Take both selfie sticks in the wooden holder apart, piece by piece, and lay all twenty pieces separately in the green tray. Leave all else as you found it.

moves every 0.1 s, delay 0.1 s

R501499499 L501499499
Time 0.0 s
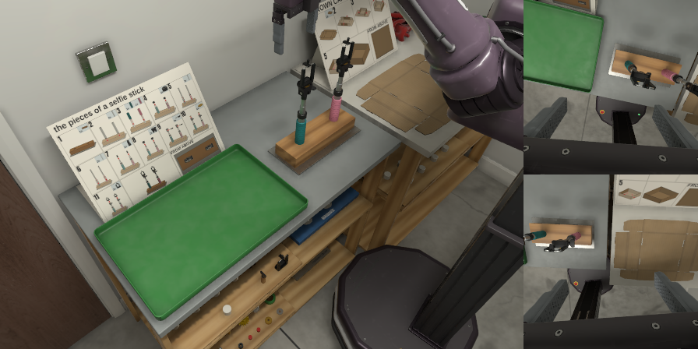C549 R589606527500600500564500577110e663537513 L521624460500600500565500576110e535542386

B499503495
B495509483
B491518467
B487527453
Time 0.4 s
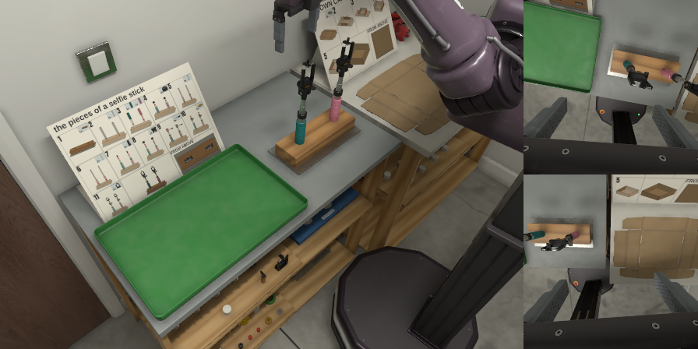C549 R592606527500600499567500574110e665537511 L522624462500600500567500574110e534542386

B485534442
B484537435
B483538433
B484536436
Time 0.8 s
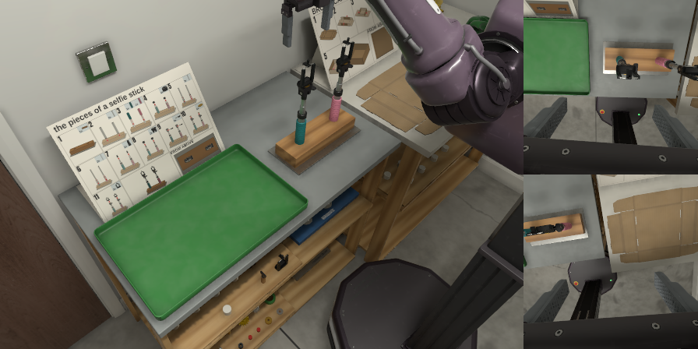C549 R610605516500600500579500561110e677536490 L529623465500600500580500560110e527542389

B486532443
B489526454
L501500500 B492517469
B496508484
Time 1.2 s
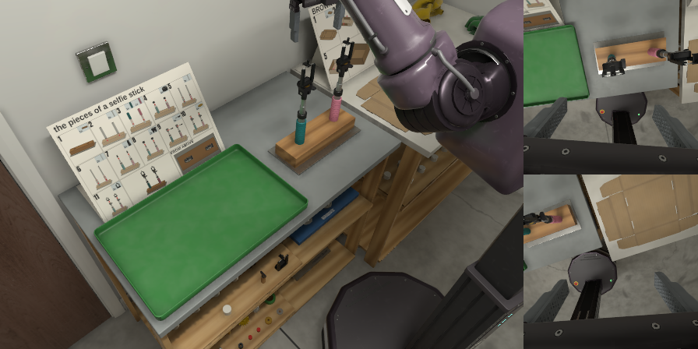C549 R622606506500600500588500547110e685537468 L534624469500600500588500547110e520542395

hold
hold
hold
hold
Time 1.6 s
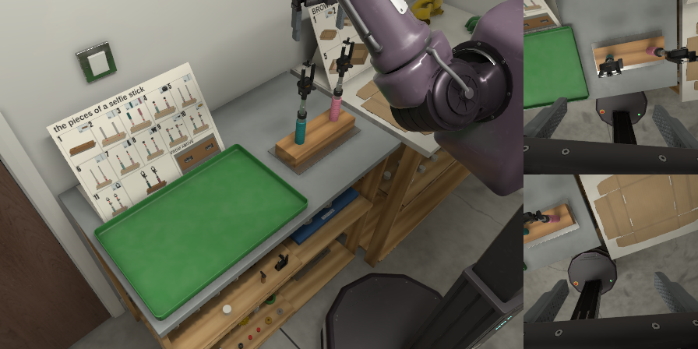C549 R624606506500600500589500546110e687537464 L535624470500600500589500545110e519542396

hold
hold
hold
R500500499
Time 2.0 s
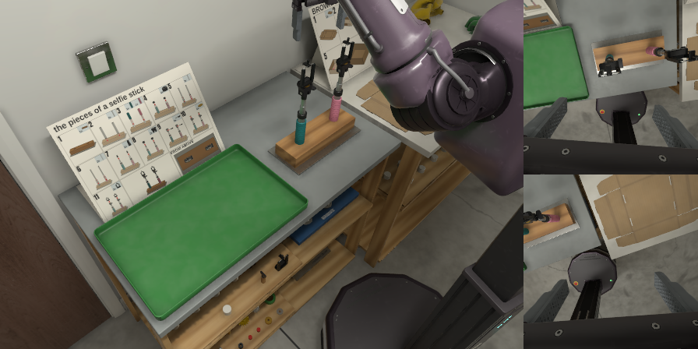C549 R624606506500600500589500546110e687537464 L536624470500600500589500545110e519542396

hold
hold
R501502498e497503501 L501503498e501504503
R501509498e497511501 L500510498e501511503
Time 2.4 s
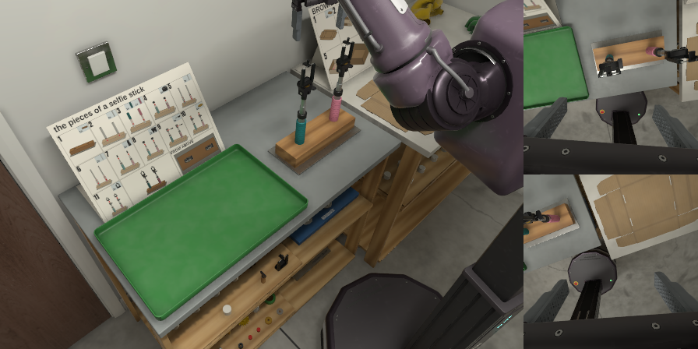C549 R624606506500600500589500546110e687537464 L536624470500600500589500545110e519542396

R500518498e497518502 L500517498e501519503
R500523499e497522503 L500522499e500522503
R500523499e497522502 L500523499e500522503
R500518499e497520501 L500519499e501521502
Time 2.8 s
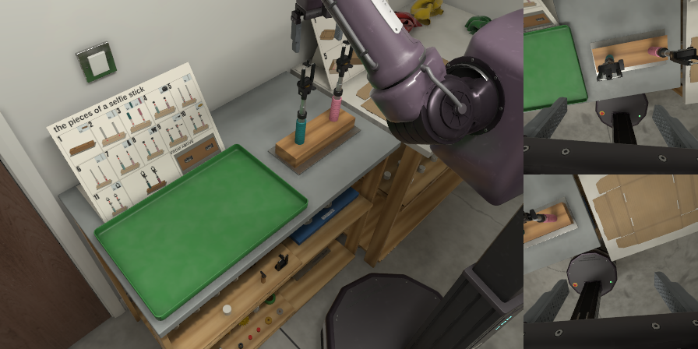C549 R624615506500600500589500546110e687544464 L535633470500600500589500545110e519549396

R500511498e496515500 L501511498e502516502
L501503498
hold
hold
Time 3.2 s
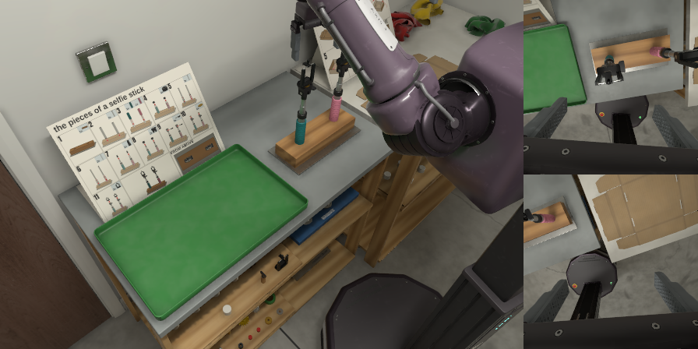C549 R624619506500600500589500546110e687550464 L536637470500600500589500545110e519555396

hold
hold
R501500499
R503500499500499500500
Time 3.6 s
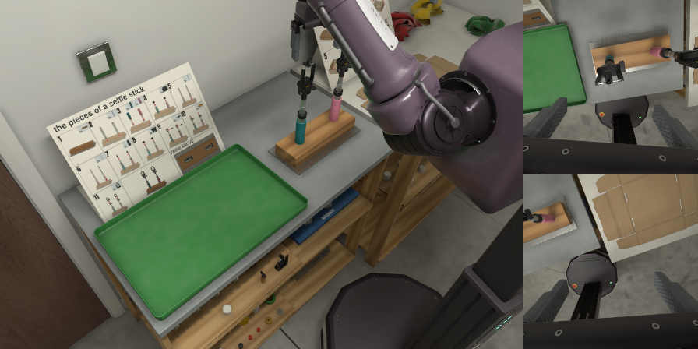C549 R624619506500600500589500546110e687550464 L535637470500600500589500545110e519555396

R506501500500497501500
R510503500499495502500
R515505501498493504500e513504498
R518508501498490505500e517505497
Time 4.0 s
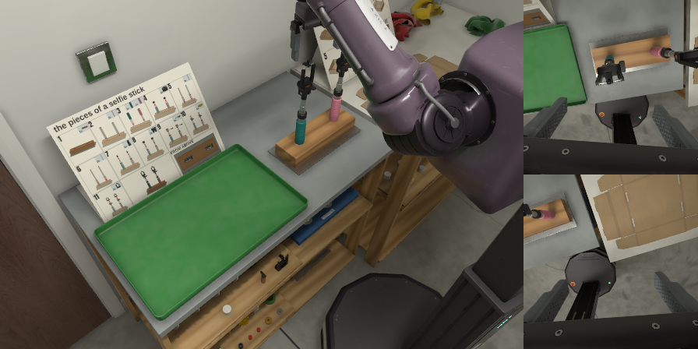C549 R627620506498600499586503551110e690551464 L535637470500600500589500545110e519555396

R520510500497487506500e521508497
R522513498497485507500e524512497
R522516495497483509500e528515496
R520520491497480512500e530519495
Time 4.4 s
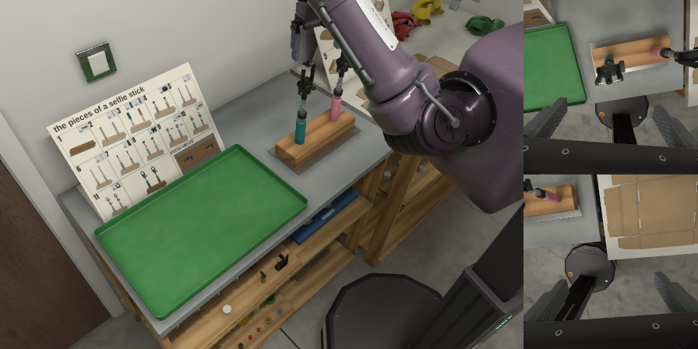C549 R636626506488599493573514567110e700555462 L536637470500600500589500545110e519555396

R517523487497477514500e531523495
R512526484497476517500e531527495
R505528485499478520500e530532496
R498530487500481521500e528537498
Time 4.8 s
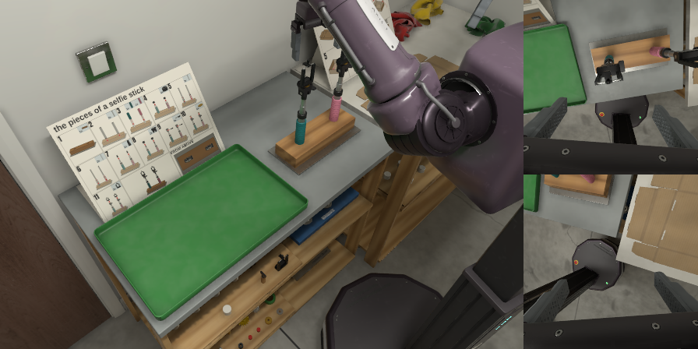C549 R642637501469593481540531586110e715565459 L536637470500600500589500545110e519555396

R490530488501484523500e524541499
R482531489503486525500e521545499
R476534492506489525500e517548500
R470536498508494525500e513551501
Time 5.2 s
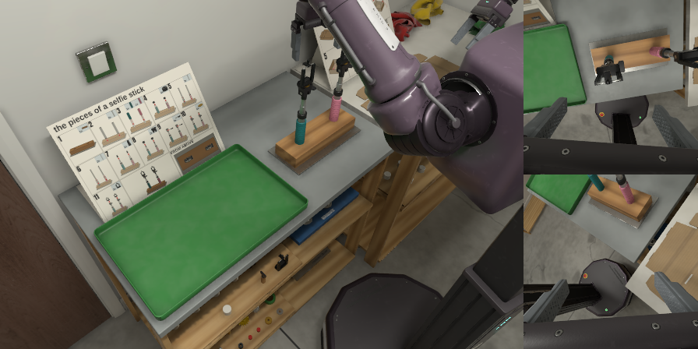C549 R638649497446580473508537593110e727584457 L536637470500600500589500545110e519555396

R464535499509498525500e507553500
R459531497510500524500e504554500
R455526493510502523500e499554500
R452522489508503522500e494554499
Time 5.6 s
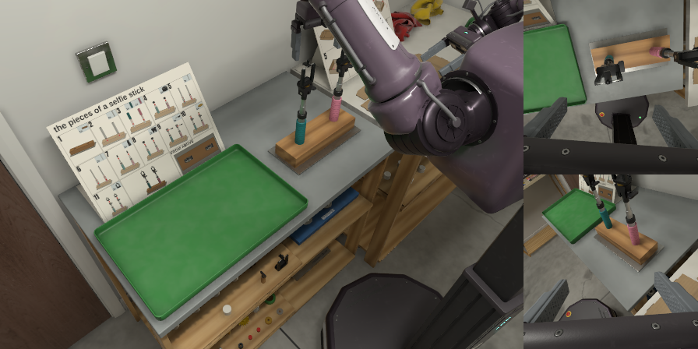C549 R619665496419554479490521597110e731607457 L536637470500600500589500545110e519555396

R451516486507504520500e490551499
R450510485507506518500e487547498
R452506483506506517500e484544498
R455502481505506515500e482541498
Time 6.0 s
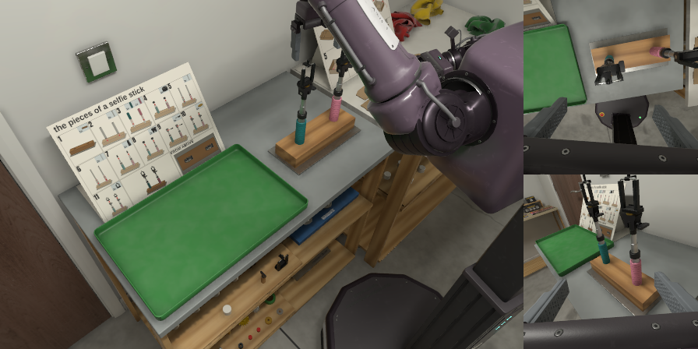C549 R600672491406532488491509599110e727629457 L536637470500600500589500545110e519555396

R458499480504506513500e481537498
R462496480503506511500e480532497
R467494481502505509500e481527497
R472494482501504507500e482523498
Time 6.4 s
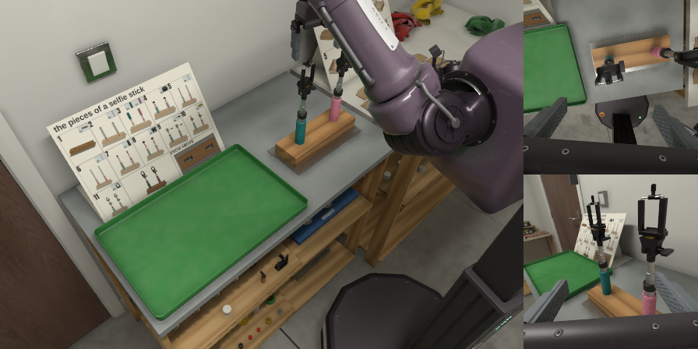C549 R581671483401512497498501600110e719646456 L536637470500600500589500545110e519555396

R476495484501504506500e484519499
R481494487500503505500e486515499
R486495489500502504500e489511499
R491497492500502502500
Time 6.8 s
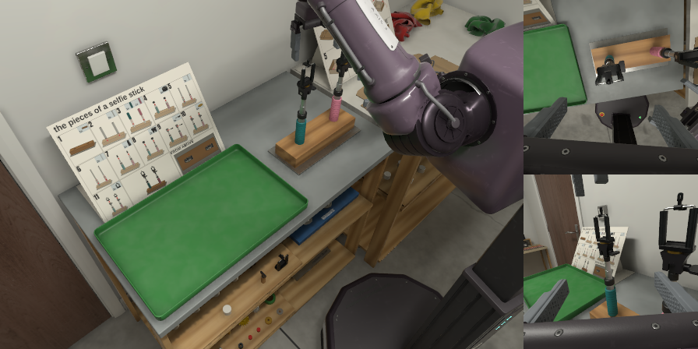C549 R569668476400501503503500600110e712654455 L535637470500600500589500545110e519555396

R496498495
hold
hold
hold
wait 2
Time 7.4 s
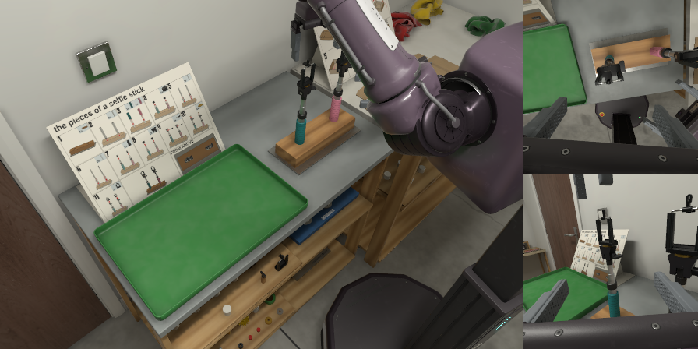C549 R567668474400500505505500600110e710656454 L536637470500600500589500545110e519555396

R501499498
hold
hold
R495503500500499500500 L500499499500522500500
R489508501500498500500 L500499499500545500500e509493499
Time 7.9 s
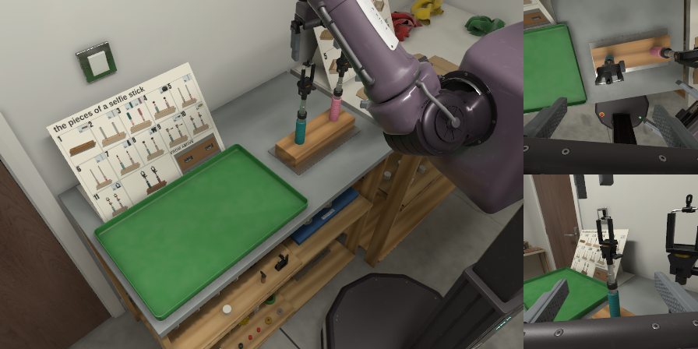C549 R567668474400500505505500600110e711656454 L536637470500600500589500545110e519555396

R481515503501496501500 L500500499500552500500
R474520504501494501500 L500499498500553500500e505496501
R468519504500495500500 L500499499500553500500
R466514502500497499500 L500500499500549500500e499502502
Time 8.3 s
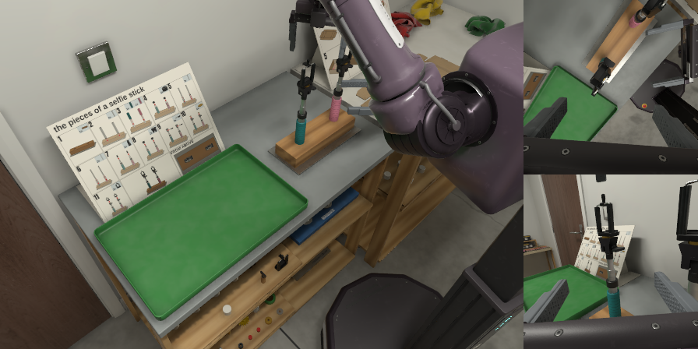C549 R557675476400499498498500600110e702661457 L536637470500600500593500463110e522552395

R474508499 L500500498500533500500
R484503499 L500499499500516500500
R493500498500500500500 L500498500501513500500
L500498501501515500500
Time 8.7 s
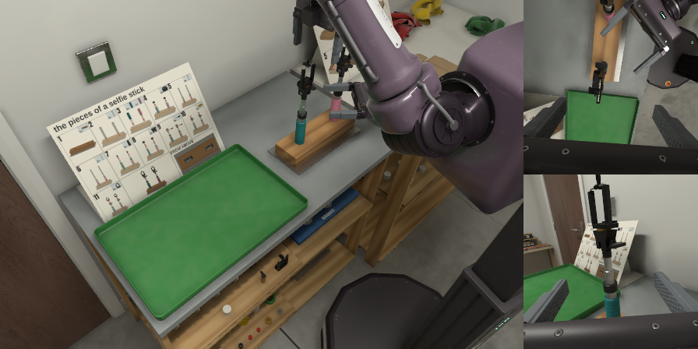C549 R547679476400500496496500600110e690666459 L535637470500600500568500427110e522552395

L499498501500517500500
L499498501500518500500e500503506
L499498501500518500500
L498499501500518500500
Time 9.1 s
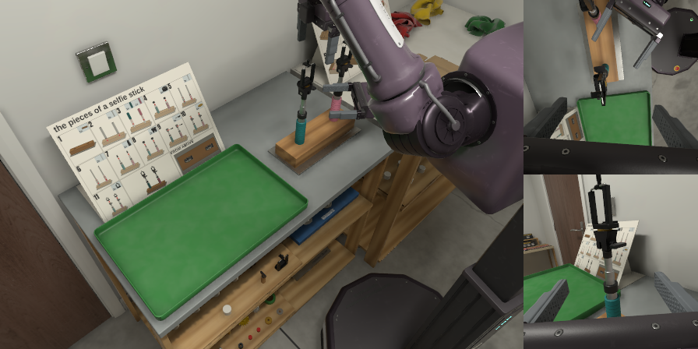C549 R547678476400500496496500600110e689666459 L535636471500600500549500413110e523552396

L499499501500518500500
L500498501500518500500e501501505
L499498501500518501500e498504506
L498500501500517500500
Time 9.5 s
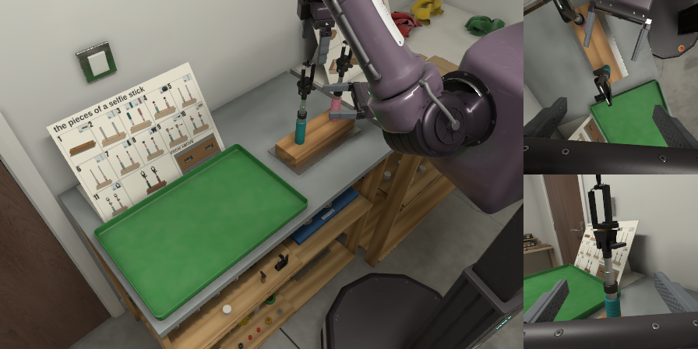C549 R547678476400500496496500600110e689666459 L534636472500600500523500403110e523552396

L499500501500517500500
L499499501500517500500
L499499501500517500500
L499500500500516500500e498505505
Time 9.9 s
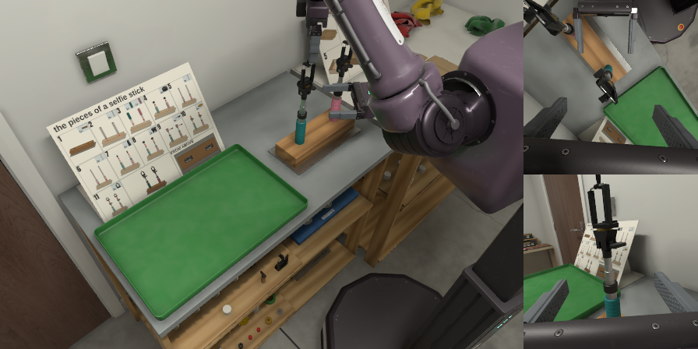C549 R547679476400500496496500600110e689666459 L533636473500600500493500400110e524552397

L499500501501516500500
L499500501501516500500
L499500501500515500500
L500500500500515500500
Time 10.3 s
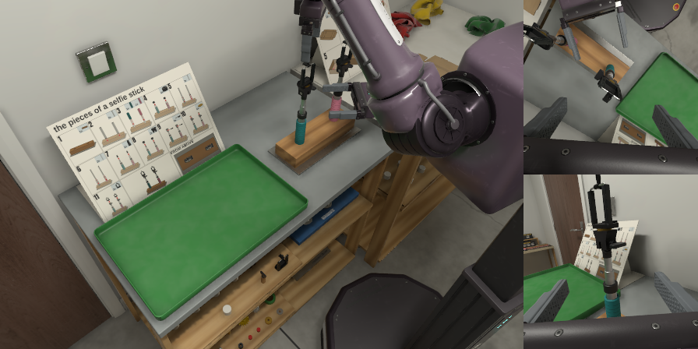C549 R547679476400500496496500600110e689666459 L532636474500600500468500405110e523552398

L500500500500515500500
L499500501500515500500e499504506
L499501501500515500500
L499501501500515500500
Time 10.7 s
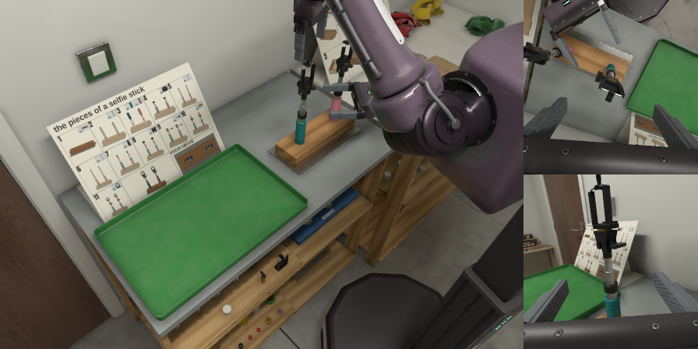C549 R547678476400500496496500600110e689666459 L532636475500600500447500415110e524552399

L499500500500515501500
L499500500501514500500e500503504
L500500500501511500500
L499500500500507500500e497505505
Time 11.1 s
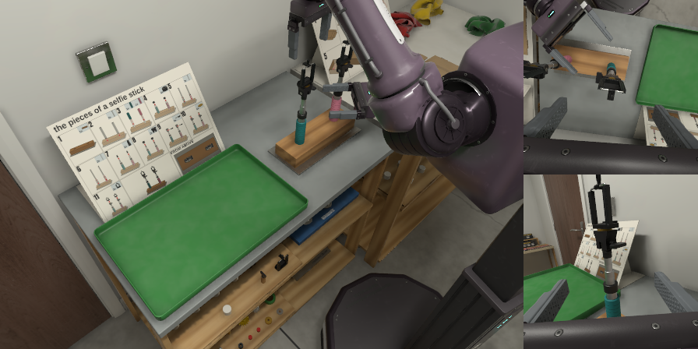C549 R547679476400500496496500600110e689666459 L531637476500600500430500429110e524553399

L500499499500504500500
hold
hold
hold
hold
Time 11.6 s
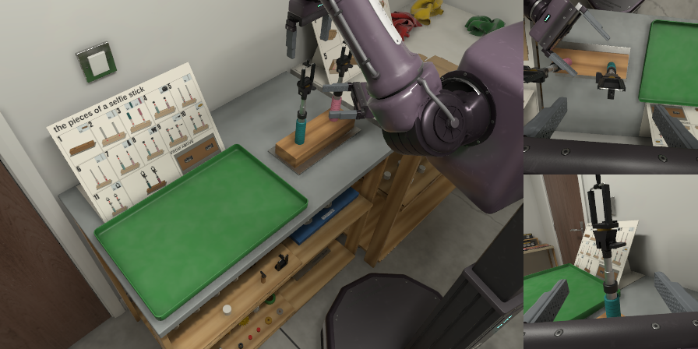C549 R547679476400500496496500600110e689666459 L531637476500600500426500433110e523554400

hold
L501499498
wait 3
R495499498500500500460 L501503498500498500460
R488498497500500500460 L501508498500495500460
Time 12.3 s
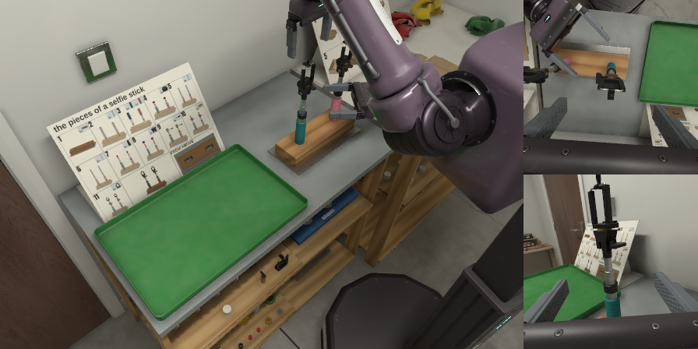C549 R547679476400500496496500600110e689666459 L531637475500600500426500433110e523553399

R479498496500500500460 L500516498500492500460
R472498496 L500523497500491500500
R470499497500500500460 L500527497500493500500
R472499497500500500460 L500528498500497500470
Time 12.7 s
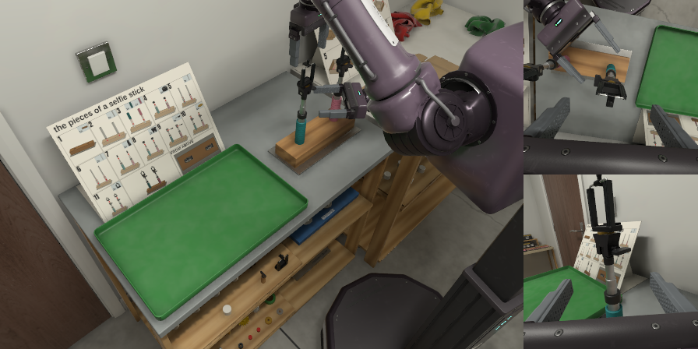C549 R540678475400500496496500600099e681668459 L531642475500600500433500426103e520557401

R479499498500500500460 L501523499
R486499499501500500473 L502516499e492515507
R494499499 L502507499e493512505
hold
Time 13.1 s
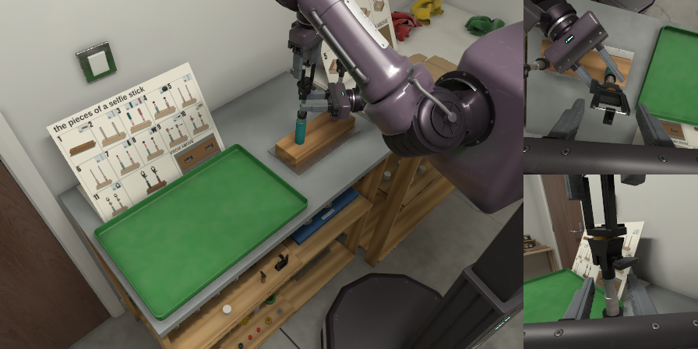C549 R528678475400500495495500600035e672669460 L531654475500600500436500423066e516563403

hold
hold
hold
L501500499
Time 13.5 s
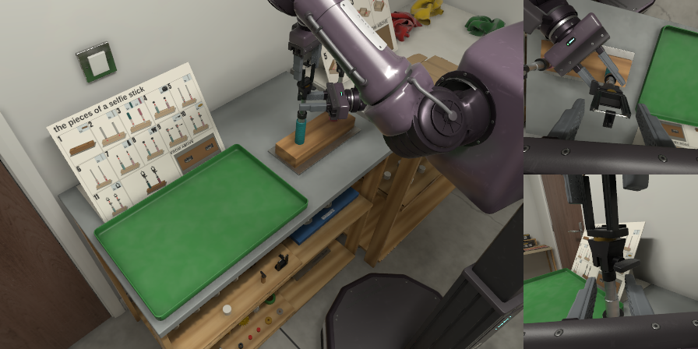C549 R527678475400500495495499600036e671669460 L531655475500600500436500423066e515564403

R502499500
hold
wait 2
R501499499500500500486 L501499499500500500460
L501499499500500500460
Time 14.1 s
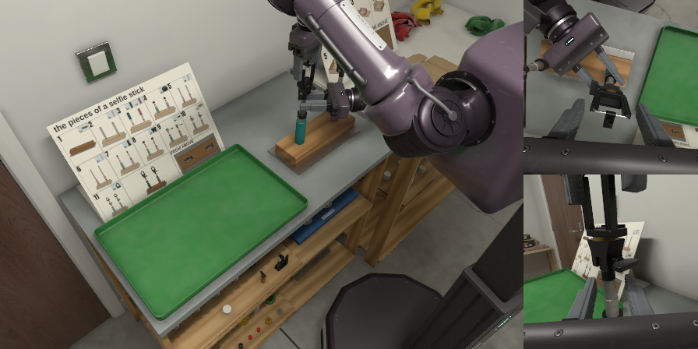C549 R528678475400500495495500600036e671669460 L531655475500600500436500423066e515564403

L501499499500500500460
hold
hold
L501499499500500501460
L501499499500500501490
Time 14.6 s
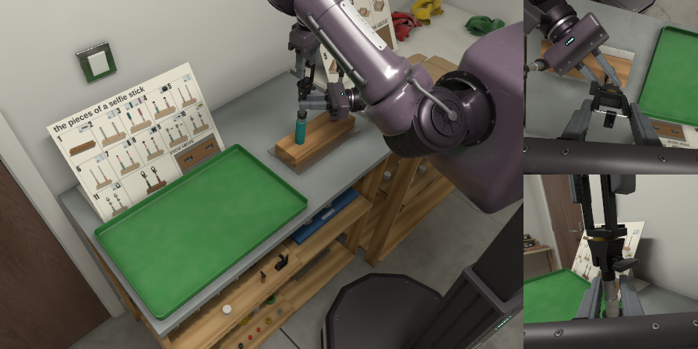C549 R528678475400500495495500600022e671669460 L531655475500600500436500423046e515564403

L501499499500500500490
L501499499500511500490
L501500499500532500500
L501499499500546500500e502500502
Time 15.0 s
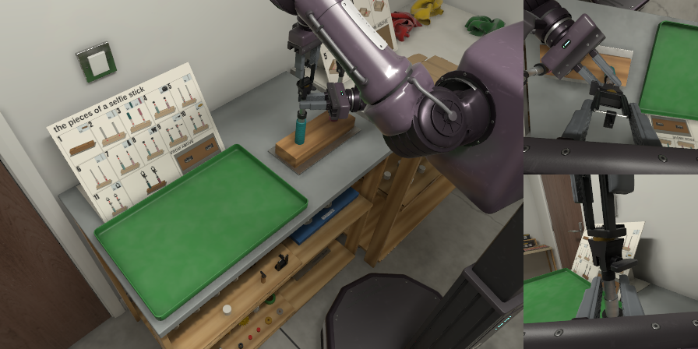C549 R528678475400500495495500600022e671669460 L531655475500600499431499428045e516563404

L501499499500549500500
L501500499500549499500e500502502
L501499499500550499500e499503502
L501499499500550500500e499503503
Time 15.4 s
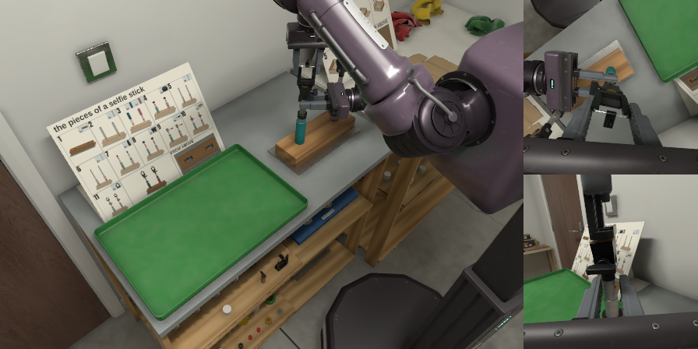C549 R528678475400500495495500600022e671669460 L531655475500600500400500502045e517563403

L501499499500550500500
L501500499500550500500e501501503
L501499499500550500500e499503502
L501499499500550500500e500502503
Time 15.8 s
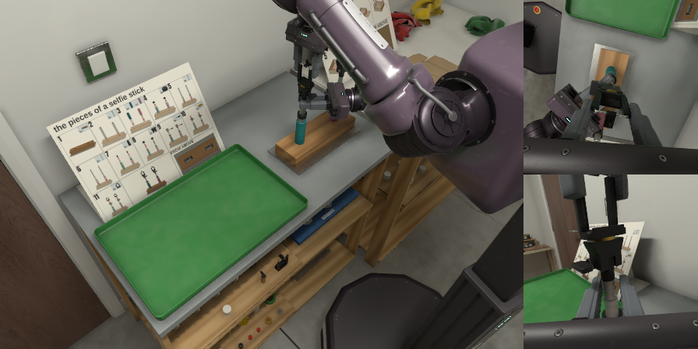C549 R528678475400500495495500600022e671669460 L531655475500600500430500571045e516563403

L501500499500550500500e501501503
L501500499500550500500e501502503
L501499499500550500500
L501499499500539500500
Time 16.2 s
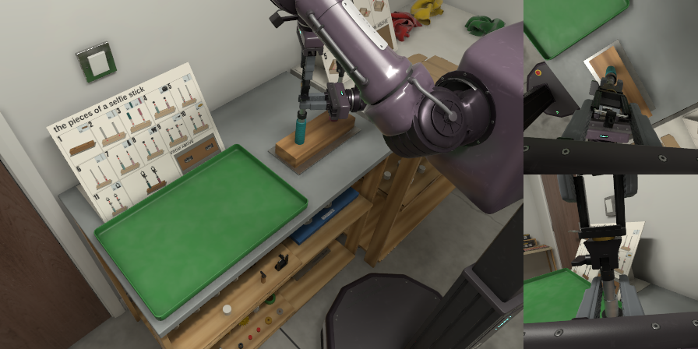C549 R528678475400500495495500600022e671669460 L531655475500600500499500600045e516563403

L501499499500518500500
L501499499500504500500
hold
hold
R501499499500500500478
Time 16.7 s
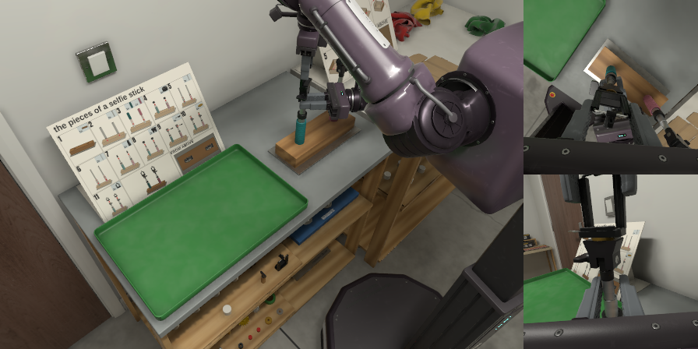C549 R528678475400500495495500600022e671669460 L531655475500600500524500597045e517562403

hold
hold
hold
hold
hold
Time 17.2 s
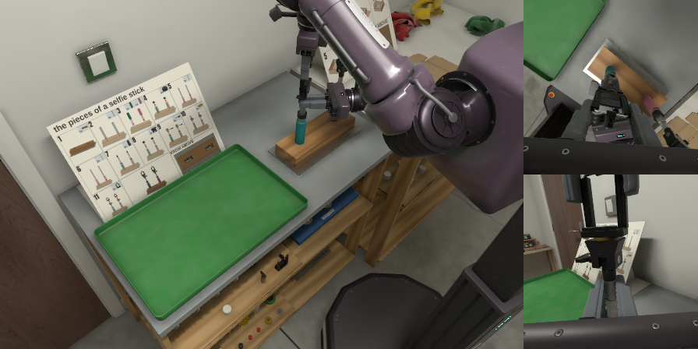C549 R528678474400500495495500600012e671669460 L531655475500600501524499597045e517562403

Re499495508
Re500488517
R501499501e499484521
Re498483521
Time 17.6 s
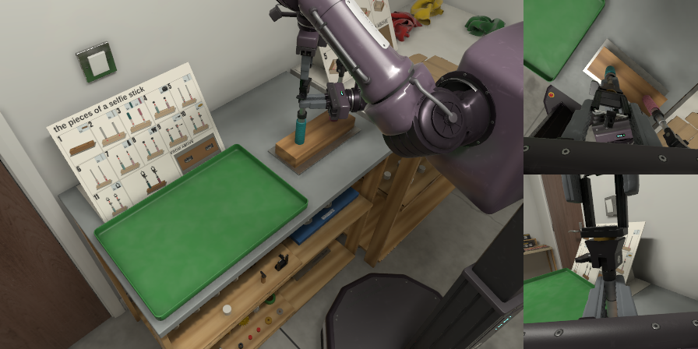C549 R528678474400500495495500600012e672667463 L531654475500600501524499597045e517562403

R501500500500501500500e497482521 L501500498
Re496481520
R501499500e494481519
R501499501e493481518
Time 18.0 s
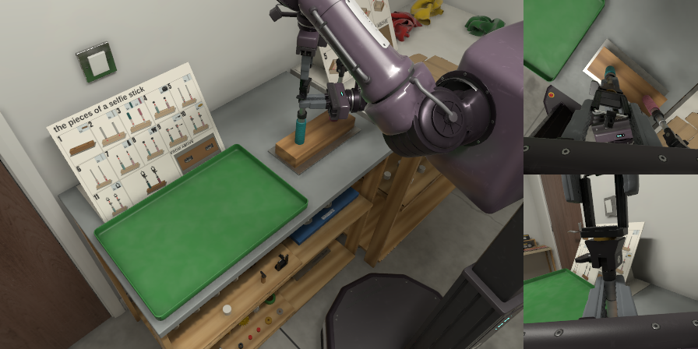C549 R528678474400499496496500600012e671659472 L531655475500600501524499597045e517562403

Re492482516 L501499498499496500500
R501499501500501500500 L501499498499478500500
R501499501500503500500 L501499498499459500500
R501499501500506500500 L501500497499450500500
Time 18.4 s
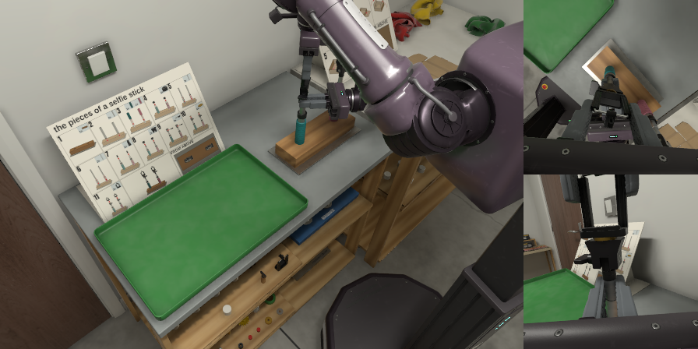C549 R528678474400499496496500600012e669652478 L531655475500600501502499600045e516562403

R500499501500509500500 L501499497499449500500
R500499501500510500500 L501499497499449500500
R501500502500511500500 L501500498499448500500
R501500502500511500500e496508493 L501500498499448499500e501502503
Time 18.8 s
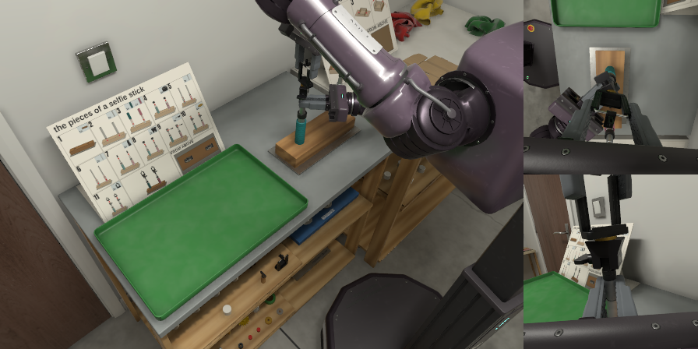C549 R528678475400499509509499600012e670655476 L531654475499600500431499573045e513567404

R501500502500511499500 L501499498500449499500
R501499502500512500500 L502499498500449500500e502500503
R501500501500512500500 L502499498499448500500e503499504
R501499501500511500500 L502499498499448500500e502501504
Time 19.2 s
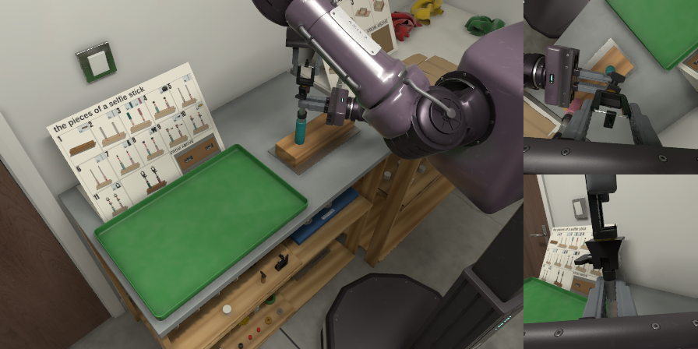C549 R528678475403500525525499597012e668659472 L531655475500600500400500503045e512568404

R501499501499511500500 L502499499500449500500e502500503
R501500501499512500500 L501499499500449500500
R501499501500511500500 L501499498500448500500e502500503
R501500500500511500500 L501499498500449500500
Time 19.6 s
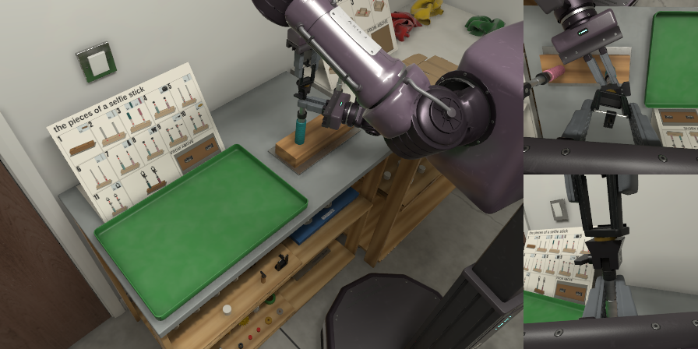C549 R528678476408500540540500592012e664664467 L531654475500600500421500439045e512568404

R502499501500511500500 L502499499500449500500e502500503
R501499501500511500500 L501499499500449500500e503499503
R502499501500511500500 L501499499500449500500e502501503
R502499500500511500500 L501499499500449500500e502500503
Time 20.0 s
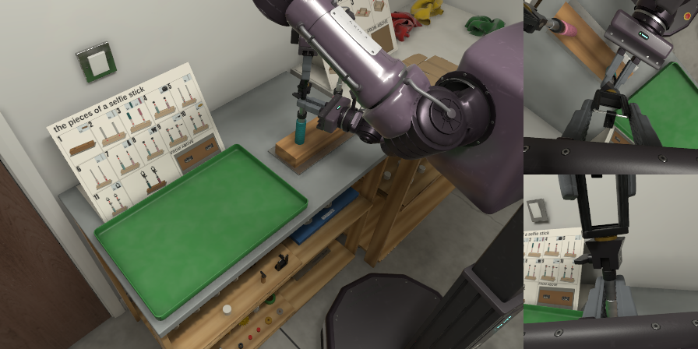C549 R528678476416500554554500584012e658668460 L531654475500600500487500401045e513568404

R502499500500511500500 L501499499499449500500
R502499500500511500500 L501499499499449500500e502500504
R502499500500511500500 L501500498500449500500e502499502
R502499500500511500500 L501499498500449501500e503498502
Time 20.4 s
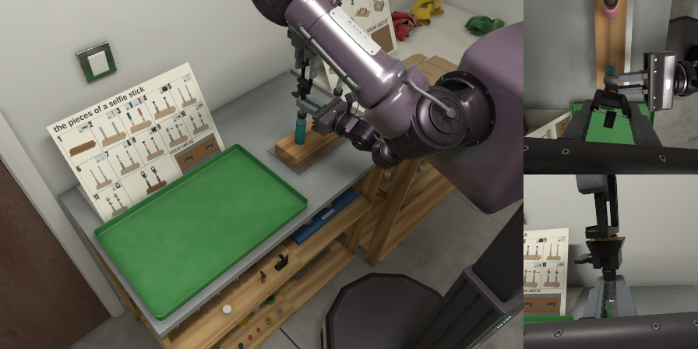C549 R528678477428500569569499572012e651671453 L531654475500600500568500427045e513568404

R502499500500511500500 L502499498500449501500e502500503
R503499501500510501500e479498487 L502499499499449500500e503500504
R503499501500509501500 L501499499499449500500e503500504
R502499501500506500500e485496495 L501499499499449500500
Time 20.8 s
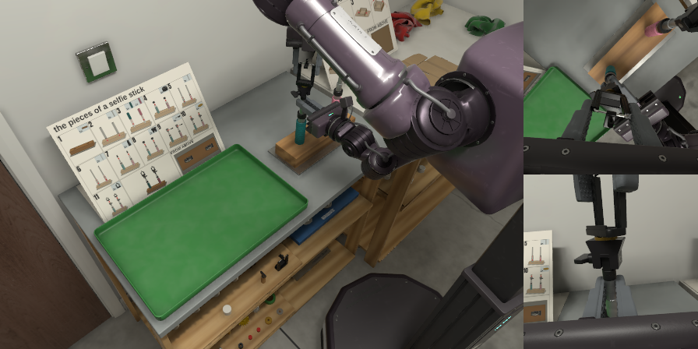C549 R529678477439500579579499561012e642672445 L531654475500600500600500496045e513568404

R502498501500504500500 L501499499500453500500
L502499499500470500500
hold
L502500498499499501500
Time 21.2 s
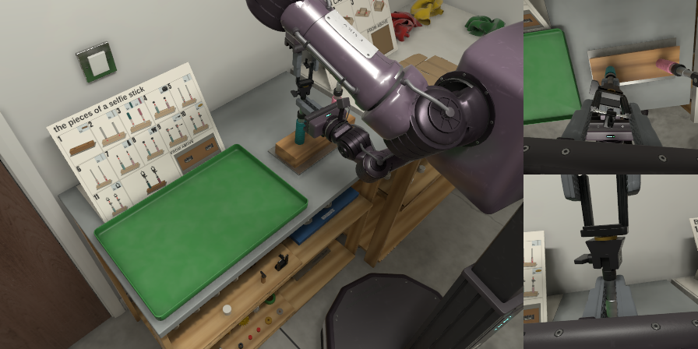C549 R529678477443500582582499557012e638671443 L531654475501600501587499550045e511570404

hold
R501499500500500500510
hold
hold
hold
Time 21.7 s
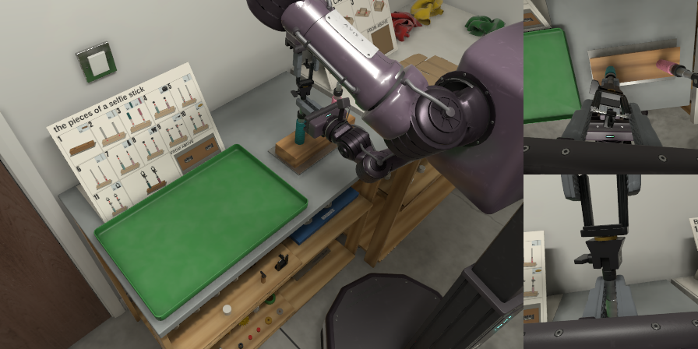C549 R529678477443500582582499557012e638671443 L531654475500600501587500550045e511570404

hold
hold
L502499500500504500500
R501499499500499500500 L502499499500522500500
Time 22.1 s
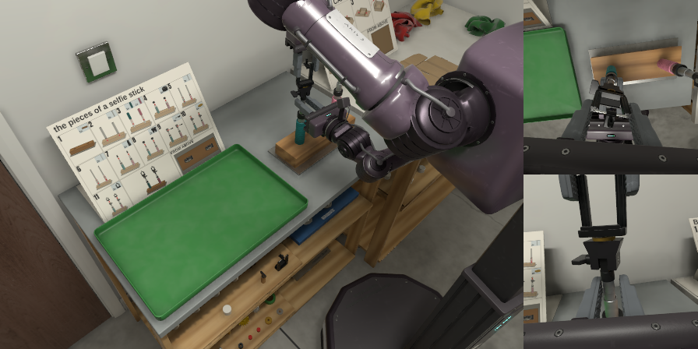C549 R529678477444500583583499556022e638671443 L531654475500600500587500550045e511570404

R500499499500497500500 L502499499500541500500e507492501
R500499499500494500500e510503506 L502499500500549500500
R500499499500492501500 L501499500500550500500
R500500498500491501500 L501499499500551500500
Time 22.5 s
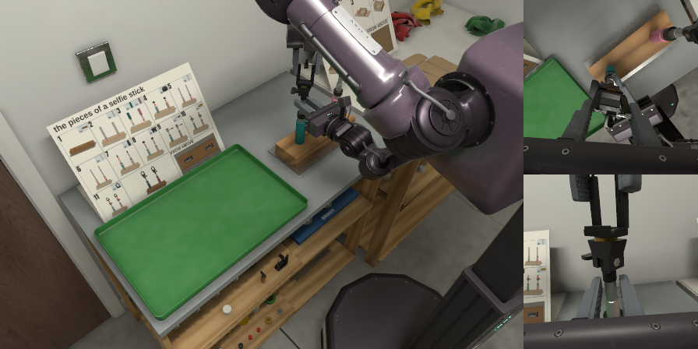C549 R529678477439501579579499561022e640672445 L531654475500600500600500490045e513567404

R500499499500490500500 L502499499500551500500e509490501
R500499499500489500500 L501499499500550501500
R500500498500489500500 L501499500500551501500e503497502
R500499498500489500500 L502499500500551500500
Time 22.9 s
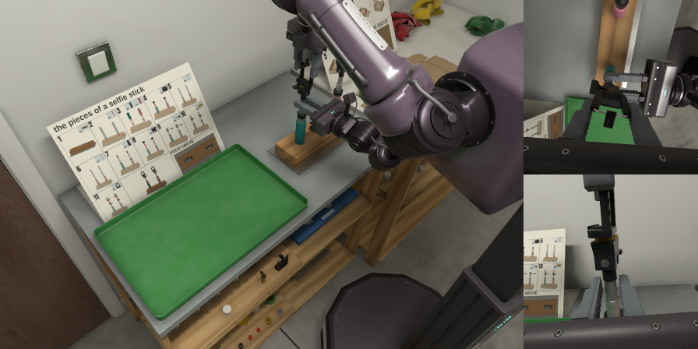C549 R528678477427500568568500573022e648671452 L531654474500600500564500423045e516563403

R500499499500489500500 L501500499500550500500e500502502
R501499499500489500500 L501499499500551500500
R501499498500488500500 L502499499500551500500e500502502
R501499499500488500500 L502499499500551500500
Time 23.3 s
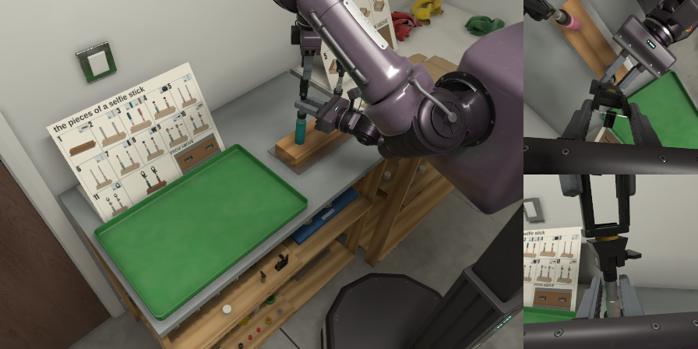C549 R527678476417500555555499583022e656669459 L531654475500600500491500400045e517562403

R501500499500489501500 L501500499500551500500e500502503
R501500499500489500500 L501499500500550500500
R501499498500489500500 L501499499500550500500e500502503
R501499499500489500500 L502499499500551500500
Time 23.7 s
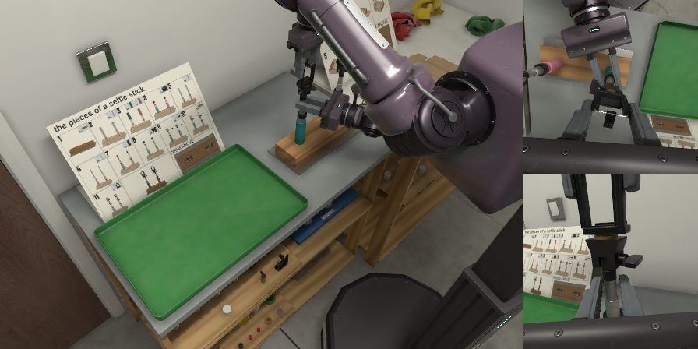C549 R527678476408500540540499592022e662665466 L531654475500600500424499435045e517562403

R500499498500489500500 L501500499500551500500e500503502
R501498498500489500500 L501499499500551500500
R501499499500489500500 L501499499500551499500e500502503
R500499499499489500500 L502499499500551500500
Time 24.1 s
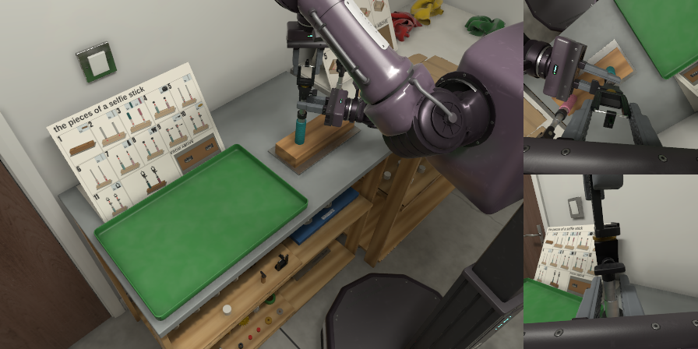C549 R527678475403500524524499597022e667660471 L531654475500600500400500508045e517562403

R500500498499489500500 L501500499500551500500e500503503
R501499498500489501500 L501499499500551500500
R502500499500489500500 L500499499500551500500e500503503
R501498498500490500500 L501499499500551500500e498505504
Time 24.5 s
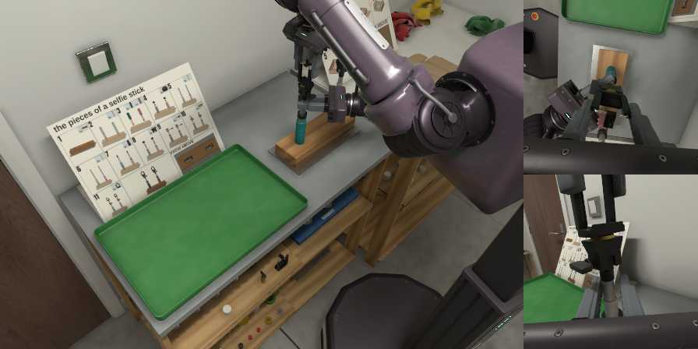C549 R527678475400500508508500600022e669656475 L531654475500600500436500576045e517562403

R501499498500492500500 L501500499500550500500
R501499499500494500500 L501500499500550500500
R501499499501496500500 L501499498499548500500
L501499499500529500500
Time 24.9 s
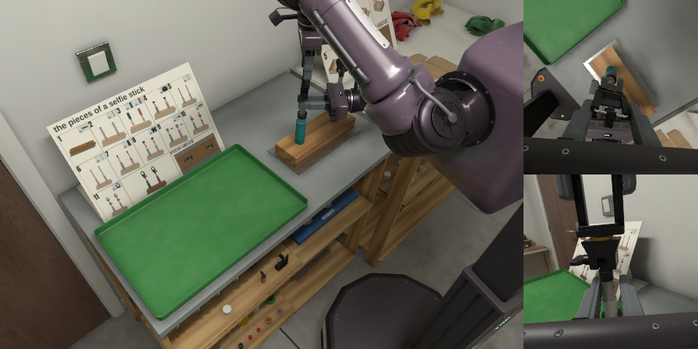C549 R527678475400500497497500600022e669653478 L531654475500600500507500600045e517561403

L501499499500509500500
hold
L501499499500500500500
hold
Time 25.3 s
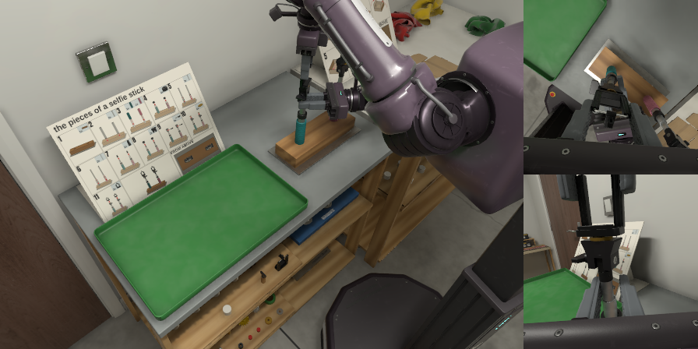C549 R527678475400500496496500600022e669652478 L531654475500600500524500597045e519560403

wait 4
R501500499500500500478
hold
R501499499
hold
hold
L501499498
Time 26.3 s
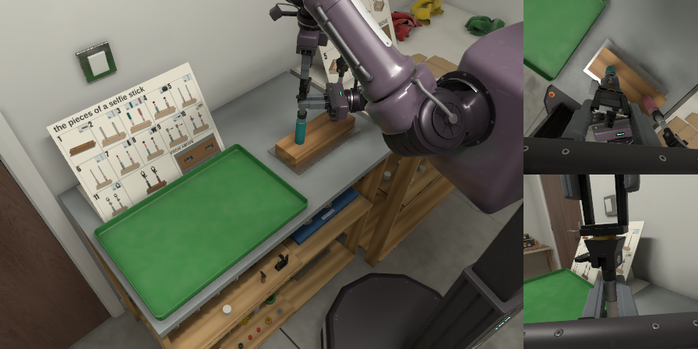C549 R527678474400500496496500600012e669652478 L531654475500600500524500597045e519560403

Re497496503
Re495492506
Re494490507
L501499498499494500500
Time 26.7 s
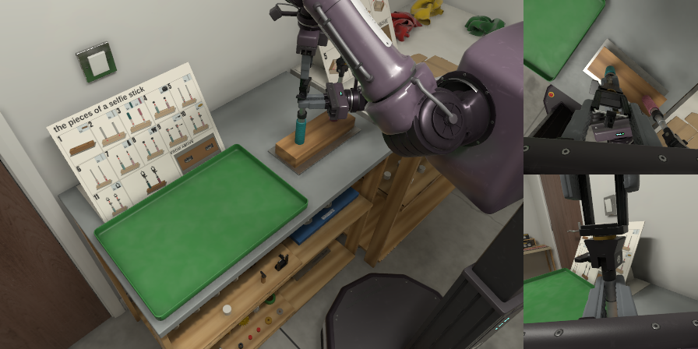C549 R527678474400500496496500600012e668651480 L531654475500600501524499597045e518560403

R501499501500502500500 L501499498499474500500
R501499501500504500500 L501499498499456500500
R501499501500506500500 L501500498500450500500
R501499502500508500500 L501499498500449500500
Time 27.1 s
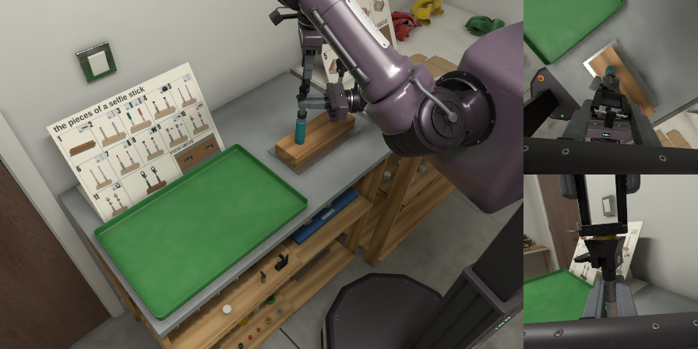C549 R527678474400500498498500600012e667650480 L531654475500600500488500599045e517562403

R501499502500510500500 L501499498499449500500
R501499502500511500500 L501500498499449499500
R501499502500511500500 L502499498500449500500e497507503
R501499501500511500500 L501499498500449500500e501501503
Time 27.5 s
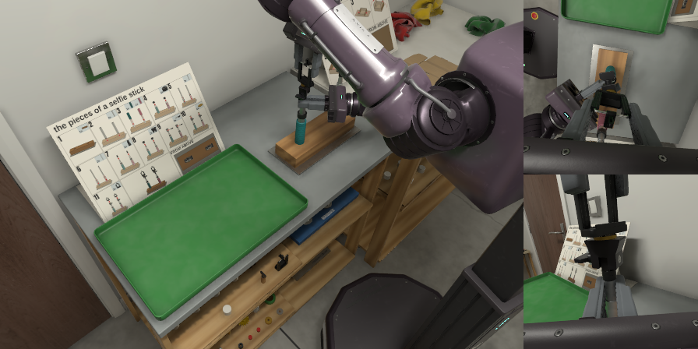C549 R527678475401500512512500599012e667653477 L531654475500600500422500562045e513567404

R501499501500511500500 L502499498500449500500
R501499501500511500500 L502499498500448500500e502501503
R501500501500511500500 L501500499500449500500
R501499501500511500500 L501499499500449500500e502499503
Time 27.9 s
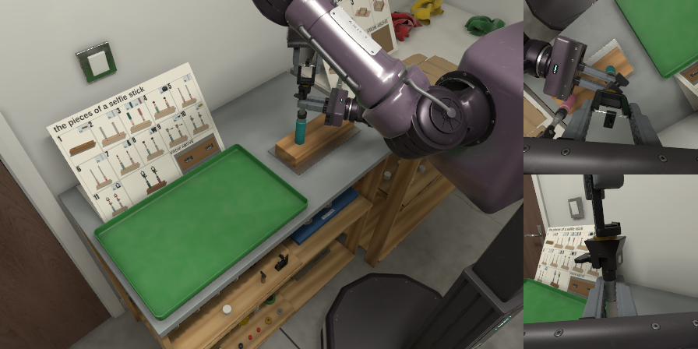C549 R527678476404500528528500596012e665658473 L531654475499600500401499488045e513568404

R501499501500511500500 L501499499500449500500e502499503
R501499501500511500500 L502499499500449500500e501500502
R502499501500511500500 L502499499500449500500e501501502
R502499500500511500500 L502499499500449500500e500502502
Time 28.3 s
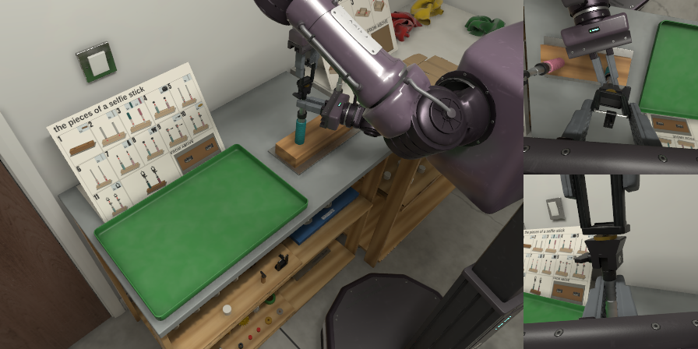C549 R527678476410500544544500590012e661663468 L531654475500600500438500422045e513568404

R502499500500511500500 L501499499500449500500e502500502
R501499500500511500500 L501499499500450500500e501500502
R502498500500511501500 L501499499500449500500e502499502
R502499500500511501500 L501499499500449500500
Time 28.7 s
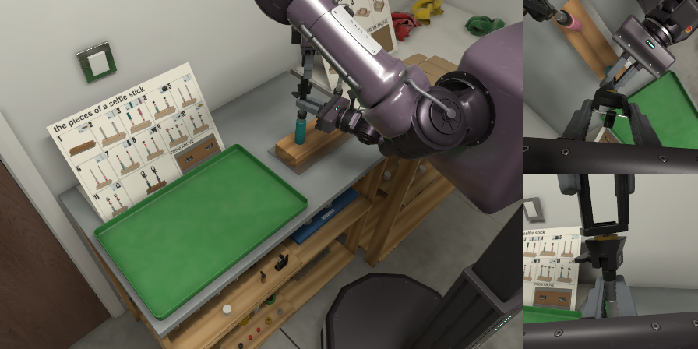C549 R528678477419501558558500581012e654667461 L531654475500600500511500401045e513568404

R502498500500511500500 L501499499500449501500e502500502
R502499500500511500500 L501499499500449501500e502499502
R503498501500511501500 L502499499500449500500e501501502
R503499500500511500500 L502499499500449500500e501501502
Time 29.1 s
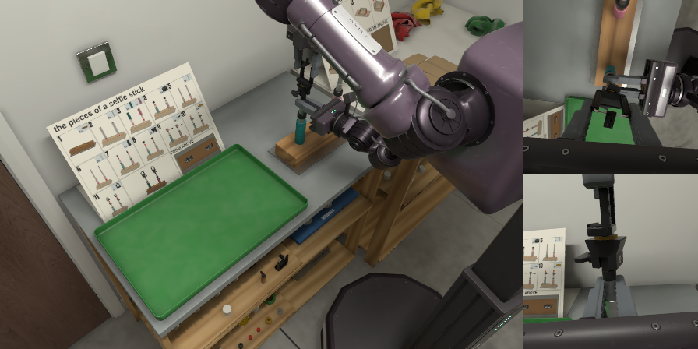C549 R528678477428501570570500572012e646670453 L531654475500600500571500430045e513567404

R502498500500510500500 L501499499500449500500e500502503
R502498500500508500500 L501499499500449500500e502500503
R502499500500505500500 L502500499500449500500
R502499500500503501500 L502500499500456501500e499506504
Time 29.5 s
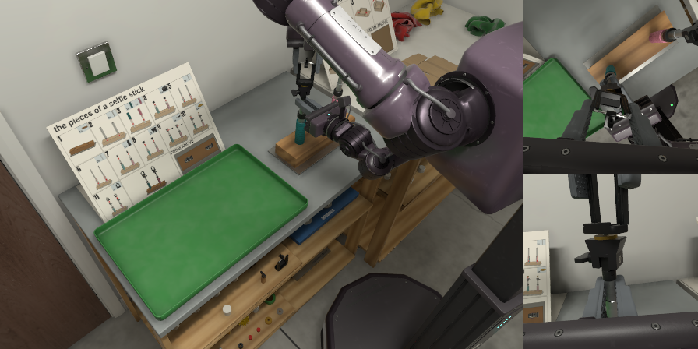C549 R528678477441501581581500559012e639671446 L531654475500600500599500510045e513567404

L502499499499475500500
R502498500500501500500
hold
hold
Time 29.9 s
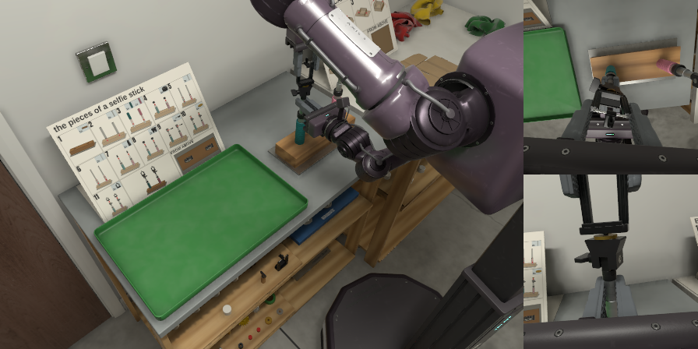C549 R529678478443501582582500557012e637671444 L531654475500600500587500550045e512569404

R501499500500500500510
hold
hold
hold
hold
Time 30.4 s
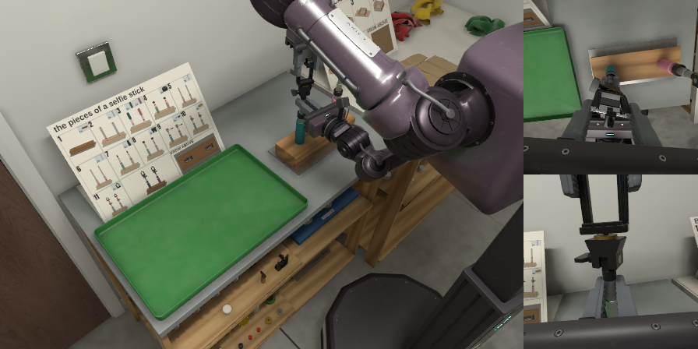C549 R529678478443501582582500557017e637671444 L531654475500600500587500550045e512569404

hold
Re502501497 L501499500501506500500
R501499499500498500500 L501499500501526500500
R501499498500497500500e508503500 L502499499500543500500
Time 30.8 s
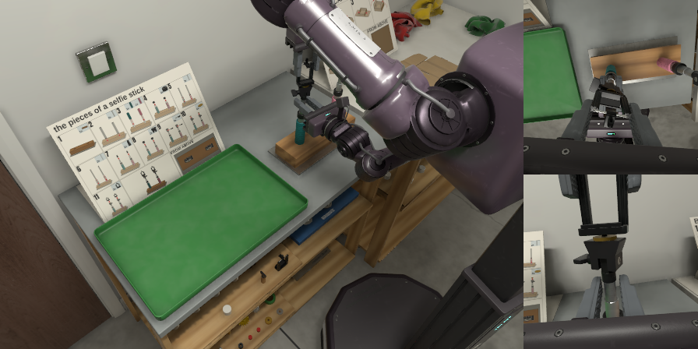C549 R529678478444501583583500556022e637671444 L531654475500600500589500546045e512569404

R501499499500495500500e512504503 L503499499500550501500
R501499499500492501500e516503509 L502499499500551501500e509489501
R501500499500490501500 L501499500500550500500
R501500499500489500500 L501499500500550500500
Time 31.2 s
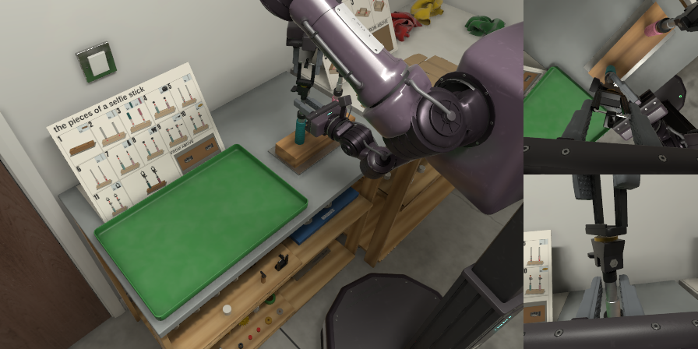C549 R528678477437501578578500563022e643673445 L531654475500600500597500476045e515565403

R500499498500489500500 L501499499500551500500e504497502
R500498498500489500500 L502499499500551500500
R500499498500489500500 L501499499500551500500e501501503
R501499499500489500500 L502499499500551500500
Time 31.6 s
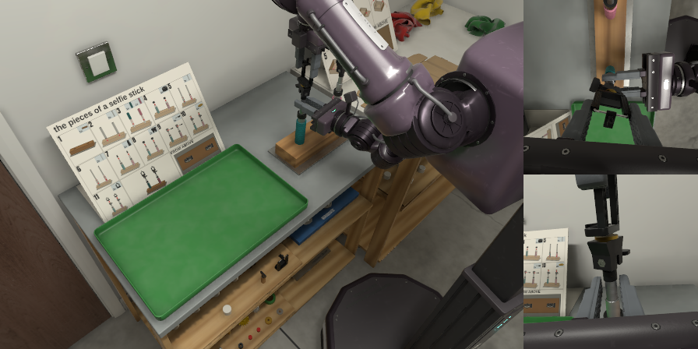C549 R528678477427501568568500573022e651672453 L531654475500600500561500420045e517562403

R501499499500489500500 L502499499500551500500e500502503
R501500499500489501500 L502499499500551500500
R500499498500488501500 L501499500500551500500e500502503
R501499498500489500500 L501499500501551500500
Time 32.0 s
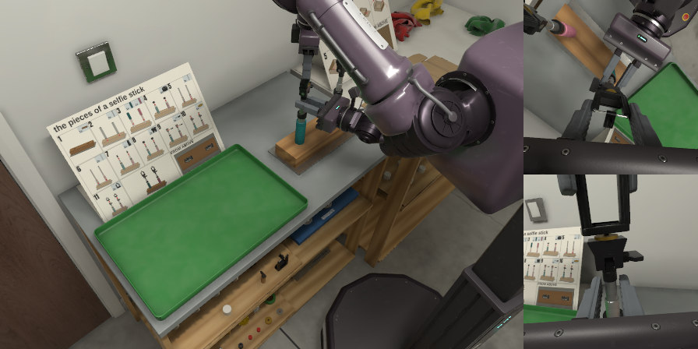C549 R528678477415500553553500585022e659669460 L531654475500600499477499403045e517562403

R501499499500489500500 L501499499500551500500e500502502
R501499498500489500500 L501499498500551500500
R501499499500489500500 L501499499500550500500e500502502
R500499498500489500500 L502499499500550500500
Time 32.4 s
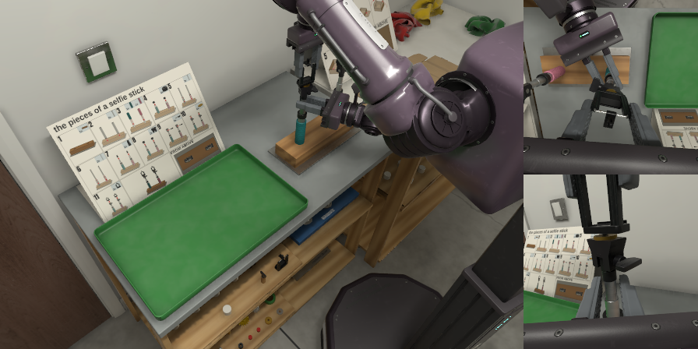C549 R527678476408500540540500592022e664664467 L531654475500600500421500439045e517562403

R500499498500489500500 L501499499500551500500e500502503
R501500498500489500500 L501499499500551500500
R501499498500489500500 L501499499500551500500e500502503
R501499498500489500500 L502499499500551500500
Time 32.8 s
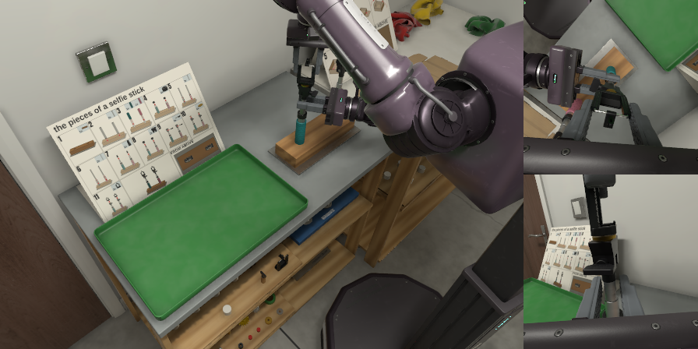C549 R527678476403500524524500597022e668660471 L531654475500600500401500512045e517562403

R501499499501489500500 L501499499500551499500e501502503
R501499499501489500500 L501499499500551500500
R500499498500490500500 L501499499500550500500e500503503
R501499498500492500500 L501499499500551500500
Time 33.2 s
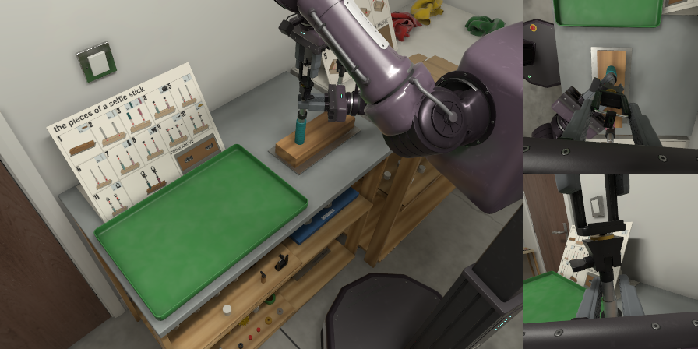C549 R527678475400500505505500600022e669656476 L531654475500600500446500584045e517562403

R501500498500494500500 L500500499500551500500
Re497495504 L501499499500544500500
L502499499500524500500
L501499499500508500500
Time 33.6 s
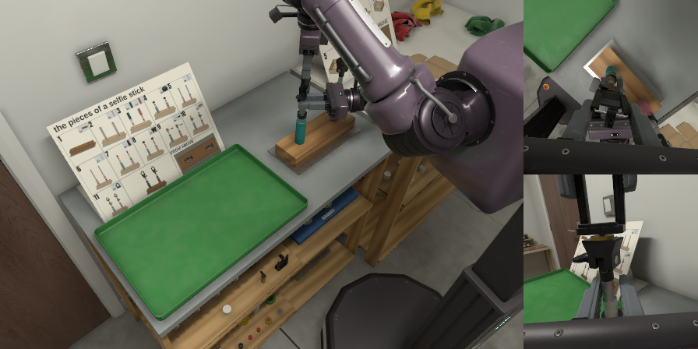C549 R527678475400500496496500600022e669653478 L531654475500600500510500599045e518560403

hold
hold
hold
R501499499500499500478
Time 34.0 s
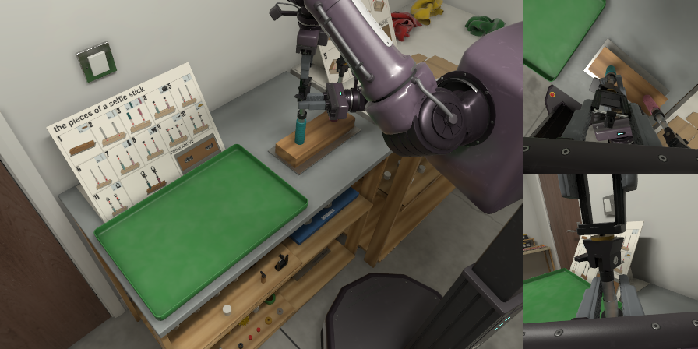C549 R527678475400500496496500600022e669653478 L531654475500600500524500597045e519560403

hold
hold
hold
hold
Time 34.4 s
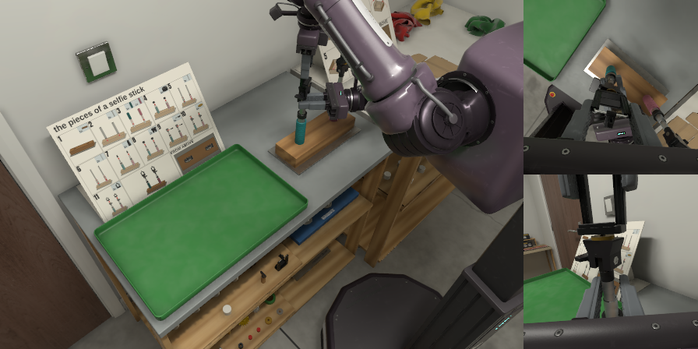C549 R527678475400500495495500600022e669653478 L531654475500600500524500597045e519560403

hold
hold
Re497497502
Re495493505
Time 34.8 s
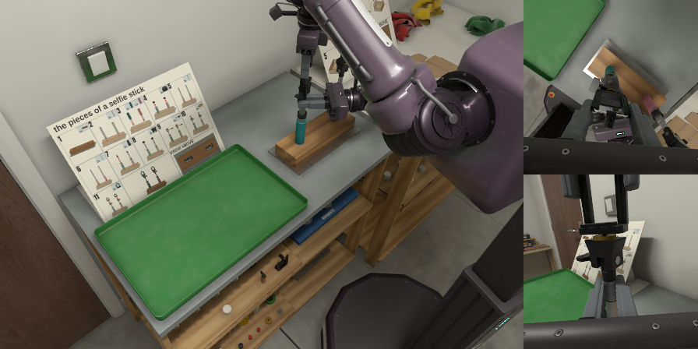C549 R527678474400500495495500600012e669653478 L531654475500600501524499597045e519560402

Re494491507
R501499500500501500500 L501499498499490500500
R501499501500502500500 L501499498499469500500
R501499501500504500500 L501499498499454500500
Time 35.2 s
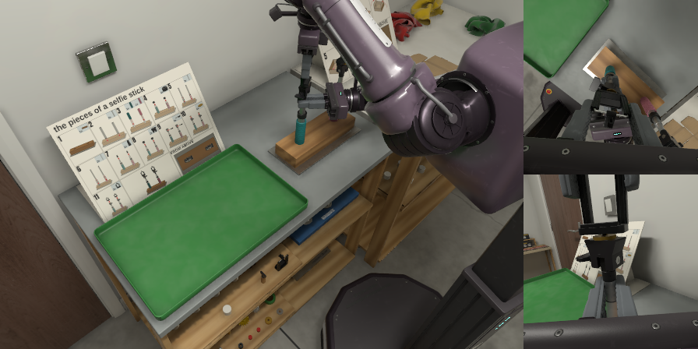C549 R527678474400500496496500600012e668650480 L531654475500600500512500599045e518560403

R501499501500507500500 L501499498499450500500
R501500501500509500500 L501499498500449500500
R502500501500510500500 L502500498500448500500
R501500502500511500500 L501499498500448500500
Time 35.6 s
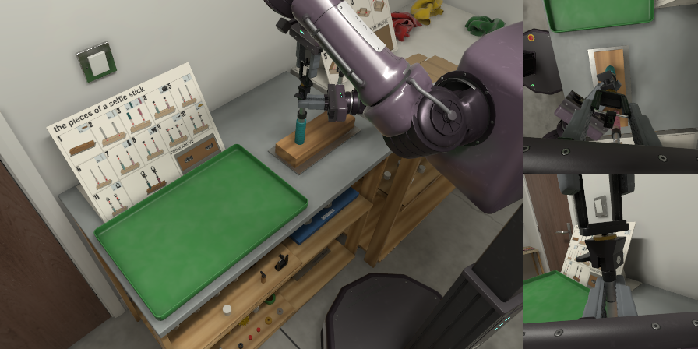C549 R527678475400500506506500600012e668652479 L531654475499600500440499580045e515565403

R501499502500511500500 L501499498500449500500e497507504
R501499501500511500500 L501499498500449499500e502500503
R501499501500511500500 L501499498499449500500
R501499501500511501500 L502499499499449500500e502501504
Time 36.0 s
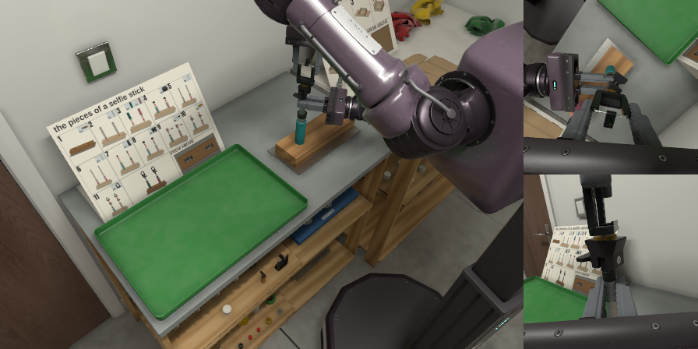C549 R527678475403500523523499597012e667657475 L531654475500600500401500514045e513567403

R501499502500511501500 L502499499500449500500e502499503
R501499501500511500500 L501499498500450500500e501501502
R501499501500511500500 L501499499500450500500e502500502
R501499501500511500500 L501499499500449500500e502500503
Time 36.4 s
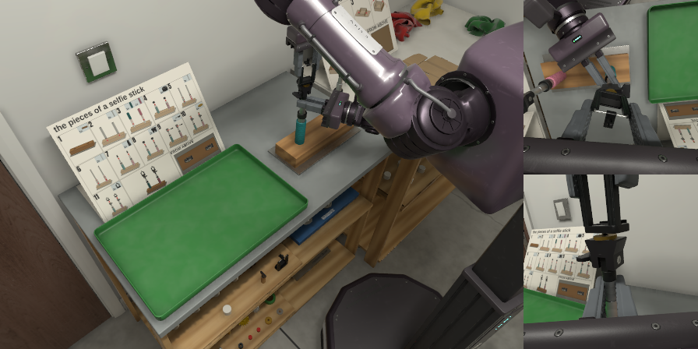C549 R527678476408500539539500592012e663662470 L531654475500600500420500440045e513567404

R502499501500511500500 L502499499500449500500e502499503
R502499501500511500500 L502499499500449500500
R502499500500511500500 L501499499500449500500e502500503
R502499500500511500500 L501499499500449500500
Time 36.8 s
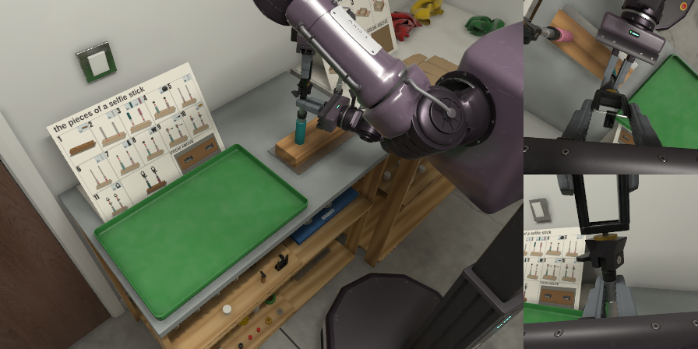C549 R528678477416500554554500584012e658666464 L531654475500600500485500401045e513568404

R502499500500511501500 L501499499500449500500e502500503
R502499500500511501500 L501499499500449500500e503499503
R502499501500511500500 L501499499500449501500e502501503
R502499501500511500500 L501499499500449501500e502501503
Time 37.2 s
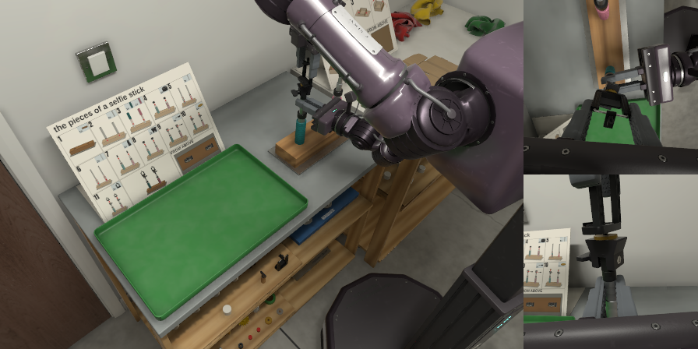C549 R528678477426500567567500574012e650669456 L531654475500600500559500419045e513567404

R503498501500511501500 L501499499500449500500
R503498501500510501500 L502499499500449500500e502500503
R502499500500509500500 L501499499499449500500e503498503
R502498500500508500500 L502499499499449500500e503498503
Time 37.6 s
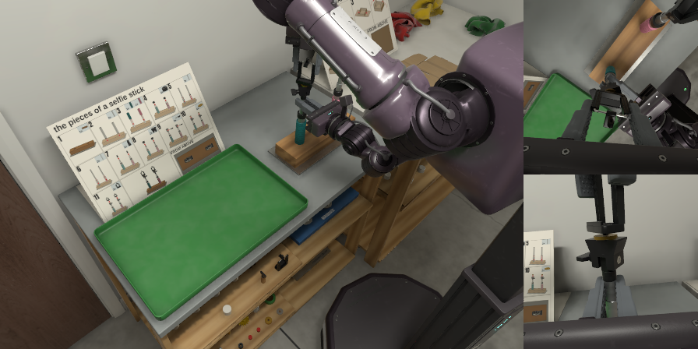C549 R528678478438500578578500562012e642671448 L531653475500600500599500485045e513568404

R502499500500505501500 L502500499500449500500e501500503
R502499500500503501500 L502500498500459500500
L502499499500479500500
hold
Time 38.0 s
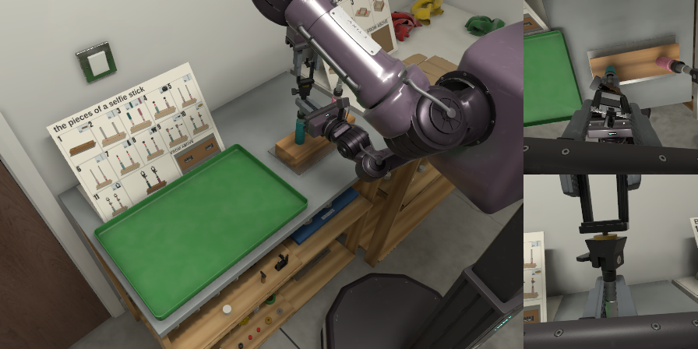C549 R529678478444500583583500556012e638671443 L531653475500600501587500548045e512568404

L501499499
hold
R501498500500500500510
hold
hold
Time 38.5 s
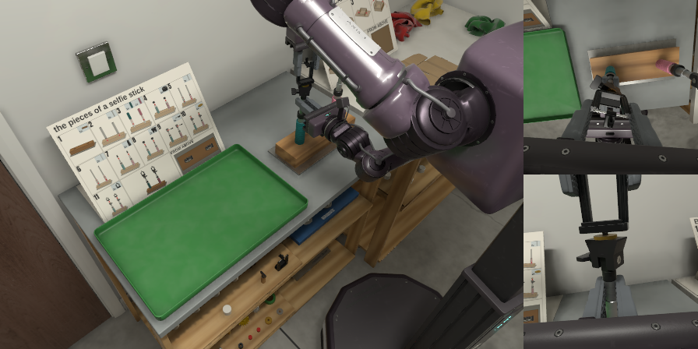C549 R529678478443500582582500557012e637671443 L531653475500600501587500550045e512568404

hold
hold
hold
R502500499500499500500 L502499499500510500500
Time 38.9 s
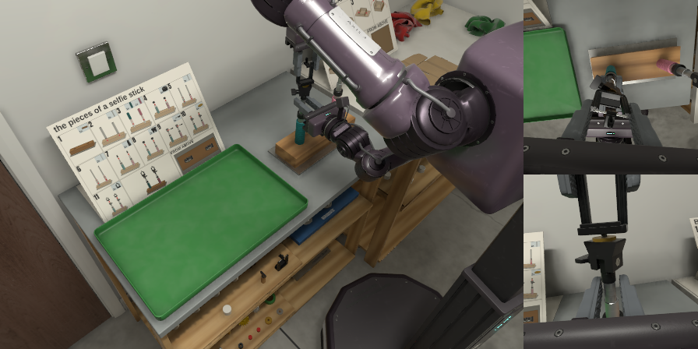C549 R528678478444500583583500556022e637671444 L531654475500600500587500550045e512568404

R501499499500498500500 L502499499500530500500
R501499499500497500500e507503503 L502499499500545500500e509491502
R501499499500494500500e513504505 L502499500500550500500
R502499499500492500500 L502499500500551501500
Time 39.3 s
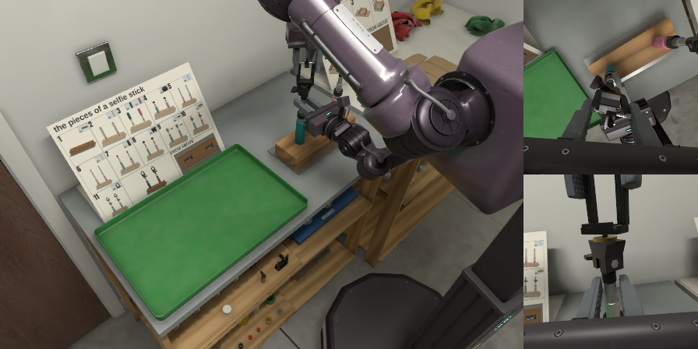C549 R528678478440500580580500560022e639671444 L531654475500600500600500502045e514566403

R501499499500490501500 L501499500500551501500
R500500498500489501500 L501499499500551500500e503498502
R500500498500489500500 L501499499500551500500
R500499498500489500500 L501499499500550500500e501501502
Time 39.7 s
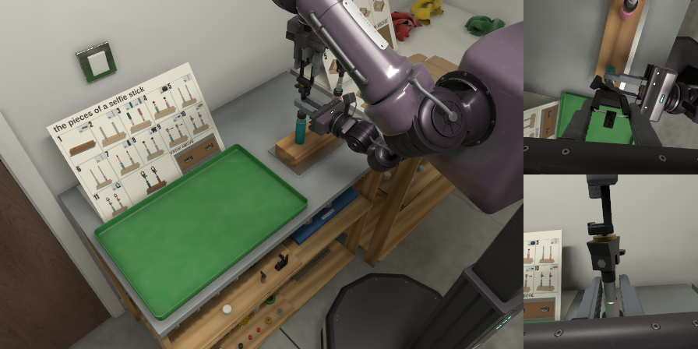C549 R528678478429500570570500571022e647672450 L531654475500600500572500431045e516563403

R501498498500489500500 L502499499500551500500
R501499498500489500500 L502499499500551500500e500502503
R501499499500489500500 L502499499500551500500
R500500499500488500500 L501499499500551500500e500502503
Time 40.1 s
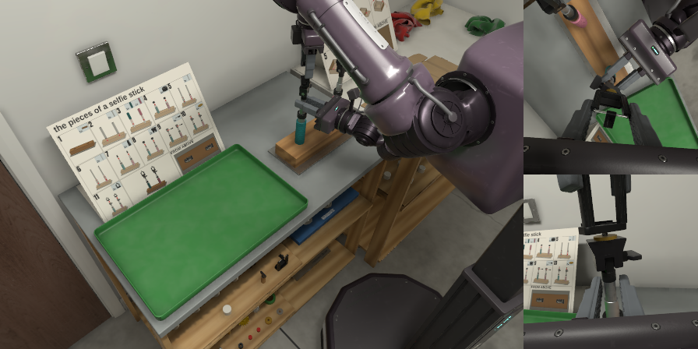C549 R528678477418500558558500582022e655669458 L531653475500600500503500400045e517562403

R500500498500488500500 L501499500500551500500
R501499498500489500500 L501499500500550500500e501502503
R501499498500489500500 L501499499501551500500
R501498498500489500500 L501499499500551500500e500502502
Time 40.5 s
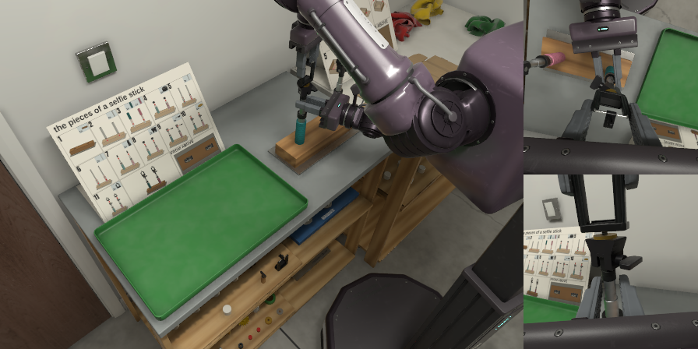C549 R527678476410500543543500590022e662666465 L531654475500600500431500427045e517562403

R501499498500489500500 L502499499500551500500
R501500498500489500500 L502499499500551500500e500502503
R501499498500489500500 L501499499500551500500
R500499498500489500500 L501499499500550500500e500502503
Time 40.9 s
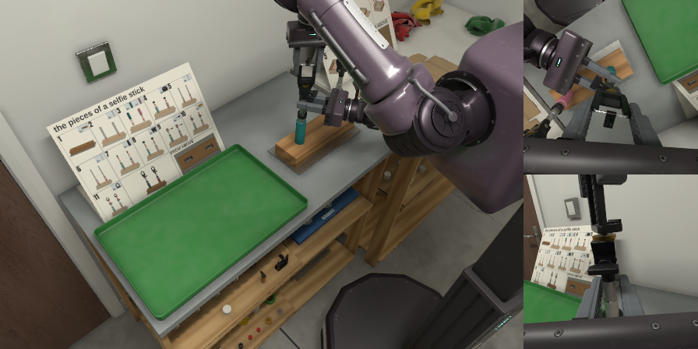C549 R527678476404500529529500596022e666661470 L531653475500600500401500487045e517562403

R501499498500489500500 L501499499500551500500
R501499498500489500500 L501499499500551500500e500503503
R501499499500489500500 L501499499500551500500
R501500498500489500500 L501499499500550499500e500502503
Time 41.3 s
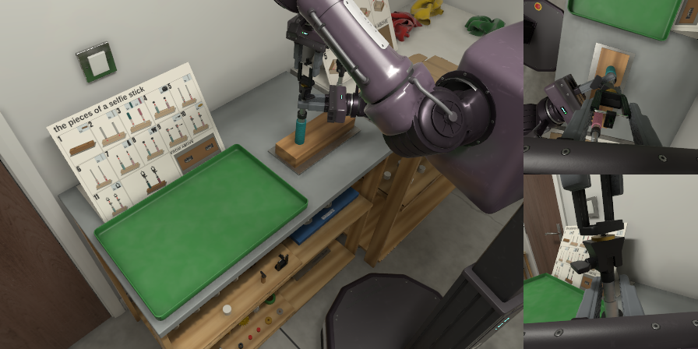C549 R527678475401500510510500599022e669657475 L531653475500600500427500568045e517562403

R501499498500490500500 L501499499500551500500
R501500498500493500500 L501500499500551500500e501502503
R501499499500495500500 L501499498500551500500
L501499498500540500500
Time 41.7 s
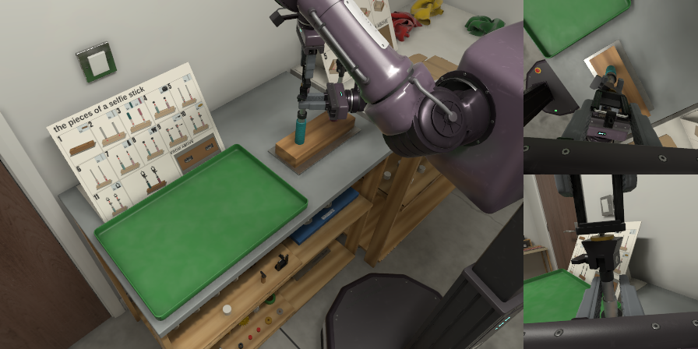C549 R527678475400500498498500600022e669653477 L531654475500600500487500599045e517562403

L501499499500521500500
hold
hold
R500499499500500500478 L501499499
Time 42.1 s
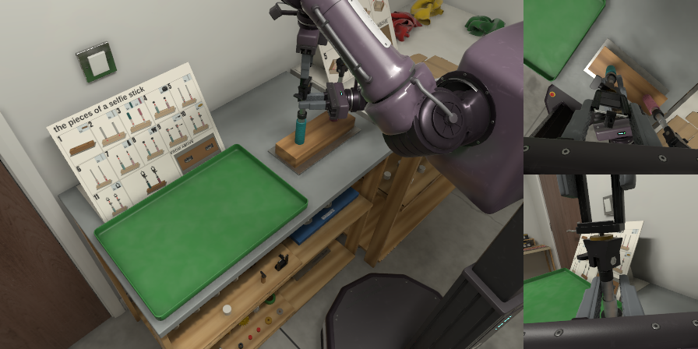C549 R527678475400500496496500600022e669653478 L531654475500600500524500597045e518561403

hold
R501499499
hold
hold
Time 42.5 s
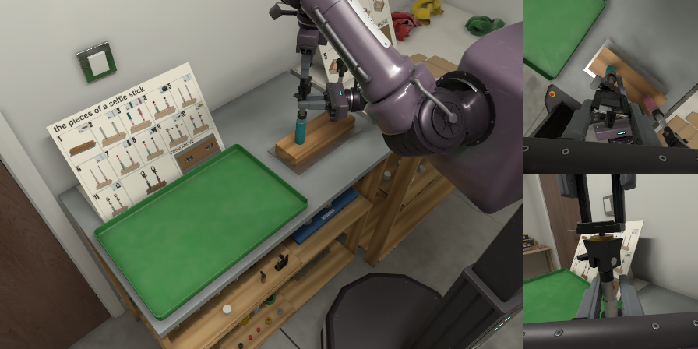C549 R527678475400500496496500600016e669653478 L531653475500600500524500597045e518561403

hold
hold
Re496494505
Re494489508
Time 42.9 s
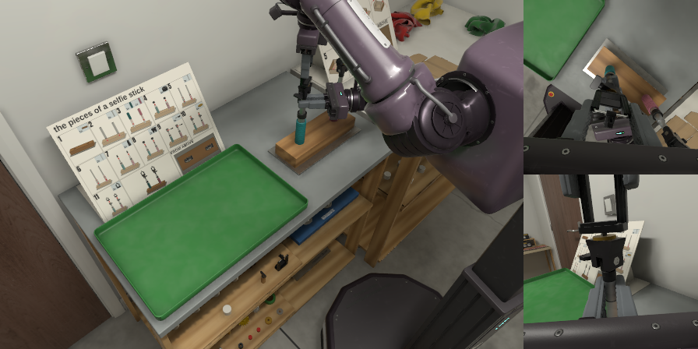C549 R527678474400500496496500600012e669653478 L531654475500600501524499597045e518561402

Re493489508
L501499498499486500500
R501499501500502501500 L501499498499464500500
R501499501500505501500 L501499498499450500500
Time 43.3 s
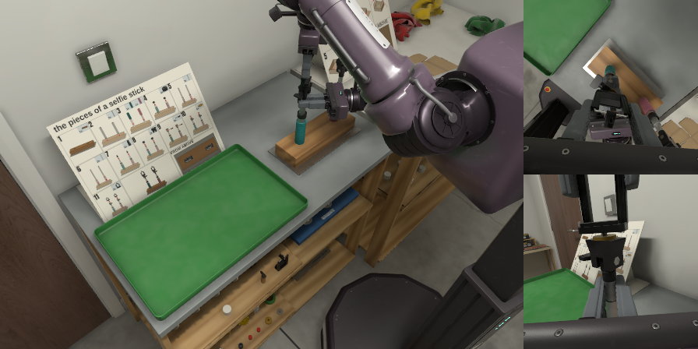C549 R527678474400500496496500600012e667649481 L531653475500600501516499599045e517561402

R501499501500507500500 L501499498499446500500
R501499501500509500500 L501499498499446500500
R501499502500510500500 L501499498500447500500
R501499502500511500500 L501499498500447500500e500503504
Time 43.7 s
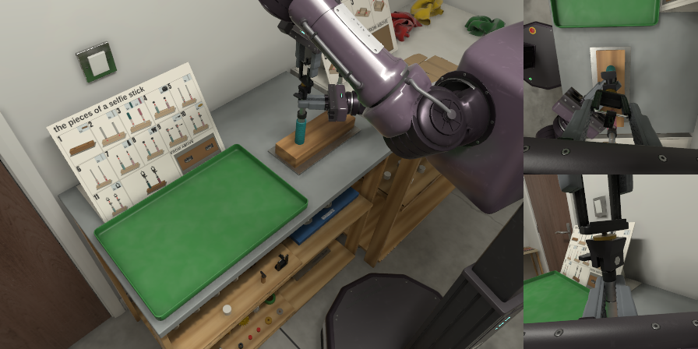C549 R527678475400500507507500600012e667651479 L531653475500600500433500574045e514566403

R501499502500512500500 L501499498500447500500
R501499501500512500500 L502499498499447500500e503499504
R501499501500511500500 L501499499499447500500e504499504
R501499501500511501500 L501499499500447500500e502500503
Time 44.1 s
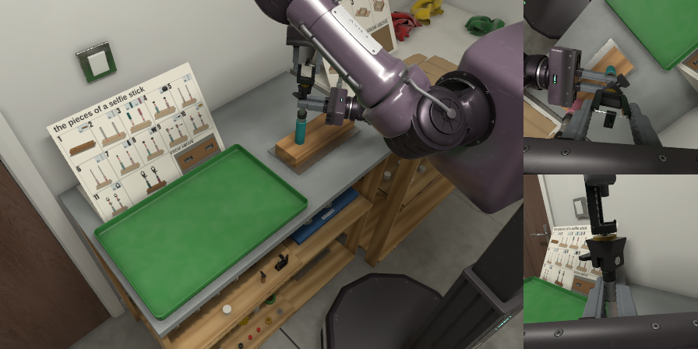C549 R527678475403500524524500597012e666656475 L531653475500600500400500503045e513567404

R502499501500511501500 L501499499500447500500e501501503
R501499501500511500500 L501499499500447500500e500502503
R501499501500511500500 L501499499500447501500e502500503
R502499500500511501500 L501499499500447501500e502501503
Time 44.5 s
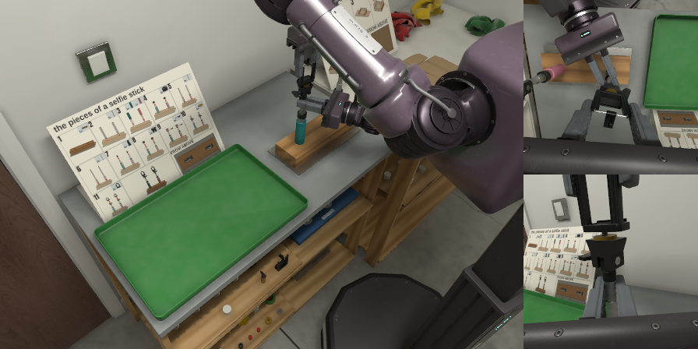C549 R527678476408500538538500592012e662661470 L531653475500600500423500437045e513567404

R502499500500511501500 L501499499500447500500e502500502
R502499500500510500500 L501499499500447500500
R502499500500511500500 L501499499500447501500e502500503
R502499500500511500500 L501499499500447501500e503499503
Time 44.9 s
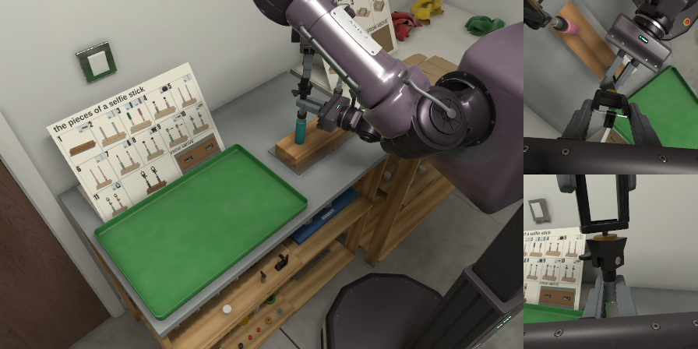C549 R528678477415500553553500585012e657665464 L531653475500600500493500400045e513568404

R502499500500511501500 L501498499500447501500e503498502
R503499500500511501500 L501498499500446500500e501500502
R503499501500511501500 L501497499500447500500e503498502
R503499501500511500500 L501497499500447501500e502500503
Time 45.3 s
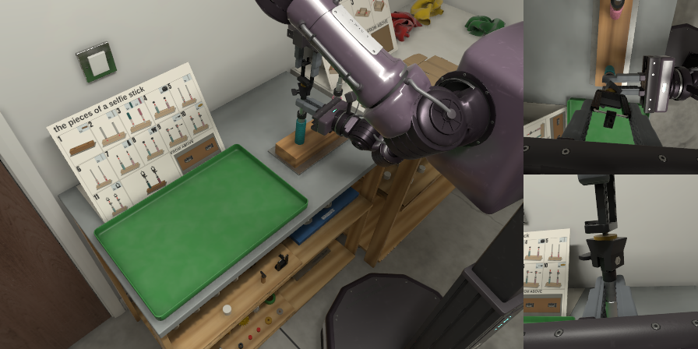C549 R528678477427500568568500573012e649669457 L531653475501600500575499434045e513567404

R503499501500511500500 L501497500500447501500e502500503
R503500501500510501500 L501497499500447501500e502500503
R502499500500509501500e484504478 L501497499500447501500e501501503
R503500500500508500500 L501496499500447501500e502499502
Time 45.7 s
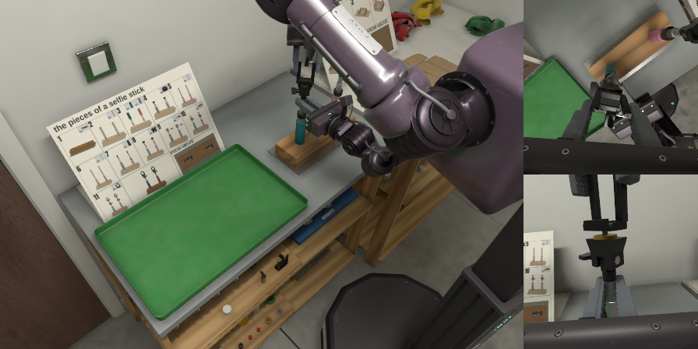C549 R528678477438500579579500562012e641670449 L531653475500600500600500509045e513567404

R502500500500505500500 L501496499500447500500e501501503
R501498499500502501500e493497500 L502498500500461500500e499504503
R501498500 L502500500500483500500
hold
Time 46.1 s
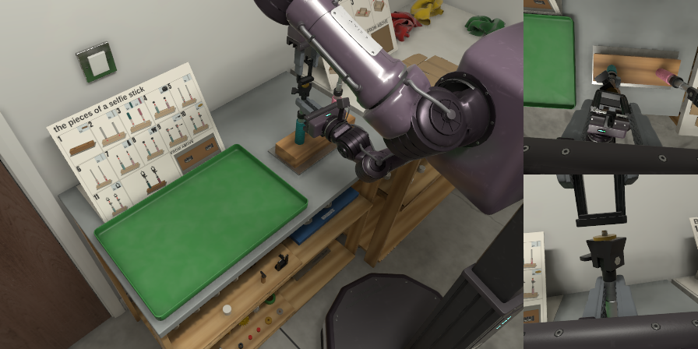C549 R529678478443500582582500557012e637671444 L531652475500600500574500568045e513567404

hold
L502498499500500500500
hold
L502499499
R501498499
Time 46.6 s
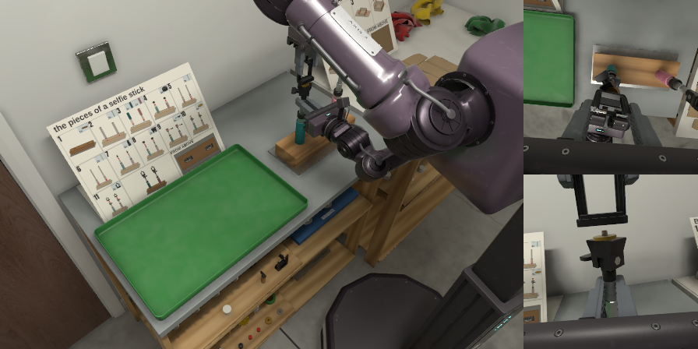C549 R529678478443500582582500557012e637671444 L531652475500600500573500568045e513567404

hold
hold
L501498499
L499493499500501500500
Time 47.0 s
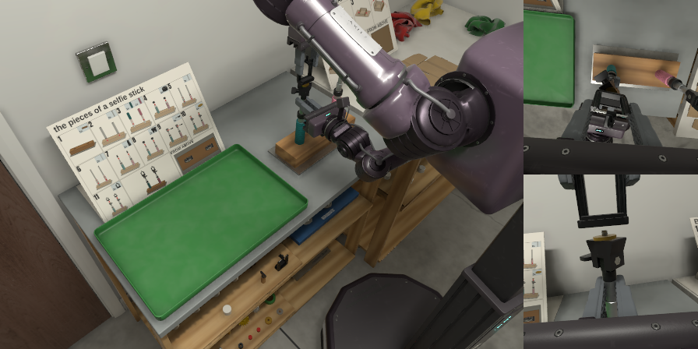C549 R529678478443500582582500557012e637671444 L531652475500600500573500568045e513568404

L493489497500502500500
L478493492500507500500
L464503487500512500500
R501499499500498500500 L461520487500514500500e488507488
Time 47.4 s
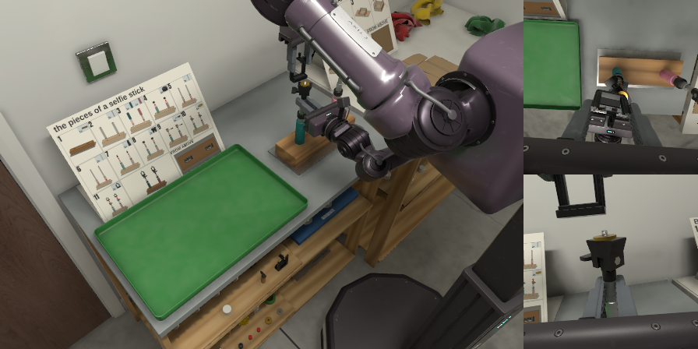C549 R529678478443500582582500557012e637671444 L526649473500600500577500564045e512567401

R501499499500496500500e510503503 L465533489500514501500
R501499500500493500500e517505505 L471540491500514501500
R502500499500489500500 L475543491501514500500e486524498
R501499499500486500500 L475543491501514500500e484530498
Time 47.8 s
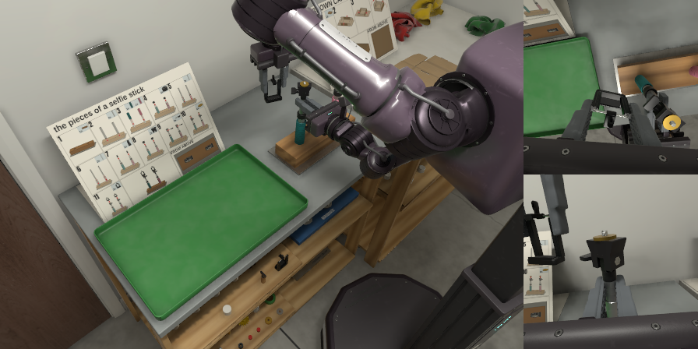C549 R528678477438500579579500562012e641672446 L510662468500600499589500546045e506571397

R500499498500484500500 L474543491500514501500e485533499
R500499498500483500500 L474543491500514501500e488532500
R500499498500483501500 L474543491501513500500e489534499
R500499498500483501500 L475543491501513500500e491534499
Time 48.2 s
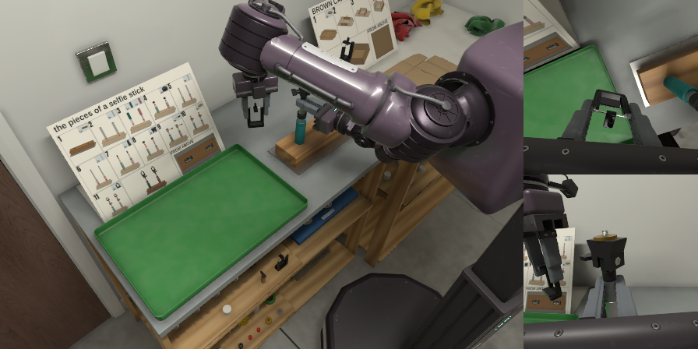C549 R528678477420500560560500580012e653670457 L496685464500600500597500523045e500585395

R501499497500483500500 L476544491500512501500e494533501
R501499497500484500500 L479545493500510501500e497534505
R501499498500484500500 L483545494500508500500e500532508
R501499498500483500500 L489542495501505500500
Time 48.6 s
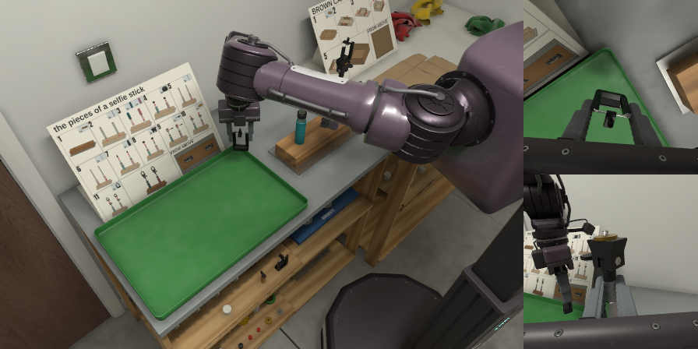C549 R527678476408500538538501592012e663664467 L485705461500600499600500507045e497600395

R501499498500483500500 L495536497
R502498498500483500500 L499525498
R502499498500484500500 L501514499
R502499498500486500500 L501505499
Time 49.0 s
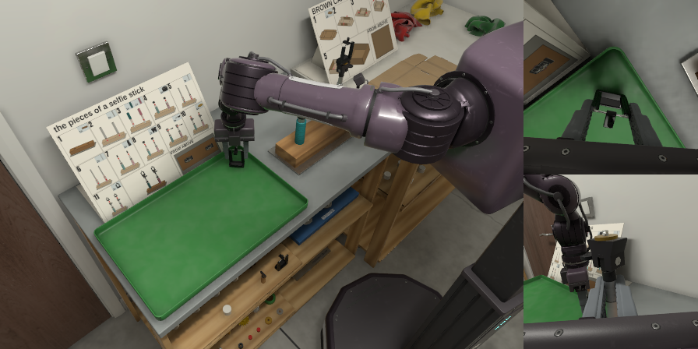C549 R527678475401500514514500599012e669657474 L483720460500600500600500504045e497609398

R502499498500488500500
R502499499500491500500 L501499499
R501499499500494500500
hold
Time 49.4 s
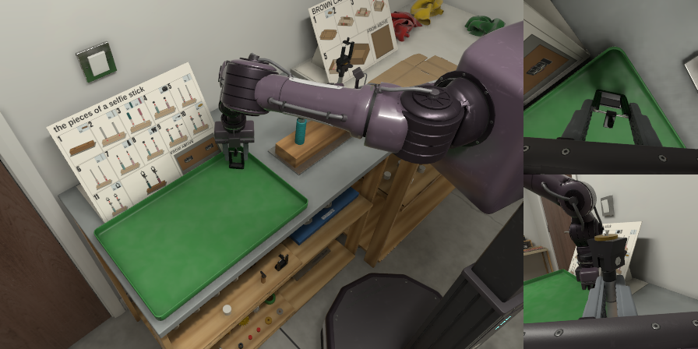C549 R527678474400500497497501600012e669653478 L483721460500600500600500504045e498610398

hold
hold
L502499500500500500513
hold
hold
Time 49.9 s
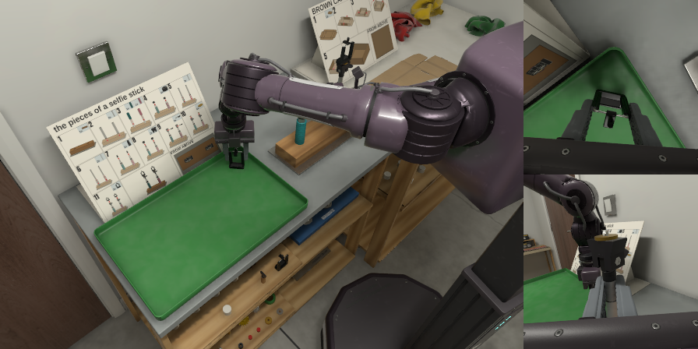C549 R527678474400500496496501600012e669652478 L483721460500600500600500504045e498610398

L501499499
hold
hold
L502497499
L502491499
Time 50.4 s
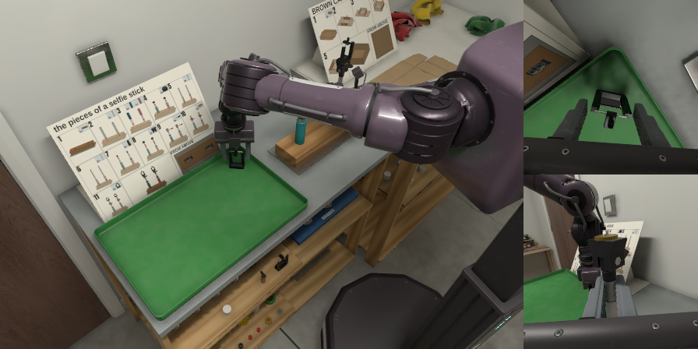C549 R527678474400500496496501600012e669652478 L483721460500600500600500504058e498610398

L501483499
L501470499
L503459500
L507453501499503500500e499476496
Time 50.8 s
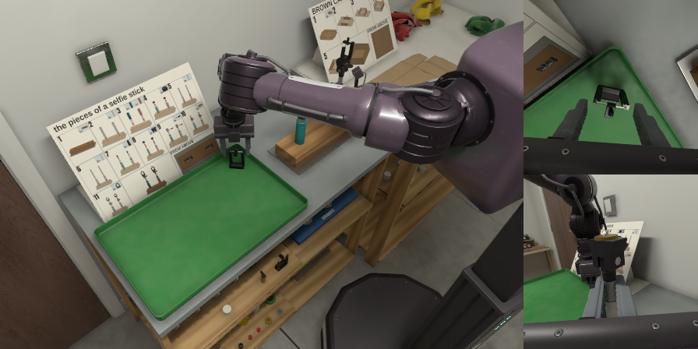C549 R527678474400500496496501600012e669652478 L483713460500600501600500504058e497607396

L514452503499506500500e501475498
L521454506500509500500e503477501
L526458507500512500500e504481503
L529459508499513500500
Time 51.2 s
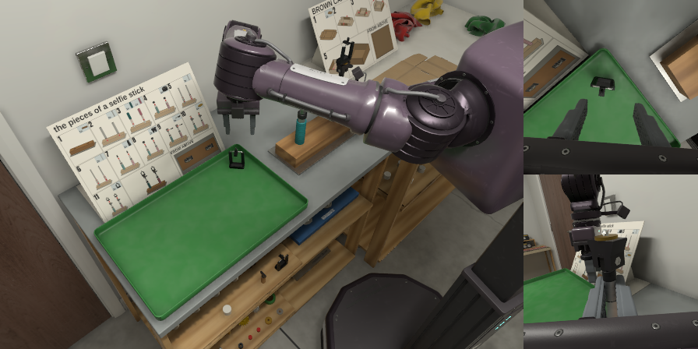C549 R527678474400500496496501600012e669652478 L488693462500600501600500495058e496596392

L530460508499513500500
L530460508500514500500e510474510
L531460508500514500500e513470511
L531460508500514500500e516469512
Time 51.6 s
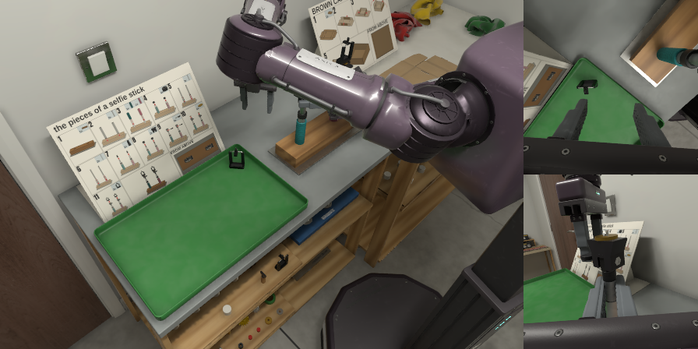C549 R527678474400500496496501600012e669652478 L500675466500600500597500474058e499586394

L531462508499514500500e517472511
L533466510499514500500e520472514
L536474510500514500500e520477515
L538486510500513500500
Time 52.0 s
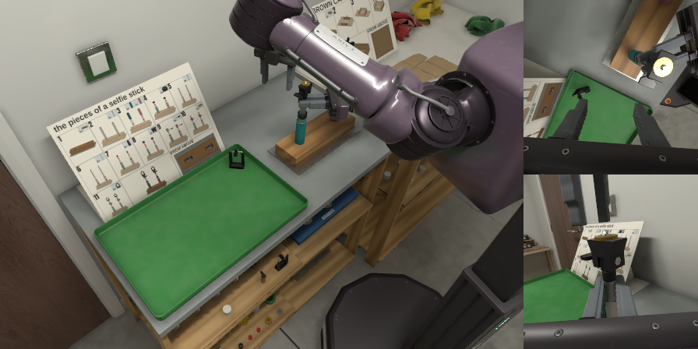C549 R527678474400500496496501600012e669652478 L512661469500600500590500457058e506573397

L537497510500512500500
L529502508500509499500
L519503505500506499500
L510502502
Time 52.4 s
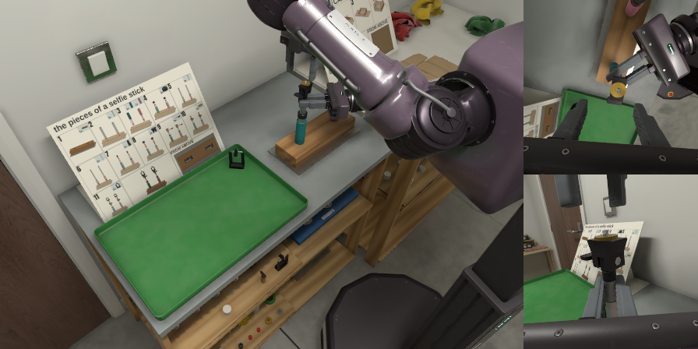C549 R527678474400500496496501600012e669652478 L528656474499600500580500440058e511570403

hold
hold
hold
hold
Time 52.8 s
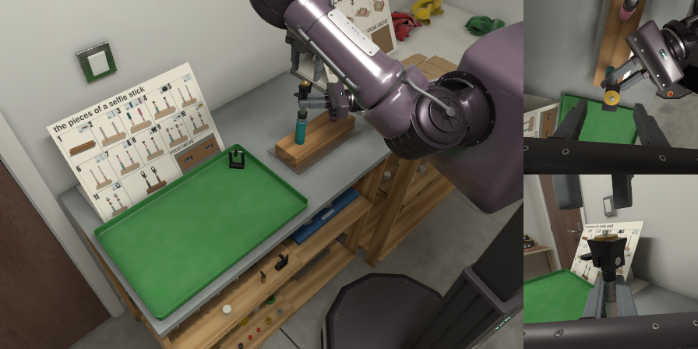C549 R527678474400500496496501600012e669652478 L531657475500600500578500437058e512570405

L502506499500502500478
L503513500500504500500
L502516500
L501514499
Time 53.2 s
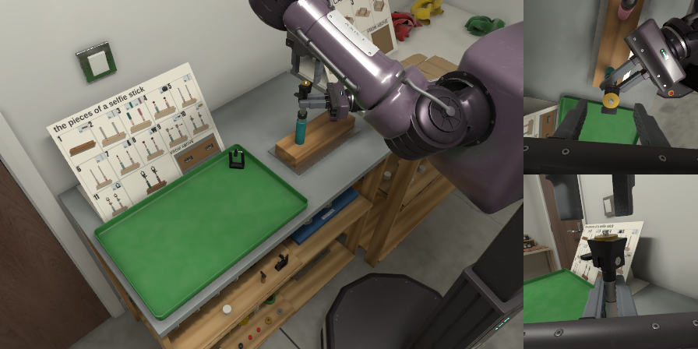C549 R527678474400500496496501600012e669652478 L532660475500600500576499435058e512571405

L501508499
L501502499
hold
hold
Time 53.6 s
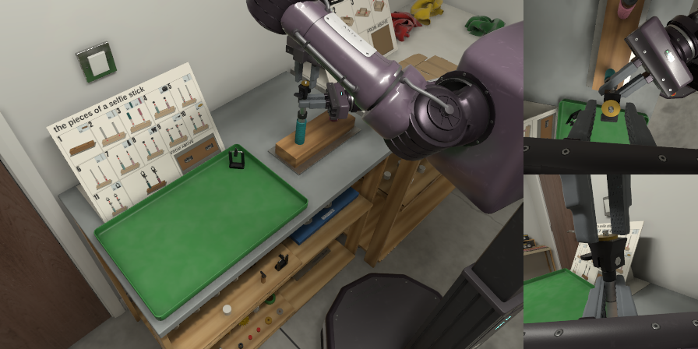C549 R527678474400500496496501600012e669652478 L531664475500600500576499435036e511573406

hold
hold
L501499499500501501464
hold
L501499499500500500500
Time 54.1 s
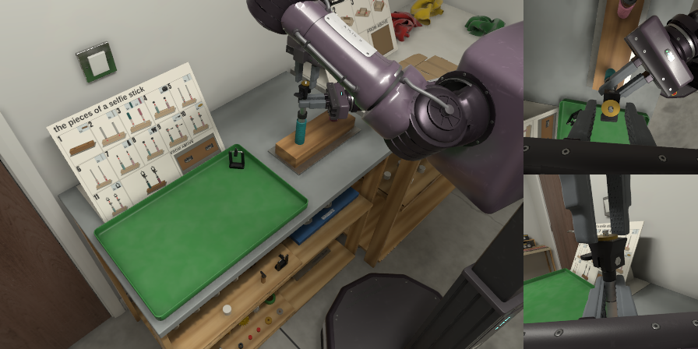C549 R527678474400500496496501600012e669652478 L532664475500600500575500434036e511573406

hold
hold
hold
hold
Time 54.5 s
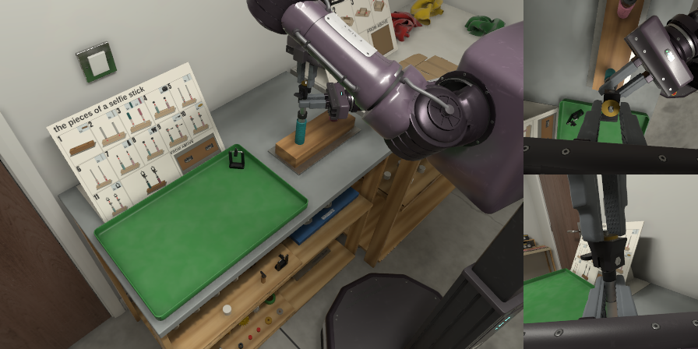C549 R527678474400500496496501600012e669652478 L532664475500600500575500434022e511573406

hold
L501498499
L501495499e503496501
L501491499
L501488499
L500486493500503500500
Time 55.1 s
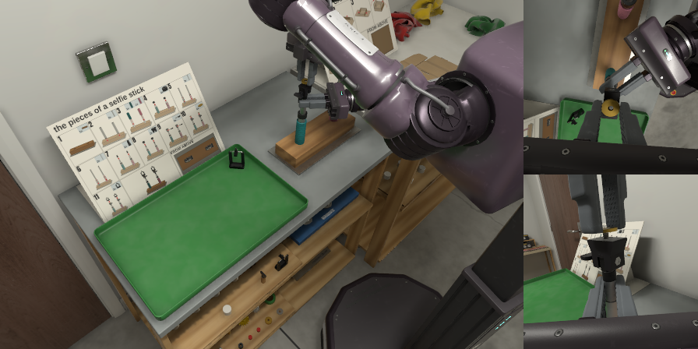C549 R527678474400500496496501600012e669652478 L531661475500600500575500434022e512571406

L498485483500509500500
R501499499 L495490475500514500500
L494499471500518500500
L494508471500519500500
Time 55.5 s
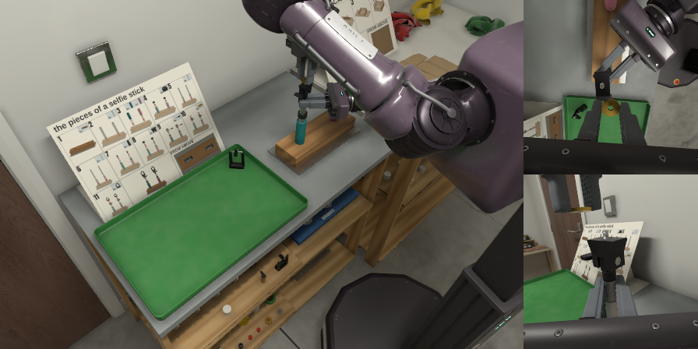C549 R528678474400500496496501600012e669652478 L530657468500600500564500423022e509569399

L495515474500519500500e491503484
L496521477499519500500
L496524480500519500500
L496526480500518500500
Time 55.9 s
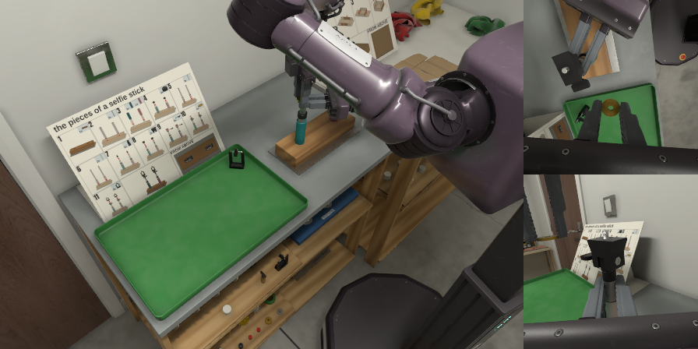C549 R527678474400500496496501600012e669652478 L527663458500600500542500409022e504570391

L496526479500518500500e489516491
L497526479500519500500e488520490
L497526479500519500500e488523490
L497526480500519500500e488523489
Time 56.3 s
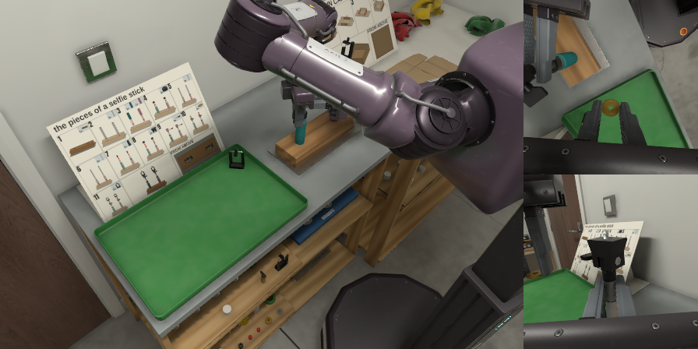C549 R527678474400500496496501600012e669652478 L525677448500600499510499401022e499577385

L496526480500519500500e489523488
L496526480500518501500e491522489
L497526480500518501500e492524489
L497526480500519500500e493522487
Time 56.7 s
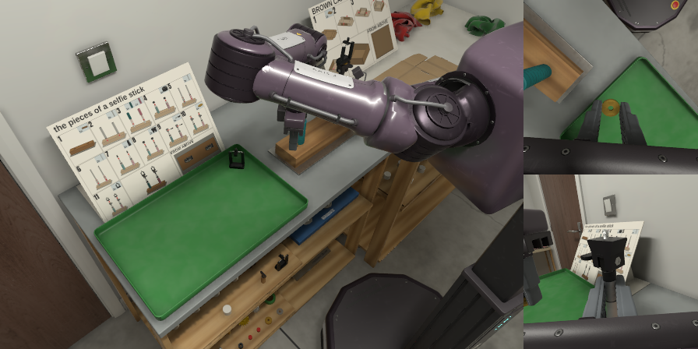C549 R527678474400500496496501600012e669652478 L523689439500600499481499402022e495587380

L496527480500519500500e494522485
L496528480501519500500e495525483
L497529480501519500500e496526482
L497533479500518500500e498524487
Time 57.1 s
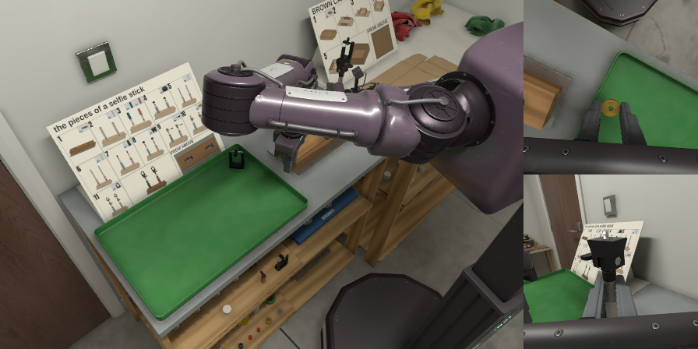C549 R527678474400500496496501600012e669652478 L520701431500600500453500411022e492598372

Re498498502 L496539479500517501500e499521490
L497542483500513501500e499522494
L498541489500507500500
L500533493
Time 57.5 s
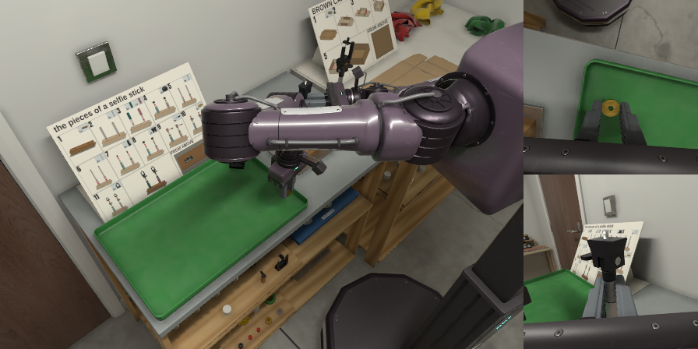C549 R527678474400500496496501600012e669652479 L519719422500600499435499424022e491608367

L501521497
L501511499
hold
hold
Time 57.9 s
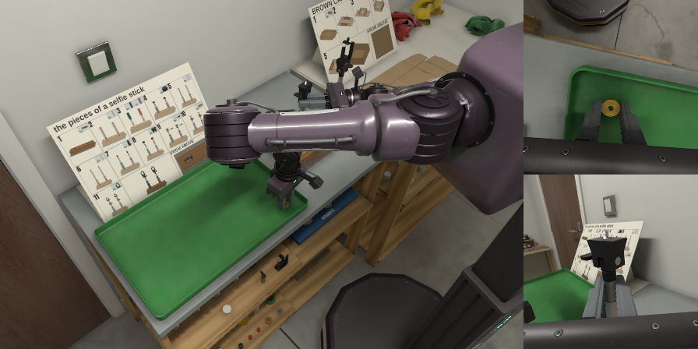C549 R527678474400500496496501600012e669652479 L518728422500600499434499425022e491613369

hold
L501499499500500500512
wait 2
L502499500
hold
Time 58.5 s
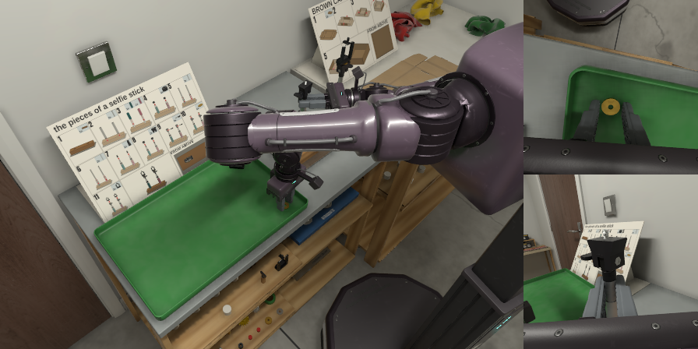C549 R527678474400500496496501600012e669652479 L518728421500600499434500425034e491613369

hold
L501495500
L501487500
L501477502502500498500
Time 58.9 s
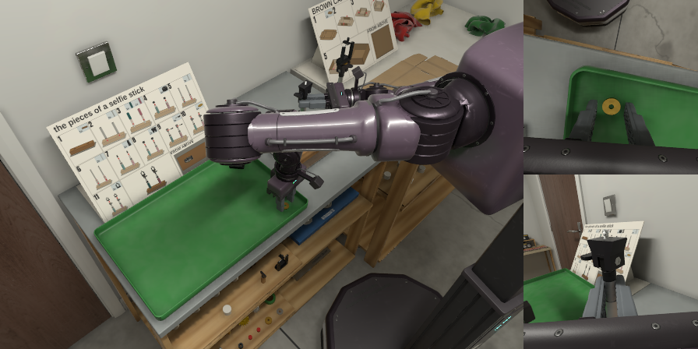C549 R527678474400500496496501600012e669652479 L518727422500600499434500425034e491612369

L502467506506500496500
L502466510509500493500
L502473513511500490500
L502479516513500488500
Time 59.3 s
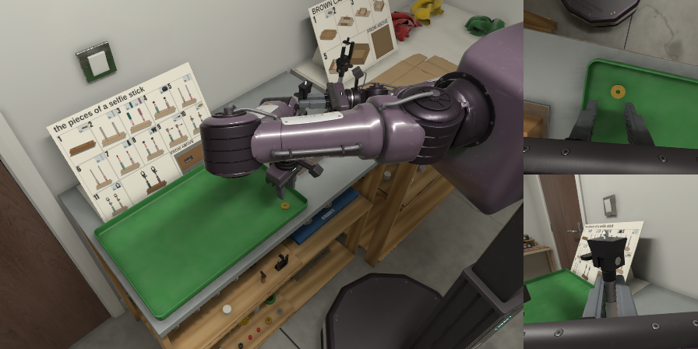C549 R527678474400500496496501600012e669652479 L519717424504600506434507425034e492609358

L502481517514500488500
L502482517514500488500
L503482517514500488500
L503481516514500488500
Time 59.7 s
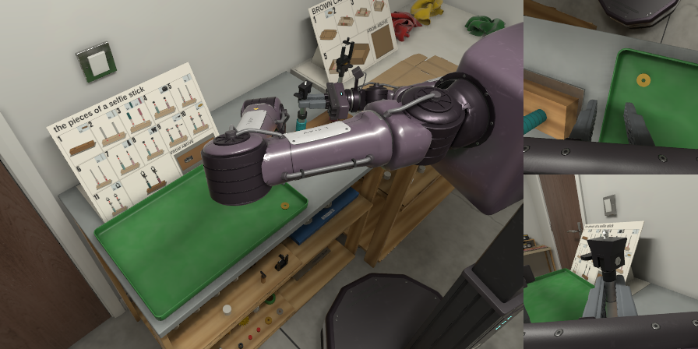C549 R527678474400500496496501600012e669652479 L519707432524593527439536430034e494609346

L502481516514500488500
L501481516514500488500
L502480516514500488500
L502480516513499489500
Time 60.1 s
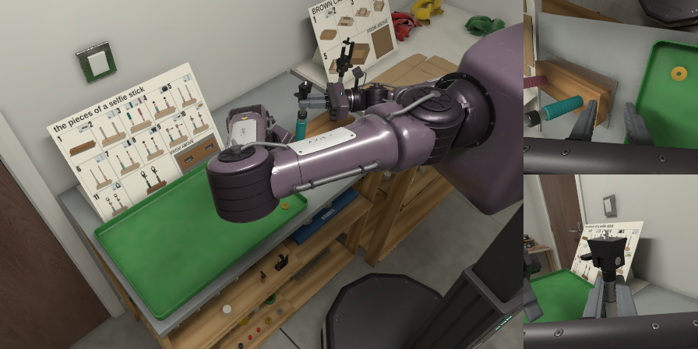C549 R527678474400500496496501600012e669652479 L520700438538581544446558439034e497609340

L502480515513499489500
L501479515514500488500
L501479515514500488500
L501479515514500488500
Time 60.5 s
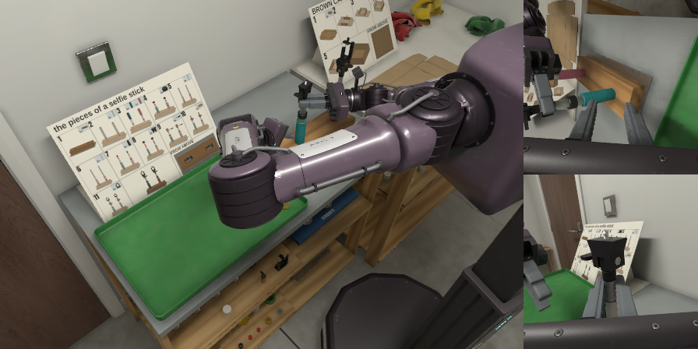C549 R527678474400500496496501600012e669652479 L520690446553560560461580455034e498609338

L502480514514500488500
L501479514514500488500
L501479514514500489500
L502480514513500489500
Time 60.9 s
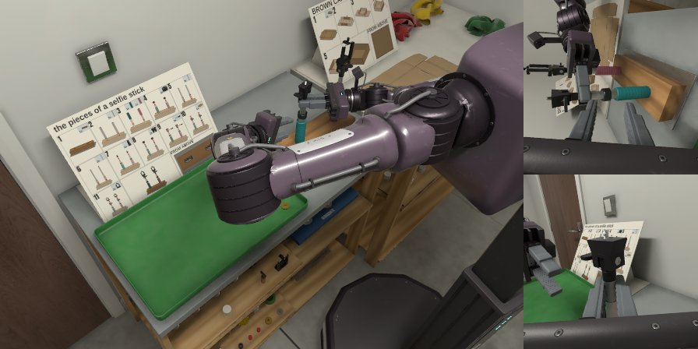C549 R527678474400500496496501600012e669652479 L520681453562535570477594473034e496610340

L502481514512499489500e493504521
L503481515512499490500
L505481517512500491500
L510487518509500493500
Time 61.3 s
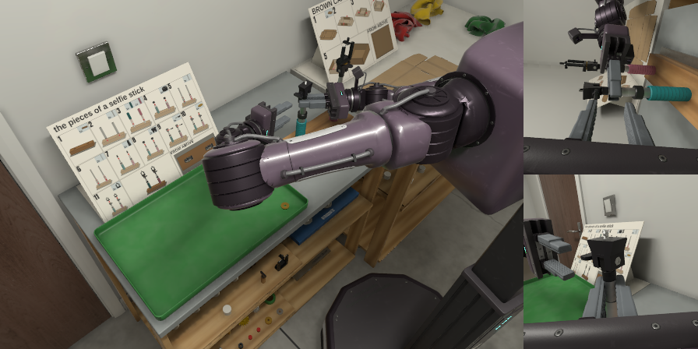C549 R527678474400500496496501600012e669652479 L520672460565511575493599491034e494612348

L516492520505500496500
L517496518
L514497514
L510499508
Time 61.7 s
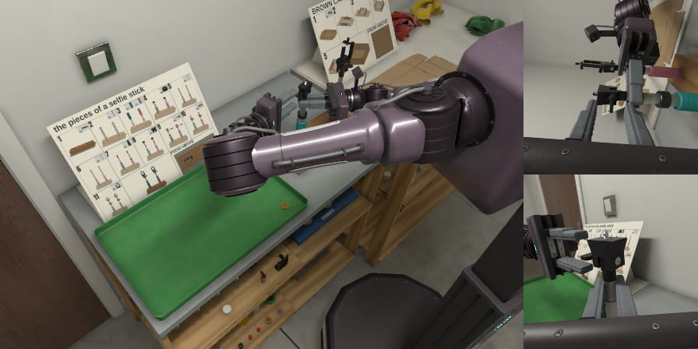C549 R527678474400500496496501600012e669652479 L525669468566500575500600500034e493615356

hold
hold
hold
hold
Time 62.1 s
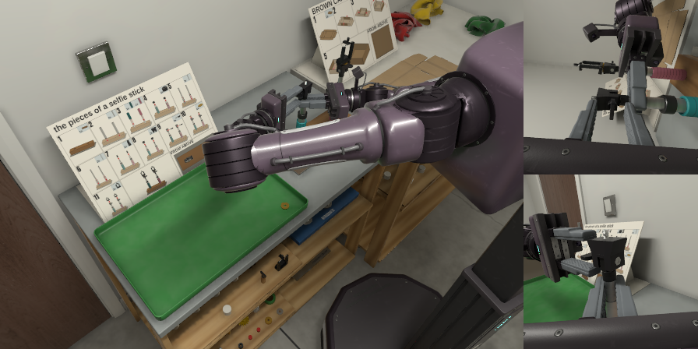C549 R527678474400500496496501600012e669652479 L527669470566500575500600500034e492616358

L501499500500500500466
hold
hold
hold
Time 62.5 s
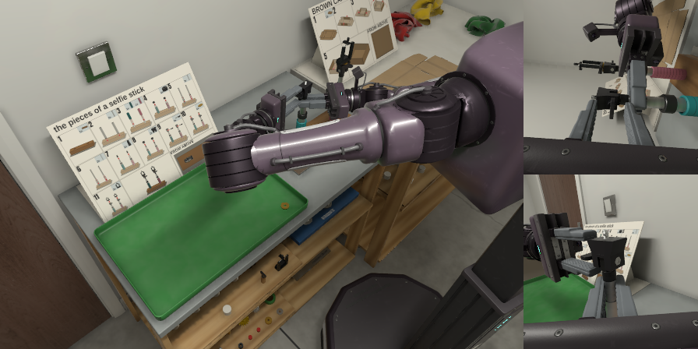C549 R527678474400500496496501600012e669652479 L527669471566500575500600500030e492616358

hold
hold
hold
hold
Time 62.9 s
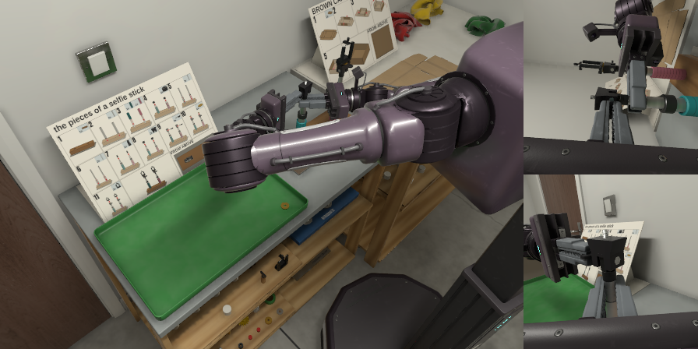C549 R527678474400500496496501600012e669652479 L527669471566500575500600500004e492616358

L502499499493500492500
L502498500479500476500
L502498500470499465500
L502499499467499462500
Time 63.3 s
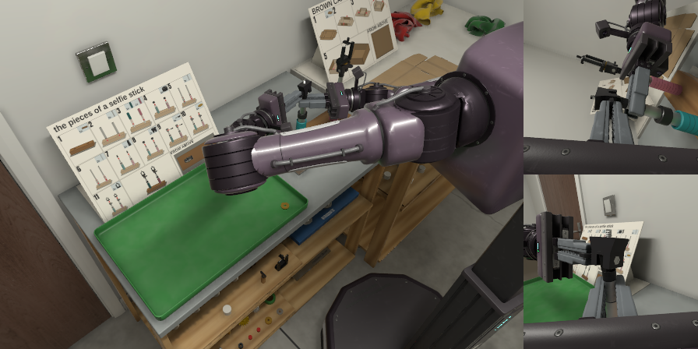C549 R527678475400500496496501600012e669652479 L527669471566500575524595479003e493616357

L502499499467500462500e500502501
L501498500467500461500
L502498500467500462500
L501498500467500462500
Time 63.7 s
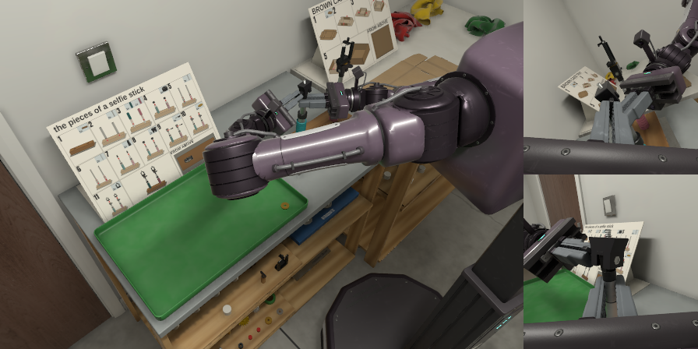C549 R527678474400500496496501600012e669652479 L527669470566501575567545441003e493617356

L501498500468500462500
L501498500468499462500
L501498500467499462500
L501498500468499462500e500502502
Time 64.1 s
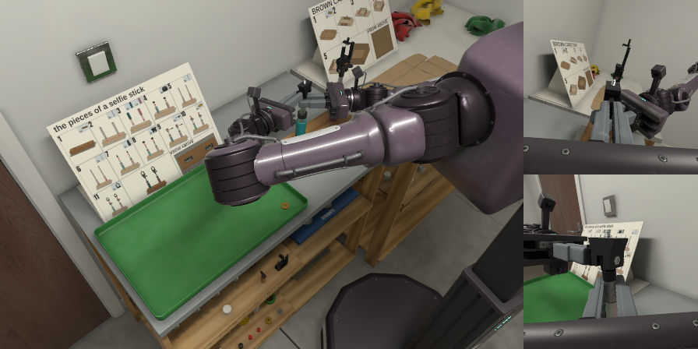C549 R527678475400500496496501600012e669652479 L527669470566501575572470437003e493619354

L501498500468499461500
L501498500467499461500
L500498500468499462500
L500498500468499462500
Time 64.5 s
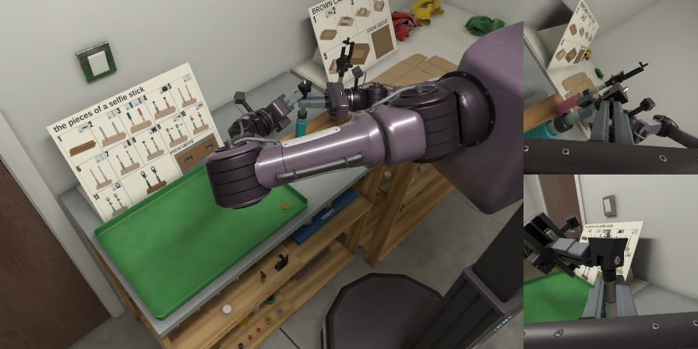C549 R527678475400500496496501600012e669651479 L527669470566501575536412469003e494620354

L500498500475499471500
L501498500488499486500
hold
hold
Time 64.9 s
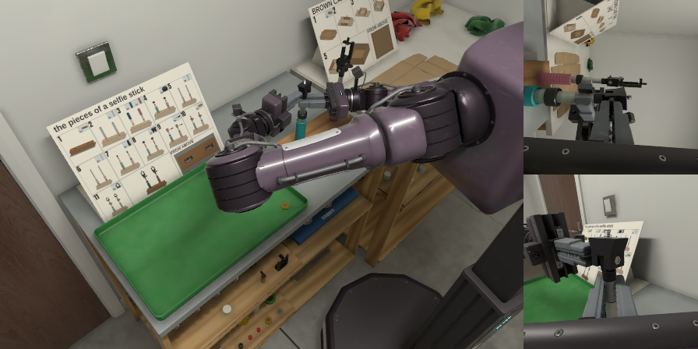C549 R527678474400500496496501600012e669651479 L527669470566501575503400498003e494621353

L501498500501500500532
hold
hold
hold
hold
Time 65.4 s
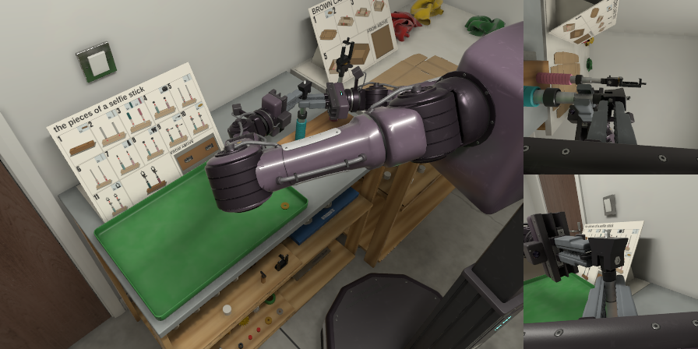C549 R527678474400500496496501600012e669652479 L527669470566500575503400497015e494621353

L502500499
L502500499503500503500
L501500499515500517500
L501500500527500532500e498497506
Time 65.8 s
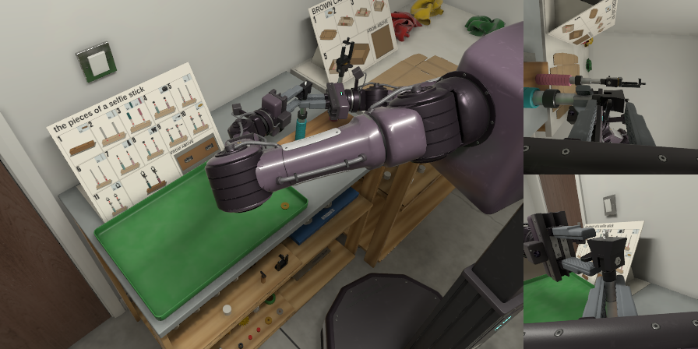C549 R527678474400500496496501600012e669652479 L527669470566500575505400495035e494621353

L502499500533500539500
L502498500535500540500
L501499499535500540500
L501499499534500540500
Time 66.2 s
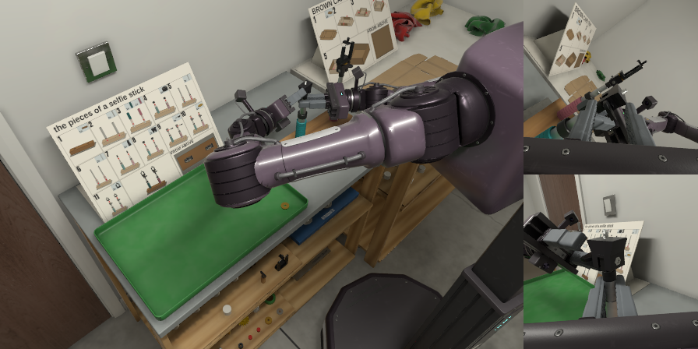C549 R527678474400500496496501600012e669652479 L527669471566500575548422459035e494620354

L502499499534500540500
L502499499535500540500e498496507
L501499500535500540500
L501499500534500540500
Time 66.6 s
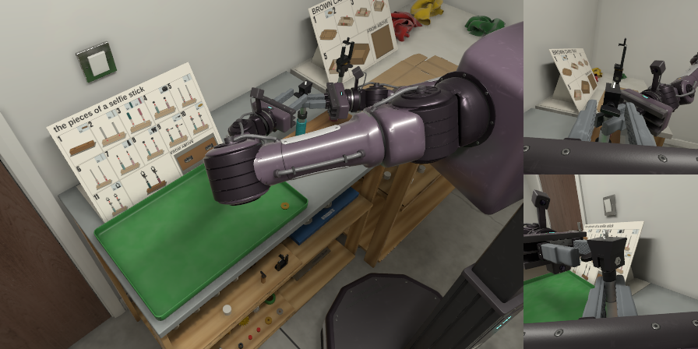C549 R527678474400500496496501600012e669652479 L527669470566500575575503434035e493618355

L502500499534500540500
L502499499535500540500
L502499499535500540500
L501499500534500540500e499497509
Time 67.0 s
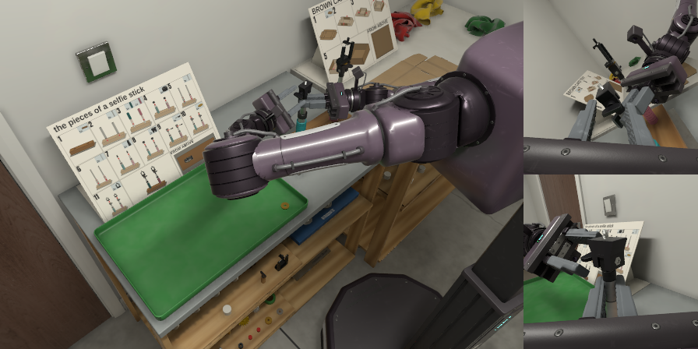C549 R527678474400500496496501600012e669652479 L527669470566500575550574456035e493617356

L502499500534500540500
L501498500535500540500
L501499499535500540500
L502499499534500540500
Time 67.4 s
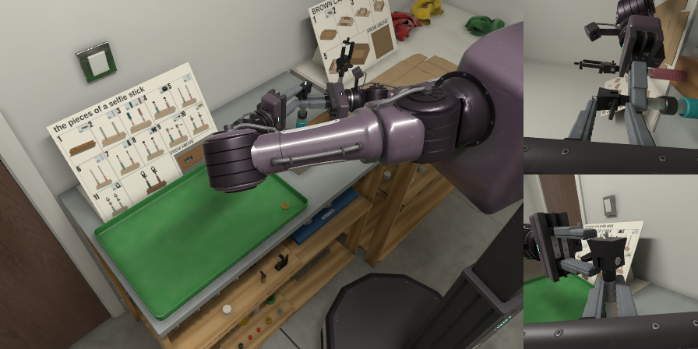C549 R527678474400500496496501600012e669652479 L527669471566500575494600505035e492616358

L502499499534500540500
L502499499534500539500
L501499500535500540500
L501499500535501540500e500503503
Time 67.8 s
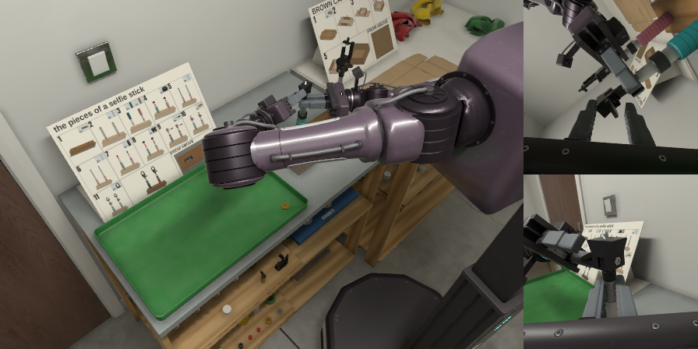C549 R527678474400500496496501600012e669652479 L527669470565500576447571546035e492615359

L502499499534501540500
L502500499534500540500
L502498500535500540500e500502501
L501499499535500540500
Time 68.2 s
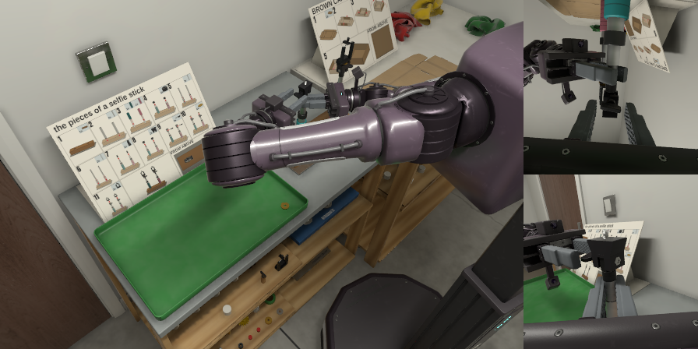C549 R527678474400500496496501600012e669652479 L527669470566500575425488565035e492614360

L501500498534500540500
L502499500532500537500
L502498500520500523500
hold
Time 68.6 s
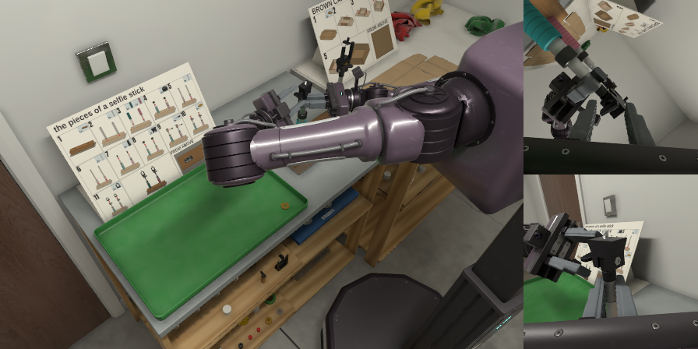C549 R527678474400500496496501600012e669652479 L527669470565500576449427545035e492614360

hold
hold
L502500499500500500464
hold
hold
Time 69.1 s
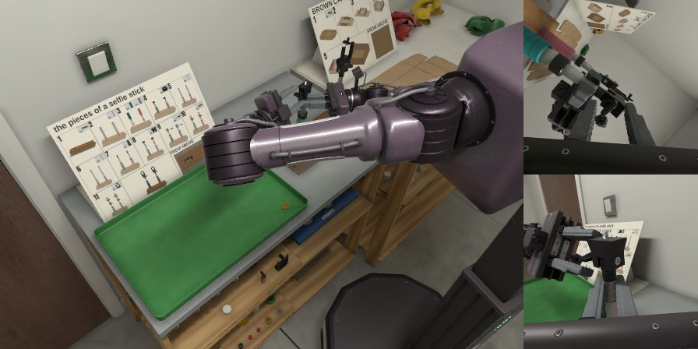C549 R527678474400500496496501600012e669652479 L527669470565500576459416535035e492614360

hold
hold
hold
hold
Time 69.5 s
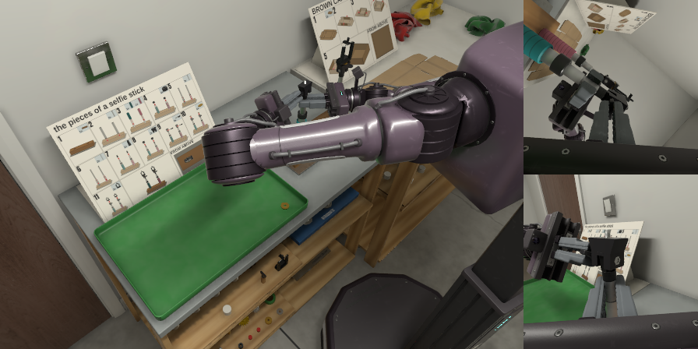C549 R527678474400500496496501600012e669652479 L527669470565500576459416535004e492614360

hold
L501498500492500491500
L501498500478500475500
L501498500469500464500
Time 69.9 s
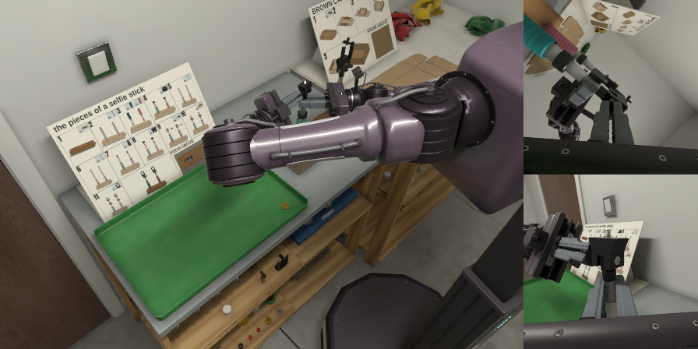C549 R527678475400500496496501600012e669652479 L527669470566501575451425544003e492614360

L501499499466500460500
L501498499466499460500
L502498500466499461500
L502498500466499461500
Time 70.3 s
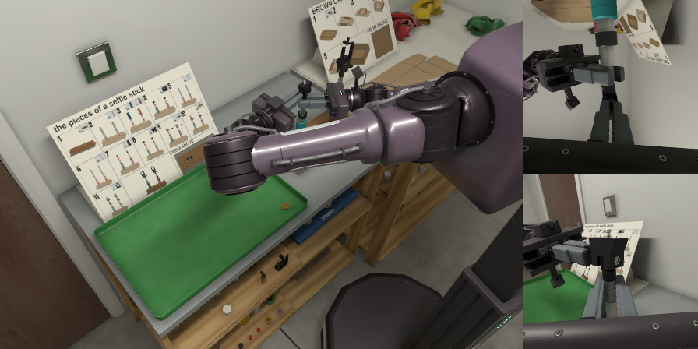C549 R527678474400500496496501600012e669651479 L527669470566501575425494566003e493616357

L501498500466499460500
L501498500466499460500e500502503
L501498500466499460500
L501498500466499460500
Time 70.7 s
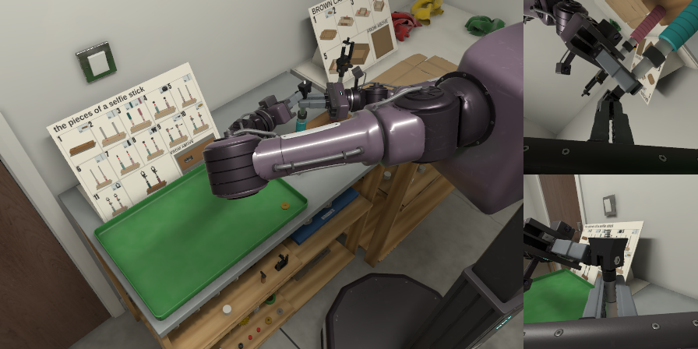C549 R527678474400500496496501600012e669652479 L527669470566501575445568548003e493617356

L501498500466499459500
L501498500466499460500
L501498500466499460500
L501498500466499460500
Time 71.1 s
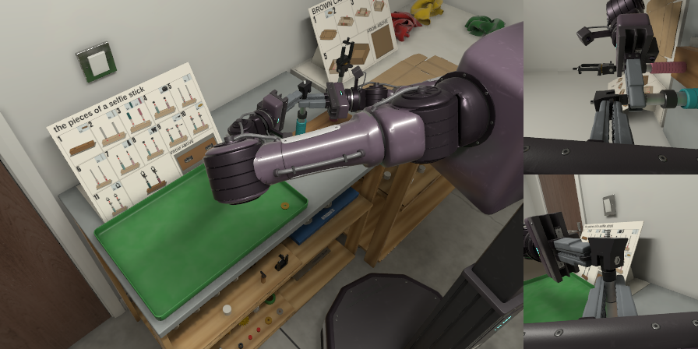C549 R527678475400500496496501600012e669652479 L527669470566501575499600500003e493619355

L501499500466499460500
L501499500466499460500
L501499500466500460500
L501498500465500460500e500502502
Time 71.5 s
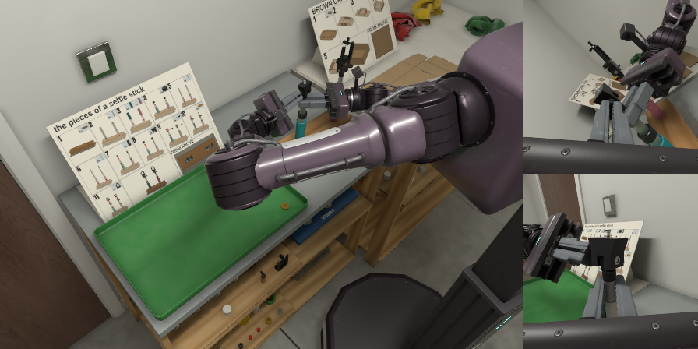C549 R527678475400500496496501600012e669652479 L527669470566500575554570453003e494620353

L501498500465499460500
L501498500466499461500
L501499499466499460500
L501499499466500460500
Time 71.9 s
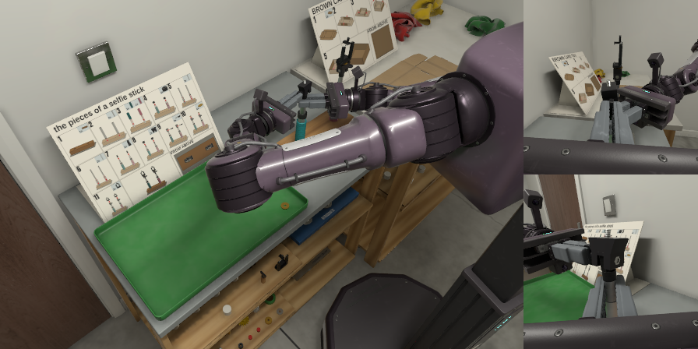C549 R527678474400500496496501600012e669652479 L527669470566501575575496434003e494621352

L501499500466500460500
L501499500466499460500
L501499500466499460500e500502501
L501498499466500460500
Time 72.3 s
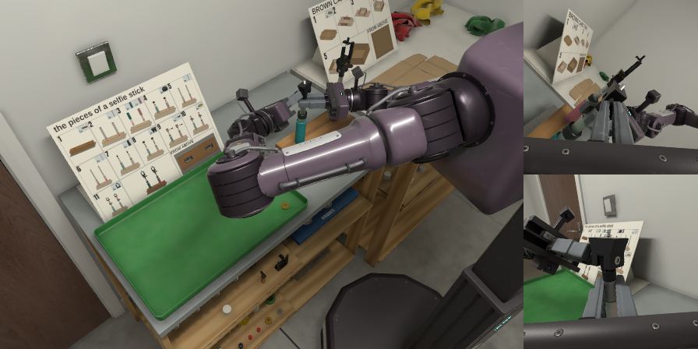C549 R527678474400500496496501600012e669652479 L527669470566500576550425457003e495622351

L501498500466500460500
L501499500474500469500
L501499500488500485500
hold
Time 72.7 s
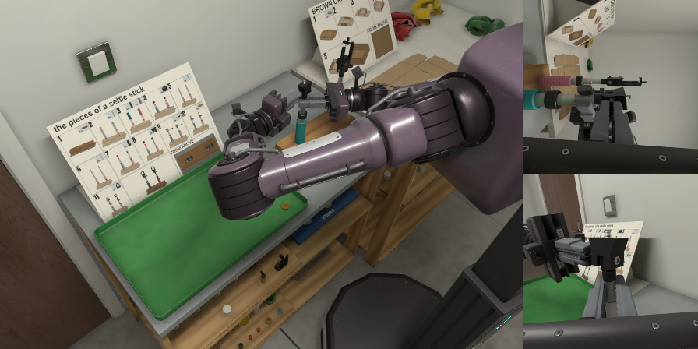C549 R527678474400500496496501600012e669652479 L527669470566500575504400496003e495623351

L501498499500499500500
hold
hold
L501499500501500500532
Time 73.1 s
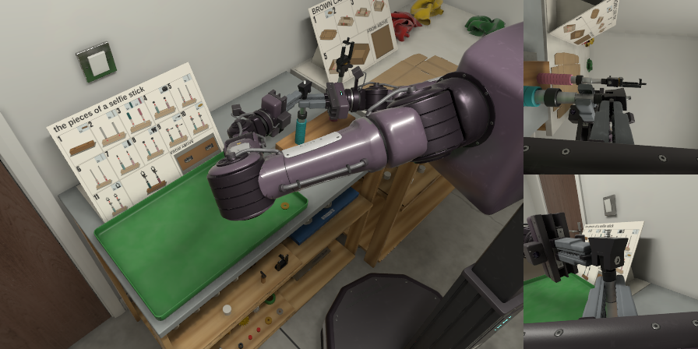C549 R527678474400500496496501600012e669652479 L527669470566501575504400498003e495623351

hold
hold
L502499499
hold
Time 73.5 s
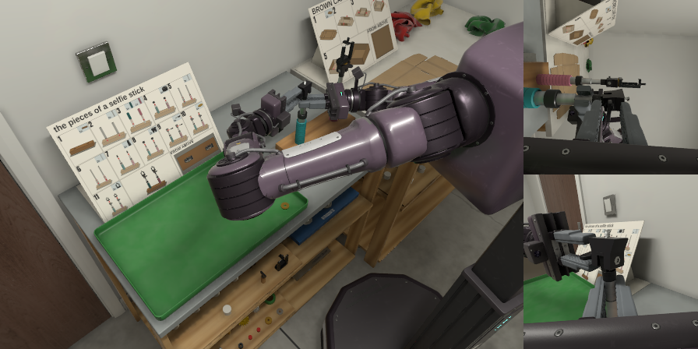C549 R527678474400500496496501600012e669652479 L527669470566500575504400497023e495623351

L502499499
L502499499507500509500
L502500499522500525500
L502500499532500536500
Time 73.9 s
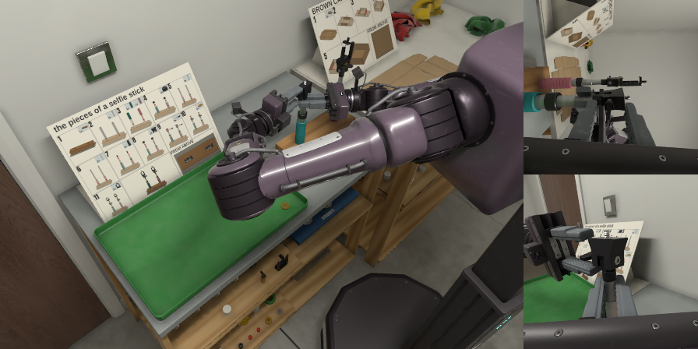C549 R527678474400500496496501600012e669652479 L527669470566500575509401492035e495623351

L502499499534500540500
L502499500534500540500
L502500499534500540500e498496507
L501499499535500540500
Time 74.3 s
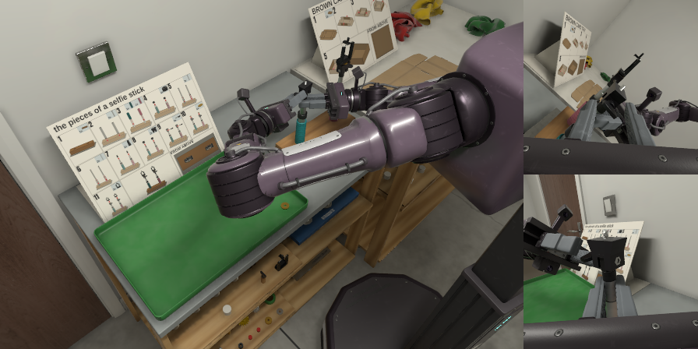C549 R527678474400500496496501600012e669652479 L527669470566500575563445445035e495623351

L501498500535500540500
L502499500534500540500
L502499499534500540500
L501499499535500540500
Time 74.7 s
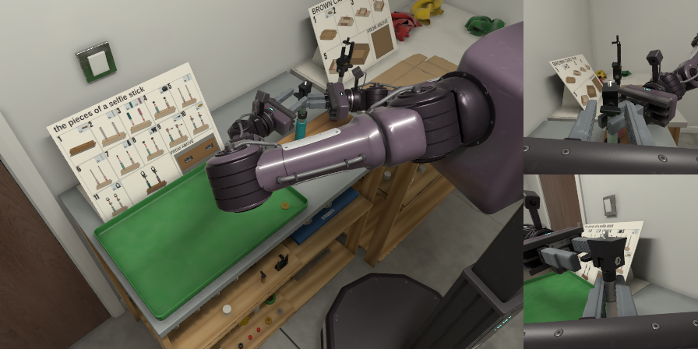C549 R527678474400500496496501600012e669652479 L527669470566500575573522436035e494621353

L501500499535500540500
L501499500535500540500
L502499500534500540500
L502499499534500540500e498495507
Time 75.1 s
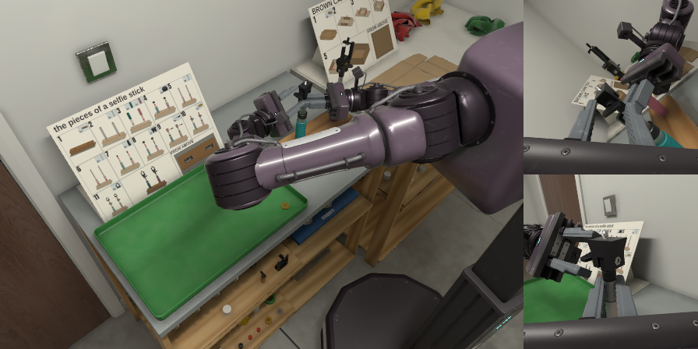C549 R527678474400500496496501600012e669652479 L527669470566500575538586467035e494620353

L502499499535500540500
L501499500535500540500
L501500500534500540500
L501499500535500540500
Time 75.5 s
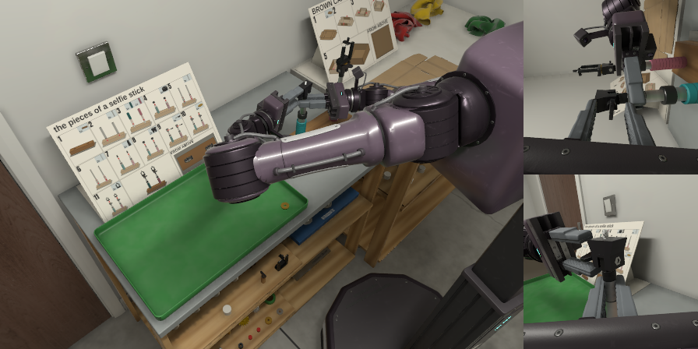C549 R527678474400500496496501600012e669652479 L527669470566500575487598511035e493618355

L502498499535500540500
L502499499534500539500
L502499499534500539500
L502499499535500540500
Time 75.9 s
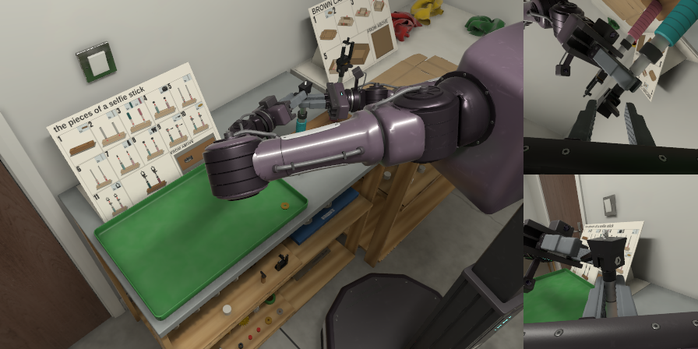C549 R527678474400500496496501600012e669652479 L527669470566500575437555555035e493617356

L501498500535500540500e498496509
L501499500534500540500
L502499500535500540500
L502500499534500540500
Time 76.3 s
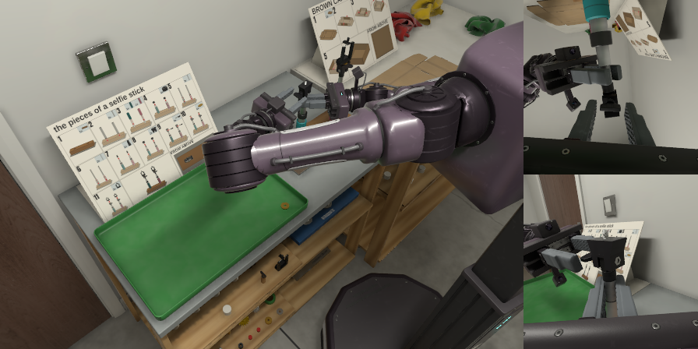C549 R527678474400500496496501600012e669652479 L527669470565500576428468562035e492616358

L501499499534500540500
L501498499527500531500
L502499499513500515500
L502499500
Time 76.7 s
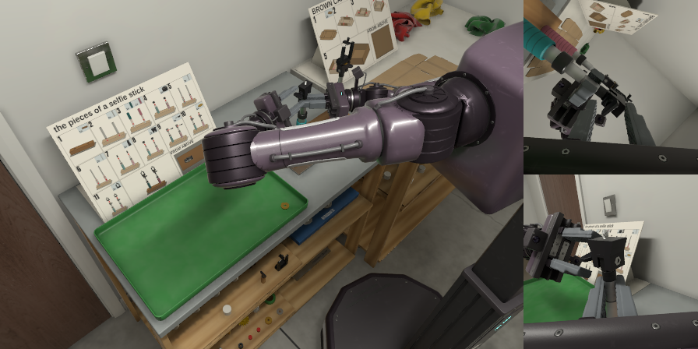C549 R527678474400500496496501600012e669652479 L527669470565500576458416536035e492615359

hold
hold
L502499499500500500464
hold
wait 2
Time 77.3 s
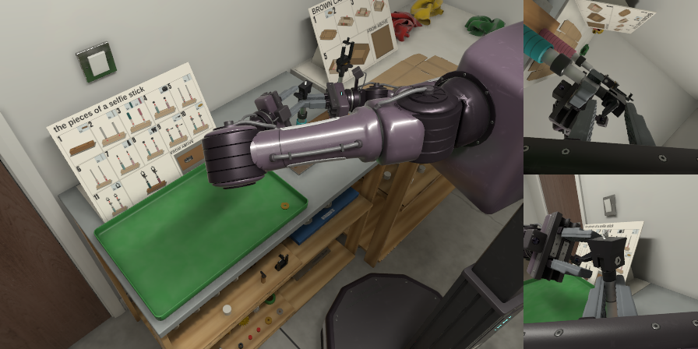C549 R527678474400500496496501600012e669652479 L527669470565500576459416535035e492615359

hold
hold
hold
hold
L501499500492500491500
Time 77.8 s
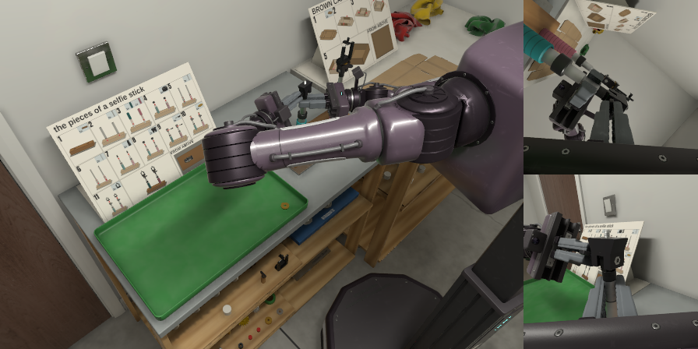C549 R527678474400500496496501600012e669652479 L527669470565500576459416535003e492615359

L501499500478500475500
L501499499468500464500
L501499499466500460500
L501499499466500460500e500503501
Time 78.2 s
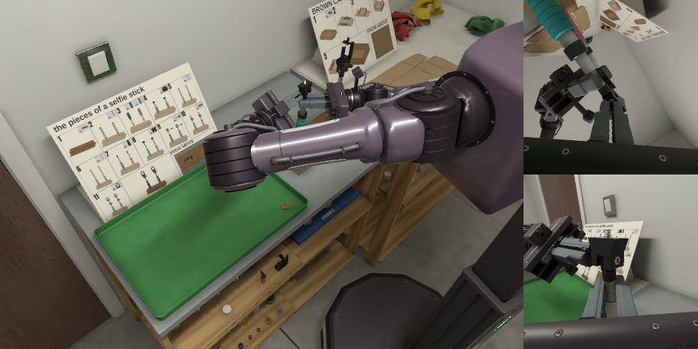C549 R527678475400500496496501600012e669652479 L527669470566500575441438552003e492616358

L501499499465500460500
L501498500466500461500
L502498500466499461500
L501499499465499460500
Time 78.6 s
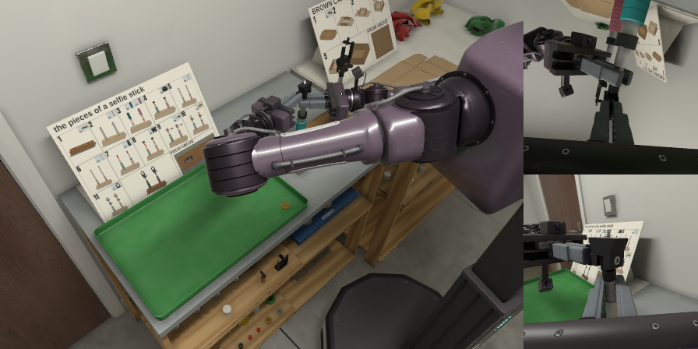C549 R527678474400500496496501600012e669651479 L527669470566500575427524564003e493617357

L501499499466500460500
L501499500466500460500
L501499500465499461500e501503501
L501499500465499461500
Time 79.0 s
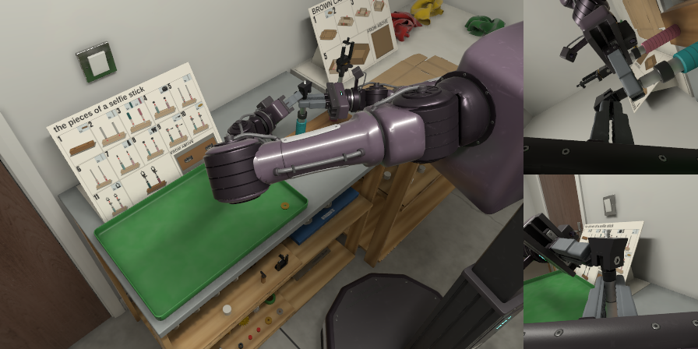C549 R527678474400500496496501600012e669651479 L527669470566500575463587533003e493619355

L501498499466500460500
L501498499466500460500
L501499499465499460500
L501499500466499460500
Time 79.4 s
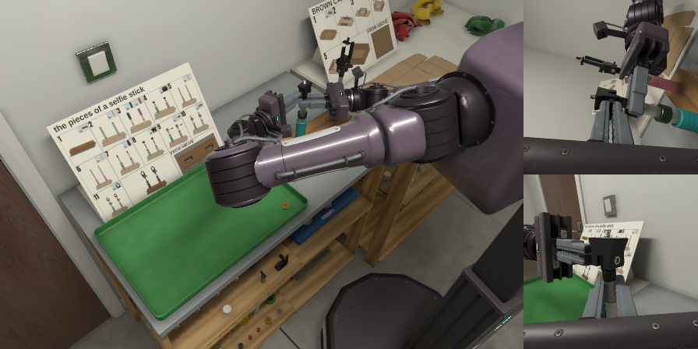C549 R527678474400500496496501600012e669652479 L527669470566500575522596481003e494620354

L501499500466500460500e500503502
L501499500466500461500
L501499499465500461500
L501499499465500460500
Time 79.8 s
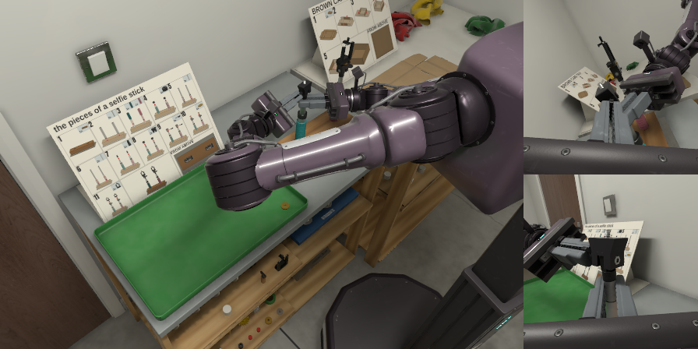C549 R527678474400500496496501600012e669652479 L527669470566500575564553444003e494621353

L502499499466499460500
L502499499466499461500
L501499499465500460500e500501502
L501499500466500460500
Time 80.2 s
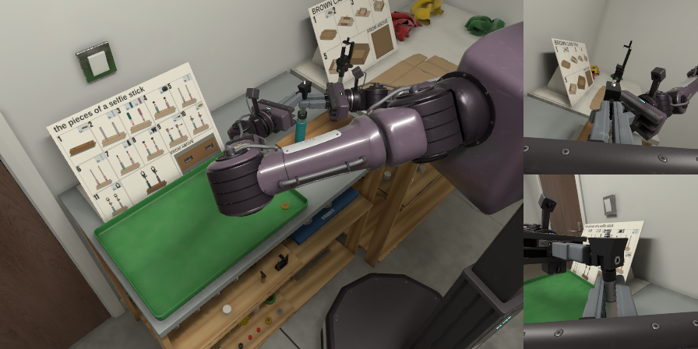C549 R527678474400500496496501600012e669652479 L527669470565500576571466438003e495622351

L501499500466500460500
L501499499466500460500
L501499499466500460500
L502499499473500469500
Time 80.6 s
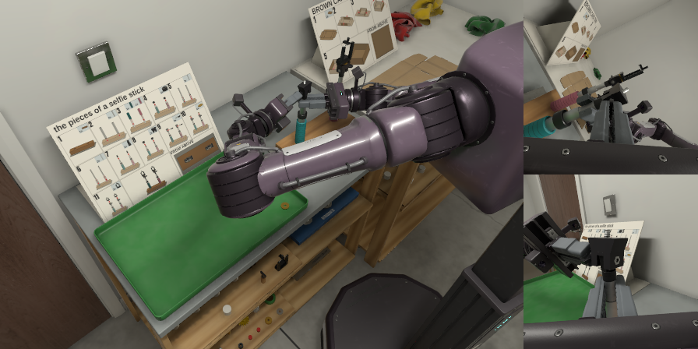C549 R527678474400500496496501600012e669651479 L527669470566500575537413468003e495623351

L502499500487500486500
hold
hold
L501499499
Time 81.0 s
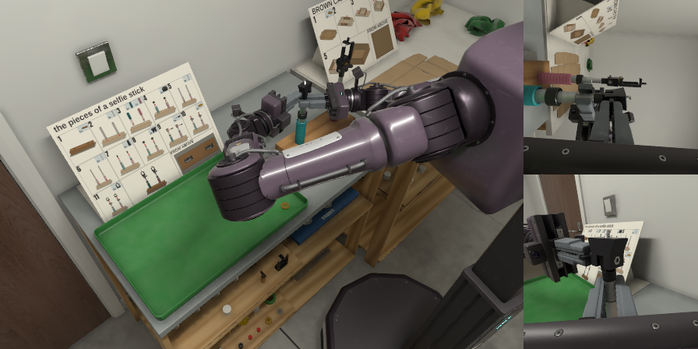C549 R527678474400500496496501600012e669651479 L527669470566500575503400498003e495623350

L501499499500500500532
hold
hold
hold
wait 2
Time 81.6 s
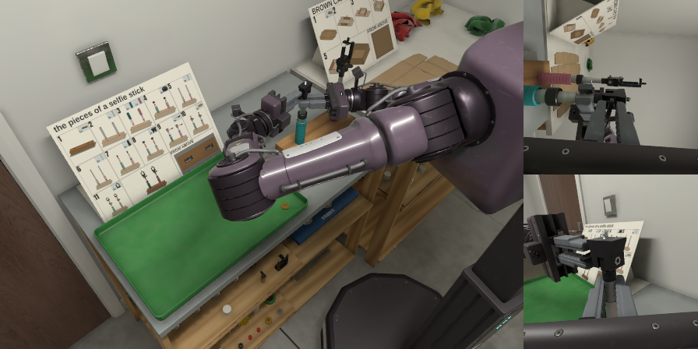C549 R527678474400500496496501600012e669651479 L527669470566500575503400498019e495623350

hold
hold
L502499500508500509500
L502498500523500525500
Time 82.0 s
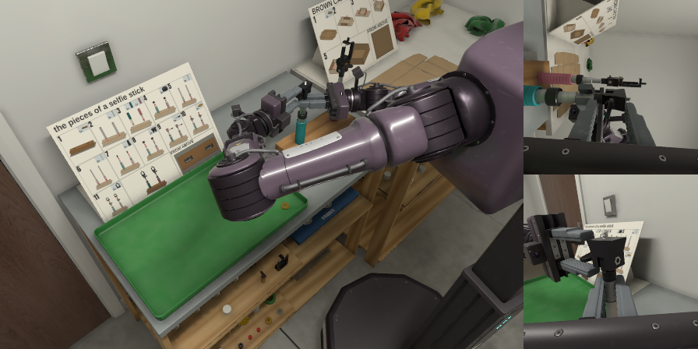C549 R527678474400500496496501600012e669651479 L527669470566500575505400496035e495623350

L502498500532500537500
L501499500534500540500e498497504
L501499499534500540500
L502499499535500540500
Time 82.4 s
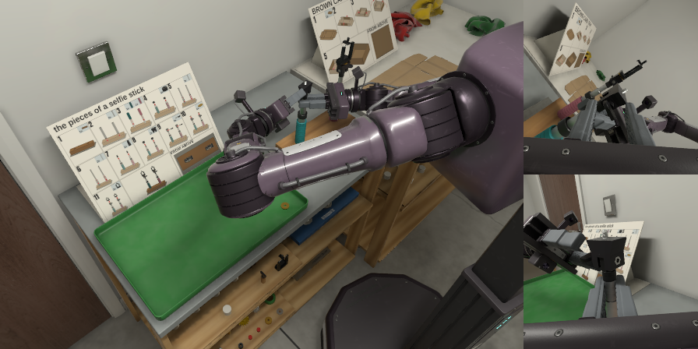C549 R527678474400500496496501600012e669652479 L527669470566500575548422459035e495622351

L502499499535500540500
L501499500534500540500
L501499500534500540500e498497506
L502499499534500540500
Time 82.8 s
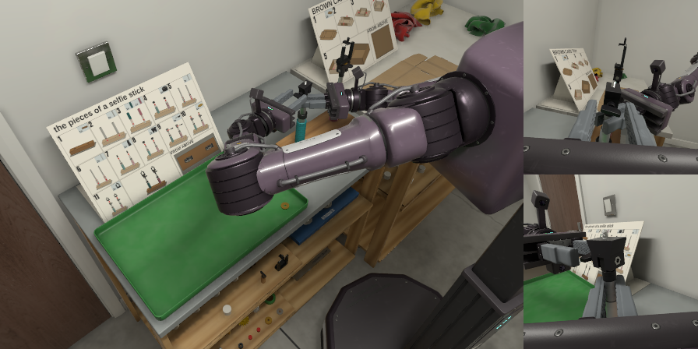C549 R527678474400500496496501600012e669652479 L527669470566500575575502434035e495621352

L502499499535500540500
L502500499535500540500
L501499500535500540500
L501499500534500539500
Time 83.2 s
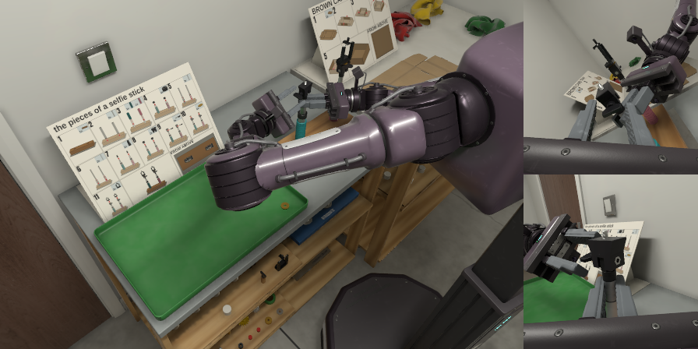C549 R527678474400500496496501600012e669652479 L527669470566500575550574456035e494620353

L502499499534500540500e498495507
L502499499535500540500
L501498500534500540500
L501500499534500540500
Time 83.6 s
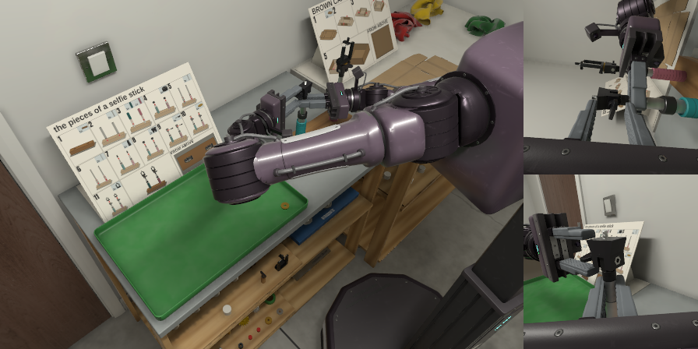C549 R527678474400500496496501600012e669652479 L527669470566500575494600505035e493618355

L501499499535500540500
L502499500535500540500
L502499500534500540500
L502499500534500540500
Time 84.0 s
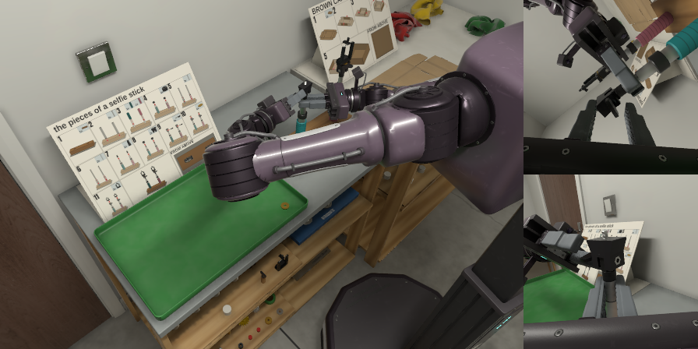C549 R527678474400500496496501600012e669652479 L527669470566500575447571546035e493618355

L502499499535500540500
L502498499535501540500e498496508
L501499499534500540500
L501499500535500540500
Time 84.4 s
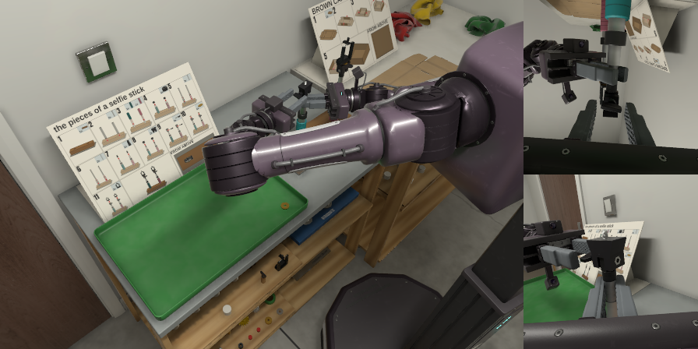C549 R527678474400500496496501600012e669652479 L527669470566500575425498566035e493616357

L502500499534500540500
L502499499534500540500
L501498499527500531500
L501499500513500515500
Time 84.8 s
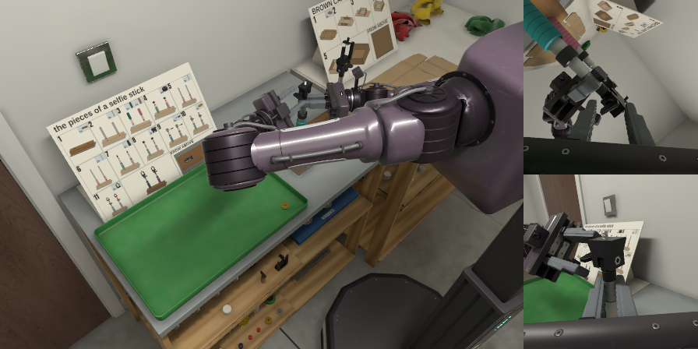C549 R527678474400500496496501600012e669652479 L527669470565500576453421540035e492615358

hold
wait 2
L502499499500500500464
hold
hold
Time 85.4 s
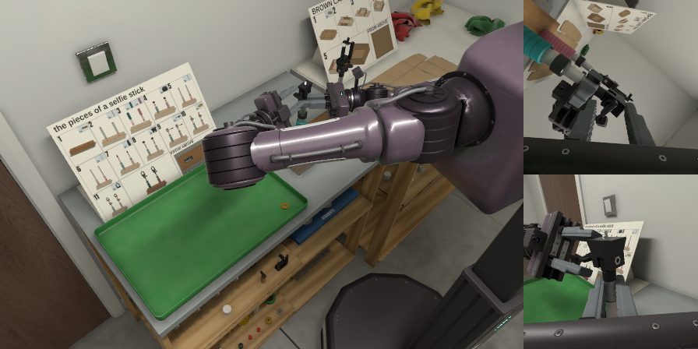C549 R527678474400500496496501600012e669652479 L527669470565500576459416535035e492615359

hold
hold
hold
hold
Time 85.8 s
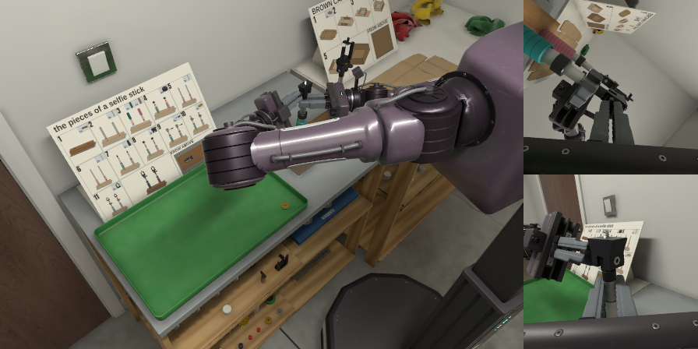C549 R527678474400500496496501600012e669652479 L527669470565500576459416535004e492615359

hold
L501498500492500491500
L501498499478500475500
L501499499469500464500e500503500
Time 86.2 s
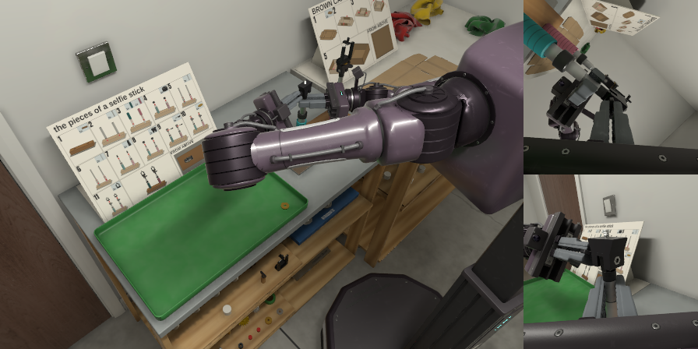C549 R527678474400500496496501600012e669652479 L527669470566500576455420540003e492615358

L501499499466500460500
L501498500466500460500
L501498500466499460500
L502499499466499460500
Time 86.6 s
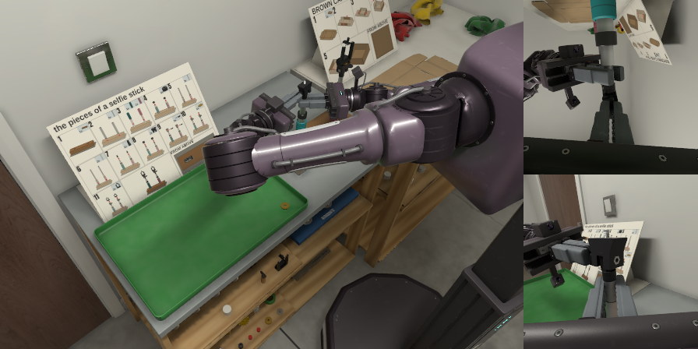C549 R527678474400500496496501600012e669652479 L527669470566501575425494566003e493616357

L502498499466499460500e501503502
L501498500466500460500
L501498500466500460500
L501499500466499460500
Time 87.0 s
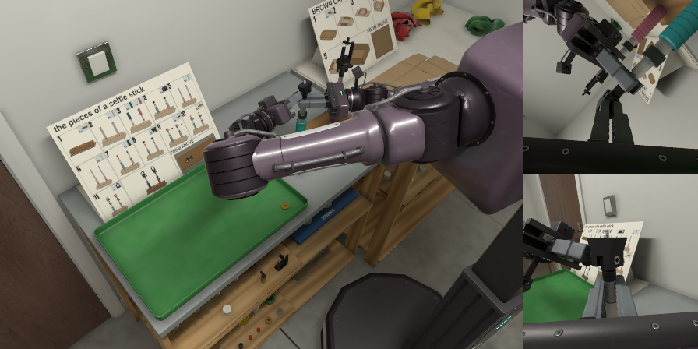C549 R527678474400500496496501600012e669651479 L527669470566500575440561552003e493617356

L501498499466499461500
L501498499466500460500
L501498500466500460500
L501499500466499460500
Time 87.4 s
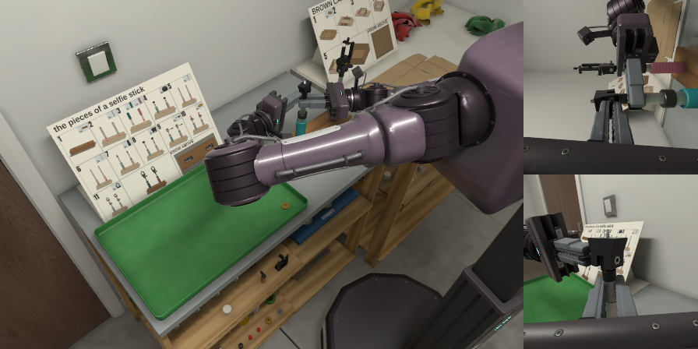C549 R527678474400500496496501600012e669651479 L527669470566500575492599507003e494619354

L501499500465499460500
L501498499466500460500e500502501
L501498499466500460500
L501498500466500461500
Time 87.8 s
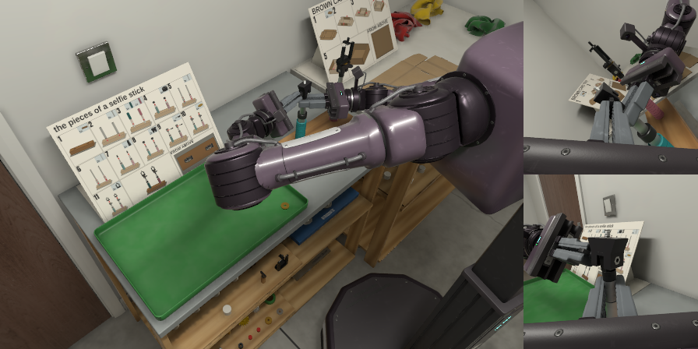C549 R527678474400500496496501600012e669652479 L527669470566500575554569453003e494620353

L501499500466500461500
L501498499465499460500
L501498499465499460500
L501498500466500460500
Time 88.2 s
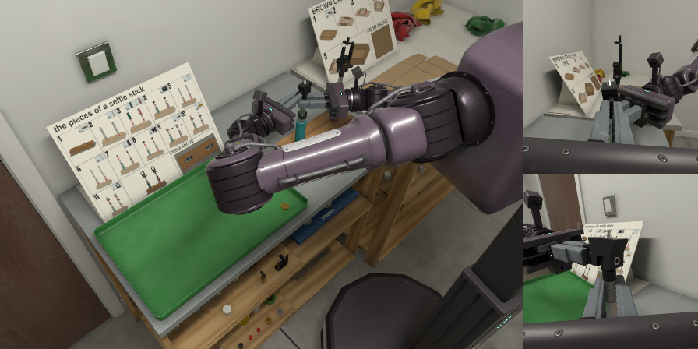C549 R527678474400500496496501600012e669652479 L527669470566501575575496434003e494621352

L501499500466500460500e500503503
L501499500466499460500
L501498500466499460500
L501498499466500460500
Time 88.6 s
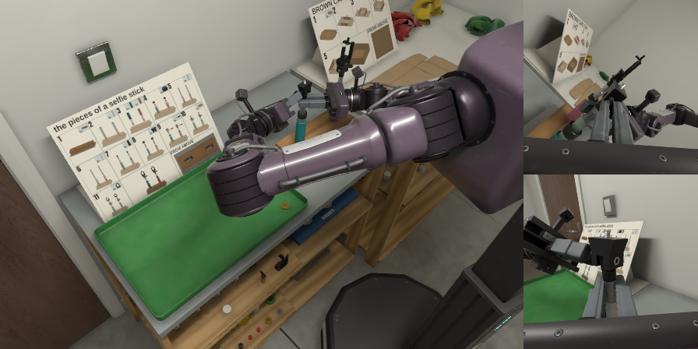C549 R527678475400500496496501600012e669651479 L527669470566500575550425457003e495622351

L501498499466500460500
L501499500474499469500
L501499500488499486500
hold
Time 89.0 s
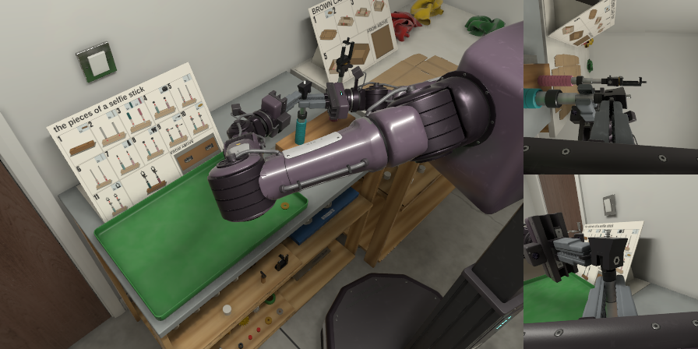C549 R527678474400500496496501600012e669651479 L527669470566500575506400495003e495623350

L501498500500500499500
hold
hold
L501498499501499500532
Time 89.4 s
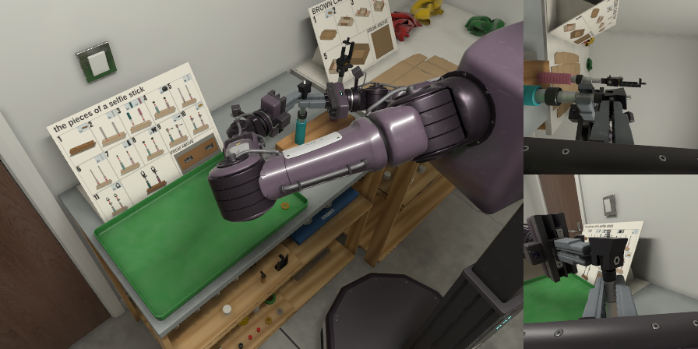C549 R527678474400500496496501600012e669651479 L527669470566500575503400498003e495623350

hold
hold
hold
L502500499500500500500
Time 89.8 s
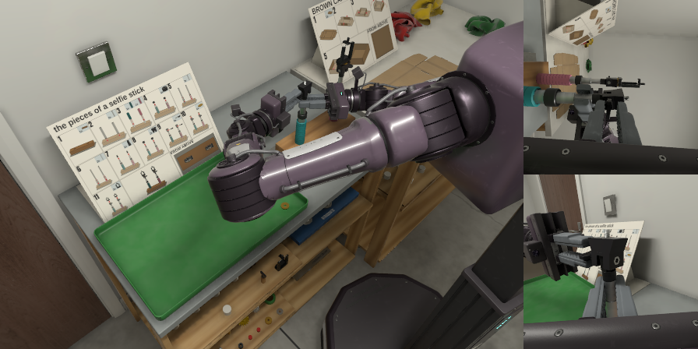C549 R527678474400500496496501600012e669651479 L526669470565500576503400497022e495623350

hold
hold
hold
L502500500508500509500
L502499500522500526500e498498506
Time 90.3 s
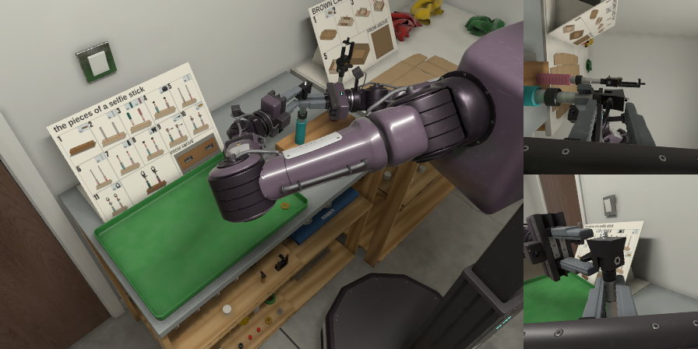C549 R527678474400500496496501600012e669651479 L527669470565500576505400495035e495623350

L502499500531500537500
L502498500534500540500
L502499499534500540500
L501499499534500540500
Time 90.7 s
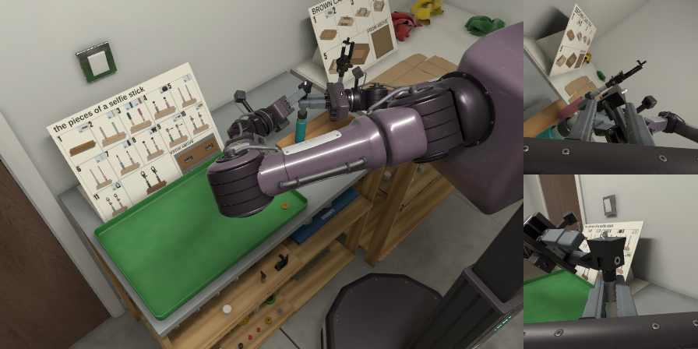C549 R527678474400500496496501600012e669652479 L527669470565500576554429454035e495622351

L501499499535500540500
L502500499535501540500
L502499500534500540500e498497506
L501499500534500540500
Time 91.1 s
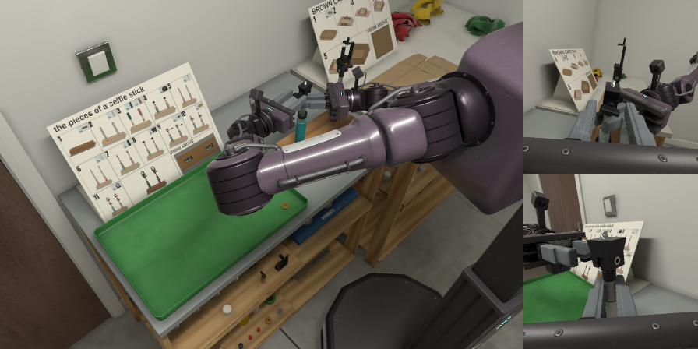C549 R527678474400500496496501600012e669652479 L527669470566500575575503434035e494621352

L501499499534500540500
L502499499535500540500
L502499499535500540500
L502499500534500540500
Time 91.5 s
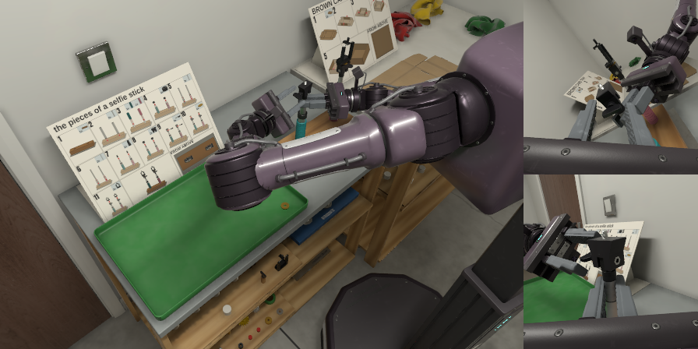C549 R527678474400500496496501600012e669652479 L527669470566500575550574456035e494620353

L501499500534500540500
L501499500534500540500e499498507
L502499499535500540500
L502499499535500539500
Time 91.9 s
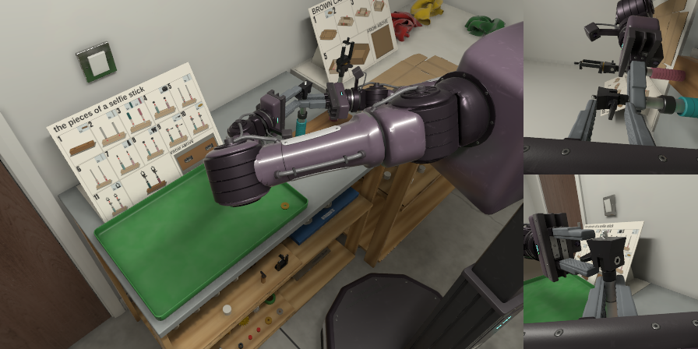C549 R527678474400500496496501600012e669652479 L527669470566500575494600505035e494619354

L501499499534500539500
L501499500534500540500
L502499500535500540500e498497507
L502499499535500540500
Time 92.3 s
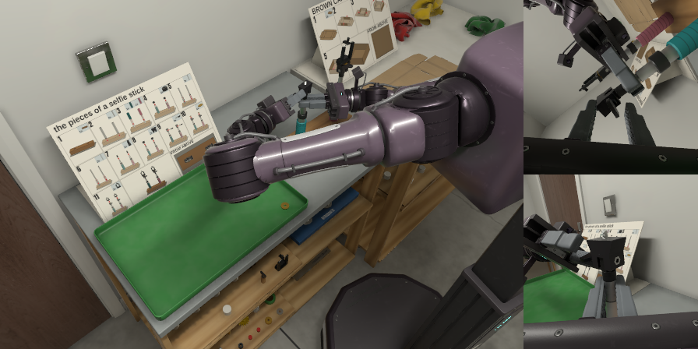C549 R527678474400500496496501600012e669652479 L527669470566500575442564551035e493618355

L501499499534500540500
L502499499534500540500
L502499500535500540500
L502499500535500540500e498497509
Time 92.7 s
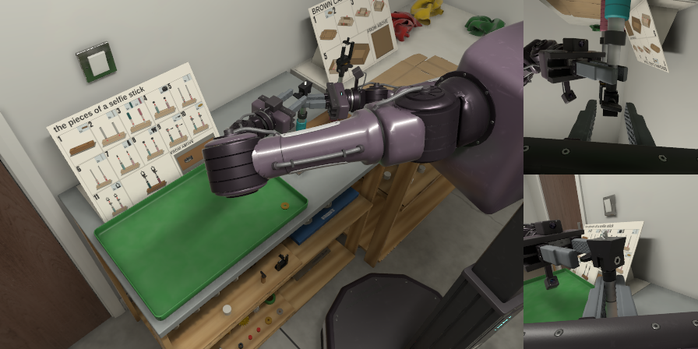C549 R527678474400500496496501600012e669652479 L527669470565500576424498565035e493616356

L501499499534500540500
L501499499534500540500
L502499499527500531500
L501499500513500515500
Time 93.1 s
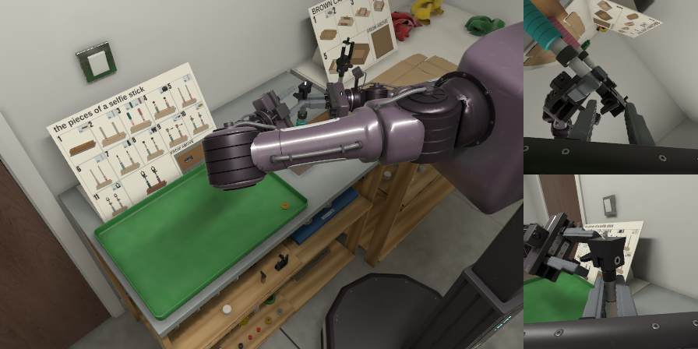C549 R527678474400500496496501600012e669652479 L527669470565500576453421540035e492615358

hold
L502499499
hold
L502499499500500500464
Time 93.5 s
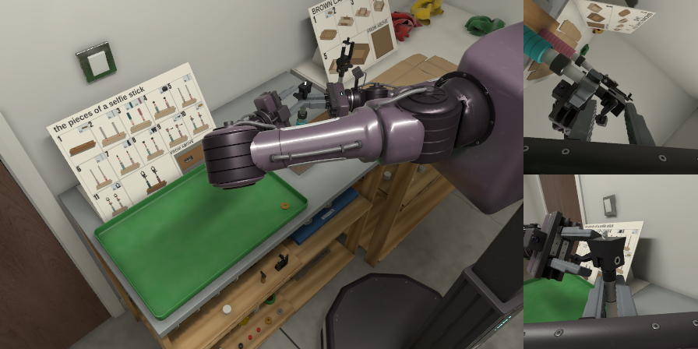C549 R527678474400500496496501600012e669652479 L527669470565500576459416535035e492615359

hold
hold
hold
hold
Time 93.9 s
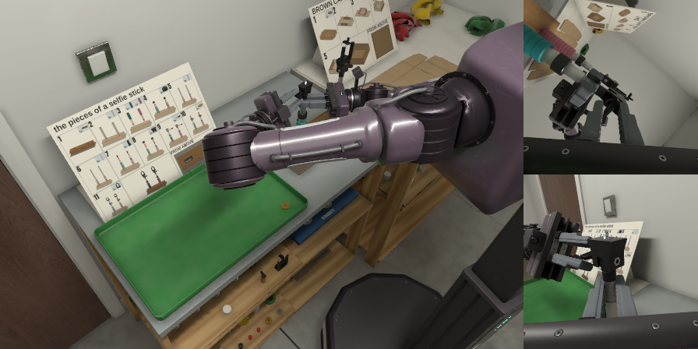C549 R527678475400500496496501600012e669652479 L527669470566500576459416535011e492615359

hold
hold
hold
L501499500492500491500
L501499500478500475500
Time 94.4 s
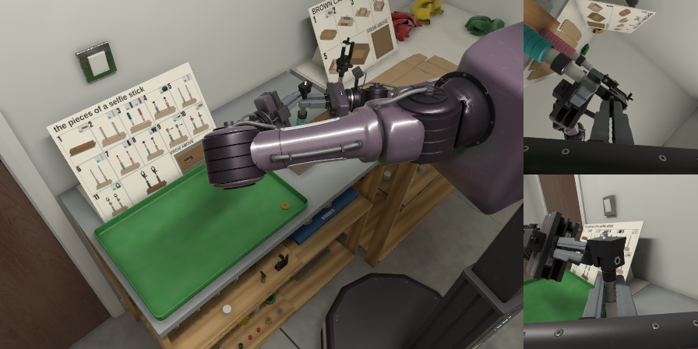C549 R527678474400500496496501600012e669652479 L527669470566500575459416535003e492615359

L501499500468500464500
L502499500465500460500
L502499499465499460500e501503500
L502499499466499460500
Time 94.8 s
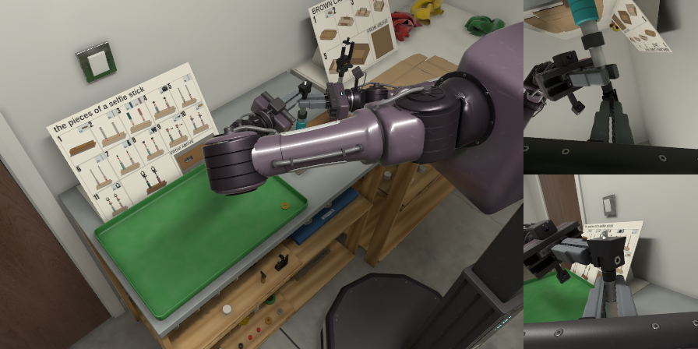C549 R527678474400500496496501600012e669652479 L527669470566500575427475564003e493616357

L502499500466500460500
L502499500465500460500
L502499500465500460500
L502499499465500460500
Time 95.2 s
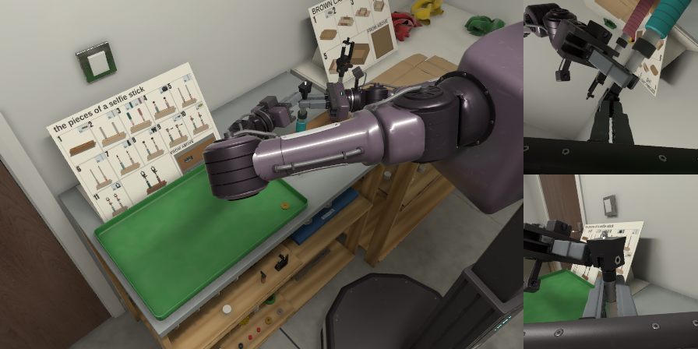C549 R527678474400500496496501600012e669652479 L527669470566500576432544559003e493617356

L502499499465500460500
L502498499466500460500e500502502
L502498500466500460500
L502498500465500460500
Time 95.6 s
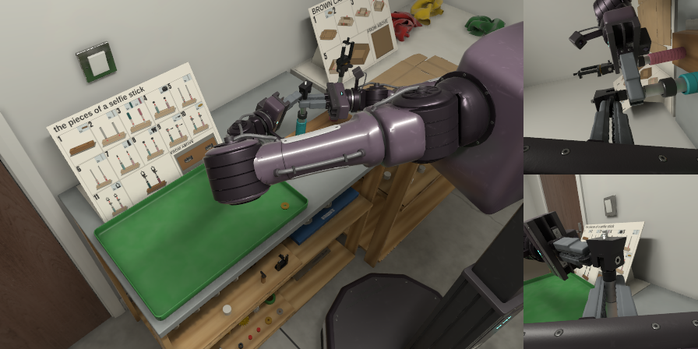C549 R527678474400500496496500600012e669652479 L527669470565500576485598512003e493618354

L502498499465500459500
L502498499466500459500
L502498500466500460500
L502498500466500460500
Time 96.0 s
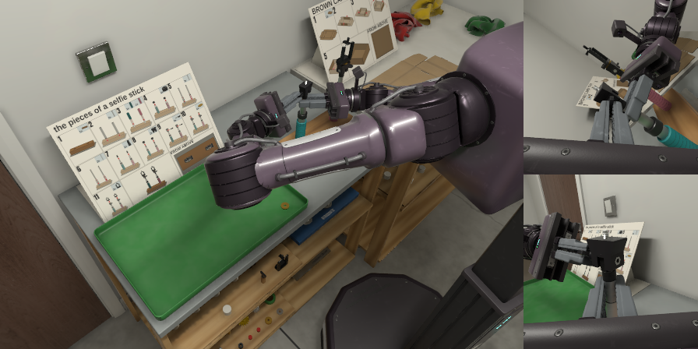C549 R527677474400500496496501600012e669652479 L527669470566500575544581461003e494620353

L502498499466500460500
L501498499466500460500e500502502
L501498499466500460500
L500498499466500460500
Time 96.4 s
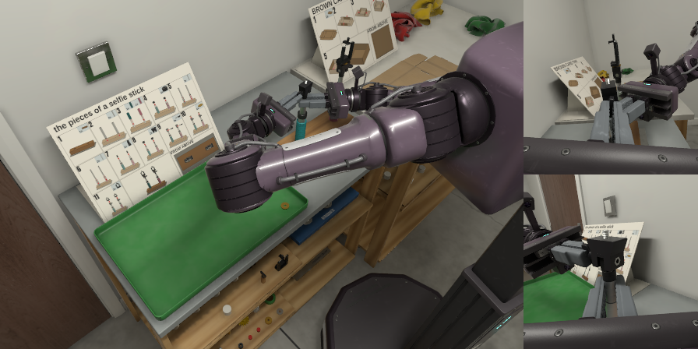C549 R527677474400500496496501600012e669652479 L527669470566501575575513435003e494620352

L500498499466500459500
L500498499465499459500
L500498499465499460500
L500498499466499460500
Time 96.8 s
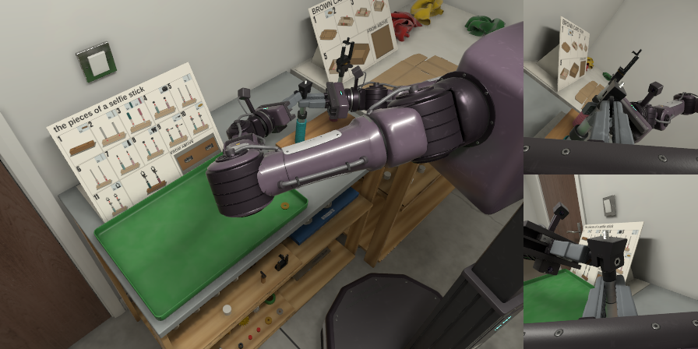C549 R527677475400500496496501600012e669652479 L527669469566501575558436450003e495622351

L500498499466499460500
L500499499466500460500e500502502
L500499499474500469500
L500499499488499485500
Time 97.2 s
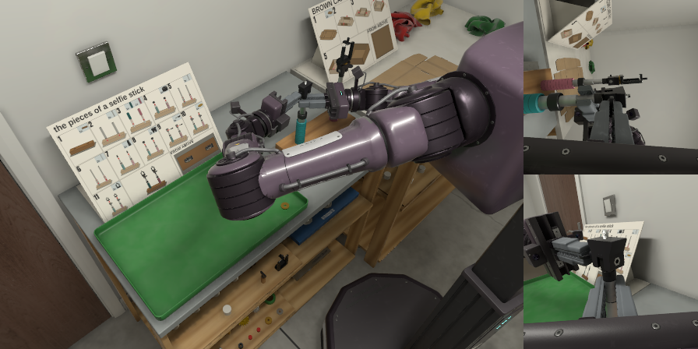C549 R527678474400500496496501600012e669651479 L526669469566501575508400494003e495622350

L501499499
hold
hold
L501499500500500500534
hold
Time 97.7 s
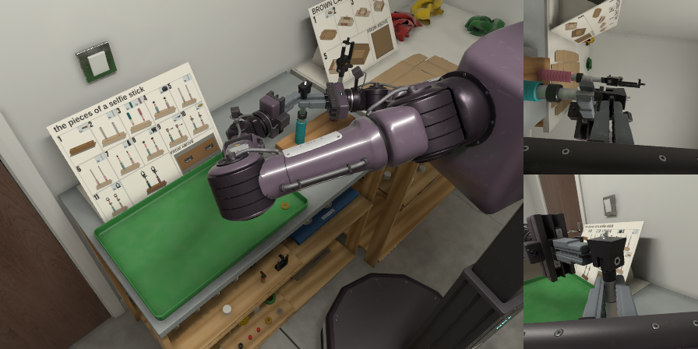C549 R527678474400500496496501600012e669651479 L526669469566500575500400500003e495622350

hold
L501499499
hold
hold
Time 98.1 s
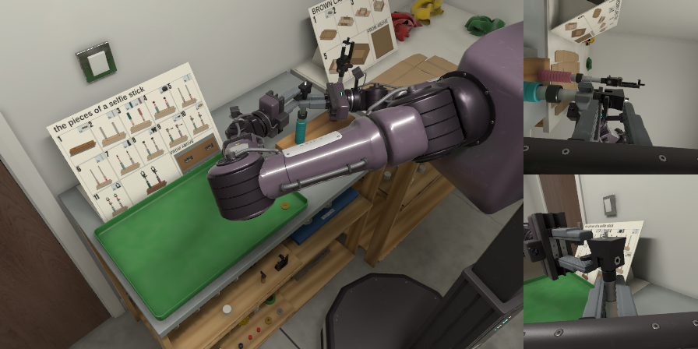C549 R527678474400500496496501600012e669652479 L526669469566500575500400501031e495622350

L502499499508500509500
L502499499522500525500
L502499499531500535500
L502499500533500538500
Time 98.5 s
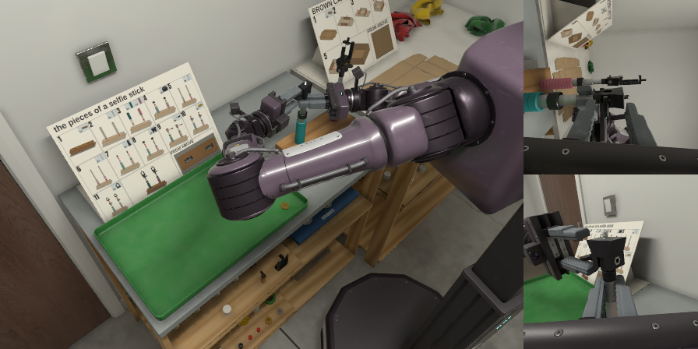C549 R527678474400500496496501600012e669652479 L526669469566500575518403485037e495622350

L502499500534500539500
L502500499533500539500
L501499499533500539500
L501498500534500539500e498497506
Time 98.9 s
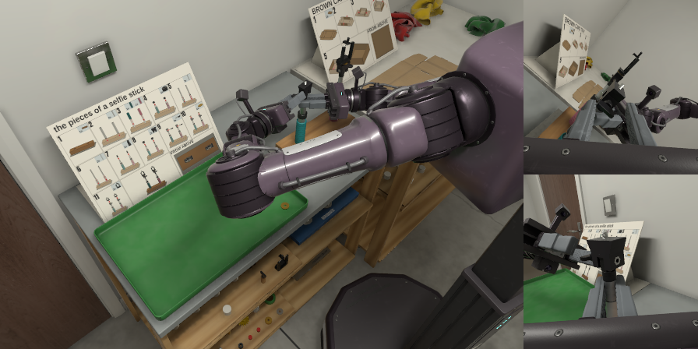C549 R527678474400500496496501600012e669651479 L526669469566500575564447444037e495622351

L501499500525500531500
L502499500509500517500
L502500499497500508500
L501500499491500508500
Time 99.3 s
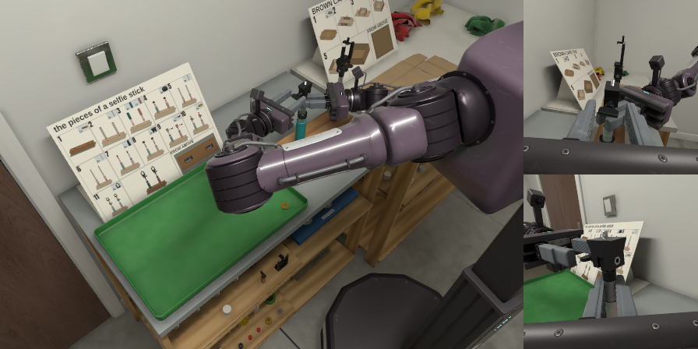C549 R527678474400500496496501600012e669651479 L526669469566503575575500434037e494619351

L502500499487500510500
L501500499486500512500
L501500499487500512500
L501500499487500512500
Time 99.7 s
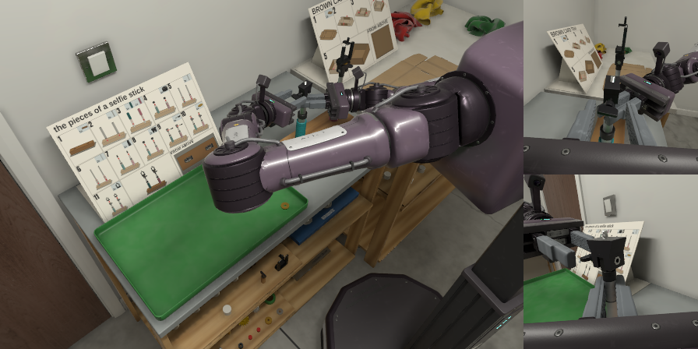C549 R527678474400500496496501600012e669651479 L526669469564521574576500435037e494614348

L502500500486500512500
L502501500486500512500
L501500499486501511500
L501500499486501511500
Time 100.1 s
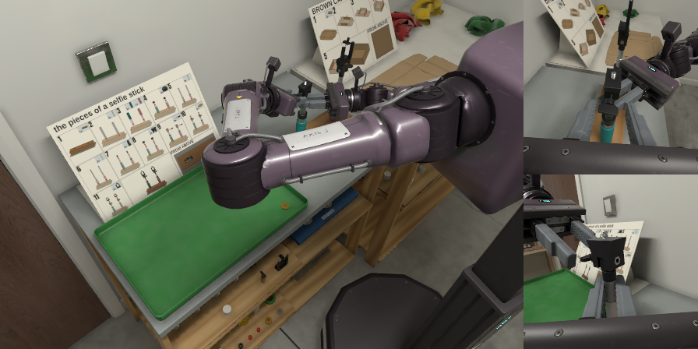C549 R527678474400500496496501600012e669651479 L526670469556550566576501435037e494611349

L501500499487500512500
L502501499487500512500
L502500499486500512500
L501500499486500512500
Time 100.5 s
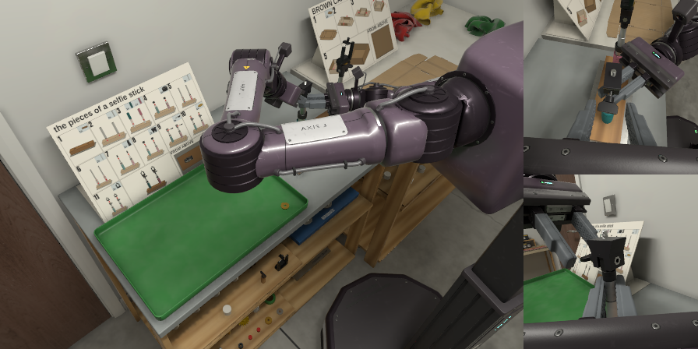C549 R527678474400500496496501600012e669651479 L526670469546571553575500434037e492610356

L501500499486500512500e498491534
L501500499486500512500
L501500499487500512500
L502500499487500512500
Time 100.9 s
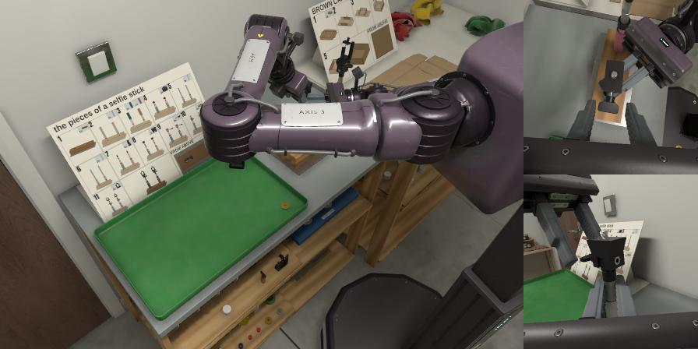C549 R527678474400500496496501600012e669652479 L526671469532588536575500434037e491607370

L502500499486500512500e506482541
L501500499486500511500e510475541
L501499499487500512500
L501500498487500512500e516477539
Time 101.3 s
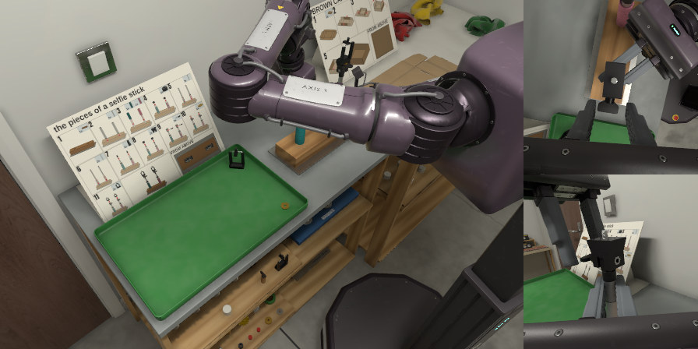C549 R527678474400500496496501600012e669652479 L525671468515597517575500434037e494599386

L501500499489500509500
L501498499493500507500e513485523
L501499498496500504500
hold
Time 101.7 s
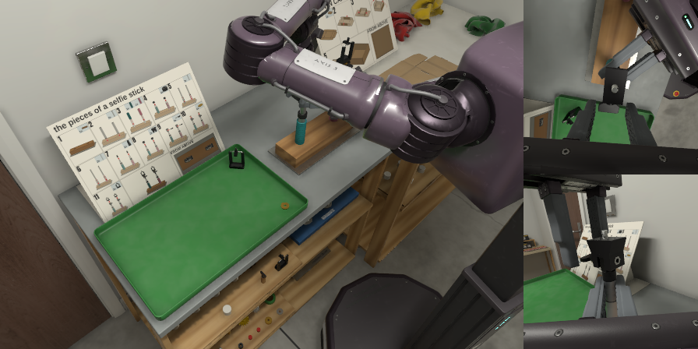C549 R528678475400500496496501600012e669652479 L525671468502600502575500434037e500591399

L501499499
hold
hold
hold
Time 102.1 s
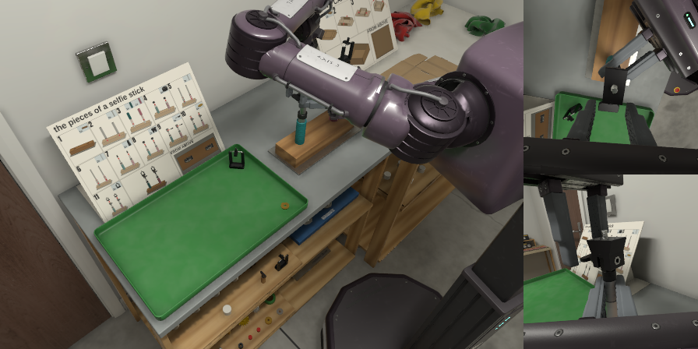C549 R527678474400500496496501600012e669652479 L525671468500600500575500434037e500590400

L502500499500500500484
hold
L501499499
hold
hold
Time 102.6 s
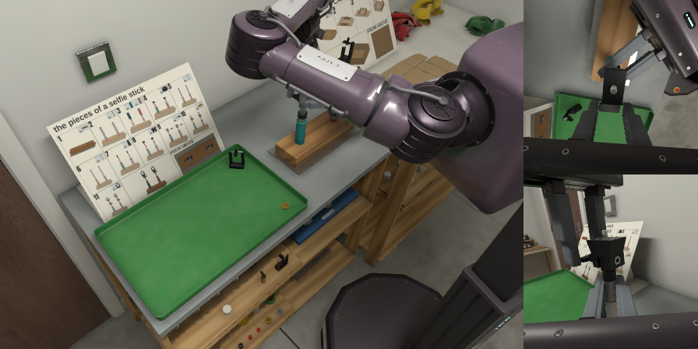C549 R527678474400500496496501600012e669652479 L525671468500600500575500434026e500591400

hold
L500499498
L497499494e499495496
L493499489e497492490
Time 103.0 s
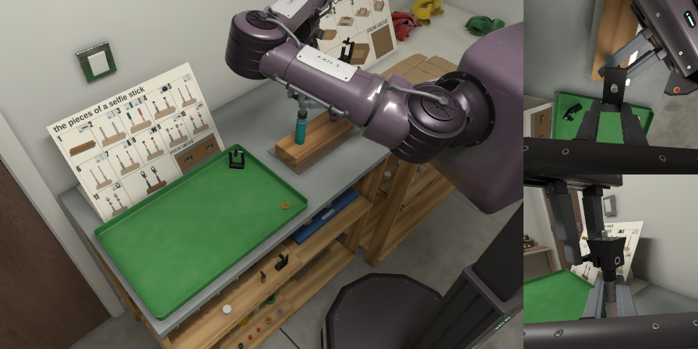C549 R527678474400500496496501600012e669652479 L525671468500600500575500434025e500591400

L489499485e496491486
L486499479500503500500e496489482
L485498474500509500500e496486477
L487498472500514500500e497485475
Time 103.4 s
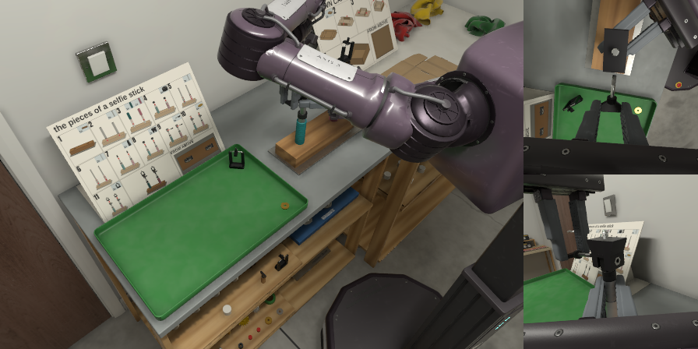C549 R527678474400500496496501600012e669652479 L520671462500600500574500433025e498586393

L490499473500516500500e498487477
L492502476500518500500e497495480
L494507479500519500500e496502484
L495512480500518501500
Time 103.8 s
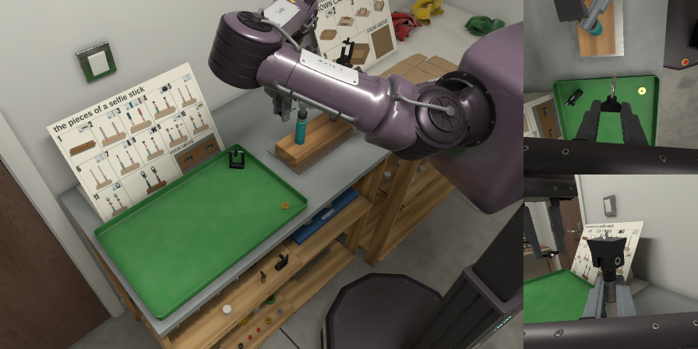C549 R527678474400500496496500600012e669652479 L514672449500600500553500415025e497581381

L494516481500518501500
L495518482500519500500
L496519483500518500500
L495520483500518500500
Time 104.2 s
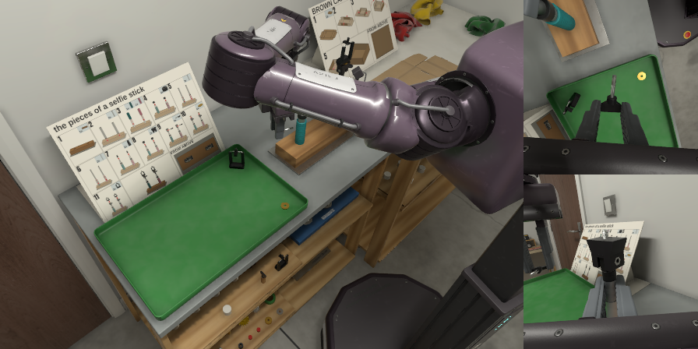C549 R527678474400500496496501600012e669651479 L512678442500600500530500404025e494585374

L495520483500518500500
L496520483500519501500e497515491
L496520484500519501500e496518488
L495520483500518500500e497519487
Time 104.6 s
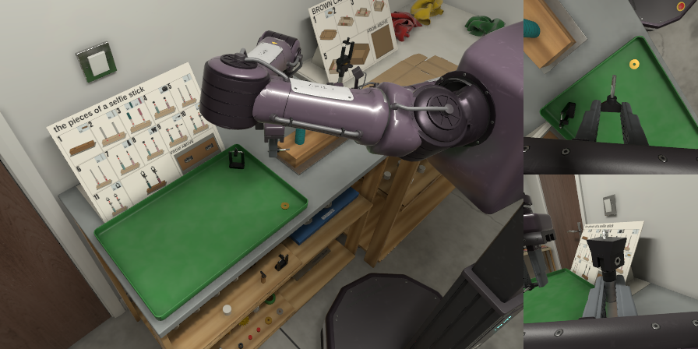C549 R527678474400500496496501600012e669652479 L509689434500600500498500400025e493591368

L495520483500518500500e498519488
L495521483500518500500e499519488
L495521483500518500500e499516486
L495522484500519500500e500514489
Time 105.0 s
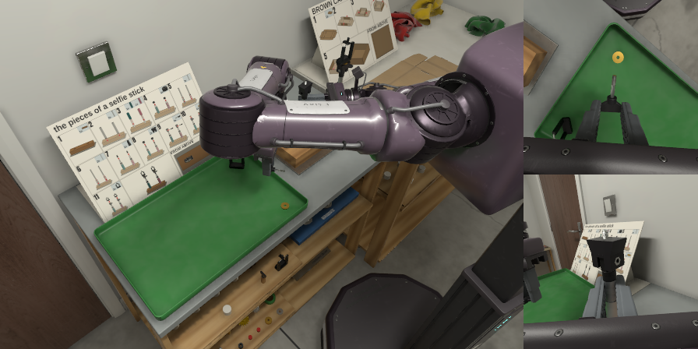C549 R527678474400500496496501600012e669652479 L506699427500600500470500405025e492599361

L495524483500519501500e500512489
L495528482501518501500e501515489
Re499501500 L495534483501517500500e501514492
L496538485500513500500
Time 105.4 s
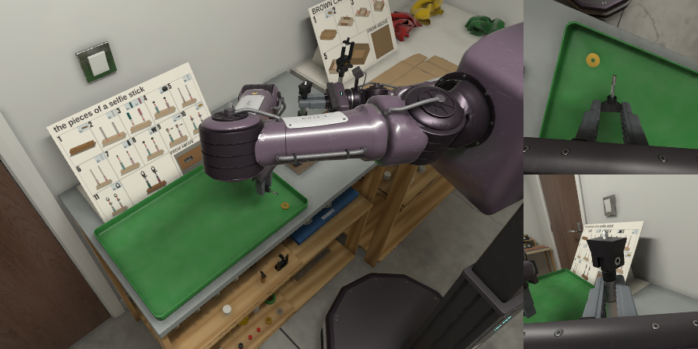C549 R527678474400500496496501600012e669652479 L503711419500600500444500417025e492605355

L498538490500507500500
L499532495e499511509
L501520498e500511507
L502510499e500506506
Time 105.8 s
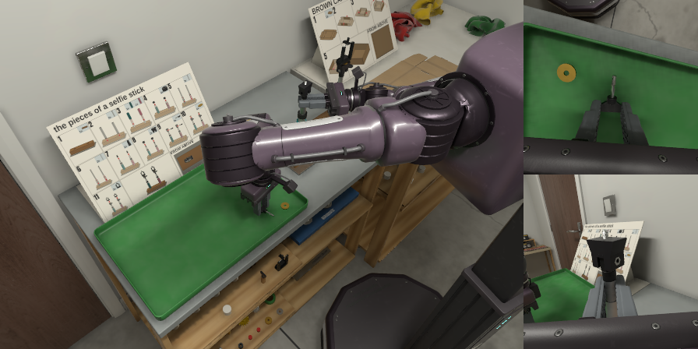C549 R527678475400500496496501600012e669652479 L502727415500600500437500423025e492611357

L501503499
hold
hold
hold
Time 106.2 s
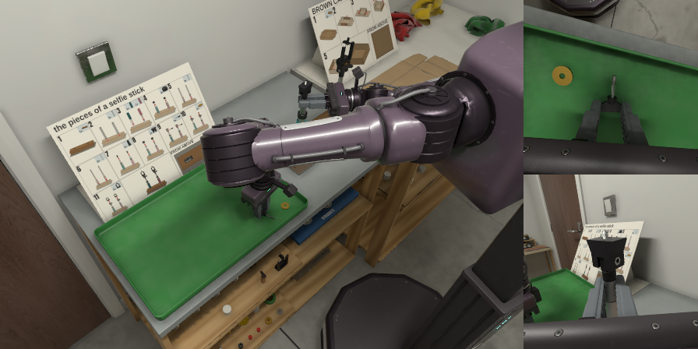C549 R527678474400500496496501600012e669652479 L502728415500600500437500422025e492612358

L502499500500500500511
hold
hold
hold
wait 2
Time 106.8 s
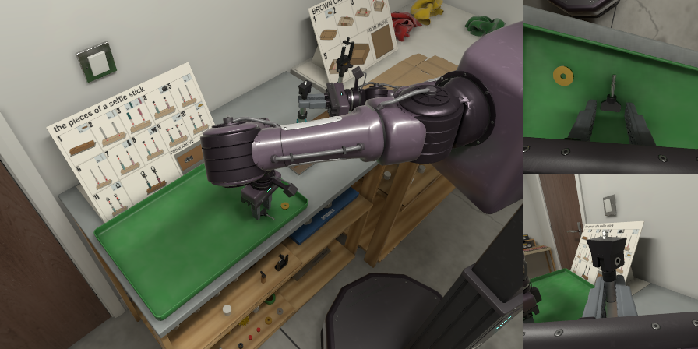C549 R527678474400500496496501600012e669652479 L502728415500600500437500422036e492612358

L501495499
L501487500
L502475502500502500500
L504463506500505500500
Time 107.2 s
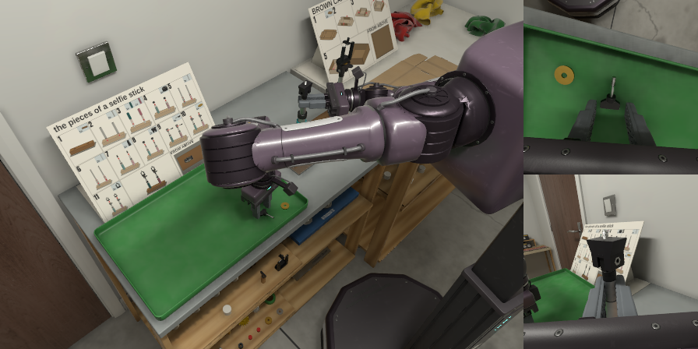C549 R527678474400500496496501600012e669652479 L502726415500600500437500422036e492611356

L507460512500510501500
L510465517500514501500
L512469520499517500500
L512470521499518500500
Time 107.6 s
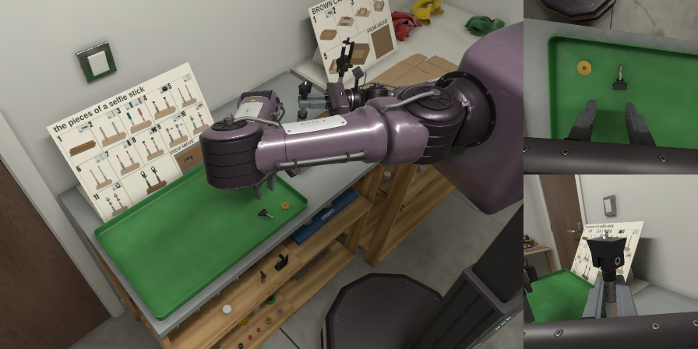C549 R527678474400500496496500600012e669652479 L504712419499600501429500430036e492608355

Re498501500 L512470521500518500500e498489521
L512471521500518500500
L512471520500518500500
L512471520500518500500
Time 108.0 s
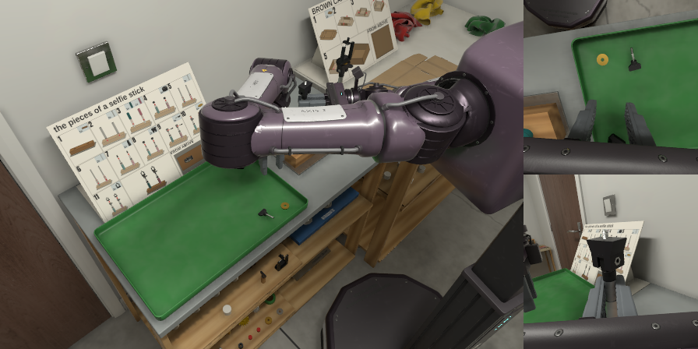C549 R527678474400500496496501600012e669652479 L508699429500600500412500452036e491604363

L512470521500518500500e502482526
L512470521499517500500e503474526
L512471521500517500500e506471525
L512471521500518500500e508470524
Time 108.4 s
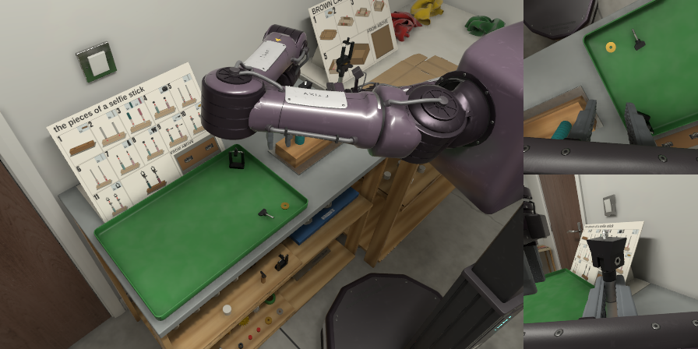C549 R527678474400500496496501600012e669652479 L514685439500600500402500481036e492596372

L512470520500518500500e510469523
L512471520500517500500e511473522
L512471521500517500500e513475522
L512471521500518500500e515474521
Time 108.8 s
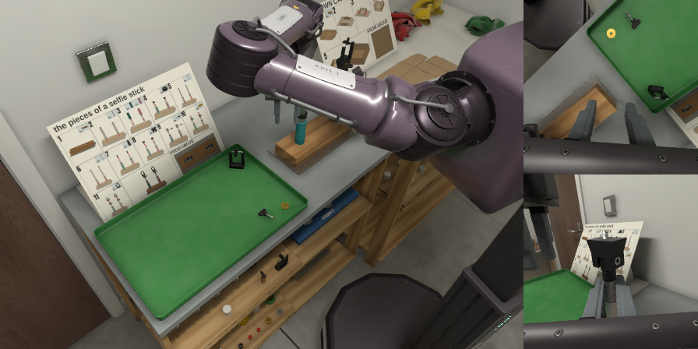C549 R527678474400500496496501600012e669652479 L519672449500600500400500508036e496583381

L512472521500518500500e515477520
L512474521500517500500e515481520
L513478522500517500500e519479521
L513483523500516500500e520481522
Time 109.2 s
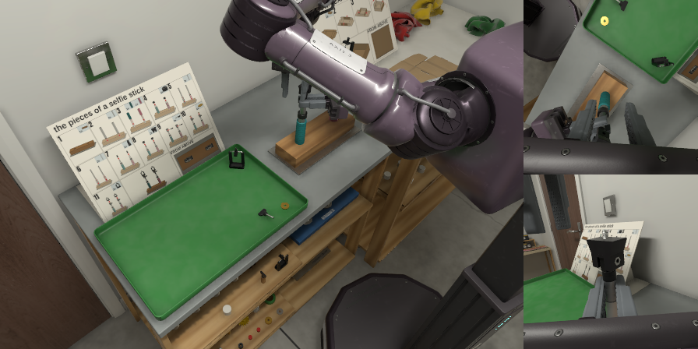C549 R527678474400500496496501600012e669652479 L523660458500600500406500535036e502573389

L513488523500515500500e518488524
L514493525500515500500
L513502523500513500500
L511512519500511500500
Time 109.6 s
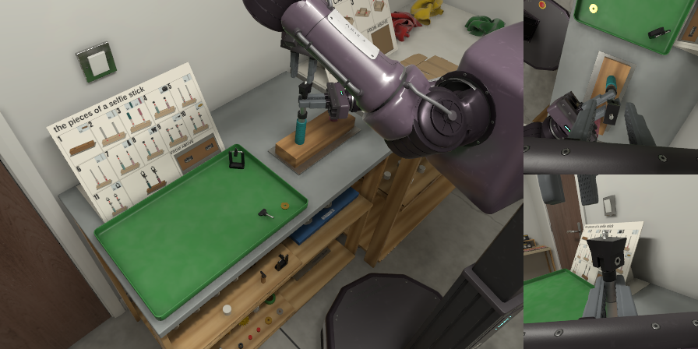C549 R527678474400500496496501600012e669652479 L529654469500600500418500557036e511567399

L507519512501507500500
L503523504501503500500
L501523499
L501520498
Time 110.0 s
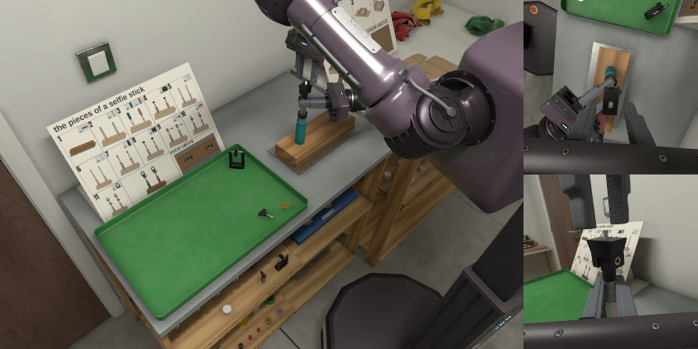C549 R528678475400500496496501600012e669652479 L532662476500600500425500566036e513570406

L501513499
L501505499
hold
L501499499
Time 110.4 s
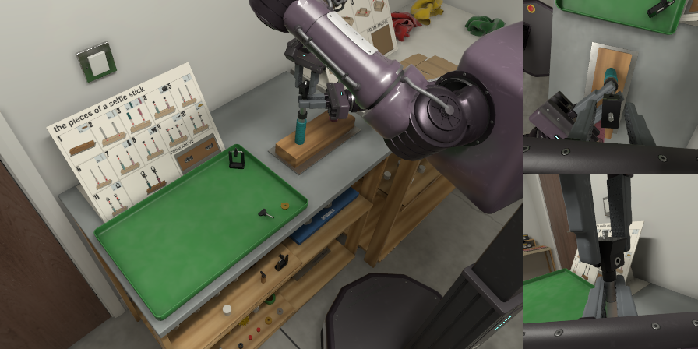C549 R527678474400500496496501600012e669652479 L532668475500600500425500566036e512573407

hold
L501499499500500500464
hold
hold
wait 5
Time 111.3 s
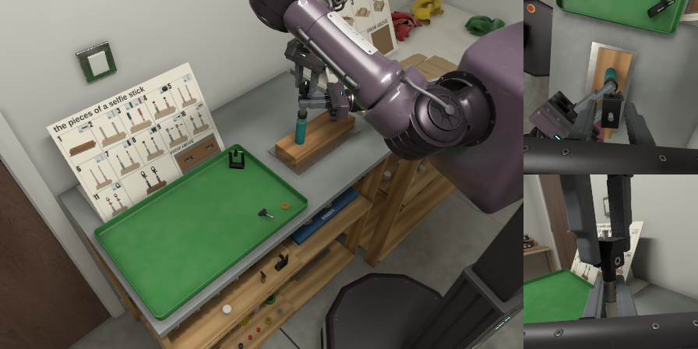C549 R527678474400500496496501600012e669652479 L532668475500600500425500566036e512573407

hold
hold
L501497499
L501494499
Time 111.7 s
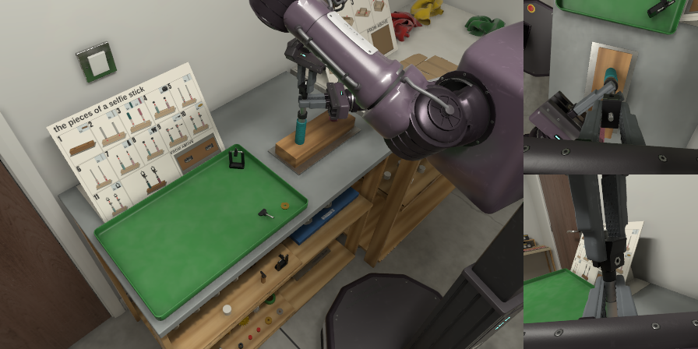C549 R527678474400500496496501600012e669652479 L532668475500600500425500566020e512573407

L501489499
L501484499
L497481491
L490482477
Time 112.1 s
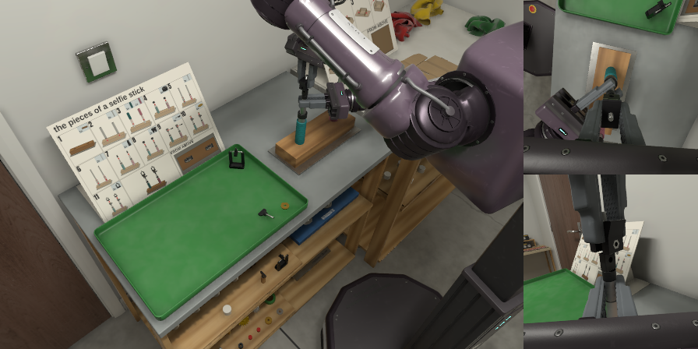C549 R528678475400500496496501600012e669652479 L532663475500600500425500566020e512571406

L484492465
L480507458500499500500
L479519457
L480526459
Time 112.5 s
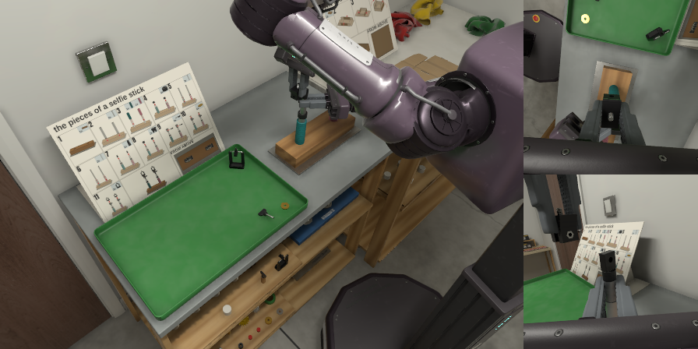C549 R528678474400500496496500600012e669652479 L524663460500600501424500565020e505570393

L482530461
L483530462
L483530461e485529468
L483530461500499500500e487532466
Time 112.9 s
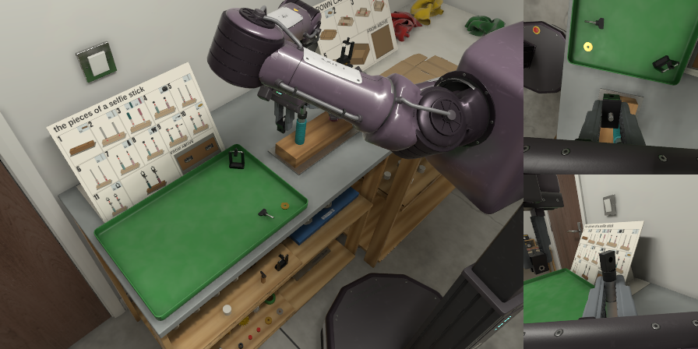C549 R527678474400500496496501600012e669652479 L515676443500600500424500565020e497579377

L482530461e491534465
L482530462e494536462
L483530462e499536463
L483530461e503533461
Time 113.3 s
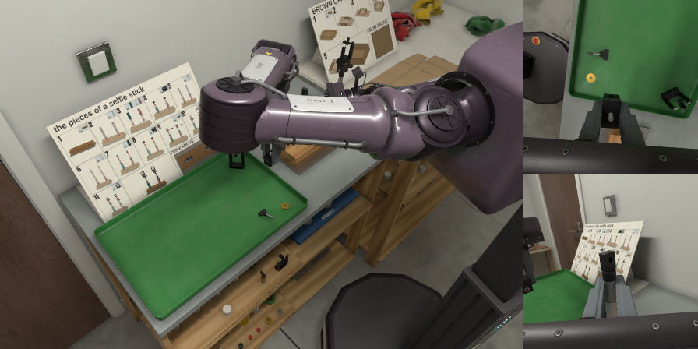C549 R527678474400500496496501600012e669652479 L507690426501600500424500564020e493594360

L483530462e506526464
L482531462500499501500e509518468
L484534466e509513475
L487539470
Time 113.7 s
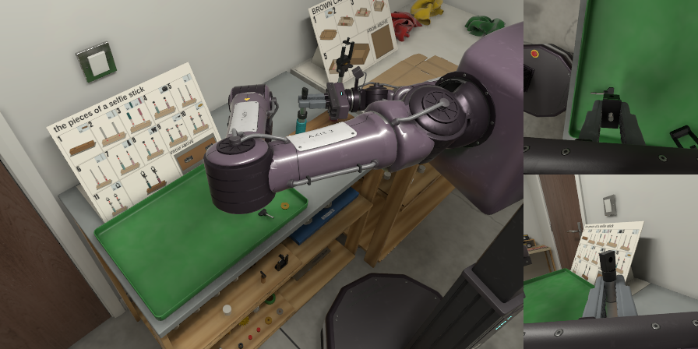C549 R527678474400500496496501600012e669652479 L498704409500600500423500564020e496606342

L491540478
L495538488
L498530495e495502514
Re499502499 L500519498500500500500e496504511
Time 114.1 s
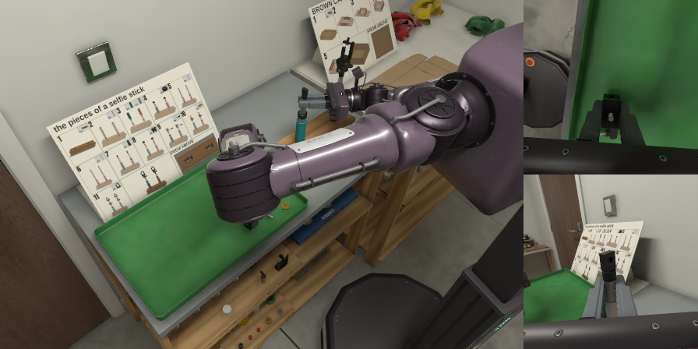C549 R527678474400500496496500600012e669652479 L494720401500600500423500564020e497609340

L502509499
hold
L501499501
hold
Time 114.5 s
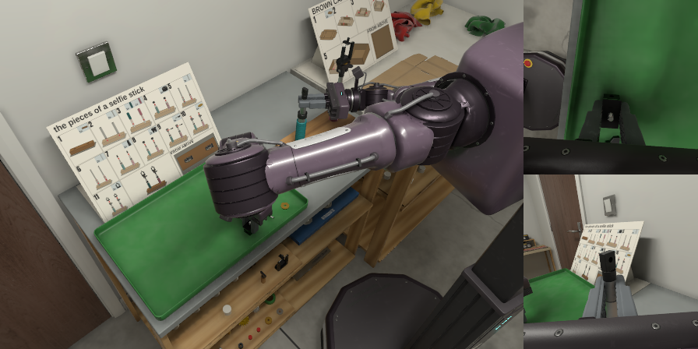C549 R527678474400500496496501600012e669652479 L494726401500600500423500564020e496610342

hold
hold
L501499499500500500512
hold
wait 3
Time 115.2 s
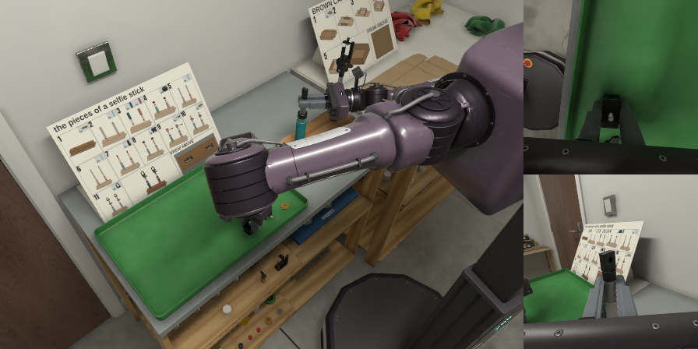C549 R527678474400500496496501600012e669652479 L494726401500600500423500564026e496610342

hold
L501497500
L501491500
L502482500
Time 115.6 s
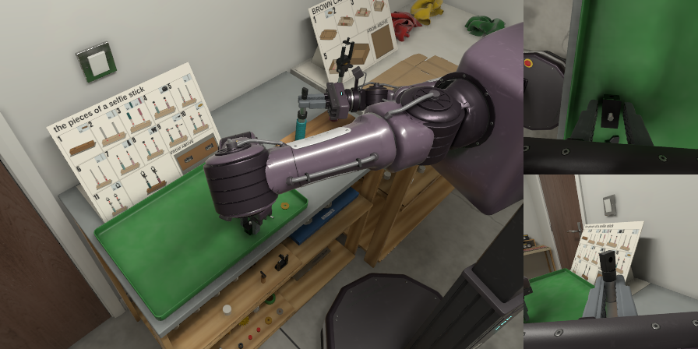C549 R527678474400500496496501600012e669652479 L494725401500600500423500564032e496610342

L504469503500502500500
L506459509500505500500
L511459519500510500500
L516465529500515500500
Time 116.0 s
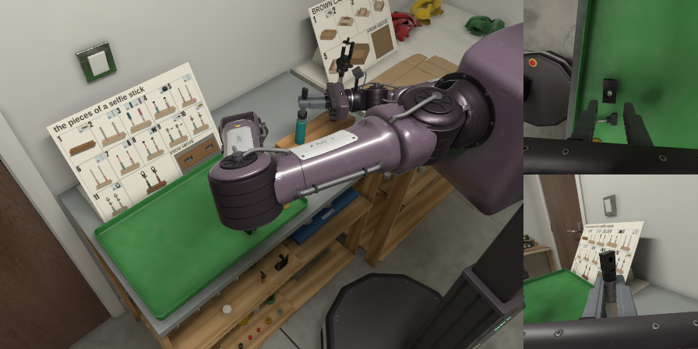C549 R527678474400500496496500600012e669652479 L496711404500600501427500568032e498609337

L518469534499518500500
L518469534499518500500
L518469534500518500500
L519470533500518500500
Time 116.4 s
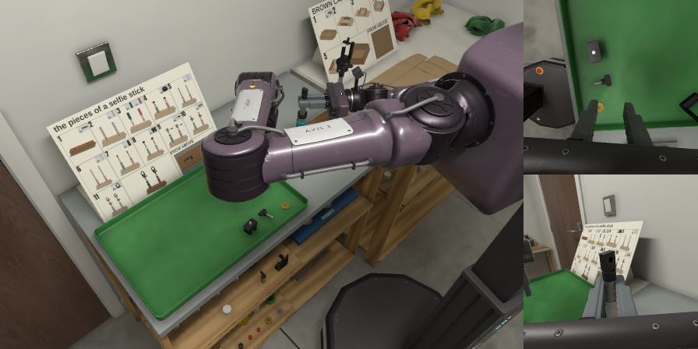C549 R527678475400500496496501600012e669652479 L503697419500600500447500585032e494607348

L519470533500518500500
L519470533500518500500e497477539
L518470534500518500500e501469542
L518470534500518500500e505465540
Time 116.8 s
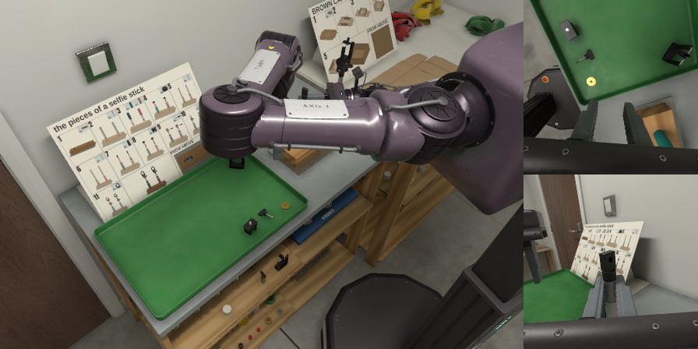C549 R527678474400500496496501600012e669652479 L510686432500600500470500595032e492600363

L519470533500517500500e510462539
L518469533500517500500e513464536
L518470533500518500500e516468535
L518472533500518500500e519470534
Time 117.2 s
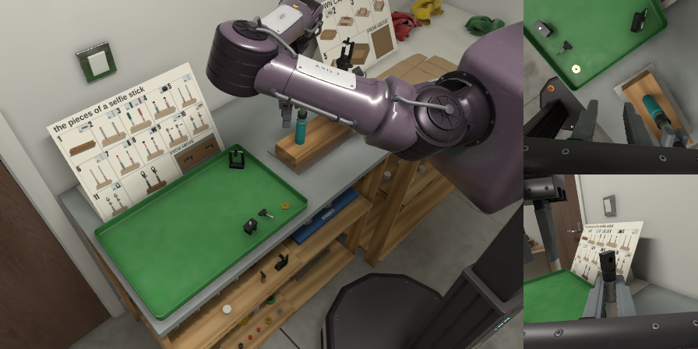C549 R527678474400500496496501600012e669652478 L517673447500600500497500600032e495584379

L518475533500517500500e520476533
L518480533501516500500e522480533
L518486533501516500500e524481533
L518493532500515500500e523488533
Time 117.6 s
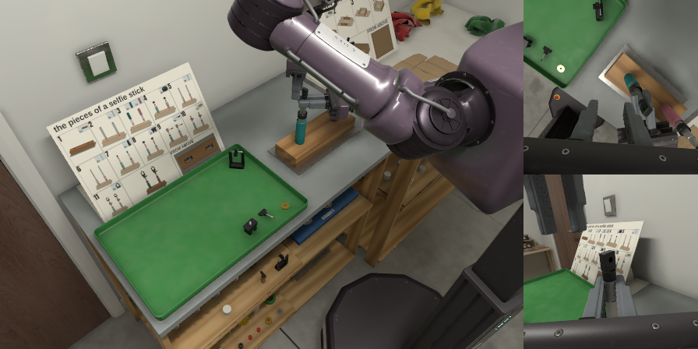C549 R527678474400500496496501600012e669652478 L526661464500600500526500597032e504572393

L516505527500512500500
L512515521500509500500
L506522511501505500500
L502525502
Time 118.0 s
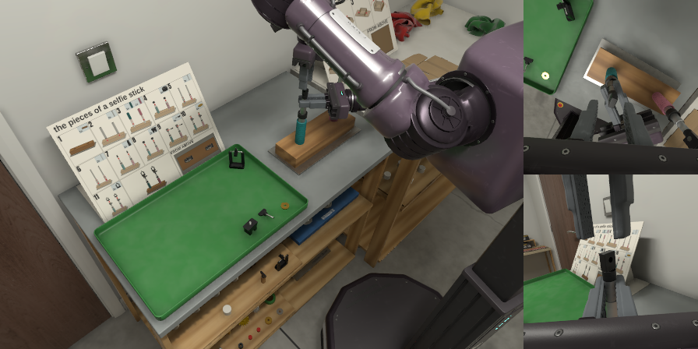C549 R528678475400500496496501600012e669652478 L531664475500600499541501591032e512570406

L500522498
L500516498e497513506
L501508499e498510504
hold
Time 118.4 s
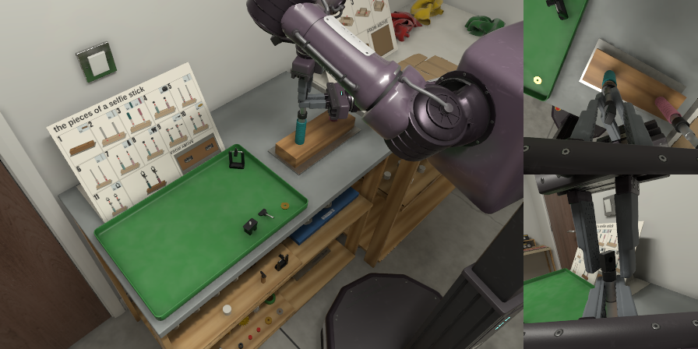C549 R527678474400500496496501600012e669652478 L532674475500600500542500591032e511576408

L501499499
hold
L501499499500500500468
hold
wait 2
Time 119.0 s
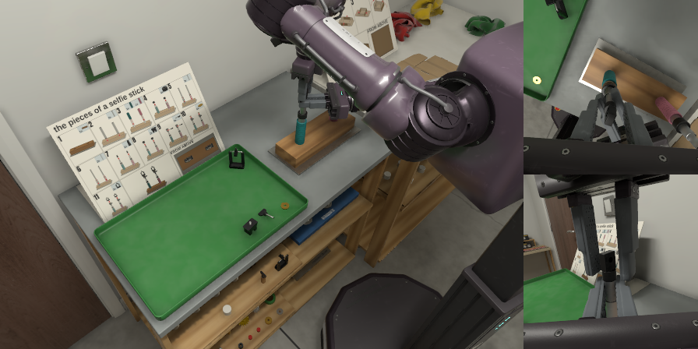C549 R527678474400500496496501600012e669652479 L532674475500600500542500591032e511577408

hold
hold
hold
Re495493505
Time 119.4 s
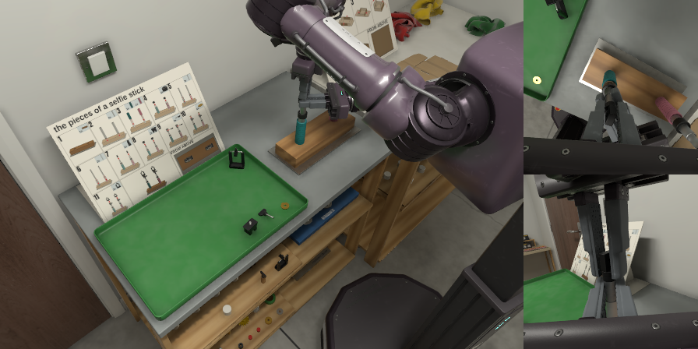C549 R528678475400500496496501600012e669652479 L532674475500600500542500591014e511577408

Re493489508
Re493489507
L501499499500484500500
R501499499501502500500 L501499499500462500500
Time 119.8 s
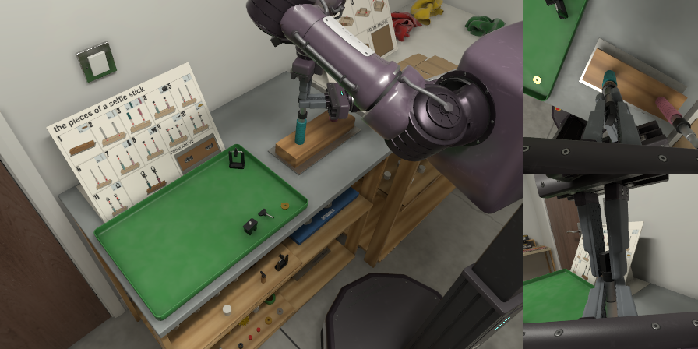C549 R528678474400500496496501600012e668649481 L532674475500600500539500592014e511576409

R501499500501505500500 L501499499500450500500
R500499500501507500500 L501499499500447500500
R501499500501509500500 L501500499500447500500
R501499500500510500500 L501500499500447500500e500505502
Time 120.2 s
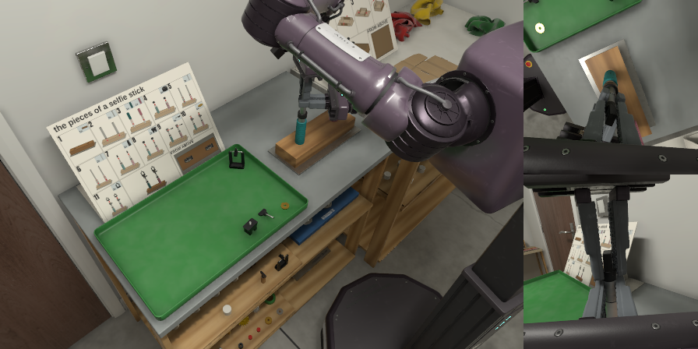C549 R527678475400500502502501600012e668650480 L531674475500600500476500597014e508581409

R501499500500511500500 L501499499500447500500e502500502
R502499500501511501500 L502499500501447500500e500503502
R502499499501511501500 L502499500501448500500e501500502
R501499499501511500500 L501499500501448499500
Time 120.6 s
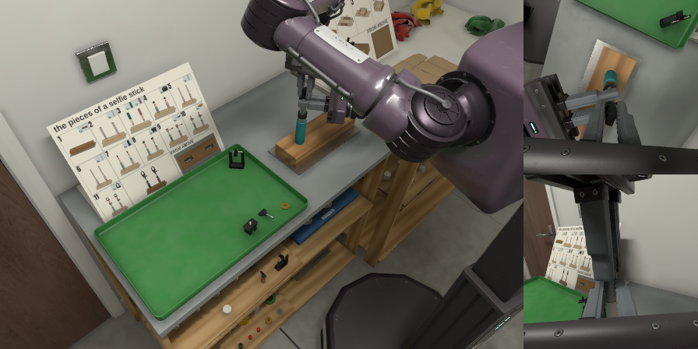C549 R528678476402500518518501598012e667654477 L532674475499600500413500549014e508582409

R501499499501510500500 L501499500501447499500e501500501
R501499499501510501500 L501499500501447500500
R502498499500511501500 L502498501501448500500e501500502
R502499499500511501500 L502499500501447499500e501500502
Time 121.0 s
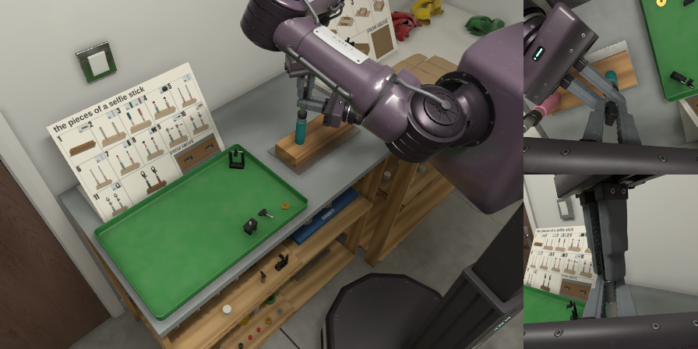C549 R528678476407501537537500593012e664659472 L532674475499600500408499462014e508582409

R501499499501511501500 L501499500501447500500e500502501
R501499499500511501500 L501499500501448500500e501500501
R502498499500511501500 L501499501501448499500
R502498499501511500500 L502499501501447500500e501500501
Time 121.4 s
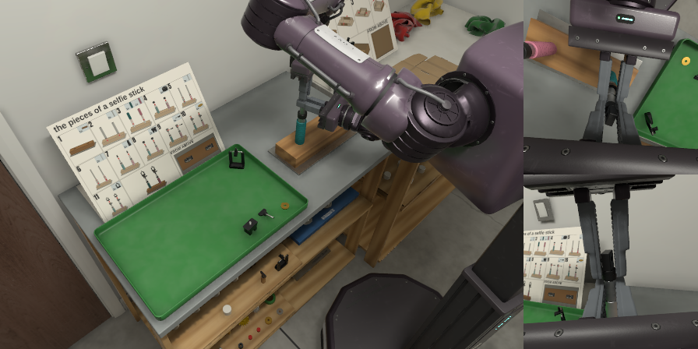C549 R528678477415501552552500585012e658664466 L531674475499600499464499407014e508582409

R502499499500510500500 L501499501501447500500
R502498499500510501500 L501499501501448500500e500501501
R502499499501511501500 L501499500501448500500e501499501
R502498499501511500500 L501499500501447500500e500501501
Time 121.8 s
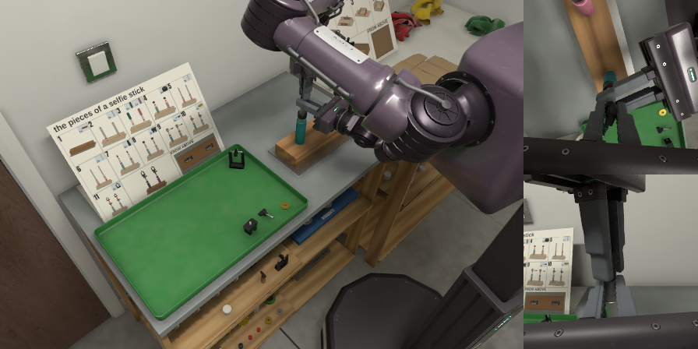C549 R528678477424500565565500576012e651668459 L531674475500600499542499409014e508582409

R502499498500511500500 L501499500501447500500e501499501
R502498499500511500500 L501499501501447500500
R502498499501510500500 L502499501501447500500e501501502
R501499499501509500500e484503479 L502499501501448500500
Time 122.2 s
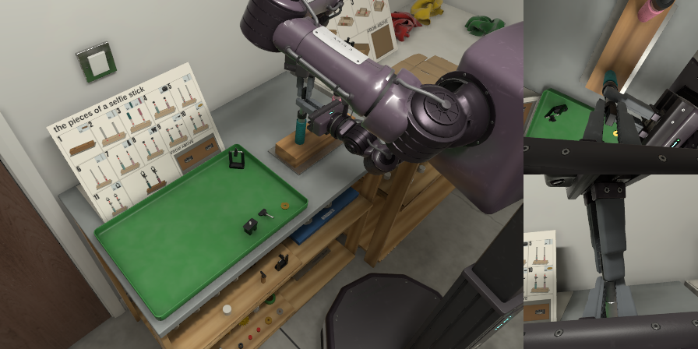C549 R529678477436501577577501564012e643670451 L531674475500600500595500469014e508582408

R501498498501507500500 L502499501500448500500e501501502
R501499498501504500500 L502499500500448500500e502500503
R501498498 L503499501501463500500
L503500501500485500500
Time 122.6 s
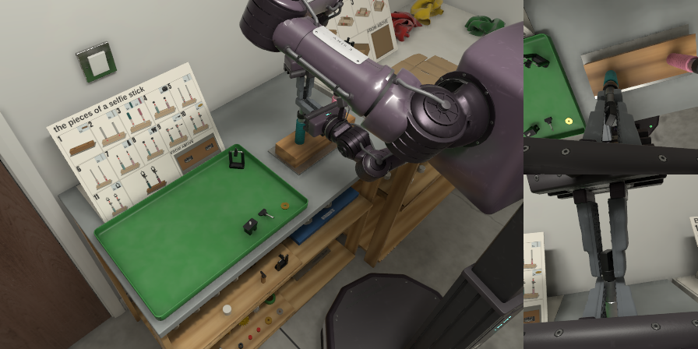C549 R529678478444500583583501556012e638671444 L531674475500600500590500543014e508582408

hold
L502499500
R501498497501500500510
hold
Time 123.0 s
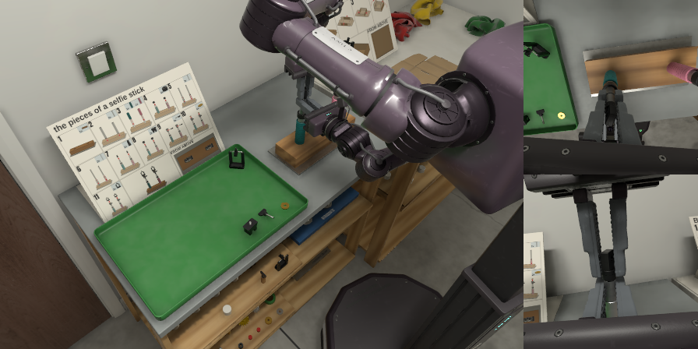C549 R529678478444501583583501556012e637671444 L531674475500600500587500549014e508583408

hold
hold
hold
hold
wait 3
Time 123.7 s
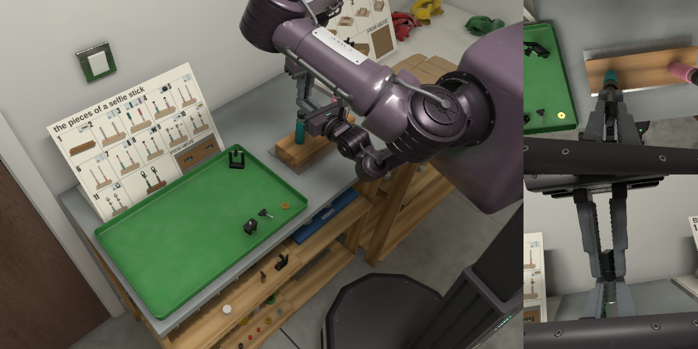C549 R529678478444501583583501556012e637671444 L531674475500600500587500549014e508583408

hold
hold
R501500500500499500500 L502499500500516500500
R500500500500498500500e505503500 L502499499501537500500e505491502
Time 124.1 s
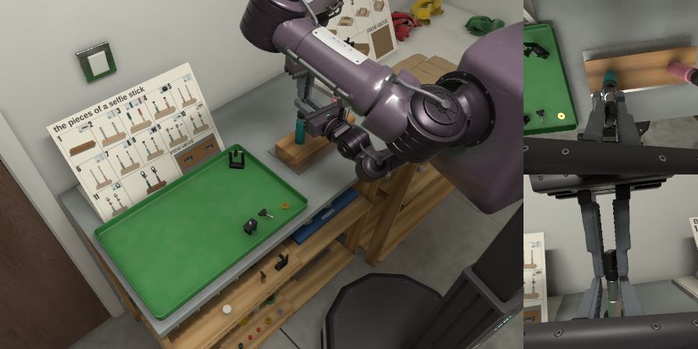C549 R529678477444500583583500556022e637671444 L531674475500600500587500549014e508583409

R500499500500496500500e510504501 L501499499501548500500
R501499499500493500500e515503506 L502499499500550500500
R501499499500491500500 L502499500500551501500
R501499499500490500500 L502499500500551501500
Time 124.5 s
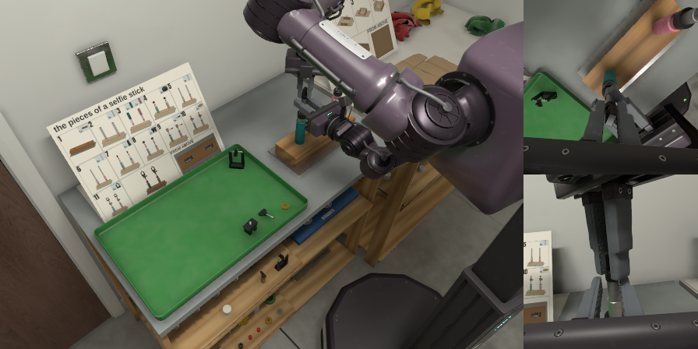C549 R528678477438500579579500562022e641672445 L531674475500600500599500485014e510578409

R500499499500489500500 L501499500500551500500
R500499499500488500500 L501499500500551500500e502498501
R501499498500489500500 L501498499501551500500
R501499498500489500500 L501499499501550500500e500501500
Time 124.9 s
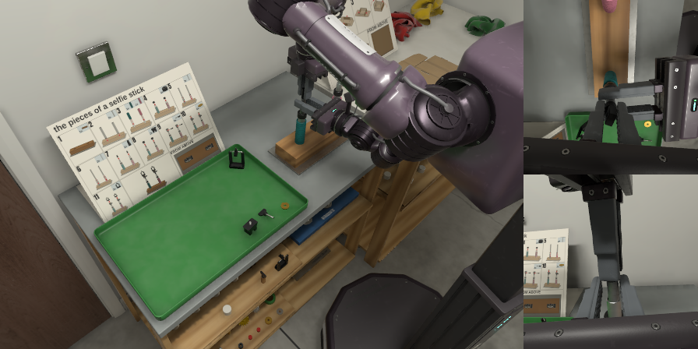C549 R528678477426501568568500574022e650671452 L531674475500600499559500420014e512575409

R500499498500489501500 L502499500500550500500
R501500499500489501500 L502499500500551500500e499504502
R501499499500489500500 L502499500501551500500
R501499499500489500500 L501499500500551499500e499502500
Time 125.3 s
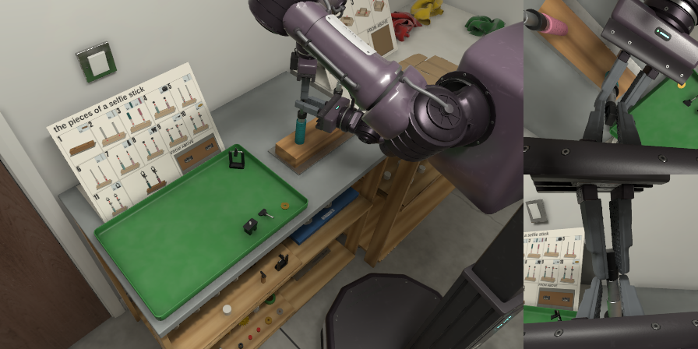C549 R528678477415500553553501585022e658669460 L531674475499600500476499403014e512575409

R501499498500489500500 L502499500500551499500
R501499498500489500500 L502499499501551499500e499503501
R501499499500489500500 L502499499501551499500
R501499499500488500500 L501499499500551499500e499503501
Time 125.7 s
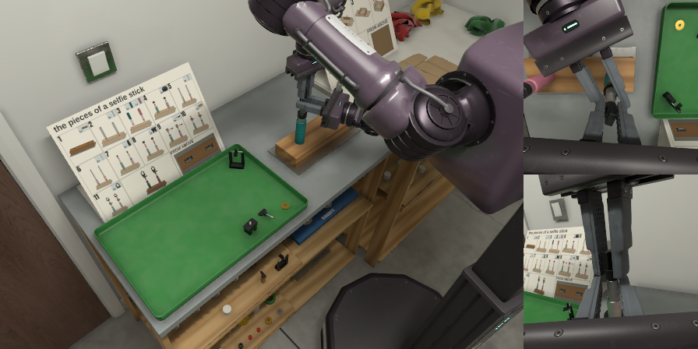C549 R527678476408500538538500592022e664665466 L531674475500600500415500448014e512575409

R501499498500488500500 L502499500500551500500
R501499498500489500500 L502499499500551500500e499503501
R501499498500489501500 L502499499500551499500
R501500499500489500500 L501499499500551499500e500502501
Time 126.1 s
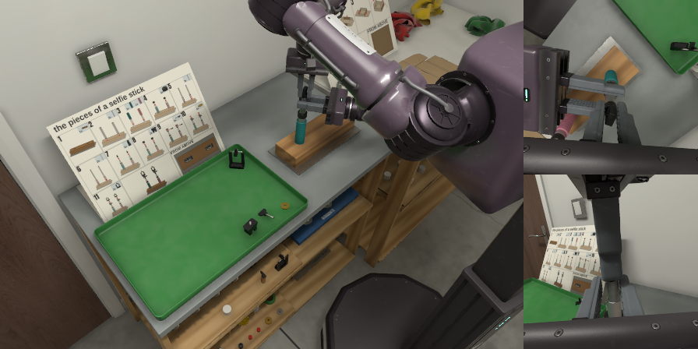C549 R527678475403500524524501597022e668660471 L532674475499600500401499514014e512575409

R501499499500489500500 L501499499500551499500
R501499499500489500500e500487511 L501499499500551500500e500502502
R501499498500490500500 L502499499500551500500
R501499498501491500500 L501500499500551500500e500503502
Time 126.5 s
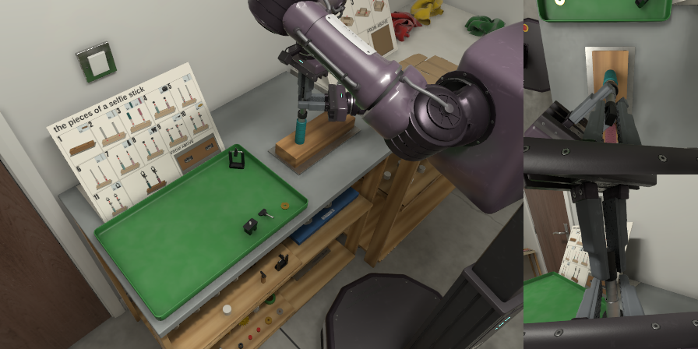C549 R527678475400500505505501600022e669655476 L532674475500600500448500585014e512575409

R501500498500493500500 L501499499500551500500
R501499499500496500500 L501499499500550500500
L501499499500535500500
L501499499500514500500
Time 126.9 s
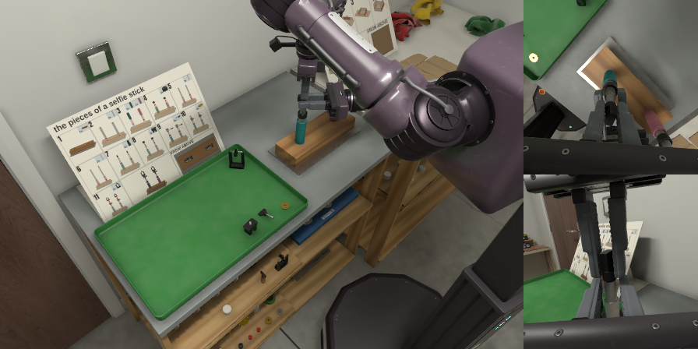C549 R527678475400500496496500600022e669653478 L532674476500600500520500598014e512574409

L501499499500503500500
hold
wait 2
R501499499500499500478
hold
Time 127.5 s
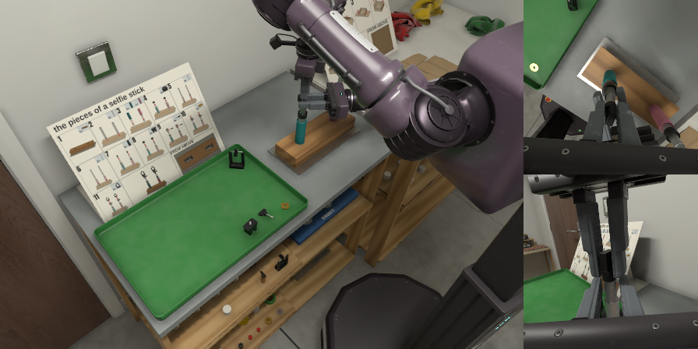C549 R527678475400500496496500600022e669653478 L532674476500600500526500597014e513573409

hold
hold
R501499499
hold
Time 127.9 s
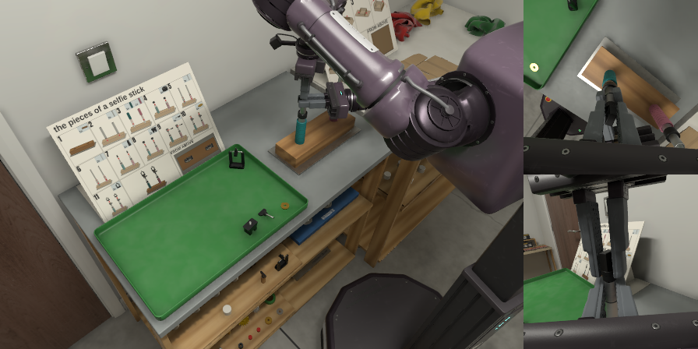C549 R527678475400500495495500600012e669652478 L532674475500600500526500597014e513573409

hold
Re496495504
Re494490507
Re493490507 L500499499500498500500
R501499499500502500500 L500499499500480500500
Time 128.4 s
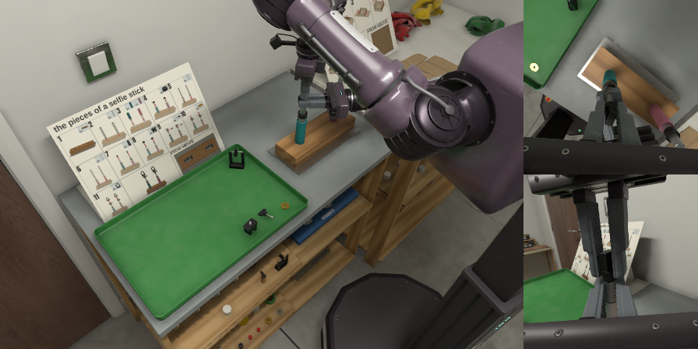C549 R527678475400500495495500600012e668650480 L532674475500600500526500597014e513573409

R501499499500503500500 L501499499500460500500
R501499500500505501500 L501499499500451500500
R501499500501507501500 L501499499500450500500
R501500500501509500500 L501499499500449500500
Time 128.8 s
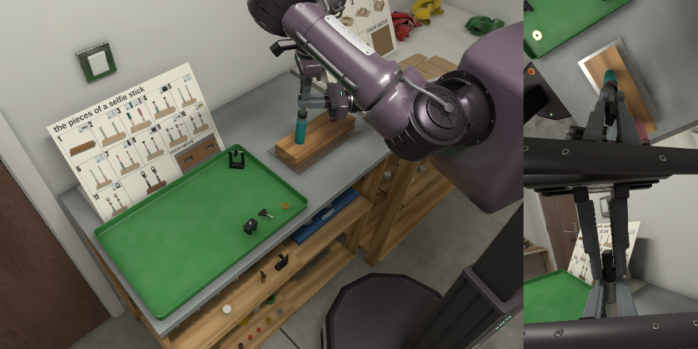C549 R527678475400500499499501600012e668650480 L532674475500600500486500599014e511576409

R501500500501510500500 L501499499500449500500
R501499500501510500500 L501499499500449500500
R502499499501511501500 L501499499500449500500e498508502
R502499500501511501500 L501499499501449500500e501501502
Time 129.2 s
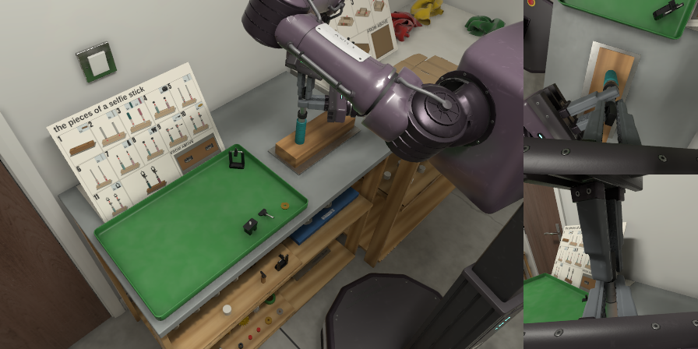C549 R527678476401501515515501599012e667654477 L532674475499600500415500552014e508582409

R502499500501511501500 L501499500501449500500
R502499499501511501500 L501498500500449499500e502499502
R502499499500510501500 L500499500501449499500e502498502
R502499499500510501500 L501498500501449500500e501499501
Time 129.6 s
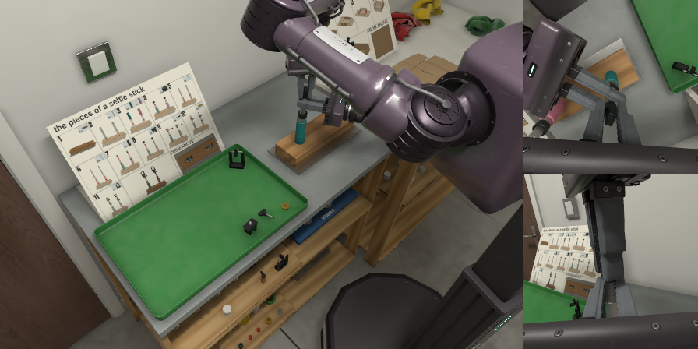C549 R527678476405501532532500595012e665659472 L532674475500600499403500477014e508582409

R502499499501511501500 L501498500501448500500e502499502
R502499499501511501500 L501499500501449500500
R502499499500511501500 L501499500501449500500e501501502
R502499499500511501500 L500499501501449500500
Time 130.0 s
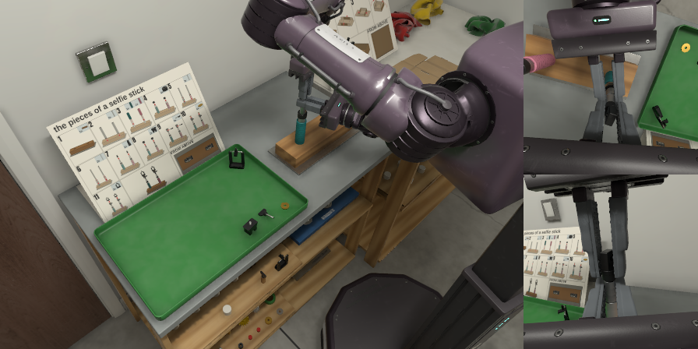C549 R528678477412500547547500588012e660664467 L532674475500600500448499415014e508582408

R502498499501511501500 L501498501501449500500e501501502
R502499499501510500500 L501499500501449500500e501499501
R503498499500510500500 L501498500501450500500e501501502
R503498499500511501500 L501498500500449500500e501501502
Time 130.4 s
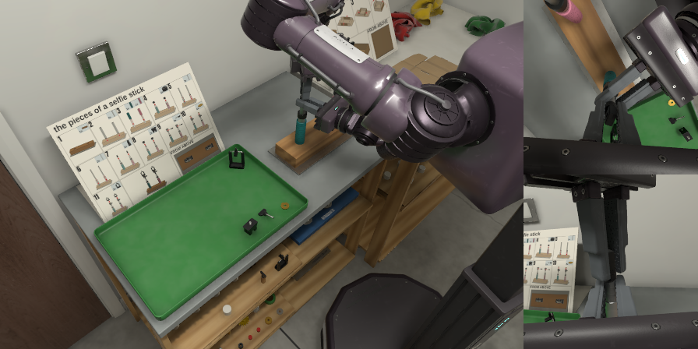C549 R528678477421501561561500579012e653668460 L532674475500600500523500403014e508582408

R502499499501511501500 L501499501501449500500e501501502
R502499499501511500500 L501499501501449500500e502498502
R503499498501511500500 L501499500501449500500
R502498499501510501500 L501498501501449500500e501501502
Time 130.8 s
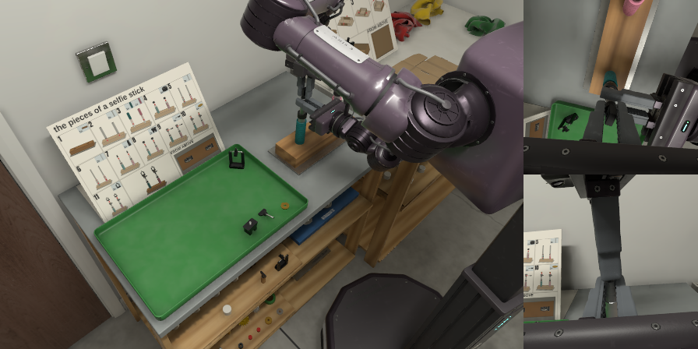C549 R528678478432501573573500568012e645670452 L532674475500600500585500447014e508582408

R502498499501508500500 L501499501500449500500e503497502
R502498498501506500500 L502498501500449500500
R502498498501504501500 L502498501500451500500
L502499501501468500500
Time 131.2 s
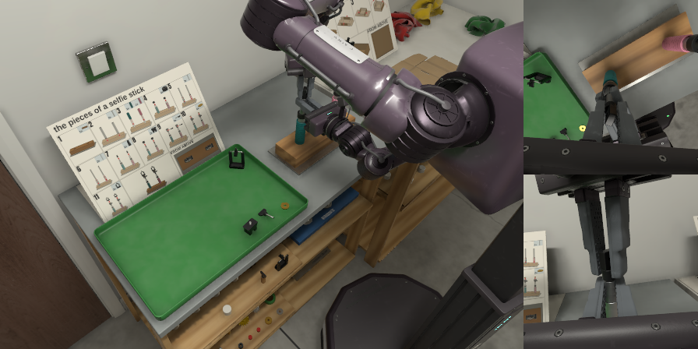C549 R529678478441501581581500559012e638671445 L531673475500600500599500513014e508582408

hold
hold
L502498501
R501498498501500500510
hold
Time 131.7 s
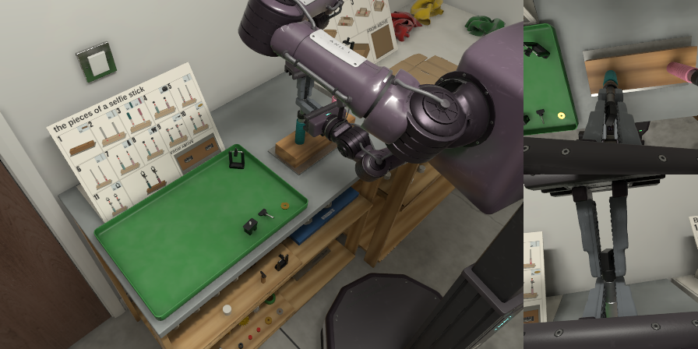C549 R529678478444501583583501556012e637671444 L531674475500600500587500549014e507584408

hold
hold
hold
L502499499500500500500
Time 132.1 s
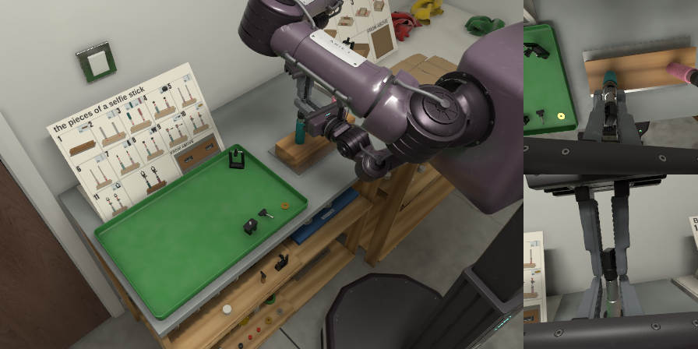C549 R529678478444501583583500556022e637671444 L531673475500600500587500549014e507584408

L502499499500502500500
R501499499500498500500 L502499499500520500500e504493502
R501499499500497500500e506502502 L501499500500540500500
R501499499500495500500e510503503 L502499500500549500500
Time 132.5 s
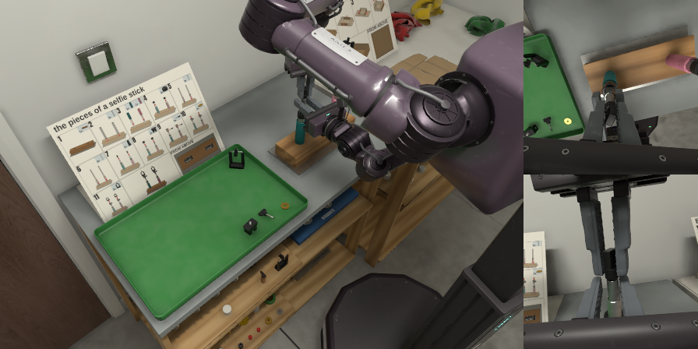C549 R529678478442500582582500558022e638671444 L531673475500600500596500529014e507583408

R501500499500493500500e514503507 L502499499500551500500
R501499499500491501500 L502499499500551500500
R501499499500490501500 L501499499500551500500
R500499499500489500500 L501499499500551500500e507490502
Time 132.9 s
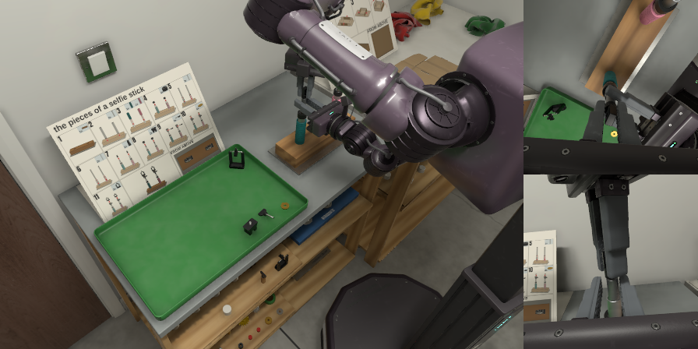C549 R528678477435500576576500565022e644672447 L531673475500600500593500462014e510579409

R500499499500489500500 L501499500501551500500
R501499498500489500500 L502499500501551500500e502498502
R500499498500489500500 L502499499500551500500
R500500499500489500500 L501499499500551500500e500502502
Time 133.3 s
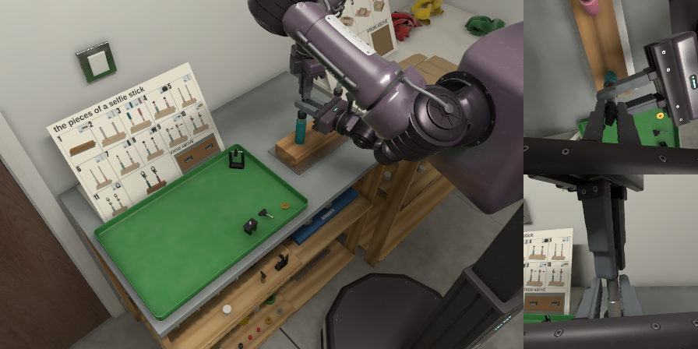C549 R528678477422500563563500578022e652671455 L532673475500600500530500405014e511575409

R501499499500489500500 L501499500501550500500
R501499498500488500500 L501499500501550500500e500503501
R501499498500488501500 L502499499500551500500
R501499499500489500500 L502499499500551500500e500503502
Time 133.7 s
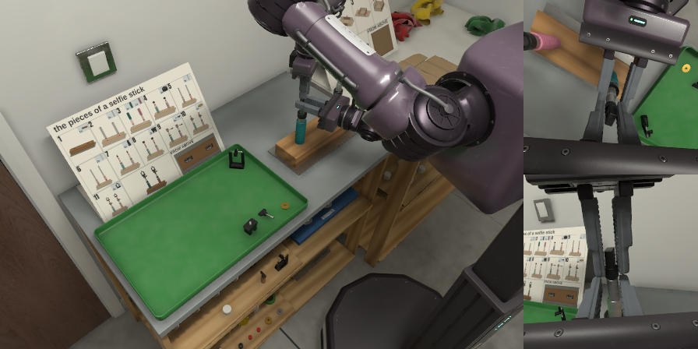C549 R528678476412500548548500588022e660667462 L531673475500600500454500411014e511575409

R501499499500489500500 L502498500501551500500
R501500498500489500500 L501499499500551500500e500501502
R500499498500489500500 L502499499500551500500
R500499498500489500500 L501500499500551499500e500503502
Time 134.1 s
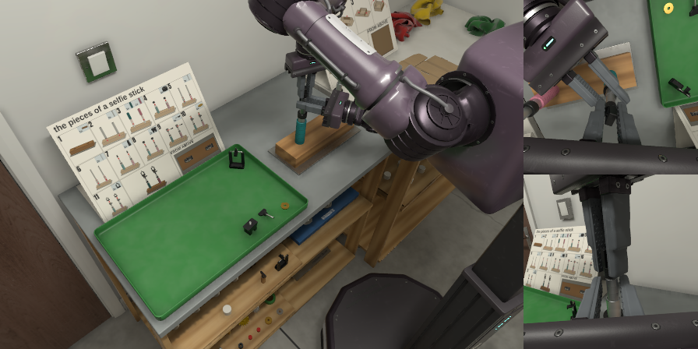C549 R527678476406500535535500594022e665663468 L532673475499600500408499460014e512575409

R501499498500489500500 L501499500500551499500
R501499498500489500500 L501499500500551500500e499503501
R501498499500489500500 L502499499501551500500
R501500498500489500500 L501499499500551499500e499503501
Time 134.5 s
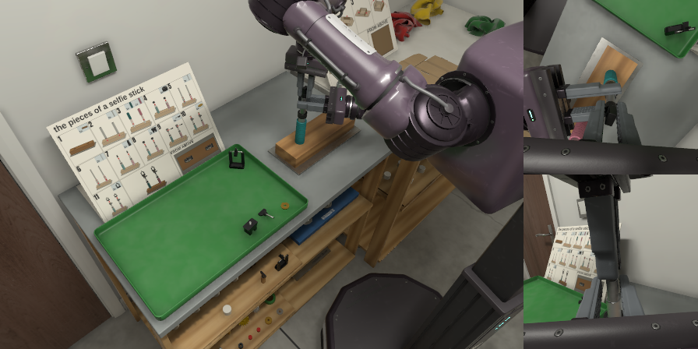C549 R527678475402500519519500598022e668658473 L531673476499600500407499537014e512575409

R501499498500489500500 L501499499500551500500
R501499498500490500500 L501499499500551500500e500503502
R501499499500491501500e497490508 L502499499500551500500
R501500499500494500500 L501499499500551500500
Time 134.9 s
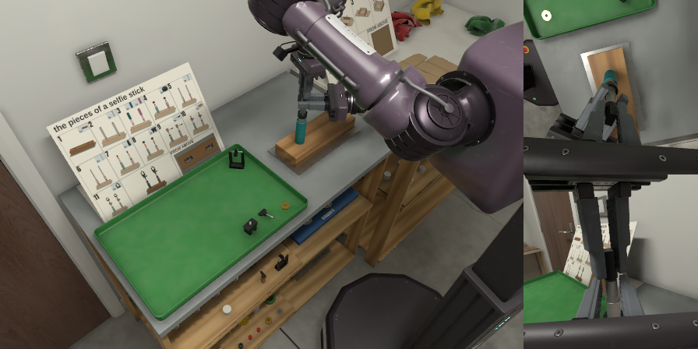C549 R527678475400500503503501600022e669654477 L532673475499600500460500592014e511575409

R501499499500496500500 L501499499500549500500
L501499499500531500500
L501499499500511500500
R501499499
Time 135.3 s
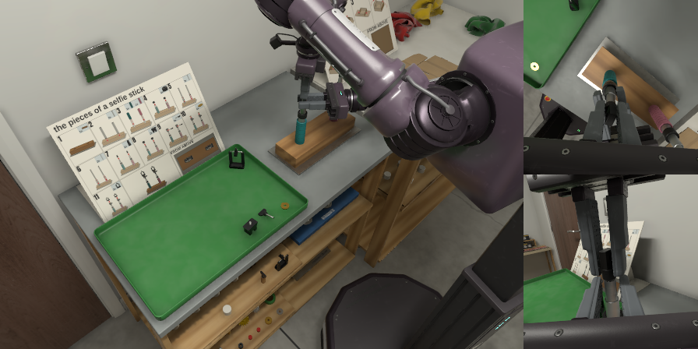C549 R527678475400500496496501600022e669652478 L532673475500600500526500597014e513572409

hold
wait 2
R501499499501500500478
hold
R501499499500500500500
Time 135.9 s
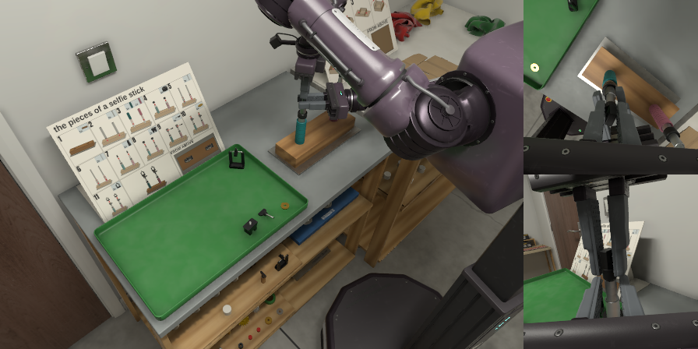C549 R527678475400500496496500600022e669652478 L532673475500600500526500597014e514572409

hold
hold
hold
hold
Re495494505
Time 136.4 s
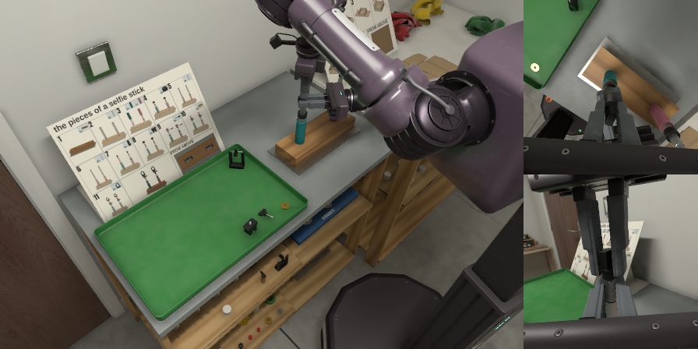C549 R527678475400500496496500600012e669652478 L532673475500600500526500597014e514572409

Re493490508
Re494491506 L501499499500495500500
R500499499500501500500 L501499499500475500500
R501499500500503500500 L501499499501456500500
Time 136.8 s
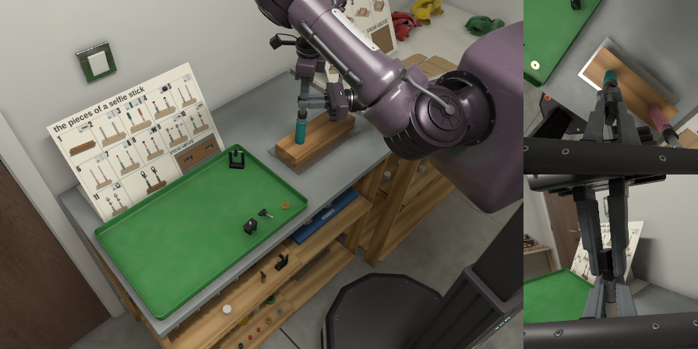C549 R527678474400500496496500600011e667649481 L532673475500600500523501597014e514572409

R501499500500505500500 L501499499501449500500
R500499500500508500500 L501499499500447500500
R501500500500510500500 L501499499500447500500
R501499500501510501500 L501499500501447500500
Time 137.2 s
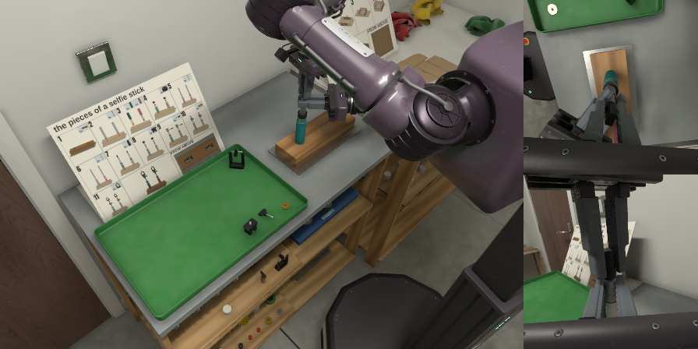C549 R527678475400500504504501600011e667650480 L531673475500600499452500587014e510577409

R501499500501510501500 L501499500501446500500
R501499499500511500500 L501499499501447500500e497509501
R501499499500511500500 L501499499501447500500e501501501
R501499499501511501500 L501499500501447500500
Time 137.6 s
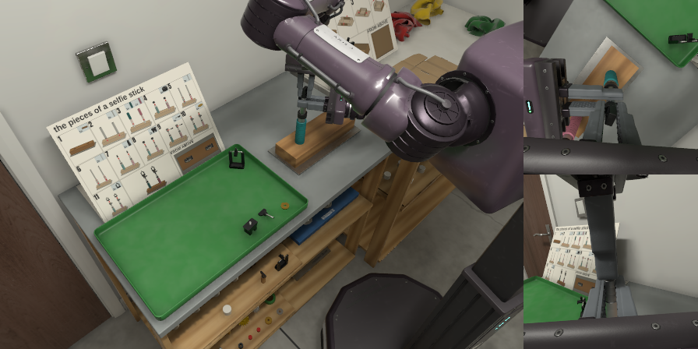C549 R527678476403501522522501597011e666655476 L531673475499600500401500515014e508582408

R501499499501511501500 L501498500501447500500e501500502
R501499499500510501500 L501499500501447499500e501500502
R502499499500510501500 L502498500501447499500e501501502
R502499499501511501500 L502499500501447500500e501500501
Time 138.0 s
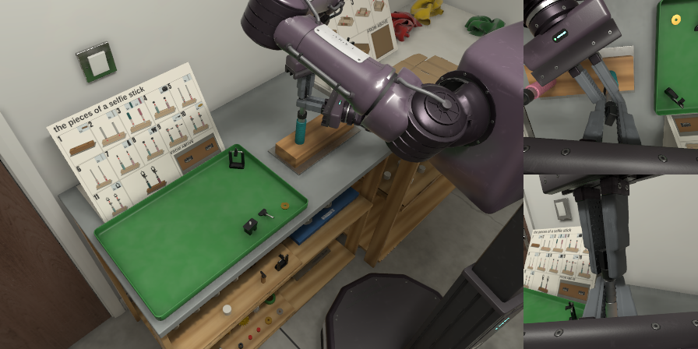C549 R527678476407500536536501593012e663660471 L531673475499600500416499446014e508582408

R502499499501511501500 L501499501501447500500e501500502
R501499499500511501500 L501499500501447499500e501499501
R501499499500511500500 L501498500501447499500
R502498499501510500500 L502498500501447500500e501500501
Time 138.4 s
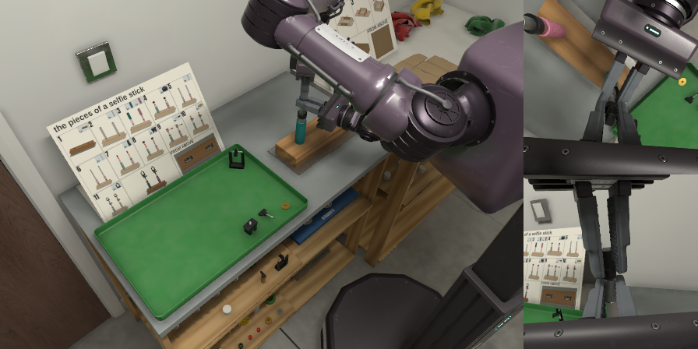C549 R527678477416500553553501584012e657665465 L531673475500600500491500400014e508581408

R502499499501510501500 L501498501501447500500
R502499499500511501500 L502498501501447500500e502499502
R502499499500511500500 L501498500501447500500e502498502
R502498498501511500500 L502497500501447500500e500501501
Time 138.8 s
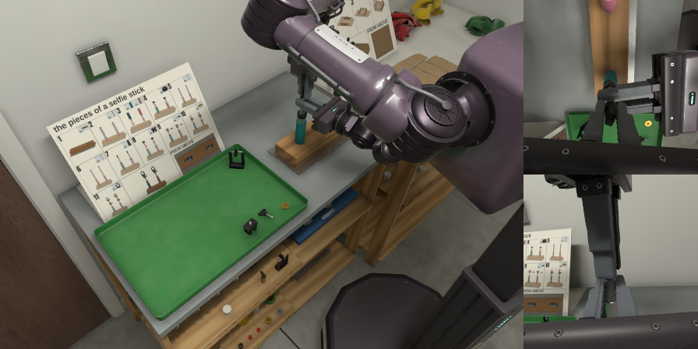C549 R528678477424500565565501576012e650669458 L531673475499600500559500419014e508581408

R502499499501511500500 L502497500501447499500e501500501
R501500499501510500500 L502497500501447499500e502499502
R501499499501509500500 L502496501500447500500e502499502
R502499499501508500500e485502480 L502497501500447500500e500503502
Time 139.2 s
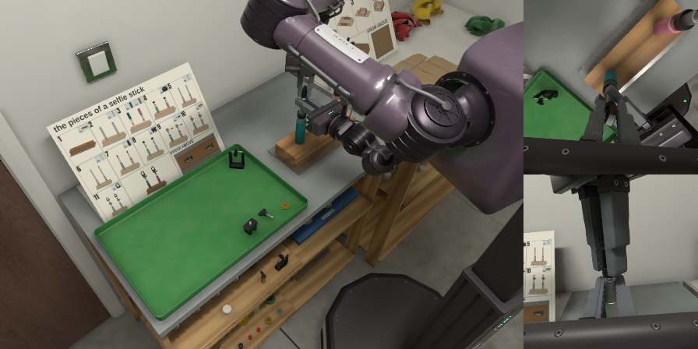C549 R528678478437500578578500563012e642670450 L531672475500600500600500497014e508581408

R502499500500506501500 L502498499500447500500
R502499500500504501500e491498496 L502498499500452500500
L501499499500471500500
hold
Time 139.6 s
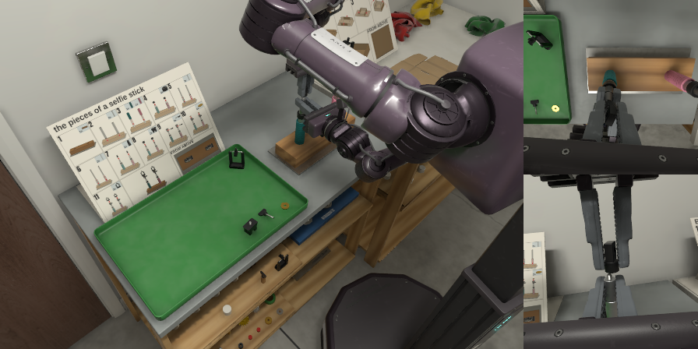C549 R528678478443500582582500557012e637671444 L531672475500600500576500565014e507583408

hold
L502498499e502496501
L500493498500502500500e503490499
L497488496500504500500e503486496
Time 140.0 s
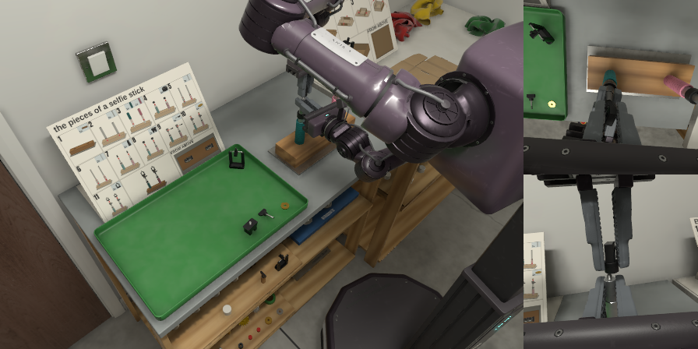C549 R528678478443500582582500557012e637670444 L531671475500600500574500567014e507583408

L491490491500509500500e499488490
L485495485500515500500
L483500484500517500500
L484504485500518500500
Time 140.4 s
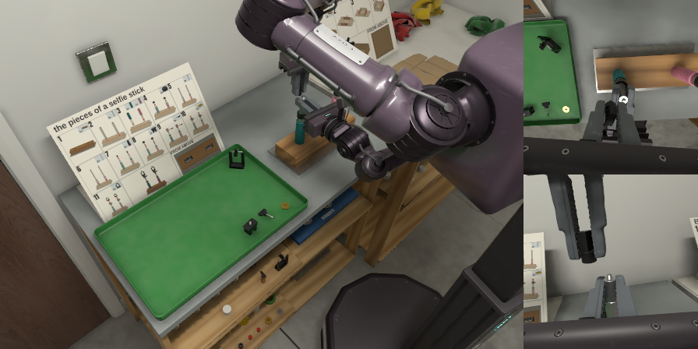C549 R528678478443500582582500557012e637671444 L526668471500600500585500553014e506578403

L485508487500518501500
L487512487500518501500
L488516488500518500500
L488518489500519500500
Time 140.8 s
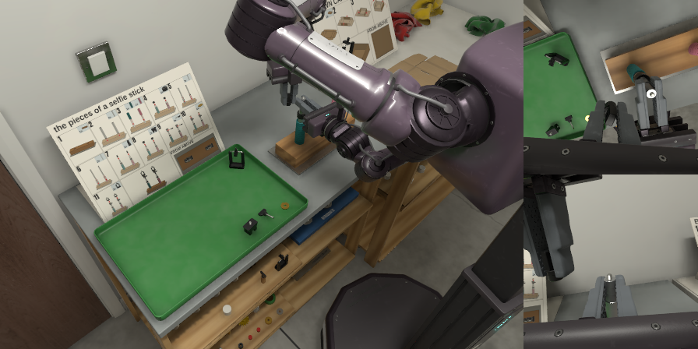C549 R528678478443500582582500557012e637670444 L519673465500600500596500528014e503579397

L488519489500518500500
L490520489500518500500
L490521489500518501500
L489521490500518501500e493517496
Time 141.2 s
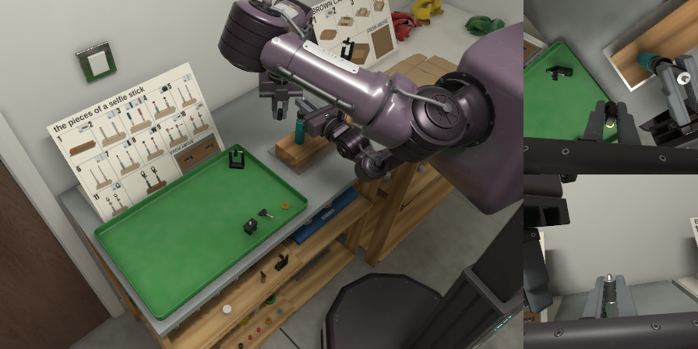C549 R528678478443500582582500557012e637670444 L514681461500600500600500503014e500583394

L489520490500518500500e491521493
R501499499 L489520489500518500500e494515494
L489520490500518500500e494516493
L489520490500518500500e495517495
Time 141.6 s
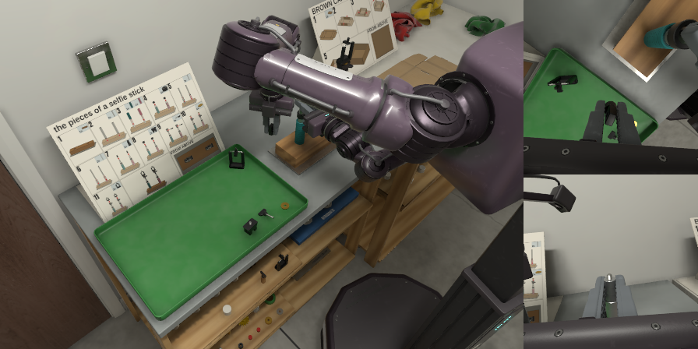C549 R528678478443500582582500557012e637670444 L508692456500600500596500472014e497589391

L489521489500518501500e496514495
L490522489501518501500e496515494
L489523489500519500500e496515494
L488525490500518500500e497516496
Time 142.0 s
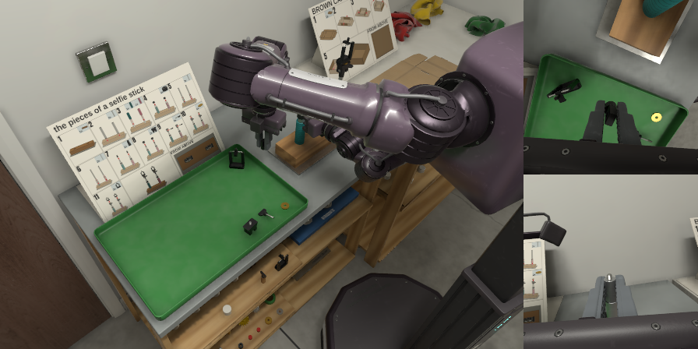C549 R528678478443500582582500557012e637670444 L502702452500600500584500446014e494596387

L488532489500517500500e498519498
L489538489500516500500e499519502
Re500498500 L492538492500510501500e500523503
L496535495e502523504
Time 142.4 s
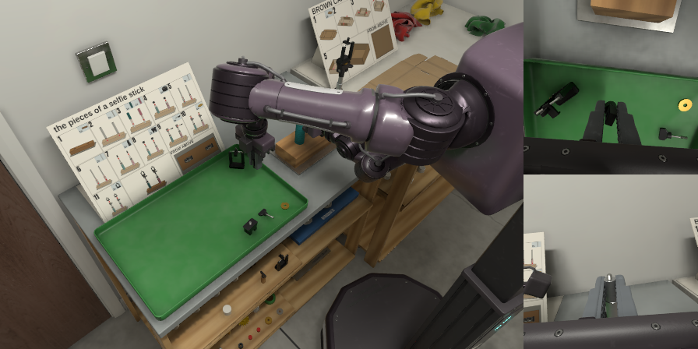C549 R528678478443500582582500557012e637671445 L497717447500600499568499427014e493604386

L499526497
L501515499501500500500
L501506500
hold
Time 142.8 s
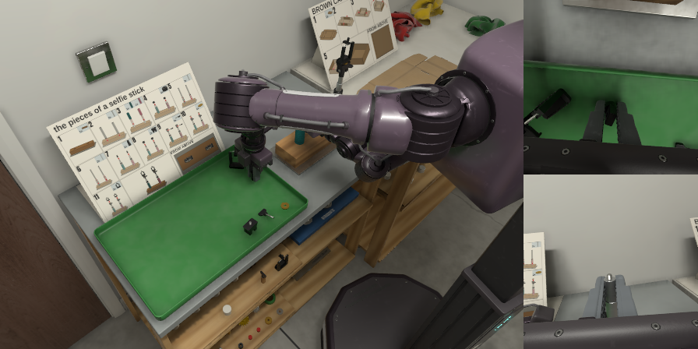C549 R528678478443500582582500557012e637670444 L496728446500600500567500426014e494611388

hold
hold
hold
R502499500500500500532 L502499499500500500514
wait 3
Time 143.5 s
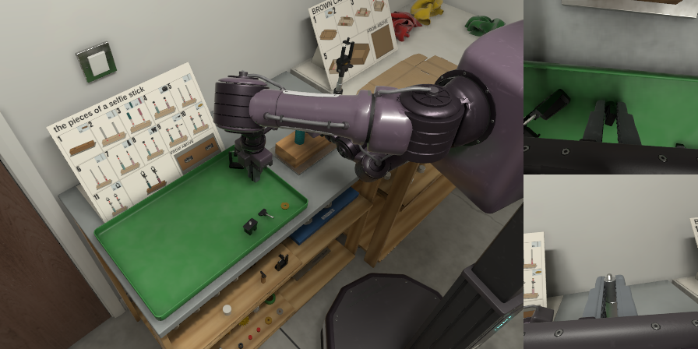C549 R528678478443500582582500557012e637670444 L496728446500600500567500426015e494612388

hold
R501499499
hold
hold
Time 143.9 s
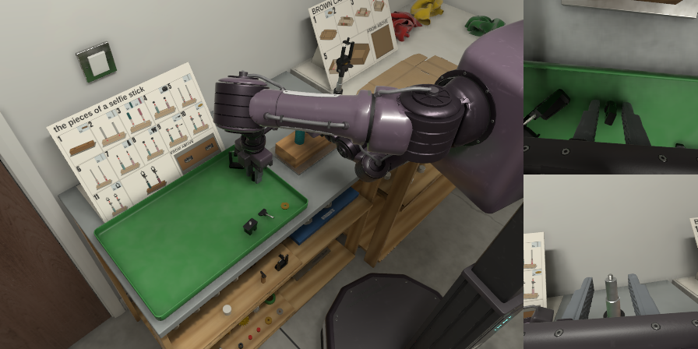C549 R528678478443500582582500557044e637670444 L496728446500600500567500426028e494612388

R502499499 L501497500
R503499496500497500500e506505503 L501490500
R505499492500494500500e514507505 L502481500
R507499487500490500500e523507508 L504470501503500497500
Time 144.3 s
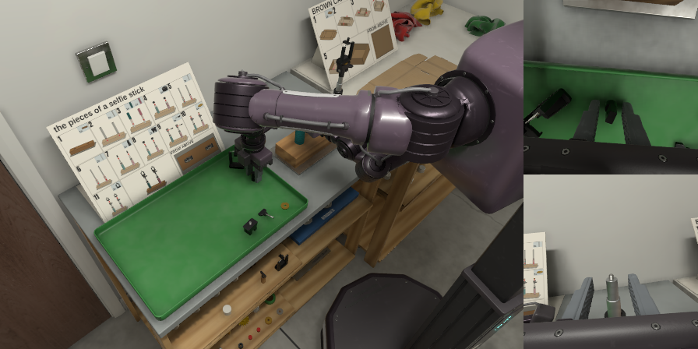C549 R528678477442500581581500558044e638671445 L496726447500600500567500426028e494611387

R509499483500487501500e529504513 L507462504507500493500
R510499481500485501500 L511467507509500489500
R510500482500485500500 L513477509511500487500
R510501486500485500500 L513483510513500486500
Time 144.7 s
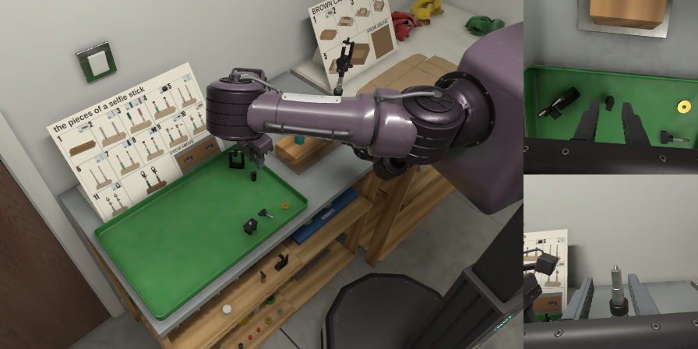C549 R532678470428500570570501572044e650673450 L499712448510599509567500426028e492606377

R509503490500485500500 L512485509513500486500
R509505495500485500500 L513486509513500486500
R510506500500485500500 L514486509513500486500
R510508504500485500500e524481527 L513485509512500486500
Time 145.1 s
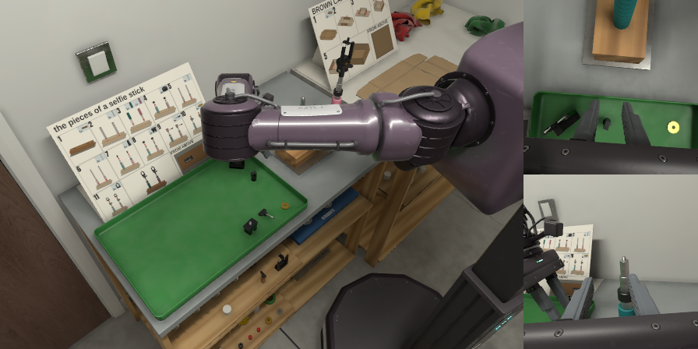C549 R535679466414500552552500586044e663669460 L504706453530591528567500426028e491608367

R510509508500485500500 L513484508512500486500
R510510510500485500500 L512485508513500487500e501501489
R510510509500485500500 L512485508513500487500
R510510509500485500500 L513483508513500486500
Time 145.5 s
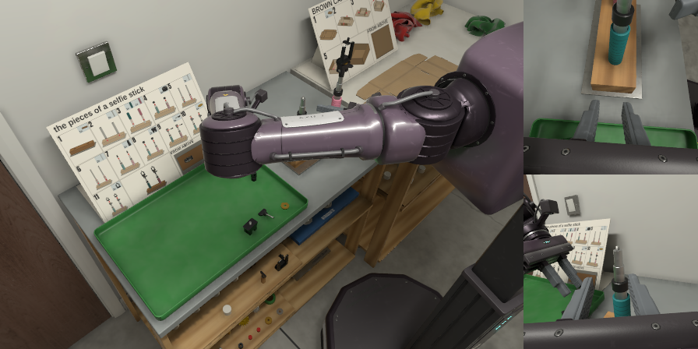C549 R539684469405500531531500595044e674661470 L509699457548576543567500426028e492609360

R511510510500485500500 L512484507513500486500
R511510510500485500500 L511484508513500486500
R511509509500486500500 L512484508513500486500
R509507508500489500500 L512483507513500486500
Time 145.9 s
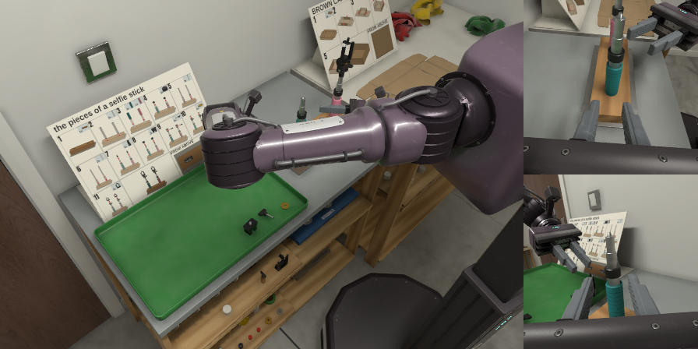C549 R543688472401500511511500599044e680654476 L513693460561558555567500426028e492612357

R506504505500492500500 L511483507512499486500
R504502502 L511483507513499486500
L511482507513500486500
L511482506513500486500
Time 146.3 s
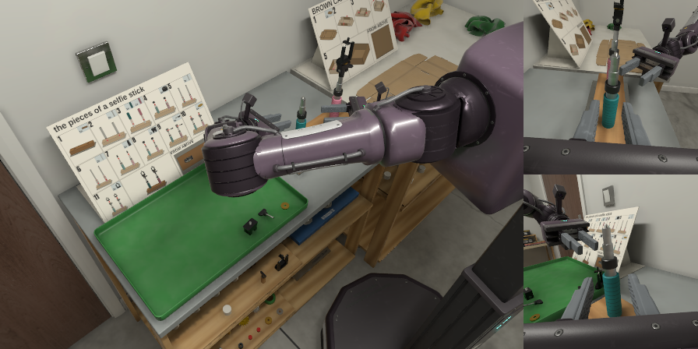C549 R546691475400500496496500600044e681651478 L518686464570532564567500426028e493616356

L510484506512500487500
L508488504509500491500
L506492503506500494500
hold
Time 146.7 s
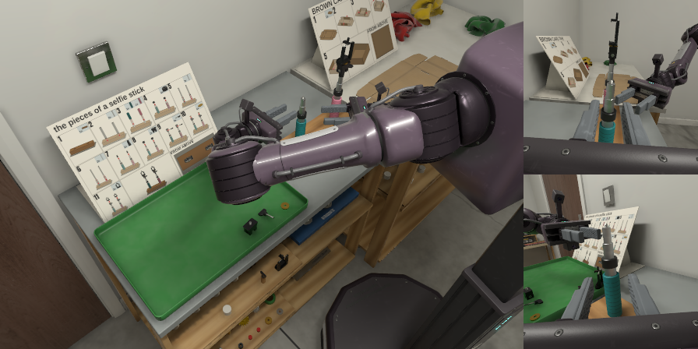C549 R546691475400500496496500600044e681651478 L522679467574504567567500426028e494623358

L502498500
hold
hold
hold
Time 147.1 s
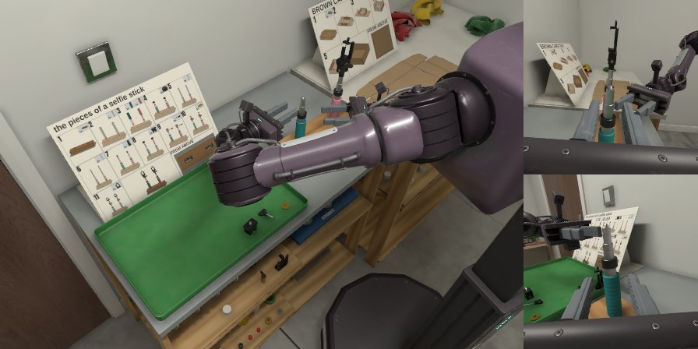C549 R546691475400500496496500600044e681651478 L522678467574501567567500426028e494625359

hold
hold
R501500500
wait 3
L506499504
L511499508
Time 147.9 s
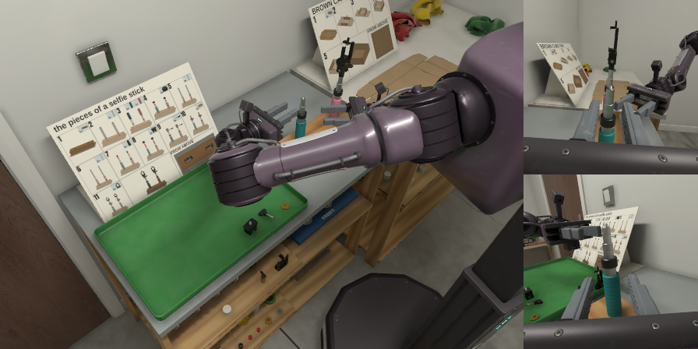C549 R546691475400500496496500600044e681651478 L523678467574501567567500426028e494625359

L516499513500499500500
L519499516
L516499514
L512499509500500500500
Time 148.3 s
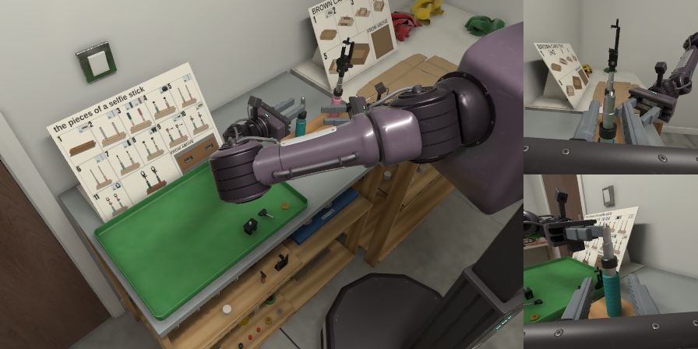C549 R546691475400500496496500600044e681651478 L528678473574500568568500426028e494626362

L507499504
L503499501
hold
hold
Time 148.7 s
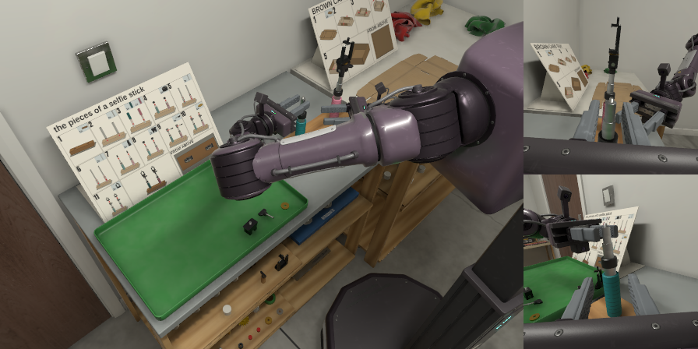C549 R546691475400500496496500600044e681651478 L531678475574500568568500426028e494627364

L502499499500500500472
hold
hold
hold
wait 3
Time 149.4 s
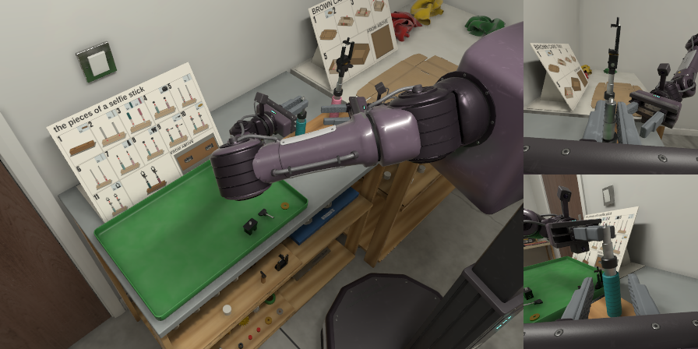C549 R546691475400500496496500600044e681651478 L531678475574500568568500426014e494627364

L501499500
L501498500
L501492500
L501484499e498492499
L501470499e497485495
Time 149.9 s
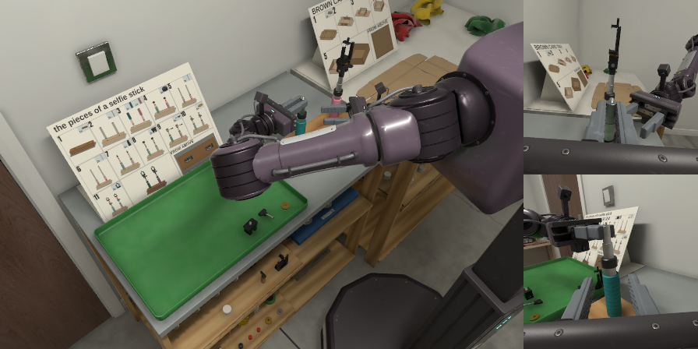C549 R546691476400500496496500600044e681651478 L531677475574500568568499426012e494627363

L502458500
L502452499
L502450499
L501449500
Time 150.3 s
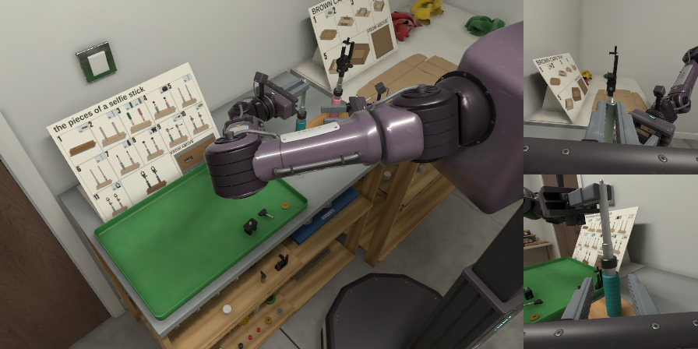C549 R546691475400500496496500600044e681651478 L531660475574500568568499426012e493619358

L501449500
L502449499
L500451498
L488461491497501504500
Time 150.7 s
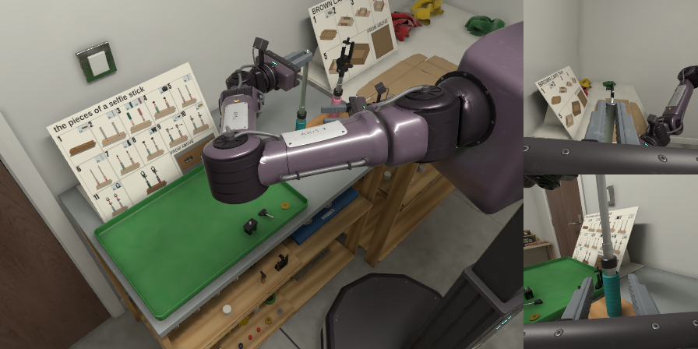C549 R546691475400500496496500600044e681651478 L531638475574500568568499426012e493613351

L476475482493501509500
L468496477490500512500
L465516476488500513500
L466529476488500513500
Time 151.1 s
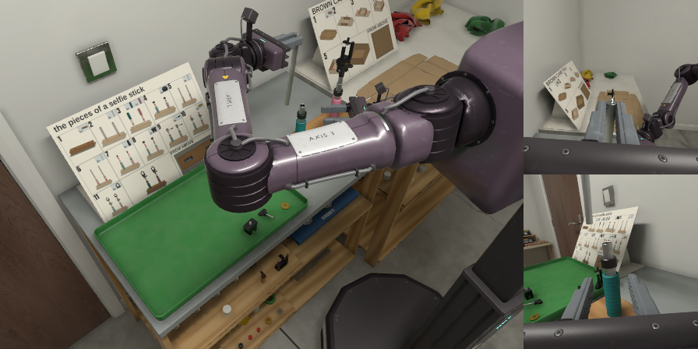C549 R546691475400500496496500600044e681651478 L522628469573515567568500426012e495608343

L468535477488500514500
L468537477487501514500
L468537477487501514500
L469539477487500515500
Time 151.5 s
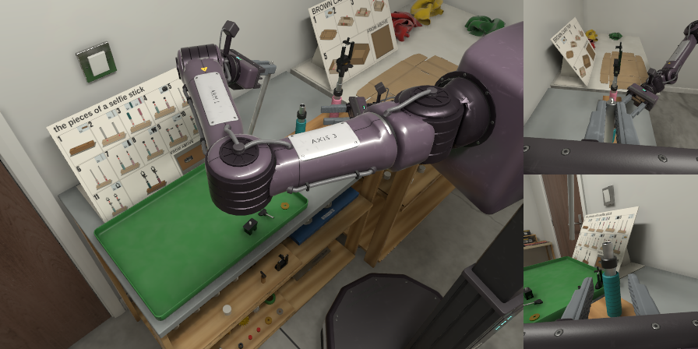C549 R546691475400500496496500600044e681651478 L506642458567541562568500426012e495607343

L468539476487500515500
L467538476487501514500e495496517
L467538476487501514500
L466537476487500515500
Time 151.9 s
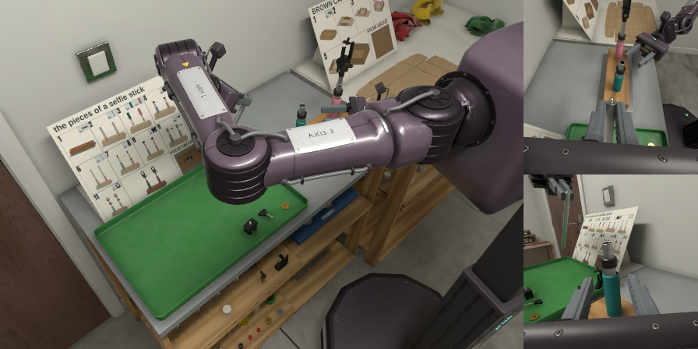C549 R546691475400500496496500600044e681651478 L491659448556565551568500426012e494606348

L467539475486500515500
L466538475486500515500
L466538475487501515500
L465537475487501515500
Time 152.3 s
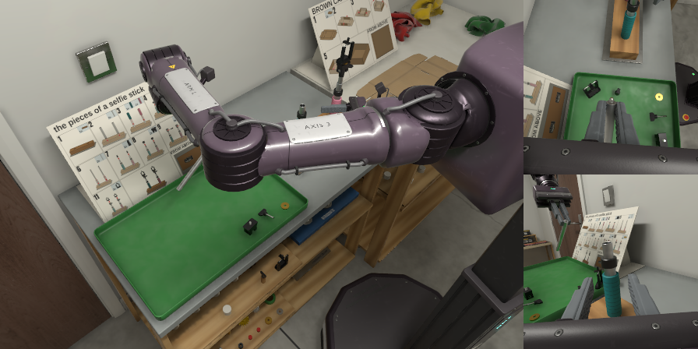C549 R546691475400500496496500600044e681651478 L475675437540584537568500426012e493606353

L465537476487500515500
L465537475487500515500
L465537475487500515500
L466539475488500514500
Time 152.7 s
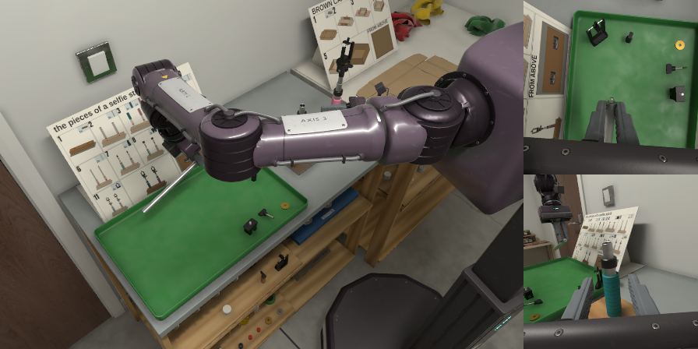C549 R546691475400500496496500600044e681651478 L461689428524595521567500426012e492607358

L469540478489500513500
L474544481491500511500e500510523
L480547486494500508500
L488545491497501505500
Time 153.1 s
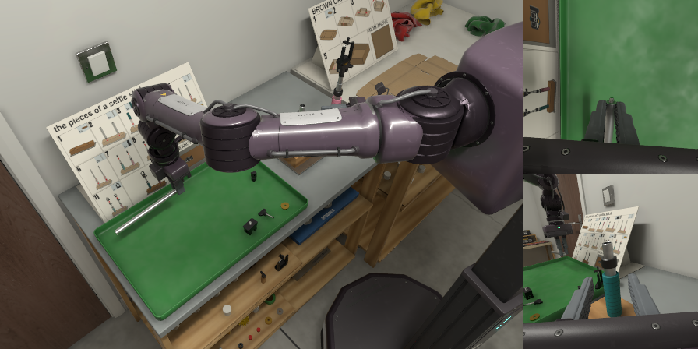C549 R546691475400500496496500600044e681651478 L446709417505600503568499426012e491611366

L495540495
L499527498
L501515499500500501500
L502506500
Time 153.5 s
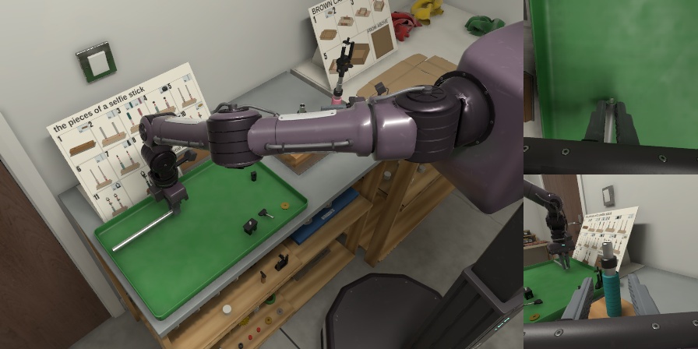C549 R546691476400500496496500600044e681651478 L442726414501600500567500426012e492618374

hold
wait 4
L502499500
hold
hold
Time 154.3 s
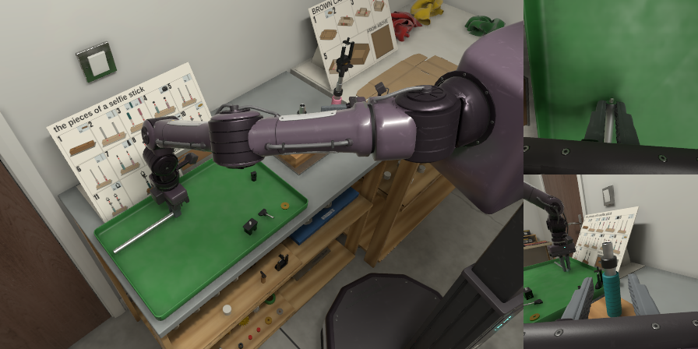C549 R546691475400500496496500600044e681651478 L442728415500600500567500426012e493619375

L502499500500500500518
hold
hold
hold
hold
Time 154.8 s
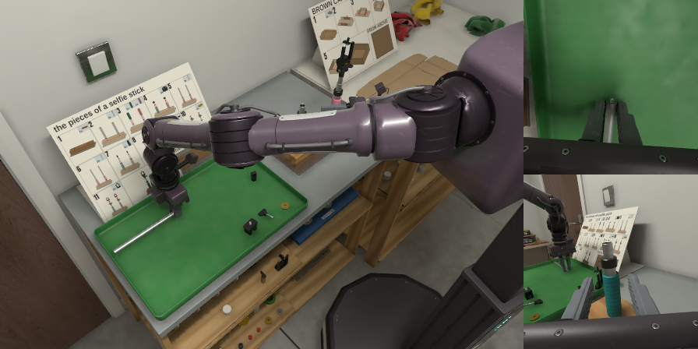C549 R546691475400500496496500600044e681651478 L442728415500600500567500426023e493620375

hold
L502494499
L502486499
L506476502502500498500
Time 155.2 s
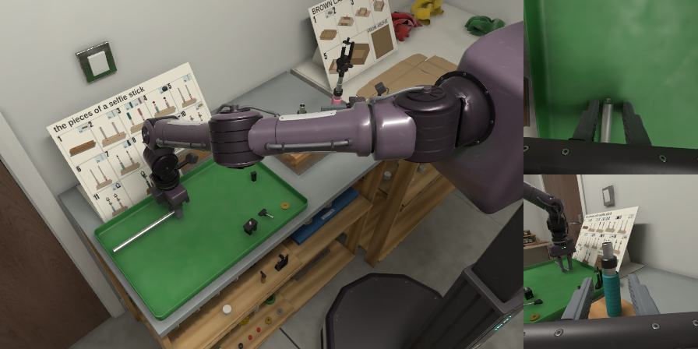C549 R546691475400500496496500600044e681651478 L442728415500600500567500426030e493619374

L514467508505500495500
L524468514508500491500
L531478518510500488500
L535486521512500486500
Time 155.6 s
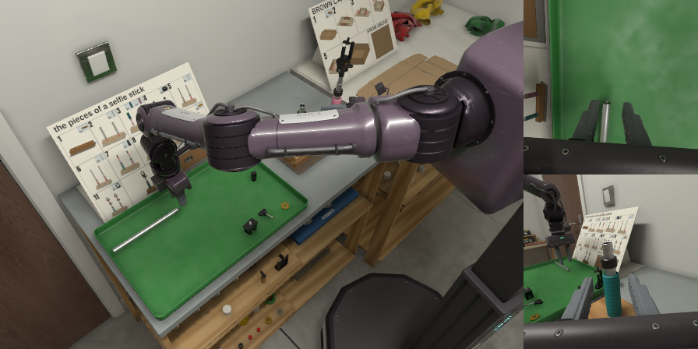C549 R546691475400500496496500600044e681651478 L447716419508599507567500426030e492614367

L536488522513500486500
L536487522513500486500
L536486522513500486500
L536487522513500486500
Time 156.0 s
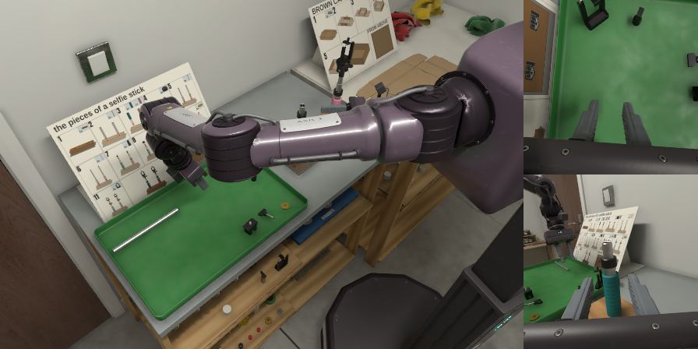C549 R546691476400500496496500600044e681651478 L462710428528593525567500426030e492613362

L535486522513500486500
L535486522513500486500
L535486521513500486500e500502495
L535485521513500486500
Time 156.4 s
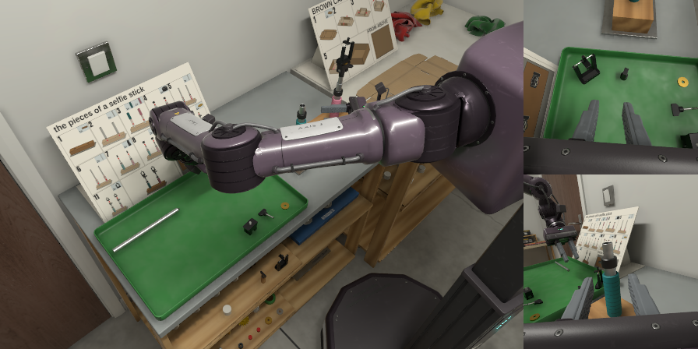C549 R546691475400500496496500600044e681651478 L477704438546578542567500426030e492615357

L534484521513500486500
L534485521513499486500
L534485521513499486500
L534485520513500486500
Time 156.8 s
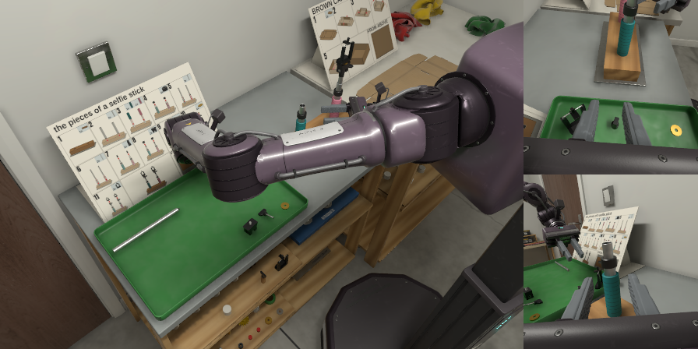C549 R546691476400500496496500600044e681651478 L490699447559560554567500426030e493617354

L534485521513500486500
L533484521513500486500
L533484520513500486500
L532484519513500487500
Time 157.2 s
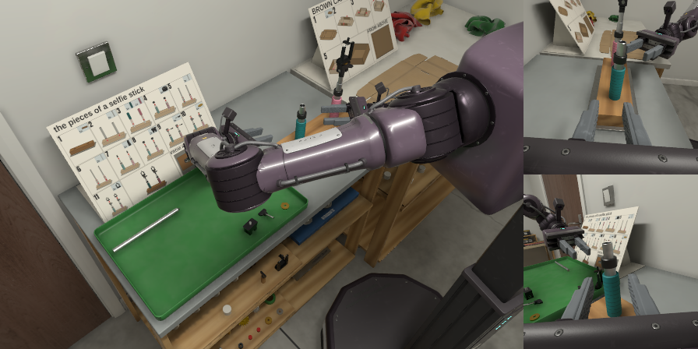C549 R546691475400500496496500600044e681651478 L507692457570531564567500426030e494622353

L532485518512499487500
L527487515510499489500
L518491510507500492500
L510494506505500495500
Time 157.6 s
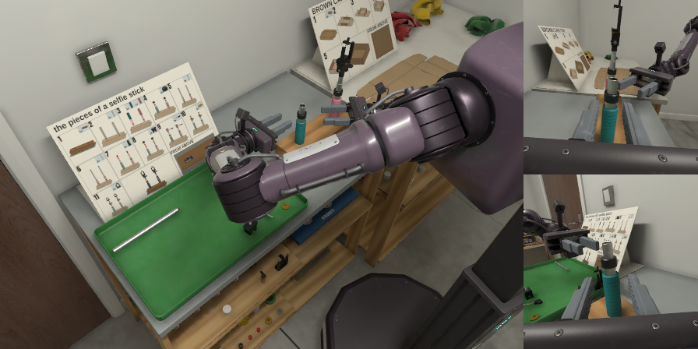C549 R546691476400500496496500600044e681651478 L519686465574508567567500426030e497631355

L505497502
hold
hold
hold
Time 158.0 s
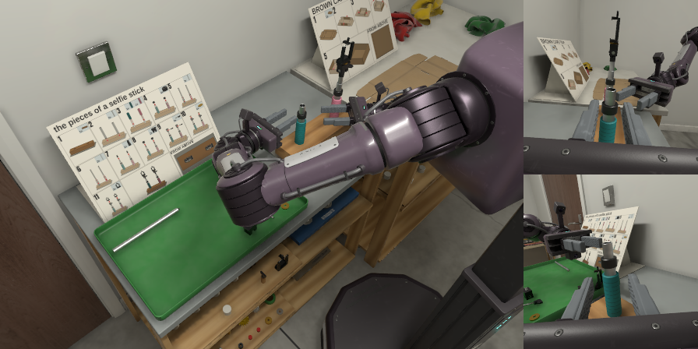C549 R546691475400500496496500600044e681651478 L522684467574500567567500426030e498634356

L506499504
L511500509
L517500514
L520499516
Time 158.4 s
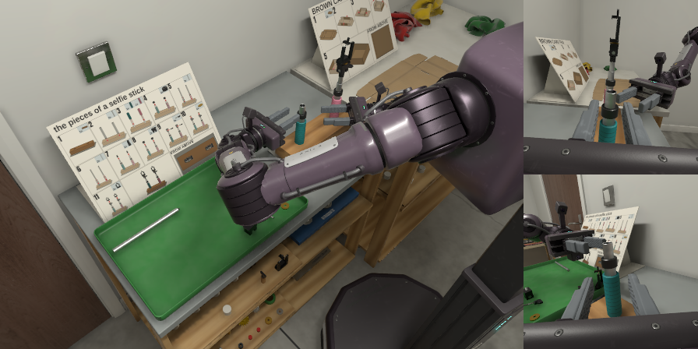C549 R546691475400500496496500600044e681651478 L525684470574500567567500426030e498635357

L519499514
L513499510e500502510
L507499505
hold
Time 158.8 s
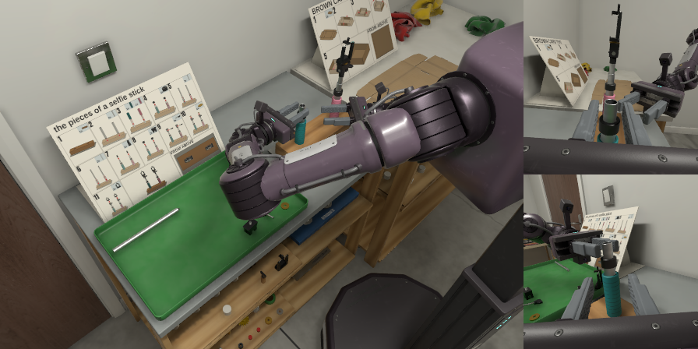C549 R546691476400500496496500600044e681651478 L531684476574500567567500426030e498637361

hold
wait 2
L502499500500500500470
hold
hold
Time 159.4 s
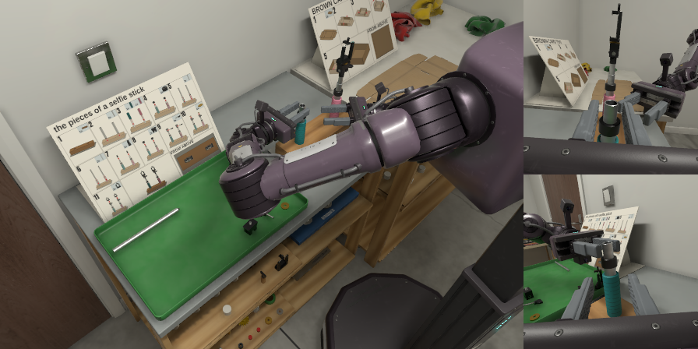C549 R546691475400500496496500600044e681651478 L532684476574500567567500426030e498637361

L501499499
hold
hold
L501497499
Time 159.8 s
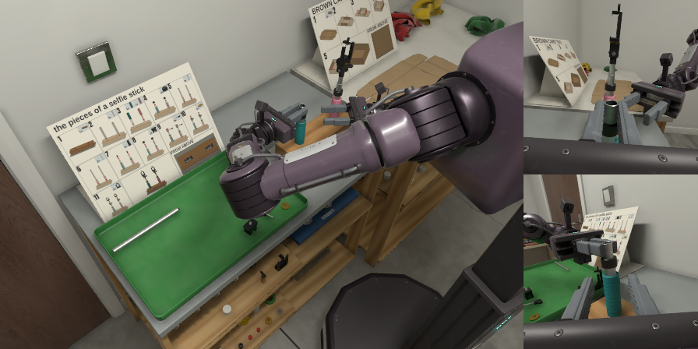C549 R546691475400500496496500600044e681651478 L532684476574500567567500426016e498637361

L501490499
L501480500
L501465500
L502452499
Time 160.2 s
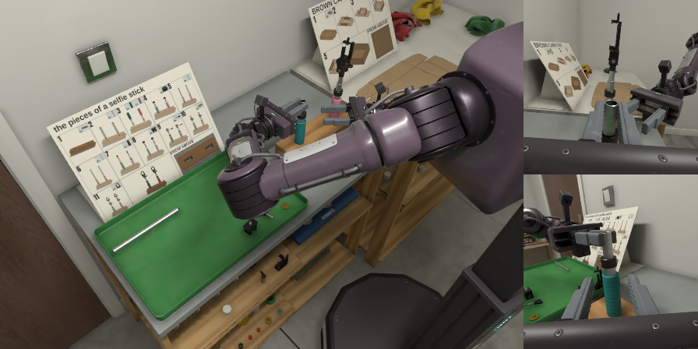C549 R546691476400500496496500600044e681651478 L532678476574500568568500426016e497635360

L502446499
L502444499
L501444500
L499447498499500501500
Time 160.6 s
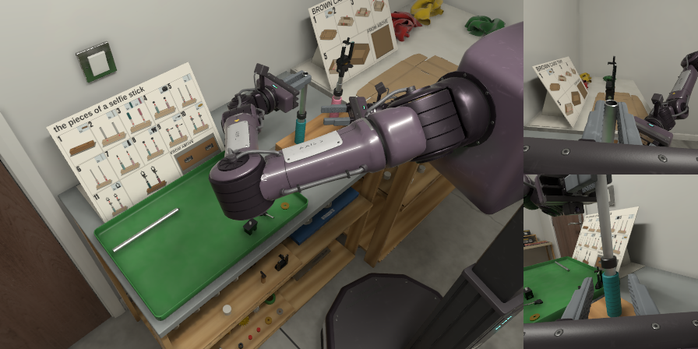C549 R546691475400500496496500600044e681651478 L532655476574500568568500426016e495626353

L490458488496500504500
L481473477493500508500
L474494471490501511500
L471512468489501513500
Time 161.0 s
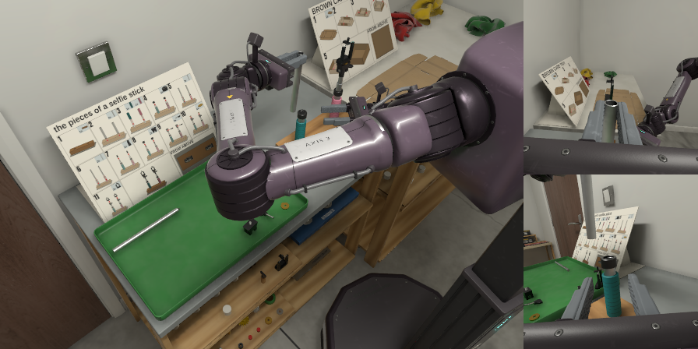C549 R546691476400500496496500600044e681651478 L525639469573512567568500426016e495615345

L470523468488500514500
L471529469487500514500
L472532469487501514500
L471533468488501514500
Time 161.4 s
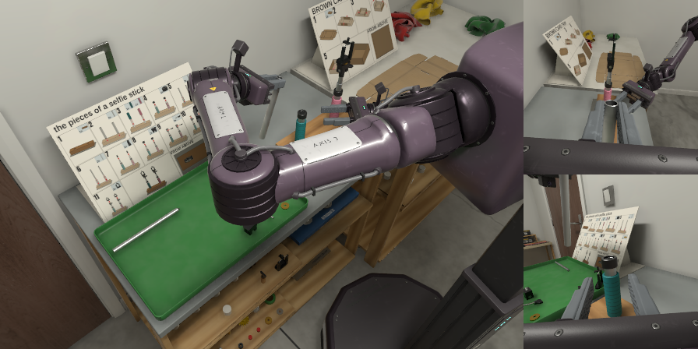C549 R546691475400500496496500600044e681651478 L513648457569535563568500427016e497607339

L471533468487501514500
L472532468487500514500
L472532468487500514500
L471532468487501514500
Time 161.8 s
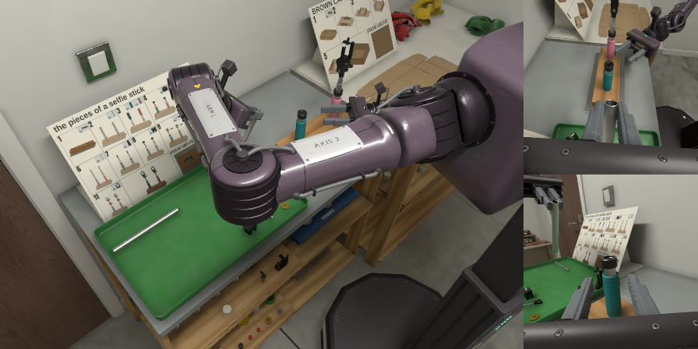C549 R546691475400500496496500600044e681651478 L498664441557563553568500427016e497607338

L471532468487501514500
L471532468487501514500
L470531467487500514500
L470531467487500514500
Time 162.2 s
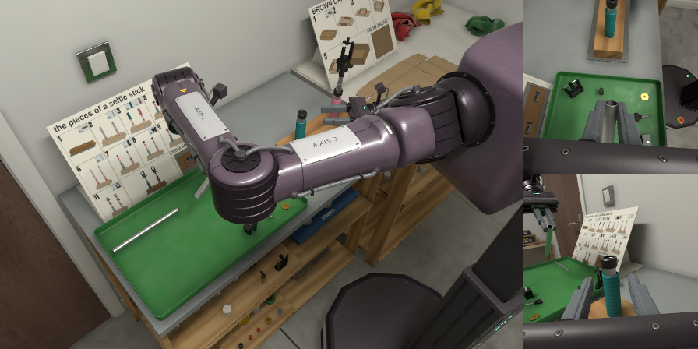C549 R546691476400500496496500600044e681651478 L484678427543582539567500426016e497608339

L470531467487500514500
L470531467487500514500
L469530467487501514500
L469530468488501514500
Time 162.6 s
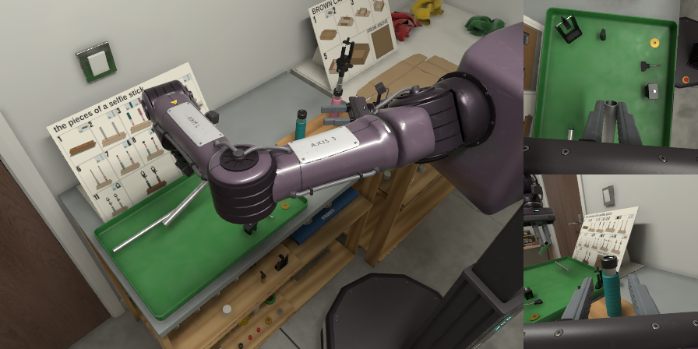C549 R546691475400500496496500600044e681651478 L470692413524595521567499426016e496609340

L470533468488500514500
L472536469488500514500
L477540475491500511500
L483545481494500508500e496513513
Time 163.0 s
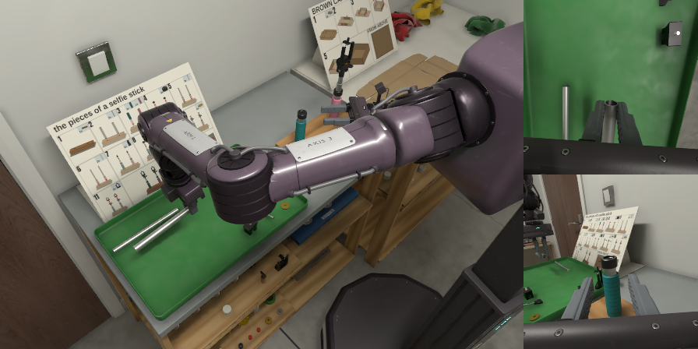C549 R546691475400500496496500600044e681651478 L457705401507600506567499426016e496612342

L490544488497500505500
L495537495
L500527497
L502515499
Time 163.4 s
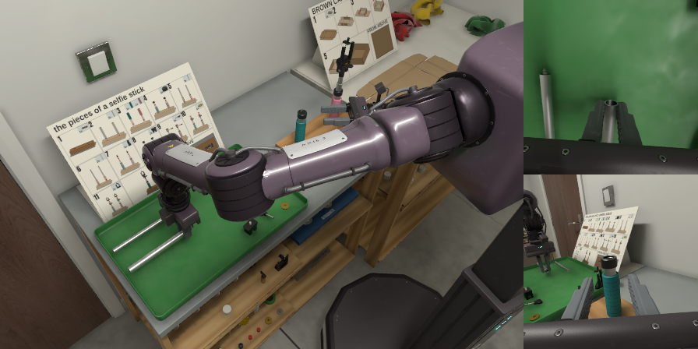C549 R546691476400500496496500600044e681651478 L452725395500600500567500426016e495617347

L502506500
hold
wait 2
L501499499500500500524
hold
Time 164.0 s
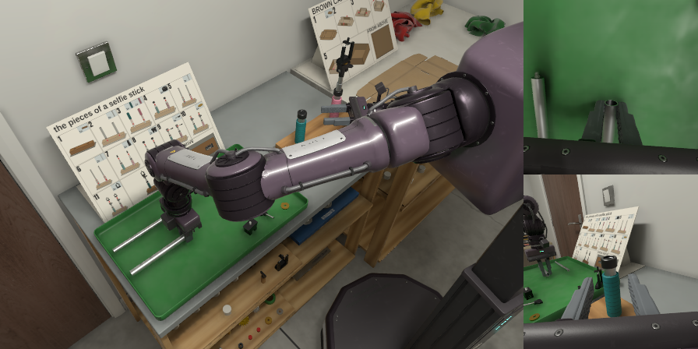C549 R546691475400500496496500600044e681651478 L452728395500600500567500426016e495619348

hold
L502498500
hold
hold
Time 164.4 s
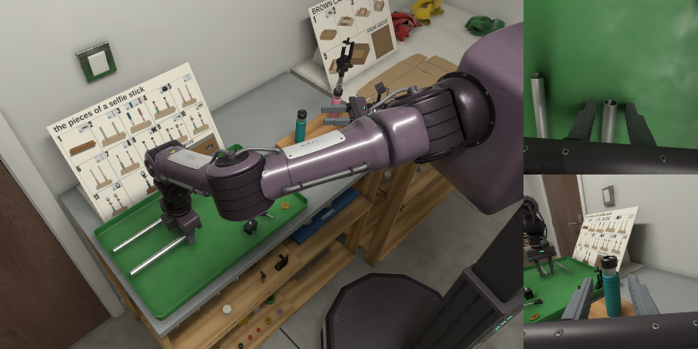C549 R546691475400500496496500600044e681651478 L452728395500600500567500426040e495619348

L501495499
L501488499
L504477503500499500500
L510467509500497500500
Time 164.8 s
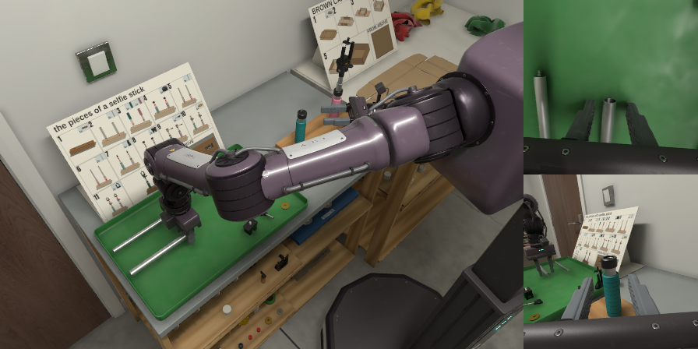C549 R546691476400500496496500600044e681651478 L452726395500600500567500426040e495618347

L518465516500494500500
L528472526500492500500
L533479532499490500500
L534482534499489500500
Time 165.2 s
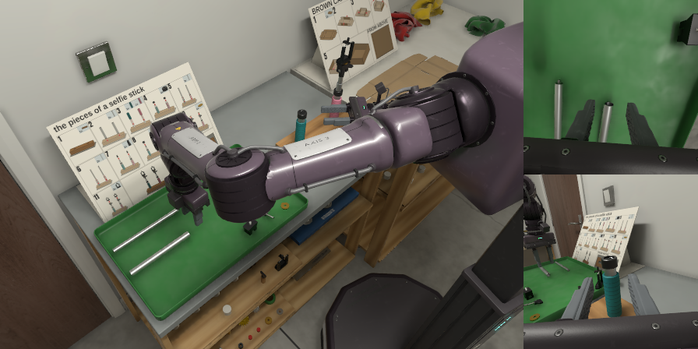C549 R546691475400500496496500600044e681651478 L459712402500600500573501432040e495614344

L535482534500489500500
L535481533500489499500
L534480533500490499500
L534481532500490500500e495503525
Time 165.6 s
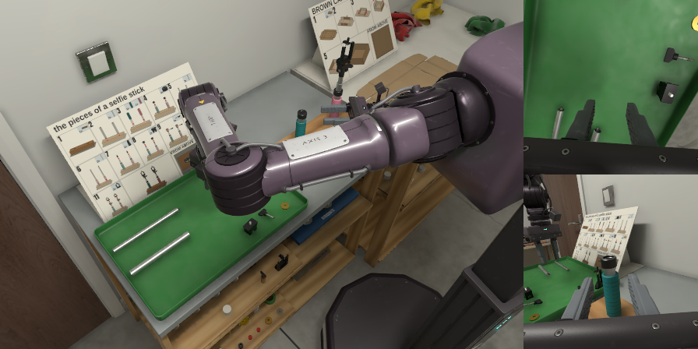C549 R546691476400500496496500600044e681651478 L474705417500600500584500445040e494616350

L534482532500490500500e494493528
L534481534500489500500e494486533
L534481533500489500500e495484535
Re497498502 L534481533500489500500e497483536
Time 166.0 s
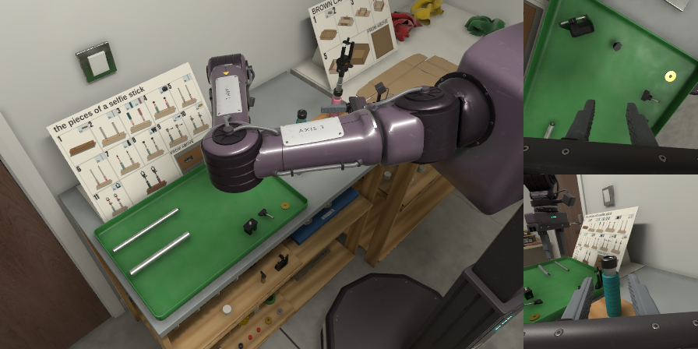C549 R546691475400500496496500600044e681651478 L487698430500600500590500457040e492614361

L534480533500489500500e500483537
L535480533500490500500e502482539
Re498502500 L535481533500490500500e505482540
L535481533500489500500e508477540
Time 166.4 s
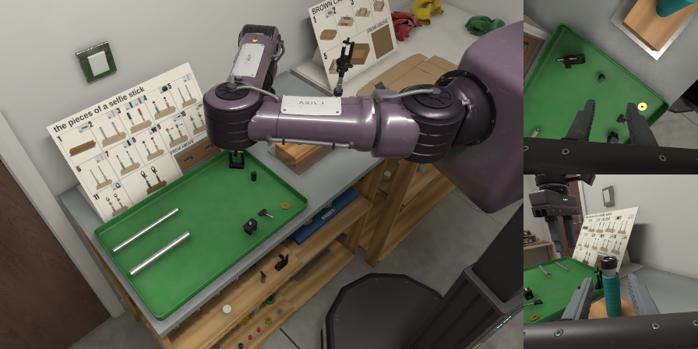C549 R546691475400500496496500600044e680650478 L503688447500600500597500475040e492606377

L534483533500489499500e512474541
L533486532500490500500e516474541
L533490531500490500500e519474539
L532495530501490500500e521480537
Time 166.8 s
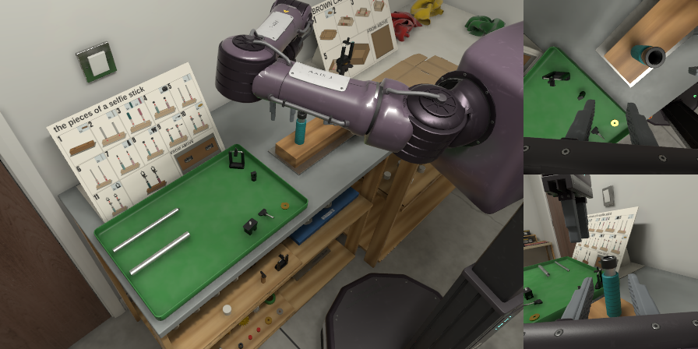C549 R546691476400500496496500600044e680650478 L516682460500600499599500489040e497595394

L527499526501492500500e521484532
L519501518500495500500e517490524
L511500510500497500500
L505500503
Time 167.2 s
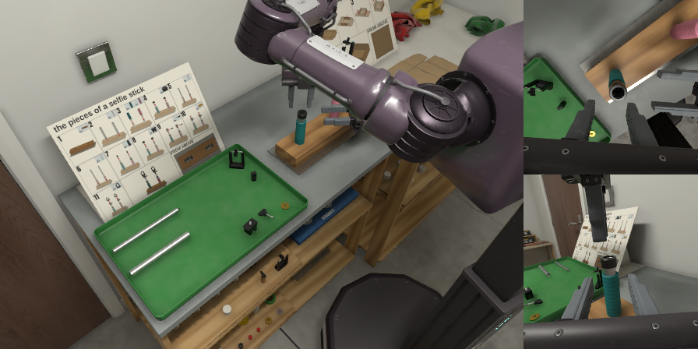C549 R546691476400500496496500600044e680650478 L529680473500600499600500502040e505587408

hold
hold
L501499499
hold
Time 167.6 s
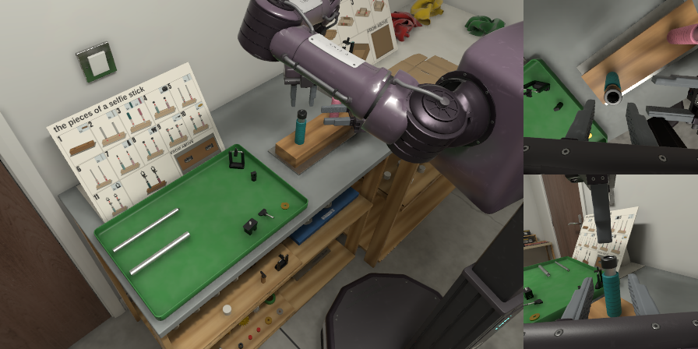C549 R546691475400500496496500600044e680650478 L530681474500600499600500504040e506588409

hold
hold
L500499498
hold
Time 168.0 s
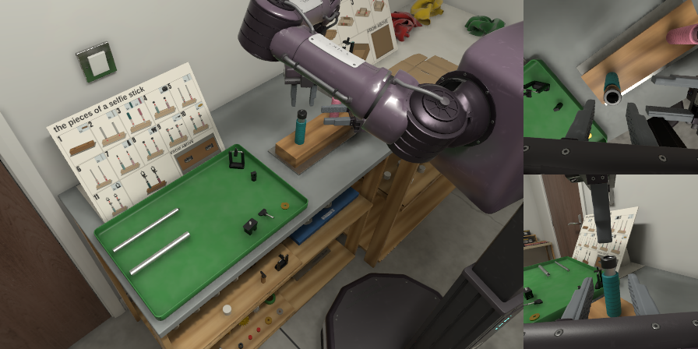C549 R546691476400500496496500600044e680650478 L530681475500600500600500504040e506588409

hold
hold
R496499498 L501504499
R489499498500499501500 L502510499
R480500497 L502517499
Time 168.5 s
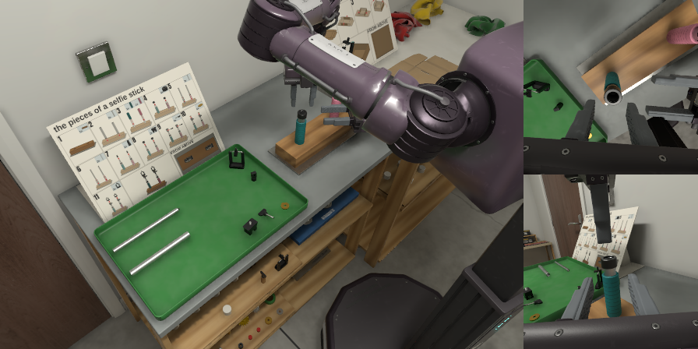C549 R545691475400500496496500600044e680650478 L530681474500600500600500504040e506588409

R473500496 L501520500
R471499497 L501518499
R473498498 L501512499
R480499498 L501505499
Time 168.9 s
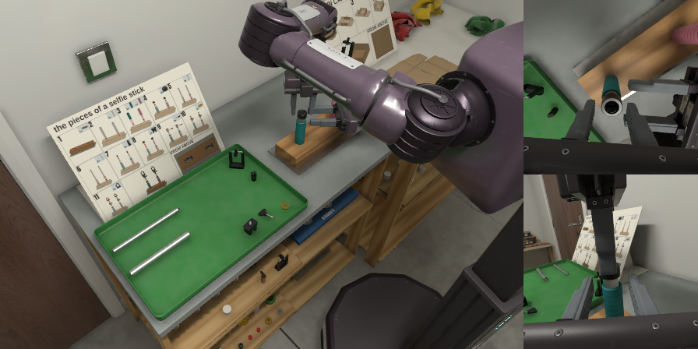C549 R534691475400499495495500600044e670654477 L531689475500600499600500504040e506592411

R487499498
R494498499
hold
hold
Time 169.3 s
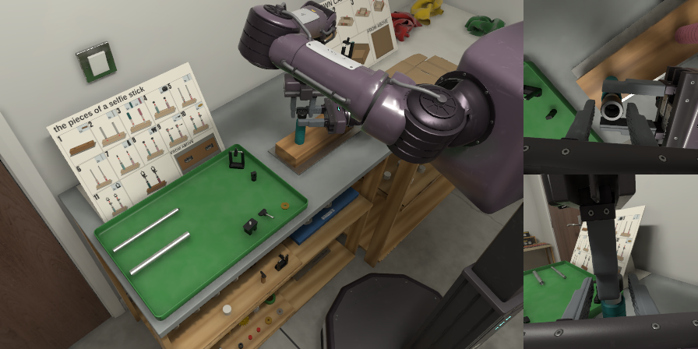C549 R527691474400499495495500600044e664655476 L531691474500600500600500504040e506593411

hold
L501500499500500500460
hold
hold
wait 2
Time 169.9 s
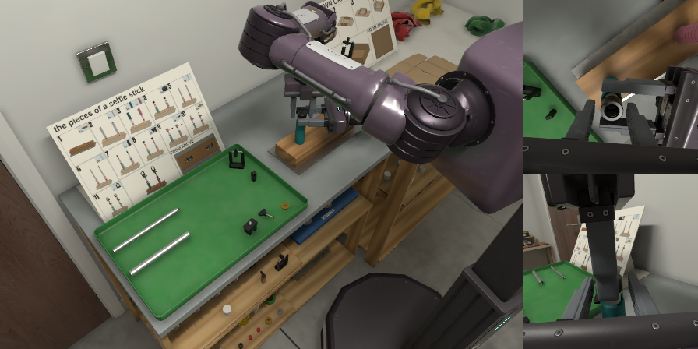C549 R527691474400499495495500600044e664655476 L531691474500600500600500504040e506593411

hold
L501496499
L501492499
L501489499
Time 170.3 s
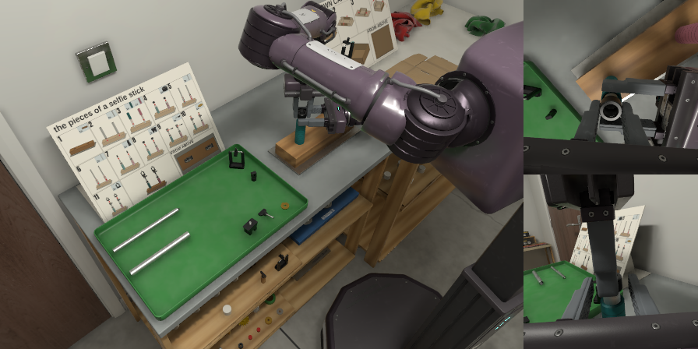C549 R527691474400499495495500600044e664655476 L531691474500600499600500504027e506593411

L501488499
L501490499
hold
hold
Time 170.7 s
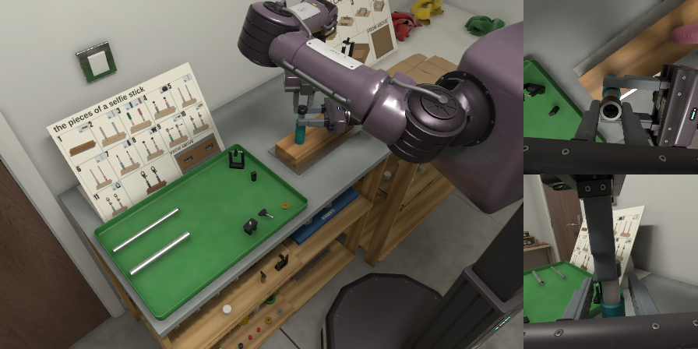C549 R527691474400499495495500600044e664655476 L531686474500600500600500504027e506591410

hold
R501500499501500500460
R501499499501500500460
R501499499500500500460
hold
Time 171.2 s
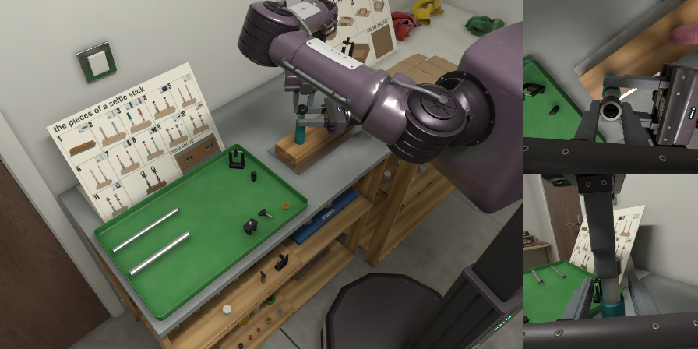C549 R527691474400499495495500600044e664655476 L531686474500600499600500504027e506591410

R501499500500500500468
hold
hold
hold
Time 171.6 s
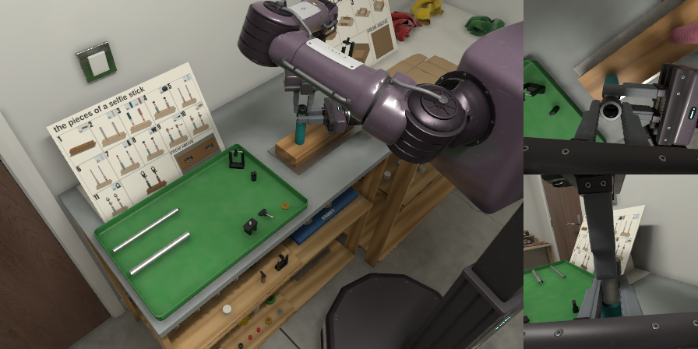C549 R527691474400500495495500600019e664655476 L531686474500600500600500504027e506591410

L501498499
L501495499
L501492499
L502489499
L502486499e502492500
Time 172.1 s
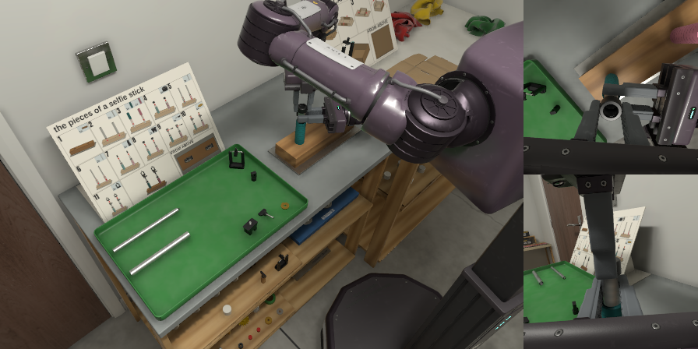C549 R527690474400499495495500600019e664655477 L531685474500600500600500504027e506591410

L501486499e502492500
L493486494500502500500e498492493
L481486484500507500500
L471492474500512500500
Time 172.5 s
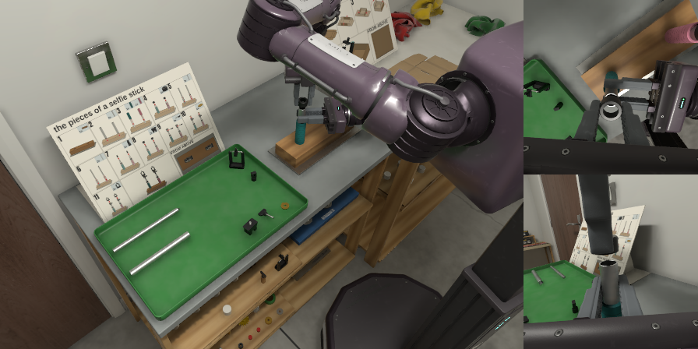C549 R527691474400500495495500600019e664655476 L530679474500600500600500503027e505587407

L465504469500515500500
L463515469500515500500
L465521470500515500500e488508474
L466524471500516500500e490508476
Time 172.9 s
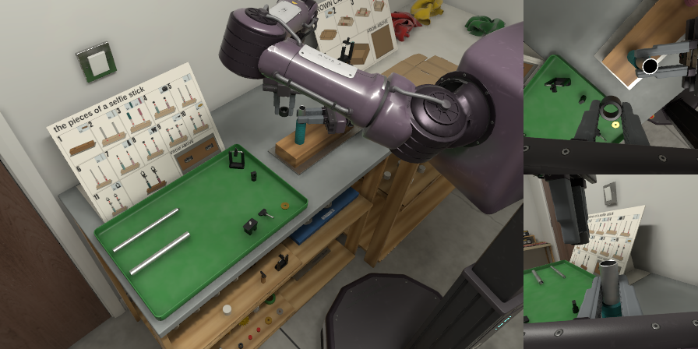C549 R527691474400500495495500600019e664655476 L517679463500600500599500485027e498587393

L467524471500516500500e491510476
L467524471500515501500
L467524471500515501500e493516478
L466524471500515500500e493521475
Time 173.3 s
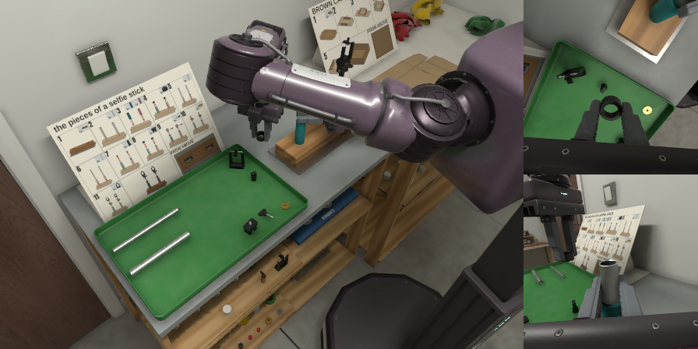C549 R527691474400500495495500600019e664655476 L499691449500600500591500459027e494592381

L466524471500515500500e495521478
L467525471500515501500e497519481
Re497497501 L468525472500515501500e498517484
L471529475500514501500e498519489
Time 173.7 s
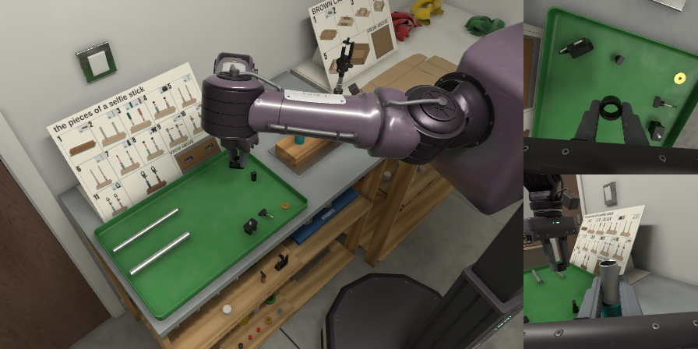C549 R527691474400500495495500600019e664655477 L486701438501600500581499441027e491600370

L475535478500511501500e500517498
L482538484500507500500e501514507
L491535492e501513512
L498528496501501501500e500511512
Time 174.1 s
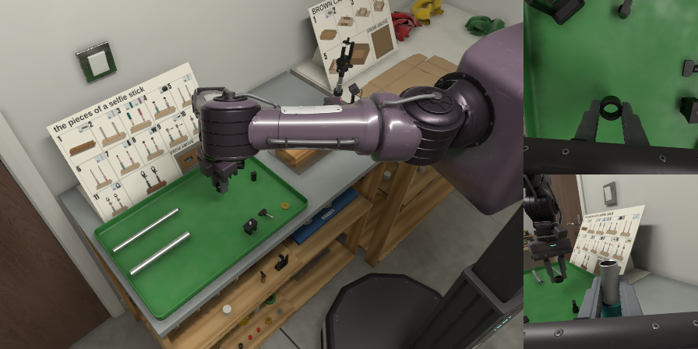C549 R527691474400500495495500600019e664654477 L472718427501600499568499427027e491608368

L501519498
L501509499
hold
hold
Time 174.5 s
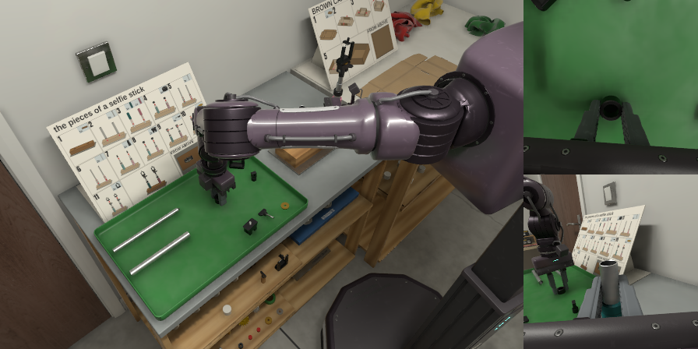C549 R527691474400500495495500600019e664654477 L471728426500600500567500426027e491611371

hold
hold
L502499500500500500512
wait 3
L501499499
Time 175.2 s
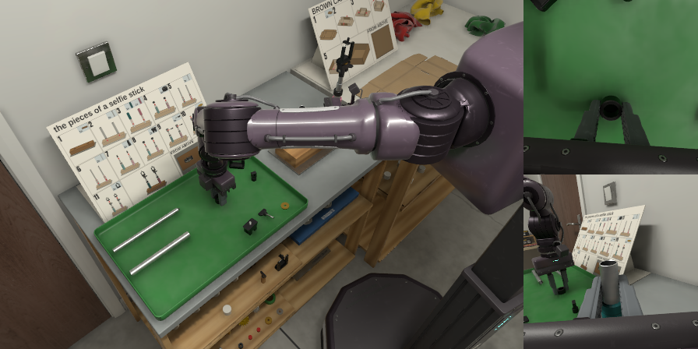C549 R527691474400500495495500600019e664654477 L471728426500600500567500426027e491611371

hold
L501497499
L501491500
L502482501500500499500
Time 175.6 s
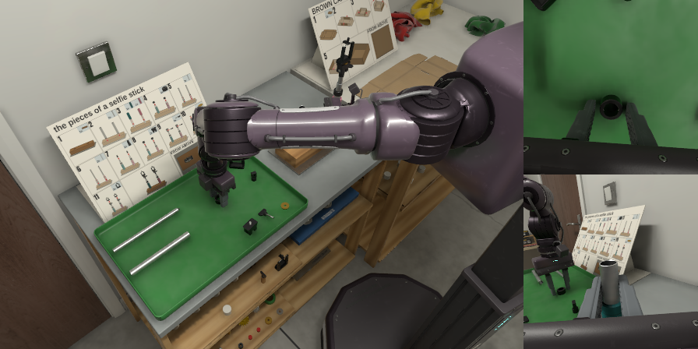C549 R527691474400500495495500600019e664654477 L471728426500600500567500426039e491611371

L507472504503500496500
L513467508507500493500
L518474512509500490500
L522483516511500488500
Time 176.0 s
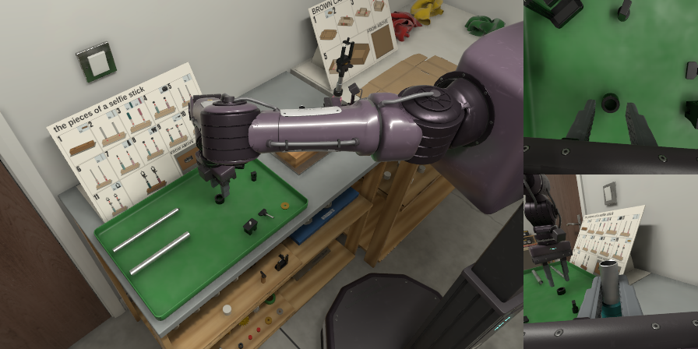C549 R527691474400500495495500600019e664654477 L473719427504600504567500426039e491608364

L523487518512500487500
L523488517512500486500
L523488517513500486500
L523487517513500486500
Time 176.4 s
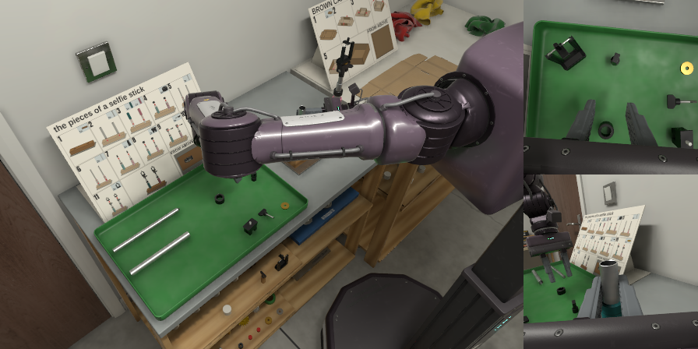C549 R527691474400500495495500600019e664654477 L482712435522595520568500426039e492608359

L523487516513500487500
L522487517513500487500
L522487516512500486500
L522486517512500486500
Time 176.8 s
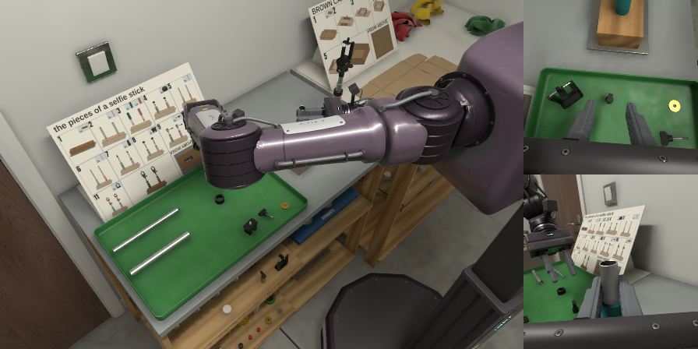C549 R527691474400500495495500600019e664654477 L493706443543581539567500426039e492610355

L522486516512500487500e500504501
L522486515513500487500e500504501
L522486515513500487500e500507502
L522486515513499487500e500510502
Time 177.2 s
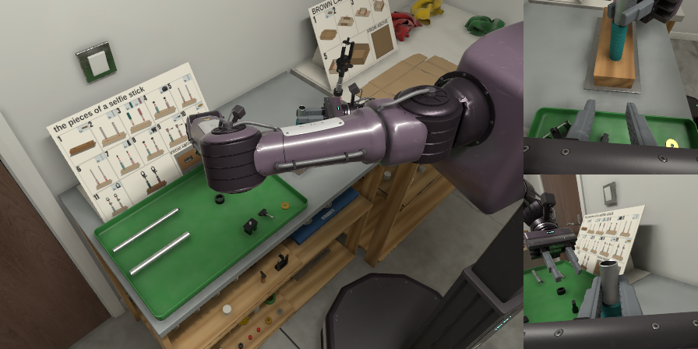C549 R527691474400500495495500600019e664654477 L502700451558562553567500426039e493611355

L521485516513499486500e500512505
L521485515512500486500e500513508
L521485516512500487500
L521485515512500487500
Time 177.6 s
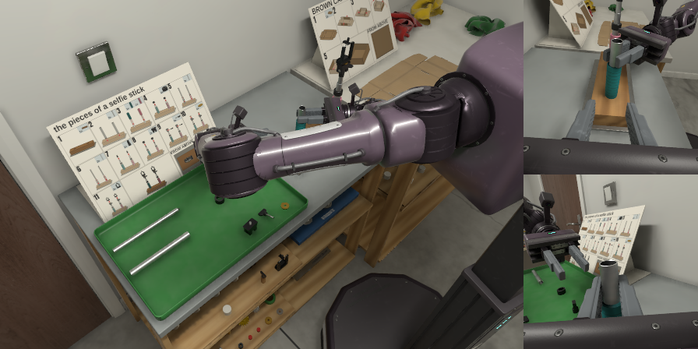C549 R527691474400500495495500600019e664654477 L511694458569538562567500426039e493616356

L521486514512500487500
L521487515512499488500
L522488517510499489500
L524489518509500491500
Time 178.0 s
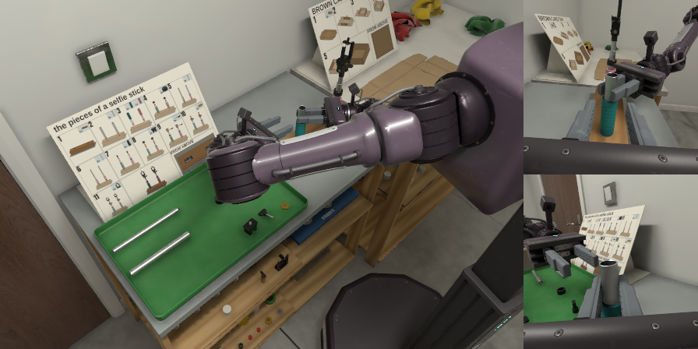C549 R527691474400500495495500600019e664654477 L519689464573515566567500426039e494625359

L523493519506500495500
L521497518
L518498514
L513499510
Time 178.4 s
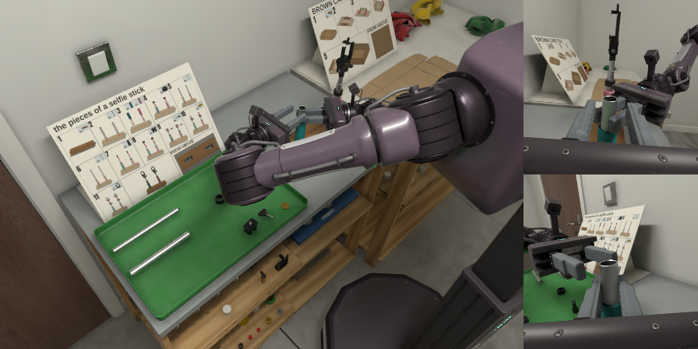C549 R527691474400500495495500600019e664654477 L529685473574500567567500426039e496631364

L507499505
hold
hold
L501499499500500500461
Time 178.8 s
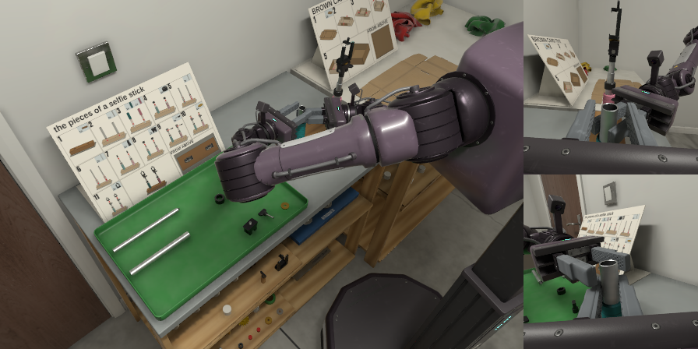C549 R527691474400500495495500600019e664654477 L532685476574500567567500426039e496632366

hold
hold
hold
hold
hold
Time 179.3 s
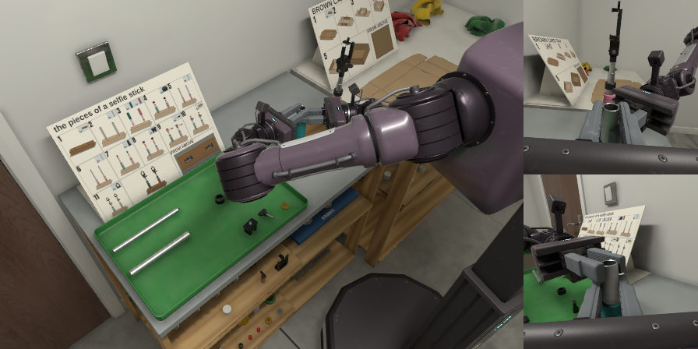C549 R527691474400500495495500600019e664654477 L532685476574500567567500426020e496632366

hold
hold
R501499500500500500525
hold
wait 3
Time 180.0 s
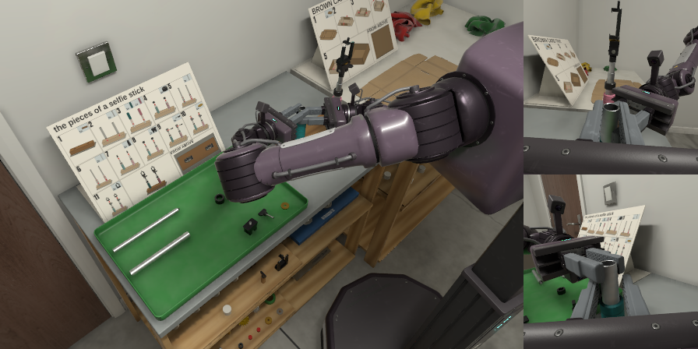C549 R527691474400500495495500600036e664654477 L532685476574500567567500426019e496632366

hold
R505499499 L502496499
R512499499 L502491499
R524500500 L502482500
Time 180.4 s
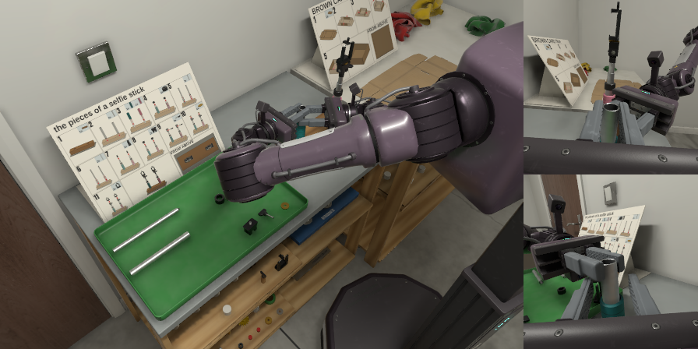C549 R528691474400500495495500600044e664654477 L532684476574500567567500426019e496632366

R537499501 L502472500
R545499503 L502463499
R548498504e537487503 L501458499e496480490
R547495509e536483503 L500457500
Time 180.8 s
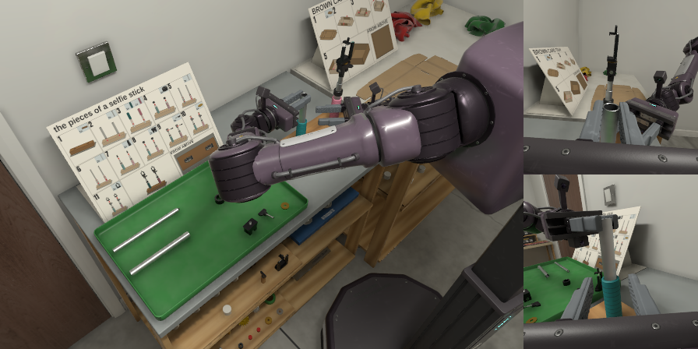C549 R542691475400500495495500600044e677652478 L533674476574500567567500426019e494626362

R545492516e535481501 L500457500
R541488523e532480500 L497462492498500502500
R537485529e527479501 L489469479494500506500
R534483531 L482484468491500510500
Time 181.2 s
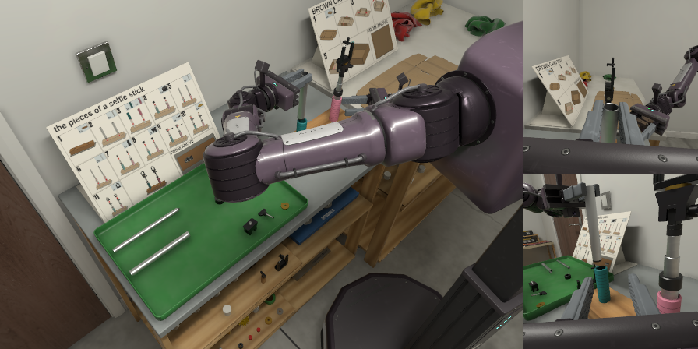C549 R564687484400500495495500600044e694643478 L531654474574504568568500426019e493617355

R533483532 L477502461489501512500
R529483532 L476515459488501513500
R523484532 L475522460488501514500
R512488524 L475526460488501514500
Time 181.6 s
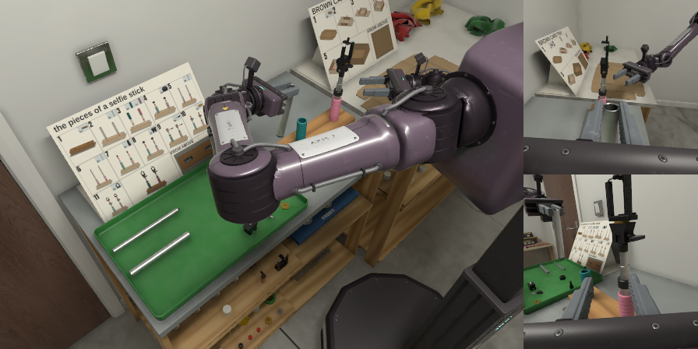C549 R577680498400500495495500600044e704634478 L521656457571528565568500426019e497609340

R497494511 L476527460487500514500
R490498501 L475527459487500514500
R494499499 L474526458487501514500
L475526458487501514500
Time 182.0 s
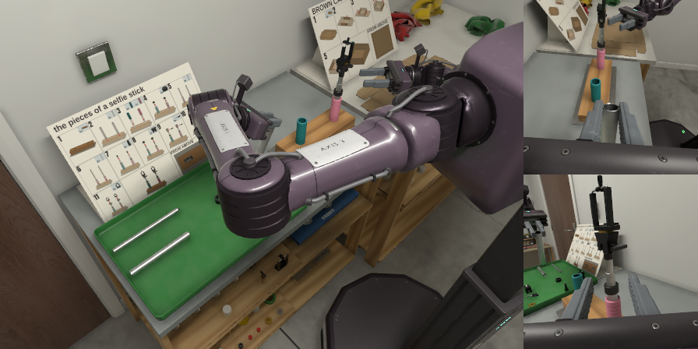C549 R576678503400500495495500600044e704633478 L511666442563551559568500427019e500605332

L475526459487501514500
L475527459487500514500
L474527459487500514500
L474526458487501514500
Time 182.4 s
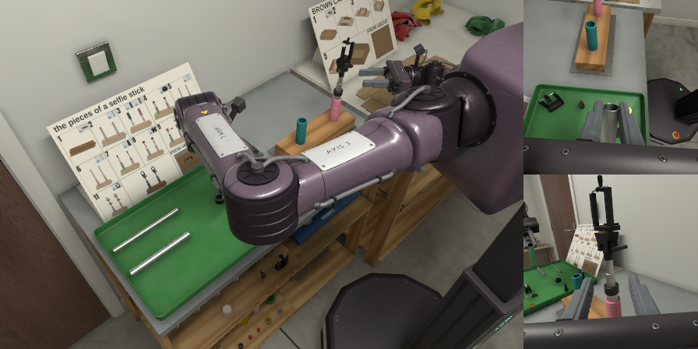C549 R576678503400500495495500600044e704633478 L499678423550573546568500426019e503603328

L474525458487501514500
L473524458487500514500e502500496
L474524458487500514500
L474524458487500514500
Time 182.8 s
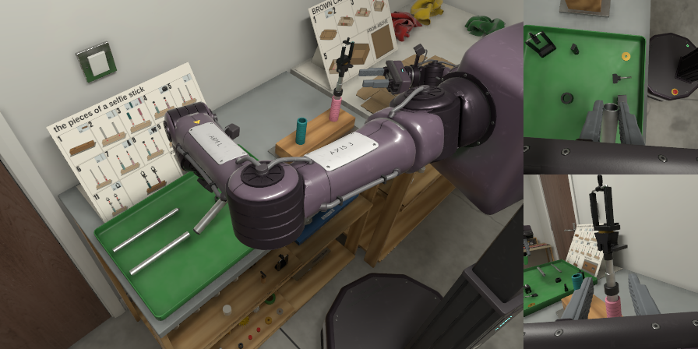C549 R576678503400500495495500600044e704633478 L487689405534589530567500426019e504602326

L474524457487500514500
L474525458488500514500
L475528459488500513500
L478532464490500512500
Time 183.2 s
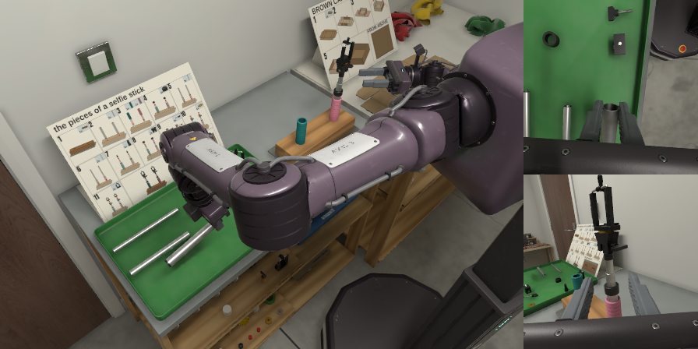C549 R576678503400500495495500600044e704633478 L473702384512599510567500426019e505600324

L482539471492500510500
L488542481495500506500
L495540490
L499531496
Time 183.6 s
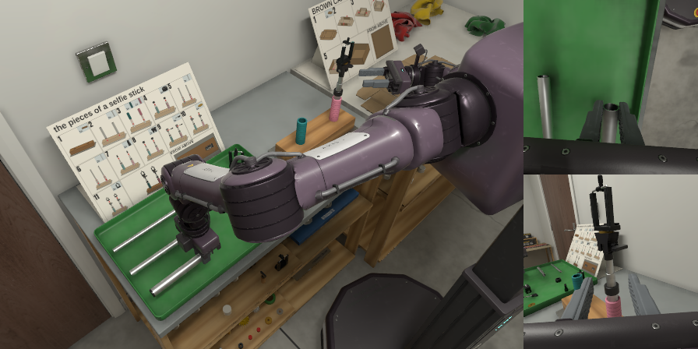C549 R576678503400500495495500600044e704633478 L466720373501600500567499426019e503602328

L501520499
L502510499
hold
L501499500
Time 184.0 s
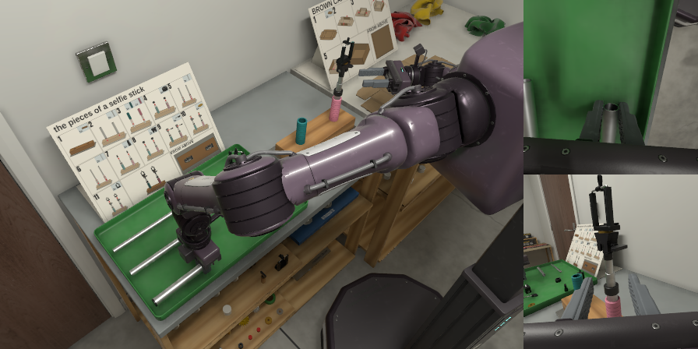C549 R576678503400500495495500600044e704633478 L465728372501600500567500426019e500606332

hold
hold
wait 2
L502498500
hold
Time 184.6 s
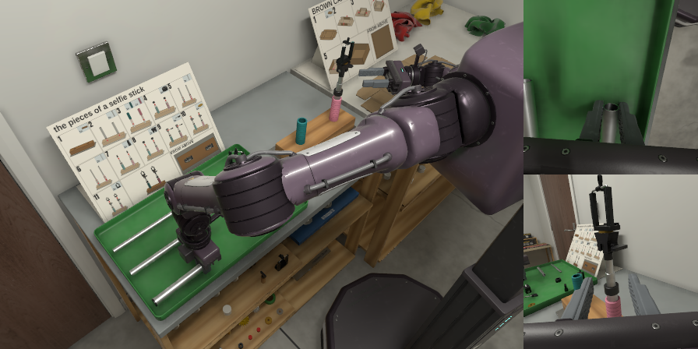C549 R576678503400500495495500600044e704633478 L465728373501600500567500426019e500606332

L501499500
hold
hold
L501499500500500501522
hold
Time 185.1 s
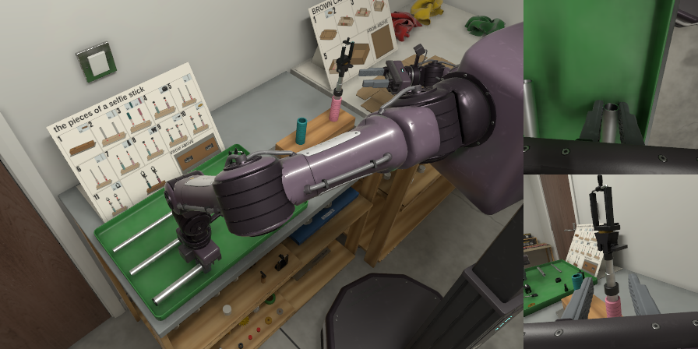C549 R576678503400500495495500600044e704633478 L465728373500600500567500426019e500606332

hold
hold
hold
hold
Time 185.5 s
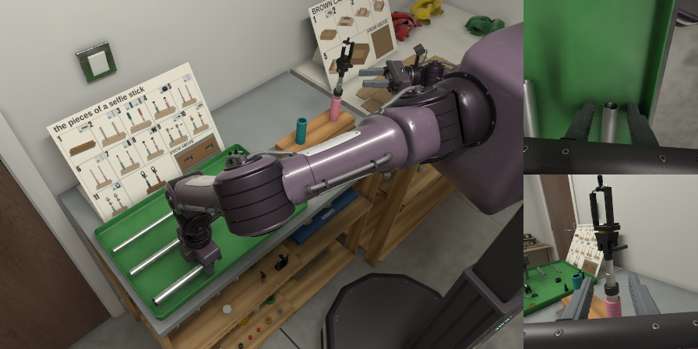C549 R576678503400500495495500600044e704633478 L465728373500600500567500426041e500606332

L501498499
L501491499
L503482502500500499500
L508473510502499497500
L514468522505499494500
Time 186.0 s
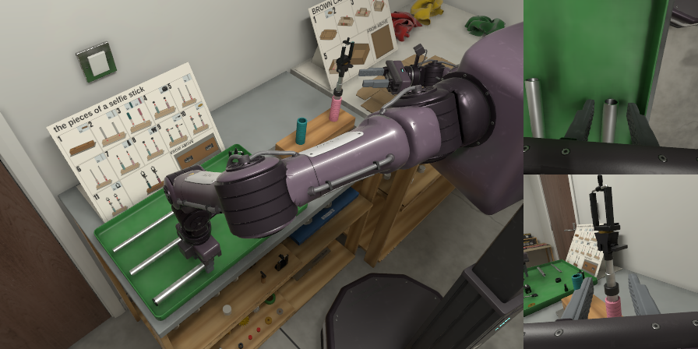C549 R576678503400500495495500600044e704633478 L466723374501600500567500426041e501604330

L523475534509500491500
L529486544511500488500
L531490548512500486500
L530490550512500486500
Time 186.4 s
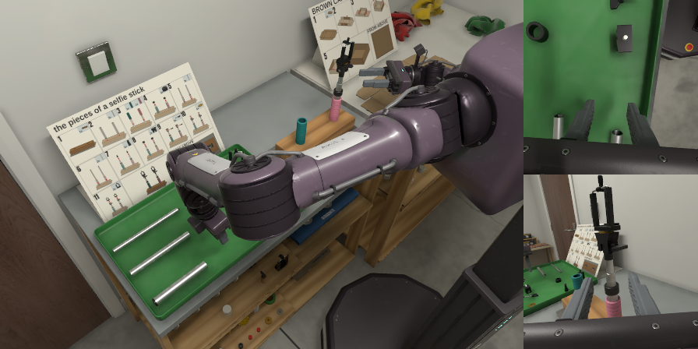C549 R576678503400500495495500600044e704633478 L475714387513598512568500426041e502603329

L531490549512500487500
L532489548513500487500
L531488548513500487500
L531488548513500487500
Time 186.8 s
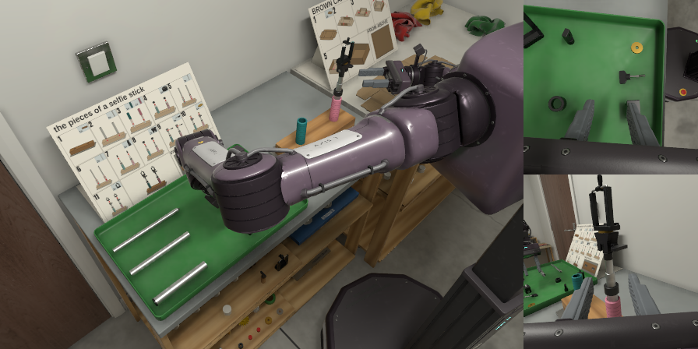C549 R576678503400500495495500600044e704633478 L490709412535588532568500426041e499606334

L531489548513500487500
L530489548512500487500
L530488548512500486500e492511522
L529487547513500486500
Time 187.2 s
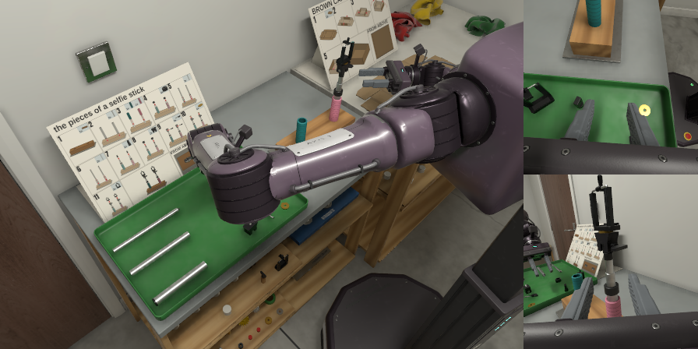C549 R576678503400500495495500600044e704633478 L503705434552572547567499426041e496611341

L529486547513500487500
L530488545512499487500
L528488545512499488500
L526488543511499488500
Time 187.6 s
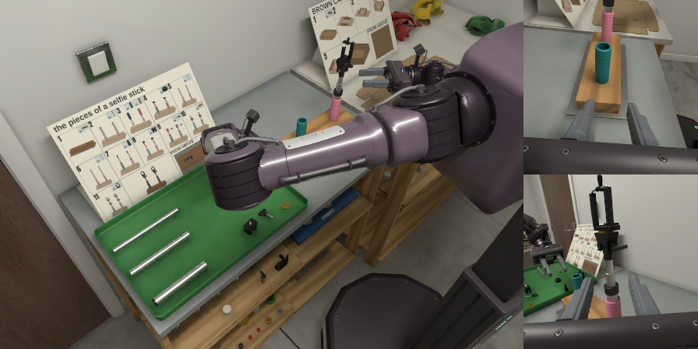C549 R576678503400500495495500600044e704633478 L516699455564550558567499426041e494617351

L520491532509500491500
L513494520506500495500
L506496509503499497500
L502499501501499499500
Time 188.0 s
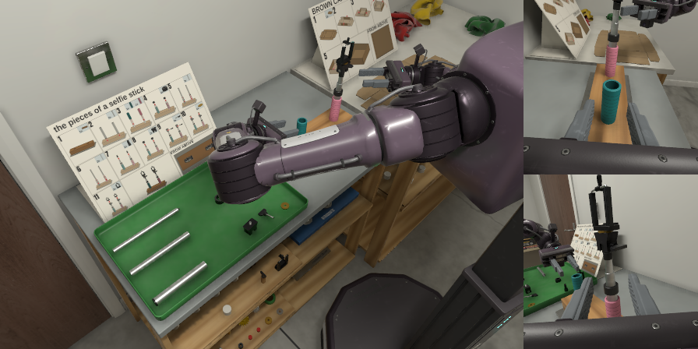C549 R576678503400500495495500600044e704633478 L523696467570536562567500426041e494624359

hold
hold
hold
hold
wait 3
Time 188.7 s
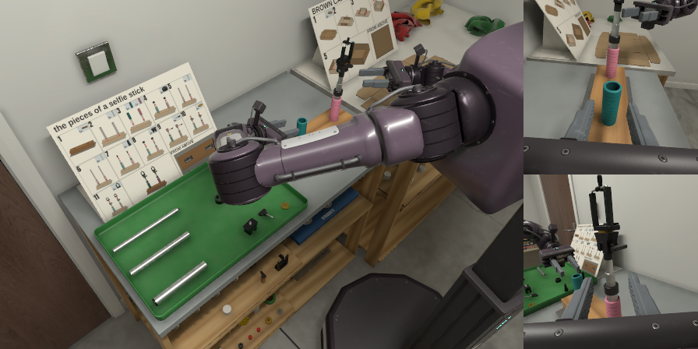C549 R576678503400500495495500600044e704633478 L523696468569534563568500426041e494625359

L505502503
L511505508
L517507513
L520508516
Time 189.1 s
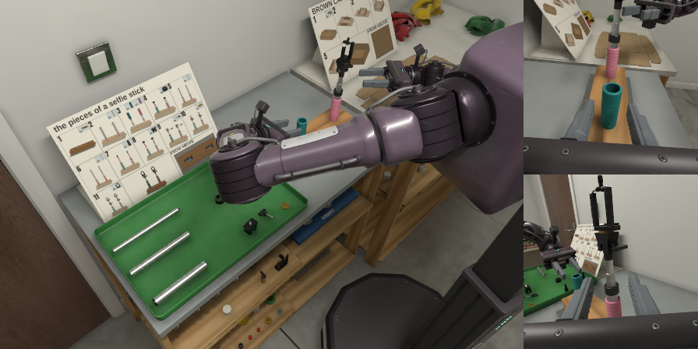C549 R576678503400500495495500600044e704633478 L525697469569534563568500426041e494626361

L517507514
L512505510
L507502504
hold
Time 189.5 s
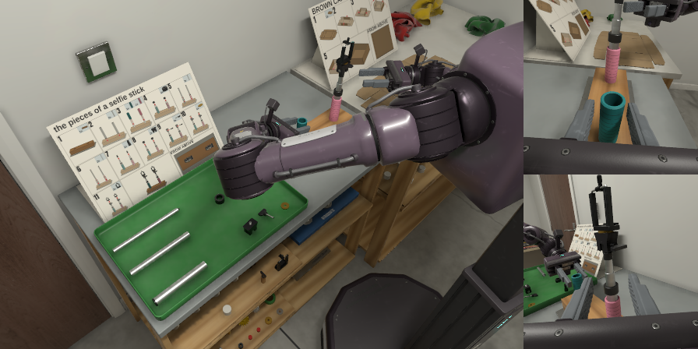C549 R576678503400500495495500600044e704633478 L533701476569534563567500426041e495630366

hold
L500499499
L500499499500500500460
hold
hold
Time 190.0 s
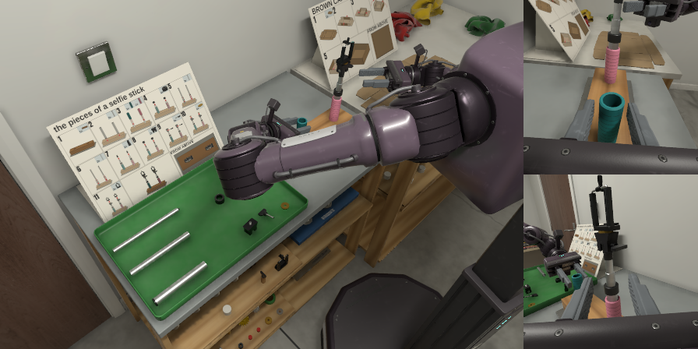C549 R576678503400500495495500600044e704633478 L533701476569534563568500426041e495630366

hold
hold
hold
L501499500
L501496500
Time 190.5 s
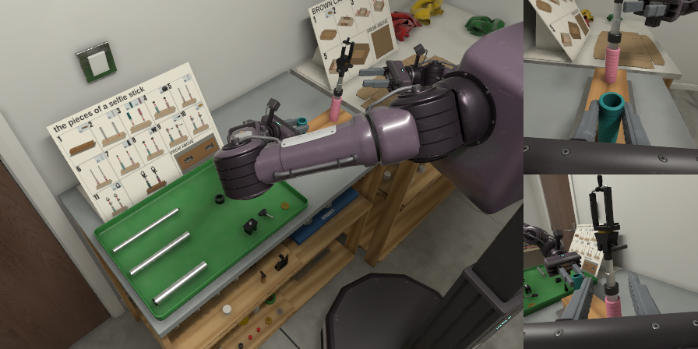C549 R576678503400500495495500600044e704633478 L532701476569534563568500426028e495630366

L501491499
L500483499
L500477497500500501500
L495475488496500505500
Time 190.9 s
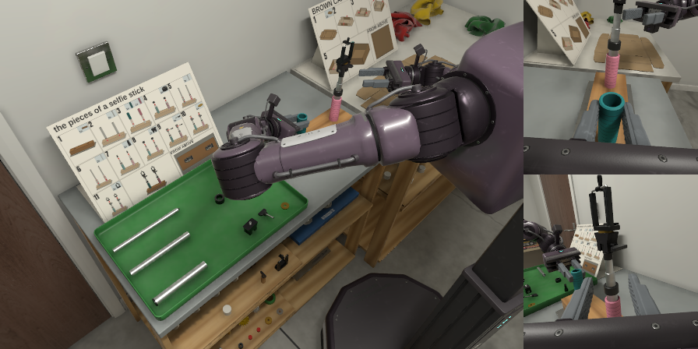C549 R576678503400500495495500600044e704633478 L532697476569534563568500426028e495629365

L489477478492500508500
L486488471490501511500
L484499468489501513500
L483505467488501513500
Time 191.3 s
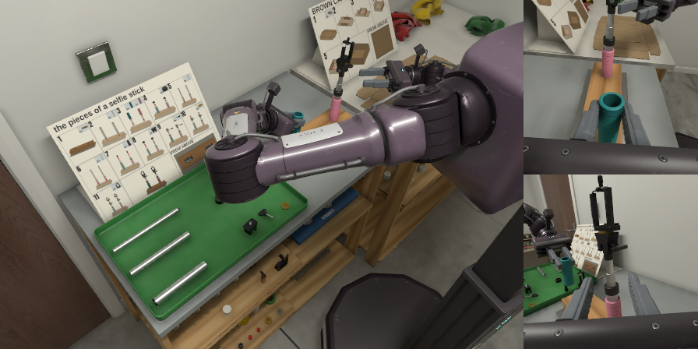C549 R576678503400500495495500600044e704633478 L527689466563551558568500426028e493619356

L483507467487500513500
L483509467487500513500
L483509467488501513500
L482509466488501513500
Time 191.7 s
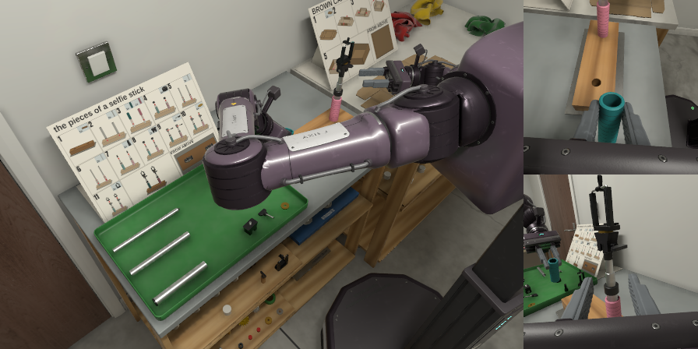C549 R576678503400500495495500600044e704633478 L520691453552570548568500426028e494613349

L482509466488500513500
L482509466487500513500
L482508467487500514500
L482508467488500514500
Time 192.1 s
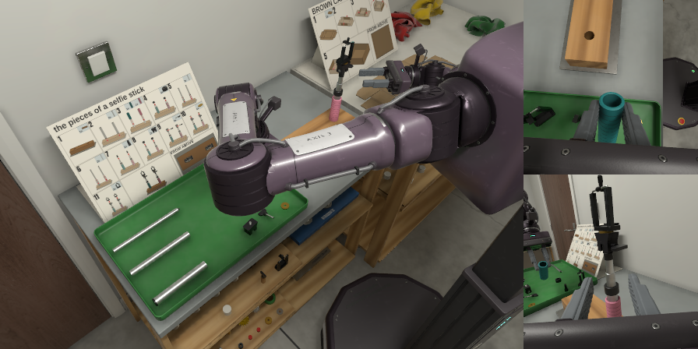C549 R576678503400500495495500600044e704633478 L510696436534589531568500426028e495611344

L483508466488500513500
L482508466488500513500
L481507466488500513500
L482507466487500513500
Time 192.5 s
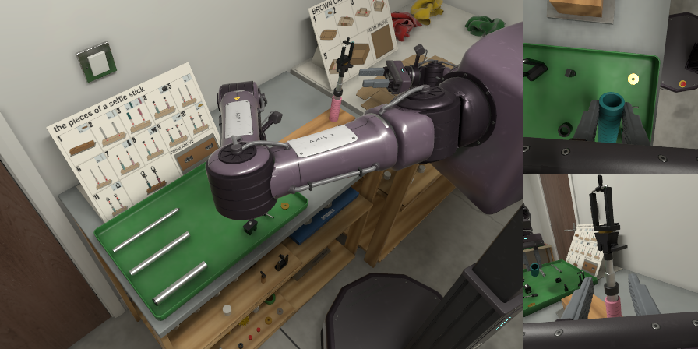C549 R576678503400500495495500600044e704633478 L502700422515598514568500426028e496609342

L482507466487500514500
L482507466488500514500
L482508466488500513500
L482511465488500513500
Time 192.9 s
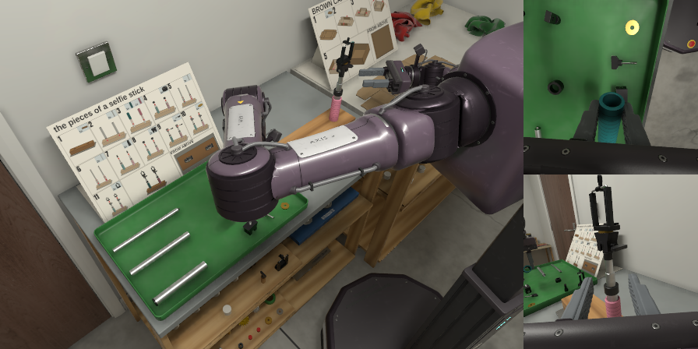C549 R576678503400500495495500600044e704633478 L493703407495600496567500426028e496609341

L481515465488500513500
L483525469489500511500
L487534475492500509500e495508514
L493536485496500505500
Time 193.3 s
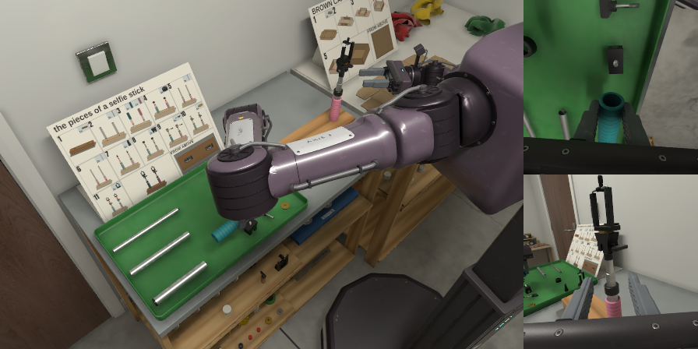C549 R576678503400500495495500600044e704633478 L486711394479596480568499426028e496611342

L497533494
L501525496
L501514499
hold
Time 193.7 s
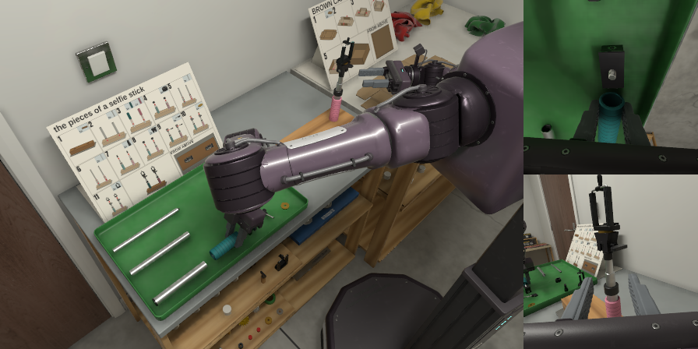C549 R576678503400500495495500600044e704633478 L483725390475594477568500426028e494615347

L501500499
L501499499
hold
L501499500500500501513
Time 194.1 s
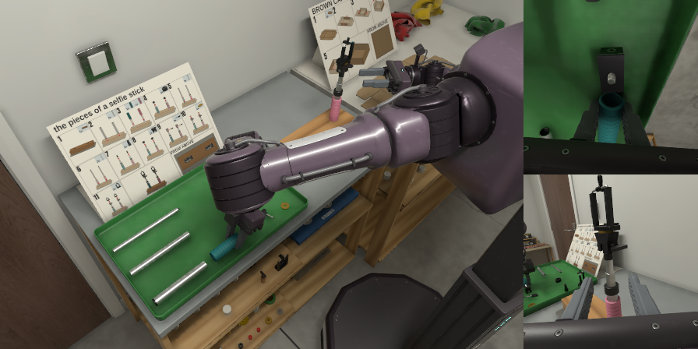C549 R576678503400500495495500600044e704633478 L483727390475594477568500426028e494615348

hold
hold
hold
hold
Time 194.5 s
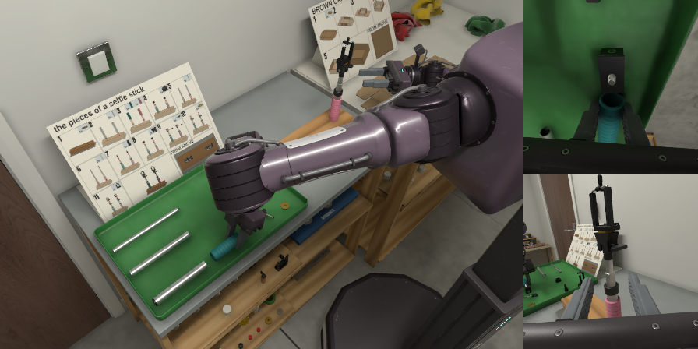C549 R576678503400500495495500600044e704633478 L483727390474594477568500426031e494615348

hold
L501498499
L501491499
L501482501
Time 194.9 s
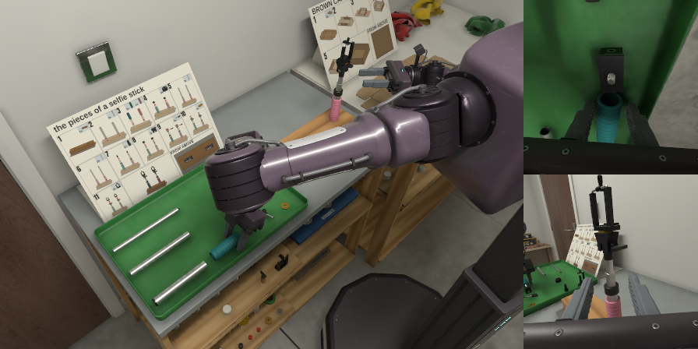C549 R576678503400500495495500600044e704633478 L483726390474594477567500426041e494615348

L504469505500502499500
L508461509500504499500
L510469512500505499500
L510481514499506498500
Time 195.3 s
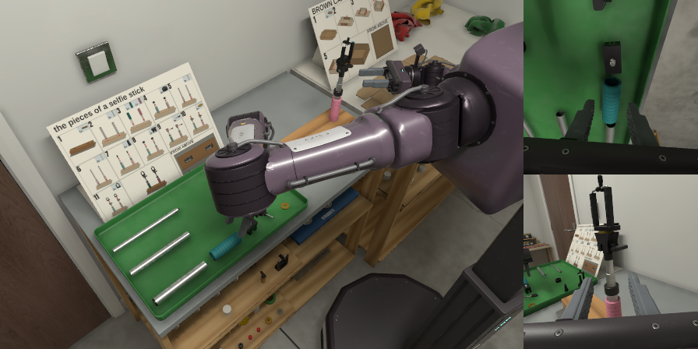C549 R576678503400500495495500600044e704633478 L485713393474594478564500424041e495612344

L510487515499506498500
L511487515500506498500
L512487515500506498500e495494514
Re498500501 L513486517500507498500e494486520
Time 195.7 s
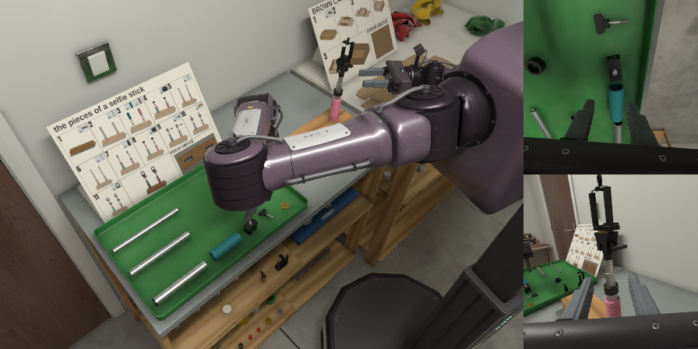C549 R576678503400500495495500600044e704633478 L490707399476595480557497418041e494612347

Re498502501 L513484519500508499500e494483522
Re498502501 L513483519500508498500e496484521
L516480523500509497500e497481524
L521476529500512497500e497477530
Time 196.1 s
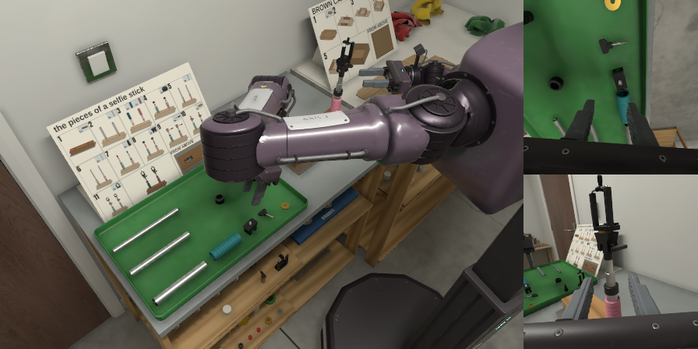C549 R576678503400500495495500600044e704633478 L495700408476596483546496412041e492605355

L524472535500514497500e499475536
L526470537500515496500e502473537
L527470537500515495500e506472537
L526470536500514495500e510466535
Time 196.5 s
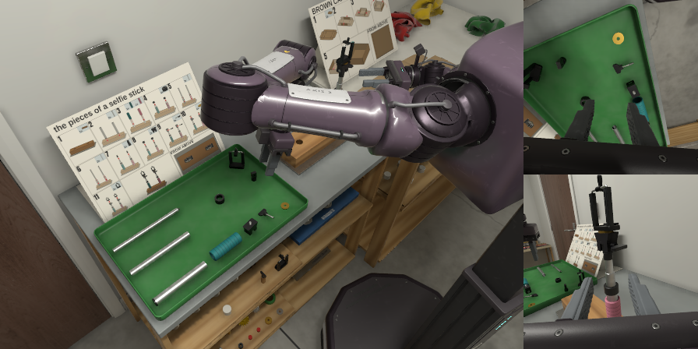C549 R576678503400500495495500600044e704633478 L506688424478597488526494404041e492595369

L525471536500514496500e514464534
L525471536501515496500e518464532
L526470536501515496500e518470528
L526470536500515496500e517479527
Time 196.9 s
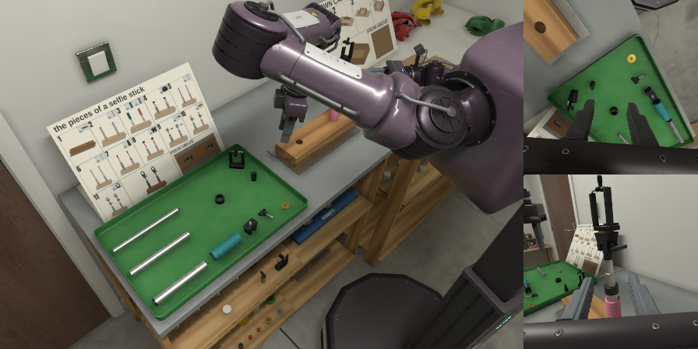C549 R576678503400500495495500600044e704633478 L517675440482598493503493400041e498579383

L526471536500515495500e520479526
L525471536500515495500e524475524
L525470536501515496500e524479524
L526471535501514496500e522486523
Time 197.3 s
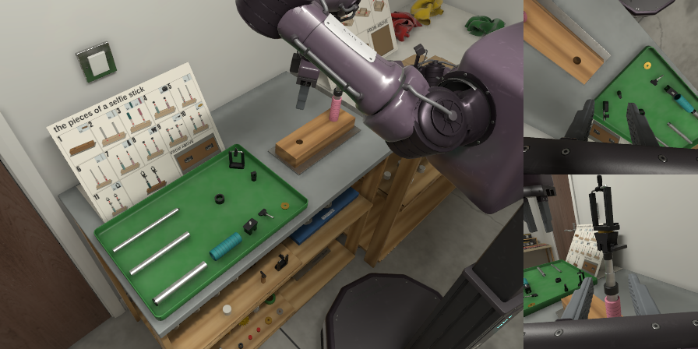C549 R576678503400500495495500600044e704633478 L528662457487599496479493402041e507568394

L526471535500514496500e523488524
L525470535500515496500e525489524
L525470535501515495500e527489523
L525471535501515495500e535485521
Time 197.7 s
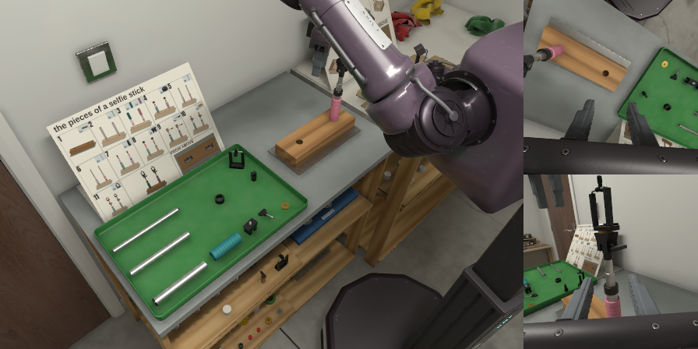C549 R576678503400500495495500600044e704633478 L540649473493600498458496410041e518562404

L525473535500515496500e539487523
L525476535500514497500e539493525
L525483535501514497500
L524491534501513498500
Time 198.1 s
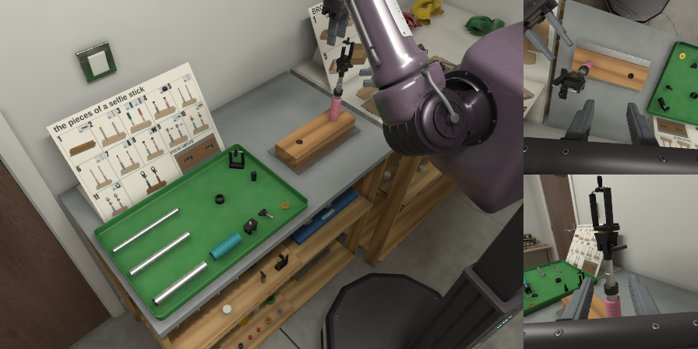C549 R576678503400499495495500600044e704633478 L550639487498600499440498420041e534556414

L520498529500511499500
L515501521500508500500
L509501512501505500500
L503500503
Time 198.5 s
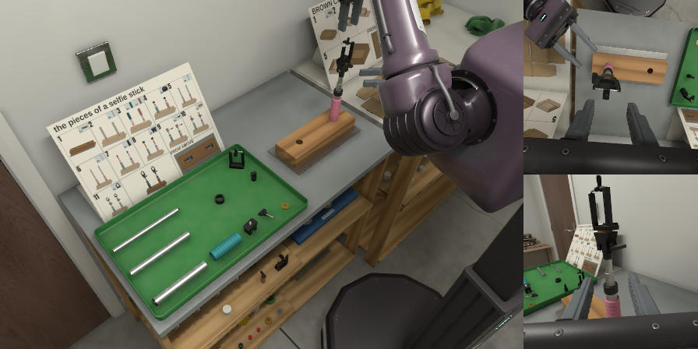C549 R576678503400499495495500600044e704633478 L560637502500600499427499432041e549559424

hold
hold
hold
hold
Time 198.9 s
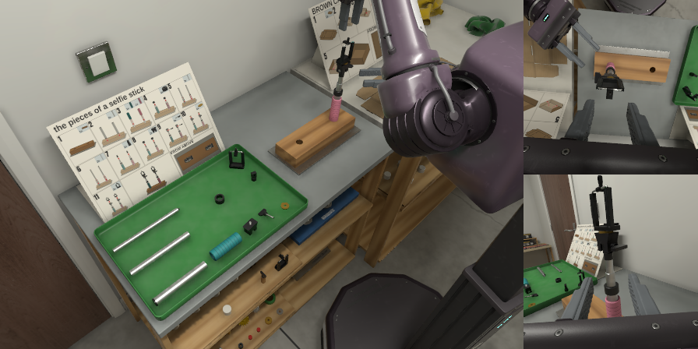C549 R576678503400500495495500600044e704633478 L560637502500600500426500433041e550560425

hold
L499500497
hold
hold
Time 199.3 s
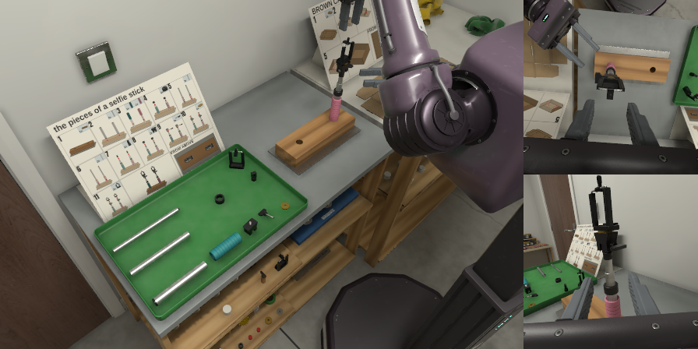C549 R576678503400499495495500600044e704633478 L560637502500600500426500432041e550560425

hold
hold
R494499498500500500492 L499500498500500500525
R486499496
R476499495500501499500
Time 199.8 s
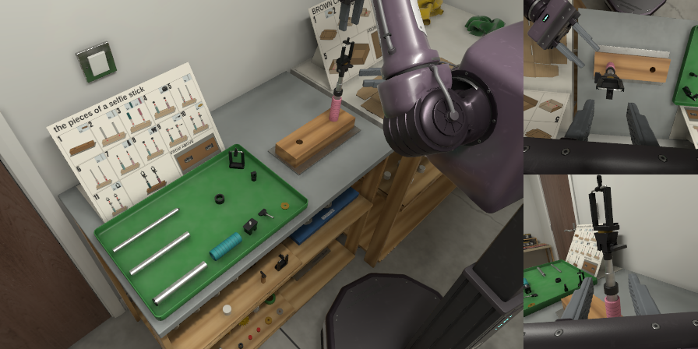C549 R575678503400499495495500600044e703633479 L560637502500600500426500432041e550560424

R468499495
R467499496 L499503497500498500500
R471500497e475507508 L499508497500495500500
R477499498 L498516497500492500500
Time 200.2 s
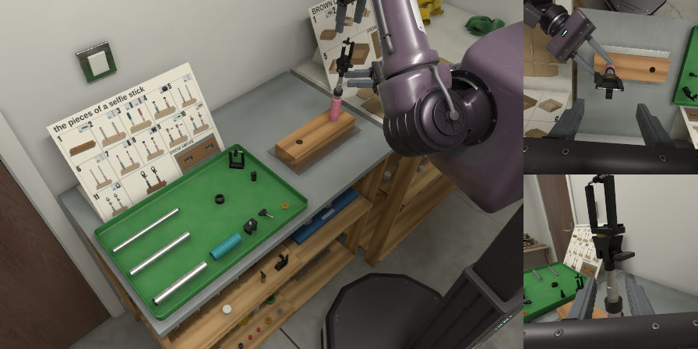C549 R563678501400500496496500600036e695637481 L560637502500600500427499432066e549560425

R484499499 L498523496500490500500
R492499498 L499527496501493500500
L499528497
R500499498 L499523498
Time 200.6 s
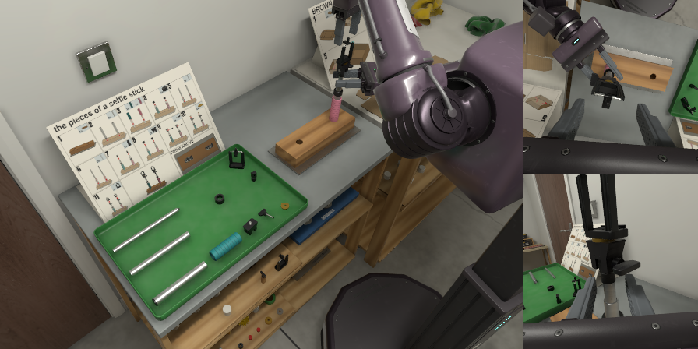C549 R556678501400500496496500600036e689638483 L559645502500600499435499424066e544564426

L500516498500500500500
L500508498
hold
hold
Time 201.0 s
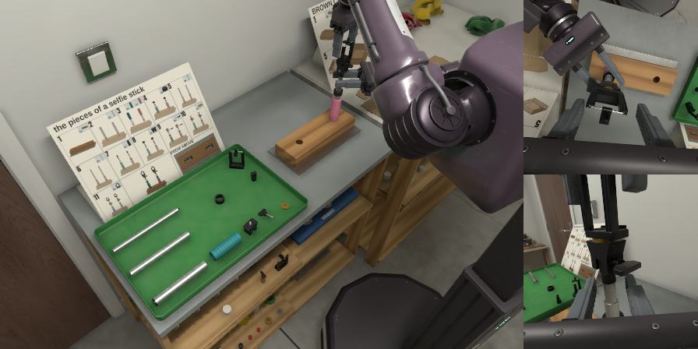C549 R556678501400500496496500600036e689638483 L559655502500600500436499423066e542568428

hold
hold
R499499498
R498499498 L499499498
R498499497
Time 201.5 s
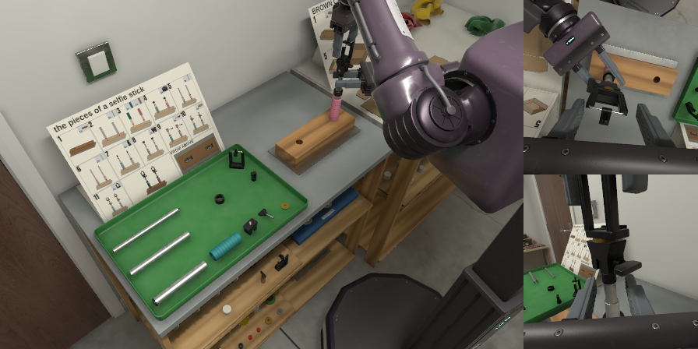C549 R555678501400500496496500600036e689638483 L559655501500600500436500423066e542568428

hold
hold
hold
R502500500 L500499498500501500500
R504500501 L500499499500502500500
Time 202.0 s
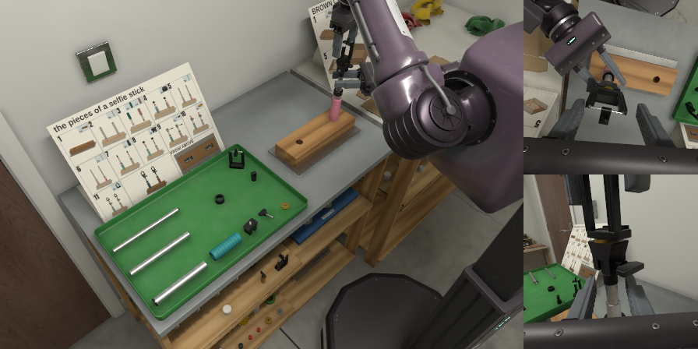C549 R555678501400500496496500600036e689639483 L559655501500600500436500423066e542568428

R503499500 L501499499500503500500
L501500498500503499500
L501499498500504499500
L501499499500504500500
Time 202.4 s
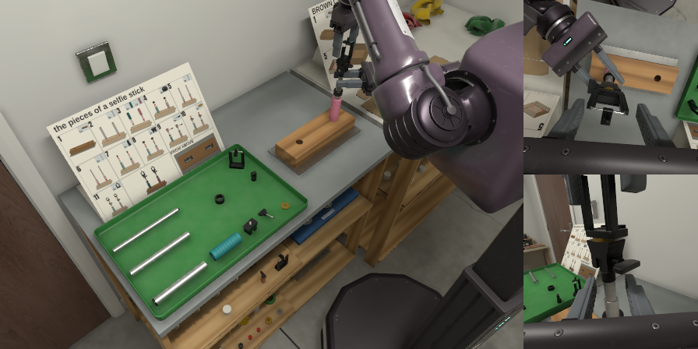C549 R556678501400500496496500600036e690638483 L560655502500600500432500426066e542568428

L501499499501504500500
L501499499501504500500
L501499498500503500500
L501499498500502500500
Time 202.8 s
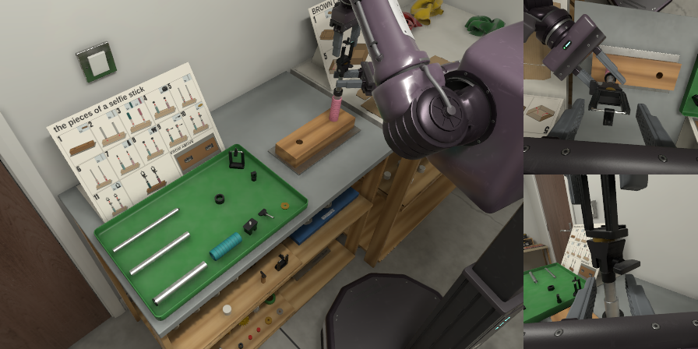C549 R556678501400500496496500600036e690638483 L560655502500600500428500431066e543568428

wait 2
R500499499500500500486 L499500498500500500460
L499500498500500500460
L500500498500500500460
L500499498500500500460
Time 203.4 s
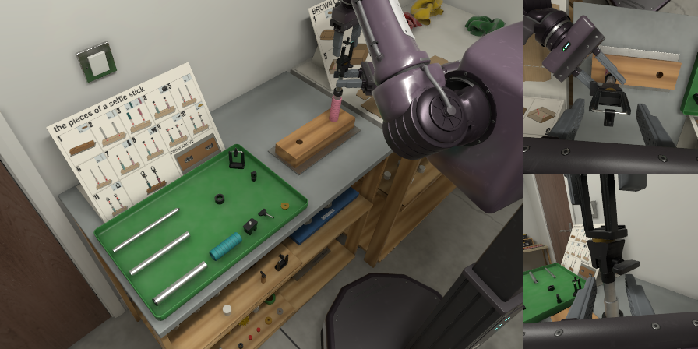C549 R556678501400500496496500600036e690638483 L560655502500600500427500432066e543568428

L500499498500500500460
L499499498500500500490
L499499498500504500490
L500499498500522500490
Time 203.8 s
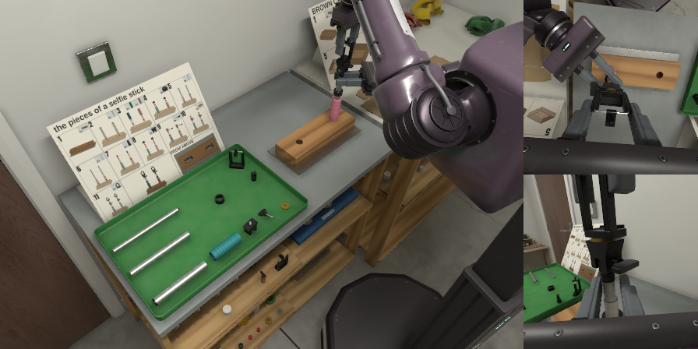C549 R556678501400500496496500600022e690638483 L560655502500600500427500432045e543568428

L500499498501540500500
R500499498 L500499498501548499500
L499499497500549499500e504499501
L499500497500549500500e502503503
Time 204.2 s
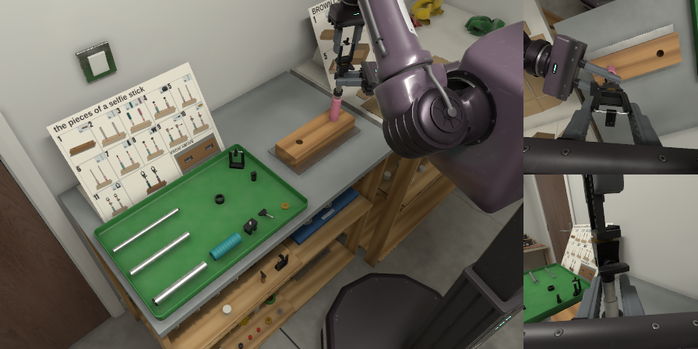C549 R556678501400500496496500600022e690638483 L561655502500600500403500477045e545564427

L499500499500550500500e503503503
L500499499500550500500e503503503
L500499498500550500500e502502502
L500499498500550500500e501503502
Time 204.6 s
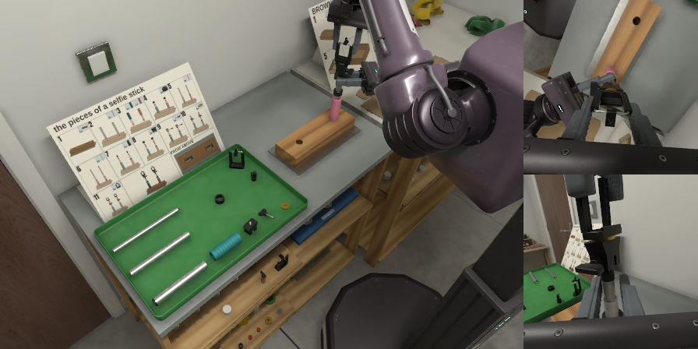C549 R556678501400500496496500600022e690638483 L560655502500600500414500550045e546564427

L500499498500550500500e501503502
L499500498500550499500e502502502
L499500498500550500500e504500501
L500499498501550500500
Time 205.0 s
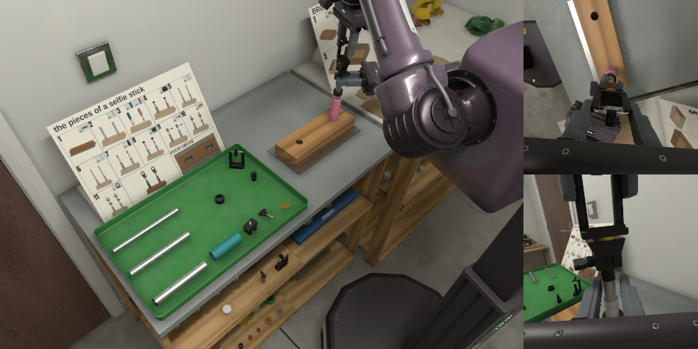C549 R556678501400500496496500600022e690638483 L560655502500600500473500596045e546564427

L500499498500546500500
L500499498500528500500
L499499498500510500500
hold
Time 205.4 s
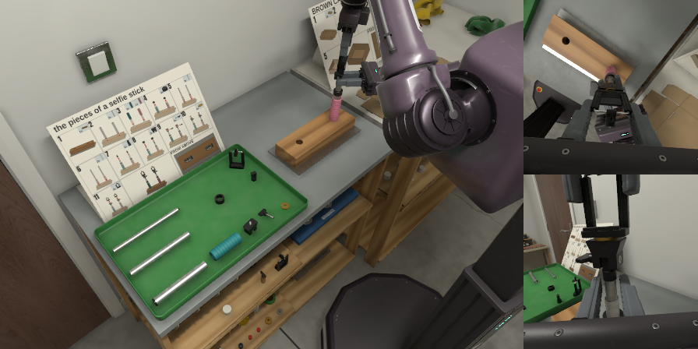C549 R556678501400500496496500600022e690638483 L561655502500600500535500594045e548561425

hold
hold
R500499498500500500478
hold
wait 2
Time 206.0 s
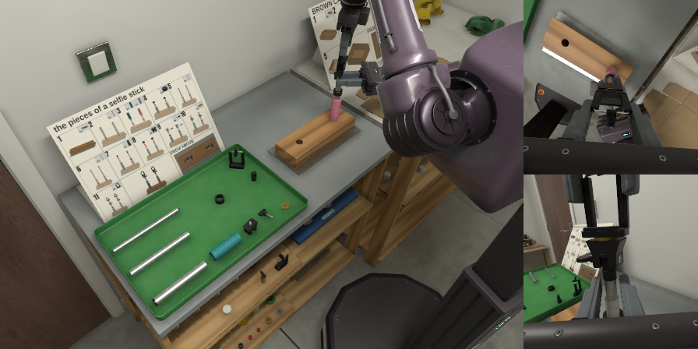C549 R556678501400500496496500600022e690638483 L560655502500600500536500593045e548561425

hold
hold
L500499498500496500500
R499499499500501500500 L500499498500478500500
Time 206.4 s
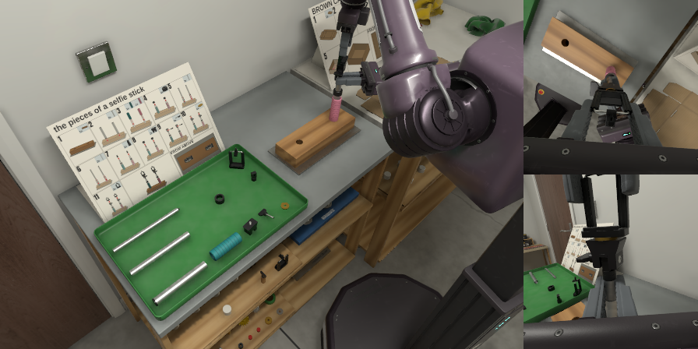C549 R556678501400500496496500600012e690638483 L560655502500600500536500593045e548561425

R499499499500503500500 L500499498500459500500
R499499499500505500500 L499499498500451500500
R500499500500508500500 L499499498500449499500
R500499500500510500500 L500499497500449499500
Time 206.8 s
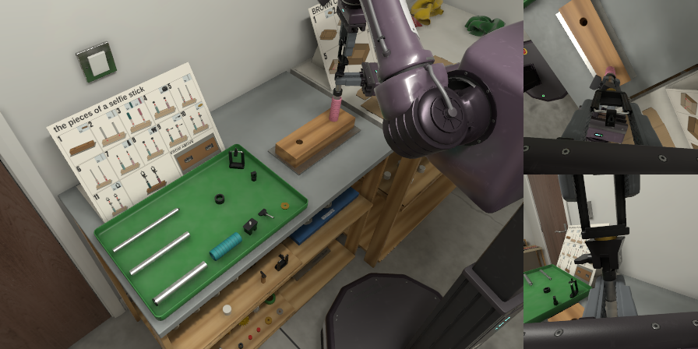C549 R556678501400500502502501600012e690639482 L560654502500600500475500597045e546564427

R500500501500510500500 L500499497500449500500
R500500501500511500500 L500499497500449500500
R500500501500511500500 L500500497500449499500
R500500501500511500500 L500499497499449499500e500508504
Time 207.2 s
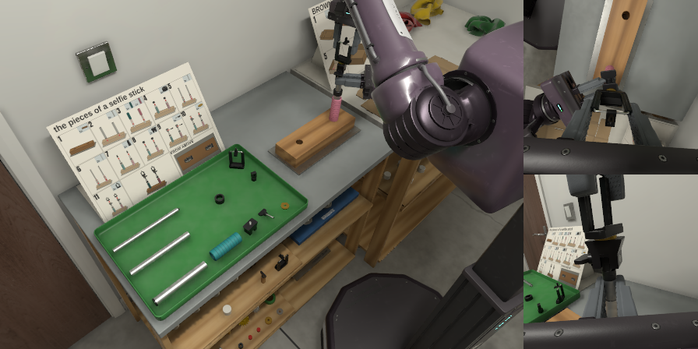C549 R557678502402500517517500598012e692642480 L560654502500600501414500551045e542570429

R499500501500511500500 L500499497499449499500e505502503
R499500501500511500500 L501499497499450500500
R500500501500511500500e492508498 L501499497499450500500e503503503
R499500502499512500500 L501499497500449499500e504499502
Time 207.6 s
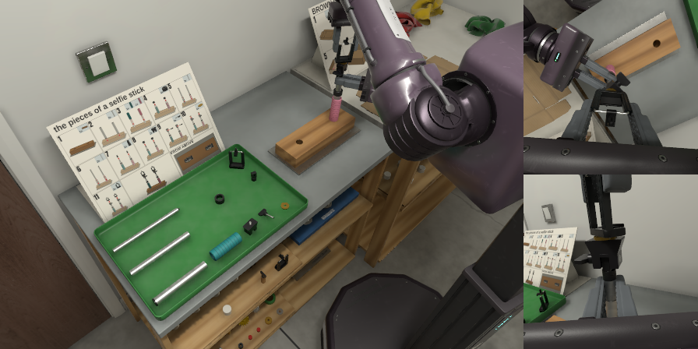C549 R557678502406499533533500594012e691646478 L560654502499600500403499476045e541572429

R499500501499511499500 L501499497500449499500e503500501
R499500500500511499500 L501499496499450499500e503502502
R499500501500511500500 L501499497499450499500e504502503
R499499501500511500500 L501499497500449499500e503500502
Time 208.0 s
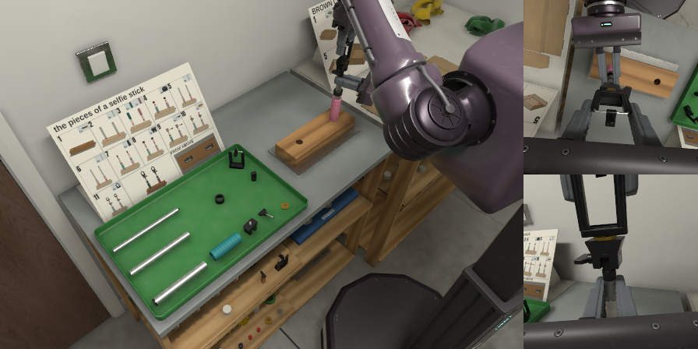C549 R557678503413500549549500587012e688650477 L560654502499600500448500414045e541571429

R500499501500511500500 L501499497500449499500e502501501
R499499501500511500500 L501499498500449499500e502503502
R499499501500511500500 L501499498500449499500e502503503
R500499500500511500500 L501499498500449499500e502501502
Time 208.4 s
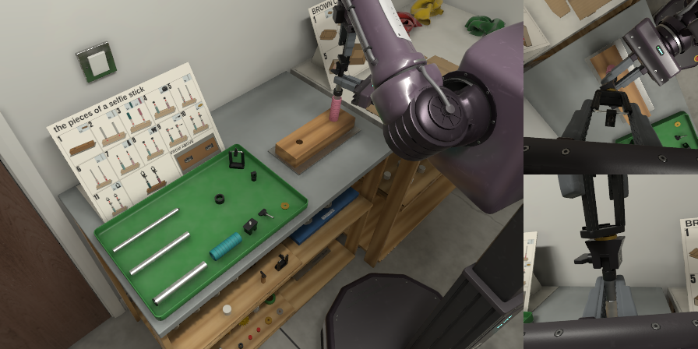C549 R558678504422500563563501578012e683655474 L560654502499600500524500403045e541571429

R500499500500511500500 L500499498500450499500e501503502
R499499500500511500500 L500499498500450499500e501504502
R500499500500511500500 L500499498500449499500e502502502
R500499500500510500500 L500499498500449499500e502500502
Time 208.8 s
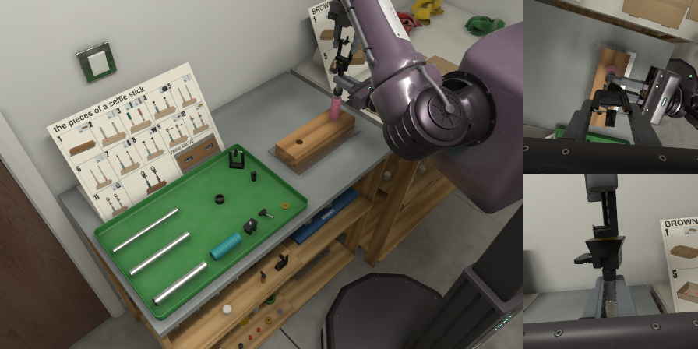C549 R558678504433500574574501567012e676661470 L560654502500600500580500440045e541571429

R500499500500508500500 L500500498500449500500e502501502
R500499499501506500500 L500499498500449500500e502503502
R500499499500504501500 L500499498500452500500
L500499498500471500500
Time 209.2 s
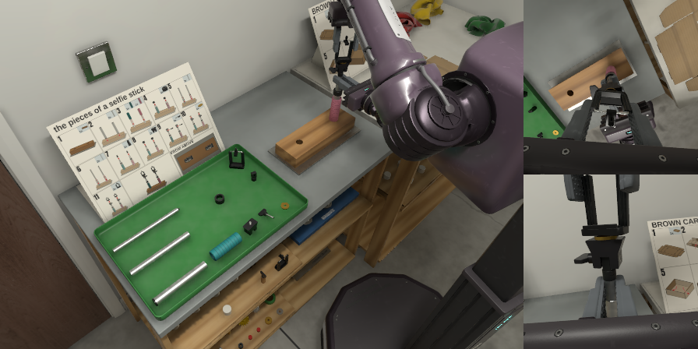C549 R558678505443501582582500557012e669665466 L560654502500600500598500522045e541571429

L500500498500490500500
hold
hold
R500499499500500500510
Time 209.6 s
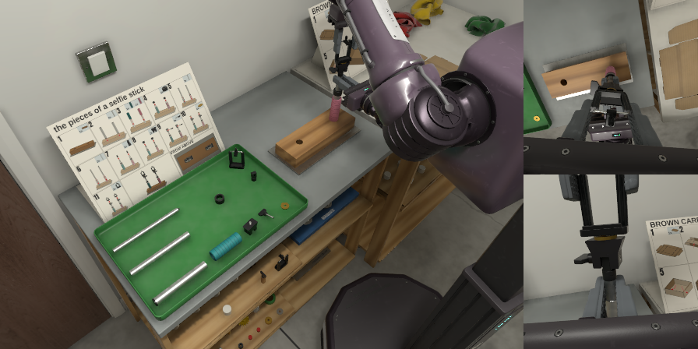C549 R558678505443501582582501557012e668665465 L560654502500600500592500539045e540573430

hold
hold
hold
L500499499500503500500
R501499498501499500500 L500499499500522500500e506495500
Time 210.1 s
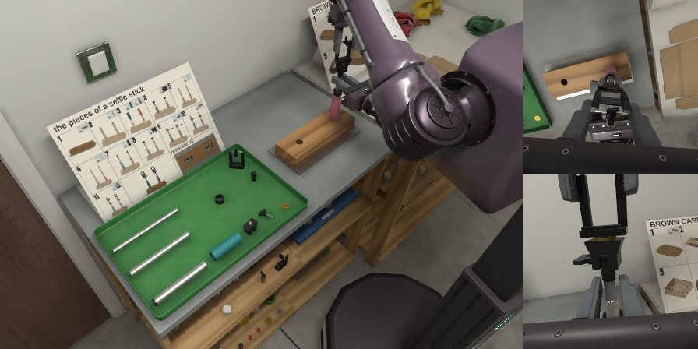C549 R558678505443501582582501557022e668665466 L560654502500600500592500539045e540573430

R501499498501497500500 L500499498500541500500
R500499498500495500500 L500499498500549500500
R500499498500493500500 L501499498501550500500e509489497
R500499498500491500500 L501499499501551500500
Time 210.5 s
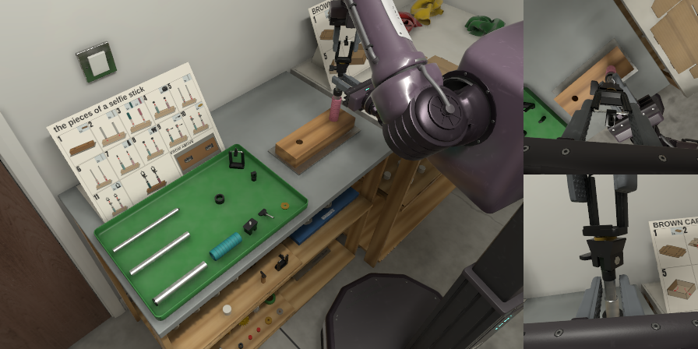C549 R558678505440500580580500560022e671664467 L560654502500600500599500488045e542570429

R500499498500489500500 L500499498500551500500
R499499498500489500500 L500499498500550500500
R499499498500489500500 L500499499500550500500e504500501
R499499497500489500500 L499499498500551500500e501503503
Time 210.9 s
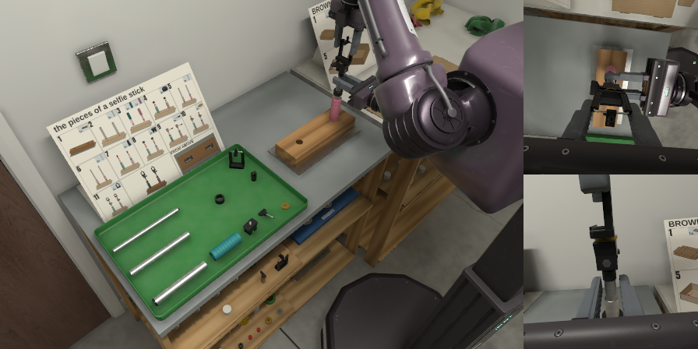C549 R558678504429500570570500571022e678659471 L561654502500600500562500421045e546564427

R499500498500489500500 L499500498500551500500e500503502
R499500498500489500500 L499500498501551500500e502502502
R499500497500489500500 L500499498501550500500e502502502
R499499497500489500500 L500499498500550500500e502502502
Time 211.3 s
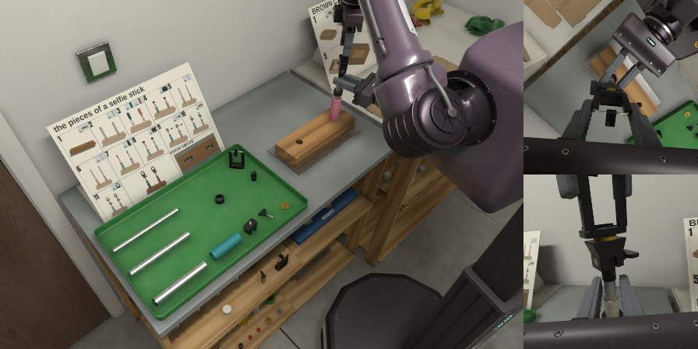C549 R558678504418500557557501582022e685654474 L560654502500600500488500401045e545565427

R499499498500489500500 L500499498500551500500e502502503
R499499498500489500500 L500500498500551500500e502502502
R499499497500489500500 L500500498500551500500e501503502
R499499497500488500500 L500499498500551500500
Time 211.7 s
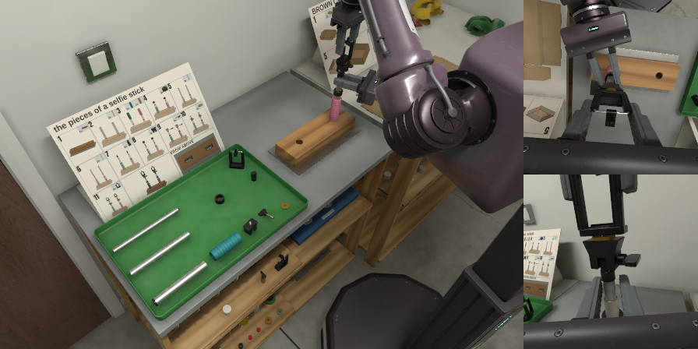C549 R557678503410500543543501590022e689648477 L560654502500600500422500438045e546564427

R500499497500488500500 L499499499500551499500e502502502
R500499497500489500500 L500499498500551499500e499504502
R499500498500489500500 L499499498501550500500e500503502
R498499497500489500500 L499499498501551500500e501503502
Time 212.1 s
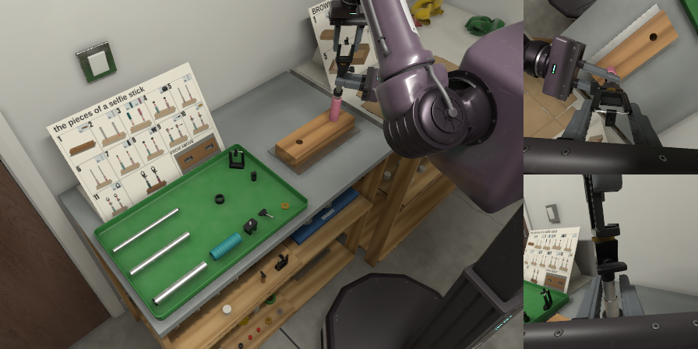C549 R557678502404500526526501596022e692644479 L561654502500600499401500511045e546564427

R499499497501489500500 L500499498500551500500e502503503
R500499497501489500500 L500499498500551500500e502503503
R500499498500490499500 L500499498500551500500e503502502
R500499497500491499500 L499500498500550500500e502502502
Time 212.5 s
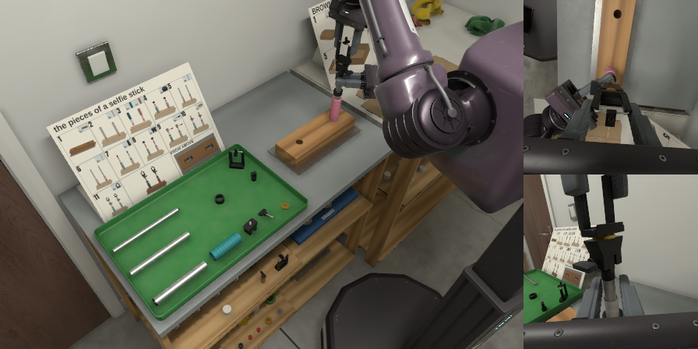C549 R557678502400499510510500600022e691641481 L560654502500600500437500578045e546564427

R499498497500492500500 L499499498500551500500e502502502
R499499497500494500500 L500499498500551500500
R500499498500496500500 L500499498500547500500
R500499498 L500499498500529500500
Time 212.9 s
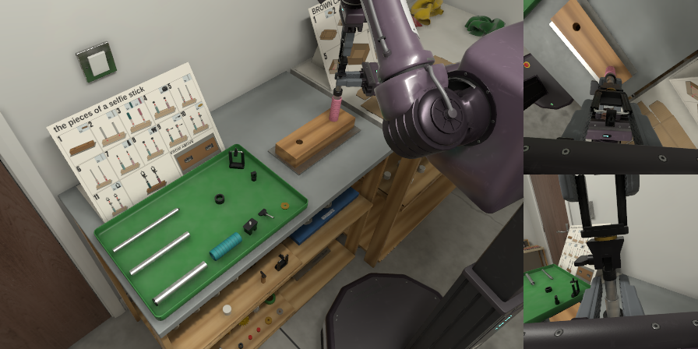C549 R557678501400500498498501600022e690639483 L560654502500600500510500599045e547563426

hold
hold
L499499498500500500500
hold
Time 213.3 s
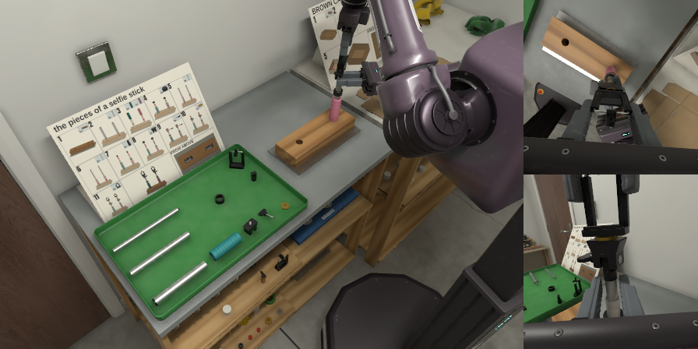C549 R557678501400500496496501600022e690639483 L561654502500600500535500594045e548562425

hold
R500499498500500500478
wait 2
L499500498
hold
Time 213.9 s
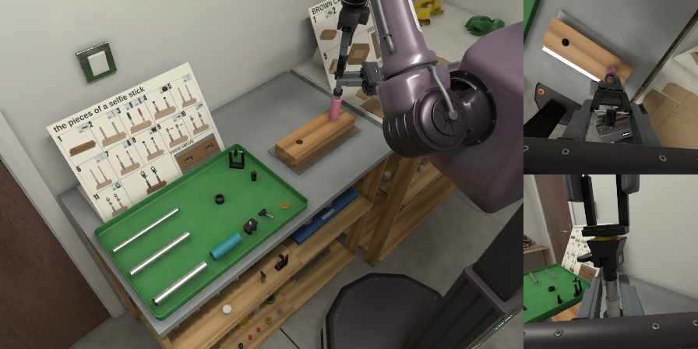C549 R557678501400500496496501600022e690639483 L561654502500600500536500593045e548562425

hold
L500499498500496500500
R500499499501501500500 L500499498500478500500
R500499499501502500500 L499499498501459500500
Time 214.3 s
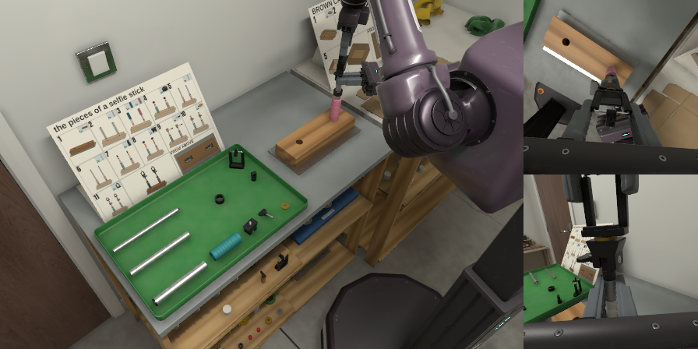C549 R557678501400500496496501600012e690639483 L561654502500600500533501594045e548562426

R499499499500505500500 L499499498501451500500
R499499500500508500500 L499499498500450499500
R500499500500509500500 L500499498500450499500
R500499500500510500500 L500499498500449500500
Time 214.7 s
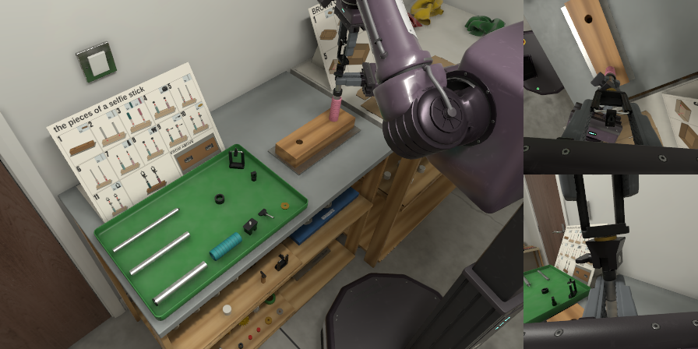C549 R557678501400500502502501600012e691640482 L560654502500600500475500597045e544566427

R500500501500511500500 L500499498500449500500
R500500501500511500500e497506498 L500499497500449499500e496511506
R500500501500511500500 L500499497500449499500e500506504
R499500500500512500500 L500499497499449499500e503503503
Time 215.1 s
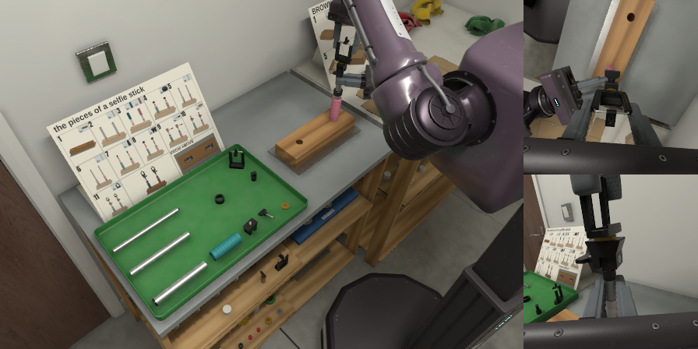C549 R557678502402500519519500598012e692642480 L560654502500600501409499542045e541571429

R499500501500512500500 L500499497499450499500e505501503
R499500501500511500500 L501499497499450500500e504501502
R500500501500511500500 L501499497500449500500e503502502
R499500501499511500500 L501499497500449499500e502502502
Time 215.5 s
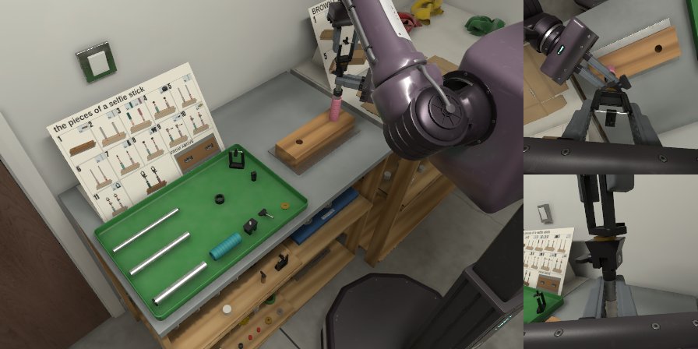C549 R557678503407499536536500593012e690646478 L560654502499600500406500466045e541571429

R499499500499511500500 L500499497499449499500e502502501
R499500500500511500500 L501499497499450499500e503503503
R499499500500511500500 L501499497500450499500e502503503
R499499500500511500500 L501499497500449499500e502501501
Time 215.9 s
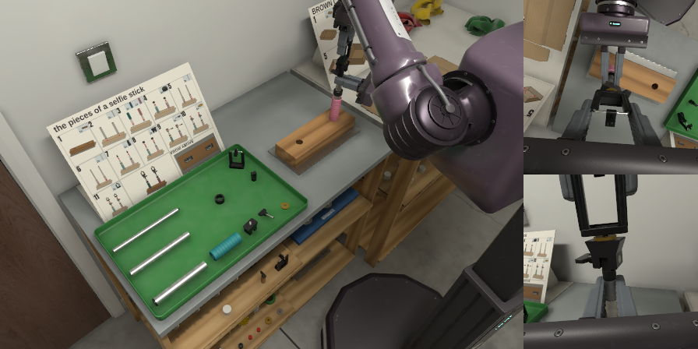C549 R557678503414499551551501586012e687651476 L560654502499600500457500410045e541571429

R499499500500511500500 L501499498500449499500e503501502
R499499500500511500500 L501499498500449499500e502502502
R499499500500510500500 L501499498500449499500e501502502
R499499500500510500500 L501499498500450499500e502501501
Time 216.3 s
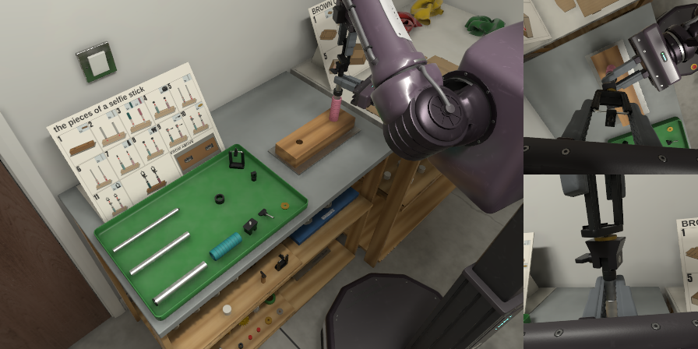C549 R558678504424500565565501576012e681657473 L560654502499600500534500406045e541571429

R499499500500511500500 L501499498500450499500e502501501
R500499499501511500500 L500499498500449499500e501502502
R499499500501510500500 L500499498500449499500e501503502
R499499500500508500500 L500499498500449500500e501502501
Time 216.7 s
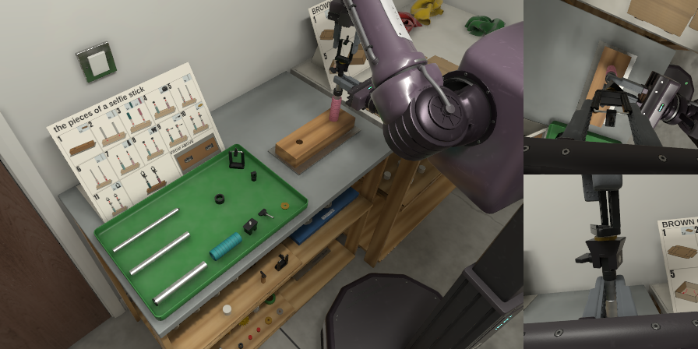C549 R558678504436500577577501564012e674662468 L560654502500600500590500457045e542571429

R500499499500506501500 L500499498500449500500
R500499499500504501500 L500499499500453500500e499506503
L500499499500471500500
L500499498500490500500
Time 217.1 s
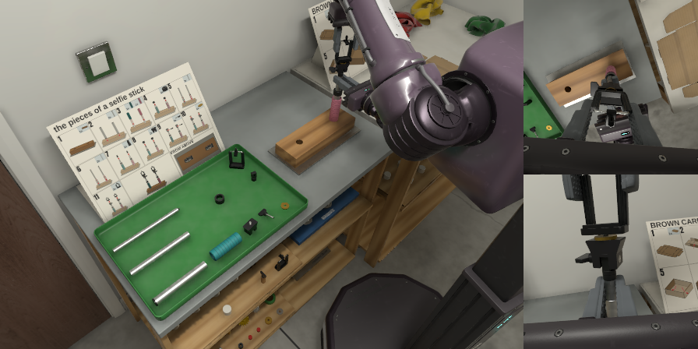C549 R558678504443500582582501557012e668665465 L560654502500600500595500530045e541572430

hold
hold
R500499499500500500510
hold
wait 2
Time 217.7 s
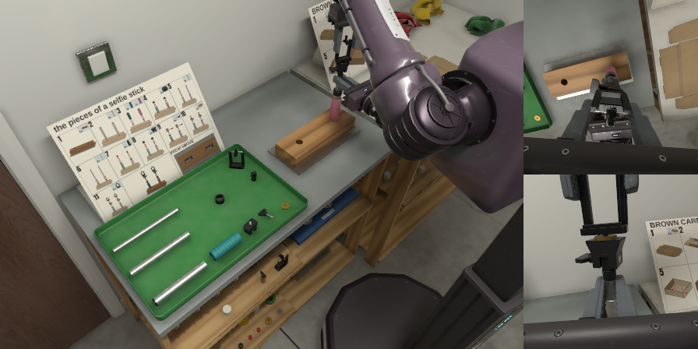C549 R558678504444500583583501556012e668665465 L560654502500600500592500539045e540572430

hold
hold
hold
hold
L500499498500503500500
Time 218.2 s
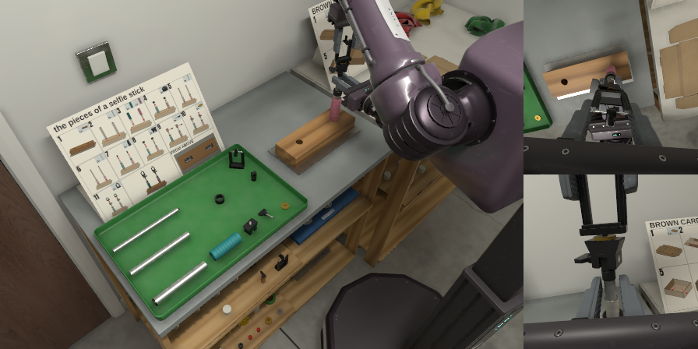C549 R558678505444500583583501556022e668665465 L560654502500600500592500539045e540572430

R500499499500499500500 L500499498500521500500
R500499499501497500500 L500499499501541500500e508492498
R500499498501495500500 L500499499501550500500
R500499498500493500500 L501499498500551500500
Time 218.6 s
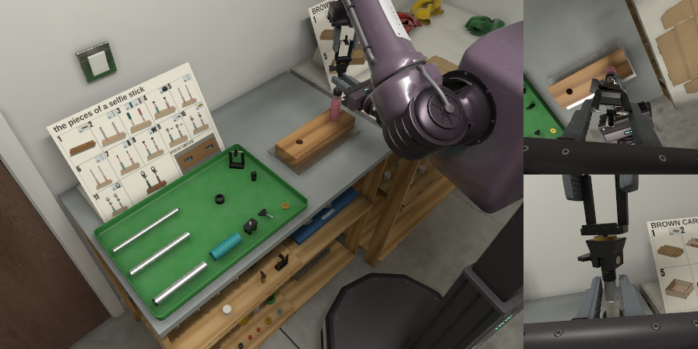C549 R558678505442500581581500558022e669665466 L560654502500600500600500507045e542570429

R499499498500490500500 L501499498500550500500e511490498
R500499498500489500500 L500500498500550500500
R500499498500489500500 L500499499501551500500e505496500
R499500498500489500500 L500499499501551500500e502501502
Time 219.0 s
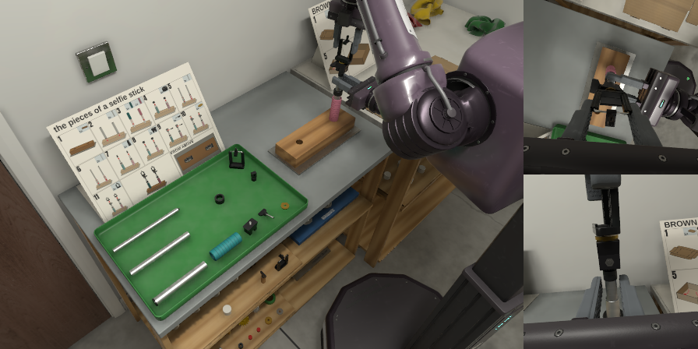C549 R558678504432500573573500568022e676661470 L560654502500600499576499435045e545565427

R498499498500489500500 L499500498500550500500e502502502
R499500497500489500500 L499500498500550500500e502502502
R500499497500489500500 L500499498501551500500e501502502
R500499497500489500500 L500499498501551500500e502502502
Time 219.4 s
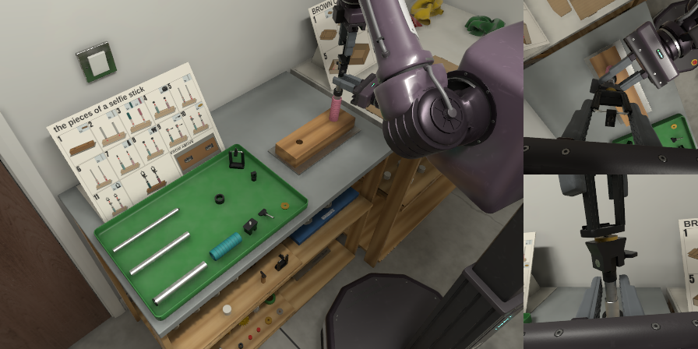C549 R557678504420500561561500580022e683655474 L560654502500600500508500400045e546564427

R499499498500489500500 L500499498500551500500e502502502
R499500498500489500500 L500499498500551500500e502502503
R499499498500489500500 L500499498500551500500e502502502
R499499497500489499500 L500499498500550500500e501503502
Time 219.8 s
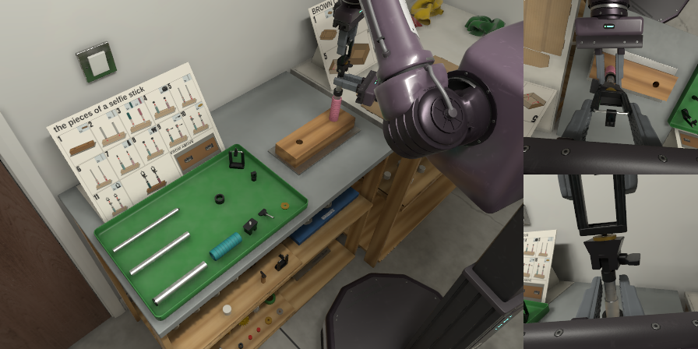C549 R557678503411499546546501589022e688649476 L560654502500600500435500424045e546564427

R499499497500488500500 L500499498500550500500e502502501
R500499497500488500500 L499499498500551500500e501503502
R500499497500489500500 L499499498500551499500
R499499498500490500500 L499499499500551499500e502501501
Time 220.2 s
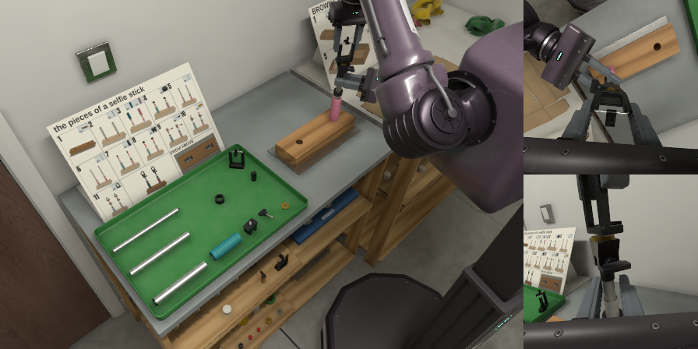C549 R557678502405500530530501595022e691644479 L561654502500600500400500492045e546564427

R499500497500489500500 L500499498501551500500e501503502
R499499497501489500500 L499499498501551500500e500503502
R500499497501489500500 L500499498500551500500e502502502
R500499498500489500500 L500500498500550500500e502503503
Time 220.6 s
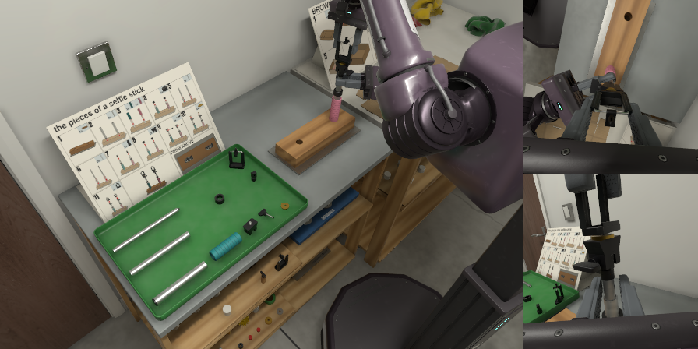C549 R557678502401499514514500599022e692641481 L560654502500600500423500564045e546564426

R500499497500490499500 L500500498500551500500e503502502
R499499497500492499500 L499499498500551500500e503501502
R500499498500494500500 L499499498500551500500
R500499498500496500500 L499499498500547500500
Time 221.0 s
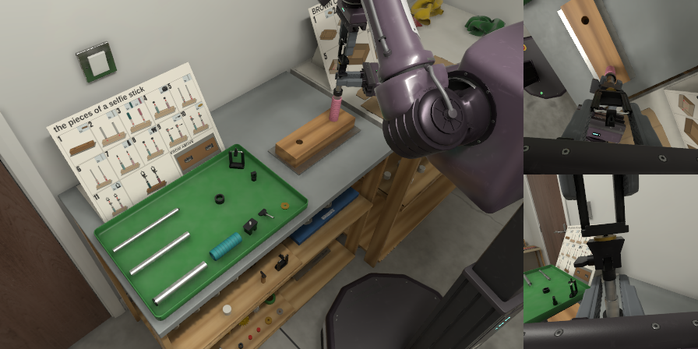C549 R557678501400500499499501600022e691639482 L561654502500600500491500600045e546564426

L500499498500529500500
hold
R499499498
hold
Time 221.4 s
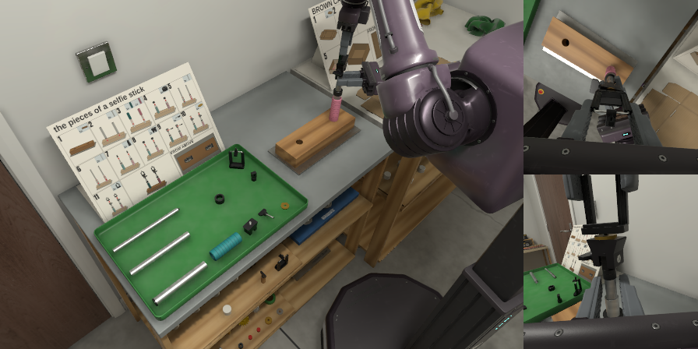C549 R557678501400500496496501600022e690638483 L561654502500600500536500593045e549561425

hold
hold
R500499499500500500478
hold
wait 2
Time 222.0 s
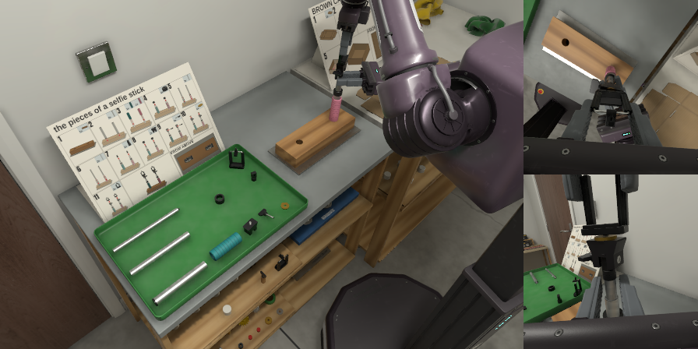C549 R557678501400500496496501600022e690638483 L560654502500600500535500594045e549561425

hold
hold
L500499498500489500500
R500499498500502500500 L500499498500468500500
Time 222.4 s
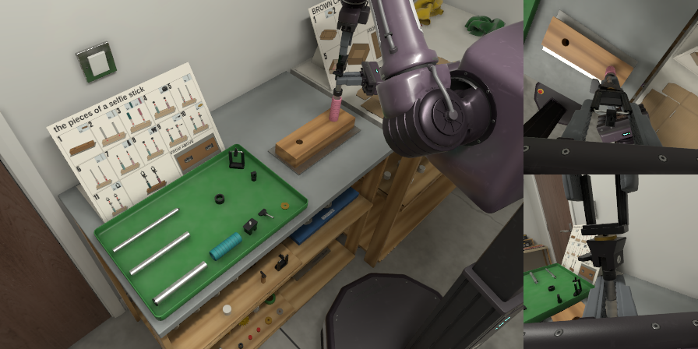C549 R557678501400500496496501600012e690638483 L560654502500600500535500594045e549561425

R499499499500504500500 L499499498500454500500
R499499499500506500500 L499499498500449500500
R500499499500508500500 L499499497500449499500
R500499500500510500500 L500499497500450500500
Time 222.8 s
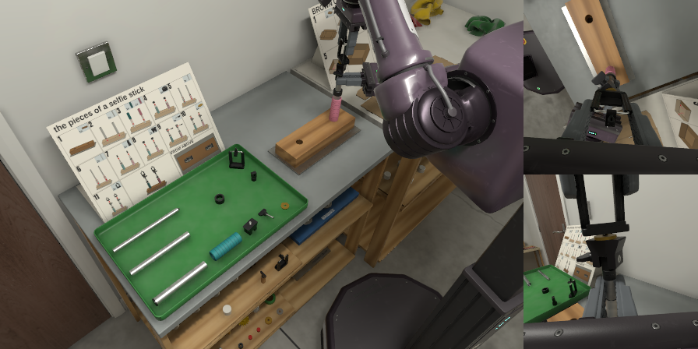C549 R557678501400500503503500600012e691639482 L560654502500600500465500594045e545565427

R500500500500511500500 L500499497500449500500
R500500501500511501500 L500499498500449500500
R500500501500511500500e496506498 L500500497500449499500e498510505
R499500501500512500500 L500499497500449499500e501505504
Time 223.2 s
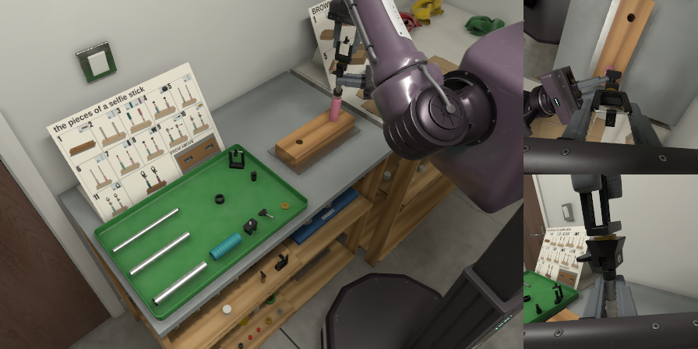C549 R557678502401500517517500599012e692642480 L560654502500600500414500551045e542570429

R499500501500512500500 L500499497499449500500e504503503
R499500500499511500500 L501499497499449499500e504502503
R499500501499511500500 L501499497500450499500e503501502
R499500501500511500500 L501499497500450499500e503501502
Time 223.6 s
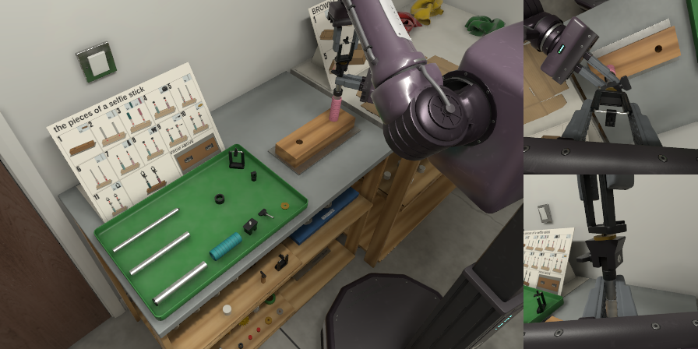C549 R557678502406499534534500594012e691645479 L560654502500600500403500475045e541571429

R499500500500511500500 L501499497499449499500e503502502
R499500500499511499500 L501499497499449499500e503502503
R499500500499511499500 L501499498500450499500e503501502
R499499500500511500500 L501499497500450499500e503501502
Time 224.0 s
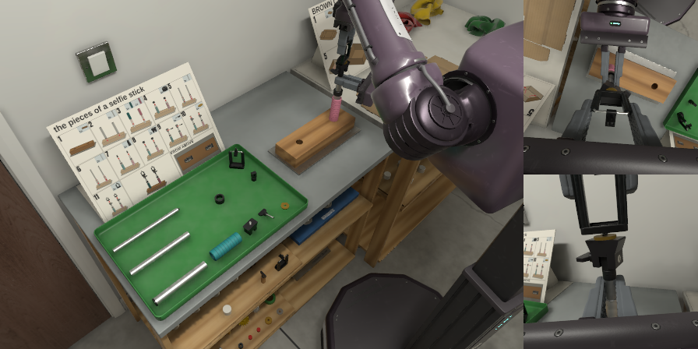C549 R558678503414500551551500586012e687650476 L560654502499600500458500409045e541571429

R499499500500511500500 L501499497500449499500e502502502
R499499500500510500500 L501499498500449499500e502503503
R499499500500511500500 L501499498500449499500e502504503
R499499500500511500500 L501499498500450499500e501503502
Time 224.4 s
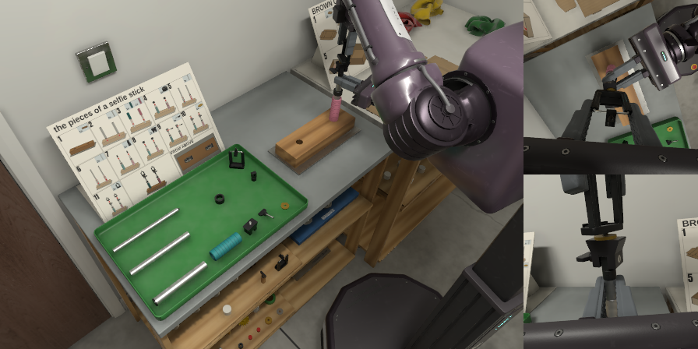C549 R558678504422500563563501578012e682656473 L560654502499600500524500403045e541571429

R499499499500511500500 L501499498500450499500e501502502
R499499499500511500500 L501499498500449499500e502501502
R499499499501510500500 L500499498500449499500e502501501
R499499499501509500500 L500499498500449499500e501502501
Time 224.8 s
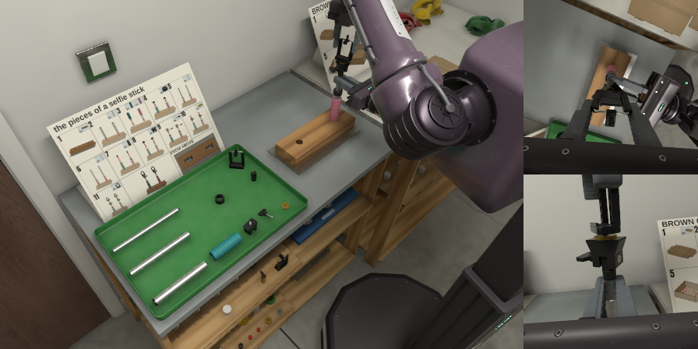C549 R558678504434500576576501566012e674661469 L560654502499600500585500448045e542571429

R499499499500507500500 L500499498500449499500e501502502
R500499500500504501500 L500499499500449500500
R500499499500502501500 L500499499500461500500
L500499498500481500500
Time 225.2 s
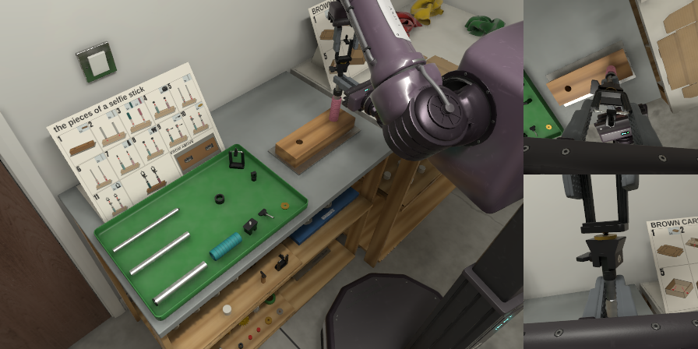C549 R558678504443500582582500557012e669665466 L560654502500600500597500523045e541572430

hold
hold
hold
R500499499500500500510
hold
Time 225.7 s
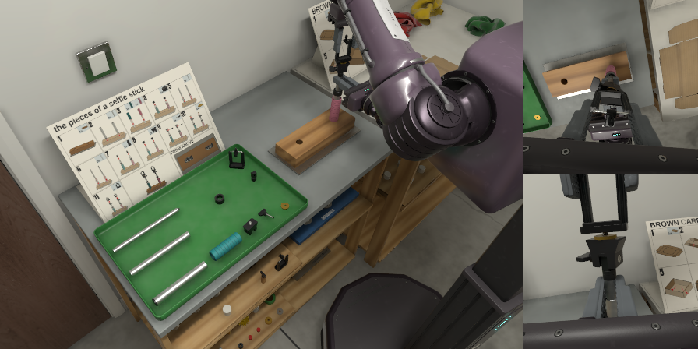C549 R558678504443500582582500557012e668665465 L560654502500600500592500539045e540573430

hold
R500499499
L500499499501512500500
R499499499500499500500 L500499499501533500500e507493499
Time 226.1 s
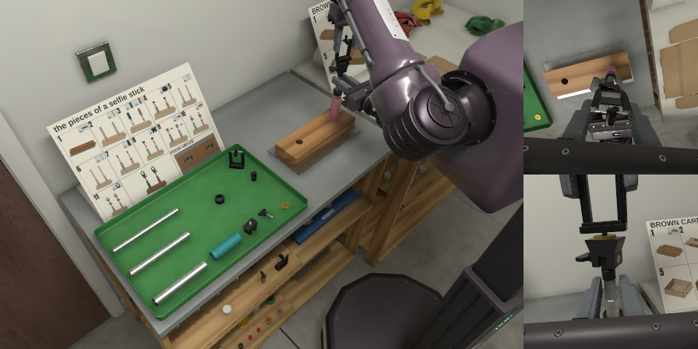C549 R558678504443500582582500557022e668665465 L560653502500600500592500539045e540573430

R499499498500496500500 L500499498500546500500
R500498498501493501500 L501500498500550500500
R500499499500491500500 L501500499500551500500e511490498
R499499498500490500500 L500499499500551500500
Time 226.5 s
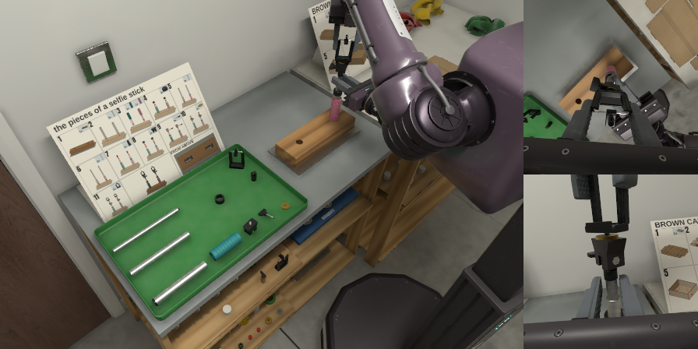C549 R558678504440500580580501560022e671664467 L560653502500600500599500488045e542569428

R500499498500489500500 L500499498501550500500
R499500498500489500500 L500499498501550500500e505496499
R499500497500489500500 L500499498500551500500e504500501
R499500497500489500500 L499499498500551500500e502503503
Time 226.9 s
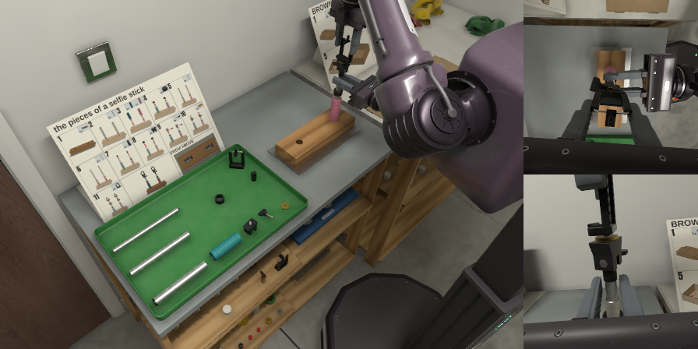C549 R558678504429500570570501571022e679659472 L560654502500600500562500421045e545564427

R499499498500489500500 L500499499500550500500e501503502
R499499498500489500500 L500500499500550500500e502502502
R499498498500489500500 L500499498501551500500e501501502
R499499497500489500500 L500499498501551500500e501501501
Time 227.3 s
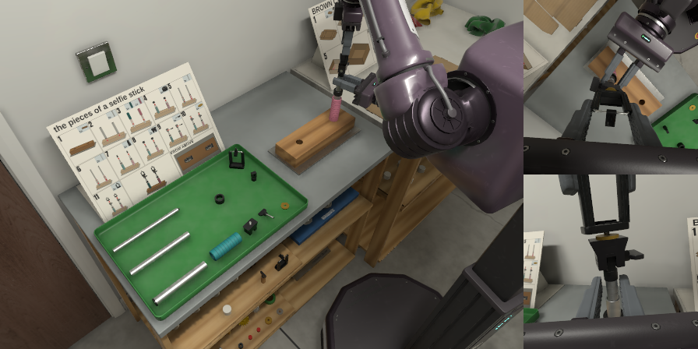C549 R557678503418500557557501582022e685653475 L560654502500600500489500401045e546564427

R499499497500489500500 L499499498500551500500e502502502
R500500498500489499500 L499499498500551500500e502503502
R500499498501489500500 L500499498500551500500e501503502
R499500497500489500500 L500499498500550500500e501503502
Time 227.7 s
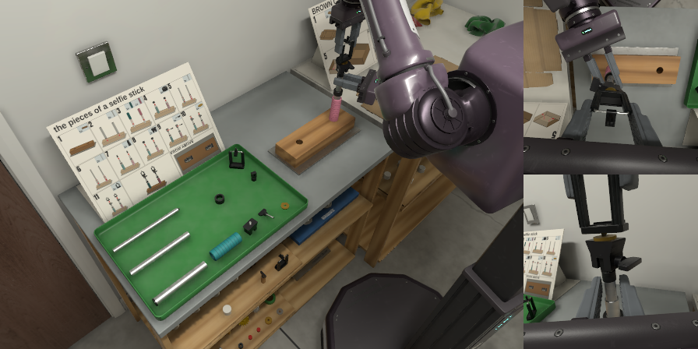C549 R557678503409500541541501591022e689647478 L560654502500600500416500446045e546564427

R499499497500489500500 L500499498500550499500e502501502
R499499498500489500500 L499500498500551499500e501502502
R499499498500489500500 L499499498501551500500e502502502
R499499497500489500500 L500499498501550500500e502502502
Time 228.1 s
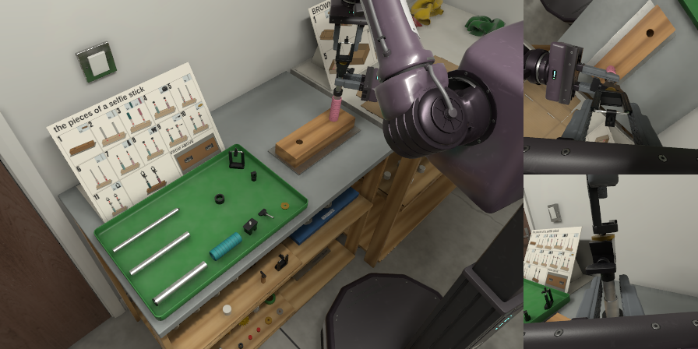C549 R557678502403500525525501597022e691643480 L560654502500600500402500521045e546564427

R500499497500489500500 L500499498500551500500e502503503
R500499497500489500500 L500499498500551500500e502503503
R500499497501489500500 L500499498500551500500e503501502
R499499498501490500500 L499499498500551500500e503501502
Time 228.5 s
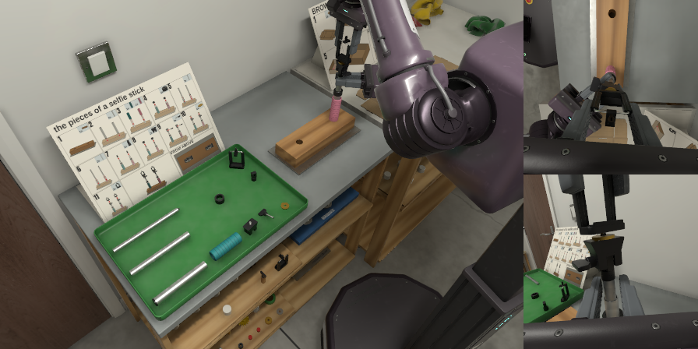C549 R557678502400499508508501600022e691640481 L561654502500600500445500583045e546564426

R499499498500493499500 L499499498500551500500e503501502
R500499498500496499500 L499500498500551500500
R500498498500498500500 L500499497500539500500
L500499497500518500500
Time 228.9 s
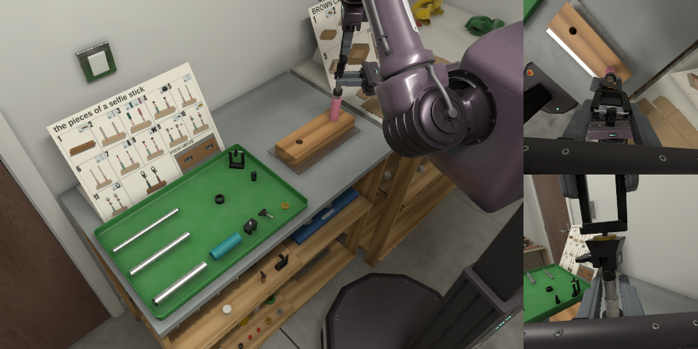C549 R557678501400500497497500600022e690638483 L560654502500600500520500598045e547562426

hold
hold
R499500499500500500478
hold
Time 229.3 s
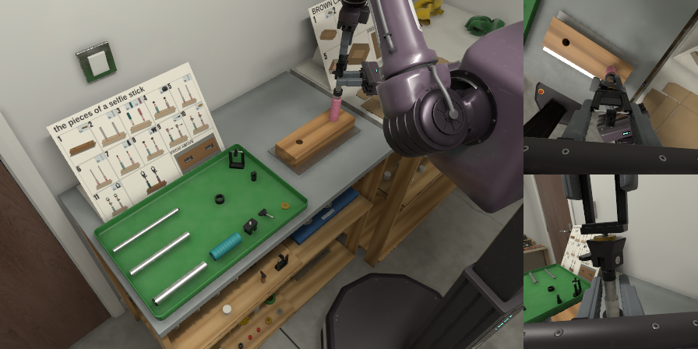C549 R557678501400500496496501600022e690638483 L560654502500600500536500593045e548561425

hold
hold
hold
hold
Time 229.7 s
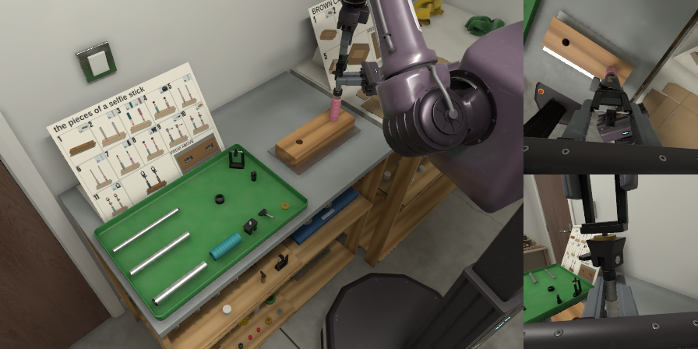C549 R557678501400500496496501600012e690638483 L560654502500600500535500594045e548561425

L499499498500496500500
R500499499500501500500 L500499498500478500500
R500499499500502500500 L500499498500458500500
R500499499501505500500 L499499498500449500500
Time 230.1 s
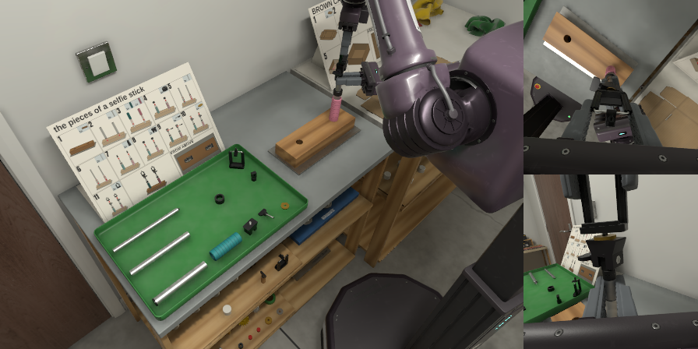C549 R557678501400500497497501600012e690638483 L561654502500600500521500598045e547562426

R500499500501508500500 L499499498500447500500
R500499500500510500500 L499499498500447500500
R500499500500510500500 L500499498500447500500
R500499501500511500500 L500499497500447500500
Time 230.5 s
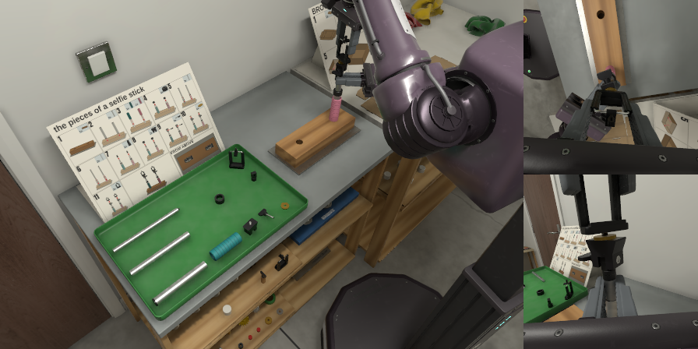C549 R557678502400500507507500600012e691640481 L560653502500600500445500583045e543567428

R500500501500511500500 L500499497500447500500e499509504
R500500500500511500500 L500500497500447499500e503503503
R500499500500511500500 L500499497499447499500e504501502
R499499500500511500500 L500499497499447500500e503502502
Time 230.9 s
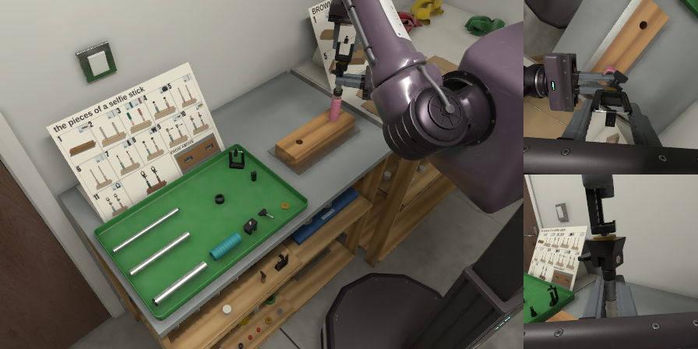C549 R557678502402500521521500598012e692643480 L560654502500600501404500527045e541570429

R499499501500511500500 L500499497499447500500e503503503
R499499501500511500500 L501499497500448499500e503502503
R499500500500511500500e490509498 L501499497500448499500e503501502
R499499500500511500500 L501499497499447499500e503502502
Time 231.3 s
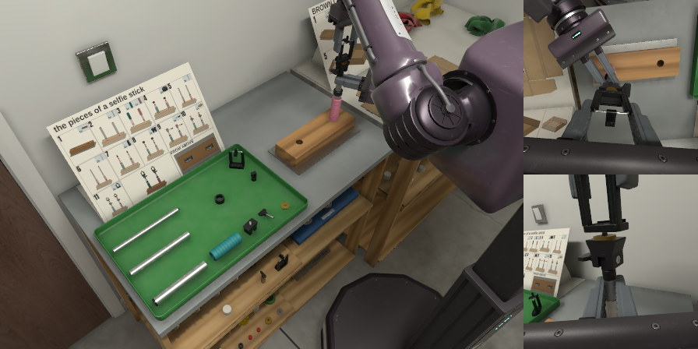C549 R557678503407499538538500593012e690647477 L560653502500600500415500448045e541570429

R499499500500511499500 L501499497499447499500e503503503
R499499500500511500500 L502499497500447499500e503502503
R499499500500511500500 L502499497500447499500e503501502
R499499499500511500500 L502498497500448499500e502502502
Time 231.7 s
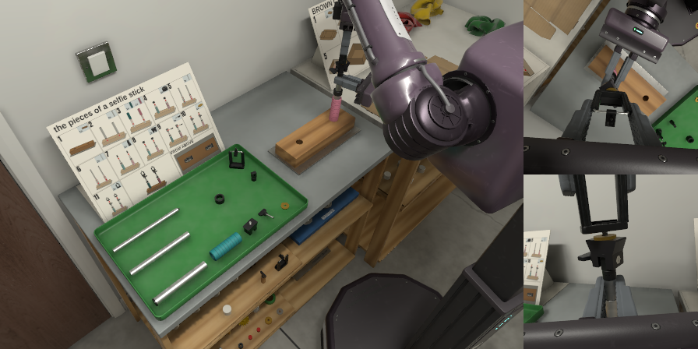C549 R557678504416499555555500584012e685652476 L560653502499600500490500401045e541571429

R499499499500511500500 L501498498500448499500e502503503
R499499499500511499500 L501498498500447499500e503501502
R499499499500511499500 L501497498500447499500e503499501
R500499499500510500500 L501497498500447499500e503500501
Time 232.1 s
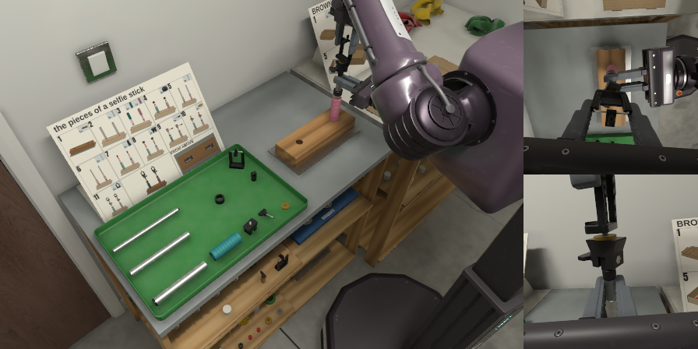C549 R558678504427500568568501573012e679658472 L560653502499600500565500424045e542570429

R500500499501510500500 L501497498500447499500e502502501
R499500499501510500500 L500497498500447500500e501502501
R499500499500508500500 L500497498500447500500e501501501
R500500499500506500500 L500497499501447499500
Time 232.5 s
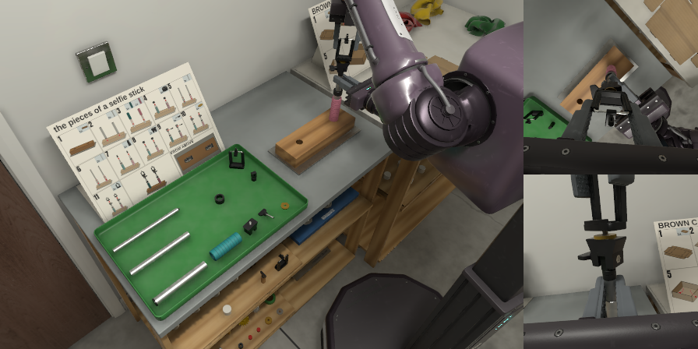C549 R558678504437500578578501563012e671663468 L560653502500600500599500485045e542570429

R500500499500504500500 L500497499500451500500e499508503
L499498498500470500500
L501499498500490500500
hold
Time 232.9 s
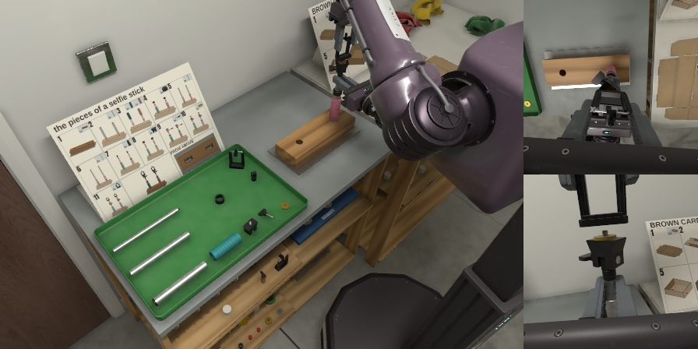C549 R558678505444500583583500556012e668665466 L560652502500600500583500556045e541572429

L500500498500500500500
hold
hold
L498493497
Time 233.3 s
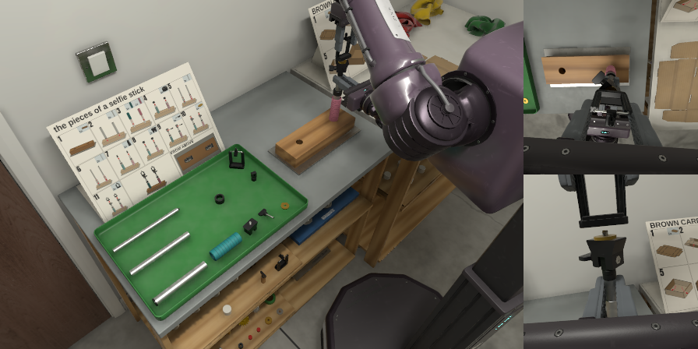C549 R558678504444500583583501556012e668665466 L560652502500600500581500559045e541572429

L494487494500501500500e501491495
L480487486500504500500e491485487
L466492477500507500500e477487480
R499500498501498500500 L458504474500509500500e469495478
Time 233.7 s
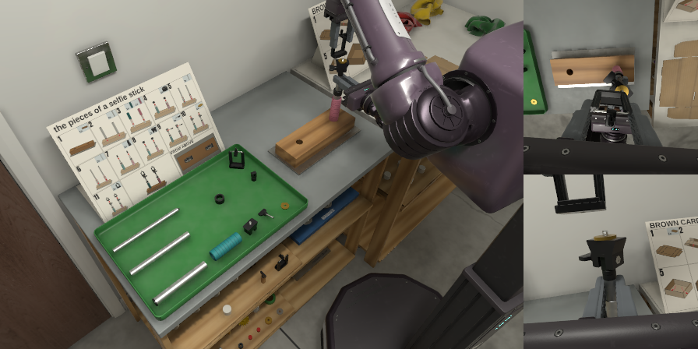C549 R558678505444500583583501556012e668665466 L554648498500600500583500555045e538568426

R498500498500496500500 L457515474500510500500e469502480
R499499499500492500500 L460521475500509500500e468509482
R499498499500489500500 L462524476500509500500
R499499498500486500500 L463525476499509500500
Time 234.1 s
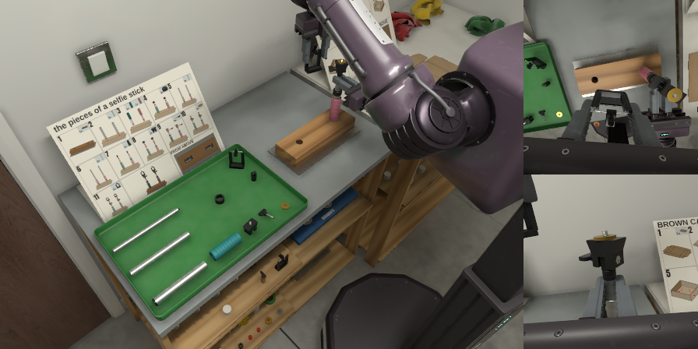C549 R558678504437500577577500563012e671663468 L536655488501600500590499543045e523567416

R500499497500484501500 L463525476500508501500
R500499497500483501500 L462525476500508501500
R499499497501483500500 L462525475500509500500
R499499497500483500500 L462525476500509500500e478520482
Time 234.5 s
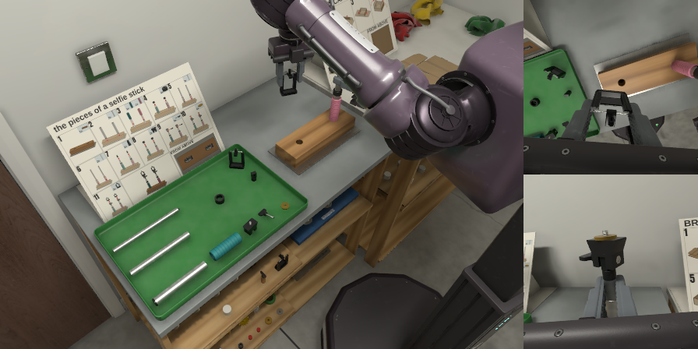C549 R557678504420500560560501580012e682656473 L519666477500600500595500530045e512572407

R500499497500484500500 L463525476500509500500e479522483
R500499497500484500500 L463525476500509500500e481523483
R500499497500483500500 L463524477500508501500e483524484
R500499497500483500500 L462525476500508501500e485524484
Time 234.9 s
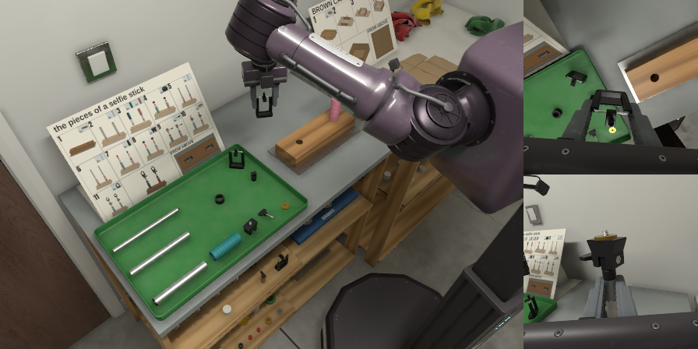C549 R557678503409500541541501591012e689648477 L504677468501600500598499518045e502581398

R500499498500484500500 L462525476500509500500e487522483
R501499497500484500500 L463525476500509500500e490522487
R501499497500484500500 L463526477500508501500e492522489
R501499498500485499500 L465529478501508501500e493524490
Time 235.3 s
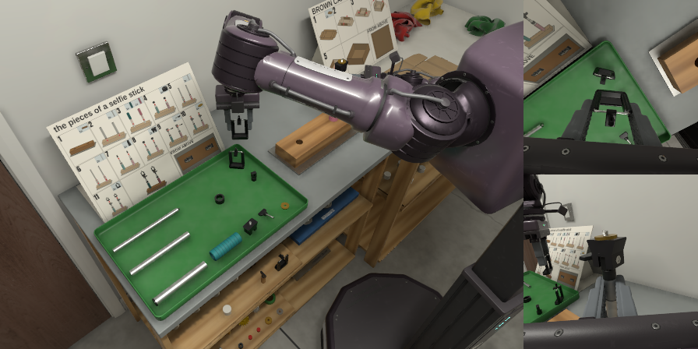C549 R556678501401500514514501599012e691642480 L484690457500600499600500503045e496591390

R501499498500488500500 L468532479501508500500e495524494
R502499498500491500500 L474536483500506500500e497526500
R501499499500495500500 L481541487500504501500e499526506
R501499500500498500500 L490540492e502525509
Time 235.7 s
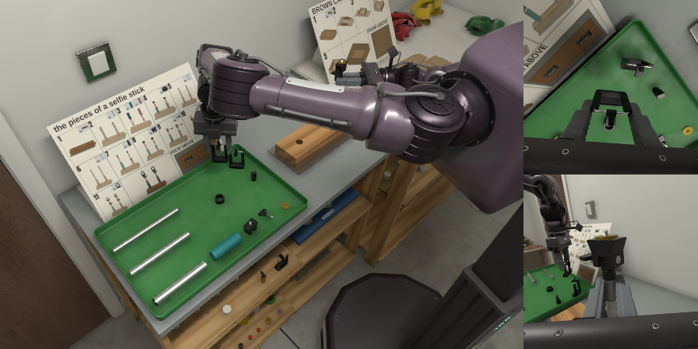C549 R556678501400500497497501600012e690638483 L471706449501600499600499493045e493601386

L496534497e503520513
R502499499 L500524499
L502513499
L502505499
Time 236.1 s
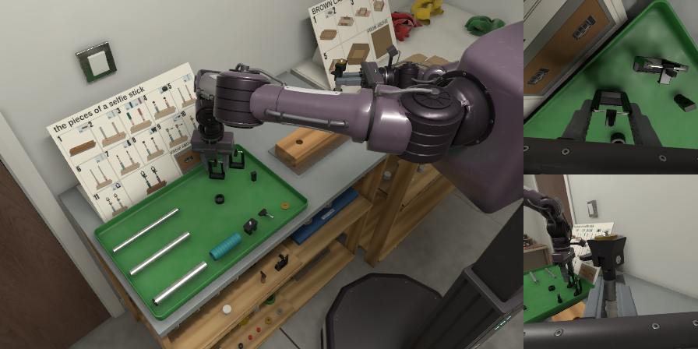C549 R556678501400500496496501600012e690638483 L468720448500600500600500492045e494610389

hold
hold
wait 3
R502499500 L502498500
L503498501
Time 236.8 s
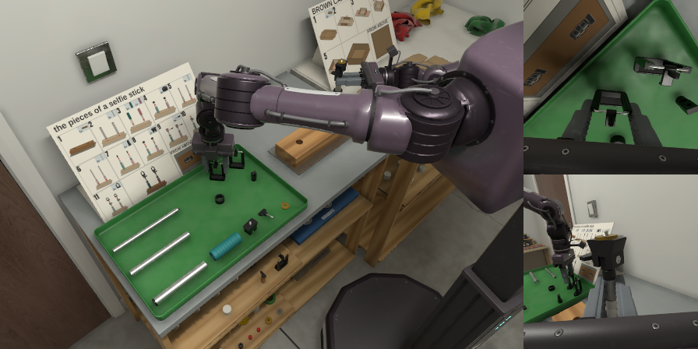C549 R556678501400500496496501600012e690638483 L468721448500600500600500492045e494611389

R502499500
hold
hold
L501499499500500500513
hold
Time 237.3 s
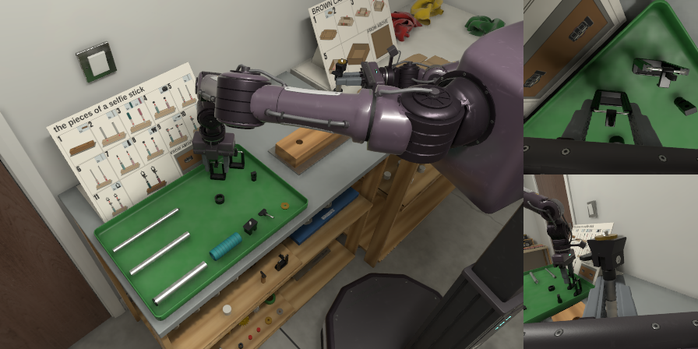C549 R556678501400500496496501600012e690638483 L469720448500600500600500492045e494611389

hold
hold
L501498499
L501491499
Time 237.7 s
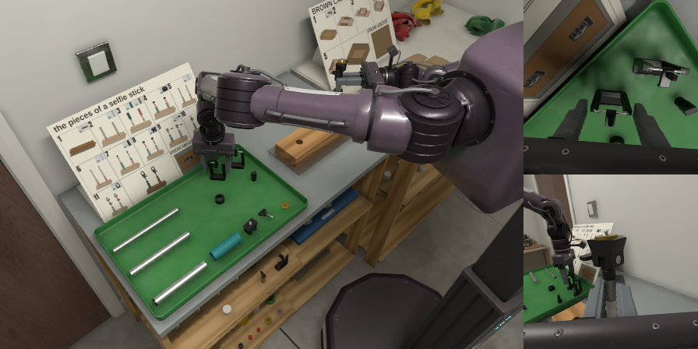C549 R556678501400500496496501600012e690638483 L469720448500600500600500492058e495611390

L502482499
L502469499
L502455500
L509449504500502500500
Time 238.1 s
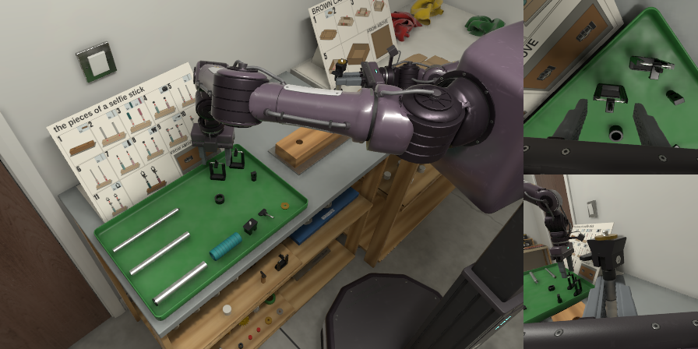C549 R556678501400500496496501600012e690638483 L469713448500600500600500492058e494607387

L518451509500504500500e501478499
L528459515500506500500e503481506
L537467520499508500500e505485514
L542473523499509500500e507487520
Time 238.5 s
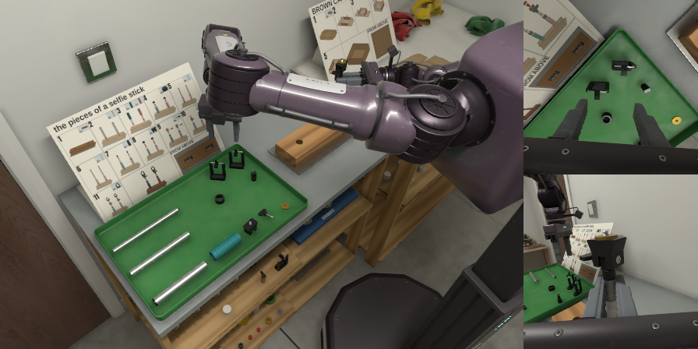C549 R556678501400500496496501600012e690638483 L478691453500600500599500485058e493598384

L544474525500509500500
L544475524500509500500e511484525
L543476523500510499500e514480528
L543476524500510499500e517477528
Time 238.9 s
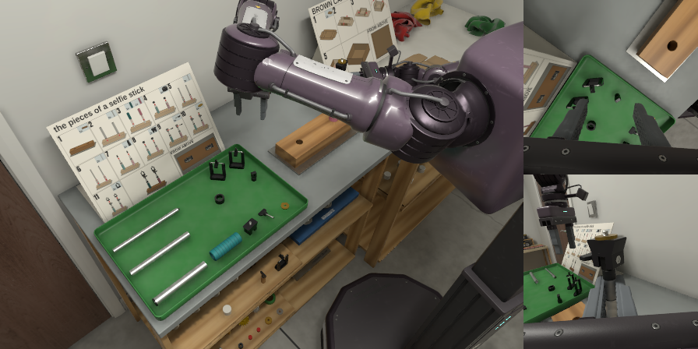C549 R556678501400500496496501600012e690638483 L494681463499600500596501473058e497591391

L543476524500509500500e519479529
L543475523500509500500e521481529
L543475523500510500500e525480529
R501499499 L543476524500510500500e527482528
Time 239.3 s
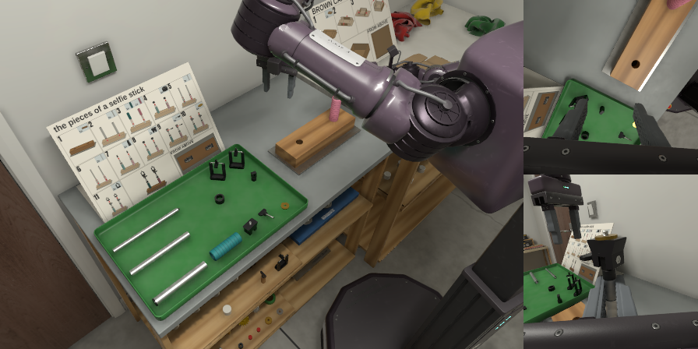C549 R557678501400500496496501600012e690638483 L516669475500600500590500457058e504582402

L543476524500509500500e529484528
L543476523500509499500e533482527
L543476523500509499500e535484526
L542480523500509500500e534491525
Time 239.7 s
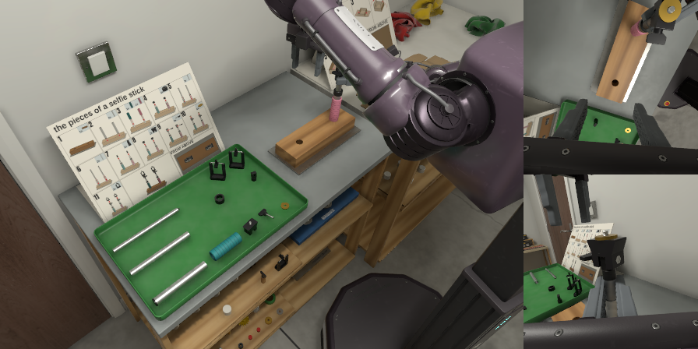C549 R557678501400500496496501600012e690638483 L535659486500600499583500444058e517573413

L542485523501510500500e537493526
L540494523501509500500e539495524
L538503521500508500500e537502523
L530507516500507500500
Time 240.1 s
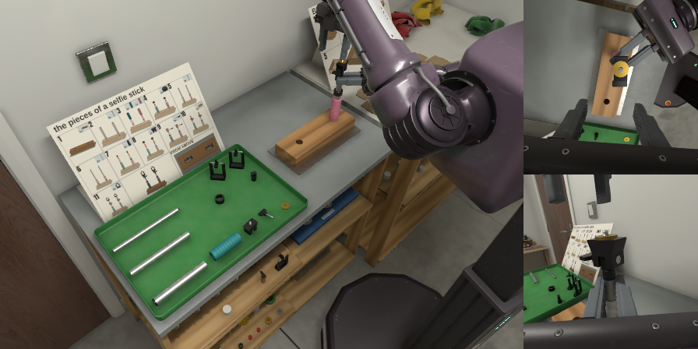C549 R557678501400500496496501600012e690638483 L553654497500600500574500433058e533568423

L520506510501505500500
L510503504
L503501500
hold
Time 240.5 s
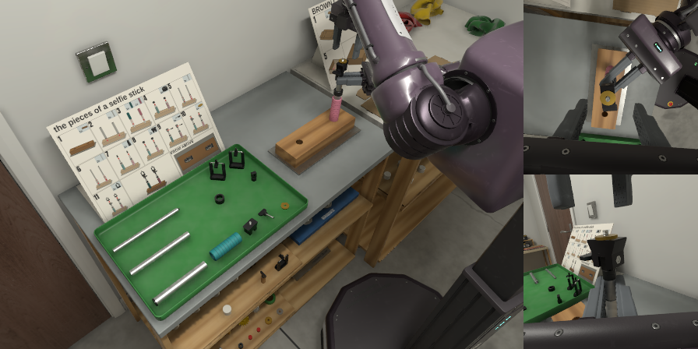C549 R557678501400500496496501600012e690638483 L561656502499600500570500429058e541570429

hold
hold
hold
L499500497
L497500496
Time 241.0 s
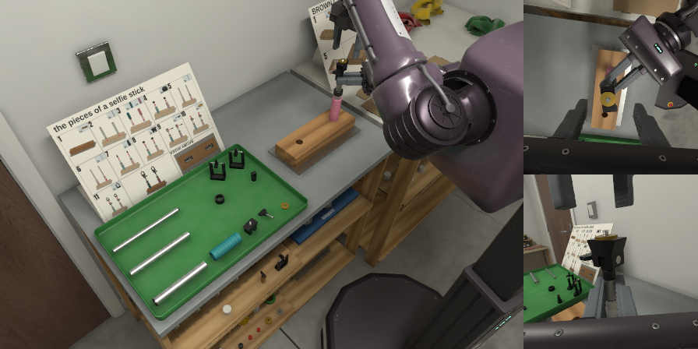C549 R557678501400500496496501600012e690638483 L561657502499600500570500429058e541571429

hold
hold
hold
L500501499500498500478
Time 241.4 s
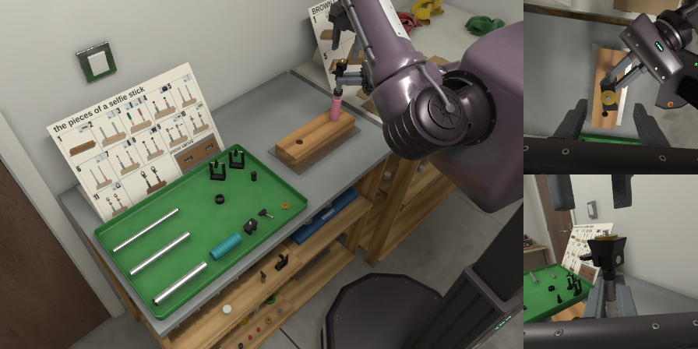C549 R557678501400500496496501600012e690638483 L560657501500600500570500429058e540570429

L499502499500496500500
L499504499500494500500
L499506499500492500500
L499508499500492500500
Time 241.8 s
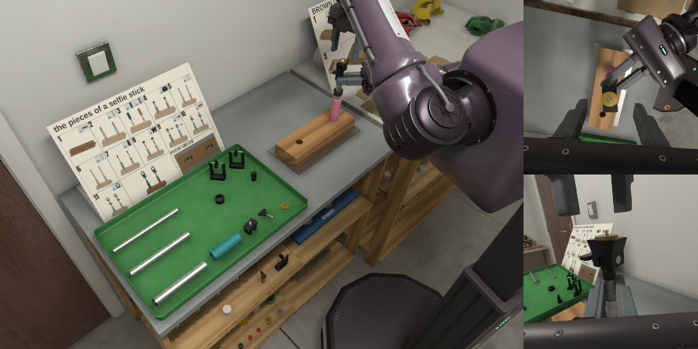C549 R557678501400500496496501600012e690638483 L560658502500600500574500433058e541572429

L499510499500493500500
L499510499500495499500
L499510499
hold
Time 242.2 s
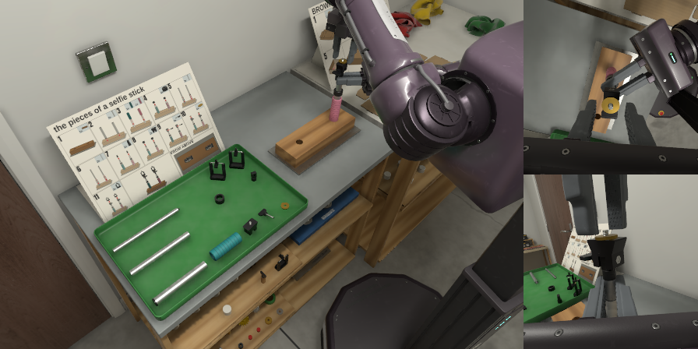C549 R557678501400500496496501600012e690638483 L560663502500600499581499441036e540575431

L500501498
hold
hold
L499499498500500500464
hold
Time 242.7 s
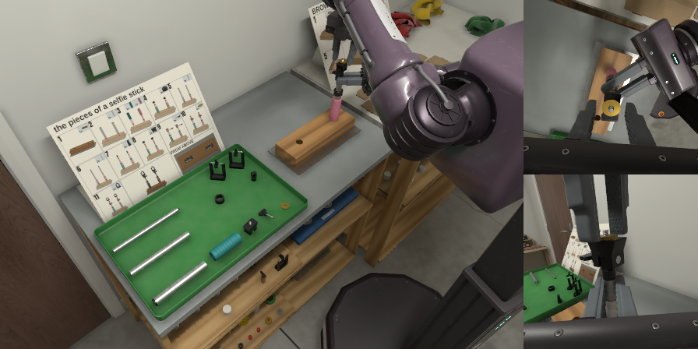C549 R557678501400500496496501600012e690638483 L560664502500600500581499441036e539576431

hold
hold
L500500498
hold
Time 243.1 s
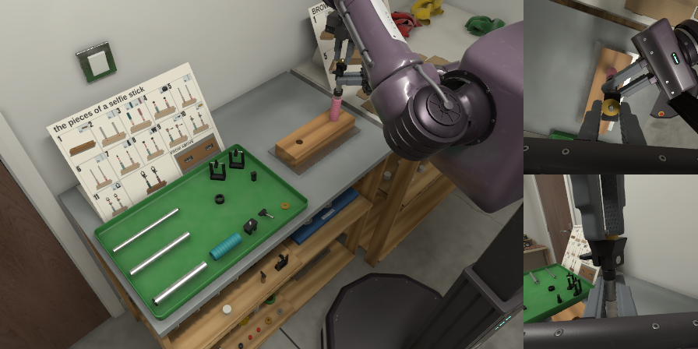C549 R557678501400500496496501600012e690638483 L560664502500600499581499441022e539576431

L500499498
L500497498
L500494498
L500490498
L498486496501501500500
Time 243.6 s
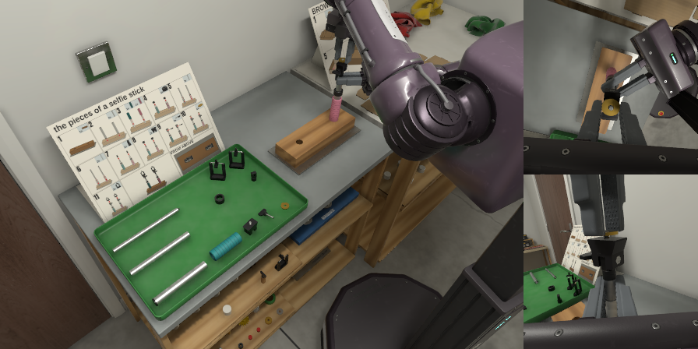C549 R557678501400500496496501600012e690638483 L560662502500600499581499441022e540575431

L491485487500505500500
L484487478500511500500
L480495472500515500500e479487481
L478505469500517500500
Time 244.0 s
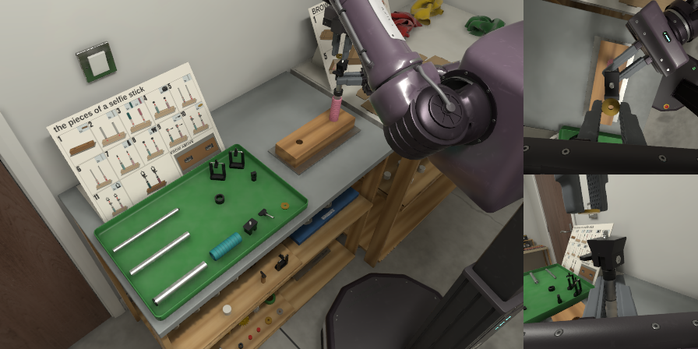C549 R557678501400500496496501600012e690638483 L556657497500600500574500432022e535571426

L479513470500517500500
L479519472500517500500
L480522473499518500500
L481523473499518500500
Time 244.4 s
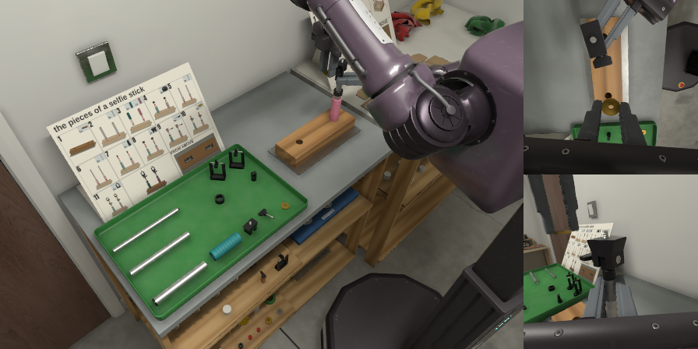C549 R557678501400500496496501600012e690638483 L546664484500600500553500415022e523569417

L482524473500517500500e479511486
L481524472500517500500e475517484
L480523473500518500500e475520484
L480523474500518500500e477521484
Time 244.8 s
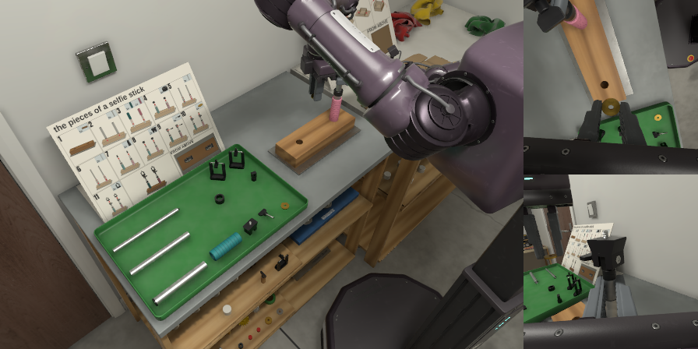C549 R557678501400500496496501600012e690638483 L537674473500600500528500404022e513573410

L481524473500517500500e479520483
L481524473500517500500e481520482
L481524473500518500500e483520481
L482524473500518500500e484520480
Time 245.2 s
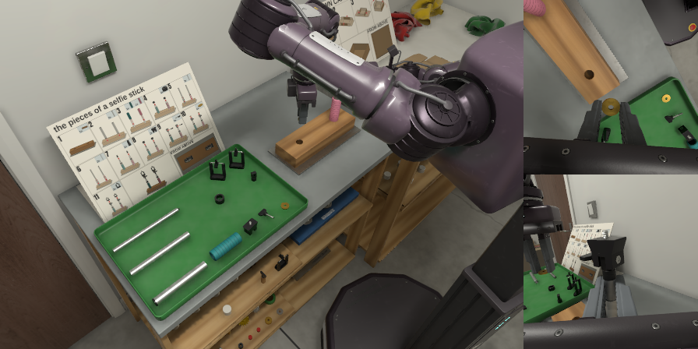C549 R557678501400500496496501600012e690638483 L530684463500600499504499400022e503582401

L482523474500517500500e485520479
L481523474500517500500e486522478
L481524473500518500500e487524476
L481524473501518500500e489526474
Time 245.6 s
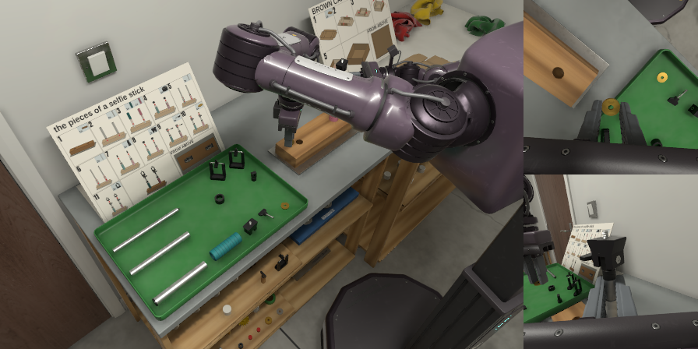C549 R557678501400500496496501600012e690638483 L520696450500600499474499403022e496591390

L481526473501517501500e491527473
L481529474500517501500e494523478
L483535476500516500500e496522483
L485539479500513500500e498520489
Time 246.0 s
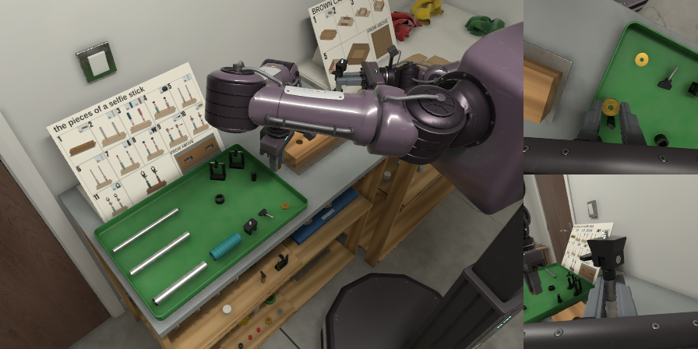C549 R557678501400500496496501600012e690638483 L511709438500600500449500414022e492602378

Re497499502 L490538485500507500500
L496533493e501517504
L500524498e501516504
L501515498e501510504
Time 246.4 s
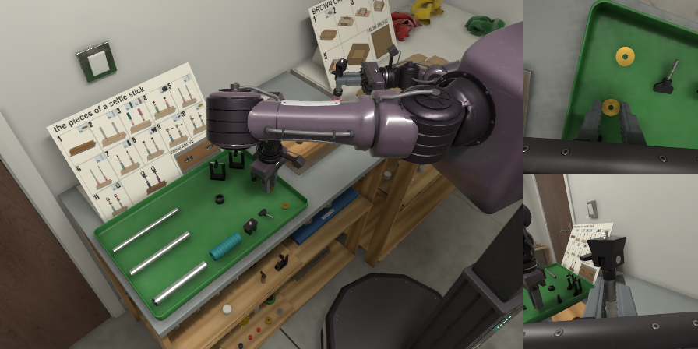C549 R557678501400500496496501600012e690637483 L507724433500600499442500419022e492610376

L501505500e501506504
L501500500
hold
L501499499
hold
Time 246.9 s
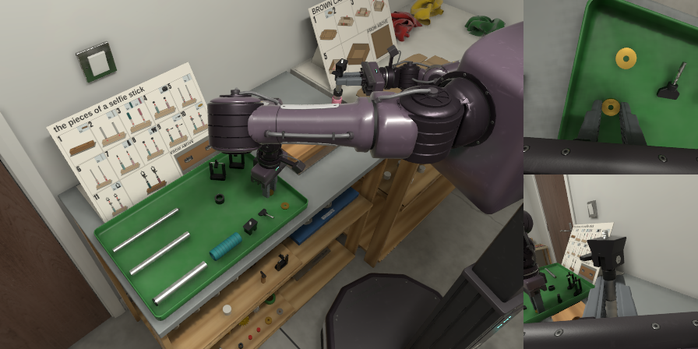C549 R557678501400500496496501600012e690638483 L507728433500600499442500419022e492613376

hold
L502499500
L503499501
hold
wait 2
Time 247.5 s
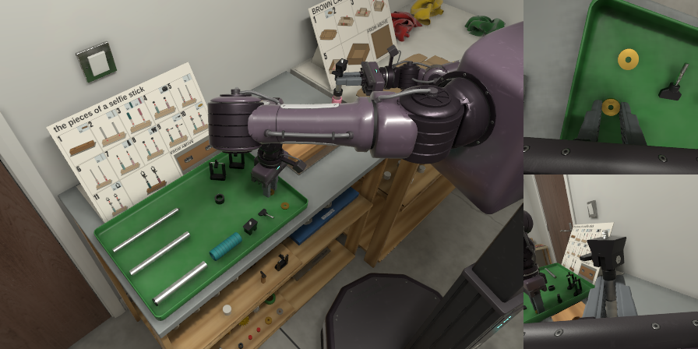C549 R557678501400500496496501600012e690638483 L508728433500600499442500419022e492613377

L500499499500500500512
hold
hold
hold
hold
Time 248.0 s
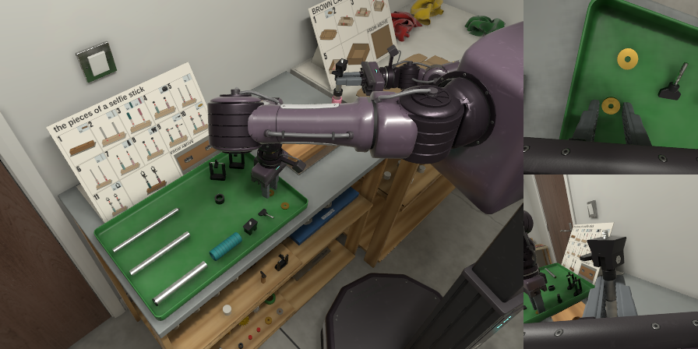C549 R557678501400500496496501600012e690638483 L508728433500600499442500419034e492613377

hold
L501495499
L501487499
L503477503502500499500
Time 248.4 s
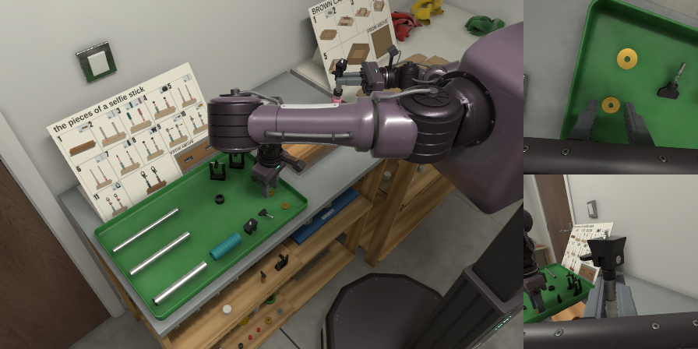C549 R557678501400500496496501600012e690638483 L508727433500600499442500419034e492613376

L508467507506500497500
L512465513510500494500
L516474518512501491500
L518481522514501489500
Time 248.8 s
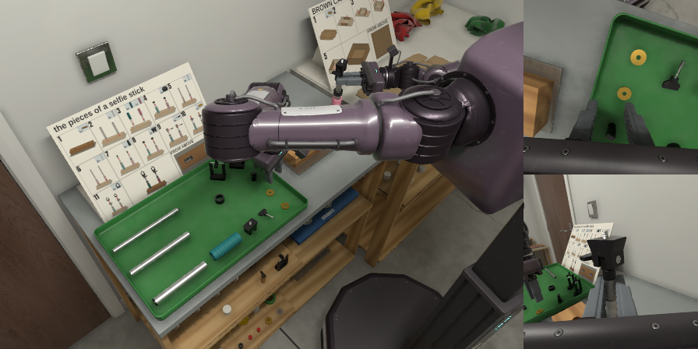C549 R557678501400500496496501600012e690638483 L511713438507599511442513419034e491609368

L518482523514500489500
L518482522514500489500
L518481521515500490500
L518481521515500490500
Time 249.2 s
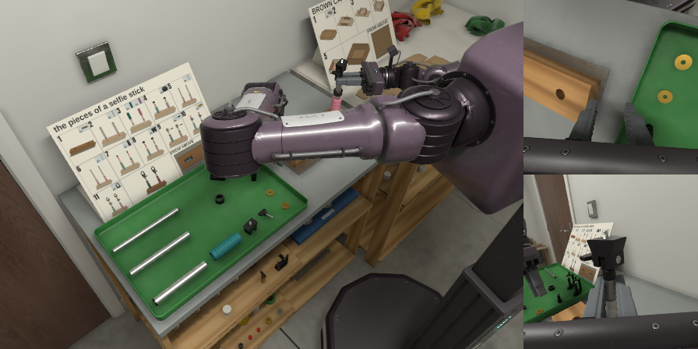C549 R557678501400500496496501600012e690638483 L519706448523592531446539425034e492609360

L518481522515500489500
L518481521515500489500
L517480521515500489500
L517480521515500489500e500500499
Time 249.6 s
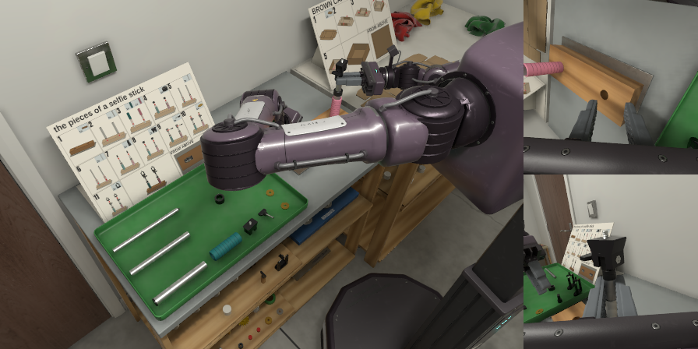C549 R557678501400500496496501600012e690638483 L527697458537578551454563437034e492610355

L517480521515499490500
L518479520515499490500
L518480519515500489500
L517480520515500489500
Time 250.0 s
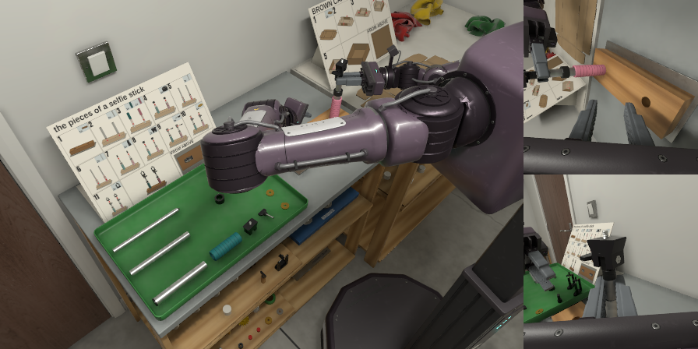C549 R557678501400500496496501600012e690637483 L534689467548558566466582453034e493611354

L517479520515500490500
L517479520515500490500
L516479519515500489500
L517479519515500489500
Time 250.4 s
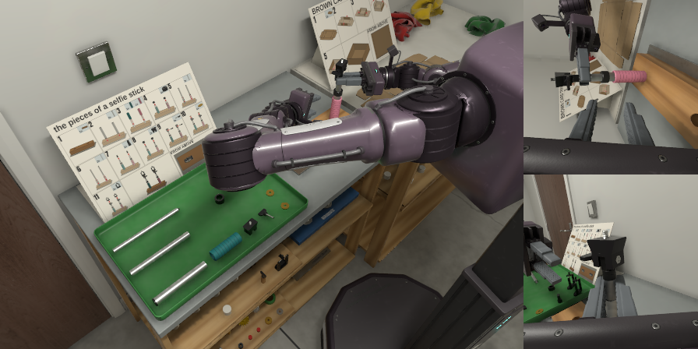C549 R557678501400500496496501600012e690637483 L540681475554537575479593470034e492614358

L516480519514500490500
L517481520513500491500
L518482522512500492500
L519487522509499494500e504515529
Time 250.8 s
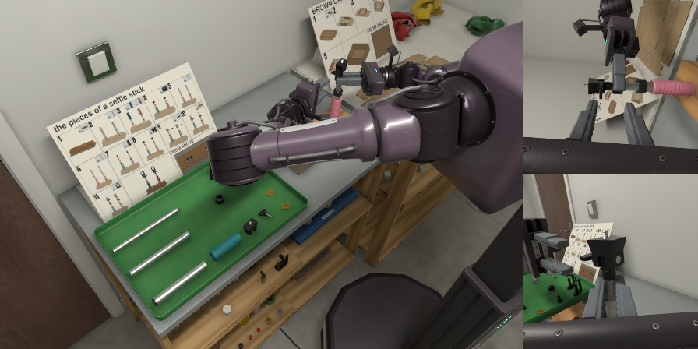C549 R557678501400500496496501600012e690637483 L548671486559508580495600493034e493621366

L518493522505499497500
L516497520502500499500
L512499515
L508500508
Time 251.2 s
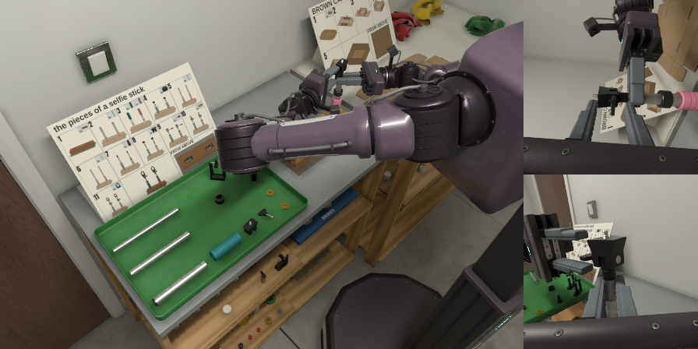C549 R557678501400500496496501600012e690638483 L555669495559500581500600500034e494626376

L504500502
L501499499
hold
hold
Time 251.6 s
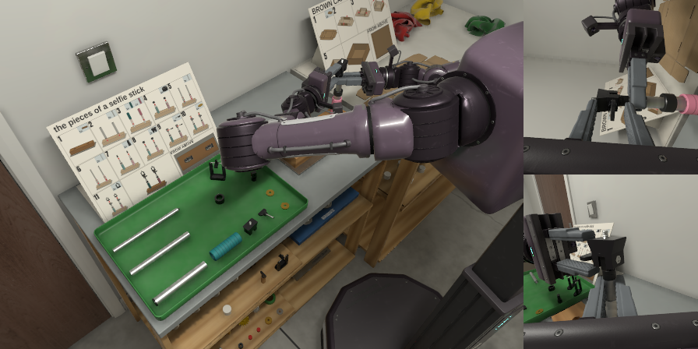C549 R557678501400500496496501600012e690637483 L556669497559500581500600500034e495627379

L500499499500500500466
hold
hold
hold
hold
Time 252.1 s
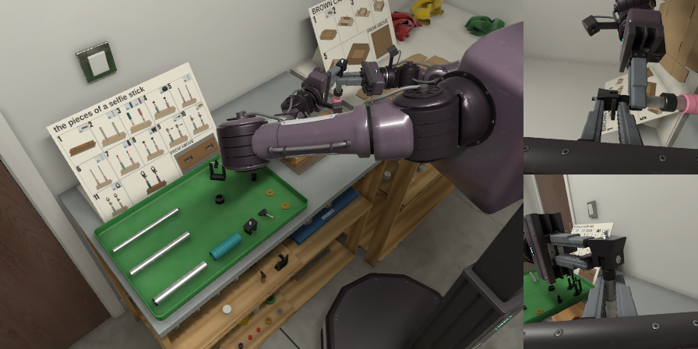C549 R557678501400500496496501600012e690638483 L556669497559500581500600500010e495627379

L501499499
hold
hold
L501499499493500490500
L500499499481500473500
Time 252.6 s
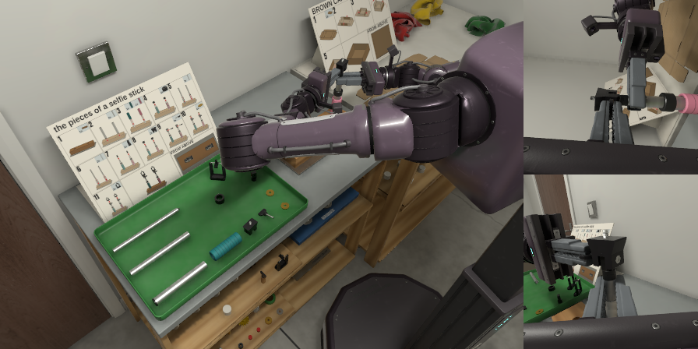C549 R557678501400500496496501600012e690637483 L556669497559500581500600500003e495627379

L500499499473500461500
L500498500470499458500e502507497
L500499499469499458500
L500499499469500457500
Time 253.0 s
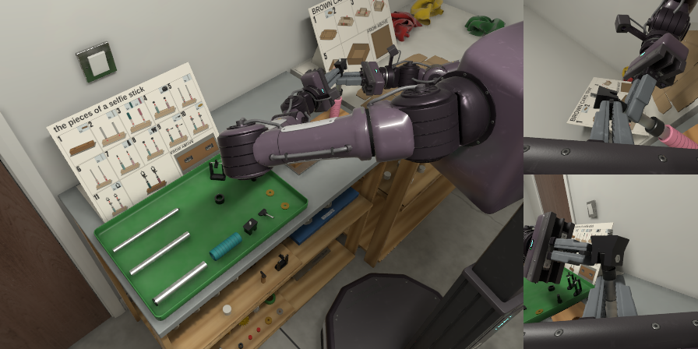C549 R557678501400500496496501600012e690637483 L556669497559500581548581466003e496630377

L500499499470500457500
L500498499470500458500e502506498
L500498499469500457500
L500498500469499457500
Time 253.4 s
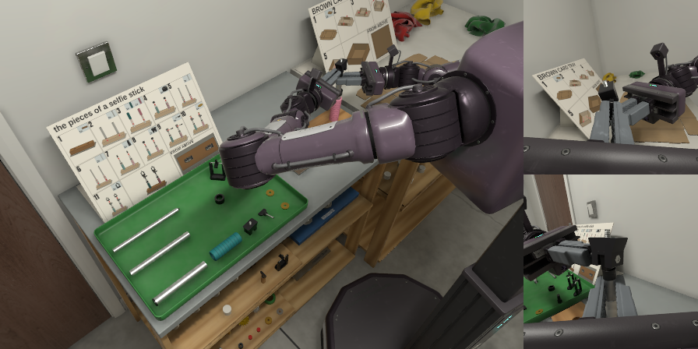C549 R557678501400500496496501600012e690637483 L556669497559500581579523443003e496633374

L500498499470499458500
L500498499470499458500e503507498
L500498499470499457500
L500499500470499457500
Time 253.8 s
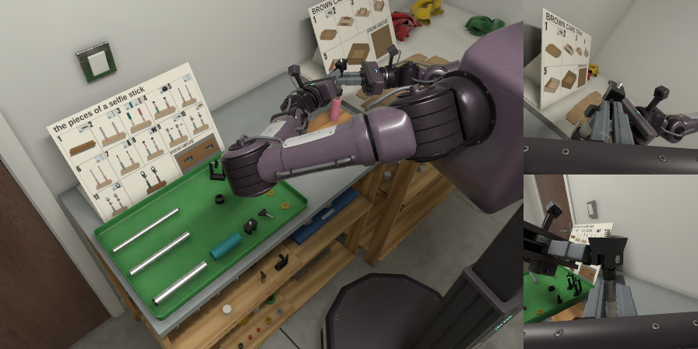C549 R556678501400500496496501600012e690637483 L556669497559501581564438455003e497636372

L500499500470500457500
L500498499470500457500e503507499
L500498499477499467500
L500498500490499485500
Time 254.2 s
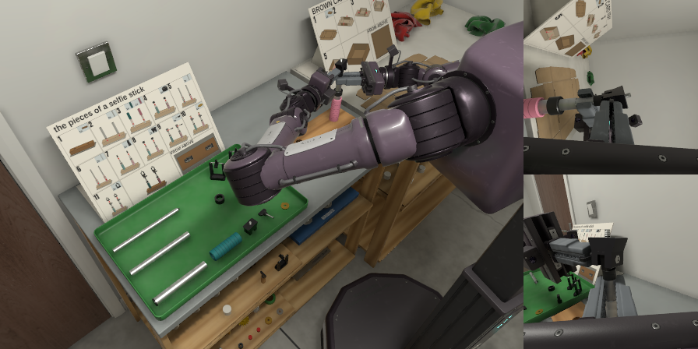C549 R557678501400500496496501600012e690637483 L556669497559501581516402490003e499639370

hold
hold
L500499499501499500532
hold
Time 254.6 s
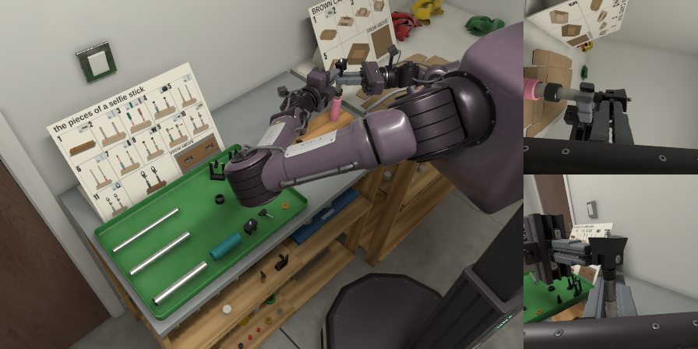C549 R557678501400500496496501600012e690637483 L556669497559501581494400505003e499640370

hold
hold
hold
hold
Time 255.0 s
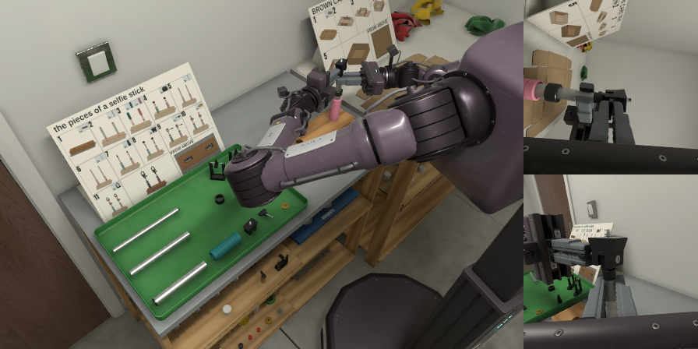C549 R557678501400500496496501600012e690638483 L556669497559500581494400505005e499640370

hold
hold
L501500499502500503500
L501499499513500518500
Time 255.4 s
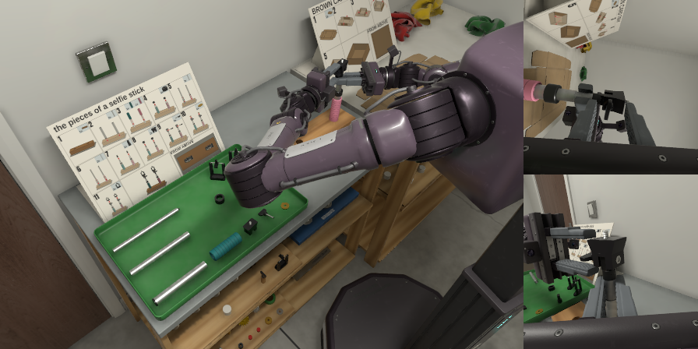C549 R557678501400500496496501600012e690638483 L556669497558500581494400504035e499640370

L501499499524500534500
L501499499529501541500
L501499499531501543500e496491508
L500499499531500543500
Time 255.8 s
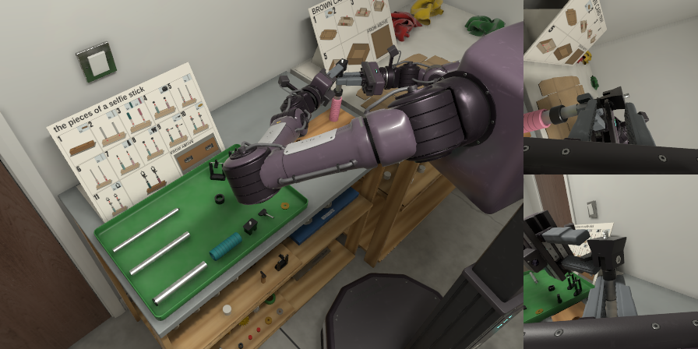C549 R557678501400500496496501600012e690638483 L556669497558500581529406480035e498638371

L500499499531500543500
L501499499531500543500
L501499499531500543500e498493508
L501499499531500543500
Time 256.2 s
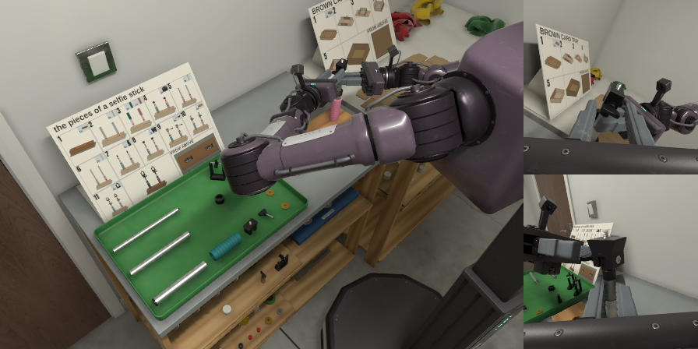C549 R557678501400500496496501600012e690638483 L556669497559500581578471444035e497635373

L501499499530500542500
L502500499530500542500e498493509
L501499499531500543500
L501499499531500543500
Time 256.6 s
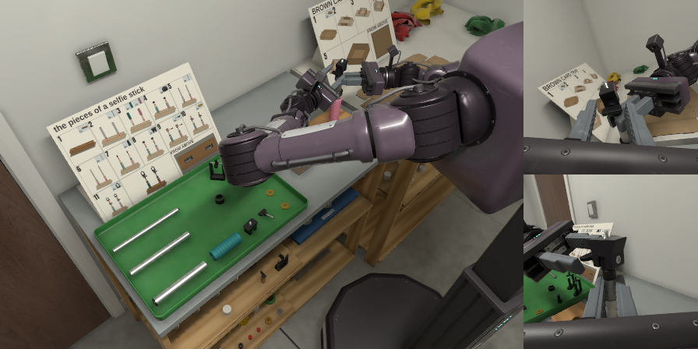C549 R557678501400500496496501600012e690638483 L556669497559500581574540446035e496631375

L501499499531500543500
L501499499531500543500e499492509
L501499499531500542500
R501499499 L501499499531500543500
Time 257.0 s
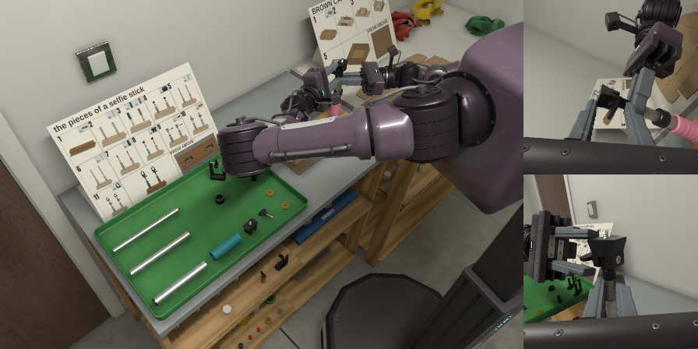C549 R557678501400500496496501600012e690638483 L556669497559500581527594480035e495628378

L501500499530500543500
L501499499531500543500e500493510
L500499499531500543500
L500499500531500543500
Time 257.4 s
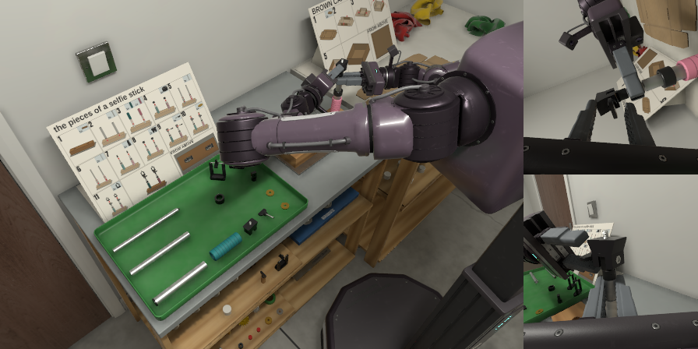C549 R557678501400500496496501600012e690637483 L556669497559500581457585531035e495625381

L501500499531500543500
L501499499531500543500e500491511
L501499499530500542500
L501499499531501543500
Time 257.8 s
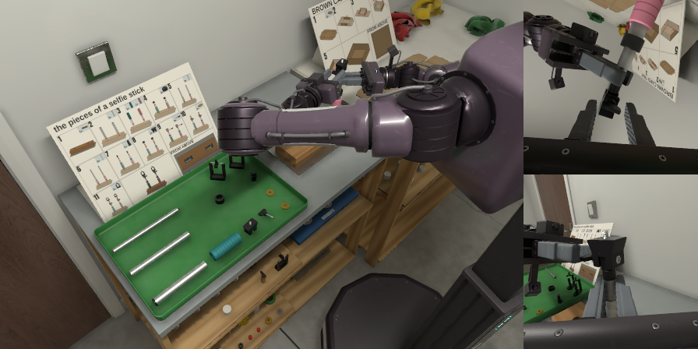C549 R557678501400500496496501600012e690637483 L556669497558500581420519557035e494621384

L501499499531501543500e501498505
L500499499531500543500
L500500499529500540500
L501499499517500524500
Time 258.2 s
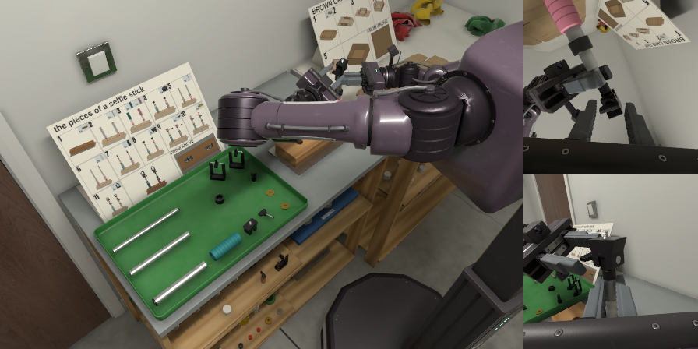C549 R557678501400500496496501600012e690637483 L556669497559500581434442548035e495619386

L502499499506500508500
hold
hold
L500499499500500500464
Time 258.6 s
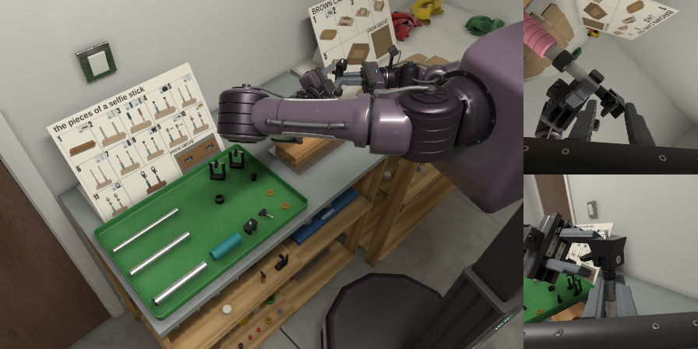C549 R557678501400500496496501600012e690637483 L556669497559500581449422537035e495618387

hold
hold
L501499499
hold
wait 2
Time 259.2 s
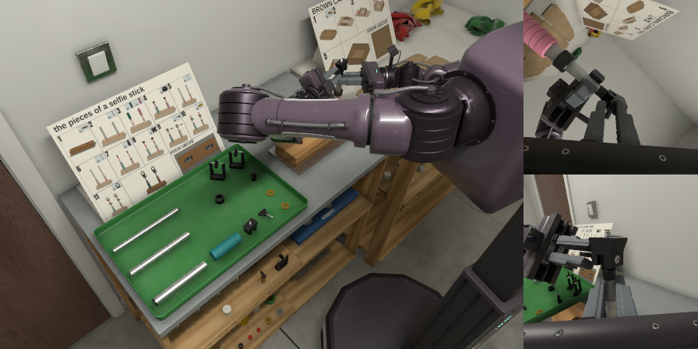C549 R557678501400500496496501600012e690637483 L556669497559500581449422537013e495618387

hold
L501498499498500497500
L501498499487500481500
L501498499475500465500
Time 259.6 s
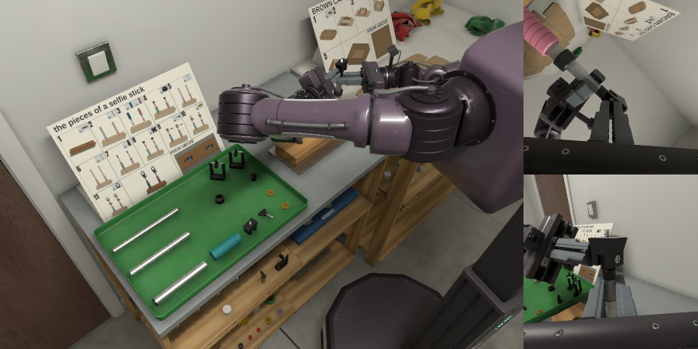C549 R557678501400500496496501600012e690637483 L556669497559500581445427541003e495618387

L500499499470500458500e500508495
L500498499470499457500
L500498500470499458500
L500498500470499457500
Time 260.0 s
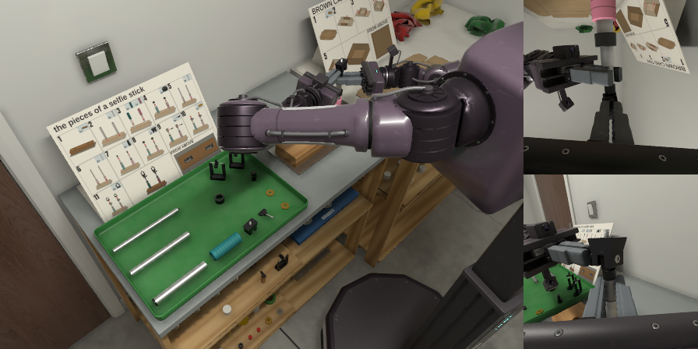C549 R557678501400500496496501600012e690637483 L556669497559501581419496559003e494621384

L500498499470499457500
L500498499470499457500e502508498
L500498500470499457500
L500498500470499457500
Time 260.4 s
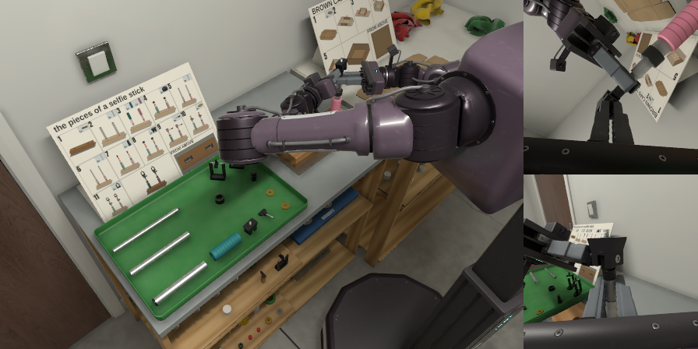C549 R557678501400500496496501600012e690637483 L556669497559501581442570542003e495625380

L500499499470499457500
L500498499469499457500
L500498500469499457500e502507497
L499499500470499458500
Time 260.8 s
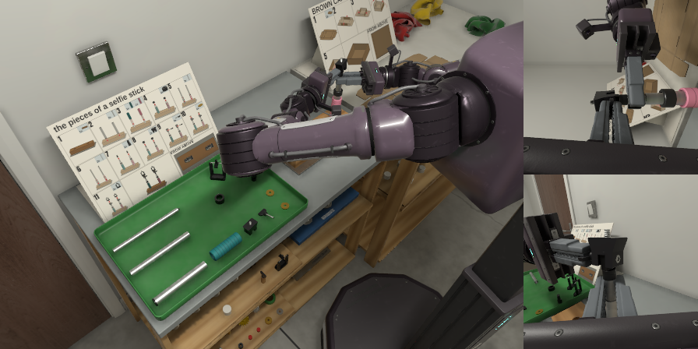C549 R557678501400500496496501600012e690637483 L556669497559501580493600505003e495629377

L500499500470499457500
L500499499469499457500
L500499499469499458500e502507497
L500499499469499458500
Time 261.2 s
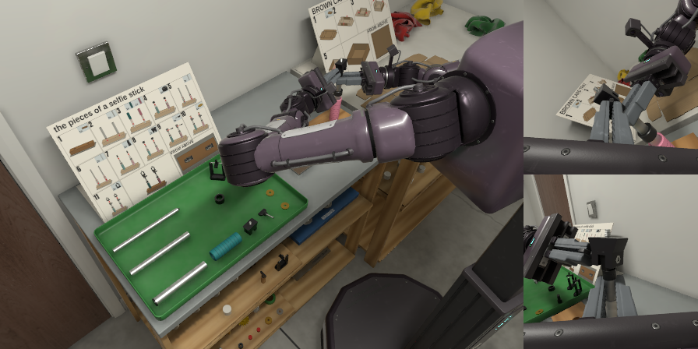C549 R556678501400500496496501600012e690637483 L556669497559500581559568457003e496632375

L500499500469499457500
L500499500469499457500e503507498
L500499499469499457500
L500499499470499458500
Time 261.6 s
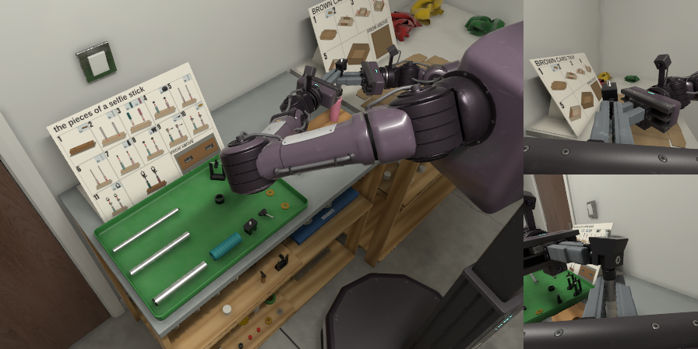C549 R557678501400500496496501600012e690637483 L556669497559501581581494441003e497635373

L500499499470500457500
L500499499470500457500e503507499
L500499499469499457500
L501499499469499457500
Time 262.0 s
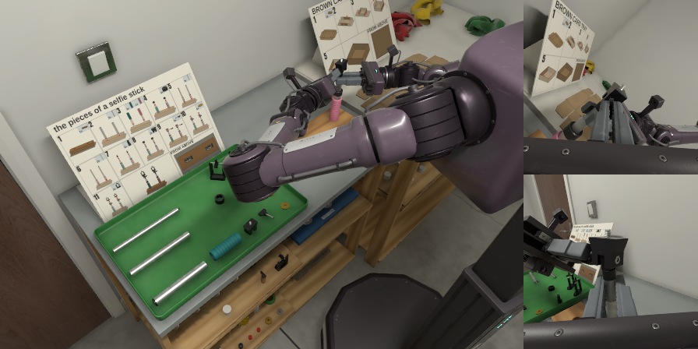C549 R556678501400500496496501600012e690637483 L556669497559500581552424462003e498638371

L501499499470500457500
L501499499472500460500
L500499499483500475500
L500499499495500492500
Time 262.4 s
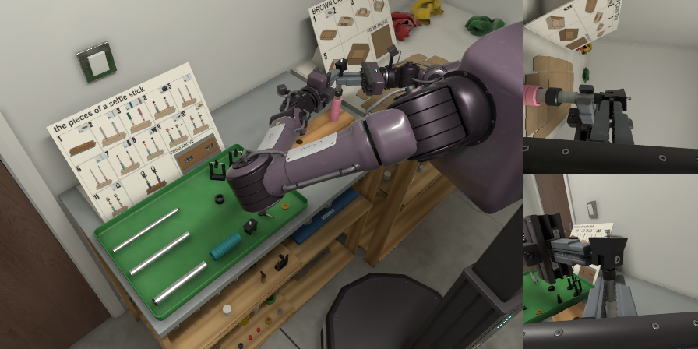C549 R557678501400500496496501600012e690637483 L556669497559500581501400500003e500642368

hold
L501498499500499500500
hold
hold
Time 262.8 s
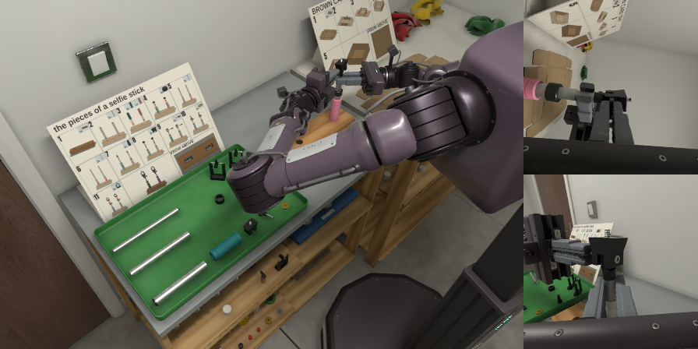C549 R557678501400500496496501600012e690637483 L556669497558501581494400505003e500642368

L500499499
hold
L500499500501500500532
Le499498504
L501498499500500500500
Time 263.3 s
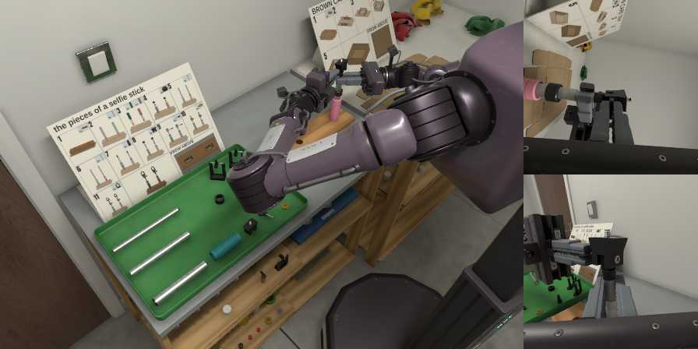C549 R557678501400500496496501600012e690637483 L556669497559500581494400504003e500642368

hold
hold
hold
L501500499507500510500
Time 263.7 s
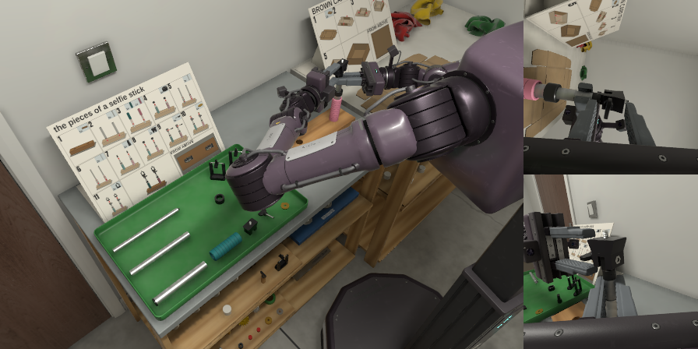C549 R557678501400500496496501600012e690637483 L556669497559500581494400505035e500641369

L501499499520500527500
L500499499528500539500
L501499499530500542500
L501499499531500543500e496492508
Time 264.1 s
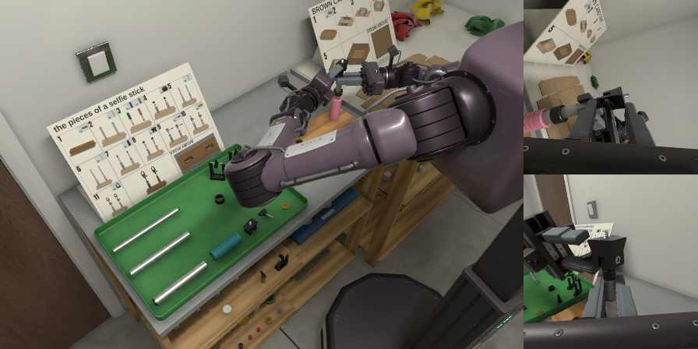C549 R557678501400500496496501600012e690637483 L556669497559500581536411474035e499640369

L501499499531500543500
L501499499531500543500
L501499499531500543500
L501499499531500543500
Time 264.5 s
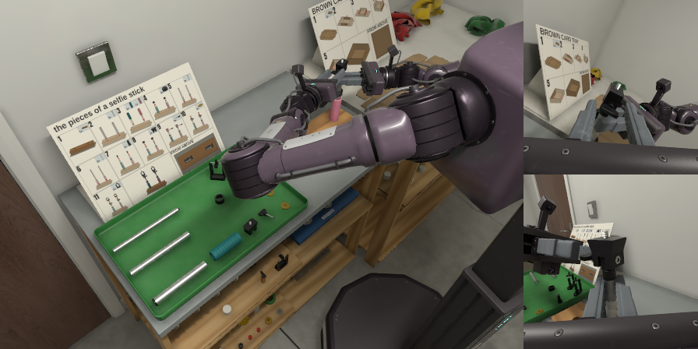C549 R557678501400500496496501600012e690637483 L556669497559500581578471444035e498636371

L501499499531500543500e497491508
L501500499530500543500
L500499499530500543500
L501499499531500542500
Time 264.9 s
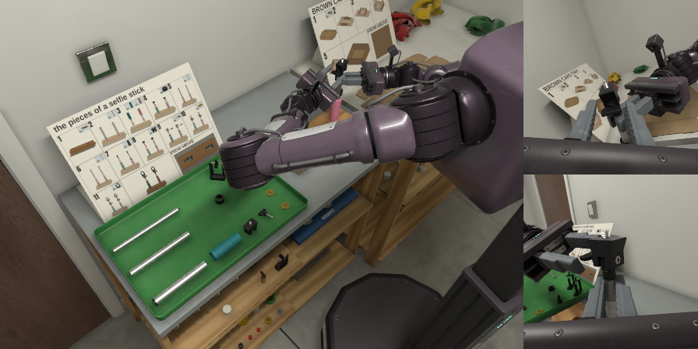C549 R557678501400500496496501600012e690637483 L556669497558500581574540446035e496633374

L501499499531500543500
L501500499530500543500e498492509
L501499499531500543500
L501499499531500543500
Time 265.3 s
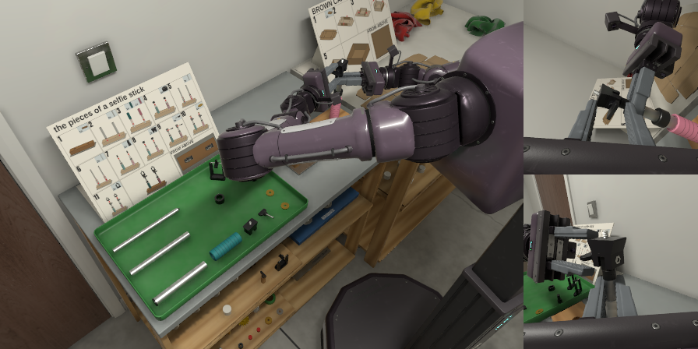C549 R557678501400500496496501600012e690637483 L556669497558501581519597485035e495630376

L501499499531501542500
L501499499531501542500e499492510
L501500499530500543500
L501499500531500543500
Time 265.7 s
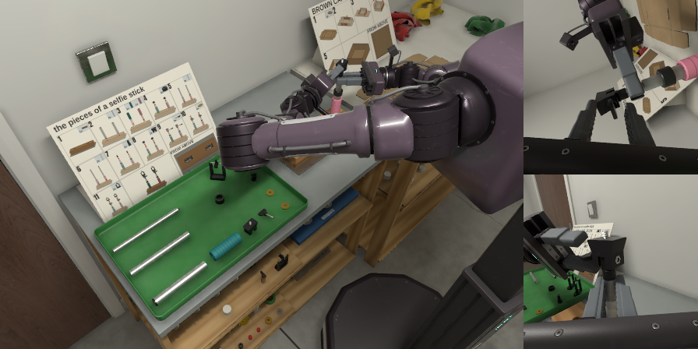C549 R557678501400500496496501600012e690637483 L556669497559500581464590526035e495627379

L501499499531500542500
L501499499531500542500
L501499499531500543500e500491511
L501499499531500543500
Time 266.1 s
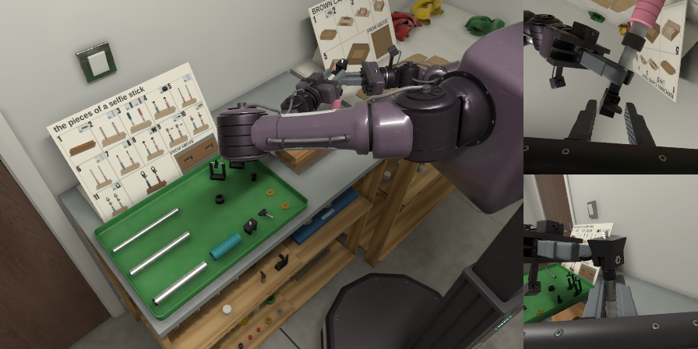C549 R557678501400500496496501600012e690638483 L556669497559500581421520558035e495624381

L500499499531500543500
L501500499531500543500
L501499499531500543500e501492511
L500499499523500533500
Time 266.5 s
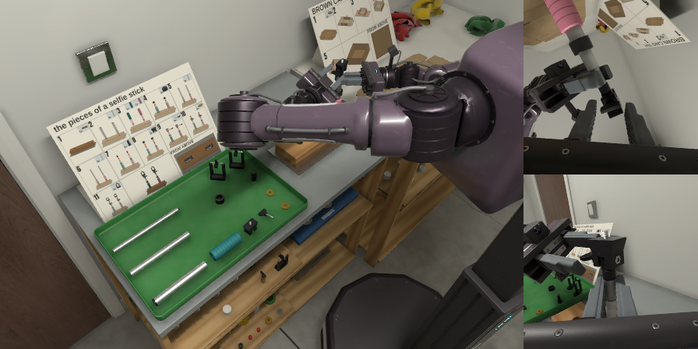C549 R557678501400500496496501600012e690637483 L556669497559500581434442548035e494620385

L500499499511500515500
hold
hold
L501499499500500500500
hold
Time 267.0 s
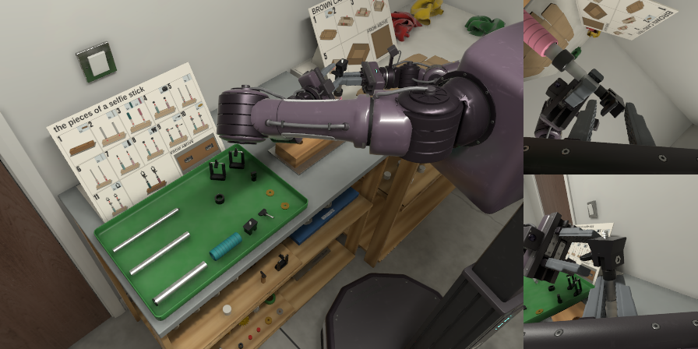C549 R557678501400500496496501600012e690637483 L556669497558500581448423537035e495618387

hold
L501499499500500500464
hold
hold
L501499499
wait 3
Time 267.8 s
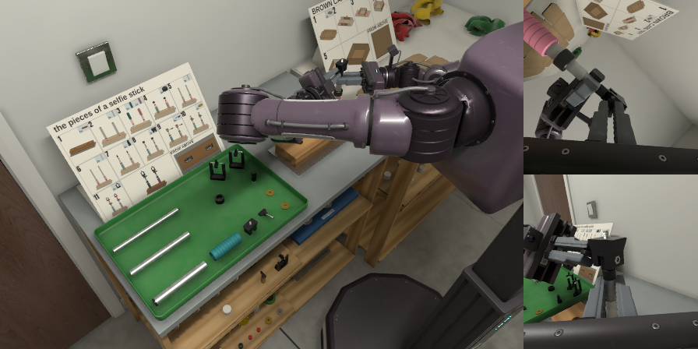C549 R557678501400500496496501600012e690637483 L556669497559500581449423537004e495618387

hold
L500499499493500490500
L500499499480500473500
L501499499472500461500
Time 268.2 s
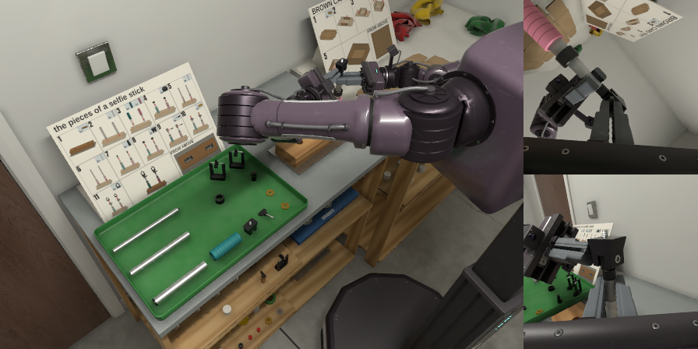C549 R557678501400500496496501600012e690637483 L556669497559500581444428541003e495619386

L501498499470499458500e501508496
L500498499470499457500
L500499500470500457500
L500499500470500457500
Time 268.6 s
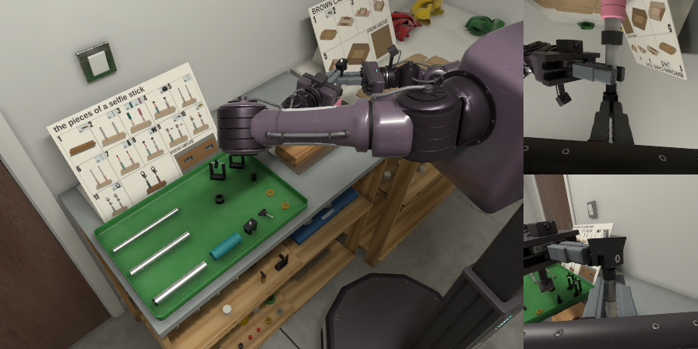C549 R557678501400500496496501600012e690637483 L556669496559500581419506559003e494622383

L500499499469499457500
L500498499469499457500e501507496
L501498499470499458500
L501498499470499458500
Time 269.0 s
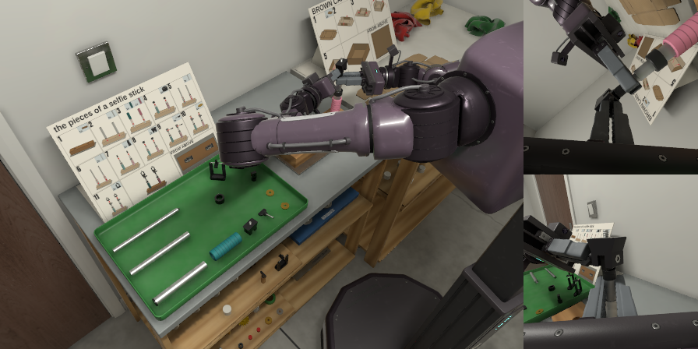C549 R557678501400500496496501600012e690637483 L556669496559501581442570542003e495625380

L501498499470499457500
L501498499470499457500e502508498
L500498499470499457500
L500498500470499457500
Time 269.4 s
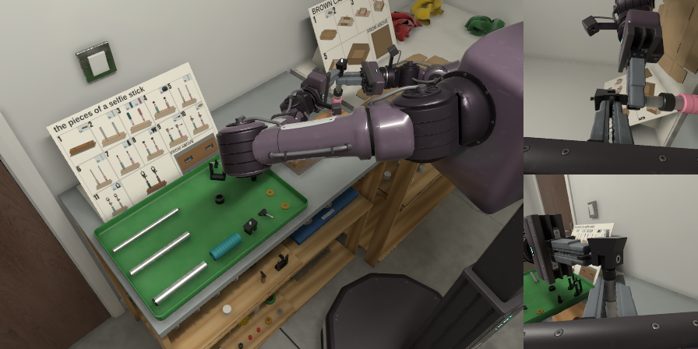C549 R557678501400500495495501600012e690637483 L556669496559501581509599493003e495628377

L500498500469499457500
R501500499501500500500 L500498499469499457500e502506497
L500498499470499457500
L500499499470499457500
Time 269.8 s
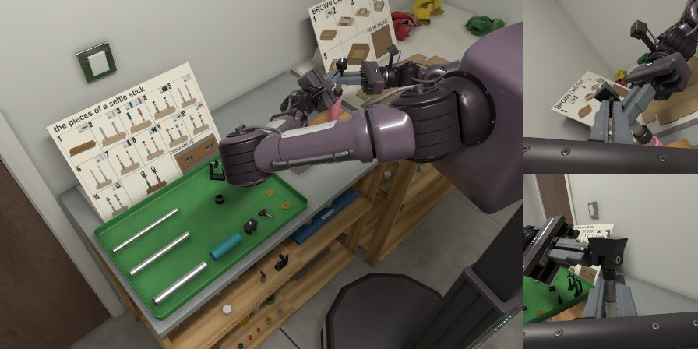C549 R557677501400500495495500600012e690637483 L556669496559501581564560453003e496632374

L500499499470499457500
L500498499470500458500
L500498500469500457500e502505499
L500498500469499457500
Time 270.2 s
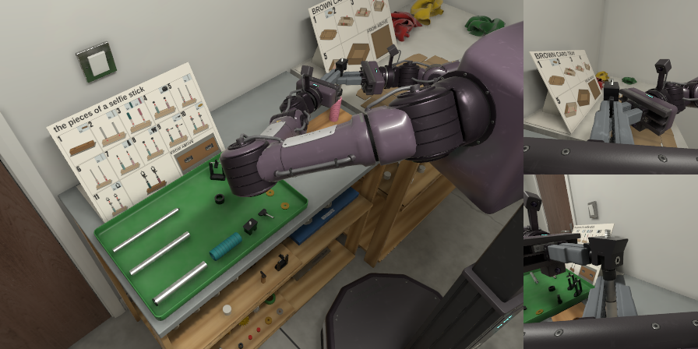C549 R556678501400500495495500600012e690637483 L556669496559501581580484442003e497635372

L500498500470499457500
L500498499470499457500
L500498499470499457500
L500498500470499457500e504508500
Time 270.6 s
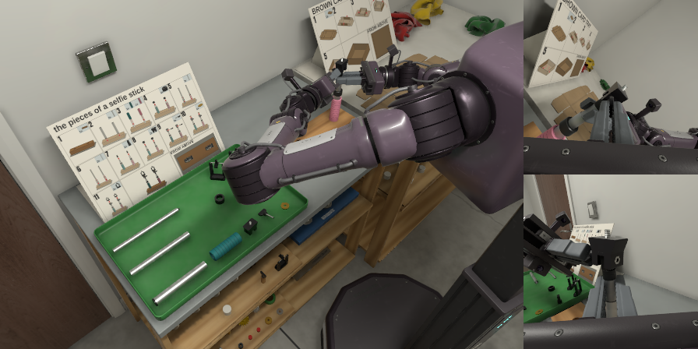C549 R556678501400500496496500600012e690637483 L556669496559501581546417468003e498638370

L500499500470500457500
L500499500477500467500
L500499499489499484500
hold
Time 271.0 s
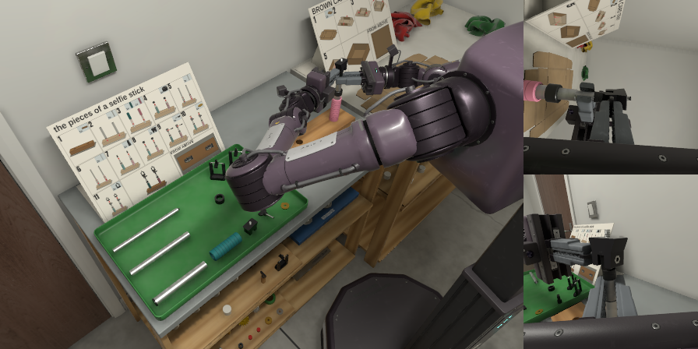C549 R556678501400500496496500600012e690637483 L556669496559501580497400503003e500641368

hold
hold
L500499500501500500532
hold
hold
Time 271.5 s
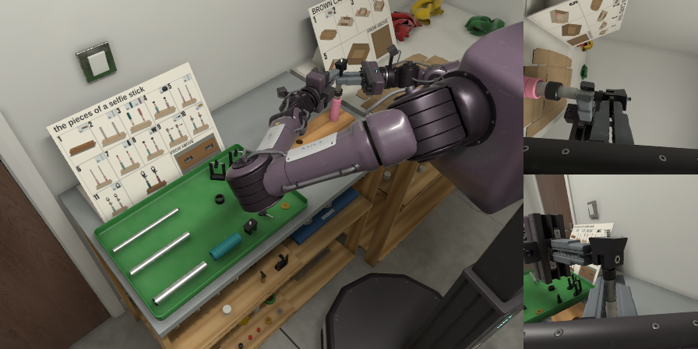C549 R556678501400500496496500600012e690637483 L556669496559501581494400505003e500642368

hold
hold
hold
hold
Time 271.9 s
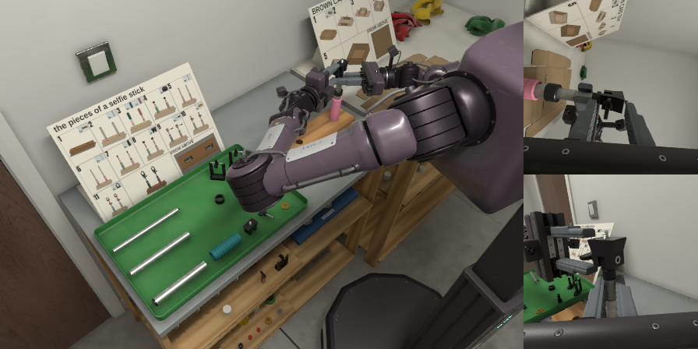C549 R557678501400500495495500600012e690638483 L556669496559500581494400505035e500642368

hold
R501499499 L501499499507500510500
L502499499520500527500
L502499499528500539500e496492507
L501500500530500543500
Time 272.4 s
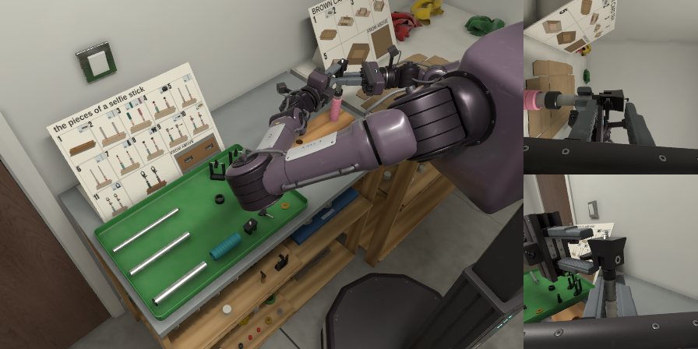C549 R557678501400500495495500600012e690637483 L556669496559500581513401490035e500641369

L501499500531500543500
L501500499531500542500
L501499499531500543500e497492507
L501499499531500543500
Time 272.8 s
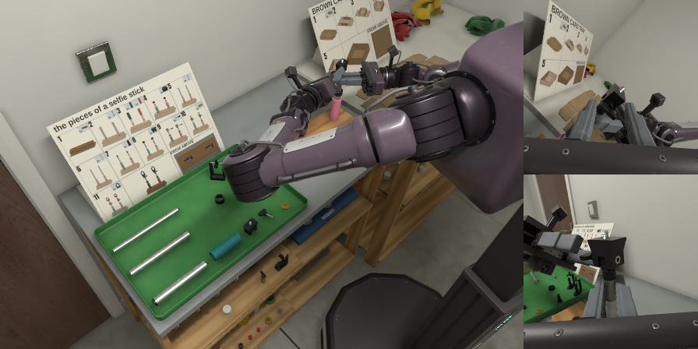C549 R557678501400500495495500600012e690638483 L556669497559500581567443452035e498638371

L501499499531500543500
L501500498531500543500
L501498499531500543500e497492508
L501499499531500543500
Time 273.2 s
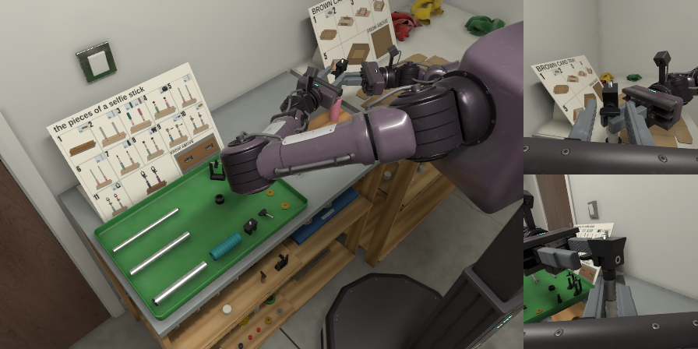C549 R557678501400500495495500600012e690637483 L556669497559500581579521443035e497634373

L501499499530500542500
L501500499530500542500
L501500499531500543500e498491509
L500499499531500543500
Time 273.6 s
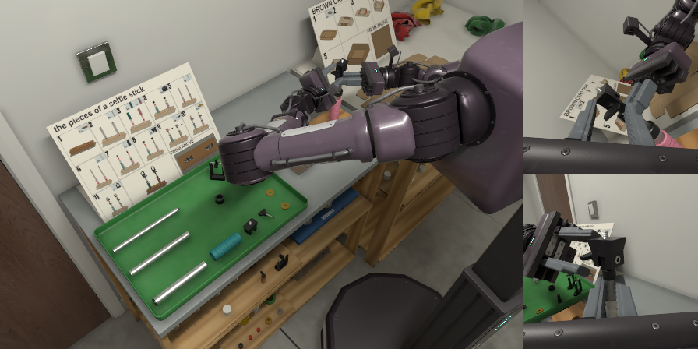C549 R557678501400500495495500600012e690638483 L556669496559500581549579464035e496631375

L501498499531500543500
L501500499531500543500
L501499499531500543500
L501499499531500543500
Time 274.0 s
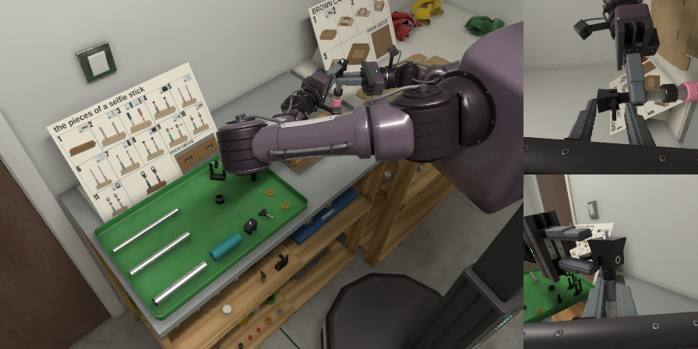C549 R557678501400500495495500600012e690637483 L556669496558500581479597515035e495627378

L501499499531501543500e499491510
L501499499531500542500
L501499500531500542500
L501499499530500543500
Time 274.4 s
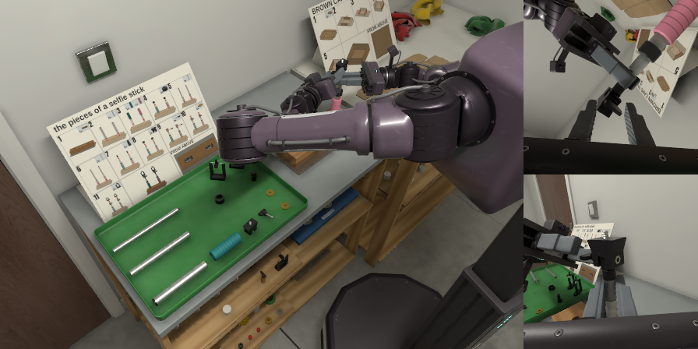C549 R557678501400500495495500600012e690637483 L556669496559500581433556548035e495624381

L500499499530500543500e500491510
L501499499531500543500
L501499499531500543500
L501500499531501543500
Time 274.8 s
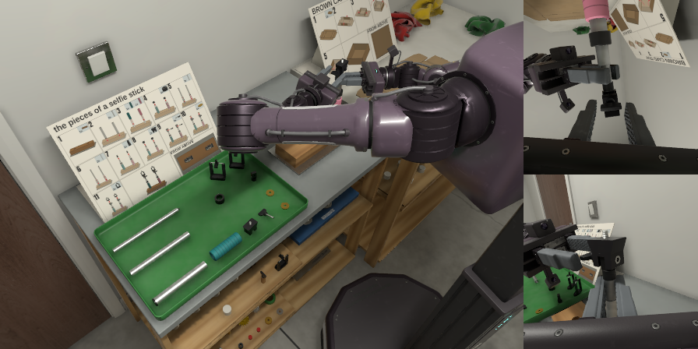C549 R557678501400500495495500600012e690638483 L556669497558500581423470556035e494621384

L501499499524501533500e502493512
L501499499511500515500
L501499499
L501500499500500500500
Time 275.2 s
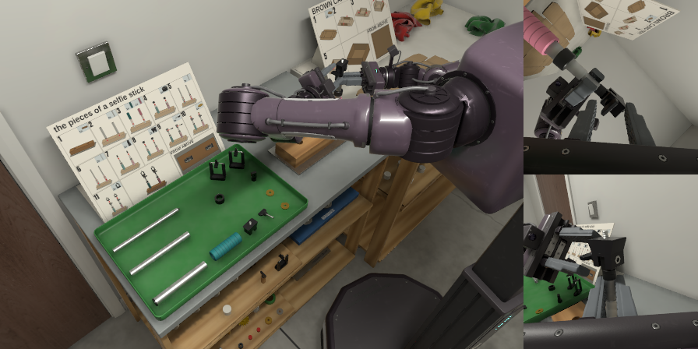C549 R557678501400500495495500600012e690637483 L556669497559500581448423537035e495618387

hold
L500499499500500500464
hold
hold
hold
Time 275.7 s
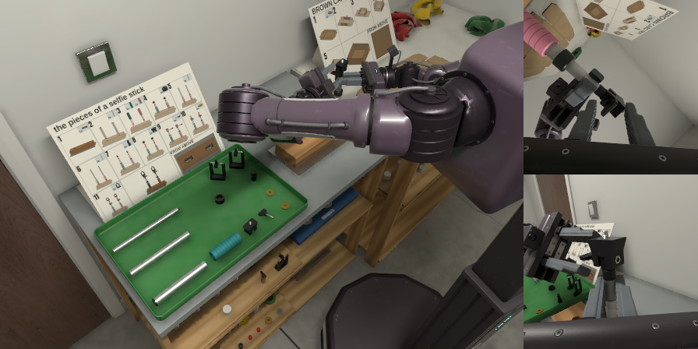C549 R557678501400500495495500600012e690637483 L556669497559500581449423537035e495618387

hold
hold
hold
hold
L501499499493500490500
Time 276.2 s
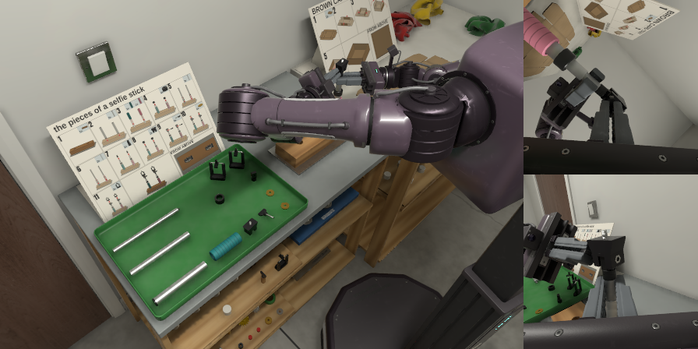C549 R557678501400500496496500600012e690637483 L556669496559500581449423538003e495618387

L501499499481500473500
L501499499472499461500
L501499499470499458500
L500499499470500457500
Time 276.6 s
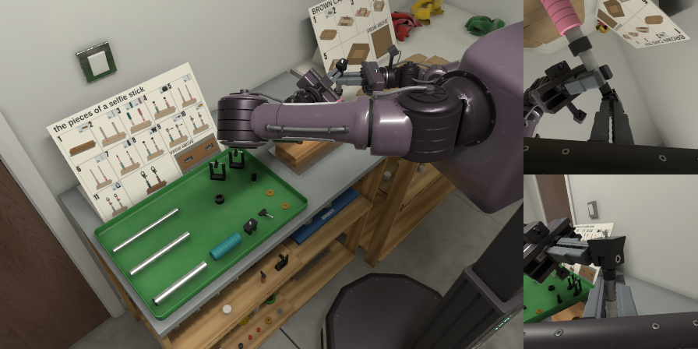C549 R557678501400500496496500600012e690637483 L556669496559500581427457553003e494620385

L500499499469500457500e501507497
L501499499469500457500
L501499499470499458500
L501499499470500457500
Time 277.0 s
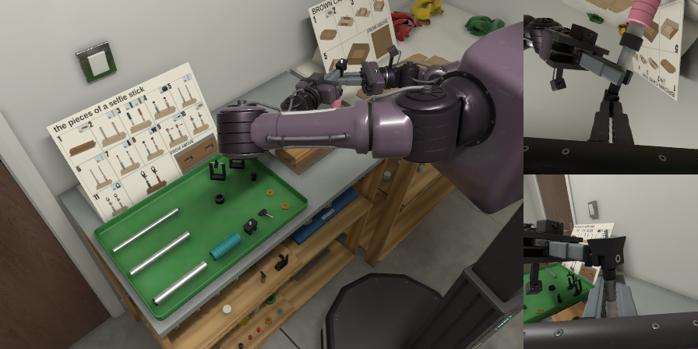C549 R557678501400500495495500600012e690637483 L556669496559500581424536555003e494623381

L501498499470500457500
L501498499469499457500e501506496
L501498499469499457500
L501498499470500457500
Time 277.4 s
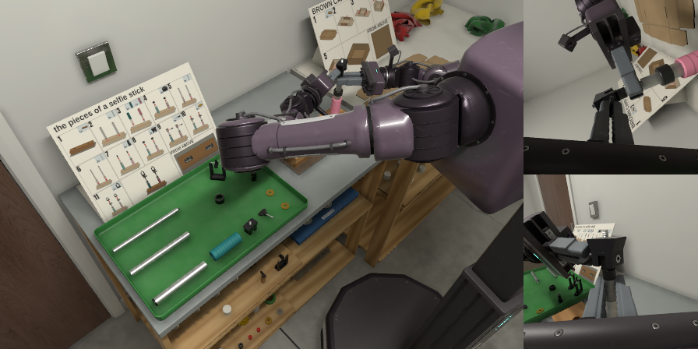C549 R557678501400500495495500600012e690637483 L556669496559501581469592522003e495627378

L501498499470500457500
L501498499470499457500
L501498499470499457500e502506498
L501498499470500458500
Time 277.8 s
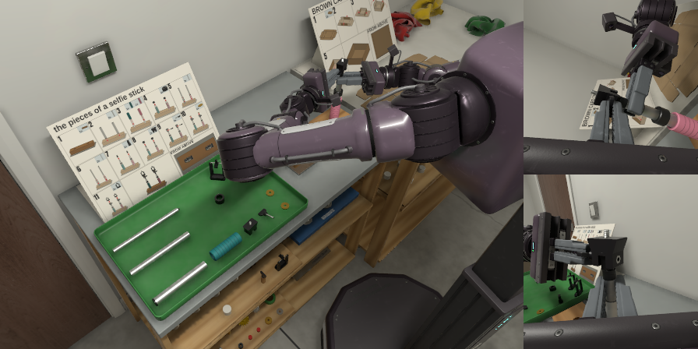C549 R557678501400499495495500600012e690637483 L556669496559500581533591476003e496631375

L501498499469500458500
L501498499469499457500
L500498499470499457500
L500498499470500457500e503507499
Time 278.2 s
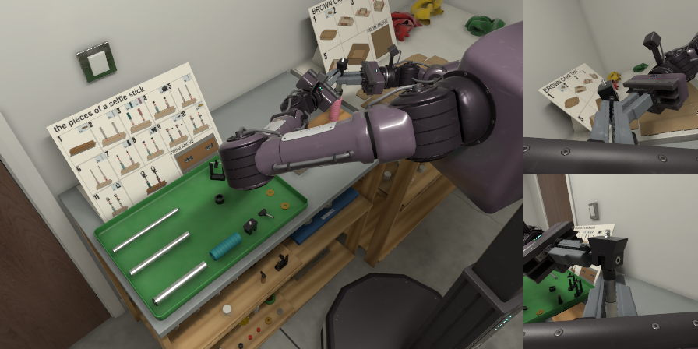C549 R557677501400499495495500600012e690637483 L556669496559501581573543446003e496633373

L500498499470500457500
L500498500470499457500
L500498499470499457500
L500498499470499457500e503507498
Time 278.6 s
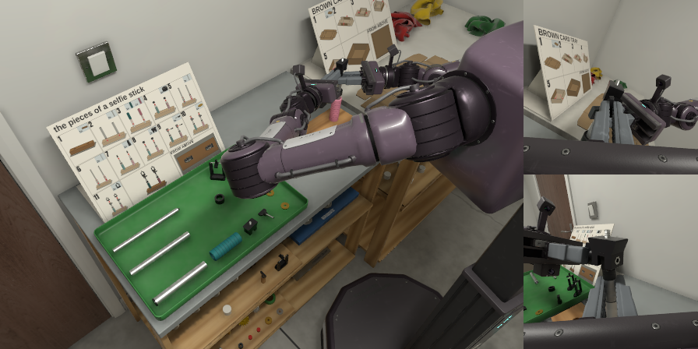C549 R556677501400500496496500600012e689637483 L556669496559501581572455448003e498637371

L500498499470499457500
L500498500470500457500
L500498500470500457500
L500499499477499467500
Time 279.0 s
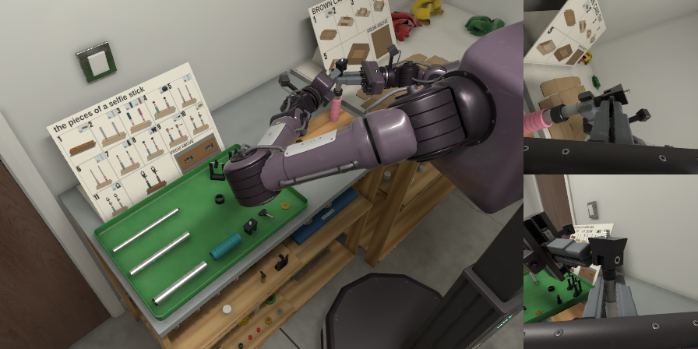C549 R556678501400500496496500600012e689637483 L556669496559501581532408478003e499640369

L500499499489499484500
hold
hold
L499499500501500500532
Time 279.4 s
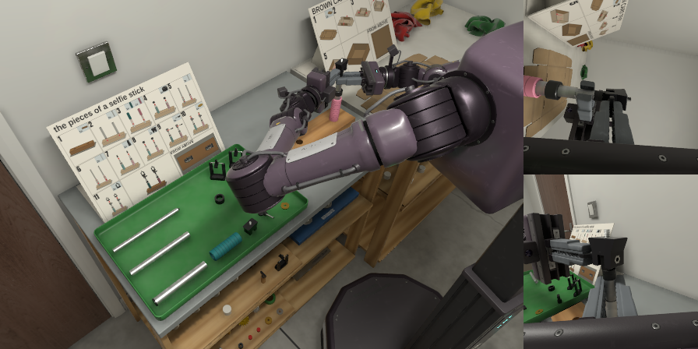C549 R557678501400500496496500600012e689637483 L556669496559501581494400505003e500642368

hold
hold
hold
hold
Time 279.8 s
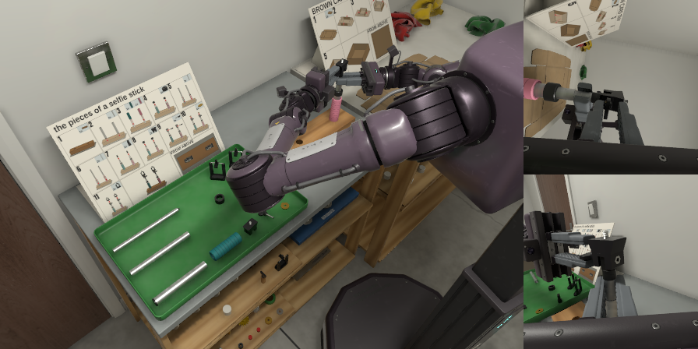C549 R557678501400500495495500600012e690637483 L556668496559500581494400505025e500642368

hold
L502500499502500503500
L501500499513500519500e497495505
L501499499525500535500
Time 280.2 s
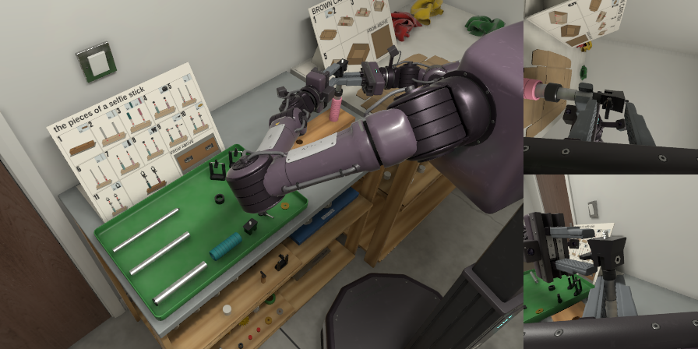C549 R557678501400500495495500600012e690637483 L556669496559500581495400503035e500642368

L500499499530500541500
L501499499531500542500
L501499499531500543500e496491508
L501500499531500543500
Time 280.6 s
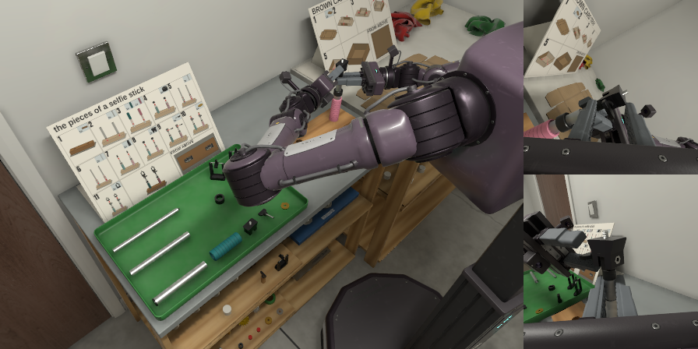C549 R557678501400500495495500600012e690638483 L556669496559500581550421464035e499639370

L500499499531500543500
L501500499531500543500
L501499499531500543500
L501499499530500543500e497491508
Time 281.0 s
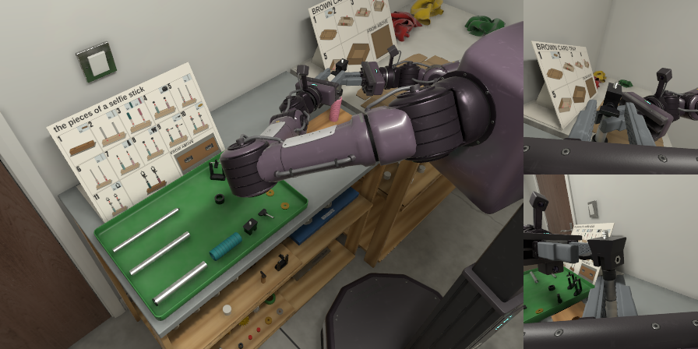C549 R557678501400500495495500600012e690637483 L556669496559500581581491441035e497635372

L501499499531500543500
L501499499531500543500
L501500499531500542500
L500499499531500542500e498492508
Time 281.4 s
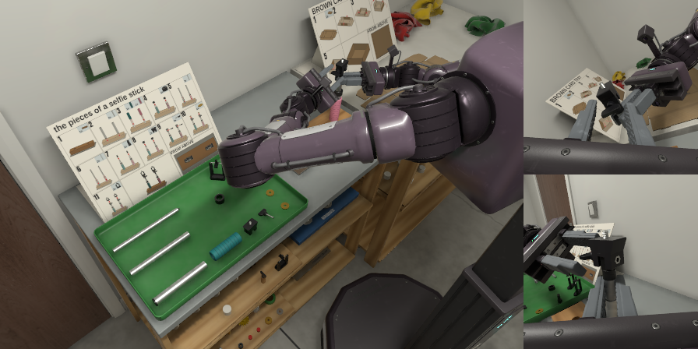C549 R557678501400500495495500600012e690638483 L556669496559500581561566456035e496632374

L501499499531500543500
L501498499531500543500
L501500499531500543500
L501500499531500543500
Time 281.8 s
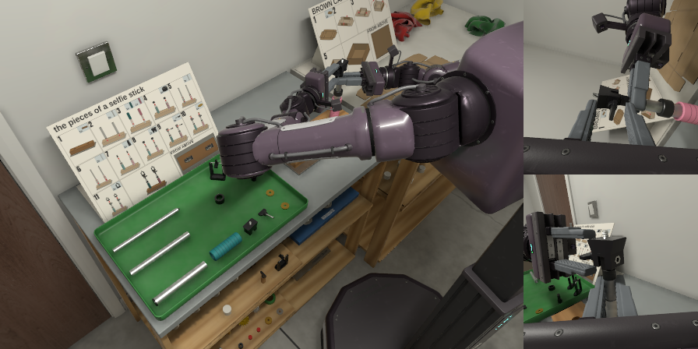C549 R557678501400500495495500600012e690637483 L556669496559500581504600497035e495629377

L501499499530500543500e499492509
L501499499531500543500
L501499499531500542500
L501499499531500543500
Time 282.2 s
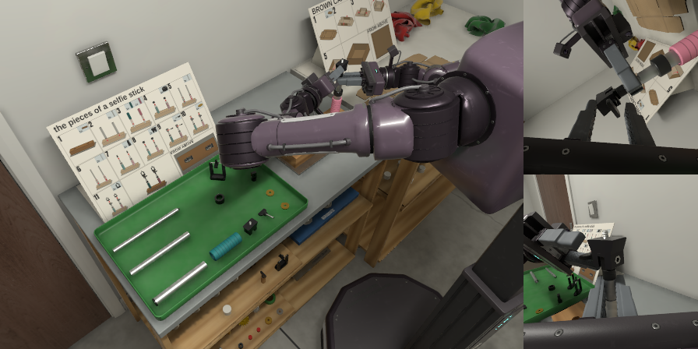C549 R557678501400500495495500600012e690637483 L556669496559500581444572541035e495625379

L501499499531500543500e500491511
L501499499530500542500
L501499499530500543500
L501500499531500543500
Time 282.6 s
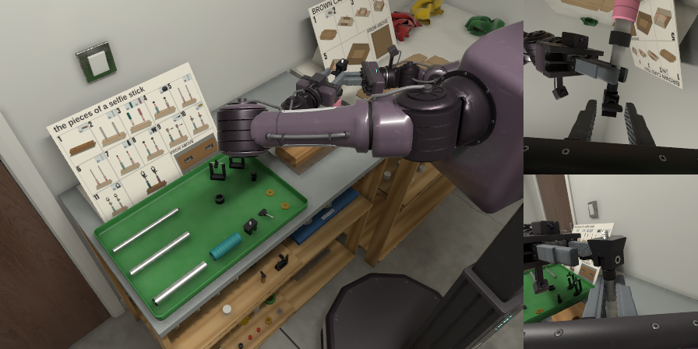C549 R557678501400500495495500600012e690637483 L556669496558500581419500558035e494622383

L501499499531501543500e501492512
L500499499528501540500
L500499500518500524500
L501500499506500508500
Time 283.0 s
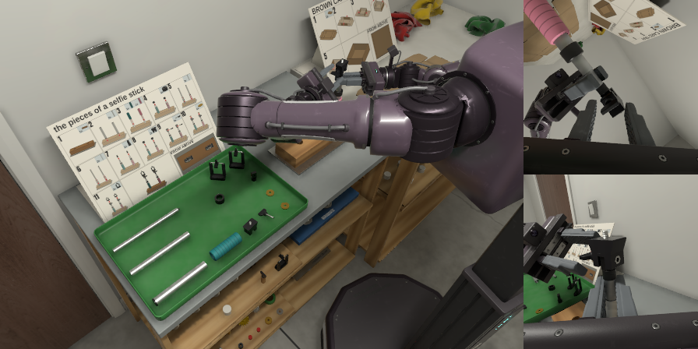C549 R557678501400500495495500600012e690637483 L556669496559500581444429541035e494618386

hold
hold
L501499499500500500464
hold
hold
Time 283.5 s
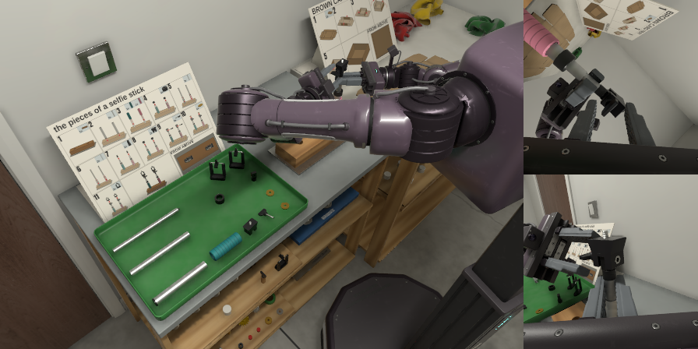C549 R557678501400500495495500600012e690637483 L556669496559500581449422537035e494618387

hold
hold
hold
L500499499498500497500
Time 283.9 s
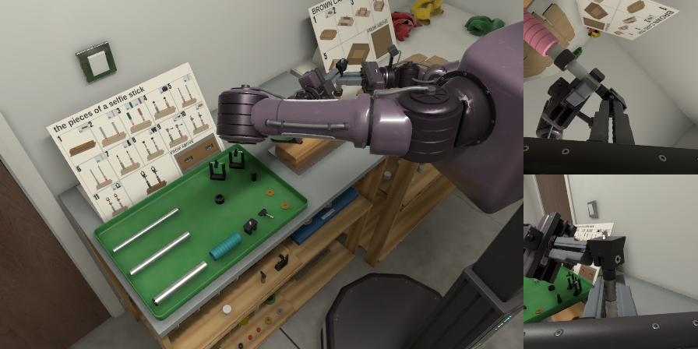C549 R557678501400500496496500600012e690637483 L556669496559500581449423537004e495618387

L500499499487500482500
L500499499476499466500
L500499499471499459500
L500499499470500458500e500507495
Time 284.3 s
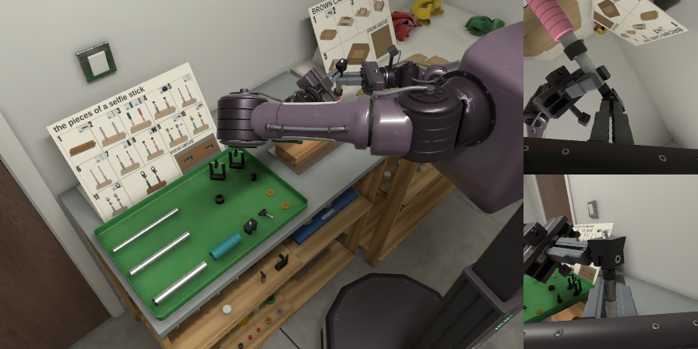C549 R557678501400500496496500600012e690637483 L556669496559500581436440547003e494620385

L501499500470500458500
L501499500470499458500
L501499499469499458500
L501499499470500458500e501507497
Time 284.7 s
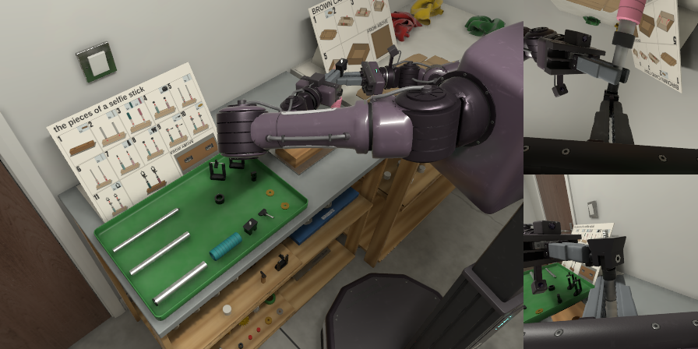C549 R557678501400500496496500600012e690638483 L556669496559500581420515558003e494623381

L501499499470500458500
L501499500470499457500
L501498499470499457500
L501498499470499458500e502507497
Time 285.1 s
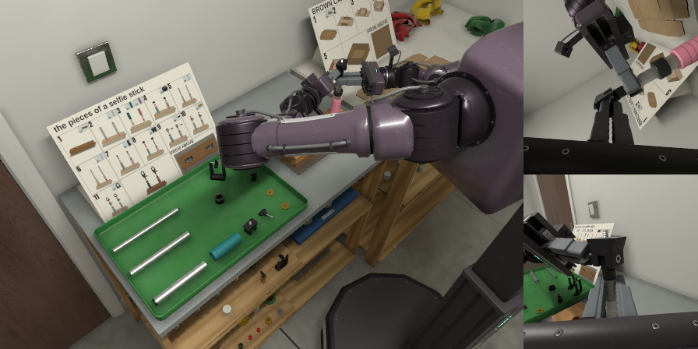C549 R557678501400500495495500600012e690638483 L556669496559500581460587529003e495627378

L501498499470499458500
L501499500470499458500
L501499500470500458500
L501498499470500458500e502506498
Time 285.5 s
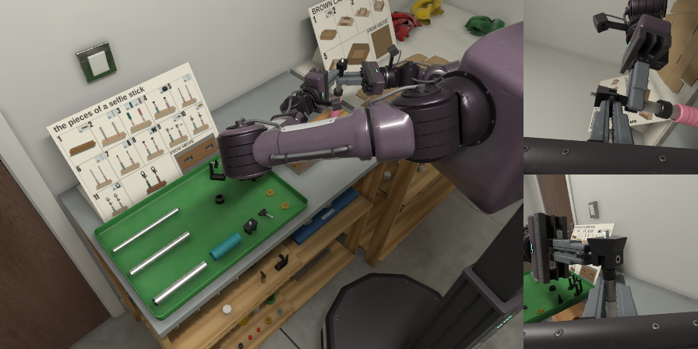C549 R557678501400500495495500600012e690637483 L556669496559501581514598489003e495630376

L501498499470499458500
L501498499470499457500
L500498499470500457500
L500498499471500458500e502506498
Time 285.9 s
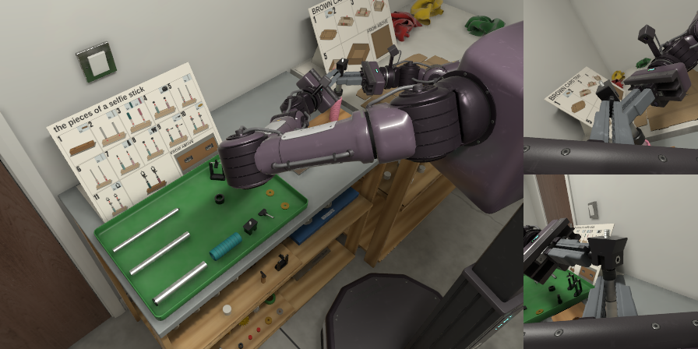C549 R557678501400500495495500600012e690637483 L556669496558501581567556451003e496633373

L499498499471499458500
L499498499470499458500
L499498498470500457500
L499498498470499457500
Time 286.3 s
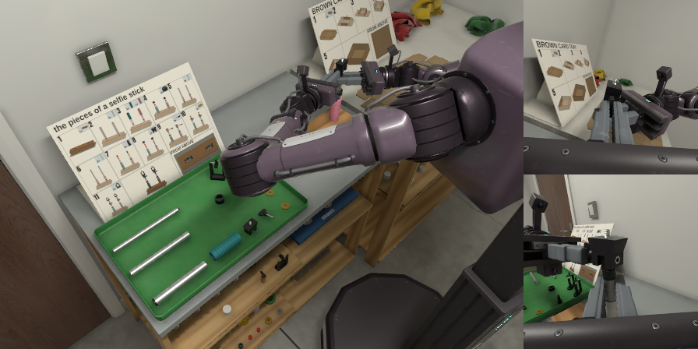C549 R557678501400500496496500600012e690637483 L556669496559501581579480443003e497635371

L499498499470499457500e503507498
L499498499471499458500
L499498499471499458500
L499499498472499460500
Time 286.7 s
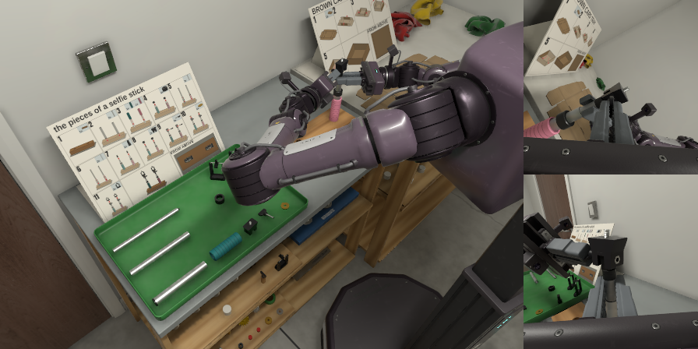C549 R556678501400500496496500600012e690637483 L555669495559501581537411474003e498638369

L499499498483499475500
hold
L500499500500500499500
hold
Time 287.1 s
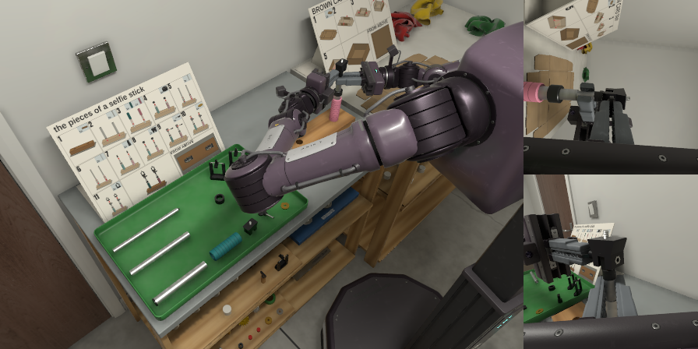C549 R556678501400500495495500600012e689637483 L555669495559501581500400501003e500641367

hold
L500499499501499500534
hold
hold
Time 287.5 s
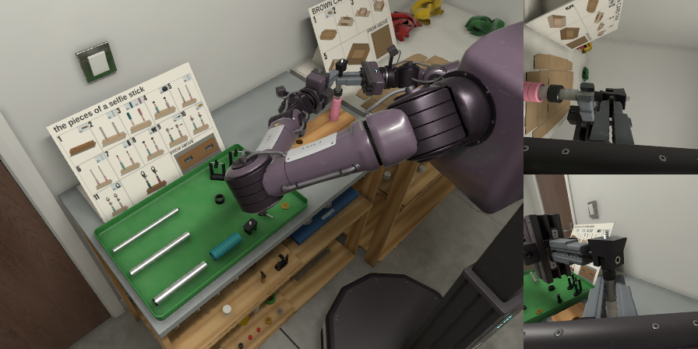C549 R556678501400500495495500600012e689637483 L555669495559500581499400501003e500641367

hold
hold
hold
L502499499502500503500
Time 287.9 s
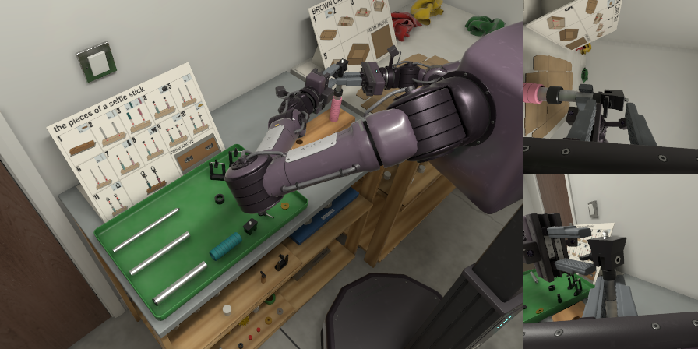C549 R557678501400500495495500600012e690638483 L555669495558500581499400500037e500641367

L501499499513500518500e497495505
L501499499524500534500
L501499499529500541500
L501500499530500542500
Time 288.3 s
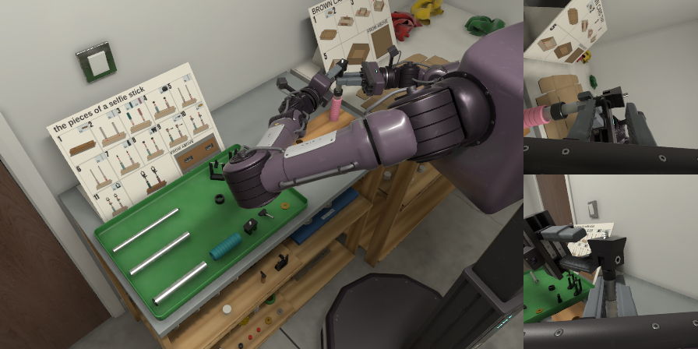C549 R557678501400500495495500600012e690638483 L555669495558500581526405481037e499639368

L500500499530500542500
L500500499530500542500e497492507
L500499499530500542500
L501499499527500539500
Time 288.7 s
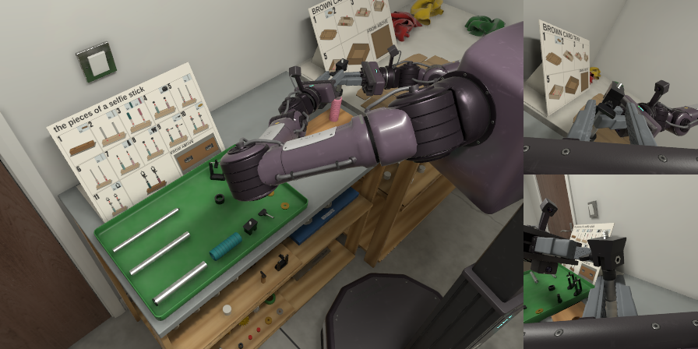C549 R557678501400500495495500600012e690638483 L555669495559500581576465445037e497636370

L501499499515500525500
L501500499501500511500
L502500499492500507500
L502500499488500508500
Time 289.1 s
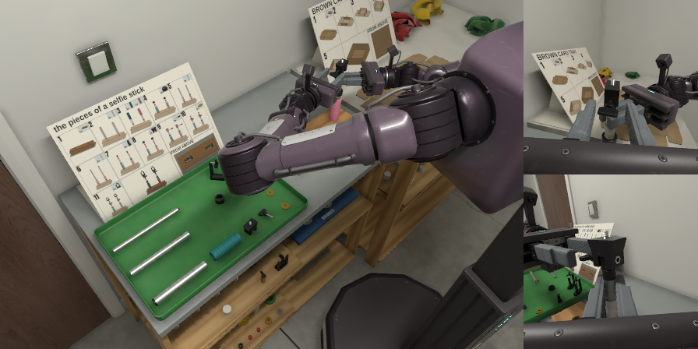C549 R557678501400500495495500600012e690637483 L555669495558504581581501442037e496633371

L501500499486500510500
L501500499486500510500
L500500499486500510500e496482511
L500500499485501511500
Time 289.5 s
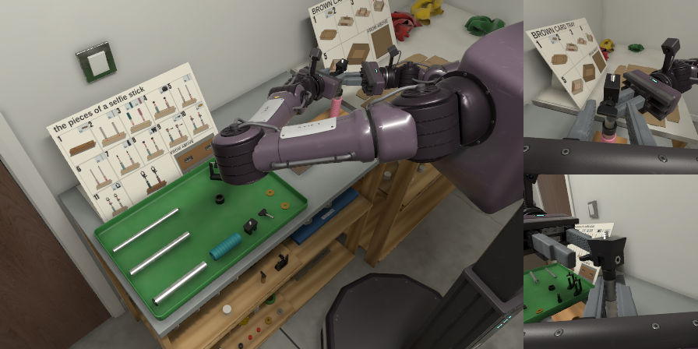C549 R557678501400500495495500600012e690637483 L555670495555531577581500442037e494626371

L501500499485500511500
L501500499485500510500
L501500499485500510500
L500500499486500511500
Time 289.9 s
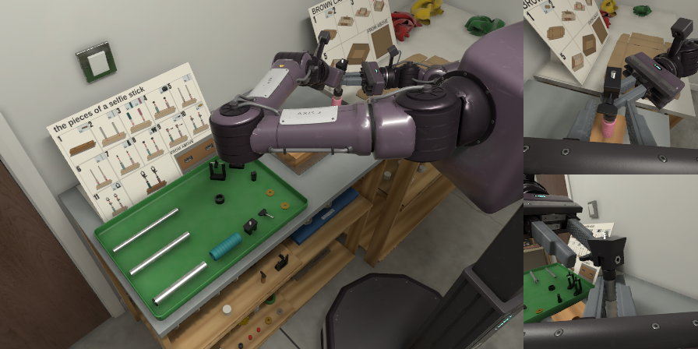C549 R557678501400500495495500600012e690637483 L555670495550553569581500441037e493619378

L501501498486500511500
L501501498485500510500
L501500499485500510500
L500500499485500511500
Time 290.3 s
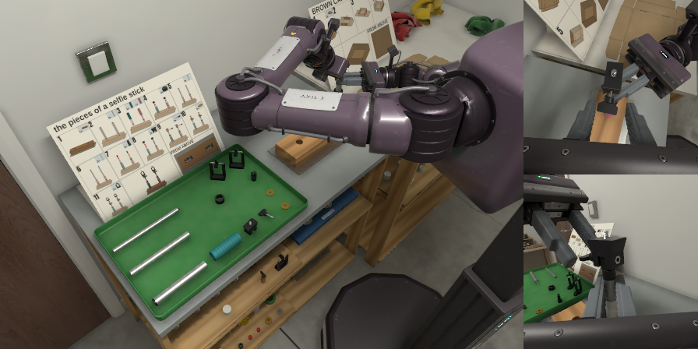C549 R557678501400500495495500600012e690637483 L555670495538576553581500441037e495613389

L500501498486500511500
L500500498486500511500e517480536
L501500498485500511500
L501500498485500510500e525475536
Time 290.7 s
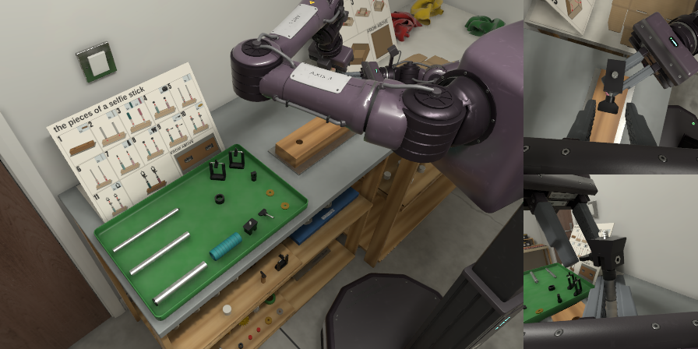C549 R557678501400500495495500600012e690637483 L555671495524591534581501441037e501606404

L501500498486500510500
L500499499486500511500e532475533
L500500498486500511500e537474533
L499499498487500510500e537476527
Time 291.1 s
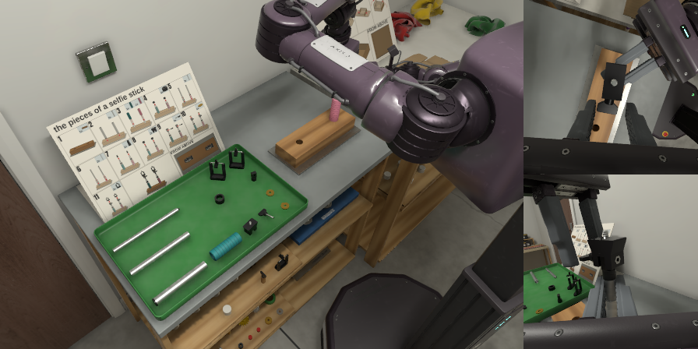C549 R557678501400500495495500600012e690638483 L555671495509599513581500441037e512595419

L500499498490500507500
L500499498494500504500e521492513
L499500498
L499499498500500501500
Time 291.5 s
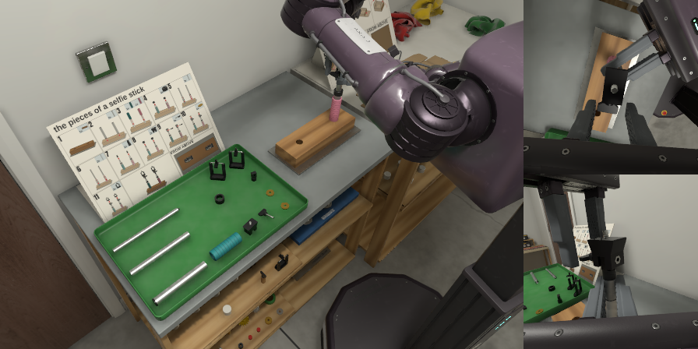C549 R557678501400499495495500600012e690638483 L555671495500600500581500441037e525587428

hold
hold
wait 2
L499500498
hold
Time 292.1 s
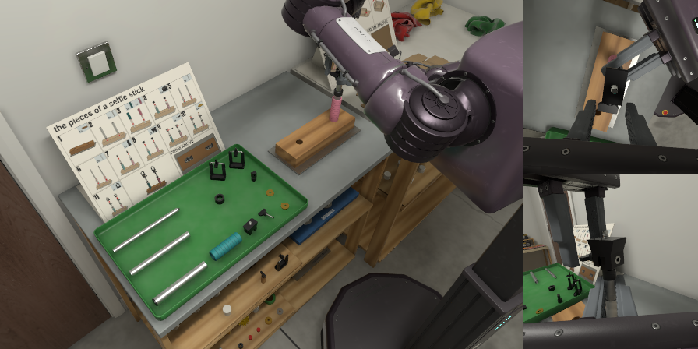C549 R557678501400500495495500600012e690638483 L555671495499600500581501441037e525587428

hold
hold
L500499498500500500484
hold
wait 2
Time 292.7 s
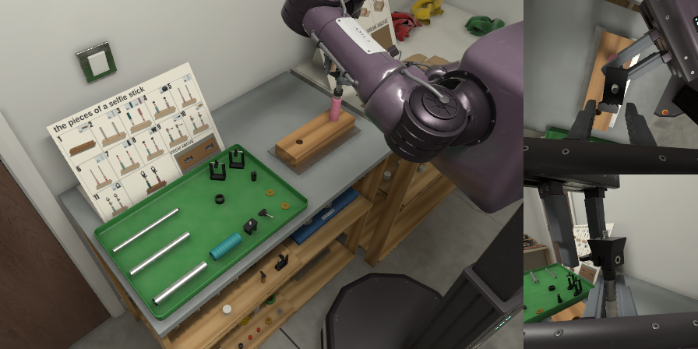C549 R557678501400500495495500600012e690638483 L554671494499600500581501441037e525587428

hold
hold
L498499496
L496499493e497497497
L492499488e494493493
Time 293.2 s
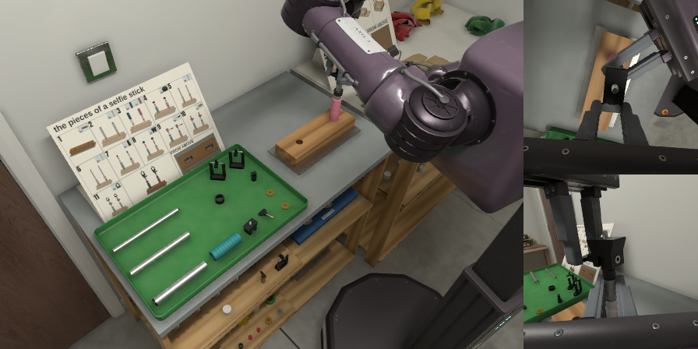C549 R557678501400500495495500600012e690638483 L554671494499600500581501441025e525587427

L489499483e490490489
L483499477500503500500e486486483
L477497472500508500500e483483477
L474498470500513499500e481487474
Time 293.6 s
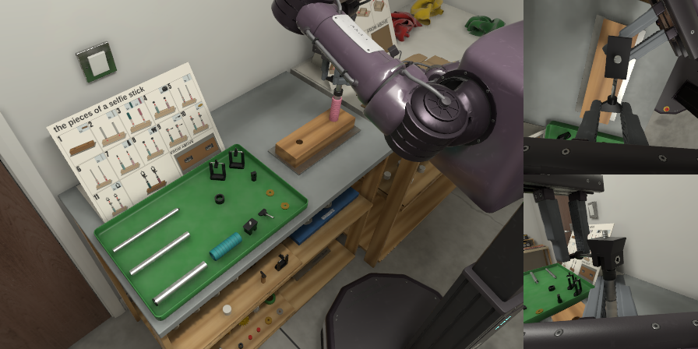C549 R557678501400500495495500600012e690637483 L549671488499600500580501440025e520582422

L474501470500517499500
L474507472499518500500
L475512474499518500500
L476516476500519500500
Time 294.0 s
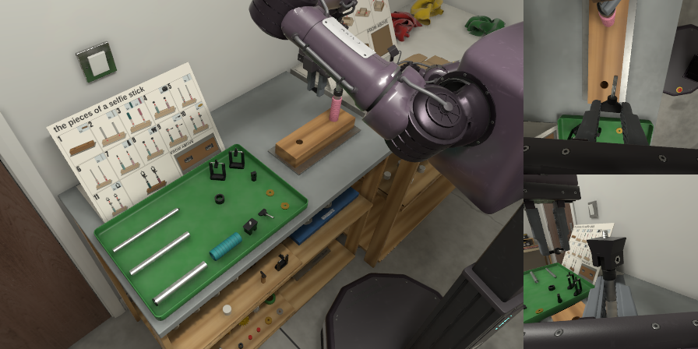C549 R557678501400500495495500600012e690638483 L539671477500600501566500425025e511578410

L477518475500519500500
L477519475500518500500
L477519475500518501500
L477519475500519501500e484517479
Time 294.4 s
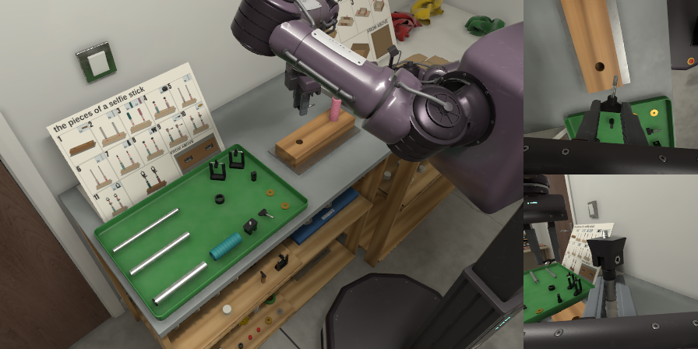C549 R557678501400500495495500600012e690638483 L528679466500600500542500409025e503581400

L477519475500519500500e483524478
L476520475500518500500
L476519476500518500500e489516478
L477519476500519500500e489520476
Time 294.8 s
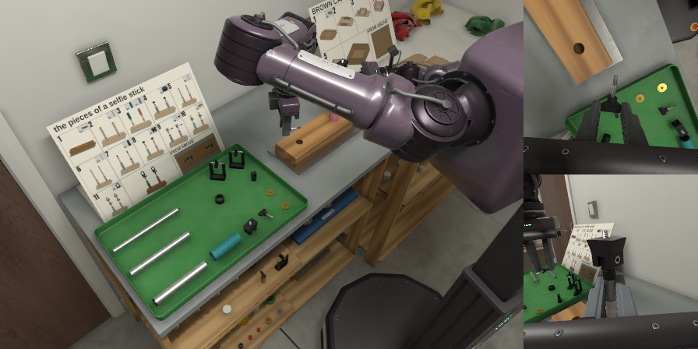C549 R557678501400500495495500600012e690637483 L516689454500600500511500401025e497588389

L478519475500519500500e491518476
L477519475500519501500e493518477
L477519476500519501500e495516479
L477520476500518500500e496516478
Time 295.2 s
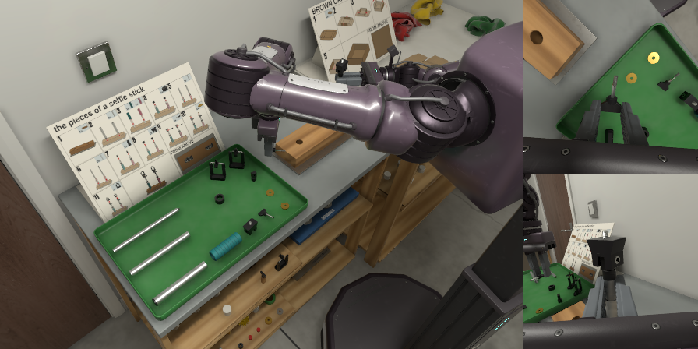C549 R557678501400500495495500600012e690637483 L506698443500600500482500402025e492597378

L478521476500518500500e497516479
L478526476500518500500e498517483
L478533477500518500500e498515488
L482538481501513500500e500518496
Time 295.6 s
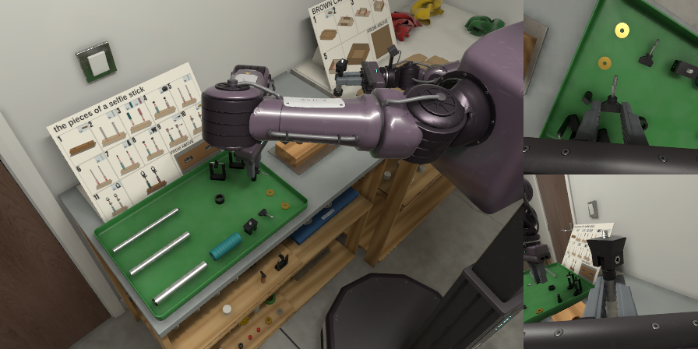C549 R557678501400500495495500600012e690637483 L495709433500600499455500411025e491604368

L490539489501506501500e500517505
L497532495e501514509
L500520498e501510509
L501511499500500500500e500504509
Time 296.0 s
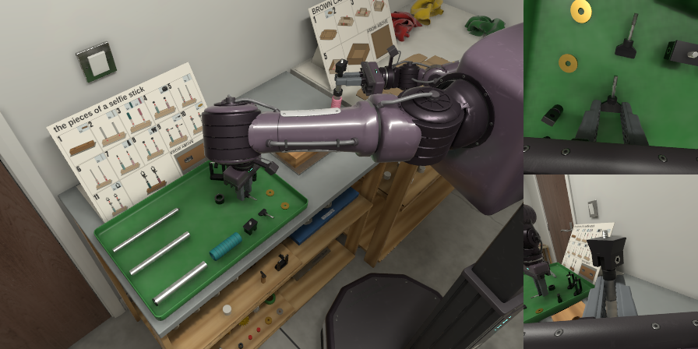C549 R556678501400500495495500600012e690637483 L489725428500600500445500417025e491611368

hold
hold
hold
hold
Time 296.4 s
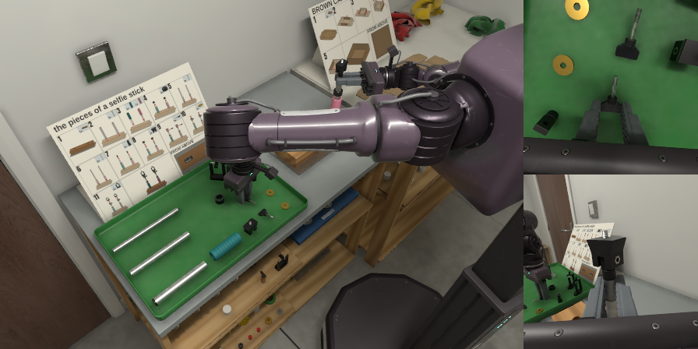C549 R557678501400500495495500600012e690638483 L489728427500600500444500417025e491612369

hold
hold
L502499500
hold
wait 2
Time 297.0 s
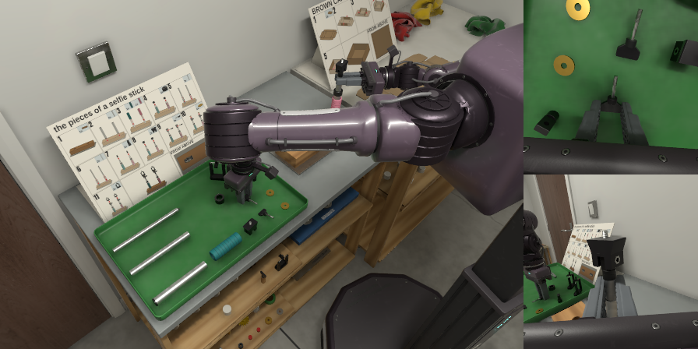C549 R557678501400500495495500600012e690638483 L489728428500600500445500417025e491612369

L501499500500500500511
hold
hold
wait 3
L501494499
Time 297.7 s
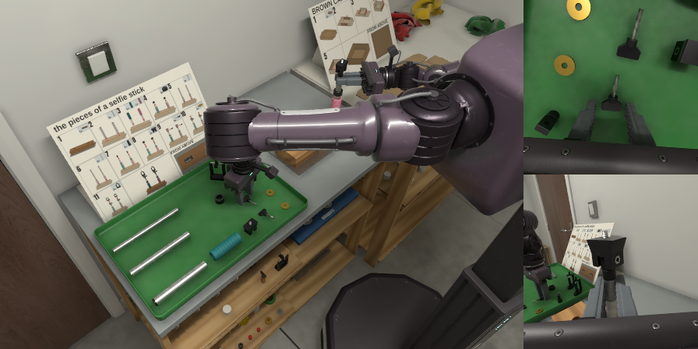C549 R557678501400500495495500600012e690638483 L490728428500600500444500417036e491612370

L501487499
L504476502500502500500
L509465507500505500500
L515461514500509500500
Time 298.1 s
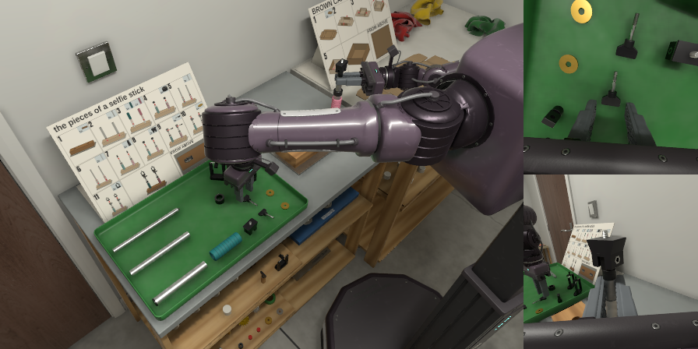C549 R557678501400500495495500600012e690638483 L490723428500600500443500417036e491610367

L522466521500514500500
L526470527500517500500
L527471529500518500500
L528472528499518500500
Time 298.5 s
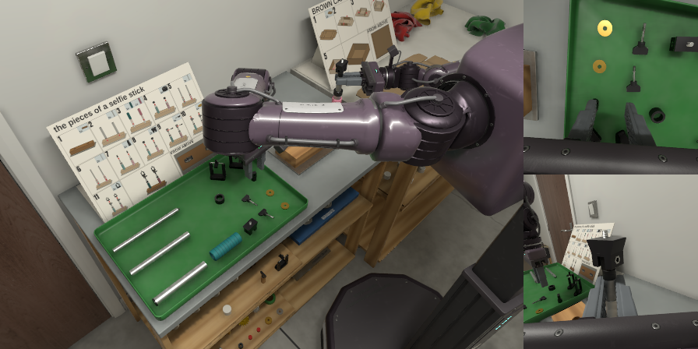C549 R557678501400500495495500600012e690638483 L498707437500600501429500430036e491605371

L528472527500518500500e505486532
L528472527500518500500
L527472527500518500500
L527472527500517500500e511478532
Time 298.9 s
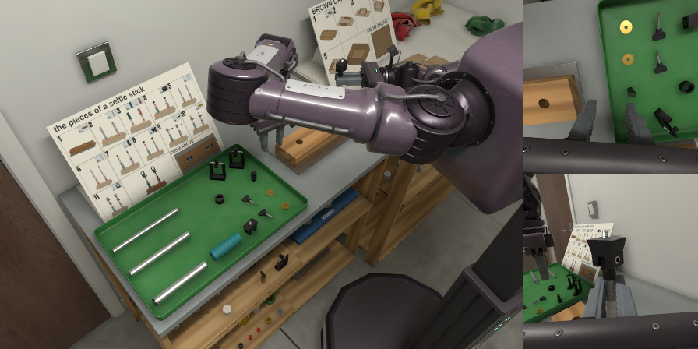C549 R557678501400500495495500600012e690638483 L510695450500600500412500453036e493599383

L527472527500517500500e514475533
L527472527500518500500e518473533
L527472527500518500500e520474531
L527471527500517500500
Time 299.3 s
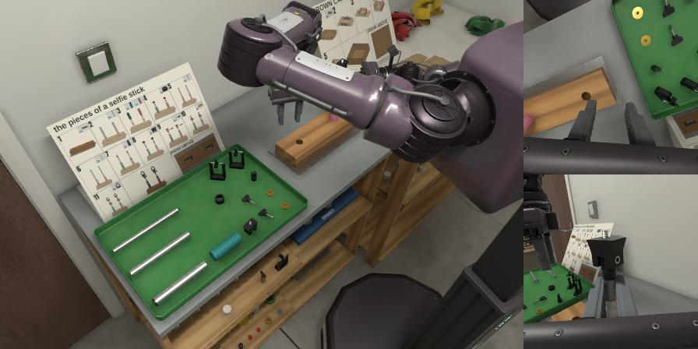C549 R557678501400500495495500600012e690637483 L521684461500600500403500475036e499589396

L528472526500518499500e523480528
L527472527500518499500e527476527
L526471527500518500500e528479526
L526472527500517500500e528485525
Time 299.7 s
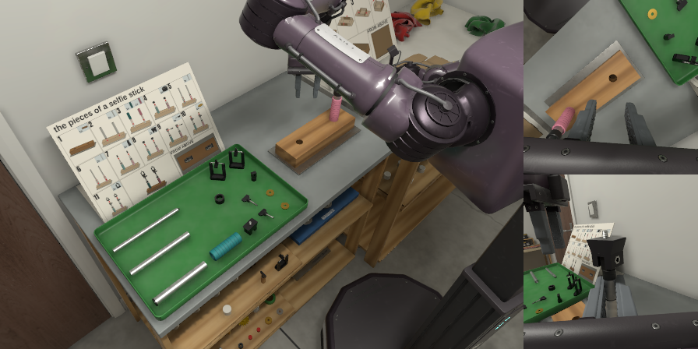C549 R557678501400500495495500600012e690637483 L532672473500600500400500503036e509579408

L527473527501517500500e530487524
L527476526501517500500e534485523
L526479525500517500500e538484522
L525484526500516500500e538490522
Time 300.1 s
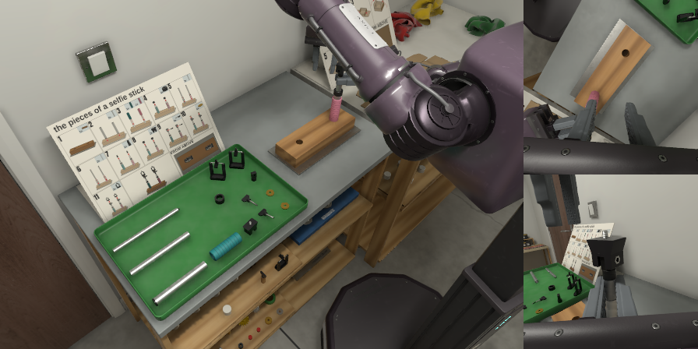C549 R557678501400500495495500600012e690638483 L546659487500600500405500532036e522571417

L526490526500515500500
L524499523500513500500
L518511519501511500500
L511519512501507500500
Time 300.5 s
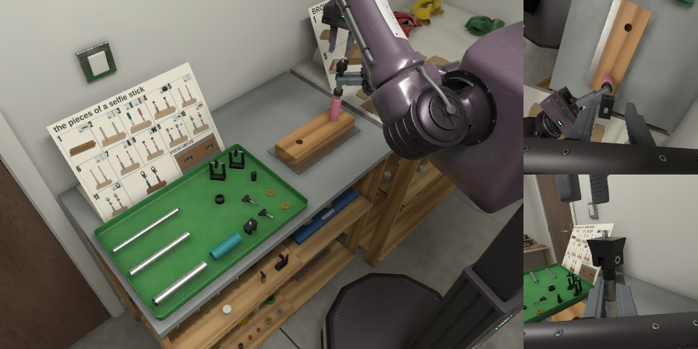C549 R557678501400500495495500600012e690638483 L557655499500600499415500553036e538569427

L504524503
L500524499
L499520497
L500513497
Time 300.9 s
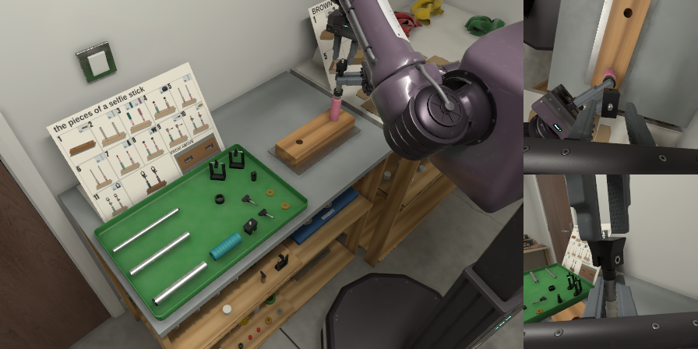C549 R557678501400500495495500600012e690637483 L560665503500600500419500558036e541575431

hold
hold
hold
hold
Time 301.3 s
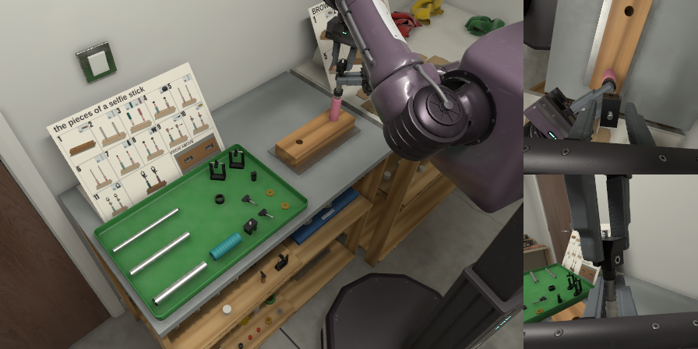C549 R557678501400500495495500600012e690638483 L560668502500600500419500558036e540576432

hold
hold
L498500497
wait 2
L499499498
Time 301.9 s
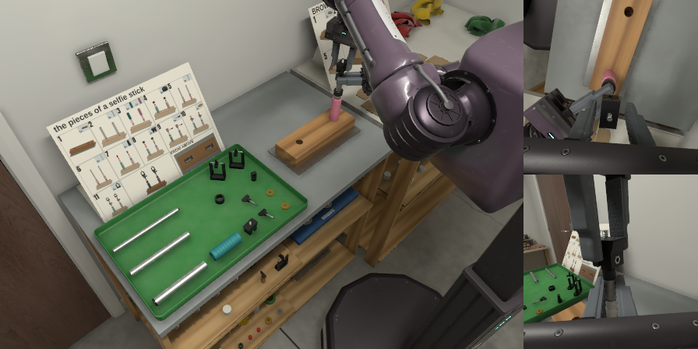C549 R557678501400500495495500600012e690637483 L560668502500600500419500558036e540576431

hold
L499499498500500500464
hold
L500499498
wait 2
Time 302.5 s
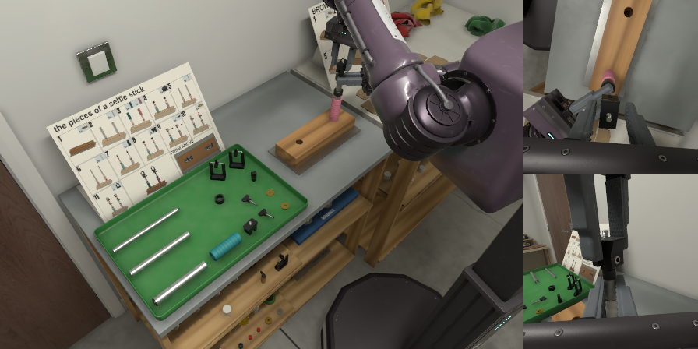C549 R557678501400500495495500600012e690637483 L560668502500600500419500558036e540576431

hold
hold
L499497498
L499493498
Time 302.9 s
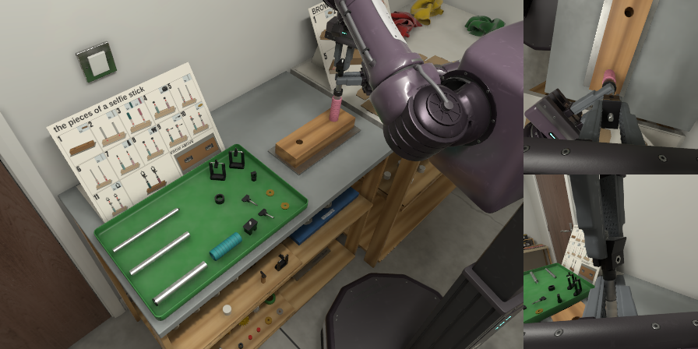C549 R557678501400500496496500600012e690637483 L560668502500600500419500558020e540576431

L499486499
L499482498
L491481487
L480484474500501500500
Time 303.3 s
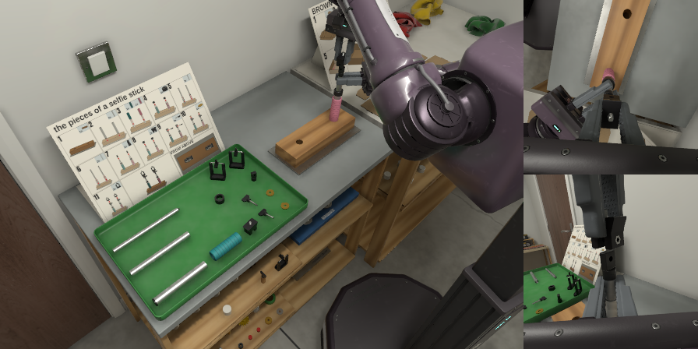C549 R557678501400500495495500600012e690637483 L559662502500600500419500558020e540574430

L470495465
L466508460500501499500
L466517459
L468521461
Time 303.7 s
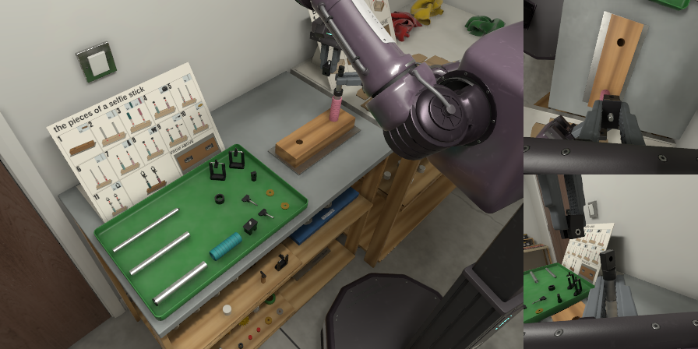C549 R557678501400500495495500600012e690637483 L546662486500600501420500559020e525569419

L469523462499501500500
L468523462
L468523462500501500500e470519471
L468523461e470523468
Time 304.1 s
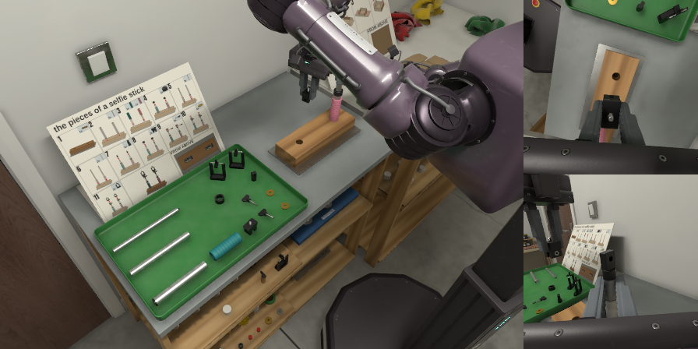C549 R557678501400500495495500600012e690637483 L533671472500600500420500560020e511573406

L468524461e473525467
L468523462500501501500e477524466
L469523462e481523466
L469523462e484524464
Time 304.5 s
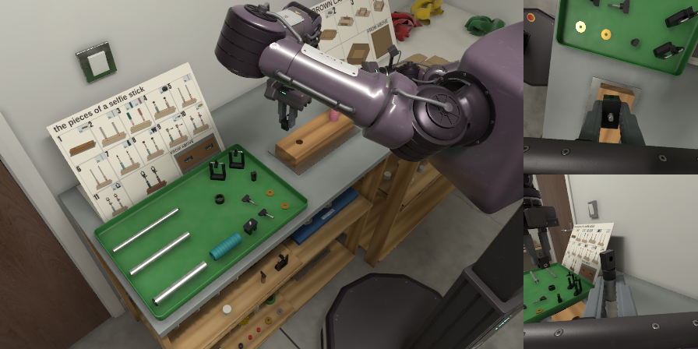C549 R557678501400500495495500600012e690637483 L517683454500600500421500562020e498583390

L469523462500501500500
L468523462e491524462
L469523463500501500500e494525463
L469524462e497524463
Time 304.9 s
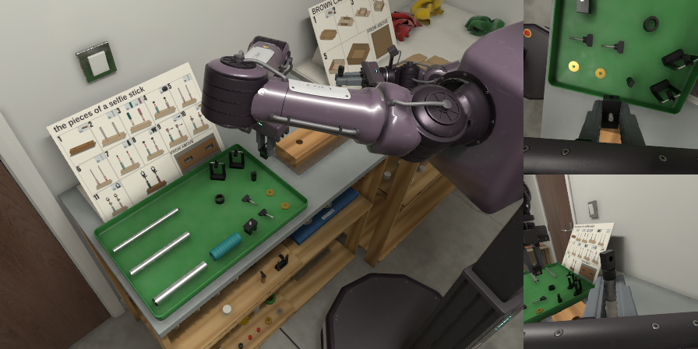C549 R557678501400500495495500600012e690637483 L503694437500600500422500562020e492594372

L469524463e500523466
L469525463500501501500e502519470
L472529466e503516478
L476534471
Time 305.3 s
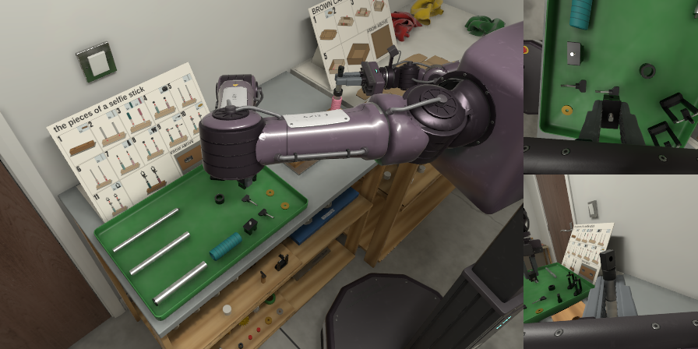C549 R557678501400500495495500600012e690637483 L489706421500600500423500563020e492604355

L484538480
L492538489
L498529496e498509513
L501518499500500500500e499508509
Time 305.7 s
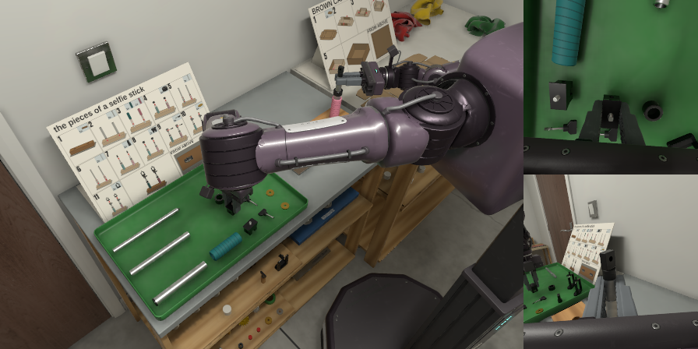C549 R557678501400500495495500600012e690638483 L482723413500600500423500563020e493608353

L502507500
L502501499
hold
hold
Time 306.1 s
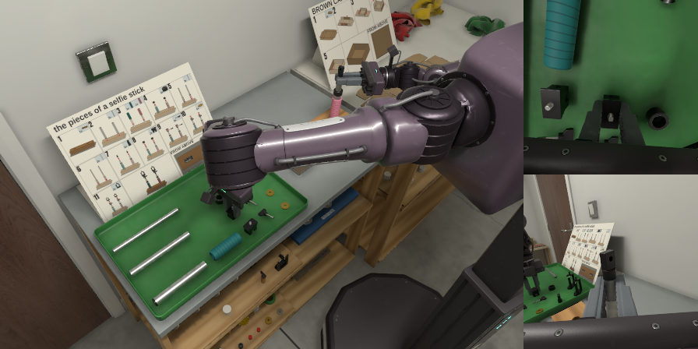C549 R557678501400500495495500600012e690638483 L482726413500600500423500564020e492610355

hold
hold
hold
hold
hold
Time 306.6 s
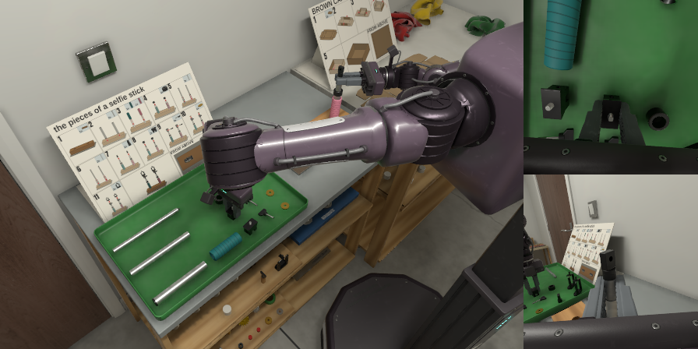C549 R557678501400500495495500600012e690638483 L482726413500600500423500563020e492610355

hold
hold
L501499500500500500512
hold
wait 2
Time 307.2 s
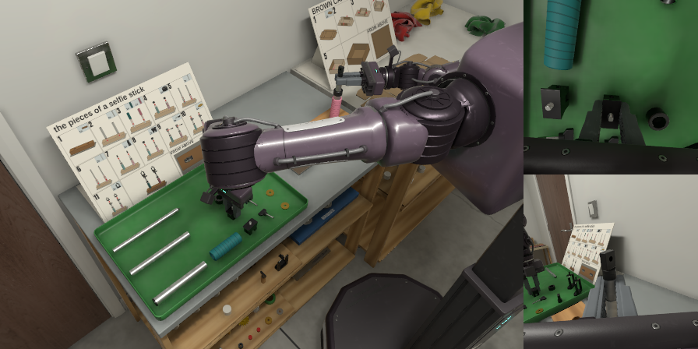C549 R557678501400500495495500600012e690638483 L482726413500600500423500563020e492610355

hold
hold
hold
L501494499
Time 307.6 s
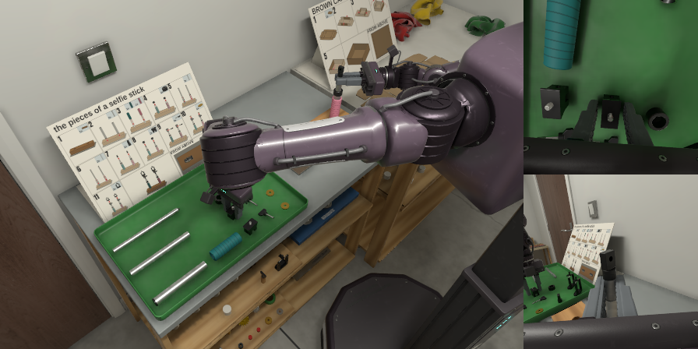C549 R557678501400500495495500600012e690638483 L482726413500600500423500563032e492610355

L501486500
L504473503500502500500
L508462506500503500500
L515461515500507501500
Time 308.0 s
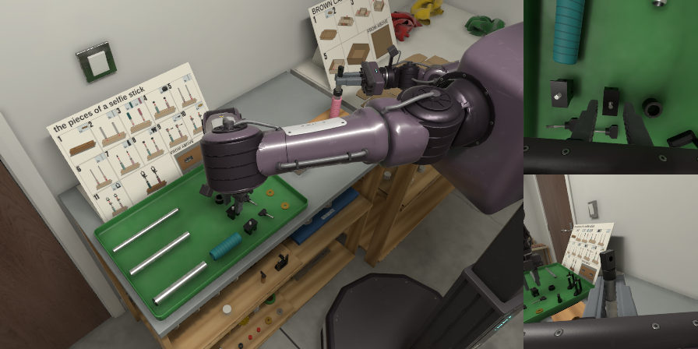C549 R556678501400500495495500600012e690638483 L483718414500600500424500565032e493609352

L524468525500512500500
L530474533500515500500
L531476535499516500500
L531476534499516500500
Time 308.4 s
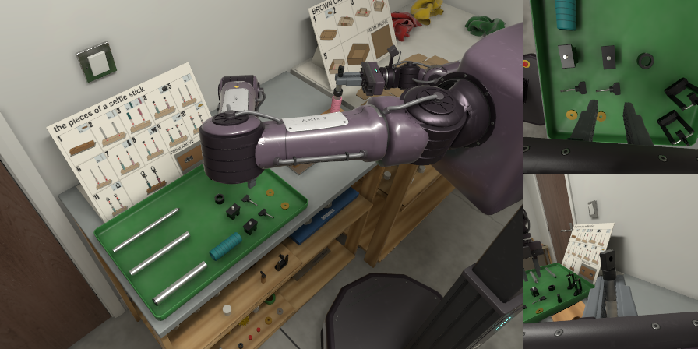C549 R557678501400500495495500600012e690638483 L493704426500600501437500578032e492606356

L532476533500516500500e499488538
L532475533500516500500
L532476533500516500500e503483540
L532476534500516500500e507478543
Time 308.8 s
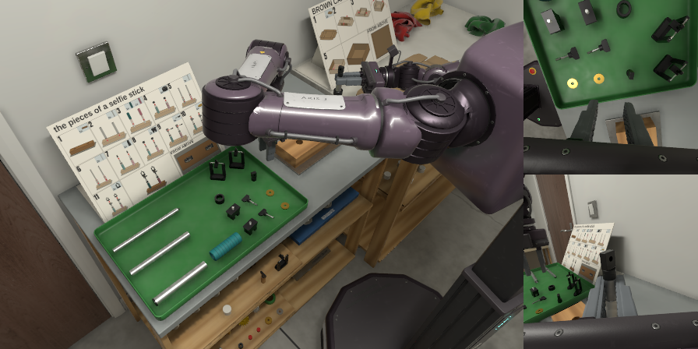C549 R557678501400500495495500600012e690637483 L507694441500600500459500591032e491602371

L531476534500516500500e511474543
L531476534500516500500e514476542
L530476533500516500500e518474540
L531476533500516500500e520477538
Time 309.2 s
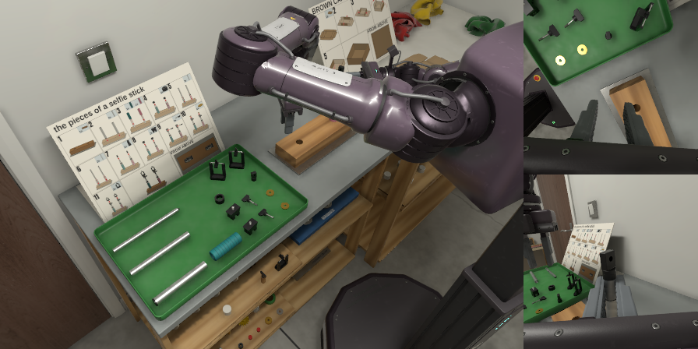C549 R557678501400500495495500600012e690637483 L520683457500600500482500598032e496591389

L531476533500516500500e523480537
L531476533500515499500e527478536
L530476534500515500500e529480534
L530476534501516500500e530485532
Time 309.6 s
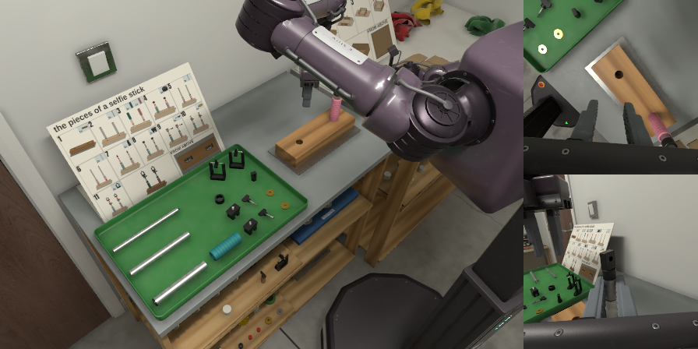C549 R557678501400500495495500600012e690637483 L534673472500600499506501600032e506581405

L531477533501516499500e535483530
L530478533500516500500e540482529
L530481532500515500500e540489528
L529486531501514500500
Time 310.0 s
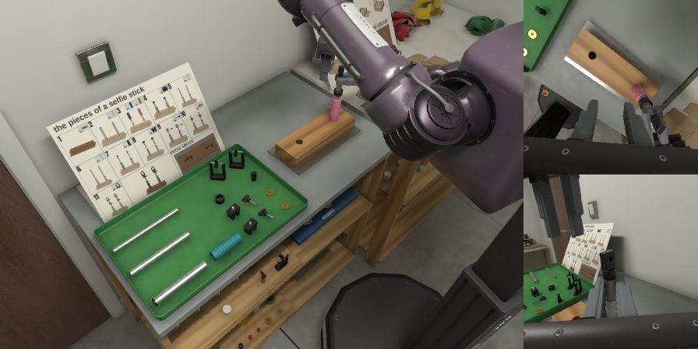C549 R557678501400500495495500600012e690637483 L547663487500600500531501595032e521572417

L528492531501514500500
L524502526500512500500
L518513519500509500500
L510521510501505500500
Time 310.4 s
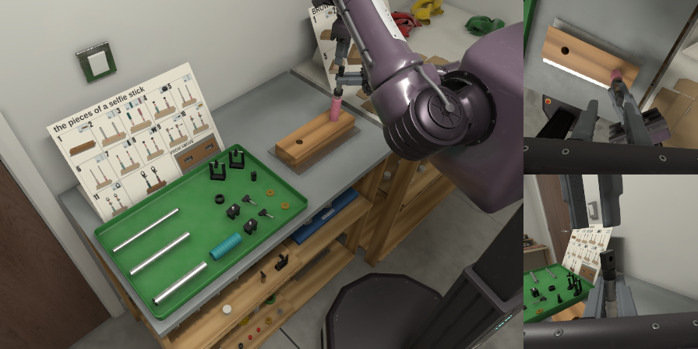C549 R557678501400500495495500600012e690638483 L559662500500600499549501587032e537572428

L503524502
L499523498
L499519498
L499511498
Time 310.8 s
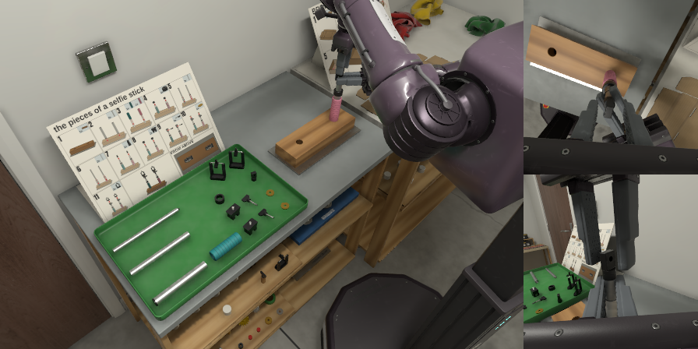C549 R557678501400500495495500600012e690638483 L561672502500600500551500586032e540578432

hold
hold
hold
L499499499500500500468
hold
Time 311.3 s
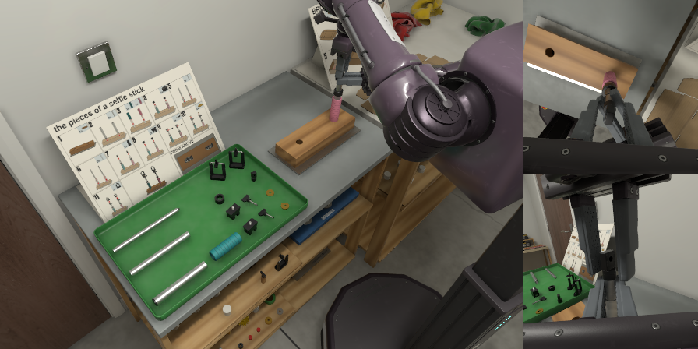C549 R557678501400500495495500600012e690638483 L561674502500600500551500586032e539580433

L500500498
hold
hold
hold
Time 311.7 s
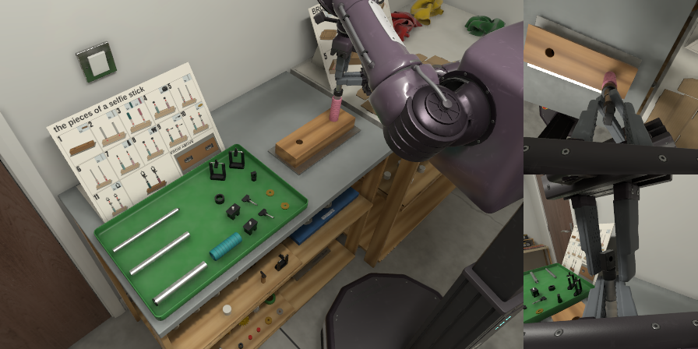C549 R557678501400500495495500600012e690638483 L561674502500600500551500586032e540580433

hold
hold
hold
R499499498500501500500 L500499499500484500500
R499499498500502500500 L500499499501462500500
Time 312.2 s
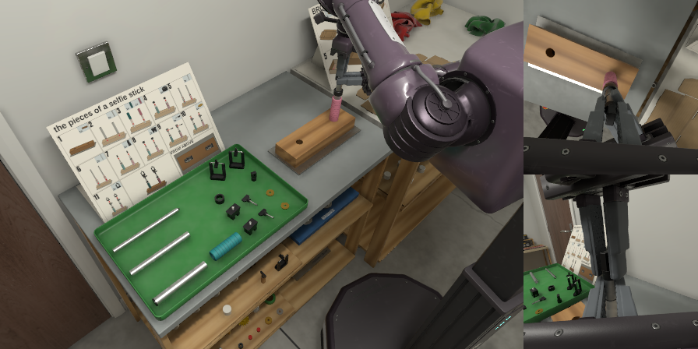C549 R557678501400500496496500600012e690638483 L561674502499600500548501588014e540580433

R499499498500504500500 L500499499501450499500
R499500499500507499500 L500499499501447499500
R499500499500509499500 L500499499501447500500e498509502
R500500499500510500500 L501499499501447500500e501503501
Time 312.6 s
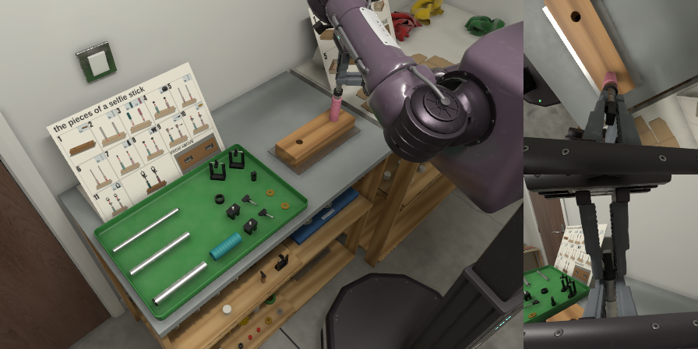C549 R557678502400500504504500600012e691638483 L560674502500600499477501597014e538584434

R500499500500511500500 L501499499501447500500e501502501
R500500500500511500500 L500499499502447500500e500502501
R499500500500511500500 L500499499502447500500e499501500
R499500500499511499500 L500499499501447500500e501502501
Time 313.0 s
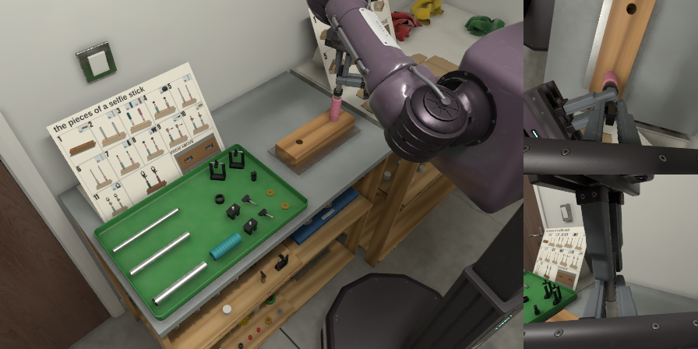C549 R557678502402499520520500598012e691641481 L561674502500600499413500550014e537585434

R500500500499511499500 L500499499501447500500e502502502
R500500500500511499500 L500500498501448501500e502500501
R499500500500511500500 L500499498501448501500e501501501
R499499500500511500500 L500499498501447500500e500503501
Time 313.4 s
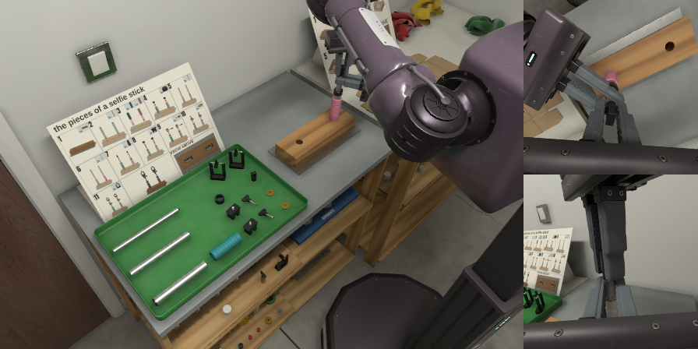C549 R557678503407499537537500593012e690645479 L561674502500600500404500472014e537585434

R500500500500511499500 L500499498501447500500e503501502
R500499500500510499500 L500499498500447500500e503502502
R500499500500510499500 L500499499500447500500e502504502
R500500500500511500500 L500499499501448500500e502500501
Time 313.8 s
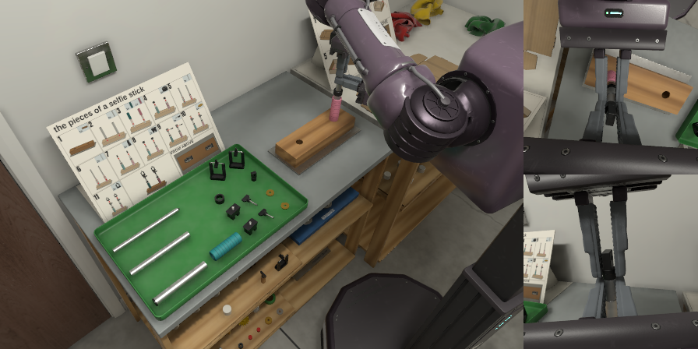C549 R558678503414500551551500586012e687650477 L561674502500600500454500411014e537585434

R499499500500511500500 L500499498500448501500e504499501
R500499500500511499500 L500499498500448500500e502503502
R500499500500511499500 L500499498501447500500e500503501
R500500500500511500500 L500499498501447500500e502500501
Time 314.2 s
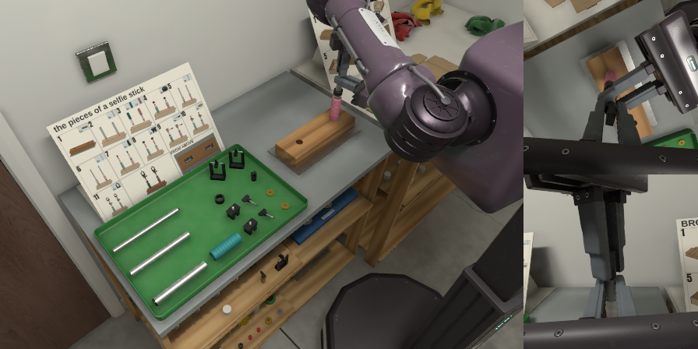C549 R558678504424500565565501576012e682655474 L561674502500600500532500405014e537585434

R500499500500511500500 L500499498500448500500e502501501
R500499500500511500500 L500499498500447500500e502502501
R500499500500510500500 L500499498501447500500e501502501
R500499500501509500500 L500499498501448500500e500502501
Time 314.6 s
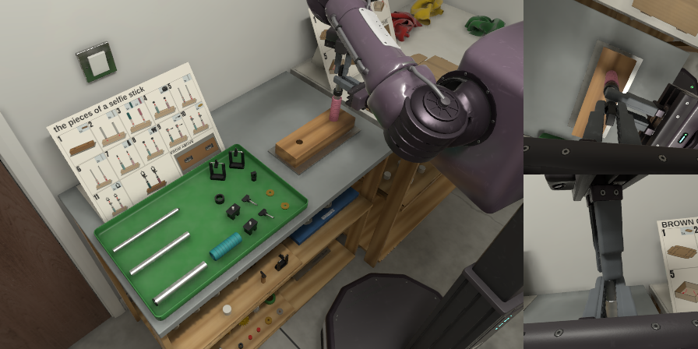C549 R558678504436500577577501564012e674661469 L560674502499600500591500458014e537585434

R500499500500507500500 L501499499501448499500e500502501
R500499500500504500500 L501499499501448499500
L501499498500463500500
L500499499500485500500
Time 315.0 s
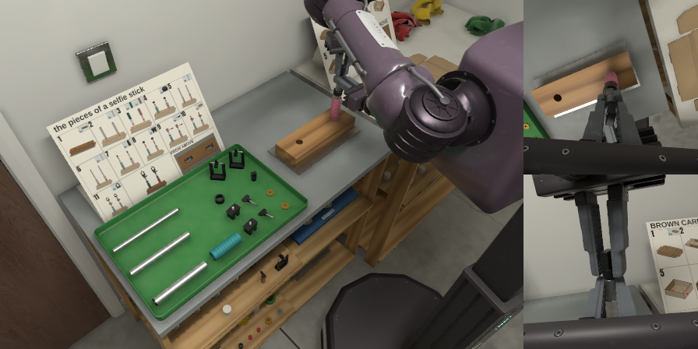C549 R559678504443500582582500557012e668665466 L561674502500600500595500533014e537586434

R500499500500500500500
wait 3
L501499498
hold
hold
R500499499500500500510
hold
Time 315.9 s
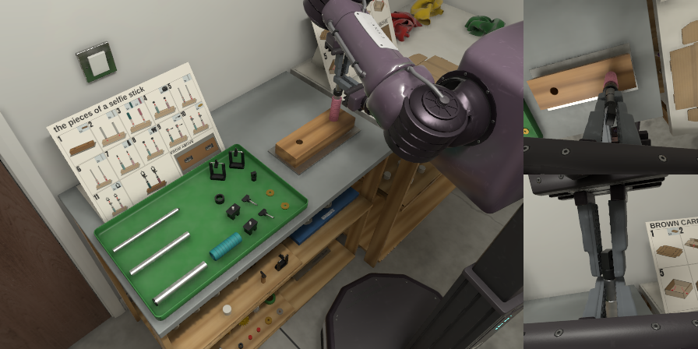C549 R559678505443500582582501557012e668665466 L561674502499600500592501538014e536587434

hold
hold
R500499499 L500499499500506500500
R500499499500499500500 L500499499500525500500e505494500
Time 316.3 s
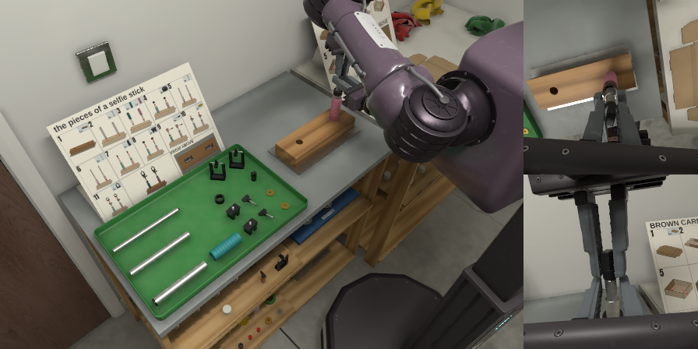C549 R558678505443500582582501557022e668665466 L561674502500600500593500537014e536587434

R500499499500497500500 L500499498500543500500
R500499499500494500500 L501499498500550500500
R500499499500492500500 L501499499500551500500e509488499
R500500498500490500500 L500499499500551500500
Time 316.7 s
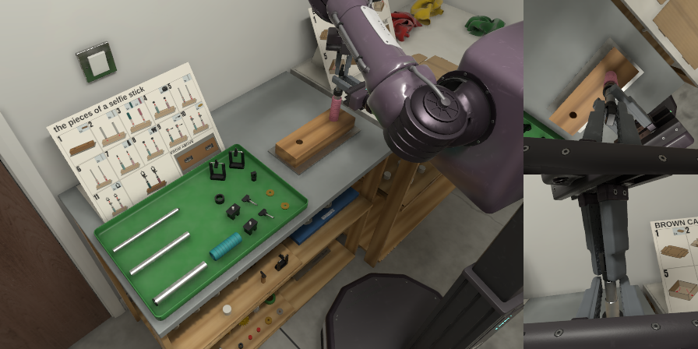C549 R558678505438500579579501562022e671663468 L561674502500600500597500474014e538583434

R500500497500489500500 L500499498500551500500
R499499497500489500500 L500499498500551500500
R499499498500489500500 L500499498500551500500
R499500498500489500500 L499499499500551500500e505498501
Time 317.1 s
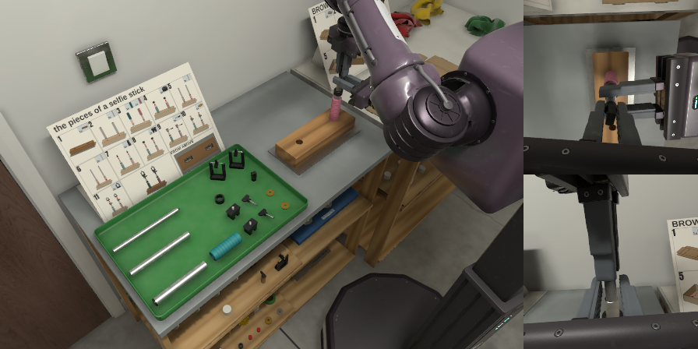C549 R558678504426500568568501574022e679658472 L561674502500600500550500413014e541578433

R499499497500489500500 L499499499500551500500e499504501
R499499497500489500500 L500499498500551499500e499504501
R499499498500489500500 L500499498500550500500e502501501
R499500497500489499500 L500499498501550500500e501501501
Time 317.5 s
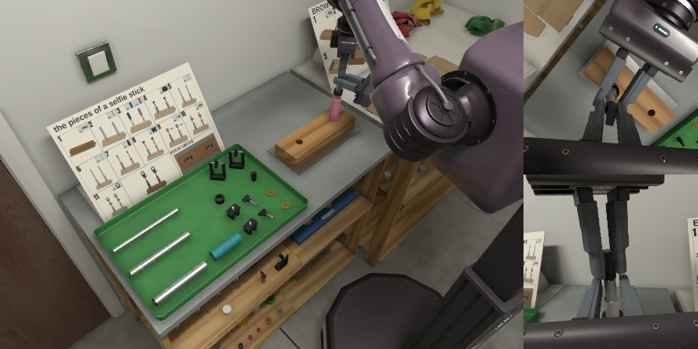C549 R558678504417500556556501583022e685653475 L561674502500600500483500401014e542577432

R499499497501489500500 L500499498500551500500e502502502
R499499497500489500500 L499499498500551500500e502503502
R499499498500489500500 L499500499500551500500e502503502
R500500497500488500500 L499500499500551500500e502502501
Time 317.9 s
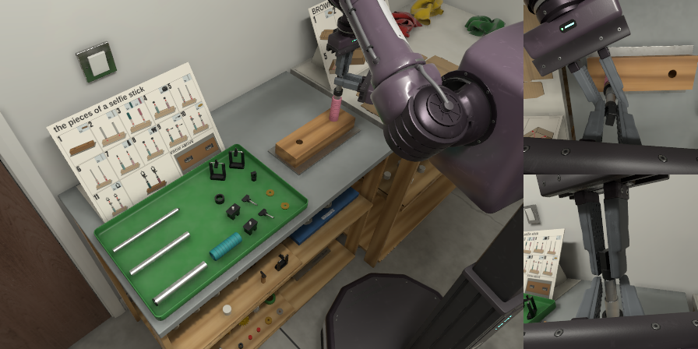C549 R557678503408500540540501592022e689647478 L561674502500600500414500450014e542577432

R500499497500489500500 L500499498500551500500e502501501
R500499498500489499500 L500499498501551500500e501501501
R499499498500489499500 L500499498500551500500e500503501
R499499497500489500500 L499499499500551500500e501503502
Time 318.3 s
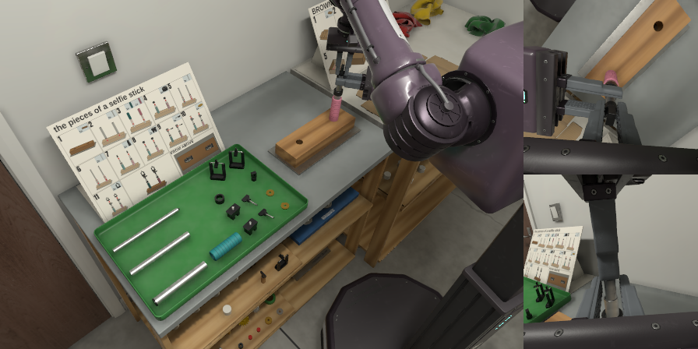C549 R557678503403500525525501597022e692643480 L561674502499600500401499516014e542576432

R499499497500489500500 L499499499500551499500e502501501
R500499497501489500500 L500499498500551499500e502501501
R500500497501489500500 L500499498501551500500e502502502
R499499497500490500500 L500499499501551500500e501503502
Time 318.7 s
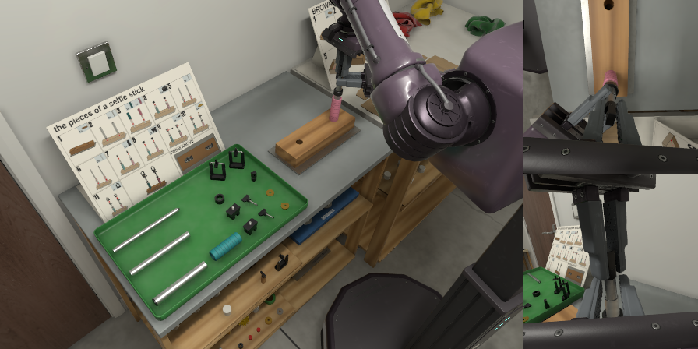C549 R557678502400500507507500600022e691640482 L561674502500600500450500586014e542576432

R499499497500492500500 L500499499500551500500
R500499499500495500500 L500499499500551500500
R500499498500497500500 L500498498501545500500
L499498498501525500500
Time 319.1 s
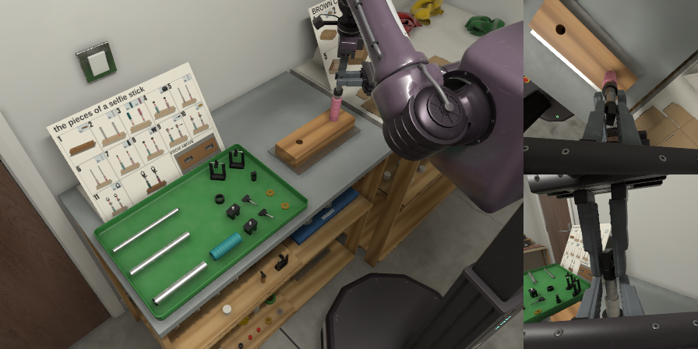C549 R557678502400500497497500600022e690638483 L561674503499600499516501599014e544574432

L499499498500507499500
hold
hold
R500499499
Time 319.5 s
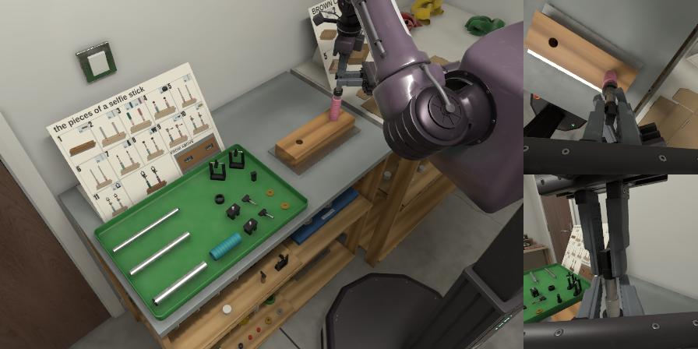C549 R557678502400500496496500600022e690638483 L561674502500600500537500593014e545572431

hold
R499499498
hold
R499499498
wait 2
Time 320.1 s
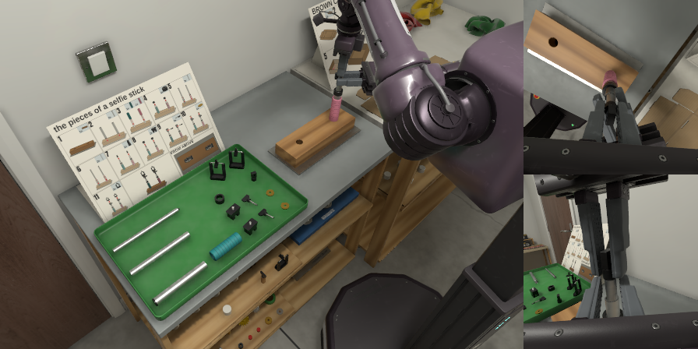C549 R557678501400500496496500600022e690638483 L561674502500600500537500593014e545572431

R500499498500500500478
hold
hold
hold
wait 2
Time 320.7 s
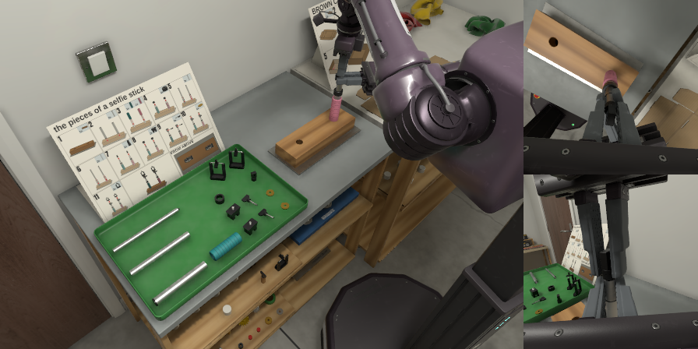C549 R557678501400500496496500600012e690638483 L561674502500600499537501593014e545572431

hold
R500499498500501500500 L500499499501485500500
R500499498500502500500 L500499499501463500500
R499499499500504500500 L500499499501452500500
R499499499500506500500 L499499499501449500500
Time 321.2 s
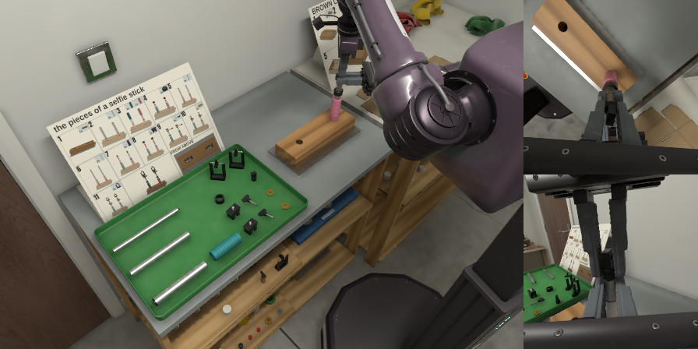C549 R557678502400500498498500600012e690638483 L561674502500600500502500600014e544574432

R500500499500509500500 L500500499501448500500
R500500499500510500500 L500499499501449500500
R500499499500510500500e499504498 L500499499501449500500
R500499499500511499500 L500499499501449500500
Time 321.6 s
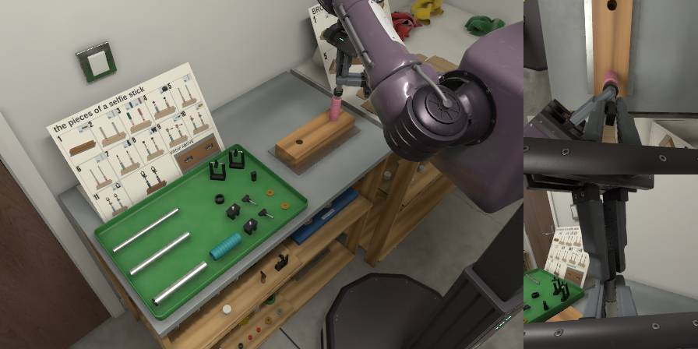C549 R557678502401500512512500599012e692640481 L561674502500600499431500572014e540580433

R500500499500511499500 L499500499501449500500
R499500499500511500500 L499500499501449500500e498509502
R500499499501511500500 L499499499501449501500e502502501
R501499499501511500500 L500499499501449501500e503502502
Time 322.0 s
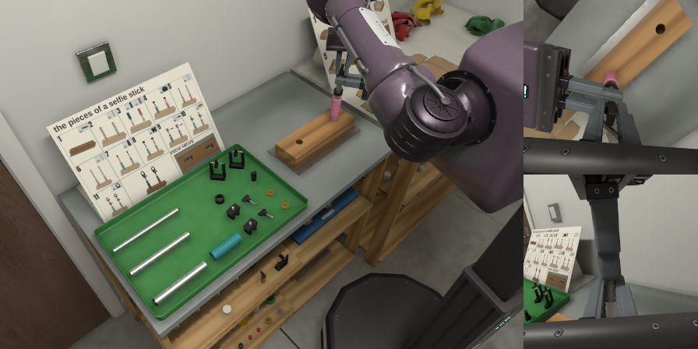C549 R557678503404500527527501596012e691643480 L561674502500600499401500512014e537584434

R501499499500511500500 L500499499501449500500e501503502
R500500499500511500500 L499499499501449500500e502500501
R500500499501511500500 L499499499501449500500
R500499499501511500500 L500499499501449500500e502503502
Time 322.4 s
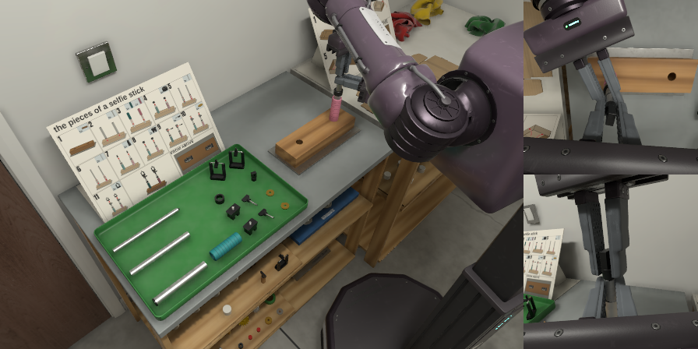C549 R557678503410500544544501590012e689647478 L561674502500600500428500431014e537584434

R500499499500510499500 L499499499500449500500e504499501
R501499499500511500500 L500499499500449500500e504501502
R501500498501511500500 L500499499501449500500e502502502
R501499498501511500500 L500499499501449500500e501501501
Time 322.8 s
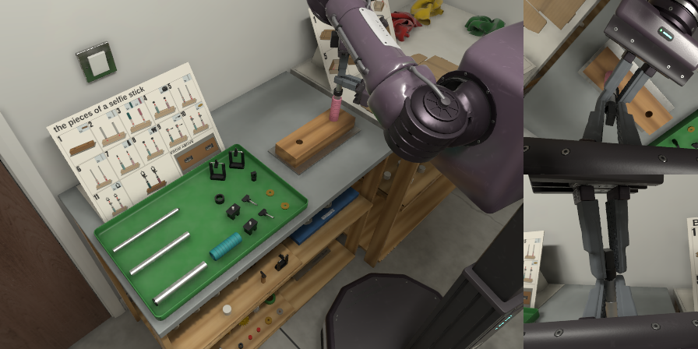C549 R558678504418500557557501582012e685653475 L561674502500600499488499401014e537585434

R500499498501511500500 L499499499501449500500e502502502
R500499498501511500500 L500499499501449500500e502503502
R501499498501511500500 L500499499501449500500e503501502
R501499498501511500500 L500499499500449500500e503502502
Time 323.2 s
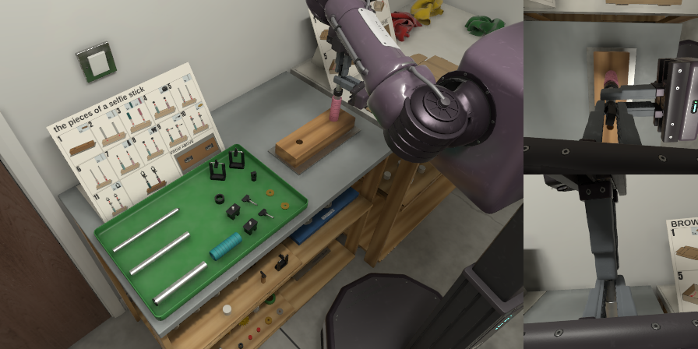C549 R558678504430500571571501570012e678659471 L561673502500600500569500428014e537585434

R501499498501510500500 L500499499500449500500e502504502
R501499498501509500500 L500500499501449500500e502501501
R500499498501506500500 L500500499501448500500
R500499498501504500500 L500499500501450500500e502503502
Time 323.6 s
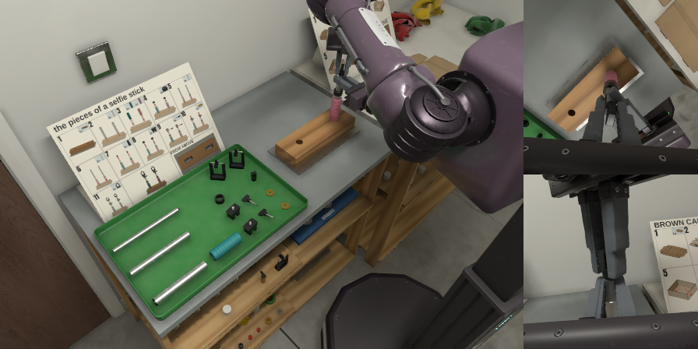C549 R558678505440500580580501560012e671664467 L561674502499600500599501488014e537584434

L500499500501465499500
R501499498500501500500 L501499500501485500500
L501499499500497500500
hold
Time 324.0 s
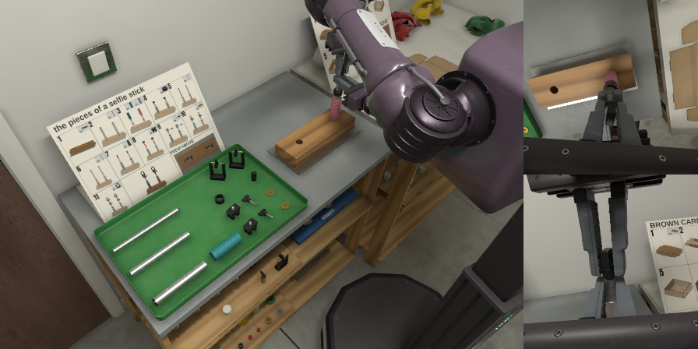C549 R558678505443500582582500557012e668665466 L561673502500600500592500539014e537585434

R500499497501500500510
hold
hold
hold
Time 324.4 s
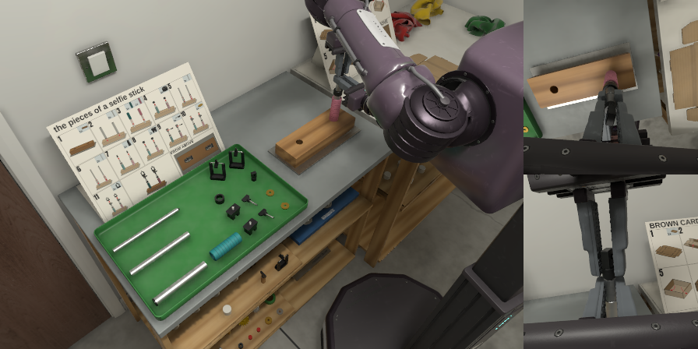C549 R559678505444500583583500556012e668665466 L561673502500600500592500539014e537585434

hold
R500499499500499500500 L501500499501516500500
R500499499500498500500 L500500499501537500500e506491500
R500499499500496500500 L500499499500548500500
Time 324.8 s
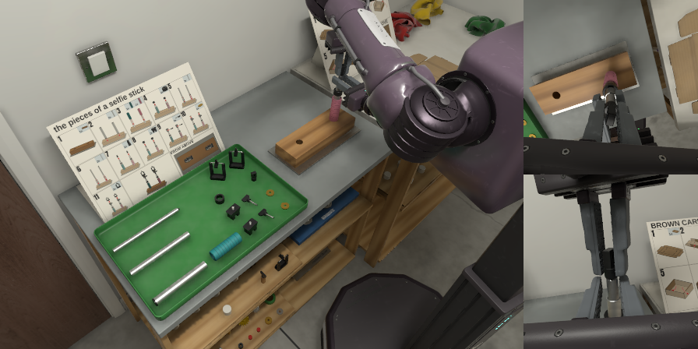C549 R558678504443500582582500557022e668665466 L561674502500600500598500522014e537585434

R500499498500493500500 L501498498500551500500
R500499499500491500500 L501499498500551500500
R500500499500490500500e517486514 L500499499500551500500e510488499
R499500498500489499500 L500499499500551500500
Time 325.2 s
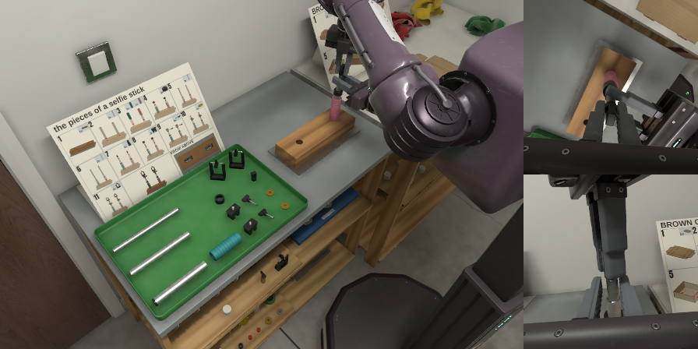C549 R558678504434500575575501566022e674662468 L561674502500600500585500447014e540580433

R499499498500489500500 L500499498500551500500e505496500
R499499497500489500500 L500499498500551500500e499503501
R499500497500489500500 L499499498500551500500e499504501
R499500497500488500500 L499500498500551500500e501502501
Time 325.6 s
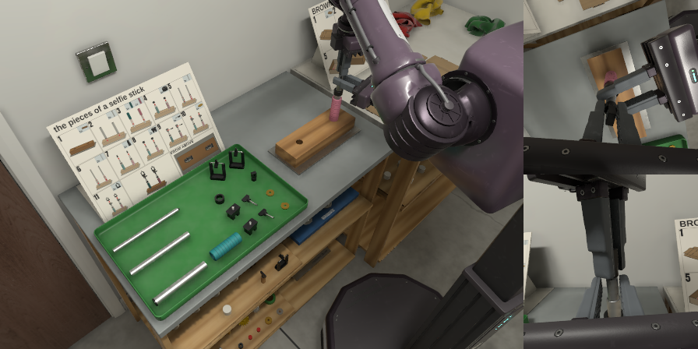C549 R558678504424500565565500576022e681656473 L561673502499600500532500405014e542576432

R499499498500488500500 L500500498500551499500e501502501
R500499498500489500500 L500499499500551500500e502501501
R500499498500489500500 L499499499500551500500e503502502
R499499498500489500500 L500499498500551500500e501502501
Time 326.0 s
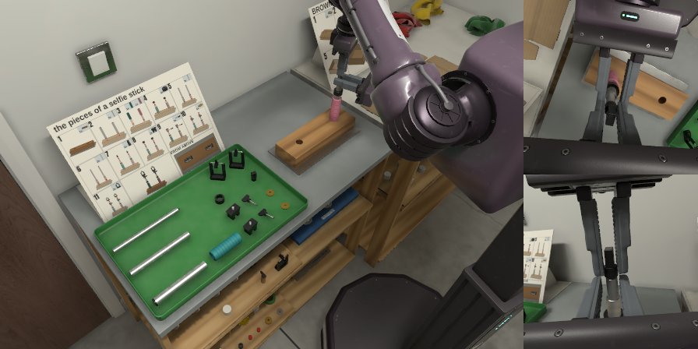C549 R557678503414500551551501586022e687650477 L561674502500600500456500410014e542576432

R499499498500489500500 L500499498500551500500e500503501
R499499497500489500500 L499499498500551500500e501502501
R499500497500489499500 L499499498500551500500e502501501
R499499497500489500500 L500499498500551500500e502502501
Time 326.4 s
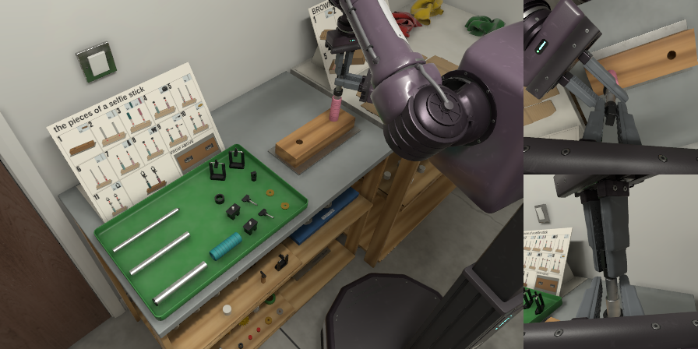C549 R557678503406500533533501594022e690645479 L561673502500600500403499477014e542576432

R500499498500489500500 L500499498500551500500e502502501
R499499497501489500500 L500499499500551499500e501502501
R499499497500489500500 L499499499500551499500e501502502
R500499498500489500500 L499499498500551500500e502501501
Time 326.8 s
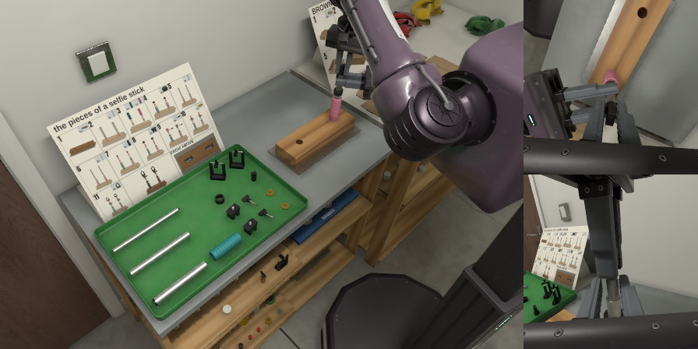C549 R557678502402500519519500598022e691641481 L561673502500600500410500544014e542576432

R500499498500489500500 L500500498501551500500e502502502
R499499497500490500500 L500499498500551500500e502503502
R499499497500491500500 L500499499500551500500e502503502
R500499497500493500500 L500499499500551500500
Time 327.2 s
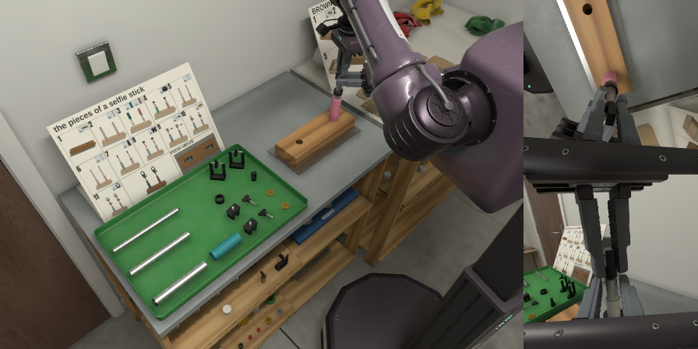C549 R557678502400500503503501600022e691638482 L561673502500600500468500595014e542576432

R500499498500496500500 L499499498500550500500
L500499498501535500500
R500499498501499500500 L500499498501515500500
R499499498
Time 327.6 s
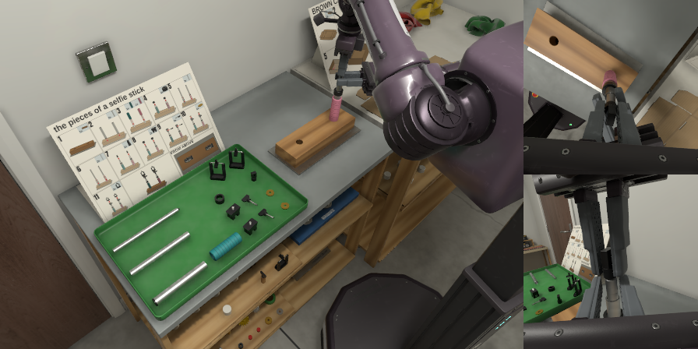C549 R557678501400500496496501600022e690638483 L561674502499600500537500593014e545573432

hold
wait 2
R500499498500500500478
hold
hold
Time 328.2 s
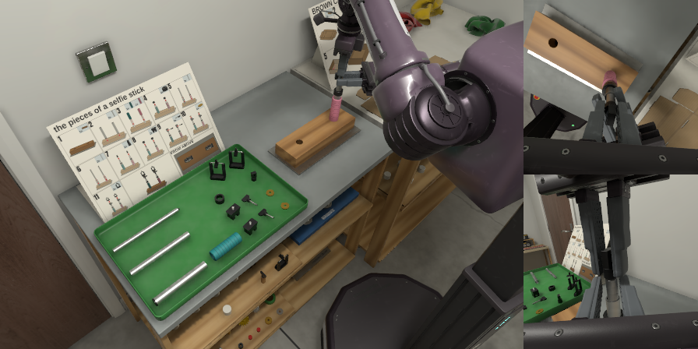C549 R557678501400500495495500600022e690638483 L561674502499600500538500593014e545573431

hold
hold
hold
L499499499500493500500
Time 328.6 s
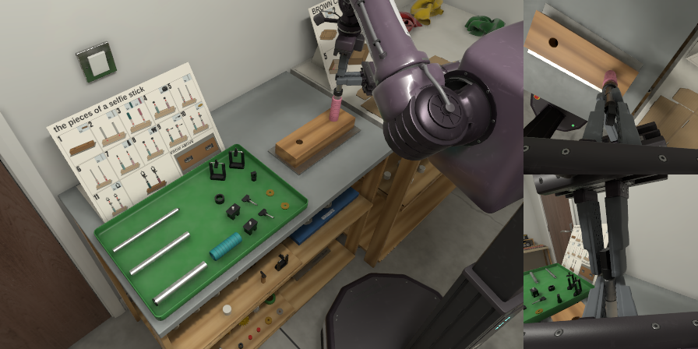C549 R557678501400500496496500600012e690638483 L561674502500600500538500593014e545573431

R499499498500501500500 L499499499501473500500
R499499498500503500500 L499499499501454500500
R499499498500506500500 L499499499501447500500
R500499498500508500500 L500499499501447500500
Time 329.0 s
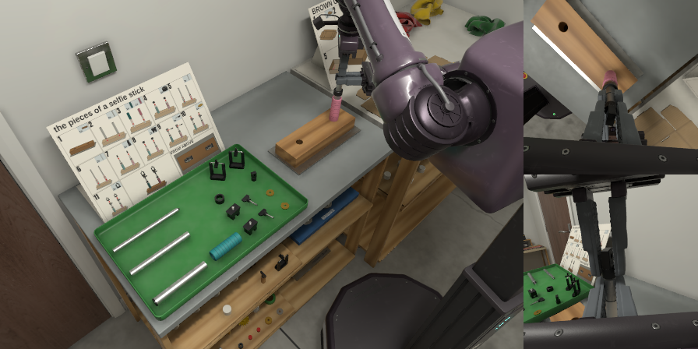C549 R557678502400500497497500600012e690638483 L561673502499600500511500599014e543575432

R500499498500509500500 L500499499501447500500
R500499499500510499500 L500499499501446500500
R500500499501511499500 L500500499501446500500
R500500499501511500500 L499500499501446500500
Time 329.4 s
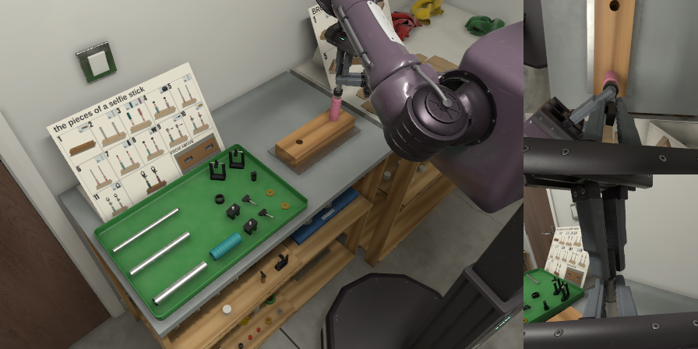C549 R557678502401500512512501599012e691640481 L561673502500600499428500569014e539581433

R499500498500510500500 L499499499501447500500e499508502
R500499499500511500500 L499499499501447500500e502501501
R500499498501511500500 L500499499501446500500e502500501
R500499498501511500500 L500499499501446500500e501503502
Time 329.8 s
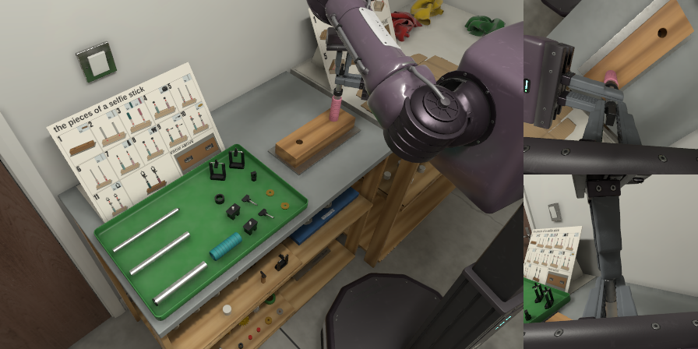C549 R557678503404500526526501596012e691644479 L561673502500600499400500505014e537584434

R500499498500511500500 L500499499501446500500e502503502
R500500498500510500500 L500499499501447500500e503501502
R500500499501510500500 L500499499501447500500e502502502
R500499499501511500500 L500499499501446500500e502502502
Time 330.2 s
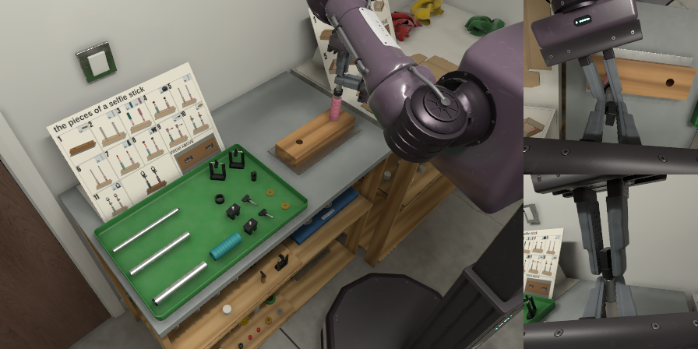C549 R557678503410500544544501590012e689648477 L561673502500600499435499424014e537584433

R500500498500511500500 L500499499500446500500e504501502
R500499498501511500500 L500499499500447500500e504501502
R500499498501511499500 L500499499501447500500e501502501
R500499498501511500500 L500498499501446500500e501502501
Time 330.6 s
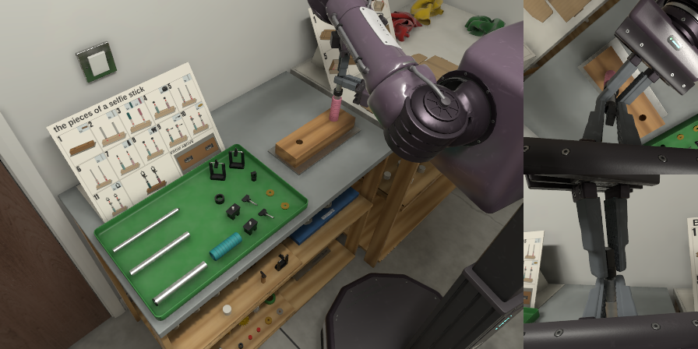C549 R558678504419500559559501581012e684653475 L561673502500600499512499401014e538584434

R500500498501511500500 L500498499501446500500e502502502
R501500498501511500500 L500498499501447500500e502501501
R501500498501511499500 L500497499501447499500e503500502
R500500498501510499500 L500497499500447499500e503499501
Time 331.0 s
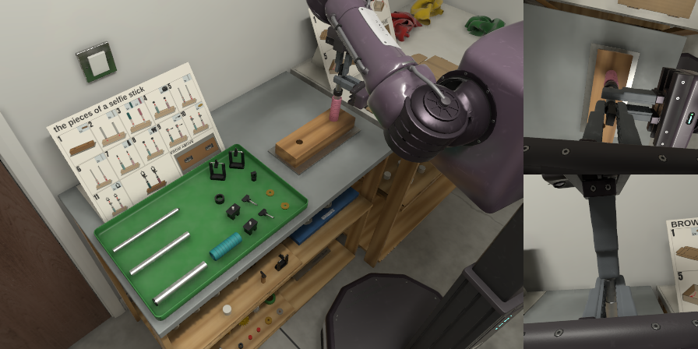C549 R558678504430500571571501570012e677660471 L561673502499600500580500440014e537584433

R500500498501509500500 L500497499500446500500e504500502
R501500498500508500500 L501497500501446500500e503502502
R501499499500506500500 L501498499501447500500
R501499499500504500500 L500498498500454500500
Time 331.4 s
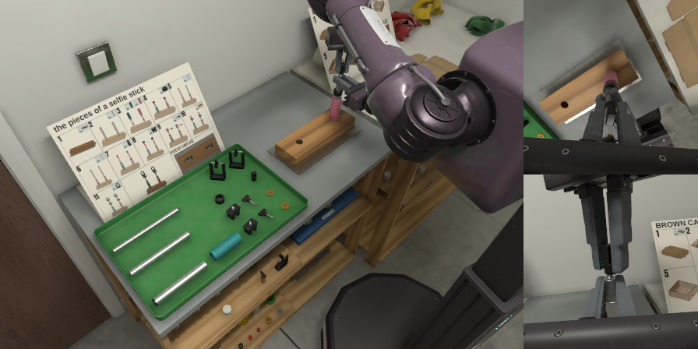C549 R558678504439500580580500561012e670664467 L561672502500600500600500508014e537584433

L500499498500474500500
L501499498500492500500
hold
hold
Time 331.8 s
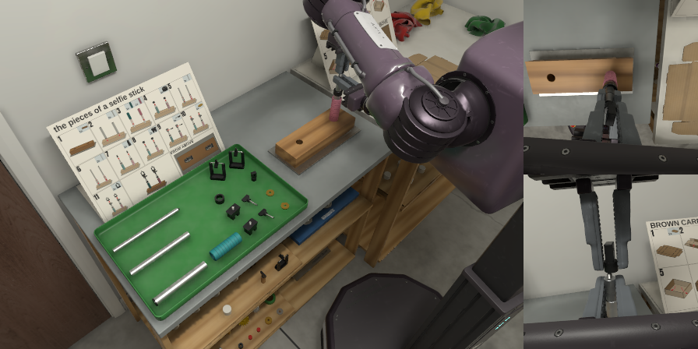C549 R558678504443500582582500557012e668665466 L561672502500600500581500558014e536586434

R500499499 L497493496500502500500
L492488492500504500500e496487494
L481491483500510500500e486481486
L470498473500515500500e473485479
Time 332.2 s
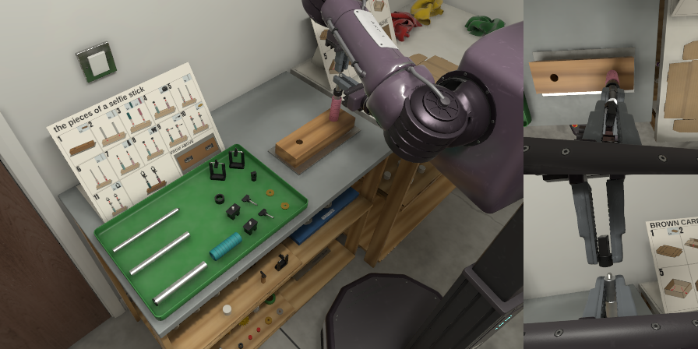C549 R558678504443501582582500557012e668665466 L560670502500600500582500557014e535583432

L465506468500518499500e467494476
L464513468500519499500
L465518470500519500500
L466520471499519500500
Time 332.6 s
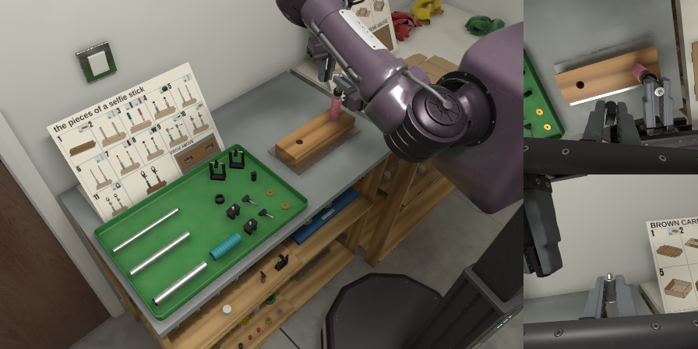C549 R558678504443500582582500557012e668665466 L547671491500600500593500536014e521579421

L467521471499518500500
L467521470500518500500
L467521470501519500500e477512476
L466521470500519501500e476520475
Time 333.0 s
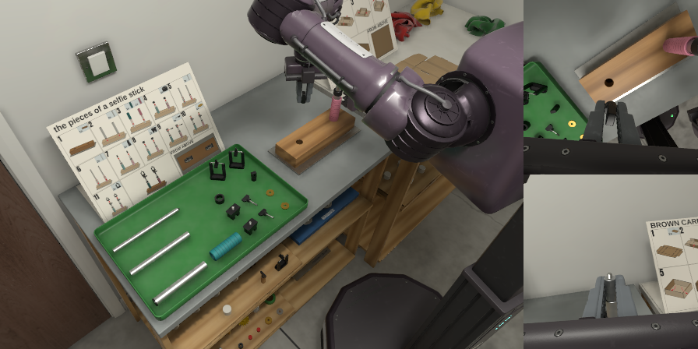C549 R558678504443501582582500557012e668665466 L529681476501600500600499504014e510582410

L466522470500519501500e479519475
L467522471500519500500e482518474
L467521472500519500500e484518474
L467521471500519500500e486518474
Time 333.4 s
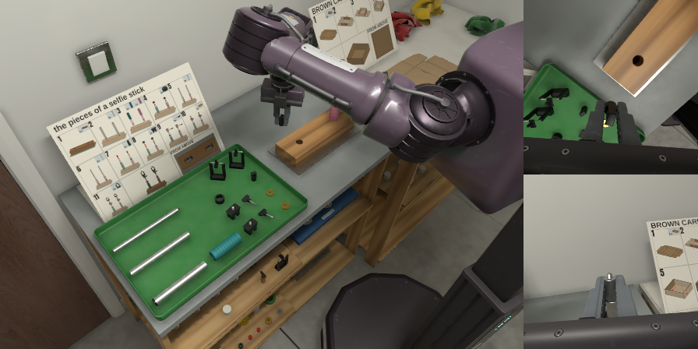C549 R558678504443501582582500557012e668665466 L514691464500600500597500475014e499589398

L468520471500519501500e488519474
L467521470500519501500e490518474
L467522471500519500500e492516475
L467524472500518500500e494517478
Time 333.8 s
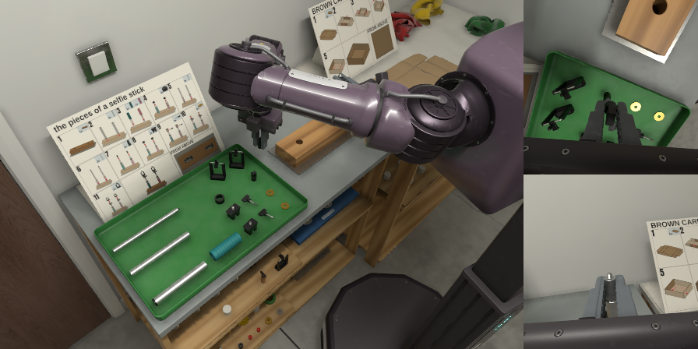C549 R558678504443501582582500557012e668665466 L499701451500600500585500448014e494597385

L470530473500517501500e496519484
L474535476500514501500e498520491
L483538485500509500500
L493537493
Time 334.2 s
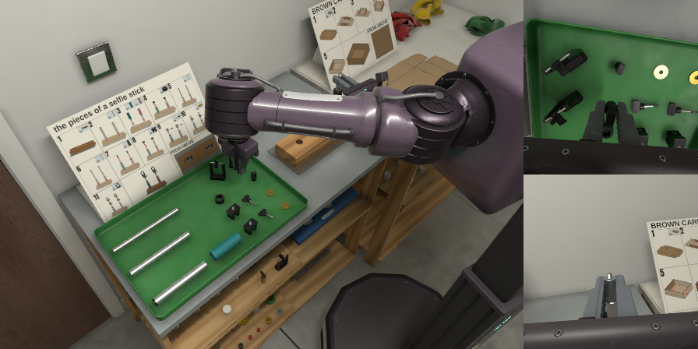C549 R558678504443500582582500557012e668665466 L485715439500600500570499428014e492605377

L499527497
L501516498
L501506499
hold
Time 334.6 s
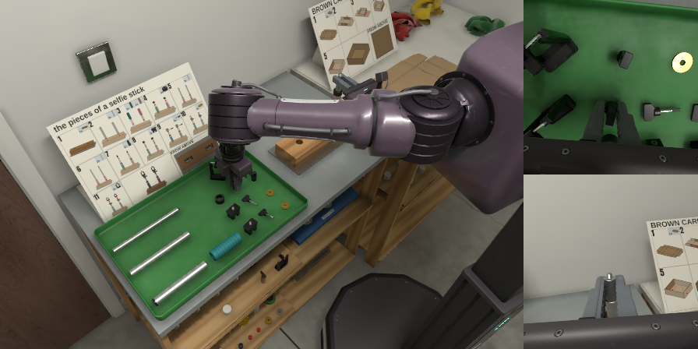C549 R558678504443501582582500557012e668665466 L482728437501600499567499426014e492611380

hold
hold
hold
hold
L502499500
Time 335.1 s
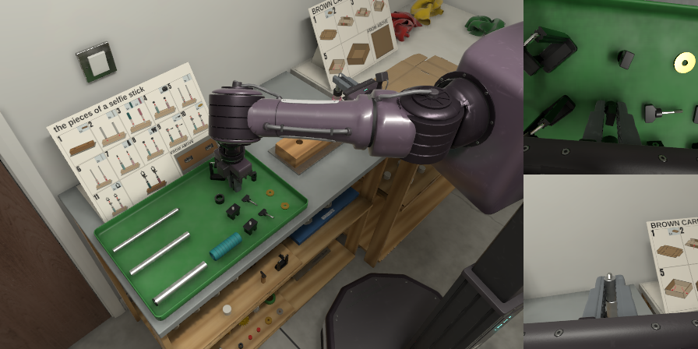C549 R558678504443501582582500557012e668665466 L482728437501600500567499426014e492611380

L503499501
hold
hold
hold
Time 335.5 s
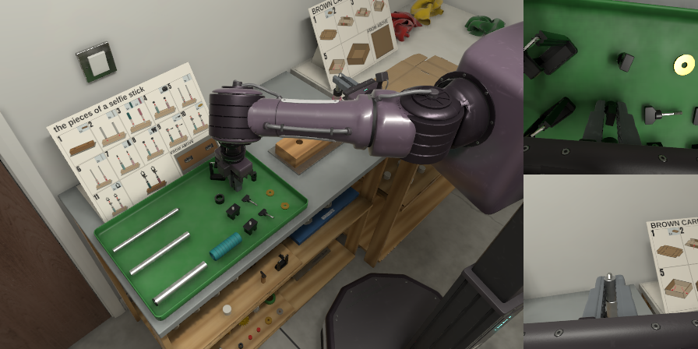C549 R558678504443501582582500557012e668665466 L483728438501600500567499426014e492612380

hold
R502499499500500500532 L501498499500500500513
hold
hold
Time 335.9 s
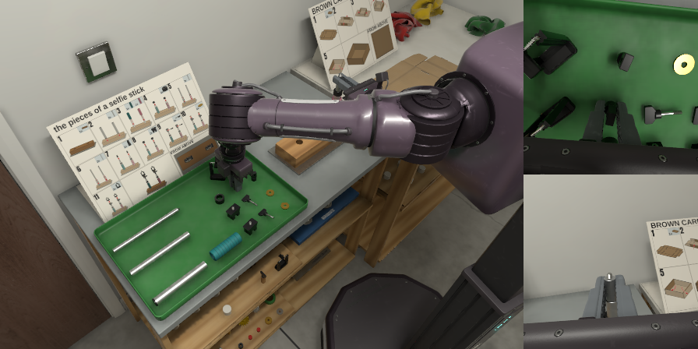C549 R558678504443501582582500557012e668665466 L483728437501600500567499426014e492611380

R501499500
hold
hold
hold
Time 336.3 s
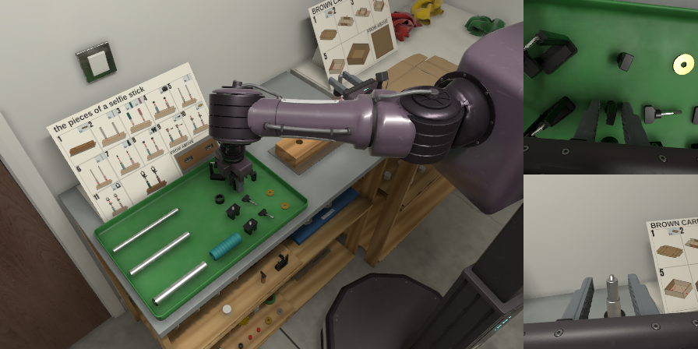C549 R558678504443501582582500557044e668665466 L483728438501600500567499426027e492611380

hold
R502499497500498501500 L501495499
R504499494500496501500e507495506 L502486499
R506499490500492500500 L505474503502500499500
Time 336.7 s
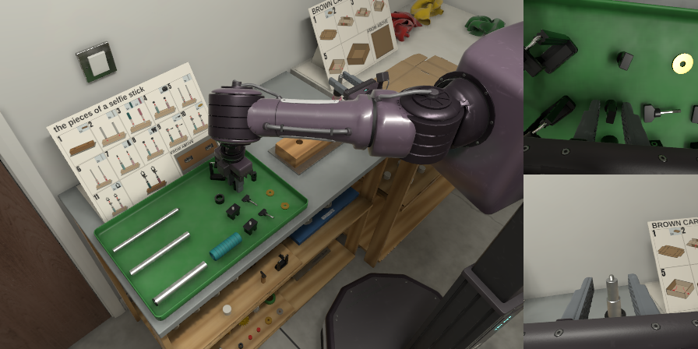C549 R558678503442500581581500558044e669665466 L483727437501600499567499426027e492611380

R508499485501488500500 L510462507504500497500
R510500481500486500500 L518462513507500493500
R511500481500485500500 L526474519510500489500e499494489
R510500484500485500500 L530483523512500486500e500497493
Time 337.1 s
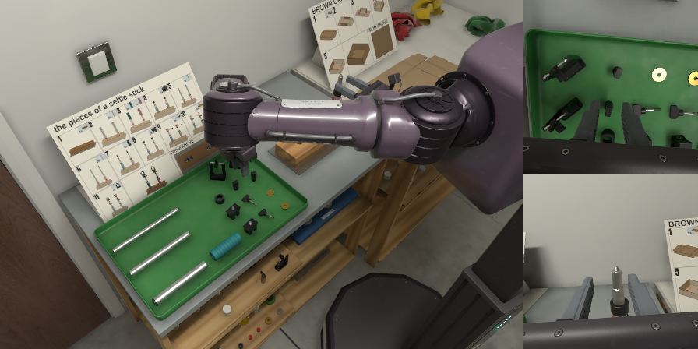C549 R561678497428500569569500572044e679660470 L488712442508599508567500426027e491607373

R509502488500485500500 L531486525513500485500
R509504493500485501500 L530486525513500486500
R510506497500485500500 L531486524513500486500
R510507502500485500500 L531485524513500486500
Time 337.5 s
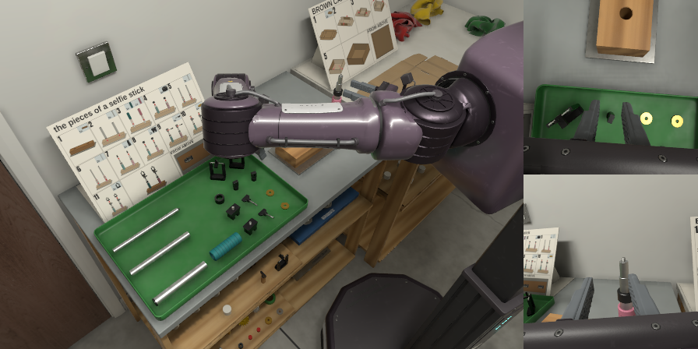C549 R565679492414500551551500586044e691652473 L502706453529592526567500426027e491607368

R510509506500485500500 L531484523513500486500
R510511509500485500500e510481508 L531484523513500486500
R510511510500485500500 L531484523513500486500
R510510510500485500500 L530484524513500486500
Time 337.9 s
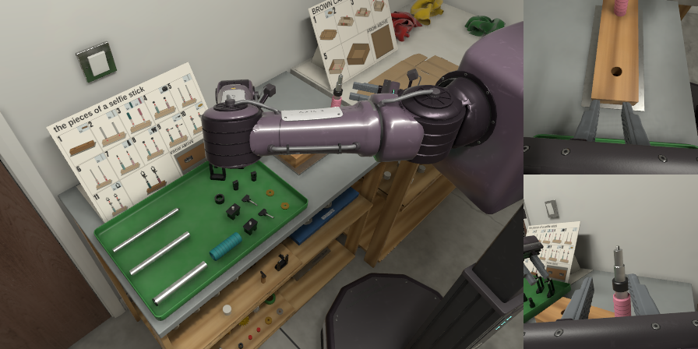C549 R569684495405500531531500595044e698643476 L515700464548577543567500426027e491610366

R510510509500485500500 L530484523513500486500
R510510509500485500500 L530484522514500486500
R510510509500485500500 L530483522514499486500e501511507
R509508508500487500500 L529483522513499486500
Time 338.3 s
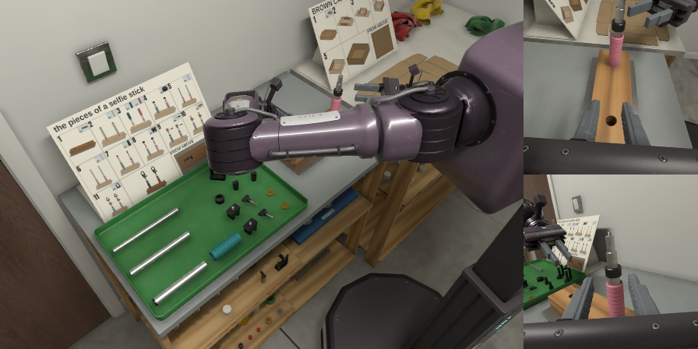C549 R573689500400500508508500600044e699639478 L528693474562555556567500426027e492614366

R507506506500491500500 L529483522513500486500
R505503503500495500500 L528483522513500486500
L529483521513500486500
R501499499500499500500 L528483520513500486500
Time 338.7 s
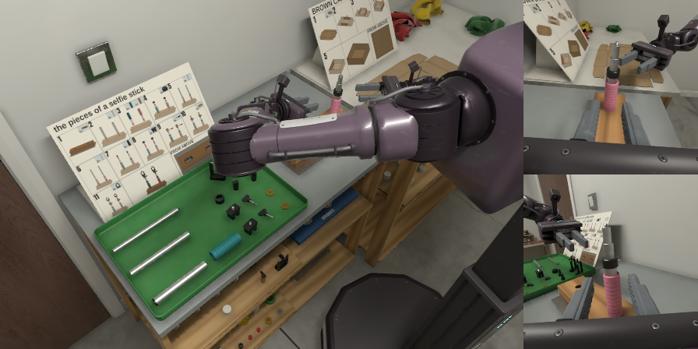C549 R575691502400500496496500600044e698638479 L540685484571529564567500426027e493621371

L527483520513499486500
L522485517511499488500
L515490511507500492500
L509494506504500496500
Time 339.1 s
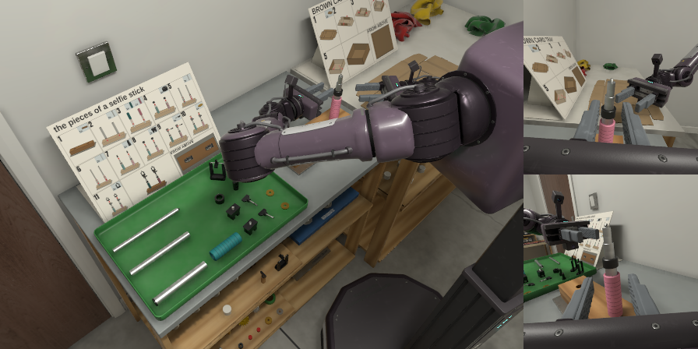C549 R575691502400500495495500600044e698638479 L551679493574504567567500426027e496632377

R500499499
L501499499
hold
hold
hold
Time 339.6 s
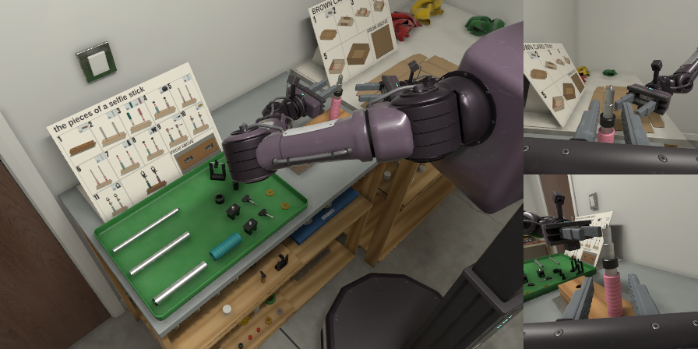C549 R575691502400500495495500600044e697638479 L552678494574501567567500426027e497634379

hold
R501500499 L500500499
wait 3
L505499503
L510499508501500499500
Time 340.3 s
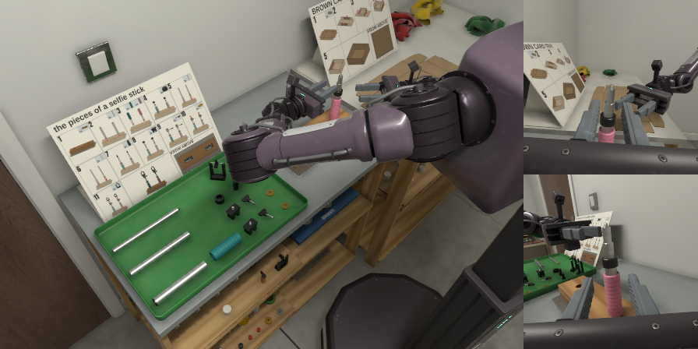C549 R575691502400500495495500600044e697638479 L552678494574501567567500426027e497634379

L515499514e506506518
L518499516
L516498514
L511499509
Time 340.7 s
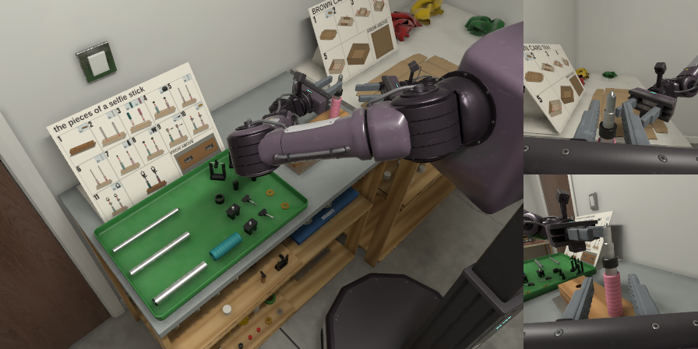C549 R575691502400500495495500600044e697639479 L558678499574499567567500426027e499636385

L506499504
L502499500
hold
hold
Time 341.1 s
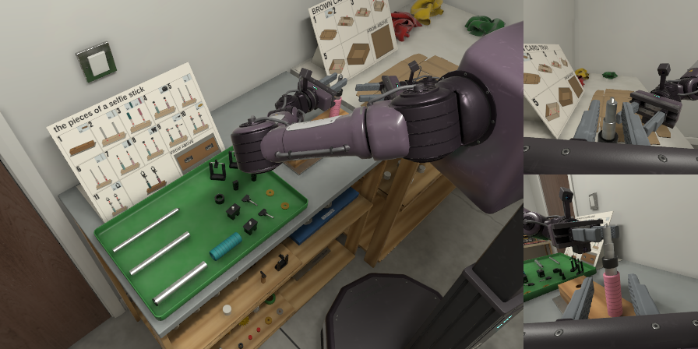C549 R575691502400500495495500600044e698638479 L561678502574500567567500426027e501637387

hold
hold
hold
hold
hold
L500499499500500500472
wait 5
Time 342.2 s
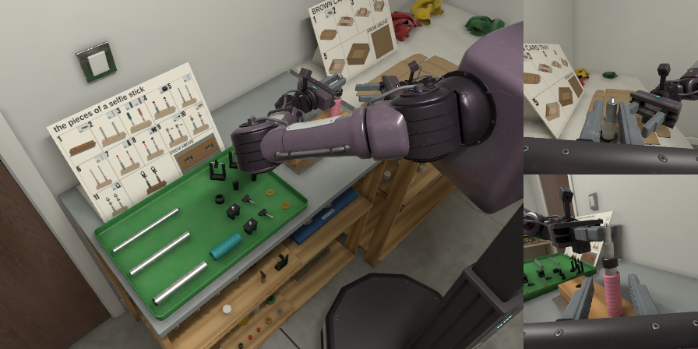C549 R575691502400500495495500600044e697639479 L561678502574500567567500426019e501637387

hold
hold
L500495498
L500488498
L500477499
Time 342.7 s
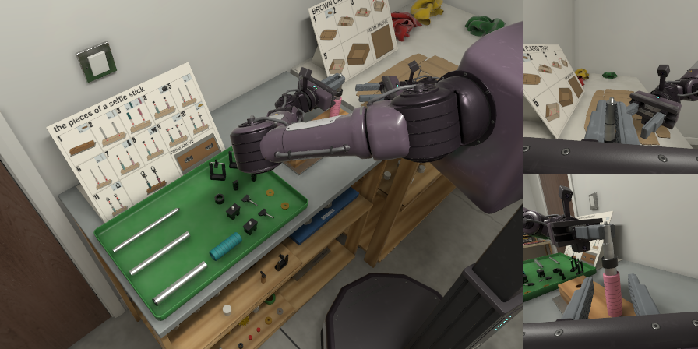C549 R575691502400500495495500600044e697639479 L561677502574500567567500426012e500637387

L500464499
L501455499
L501450499e491477495
L500449498
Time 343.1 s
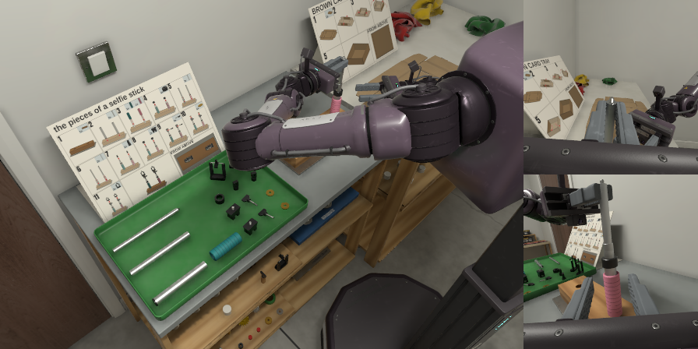C549 R575691502400500495495500600044e698638479 L561660502574500568568500426012e497631384

L500449499
L501449499
L501449499
L493456494499500502500
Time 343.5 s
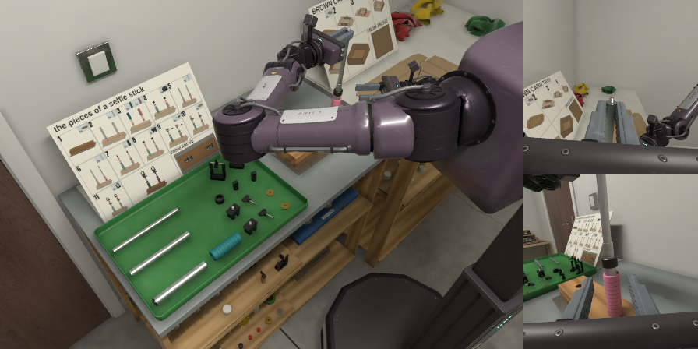C549 R575691502400500495495500600044e697638479 L561641502574500568568500426012e494622380

L480467486495500506500
L468484479492500509500e495476476
L461504475491501510500e497478475
L460520474490501511500e499486479
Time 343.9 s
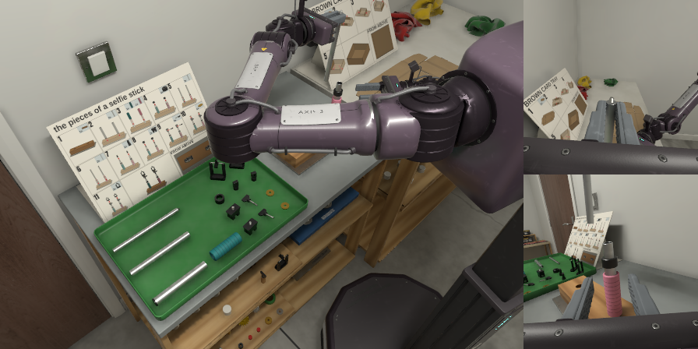C549 R576691502400500495495500600044e697638479 L553627497573511568568500427012e492613372

L460527475489500512500e500492482
L462531475489500512500e500491486
L462533476489500512500
L462532476489501512500
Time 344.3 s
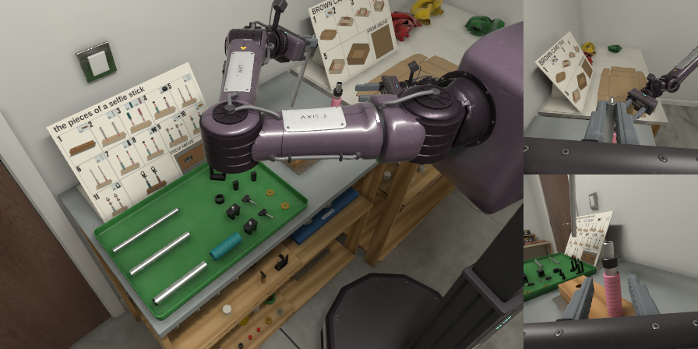C549 R575691502400500495495500600044e697639479 L535638486569533564568500426012e491607362

L462531475489501512500
L462532475489500512500
L462532475489500512500
L462532475489500512500
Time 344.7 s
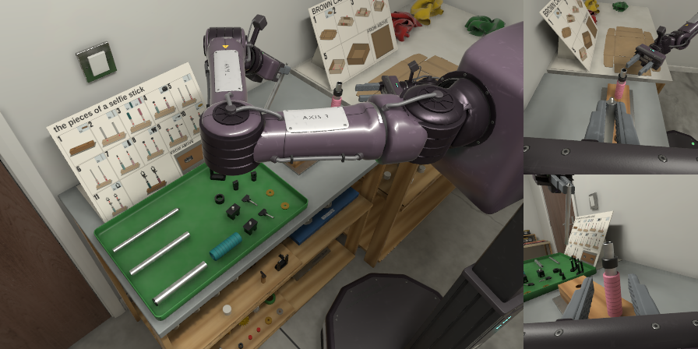C549 R575691502400500495495500600044e697639479 L517652476562555557568500426012e492605359

L462532475489500512500
L461532475489501512500
L461531475489501512500e499492513
L461531475489500513500
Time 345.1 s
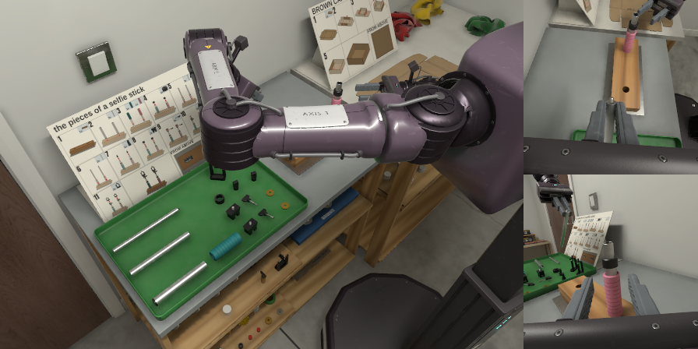C549 R575691502400500495495500600044e697639479 L497668463549575545567500426012e492604361

L461530475489500513500
L461530474489500512500
L461530474489500512500
L461530474489500513500
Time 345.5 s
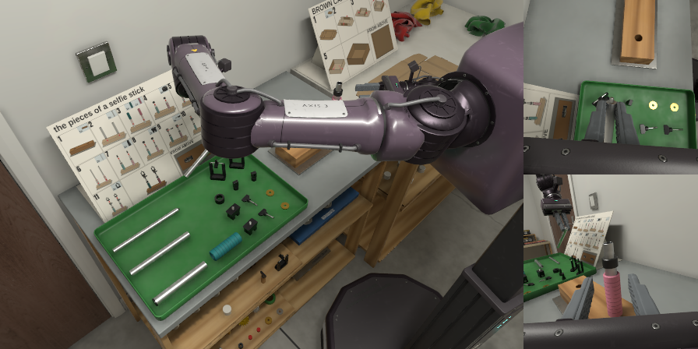C549 R575691502400500495495500600044e698639479 L479681452535588531568500426012e491602365

L461530474489500513500
L461530474489500512500
L461529475490500512500
L462530475490501512500e502505523
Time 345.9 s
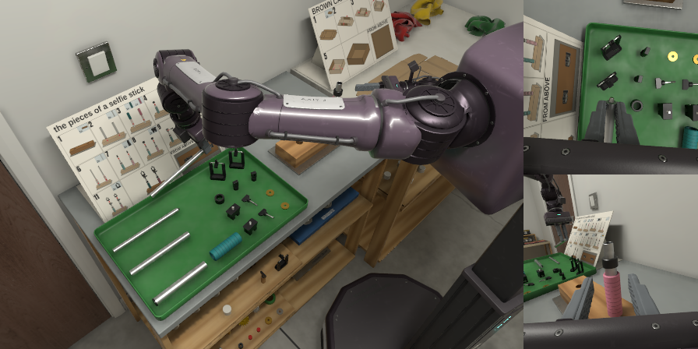C549 R575691502400500495495500600044e698639479 L462695441518597516568500426012e491603371

L464532476490501512500e503507525
L469537480492500510500
L475542484494500508500
L484543489496500505500
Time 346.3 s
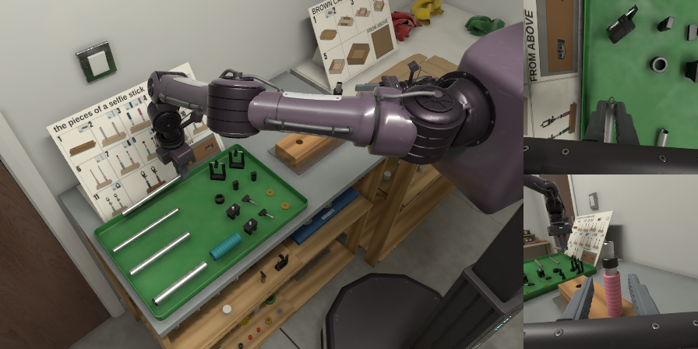C549 R575691502400500495495500600044e698639479 L446710431503600503567500426012e492607380

L492540494
L498532498
L501520499
L502510499
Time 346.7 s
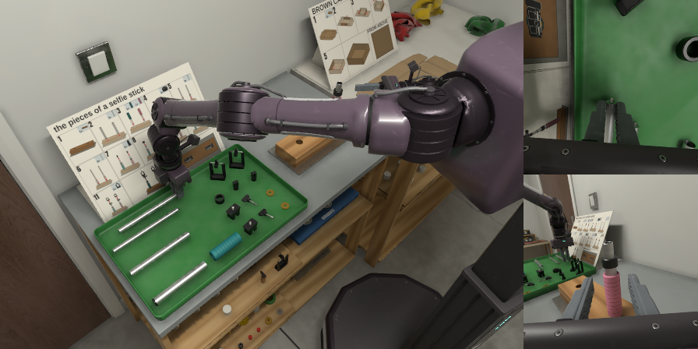C549 R575691502400500495495500600044e698638479 L442727429501600500567499426012e495618388

hold
hold
hold
hold
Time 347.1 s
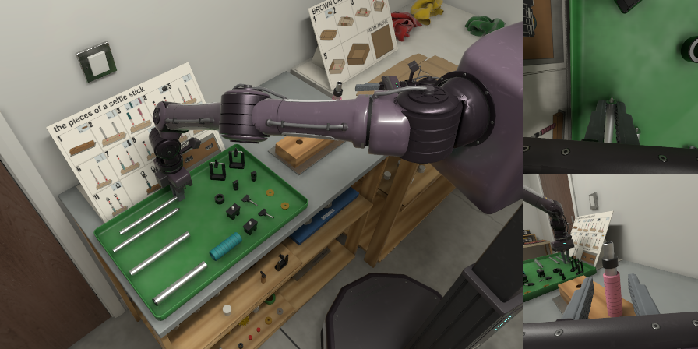C549 R575691502400500495495500600044e698638479 L442728429500600500567500426012e496620389

hold
L503498500
hold
L503498499
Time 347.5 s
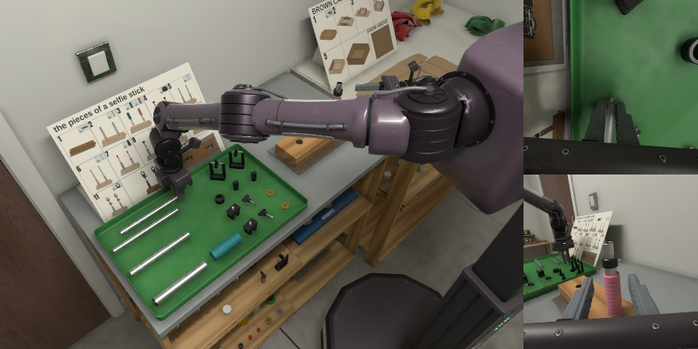C549 R575691502400500495495500600044e698639479 L442728429501600500567500426012e496620389

hold
hold
hold
hold
L502498499500500501518
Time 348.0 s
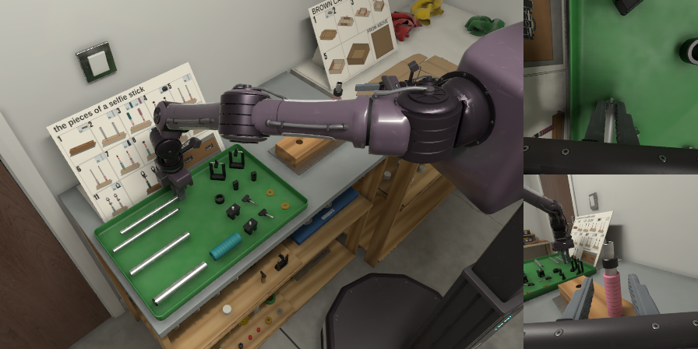C549 R575691502400500495495500600044e698639479 L443728429501600500567500426012e495620389

hold
hold
L501499499
hold
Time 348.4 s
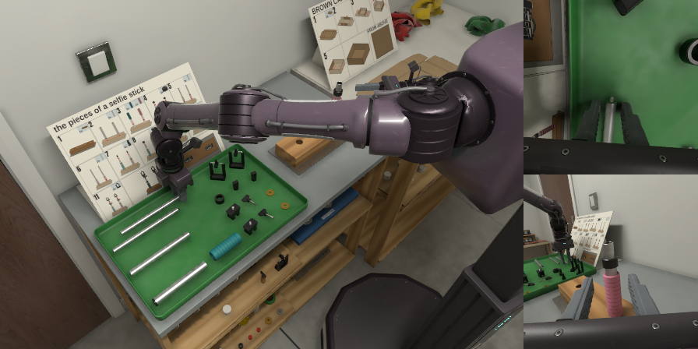C549 R575691502400500495495500600044e698639479 L443728429500600500567500426026e495619388

hold
hold
L502493499
L502486499
L503473500
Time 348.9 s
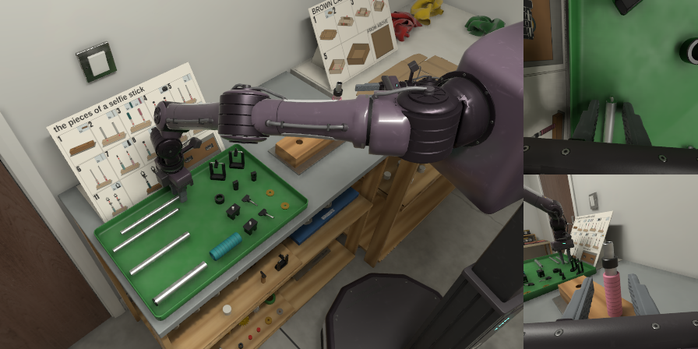C549 R575691502400500495495500600044e698639479 L443727429500600500567500426030e495619388

L505460501501500499500
L515458507504500495500
L530466516507500491500
L541477523510500489500
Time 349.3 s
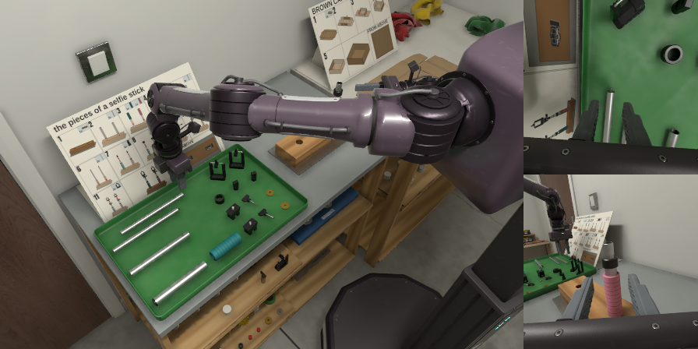C549 R575691502400500495495500600044e698639479 L445713431503600503567501426030e492610381

L545486526512500487500
L546490526512500486500
L547491527512500486500
L546491526512500486500
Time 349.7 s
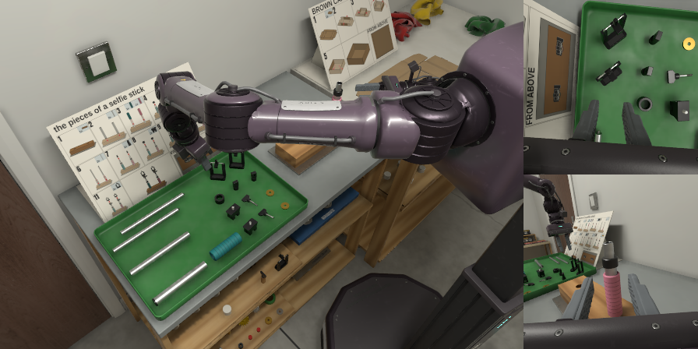C549 R575691502400500495495500600044e698639479 L464705442521596520567500426030e491608372

L546490526513500486500
L546490526513500486500
L546490526513500486500
L545490526513500486500
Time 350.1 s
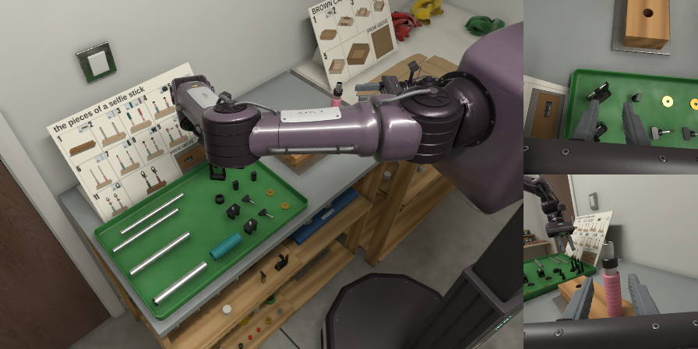C549 R575691502400500495495500600044e697639479 L484701453540584536567500426030e491611367

L545490526513500486500e501509498
L545489526513500487500e501508500
L545489526512500487500
L546489525512500486500
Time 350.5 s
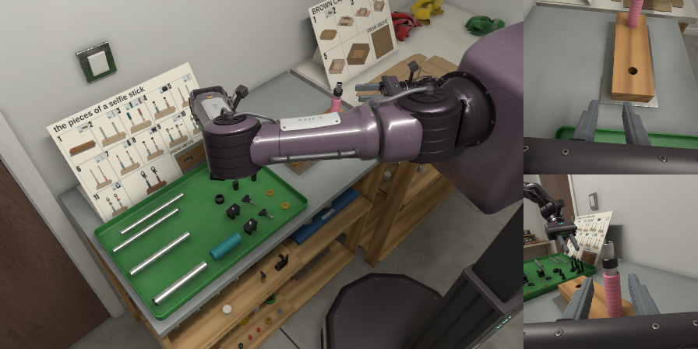C549 R575691502400500495495500600044e697638479 L501698464554569549567500426030e492615364

L545489525513499486500
L544488525513499486500
L544488525513500486500
L544489525513500486500
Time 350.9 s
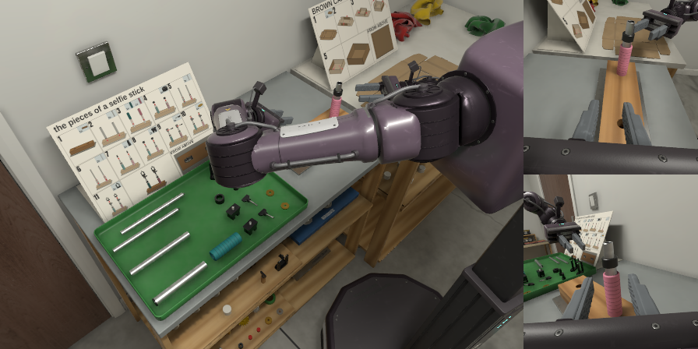C549 R575691502400500495495500600044e697638479 L522692477567543561567500426030e493622366

L544489524513500486500
L542489523512500487500e510527518
L540489522512499488500e512528520
L534490518510499489500e512525517
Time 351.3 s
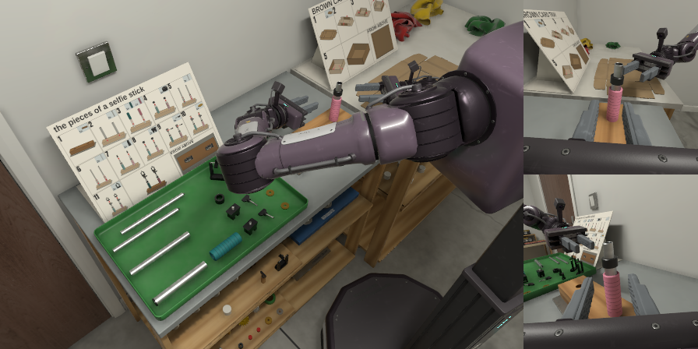C549 R575691502400500495495500600044e697638479 L541687488573517566567500426030e496633372

L523493512507500492500
L512496506504500496500
hold
hold
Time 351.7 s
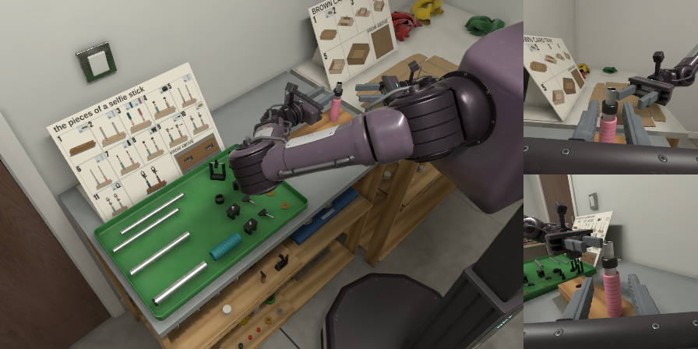C549 R575691502400500495495500600044e698639479 L552684494574501567567500426030e500641377

hold
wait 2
L500500499
hold
hold
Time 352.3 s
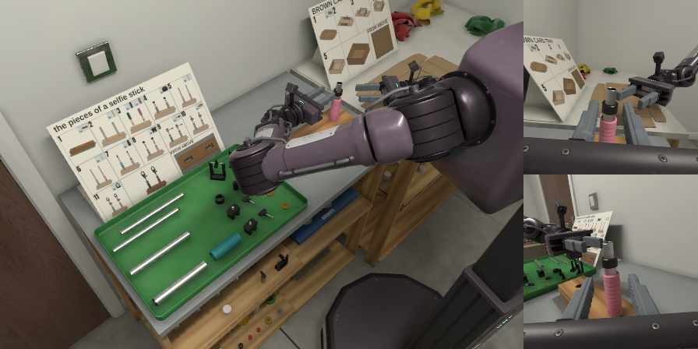C549 R575691502400500495495500600044e698639479 L552684494574500567567500426030e500641377

L501499500
L505499503
L510499508
L516499513
L519499516
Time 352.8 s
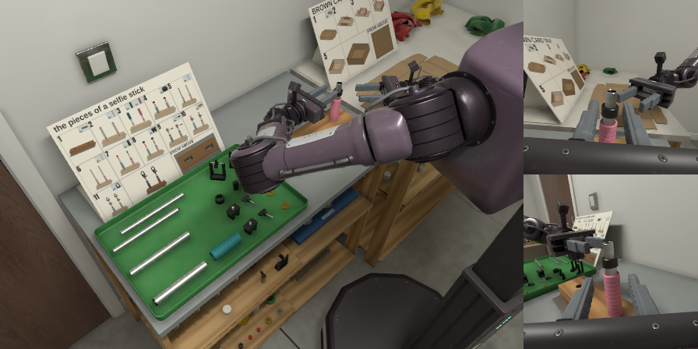C549 R575691502400500495495500600044e698639479 L555684497574500567567500426030e501642379

L517499514
L512499510
L506499505
L502499500
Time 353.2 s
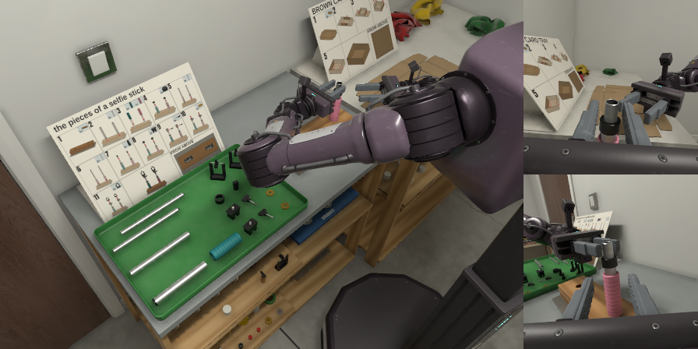C549 R575691502400500495495500600044e698639479 L561684502574500567567500426030e504645385

R500499499
hold
L501499499500500500470
hold
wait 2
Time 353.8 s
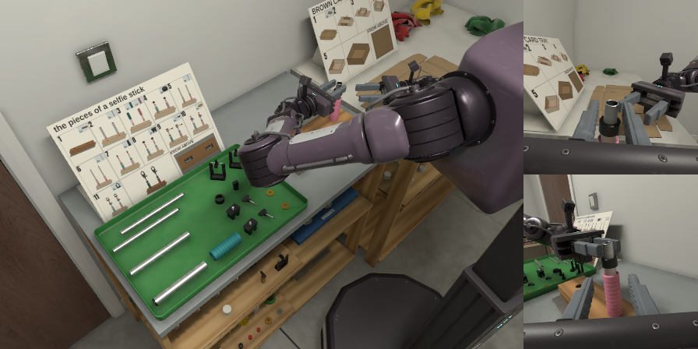C549 R575691502400500495495500600044e698639479 L561684503574500567567500426030e504645385

hold
hold
L500498499
L500491499
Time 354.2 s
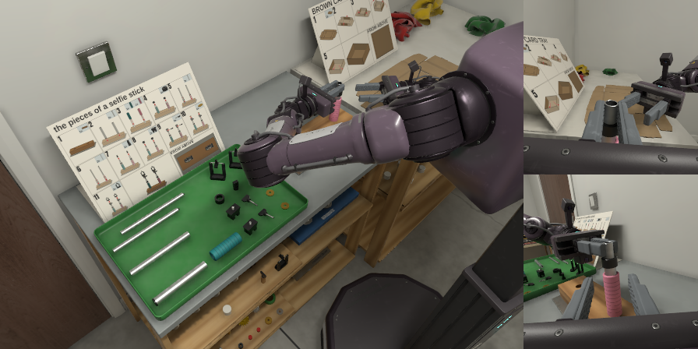C549 R575691502400500495495500600044e697639479 L561684503574500567567500426016e504645385

L500480499
L500465499
L500452498
L501446498e488478494
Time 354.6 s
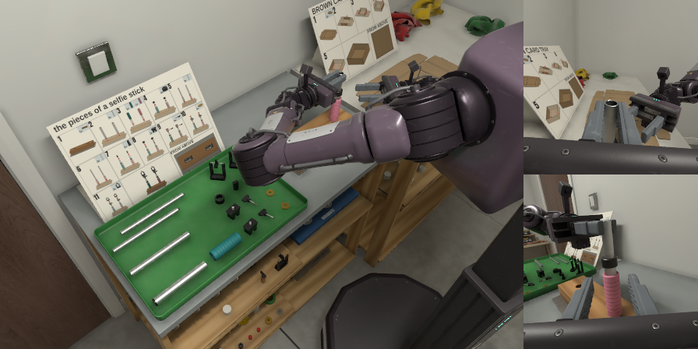C549 R575691502400500495495500600044e698639479 L561673503574500568568500426016e502641383

L501444499e489477496
L500444499
L498446497500500501500
L488457488497500504500
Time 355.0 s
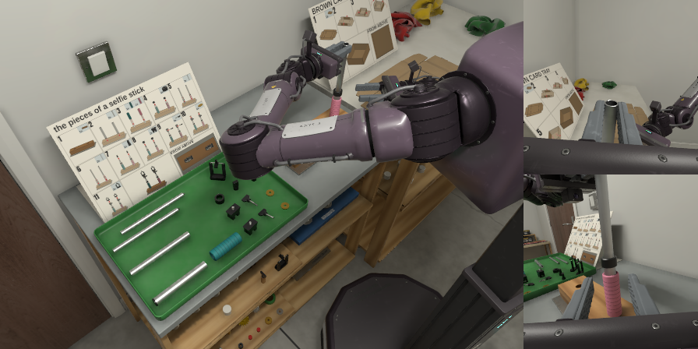C549 R575691502400500495495500600044e697639479 L561649502574501568568500426016e497632380

L476473478494500507500
L467494471491501510500
L463512467489501512500
L462523466488500513500
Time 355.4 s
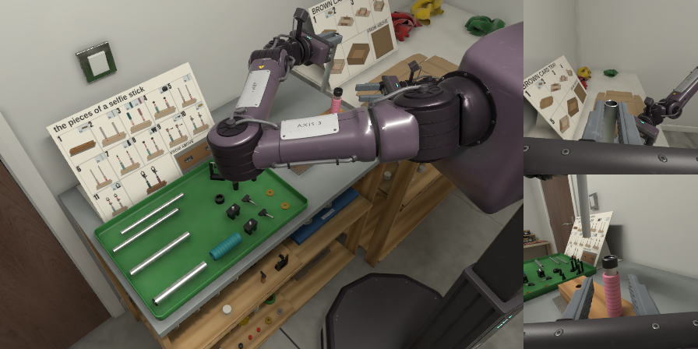C549 R575691502400500495495500600044e697639479 L552640495573514567568500426016e493621370

L463528467488500513500
L463530468489501512500
L463530468489501512500
L463530468488500513500
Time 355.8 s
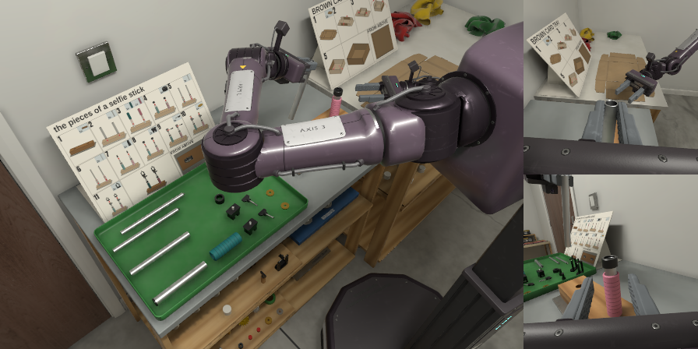C549 R575691502400500495495500600044e697639479 L533653478567542562568500426016e492614358

L464530467488500513500
L463529467488501513500e499492497
L463529467488501513500e500493499
L462529468488500513500e501495500
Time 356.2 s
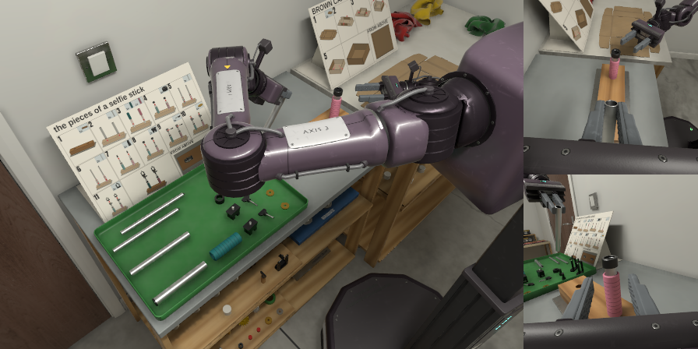C549 R575691502400500495495500600044e697639479 L516665464557564552567501426016e493610353

L462530467488500513500
L462529467488500513500
L463529466488500513500
L463528466488501513500
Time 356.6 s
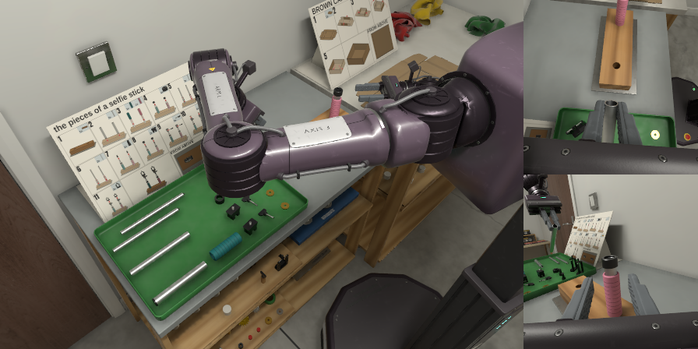C549 R575691502400500495495500600044e697639479 L499678450542581540568501426016e493609351

L462527467488501513500
L462528467488500513500
L463528466488500513500
L462527466488500513500
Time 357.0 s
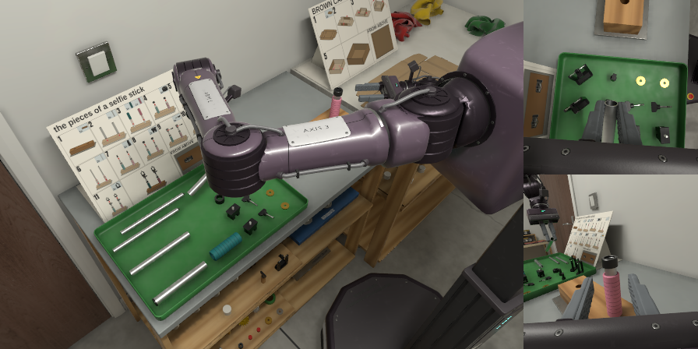C549 R575691502400500495495500600044e697639479 L483689437528592526567500426016e493609352

L462527467489500513500
L464529468489500512500
L466532470490500511500
L472538475492500510500
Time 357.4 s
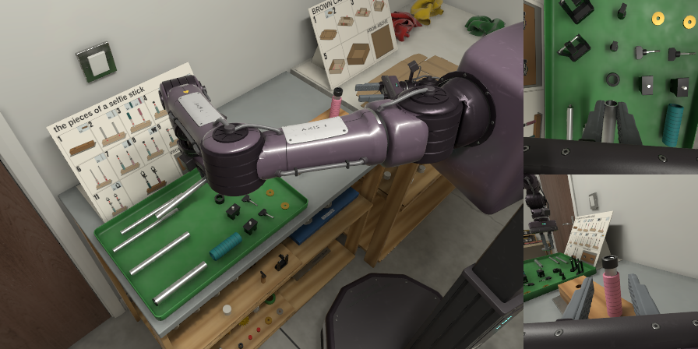C549 R575691502400500495495500600044e697639479 L465703421509599508567500426016e493611354

L479542480494500508500e498510515
L488542488e498510518
L494537495499500502500
L499527498
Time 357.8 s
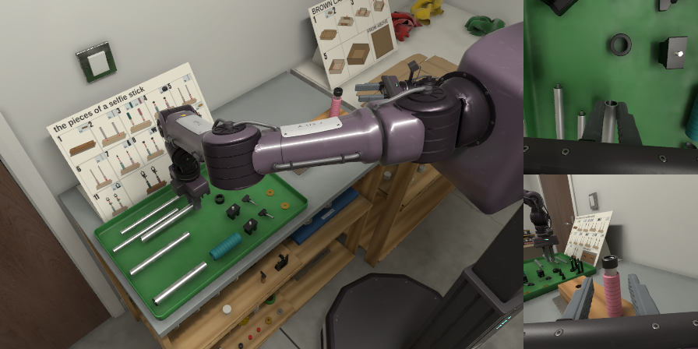C549 R575691502400500495495500600044e697639479 L456722414500600500567500426016e492615359

L502515499
L502505500
L501501499
hold
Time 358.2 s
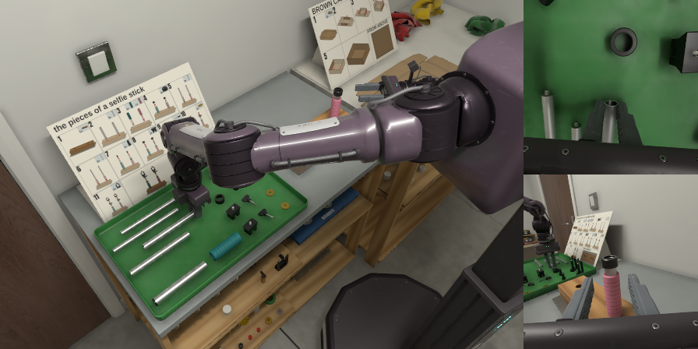C549 R575691502400500495495500600044e697639479 L456728414500600500567500426016e492618362

hold
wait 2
L502497500
L502497501
hold
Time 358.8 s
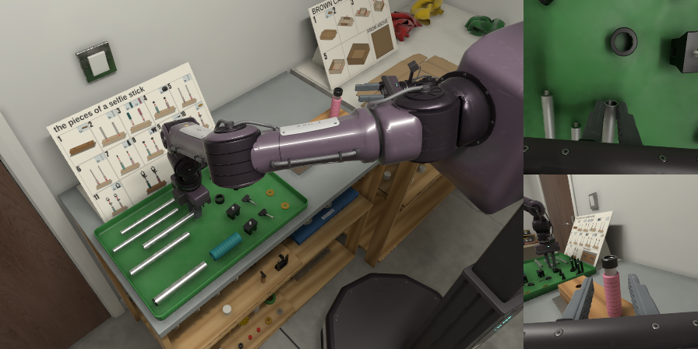C549 R575691502400500495495500600044e697639479 L456728414500600500567500426016e492618362

hold
hold
L501499499500500500524
hold
hold
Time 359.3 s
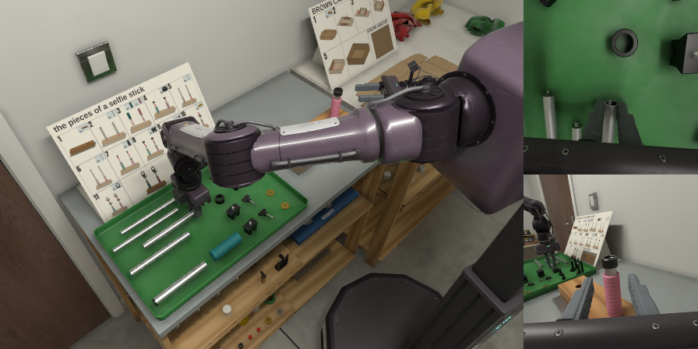C549 R575691502400500495495500600044e697639479 L456728414500600500567500426016e492618362

hold
hold
hold
hold
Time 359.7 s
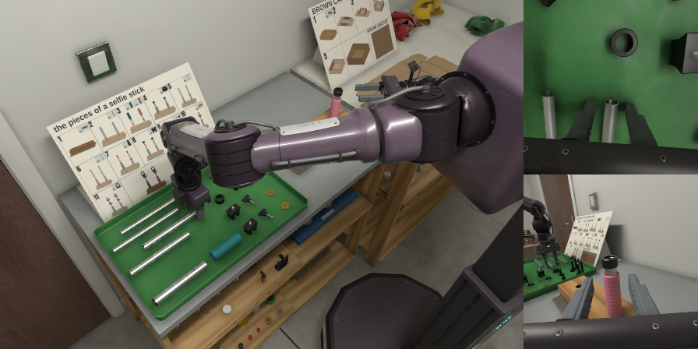C549 R575691502400500495495500600044e697639479 L456728414500600500567500426040e492618362

hold
L502494500
L502486500
L506476503500499500500
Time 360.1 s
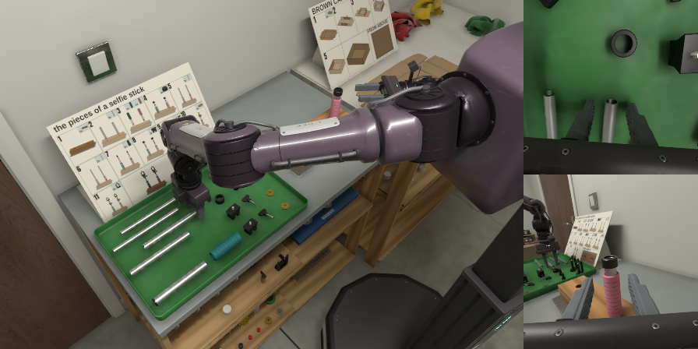C549 R575691502400500495495500600044e697639479 L456726414500600500567500426040e492617362

L515467510500497500500
L524466519500494500500
L534474527500492500500
L540481532499491500500
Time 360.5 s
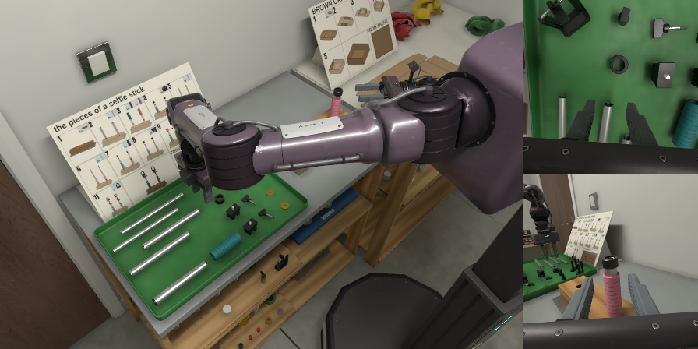C549 R575691502400500495495500600044e697639479 L463713420500600500572501431040e492614358

L541484534499490500500
L541484533500490500500
L541483532500491500500e499498526
L541483533500491500500e500497530
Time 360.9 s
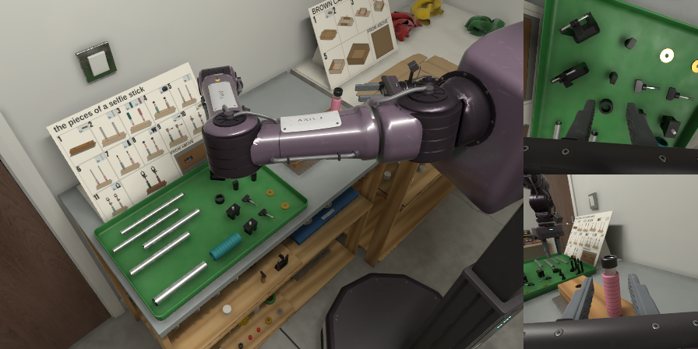C549 R575691502400500495495500600044e697639479 L481706435499600500582501442040e492614365

L541483534500490499500e501492534
L542483533500490499500e503488537
L541482533500490500500e505482538
L541484533500490500500e508478542
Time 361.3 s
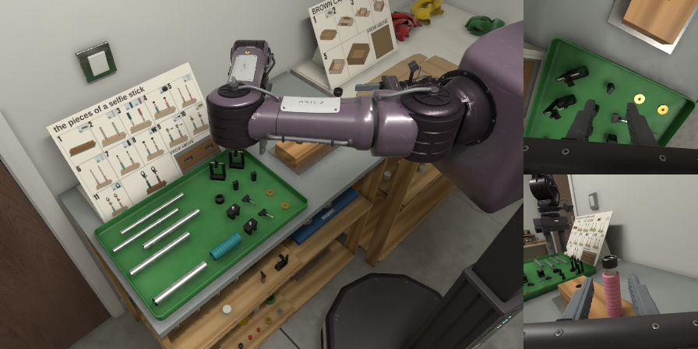C549 R575691502400500495495500600044e697638479 L499699451500600500589500455040e492610378

L540484532500491500500e511477541
L541482533500491500500e516475543
L541483532500490500500e521475544
L540483532500490500500e524475541
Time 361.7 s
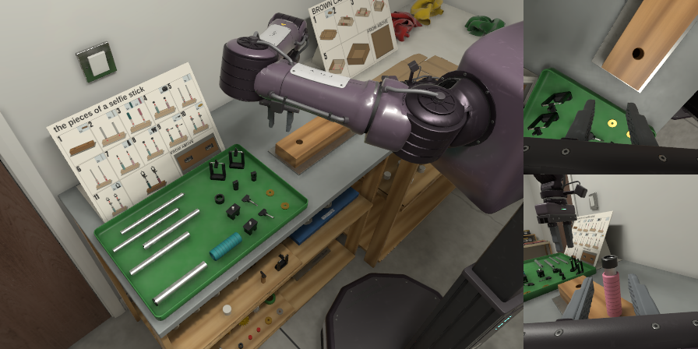C549 R575691502400500495495500600044e697639479 L517692465499600500595501469040e497600396

L540483532501490500500e526483539
L540483533501490500500e527491537
L540483533500491499500e532489537
L539485532500491499500e535490535
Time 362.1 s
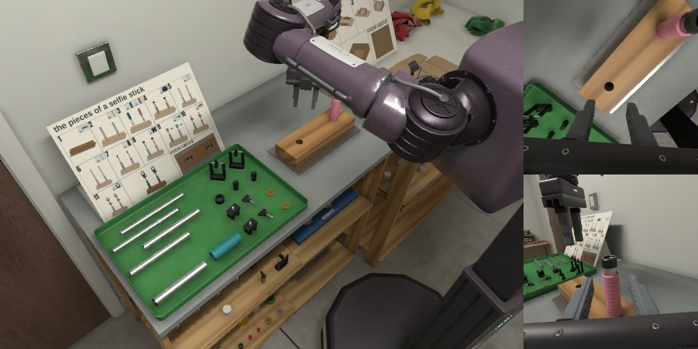C549 R575691502400500495495500600044e697638479 L535685480499600500599501484040e508592413

L539487531500491500500e537492532
L538491530501491500500e539494530
L535495529501491500500
L530499523500493500500
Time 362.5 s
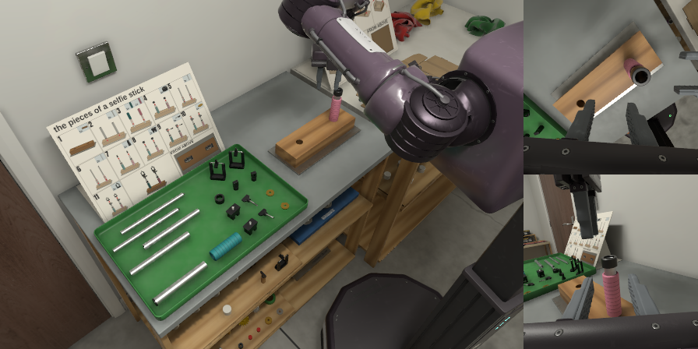C549 R576691502400500495495500600044e697638479 L552680495499600500600501497040e524587427

L522502516500495500500
L512501509501497500500
L504500502
hold
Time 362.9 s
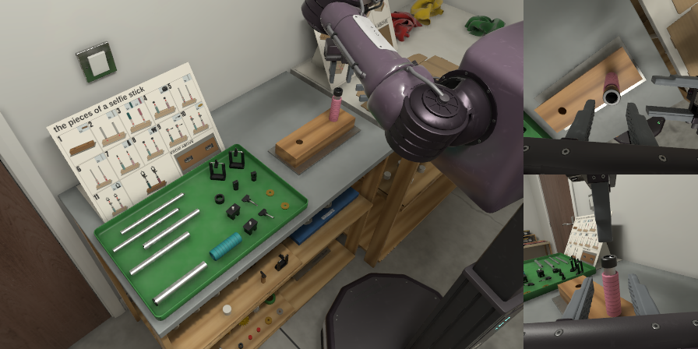C549 R576691503400500495495500600044e698638479 L560680502499600499600501504040e535590434

hold
hold
hold
hold
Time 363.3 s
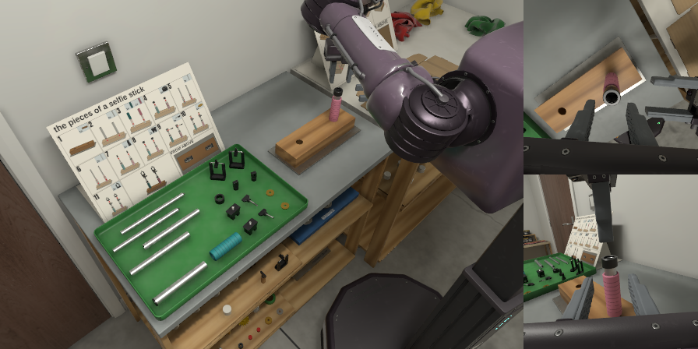C549 R576691502400500495495500600044e697638479 L560680502499600500600501504040e535590434

L498500497
L497500497
hold
hold
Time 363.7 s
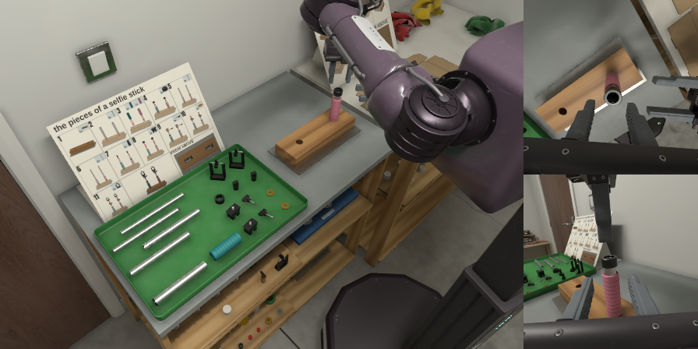C549 R576691502400500495495500600044e698638479 L560681501499600500600501504040e535590434

hold
R495499498 L501504498
R488499497 L501510498
R478498497 L501517498
R472498497500501500500 L500520498
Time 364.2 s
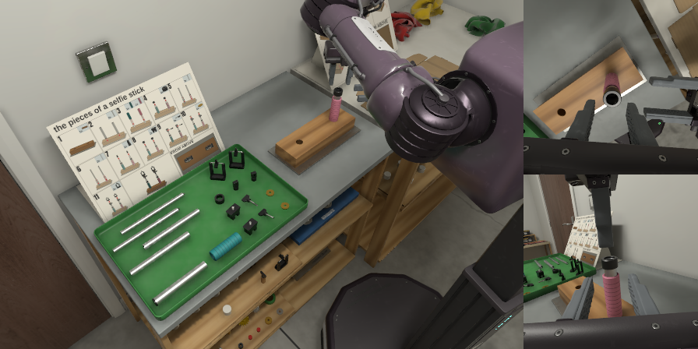C549 R573691502400500495495500600044e696639480 L560683501499600500600501504040e535591434

R470499497e476507506 L500517498
R472500497 L500512498
R479498498
R486499498 L500501498
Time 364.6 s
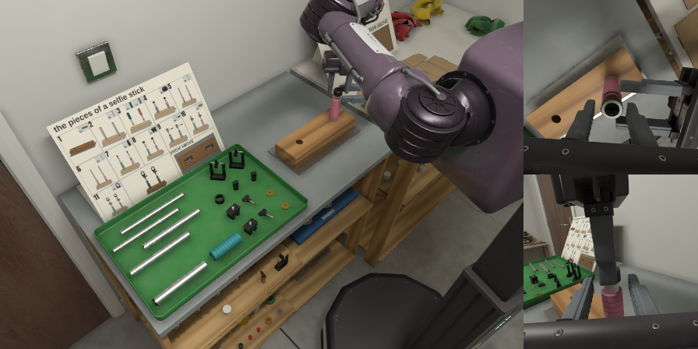C549 R561691501400500496496500600044e687642482 L560691501499600500600501504040e535596435

R493499498
R498499498
hold
hold
hold
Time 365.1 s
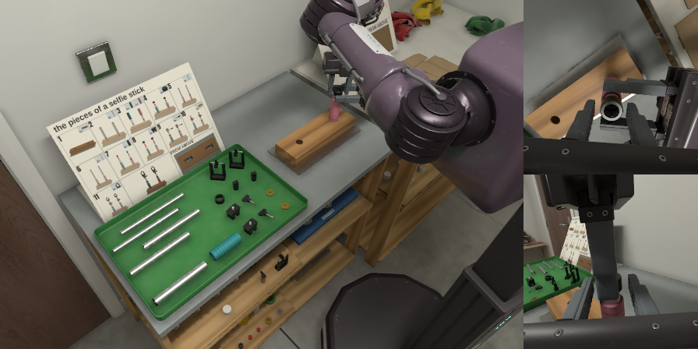C549 R557691501400500496496500600044e684643482 L560691501499600500600501504040e535596435

hold
hold
R499499498
hold
hold
hold
L500499498500500500460
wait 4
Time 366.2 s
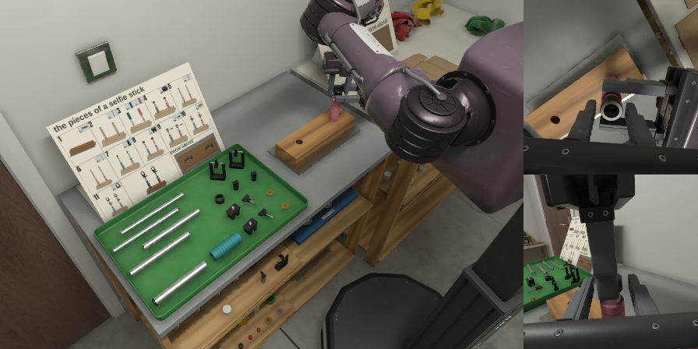C549 R557691501400500496496500600044e684643482 L560691501499600500600501504030e535596435

hold
L500497498
L500492498
L499489499
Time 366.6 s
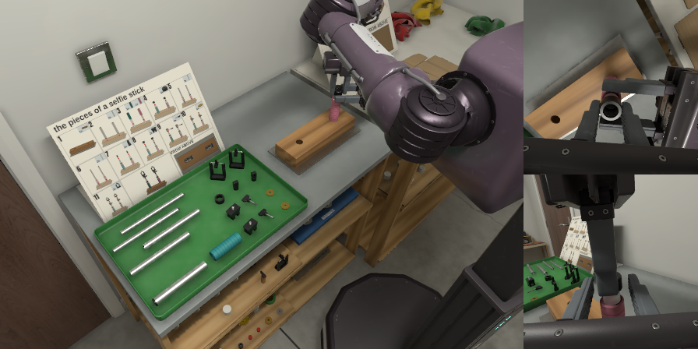C549 R557691501400500496496500600044e684643482 L561690501499600500600501504027e535596435

L499488498e504493501
L500490498
hold
hold
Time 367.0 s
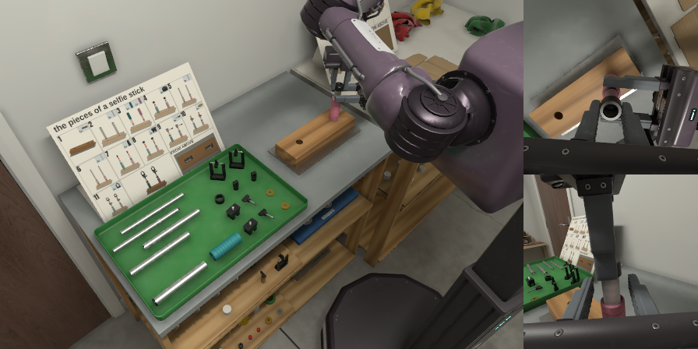C549 R557691501400500496496500600044e684643482 L561686501499600500600501504027e535593435

hold
R499499499501500500460
R500499499501500500460
R500499499500500500460
L499499498
hold
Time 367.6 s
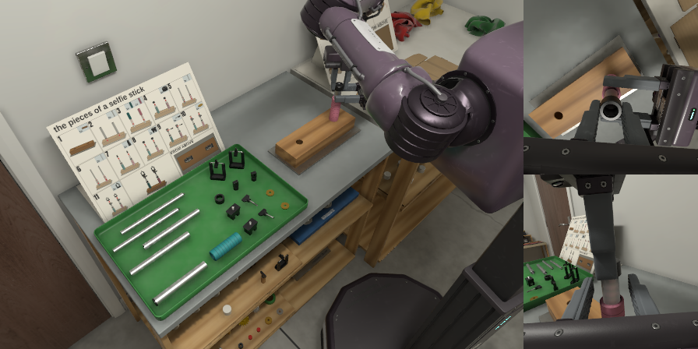C549 R557691501400500496496500600044e684643482 L561686501499600500600501504027e535593435

R500499498500500500465
hold
hold
L500498498
L500495498
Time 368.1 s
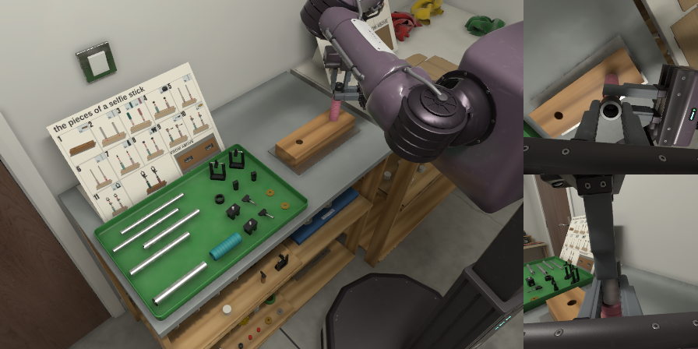C549 R557691501400500496496500600019e684643482 L560686501499600500600501504027e535593435

L500492498
L500489498
L499487498
L500487498
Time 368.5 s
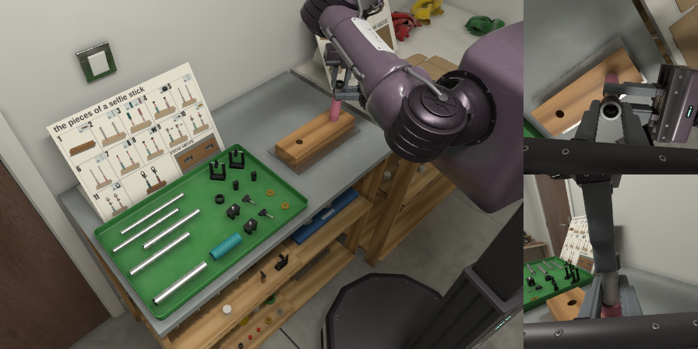C549 R557691501400500496496500600019e684643482 L560683501499600500600501504027e535591434

L492484493500502500500
L478481484500505500500
L465486476500508499500e471487479
L457497471500510499500e468490475
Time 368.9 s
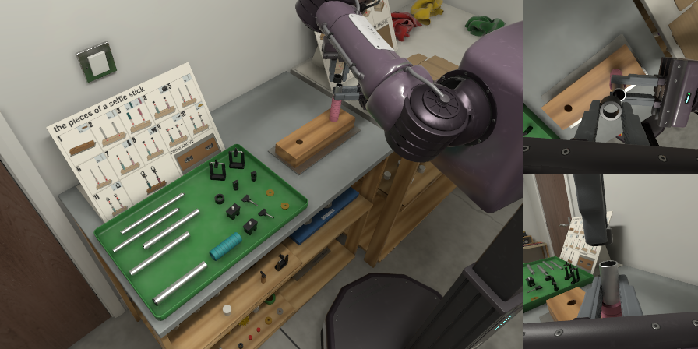C549 R557691501400499496496500600019e684643482 L556677499499600500600501501027e530587431

L454507469500511500500
L455512469500511500500
L456514470499511500500
R500499499 L456515470499511500500
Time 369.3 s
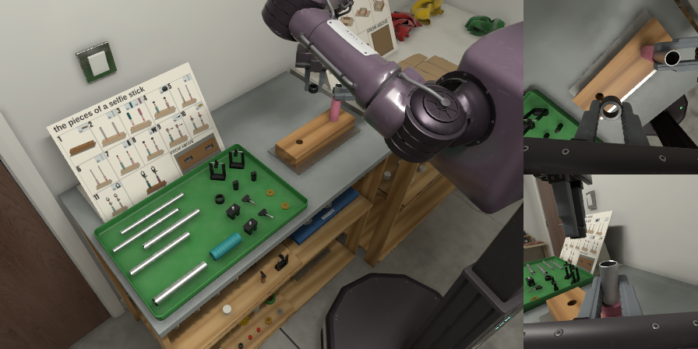C549 R557691501400500496496500600019e684643482 L537678486500600500599500484027e515584418

L457516470500511500500e479502474
L456515470500511501500e481503474
L456515470500511501500e480512473
L457515471500511500500e481516473
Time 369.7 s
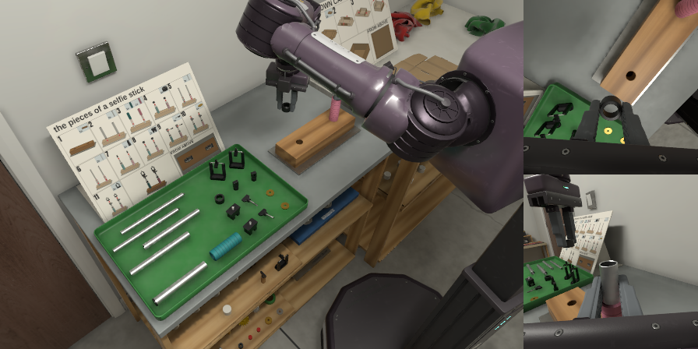C549 R557691501400500496496500600019e684643482 L517686473500600500595500467027e505586406

L456516471500511500500e484517475
L456515471500510501500e487514476
L457515470500510501500e488517475
L457514470500511500500
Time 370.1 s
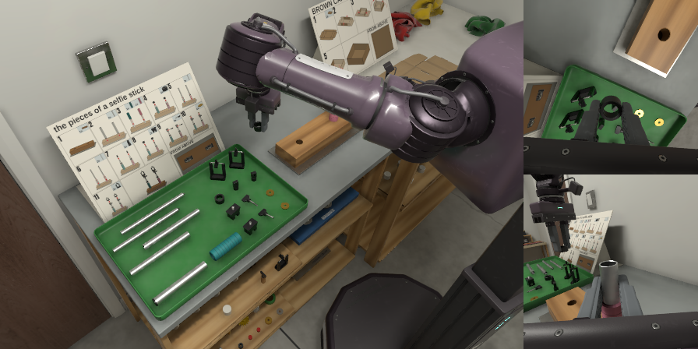C549 R556691501400500496496500600019e684643482 L497693461500600500588500452027e497592393

L457515470500511500500e493516481
L457515471500511500500
L457517471500511501500
L458519472500511501500e497514491
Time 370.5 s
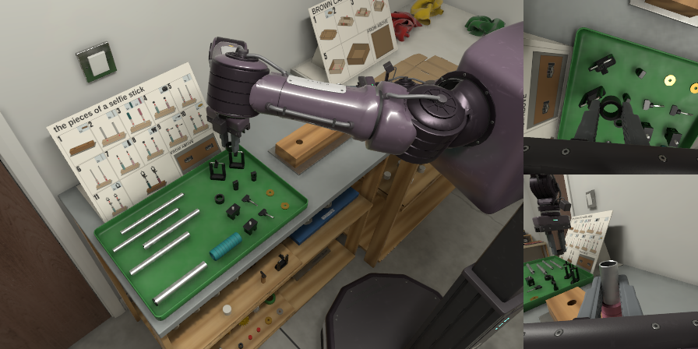C549 R556691501400500496496500600019e684643482 L480699449500600500580500440027e493599382

L463525475500509501500e497520496
L469534479500507500500e500524505
Re497501500 L478539485500505500500e502523512
L490540493e504523517
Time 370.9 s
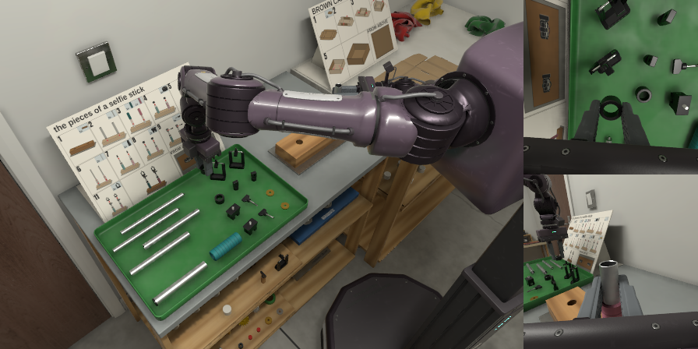C549 R556691501400500496496500600019e684643482 L460712437500600499569499428027e492607379

L498533497501501501500e504518514
L501522498
L501510499
L502503500
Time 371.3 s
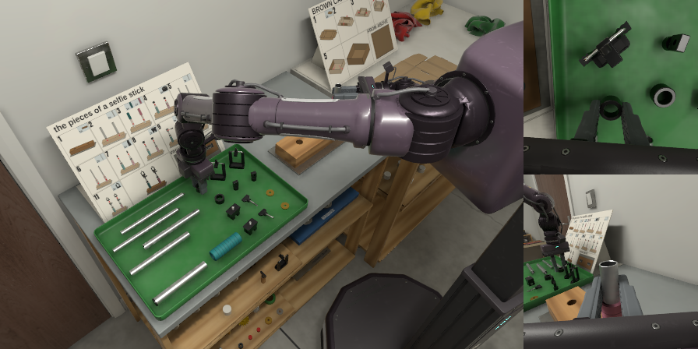C549 R556691501400500496496500600019e684643482 L457727435500600500567500426027e493614384

hold
hold
hold
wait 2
L502497500
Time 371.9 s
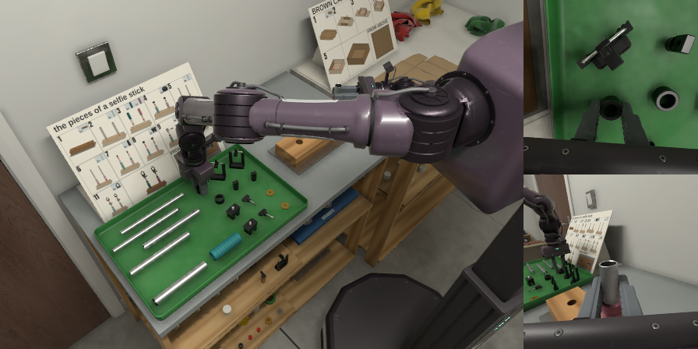C549 R556691501400500496496500600019e684643482 L457728435500600500567500426027e493615384

L503497500
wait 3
L501499499500500500512
hold
hold
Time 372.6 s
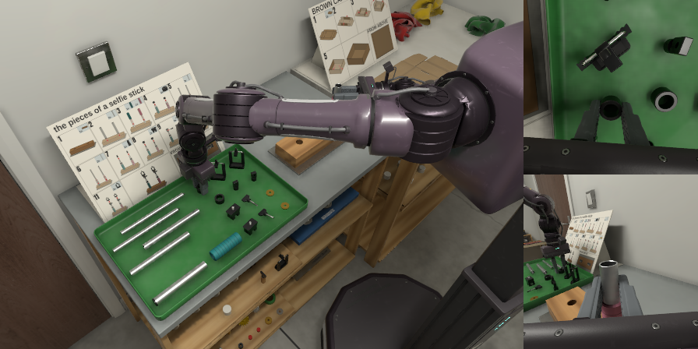C549 R556691501400500496496500600019e684643482 L457728435500600500567500426027e493615384

hold
hold
hold
L501495500
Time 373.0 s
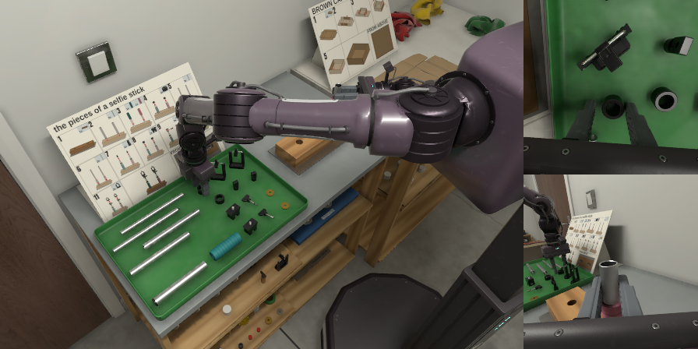C549 R556691501400500496496500600019e684643482 L457728435500600500567500426039e493615384

L501488500
L502476499
L503461499
L508453503502500498500
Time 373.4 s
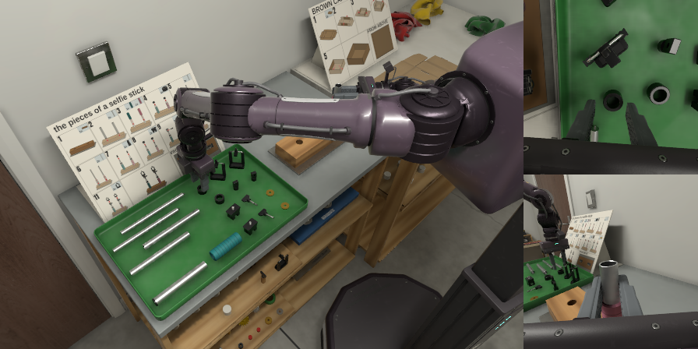C549 R556691501400500496496500600019e684643482 L458720435500600500567500426039e493612382

L518454511505500494500
L529463517508500490500
L537477521511500488500e499493489
Re498501500 L540486523512500487500e500499492
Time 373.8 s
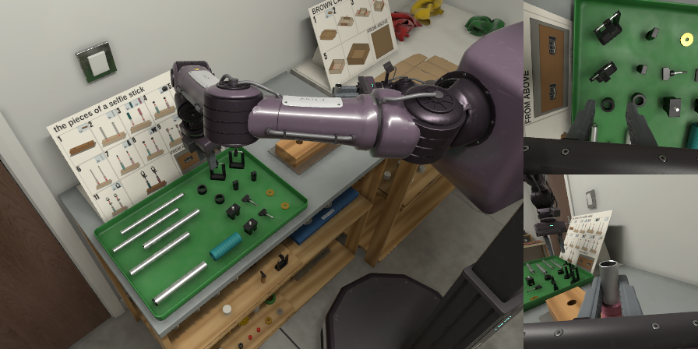C549 R556691501400500496496500600019e684643482 L464704440508599508567500426039e491605373

L541490525512500486500e499504494
L541491525513500486500e501506493
L541490525513500486500e500506494
L540490523513500486500
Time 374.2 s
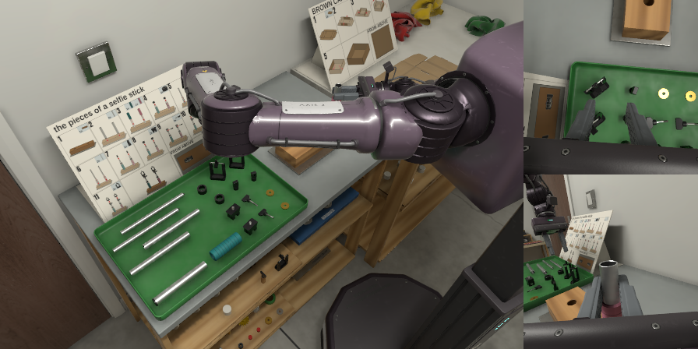C549 R556691501400500496496500600019e684643482 L484698452530591528568500426039e491606368

L540490523513500486500
L540490524513500486500
L541490524513500486500
L540489523513500486500
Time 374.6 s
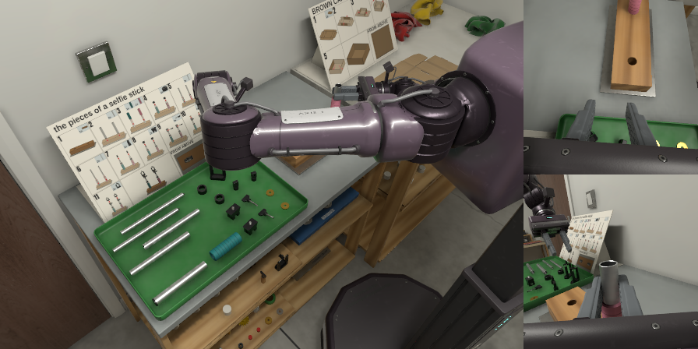C549 R556691501400500496496500600019e684643482 L501694463548576544568500426039e491609365

L540489523513500486500
L540489523513500487500
L539489523513500487500
L539488523513500486500e501514512
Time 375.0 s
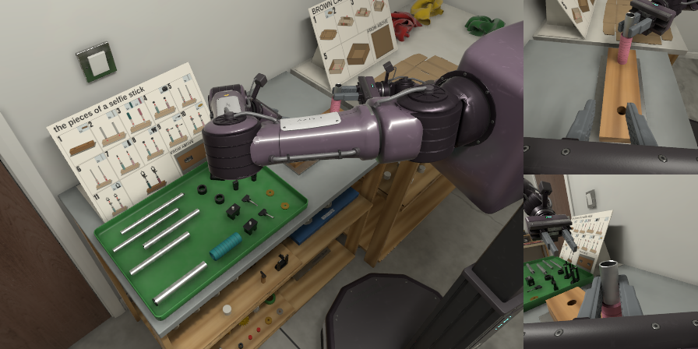C549 R556691501400500496496500600019e684643482 L517690472560558555567500426039e492614364

L539488523513500486500
L539489522513500486500
L539489522513499486500
L538489522512499487500
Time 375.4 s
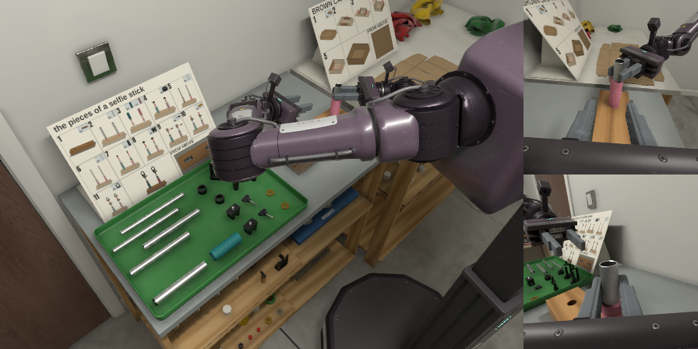C549 R556691501400500496496500600019e684643482 L533685482570533563567500426039e493621368

L538489522512500487500
L536493522511500488500
L533501521508500491500
L528507520505499495500
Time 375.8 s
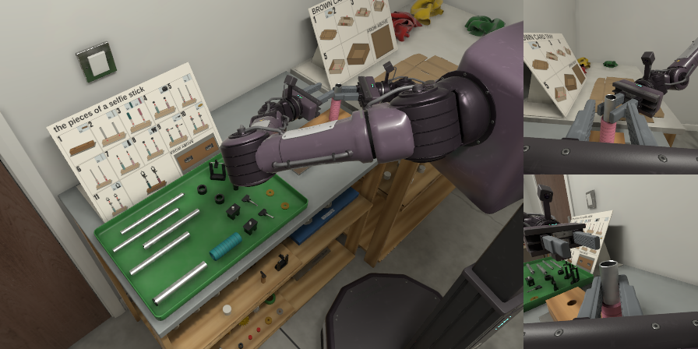C549 R556691501400500496496500600019e684643482 L550681492574507567567500426039e497634376

L523510517503499498500
L518509514e510510521
L514505511
L509501508
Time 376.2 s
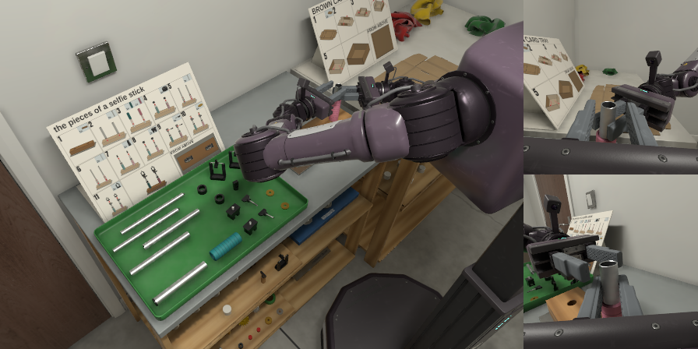C549 R557691501400500496496500600019e684643482 L560685501574500567567500426039e502642385

hold
L501499499
hold
hold
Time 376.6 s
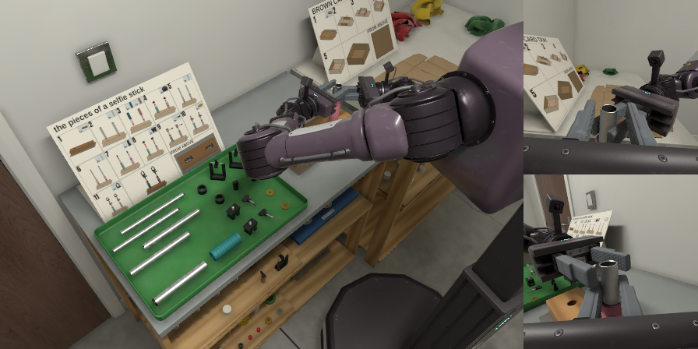C549 R557691501400500496496500600019e684643482 L562685503574500568568500426039e503642388

hold
hold
L500499499
hold
L500500499
hold
hold
L500499499500500500461
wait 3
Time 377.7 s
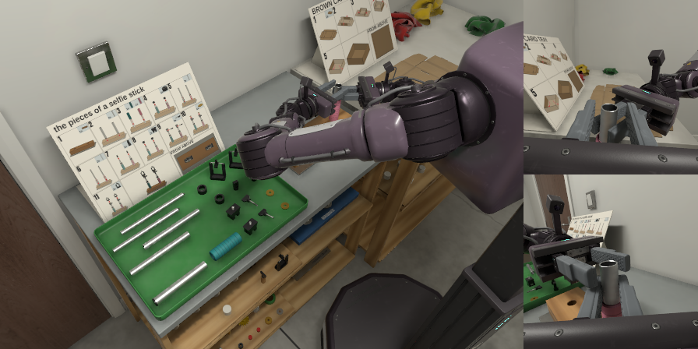C549 R557691501400500496496500600019e684643482 L562685503574500568568500426039e503642388

hold
hold
R500499499500500500500
hold
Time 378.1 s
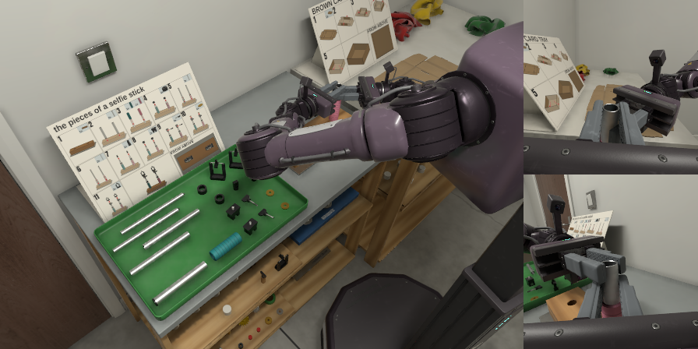C549 R557691501400500496496500600019e684643482 L562685503574500568568500426019e503642388

hold
hold
R500499500500500500525
hold
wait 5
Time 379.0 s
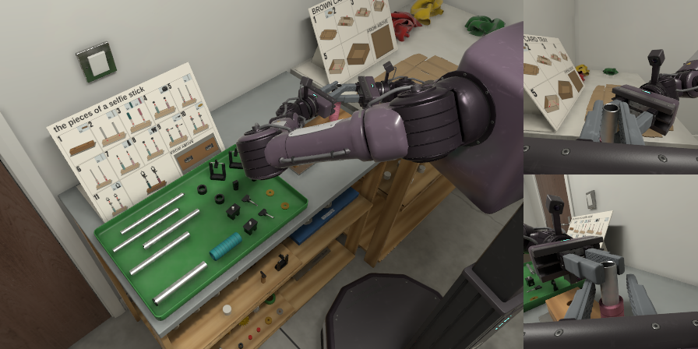C549 R556691501400500496496500600044e684643482 L562685503574500568568500426019e503642388

hold
R505499498 L501496499
R512499499 L501491499
R523499500 L501483498
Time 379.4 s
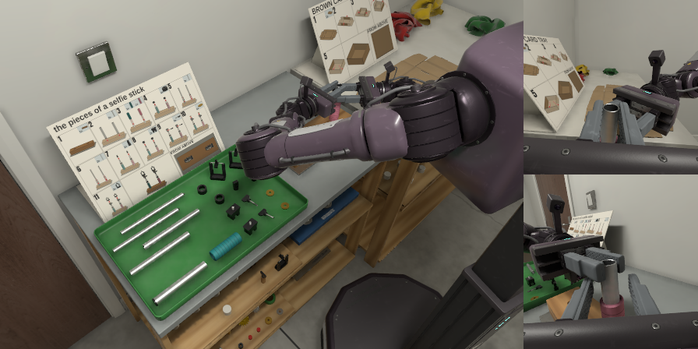C549 R558691501400500496496500600044e684643482 L562684503574500568568500426019e503642388

R535500501 L501473498
R542500500 L501465499
R544499500 L501459500
R539499501 L501457499
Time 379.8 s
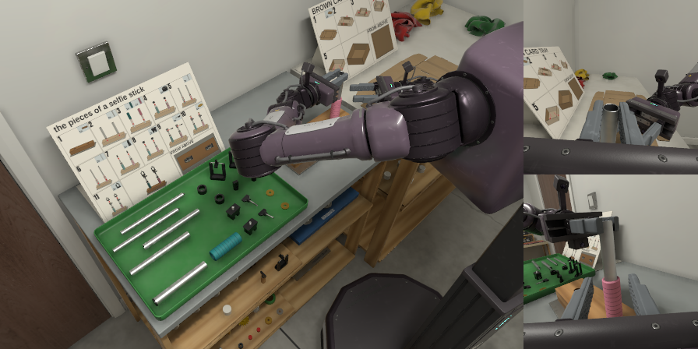C549 R573691502400500496496500600044e695640480 L562672503574501568568500426019e500638385

R528499501 L500457499
R516499500 L495460493499501501500e491479492
R507499499 L484468481496500505500e488472480
L474481470493500508500e488470469
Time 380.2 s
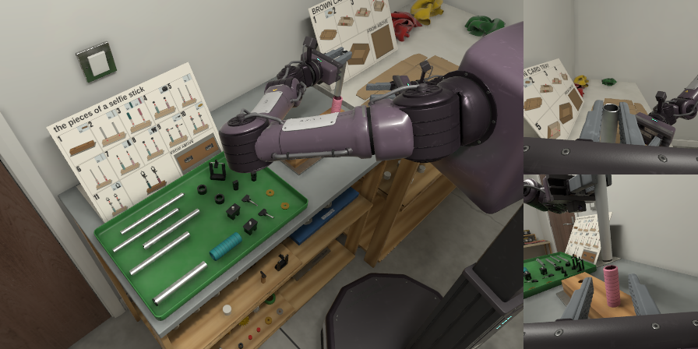C549 R584691502400500496496500600044e703636477 L561654501574503567567500426019e496629381

L469498462491501510500
L466512459490501511500
L465519459489500511500
L466522459489500511500
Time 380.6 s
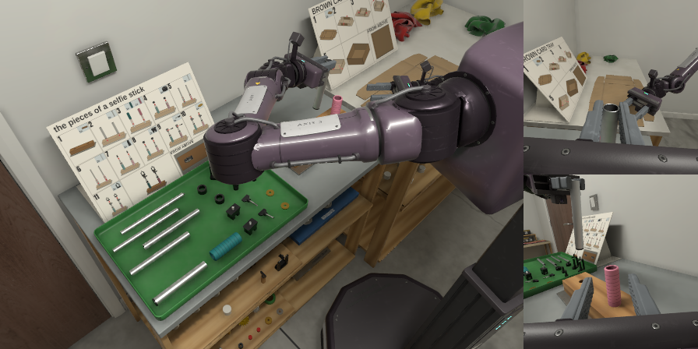C549 R584691502400500496496500600044e704636477 L548654487572521566568500426019e492617365

L467523459489501512500
L466523459489501512500
L466522460490501511500
L466522459490501511500
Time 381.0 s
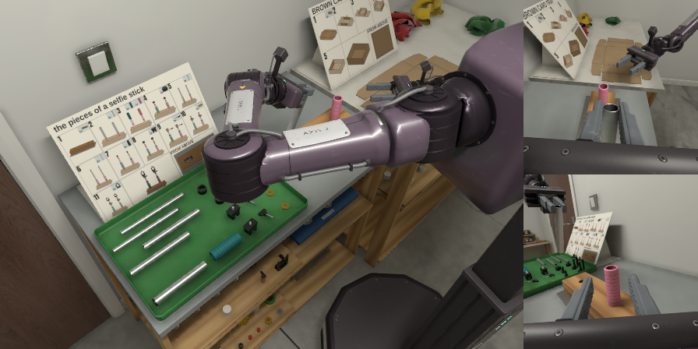C549 R584691502400500496496500600044e704636477 L531665467565546560568500426019e493611351

L465522459489500512500
L465522459489500512500
L465522459489501512500
L465522459489501512500
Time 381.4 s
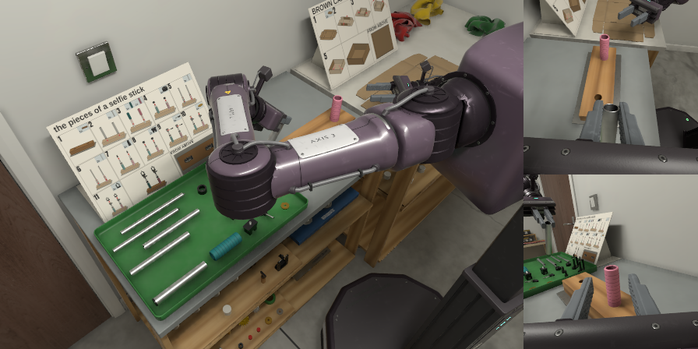C549 R584691502400500496496500600044e703636477 L515674449555565551568500426019e496608341

L465521458489500512500
L465521458489500511500
L465521458489500512500
L465521458489500512500
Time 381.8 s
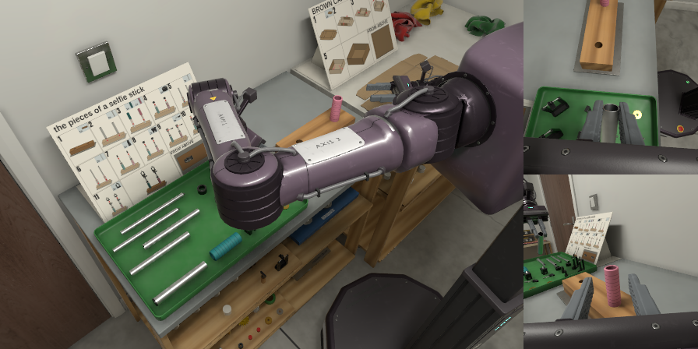C549 R584691502400500496496500600044e703636477 L499684431543581540568500426019e498607336

L464521458489501512500
L464521458489501512500
L465520458488500512500
L465519458489500512500
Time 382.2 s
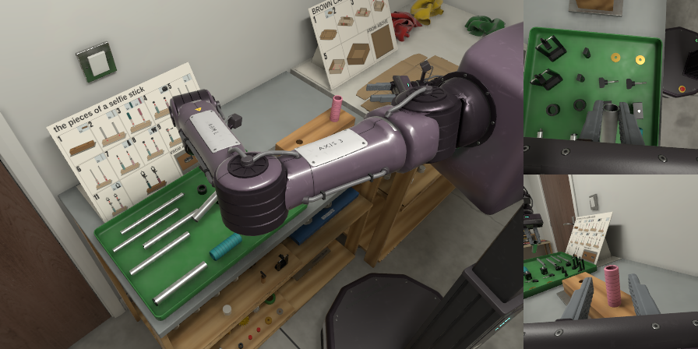C549 R584691502400500496496500600044e703636477 L483693413527593525567500426019e500606333

L465519458489500512500
L465521458489500511500
L466523460490500511500
L470528464491500510500
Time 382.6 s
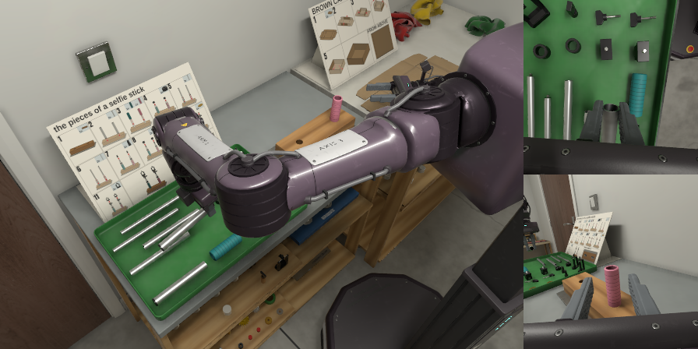C549 R584691502400500496496500600044e703636477 L467702394511599509567500426019e500605332

L475535470493500509500
L482540478495500506500
L491540488498500503500
L497534496
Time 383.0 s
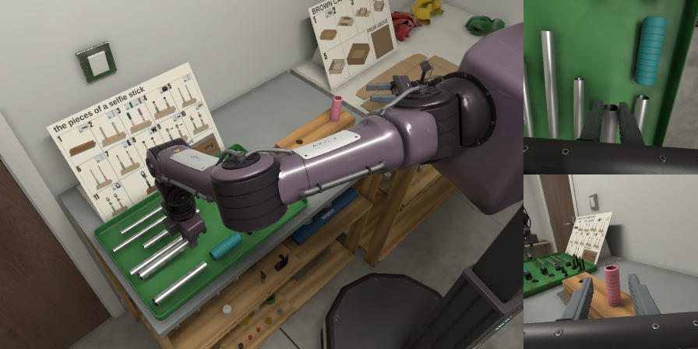C549 R584691502400500496496500600044e703636477 L457716383501600500567499426019e499608335

L500523499
L502511500
L502503499
hold
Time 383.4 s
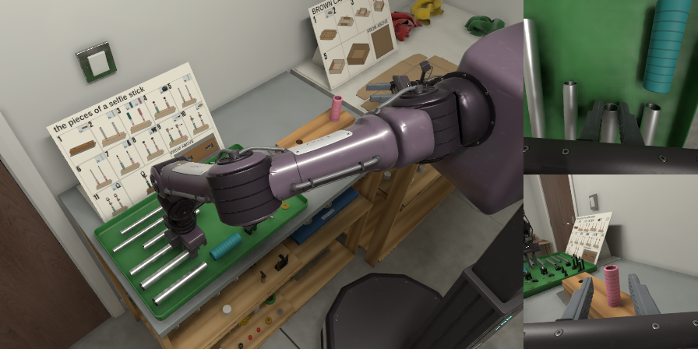C549 R584691502400500496496500600044e703636477 L456728382500600500567500426019e497611340

L501499500
hold
hold
hold
R502500500 L502498500
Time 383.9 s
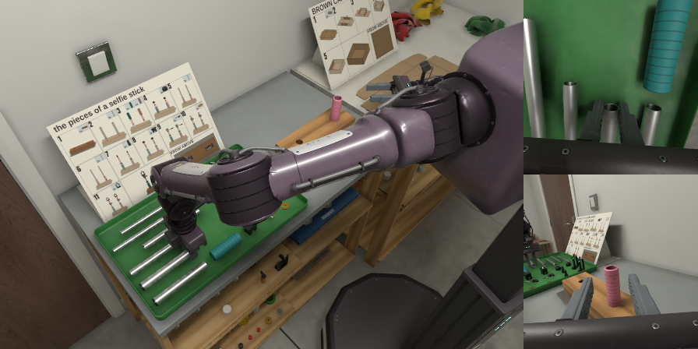C549 R584691502400500496496500600044e703636477 L456728382500600500567500426019e497611340

R503500501
hold
hold
hold
L502499500500500501522
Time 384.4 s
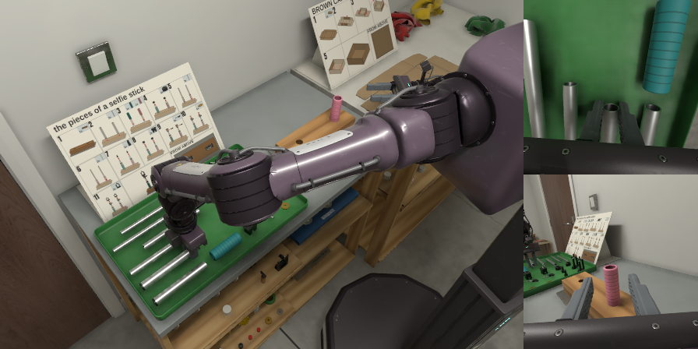C549 R584691502400500496496500600044e703636477 L456728382500600500567500426019e497611340

hold
hold
hold
hold
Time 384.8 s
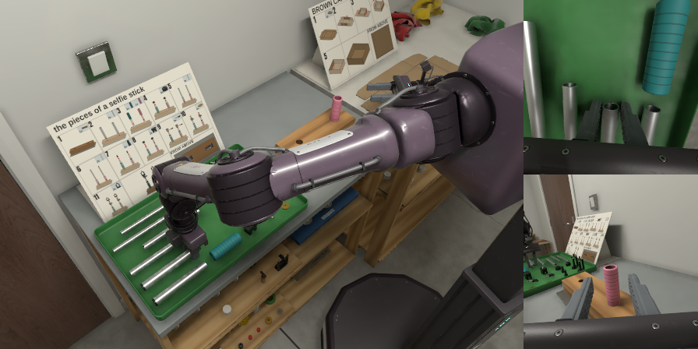C549 R584691502400500496496500600044e703636477 L457728382500600500567500426032e497611340

hold
L501495500
L501487500
L505478504501500499500
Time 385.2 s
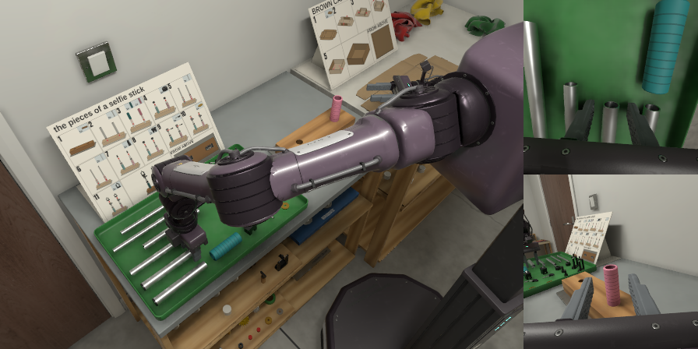C549 R584691502400500496496500600044e703636477 L457726383500600500567500426041e497611339

L513471513503500497500
L522472524505500494500
L531482534507500492500
L537490541508500490500
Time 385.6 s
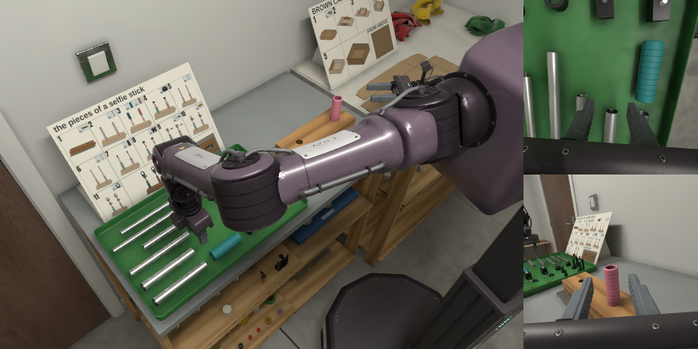C549 R584691502400500496496500600044e703636477 L463715390506600506567501426041e498608336

L538493543509500490500
L538493543509500490500
L538492543509500490500
L538492542509500490500
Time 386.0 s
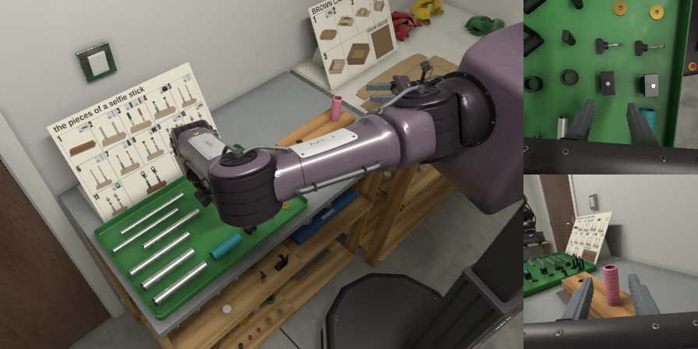C549 R584691502400500496496500600044e703636477 L478713407519597517567500426041e497609338

L538492542509500490500
L538491542510500490500
L538491542510500490500
R501499499 L537492542509500490500
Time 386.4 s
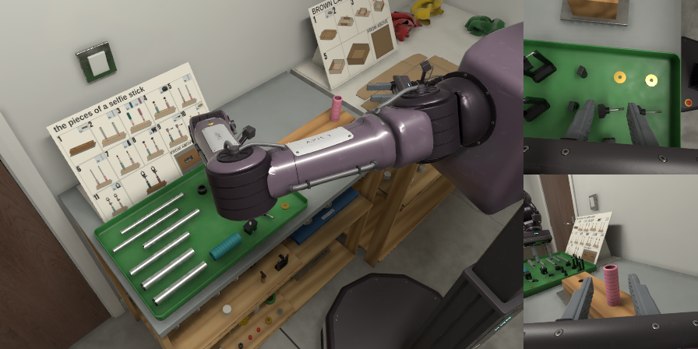C549 R584691502400500496496500600044e703636477 L496709428535588532567500426041e496612343

L537492543509500490500
L538491542510500490500e495509520
L537490541510500490500
L537490542510499490500
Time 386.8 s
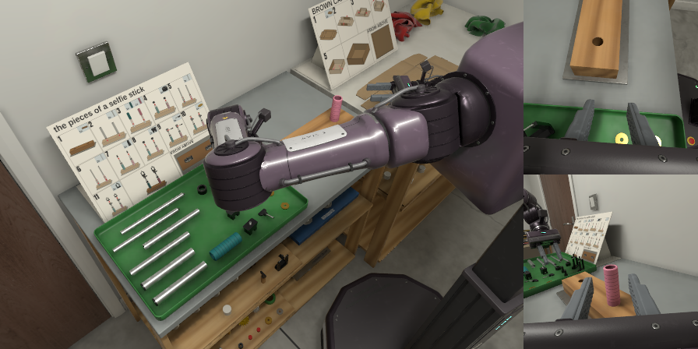C549 R584691502400500496496500600044e704636477 L511706445546578542567500426041e494616350

L537491541509499490500
L537491541509500491500
L536490542510500491500
L536491541509500490500
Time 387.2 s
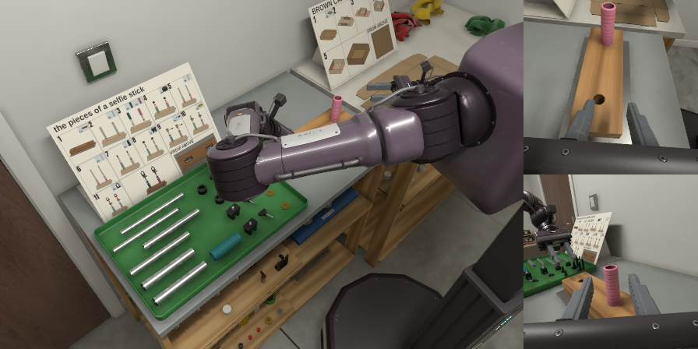C549 R584691502400500496496500600044e704636477 L527702464557564552567500426041e493622359

L536490541509500490500
L536491540509499491500e507520529
L535491539509499491500e509520530
L530492533508500492500
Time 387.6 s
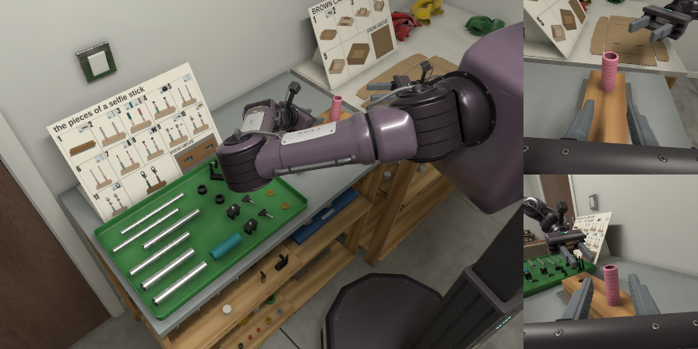C549 R584691502400500496496500600044e704636477 L545698485566545560567500426041e496631371

L521493523506500494500
L512496513504499497500
L504498504502499499500
hold
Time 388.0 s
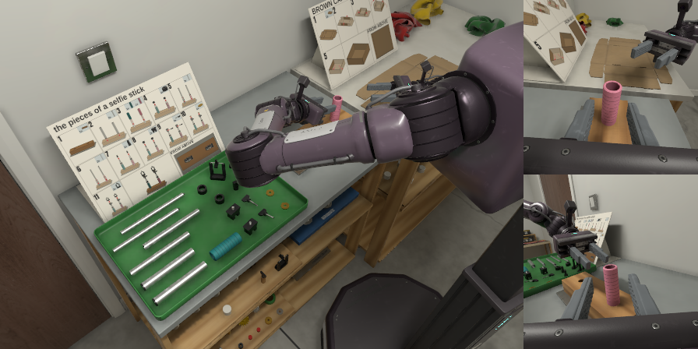C549 R584691502400500496496500600044e704636477 L553696495569535563568500426041e499638379

hold
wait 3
L500500499
L500500498
hold
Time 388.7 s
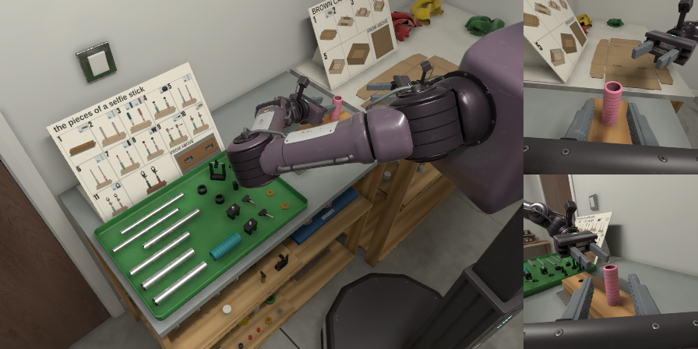C549 R584691502400500496496500600044e704636477 L553696494569535564568500427041e499638379

hold
hold
L505502504
L511505509
L518508514
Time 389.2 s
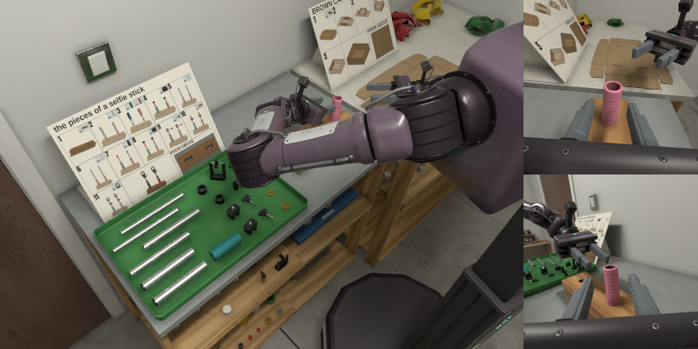C549 R584691502400500496496500600044e704636477 L553696494569535564568500427041e499638380

L521510516
L518509514500500500500
L513506510
L507502504
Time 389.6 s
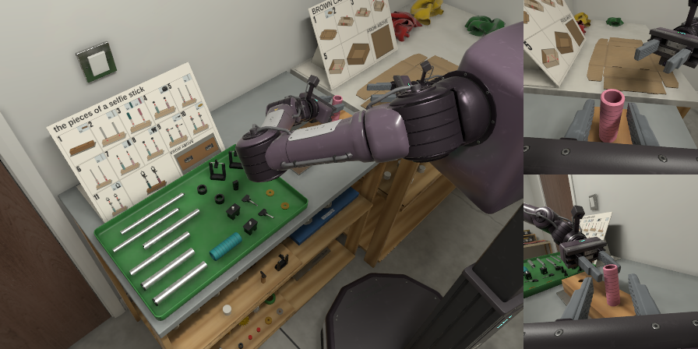C549 R584691503400500496496500600044e704636477 L561700502569534563568500426041e504643387

L502500500
hold
hold
L500499499500500500460
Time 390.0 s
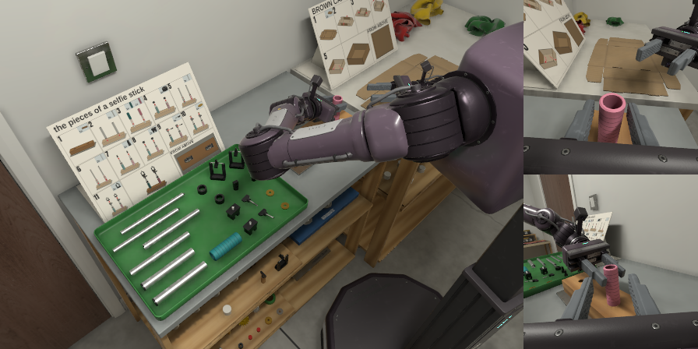C549 R584691502400500496496500600044e704636477 L563701503569534564568500426041e505644389

hold
hold
hold
hold
hold
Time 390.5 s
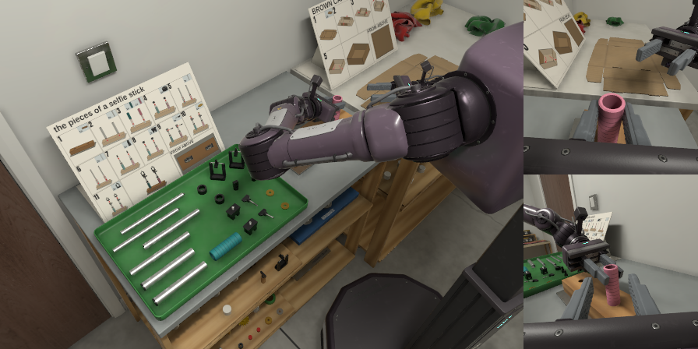C549 R584691502400500496496500600044e704636477 L563701503569535563568500426028e505644389

L500498499
L500495499
L500491499
L500484499
L498477497
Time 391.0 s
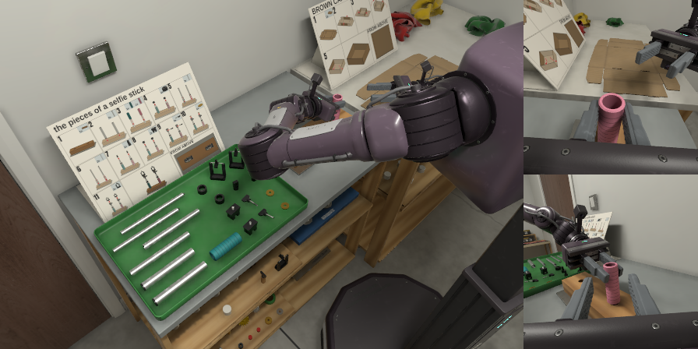C549 R584691502400500496496500600044e704636477 L563699503569535563568500426028e504643389

L490474487496500504500
L479477475492500508500e482471483
L471488465490501511500e482469480
L468501460489501513500e486473479
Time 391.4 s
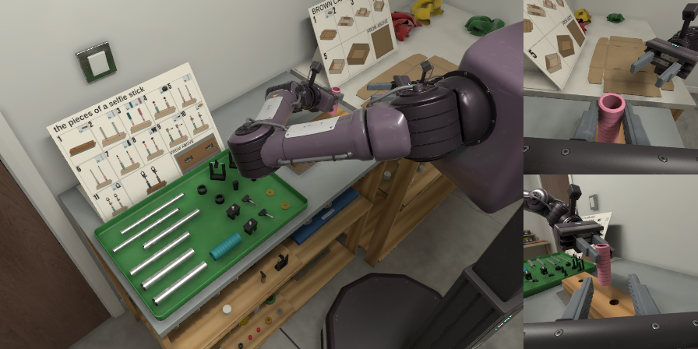C549 R585691503400500496496500600044e704636477 L560691500567540562568500427028e499635383

L466507459488500513500
L465509460487500513500
L465510459487501513500
L465510458487501514500
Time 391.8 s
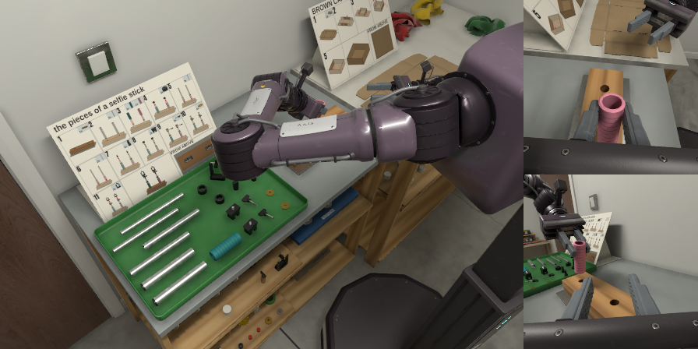C549 R584691502400500496496500600044e704636477 L545691483557562554568500427028e493624372

L465510458487500514500
L465509458487500514500
L465509458487500514500
L464509458487500513500
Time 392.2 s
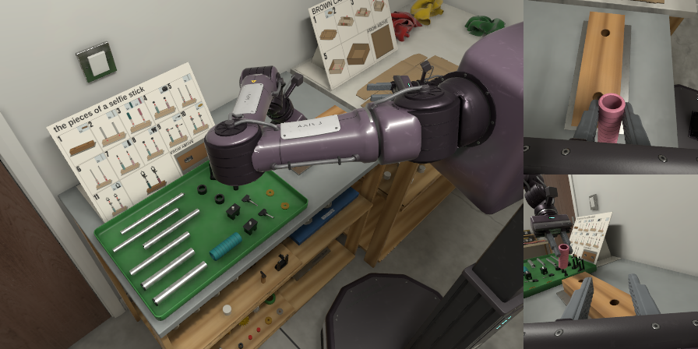C549 R584691502400500496496500600044e704636477 L528696463540583538568500426028e492618364

L464509458487501513500
L465508458487501514500e499491496
L465508457487500514500
L464507458487500514500
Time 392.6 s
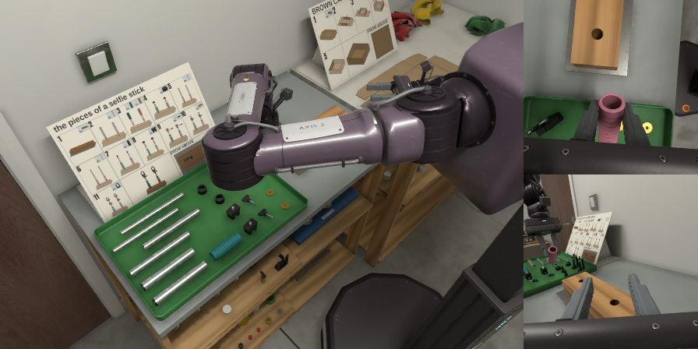C549 R584691502400500496496500600044e704636477 L512700445522595521567500426028e492614359

L464507457487500514500
L464507458487500514500
L464507458487500514500
L464507458487500514500
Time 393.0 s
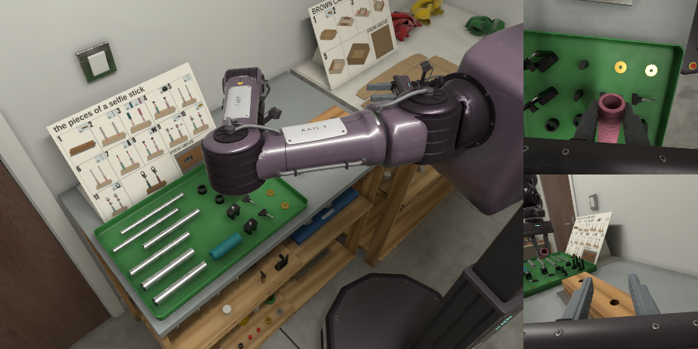C549 R584691502400500496496500600044e704636477 L495703427502600502567500426028e493612355

L464510458487500513500
L466515459488500513500
L471525465490500511500
L478534473493500508500
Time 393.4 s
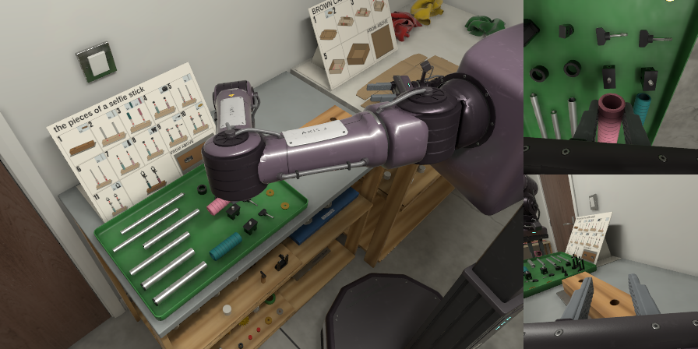C549 R584691502400500496496500600044e704636477 L479708409482597484567500426028e493613352

L487537484496500505500e499509512
L495535493e499509513
L500525498e499506511
L501515499e500506507
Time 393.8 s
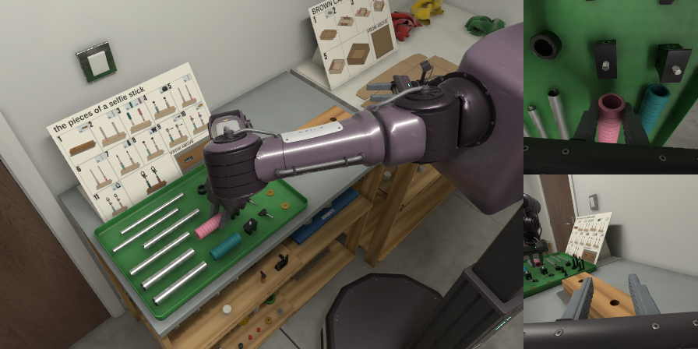C549 R584691502400500496496500600044e704636477 L472723401475594476568500426028e493617356

L501506500e500504504
hold
hold
hold
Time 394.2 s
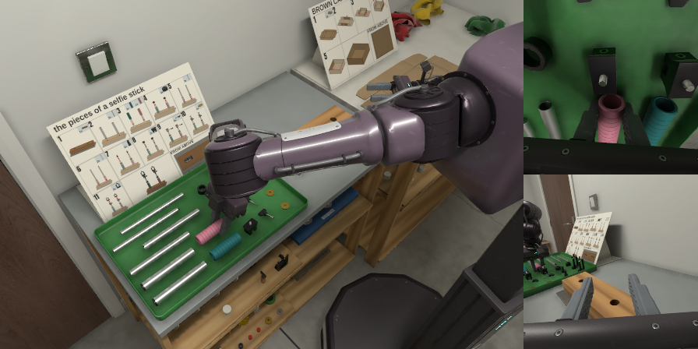C549 R584691502400500496496500600044e704636477 L472728401474594477568500426028e493618357

hold
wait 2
L502498500
hold
hold
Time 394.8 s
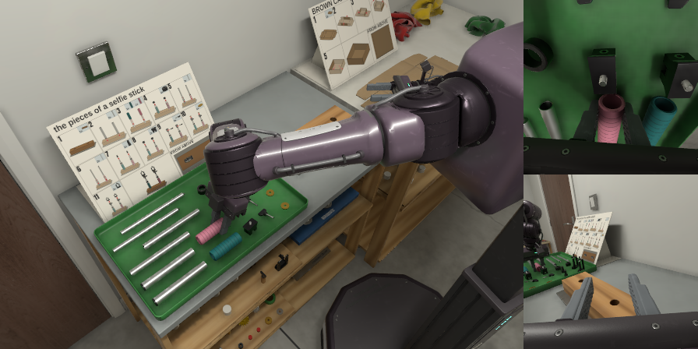C549 R584691502400500496496500600044e704636477 L473727401475594477568500426028e493618357

hold
L501499499500500500513
hold
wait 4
L501496500
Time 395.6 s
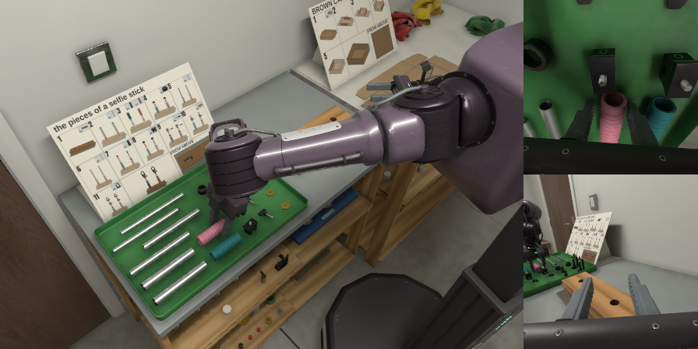C549 R584691502400500496496500600044e704636477 L473727401475594477568500426041e493618357

L501489500
L502477501501500500500
L504465504502500499500
L509460512503500496500
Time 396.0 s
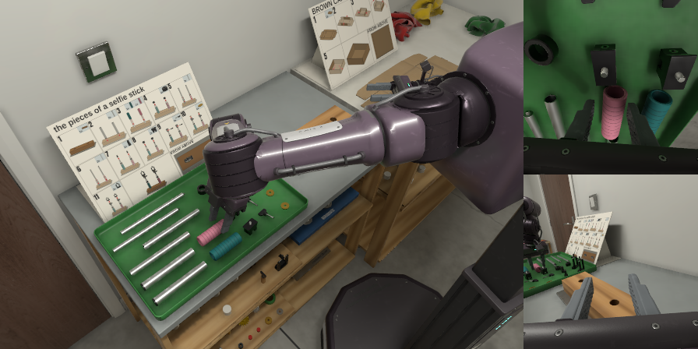C549 R584691502400500496496500600044e704636477 L473724401475594477567500426041e493616355

L516462523506500493500
L521465531508500491500
L523467533508500490500
L523469533508500491500
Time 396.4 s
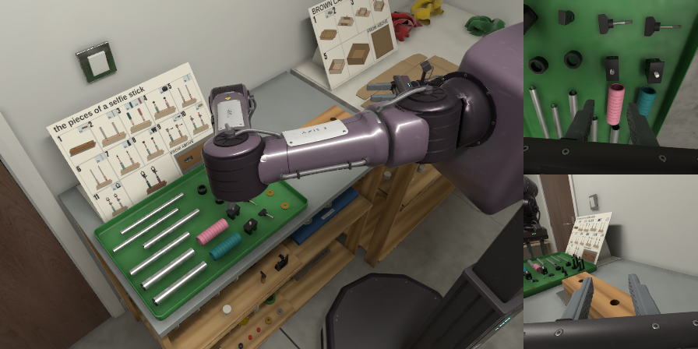C549 R584691502400500496496500600044e703636477 L478707409482597484567501426041e493612352

L523469532508500491500e497491509
L519474526507500492500e498491508
L513482518505500494500e499496506
L507490509503500497500e499498504
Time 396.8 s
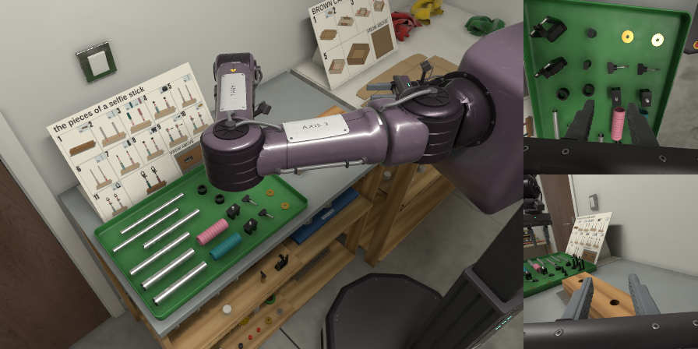C549 R584691502400500496496500600044e704636477 L487694423495600496567500426041e492609355

L503496503
hold
hold
hold
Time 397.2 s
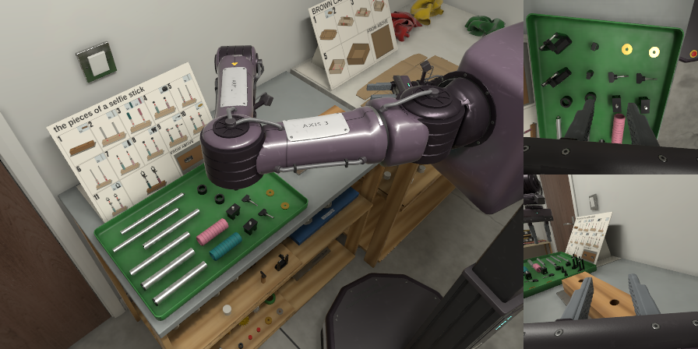C549 R584691502400500496496500600044e704636477 L490690427499600500567500426041e492608355

hold
hold
hold
hold
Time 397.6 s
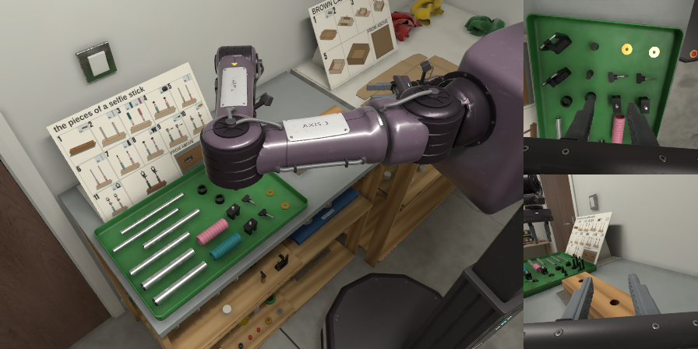C549 R584691502400500496496500600044e704636477 L490690427499600500567500426041e492608355

hold
hold
hold
hold
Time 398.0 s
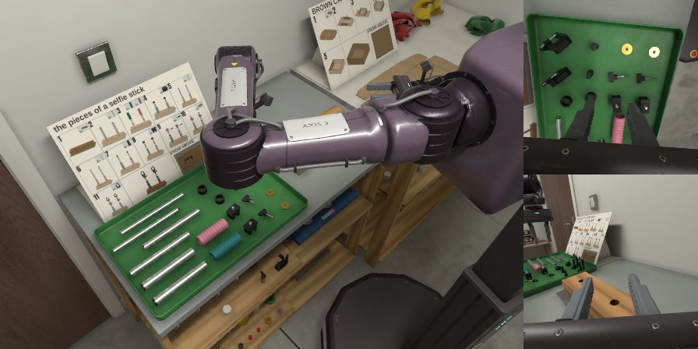C549 R584691502400500496496500600044e704636477 L490690427499600500567500426041e492608355

done
